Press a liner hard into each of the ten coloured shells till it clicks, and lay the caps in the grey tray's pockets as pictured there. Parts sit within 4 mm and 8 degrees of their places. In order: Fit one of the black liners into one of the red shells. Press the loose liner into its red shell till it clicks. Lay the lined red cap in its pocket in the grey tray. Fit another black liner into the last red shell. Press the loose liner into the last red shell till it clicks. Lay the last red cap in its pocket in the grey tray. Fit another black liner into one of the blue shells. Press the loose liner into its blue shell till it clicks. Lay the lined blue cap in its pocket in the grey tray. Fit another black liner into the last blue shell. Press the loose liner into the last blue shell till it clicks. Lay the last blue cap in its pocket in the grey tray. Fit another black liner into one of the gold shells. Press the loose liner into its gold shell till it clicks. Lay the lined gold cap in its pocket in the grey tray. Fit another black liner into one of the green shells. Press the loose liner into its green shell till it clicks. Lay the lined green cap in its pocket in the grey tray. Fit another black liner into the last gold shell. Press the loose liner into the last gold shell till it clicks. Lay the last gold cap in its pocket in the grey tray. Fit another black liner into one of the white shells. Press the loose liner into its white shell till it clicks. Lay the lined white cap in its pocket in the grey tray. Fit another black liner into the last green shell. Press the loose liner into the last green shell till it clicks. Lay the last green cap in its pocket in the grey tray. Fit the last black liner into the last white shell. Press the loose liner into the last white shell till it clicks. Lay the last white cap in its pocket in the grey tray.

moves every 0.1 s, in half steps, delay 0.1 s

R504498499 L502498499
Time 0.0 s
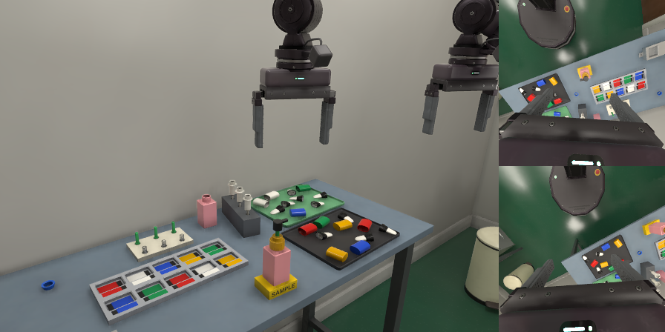C519 R605539428500600500402500480110e670517374 L521539406500600500402500480110e493442344

B503501504
L503498497 B510503513
R500500500 B520506525
B529508537
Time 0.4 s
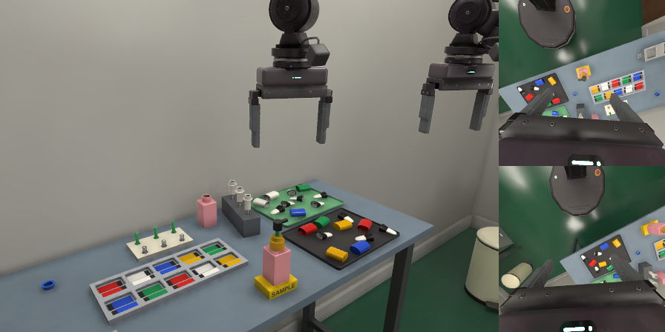C519 R602538429500600500403500477110e668517376 L518539405500600500403500477110e492442343

B536511547
B541514554
B545515558
B546515560
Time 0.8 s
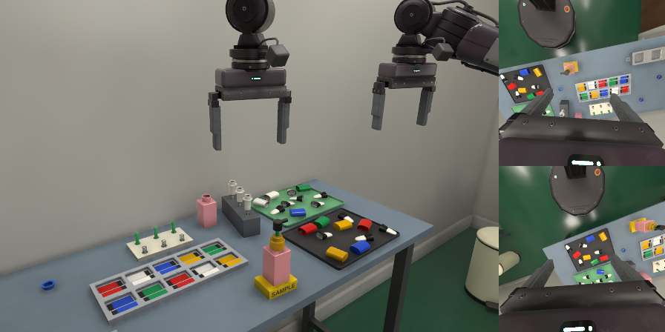C519 R578539441500600500407500463110e654517395 L500539404500600500407500463110e484442339

B545515559
B542514555
R505498496 B537512549
B530510541
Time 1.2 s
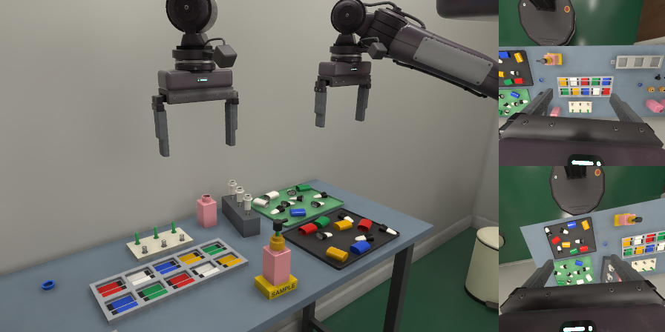C519 R549539448500600500415500447110e632517417 L478540397500600500415500447110e475442330

B522507529
B513504517
hold
hold
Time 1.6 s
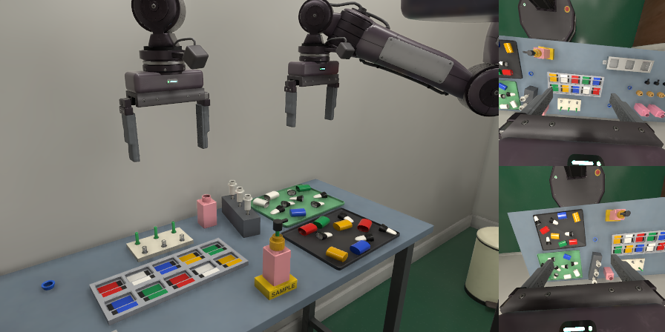C519 R536539449501600500420500440110e619517427 L469540393501600500420500440110e471442325

hold
hold
hold
hold
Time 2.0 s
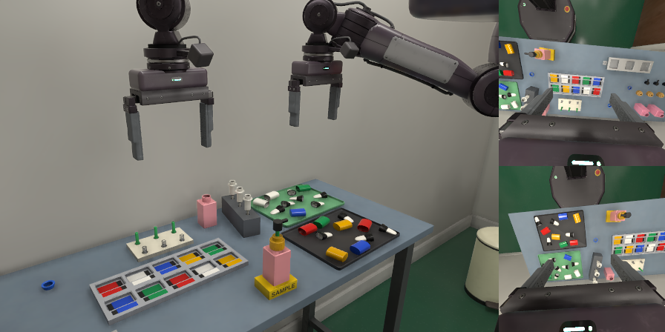C519 R538539448500600500420500440110e619517426 L471539393500600500420500440110e471442325

hold
hold
hold
hold
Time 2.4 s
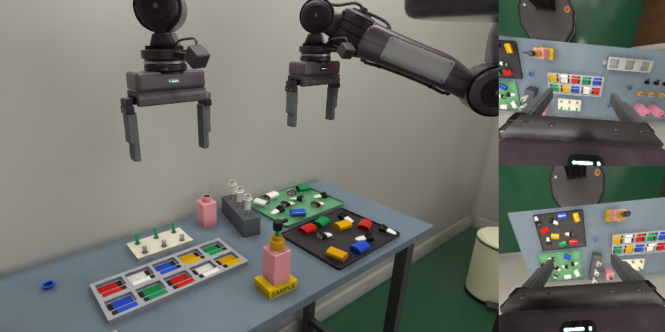C519 R537539449500600500420500440110e619517427 L470539393500600500420500440110e471442325

hold
L501498504500504500500
L503494510500512500500
L505490517502522499500
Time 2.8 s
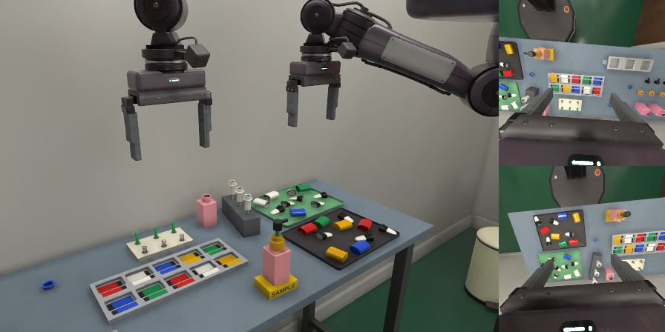C519 R537539449500600500420500440110e619517427 L470539393500600500419500441110e471442326

L506486527503532501500
L509480535503542501500
L510476541503552501500
L510474547503560501500
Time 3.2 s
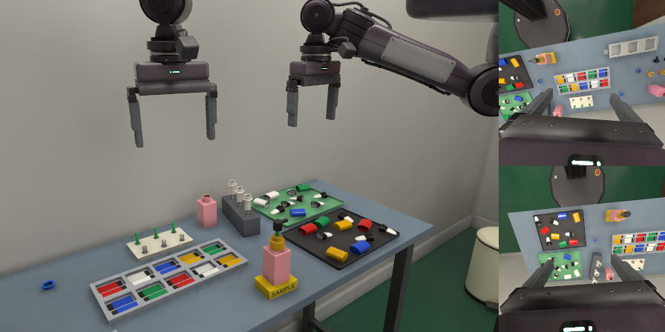C519 R537539449500600500420500440110e619517427 L471536400500600502405501467110e469441330

L514472552503566503500e488478548
L519468555501572504500
L522464558501580504500
L527464559501584504500
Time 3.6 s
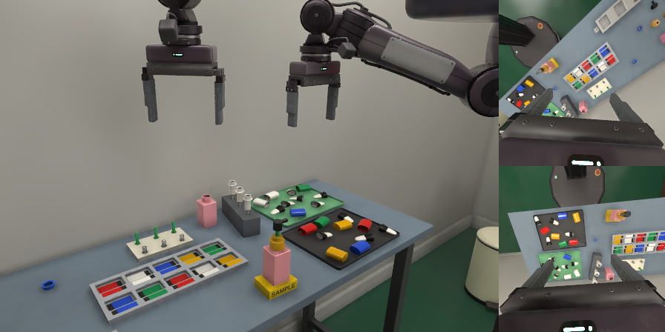C519 R537539449500600500420500440110e619517427 L474529412499600503402499520110e467436340

L528462558502586506500
L532460557502586506500e500470561
L536460556500588506500e502466562
L539462551500588506500e508466558
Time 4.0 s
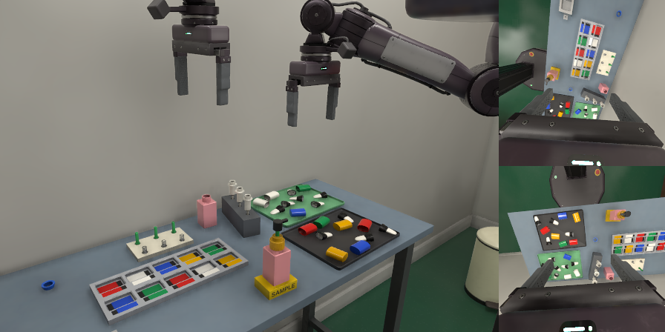C519 R537539449500600500420500440110e619517427 L480521425498600505436495577110e466431352

L539464546499584504500
L538466541497580505500
L536468537498576507500
L537472532498568507500
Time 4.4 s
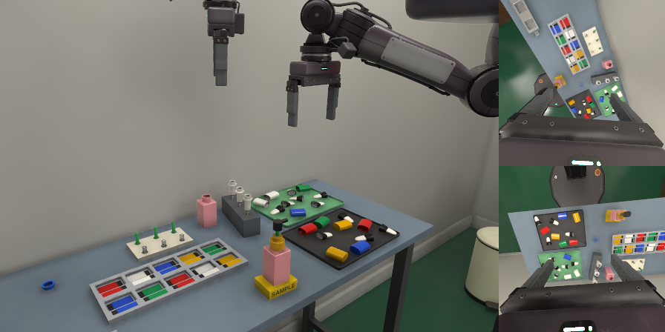C519 R537539449500600500420500440110e619517427 L487514435497600505488495599110e468424364

L535474527497562505500
L532478522497554503500
L526482517497544505500
L523486514497534505500
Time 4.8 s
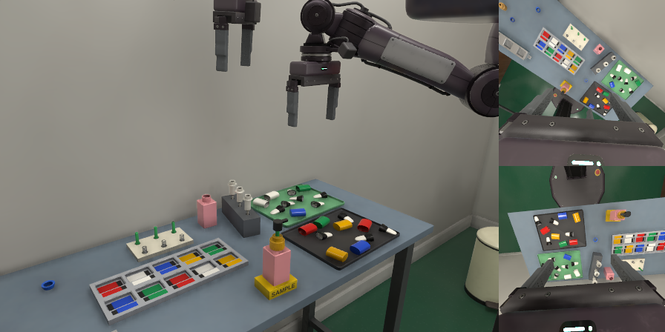C519 R537539449500600500420500440110e619517427 L495509441495600504540498591110e471420373

L518490509499524503500
L512494505498514501500
L506496500500506500500
L502498499
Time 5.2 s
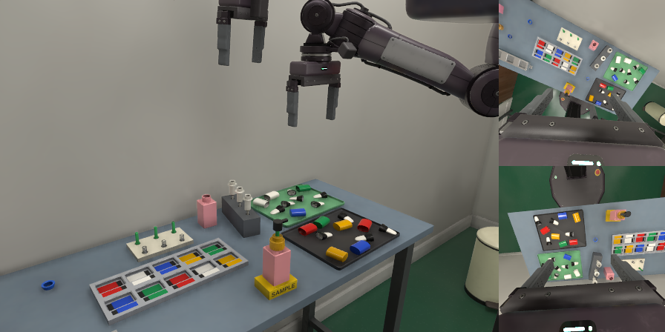C519 R537539449500600500420500440110e619517427 L498507443494600504555500584110e472417377

L502498499500500500500
hold
hold
R503498501 L504500499
R497496505505496503500
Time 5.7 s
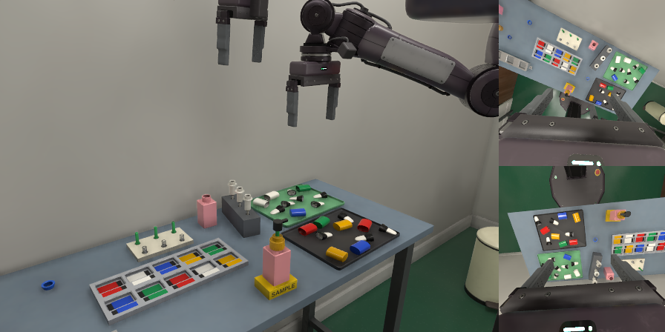C519 R537539449500600500420500440110e619517427 L498507443494600504555500584110e472417377

R488490510510492505500
R482486516514488506500
R475480520519482509500
R467474523524476511500
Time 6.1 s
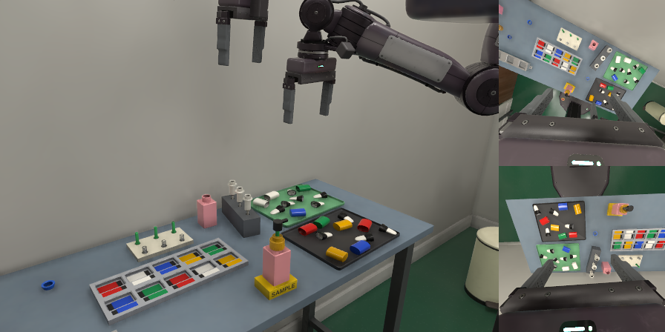C519 R534537452496600509425503434110e618517430 L498507443494600504555500584110e472418377

R462470526529472512500e490490541
R456466526533468513500e489486547
R451462524536464514500e490482557
R450458520540458513500e490480564
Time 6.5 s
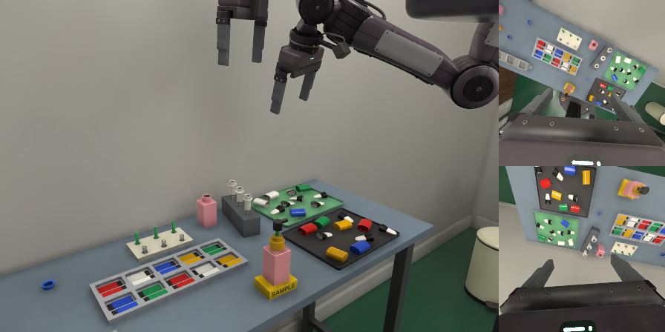C519 R524530457483594530441514421110e616515440 L498507443494600504555500584110e472417377

R450458515541454512500e490474568
R451462511541450510500e491468572
R456468507542446506500e492460576
R466476504542444500500e495454579
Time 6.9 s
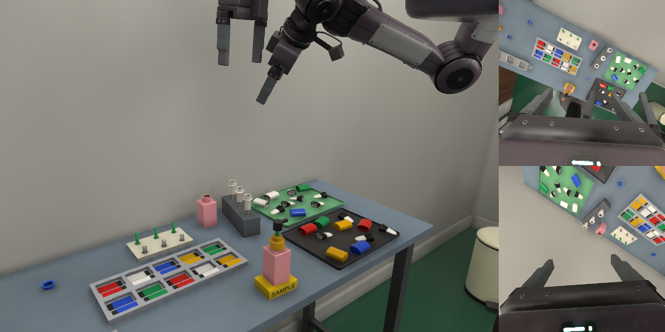C519 R513522461464581546466534412110e614509455 L498507443494600504555500584110e472417377

R476486505542444493500e496446576
R487496506539444490500e498438576
R494502508534446487500e501432571
R497500505529446485500e500428567
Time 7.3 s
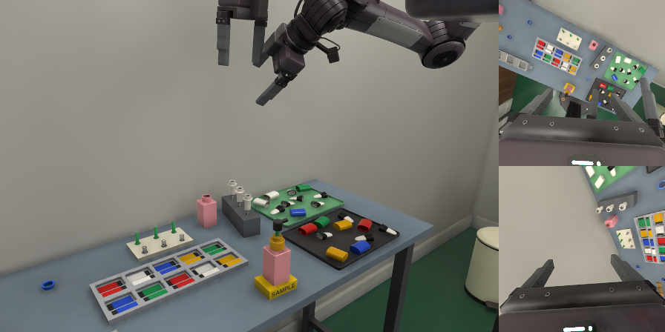C519 R507519462444566549510565425110e614496473 L498507443494600504555500584110e472417377

R499494498522448485500e500422561
R506492494516452485500e500416554
R516496497513454481500e503412549
R528502504510458478500e509412543
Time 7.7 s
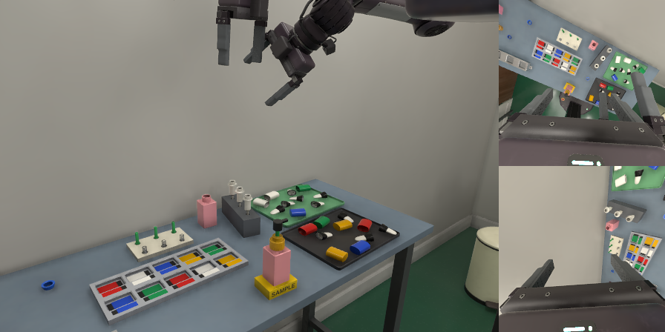C519 R507519462435566538541573444110e614479487 L498507443494600504555500584110e472417377

R541504512509462474500e513410536
R553504523508466470500e517408528
R566504530507472469500e521410521
R574504536506478467500e524416518
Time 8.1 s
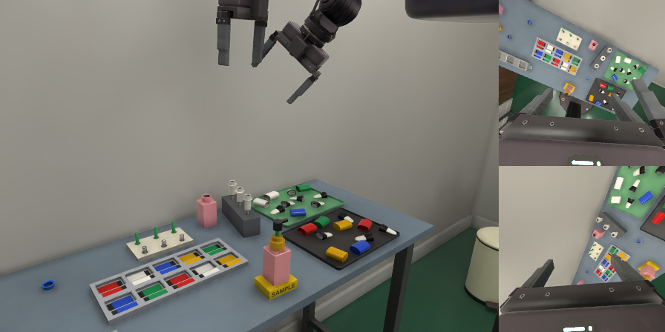C519 R515520465440576525568565466110e617459495 L498507443494600504555500584110e472417376

R581500538502482466500e529418512
R586494541500488465500e528418504
R588488540500492466500e529426499 Le503496503
R589484537499496469500e532436496
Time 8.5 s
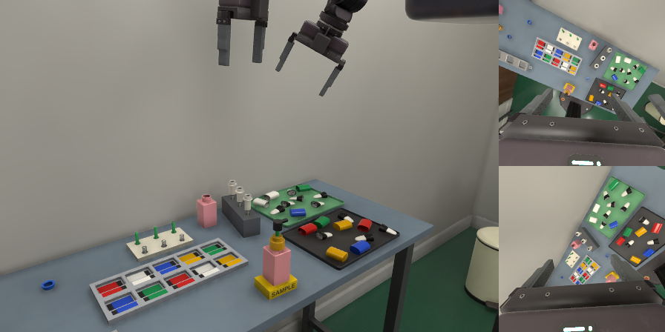C519 R535520475461590519588543479110e624440498 L498507443494600504555500584110e472418376

R587482532495500470500e534440494
R584480527494502473500e528446489
R578476522495504476500e527452487
R572476517494506479500e527458487
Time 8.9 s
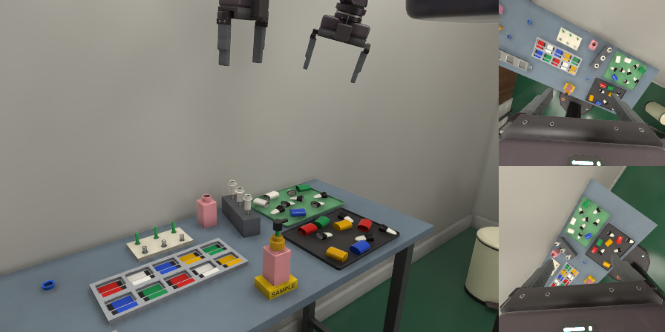C519 R554515483481597516595522478110e632426496 L498507443494600504555500584110e473417377

R566476511492506481500e523464487
R559476509493506483500e519470488
R549478504493506485500e515476489
R542482502494506487500e512480490
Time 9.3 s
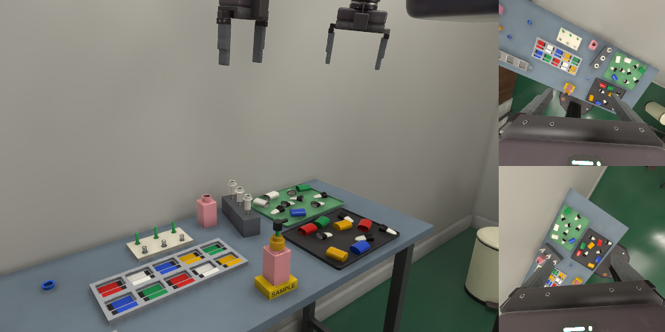C519 R568510486495599511596508473110e639418493 L498507443494600504555500584110e473416377

R535484500495506491500e512484492
R527486498496504493500e509488495
R518492497e503492497
R510496497499502498500
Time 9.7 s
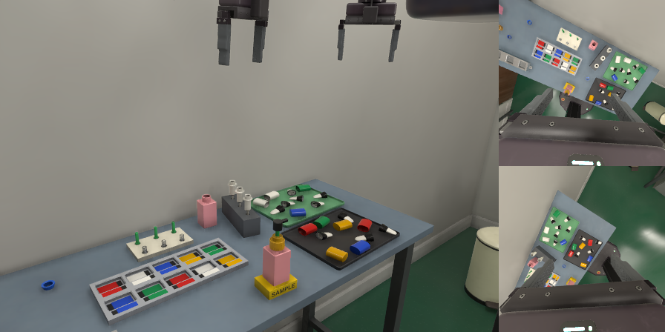C519 R575507486501600507595501469110e643414491 L498507444494600504555500584110e473417377

hold
R501498497
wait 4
R503498497
hold
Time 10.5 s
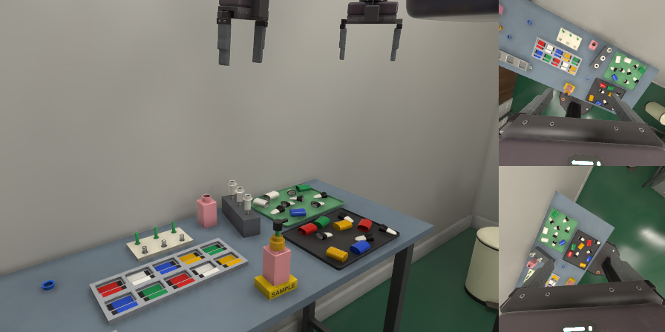C519 R576507486502600507595500469110e643414491 L498507444494600504555500584110e473416377

R501498496
hold
hold
hold
R501504497e496506499 L501504497e501508504
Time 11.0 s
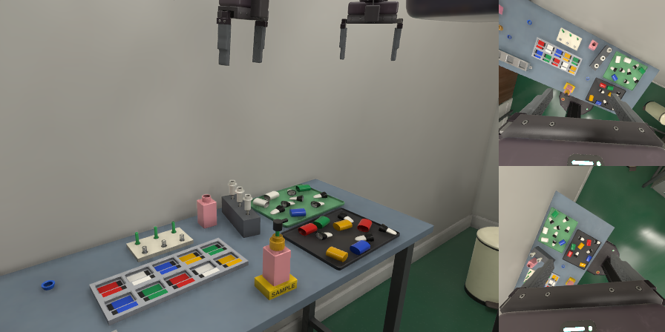C519 R576507485502600507595500469110e643413491 L498507444494600504555500584110e473416377

R501516497e496516499 L501516497e501520504
R502526499e496528501 L501526497e501530504
R502536499e494538502 L499536498e499538504
R501546497e493544504 L499546498e499544504
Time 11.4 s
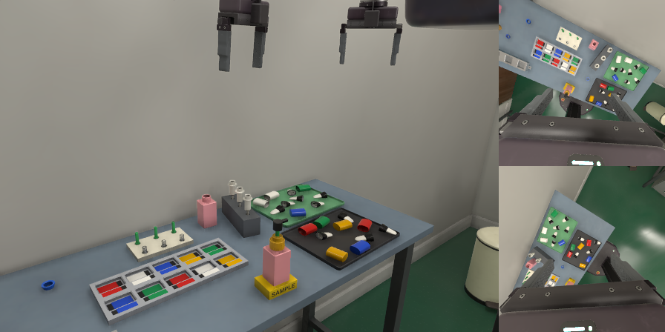C519 R576510485502600507595500469110e643417491 L498511443494600504555500584110e473420377

R501548497e493544504 L501548497e500544506
R499538498e494538502 L501538497e501538504
R501534497e496538499 L501534497e501538504
R501536497e496540501 L503536497e501540504
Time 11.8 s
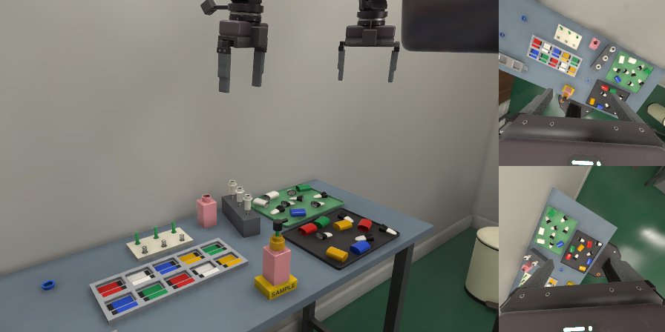C519 R576521486502600507595500469110e643426491 L498521444494600504555500584110e472429377

R501538497e494540502 L501538497e501542504
R501536497e496538501 L501536497e501540504
R501536497e496538501 L501538497e501540504
R501536497e496538501 L501536497e501538504
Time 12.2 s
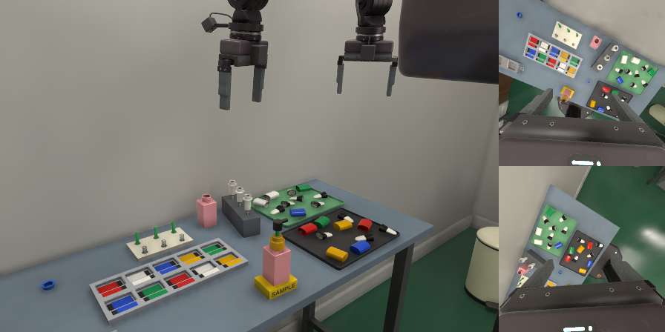C519 R576529485502600507595500469110e643435491 L498529443494600504555500584110e472438377

R501534497e496538501 L501534497e501536502
R501534497e496538501 L501534497e501538504
R501536497e494538500 L501536497e501540504
R501538497e494538500 L499538498e501540504
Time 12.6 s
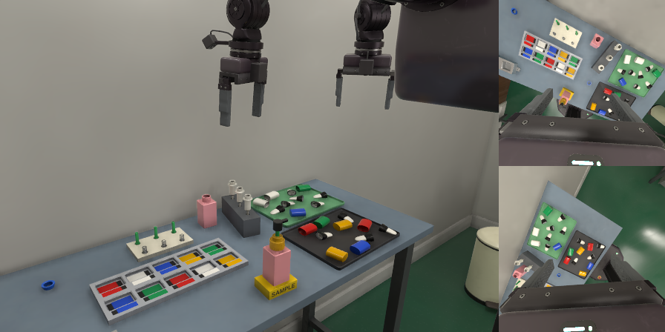C519 R576537485502600507595500469110e643443491 L498538443494600504555500584110e472447377

R499538498e494540502 L499538498e501540504
R499534498e496538501 L501534497e501538504
R502534499e496538501 L501534497e501538504
R502532499e498536501 L501532497e501536502
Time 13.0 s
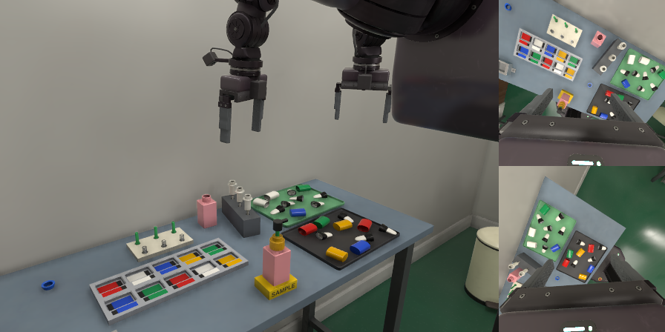C519 R576546485502600507595500469110e643452491 L498546443494600504555500584110e472455377

R501526497e497532499 L501526497e503534501
R501514497e497522497 L501514497e503524501
hold
hold
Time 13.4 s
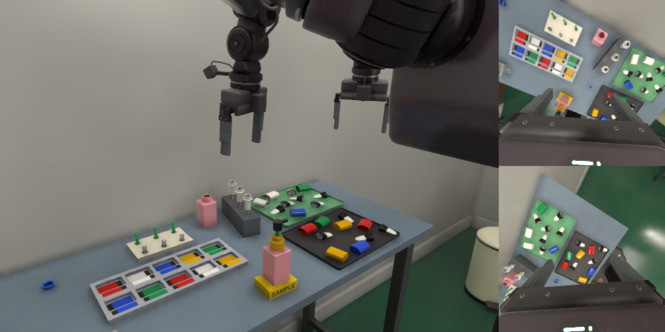C519 R576552486502600507595500469110e643459491 L498552443494600504555500584110e473462377

hold
hold
hold
R504528492496502501460
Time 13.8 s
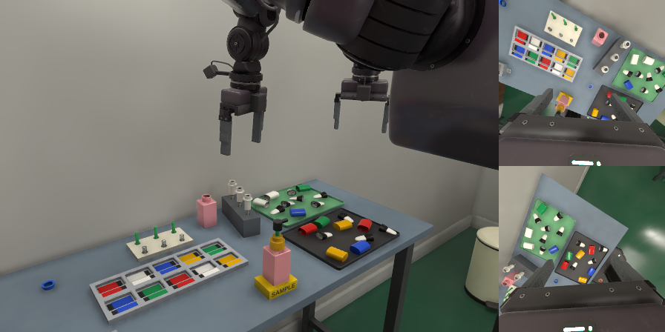C519 R576552485502600507595500469110e643458491 L498552443494600504555500584110e473462377

R508562485493504504460
R514598477486510509460 L502500499
R518622469478514511500e518572517
R522632462473516513500e525576513
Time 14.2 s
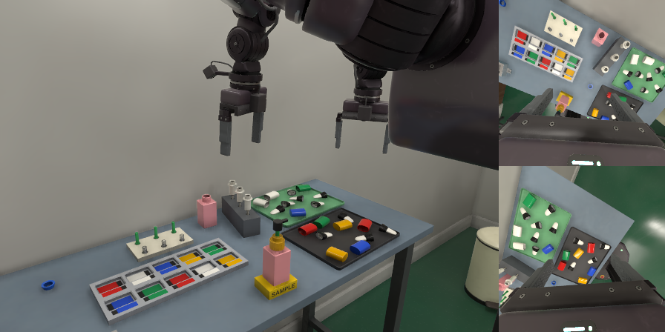C519 R578569482498600498593501463103e645466493 L498552443494600504555500584110e473462377

R523630459471516515460
R520614464476514511460e530582503
R518594471481512508472e525584499
R511564480487508506500e519562494
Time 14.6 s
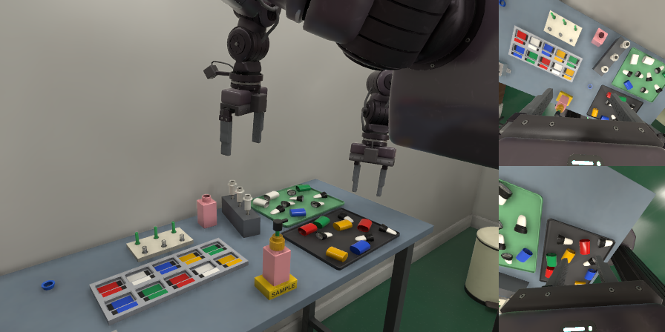C519 R582596474489597479588500453045e651484495 L498552444494600504555500584110e473462377

R507538487493504504500e511542495
R502516493e503522497
hold
hold
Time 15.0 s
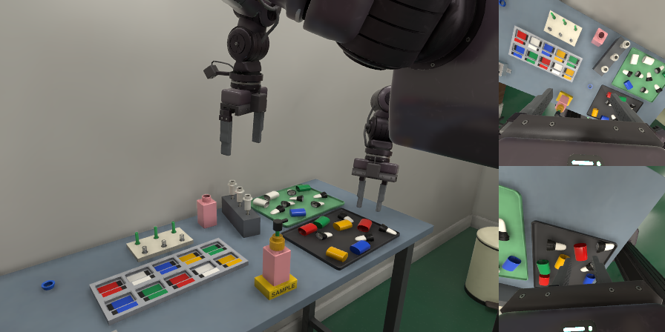C519 R583603472486596475587500451039e654494494 L498552444494600504555500584110e473462377

hold
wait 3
R500514500
R500530500
R499540498498502501500
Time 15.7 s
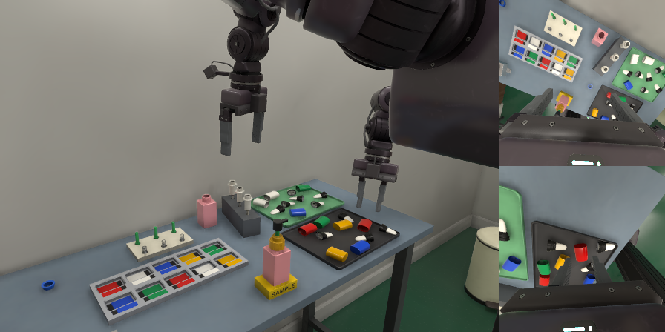C519 R583605472486596475587500450039e654494494 L498552444494600504555500584110e473462377

R500542500
R502532499
R501520497
R499508498
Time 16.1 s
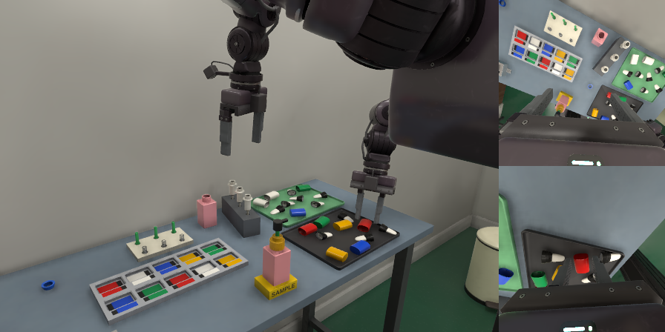C519 R583613472485595474586500450039e651499494 L498552444494600504555500584110e473462377

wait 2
R501498497500500500482
hold
R500500500
R500500500
hold
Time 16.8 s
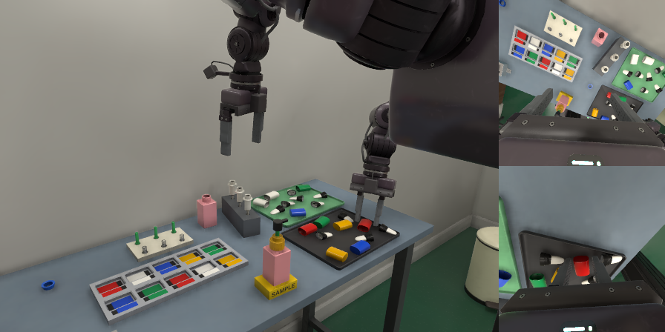C519 R583614472485596474586500450039e650499494 L498552444494600504555500584110e473462377

hold
hold
hold
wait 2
R501480497
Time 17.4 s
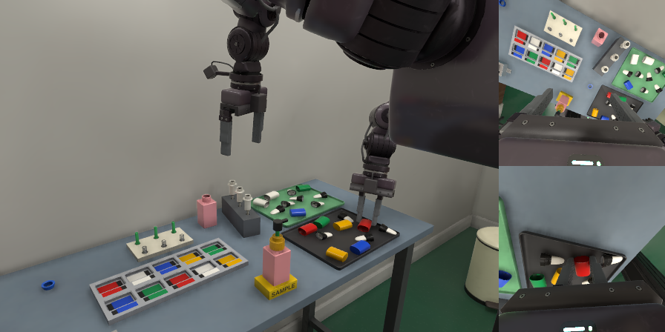C519 R583615472485595474586500450029e650499494 L498552444494600504555500584110e473462377

R501458497
R499446498
R499444498e515470500
R499464498
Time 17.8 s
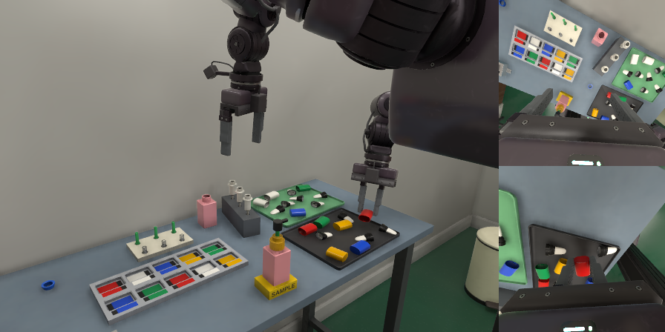C519 R583605472485596474586500450029e654496494 L498552444494600504555500584110e473462377

hold
hold
hold
hold
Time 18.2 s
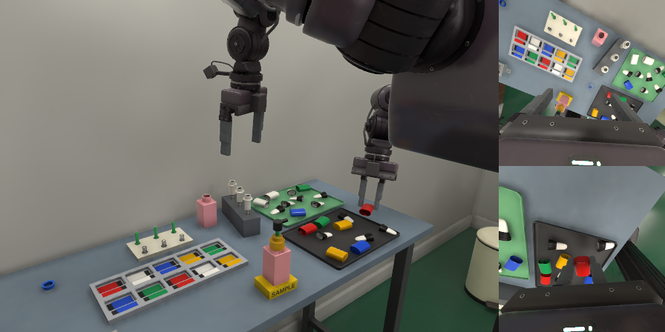C519 R583603472485595474586500450029e655493494 L498552444494600504555500584110e473462376

hold
B503500500
B512501500
B523502500
R497500503 B529502501
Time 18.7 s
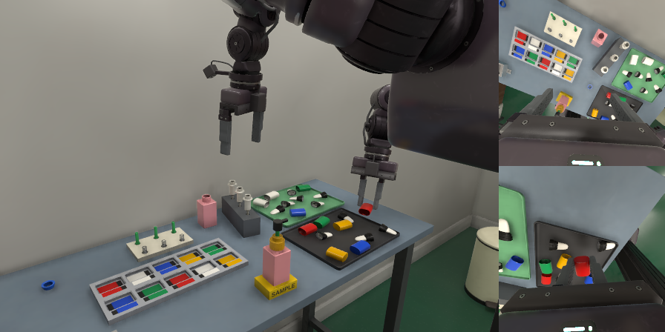C519 R582602473485596475586500450029e653493495 L497552444494600504555500584110e471462378

B527502501
B518501500
hold
hold
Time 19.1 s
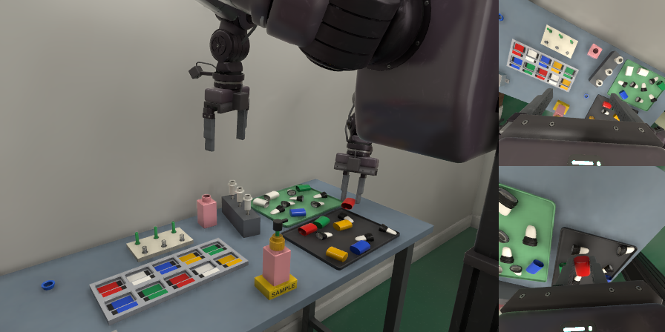C519 R573603484486595474587499450029e646493504 L488553455495600503555500584110e464462386

hold
hold
hold
hold
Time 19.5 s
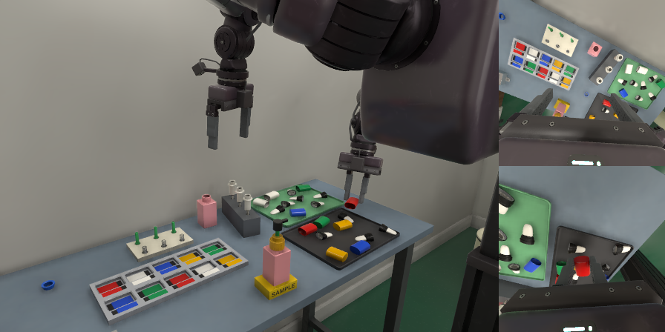C519 R576602481485596475586500450029e647493503 L491551452494600504555500584110e464462386

hold
hold
hold
hold
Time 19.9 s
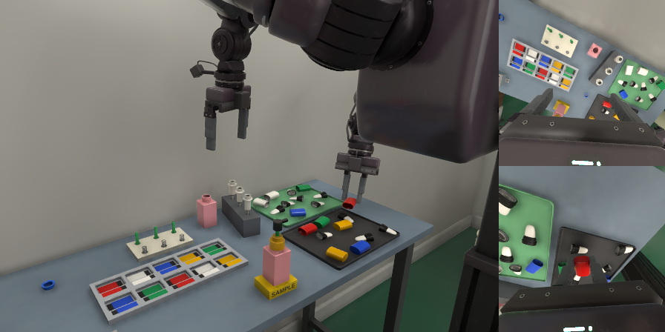C519 R575603482485595474587500450029e646493504 L490552453494600504555500584110e464462386

R483484514500512500500 L512500513501490497460e510492520
R465474530502526499500 L527506534503476495460e519488540
R447482546501540497500 L546532561504458492460e524512570
R435494554502550499500 L565566582503442489460e528546596
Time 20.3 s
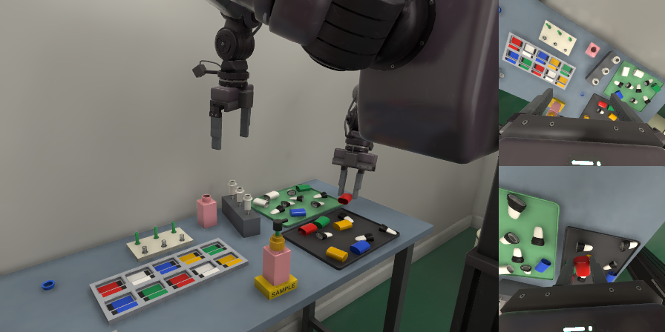C519 R571599485483596476581500442029e645492504 L493552457496600504547498588106e466461390

R447498544502540499500 L578600595504434484460e538574610
R466498527500524500500 L582622602504430484461
R485498511501512502500 L583628600502428485500
L583624598502430485500
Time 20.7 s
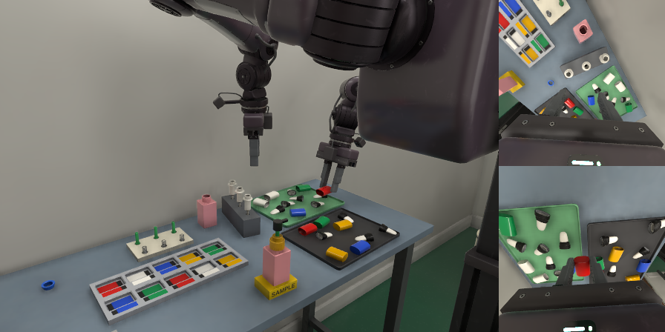C519 R560599495478596482561499421029e639494506 L508573478504600505500495600054e475476413

L575610586500438485500
L562590573500448487500
L541562550501464491500
L521536529501478496500
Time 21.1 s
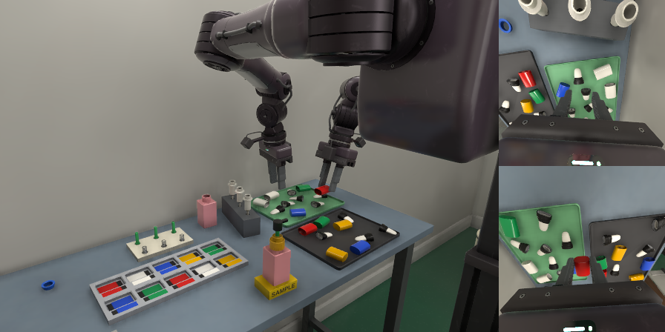C519 R559599496477596483560500420029e640494505 L525598498512599507453499588038e492498429

L507514510
L502502499502498499500
hold
hold
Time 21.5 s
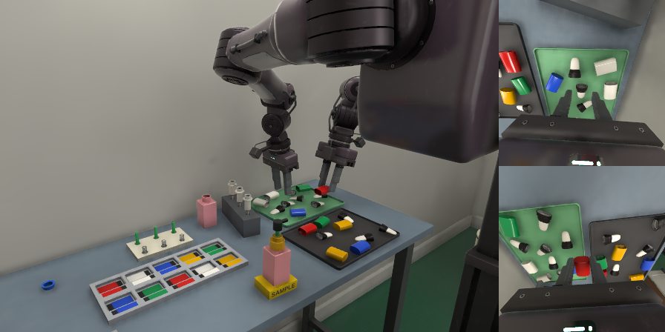C519 R559599496477596483560500420029e639494506 L528603502513599509445500583038e498503431

L499498498500500500500
hold
hold
hold
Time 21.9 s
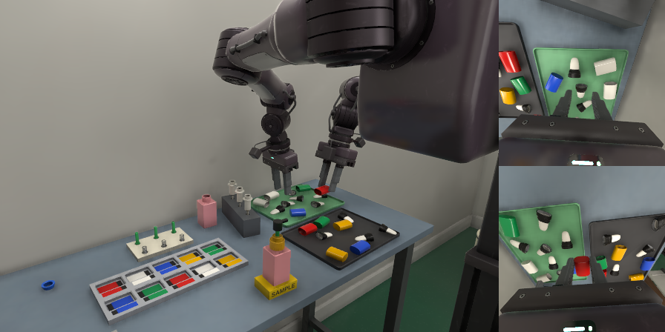C519 R559599496477596483560500420029e639494505 L528603502513599509445500583038e498503431

hold
hold
L498498494
hold
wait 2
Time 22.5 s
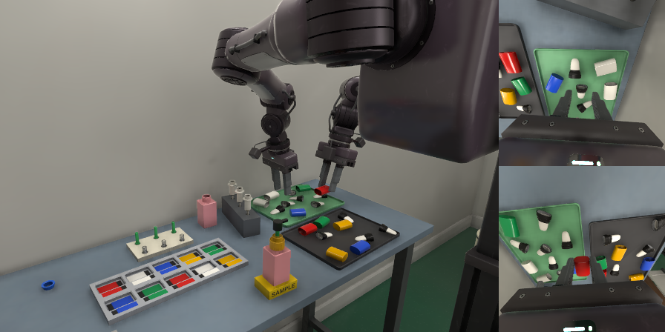C519 R559599496477596483560500420029e639494505 L528603502513599509445500583038e497503431

L499496496
L499494496
hold
hold
hold
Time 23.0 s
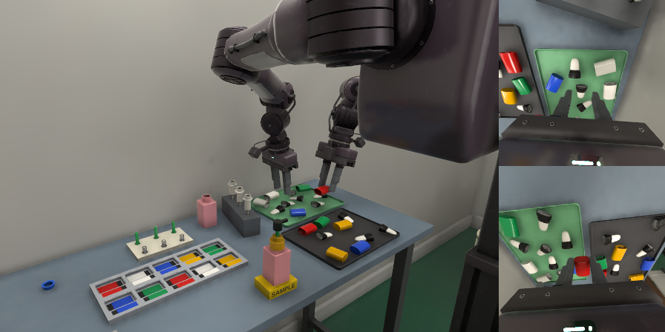C519 R559599496477596483560500420029e639494505 L528602502513599509445500583038e497503431

B500496500
B500486501
R502498499 B499475502
L506498500 B499471502
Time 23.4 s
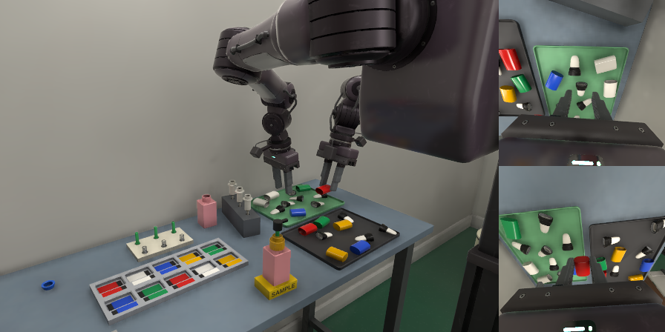C519 R561599497478596483560500420029e641494507 L530602503513599509444500583038e499503432

B499477501
B499490500
hold
hold
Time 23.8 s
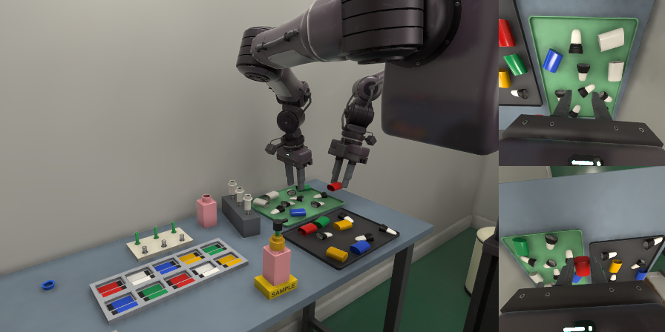C519 R570599503476596482560500420029e649494513 L539602509512599508444500583038e507502437

hold
hold
hold
hold
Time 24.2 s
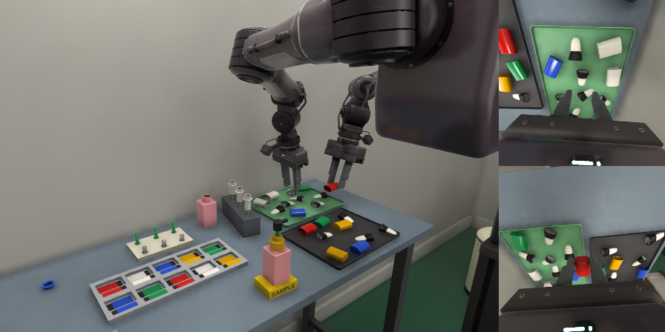C519 R568599502477596483560500420029e648494512 L536602508513599509444500583038e506502437

hold
hold
hold
L485498486494500508500
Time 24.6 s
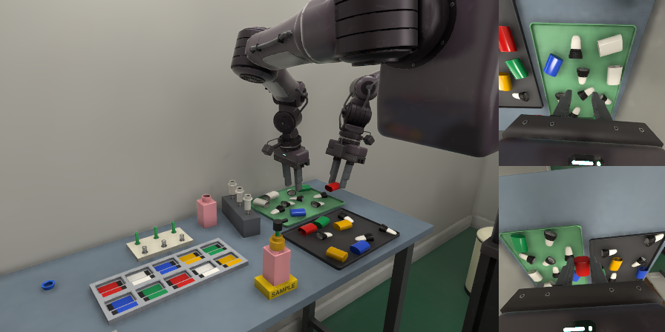C519 R568599502477596483560500420029e648494512 L537602508513599509444500583038e506502437

L471498475488500516500
L467502475489500518500
L471506475492500515500
L485502484494500508500
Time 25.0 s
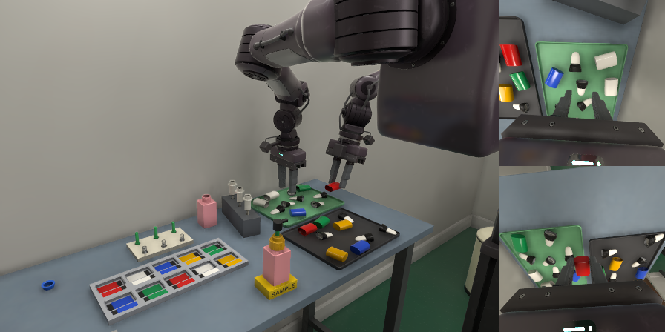C519 R568599502477596483560500420029e648494512 L531603504502600502444500583038e508501438

L494498494
L499498496
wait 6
L501500496
hold
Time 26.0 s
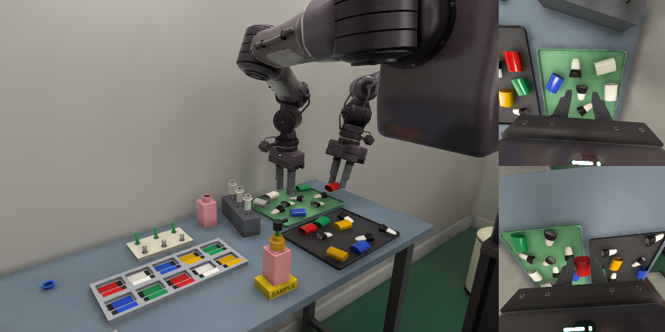C519 R568599502477596483560500420029e648494512 L530603503500600500444500583038e509501439

hold
hold
L501514497
L501530497
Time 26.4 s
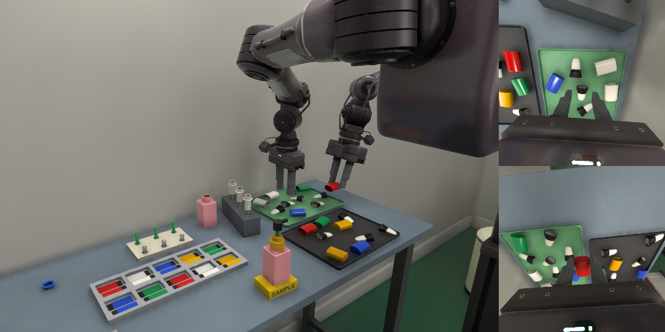C519 R568599502477596483560500420029e648494512 L530604503500600500444500583038e509501439

L501540497502500499500
L502542499
L501532497
L501518497
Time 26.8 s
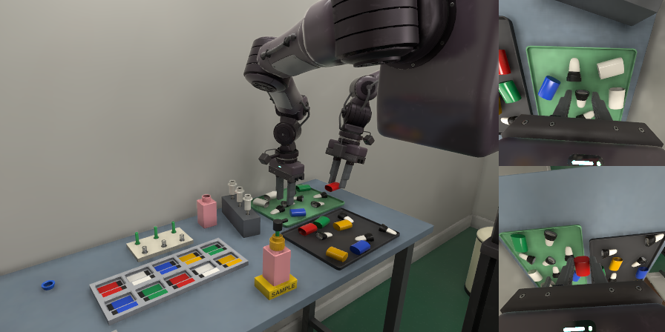C519 R568599502477596483560500420029e648494512 L530613503500600500444500583038e513507439

L499506498
hold
hold
L499498496500500500483
hold
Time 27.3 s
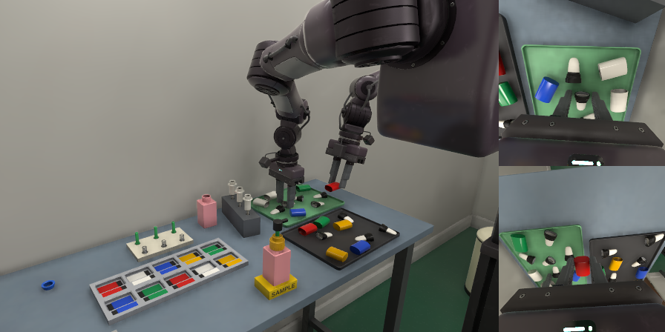C519 R568599502477596483560500420029e648494512 L530615503500600500444500583038e515509439

L501500496
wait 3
L501498496500500500493
hold
hold
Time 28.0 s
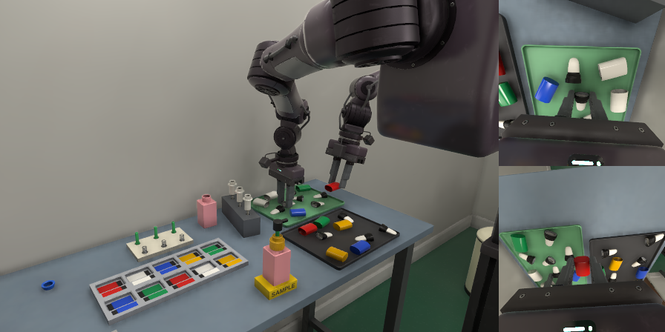C519 R568599502477596483560500420029e648494512 L530615503500600500444500583028e515509439

R507498502 L501478496500498500500
R513498507 L501460496500494500500
R513498507 L501450496500474500500
R510498505 L505452496500452500500
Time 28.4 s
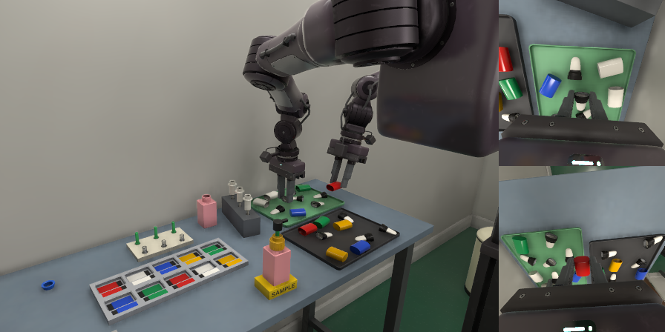C519 R570599503477596483560500420029e650494512 L530609503500600500440500580028e513506439

R507498502 L509470495500428500500e498498501
L511490496500408500500
L511498496500400500500
L513500496499400498500
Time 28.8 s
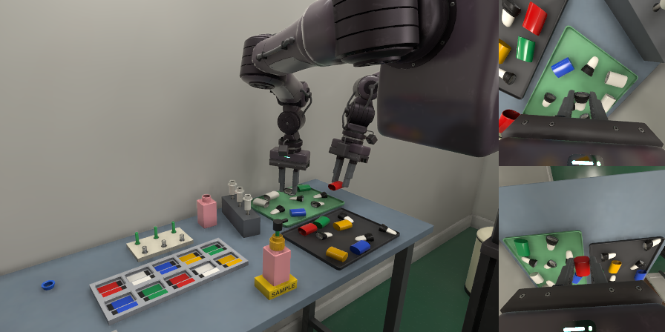C519 R571599504477596483560500420029e651493512 L533604503500600500405500532028e510506438

R499498498 L513500496502400499500
L511498495500402500500
L511498495499410498500
L510504497500422500500e515514502
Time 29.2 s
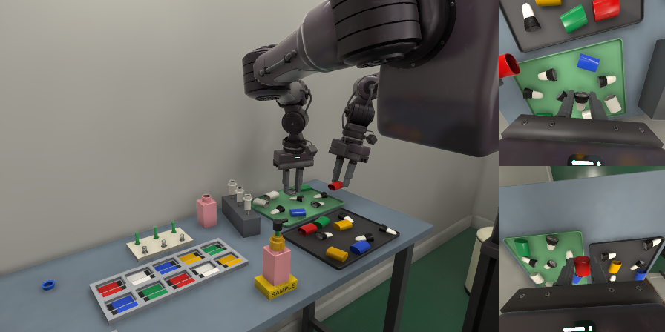C519 R571599504477596483560500420029e651493512 L535604503500600500409500458028e511512437

L508526498500444500500e522514504
L505548496500464500512
L503546497502482499500
L499532498
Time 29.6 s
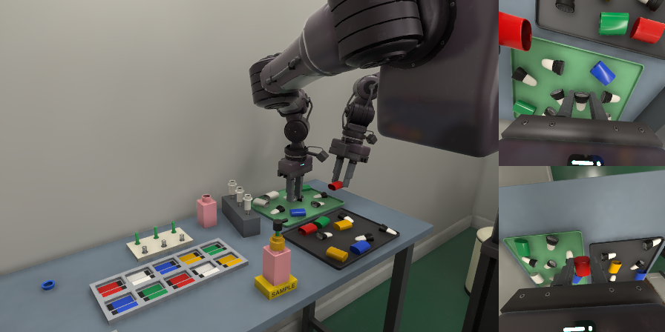C519 R571599504477596483560500420029e651493512 L537612503500600500432500427028e515516437

L499514496
hold
hold
hold
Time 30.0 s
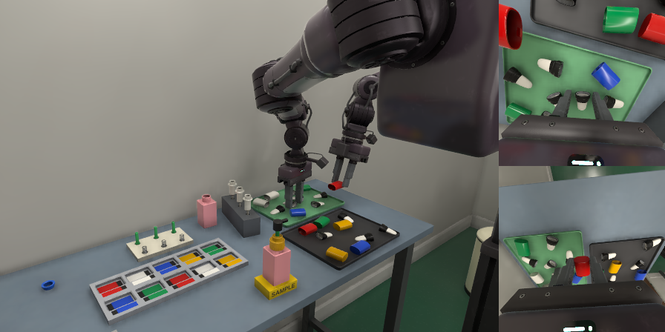C519 R571599504477596483560500420029e651493512 L537615503500600501432501427040e516518436

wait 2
R493498511 L499484496
R487498525 L501468496501500502500
R485498526 L504450492507500510500
R488498521 L507442489515500514500
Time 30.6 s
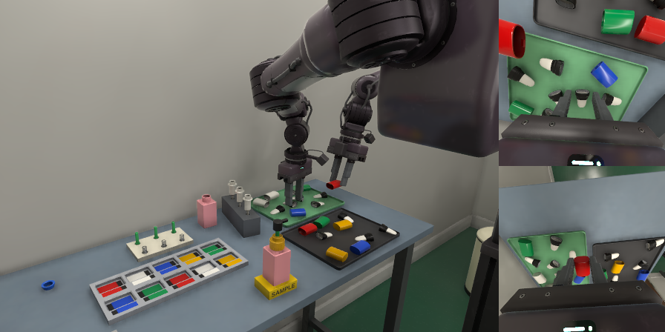C519 R570599507477596483560500420029e649493512 L537611503500600501432500427040e515517436

R493498511 L509458489515500514500
L507484489510500512500
L505496494
hold
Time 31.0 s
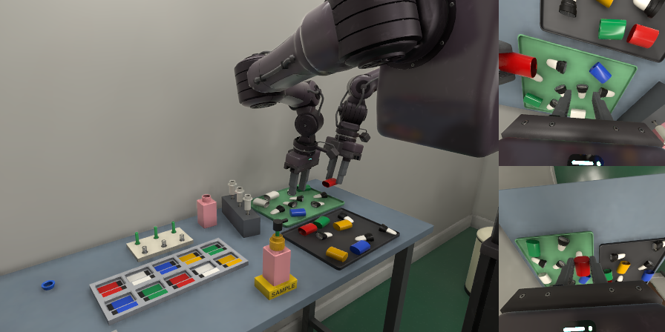C519 R568599510477596483560500420029e647494512 L539603501489599511432501427040e508515434

R499498498 L499498498500500500500
hold
hold
hold
hold
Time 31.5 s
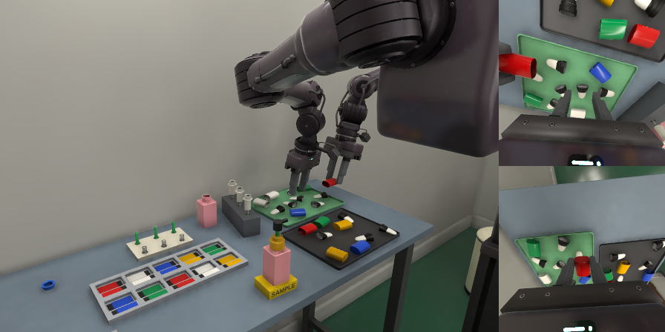C519 R568599510477596483560500420029e647494512 L539603501489599511432500427040e508515434

L499514496500498500500
L499532496501496502500
L501542496503496501500
L501544496502498499500
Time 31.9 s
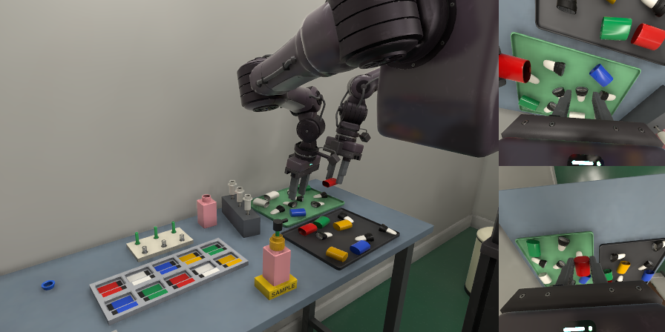C519 R568599510477596483560500420029e647494512 L539608501488599511433500426040e509517434

L499534496
L501518496
L499506498
hold
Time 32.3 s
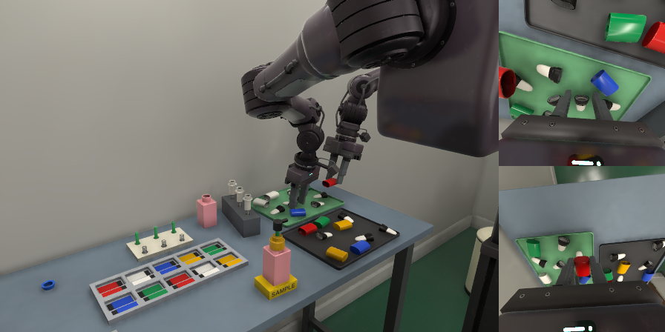C519 R568599510477596483560500420029e647494512 L539614501488599511434500425040e511520433

hold
L501498496500498500478
hold
L499498498500500500500
hold
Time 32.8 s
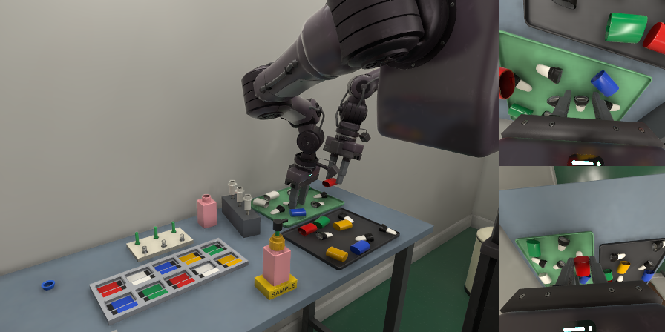C519 R568599510477596483560500420029e647494512 L539615501488599511434500425040e511520433

hold
hold
hold
hold
L501478496500502500500
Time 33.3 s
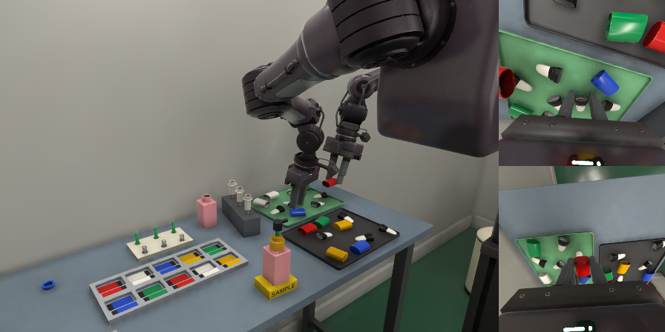C519 R568599510477596483560500420029e647494512 L539615501488599511434500425028e511520433

L500456494500508500500e484478503
L496434489499526498500e463462497
L494424479498550494500e449456491
L489448472498574492500
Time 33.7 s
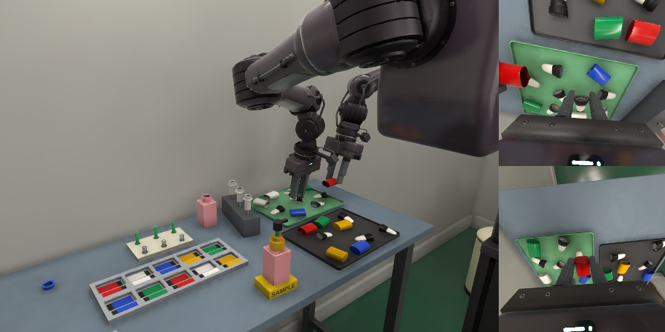C519 R568599510477596483560500420029e647493512 L538604499491599512423501436028e506516433

R496498495 L488482468500592494500
R483498484 L487496466505598494500
R466498471 L487498466508600493500e448478462
R447500456 L489500464513600494500e449476457
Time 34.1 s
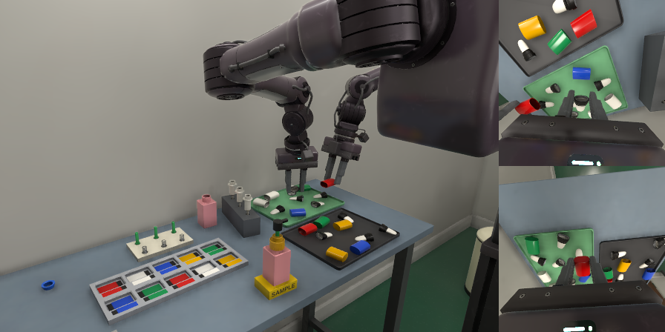C519 R565599508477596483560500420029e646494513 L536599493505599515400505500028e493510425

R433500445 L487498466518596497500e456478459
R442498455 L489500470518588499500e464478463
R464496471 L492500473518574497500
R488498487 L496498480512552498500
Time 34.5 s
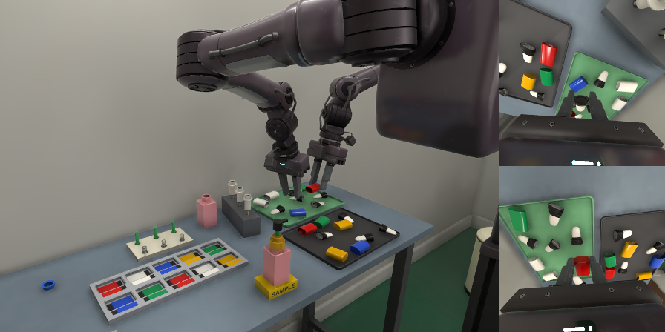C519 R553599499477596483560500420029e635496514 L533600486520596519424503565028e482504416

R498498494 L498498488508532500500
L501498496504514501500
hold
hold
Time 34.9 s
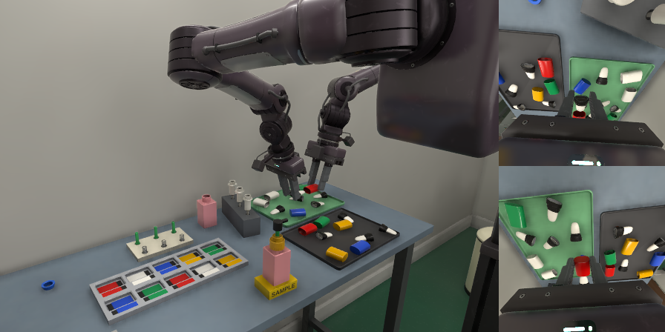C519 R552599498477596483560500420029e633496514 L533599484525595519440500580028e480503413

L499500496500500500500
hold
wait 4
R495498497 L505498503
R492498494 L510496505
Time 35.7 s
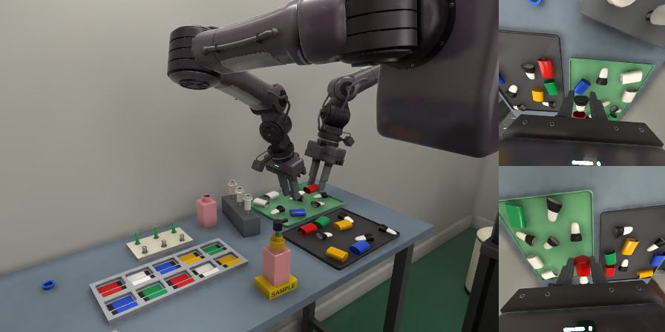C519 R552599498477596483560500420029e633496514 L533599484525595519440500580028e479503413

R488500489500498500500 L513496507
R486500488 L516498510
R488498489 L513500509
R491498490 L510498505
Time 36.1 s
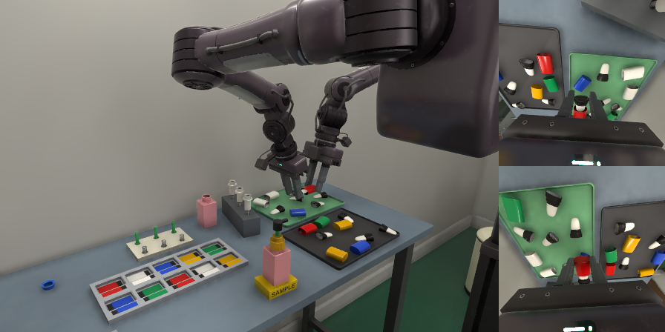C519 R549599496477596483561500421029e631497514 L535599486525595519440500580028e481503415

R493498492 L507498502
R496498495e485494500 L504498501
R499498496e492494500
L502498499
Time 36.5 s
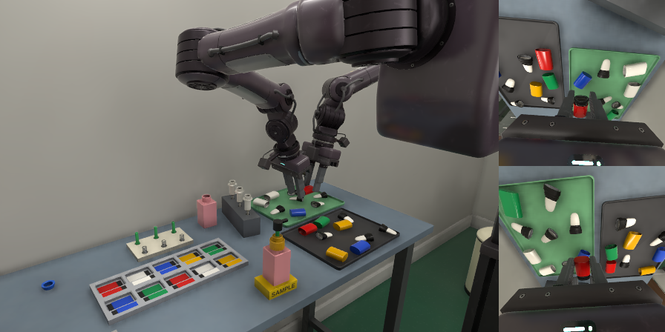C519 R548599495477596483561500421029e629496514 L537599487524595519440500580028e482503416

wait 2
R499500498
hold
L501498497501500497510
L501498497501500497509
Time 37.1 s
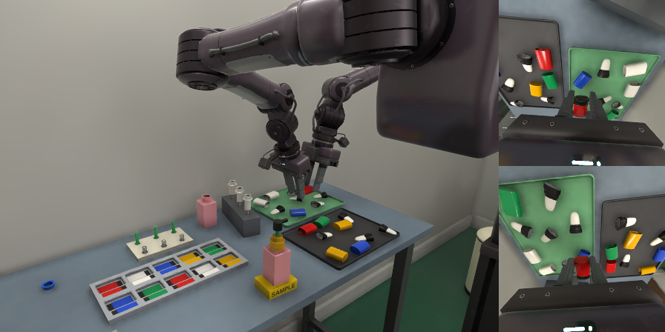C519 R547599495477596482561500421029e628496514 L537599487524595519439500580028e482503416

L501498497500500500500
hold
L502498499502500499500
R501498497 L508498506505500494500
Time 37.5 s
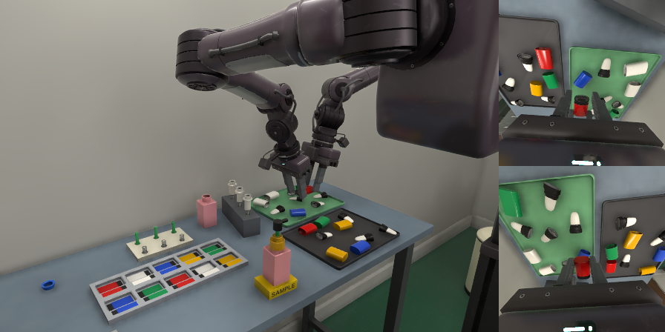C519 R547599495477596483561500421029e628496514 L537599487525595519440500580038e482504416

L516498510509500489500
L518498511510500486500
L518498509510500486484
L511498507508500491500
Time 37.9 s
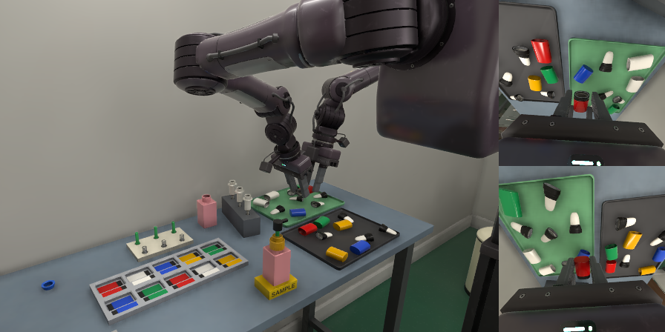C519 R547599495477596483561500421029e628496514 L540599490532592524440500580037e481506414

L508496504
hold
hold
hold
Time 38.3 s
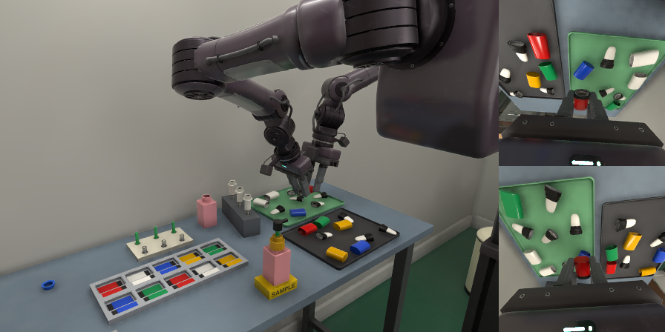C519 R548599495478596483561500421029e628496514 L541599490535590527439500580029e481507413

R496498495498500501515
hold
hold
hold
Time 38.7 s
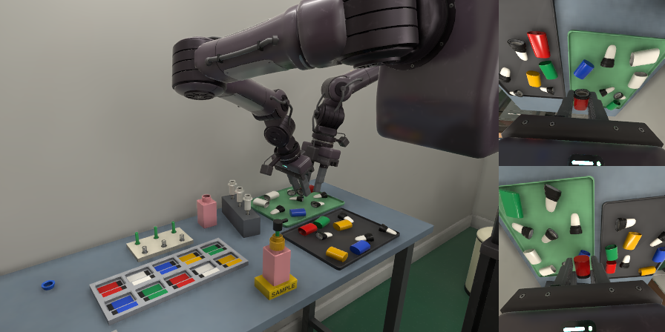C519 R547599495478596483561500421042e628496514 L541599491535590527440500580029e481507413

R501498497
R507494502
R513490507
R521482514
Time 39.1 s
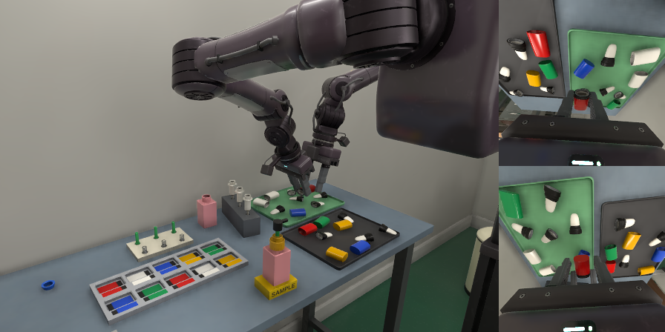C519 R548598496478596482561500421044e629496514 L542599491535589527440500580029e481507413

R527478519 L499500496
R518484511 L491498492e497494497
L485498486e493494492
L483498484e490492486
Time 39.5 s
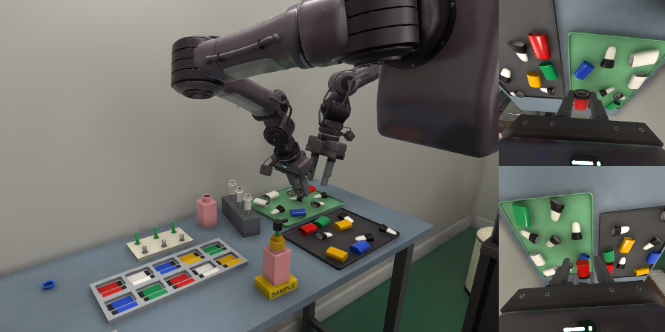C519 R552595499478596482561500421044e634494514 L540599490535590527440499580029e480507412

R499500498 L485500486
L491498492
hold
hold
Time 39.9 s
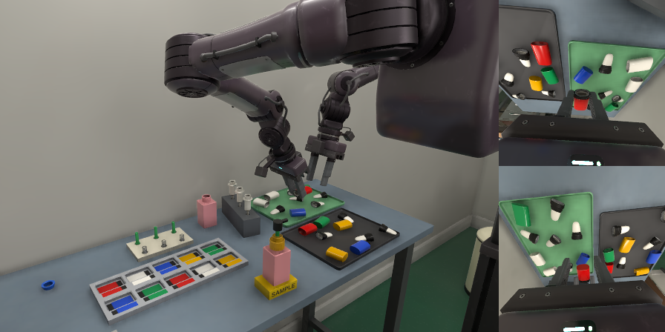C519 R552595499478596482561499421044e634494514 L538599488535589527439500580029e479506410

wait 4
L499500498
hold
hold
hold
B498496500
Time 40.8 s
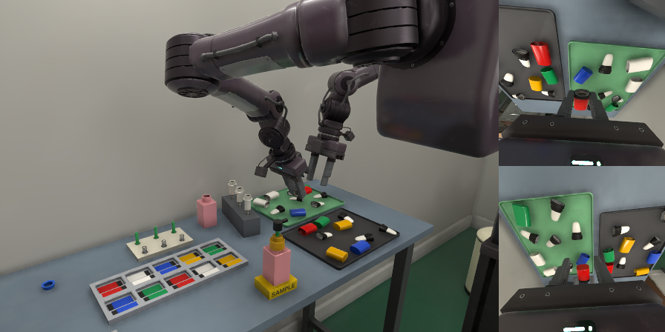C519 R552595499478596482561500421044e634494514 L538599488535589527440500580029e479506410

B493485500
B485471499
B480460499
B477456499
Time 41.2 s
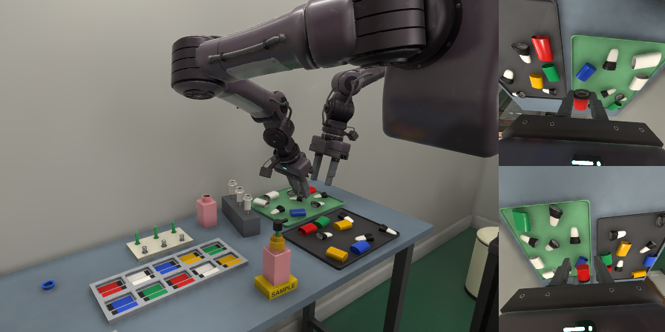C519 R558595500479596483561499421044e641494516 L543599489536589528439500580029e485506411

B479459499
B483467500
B491481500
hold
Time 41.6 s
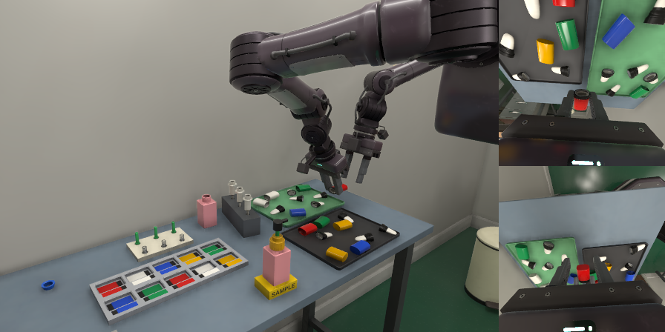C519 R581595504477596482560500420044e661494519 L566599493535590527440499580029e506506415

hold
hold
hold
hold
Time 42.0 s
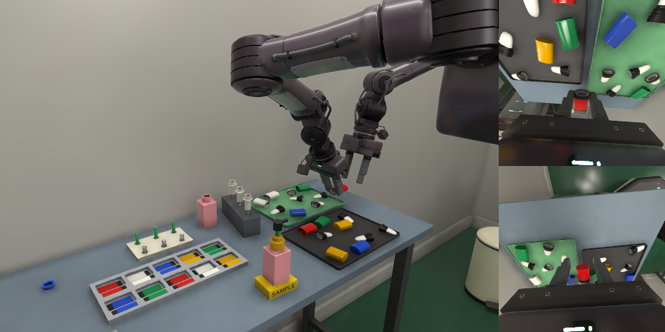C519 R579595504478596483561499420044e662494519 L565599493536589527440500580029e506506415

hold
hold
hold
hold
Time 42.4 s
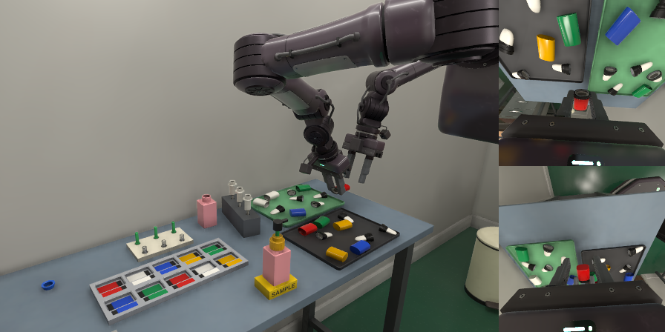C519 R581595504478596483560500420044e663494519 L567599493535590527440499580029e507506415

hold
R506490492502494499500 L501498489510510505500
R510482484506488498466 L497498478520524511500
R505482469511480496500 L493498463536544520500
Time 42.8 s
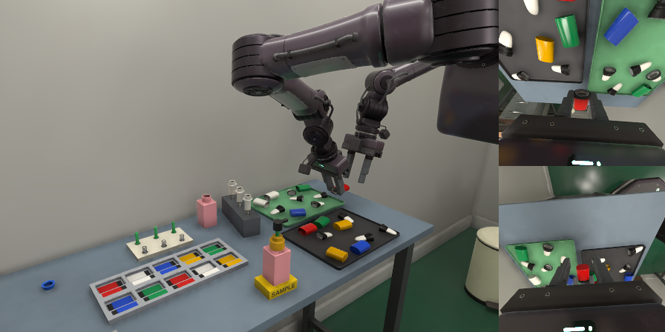C519 R581595504478596483561500421044e663493519 L566599493535589528441498581029e506505414

R498488453513472496500 L490500447550562533500
R492492442515464493500 L489500438559568541500e469484432
R492496440516460491500 L489498438558570545500e473484433
R491498442516460491500 L491498442555566548500e479488438
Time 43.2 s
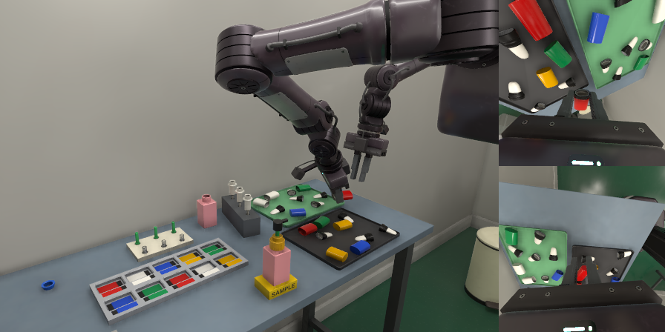C519 R581592496483598487574504433016e656491519 L565599484531585542478463590029e500502402

R492498446514462491500 L492498446551560549500
R489498445512464492500 L492498448548556552500
R486500441510468491500 L493500450546552555500
R481500439508472491500 L493498450547550557500
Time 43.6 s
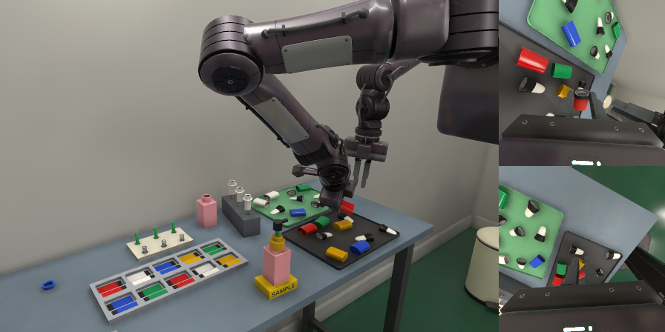C519 R579591482494600496593504462010e641489517 L562599470526573563545433560029e496501388

R474498435505478494500e422498470 L493498450545548559500
R469498432503484497500 L493498450544544562500e504530459
R466500429503492497500 L493498450543542566500e510542445
R462502424 L493500450544540568500e515546435
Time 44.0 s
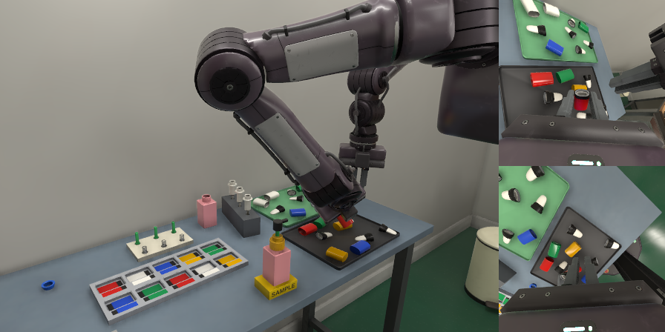C519 R573591468499600500598501479010e623489510 L560599458521560577586451515029e496506379

R461514428500498500500 L493512458537532560500e519546446
R462530438 L496530468527522548500e520548464
R466536456 L499534482518514530500e521544479
R470532470 L502530493509506514500e515530487
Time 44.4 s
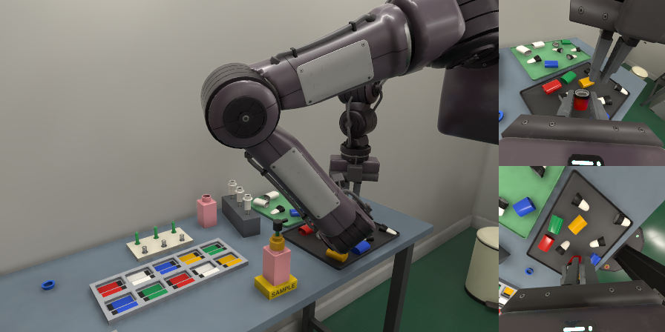C519 R563595452500600500598500481010e609494500 L558602449517546587598493484029e500516367

R480520481 L504520499e510518491
R488508489 L502510499e505508490
R494502495 Le502502493
R499500498
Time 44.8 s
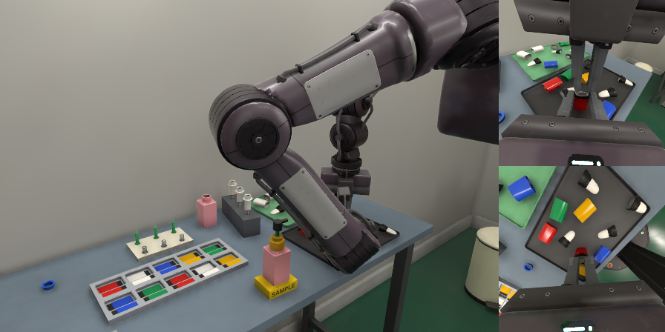C519 R558600447500600500598500481010e604498494 L558606448517542589598500481029e503521364

hold
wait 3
R503498501
R503498503
hold
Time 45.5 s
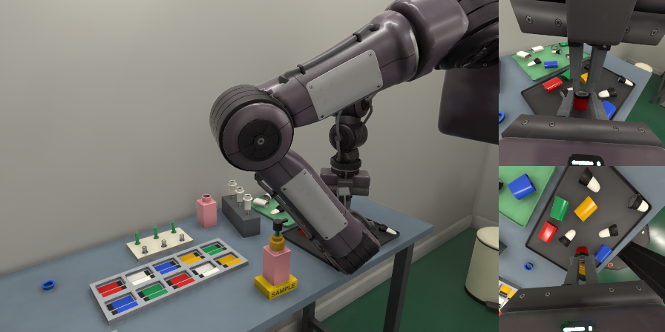C519 R558600447500600500598500481010e603498494 L558606448517542589598500481029e503521363

hold
R502504499 L502508499496500501512
R502508499500502500500
R502512499
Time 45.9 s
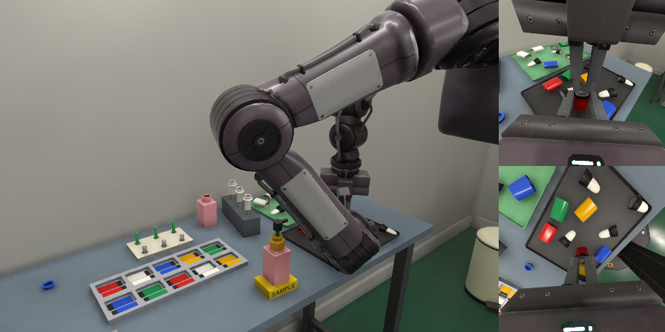C519 R558601447500600500598500481010e604498494 L558606448517542589598500481029e503521363

R503512501
R503514501
R504516501
R507518502
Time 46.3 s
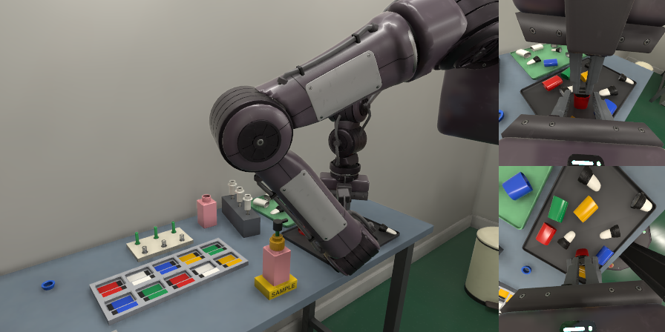C519 R558603448500600500598500480010e603500494 L558607448517543589598500481041e503522364

R507524502
R508528504
R508530504 L500500500
R508530504
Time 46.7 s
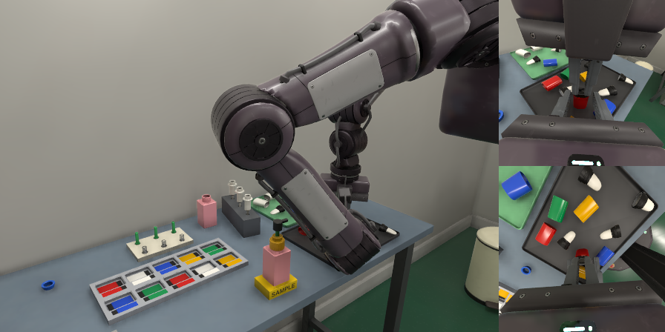C519 R558604448499600500598501480011e604500494 L558607448517543589598500481041e503521364

hold
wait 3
L501498504
hold
hold
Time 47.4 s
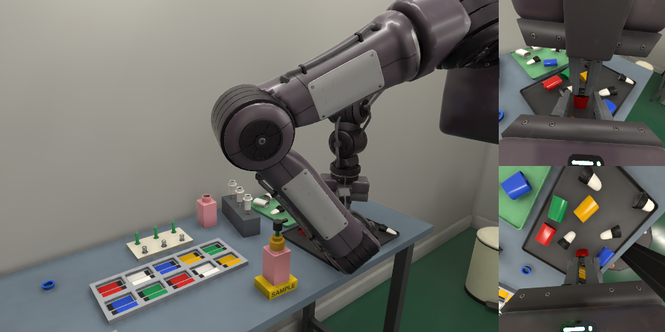C519 R558604448500600500598500481011e604500494 L558607448517543589598500481041e503521364

hold
R509532503
R509534503
hold
R509534503
hold
hold
hold
R509536503
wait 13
R509526503 L501502502504500499500
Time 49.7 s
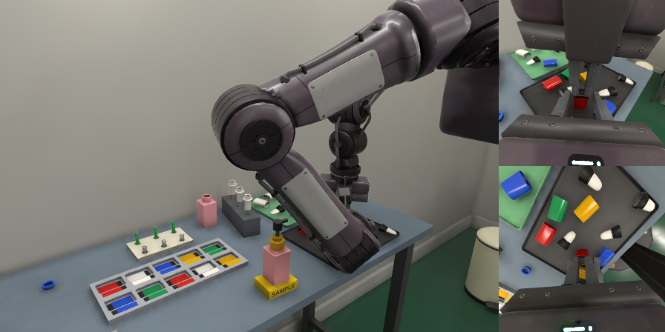C519 R558604448499600500598501481010e604500494 L558607448517543589598500481041e503521364

R507518502 L501502502510500497479e508514493
R504504501 L500500500511500496500e511516488
R504490499 L501500497510500499500
R506478500 L502500499506500500500e510512491
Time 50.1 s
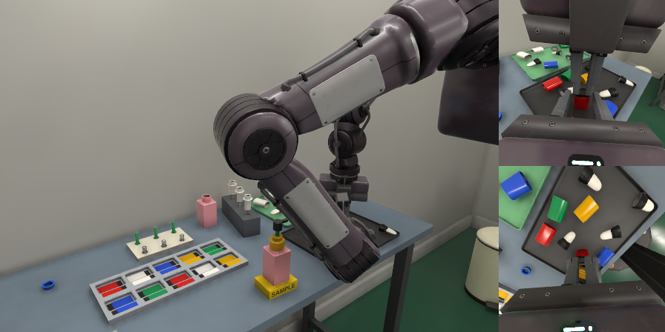C519 R558604448500600500598500480010e604500494 L557608448518537591598499481041e504524363

R512472505 L504500499504498499500e507508489
R523474514 Le505504494
R534480523
R540490527
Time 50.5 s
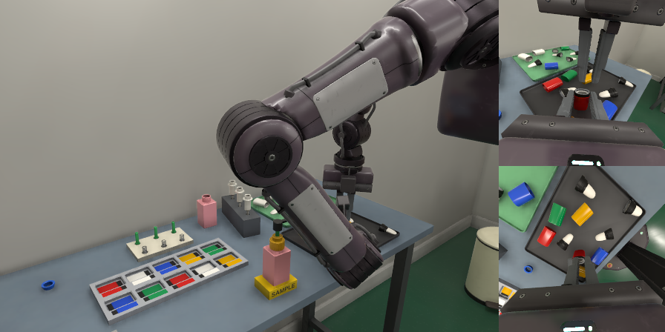C519 R561598450500600500598500480010e606497497 L558608448517535592598499482029e505526361

R543498531500500500527 L503498501
R557502541 L503482501e496488487
R568500550e560484544 L502458499e494474468
R556500539e551484537 L502422499
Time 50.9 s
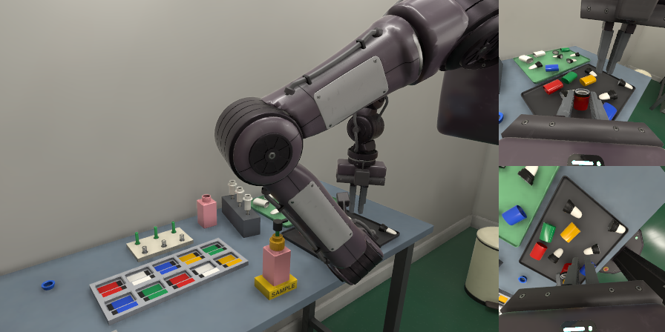C519 R572598458500600500598500480014e615495505 L557605448517535592598499482029e505525360

R535500525500502500500 L502388499
R497500511497512503500 L492374496496500495500
R460500506492526509500 L479374492491496486500
R423500507485544513500 L450400482480488469500
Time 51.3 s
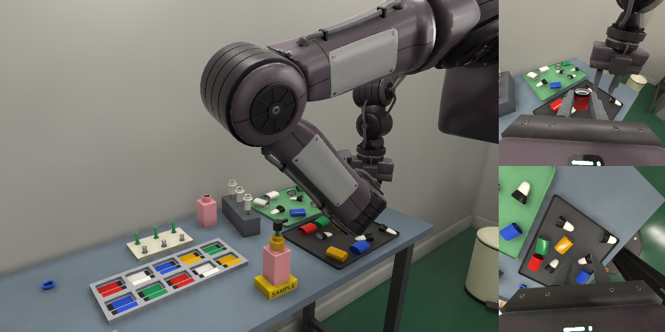C519 R577598463499600499597501476037e623493510 L557584448517536592598498483029e503509347

R396500509478562517500 L425432473468480449500
R392502510476564516500 L405464462458470438500
R402506509476558511500 L390490454450462432500
R426516506482544510500 L380502451447454430500e541478462
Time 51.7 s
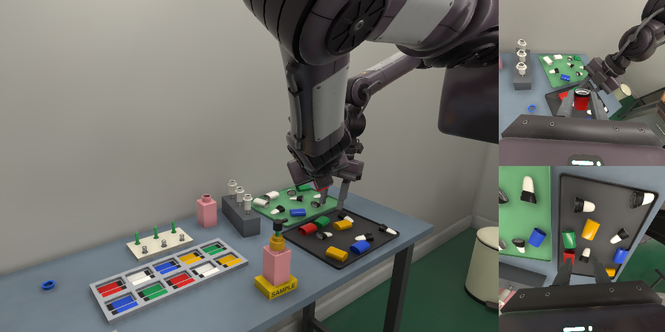C519 R553598466484598486575503434037e624500510 L538567441519553583590456507029e515485325

R453524504487528506500e490526488 L376504450444448434500e518500484
R477518501493514504500 L378502450443444438500e495512504
L378504450442438440500
L376534452441434445500
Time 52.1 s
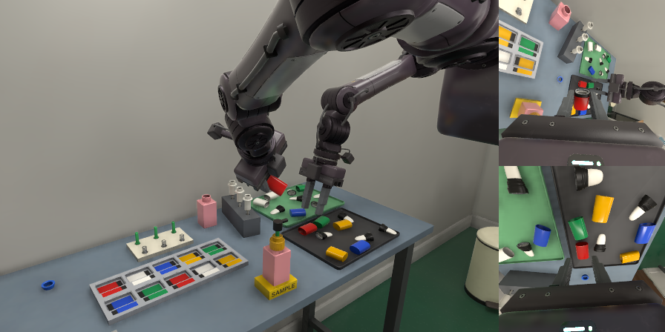C519 R544602466477596482562500421037e622506507 L510567430521574564546435560029e520483320

L379572454441432451500
L386602456443432459500
L392616456446434467500
L402612459448436474500
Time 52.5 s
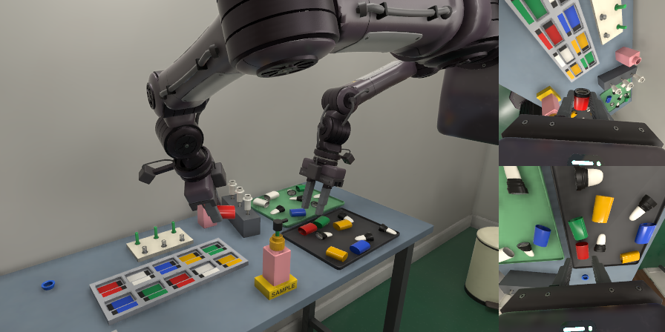C519 R544602466477596482562500421037e622506507 L483584419524589540485463592029e508489333

L413600462454442481500
L432582469463454488500e466542599
L456556478473468494500
L474532489483482499500
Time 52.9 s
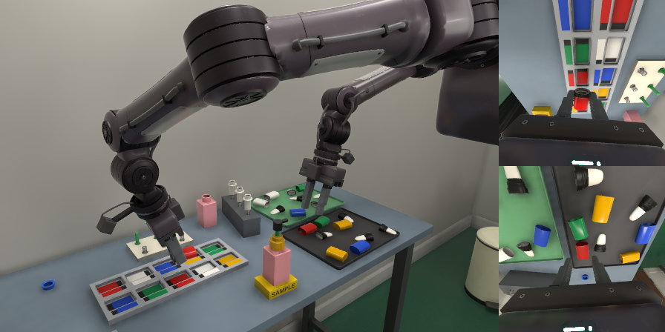C519 R544602466477596482562500421037e622506508 L464603412525595521445496584029e498500354

L494516494
L501504497498498501500
L504500499500500500500
hold
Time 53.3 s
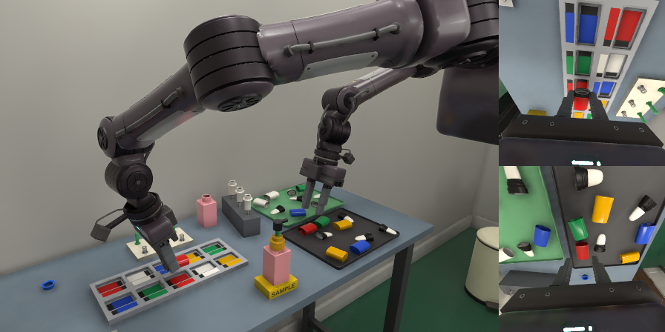C519 R544602466477596482562500421037e622506508 L462606411524595517440501580029e497502359

hold
hold
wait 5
L506498498
hold
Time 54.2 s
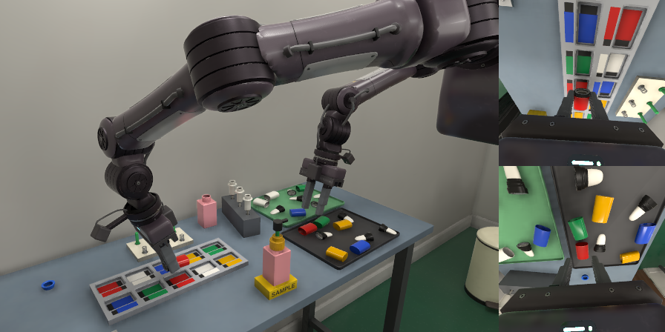C519 R544602466477596482562500421037e622506508 L462606411525595517441501580029e497502360

hold
hold
R502514499 L504516499
R502532499 L504532499
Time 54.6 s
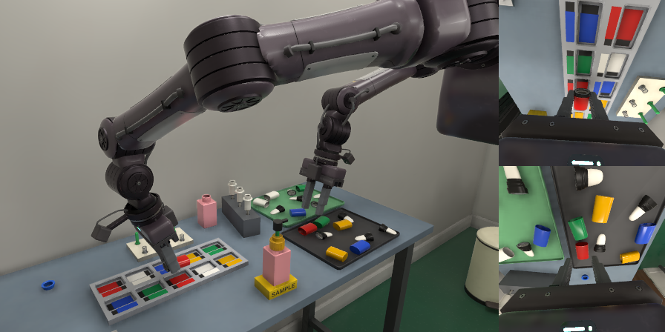C519 R544602466477596482562500421037e622506508 L462607411524595517441501580029e497502359

R503542501 L503532497503500501500
R503544503 L503522497503500501510
R504534499 L504510499500500500509
R504518499 L504502499
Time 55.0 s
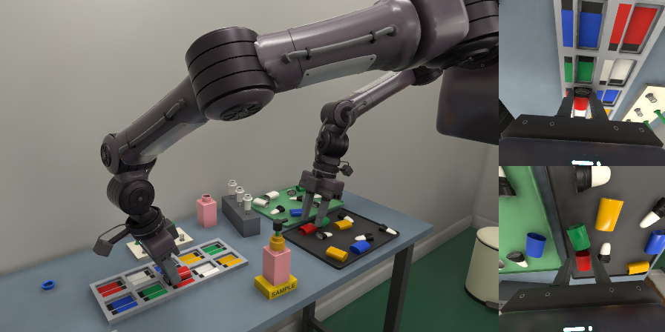C519 R544612467477596482562500421037e622511506 L462613411524595518441500581029e497505361

L504498499
R502500499
hold
R502498499500500500483
hold
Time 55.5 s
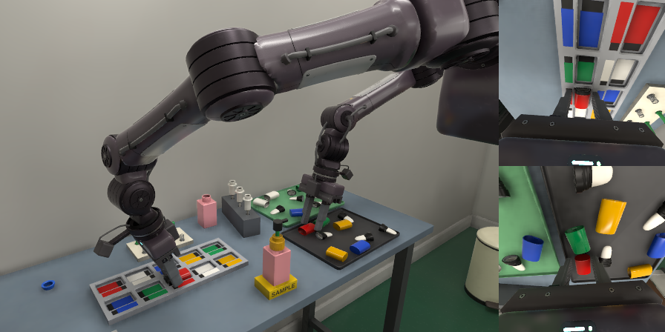C519 R544614466477596482562500422037e621512505 L462614411525595518441500581038e497505362

R503500501
hold
hold
R502498499
hold
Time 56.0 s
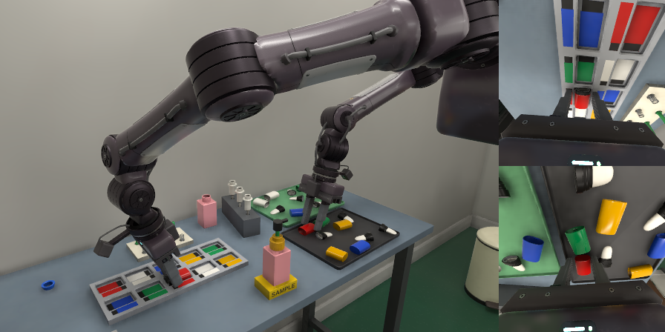C519 R544614467477596482562500422030e621513505 L462614411525595518441500581038e497505362

hold
hold
hold
R504480501 L504478501
R508458506 L510454505
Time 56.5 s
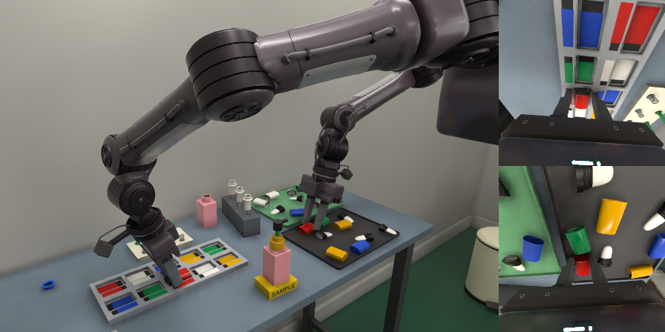C519 R544613467477596482562500422029e621512505 L463613411525595518441501581038e497505362

R520434525e520458525 L526420523501500502500
R536424548 L548392546499500503500
R555446575500502500500 L571390568497500503500
R569478596 L589410586497500503500
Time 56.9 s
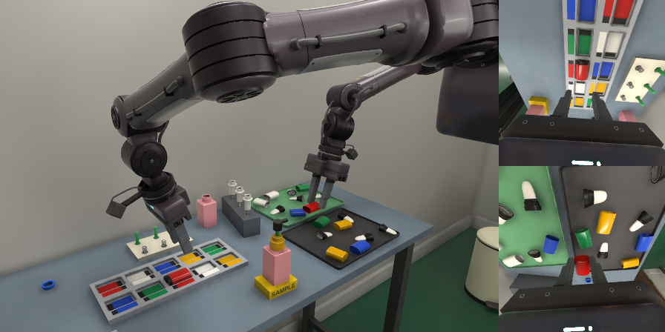C519 R548601472477596482562501421029e628504511 L468597416523596518441500580038e498498354

R575494607e580478530 L594448594497500503500
R574498603499502498500e574480521 L595482596
R563500589e559484513 L594498594499502503500
R552500574e549484508 L593500593499502503500
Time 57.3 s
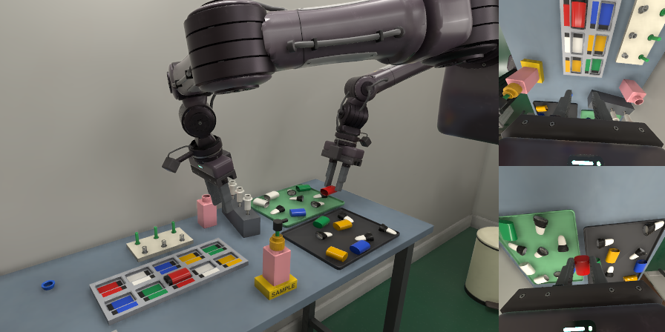C519 R565598497477596482560500420029e646499518 L490585439521597515441500580038e497497358

R539500551 L596498594497500503500e491516586
R525498532 L596498594497500503500e495512600
R513498515 L594498594499500504500
L596500594499500504500
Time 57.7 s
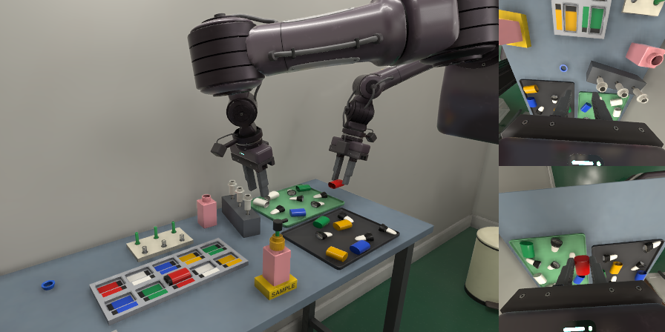C519 R572598508477596482560500420029e654496519 L511585460518598513441500581038e495501376

L596498594497500503500e522510619
L594500594497500503500e532496624
L592516593499502504500e546504622
L591538591499502504500e561518617
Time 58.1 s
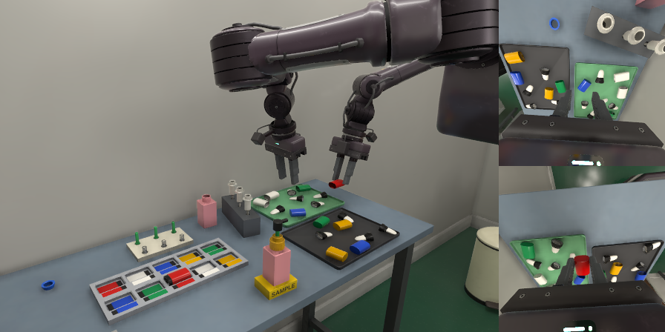C519 R572598508477596483560500420029e655496519 L529585479516598511441500581038e500503402

L584564581499500503500e573534607
L571576566499500503500e575538586
L547560544
L527536525
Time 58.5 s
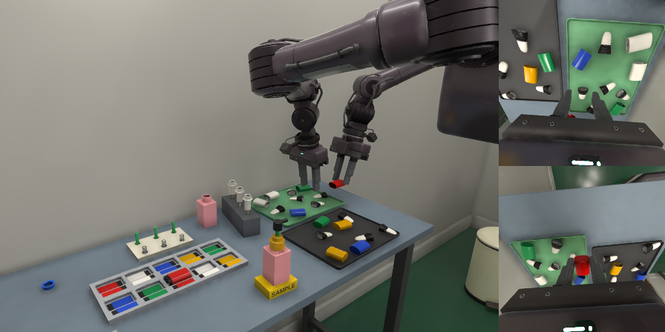C519 R573598508477596482560500420029e655496519 L549600499513599509442501581038e514508424

L511516509
hold
hold
hold
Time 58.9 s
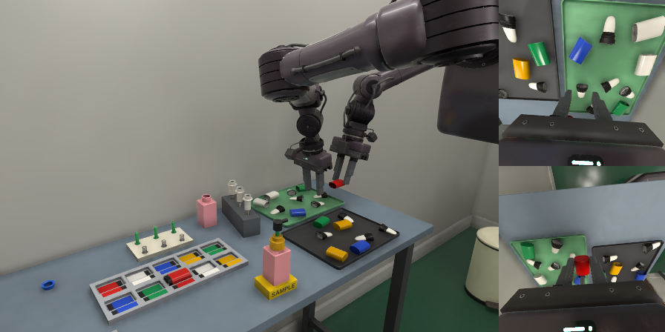C519 R572598508477596482560500420029e655496519 L552603501513599509442500581038e519511429

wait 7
R499498496 L499500496
hold
L499498496
L499498496
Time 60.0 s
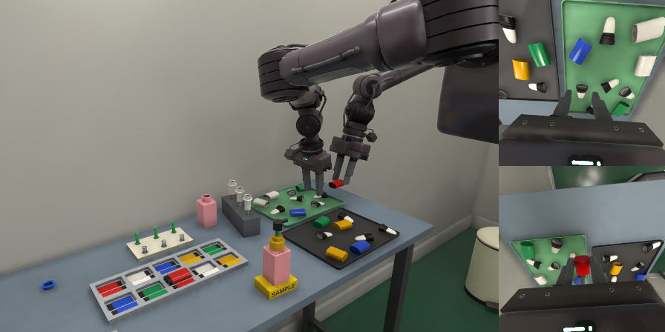C519 R572598508477596482560500420029e654496519 L551603501513599509442500581038e519511428

hold
L501502497
L501514497
L499528498
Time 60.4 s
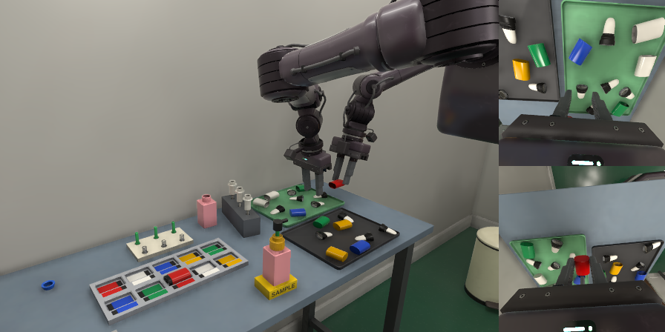C519 R572598508477596482560500420029e654496519 L551603501513599509442500581038e519511428

L499540498
L499544498500502500500
L499534498
L501520497
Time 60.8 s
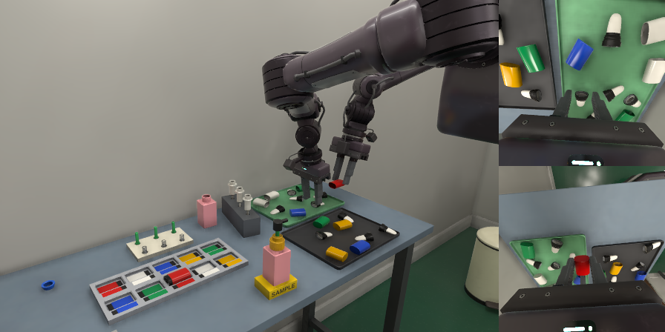C519 R572598508477596482560500420029e654496519 L551612501513599509442500582038e522515429

L499506498501500502500
hold
hold
L501498497500500500480
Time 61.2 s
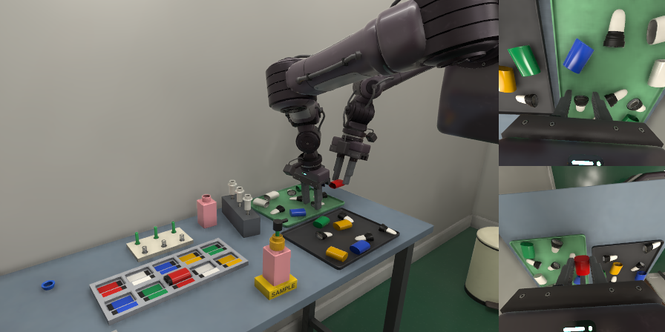C519 R572598508477596482560500420029e654496519 L551615501513599509442500582038e523516430

hold
L501500497
hold
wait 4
L501484496
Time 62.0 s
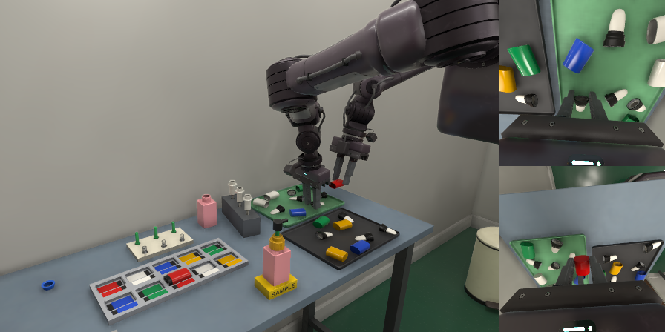C519 R572598508477596482560500420029e654496519 L551615501512599509442500582028e523516430

R499500496 L498466492
R490498488 L485440479503498497500
R476498478 L474426462504498492500
R452498460 L456442438507498489500e429476426
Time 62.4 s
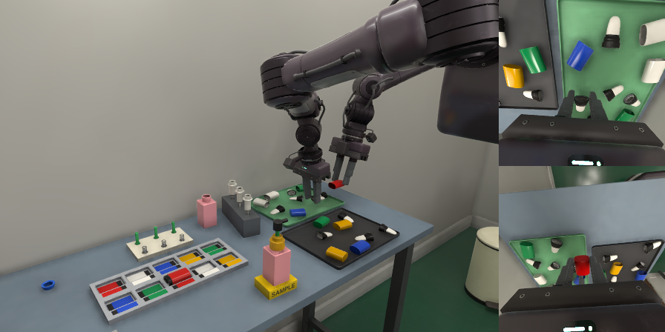C519 R572598507477596482560500420029e654497519 L550607500513599510442499581028e518513426

R436498449 L443470423509498487500e431488404
R434498449 L445488425509498487500e445496404
R445498456 L456496438507498489500e463496419
R463498469 L472500456504498492500
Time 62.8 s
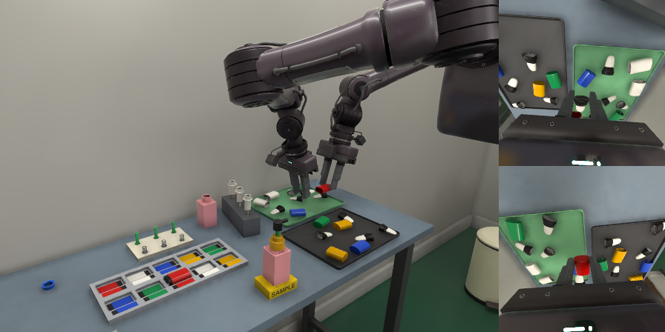C519 R559598497478596482561500420029e642499517 L539599485521596516440500580028e503510406

R480498481 L486500475
R493498492 L495498489502500499500
L501498497
hold
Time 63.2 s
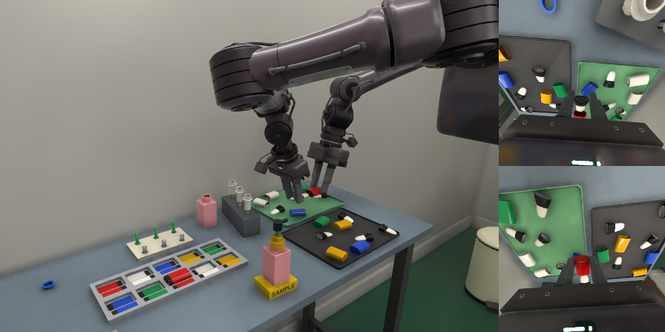C519 R553598493478596483560500420029e636500515 L534599478525595519440500580028e500509397

hold
hold
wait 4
R504498501 L503500501
hold
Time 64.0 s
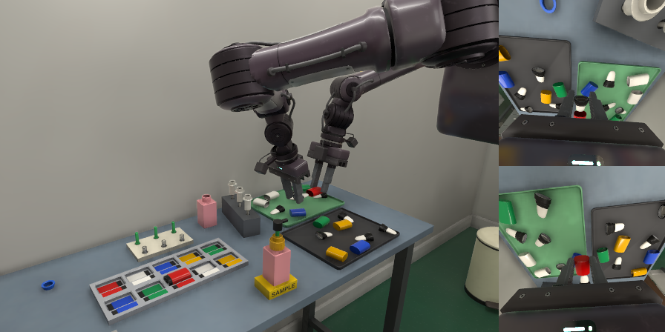C519 R553598493477596483560500420029e636500515 L534599479525595519440500580028e500509397

hold
hold
R499500496 L504498501
R494500494502500499500 L509496503498500501500
R491498490 L513498509
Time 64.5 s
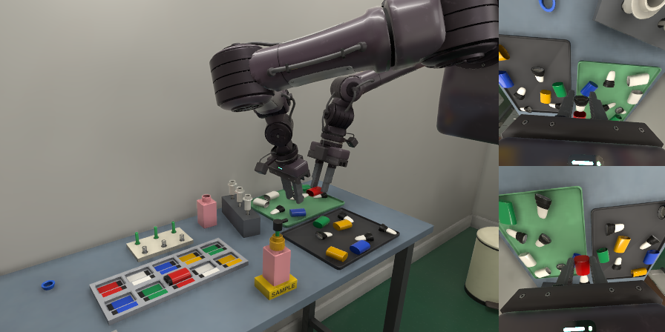C519 R553598493477596483560500420029e636500515 L535599479525595519440500580028e500510398

R488498487 L516498512
R488500489 L515498508
R491498492 L510498505
R496498493 L508498504
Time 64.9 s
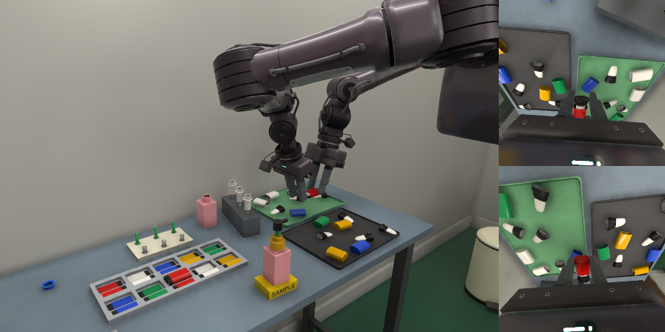C519 R550598491478596483560500420029e633501514 L537599481524595518440500580028e501510401

R499498496 L507498502
R499498498
L504498501
hold
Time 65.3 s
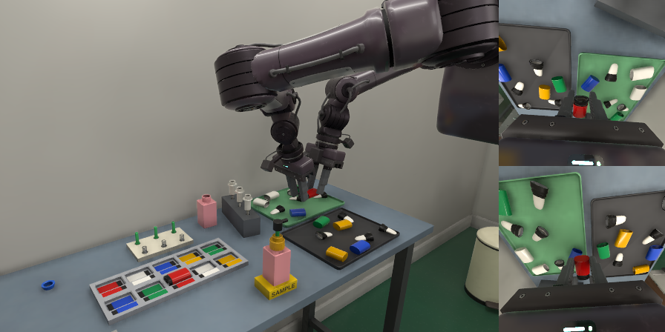C519 R549598490478596483560500420029e632501513 L538599482524595518440500580028e501510401

hold
L504500499
R502496499 L502500499
L501500497
hold
R501500497 L502498499
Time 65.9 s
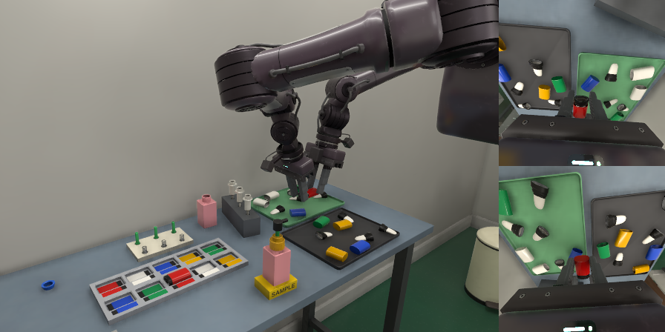C519 R549598490478596483560500420029e632501513 L538599482524595518440500580028e501510401

hold
R499498498 L504498501
hold
hold
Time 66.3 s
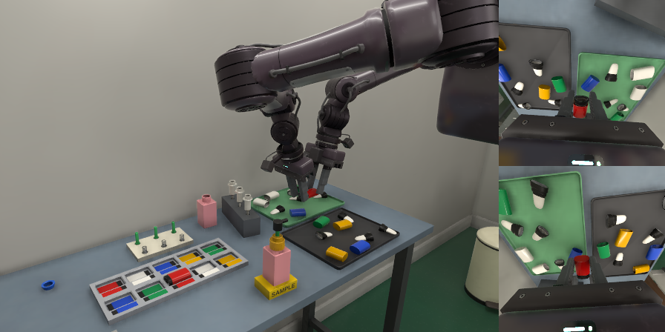C519 R549598490478596483560500420029e632501513 L538599482524595518440500580028e501510402

hold
L502498499500500500510
L502500499500500500509
hold
L501498497
L501498497
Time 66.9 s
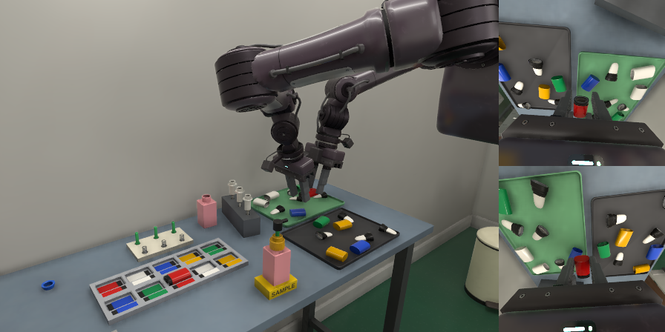C519 R549598490478596483560500420029e632501513 L539599482525595518440500580037e502511402

hold
L507498502503500497500
L516496510507500489500
L521496512510500486500
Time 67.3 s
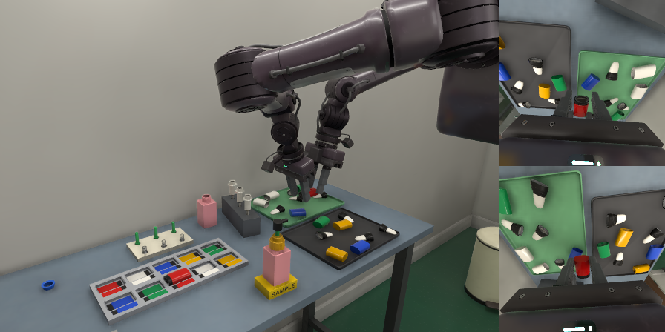C519 R549598490478596483560500420029e632501513 L539599482525595519440500580037e501511401

L521496512512500486500
L516496510509500489484
L508496506505500494500
L505498503
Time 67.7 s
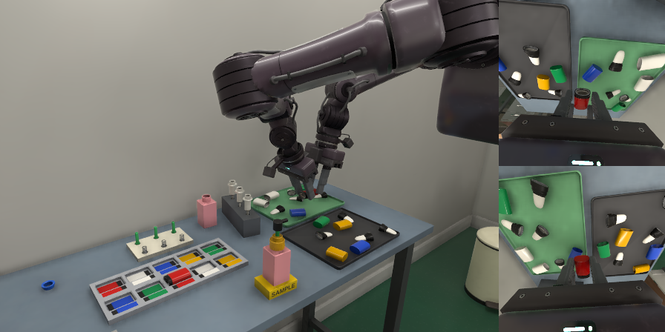C519 R549598490478596483560500420029e632501513 L543599485535590526440500580037e501513398

hold
hold
hold
hold
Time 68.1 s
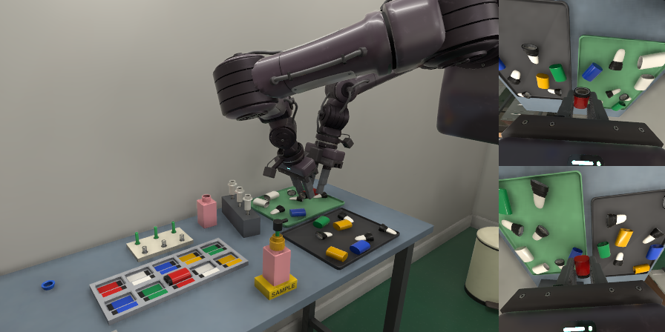C519 R549598490478596483560500420029e632501513 L543599486535590527440500580029e501513398

L501498497502500499500
hold
hold
L504498499500500500500
hold
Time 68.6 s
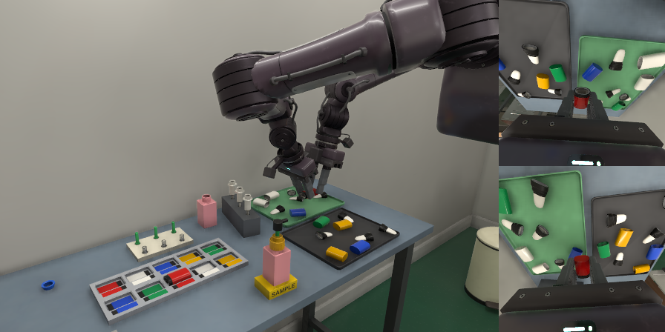C519 R549598490478596484560500420029e632501513 L543599485536589527440500580029e501513398

hold
R502498499500500500515
hold
hold
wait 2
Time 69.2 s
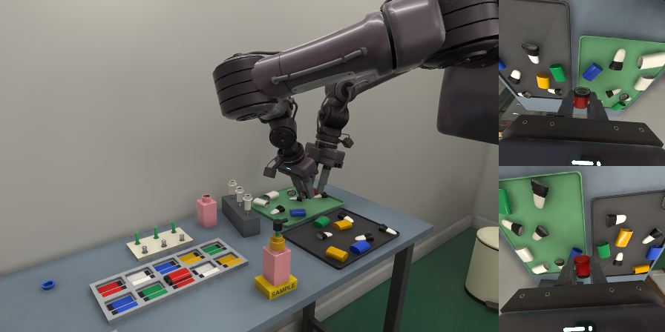C519 R549598490478596483561500420030e632501513 L543599486536590527440500580029e501513398

R501500497
R504498501
R510492505
R518486511
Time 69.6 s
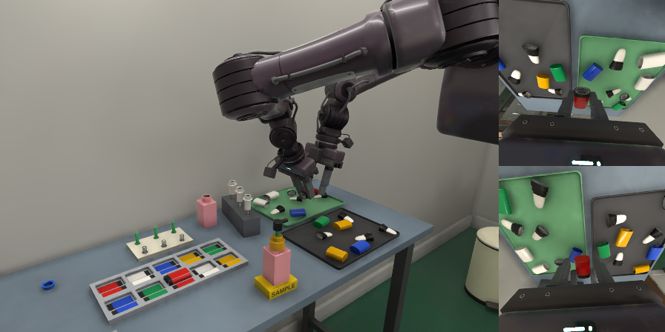C519 R549598490478596483561500420044e632501513 L543599485536589527440500580029e501513398

R528480516
R535478519500498500500 L503500495505506503500
R540480513504492499500 L507500487514516506500
R541484496508484498466 L511498476528534515500
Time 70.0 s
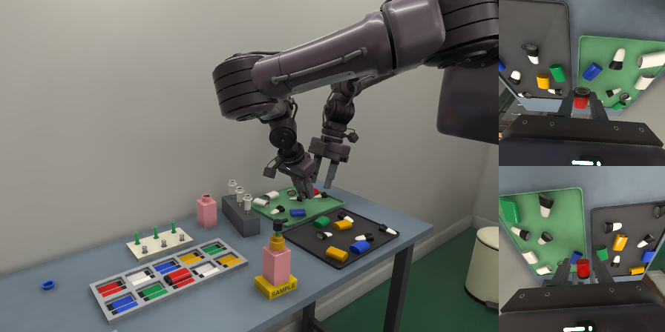C519 R554594494478596483561500421044e638498516 L543599485536589528441498581029e501513397

R540488479511476496500e503478503 L514498464544552526500
R536492466515468493500e487478498 L519498454555564537500
R529494458516462491500e470478492 L523498451560570544500
R525498452516458491500 L523498451559570549500
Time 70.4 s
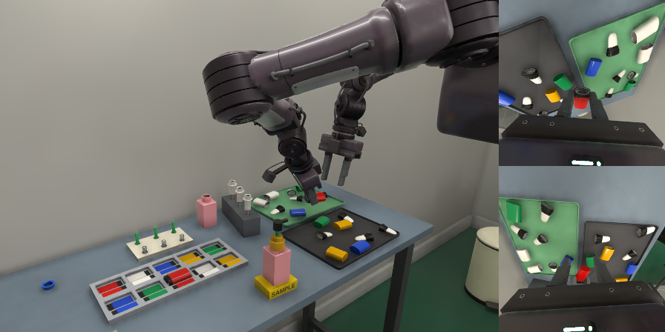C519 R563592490483598488574504433042e640493517 L546599478532585542477464590029e498512384

R523500451514458491500 L521500452556566552500
R519500452512460490500 L521498454553562555500e503492441
R516500449512464490500 L520498456552558559500e502490453
R511500446510470491500 L521498458550554562500e507500462
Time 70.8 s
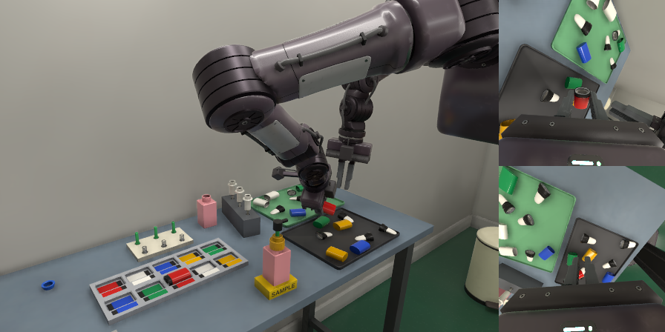C519 R567592480493600495592504461010e631490514 L551599467527574561540434563029e498510367

R503500443506476492500 L521498458549550564500
R496498439505482494500 L521498458548548567500
R490498432 L520498456547546569500
R485502429500498500500 L521500458545542572500
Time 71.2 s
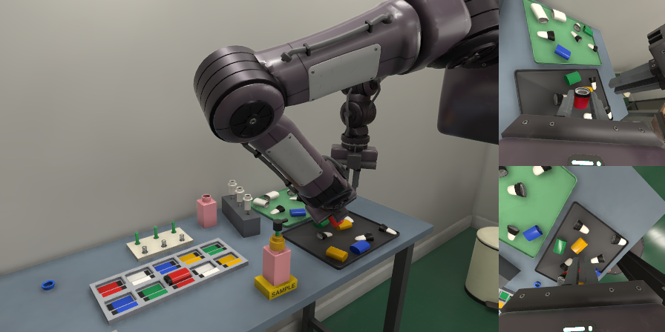C519 R568592467500600500598500479010e619490508 L555599457521560577586451514029e500511359

R482520436 L517516466537530560500
R478536448 L514532477526520544500e520546498
R476536461500500500500 L507536489515512527500
R477528474 L505530494506504513500
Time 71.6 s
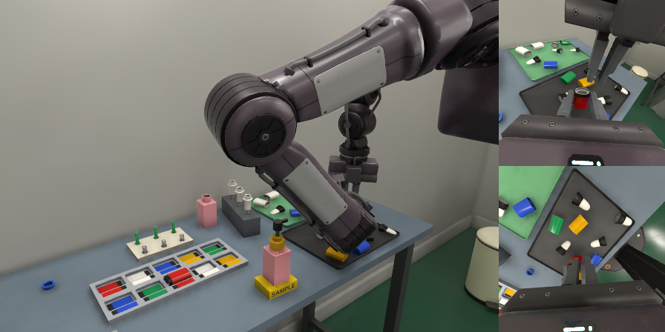C519 R564595454500600500598500480010e609495500 L558601450518547587598490485029e503519357

R482518483 L504518499
R489506491
R496500495 L502500499500500500500
hold
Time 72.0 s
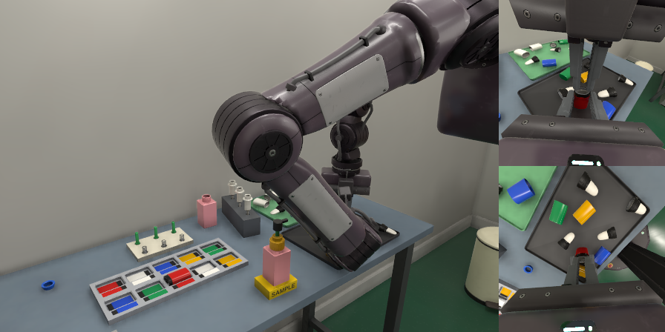C519 R558600448500600500598500480010e605498495 L559607449517544588598500481029e505523358

hold
hold
R504502499 L502498499500500500512
R506506498
R506510498
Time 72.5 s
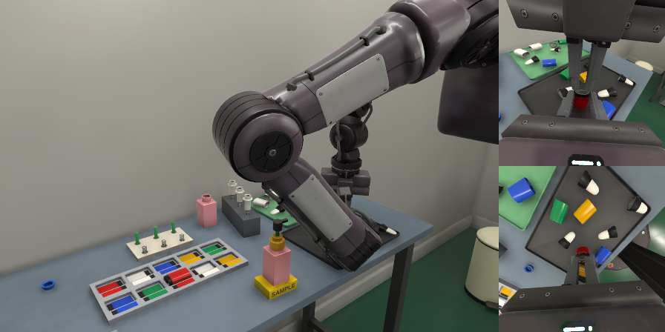C519 R558601448500600500598500480010e604498495 L559607449517544588598500481029e505523358

R504512499
R503516501e497500497
R503518501e496506495
R505518503500498500500e499512496
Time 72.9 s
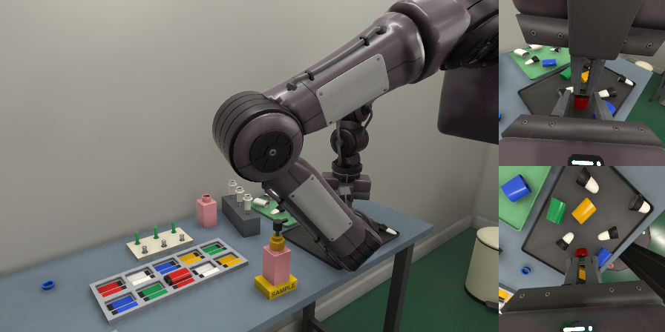C519 R559604448500600500598500480010e604499494 L559607449517544588598500481041e505523358

R506526505e501516497
R508530504e501516497 L501500502
R508532504
hold
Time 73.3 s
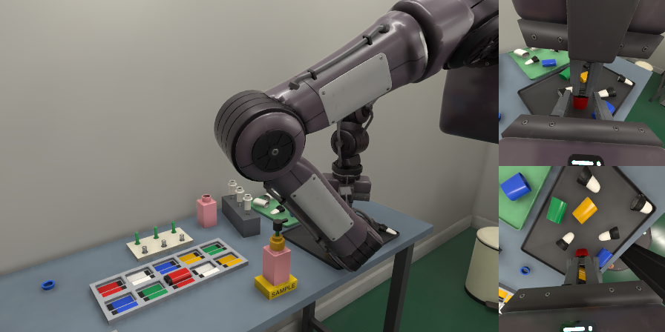C519 R559604448499600500598501481010e604500494 L559607448517544588598500481041e505523358

hold
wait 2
L499498503
hold
hold
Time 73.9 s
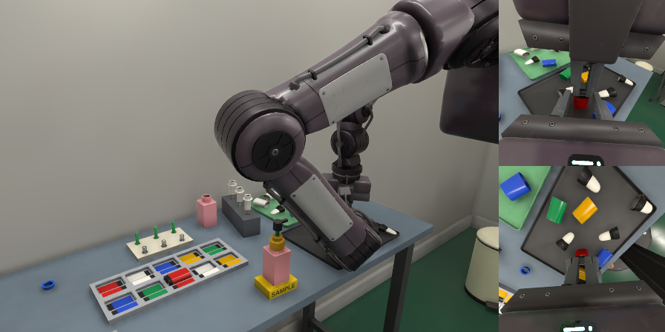C519 R559604448499600500598501481010e604500494 L559607449517544588598500481041e505523358

hold
R508534506
R510536505
hold
hold
hold
R508536506
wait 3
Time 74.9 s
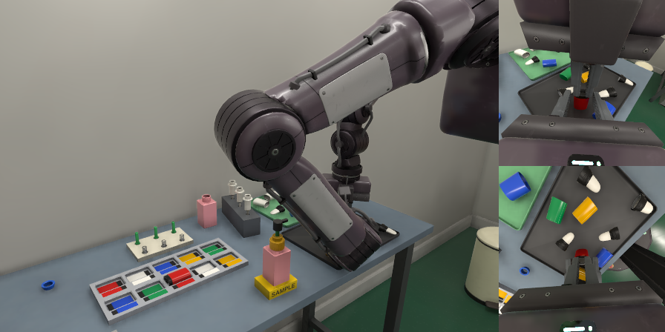C519 R559604448499600500598501482010e604500495 L559607449517544588598500481041e505523358

L501500502
hold
hold
R510536505
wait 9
R508528504 L500502500506500500500
R507518502 L500502500512500498479
R504504501 L502500499512500498500
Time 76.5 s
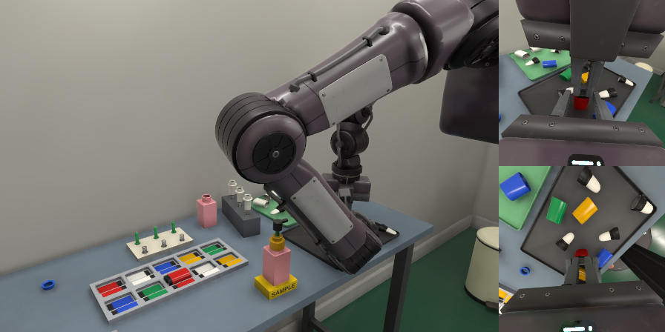C519 R559604448499600500598500481010e604500495 L558607449517541590598500481041e505523358

R504492499 L502498499510498499500
R506478500 L501500497508498500500
R512470505
R523474514 L504500499502500499500
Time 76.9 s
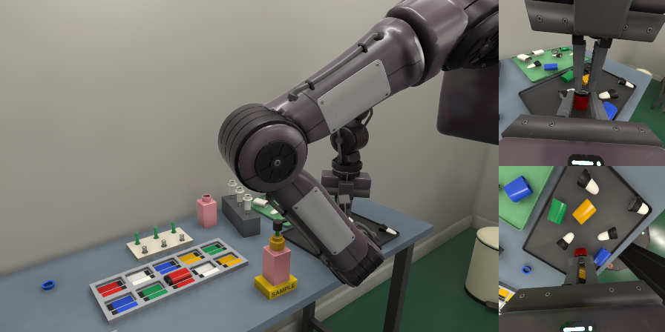C519 R559601449500600500598500481010e605499495 L558607449517534592598500482029e507526359

R530480524500502500500
R518490532501512502500
R501498537501526502530
R486500557499548504500e525500521
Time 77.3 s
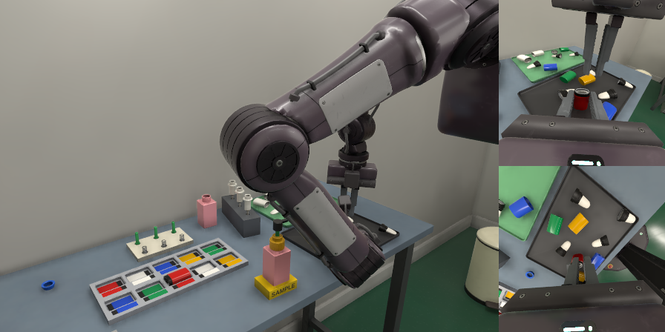C519 R563598453499600500597501477010e610496500 L558607449517534593598500482029e507527359

R477500582500568506500
R474500598500580508500
R474500604499586509500 L503496501
R473500609497588509500 L503480501
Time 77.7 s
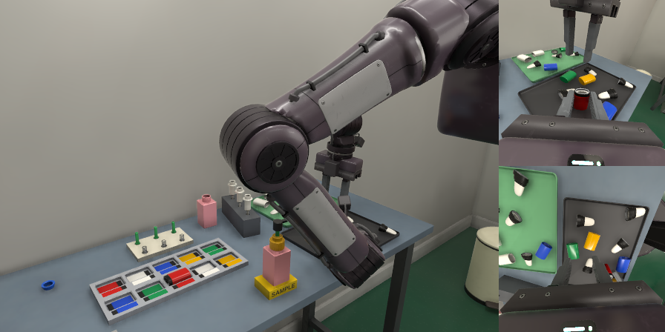C519 R558598473495600502570505428040e617497506 L558607449517534593598500482029e507527359

R472500607497588511500 L502460499
R472500605495586512500e524512511 L496424499495502504500
R473500603493584511500 L483394499490502509500
R478508586495570510500 L451392492480504517500
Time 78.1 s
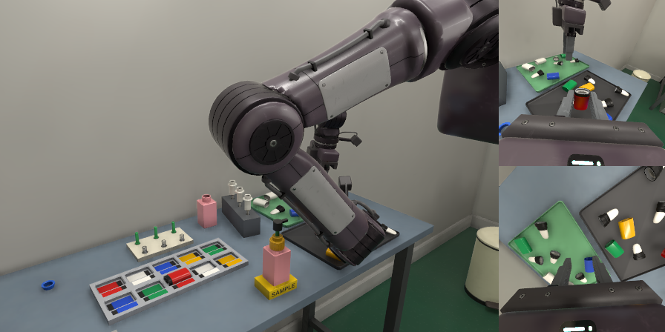C519 R551598497489599504509505400040e625501510 L557594449517537591598502481029e504519354

R484518570496556508500 L419404481470506526500
R488520548498540507500 L397440471465508530500
R494522527497524505500 L382476465461510531500
R498514513499512503500 L375496461459512531500
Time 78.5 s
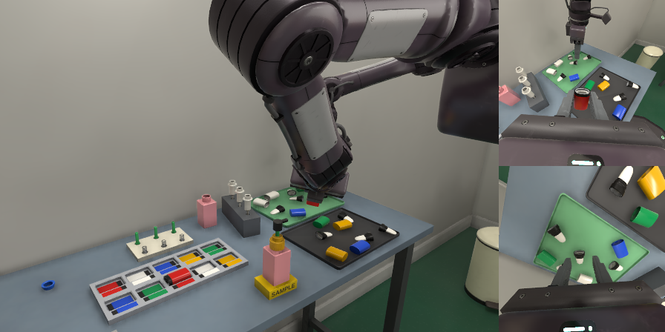C519 R547602511486599505470501405040e626505510 L538578444511559580595516475029e508493334

L372502458457512530500
L372502458456514528500
L372500458458514526500
L374500459458514526500
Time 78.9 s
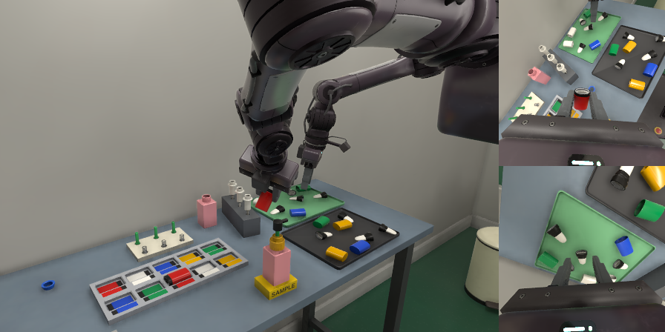C519 R547603512485599505466500406040e626507509 L513577436503580560588526461029e512487327

L377500461457516524500
L376502459458516521500
L376502459458516519500
L376510459458518519500
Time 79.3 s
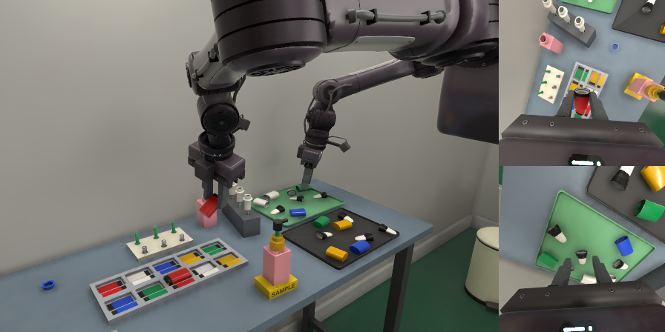C519 R547603512485599505467500406040e626507509 L480577426491595528577525441029e507490335

L377522461457518517500e459516584
L378560458459516515500e461518596
L383596459460516512500
L406594466468514510500
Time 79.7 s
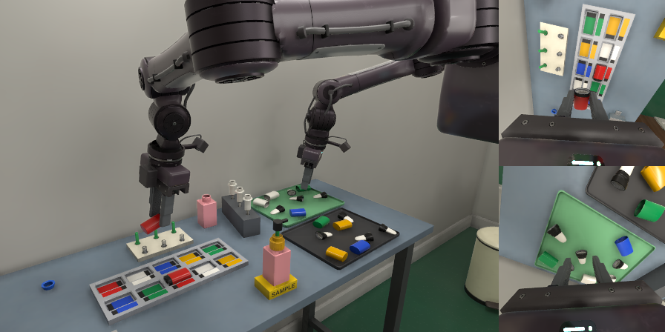C519 R547603512485599505467500406040e626506509 L453587416482598499566511426029e498493352

L438572475480510508500e483506587
L451558477483508507500e489490585
L454542481487506506500e494498581
L464534484493504504500e497512564
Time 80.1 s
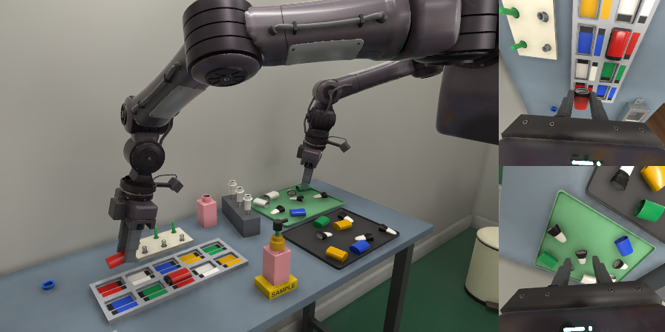C519 R547603512485599505467500406040e626507510 L437602410477596485561502420029e495496370

L478520490497502503500e500512540
L494508494
R504498499
hold
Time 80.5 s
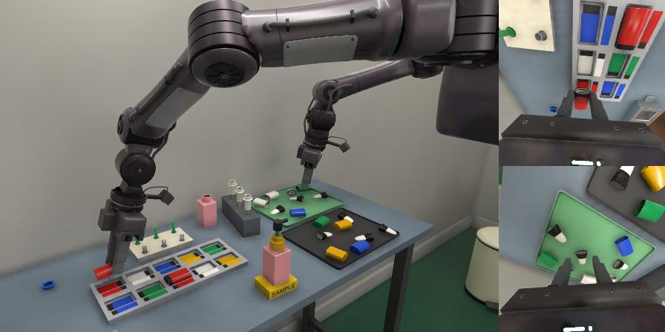C519 R547603512485599505467500406040e626507510 L433606409476595483560500420029e494497378

hold
hold
hold
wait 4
L506496498
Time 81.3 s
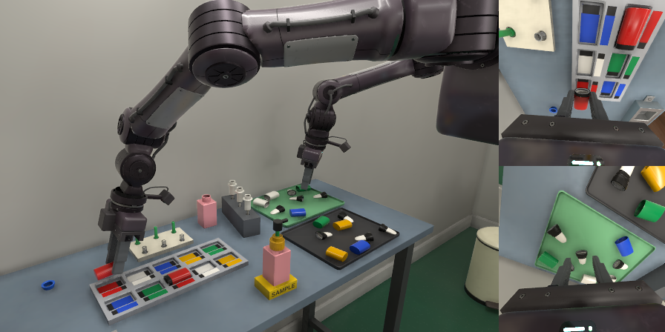C519 R547603512485599505467500406040e626507510 L433606409476595483560501420029e494497378

hold
hold
R502502499 L504500499
R502514499 L504516499
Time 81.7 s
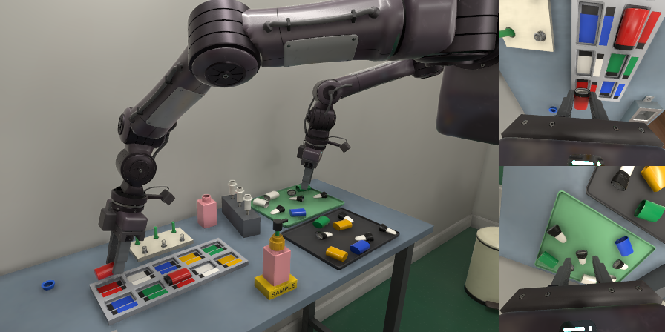C519 R547603512485599505467500406040e626507510 L433606408476595483560501420029e494496377

R504528499 L503530497498500501500
R504540501 L503532497
R503544501 L504524499500502500510
R504532499e483512486 L504510499500502500509
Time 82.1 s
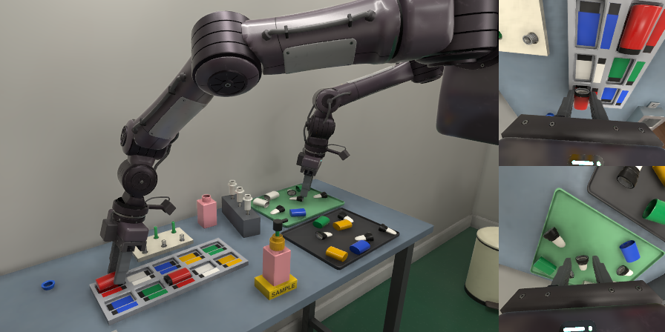C519 R547609513485599505467500406040e625510508 L433612408476595482560500420029e495500380

R504518499 L503500497
R502506499 L504498499
hold
hold
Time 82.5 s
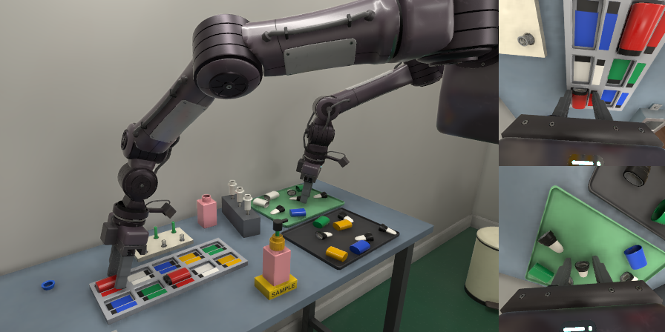C519 R547615513485599505467500406040e624512507 L434614408476595482559500419038e495501381

R502498499500500500478
hold
hold
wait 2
R504500501
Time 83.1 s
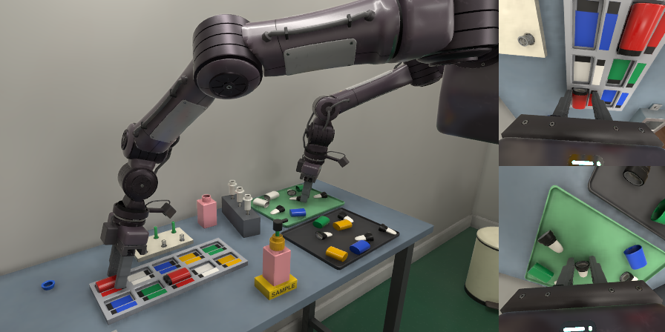C519 R547614513485599505467500406028e624512506 L434614408476595482559500419038e495501381

hold
hold
R504478499500498500500 L504478499500498500500
R508456493500492500500 L511456501503494501503
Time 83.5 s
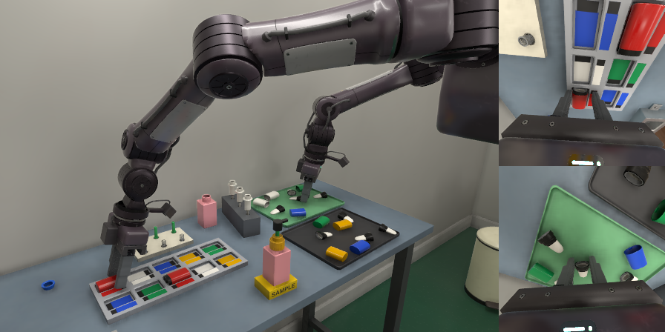C519 R547614513485599505467500406028e624512507 L434614408476595482559500419038e495501381

R526432475499474503500 L533422506507480502500
R549424456495450506500 L562392510513462500500
R568446437495428510500 L594372519521442500500
R581480425495412512500e576472529 L618370524525424499500
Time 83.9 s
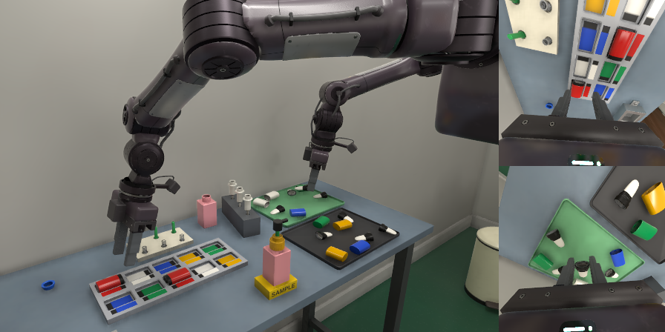C519 R552602508482598501487499401028e633504513 L440598410478596484571504430041e494492370

R578498426496414514500 L628382528524416497500
R566500436496426516500 L628406529522412495500
R547500454498448513500 L628446529519412494500e507488483
R529500472499470509500 L628480529518412490500e504490492
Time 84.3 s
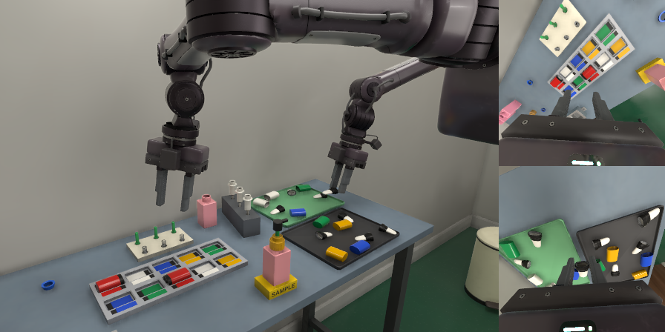C519 R568599492476596485548499412028e650500518 L467573416486599491598512485041e498487354

R515500487499486503500 L630496529515410489500
R505500496500496500500 L632500528513410488500
L632500528512412486500
L631498531510412484500
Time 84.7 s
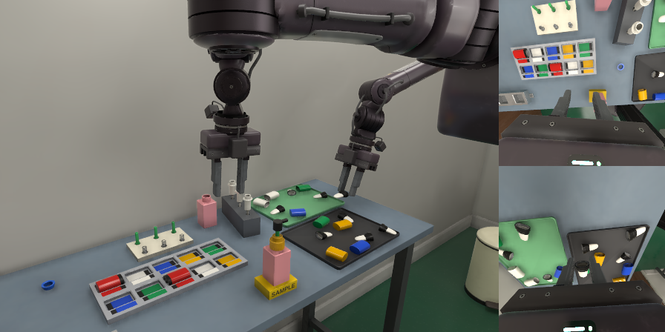C519 R572599488475595481560500420028e654500519 L495570422497600498586504551041e498486352

L633500530507412483500
L633504530505412482500e487500533
L631522531504412480500e490504549
L630550529502414479500
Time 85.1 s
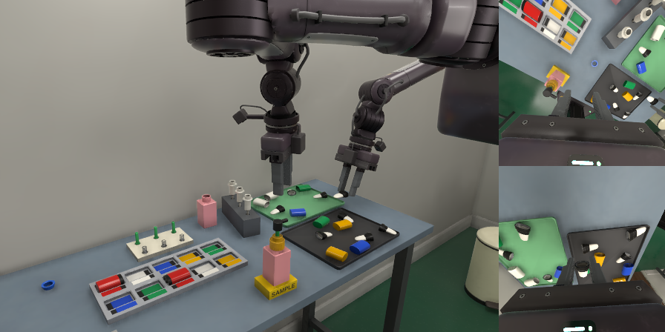C519 R572599488475595481560500420028e654500518 L524570429507600506535492593041e497487357

L630584529499414477500
L628610529499416475500
L614608523497426476500
L596590519496438480500
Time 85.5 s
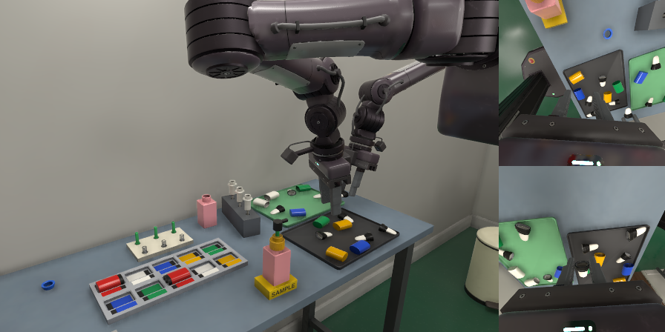C519 R572599488475595481560500420028e654500518 L552588436517598514469492595041e494496373

L567562513498456486500
L542536508499474490500e510530524
L520518502498488494500
hold
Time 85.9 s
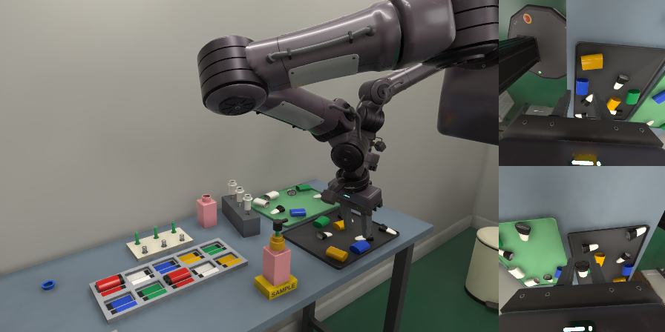C519 R572599488475595481560500420028e654500519 L567602439522596518438500578041e497508383

hold
hold
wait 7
L500500500
L499502498
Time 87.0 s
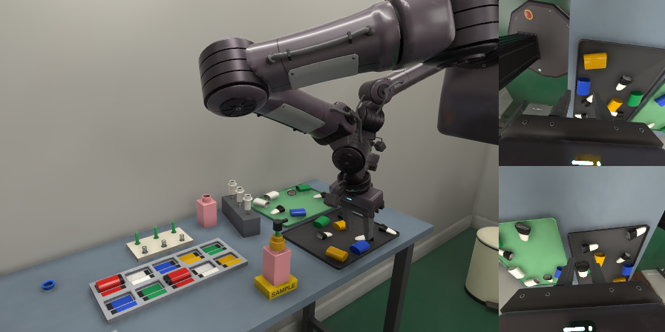C519 R572599488475595481560500420028e654500518 L568603439523596518437501578041e497508383

hold
hold
hold
L500514500
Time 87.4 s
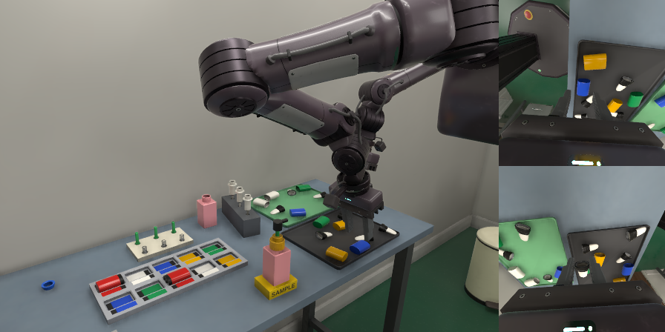C519 R572599488475595481560500420028e654500518 L567603439523596518437501578041e497508383

L501530502
L503540501503500501500
L501544502
L500532500
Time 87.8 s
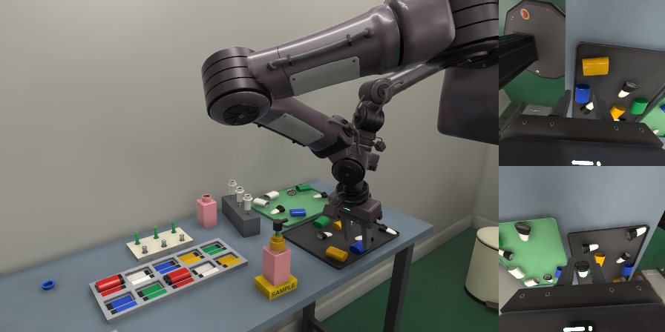C519 R572599488475595481560500420028e654500518 L567611439523596519437500577041e498511383

L500518500
L502508499
hold
hold
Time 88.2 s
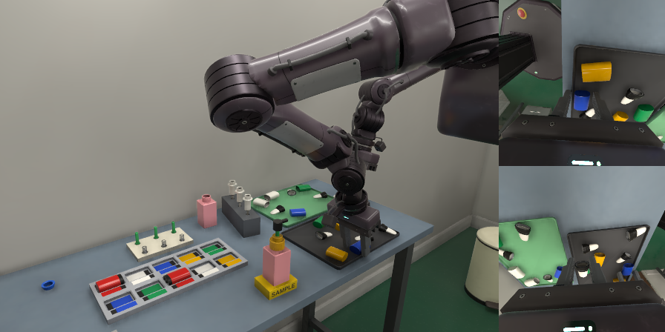C519 R572599488475595481560500420028e654500519 L567614440523596519437500578041e499514384

L499498498500498500479
hold
L502500499500500500500
hold
hold
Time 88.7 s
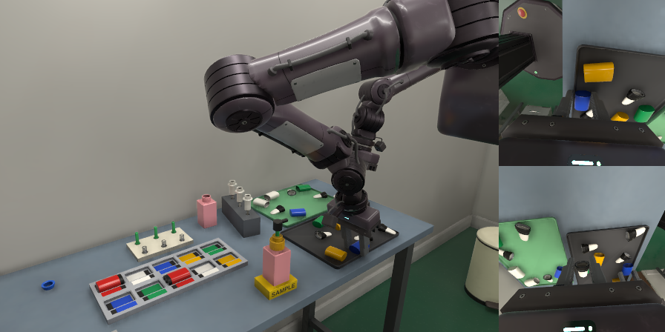C519 R572599488475595481560500420028e654500518 L567614440523596519436500577032e499514384

hold
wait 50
L500496500
L500480500
L498460507
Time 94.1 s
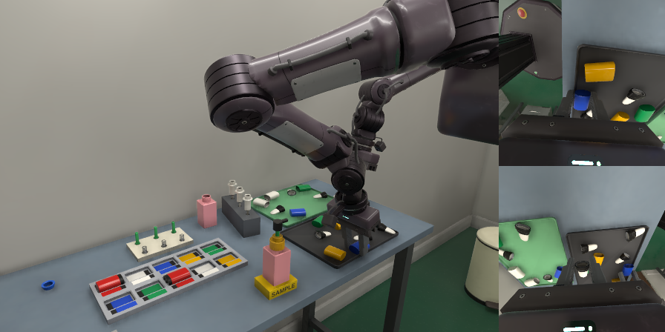C519 R572599488475595481560500420028e654500518 L567614440523596519436500577032e499514384

L488434529500502500500e491462518
L478422557
L466446588498504501500
L456478608499504503500
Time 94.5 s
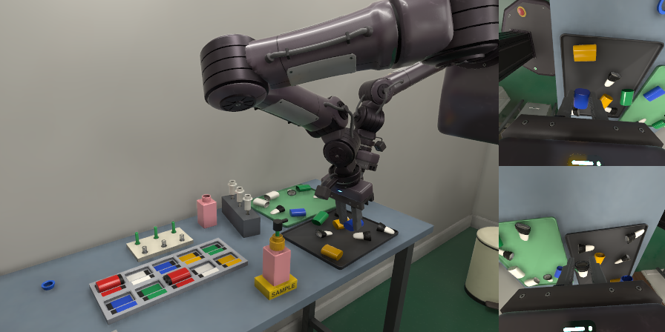C519 R572599488475595481560500420028e654500518 L563600449523596519437500578029e497507387

L457492605
L464496588500502500500e516492560
L475498562e511490543
L486498536503502501500
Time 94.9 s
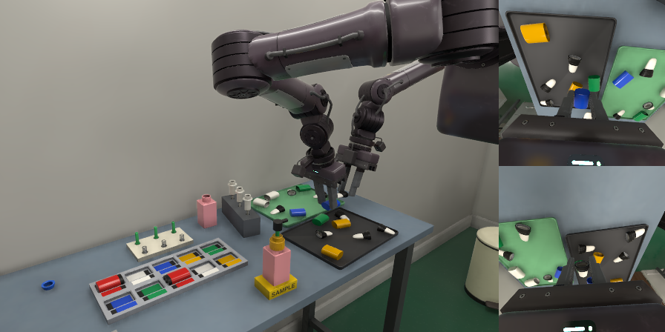C519 R572599489475595481560500420028e654500519 L554598471523596517439500579029e499505400

L494498514
hold
hold
hold
hold
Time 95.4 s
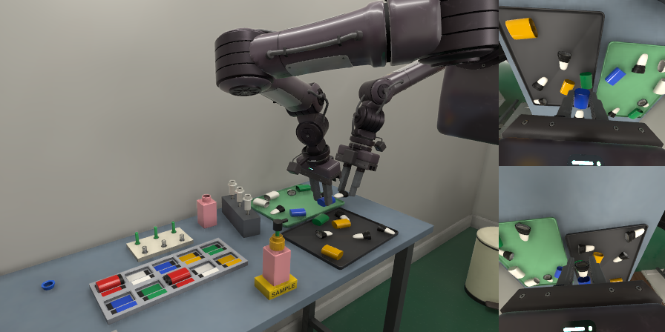C519 R572599488475595481560500420028e654500519 L553598474522596518440499580029e500504403

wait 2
L503498482
L507498460498500501500
L513500427
L516502403498502501500
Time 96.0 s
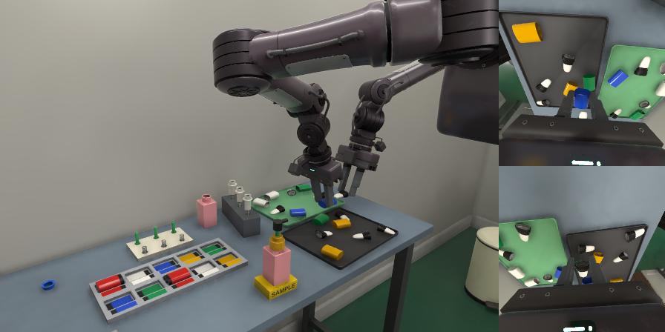C519 R572599489475595481560500420028e654500519 L553598470522596517440500580029e499504401

L518510402498502501500
L516526416
L511550440498500501500e500516473
L508564464498500501512
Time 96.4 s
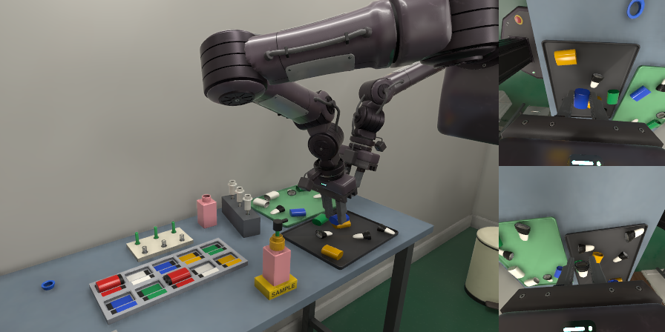C519 R572599488475595481560500420028e654500519 L556600452522596516440500580029e497506387

L503552482
L502532493
L501514497
hold
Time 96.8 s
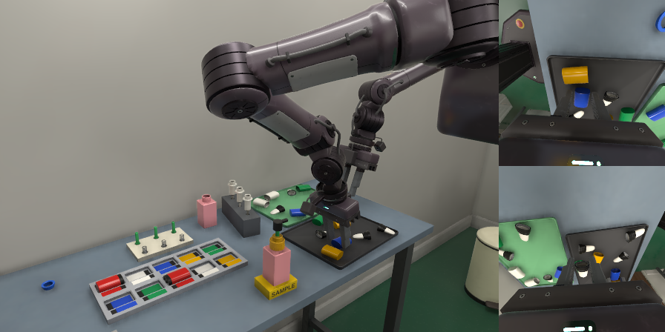C519 R572599489475595481560500420028e654500518 L557613445522596515440501580041e498510386

hold
hold
hold
L502482499
L502464499502500499500
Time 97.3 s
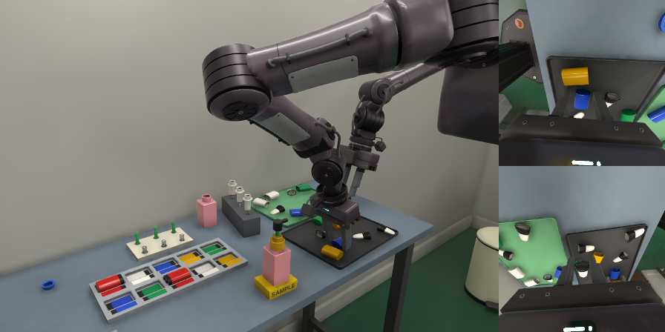C519 R572599488475595481560500420028e654500518 L557613445522596515440501580041e498510386

L502454499503500497500
L502454499503500497500
L502470499
L500490500502500499500
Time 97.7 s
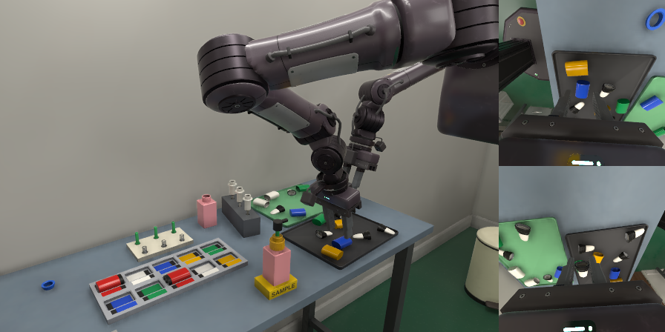C519 R572599488475595481560500420028e654500518 L558604445523596517440500580041e496506382

hold
hold
hold
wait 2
L502514499500502500500
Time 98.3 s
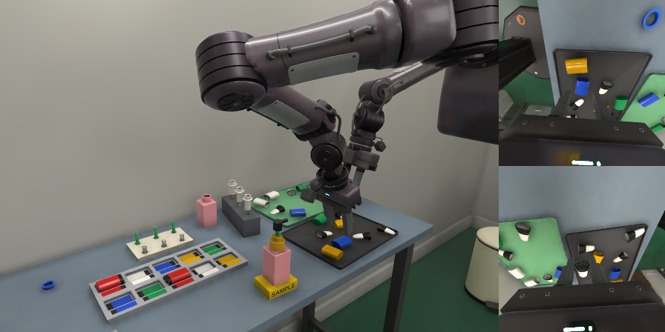C519 R572599488475595481560500420028e654500518 L557603445523596518440500580041e496506381

L502530499500504500500
L502542499500504500500
L502544499e506514519
L502532499e505510515
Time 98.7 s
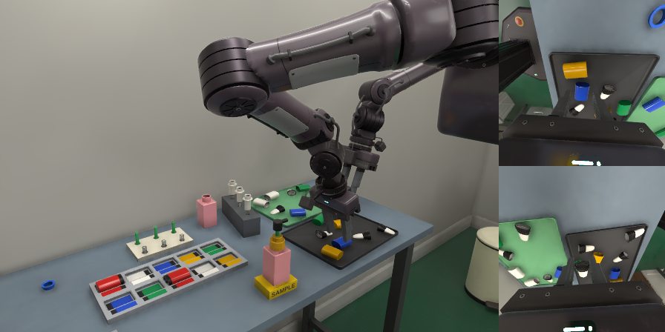C519 R572599488475595481560500420028e654500518 L558609445524596517442500581041e497509383

L500518500
L502508499
hold
hold
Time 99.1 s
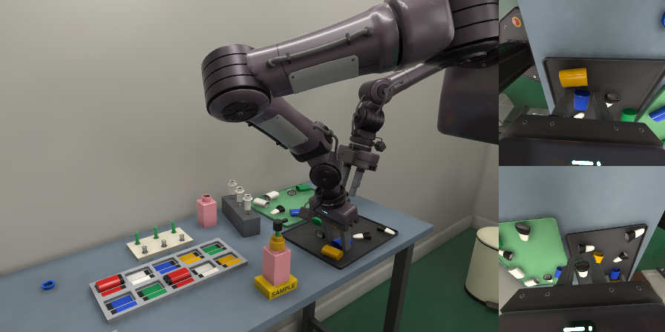C519 R572599488475595481560500420028e654500518 L558614445524596517442500581041e498511385

L499498498500500500479
hold
L502500499
hold
hold
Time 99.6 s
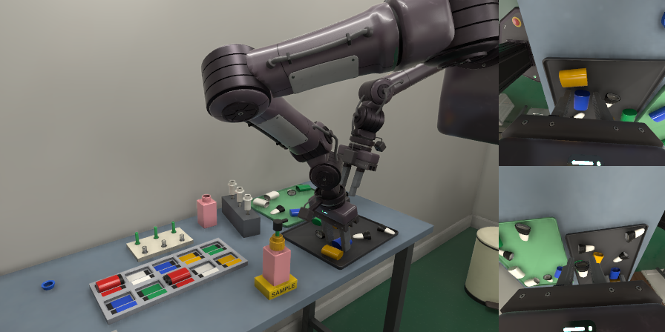C519 R572599488475595481560500420028e654500518 L557615445524596517442500581037e498511384

hold
hold
hold
R501498497500498500500 L500484500
L499464504
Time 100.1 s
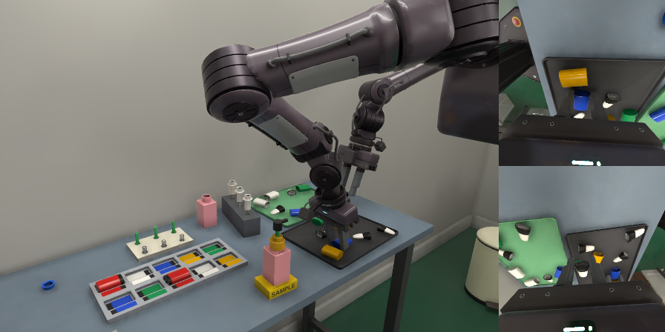C519 R572599488475595481560500420028e654500518 L558614445524596517442500582029e498511385

R502498499501498502500 L498440521
R502498499 L495426544
L491444572498498501500
L487470594e511486576
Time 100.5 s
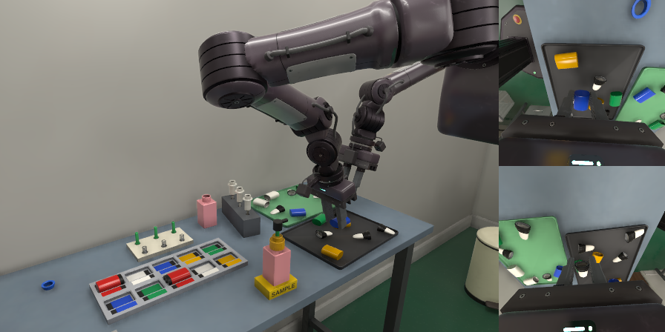C519 R572599488475595481561501421028e654500519 L556601453524596517442500581029e496506386

L487488592498498501500
L488496577501496502500
L493498550
L496498528
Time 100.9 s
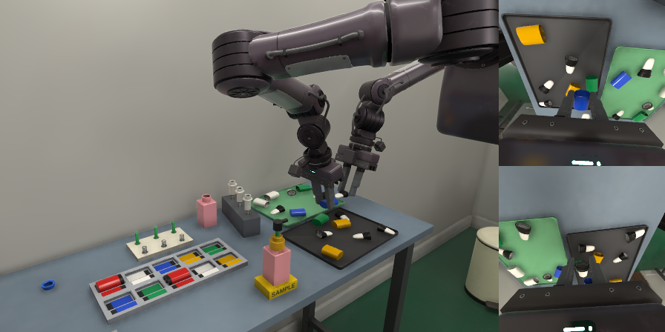C519 R572599489475595481561500421028e654500519 L553599471523596517440501580029e500504401

L497498511
hold
hold
hold
hold
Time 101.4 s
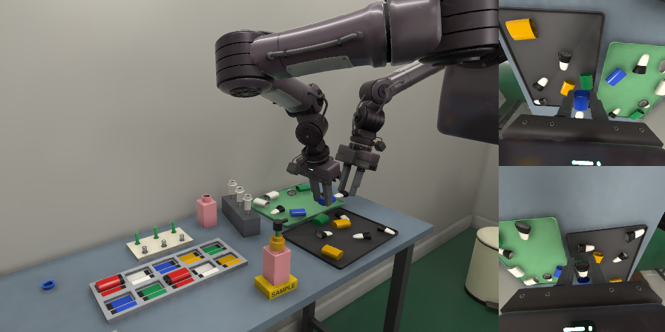C519 R572599488475595481561500421028e654500519 L553599474523596517440500580029e501505403

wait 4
R499498498
hold
hold
R501500497
hold
L502498499
R496498495 L505498503498500501500
R493498492 L508498506499500503500
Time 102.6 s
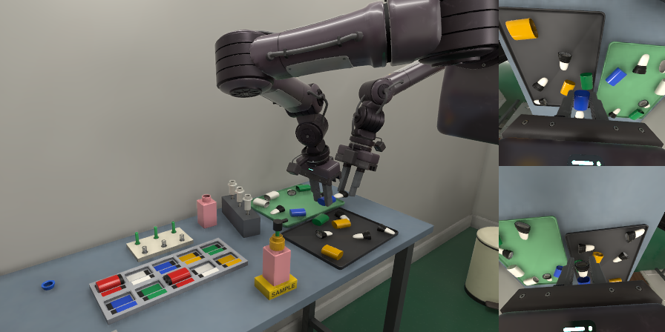C519 R572599488475595481561500421028e654500518 L553599474523596517440500580029e501505403

R488500489 L513498509
R486500488 L515500508
R488498489 L514500506
R493498490 L512498505
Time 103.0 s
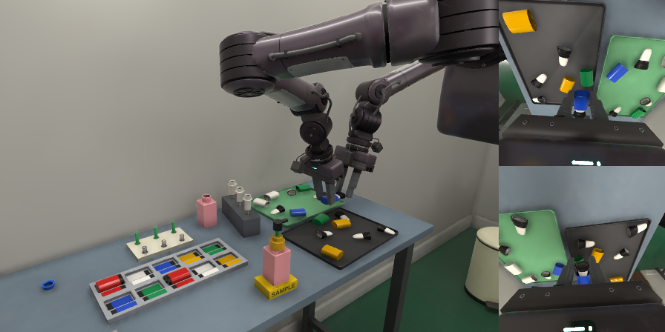C519 R569599486475595481561500421028e651500518 L555599476522596516440500580029e502505406

R496498493 L508498504
L505498503
R499500496
R497498497500500500500 L504498501
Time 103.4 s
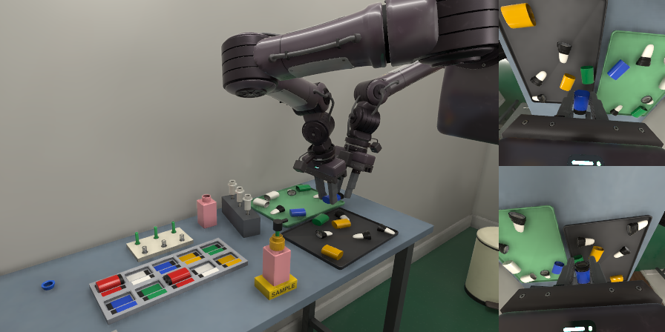C519 R568599485475595481561500421028e649501518 L557599477522596516440500580029e503505408

R499498496
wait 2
R502498499500500500510
R502498499500500500509 L499500498
R494498494495500506500
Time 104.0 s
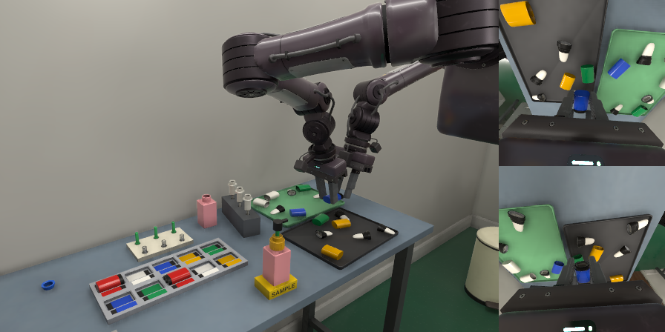C519 R567599485475595481561500421028e649501518 L557599477522596517440500580029e503505408

R483498486491502511500
R483498484490502514500
R483498486491500513483
R491498490494500508500
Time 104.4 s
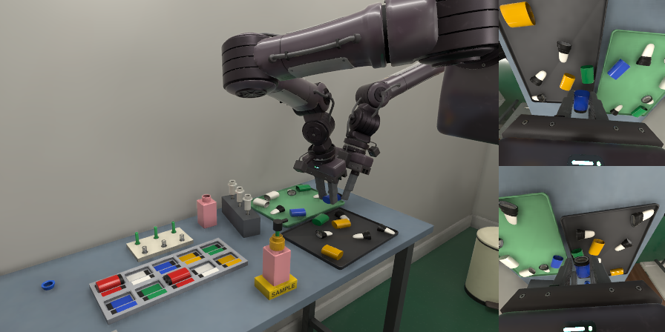C519 R564599482468591476560500420031e651503518 L557599477522596516440500580029e503505408

R494496494495500506500
hold
R496496493
Re498496501
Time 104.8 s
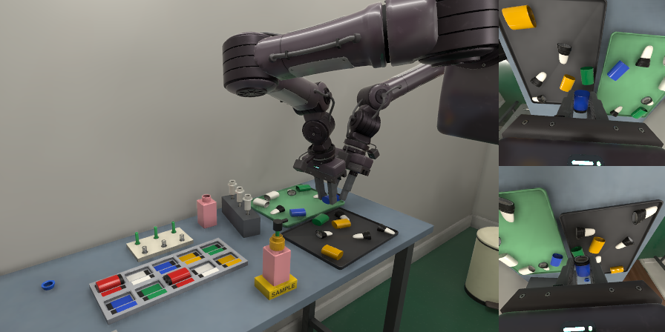C519 R563599482466590474560500420029e653504518 L556599477521597515440500580029e503505409

hold
hold
L507498502501500497515
hold
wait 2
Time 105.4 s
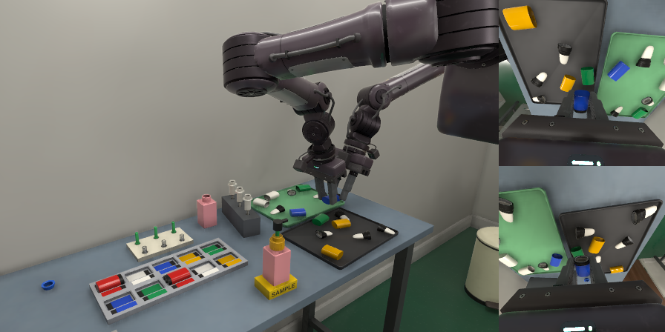C519 R564599482466590474560500420029e652504518 L556599477521597515440501580029e503505409

hold
hold
L499498498502500499500
L494494495
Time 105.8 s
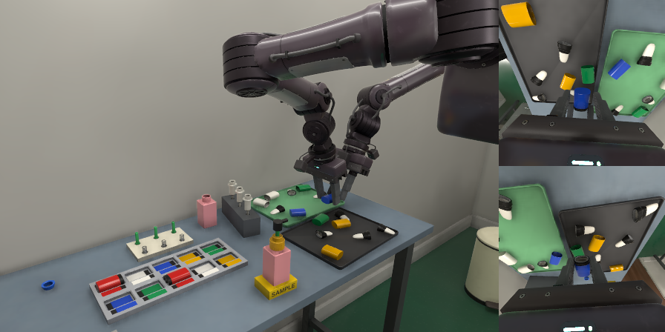C519 R563599481465590473560500420029e653504518 L557599477522596516440500580044e503505409

L489490491
L480482483
R502498499501500502500 L472476477
R499498503506490506500 L466476477501504502500
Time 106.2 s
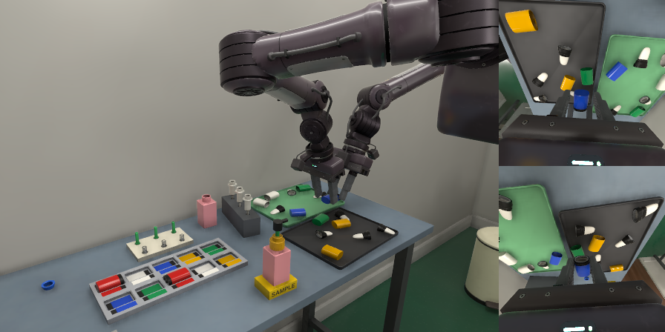C519 R563599481465590473560500420029e653504518 L555598476522596516440500580044e501504405

R495500506512478513500 L465480481499508504465e488474483
R491498513523460526500 L467482494498512507500
R489498518533442538500 L470486505497516509500
R488498521541432544500e518486503 L477492513496522514500
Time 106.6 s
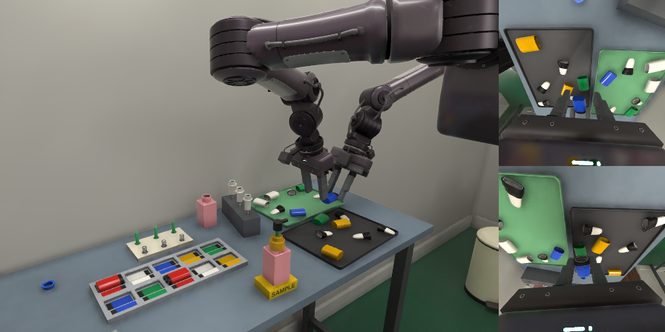C519 R562599483459588475573515433029e655503518 L546592472520597515445498583044e499499401

R488500523547430544500e513486502 L479496519495526516500
R486498523551432545500e511494501 L483496520494528514500
R484498522555434544500e509496501 L486498521494528514500
R484498522560436544500e512510498 L484500522494526514500
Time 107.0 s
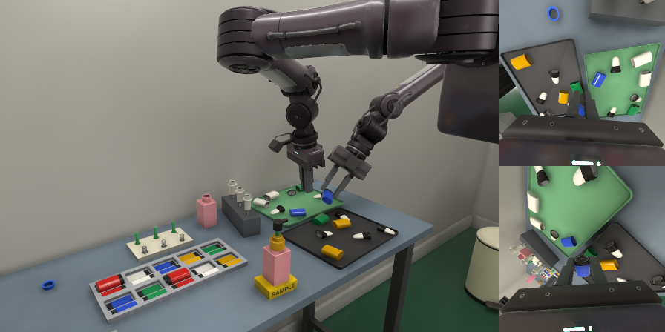C519 R558599488443579479582556489029e658500519 L541591476512599508462497592008e502495409

R486498521564438543500e516516497 L484498524493526513500
R488498521567442540500e517526495 L491498524495522510500
R486498523569444540500e515530493 L496498528497518509500
R484500522571446539500e510532493 L504500534496512508500
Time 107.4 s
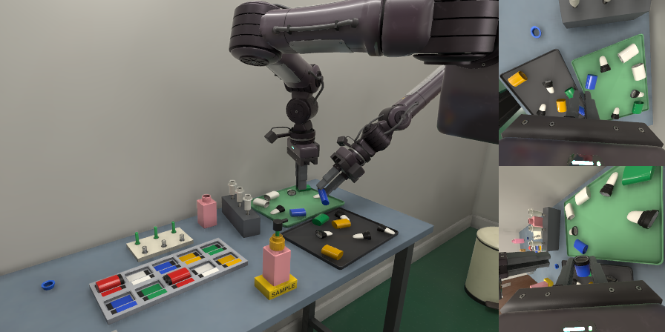C519 R555599494428568484551567554029e662503518 L538591482503600502481499598008e507493419

R483500520574450538500e506534492 L510500541497508503500
R486498521574456536500e501532491 L517500543
R487500519569462533500e497530490 L522504544
R489518512554472525500e490538488 L527520540
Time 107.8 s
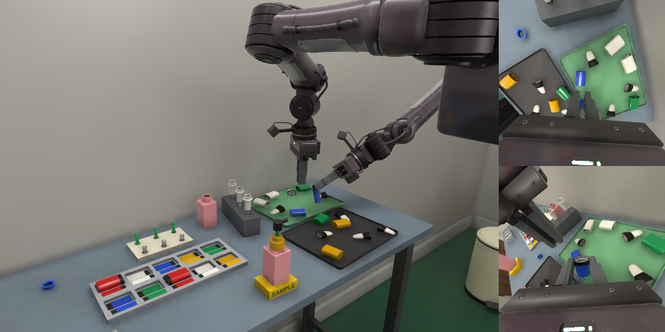C519 R551599499416553487506532594029e664510516 L540591491500600499488501599008e515492428

R492534509539482517500 L530536535
R497534503524490509500 L529536527
R499526498510496505500 L527528521
R499514498 L521514512503500501500
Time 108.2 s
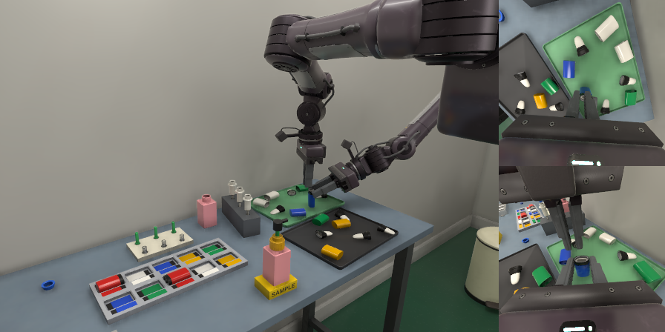C519 R549605502411545489488501599029e661517514 L547598499501600499488501599008e524497436

R501510497501500497500 L513506507
R501512497 L505502503
hold
hold
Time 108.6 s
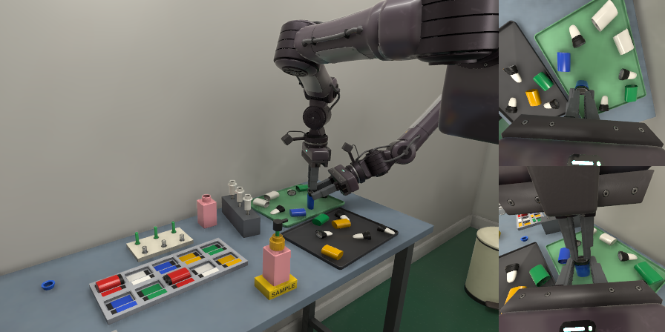C519 R549606502410542489488499599029e661519513 L550600502500600500488500599008e528499439

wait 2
L497498497
hold
L497498497
hold
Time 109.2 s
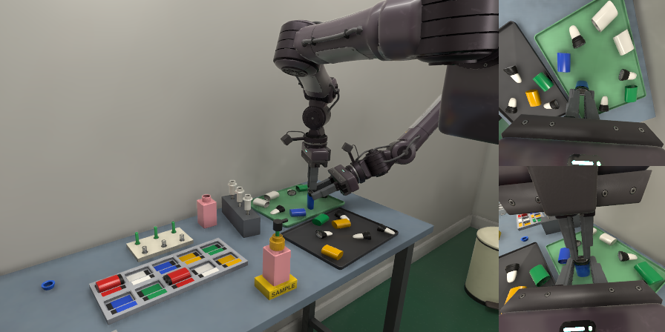C519 R549606502410542489488500599029e661519513 L550600502500600500488500599008e527499438

hold
hold
R501512497501500496512 L497504499
L497508499
L499512498
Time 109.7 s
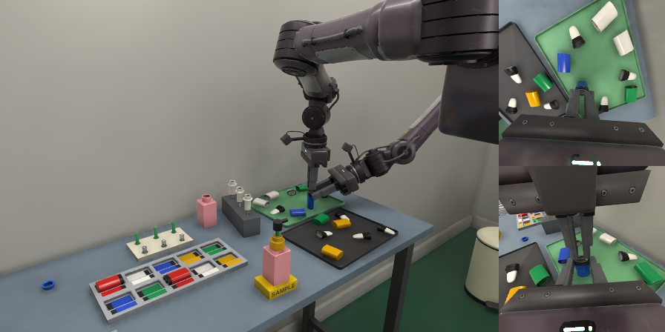C519 R549606502410542489487500599029e661519513 L549601502500600500488500599008e527499438

L499514498
L501516496
L503514495
L502520493
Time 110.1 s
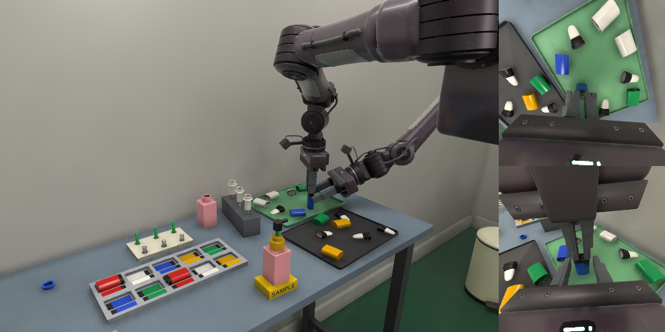C519 R549608502411544489487500599041e660519513 L549604502500600500488500599008e528501439

L501526491
L501530489
R498500501 L499534490
hold
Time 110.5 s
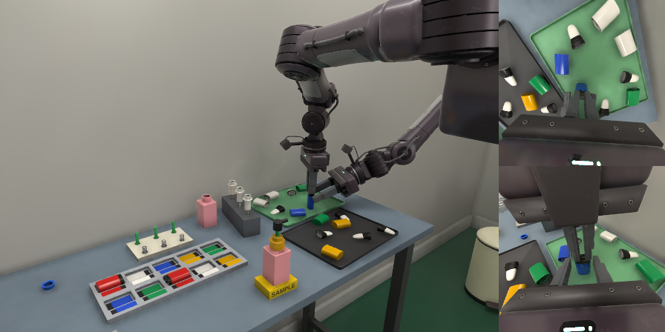C519 R549607501411544489488500599041e660519513 L549604502500600501487499599008e528502438

hold
hold
hold
R498500501
R497500503
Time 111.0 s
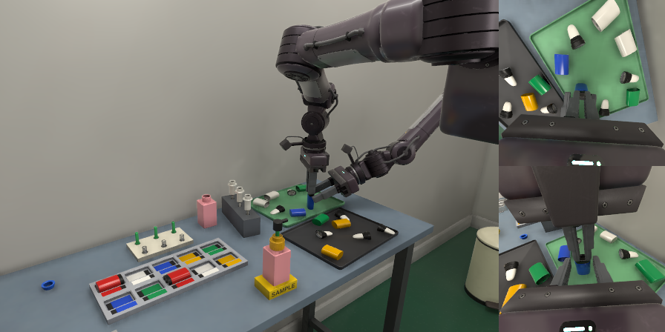C519 R549607501411544489488500599041e660519513 L549604502500600501487499599008e528502439

hold
R498500501
hold
hold
L501534489
L501536489
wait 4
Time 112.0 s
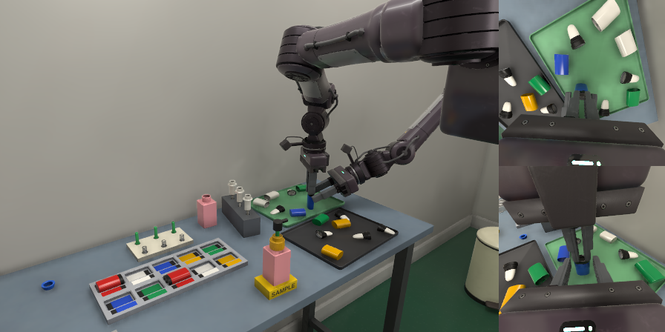C519 R549607502411544489488500599041e660519513 L549604502500600501487499599008e528502439

hold
hold
hold
hold
L501536489
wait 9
R497502499499500504500 L501528489
R498502501499500511479 L501518491
R500502500498500513500 L502506493
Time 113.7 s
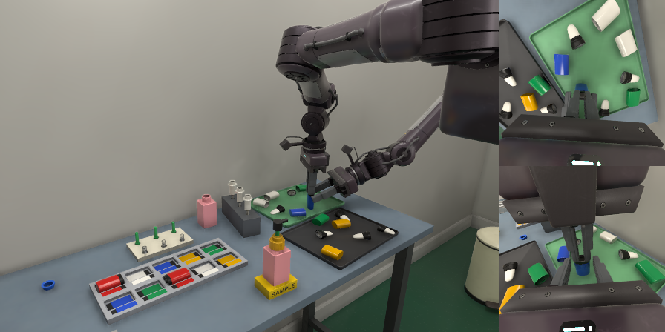C519 R549608502410542489488500599041e660520513 L549604502500600501488499599008e528502439

R501500497499500511500 L503492495
R503498495500500506500 L500480494
R501496496499500504500 L493470492
L479472479
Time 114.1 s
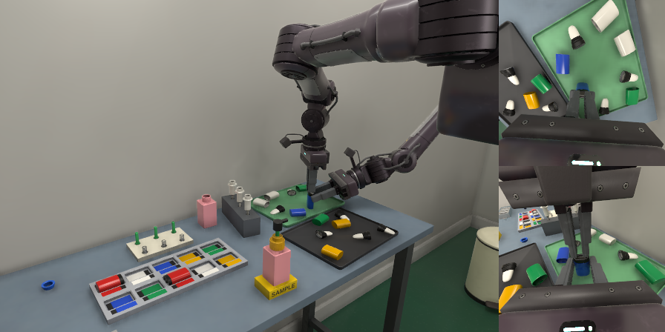C519 R549608502407535488487500599030e661523511 L549601502500600500488500599008e527501438

L472480471499498498500
L484490467503492495500
L503498461509482489532
L519502440514464477500e427516418
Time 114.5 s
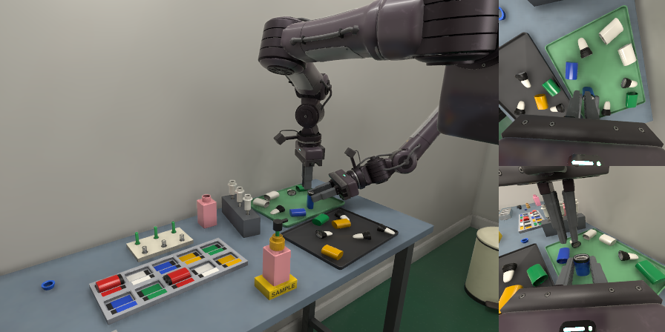C519 R549608502407535488488500599029e661524511 L545598496503600502483498599008e520498433

R501496496 L527500418517452466500
R501482496497502497500 L528500416514452462500
R503468495487504493500 L524500428510456465500
R510462493470512484500 L518504450507470475500
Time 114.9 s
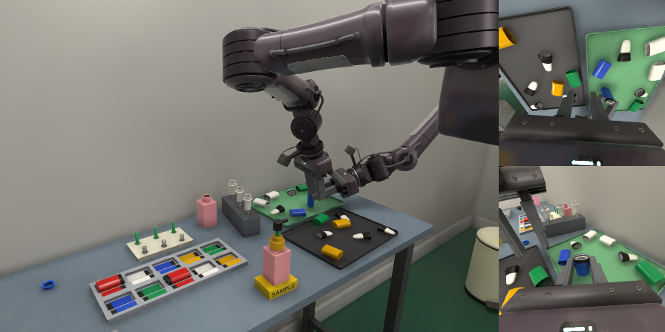C519 R549605502407536489489503599029e662522512 L550598479524596517450497587037e503503410

R516464491451520475500 L512506471504482484500
R521478487436528468500 L509504487
R524494482429536459500e517472507
R523500480426542458500e508476506 L501500497
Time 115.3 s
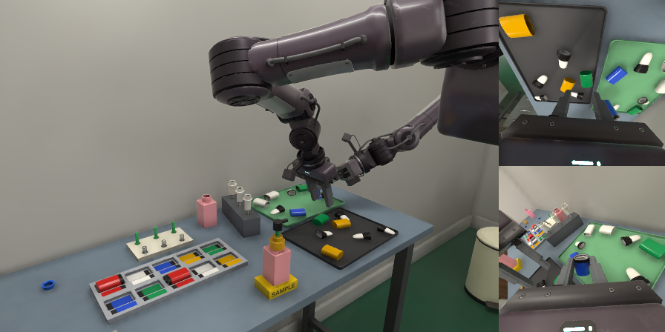C519 R553599499414550487511543590029e669515514 L553599474530592523440500580040e499507397

R524500482428548457500
R526500482432552456500
R523498480436556455500
R524500482440560454500
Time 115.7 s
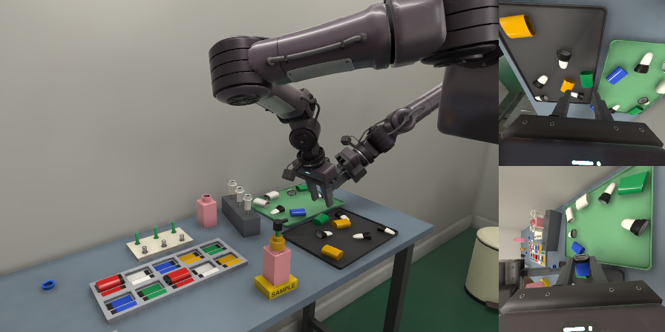C519 R558599495429569485557569544029e671511515 L553599474531593523440500580040e499507397

R526500482442562455500
R525500480446566454500e472496504
R525500480452568452500
R524500482456570453500
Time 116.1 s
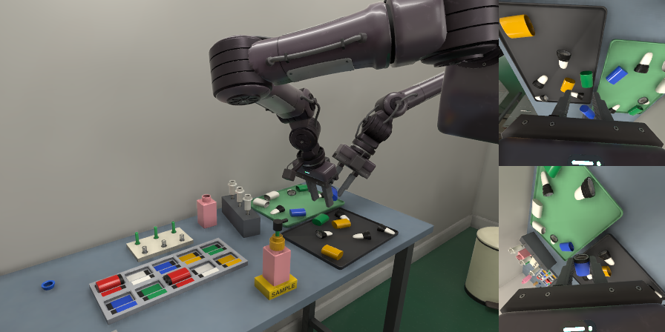C519 R563599491448583482585549480029e668510516 L553599474530593523440500580040e499507397

R523500480461572454500
R522500483471566459500
R519500486479554465500
R514500490484538476500
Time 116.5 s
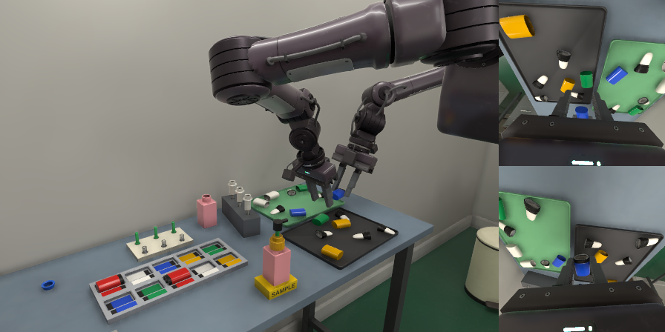C519 R568599488465592481574514434029e661512516 L552599474531593523440500580040e499507397

R508498493491524486500e482496501
hold
R501498497499502498500
hold
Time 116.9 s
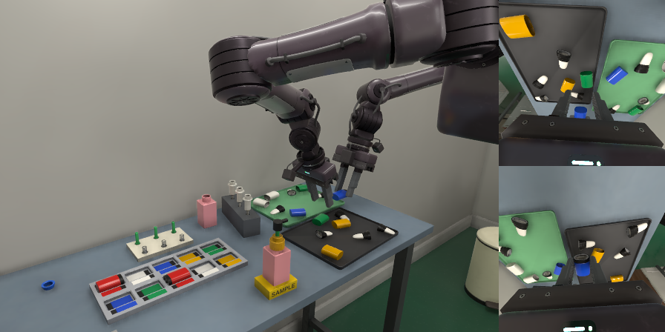C519 R569599487473594480560500420029e657512516 L552599474531593523440500580040e499507397

hold
R502500499
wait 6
R503498497 L504498499
R505498496
hold
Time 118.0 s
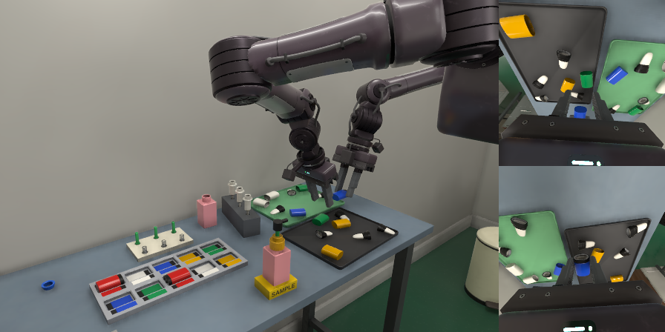C519 R570599487474594480560500420029e657512516 L553599474531593523440500580040e499507397

hold
hold
R494498495 L508500504
R489498491 L513500509
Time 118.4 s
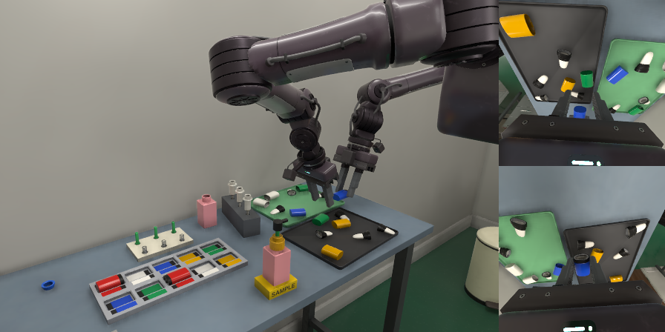C519 R570599487474594480560500420029e658512516 L553599474530593523440500580040e499507397

R483498486 L516498512
R480498483 L519498513502498499500
R483498484 L519500513
R488498487 L513500509
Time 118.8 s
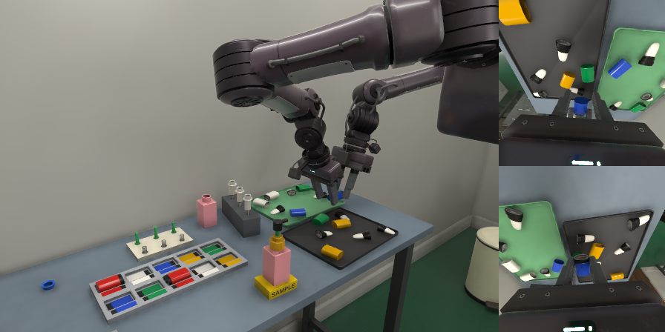C519 R566599484474594480560500420029e654513515 L557599477531592523439500580040e500508400

R493498492 L509498503
R497498497 L506498500
hold
R501498497
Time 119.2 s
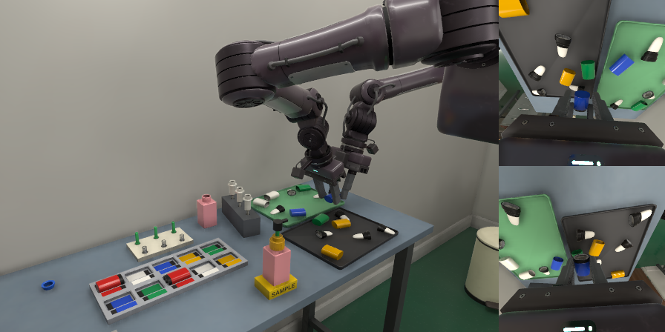C519 R564599483474594480560500420029e651513515 L558599478531592523439500580040e501509402

L502500499500500500480
hold
hold
hold
hold
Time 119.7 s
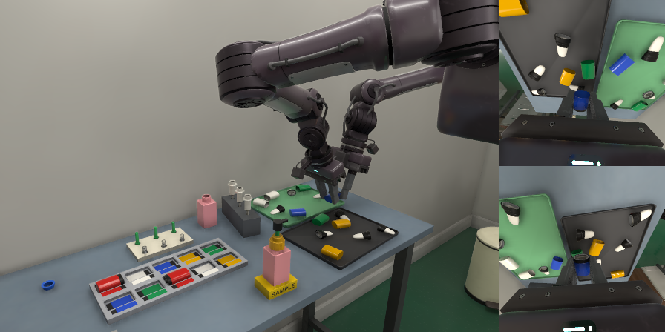C519 R564599482474594480560500420029e651513515 L558599478531592523439500580029e501509402

hold
hold
hold
R502498499501500502515
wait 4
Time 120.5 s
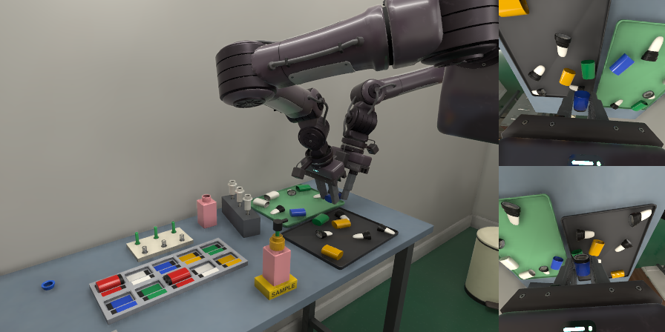C519 R564599482473594480560500420042e652513515 L558599478531592523439500580029e501509402

R499500498
R504498501 L499498498
R513494507 L499498496
R524488516 L496498495
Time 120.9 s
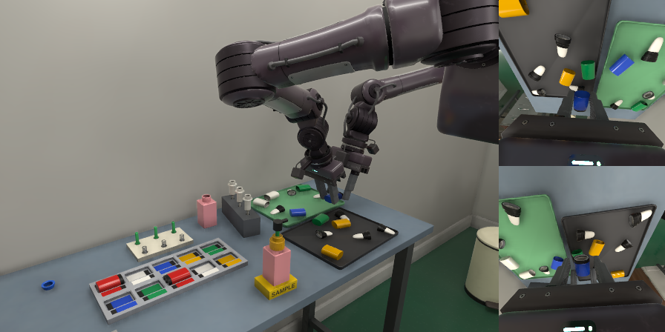C519 R565599483473594480560500420044e652513515 L558599478531592523439500580029e501509402

R537484524 L491498490
R531484532501504497496 L483488486
R512490540502512493500 L473472481
R496498562503524489500 L449454472e479462460
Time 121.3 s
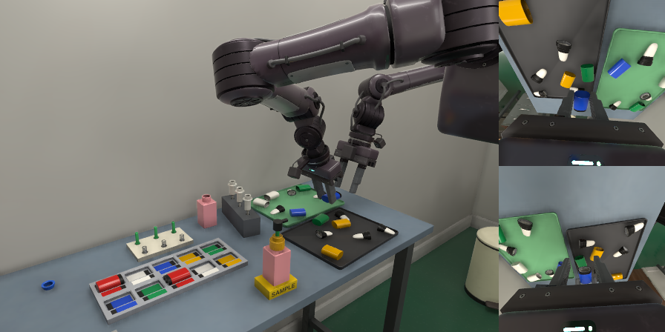C519 R571596489474595481558500419044e659511516 L555597476531592523439500580029e500508399

R487500594505540484500 L420436458
R486506609507548483500e458488500 L399444445498502501500
R486518605508546485500e455492497 L391472439
R492526582507536489500 L388494436
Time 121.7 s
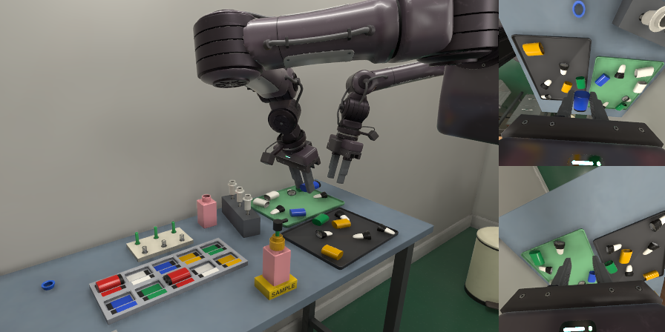C519 R568597510481598492531498405040e653509517 L536586466530592523440500580029e495499385

R496530554506522494500 L386500437499500503500
R498522528505512496500 L389500438
R502510508 L391500439
L389500438
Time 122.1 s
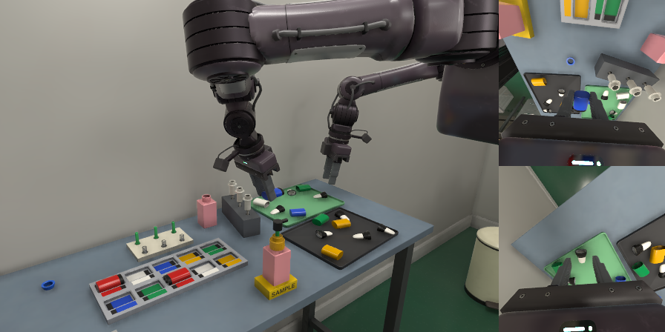C519 R566603521485599498515500401040e647510515 L510586452530593522440500580029e495495368

L389498438
L389498440499500503500e500488492
L389500440e497486505
R503498501 L390514442e494498521
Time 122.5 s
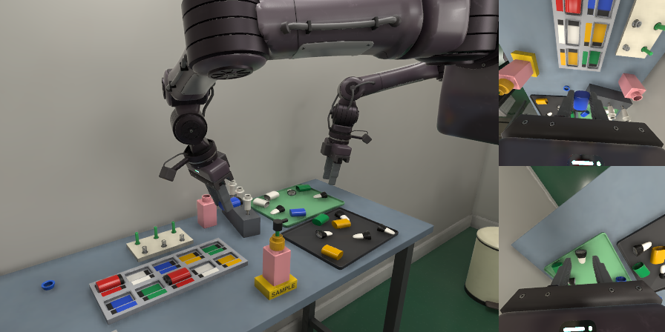C519 R567603521485599498515500401040e647510515 L485586439530593522440500580029e496493361

L389542440
L399566443499500503500
L412578452
L432568464
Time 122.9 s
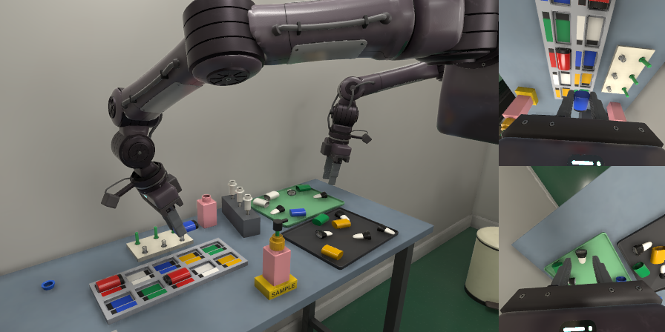C519 R567603521485599498516500401040e647510515 L461597426530593522440500580029e495495368

L457544478
L481522487
L496508495
hold
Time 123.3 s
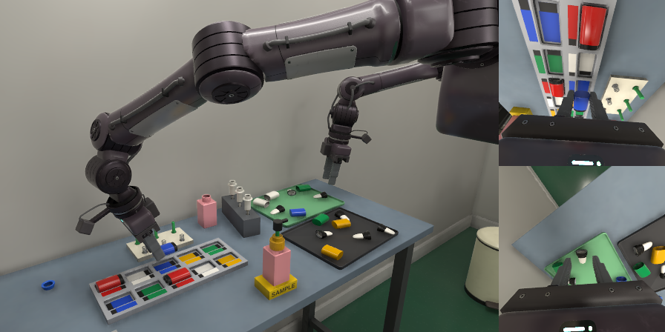C519 R567603521485599498516500401040e647510515 L452606422529593522440500580029e495503380

hold
hold
hold
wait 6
L506494500
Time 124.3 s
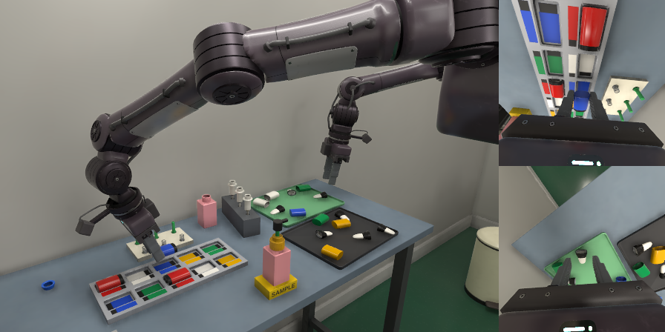C519 R567603521485599498516500401040e647510515 L452607422529593522440500580029e496503381

hold
hold
hold
R504514501 L506516500499502503500
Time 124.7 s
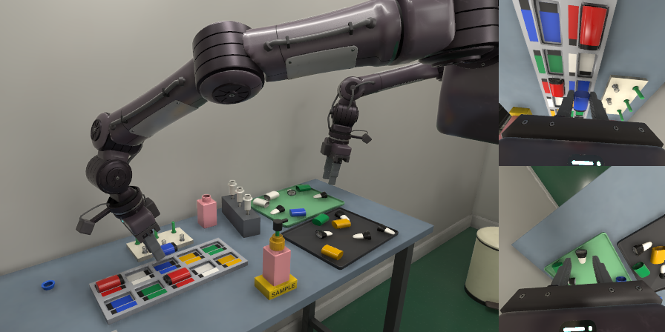C519 R567603521485599498516500401040e647510515 L452606422529593522440500580029e495503380

R504532501 L505534503
R503542501 L504532505499502503500
R503542501 L503522503499502503510
R504532499 L504510501499500503509
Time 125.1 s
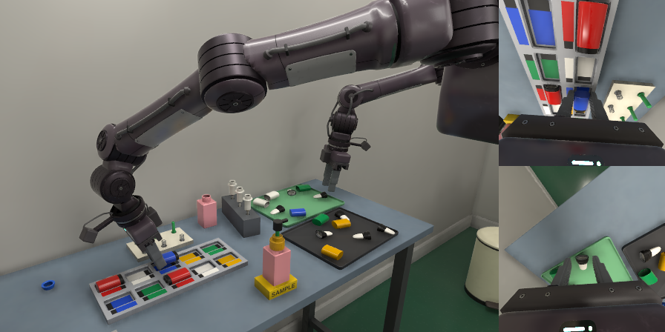C519 R567610521485599498516500401040e646513514 L452613423528594520441500581029e497507384

R504518499499500503500 L506502498500500500500
R502508499 L504498499
R503502501500500500500
hold
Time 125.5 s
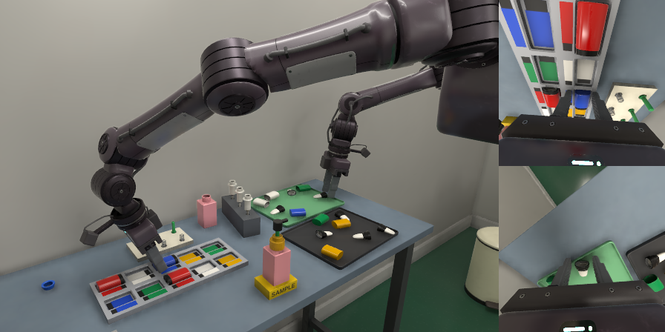C519 R567614521484599497516500401040e646515513 L452614423528594520442500581038e497508386

R502498499500500500478
hold
hold
hold
hold
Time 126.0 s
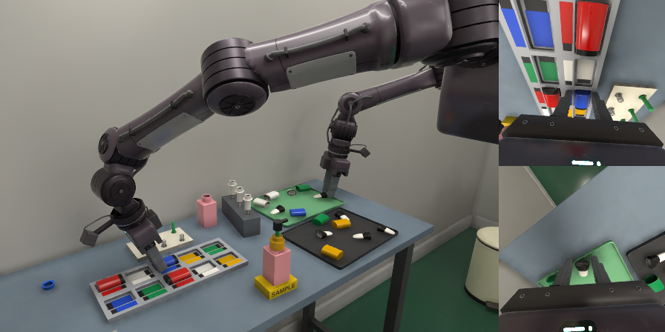C519 R567614521484599497516500401029e645515513 L452614423528594520442500581038e497508386

hold
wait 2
R502480499 L506480500
R500460494501496502500 L509458503
R491436478497480505500 L528424516501504502500
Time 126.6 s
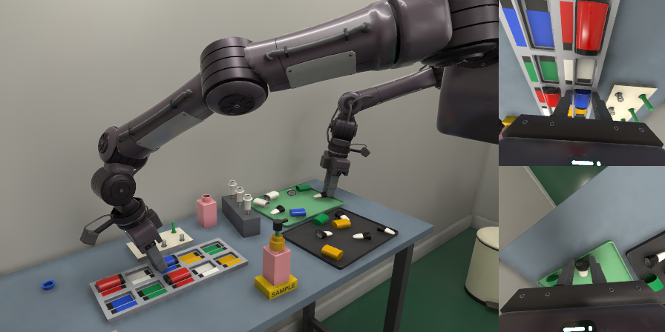C519 R567614521485599497516500401028e646515514 L452613423528594520442500581038e497507385

R481426460495462510500 L552398532499508503500
R473444448492450515500e496474508 L575390552499512503500
R472478442493446517500 L593404570498514501500e498456480
R476494455494458514500 L602440579498516501500e499470509
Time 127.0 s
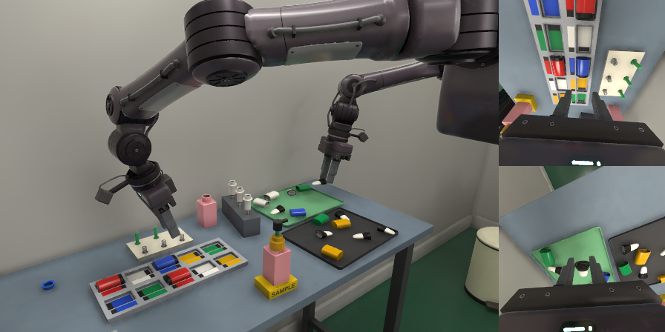C519 R563599513479597489540499409028e648509516 L462593430527595518446499584038e494495371

R485498473497476509500 L604476579498518501500
R494500487497488505500 L604494579500518500500
L604498579500516500500
L604498579501516502500
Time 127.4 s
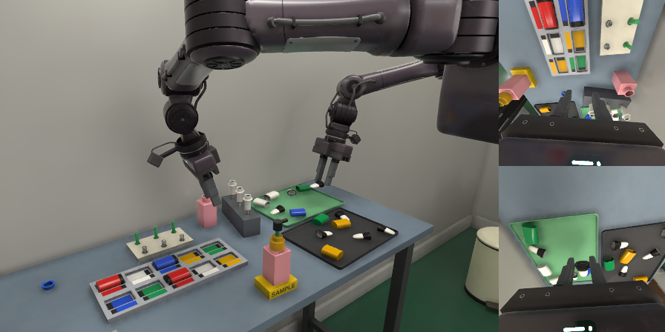C519 R558599507475595481560500420028e646509516 L484585448528595513458500591038e494491374

L603498577501518502500
L603498577500518500500
L603504577498516501500e516502593
L601522578501516502500e522512600
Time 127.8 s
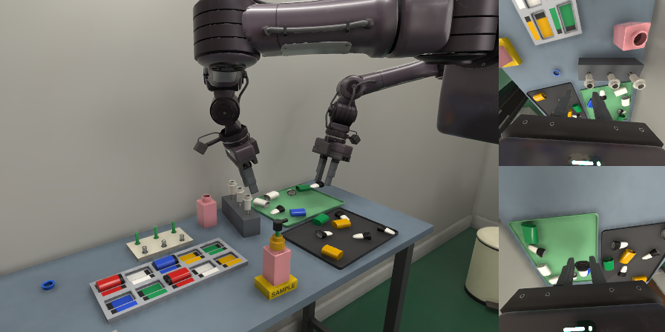C519 R558599507475595481560500420028e646509516 L507585465529595509470500595038e495493389

L596544575501516502500
L587566565500514500500
L571570553500512500500
L549556535500508500500
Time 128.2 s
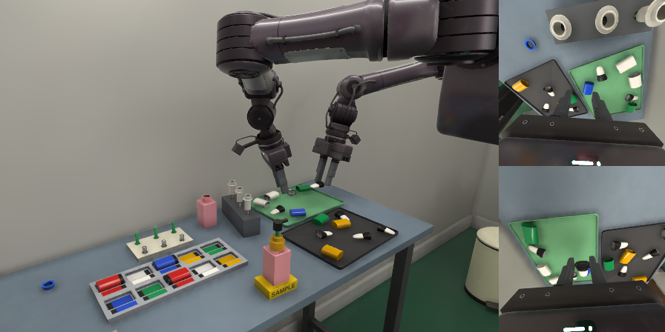C519 R559599507475595481560500420028e646509516 L528594482529596505482500598038e502499409

L529532520502506499500
L513512507
L504502499
hold
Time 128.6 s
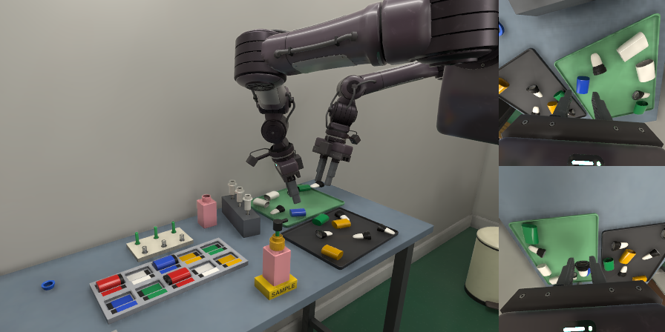C519 R559599507475595481560500420028e646509516 L536603488529596504487500599038e508504418

hold
hold
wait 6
R501498497 L499500496
L497500497
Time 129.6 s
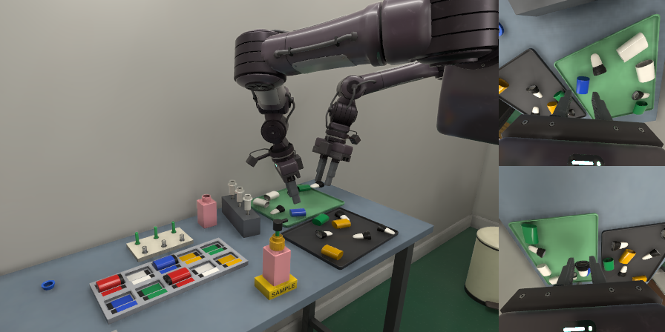C519 R559599507475595481560500420028e646509516 L536603488529596504486500599038e508504418

hold
hold
hold
L502514499
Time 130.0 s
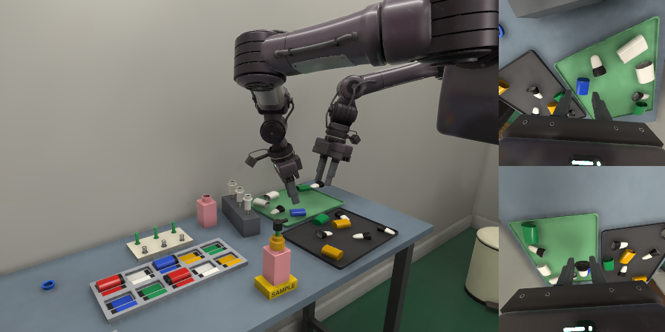C519 R559599507475595481560500420028e646509516 L535603488529596504486500599038e508504418

L502530499
L499542498
L499544498501498502500
L500532500
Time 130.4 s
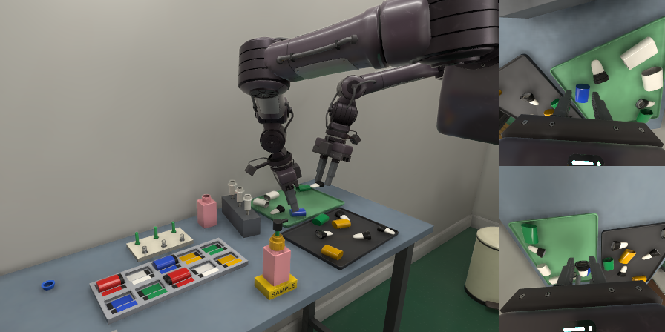C519 R559599507475595481560500420028e646509516 L535611488529596504486500599038e510507419

L499518498
L501506497500500500500
L501500497
hold
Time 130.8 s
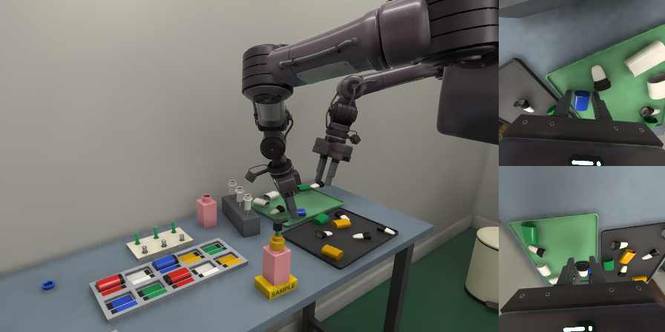C519 R559599507475595481560500420028e646509516 L535615488529596504486500599038e511510420

L501498497500500500482
hold
L501500497
hold
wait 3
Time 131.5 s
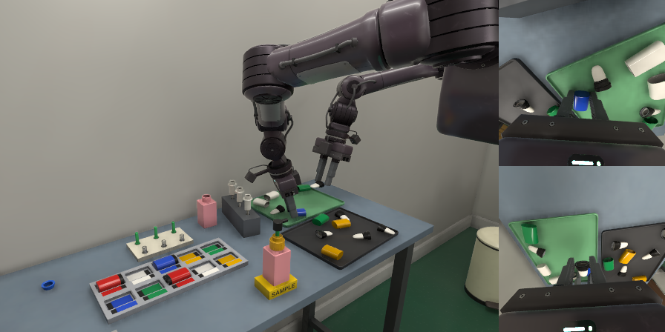C519 R559599507475595481560500420028e646509516 L535615488529596504486500599030e511510420

hold
L502480499
L502460499500494500500
L508436504501478502500e481470485
L515424508499462503500
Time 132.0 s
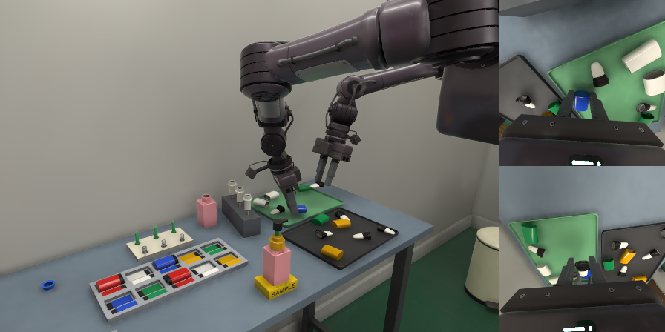C519 R559599507475595481560500420028e646509516 L535611488529596505484500599029e510508419

L519444513498450501500
L521476512500446500500
L516494512502456499500
L511498507502472499500
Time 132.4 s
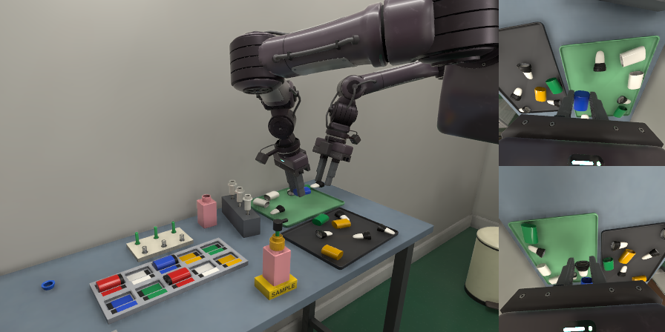C519 R559599507475595481560500420028e646509516 L538599491524596514450500587029e506505414

L504498501500488500500
hold
R501498497
hold
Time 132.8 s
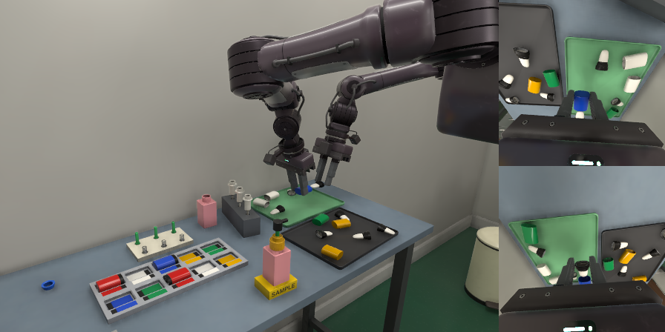C519 R559599507475595481560500420028e646509516 L539599492522596517440500580029e505507412

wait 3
R496498495 L504498501
R491498490 L508500504
R488498487 L513500507
R488498487 L515498508
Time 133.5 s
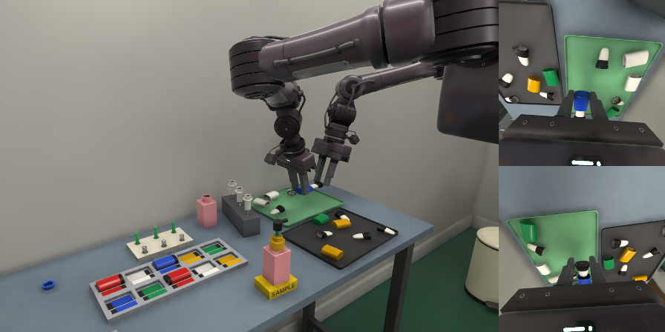C519 R557599505475595481560500420028e645509515 L540599493522596517440500580029e506507413

R488498489 L515498508
R491500492 L512498505
R496500493 L507498502
R498498494 L504498501
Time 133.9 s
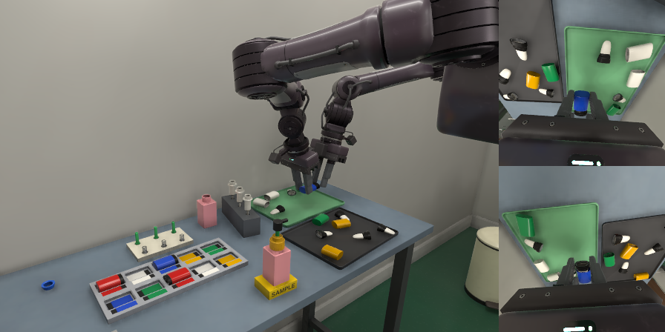C519 R554599504475595481560500420028e643509515 L543599495522596517440500580029e507507415

R499498496 L504498501
hold
R499496496501500502500 L503498501500500500500
R499498498
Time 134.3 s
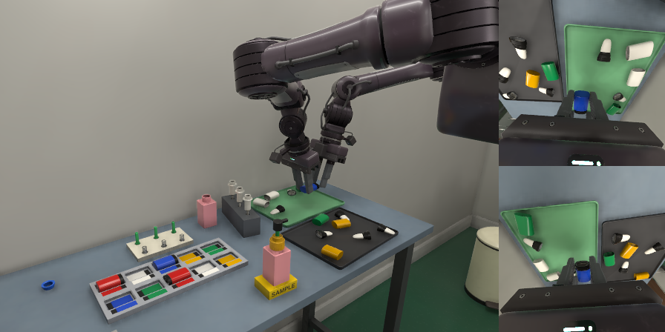C519 R554599503475595481560500420028e642509515 L544599495522596517440500580029e508508416

L501500497
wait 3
R504496499500500500510
R502498499500500500509
R494498494495500506500
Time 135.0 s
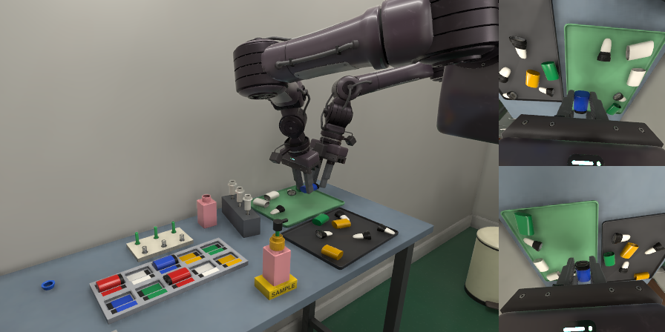C519 R554599503475595481560500420028e642510515 L544599495522596517440500580029e508508416

R483498486491500513500
R480496483490500516500
R486500483491500511483
R490498488494500508500
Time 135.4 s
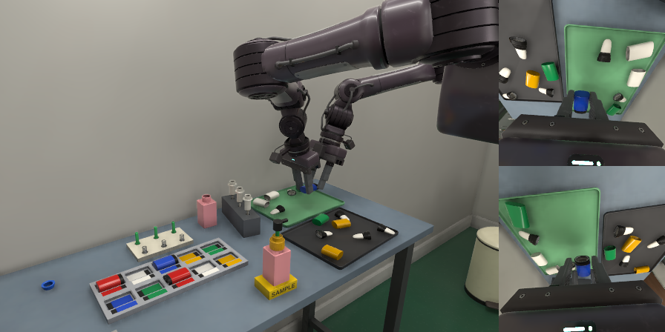C519 R551599501467591475560500420031e644512514 L543599495522596517440500580029e508508416

R492498494
hold
hold
hold
L509496501501500497515
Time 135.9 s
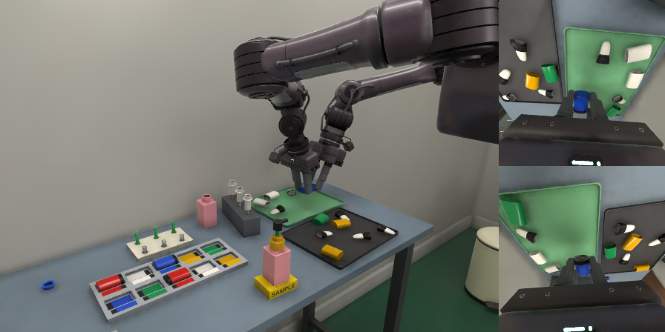C519 R550599500466590474560500420029e645513514 L543599495521596516440500580029e508507416

hold
hold
hold
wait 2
L497496497
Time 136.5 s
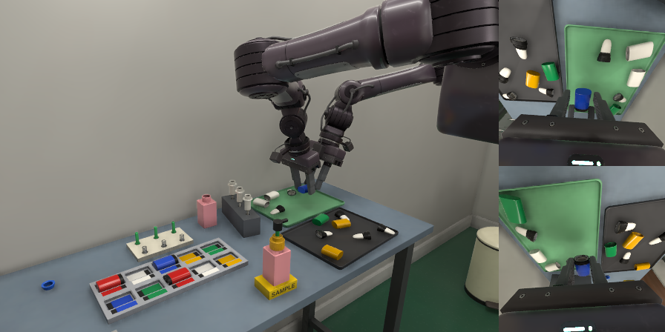C519 R549599500465590474560500420029e645513514 L544599495522596516440500580044e508507417

L491492492
L485486486
L476480478
R501498497502494506500 L470476476501502502500
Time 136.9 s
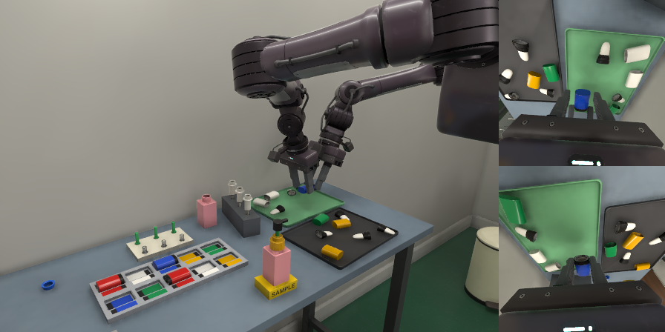C519 R549599500465590474560500420029e645513514 L542598494522596517440500580044e507507415

R501498497507486510500 L467476475499506503500
R502498499517470520500 L473478479499510504465
R501498502529450533500 L481482485499514509500
R503498501538436541500 L486488490495520512500e505478517
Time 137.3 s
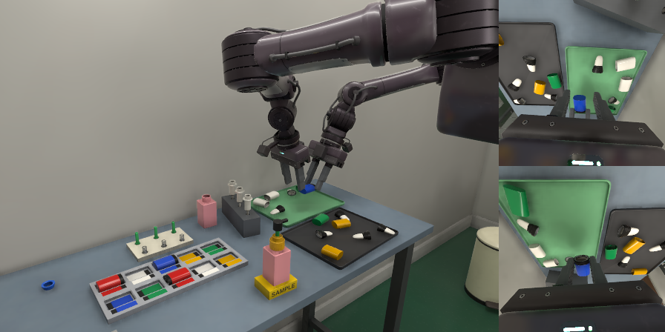C519 R549599500460588475569511429029e648513515 L535593489521597516443499582044e503503409

R503498501545432543500 L494492495496524514500e511476528
R501498502550432545500 L497496499496526516500
R501498502553432544500 L500498500495528516500
R503498501557434543500e526490504 L500498500494528514500
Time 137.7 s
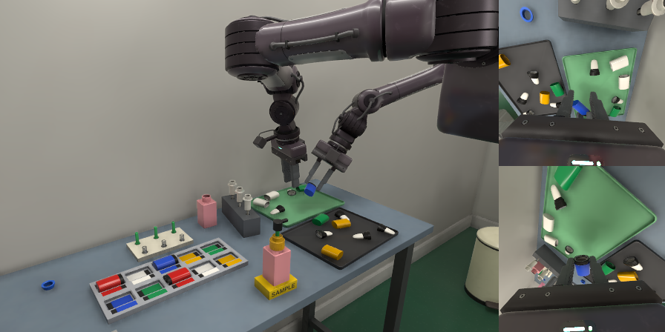C519 R549599500445581479583552480029e656511516 L533591488513599510459496591023e504499413

R500498500562436544500 L500498500493526513500
R500498500565440543500 L503500503493524513500
R500498500569444540500 L511498507495522510500
R503500501571446539500 L516500510496516508500
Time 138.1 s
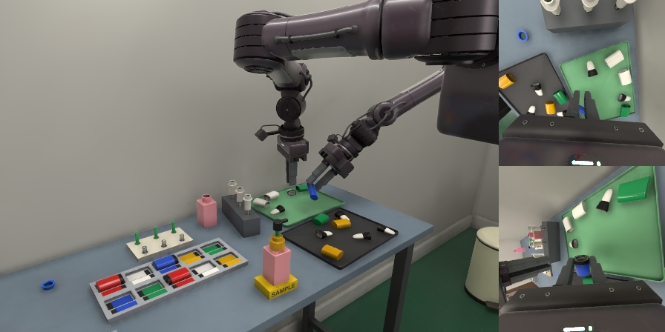C519 R549599501429569483556569546029e662509517 L533591489504600503479498598009e508496421

R500498500573448538500e499506498 L524500516497510505500
R500498500574452536500 L530500522499506503500
R498498501571458535500 L535500525
R500510500561468529500e495528491 L537510524
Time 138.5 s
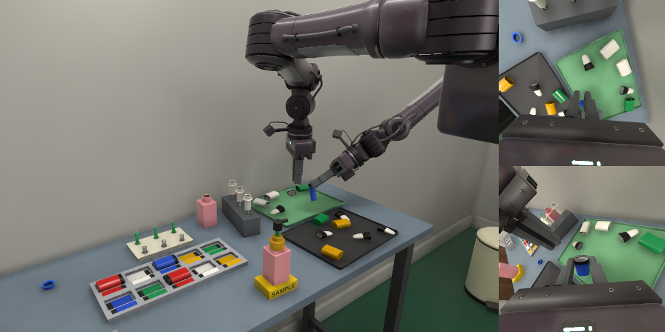C519 R549599501417555487511539592029e664510516 L538592493500600501488499599009e514496427

R499526498549478523500e494538487 L537528524
R501536497531486513500 L537538524
R500532500516492505500 L532534522500500500500
R499520498 L524522516
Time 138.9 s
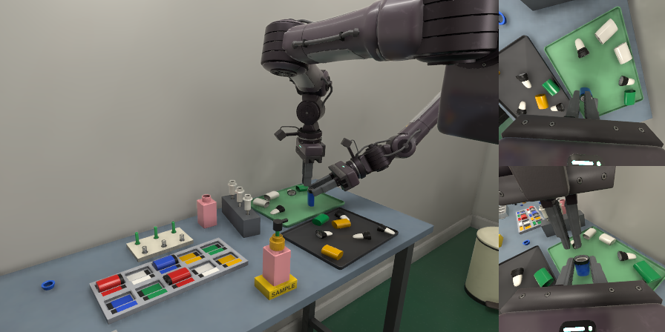C519 R549604502411545489489502599029e662517514 L546597499500600500488500599009e522500434

R499510498 L518510509
R501510497 L509502503
L503500501
hold
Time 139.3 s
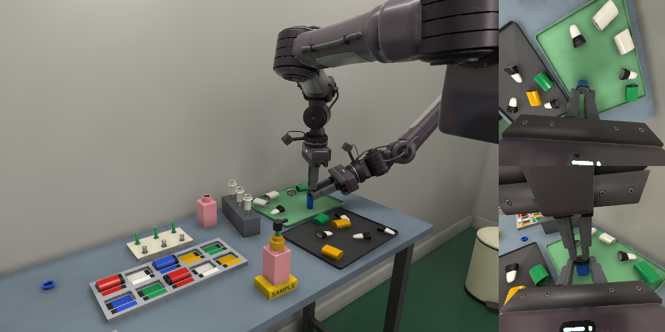C519 R549606502410543489488500599029e661519513 L550600502500600500488500599009e527502438

hold
hold
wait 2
L497498497
hold
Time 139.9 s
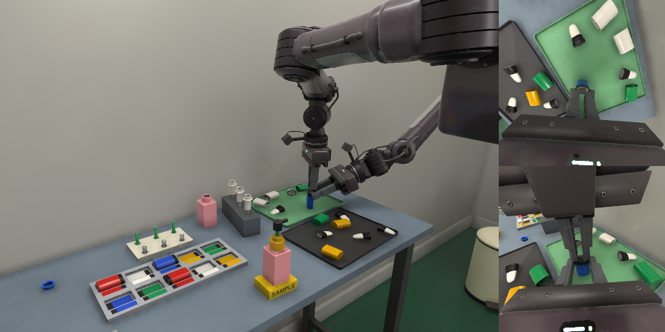C519 R549606502410543489488500599029e661519513 L550600502500600500488500599009e527502438

hold
hold
R501510497501502497512 L496504499
L493508498
R501510497501500496500 L495512497
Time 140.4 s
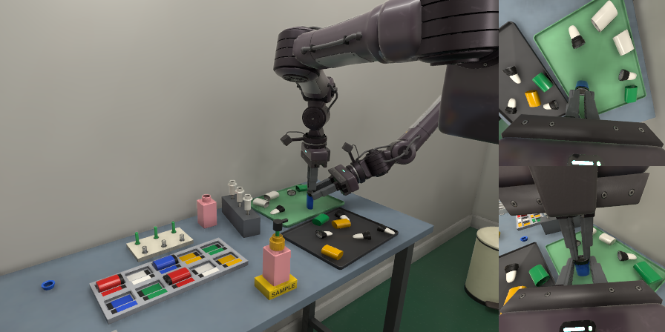C519 R549606502410542490488499599029e661519513 L549601502500600500488500599009e527502438

L496514499
L497518497
L500518494
L500520492
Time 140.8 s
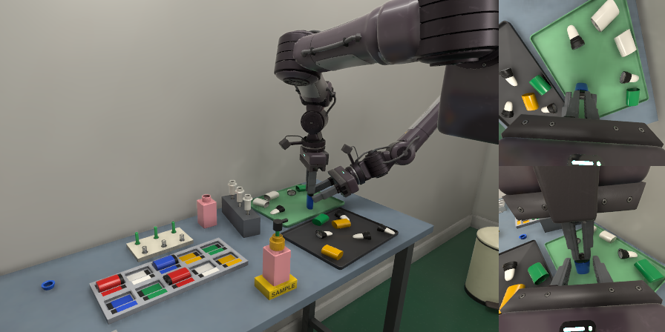C519 R549607502411544489488499599041e661519513 L549604502500600500488500599009e528504438

L500526492
L499530490
L499532490
L499534490
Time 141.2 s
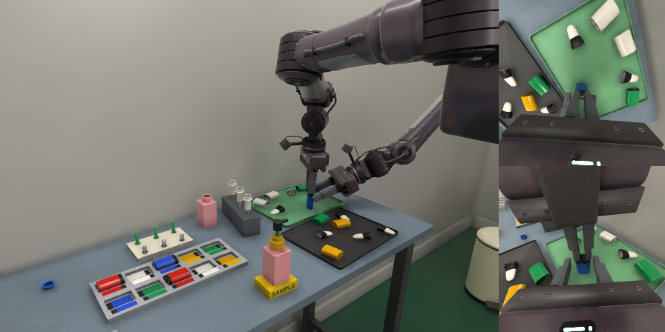C519 R550607501411544490488499599041e661519513 L549604502500600501488499599009e528504438

hold
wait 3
R496500501
hold
hold
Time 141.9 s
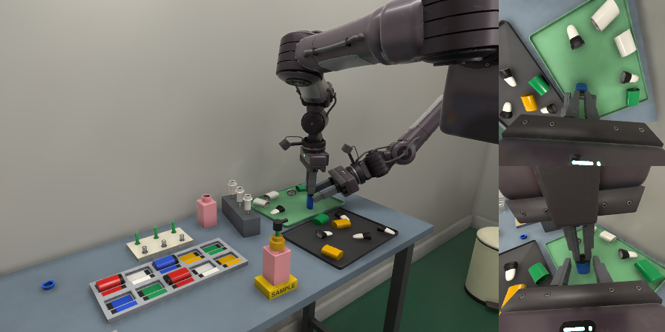C519 R549607502411544490488499599041e660519513 L549604502500600501488499599009e528504438

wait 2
L498536488
hold
R498502501
hold
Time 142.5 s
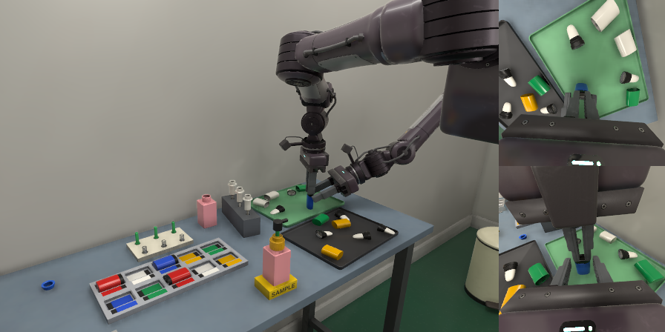C519 R549607502411544490488499599041e660519513 L549604502500600501488499599009e528504438

hold
hold
hold
L501536489
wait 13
R498500501497500505500 L499528490
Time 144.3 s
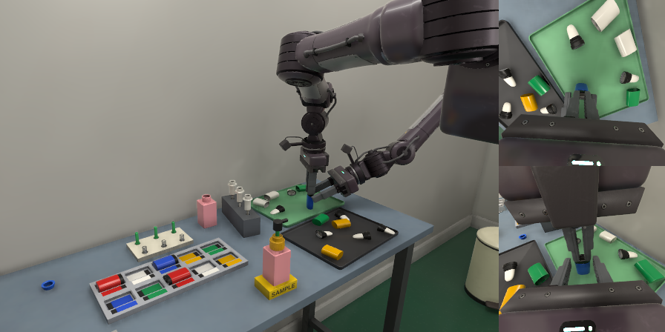C519 R549607502411544490488499599041e660519513 L549604502500600501488499599009e528505438

R498502501497500511479 L500520492
R498502501498500513500 L500506494
R499500498499498511500 L501492496
R499498496500500506500 L498480494
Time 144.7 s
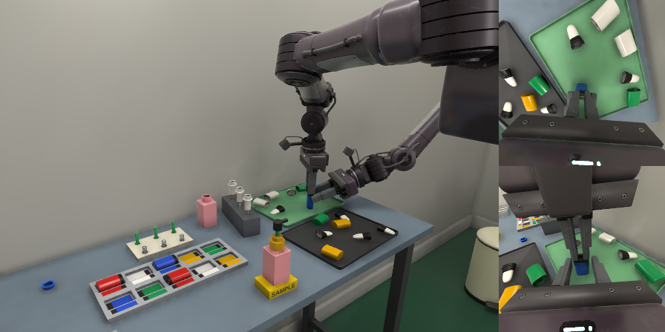C519 R549608502408537488488500599031e661523512 L549604502500600500488500599009e528504438

L493470490e489478497
R501498496501500502500 L481472479
L472480471500498500500
L484490467503490495500
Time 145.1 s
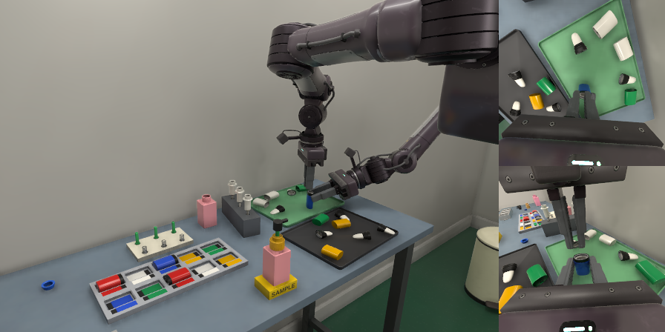C519 R549607502407535488488500599029e661524511 L547599500500600500488500599009e524500436

L503498463509482487532
L521502439513466475500
R499496498 L529500418517452466500
R501482496495502497500 L528500416516450464500
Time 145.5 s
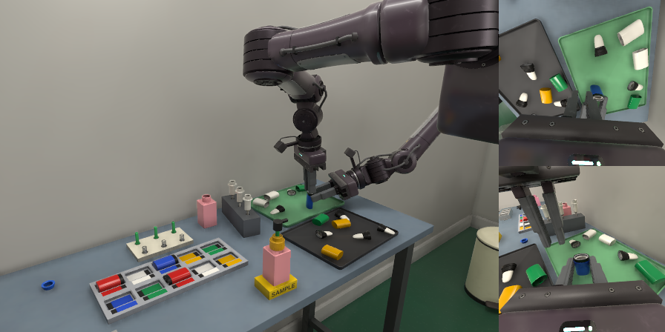C519 R549608502407534488488500599029e661524511 L547598489513599509468496594021e511502423

R503466495487504493500 L526500427511456467500
R510462493470510484500 L520502450507470475500
R517466488451520475500 L514506471504484484500e488508455
R521480485437530467500 L506504486500492494500
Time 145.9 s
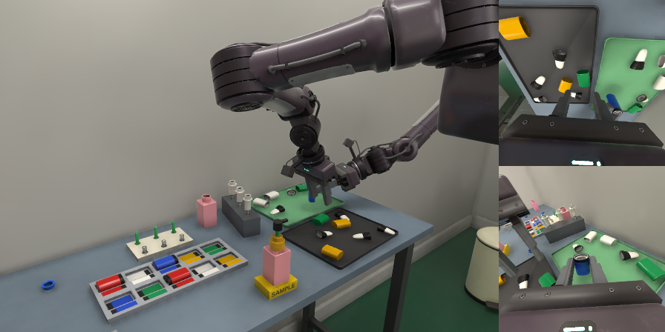C519 R550601501409541488495518598029e665519513 L552598475529593523441499581041e500509398

R524492484429536459500 L503502495499498498500
R526498482426542458500e511476507
R525500480428546457500
R523500480432552456500
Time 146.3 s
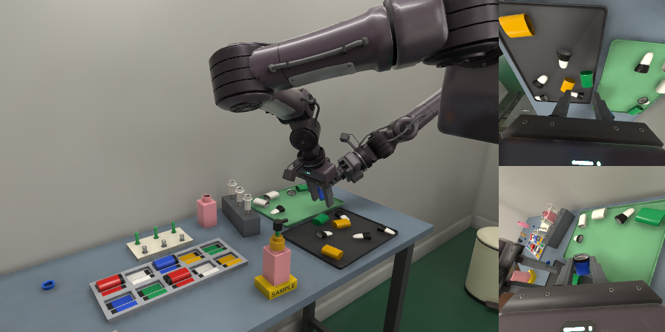C519 R555599497421559486534562571029e670512515 L553599474531592523440500580041e499509395

R524500482436556455500
R526500482440558454500
R525498480442562455500
R525500480446566454500e475494506
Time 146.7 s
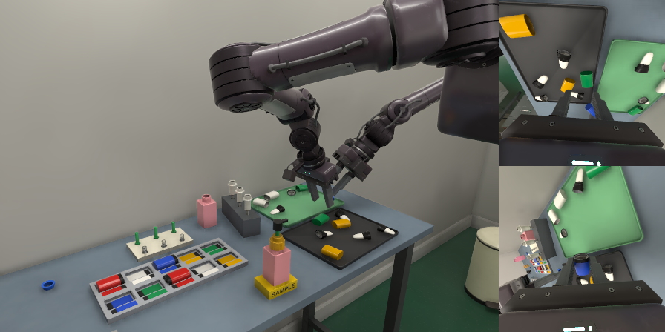C519 R561599494438577483576564513029e670511515 L553599474531592523440500580041e499509395

R525500480452568452500
R524500482456572453500
R524500482461572454500
R522500483469564459500
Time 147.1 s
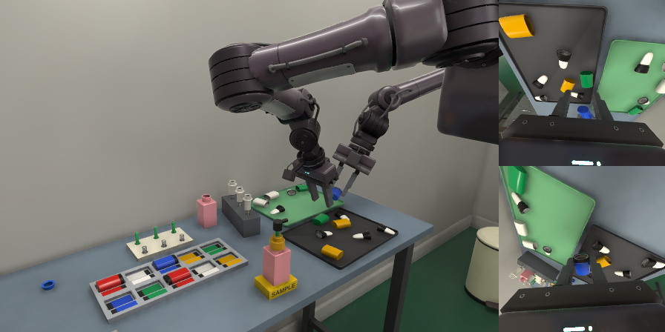C519 R566599490458589481582529451029e665511516 L553599474531592523440500580041e499509395

R519500486477554465500
R514500490486538475500
R508498493493524485500
R505500496496512493500
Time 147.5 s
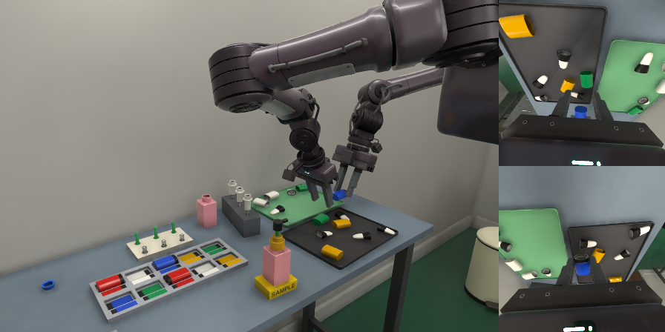C519 R569599487472594480562502422029e659512516 L552599474531592523440500580041e499509395

hold
hold
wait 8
R503498497 L504500499
hold
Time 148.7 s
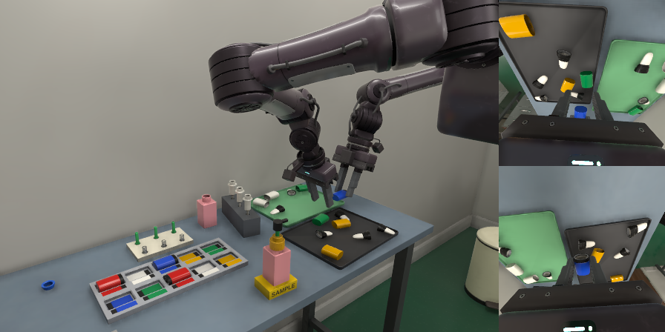C519 R569599487473594479560499420029e658513516 L553599474531592523440500580041e499509395

R503498497
hold
hold
R496498495 L508498504
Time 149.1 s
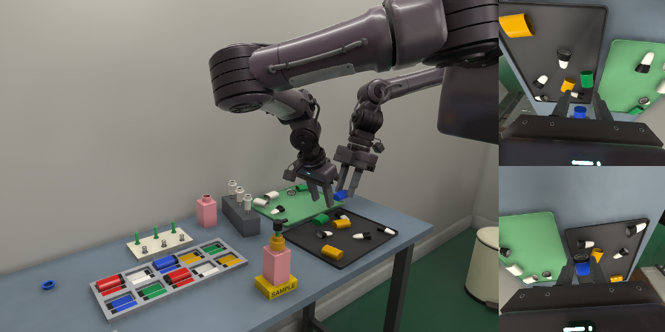C519 R570599487473594479560499420029e658513516 L553599474530592523440500580041e499510396

R489498491 L513498509
R483498486501500502500 L518498511
R480496483e477498499 L519498515
R482496483 L519498513
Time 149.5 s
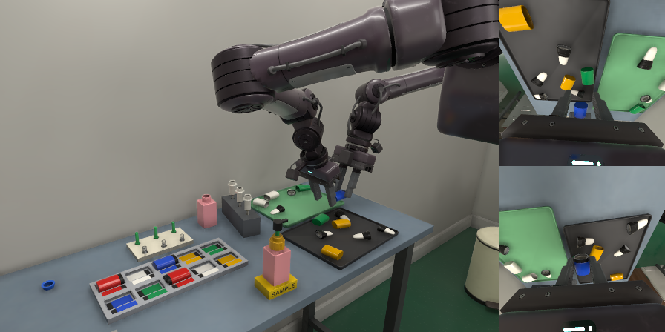C519 R567599485473594479560500420029e656513515 L555599476531592523440500580041e500510398

R488498487 L515498508
R493500492 L509498503
L505498503
hold
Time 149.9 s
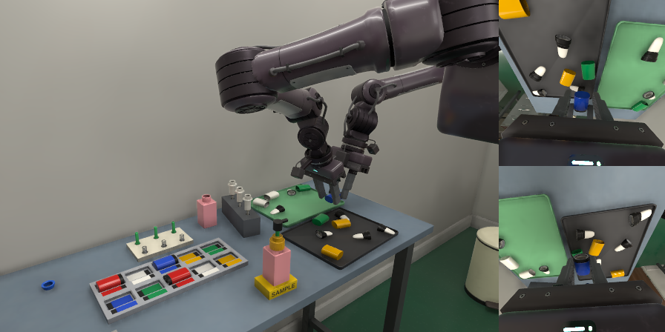C519 R564599482473594480560500420029e652513515 L558599478531592523440500580041e502511401

hold
L501498497500500500480
hold
R501498497
hold
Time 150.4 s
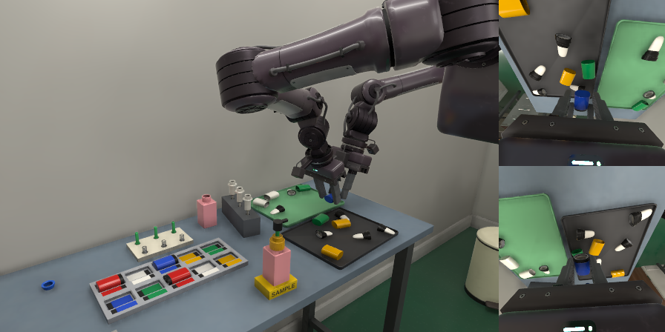C519 R564599482473594480560500420029e652513515 L558599478531592523440500580041e502511401

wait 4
R500498500501500502515
hold
hold
hold
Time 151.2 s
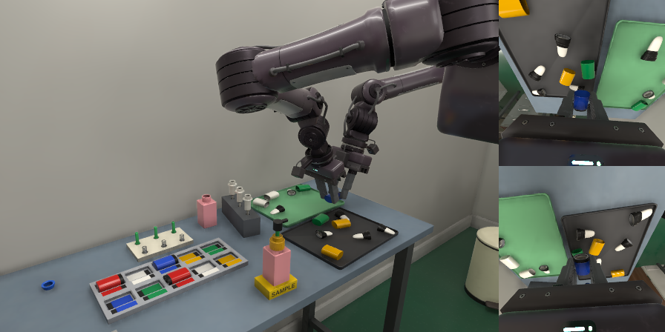C519 R564598482472594480560500420029e652513515 L558599478530593523440500580029e502511401

R501500497
hold
R507498502
R513494509 L497498499
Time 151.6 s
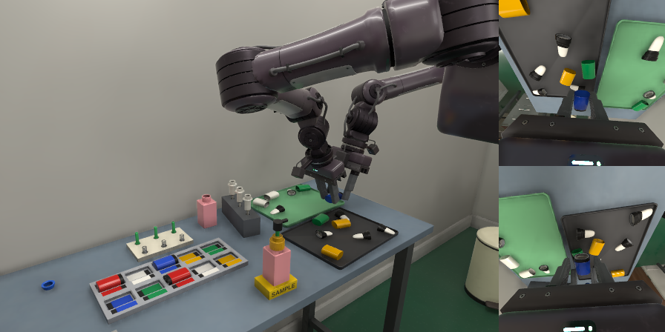C519 R564599482472594480560501420044e652513515 L558599478531592523440500580029e502511401

R524488516 L494498495
R534482523 L491498490
R524484522499500498496 L485500484503506503500
R492492515501500497500 L474500477504518507500
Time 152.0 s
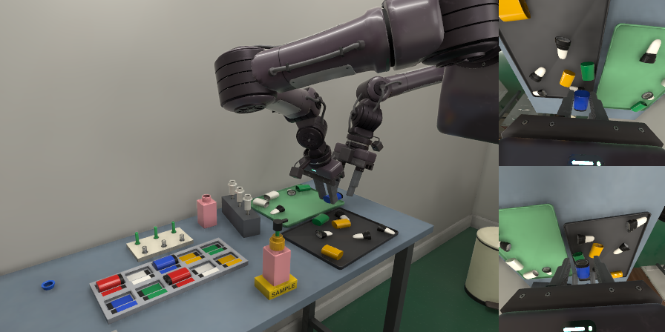C519 R569596486472594480560501420044e658511516 L557599477531592523440500580029e501511400

R450498513505500494500 L449498463505536515500
R413500516507500489500 L420498443508558525500
R391498519509500489500 L400500428509574529500e480456456
R383496519511502488500 L394500422507582529500e483450457
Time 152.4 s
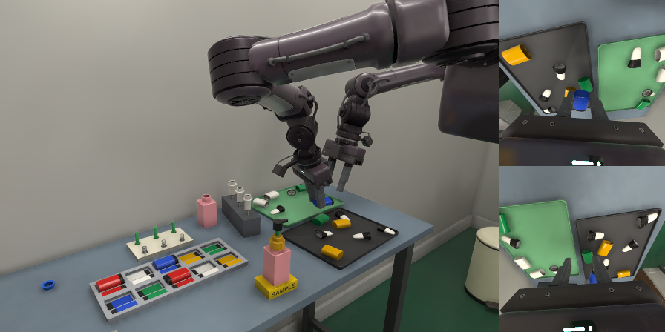C519 R559596490476595482560500420040e646511515 L546599469525595519465490593029e498506393

R391506519511502488500 L394498422503586530500e487456458
R409526518509502489500e370488425 L394498422501588529500
R434534516506502492500e395490424 L394498422498588526500
R458528513505500496500e428496436 L394498422494588523500
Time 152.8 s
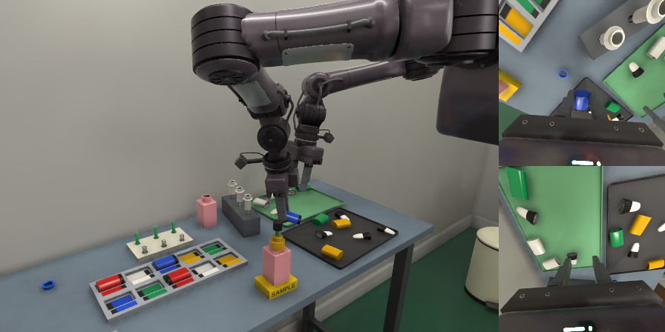C519 R535599494486598489559499419040e616508503 L521599452513599510531486594029e494496382

R480520508 L396500421492588521500
R495508504 L397498423491588519500
L395498424488588516500
Re496500495 L392498422484590515500e503496468
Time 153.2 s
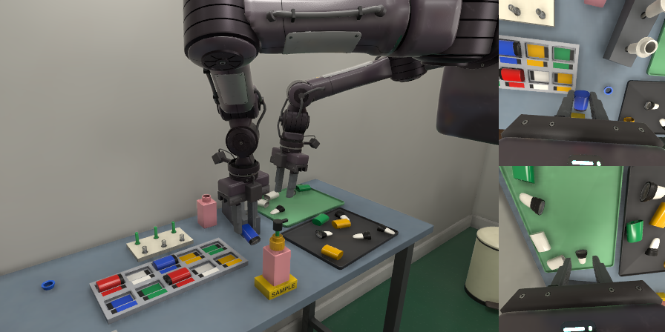C519 R528603496488599491559500419040e606507494 L497599435500600500584499554029e494490371

L394498422481590514500e505502469
Re494504494 L394500422478590511500e504506474
L395498424475588508500e504506480
L395498424473586506500e504508486
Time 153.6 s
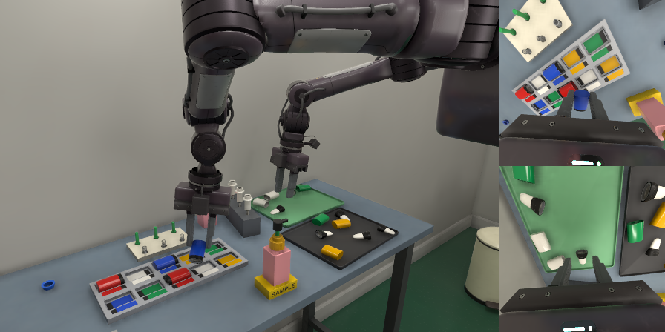C519 R528603496488599491559500419040e606508494 L472599417487599491598512487029e495490363

L402506428472580504500e501506496
L415518436473570502500e498508513
L435524453478556503500e496506520
L460528471486536502500
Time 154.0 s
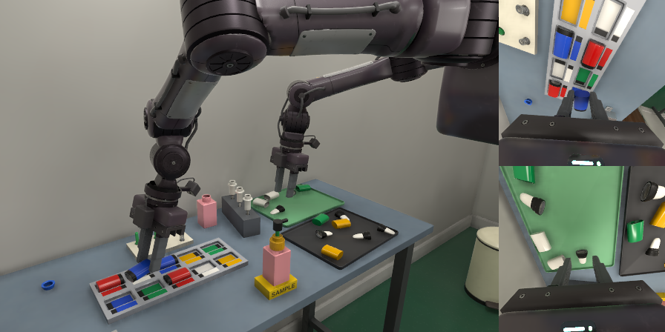C519 R528603496487599491559500419040e606508494 L450602401476595482573505432029e496491361

L481520485492520500500
L494508494
L502498499
hold
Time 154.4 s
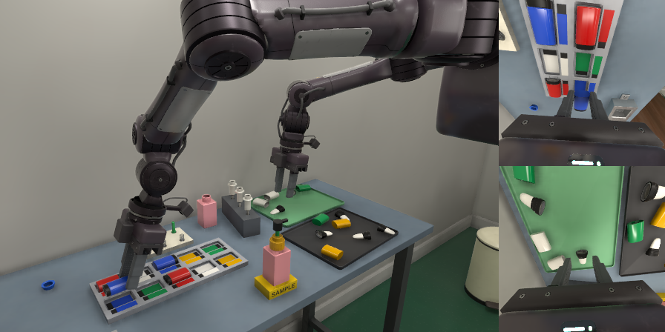C519 R528603496487599491559500419040e606508494 L443606397472594479559500420029e495493364

hold
hold
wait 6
R506498498 L504496501
hold
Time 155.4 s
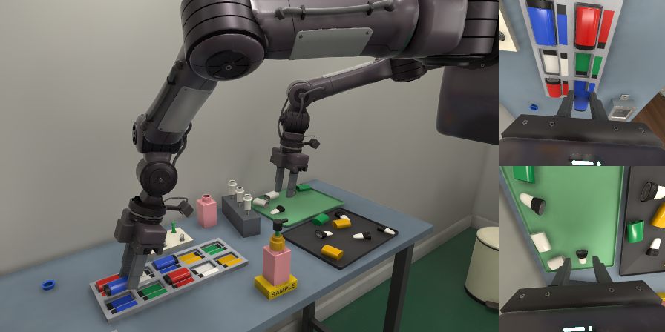C519 R528603496487599491559500419040e606508494 L444606397472594479560500420029e495493364

R506498500
hold
hold
R504512499 L500516500
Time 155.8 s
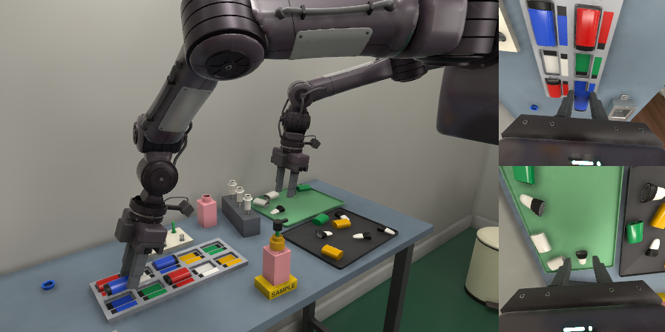C519 R529603496487599491559500419040e607508495 L444606397472594479560500420029e495493363

R504528499 L498532501501502502500
R504542501 L499532503
R505542503 L501522502500502500510
R504532499 L502510499500500500509
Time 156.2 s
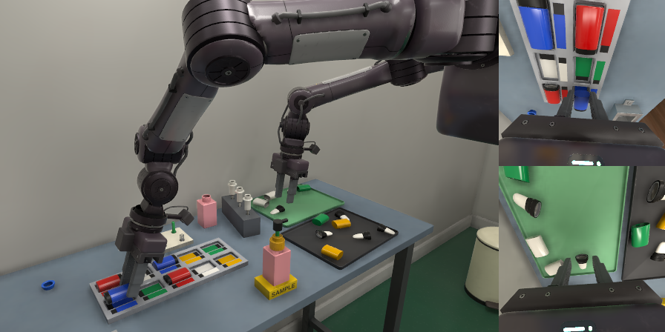C519 R528609497488599491559500419040e605511492 L443612397472594480559500419029e495495367

R504516499 L502502499
R506506498
hold
hold
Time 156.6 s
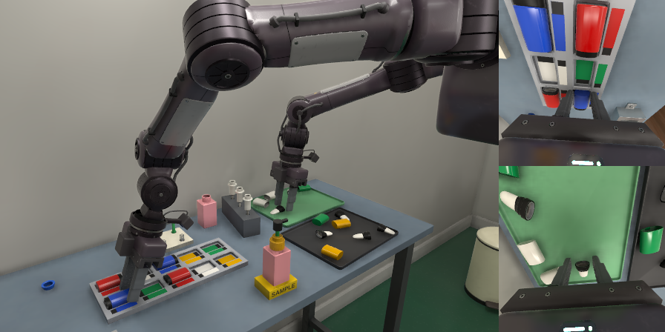C519 R528614497487599491559500419040e603514488 L443613397472594480559500419039e495496368

R506498500500500500478
hold
R506498498
hold
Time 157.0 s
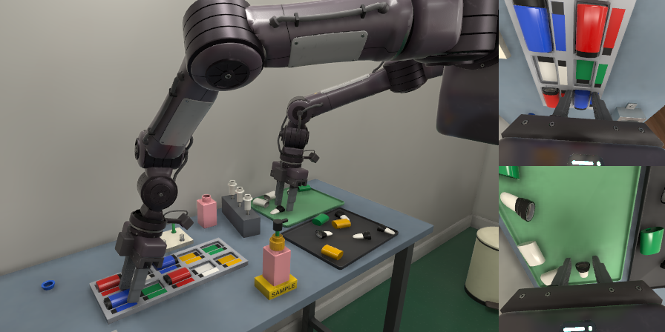C519 R529615497488599491559500419040e603514488 L443614398472594480559500419038e495496368

hold
hold
hold
hold
R506478498 L504478501
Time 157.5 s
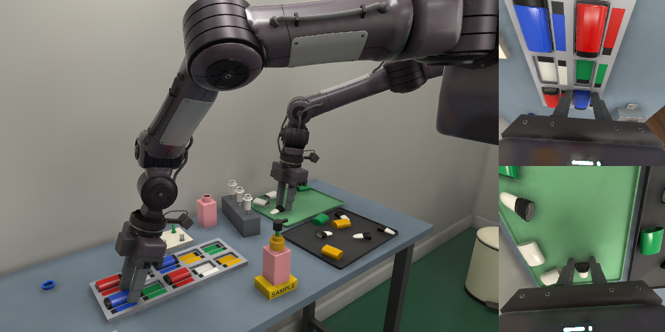C519 R529615497488599491559500419028e603514488 L443614397472594480559500419038e495496368

R512458498 L509460503503496501500
R534440502499500503500 L529454514508484500500
R558428505495500506500 L547454523513470500500
R586442513492500509500e609492583 L573466540517452501500
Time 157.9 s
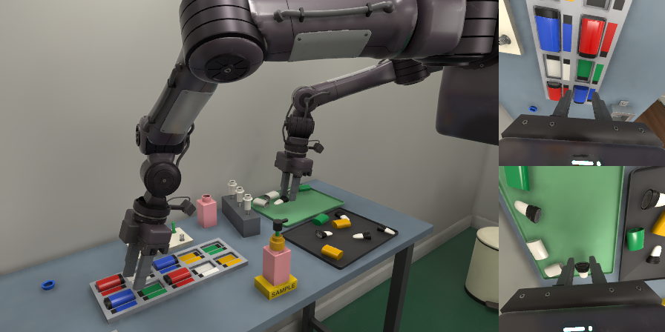C519 R533605497486599490559501419028e610510497 L447606400473595481566504425038e495493363

R614472517491498511500e636508575 L599486557523434499500
R620494515491498511500e639510556 L612498564524424497500
R604498512491500511500e619506534 L616500565524420495500
R575500506492500509500 L614500565523420493500
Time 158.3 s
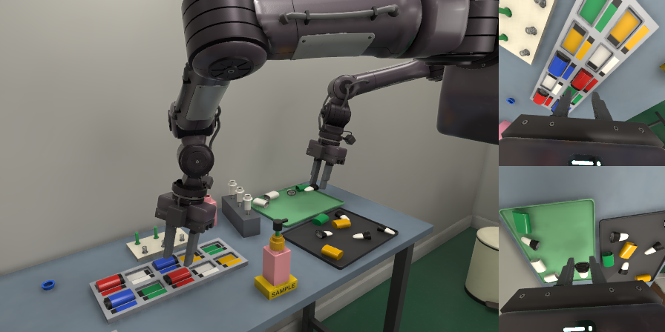C519 R556599501478596485560501420028e639509514 L469603412483598486594512468038e496493362

R547500504 L614500563520418492500
R525500501498498501500 L614500565518418490500
L615500567515418489500e496516543
L615498567511418488500e496514549
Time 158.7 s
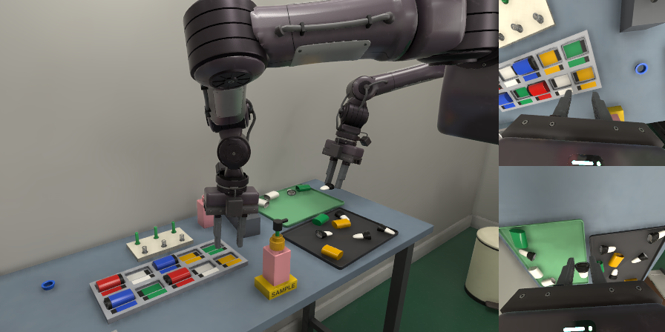C519 R565599502475595482560500420028e653510516 L494603427495600494595506530038e495496366

L616498565509418487500
L616498565508418485500
L616498565505418484500
L614498565503418482500
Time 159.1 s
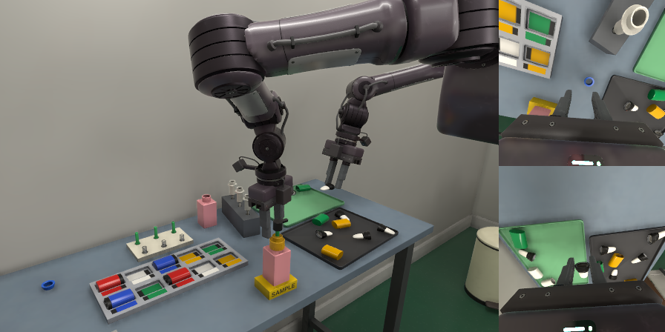C519 R565599502475595482560500420028e653510516 L520603442507600502559494581038e495501376

L614500565500418481500e512534559
L615500567497418478500e515534562
L614498565495420476500
L604498558494428479500
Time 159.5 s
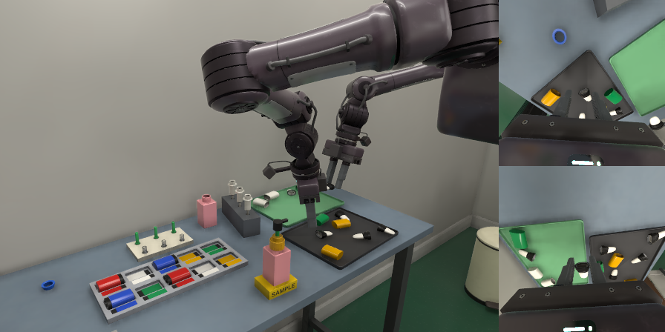C519 R565599502475595482560500420028e653510516 L545603457520598509499491600038e497508388

L589498550494438481500
L566498536495454485500
L541498523496470489500
L520498511498484494500
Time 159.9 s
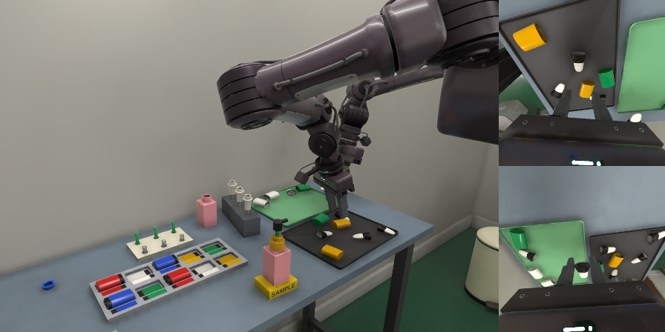C519 R565599502475595482560500420028e653510516 L563603467527595515458498591038e503517398

hold
hold
hold
hold
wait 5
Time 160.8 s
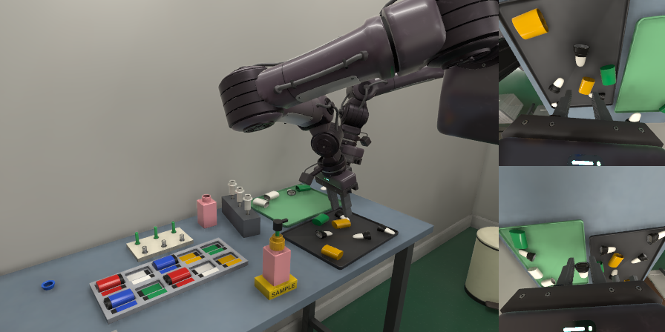C519 R565599502475595482560500420028e653510516 L564603468528595515454499589038e503518399

hold
R499500498 L499500498
hold
L499500498
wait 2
R508498504 L499504504500510500500
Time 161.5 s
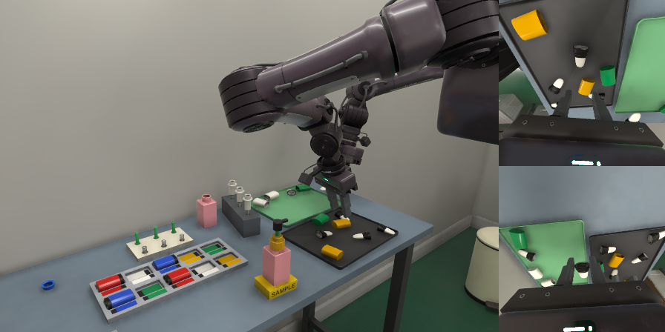C519 R565599502475595482560500420028e653510516 L564603468528595515454499589038e503518398

R511498507 L499514511500520500500
R508498506 L498536513500520500500
L499552511500518500500
L499544503
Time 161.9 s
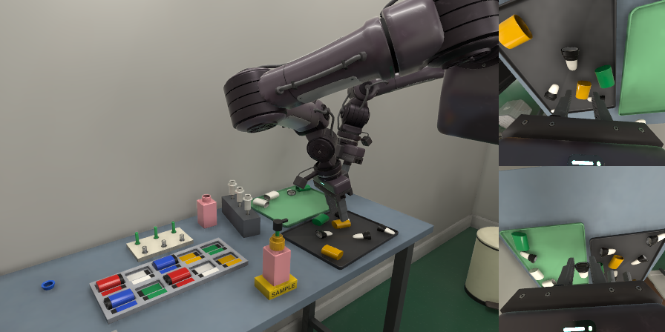C519 R567599503475595482560500420028e654510516 L563609470530595511466500594038e505519402

L498526501500502500500
L501510497
hold
hold
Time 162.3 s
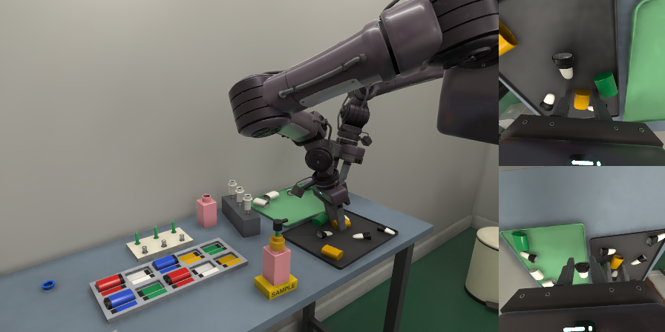C519 R566599503475595482560500420028e654510516 L563614471531595510469500595038e507522404

L499500498500500500482
hold
hold
hold
hold
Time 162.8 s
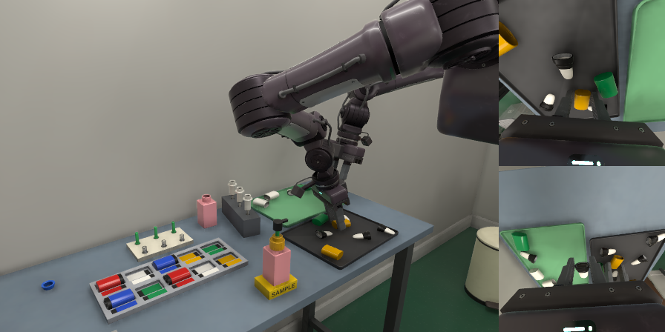C519 R566599503475595482560500420028e654510516 L563615471531595510469500595030e507522404

hold
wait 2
L500484500
R499498496 L496466501
R491498490 L481442506500492500500e485468498
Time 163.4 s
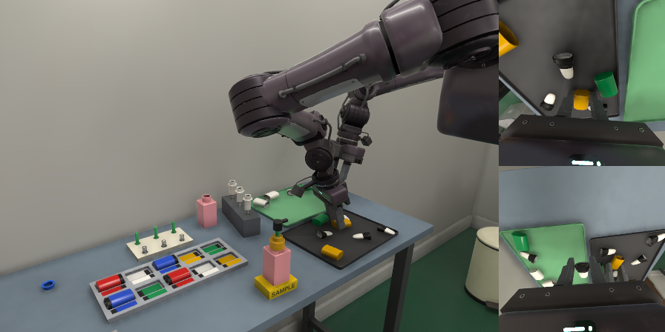C519 R566599503475595482560500420028e654510516 L563613471531595510469500595029e507521404

R480498481 L460426514500484500500
R463498469 L434442524499476503500
R455500464 L417468530498470501500
R464500471 L418486532500470500500
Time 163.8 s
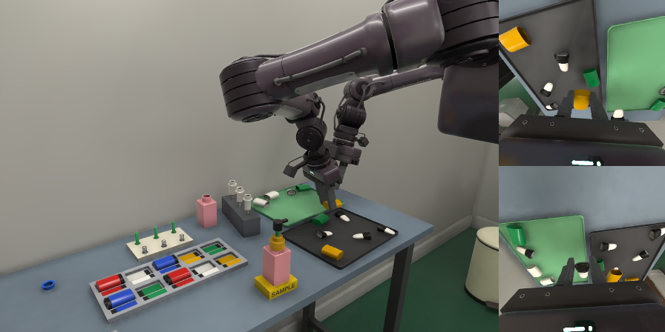C519 R562599499475595481560500420028e649510516 L554600474528595513458500591029e503514401

R478498482 L430496526500476500500
R491496490 L453500519501484502500
L474498510501490502500
L490498503500494500500
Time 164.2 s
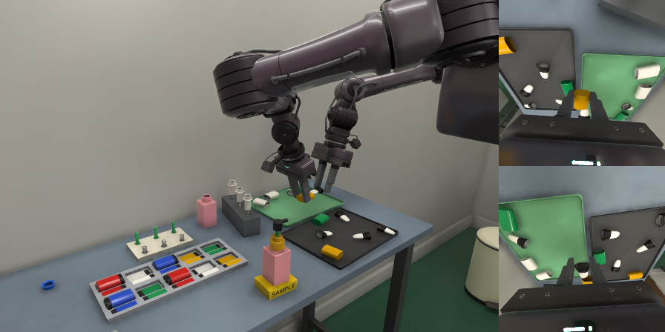C519 R556599495476595482560500420028e644512514 L539599480526595518442500581029e501513399

L498498501
hold
hold
hold
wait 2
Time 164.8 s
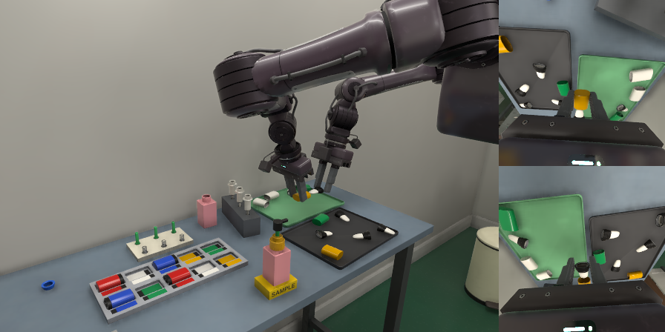C519 R556599495475595482560500420028e644511514 L537599481525595519440500580029e501513399

hold
R499500496 L505498503501500502500
R494500494500502500500 L510500505
R491500490 L515500508
R488500489 L516498510
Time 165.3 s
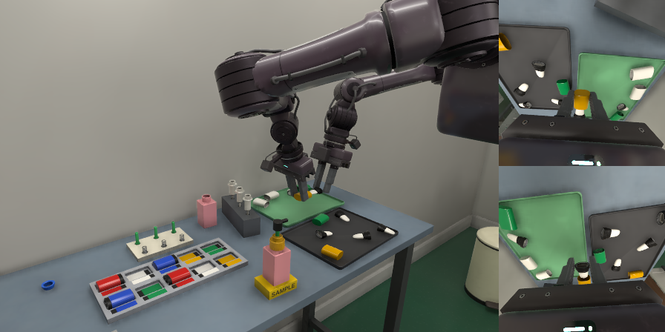C519 R555599494475595482560500420028e643512514 L538599482525595519440500580029e502513400

R488500489 L513498509
R491498490 L510498505
R496498495 L509498503
R499498496 L507498502
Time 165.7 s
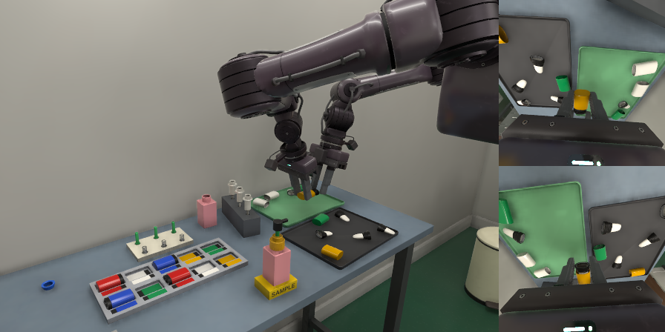C519 R552599492475595482560500420028e640512513 L541599484524595519440500580029e503513402

hold
R499498498
hold
hold
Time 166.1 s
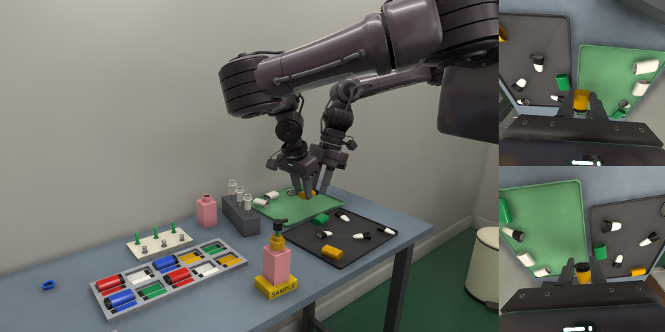C519 R552599492475595482559500420028e640512513 L541599484525595519440500580029e503514403

L504498499
hold
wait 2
R504498499500500500510
R502498499499500503509
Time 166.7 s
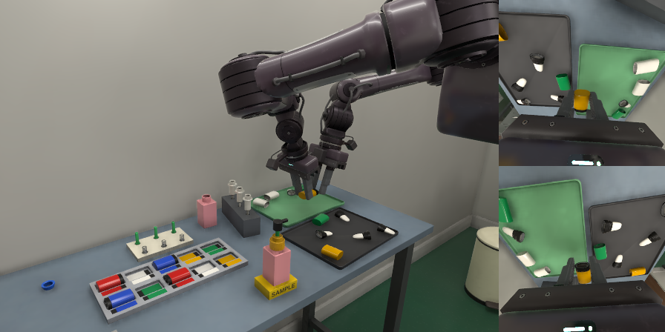C519 R552599492475595482559500420028e640512513 L542599484525595519440500580029e503514403

R493498492496500508500
R485498484491500513500
R482498483490500514500
R483496486491498513483
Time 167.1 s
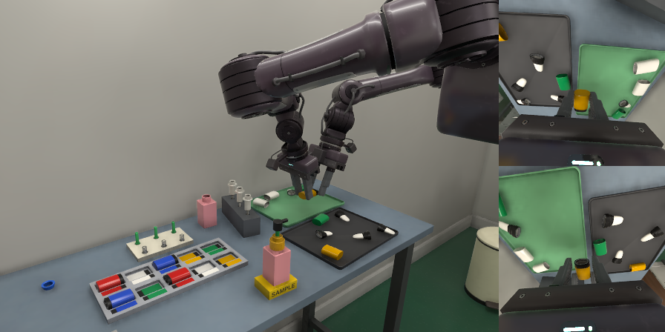C519 R549599490469592478559500420037e642514513 L542599484525595519440500580029e503514403

R491496490494498508500
R494496494495500506500
L504498501502502499500
hold
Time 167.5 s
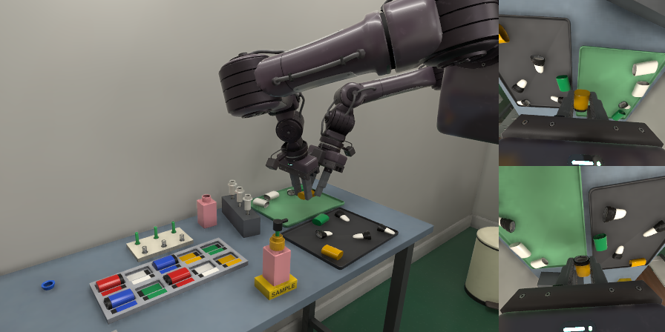C519 R547599489465590474560500420029e643516513 L541599484523596518440500580029e503513403

hold
L507500502503500497515
hold
hold
hold
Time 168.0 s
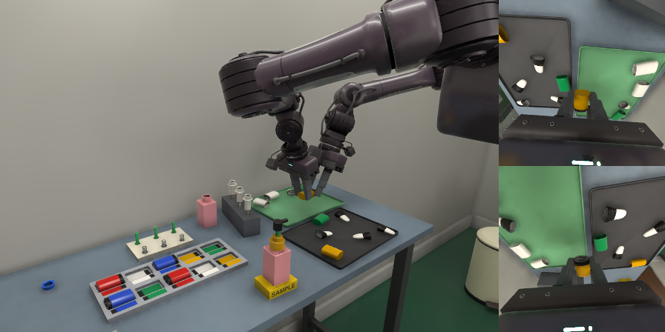C519 R547599489465590474560500420029e643516513 L541599484524596518440500580029e503513403

L504498501
hold
L499496496
L493492492
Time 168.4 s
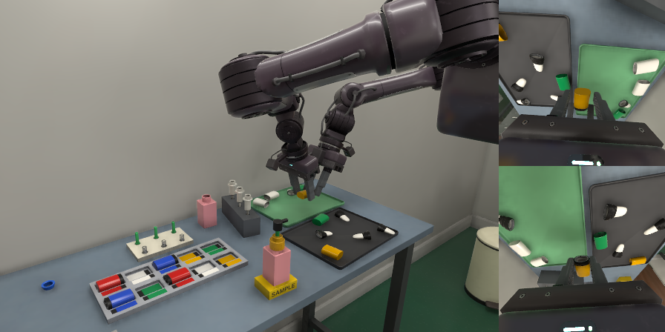C519 R547599488464589473560500420029e643516513 L541599484524595519440500580044e503514403

L485486486
L477480480
R503498497504494505500 L471476473501504502500
R506498492512484511500e510492505 L472476469499510504500
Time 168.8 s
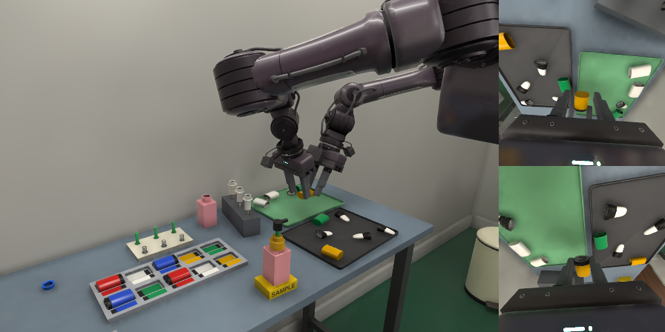C519 R547599488464589473560501420029e643516513 L537596481524595519440500580044e501512399

R513498488524466522500e524490509 L481480466499516509465
R519498481538446534500e543492512 L495484464498524513500e494478494
R524500476548436542500e554492511 L506488465497532518500e497480505
R526498475558432545500 L516492470498538520500e501484516
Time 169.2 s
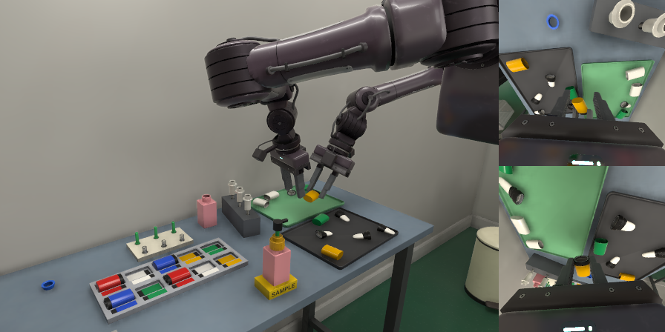C519 R550599485453586480579530447029e650514515 L534592473519597515453496588037e499508395

R526498475564430543500 L523496472495542518500
R525500473567432540500 L523498474493544519500
R523500474573434538500 L528500475493542519500e510476545
R521498475576440535500 L531500480494536514500e509456550
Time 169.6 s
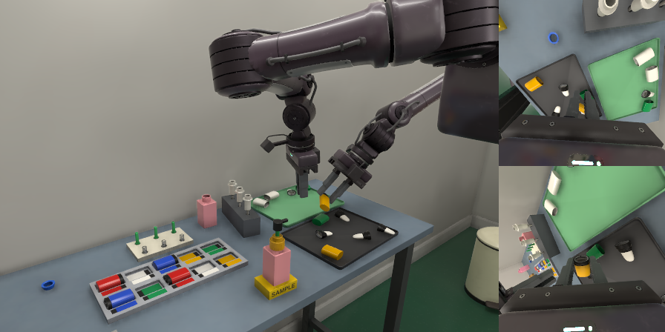C519 R555599479435575491574566515029e661512516 L538591467508599506485495599009e499505399

R522498476575444533500 L537500484493530513500e513464550
R521498475578446530500 L543500489495524510500e519482549
R522498476582452527500 L551500495495516506500e525482553
R521498475584456527500 L556500499497508503500e527484552
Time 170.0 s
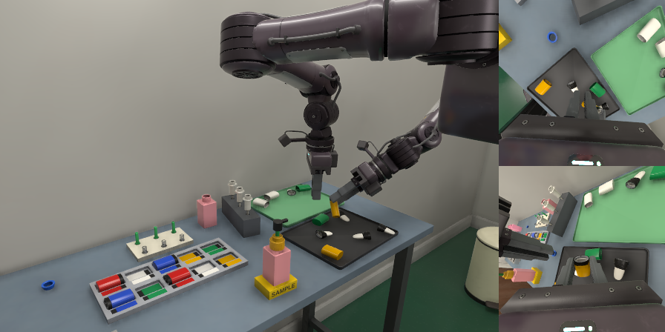C519 R560599474420561500539551577029e665514515 L547592465500600501507499600009e502498409

R518504478579462524500 L556506504
R514520483564472518500e493552477 L553524509
R509532489543482512500e512556471 L546536513
R504532492523492507500e517546474 L538536515
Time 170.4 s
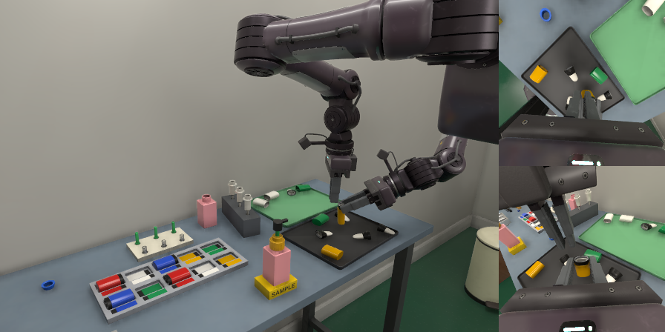C519 R564603470411546507512507599029e662522512 L559595466499600500509500600009e508498420

R501524497509498503500e515530481 L530526516
R501514497e514516490 L520514511
R502510499501500497500e511506495 L512504505
L504500501
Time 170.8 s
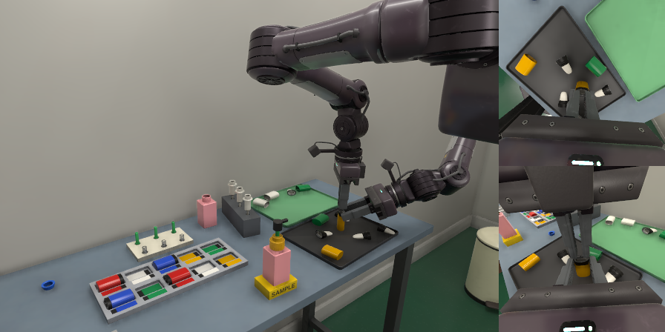C519 R564606469409542508510501600029e666530507 L565600469499600500509500600009e513502426

L500500500
hold
hold
R502510499503500495512 L499502498499502498500
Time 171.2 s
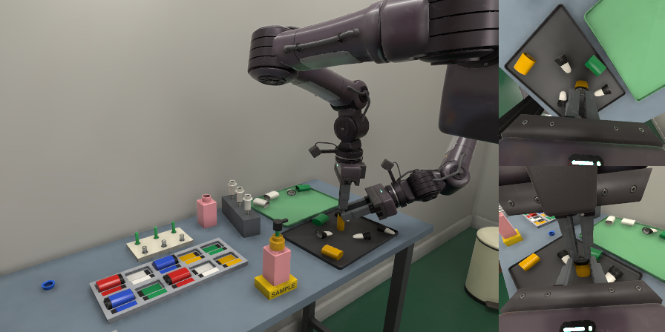C519 R564606469409542508509501600029e667530506 L565601470500600500509500600009e514502426

L497506499
R502510499501500496500 L497512499
L497514499
L499516496
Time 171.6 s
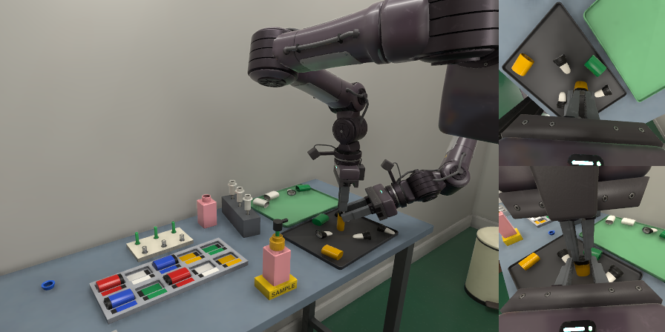C519 R565607469410543508509500600039e667530506 L565603470500600500509500600009e514503426

L498516494
L498520492
L498526492
L497530490
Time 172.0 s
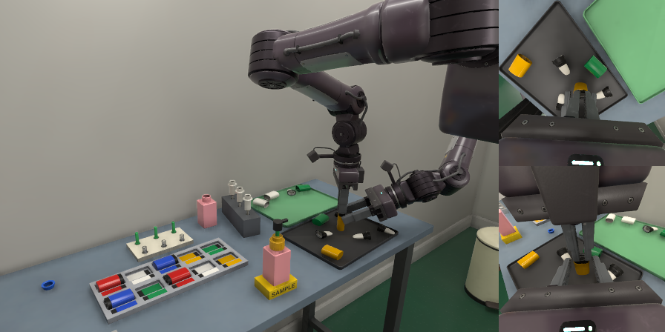C519 R565607469410543508509500600041e667530506 L565604470500600501510499600009e514504425

L497532490
L497532490
L497532490
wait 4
R498498501 L497532490
hold
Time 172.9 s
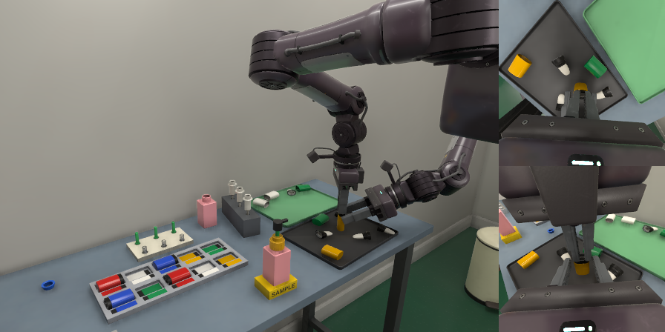C519 R565607469410543508509500600041e666530506 L565604470500600501510499600009e514504425

hold
hold
L497534490
hold
L497536490
R498500501
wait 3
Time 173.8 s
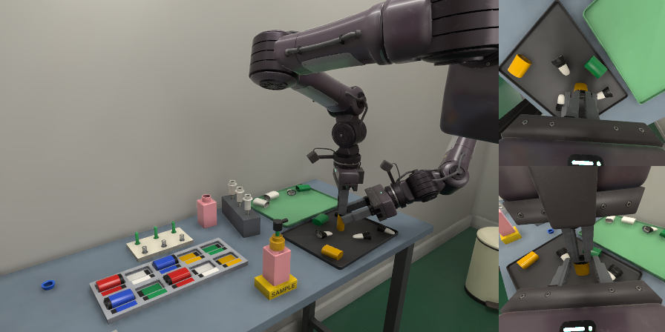C519 R564607470410543508509500600041e666530507 L565604470500600501510499600009e514504425

hold
hold
L496536489
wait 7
R499502498501500504500 L497528490
R499502498501500510479e510518486 L498520492
R499500496502500512500 L500506494
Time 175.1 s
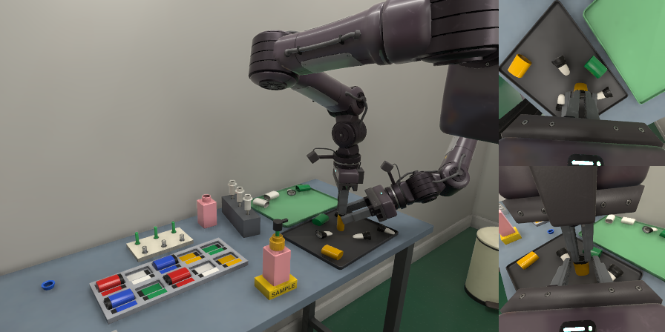C519 R564607469409541508509500600041e666531506 L565604470501600501510499600009e514504425

R501500496501500510500e512518486 L501494496
L498480494
R503498497501500504500e512508490 L493470492
Re510506493 L481474481
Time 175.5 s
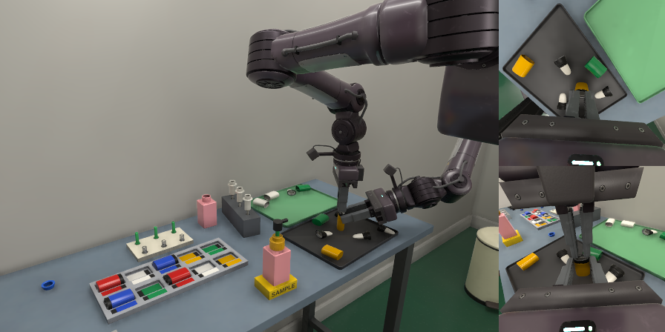C519 R564607469407536509509500600029e669535503 L564601469500600500510500600009e513504425

L470480471
L461490470
R497498499 L459498469500500500532
R499482498495502497500 L445502456
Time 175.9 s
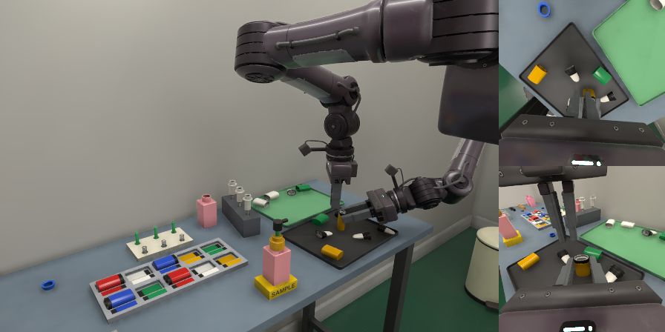C519 R564607469407535509509500600029e671535502 L557598464500600500509500600009e508500419

R504464499484504496500 L434500449e460482433
R510462499463512488500 L447500458
R516468497440522481500 L470500471
R523482499425532475500 L498500488503488495500
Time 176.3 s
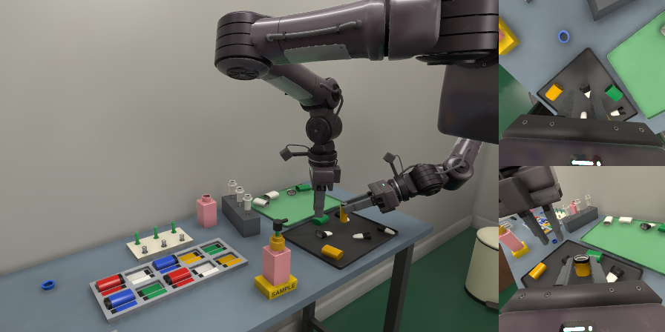C519 R566600469410543507517520596029e674530505 L545598455501600500509500600036e501498406

R527496500418540471500 L525500499507472487500
R525500499417546469500e521466512 L551502503512452477500
R524500497420548466500e515474508 L571500505515436468500
R522500497429550465500e524500490 L568500504510436465500
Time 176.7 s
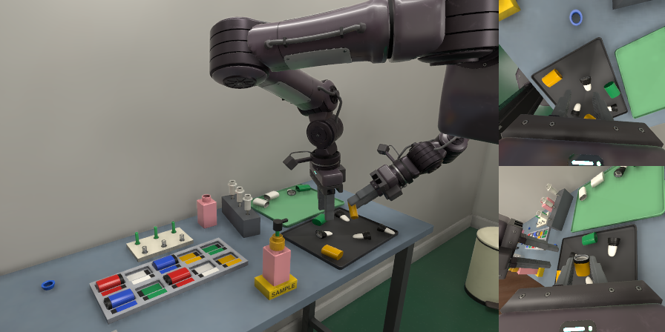C519 R571599469423564500552563558029e682522508 L553598455512599509481494598041e498500399

R524500497435554466500e518514484 L560500505506444467500
R524502497439556464500e497510497 L547500504504456474500
R525502499443558463500 L532502503502472480500
R523502499444562461500 L520504502502484487500
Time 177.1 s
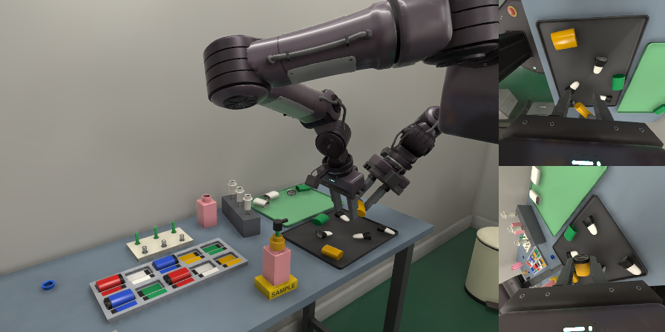C519 R576599469441580493581559497029e685523506 L564598456528594521444498583041e497507390

R522502497448564460500
R522502497454566458500
R522500497460562458500 L501500497500500500500
R520500496468554464500
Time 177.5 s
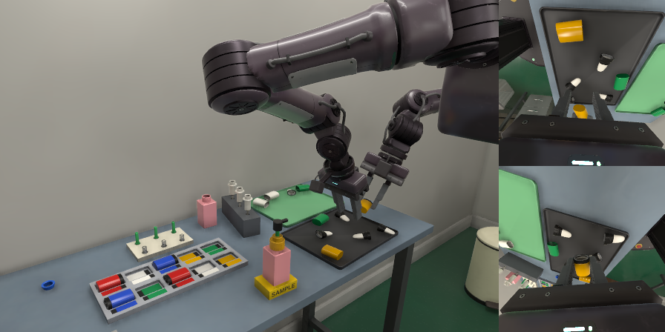C519 R581599469462591485577522440029e678525507 L566599456531592523440500580041e497509388

R513500496479540473500
R507500496488524483500
hold
R501500497499502498500
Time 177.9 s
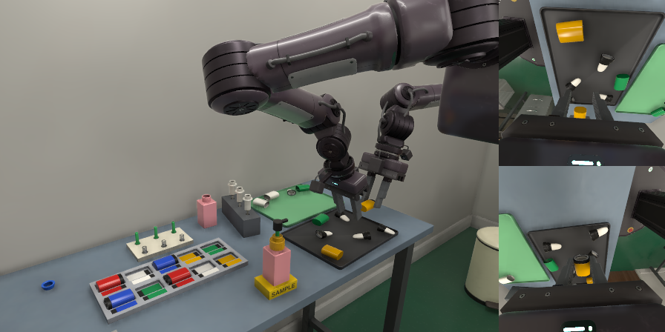C519 R583599469473594480561500421029e671527508 L566599456531592523440500580041e498509388

hold
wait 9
R504500499
hold
hold
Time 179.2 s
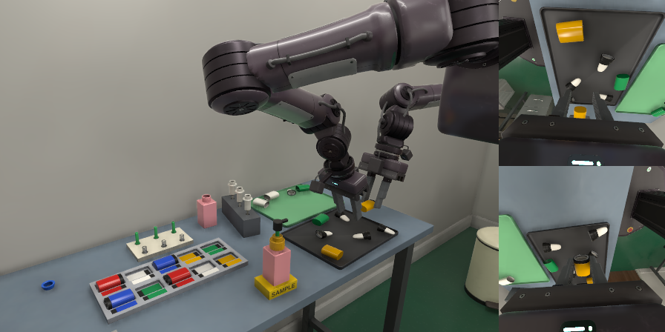C519 R583599469474594480561500420029e671527508 L566599456531592523440500580041e498509388

R499498498
R496498493e491496505 L507498502
R491498490 L513498507
R483498486498502501500 L519500513
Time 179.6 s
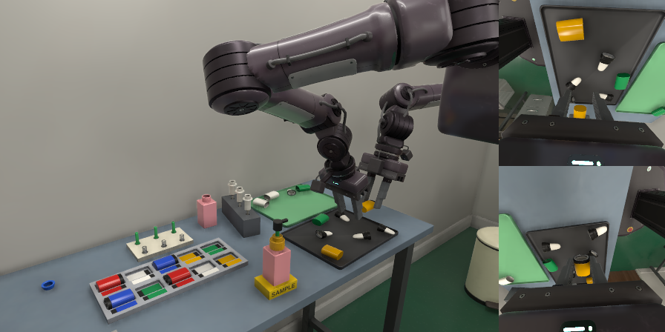C519 R583599468474594480561500420029e670527508 L567599457531592523440500580041e498509388

R480498483499502503500 L521500514
R483498484 L519498513
R488498489 L516498510
R493498492 L510498505501500502500
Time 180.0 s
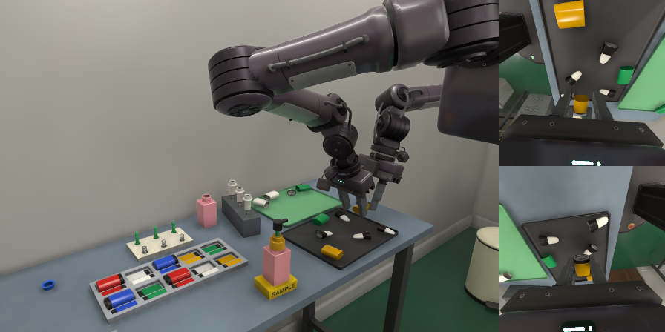C519 R578599465473594480560500420029e666528508 L571599460531592523440500580041e499510393

hold
L502498499
L502500499500500500480
R499500498
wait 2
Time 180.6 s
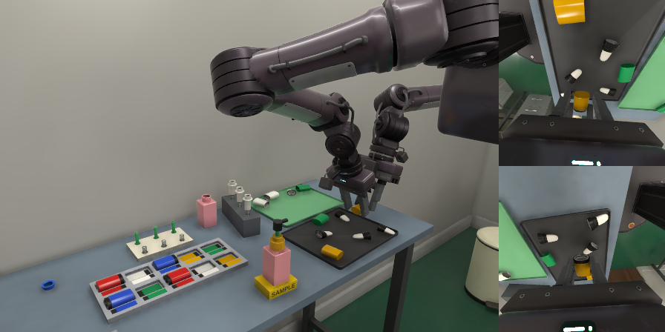C519 R578599465473594480560500420029e664529508 L572599460530592523440500580041e500511395

R501498497
hold
hold
hold
R502498499500500500515
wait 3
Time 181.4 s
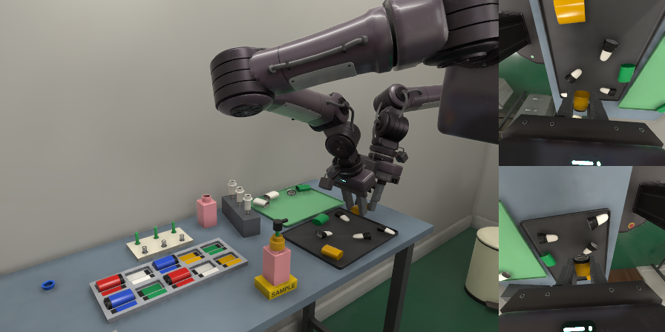C519 R578599465473594480560500420029e664529508 L572599460531592523440500580029e500511395

hold
hold
R504498501 L501498497
R513496507 L501498496
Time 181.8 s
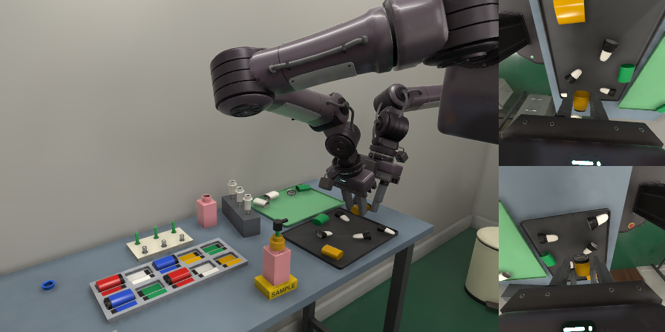C519 R578599465473594480560500420044e664529508 L572599460530592523440500580029e500511395

R524490516 L496498495
R535484525 L491498490
R530484529503492503493 L486498490503506501500
R508492527506478506500 L480500489504516507500
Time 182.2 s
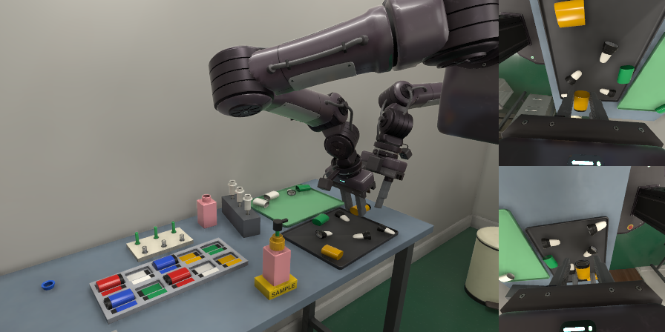C519 R581597467473594480560500420044e670526509 L571599460530592523440500580029e499511393

R485498538512458511500 L467500487505534515500e495476504
R467500556520434519500 L449500482508556525500e492462507
R459500569529418525500 L435500478507574529500
R458498576533410525500 L429498474505582530500
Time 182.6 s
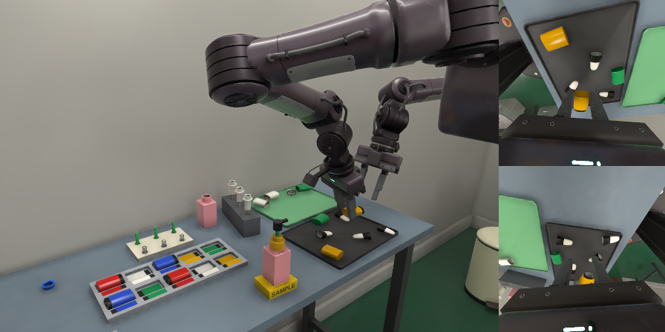C519 R580596478471593479582513444037e671522511 L563599457525595520464490593029e497505392

R459496578535406527500 L425498473505586530500
R459498578535406527500 L424500471503588529500
R457500578537408526500e467470514 L425500473500588527500
R457498578539408526500 L425498475495590525500
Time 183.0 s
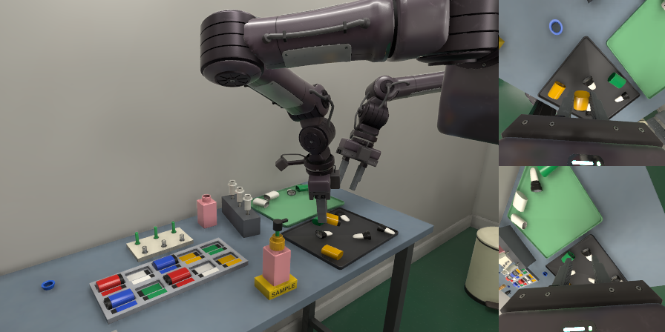C519 R571596495466592481592537515037e667517513 L546599451513599510531486594029e496498391

R457498578539408526500 L425498475492590521500e502464512
R458498576539408526500 L427498474489590520500
R459498578541408525500 L427498472486590517500
R459498578543408524500 L425500473484590515500e499490503
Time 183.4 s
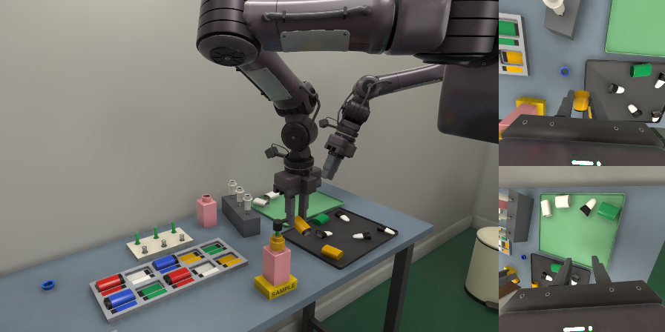C519 R561596513461590482549537579037e658511516 L529599445500600500585500552029e496490392

R462506573543416522500 L425500473481590512500e499496503
R465520563538428520500 L425498473478590509500
R475528548530444516500 L427498474475588508500e500498506
R485530532520462511500 L427498474473588506500e500502508
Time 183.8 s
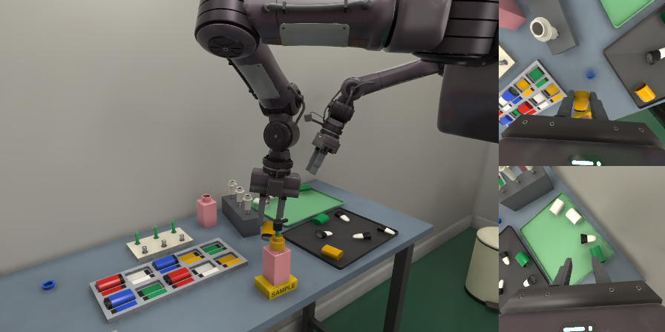C519 R552598529457589483485511598037e646506516 L512599440487599490598512485029e496487392

R495522516512480505500 L434506474472580504500e503498518
R499508504505492503500 L444520480476568503500e503508518
L458528486480550502500e502526514
L474528491485532500500e503524516
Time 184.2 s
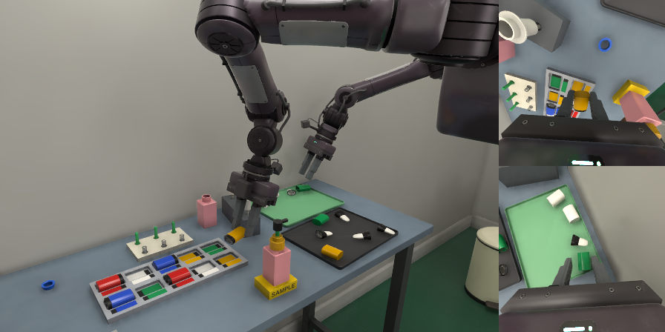C519 R549603534456588484466500594037e641508515 L496601435475595482571506430029e496488394

L487518493494518500500
R503500497 L497506497498508501500
hold
hold
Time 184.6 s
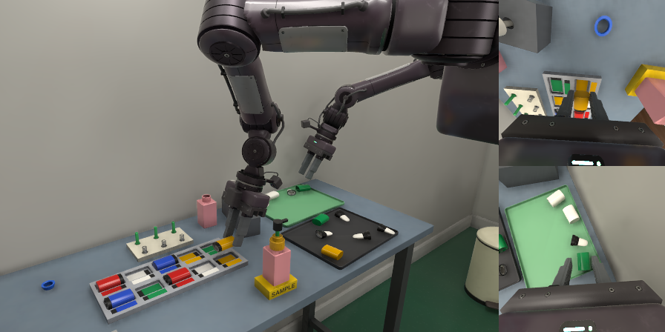C519 R549603534456588484466500594037e641508515 L492606433472594480559500419029e496491395

hold
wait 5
R502514499 L502516499505500494500e498518488
R502530499 L499532498507500489500e497532478
R501540497 L499536496506500492500e500532485
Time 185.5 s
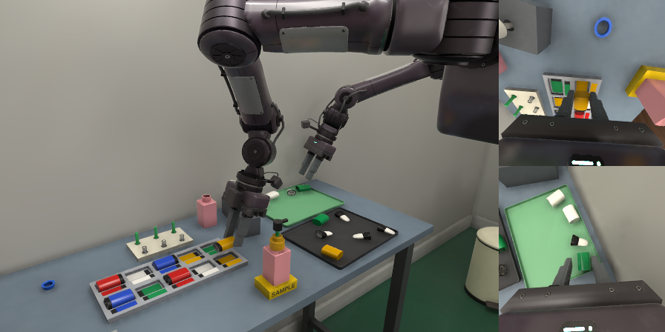C519 R549605534456588484466500594037e641508514 L493607434473594481559500419029e496492394

R502544499 L502528499503500497510e501524497
R503532501 L504516499502500499509e503520503
R504518501 L502504499
R502504499
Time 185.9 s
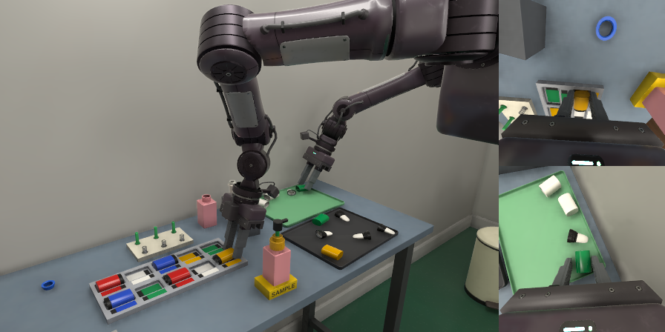C519 R549614535456588484466500594037e637513512 L492614433477596483559500419029e496497391

hold
hold
R502500499500500500486
hold
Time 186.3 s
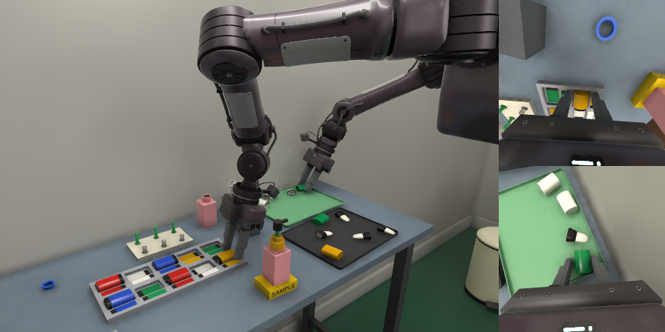C519 R549614535456588484466500594037e636514511 L492614433477596484559500419038e496497391

hold
hold
hold
hold
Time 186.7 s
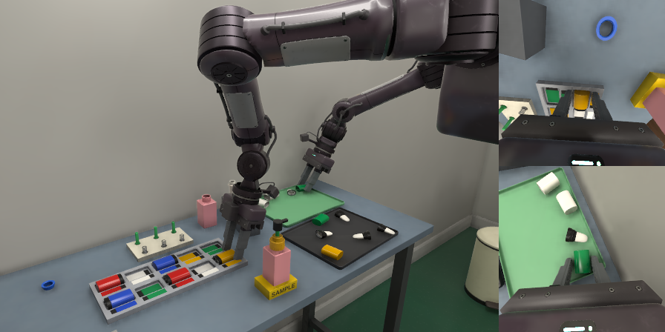C519 R549615535456588484466500594030e636514511 L492614433477596484559500419038e496497391

hold
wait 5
R505496496 L504498499
hold
hold
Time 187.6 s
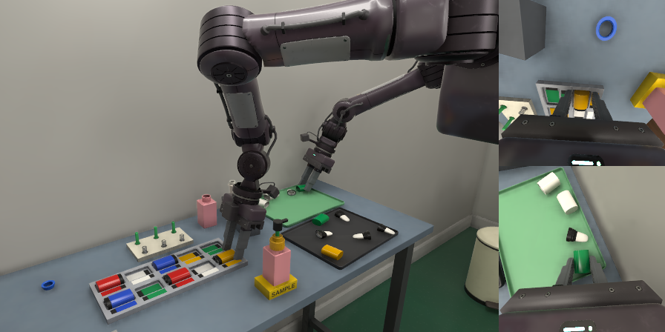C519 R549614534456588484466500594030e637514512 L492614433477596484559500419038e496497391

R502498499 L502498499
hold
R502496499 L502494499
R503484497 L502478499500498500500
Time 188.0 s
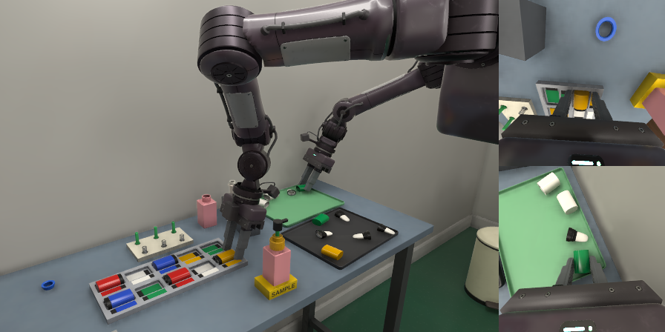C519 R549614535456588484466500594030e637514512 L492614433477596484559500419038e496497391

R506468494500498500500 L506460500503492501500
R514452479500494500500 L519452507509474501500
R525448459500486500500 L533456513513452502500
R539466438500478500500 L550474518519428500500
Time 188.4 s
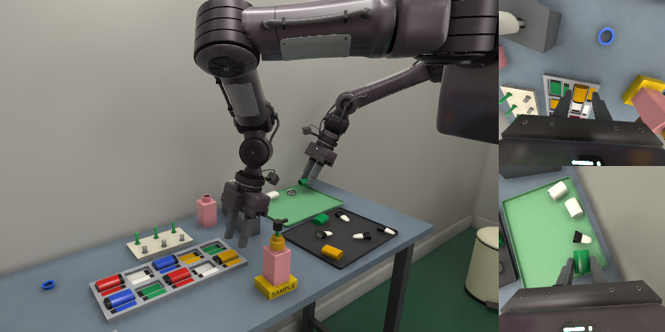C519 R551607531456588483463500593030e641510514 L495605435479596485570504429038e495495388

R551490420499472498500 L561492523523410501500
R547502421500472500500 L565498526523402499500
R539510436500476500500 L565498528522400497500e503516510
R528530456498484501500 L565500528520400496500
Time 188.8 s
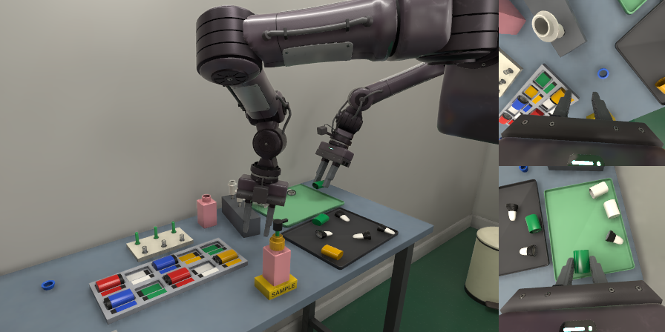C519 R560605516461589475445499584030e652506517 L508603440488599490599511491038e495497387

R516546472498492501512 L563498529516400497500
R509540487500496500500 L565500526513400494500
R503526497 L565500526512400492500
R502512499 L565498526510398491500
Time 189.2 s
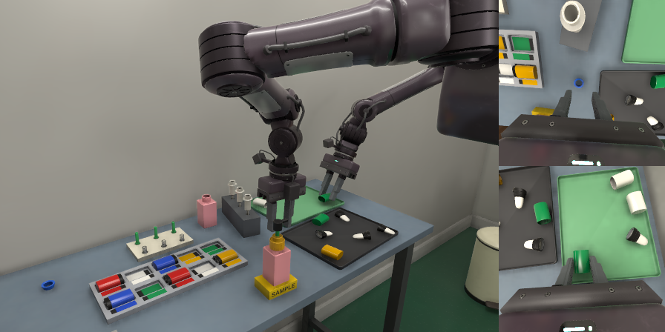C519 R563613511463588472440500580038e652510516 L522603447498600496577505564038e496502389

L565498526507398489500
L565498526504398486500e507522510
L564498524502400485500
L557498522500412485500
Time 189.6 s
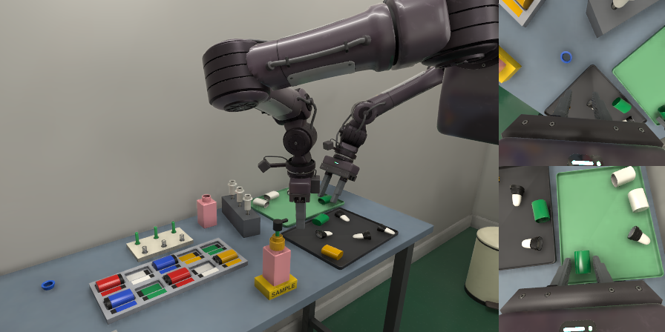C519 R564614511463588472440500580042e652510516 L537603453508600502509497600038e498508390

L548500519498426488500
L534500515499448490500
L521498508498468494500
L509498501499484498500
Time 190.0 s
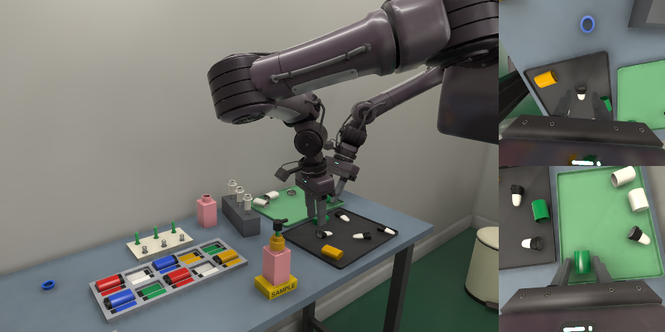C519 R564614511463588472440500580042e651510516 L545603456514599507464499593038e500513391

hold
hold
hold
hold
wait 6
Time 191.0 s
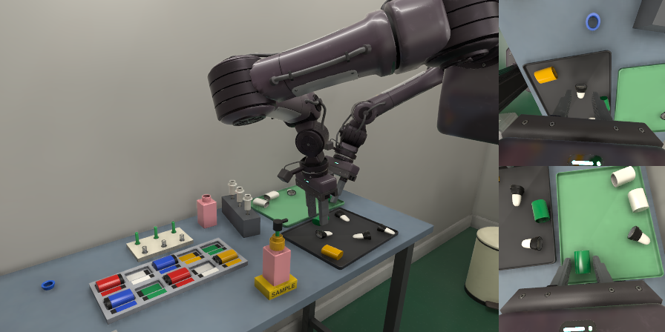C519 R564614511463588472440500580042e651510516 L546603457514599507457500590038e500514391

R499500498
hold
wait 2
R502480499 L501514497500498500500
R502460499497504499500 L503532497500494500500
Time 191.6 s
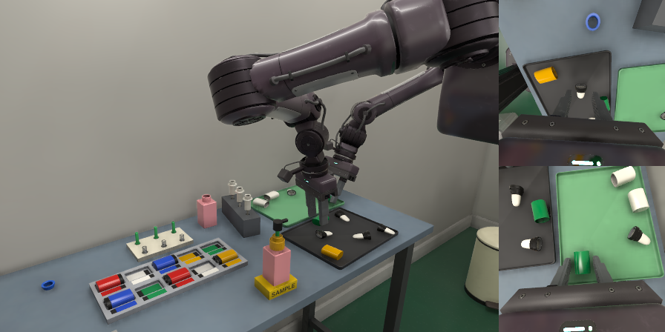C519 R563614511463588472440500580042e651511516 L546603457514599507457500590038e500514391

R502448499491520492500 L503542497
R502446499485538486500 L501544497500496500500
R502466499479560479500 L501534497
R503488501473576473500 L501520497500500500480
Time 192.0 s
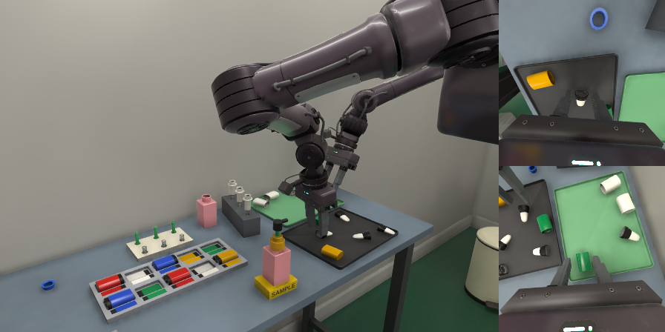C519 R564604511463589472454508588042e655507517 L547612456514599507454500589038e501518392

R504498501470584471500
R504498501470588471500 L502502499
R506500498470588471500
R504498499472588471500e490514495
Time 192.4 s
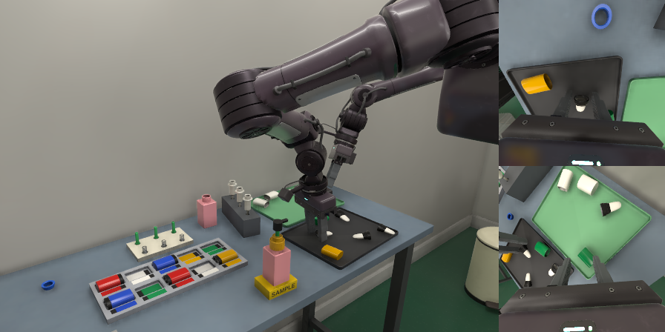C519 R564603511466591475518532593042e656511516 L547615456514599507454500589030e502519392

R503498501472588471500
R503500501473588473500
R504500501475590474500
R504498501477590474500
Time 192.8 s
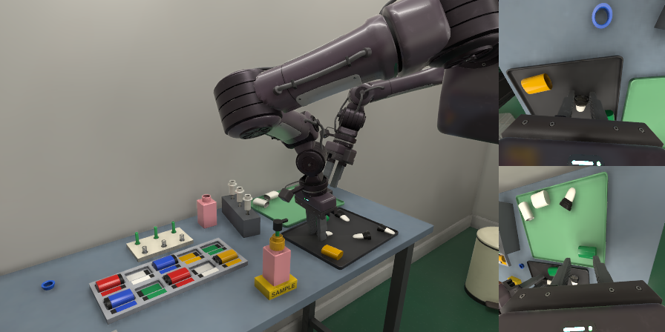C519 R565603512470592477577538551042e655514515 L547615456514599507454500589028e502519392

R504498501475590474500
R504498501476590476500
R504500501478590477500
R504498501480588477500
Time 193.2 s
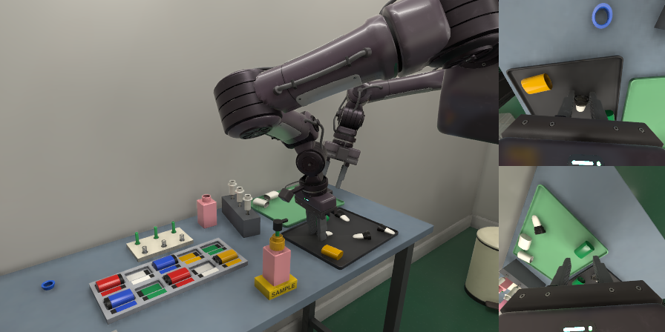C519 R565603512473594479596526491042e655519513 L547615456514599507454500589028e502519392

R504498499481578481500
R502498499485566484500
R502500499490546488500
R502498499496528493500
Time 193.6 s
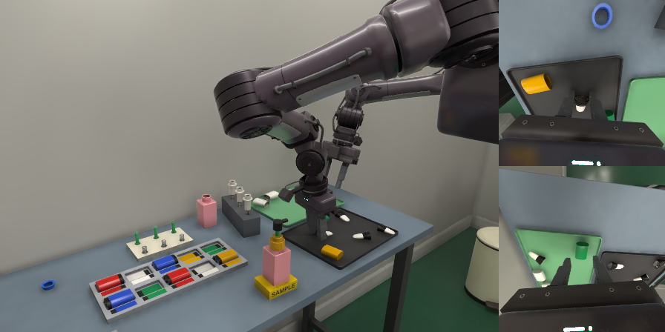C519 R566603513476595482570504428042e654522511 L547615456514599507454500589028e502519392

hold
R501498497500502500500
hold
R502500499500500500500
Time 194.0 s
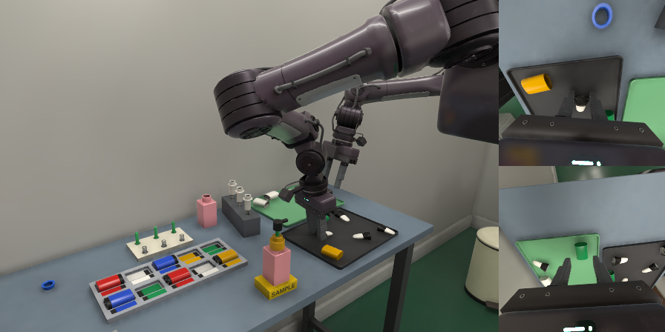C519 R566603513477596483560500420042e653523511 L547615456514599507454500589028e502519392

hold
R501498497
hold
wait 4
R502514499 L500480500
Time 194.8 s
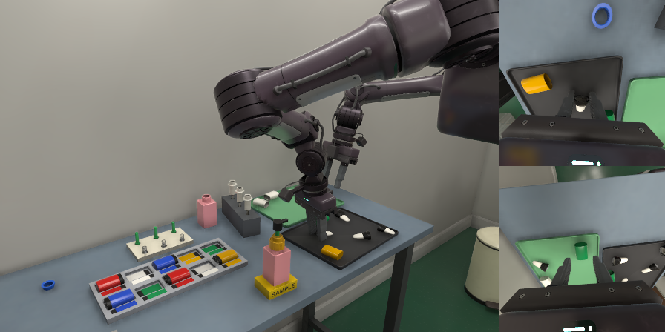C519 R566603513477596483560500420042e653523511 L547615456514599507454500589028e502519392

R502532499 L500458506501498497500
R504542499500502500500e490508495 L499436532505492494500e491472511
R503542501 L499426557507486489500
R501532502 L499446578509484487500
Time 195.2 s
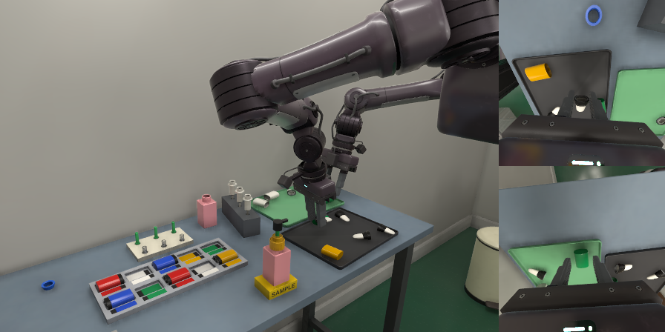C519 R566610513477596483559500420042e653525510 L546604461517598511450499587028e501515392

R502520499500500500479 L498478582508482485500
R502508499 L499494563507486487500
R502502499 L499498538506492494500
L501498516503496497500
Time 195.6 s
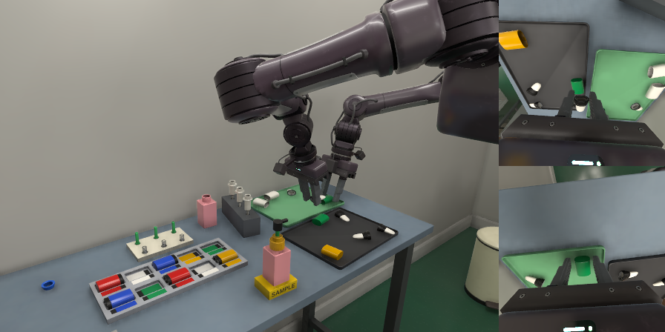C519 R566614513477596483559500419042e651526509 L546600477525595518441501581028e502515398

hold
hold
L501500497
hold
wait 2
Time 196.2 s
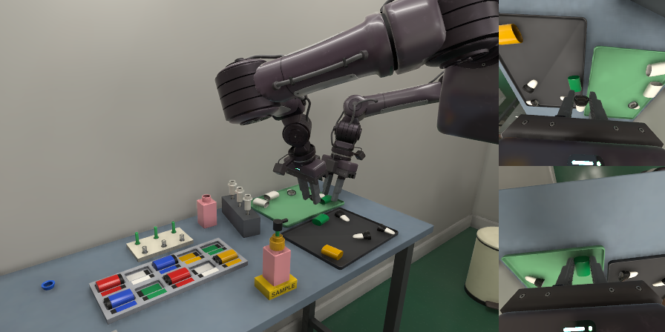C519 R566614513477596483559500419029e651526509 L546600478525595519440501580028e502515398

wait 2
R503480497
R501460491
R499436469
R497424442
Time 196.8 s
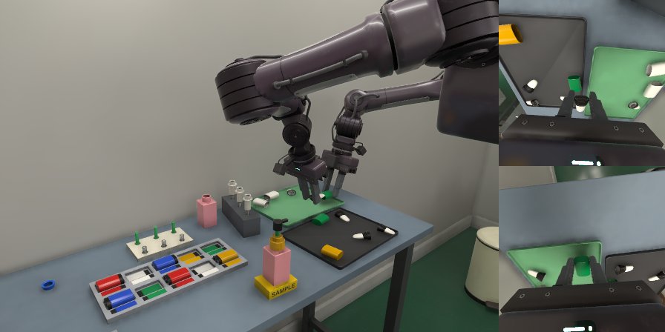C519 R566609512477596483559500419029e653525510 L546600478525595518440501580028e502515398

R498444425
R496474420500498500500
R495494437
R498500459
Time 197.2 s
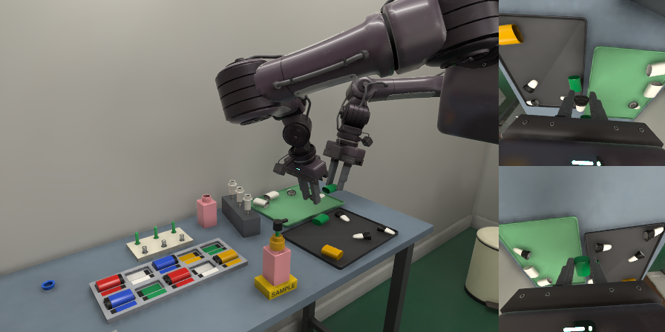C519 R565599498477596483560501420029e655524510 L546599478525595519440500580028e502515398

R500500481
hold
R502498499
hold
hold
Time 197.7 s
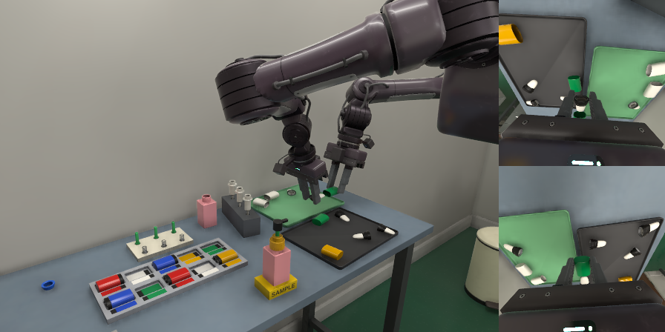C519 R565599493477596483560500420029e654525510 L546600478525595519440501580028e502515398

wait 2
R496498495501500497500e484492503 L505498503501500502500
R491498490e476488505 L510498505
R486498488e476488503 L513500509
R486498488e480492502 L516500510
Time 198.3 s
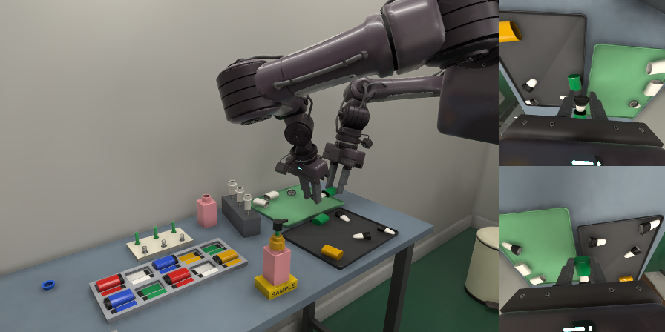C519 R563599491478596484560500420029e652524510 L547600479525595519440500580028e503515399

R491500490e483496499 L515498508
R493500492 L512498505
R496498493 L508498504
R498498494 L505498503
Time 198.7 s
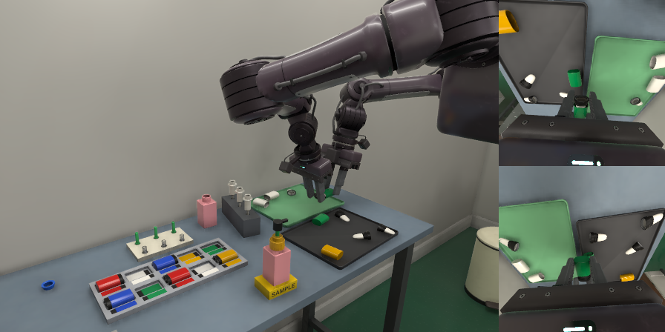C519 R561599490478596483560500420029e649523510 L550600481525595519440500580028e504516402

R499498496 L504498501
hold
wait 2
L501498497500500500510
L501498497500500500509
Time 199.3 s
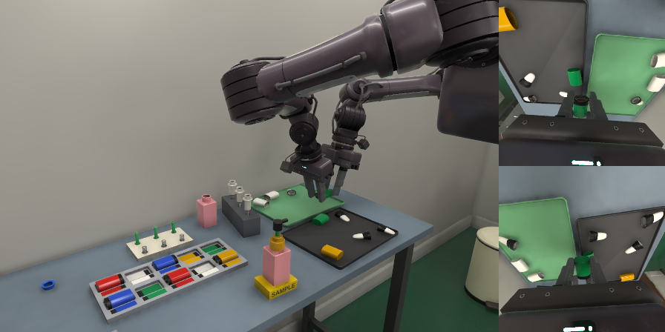C519 R560599489478596483560500420029e648523510 L550600482525595519440500580028e504516403

hold
hold
hold
R499498498
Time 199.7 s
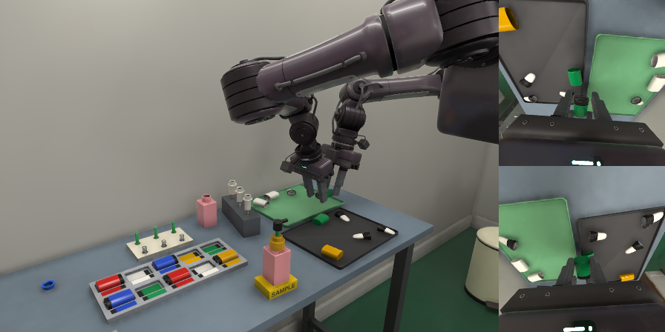C519 R560599489478596483560500420029e648523510 L550599481525595519440500580037e504516403

L505498503503500497500
L513498509508500491500
L519496513510500486500
L519496513512500486500
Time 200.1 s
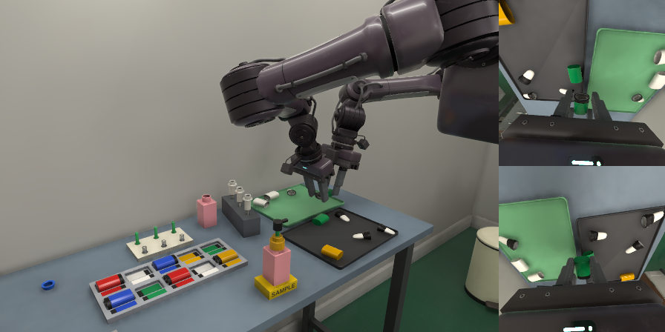C519 R560599489478596483560500420029e648523510 L552599483529593522440500580037e504517401

L515498508509500489484
L509498503505500494500
hold
L503498501
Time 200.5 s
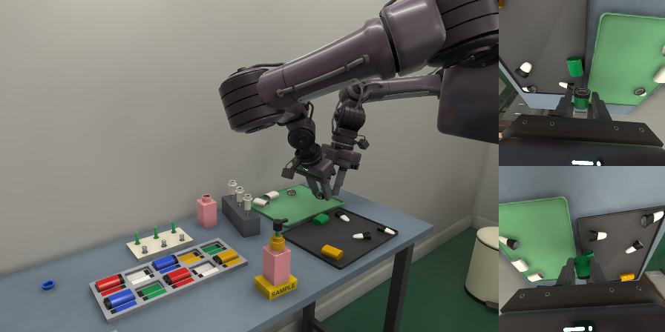C519 R560599489478596483560500420029e648523510 L554599485535590527440500580037e504519399

L502498499
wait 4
R502500499500500500515
hold
hold
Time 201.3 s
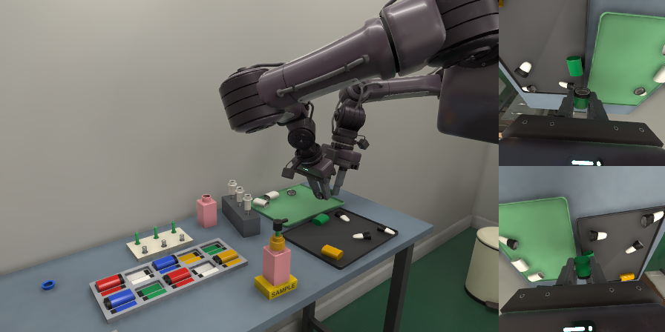C519 R560599489478596483560500420029e648523510 L554599485535590527440500580029e504519399

L502498499502500499500
hold
hold
R504496501
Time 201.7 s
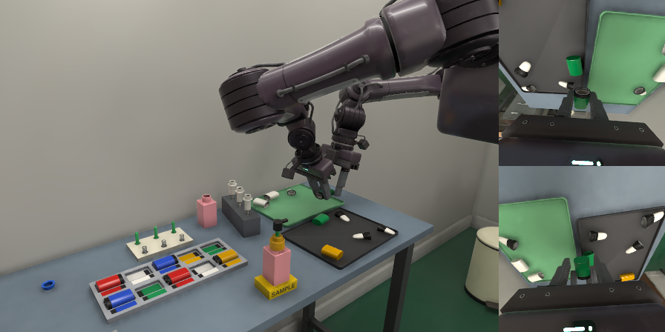C519 R560599489478596483560500420044e648523510 L555599485535589528440499580029e504519399

R510492505
R518486511
R526480517
R533476517502496499500e522468518 L502498493505506503500
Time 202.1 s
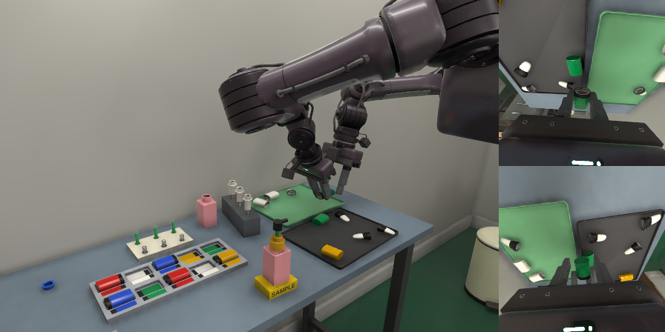C519 R562597491478596483560500420044e650522511 L554599485536589528440499580029e504519398

R535476512504492499500e520464519 L503498489513516507500
R534480500508484498465e512472513 L504500478528532515500
R530486480511474495500e497470511 L506500465544552526500
R523490466515466493500e474464510 L505500456554566538500
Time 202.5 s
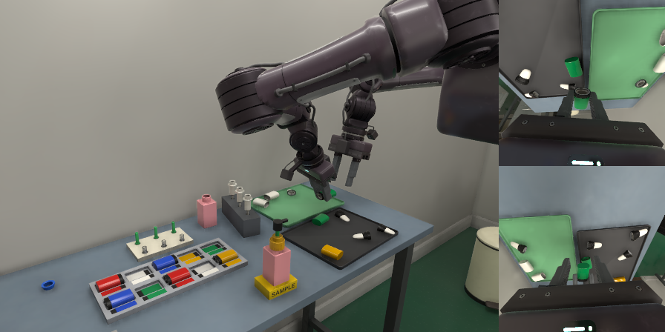C519 R569593493480597485565502424044e655516514 L555599483534588533452487587029e502518394

R514494458515462493500e457456509 L507498454558570545500
R509496455514460491500e443454505 L507498454559570549500
R507498456515458489500e435452501 L507498454556566552500
R505500455514460490500e429454493 L507498456554562554500e498484440
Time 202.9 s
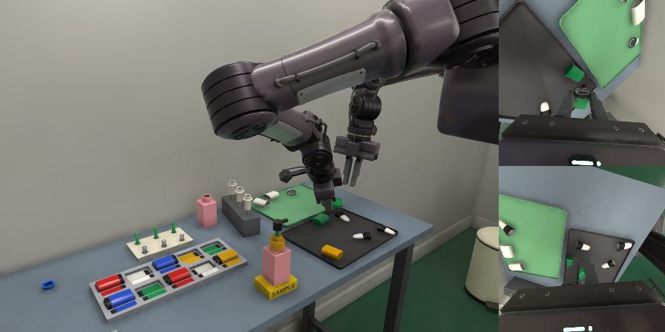C519 R573591485489599491584505446009e648507516 L556599473529580553510443582029e499515376

R502500451510464491500e427456487 L508500458552558559500e501488449
R497498451508468491500e425458479 L507498460550554562500e507498456
R489498445506476494500e427470472 L507498460549552564500e509504462
R484500440505482494500e432490469 L507498460548548569500
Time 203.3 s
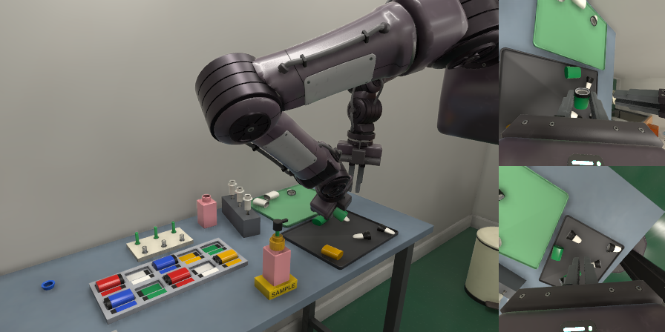C519 R573592474498600498596502472009e632497514 L557599463524567570566436539029e499513364

R478500436e434500464 L507498460547544571500
R473502433500496500500e438490463 L507502462545540572500
R471518440e438498456 L505516467535530560500
R470532449500500500500 L506530477526520544500
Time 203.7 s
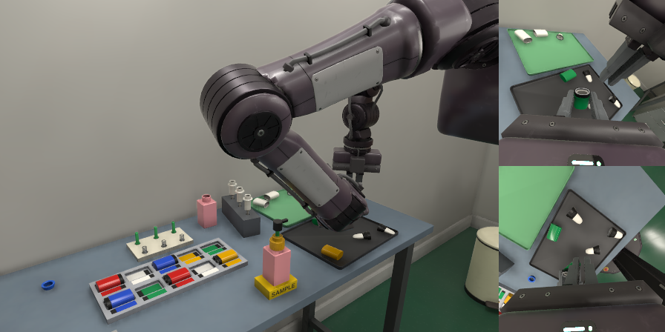C519 R567592460500600500598500481009e617494506 L558600454519551584597476493029e502516358

R471536461 L505534488516512526500
R475530474 L503530497506506513500
R482516483 L503518501
R490506488
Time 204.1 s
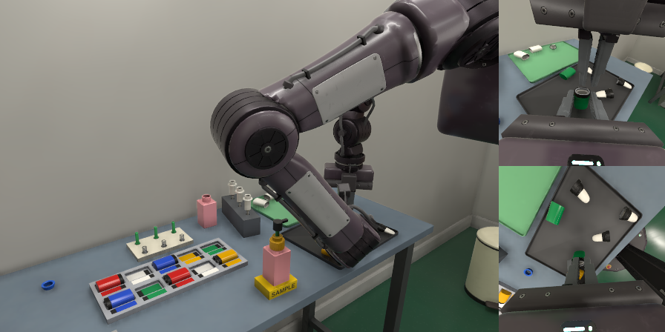C519 R561599451501600500598499481009e607499498 L559606450517543588598500481029e504523360

R496500495 L504500499
hold
hold
hold
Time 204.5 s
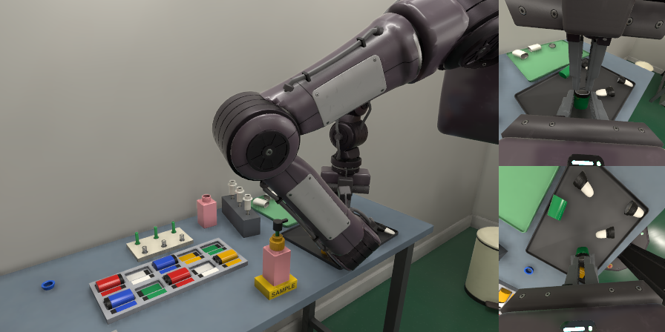C519 R559600450501600500598500481009e606499496 L559607450517544588598500481029e504523361

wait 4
R504504499 L502500499500500500512
R506510498
R504512499
R503512501
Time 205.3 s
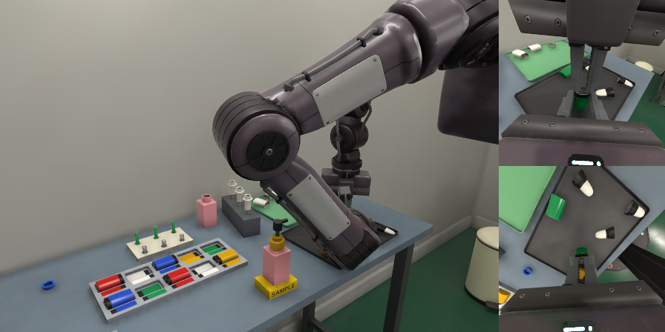C519 R559602450501600500598499481009e606500496 L559607450517544588598500481029e504523361

R504516501
R504518501
R505520503
R507526502
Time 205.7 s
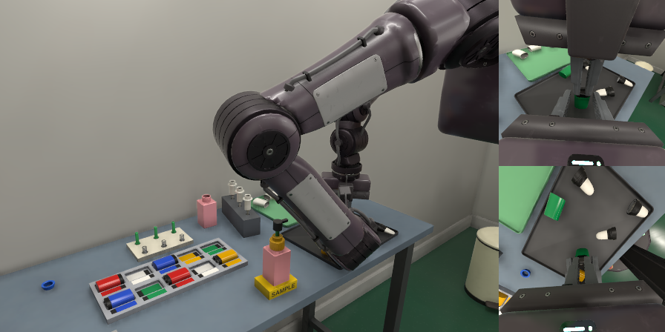C519 R559604450500600500598500481009e606502496 L559607450517544588598500481041e504523361

R508530504
R508532504
R509532503
L499498503
hold
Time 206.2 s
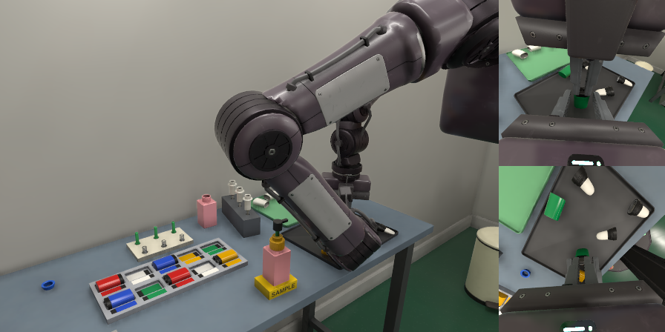C519 R559604450500600500598500481009e606502496 L559608450517544588598500481041e504523361

hold
R509534503
R509536503
R509536503
R509536503
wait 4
L501500502
hold
hold
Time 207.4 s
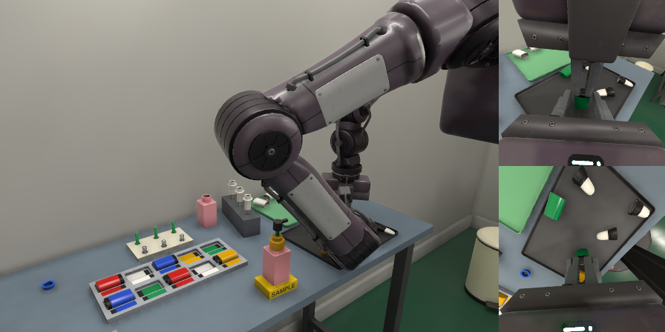C519 R559604450500600500598500481009e606502496 L559608451517544588598500481041e504523361

hold
hold
R511538503
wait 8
R509528503 L501500502506500500500
R507518502 L501500502512500498479
R506506500 L502498499512502498500
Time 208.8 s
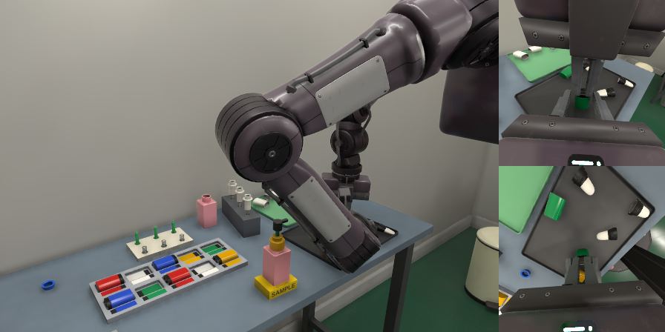C519 R559604450500600500598500481009e606502496 L559608451517541590598500481041e505524361

R504492499500500500500 L503498497510502499500
R506480500 L504498499508500498500
R512470505 L504500499504500499500
R523472514
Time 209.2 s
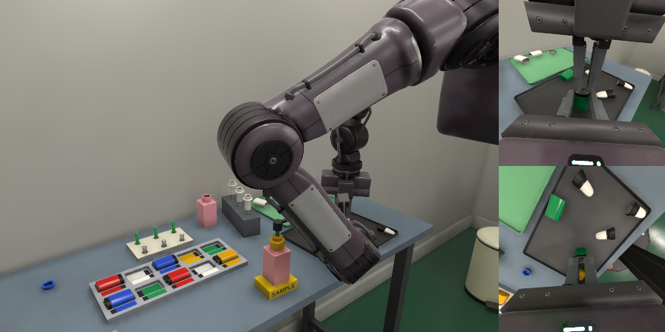C519 R559602450500600500598500481009e607501497 L559607451518535592598500480029e506526361

R534480523
R540492529e530484529
R545498532500500500529 L502496499
R559500542 L502480499
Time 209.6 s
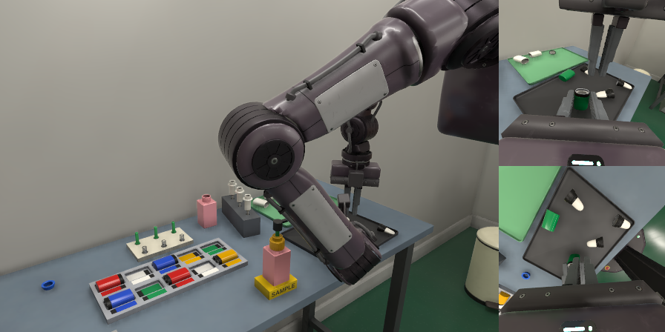C519 R567598456500600500598500481009e612497502 L559607451519534592598500480029e506527361

R571500553 L504456499e496476472
R562500544 L504422499
R539500526500502500500 L501388497
R518500509500512500500 L492370496499498496500
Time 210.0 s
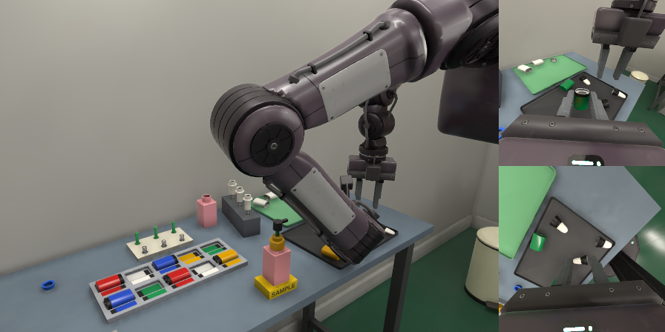C519 R580598465500600500598500481038e625495511 L559594451519535592598500480029e504520355

R507500496501528502500 L481372491494496487500
R504502486500550506500 L452396479483490472500
R503500482499570509500e511520503 L425426467472484456500
R504500480497582509500 L402462455462476445500
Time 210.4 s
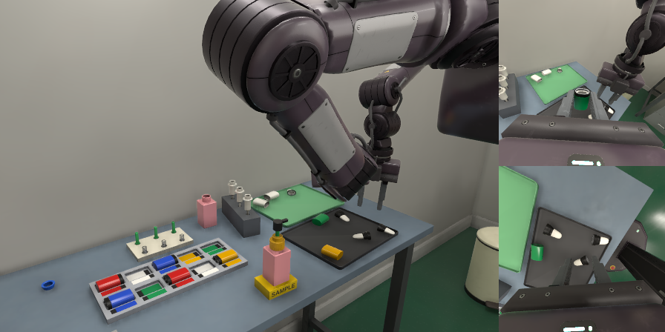C519 R581598464497600500588503453038e629497513 L551569447519541589598483487029e506497337

R506500479497590509500 L385490446454468439500
R504500478495592510500 L376502444451462438500e551468455
R502502479491590511500 L374502445450456438500e530490476
R503508482490580509500 L374502445449452443500e508502493
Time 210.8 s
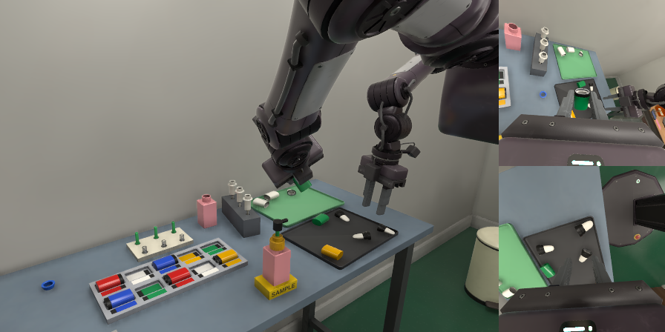C519 R582598460491600501546506412038e632504513 L529566437521558579582446518029e520481320

R506516486492566507500 L378502443448450447500
R505522488494548506500 L379502445449446449500
R504524492497528505500e505518494 L377508446450444453500
R503516497499514503500 L377542446449440457500
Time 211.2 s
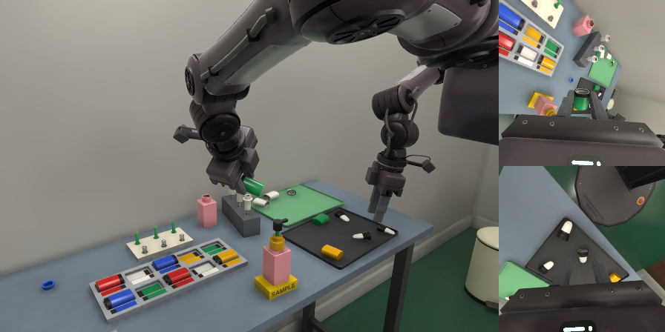C519 R582601457485599501496501400038e635511512 L500566424522576561539436566029e520482321

L379582447448438462500
L389602453453442469500
L401608457455448476500
L414604459459452481500
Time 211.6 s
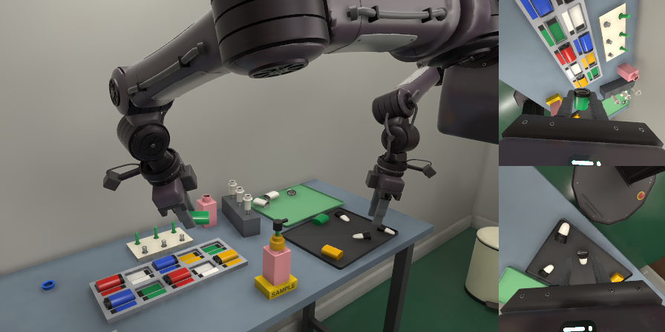C519 R582603456484599502490500400038e635512512 L470583412524589538480466592029e507490335

L427592466464456486500e459546605
L434582468467460489500e464536616
L442560476475470495500e478532605
L461542483480480498500
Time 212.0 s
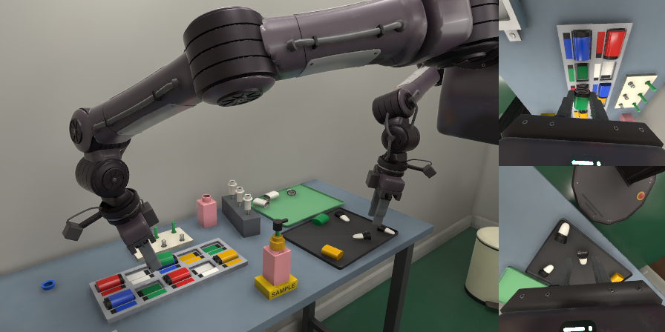C519 R582603456484599502490500400038e636512512 L453602404525594523447494585029e497500357

L480524489487488500500
hold
L503502497
hold
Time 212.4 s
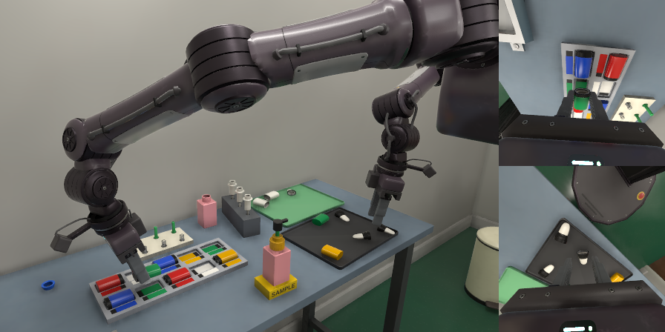C519 R582603456484599502490500400038e636512512 L449606403524595518441500581029e496504369

hold
hold
hold
hold
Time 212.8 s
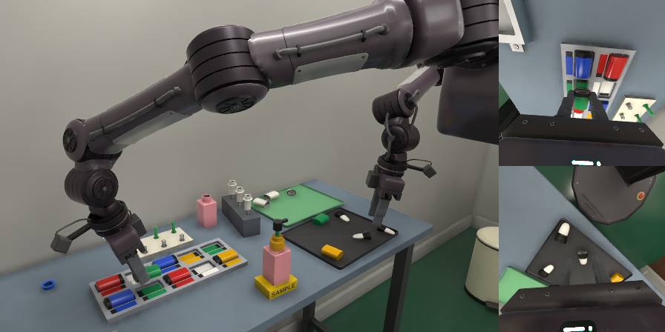C519 R582603456484599502490500400038e636512512 L449606403524595518441500581029e496504369

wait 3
L506496498
L508494498
hold
hold
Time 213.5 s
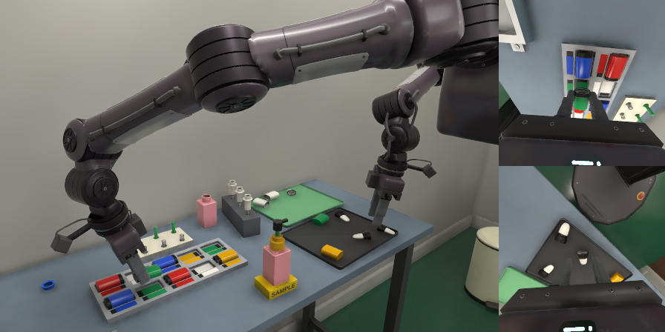C519 R582603456484599502490500400038e636512512 L449606402524595518441500581029e496504368

R502502499 L504502501
R502514499 L504516501
R502530499 L506532500
R503542501 L504532501
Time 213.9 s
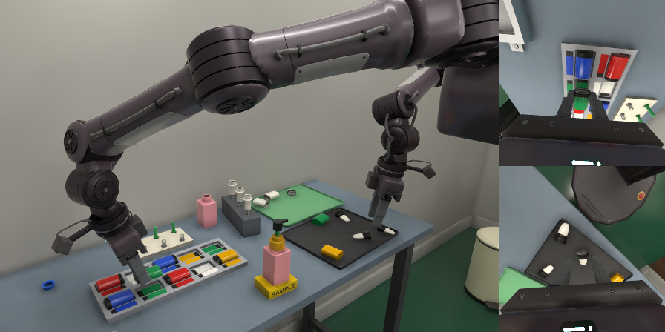C519 R582605456484599502490500400038e636513512 L449608402524595518441500581029e496505369

R503544501 L504522501502500499510
R504532499 L504510501500500500509
R502518499
R502508499
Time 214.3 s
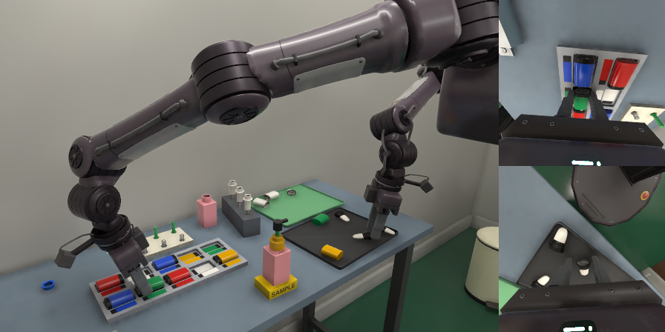C519 R582613456484599502490500400038e637517510 L450614403525595518441500581029e497509373

hold
R502498499500498500500 L504498499
R502498499500498500480
hold
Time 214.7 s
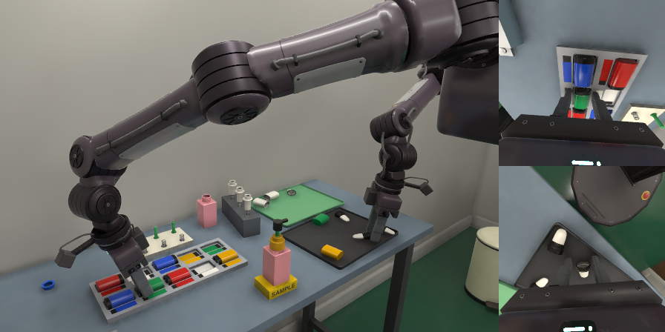C519 R582615456484599502491500400038e637518510 L449614403525595518441500581038e497509374

R502500499
hold
hold
hold
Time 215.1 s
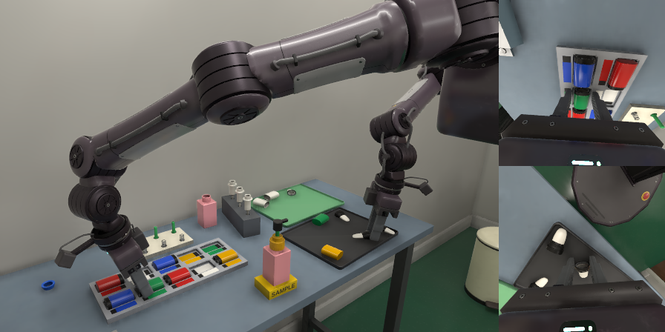C519 R582615456484599502491500400028e637518510 L449614403525595518441500581038e497509374

hold
hold
R503484501e495486504 L506480500
R503464503500498500500 L509458503503504501500
R505444509499484503500 L519428515506516505500
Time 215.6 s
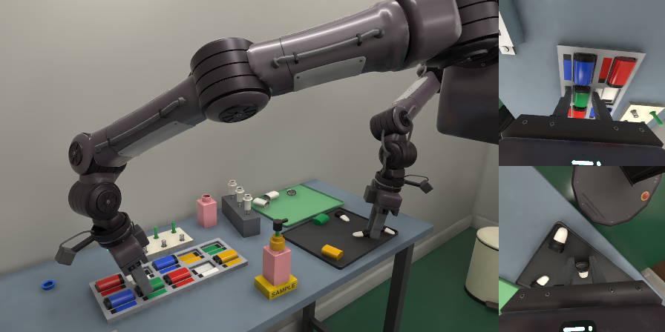C519 R582612457484599502491500400028e636517510 L450611403525595518442500581038e497508372

R508430519497470505500 L535404525507530510500
R511444530496456508500 L549392531511548515500
R512472538495442510500 L563392533516564518500
R511488543493438513500e571464520 L569394535517576520500
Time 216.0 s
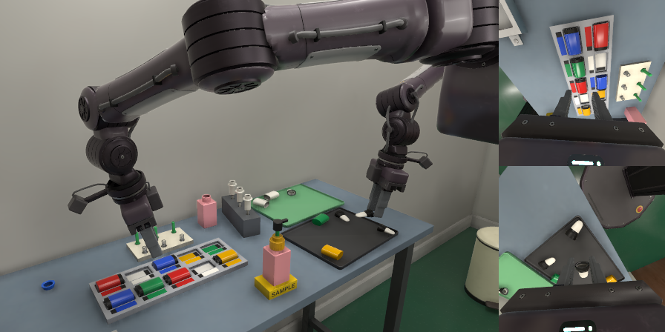C519 R583600461481598494519498402028e644508515 L457590408521596518468489594038e497496356

R510494541496442514500e563468514 L575396533516584524500
R509498531498452513500e548480506 L579416532516590526500
R506500521499468511500 L580454530514592525500
R504500511500482506500 L580486530512592526500
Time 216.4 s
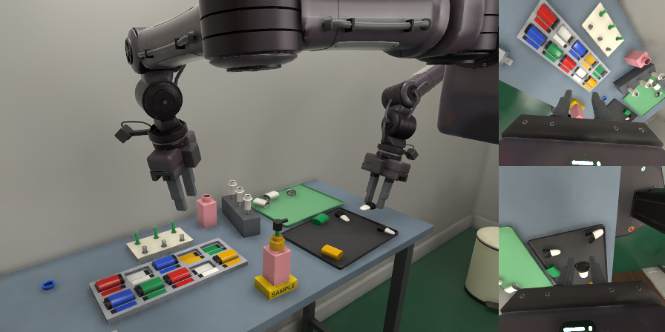C519 R585599469476596483556499417028e658501518 L474570415513597519535478591038e503490342

R503500503501492502500 L580498530512592526500
R503500501 L580498528510592524500
L579498526508590527500
L580498523506590527500
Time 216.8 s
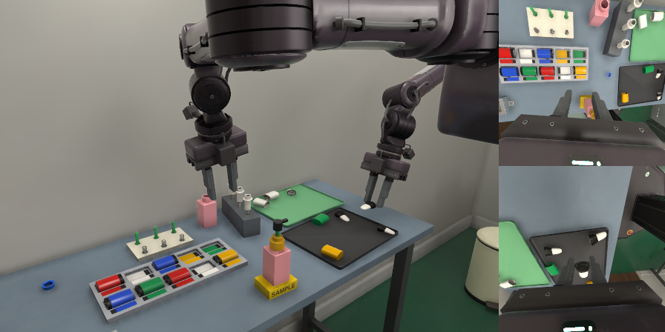C519 R585599470475595481560500420028e660500519 L491570422507598519589486543038e504490339

L580498523504592526500
L579498524502592527500
L576500523500592527500
L577500520500592527500
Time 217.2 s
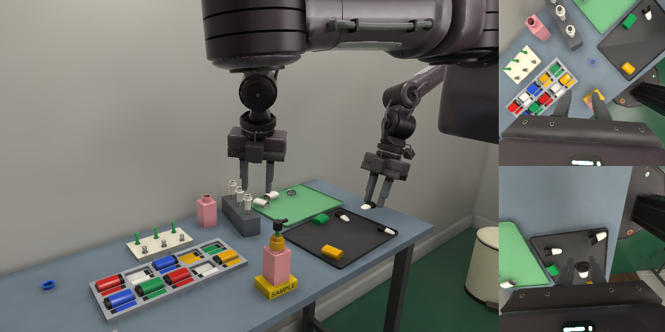C519 R585599471475595482560500420028e660500519 L508570427499598519596506473038e503490341

L579498520498592526500e476502551
L579498520494590527500
L577498520494590529500
L577512518492590528500e472496601
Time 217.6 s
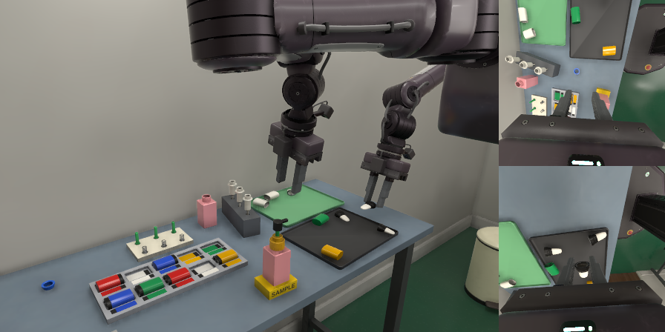C519 R585599470475595482560500420028e660500519 L525570432492598520552521417038e498491352

L578538516489590526500e476478627
L576570514488590529500e491486654
L574600511486590529500e506524663
L569608506485582526500e525560643
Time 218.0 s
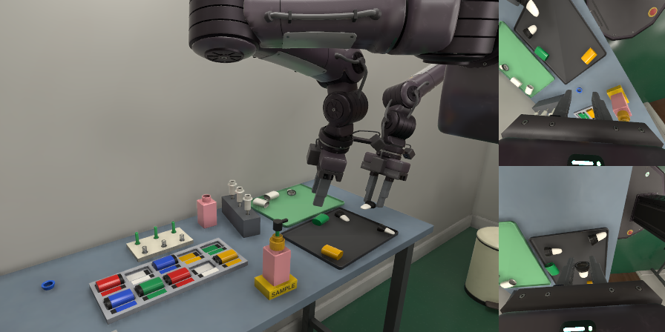C519 R585599471475595482560500420028e660500519 L542582435484597520481517403038e494489380

L563594500488572521500e536564610
L549570495490556516500
L530544489493534511500
L515524487497518505500
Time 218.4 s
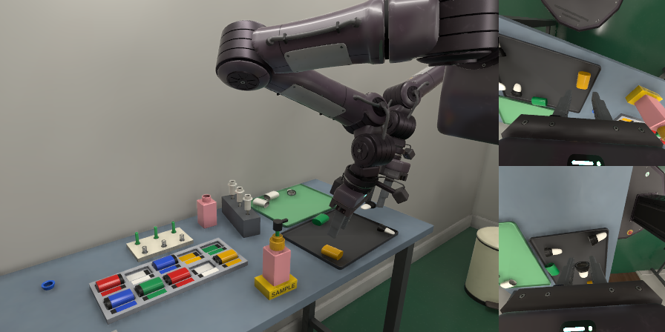C519 R586599471475595481560500420028e660501519 L554601435479596520436502424038e501502406

L506510494
hold
L501498497
hold
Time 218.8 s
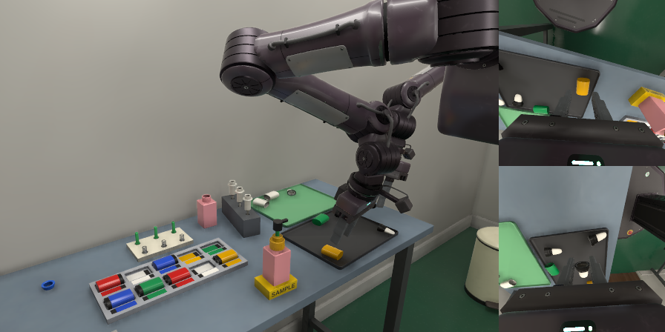C519 R586599471475595481560500420028e660501519 L555603434479596521432501427038e503504409

hold
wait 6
R499498498 L499500498
hold
R499500498
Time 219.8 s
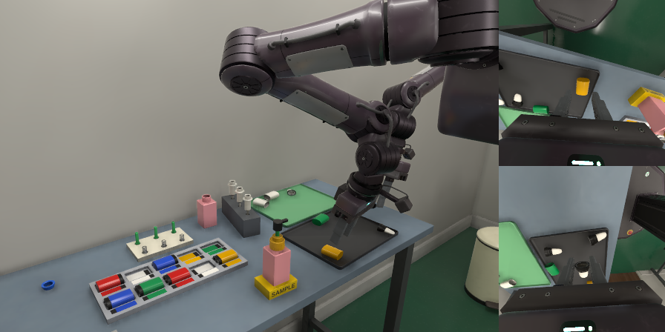C519 R585599471475595481560500420028e660501519 L554603434479596521432501427038e503504408

R501500497
hold
L500500500
L500514500
L501528497
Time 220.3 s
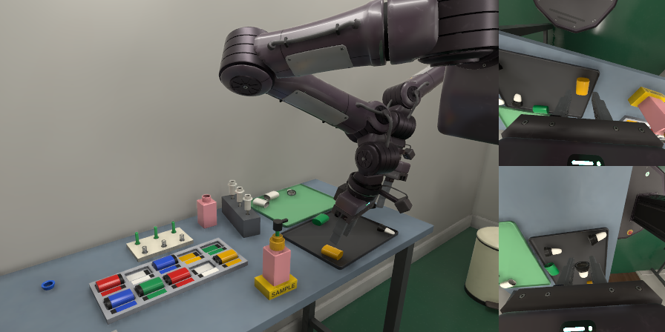C519 R585599470475595481560500420028e660501519 L554603434479596521432501427038e502504408

L501538497
L500544500499502503500
L500534500
L502520499500500500500
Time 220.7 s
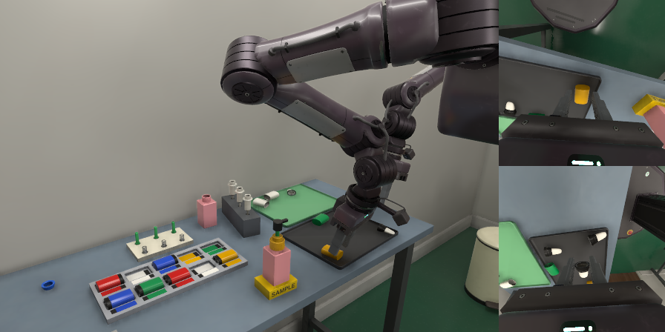C519 R585599470475595481560500420028e660501519 L554612434478596520432500427038e504508408

L501508497
hold
hold
L502500499500500500482
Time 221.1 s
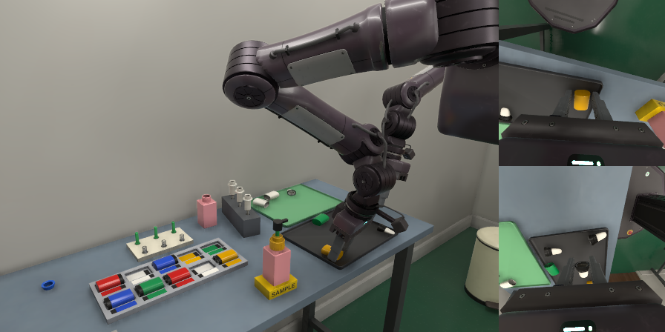C519 R585599470475595481560500420028e660501519 L554614434478596520432500427038e504509408

hold
hold
hold
hold
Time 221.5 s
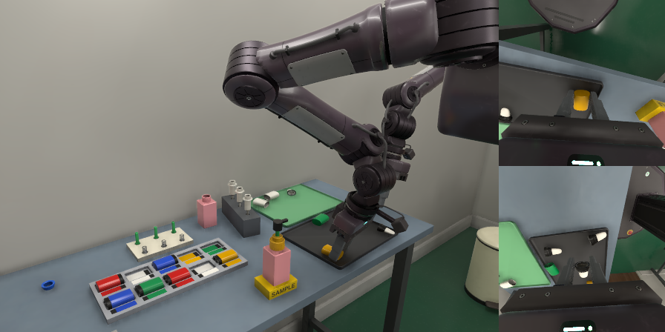C519 R585599470475595481560500420028e660501519 L554615434478596520432500427030e504510408

hold
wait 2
L500480500500498500500
L500456500501494497500
L505434503506476492500
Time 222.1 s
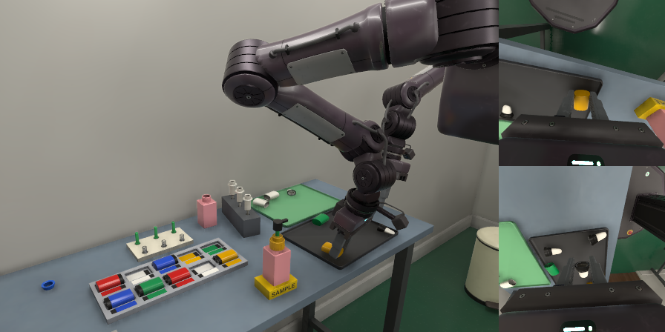C519 R585599470475595481560500420028e660501519 L554611435479596520432500426029e504509408

L508424506510452486500
L507446510512430479500
L509480514515412474500
L509496516516404472500
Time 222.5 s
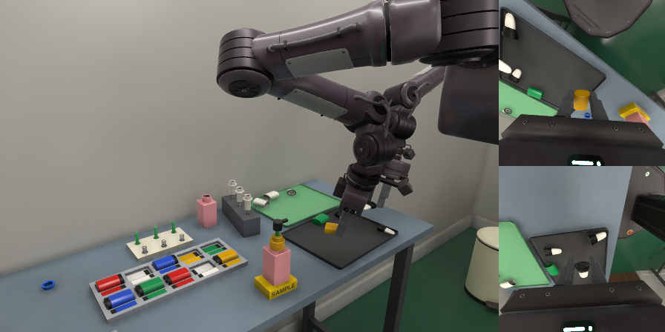C519 R585599470475595481560500420028e660501519 L555599436482596520461511409029e501505405

L511500515514402471500
L510500514511402469500
L511498515511402469500
R507498502 L509498516510402472500
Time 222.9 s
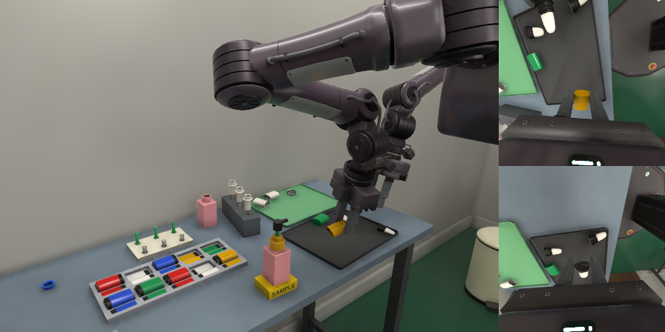C519 R585599470475595481560500420028e660501519 L558599440491598519546521414029e500509398

R511498507 L511500515506402471500
R504500501 L511500515504402472500
R493500492 L511498515502402472500e500510487
L509498516502400472500e501510489
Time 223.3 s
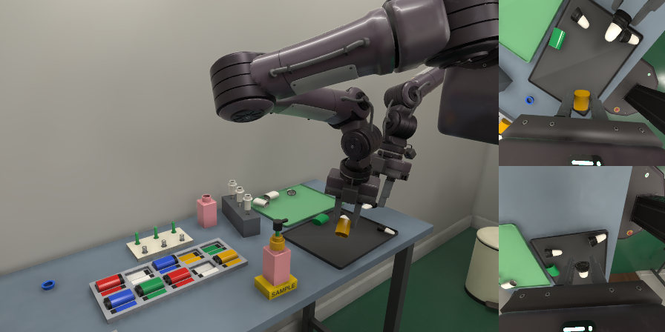C519 R586599471475595481560500420028e661501519 L560599444498598518596507471029e500513393

L509500516499402471500
L511500515496402472500
L511498515494402473500
L511498515494402473500
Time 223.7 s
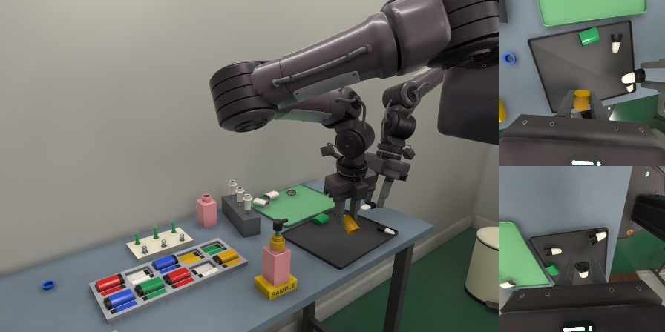C519 R585599470475595481560500420028e660501519 L562599448506598518588486546029e500516391

L510500514491400471500
L510500514487400473500
L509498516485402473500e506512500
L511498515485402473500e506512498
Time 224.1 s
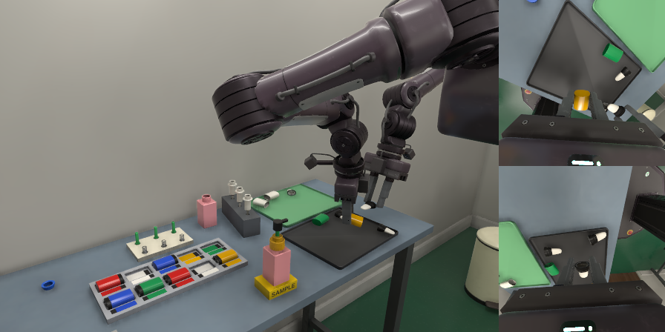C519 R585599470475595481560500420028e660501519 L564599451513598517527480594029e502520388

L511500515484404474500e507516496
L510500512484416476500e508516498
L507498510485428479500
L504498507490448486500
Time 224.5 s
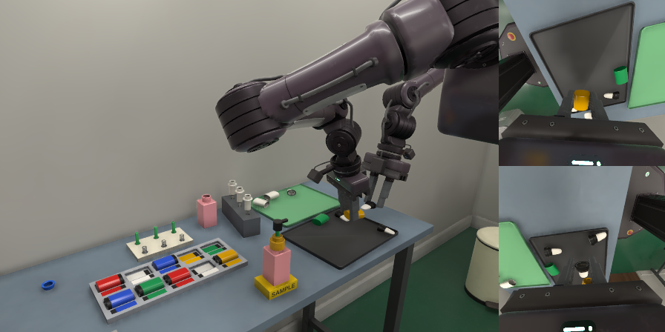C519 R586599470475595481560500420028e660501519 L566599455521596517458493591029e503523388

R499498498 L504498505493470492500
L503498501497486497500
L502500499
L502500499500500500500
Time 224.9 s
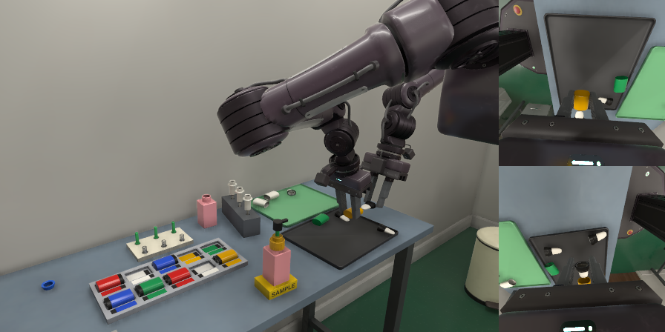C519 R585599470475595481560500420028e660501519 L566599456522596517440500580029e504525387

hold
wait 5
R497498497 L506498500
R494498494 L509498503
R491500490 L513498509
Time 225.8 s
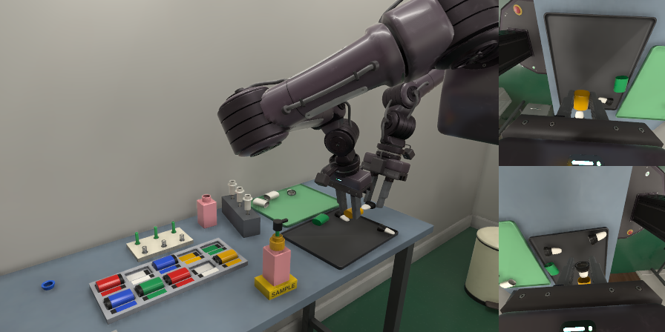C519 R585599470475595481560500420028e660501519 L567599456522596517440500580029e504525388

R486500488 L516498510
R488498489 L515498508
R491498492 L512498505
R494500494 L509498503
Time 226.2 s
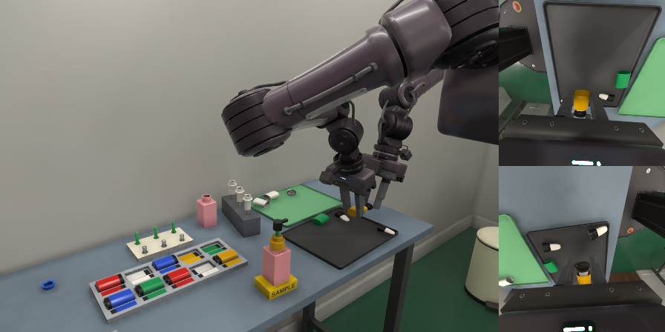C519 R582599468475595481560500420028e656502518 L569599458522596517440500580029e505526391

R496500495 L505500503
hold
hold
R501498497
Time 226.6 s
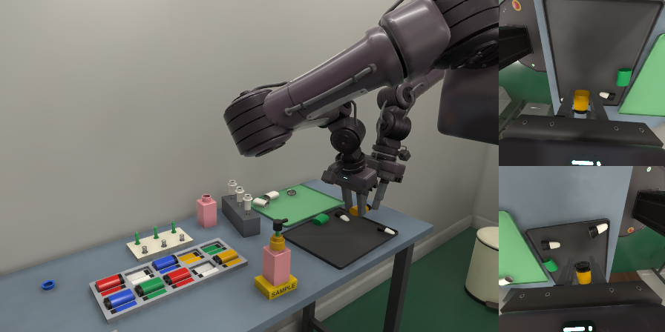C519 R581599467475595481560500420028e655502518 L571599459522596517440500580029e506527393

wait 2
R499498498500500500510
R499500498500500500509
hold
R501498497
R501498497
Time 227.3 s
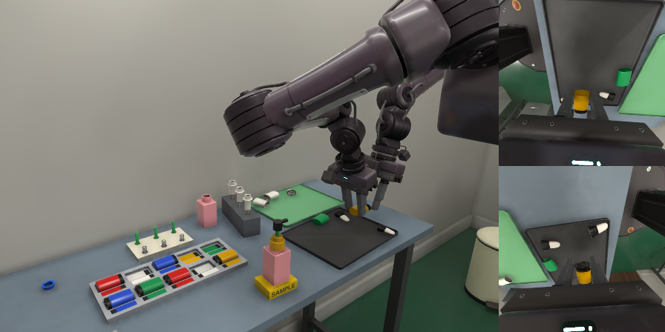C519 R581599467475595481560500420037e654502518 L570599459522596517440500580029e506527393

hold
R499500498499500503500 L502498499
R493498492494500508500e510502499
R488496487491500511500e515502500
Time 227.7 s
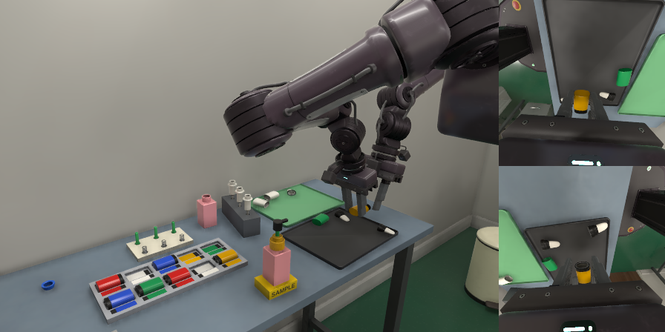C519 R581599467475595481560500420037e655502518 L571599459522596517440500580029e506527393

R485498486490500514500
R485498486491500513484
R489498491494500508500
R494498495497500505500
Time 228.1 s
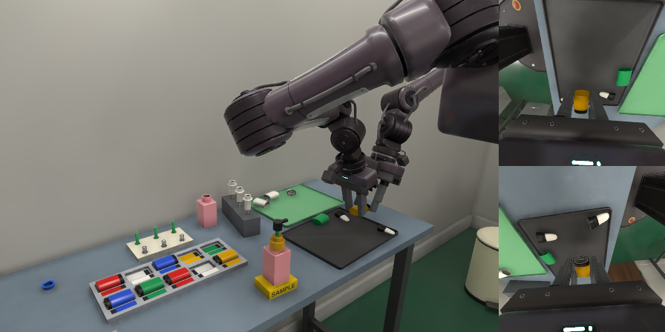C519 R577599464466591474560500420037e659504518 L571599459522596517440500580029e506527393

R499498496
hold
hold
hold
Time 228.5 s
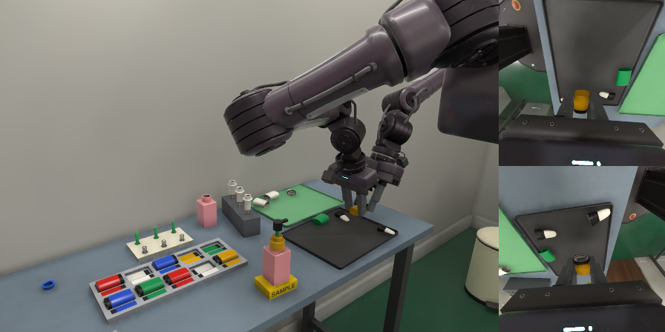C519 R577599464464589473560500420029e659504518 L571599459522596517440500580029e506527393

hold
hold
L501500497500500500515
hold
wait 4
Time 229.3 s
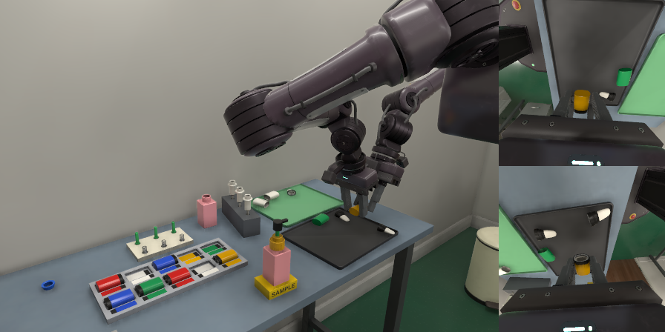C519 R577599464464589473560500420029e659504518 L571599459522596517440500580038e506527393

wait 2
L499496496
L494492494
L484486488
L475480479
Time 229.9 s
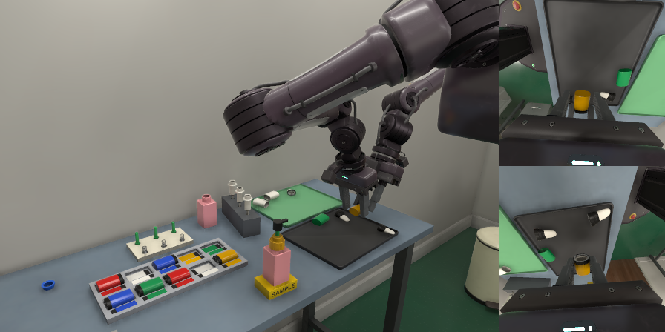C519 R577599464464589473560500420029e659504518 L570598459522596517440500580044e506526392

R499498498503494503500 L469478474501502502500
R495498497507484510500 L463476476499504504500e480472477
R491500499517468520500 L462480478497510505465e479462488
R485500498529450533500 L462484480497516509500e480458496
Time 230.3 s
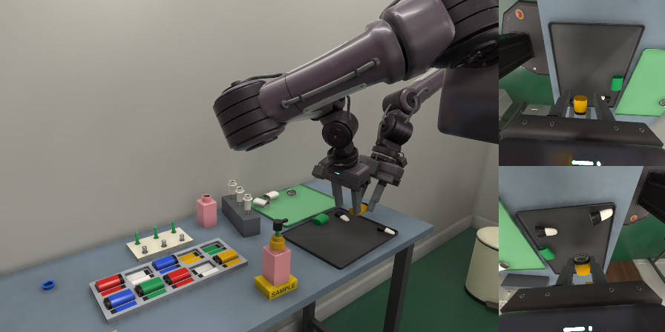C519 R576599464463589474565505424029e660504518 L563594454521596517441499581044e502521386

R480498498538438541500 L466488485497520511500e486460509
R480498496545432545500 L472494490496524514500e488462521
R480498496550430545500 L475498493494526514500e493466531
R480498496553432544500 L477498494494528514500e497466537
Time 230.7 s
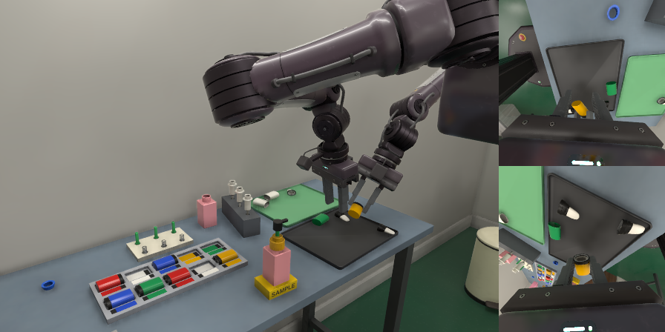C519 R572599463449583477584542465029e661504518 L555591451515598512454497589031e498512387

R478498496558436545500e489502499 L478498496494528514500e497464537
R477500494562436544500e483504499 L478498496494526514500e499464536
R478498496565440541500e492520496 L480500498493524513500e502468535
R479498494565444541500e514542490 L485500500495520510500e504470534
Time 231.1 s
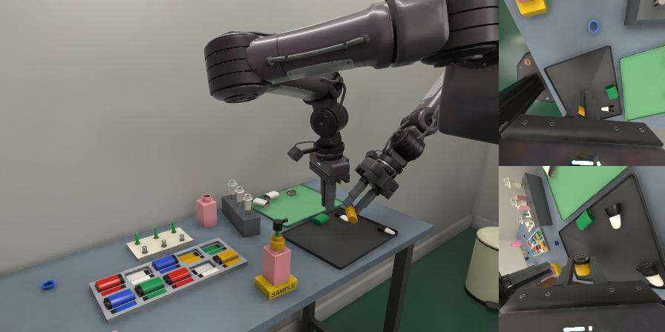C519 R567599462433572481566569531029e659504518 L550591450506600505474497597009e498504394

R480498496567448540500e532560482 L494498506496516508500e506472534
R478498496573450540500e540568475 L502498512497510505500e509480535
R480500496574452538500e535566472 L509500516499506503500e511484534
R482500495571458535500e511546480 L514502519e512482538
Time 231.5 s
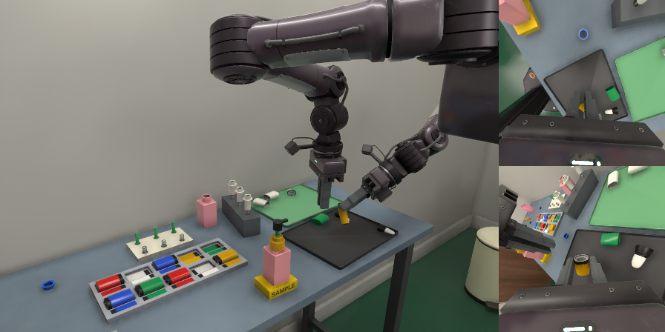C519 R561599462420558486523551583029e664516514 L548591452501600501487499599009e499499402

R482506497564466531500e499538482 L519510521e515480543
R486524496551476522500e490538480 L522526525e520496546
R492536496534486515500e484534482 L526536523
R497534497517492507500 L529534520500500500500
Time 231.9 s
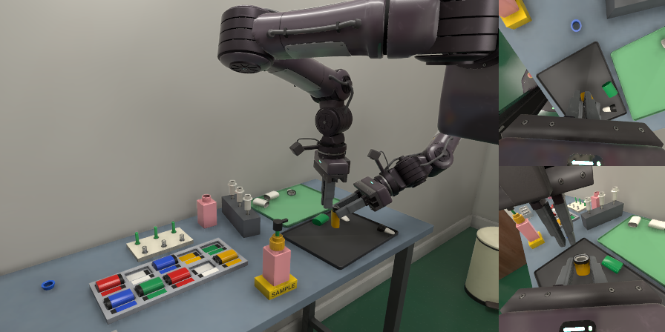C519 R558602461412546489492508599029e665526509 L551594457500600500488500599009e502496411

R499524498 L526524515
R501510497 L521512512
R501502497500500500500 L513504507
hold
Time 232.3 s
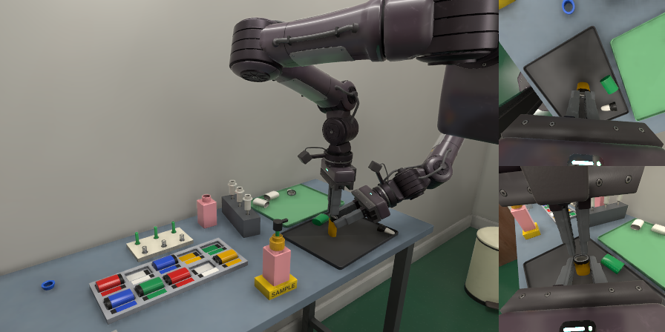C519 R557607461411544489488500599029e663529507 L557600461500600500488500599009e507500417

hold
hold
hold
R501500497502500499512 L502504499
L502508499
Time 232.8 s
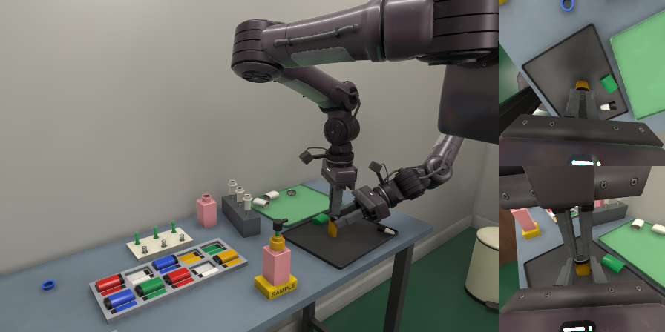C519 R557607461411544489488500599029e663530507 L557600461500600500488500599009e507500417

L499512498
L499512498
L499514498
L501518496
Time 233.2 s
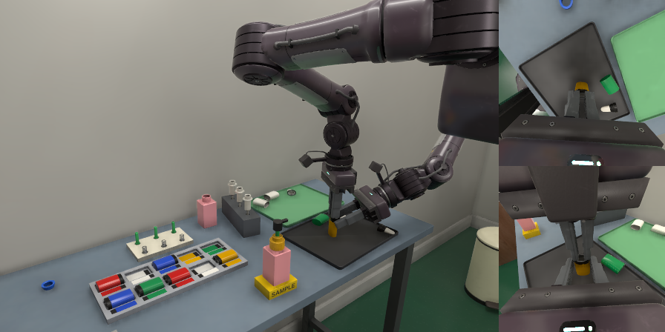C519 R557607461411544489488500599039e663530507 L557603461500600500488500599009e507501418

L498520494
R498500501 L498526494
L498530492
L498532492498500501500
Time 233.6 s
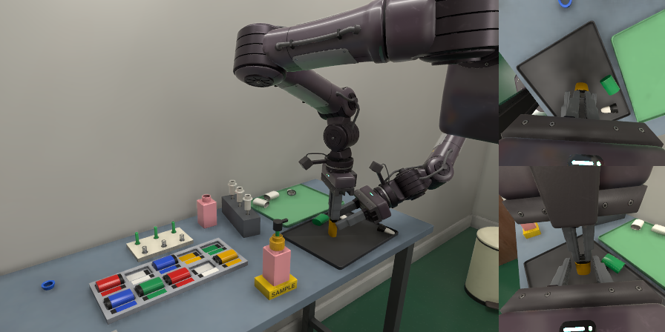C519 R557607461411544489488500599041e663530507 L557604461500600501488499599009e507502418

hold
L498532492
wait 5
R498498501
hold
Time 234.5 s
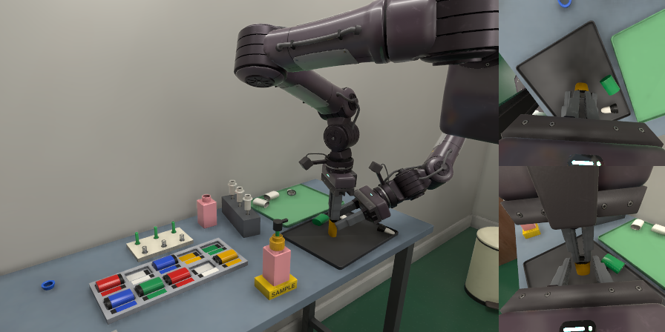C519 R557607461411544489488500599041e663530507 L557604461500600501488499599009e507502418

hold
hold
L497532490
L497536490
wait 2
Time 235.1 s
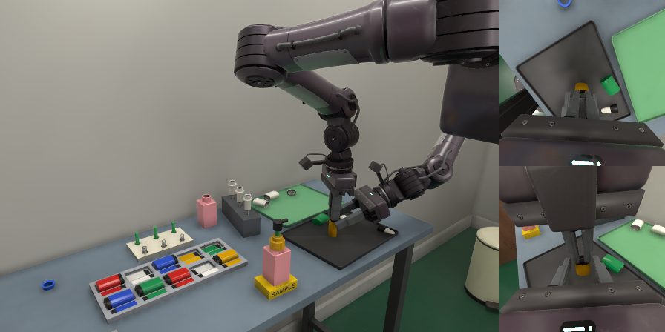C519 R557607461411544489488500599041e663530507 L557604461500600501488499599009e507502418

hold
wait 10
R500502500498500507500 L498528492
R500502500497500511479 L498518494
R500502500499500511500 L501506496
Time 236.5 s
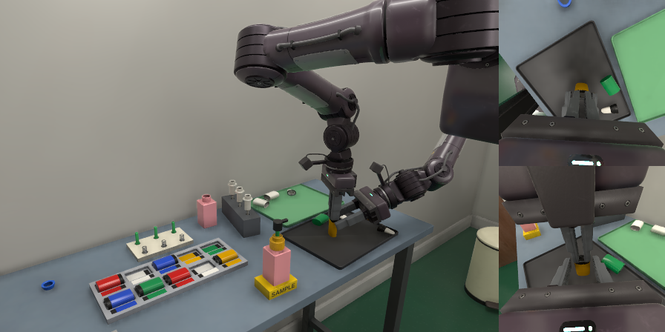C519 R557607461409541489488500599041e663530507 L557604461500600501488499599009e507502418

R500500500499502511500 L501492496
R501500497500502508500 L498480494
R502500499501500504500 L495470489
L482474483e484474482
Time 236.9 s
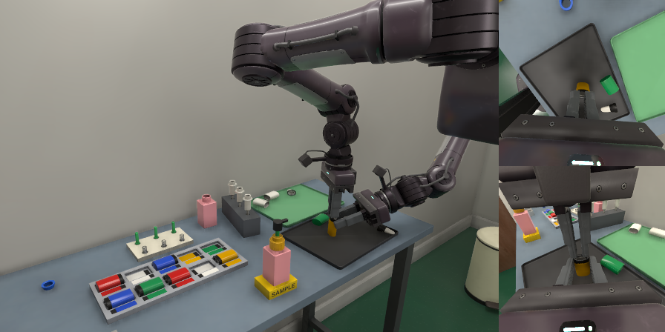C519 R557607462407535489489500599029e664533505 L557601461500600500488500599009e507501417

L470482476e478478469
L464490471
R499498498 L463496469500500500532
R502482499496502499500 L452500460
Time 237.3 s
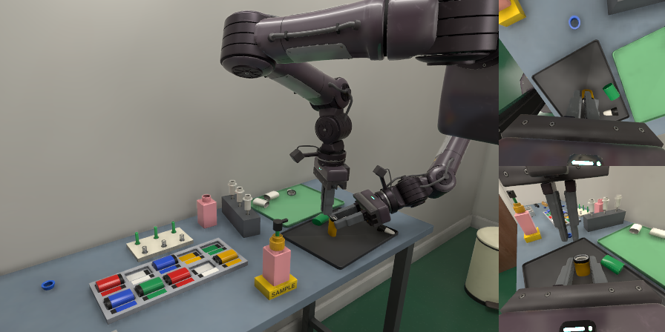C519 R557607461407534489488500599029e664533505 L550598456500600500488500599009e503497411

R506466500488506495500 L442500453
R513462500470512484500 L452500460
R520466504450518474500 L471500475
R526480509436528468500e533460517 L486500490
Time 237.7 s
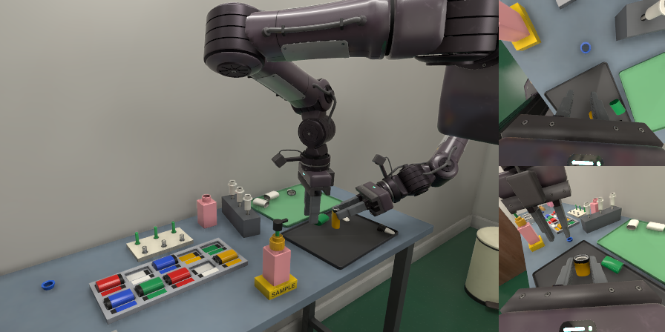C519 R559601462409541489496518598029e668529507 L539598447500600500488500599039e497496398

R530494510427536462500e527466513
R531500507426542458500e526472509
R531500507428546457500e521476506 L504500501500498500500
R530498508432552456500 L518500505505492494500
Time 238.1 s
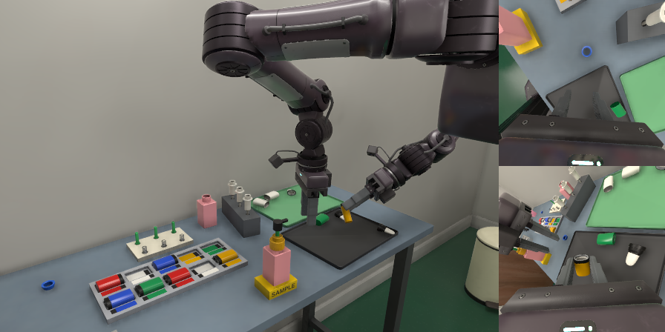C519 R565599464421559486534562571029e675521510 L538598447500600500488500599041e497495395

R531500507434556455500 L536500510509482487500
R531500507438558454500 L567500519514464477500e500520487
R531500507442562455500 L592500528517450467500e502528485
R532502509448566453500 L595500529514450464500
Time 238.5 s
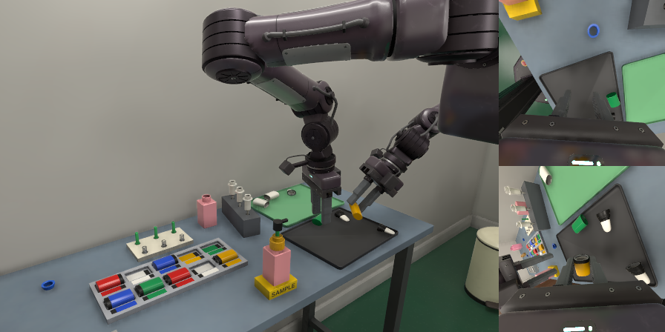C519 R572599466437576484575565513029e678517511 L549598450512599509467495594041e496498393

R531502505450568453500 L584500527511458467500
R531500505454570453500e469496509 L558502520507470475500
R529500506461570454500 L535504510505482484500
R525500507468564458500 L516502504504492492500
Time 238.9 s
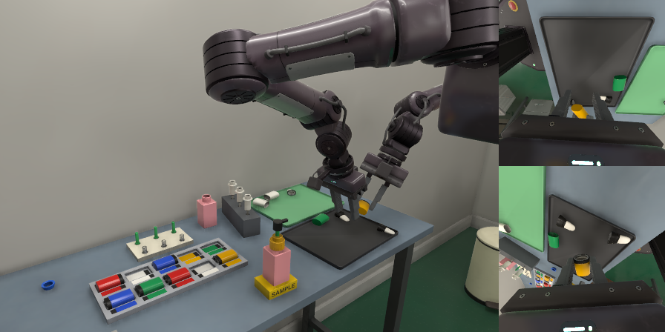C519 R578599468455587481584534458029e674516513 L564598455528594521443499582041e497505391

R522502504477554465500
R517500501486538475500
R511500501491524484500
R504500501496512493500
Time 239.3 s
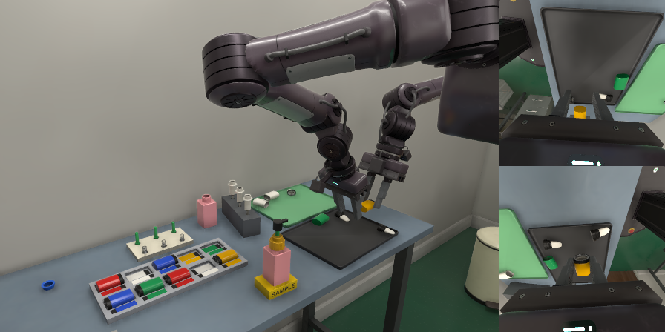C519 R583599469472594480563502422029e669517513 L566599456530592524440499580041e497506389

L502500499
hold
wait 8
R503500497
hold
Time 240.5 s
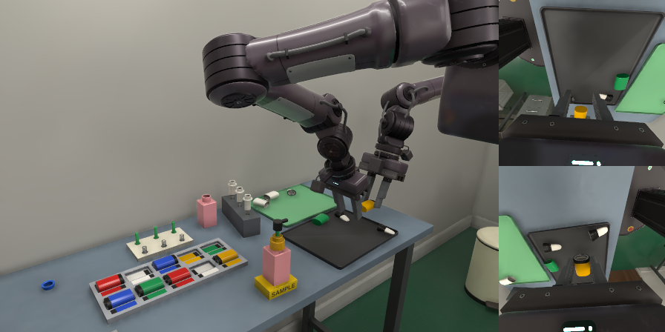C519 R583599469473594480560500420029e668517513 L566599456530592523440499580041e497506390

hold
hold
R496498495 L507500502
R490498488 L513500507
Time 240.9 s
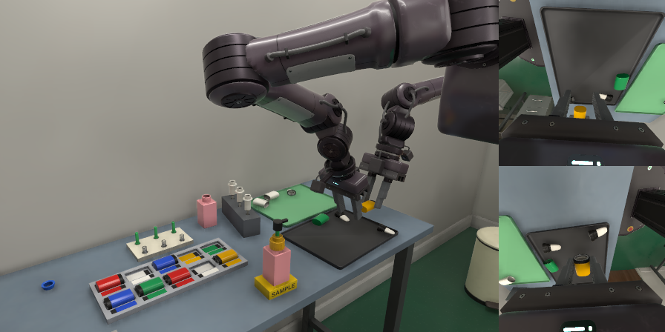C519 R583599469473594480560500420029e668517513 L566599456530592523440499580041e497506390

R485498484 L518498511
R480498483 L521498514
R483498484 L519500513
R488498489498500501500 L513500509499500498500
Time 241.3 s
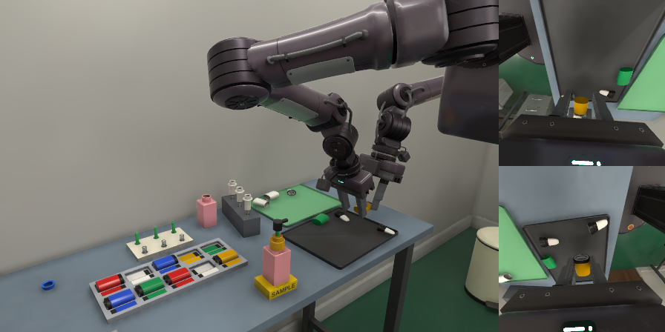C519 R579599466473594479560500420029e664519513 L570599459530592523440499580041e498508394

R494498494 L509498503
R496498495
hold
L502500499
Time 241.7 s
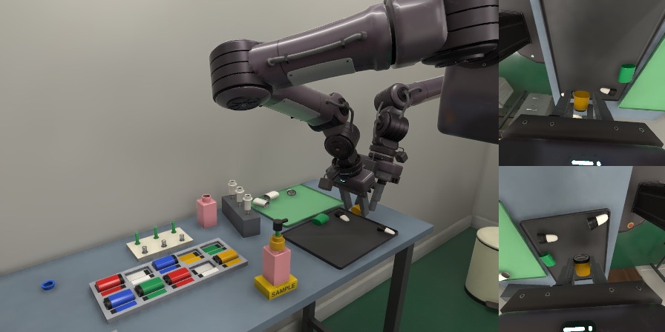C519 R578599465473594479560499420029e662520513 L572599460531592523440500580041e499508396

R502498499 L502500499500500500480
hold
hold
hold
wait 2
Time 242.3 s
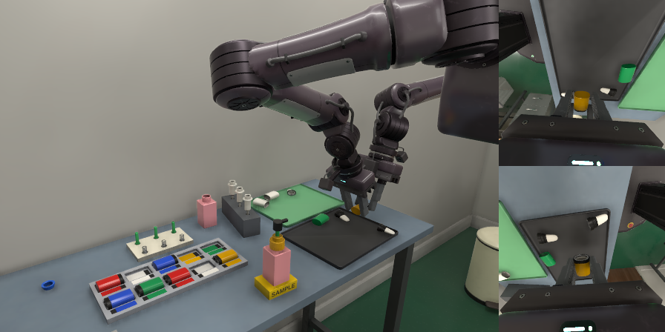C519 R578599465473594479560499420029e662520513 L572599460531592523440500580030e499509396

hold
hold
R501500497501500502515
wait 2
L502498499500500500500
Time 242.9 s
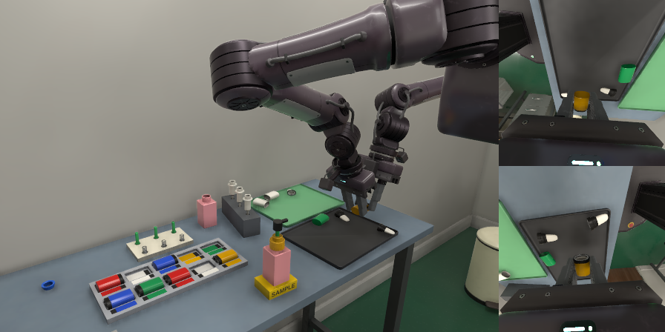C519 R578599465472594479560500420029e662520513 L572599460531592523440500580029e499509396

hold
hold
R505496503
R513494509 L499498496
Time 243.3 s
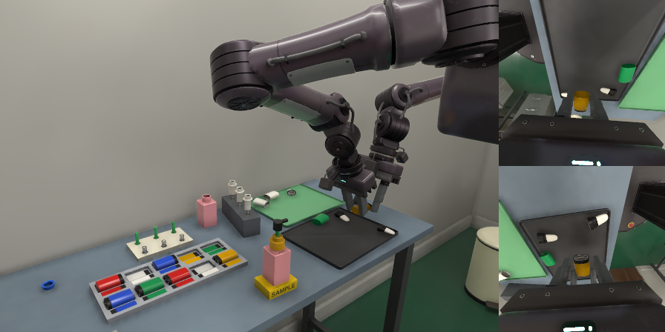C519 R578599464472594479560500420044e662520513 L572599460531592523440500580029e499509396

R522490516 L494498494
R535484525e535476506 L491500490
R523484528504494501509 L482500489e494488487
R492492528511484503500 L467498487
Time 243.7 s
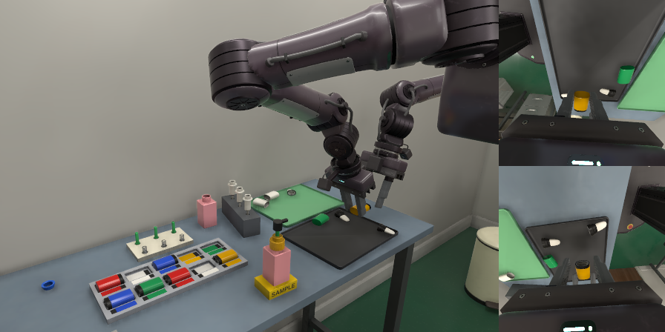C519 R581597467472594479560500420044e668516514 L571599459531592523440500580029e499508394

R455498537523468506500 L440498483
R422500558536448510500 L406500474498500501500
R401498572547432509500 L381500468
R394498579550428507500e400470502 L372500466
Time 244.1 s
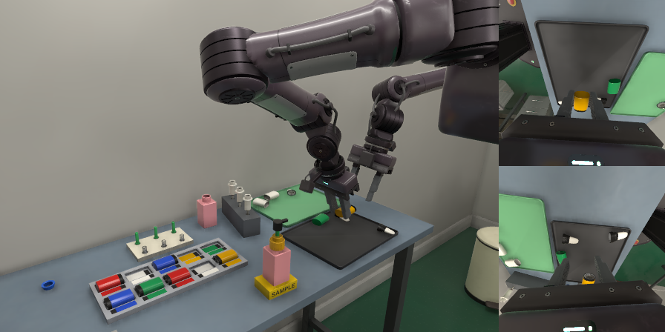C519 R574596478472595488578516439053e660514515 L557599455531593522440500580029e496504384

R395498580552426505500e400462495 L372500464501500502500
R396498582552426501500 L372498464
R394498583553426494500 L372498466499502503500
R394498585553426490500 L373500468e500482481
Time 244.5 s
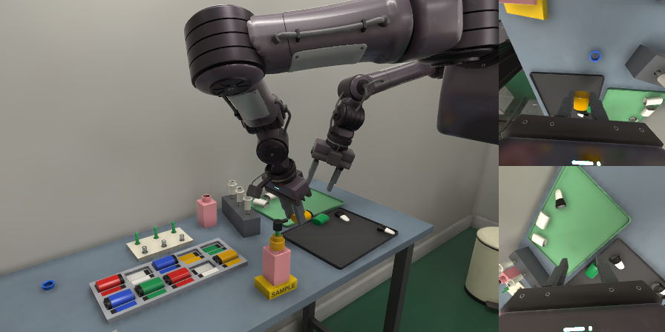C519 R550596496470595509595530500053e638507514 L528599448530593523440500580029e495498367

R401506579551432488500 L373498468e500482492
R414520568545440488500 L372498466499500503500
R434528552534454489500 L374500466
R461530535525470492500 L373498468499500503500
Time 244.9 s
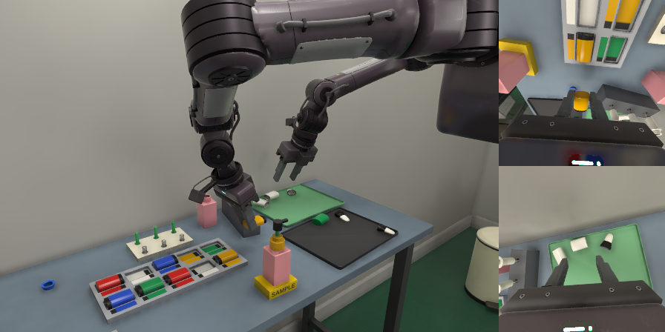C519 R530597512470592526585513551053e616501504 L502599441530593522441500581029e495495363

R481524519514484498500 L382504469
L397518473
L422526478499500503500
L450528486
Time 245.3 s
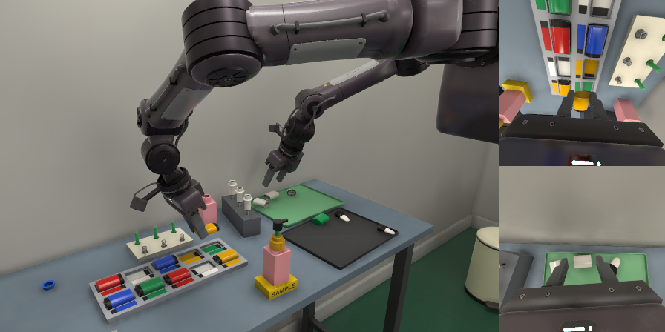C519 R521603519468588534573500569053e609504498 L472601434530593521441500581029e495496370

L474522491
L492508496
hold
hold
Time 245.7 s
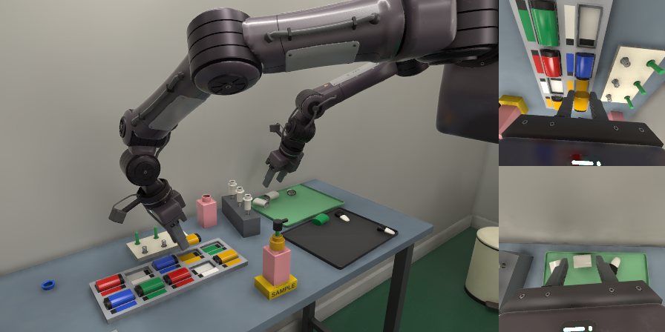C519 R521603519468588534573500569053e609504498 L464606432529594521441500581029e495499376

hold
hold
hold
L504498499
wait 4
R504496501 L504496499
hold
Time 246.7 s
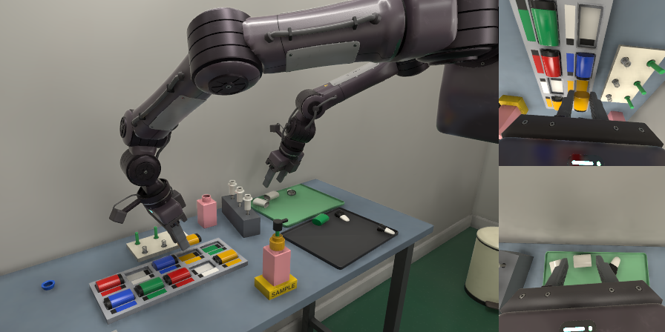C519 R521603519468588534573500568053e609504498 L464606432529594521441500581029e495499376

hold
hold
R504514499 L506516500497502505500
R504530499 L506532500495502510500
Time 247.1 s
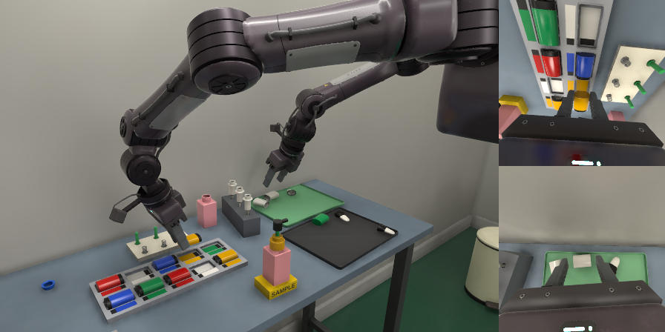C519 R521603519468588534573500568053e610504499 L464606432528594520441500581029e495499376

R502542499 L506532500
R503544501 L504526499497500503510
R503532497 L504514499498500501509
R504518499502500499500
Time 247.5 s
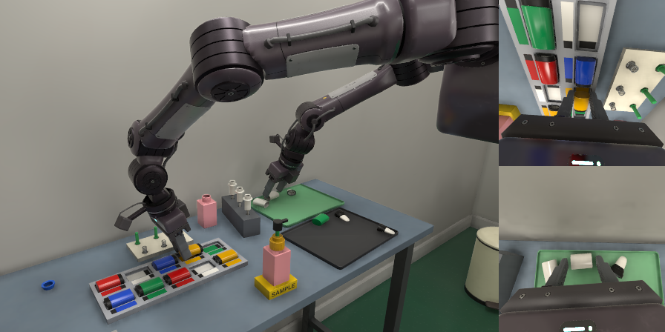C519 R521613519468588534573500568053e608510495 L465612432525595518442500581029e495502378

L503508497
hold
hold
R504498499500500500482
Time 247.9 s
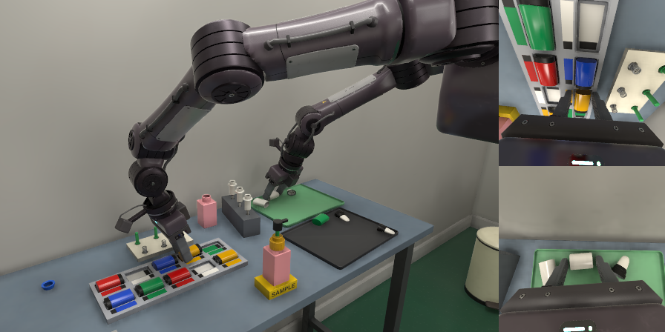C519 R521614519468588535573499568053e607512493 L465614432525595517442500581038e495502379

hold
hold
L502498499
hold
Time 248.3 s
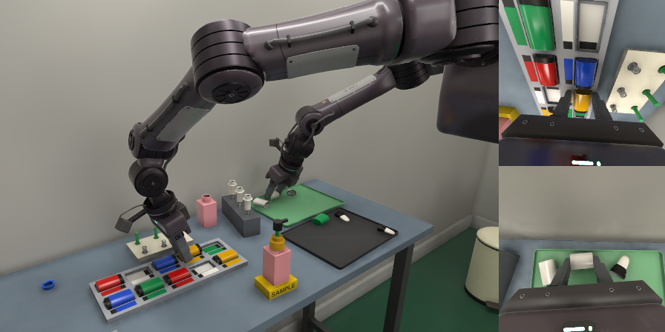C519 R521615519468588535573499568042e607512493 L465614432525595517442500581038e495502378

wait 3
R506478498 L502486499
R511460496 L502472499e497482499
R537452491498502501500 L504450499
R567454481498506501500e543458552 L506434498
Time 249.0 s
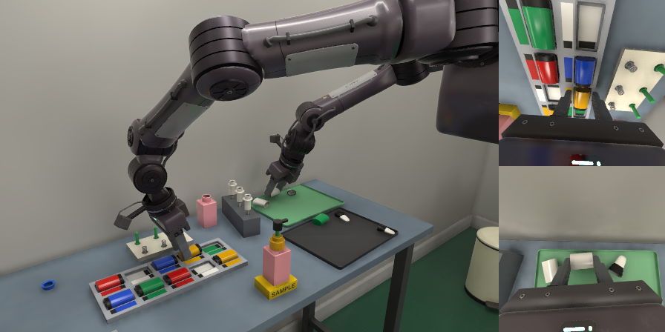C519 R522612519468588535573499568042e609509496 L464612432525595517442500581038e495500377

R598470472500508500500 L506438498
R621490465500510500500 L504456499
R619500465500510500500 L502478499
R602506471499508498500
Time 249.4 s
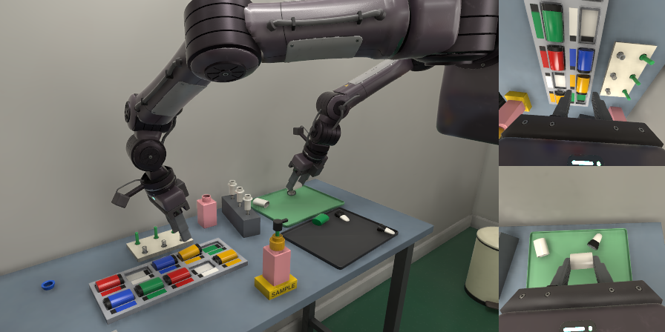C519 R542604513470588536577500564042e623501509 L465599432524595517442500581038e494494372

R575528477499506498500
R548548485500504500512
R525548492500502500500
R510534497
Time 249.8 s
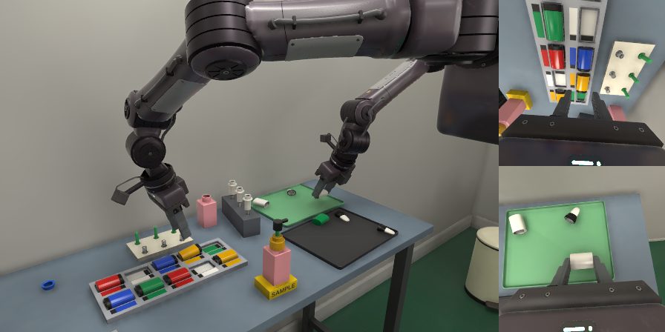C519 R559610507472588537580500560042e632503513 L465598432525595517442500581038e494494373

R504516499
hold
hold
hold
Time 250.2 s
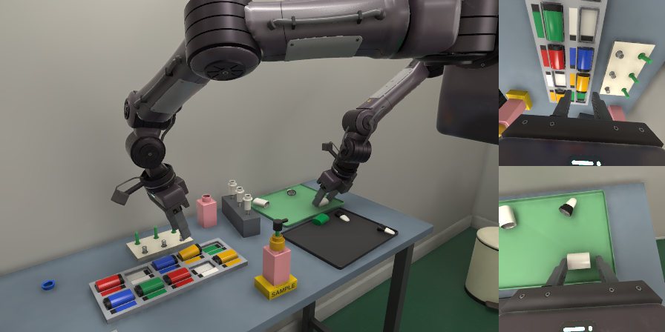C519 R559614507472588538580500560054e632506512 L464599432525595517442500581038e494494373

hold
R503480501 L520496504501506502500
R508460504 L541496510501512504500
R527446519e526460517 L573496519502518506500
R553444536 L601498528500526508500
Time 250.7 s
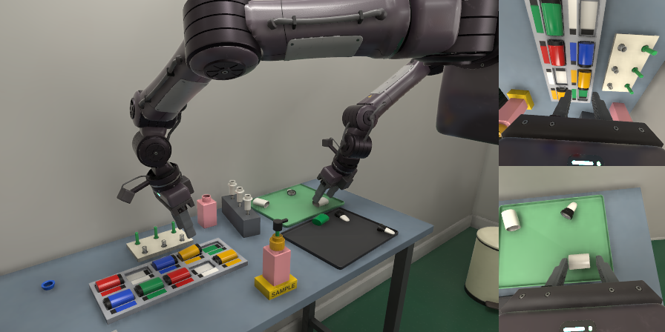C519 R560610508472588537580500560054e633503513 L468598433524596517446499584038e494493371

R578464556 L616498531500532508500
R593488570 L623498533500534506500e499492517
R590498567e604494510 L624498535500536506500
R573500555e591502503 L623498538500536506500
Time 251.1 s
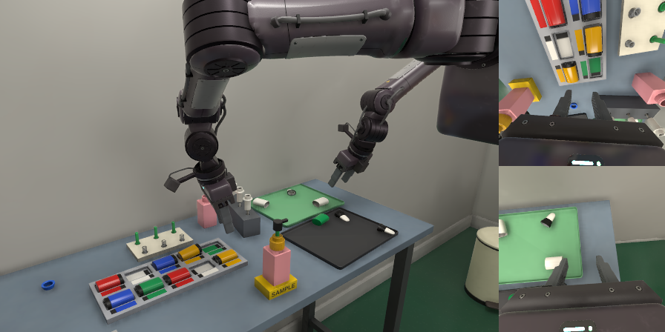C519 R575602519472588537580500560054e651494519 L493598440522597512466496594038e494492369

R554500538e562502498 L623498533500536506500
R532498524e539504496 L623498533500536506500
R515498508 L623500533499534504500
R504500501 L621500534499534504500
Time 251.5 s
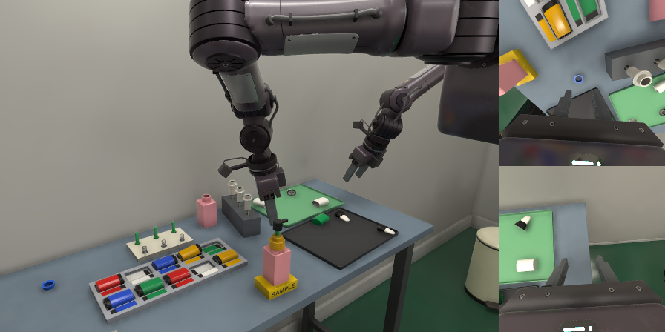C519 R588602528472588537580500560054e667495519 L520598448519598505494496600038e494492381

L621498534499536504500
L621498534499536503500
L623498533499536503500
L624498535499534503500e557508616
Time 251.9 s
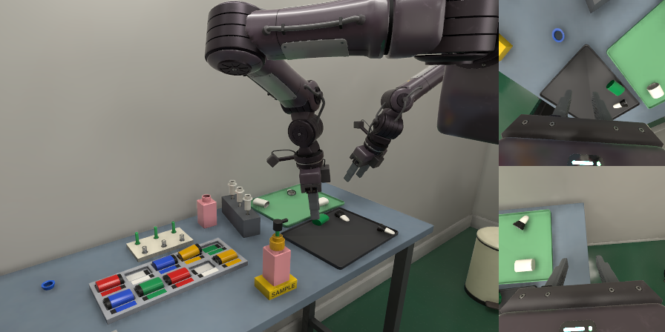C519 R588602529472588537580500560054e667495519 L548598456517599500522497598038e499495402

L621498534499534503500
L617500533498534501500
L605504528498530501500
L586508522498526501500
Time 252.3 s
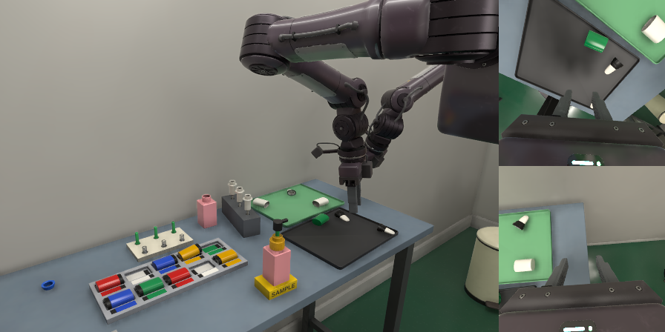C519 R588602529472588537580500560054e667495519 L571598463514599495544499590038e513498426

L559516515500518500500
L533522506500510500500
L515514500
L504502499
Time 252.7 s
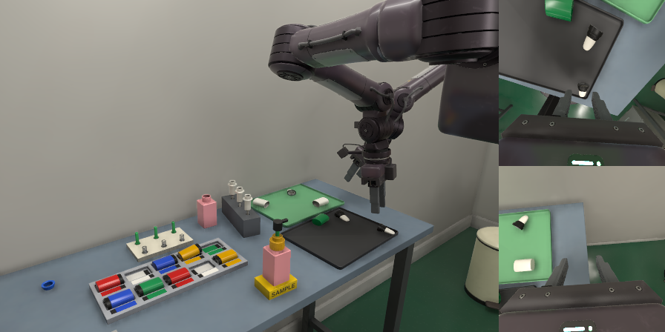C519 R588602529472588537580500560054e667495519 L589602468512599490559501581038e525502437

hold
hold
hold
hold
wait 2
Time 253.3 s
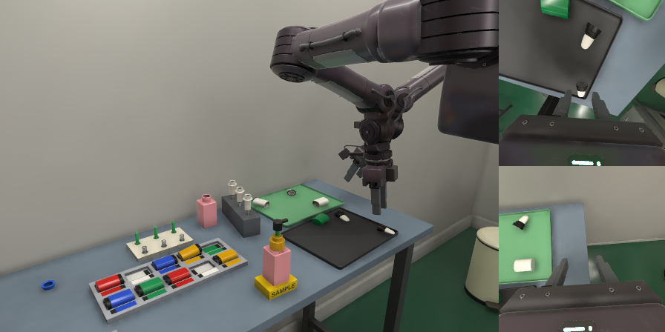C519 R588602529472588537580500560054e667495519 L589602468512599491559500581038e526502437

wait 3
R497498497 L497500497
L494500495
hold
hold
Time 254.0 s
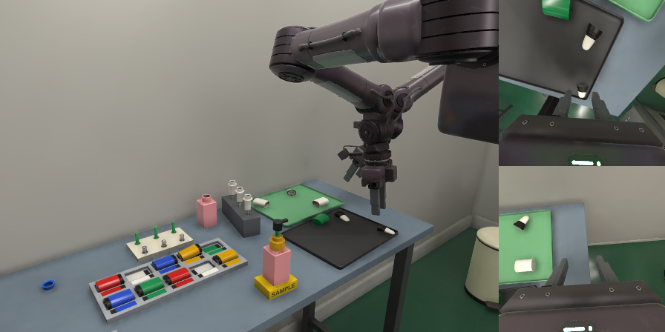C519 R588602529472588537580500560054e667495519 L589603467512599491559500581038e525502437

hold
L501516497
L501532497
L499542498
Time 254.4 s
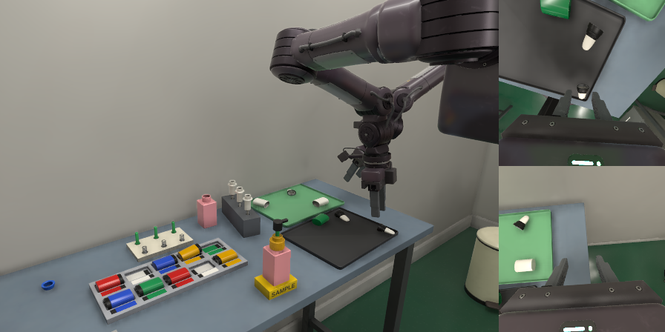C519 R588602529472588537580500560054e667495519 L589605467512599491559500581038e526503437

L497544499
L499534498501502497500
L499520498
hold
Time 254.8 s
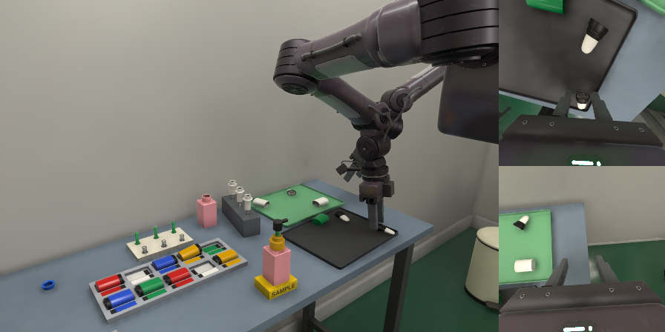C519 R588602529472588537580500560054e667495519 L589614468513599491560500580038e528508436

hold
L499498498501500502479
L499500498
hold
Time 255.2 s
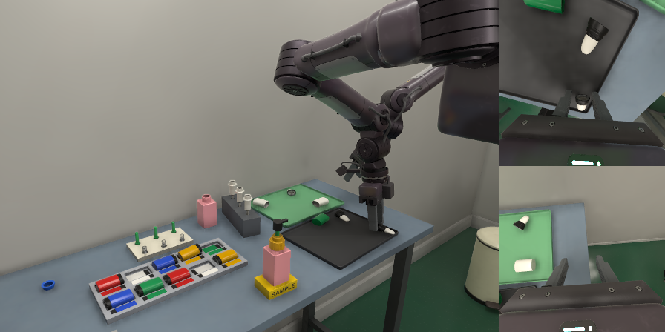C519 R588602529472588537580500560054e667495519 L589614468513599491560500580038e528508437

hold
hold
hold
hold
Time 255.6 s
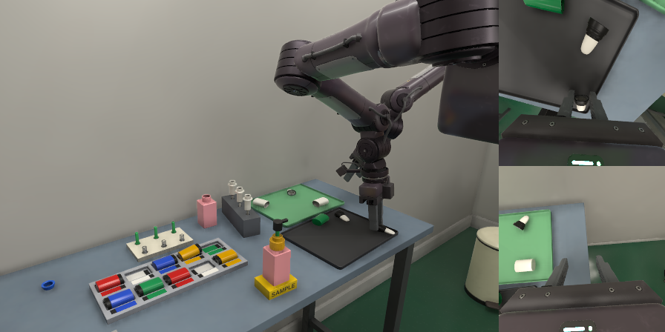C519 R588602529472588537580500560054e667495519 L589614468512599491560500580028e528508437

hold
R499498498500500500488 L499480498500498500500
R499498496500502500500 L492458500500494500500e484474496
R493498490493512504500 L469436508502476499500e461462481
R482498483480526510500 L442426516503456497500e440462460
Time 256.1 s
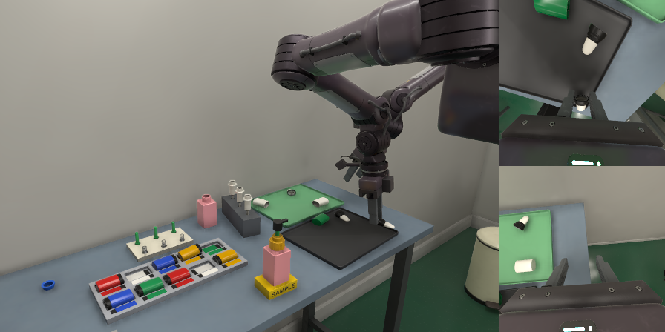C519 R588602529472588537580500560054e667495519 L588610468513599491558500581028e526506436

R465498475465548515500 L412448527505432494500e429480438
R454498466451568517500 L390478536503414491500e427500420
R447498458444580515500 L380496539502408487500e436510415
R447498458443586511500 L382500538502408485500
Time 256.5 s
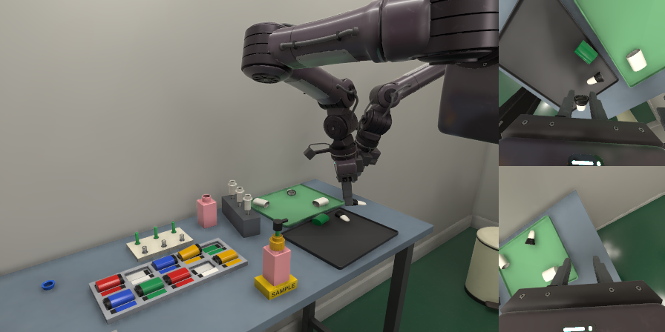C519 R579603523473594520596523517042e663499519 L566599476520598504503496600028e511501423

R449498457443588505500 L395500534502418485500
R449498457444586501500 L412500527500432487500
R453498462448578495500 L441500518499454490500
R461500468458566492500 L468498510500474492500
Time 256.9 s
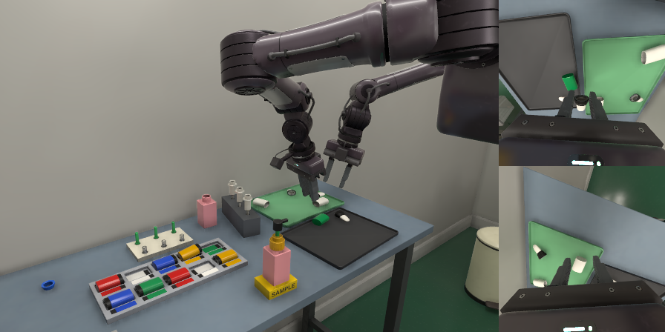C519 R567602513476597495582517445042e655507517 L544599483524596517447499585028e502504408

R474500477471548494500e466514492 L485498505501488497500
R487500485482528495500e477506494
R494498495493512498500
R499500498 L502498499500500500500
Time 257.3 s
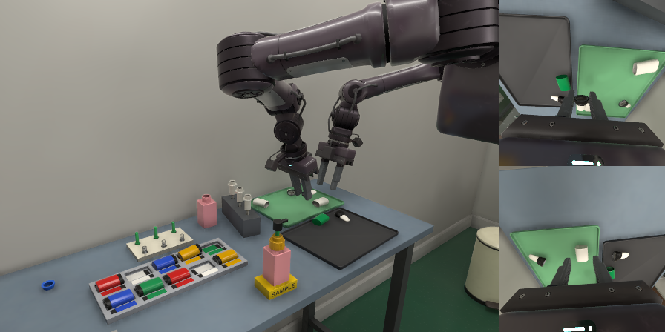C519 R562603509477596483560500420042e648510515 L541599484525595519440500580028e501505405

R502500499500500500500
hold
R501498497 L501500497
hold
hold
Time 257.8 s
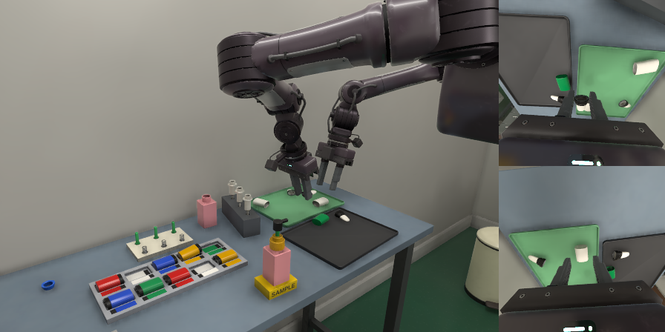C519 R562603509477596482560500420042e647511515 L541599484525595519440500580028e501505405

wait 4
R503498501 L504498499
hold
hold
L502498499
hold
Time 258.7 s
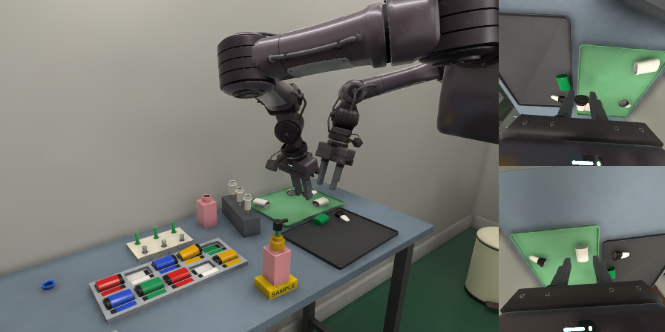C519 R562603510477596483560500420042e648511515 L542599484525595519440500580028e502505405

R501502497
R499514496
R498530494
R498542494
R498544494501498502500
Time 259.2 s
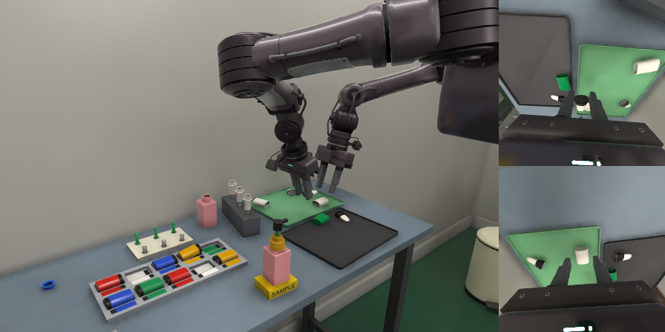C519 R562606509477596483560500420042e646512515 L542599484525595519440500580028e502505405

R499532498
R502520499
hold
R501500497
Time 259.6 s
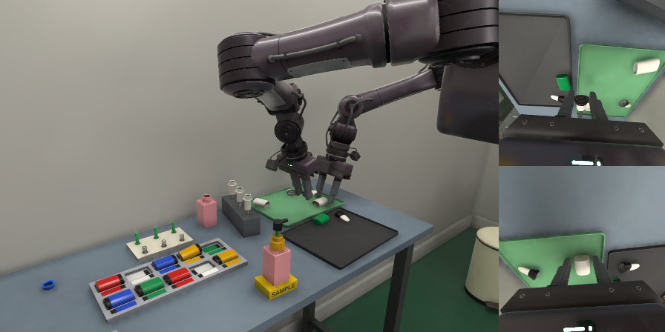C519 R561614509477596482561500421042e645516513 L542599484525595519440500580028e502505405

R501498497500500500479
hold
hold
hold
hold
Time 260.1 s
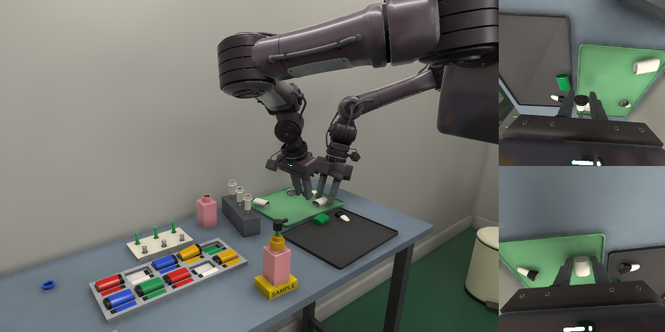C519 R561614509477596482561500421030e645516513 L542599484525595519440500580028e502505405

hold
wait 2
R501482497
R500460492
R499434471
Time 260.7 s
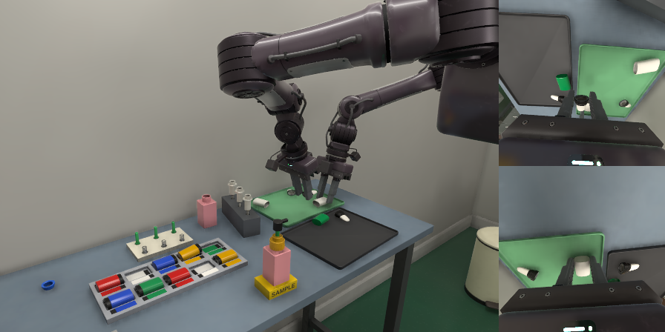C519 R561614509477596482561500421029e645516513 L542599484525595519440500580028e502505405

R500422452502502499500
R500444454
R500476466499500498500
R499494482
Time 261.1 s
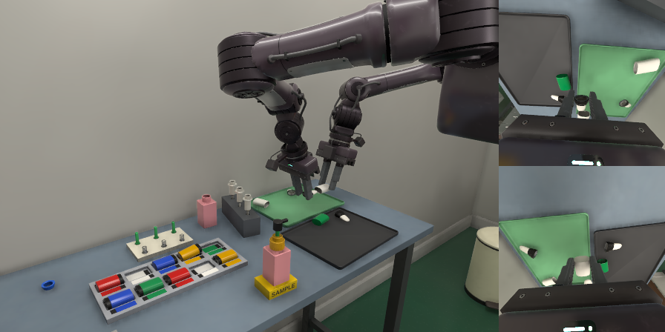C519 R561599501477596484560501420029e648511515 L542599484525595519440500580028e502505405

hold
R502500499
hold
hold
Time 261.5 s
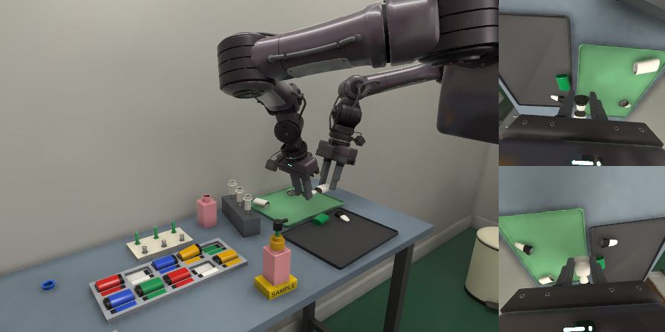C519 R560599499477596483560500420029e647511515 L541599484525595519440500580028e502505405

hold
hold
R496498495 L502498499498500501500
R491498490e483496499 L507498502
R488498487 L513498507
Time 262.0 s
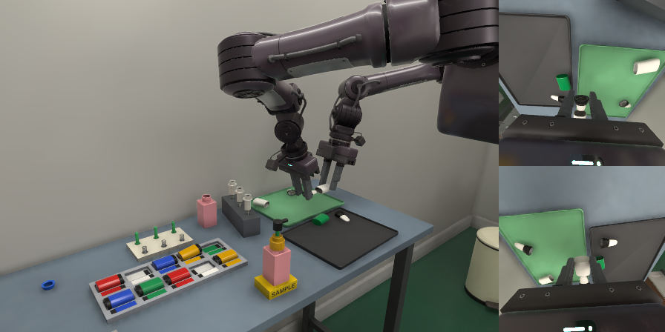C519 R560599498477596483560500420029e647512515 L542599484525595519440500580028e502505406

R486498488 L516498510
R488498489 L513498509
R493498492 L510498505
R494498494 L509498503
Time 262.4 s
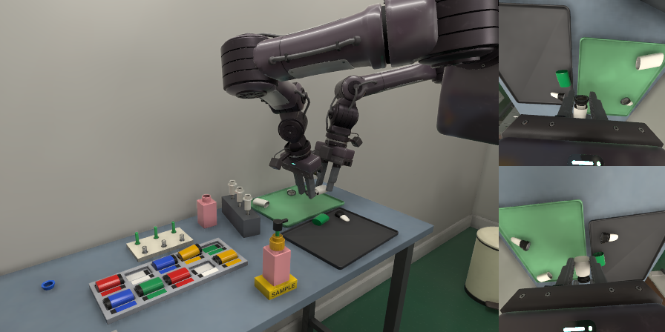C519 R557599496478596483560500420029e644511514 L544599486525595518440500580028e503506408

R496498495
L504498501
hold
hold
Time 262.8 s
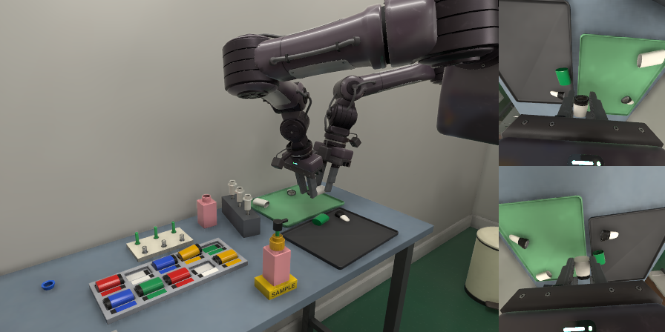C519 R556599495477596483560500420029e643511514 L545599487525595518440500580028e503506409

R499500498
hold
hold
L502498499500502500510
L501498497500502500509
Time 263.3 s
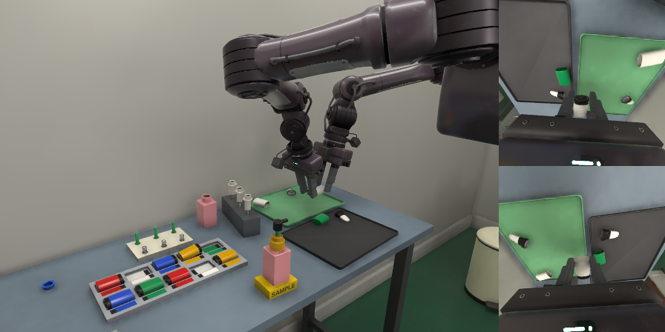C519 R556599495477596483560500420029e642512514 L545599487525595518440500580028e503506409

hold
hold
hold
hold
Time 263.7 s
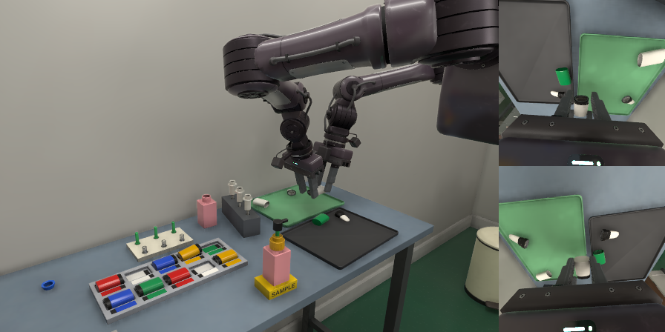C519 R556599495477596483560500420029e642512514 L545599487525595518441500581037e504506409

L502498499502500499500
L510498505506498494500
L519500513509498489500
L521500514510500486500e501508496
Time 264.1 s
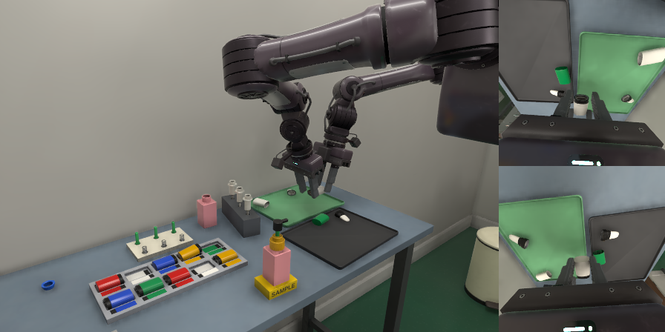C519 R556599495477596483560500420029e642512514 L546599488527594520440500580037e503507408

R502498499 L519498513510500486484
L513500507508500491500
L507500502
L504498501501500497500
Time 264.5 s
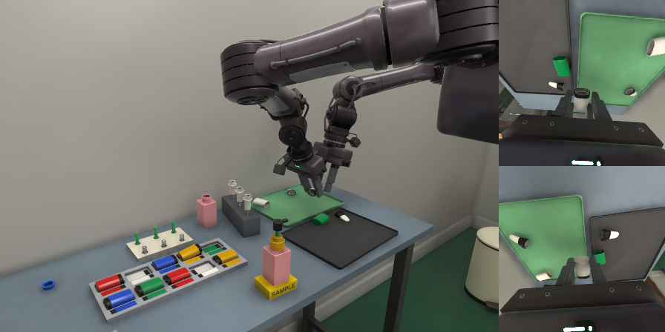C519 R556599495477596483560500420029e642511514 L550599491535590526440500580037e503509406

hold
hold
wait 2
R501498497500500500515
hold
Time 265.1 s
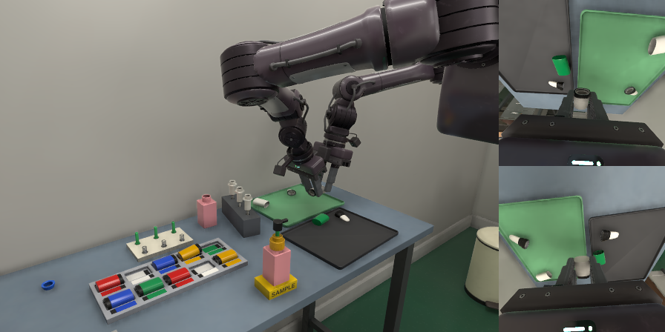C519 R556599495478596483560500420029e642511514 L550599491536589527440500580029e503509406

hold
L501498497
hold
hold
R504496501
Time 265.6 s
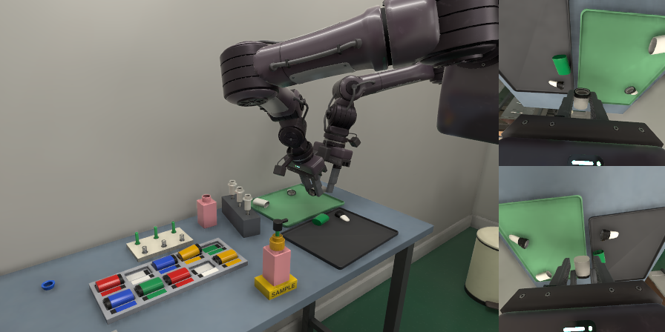C519 R556599495478596483560500420044e642511514 L550599491536589527440500580029e503509406

R510494505
R518486511
R529480518
R533476519502498499500 L503498495505504503500
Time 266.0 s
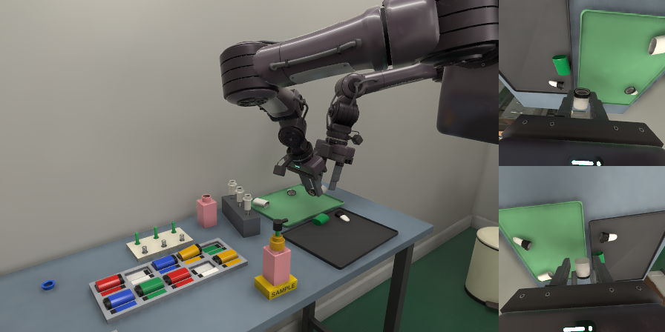C519 R558597497478596483560500420044e644510515 L550599491536589527440500580029e503509406

R536478514504492499500 L503498491513516509500
R536482501508484498466 L505500482528534516500
R531486486511476496500 L508498470544552526500
R525490473513466494500 L509498462555564535500
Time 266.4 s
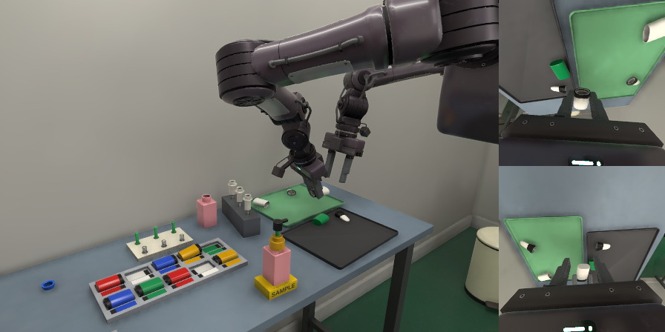C519 R566592499480597486567503426044e651507517 L551599488534588534457482589029e501508402

R519494465516460491500 L510498459559570542500
R513496460516458491500 L511500461559570549500e487492443
R511500461516458491500 L511500461556568554500e490492449
R509500460514460490500e448476493 L511498461556564558500e495500451
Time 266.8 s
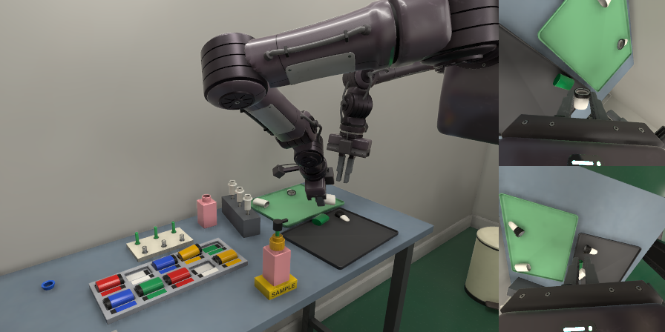C519 R570591491490599492587505450010e646505517 L553599479528579555518439577029e497506388

R505498455510462491500e438462490 L512498463555560563500e499508456
R497498451508468491500e435458485 L512498463554558565500e501512464
R490500449506476492500e435472478 L512498463550554568500e504518472
R485500444505484494500e438486475 L510498464549548571500e505522484
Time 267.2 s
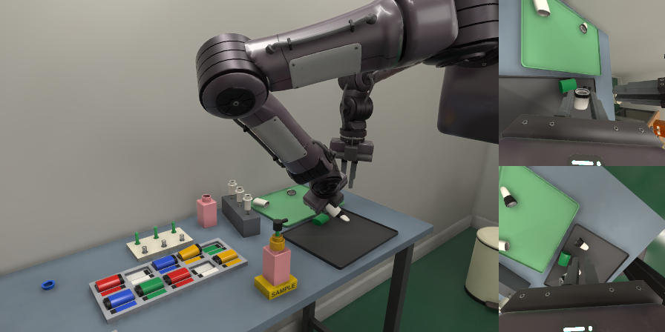C519 R570592481498600499597501475010e634497514 L555599471523565573575440529029e496507378

R480500441e441484472 L510498465547544571500e509530481
R476504443500498500500e445490471 L511502469543538566500e517546467
R475520447 L509520476534528555500e522554470
R473534454 L507534483523518541500e523552480
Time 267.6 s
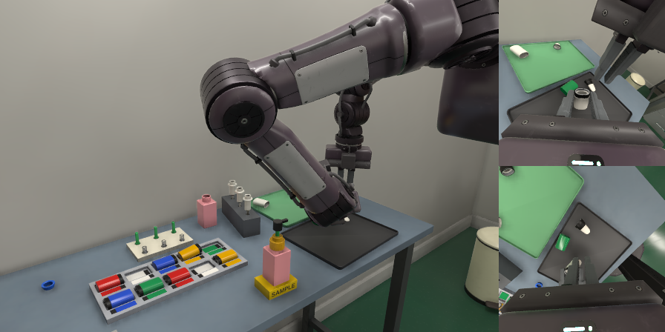C519 R565592470500600500598500481010e620494509 L557599464519550584597478491029e499514372

R473536466 L506534492513510523500e521542487
R476528476 L503526497505504511500e514528491
R483514484 L502514499e507512496
R491504490 L502506499
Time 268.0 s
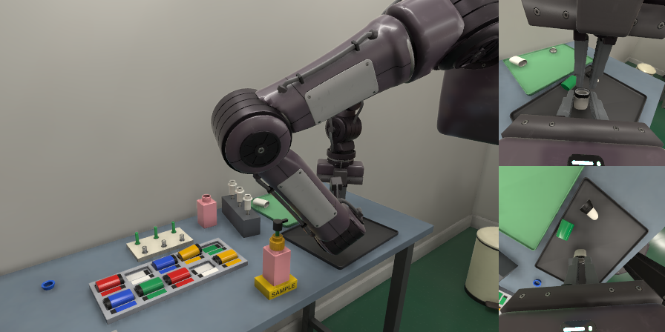C519 R558600462500600500598500481010e612499502 L557607461517544588598500481029e503524368

R498500494
hold
hold
R501502497 L504500499500500500512
R501506497
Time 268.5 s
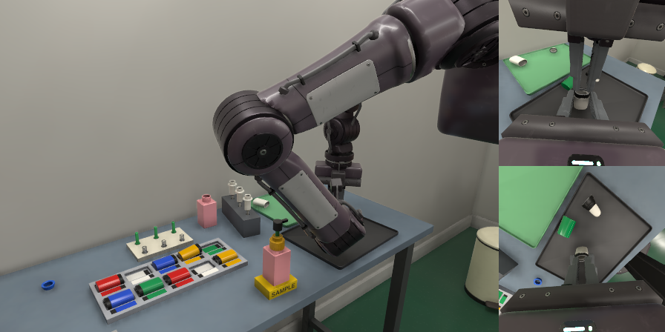C519 R557600461500600500598500481010e611500501 L557607461517544588598500481029e504524368

R501510497
R502514499 L502500499
R503516501
R504516501
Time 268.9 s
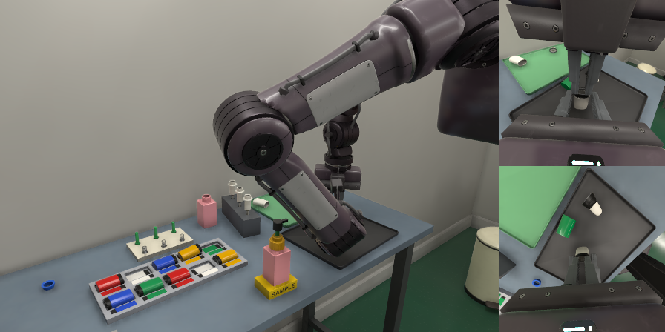C519 R557603460500600500598500481010e610502500 L557607461517544588598500481041e504524368

R506518500
R507524502
R507528502500498500500
R509532503
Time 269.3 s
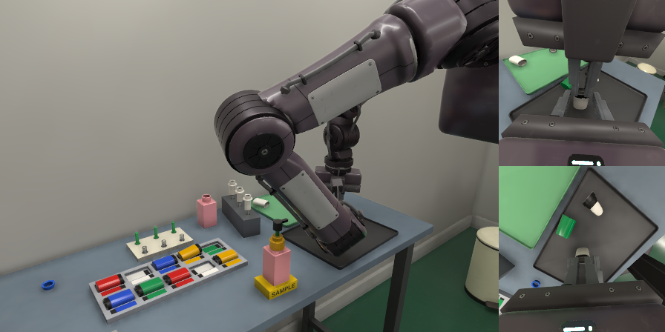C519 R557604460499600500598501481010e610502500 L558607461517543588598500481041e504524368

hold
hold
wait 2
L501498502
L499498504
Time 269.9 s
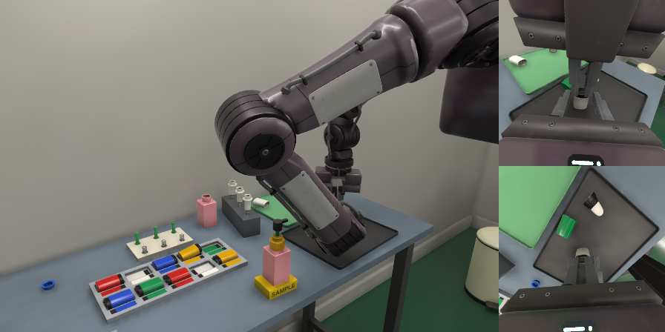C519 R557604460499600500598501482010e610502500 L558607461517543588598500481041e504524368

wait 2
R509530501
hold
R509532501
R509534503
hold
R509536503
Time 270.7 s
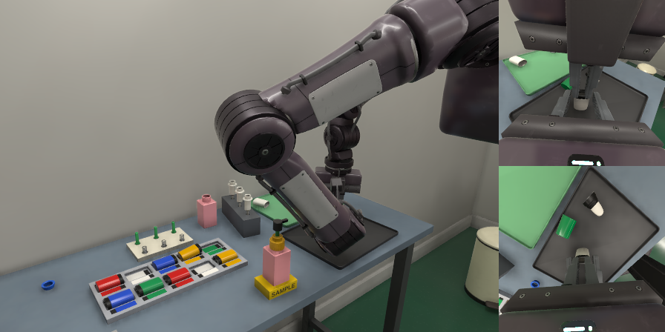C519 R557604460499600500598501482010e610503500 L557607462517543588598500481041e503524368

hold
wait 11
R509526501 L500502500504500499500
R506516500 L499502498510500499479
R504504499 L501500497512500498500
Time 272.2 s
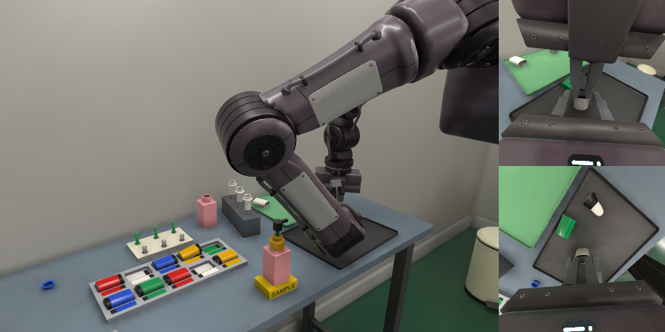C519 R557604461499600500598501482010e610503500 L557608462517541589598500481041e504525368

R504490499 L503498497510500499500
R506478500 L503498497508498500500
R512470505
R523474514 L504500499502500499500
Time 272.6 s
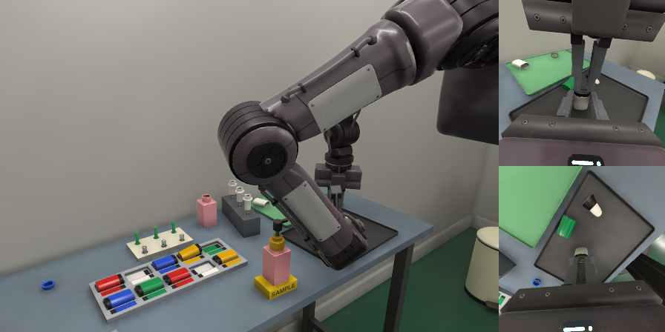C519 R557602461500600500598500482010e611501500 L557608461517535592598500482030e505528368

R532480524
R535490525
R532498524500500500540
R546500534502500499540 L502500499
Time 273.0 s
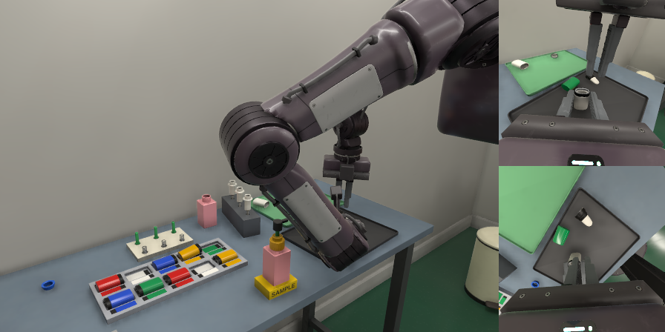C519 R564598466500600500598500482010e617499506 L557608461517534592598500482029e506528368

R564500545502500499540e557486535 L502496499
R566500545500500500540e561484534 L502480499
R557500541498500501539 L502458499
R540500529 L497420497497498497500
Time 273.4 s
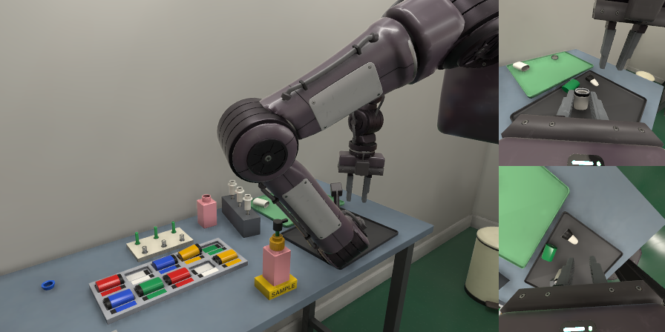C519 R576598475500600500598500482036e628496512 L557604461517534592598500482029e505527367

R524500516 L487390493493496490500
R502500506502490499500 L463378482483490472500
R484500501502480499500 L441380470472484456500
R463500497500462500500 L423408461461476443500
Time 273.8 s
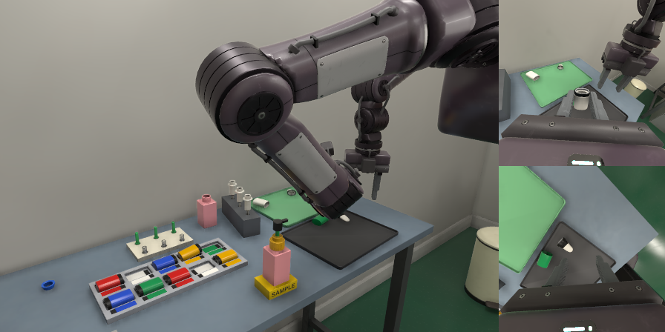C519 R579598478500600500599500487053e634495515 L551580459517541589598483489029e501509354

R446500496500442500500 L412444454455466434500
R432498498500428500500e434480470 L401472449448458432500
R425498500500418500500 L391490446443452432500
R429504499500422500500 L389500444442444434500
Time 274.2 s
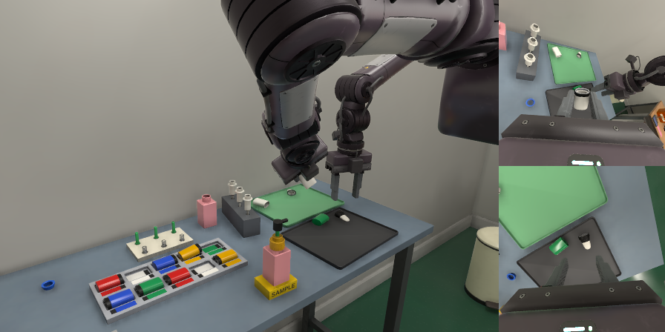C519 R566598478500600500594500533053e624492510 L531569448520562576576442528029e510490330

R439512498501434502500 L389502446441438439500
R458518498501452502500 L389520446441434445500
R475522499500470500500 L389550446440432449500
R490516501500484500500 L390586448440428454500
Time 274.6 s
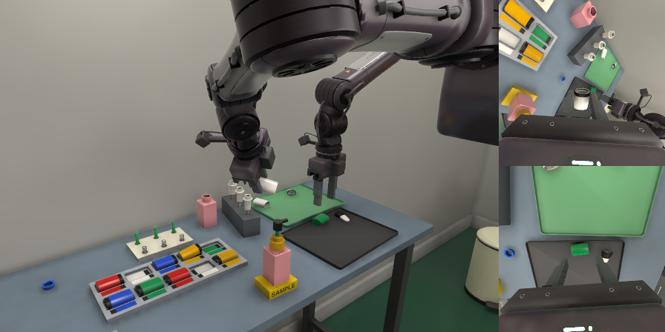C519 R554601478500600500570500571053e612491503 L506572436522582554521442579029e511489329

R498506501 L392616448440424460500e442522591
L401622449442428470500e448524602
R504500499 L411606456450436480500
L435578466463450488500
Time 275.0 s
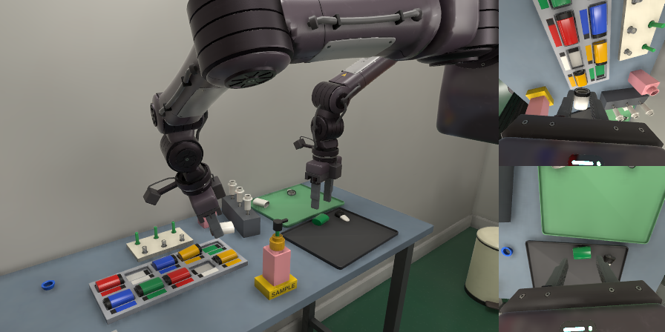C519 R552603478500600500567500574053e610492501 L482596424525593527461484591029e501493346

L459550477475468495500
L480526489487484498500
L495510497
hold
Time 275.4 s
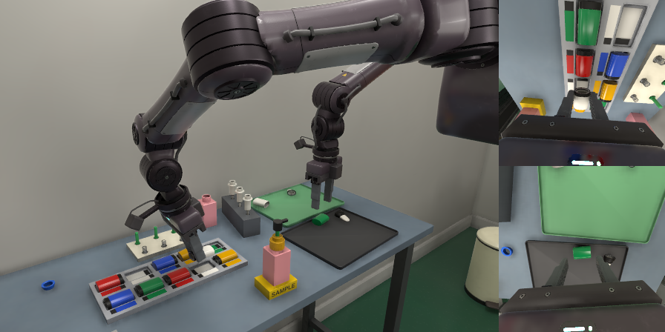C519 R553603478500600500567500574053e610492501 L474606420525595517442500581029e497498358

L502498499
hold
L502498499
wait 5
L504498499
hold
hold
R502500499 L504500499
R502514499 L503516497500498500500
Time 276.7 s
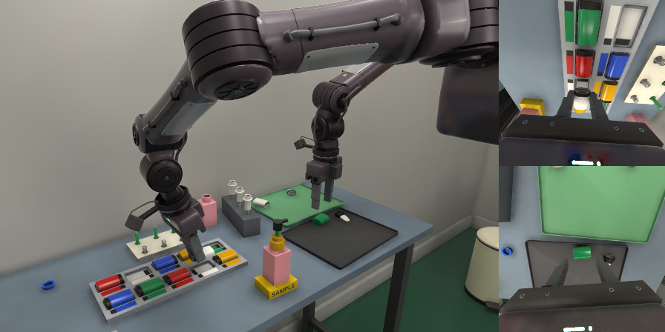C519 R553603478500600500567500574053e610492501 L474606420525595517442500582029e497498359

R502530499 L503532497
R503542501 L504532499
R504544499 L502522499500500500510
R504532499 L502510499500500500509
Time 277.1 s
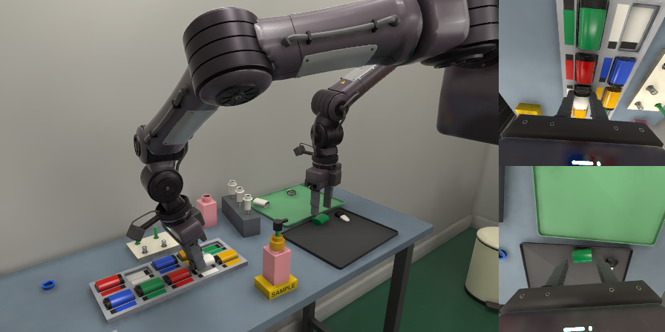C519 R552607478500600500567500574053e609496500 L474611420525595518442500581029e497500361

R502518499 L504502499
R504508499
hold
hold
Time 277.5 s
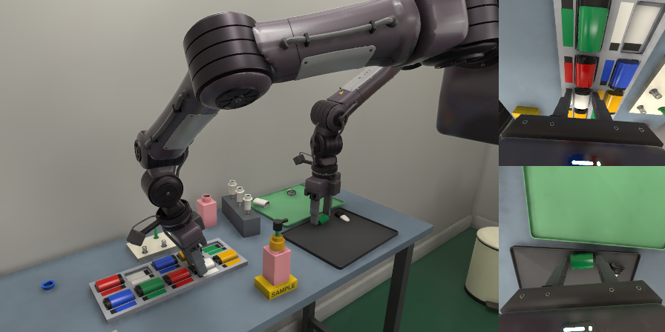C519 R553614478500600500567500574053e608499499 L474614420525595518442500581038e497501361

R503498501501500502482
hold
R502500499
R502500499
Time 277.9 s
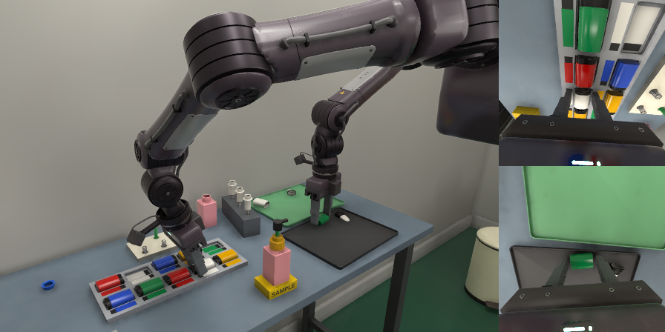C519 R553614478499600500567500574053e609499499 L474614420525595518442500581038e497501361

hold
hold
hold
hold
R504482501 L503480501
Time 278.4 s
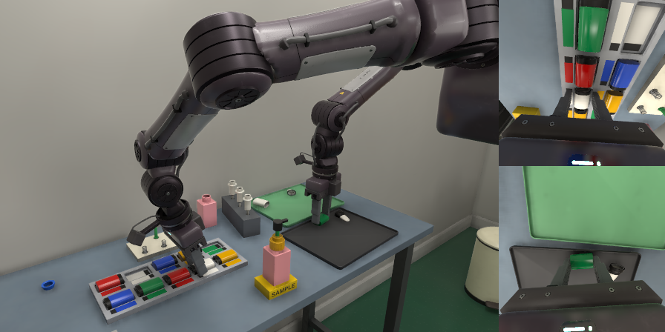C519 R553614478499600500567500574042e609500499 L474614420525595518442500581038e497501361

R509464503500496500500 L504462505499500503474
R527454513500480500500 L504456528493500511500
R549454523500460500500 L508458554485500519500
R579470540499438498500e544440535 L511474576481500527500
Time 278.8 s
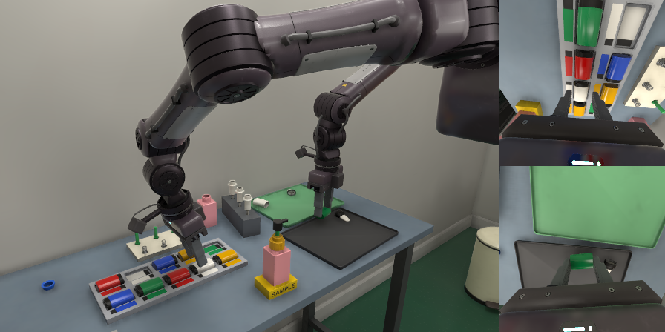C519 R555608479499600501562500579042e611494502 L474608422522596515441500581038e497499360

R602490552499420498500e563456541 L512496580479500527500
R609500556500412500500e596494554 L509522562484500522500
R607500555500410500500e615520554 L505540538490500516500
R596502548499420498500e609526540 L504540513
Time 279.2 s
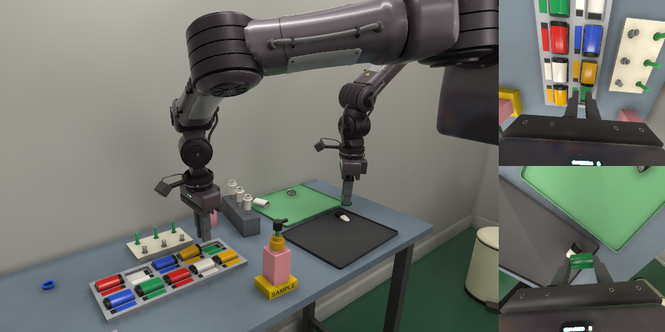C519 R575604490499600501510500600042e628486512 L476607439503600502441501581012e495500376

R581508538499434498500 L503528501
R556528525500454500500e562538512 L501514496e503512510
R533548517502472499512e541558504 L500502500e500498515
R519550509502486499500e508544498
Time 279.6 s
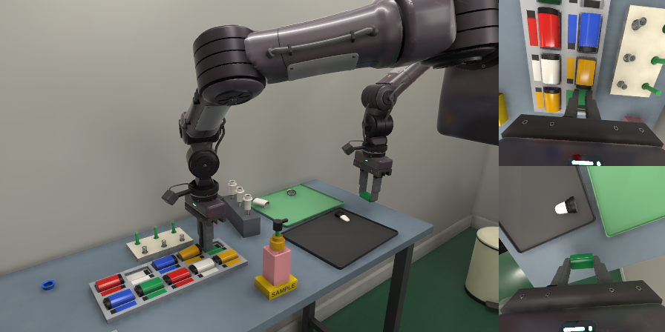C519 R592607498499600500460500592042e648492519 L476613440500600500441500581012e496504380

R503530503e495522497
R500512500
R501502497
hold
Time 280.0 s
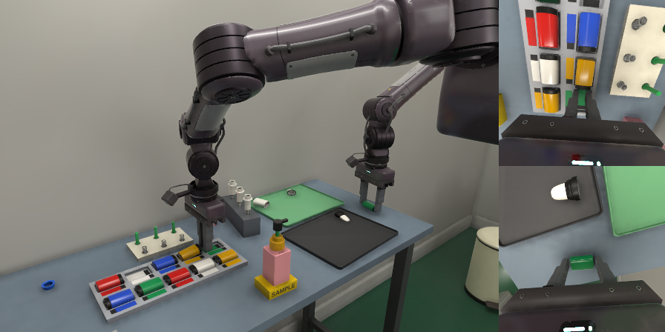C519 R595615500500600501455499589054e649498518 L476614441500600500441500581012e495503381

hold
hold
hold
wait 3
R502480499 L499498498
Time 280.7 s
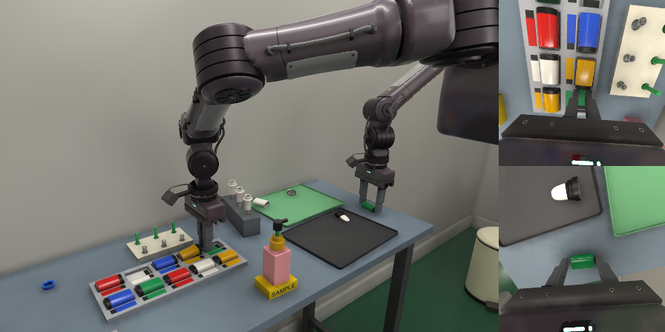C519 R595615500500600501455499589054e649498518 L476614440500600500441500581012e495503381

R502462499500506500500 L496498495
R502450499501524502500 L498498494
R504448499501544502488 L498498494
R504466499503568503500 L499498496
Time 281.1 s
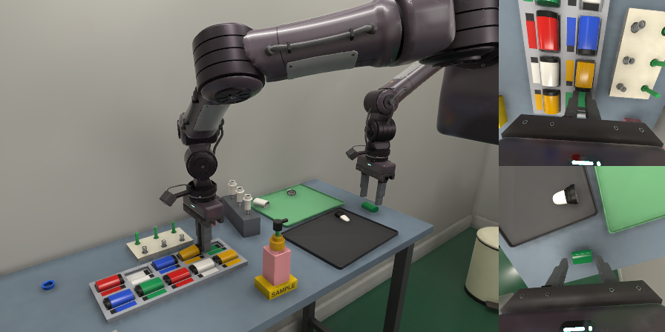C519 R595608500499600501462499593054e652495519 L476614440500600500441500581012e495503381

R503490497504586505500 L499498496
R503500497504594505500 L499498498
R503500497502596506500e508520498
R503500497502598508500
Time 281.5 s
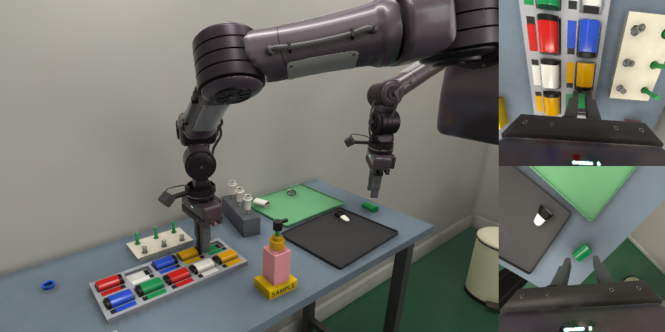C519 R595604499498600504523496597042e656497519 L475614439500600500441500581012e495503380

R504500499503598510500
R503500497502598512500e510518497 L504496501
R503498497502598512500 L507494502
R503498497500598513500 L507492502
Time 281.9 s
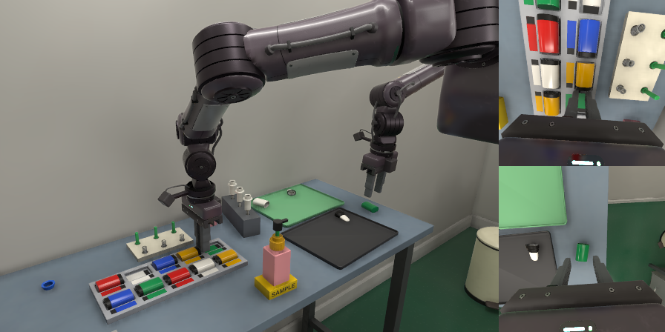C519 R595604499495600508583499555042e659501518 L475614439500600500441500581012e495503380

R503500497500598513500 L505490503
R503500497500598513500 L504492501
R503500497498596515500e507516496
R503500497499596517500
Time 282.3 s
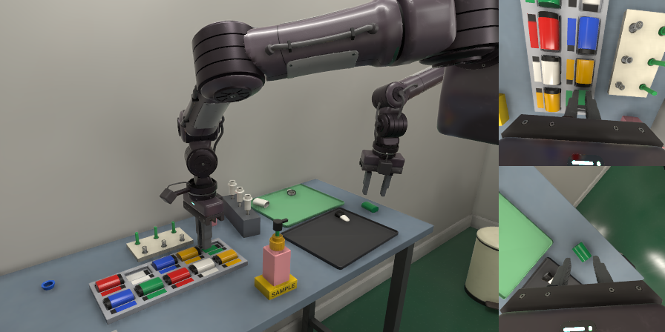C519 R595604498494599513598508483042e662506517 L476612440500600500441500581012e495503380

R503498497497596518500
R505498496498596520500
R503500497498598520500
R503500497496596520500e505516494
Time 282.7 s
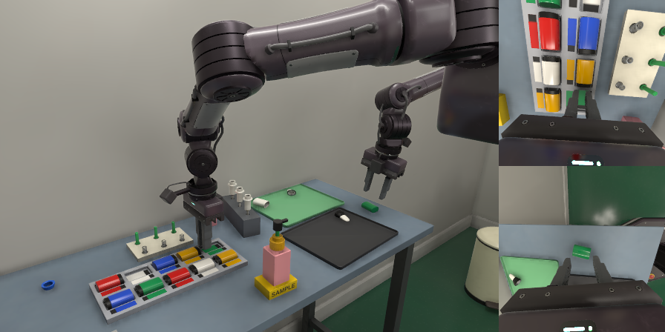C519 R596604498491598517559519421042e665510516 L476612440500600500441500581012e495502380

R503498497494596523500
R501498497494596523500
R503500497494596523500
R503500497495594525500e508516493
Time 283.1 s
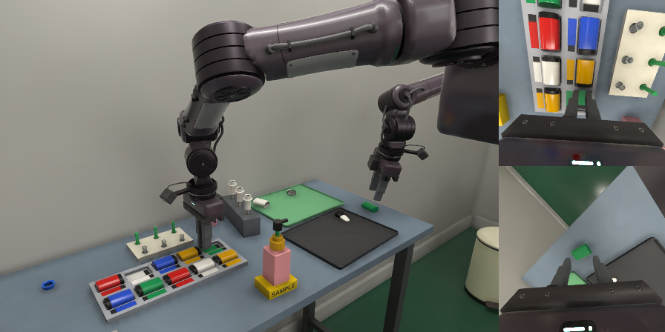C519 R596604497489597521487519403042e667514514 L476612440500600500441500581012e495502380

R504500499493592525500
R504498499494582523500
R503498497496568520500
R501498496496546516500
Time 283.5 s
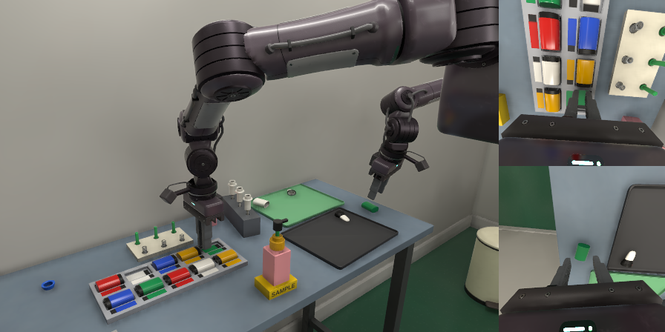C519 R596604497488596525425508434042e670518513 L476612440500600500441500581012e495502380

R501500497497528509500
R502500499499514504500
hold
R502498499
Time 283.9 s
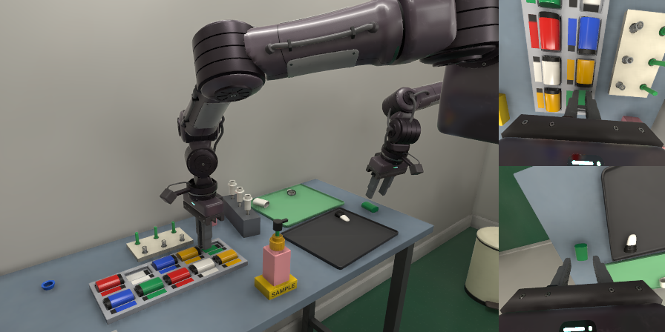C519 R596604497486595526411500455042e671520511 L476612440500600500441500581012e495502380

hold
hold
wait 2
R502516499 L502476499
R502532499 L502452499
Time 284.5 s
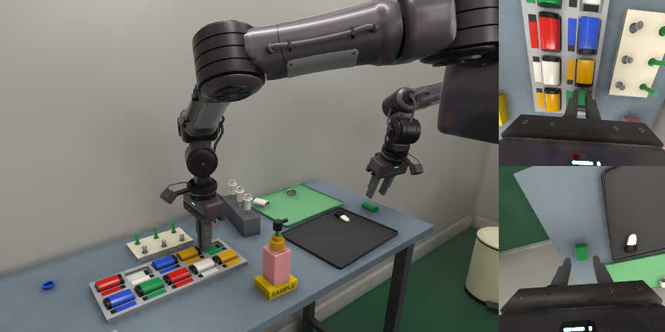C519 R596604497486595527411500455042e671520511 L476612440500600500441500581012e495502380

R504540499e499508496 L502438499
R503544501e497508497 L504438499
R503534501 L502460499
R504518499 L502486499
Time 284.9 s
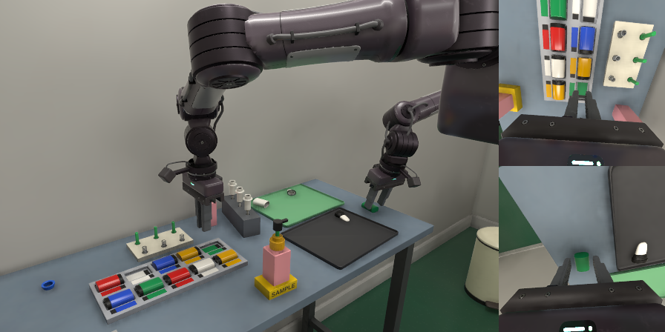C519 R596613497487596527411500455042e671522511 L476599440500600500441500581012e494498376

R502506499500500500500
hold
hold
R502500499500500500479
hold
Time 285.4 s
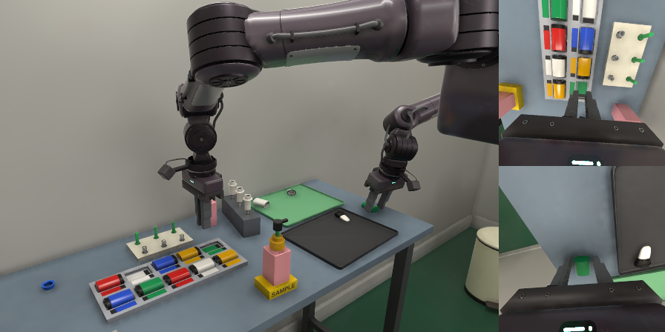C519 R596615497487596526411500455042e671523510 L476599440500600500441500581012e494497376

hold
hold
hold
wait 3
R502478499500498500500 L519480507500508500528
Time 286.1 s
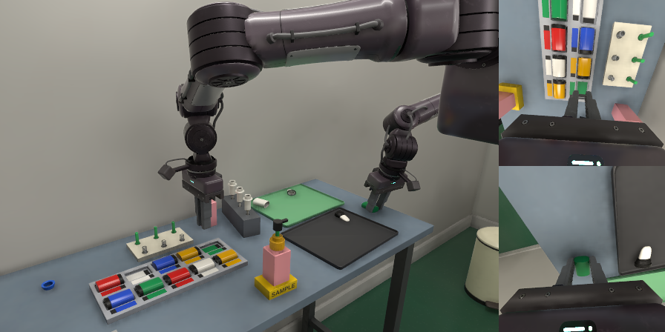C519 R596615497487596526411500455029e671523510 L476599440500600500441500581012e494497376

R504456499499492498500 L539460519498520501500
R506432494496474495500 L568438536497534499500
R511420488493452492500 L595430550497548497500e498470542
R516444485493430490500 L610452558497556497500e502462566
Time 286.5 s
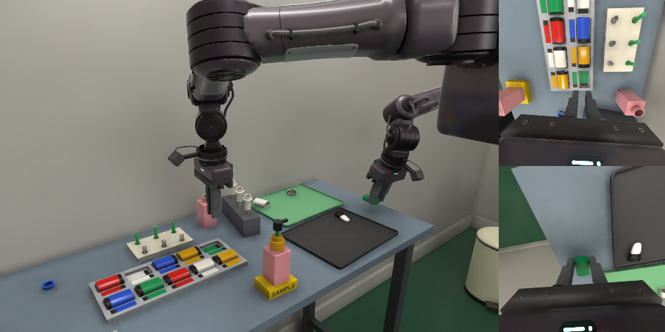C519 R597606496486596524416501446029e672520511 L484591444501600499454501589013e494494377

R521478481493412490500 L615480561494560495500e506462588
R521496479492402494500 L615496561496560495500e517474597
R518500478493400498500 L615500561498560494500e526480599
R518498478495400504500 L614498559498560492500e536484602
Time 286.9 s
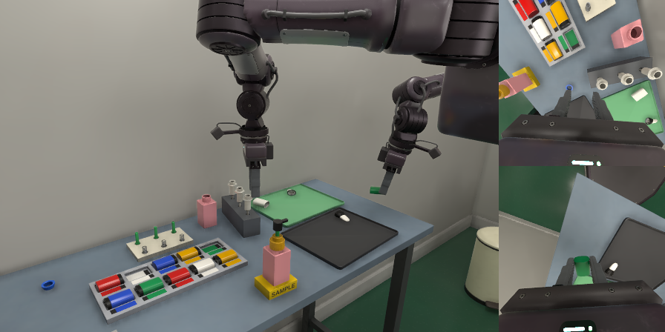C519 R601599492483598508465501406029e680512513 L509585458502600495498505600040e496487394

R518498478496404508500 L614498559498560492500e541494598
R517498480497414509500 L614498559498560492500e552502599
R515500481497426511500 L614502559498560492500e559504597
R510500486499448509500 L613520559500560492500e571514595
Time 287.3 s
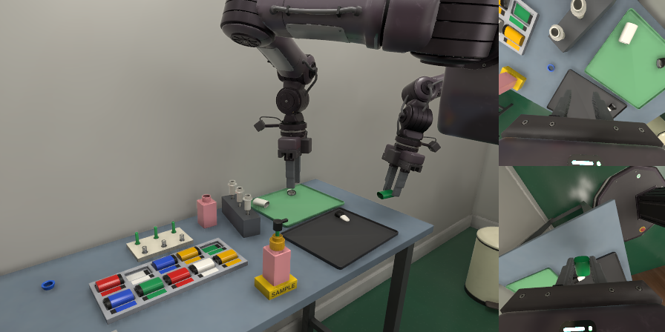C519 R604599488479597490536498407029e688508511 L535585471505599491544506590040e505484416

R506498492500468506500 L610542558499558490500e581524594
R503498495501484504500 L598562552499550490500e587540580
L579572540502542493500e577554560
R499500496500500500500 L556558527503530495500e557550537
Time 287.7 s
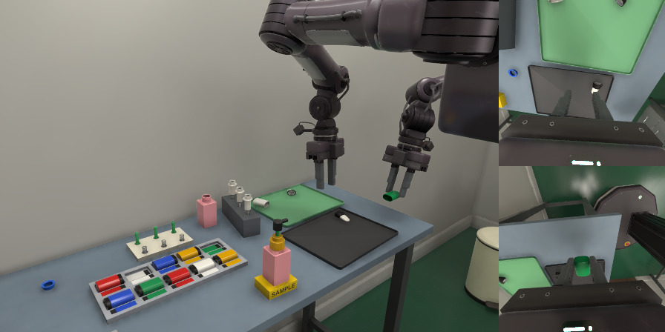C519 R606599486477596483560500420029e690506510 L559594485507599487578503562040e523490436

L532536515501518496500e540530521
L513512507501508497500
hold
L499500496
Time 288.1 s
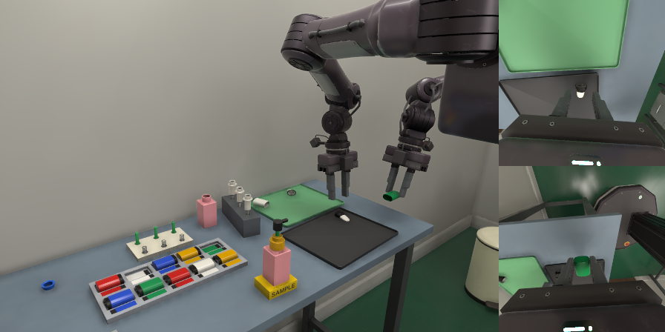C519 R606599486477596483560500420029e690507510 L567603489507599486587500549040e532496442

hold
hold
hold
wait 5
L496498495
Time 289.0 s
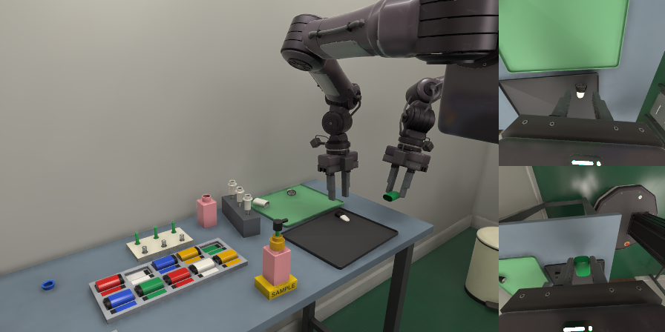C519 R606599486477596483560500420029e690507510 L567603489507599486587500549040e532497442

R499498496
hold
hold
hold
L501514497
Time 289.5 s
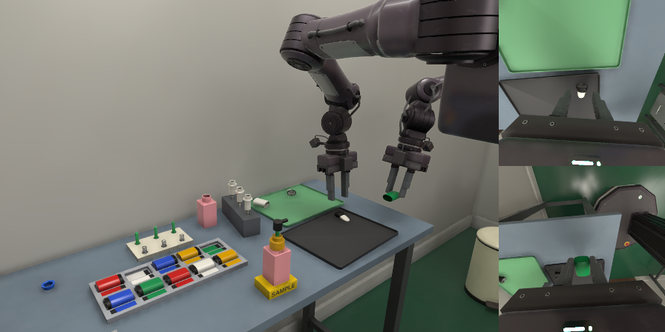C519 R606599486477596483560500420029e690507510 L567603489507599486587500549040e531496441

L499532496
L499542496
L499544498502498499500
L499532496
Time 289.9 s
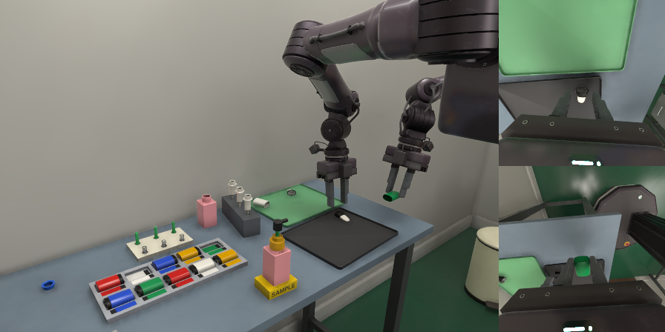C519 R606599486477596483560500420029e690507510 L567609489507599486587500549040e533500442

L499518496
L501508497
hold
hold
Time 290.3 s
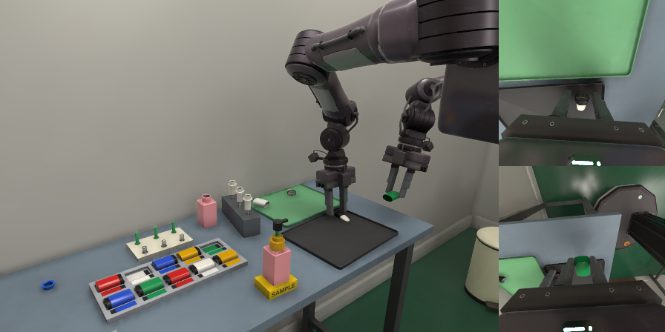C519 R606599486477596483560500420029e690507510 L567614489508599487587500550040e535504442

L499498496500500500478
hold
hold
L499498498
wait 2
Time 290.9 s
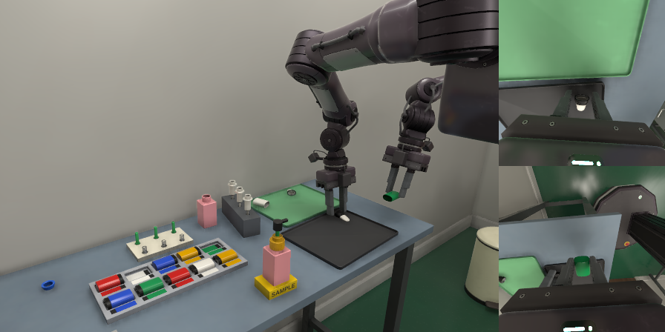C519 R606599486477596483560500420029e690507510 L567614489508599487587500550030e535504442

hold
hold
L501480496
L500458492502494499500
R499498498 L498434480502474499500
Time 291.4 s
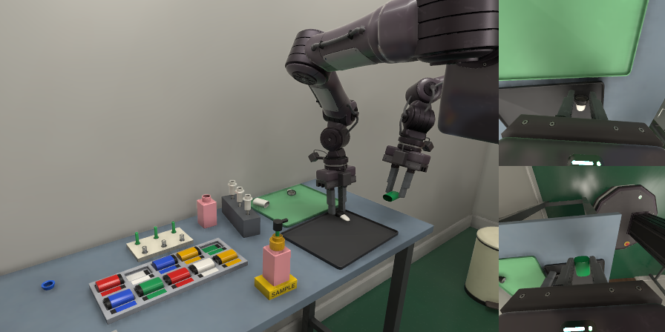C519 R606599486477596483560500420029e690507510 L567613489508599487587500550028e534503442

R497498497 L497424463504452499500
R486498488 L494448445506430498500
R470498476 L494480433505412496500e420514422
R447500456 L495498428504404492500e427526414
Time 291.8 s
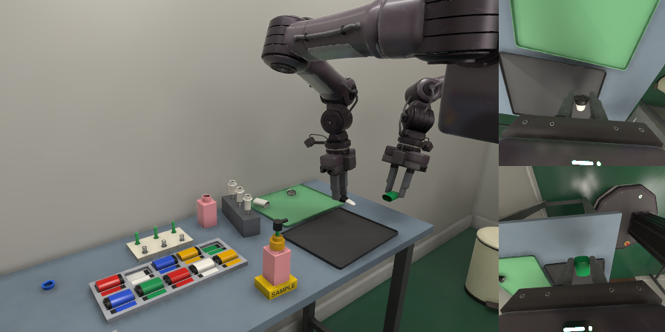C519 R605599485477596483560500420029e689507511 L566599482512599494564497576028e519498432

R428500443 L495500430503404489500
R425500441e404526515 L493500429500404485500
R434498447 L493500431499406484500
R455498462 L496500439499416482500
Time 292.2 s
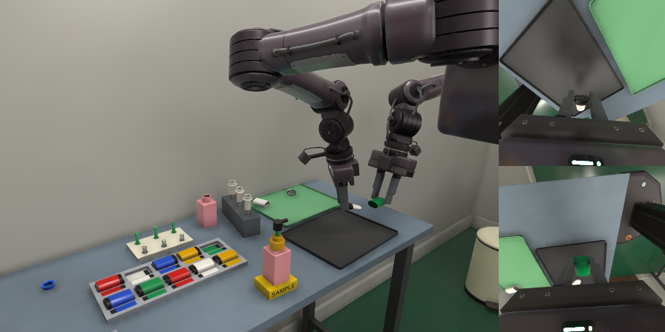C519 R590599474477596483560500420029e672513514 L565599466519598507495493600028e504504411

R474498477 L499500448499430482500
R491498490 L499500463498452488500
L502500479498470492500
L501500491
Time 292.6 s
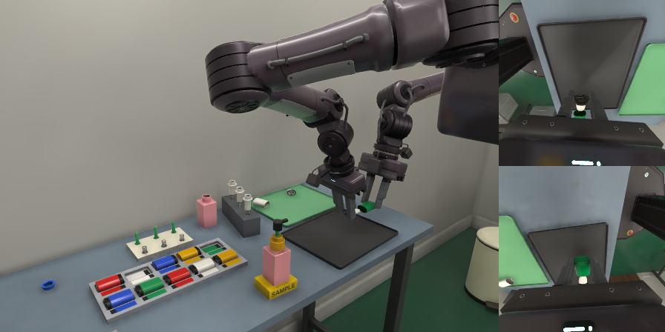C519 R583599468477596483560500420029e663516514 L563599455524595518445498583028e498509391

hold
L502498499500500500500
hold
hold
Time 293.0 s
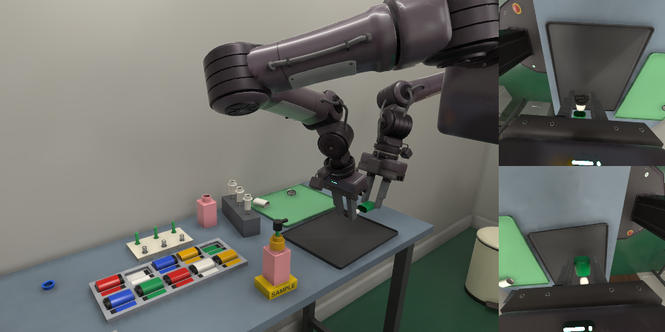C519 R583599469477596483560500420029e663516514 L564599454525595519439500580028e498509389

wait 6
L502500499
R503500501
L502500499
hold
hold
R496498493 L505498503e502494514
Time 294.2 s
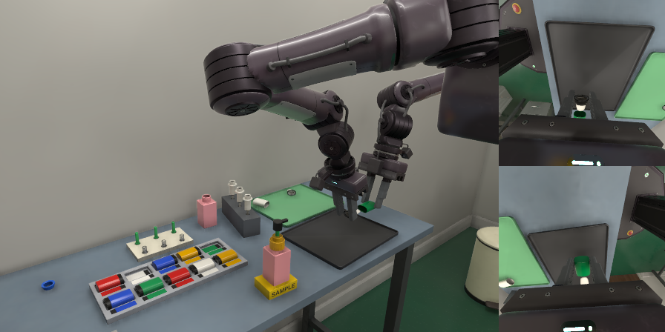C519 R583599469477596483560500420029e663516514 L564599454525595519440500580028e498509389

R488496489 L510496505498502501500
R486498488 L513496509
R486498488 L516498510
R488498489 L513500509
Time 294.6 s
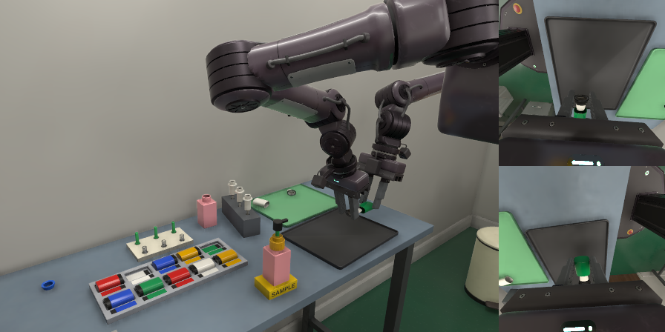C519 R581599467477596483560500420029e660517514 L565599455525595518440500580028e498509393

R491498492 L511498507
R496500495 L508498504
R498500494 L507500502
R499498496
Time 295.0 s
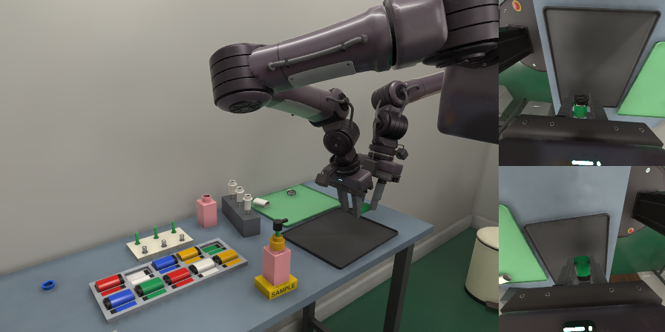C519 R579599466477596483560500420029e657517514 L568599457525595518440500580028e499510396

R499498496
hold
hold
hold
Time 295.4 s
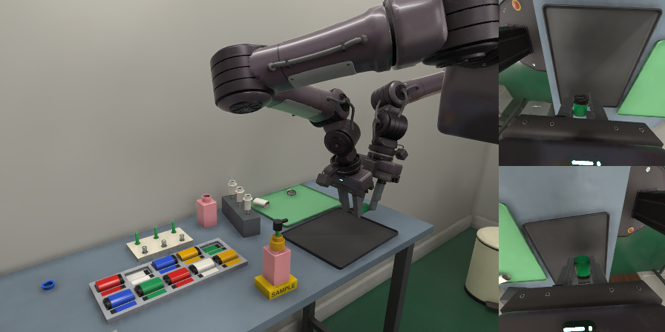C519 R578599465477596483560500420029e657518514 L568599457525595518440500580028e500510396

L502498499501500502510
L501498497501500502509
hold
hold
hold
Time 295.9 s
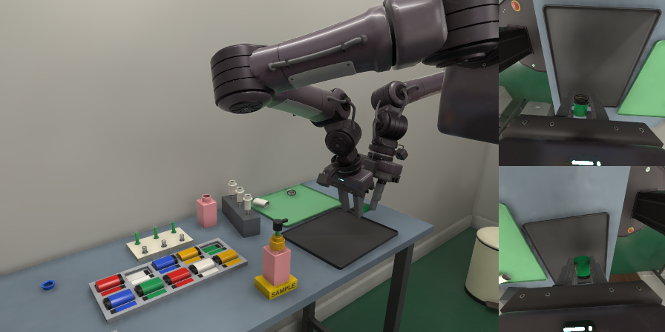C519 R579599465477596483560500420029e657518514 L568599457524595518440500580037e500510396

hold
L505500503503500495500
L514500510509500489500
L521500512510498486500
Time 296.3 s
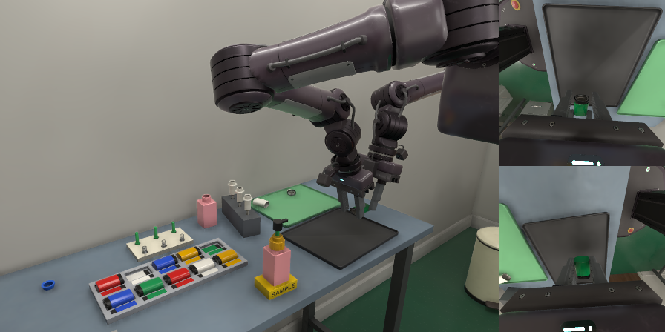C519 R579599465477596483560500420029e657518514 L569599458526595519440500580037e499510395

L521498512510498486500
L516498510509500489484
L508498506506500494500
L504500501503500497500
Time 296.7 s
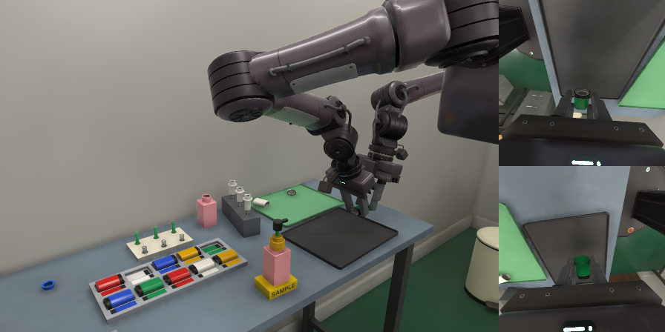C519 R579599465477596483560500420029e657518514 L572599460534590526440500580037e499512391

hold
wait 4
R500498500500500500515
hold
L502498499
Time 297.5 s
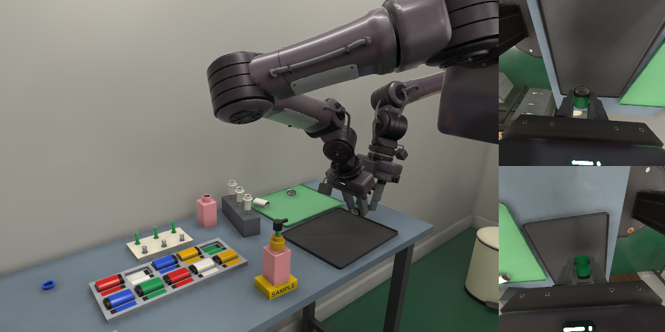C519 R579599465477596483560500420029e657518514 L573599461536589527440500580029e499513390

hold
hold
hold
R506498500
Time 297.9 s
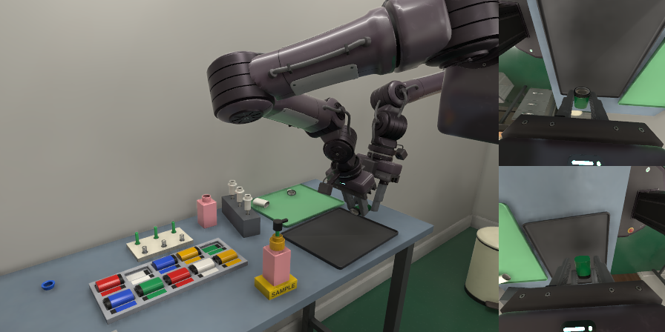C519 R578599465477596483560500420044e657518514 L573599461536589527440500580029e499513390

R510494505
R518486511
R526480517
R530478522502498499500 L499500498505506503500
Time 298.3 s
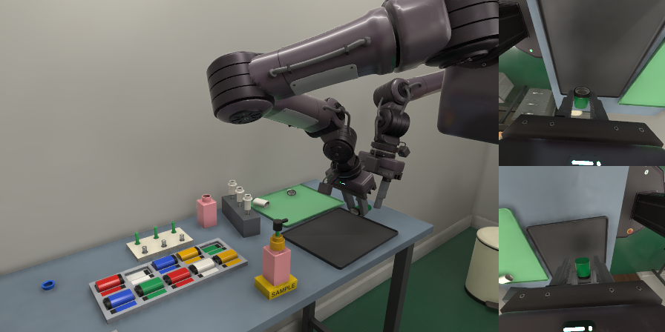C519 R581597467478596483560500420044e659516514 L573599461536589527440500580029e499513390

R530478522504492499500 L497500499513516507500
R520482519508484498466 L491500499528532515500
R509486516511476496500 L485500498544552526500
R499490509513468494500 L483498499553564536500e491488457
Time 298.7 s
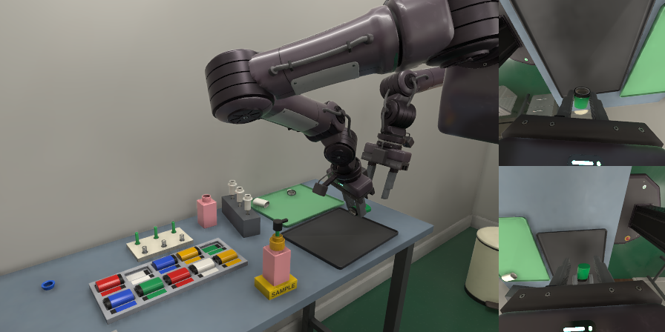C519 R586593472480597485567503426044e665512515 L571599461534588535457482588029e498512387

R490494503514464491500e444482507 L481498500557566541500e493486458
R484496501516462491500e429470507 L482498501555564544500
R484498501514460491500e423458503 L482498501553562549500
R483500499514460490500e420450499 L483498499552560553500
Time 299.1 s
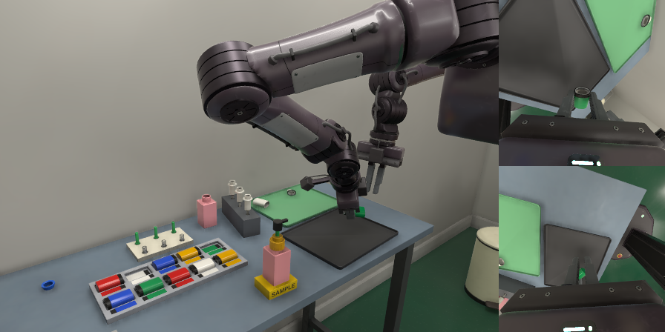C519 R584591473489599492585505448010e654508517 L567599461529579554514441579029e497510378

R478500496512464490500e416446492 L483500499554558559500
R472498492510468491500e422464484 L483500499553558563500
R464498486508472493500e428482478 L482498501553556570500
R456500480505480494500e427482472 L482498501552552574500
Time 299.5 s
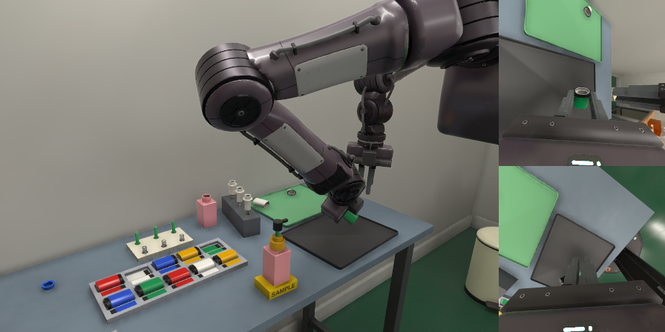C519 R579592473497600498596502471010e636498515 L563599461525568569564435541029e497510372

R451500477503490497500e430478469 L484496503550546575500e515536472
R451502475502496499500e441488470 L484500503545540572500e522546456
R454516472 L485516498535530560500e521542479
R456532472 L492532500527522546500
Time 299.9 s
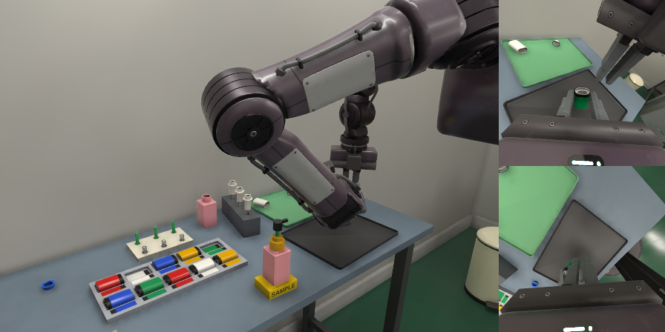C519 R566592467501600500598499481010e621494509 L559600461518549585598481490029e500517366

R463536476 L497534503515512527500
R471530480 L501530502505504511500
R483516484 L502518499501502504500
R490506488 L504506499
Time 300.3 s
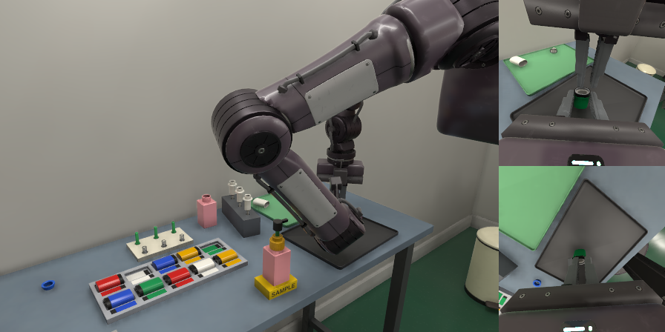C519 R558600462501600500598499481010e612499502 L557607462517544588598499481029e503524368

L504500499500500500500
R501500497
R502498499
hold
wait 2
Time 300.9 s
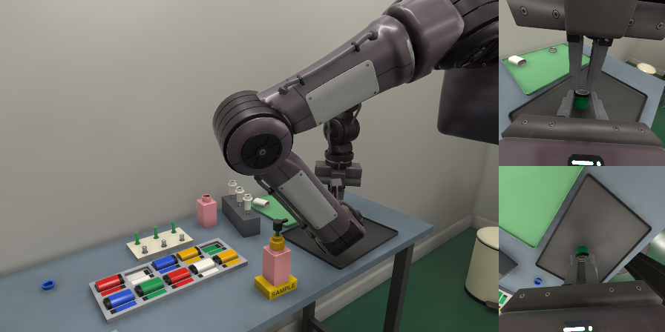C519 R557600461500600500598500481010e611500501 L557607462517544588598500481029e503524368

hold
R504498501
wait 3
R502504499 L502500499500500500512
R503508501
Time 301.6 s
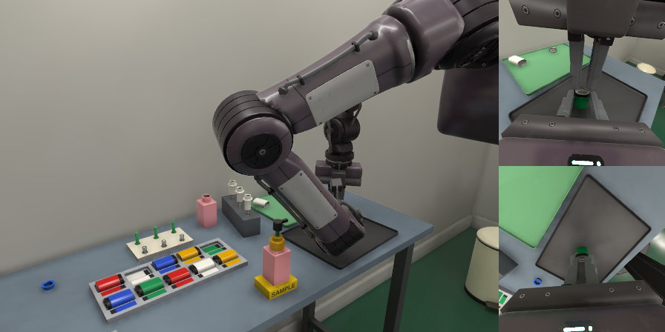C519 R557600461500600500598500481010e611500501 L557607462517544588598500481029e503524368

R504512501
R504514501
R502516499 L502498499
R504516499
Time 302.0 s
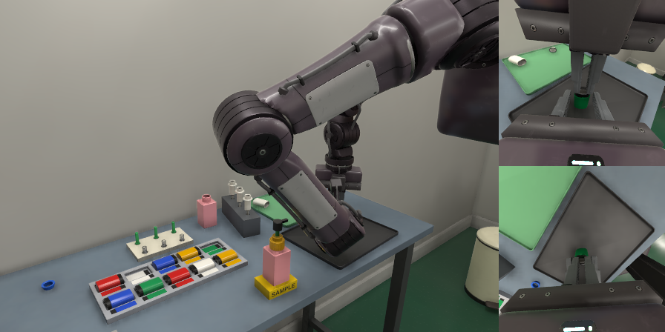C519 R558603461500600500598500481010e611502500 L557608462517544588598499481041e503524368

R506518500
R507526502
R509530501
R509534501
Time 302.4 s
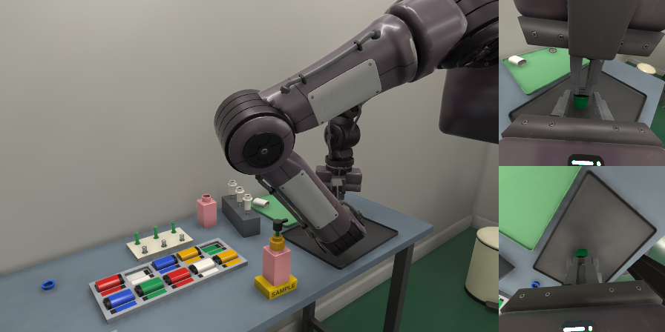C519 R558604461500600500598501481010e611502500 L558607461517543588598500481041e503524368

hold
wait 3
L499498503
hold
L501498502
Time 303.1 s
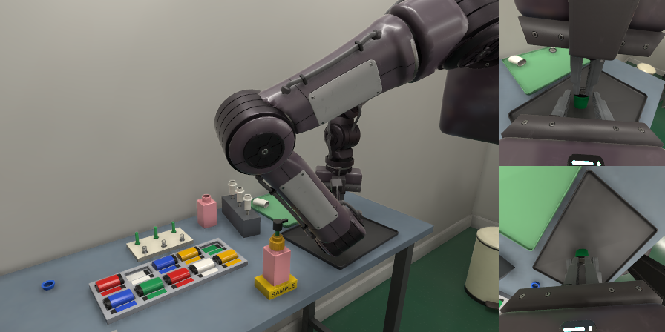C519 R558604461500600500598501481010e611503500 L557607462517544588598500481041e503524368

hold
R509532501500500500500
hold
R509534501
R509536501
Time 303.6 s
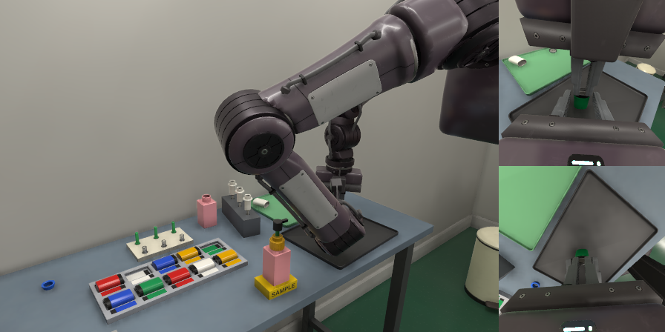C519 R558604461499600500598501481010e611503501 L557607462517543588598500481041e503524368

hold
hold
hold
L501500502
hold
hold
R509536503
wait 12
R509528501 L500500500506500500500
R506518500 L500502500510500499479
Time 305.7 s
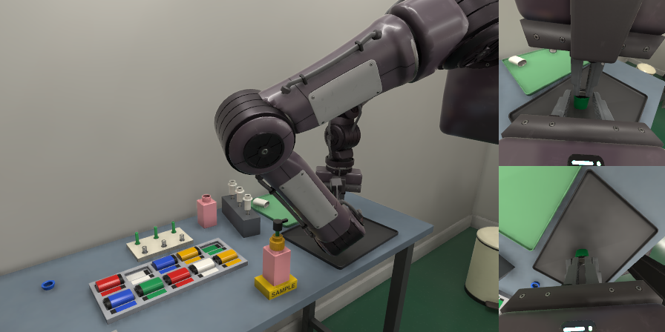C519 R558604461499600500598501481010e611503501 L557607462517543588598500481041e503524369

R504504499 L502502499512500498500
R504492499 L504498499512500498500
R506478500 L504498499
R512470505 L504498499504500501500
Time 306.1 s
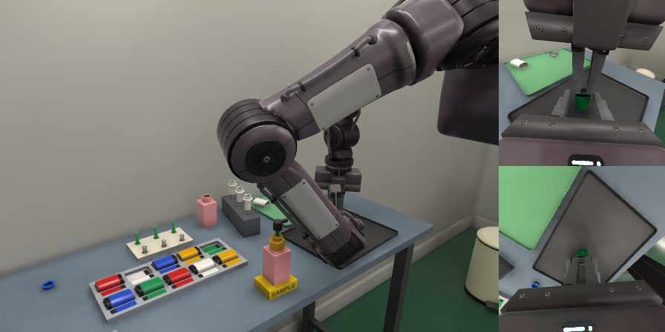C519 R557604461500600500598500481010e611502501 L557608462518536592598500481041e505527368

R523474514
R530480524500502500500
R521490529500514500500e520488517
R504498532502532499530
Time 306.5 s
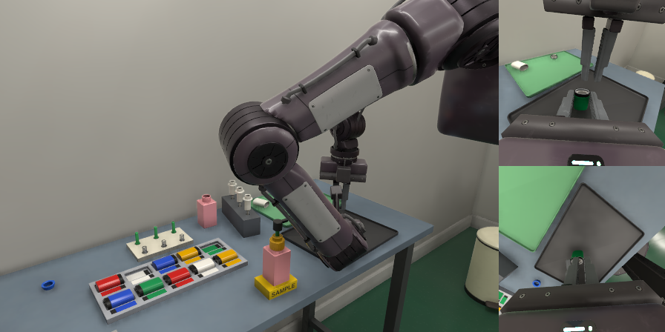C519 R562598464500600500598500480010e616499505 L557607462518534592598501481029e505528368

R492500549503560501500
R489500566505586503500
R488500577505596503500
R487500579503600503500
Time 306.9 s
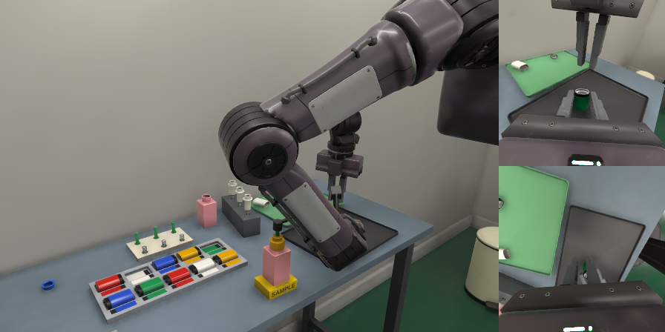C519 R561598473499600502585502448014e620500507 L557607462518534592598500481029e505528368

R485500580506602506500e512510505
R487500581506602506500 L502498499
R487498579505602509500e501496502 L502482499
R487500581505602509500e500496500 L499460498498500501500
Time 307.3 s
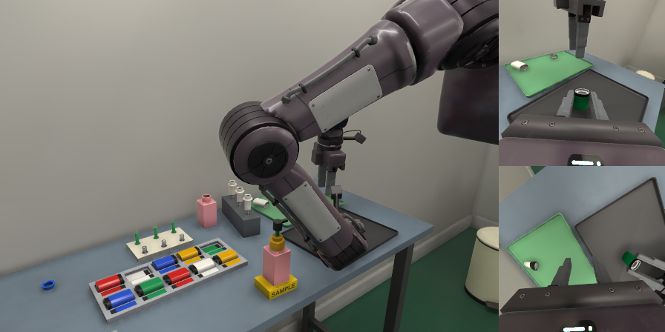C519 R557598494500600507514507401040e623503509 L557607462518534592598500481029e505528368

R485498582505602511500e497510497 L482428495490500507500
R487500579505602511500e498514494 L462410491481502519500
R488498575504596511500 L435430485467508529500
R488498571504590511500 L412462479455512537500
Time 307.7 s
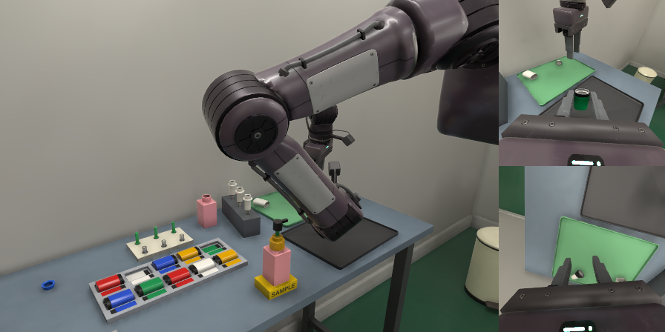C519 R553598512499599511439508421040e623504508 L552593461515542589598506481029e500514360

R490502562505578511500 L403482478449514539500
R493506550505564511500 L401494476447516539500
R495508544503554510500 L398500475445518538500
R497516532502540508500 L392502475442520537500e479468561
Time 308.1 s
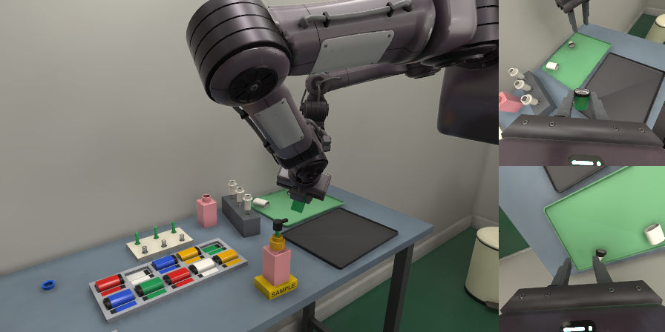C519 R551598526499599515404504471040e621507506 L532588456507574567591523465029e499497350

R498524520502526506500 L387502474440522535500
R490516503501514502500 L379516474433524535500
R479504486 L375536474428526533500
R466500471 L385556475433526527500
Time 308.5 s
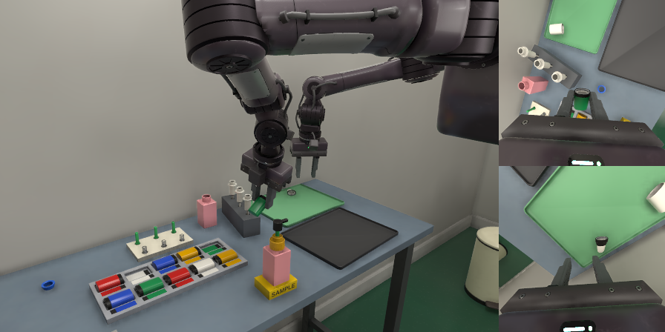C519 R549602531499599515400500494040e617510503 L507590450492596527575524438029e495491366

R457498463 L403572478441522520500
R462498466 L430562484459516515500
R478500475 L460540491473510508500
R493500485 L484520496487506504500
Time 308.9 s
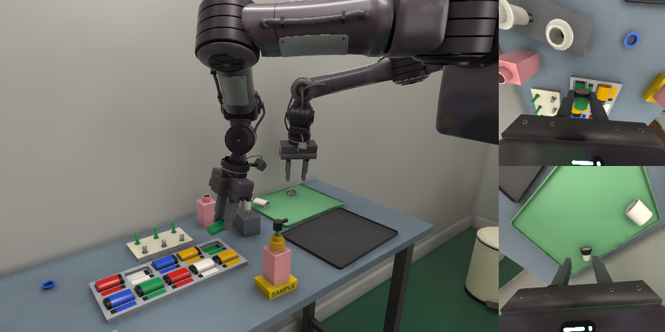C519 R540603524499599515400500493040e608510495 L484603445478597488561504421029e496493393

L498506501
hold
hold
R504498499
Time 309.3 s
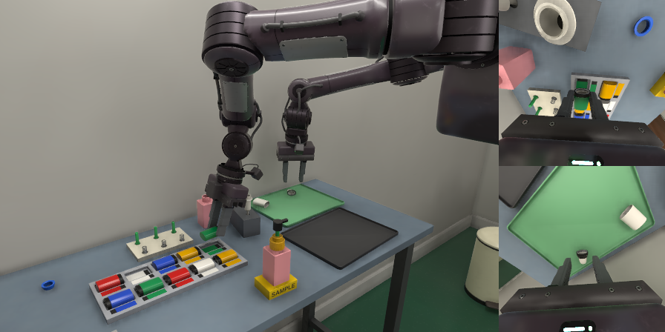C519 R538603523499599516400500493040e607510494 L482606445475595483559500419029e497495397

hold
hold
hold
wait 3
R508498498 L503498497
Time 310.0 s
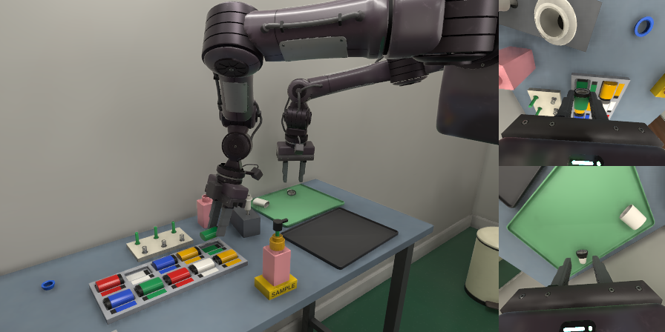C519 R538603523499599516400500493040e606510493 L482606445476595483559500419029e497495398

L505498496
hold
hold
R503514497 L502516499
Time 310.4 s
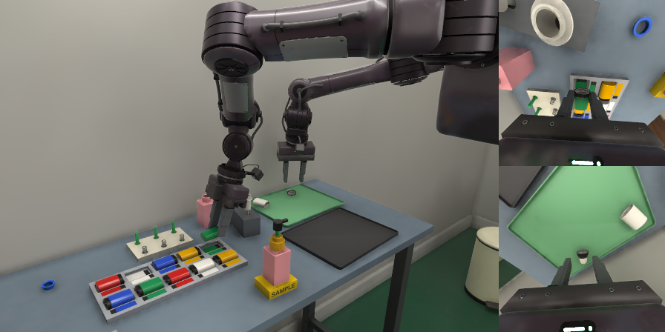C519 R538603523499599516400500493040e607510494 L482606445476595483559500419029e497495397

R503530497 L500534500
R503540497501500502500 L502534499498500501500
R503542497 L502524499500500500510
R506532498 L502510499500500500509
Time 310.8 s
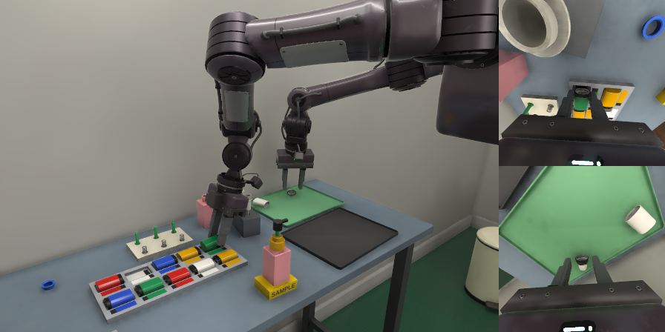C519 R538611523499599516400500494040e605513490 L482613445476595482559500419029e498499400

R507516496 L504502499
R509504495
hold
L502498499
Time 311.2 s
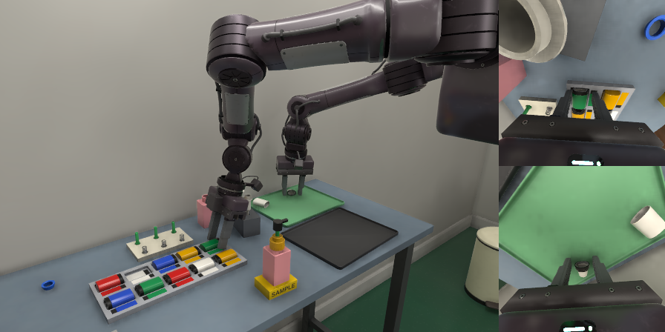C519 R538615522499599516400500493040e602516485 L482614445476595482559500419038e498500400

R506496498500500500478
hold
R506498494
hold
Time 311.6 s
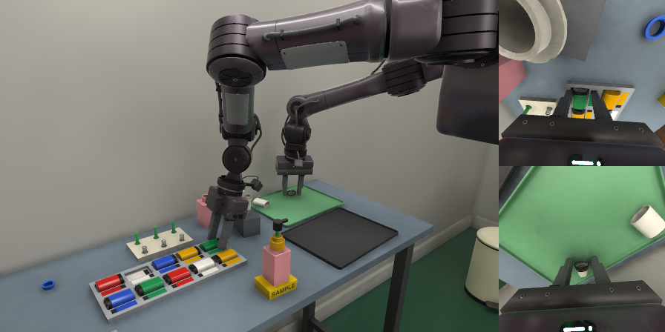C519 R538615523499599516400500493030e601516483 L482614445476595482559500419038e498500400

hold
hold
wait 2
R507478496 L504480499
R510458493500494500500 L508458498501498502500e495472497
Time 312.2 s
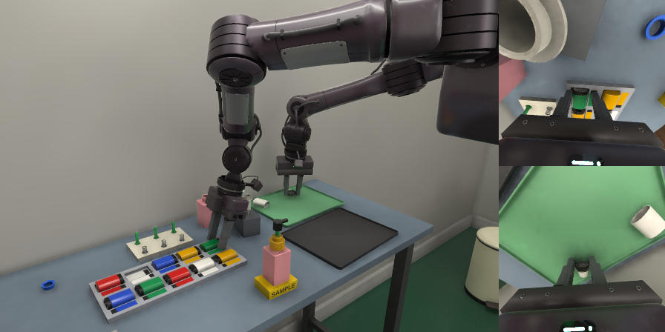C519 R538614522499599516400500493028e601516483 L482613445476595482559500419038e498500400

R521442487497480499500e554488567 L520436504508488504500e493466485
R527436479494468500500 L533420511513476507500
R531440472494454500500 L540410521519464509500
R541466458494428500500 L551404549531442511500
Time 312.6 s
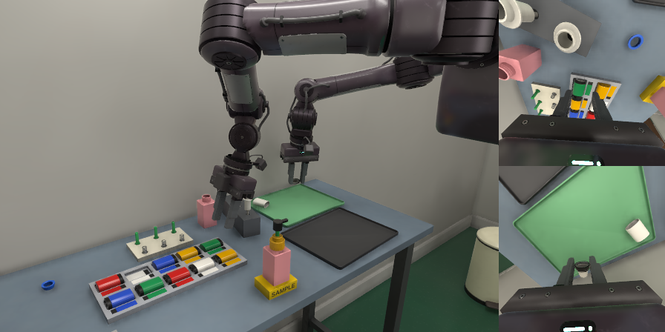C519 R541602519496599513403499475028e613513499 L487598447474596486569508428038e496492396

R551488449490408501500 L558410578542422514500
R558500444490402503500 L562444594548414512500e518464557
R558502444494400508500 L558478599549414508500e525470574
R556500443495400512500 L553494603551414503500
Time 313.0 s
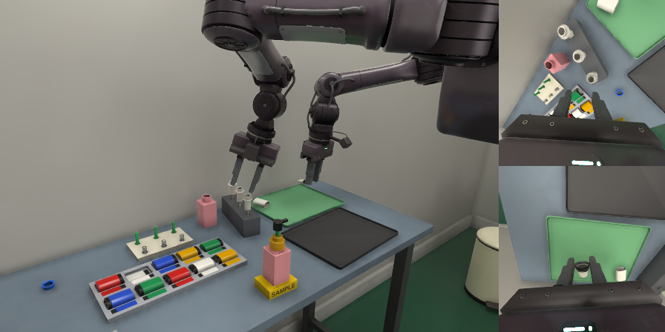C519 R552599508489599503442495419028e630512509 L499583464469595501594531484038e497486399

R556500443498400513500 L551510604554414500500
R554500444501400516500 L546536607555416496500
R552500446503404518500 L542562608552420492500
R548500452504416520500 L531576599546432492500
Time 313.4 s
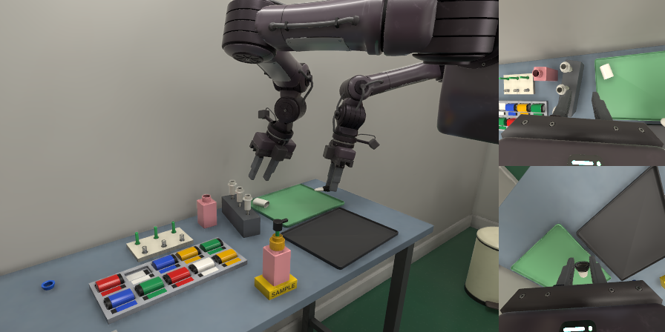C519 R565599496480597490515493401028e647510515 L510588488465592518581521555038e504491414

R538498461503432518500 L520576584537448493500
R527498471504454511500 L504556555524470495500
R514498483502472508500 L494532529512486498500
R506500492 L493512511
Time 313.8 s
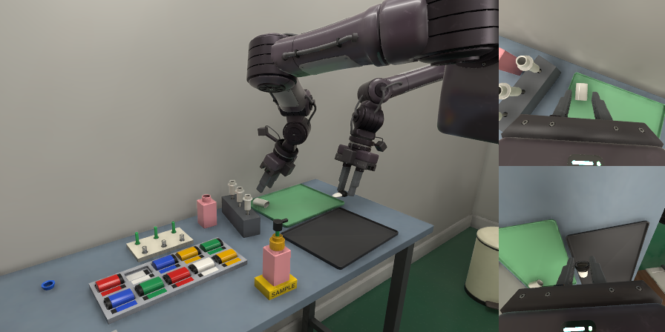C519 R572599489475595482558500418028e657509517 L513602505461589526559502581038e513505424

L497502499502500499500
R499498498500500500500
hold
hold
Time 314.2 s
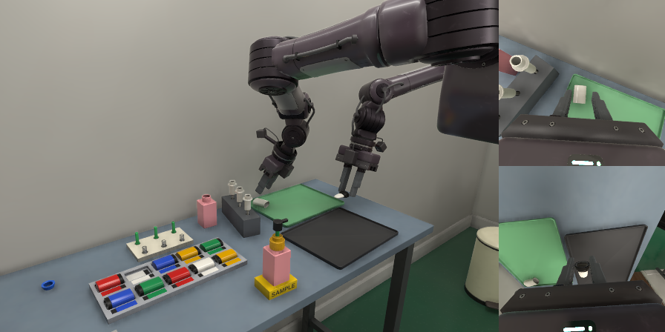C519 R572599488475595481560500420028e658509517 L513603506462588527558500582038e514507425

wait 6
R499500498 L499500498
R497500499 L499500496
hold
hold
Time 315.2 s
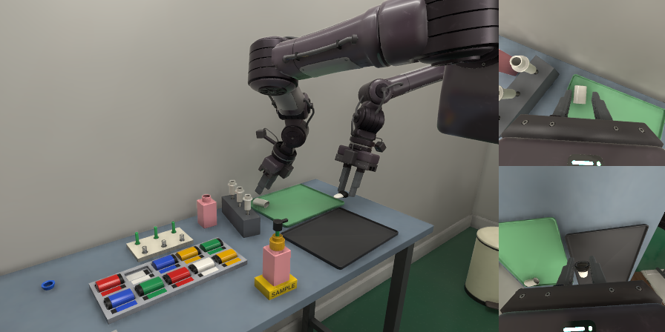C519 R572600488475595481560500420028e658509517 L513604505462588527558500582038e514507425

L501500497
L503512495
L503528491
L505540490
L506544492502500499500
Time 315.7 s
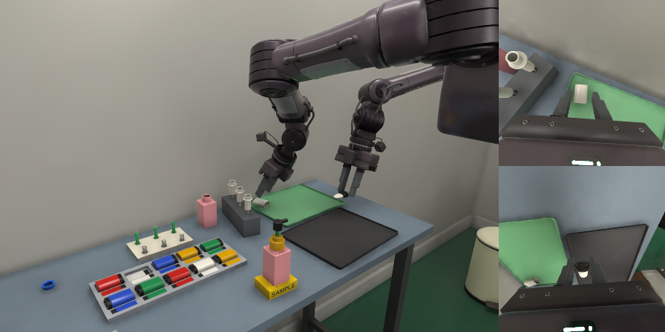C519 R572600488475595481560500420028e658509517 L513607505461588527558500582038e514508425

L503532495
L501518496
L501506497
hold
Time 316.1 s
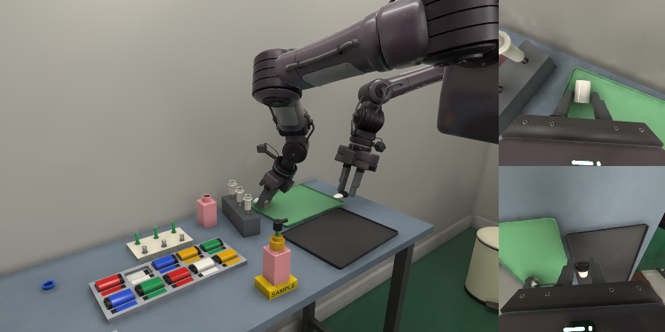C519 R572600488475595481560500420028e658509517 L513614504462588527558500582038e516512425

hold
L499500498500500500485
hold
hold
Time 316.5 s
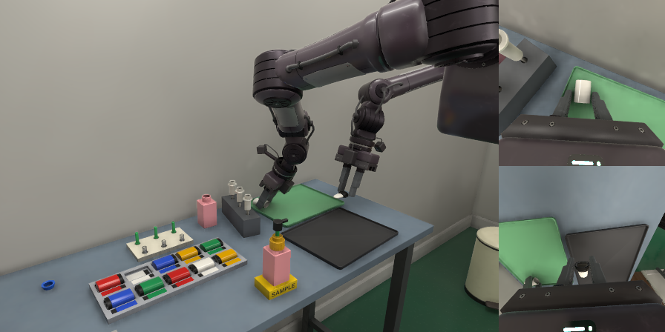C519 R572600488475595481560500420028e658509517 L513615504462588527558500582038e516513425

hold
L501498497
hold
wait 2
R515498508 L503478495
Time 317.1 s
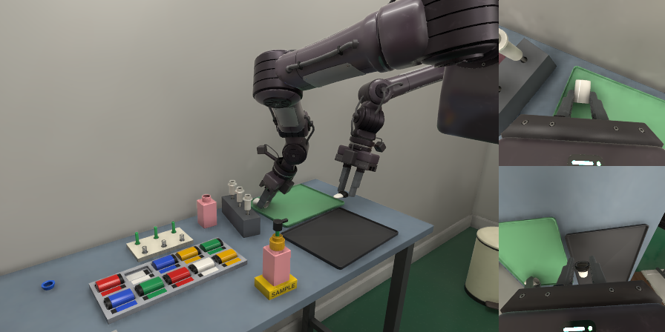C519 R572600488475595481560500420028e658509517 L513615504462588527558500582029e516513425

R532498522 L505458490499494498500
R551498537 L520450471498476494500
R564498543e557480501 L538454446497456490500
R553500536 L555472420496436489500
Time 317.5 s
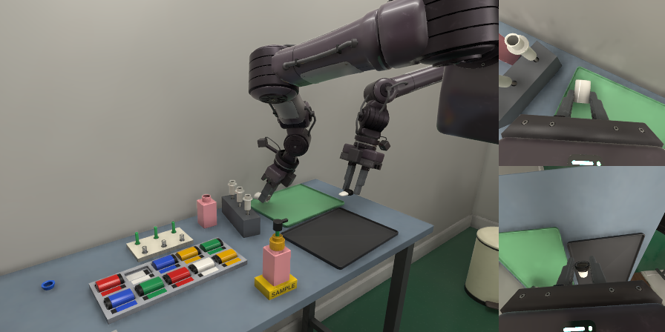C519 R578599493475595481560500420028e665508517 L515608501462589524551499586029e514510423

R532498522 L566490402495420491500e526528515
R513498509 L567500406494420495500e534488542
L560502417494428500500e538444562
L554500416493430504500e542434562
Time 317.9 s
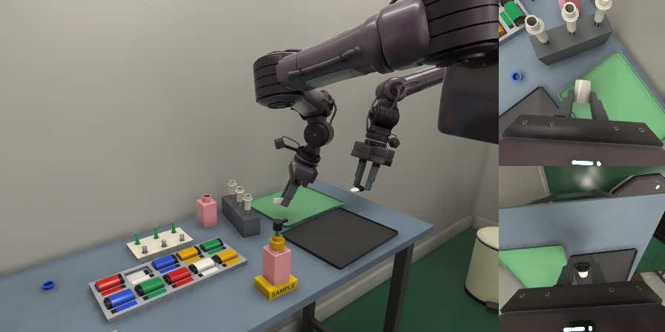C519 R586599499475595481560500420028e672505516 L529604482461592501499499600029e517512426

L555498414494430508500e546446553
L549508420495436510500e547466544
L534532441497454509500e546496534
L520548464498472507512e541518523
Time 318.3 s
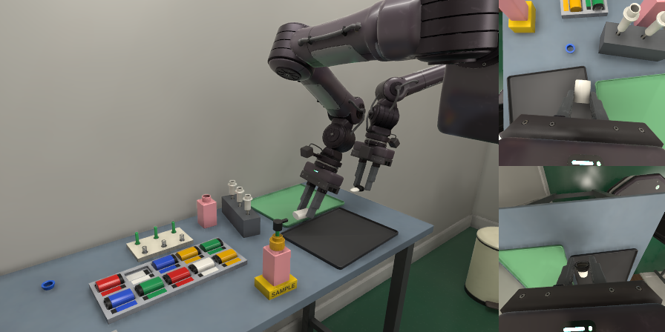C519 R586599499475595481560500420028e672505517 L541605465462590478451500587029e526500438

L510544484499488503500e532522515
R499500498 L503530495
hold
hold
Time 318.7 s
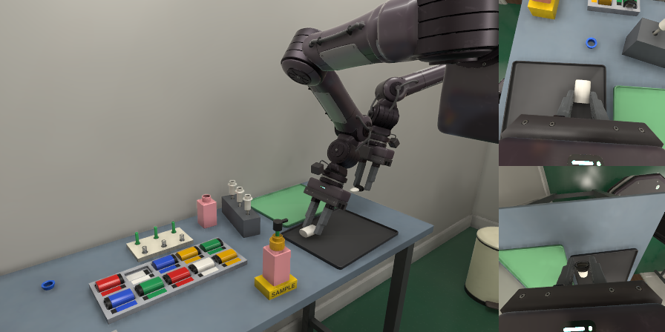C519 R586599499475595481560500420028e672505517 L543614461462588472440500580036e533504441

L499498498
hold
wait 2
L499480498
R497498497 L499460496503500497500e482466497
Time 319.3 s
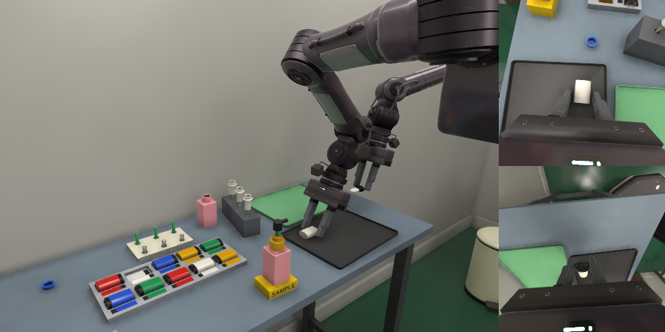C519 R586600499475595481560500420028e672505517 L543615461462588472440500580041e533504441

R485498486 L496450493512498484500e443444472
R469498474 L491448490522500468500
R453498462 L488468489533500456500
R444498454 L488490487540500448500
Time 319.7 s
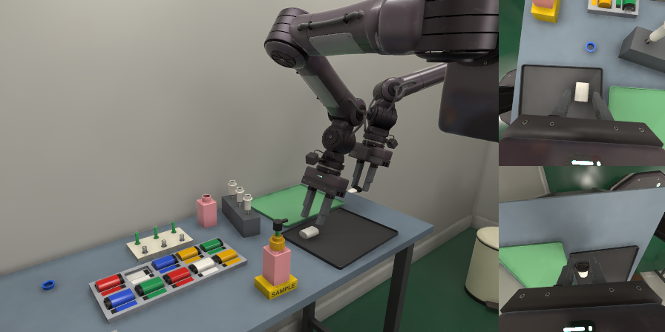C519 R583599497475595481560500420028e669506517 L542605460474594480440500580041e520493433

R452498460 L488498489540500446500
R468498472 L491498490537500451500
R485498486 L493498492529500464500
R496500495 L496498495518500478500
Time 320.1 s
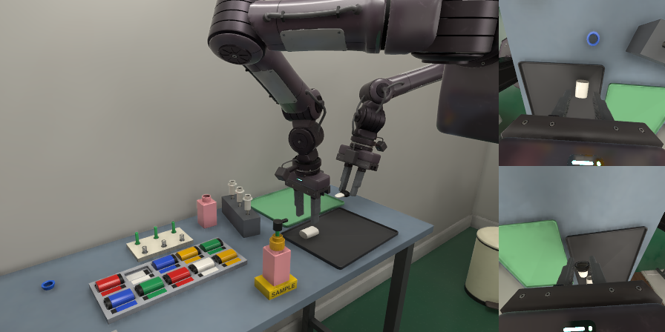C519 R572599489475595482560500420028e658509517 L540603458512599509440500580041e498491401

L499500498510500486500
hold
hold
R502498499
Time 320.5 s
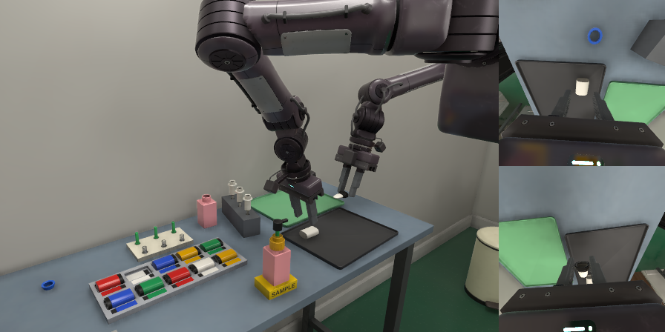C519 R572600488475595481560500420028e657509517 L539603457524595518440500580041e495493390

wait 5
L502498499
hold
L502500499
L502500499
hold
hold
L502510499
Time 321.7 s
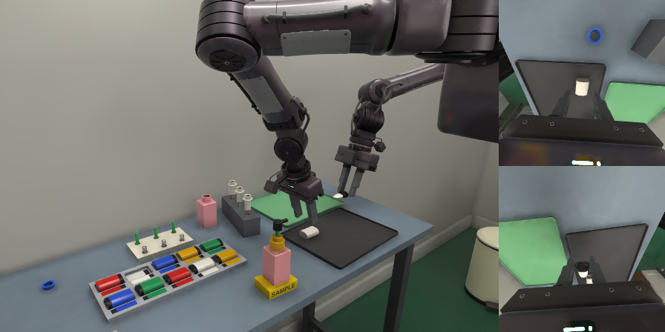C519 R572599488475595481560500420028e658509517 L539603457524596518440500580041e495493390

L502524499
L502536499
L502544499500502500500
L503536501
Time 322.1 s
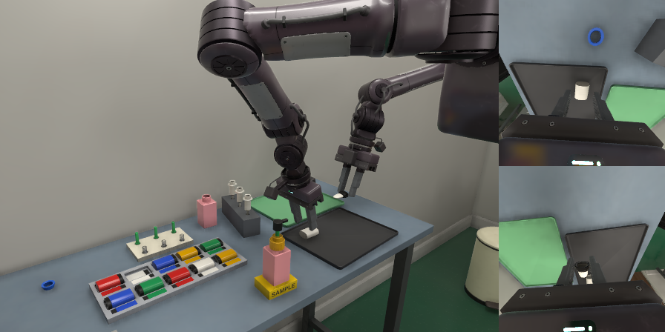C519 R572599488475595481560500420028e658509517 L539608457524596518440500580041e496496392

L502522499
L502510499e503518501
hold
hold
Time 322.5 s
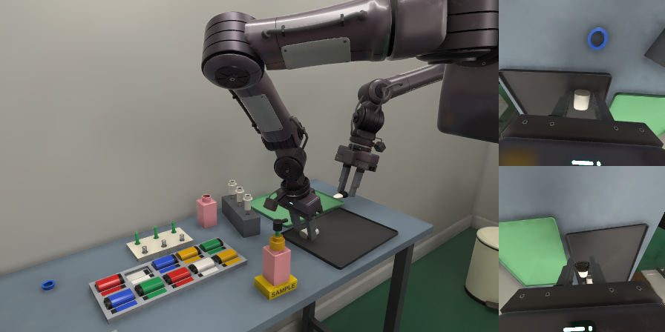C519 R572600488475595481560500420028e658509517 L539614458524596518441500581041e497500394

L502498499501500502479
hold
hold
hold
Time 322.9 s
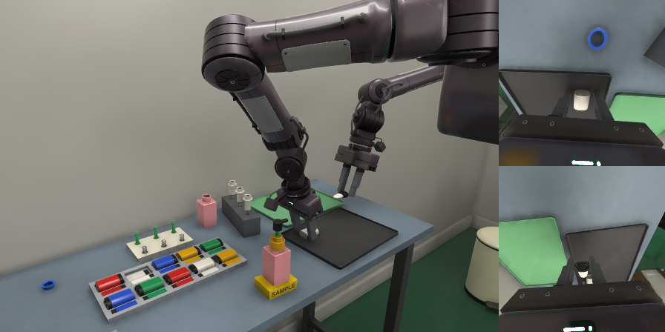C519 R572599488475595481560500420028e658509517 L539615458523596518441499580041e497500393

hold
hold
hold
hold
L502480499
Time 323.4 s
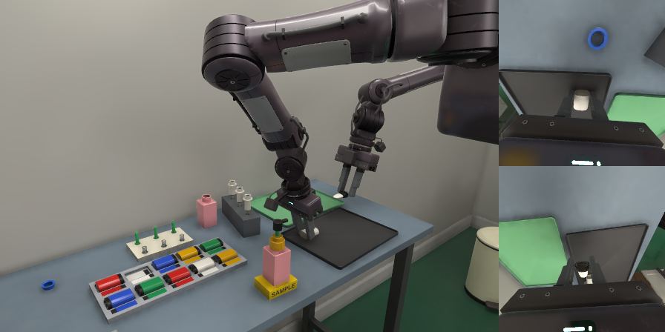C519 R572599488475595481560500420028e658509517 L539615458523596518441500580029e497500393

L506460505
L520434523
L538422543
L552446559498498501500e516478564
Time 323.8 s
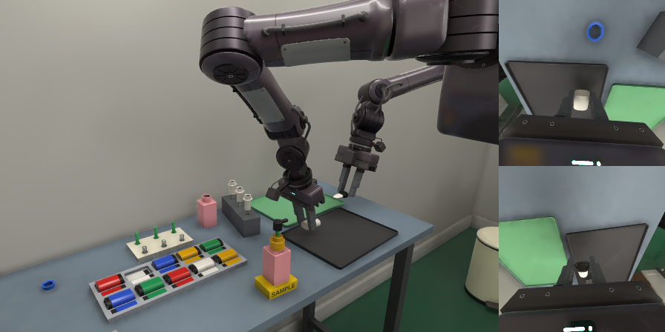C519 R572599488475595481560500420028e658509517 L541606460523596518441499580029e496497393

L555478565
L542494548
L525496528
L512498511
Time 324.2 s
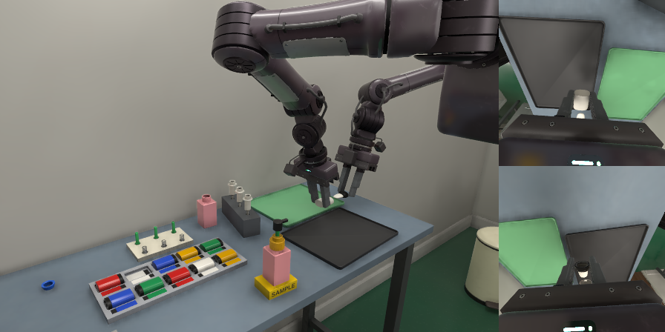C519 R572600489475595481560500420028e658509517 L552599473523596517440500580029e500495406

hold
hold
hold
hold
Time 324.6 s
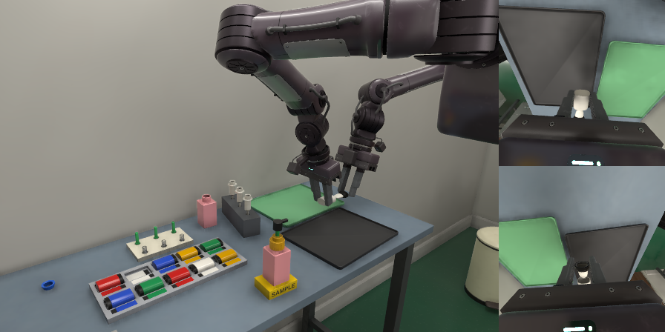C519 R572599488475595481560500420028e658509517 L553599474523596517440500580029e501495408

hold
hold
R496498495 L506498500499500503500
R493496492 L509498503
R491498490 L513498509
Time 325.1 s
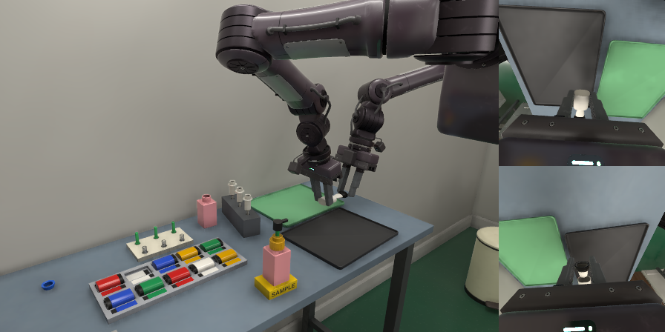C519 R571599488475595481560500420028e657509517 L554599474522596517440500580029e501495409

R486498488 L516500510
R488498489 L513500509
R491498490 L510498505
L507498502
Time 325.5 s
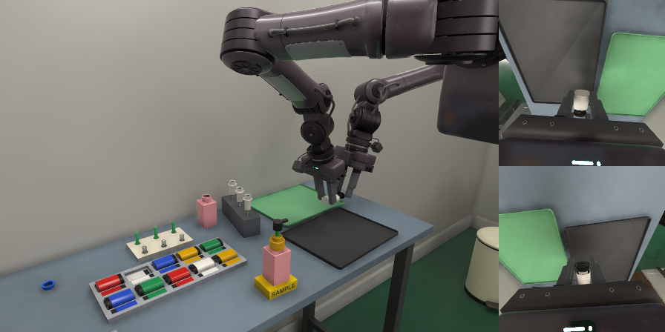C519 R568599486475595481560500420028e654510516 L556599477522596517440500580029e503496412

R499500496 L504498501
R499500496 L504498501
R499498496
hold
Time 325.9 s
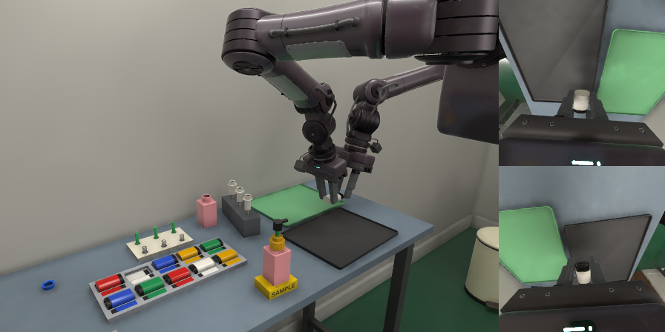C519 R568599485475595481560500420028e653510516 L557599477522596517440500580029e503496413

hold
R499498498500500500510
R502498499500500500509
hold
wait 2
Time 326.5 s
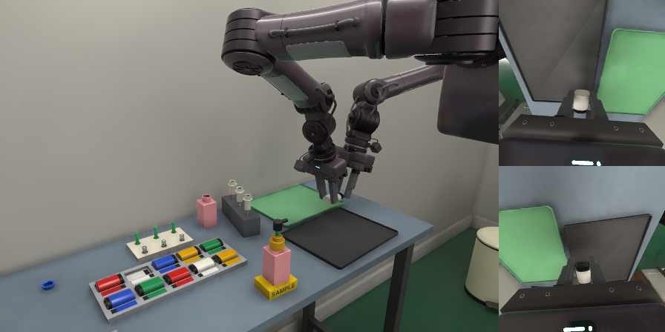C519 R568599485475595481560500420030e653510516 L557599477522596517440500580029e503496413

hold
R499500498501500502500
R491498492496500508500
R485498486490500514500
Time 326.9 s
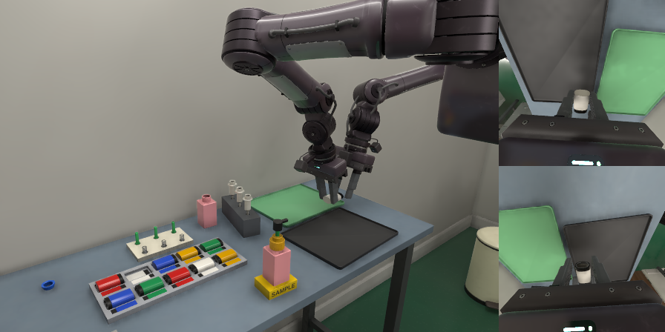C519 R567599485475595482560501420037e653510516 L557599477522596517440500580029e503496413

R483498484488500516500e516506499
R485496484490500514484
R489496491493500511500
R496498495495500506500
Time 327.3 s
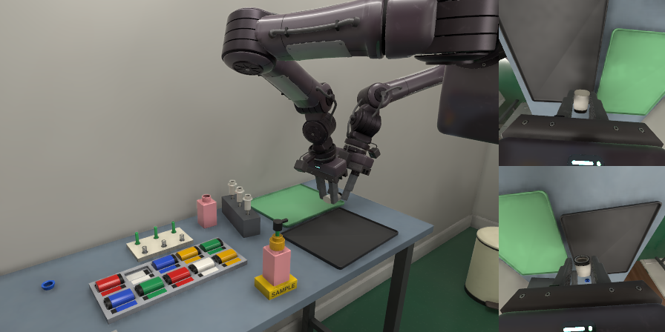C519 R564599482465590474560500420037e657512516 L557599477522596517440500580029e503496413

hold
hold
R499498498
hold
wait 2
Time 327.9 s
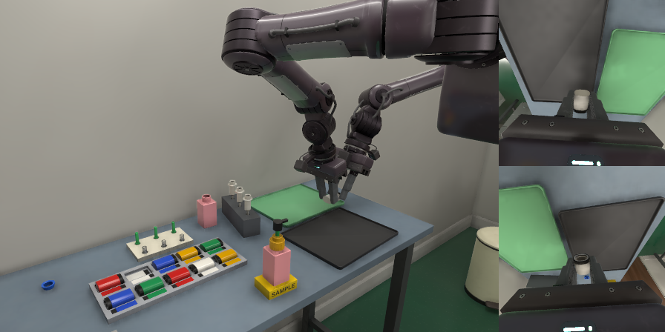C519 R563599482463589472560500420029e658512516 L557599477522596517440500580029e503496413

L502500499500500500515
hold
hold
hold
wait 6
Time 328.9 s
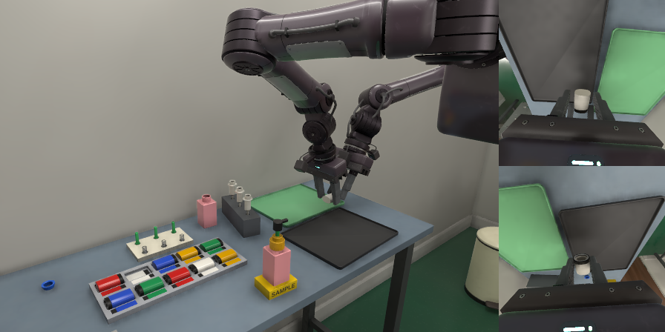C519 R563599482463589472560500420029e658512516 L557599477522596517440500580044e503496413

L496496495
L493492492
L485486486
L475480479
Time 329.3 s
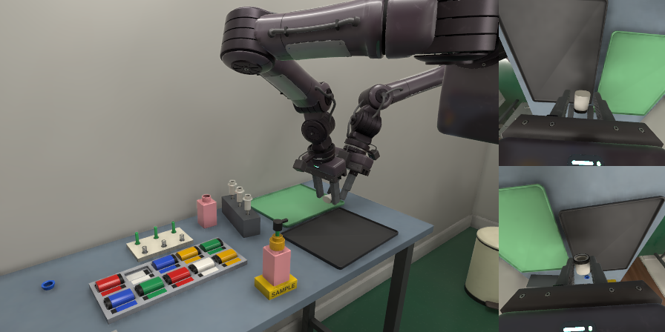C519 R563599482463589472560500420029e658512516 L556598476522596517440500580044e503496412

R501500497503494503500 L469476474500502500500
R501500497509484510500 L469476474499504503500
R503498497517470520500 L475480479498510507465e495476491
R508498498529450533500 L483486480497516509500e499476504
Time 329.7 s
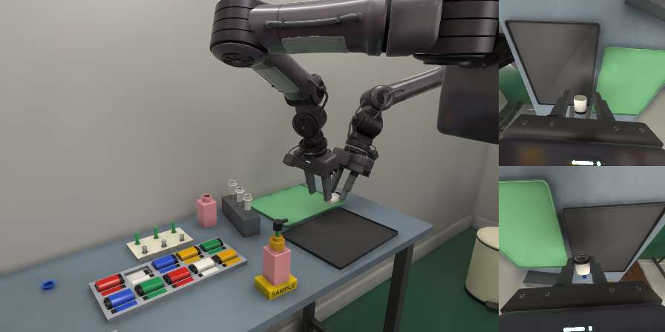C519 R563599481461588473565505424029e659512516 L550593472521596516441499581044e499492405

R510498499540438540500 L493490485497520511500e507482515
R510500497545432545500 L501492491496524514500
R508498498551430545500 L505496494495526516500
R508498498555434544500 L508498498495528516500
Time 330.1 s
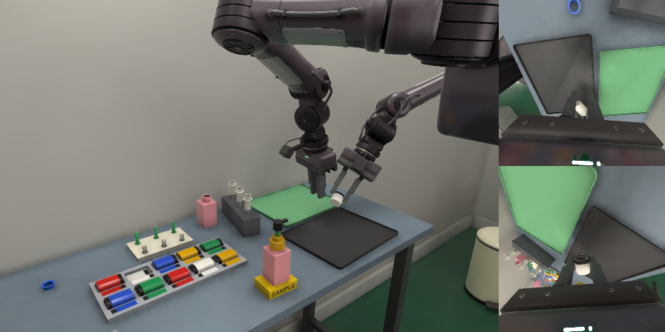C519 R565599481446581477584548473029e667511516 L548591469514599510456497590011e500487407

R509498495557436543500e529492497 L509500495494528514500
R509500495561436542500 L507500496493526513500
R508498498565440543500 L510498499493524511500
R507500496569442541500 L515498502495522510500
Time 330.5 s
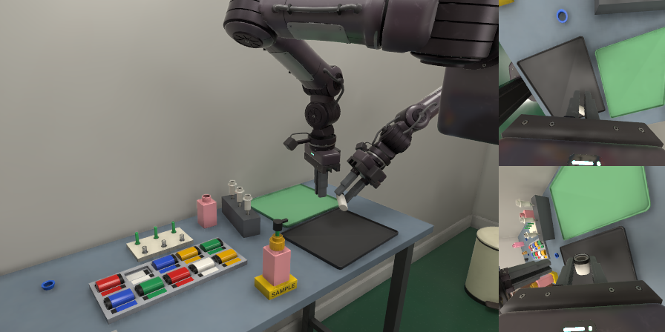C519 R566599481433572481566569530029e674509515 L549591468506600504474497597008e505485416

R507500496573446538500 L523500506496516508500
R507498496574448538500 L531500511497510505500
R507498496574452536500 L536500516
R507498496571458533500e510518491 L539502519
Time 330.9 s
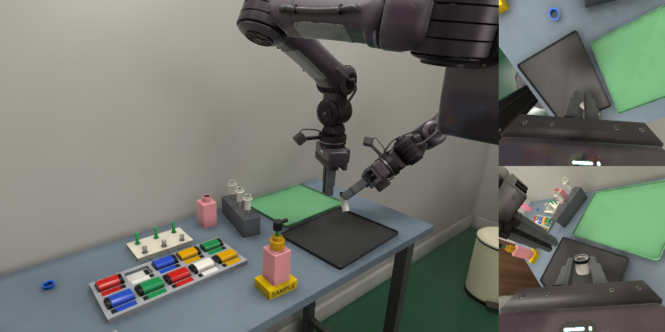C519 R568599480419557486516544588029e678511514 L555591471500600500488500599008e510484424

R505508496561466529500e507528487 L543512522500500500500
R503528497548476521500e502538485 L543528524
R503538497531486513500 L539538524
R501532497516494505500 L532534522
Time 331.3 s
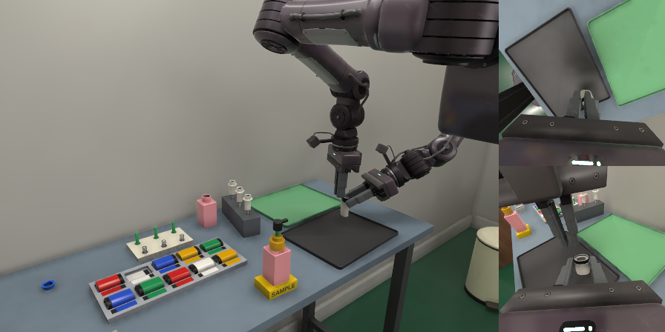C519 R569603480412546489490504599029e679517511 L565596476500600500487500599008e518488432

R499520498507498502500 L524522516
R499510496 L517510507
L509502503
R499500498
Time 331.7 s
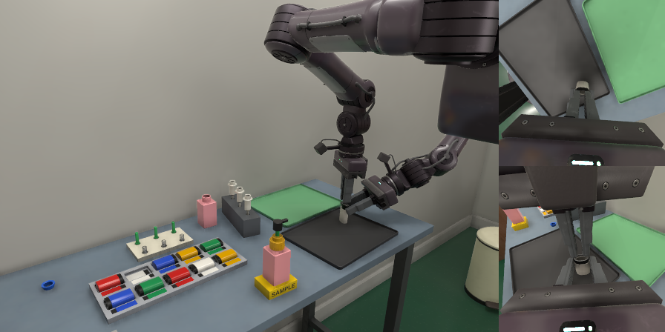C519 R569607480411545490488499599029e678521510 L570600480500600500487500599008e523492436

hold
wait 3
L499498496
L497498497
hold
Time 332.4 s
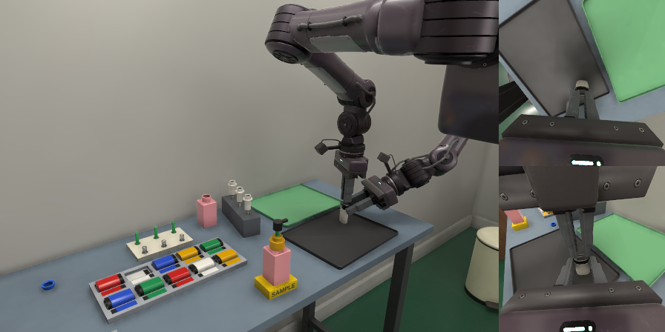C519 R569607480411545489488500599029e678521510 L570600480500600500487500599008e524493436

hold
hold
R499500498500500500512 L499504498500502500500
L499510498
L499512498
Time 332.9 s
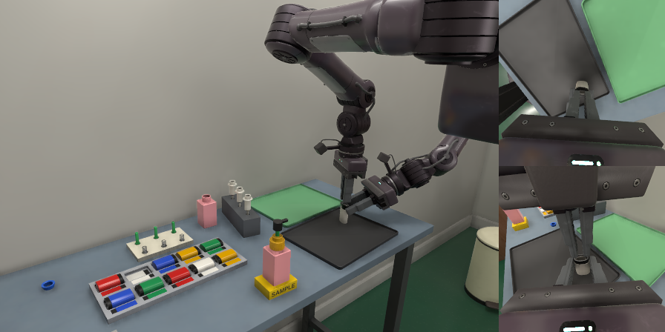C519 R569607480411545489488500599029e678521510 L569601480500600500488500599008e524493436

L499514498e505500503
L499516496e505502503
L499516496
L498520494
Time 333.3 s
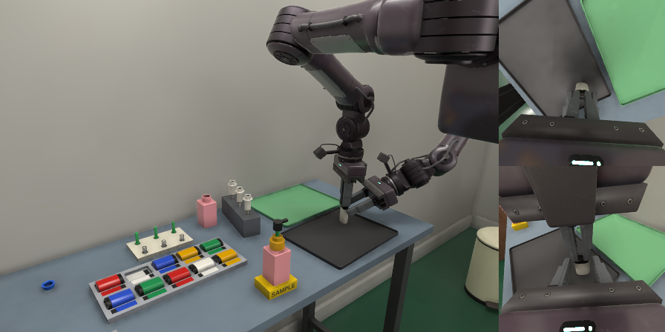C519 R569607480411545489488500599041e677521510 L569604480500600500488500599009e524493437

L496528493
L496532493
L496534493
hold
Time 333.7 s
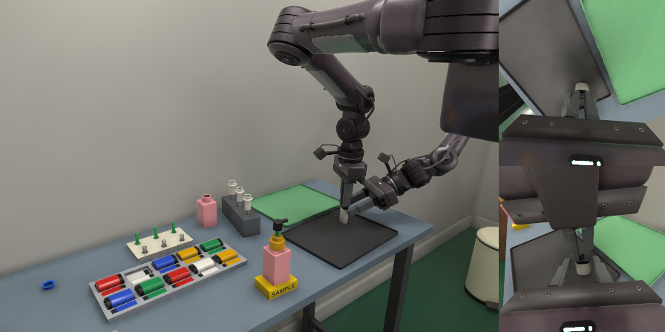C519 R569607479411545489488500599041e677521510 L569604480500600501488499599009e524494437

hold
hold
hold
R497498503
hold
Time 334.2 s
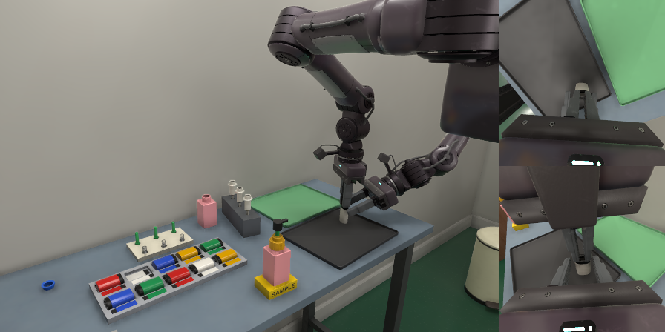C519 R569607479411545489488500599041e677521510 L569604480500600501488499599009e525494437

hold
hold
L495534491
L495536491
hold
hold
hold
L495536491
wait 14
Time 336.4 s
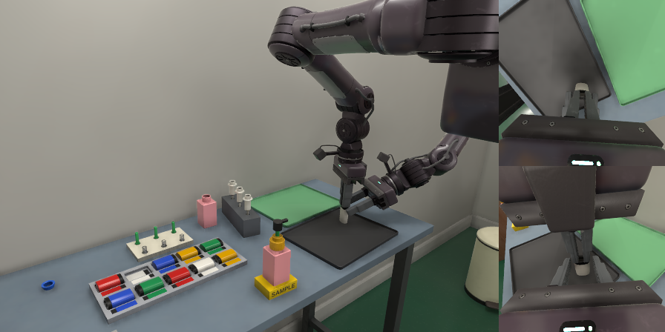C519 R569607480411545489488500599041e677521510 L569604480500600501488499599009e524494437

R498502501500500506500 L495528491
R500502500499500511479 L498520492
R499502498498500513500 L498508494
R499500498500500513500 L499494496
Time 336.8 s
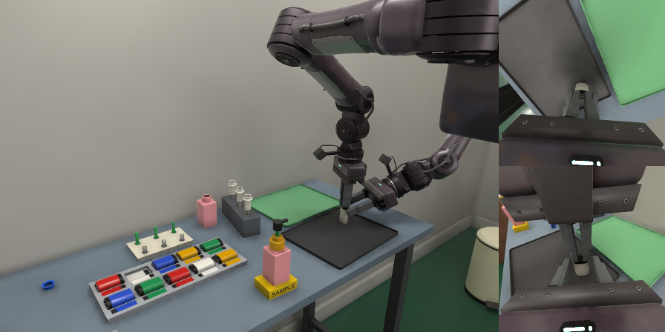C519 R569607480409540489488500599041e677523509 L569604480500600500488500599009e524494437

R501500497500500508500 L496480495
R501498496499500504500 L493470492
L481474481
L470482471502498499500
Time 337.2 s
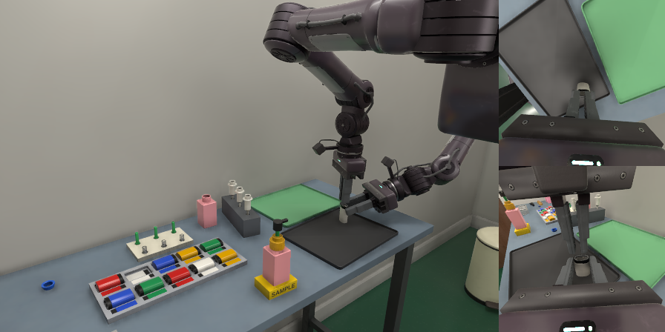C519 R569607480407535489488500599030e677525508 L568600479500600500488500599008e523492436

L480490470505492494500
L494498468507482487532
R501500497 L503502449511464476500e438516427
R501496497 L508502431517450466500
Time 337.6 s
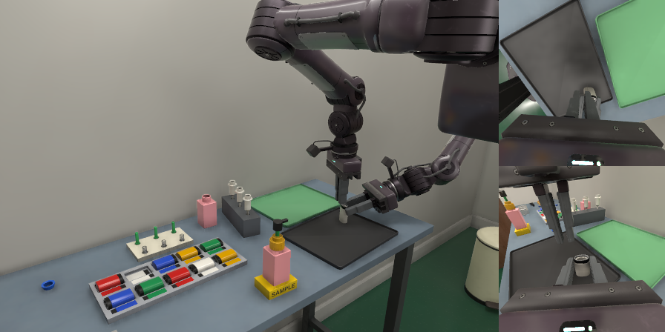C519 R569607480407535489488500599029e677525507 L565598472507600505478497597008e514491428

R501482496497502497500 L507498429516450464500
R501468496489504493500 L506498438511458467500
R506464494470512484500 L506504458507470477500
R512466492451520475500 L503508476504482484500
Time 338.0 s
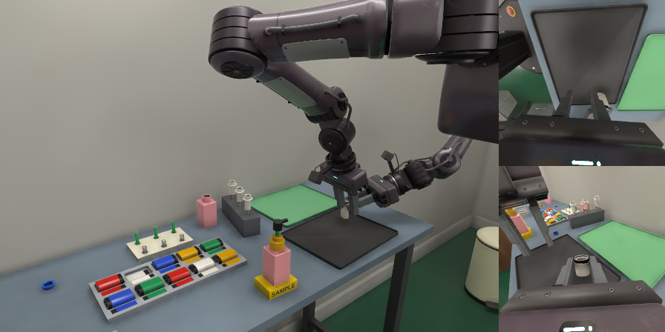C519 R569603479408538489491507599029e679522508 L566598458527594520444498583040e499496402

R514478491436528468500 L501504489
R517494488427536462500e515472508 L501502496499498498500
R517500486426544458500
R516500485428548457500
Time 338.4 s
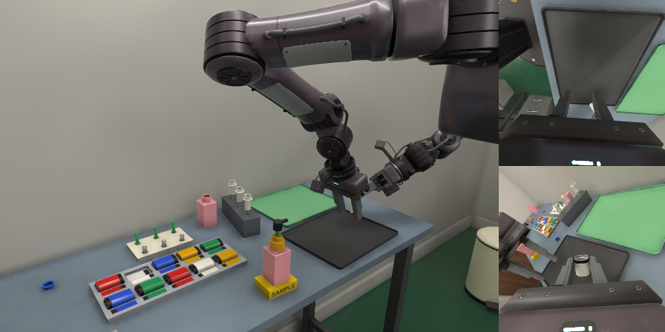C519 R573599477417555487522553582029e685515510 L566599456530592523440500580040e497499395

R517500486432552456500
R517500486436554455500
R517500486440560454500e478492511 L501500497
R518500484442564455500e471492513
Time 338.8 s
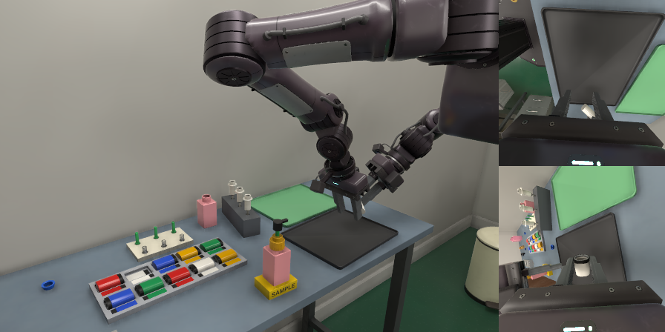C519 R576599475431571485562569538029e685513511 L566599456530592523440500580040e497499395

R516500485447566456500e468500512
R516500485450568453500e462506512
R519498486456572451500e451506511
R517498486461572454500e446508508
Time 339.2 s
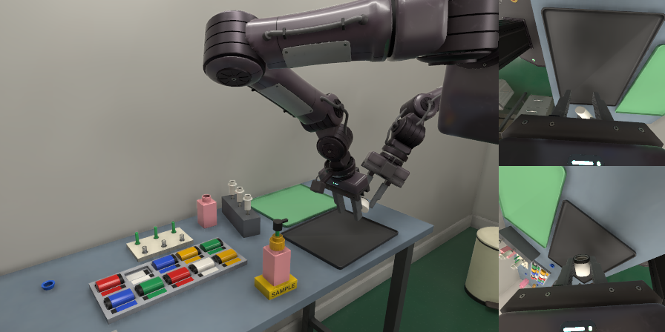C519 R580599472453586482585539466029e679512513 L566599456530593523440500580040e497499395

R515500487469564459500e452510506
R514502490477554465500e458508505
R510500493486538475500
R506500494493524485500
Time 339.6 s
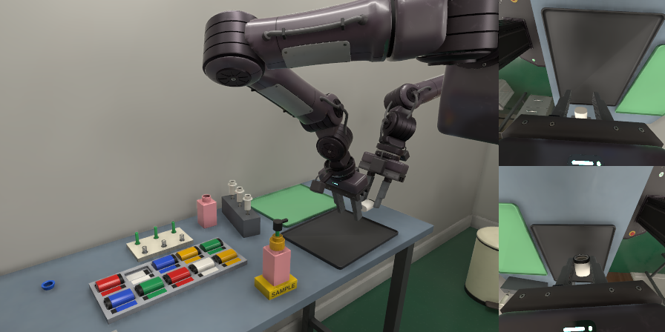C519 R583599470471593480566505425029e669514514 L566599456530593523440500580040e497499395

R503500497496512493500
hold
hold
hold
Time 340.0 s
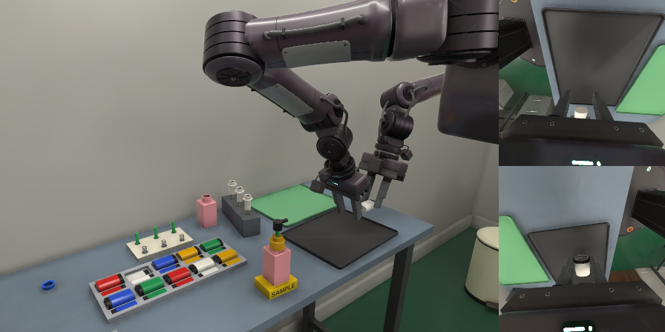C519 R583599469474594480560500420029e666515515 L566599456530593523440500580040e497499395

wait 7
R503500497 L502500499
hold
R503498497
L502498499
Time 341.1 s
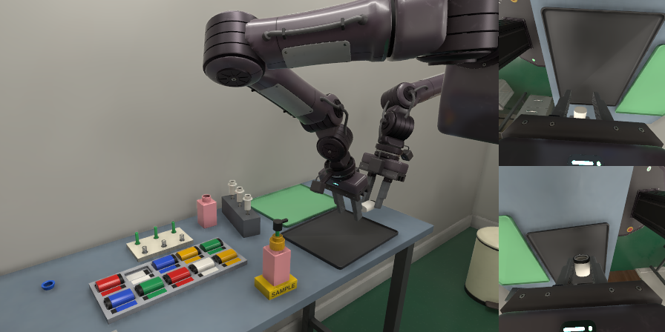C519 R583599469474594480560500420029e666515514 L566599456530593523440500580040e497499395

hold
R499500498
R494500495 L507498502
R491498490 L513498507
R485498486 L518500511502500499500
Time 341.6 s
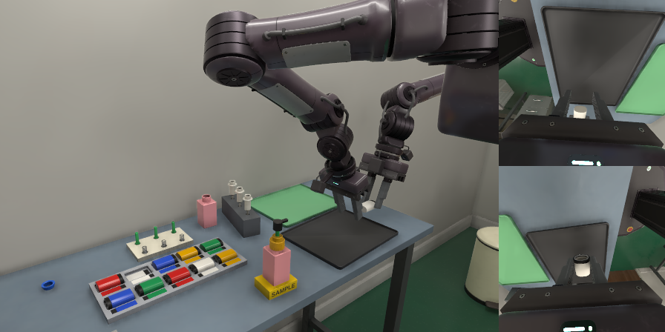C519 R583599468474594480560500420029e666515514 L567599456530592523440500580040e497499396

R480498483 L521498514e508500527
R483498484 L521498512
R487498491 L516498510
R492500494 L510498505
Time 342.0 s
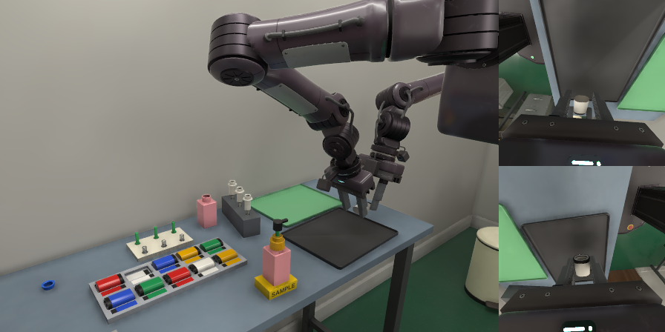C519 R579599465474594480560500420029e661516514 L571599459531592523440500580040e499499400

hold
R501498496
L501500497500500500480
L502500499
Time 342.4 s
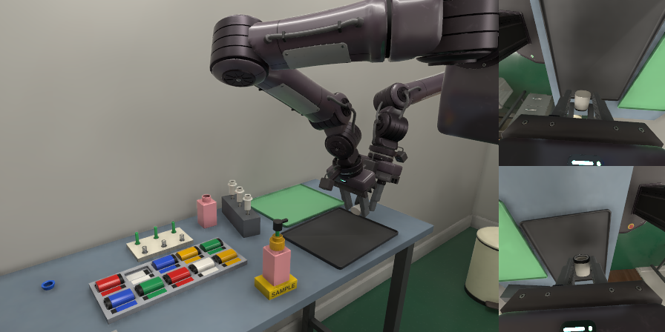C519 R578599465474594480560500420029e659517514 L572599460531592523440500580040e499500402

hold
hold
hold
hold
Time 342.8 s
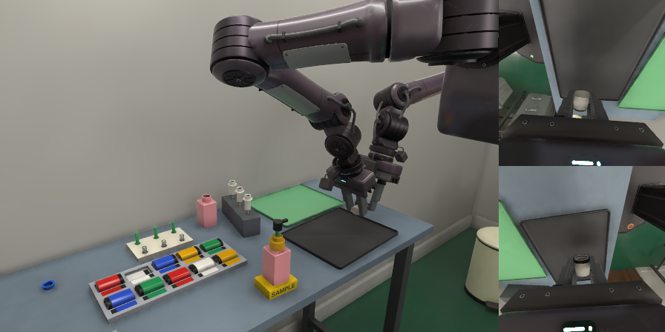C519 R578599465474594480561500420029e659517514 L572599460531592523440500580029e499500402

hold
hold
R500500500503500501515
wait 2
R500500500500502500500
hold
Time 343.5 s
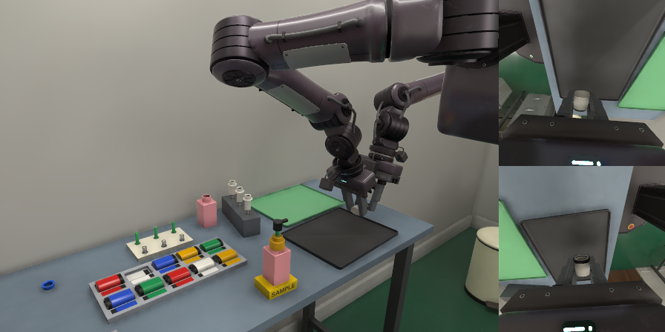C519 R578599465473594480561500420032e659517514 L572599460530592524440499580029e499500402

hold
R506496500 L499498498
R514494504 L499498496
R524490516 L496498493
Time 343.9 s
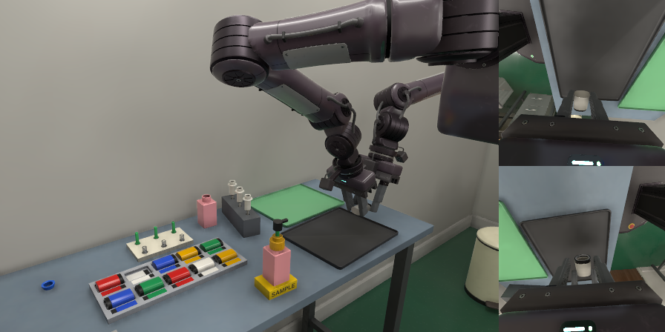C519 R578599465473594480560500420044e660517514 L572599460531592523440500580029e499500402

R535484527 L491498490
R532484522 L491500492
R516492510 L496500495
R504498501
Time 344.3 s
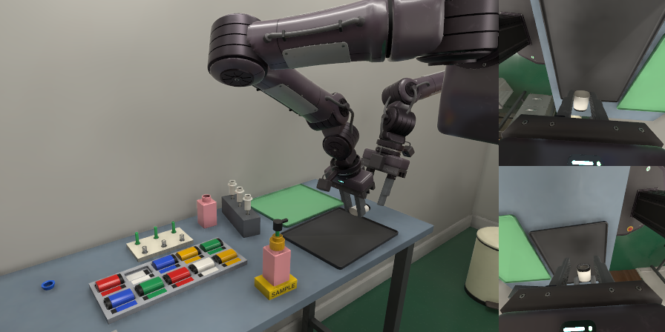C519 R584596469473594480560500420044e668514515 L570599459531592523440500580029e498499400

hold
hold
hold
B500501500
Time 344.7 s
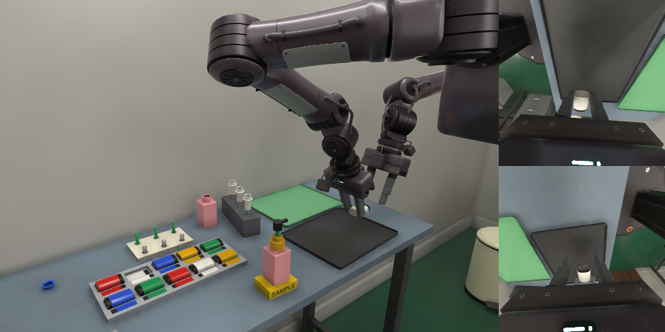C519 R585596470473594480560500420044e668514515 L570599459531592523440500580029e498499399

B500509499
B499521499
B499529499
B499527499
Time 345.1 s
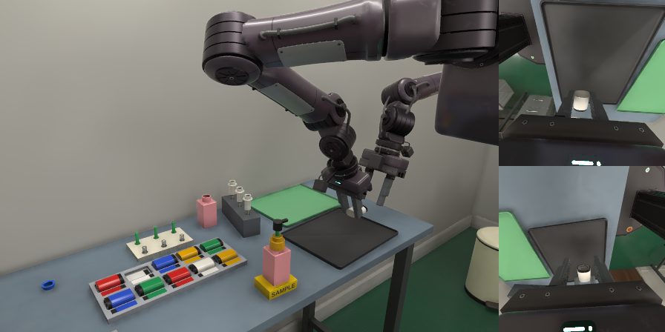C519 R581596467473594480560500420044e665514512 L566599456530592523440500580029e495499397

B500514500
hold
L513498509
hold
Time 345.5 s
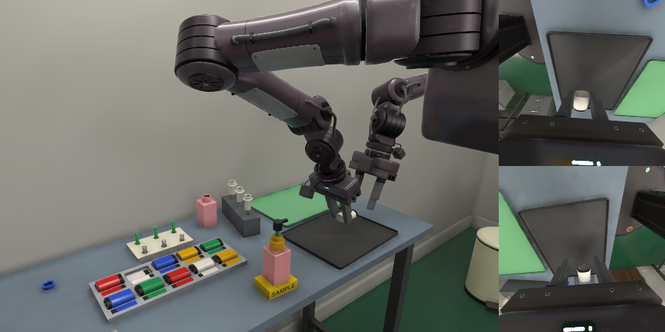C519 R574596462474595481560500420044e659514507 L560599450531592524440500580029e489499392

hold
hold
hold
hold
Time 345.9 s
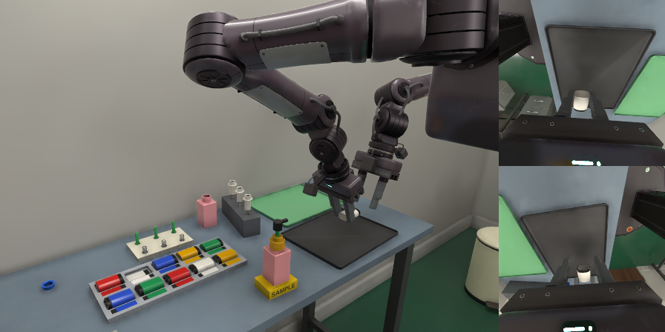C519 R576596463473594480560500420044e660514508 L562599452531592523440500580029e490499393

hold
hold
L486482494
L462464486
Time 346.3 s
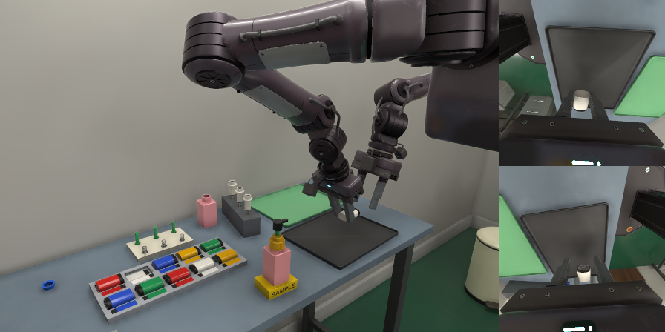C519 R576596463473594480560500420044e660514508 L561598452531592523440500580029e489499393

L432450475
L406446468
L390466463499500503500e489464403
L383490461e495476416
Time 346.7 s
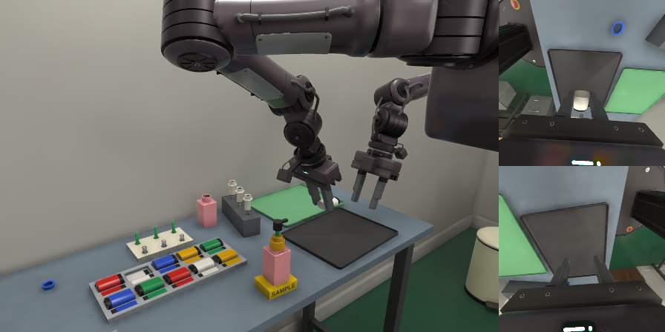C519 R576596463473594480560500420044e660514508 L544588446531592524440499580029e486492377

L380500464498502501500e507486427
L382500463498502501500e505492436
L383500461499500503500e509492447
L383498461499500503500
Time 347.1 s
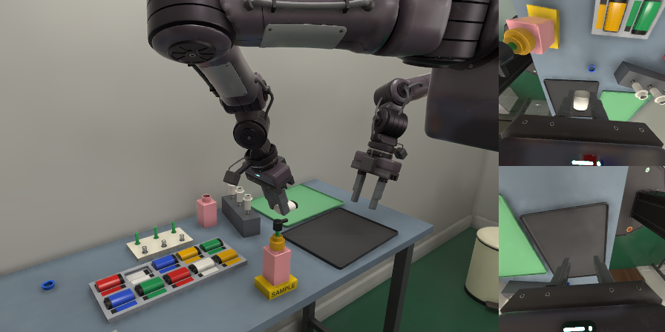C519 R576596463473594480560500420044e660514508 L517588438530593522441500581029e486488359

L383498461
L382500463499500503500
L382500463
L382498463499500503500
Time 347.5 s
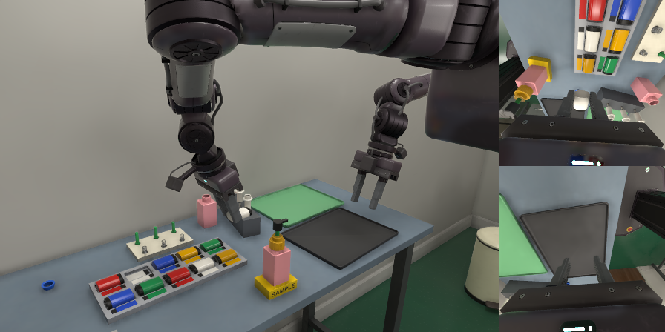C519 R576596463473594480560500420044e660514508 L490588429529593522441500581029e488487351

L384498463497502503500
L384502463
L386522464499500503500
L389542465
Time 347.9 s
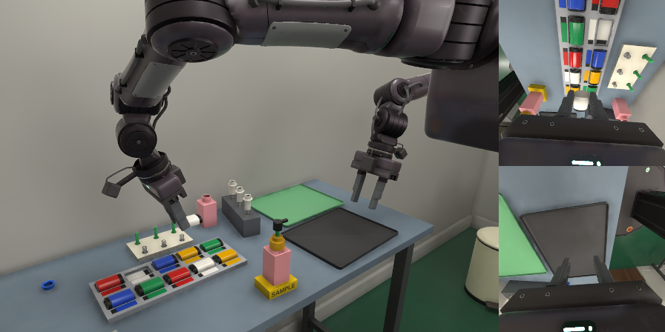C519 R576596463473594480560500420044e660514508 L463589421529594520442500581029e487487354

L405558469499500504500
L423566474
L444556480
L464538486
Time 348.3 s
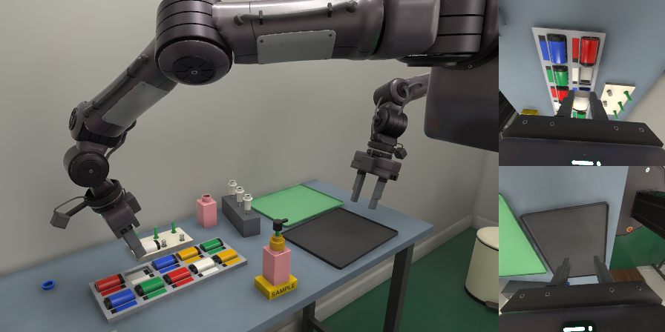C519 R576596463473594480560500420044e660514508 L443602415528594520442500581029e485495370

L483520493
hold
hold
hold
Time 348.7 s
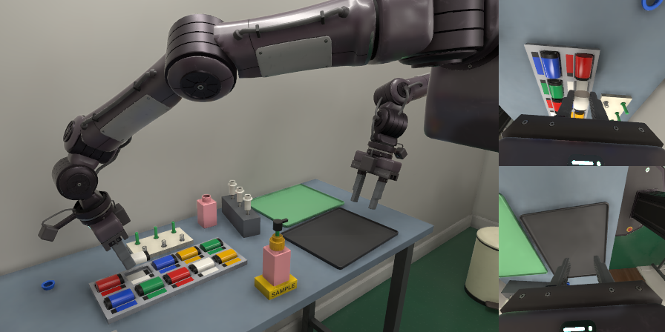C519 R576596463473594480560500420044e660514508 L439606414527594520442500581029e487501378

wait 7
L504496499
L506494498
hold
hold
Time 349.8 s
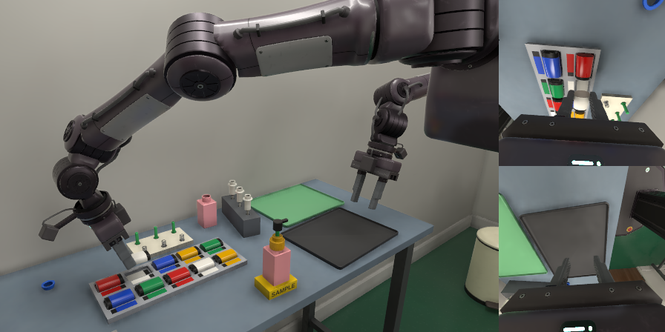C519 R576596463473594480560500420044e660514508 L439606414527594520442500581029e486501377

hold
L504516501
L504534501
L506534500
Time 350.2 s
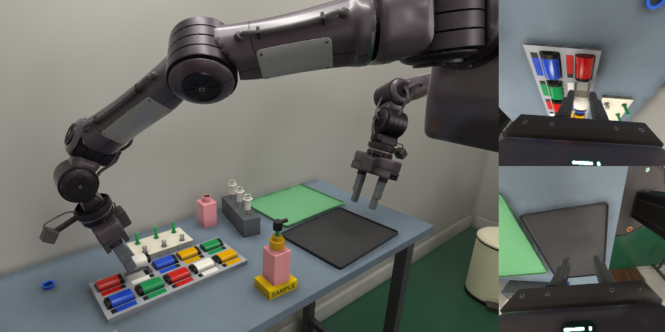C519 R576596463473594480560500420044e660514508 L439609414527594520442500581029e487502378

L506524500498500501510
L506512498498498501509
L504502499
hold
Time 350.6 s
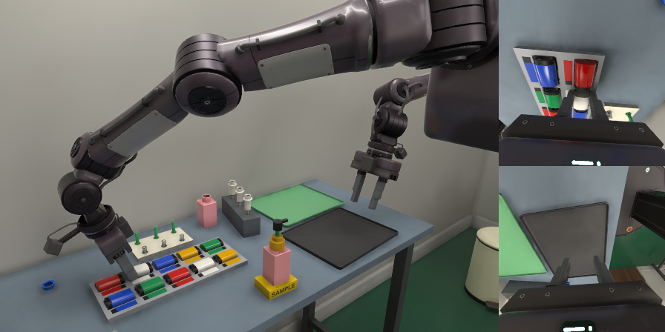C519 R576596463473594480560500420044e660514508 L440614414527594519441501581029e488507381

hold
hold
hold
hold
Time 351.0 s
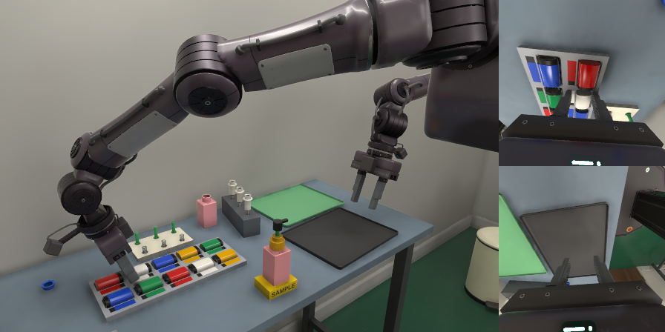C519 R576596463473594480560500420044e660514508 L439614414527594519441501581038e488507381

R492484494502500499540 L504482499
R479466486503500497540 L506464498501500502540
R458440473505500494540 L512440492496500508540e485450452
R440416462506500492540e381458507 L521416487490500514540
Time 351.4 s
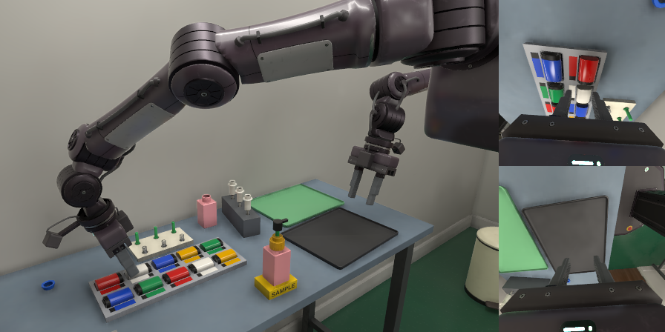C519 R572591461475595482560500420044e656513508 L440609414526595519441500581038e487504378

R435408457507500489540e363418504 L530404482484502522540
R438410461507500489540e370384494 L537406478479502527540
R445408465506500492528 L539404477479500527536
R448396468506500492500e413356462 L538394480479500527500
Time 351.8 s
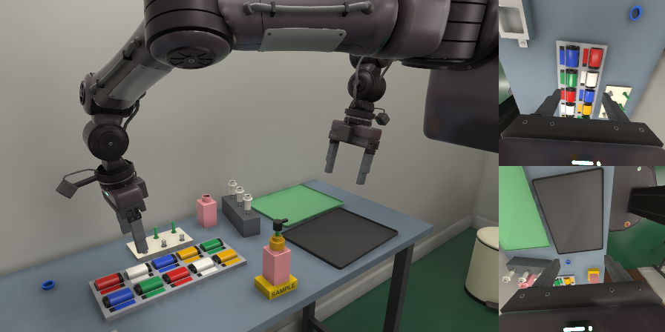C519 R557571452482597487560500420084e628496509 L446588409508599507441500581078e486489357

R458402473505500494500e439352458 L531400484482500522500
R474426483503500497500e468406464 L521424487488500514500
R486456490e487452479 L514456491492500507500
R495480497500500500500e493480490 L508480498
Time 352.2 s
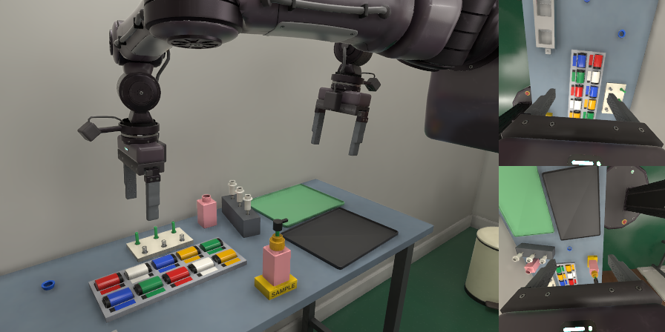C519 R550554447486598490560500420100e615470501 L451571406494600496441499581100e489484346

R501496502 L504496501
hold
hold
hold
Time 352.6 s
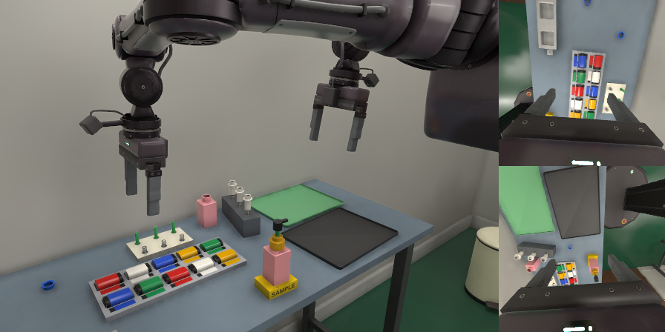C519 R548551447486598490560500420100e614468500 L451569406493600495441500581100e489483346

hold
hold
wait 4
R504498501
hold
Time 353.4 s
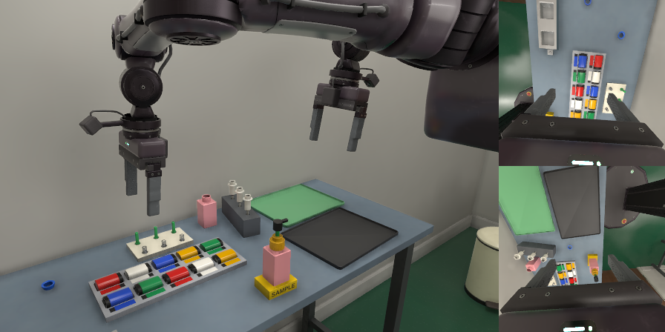C519 R549551447486598490560500420100e614468500 L451569406493600495441500581100e489483346

hold
hold
hold
hold
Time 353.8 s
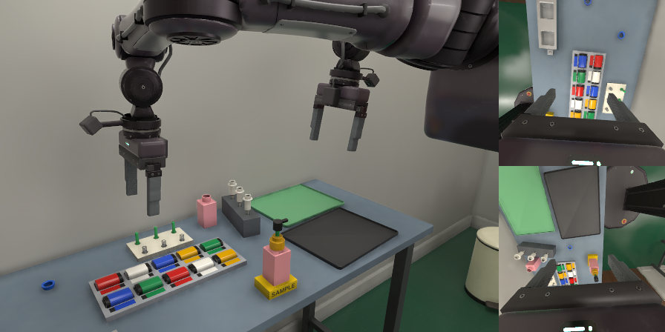C519 R549551447486598490560500420100e615468500 L451569406493600495441500581100e489483346

hold
hold
hold
hold
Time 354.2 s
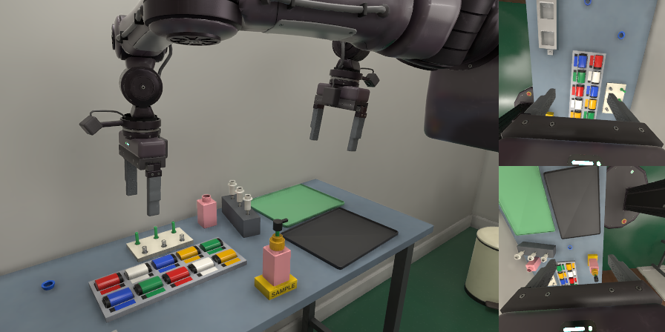C519 R549551447486598490560500420100e615468500 L451569406493600495441500581100e489483346

done
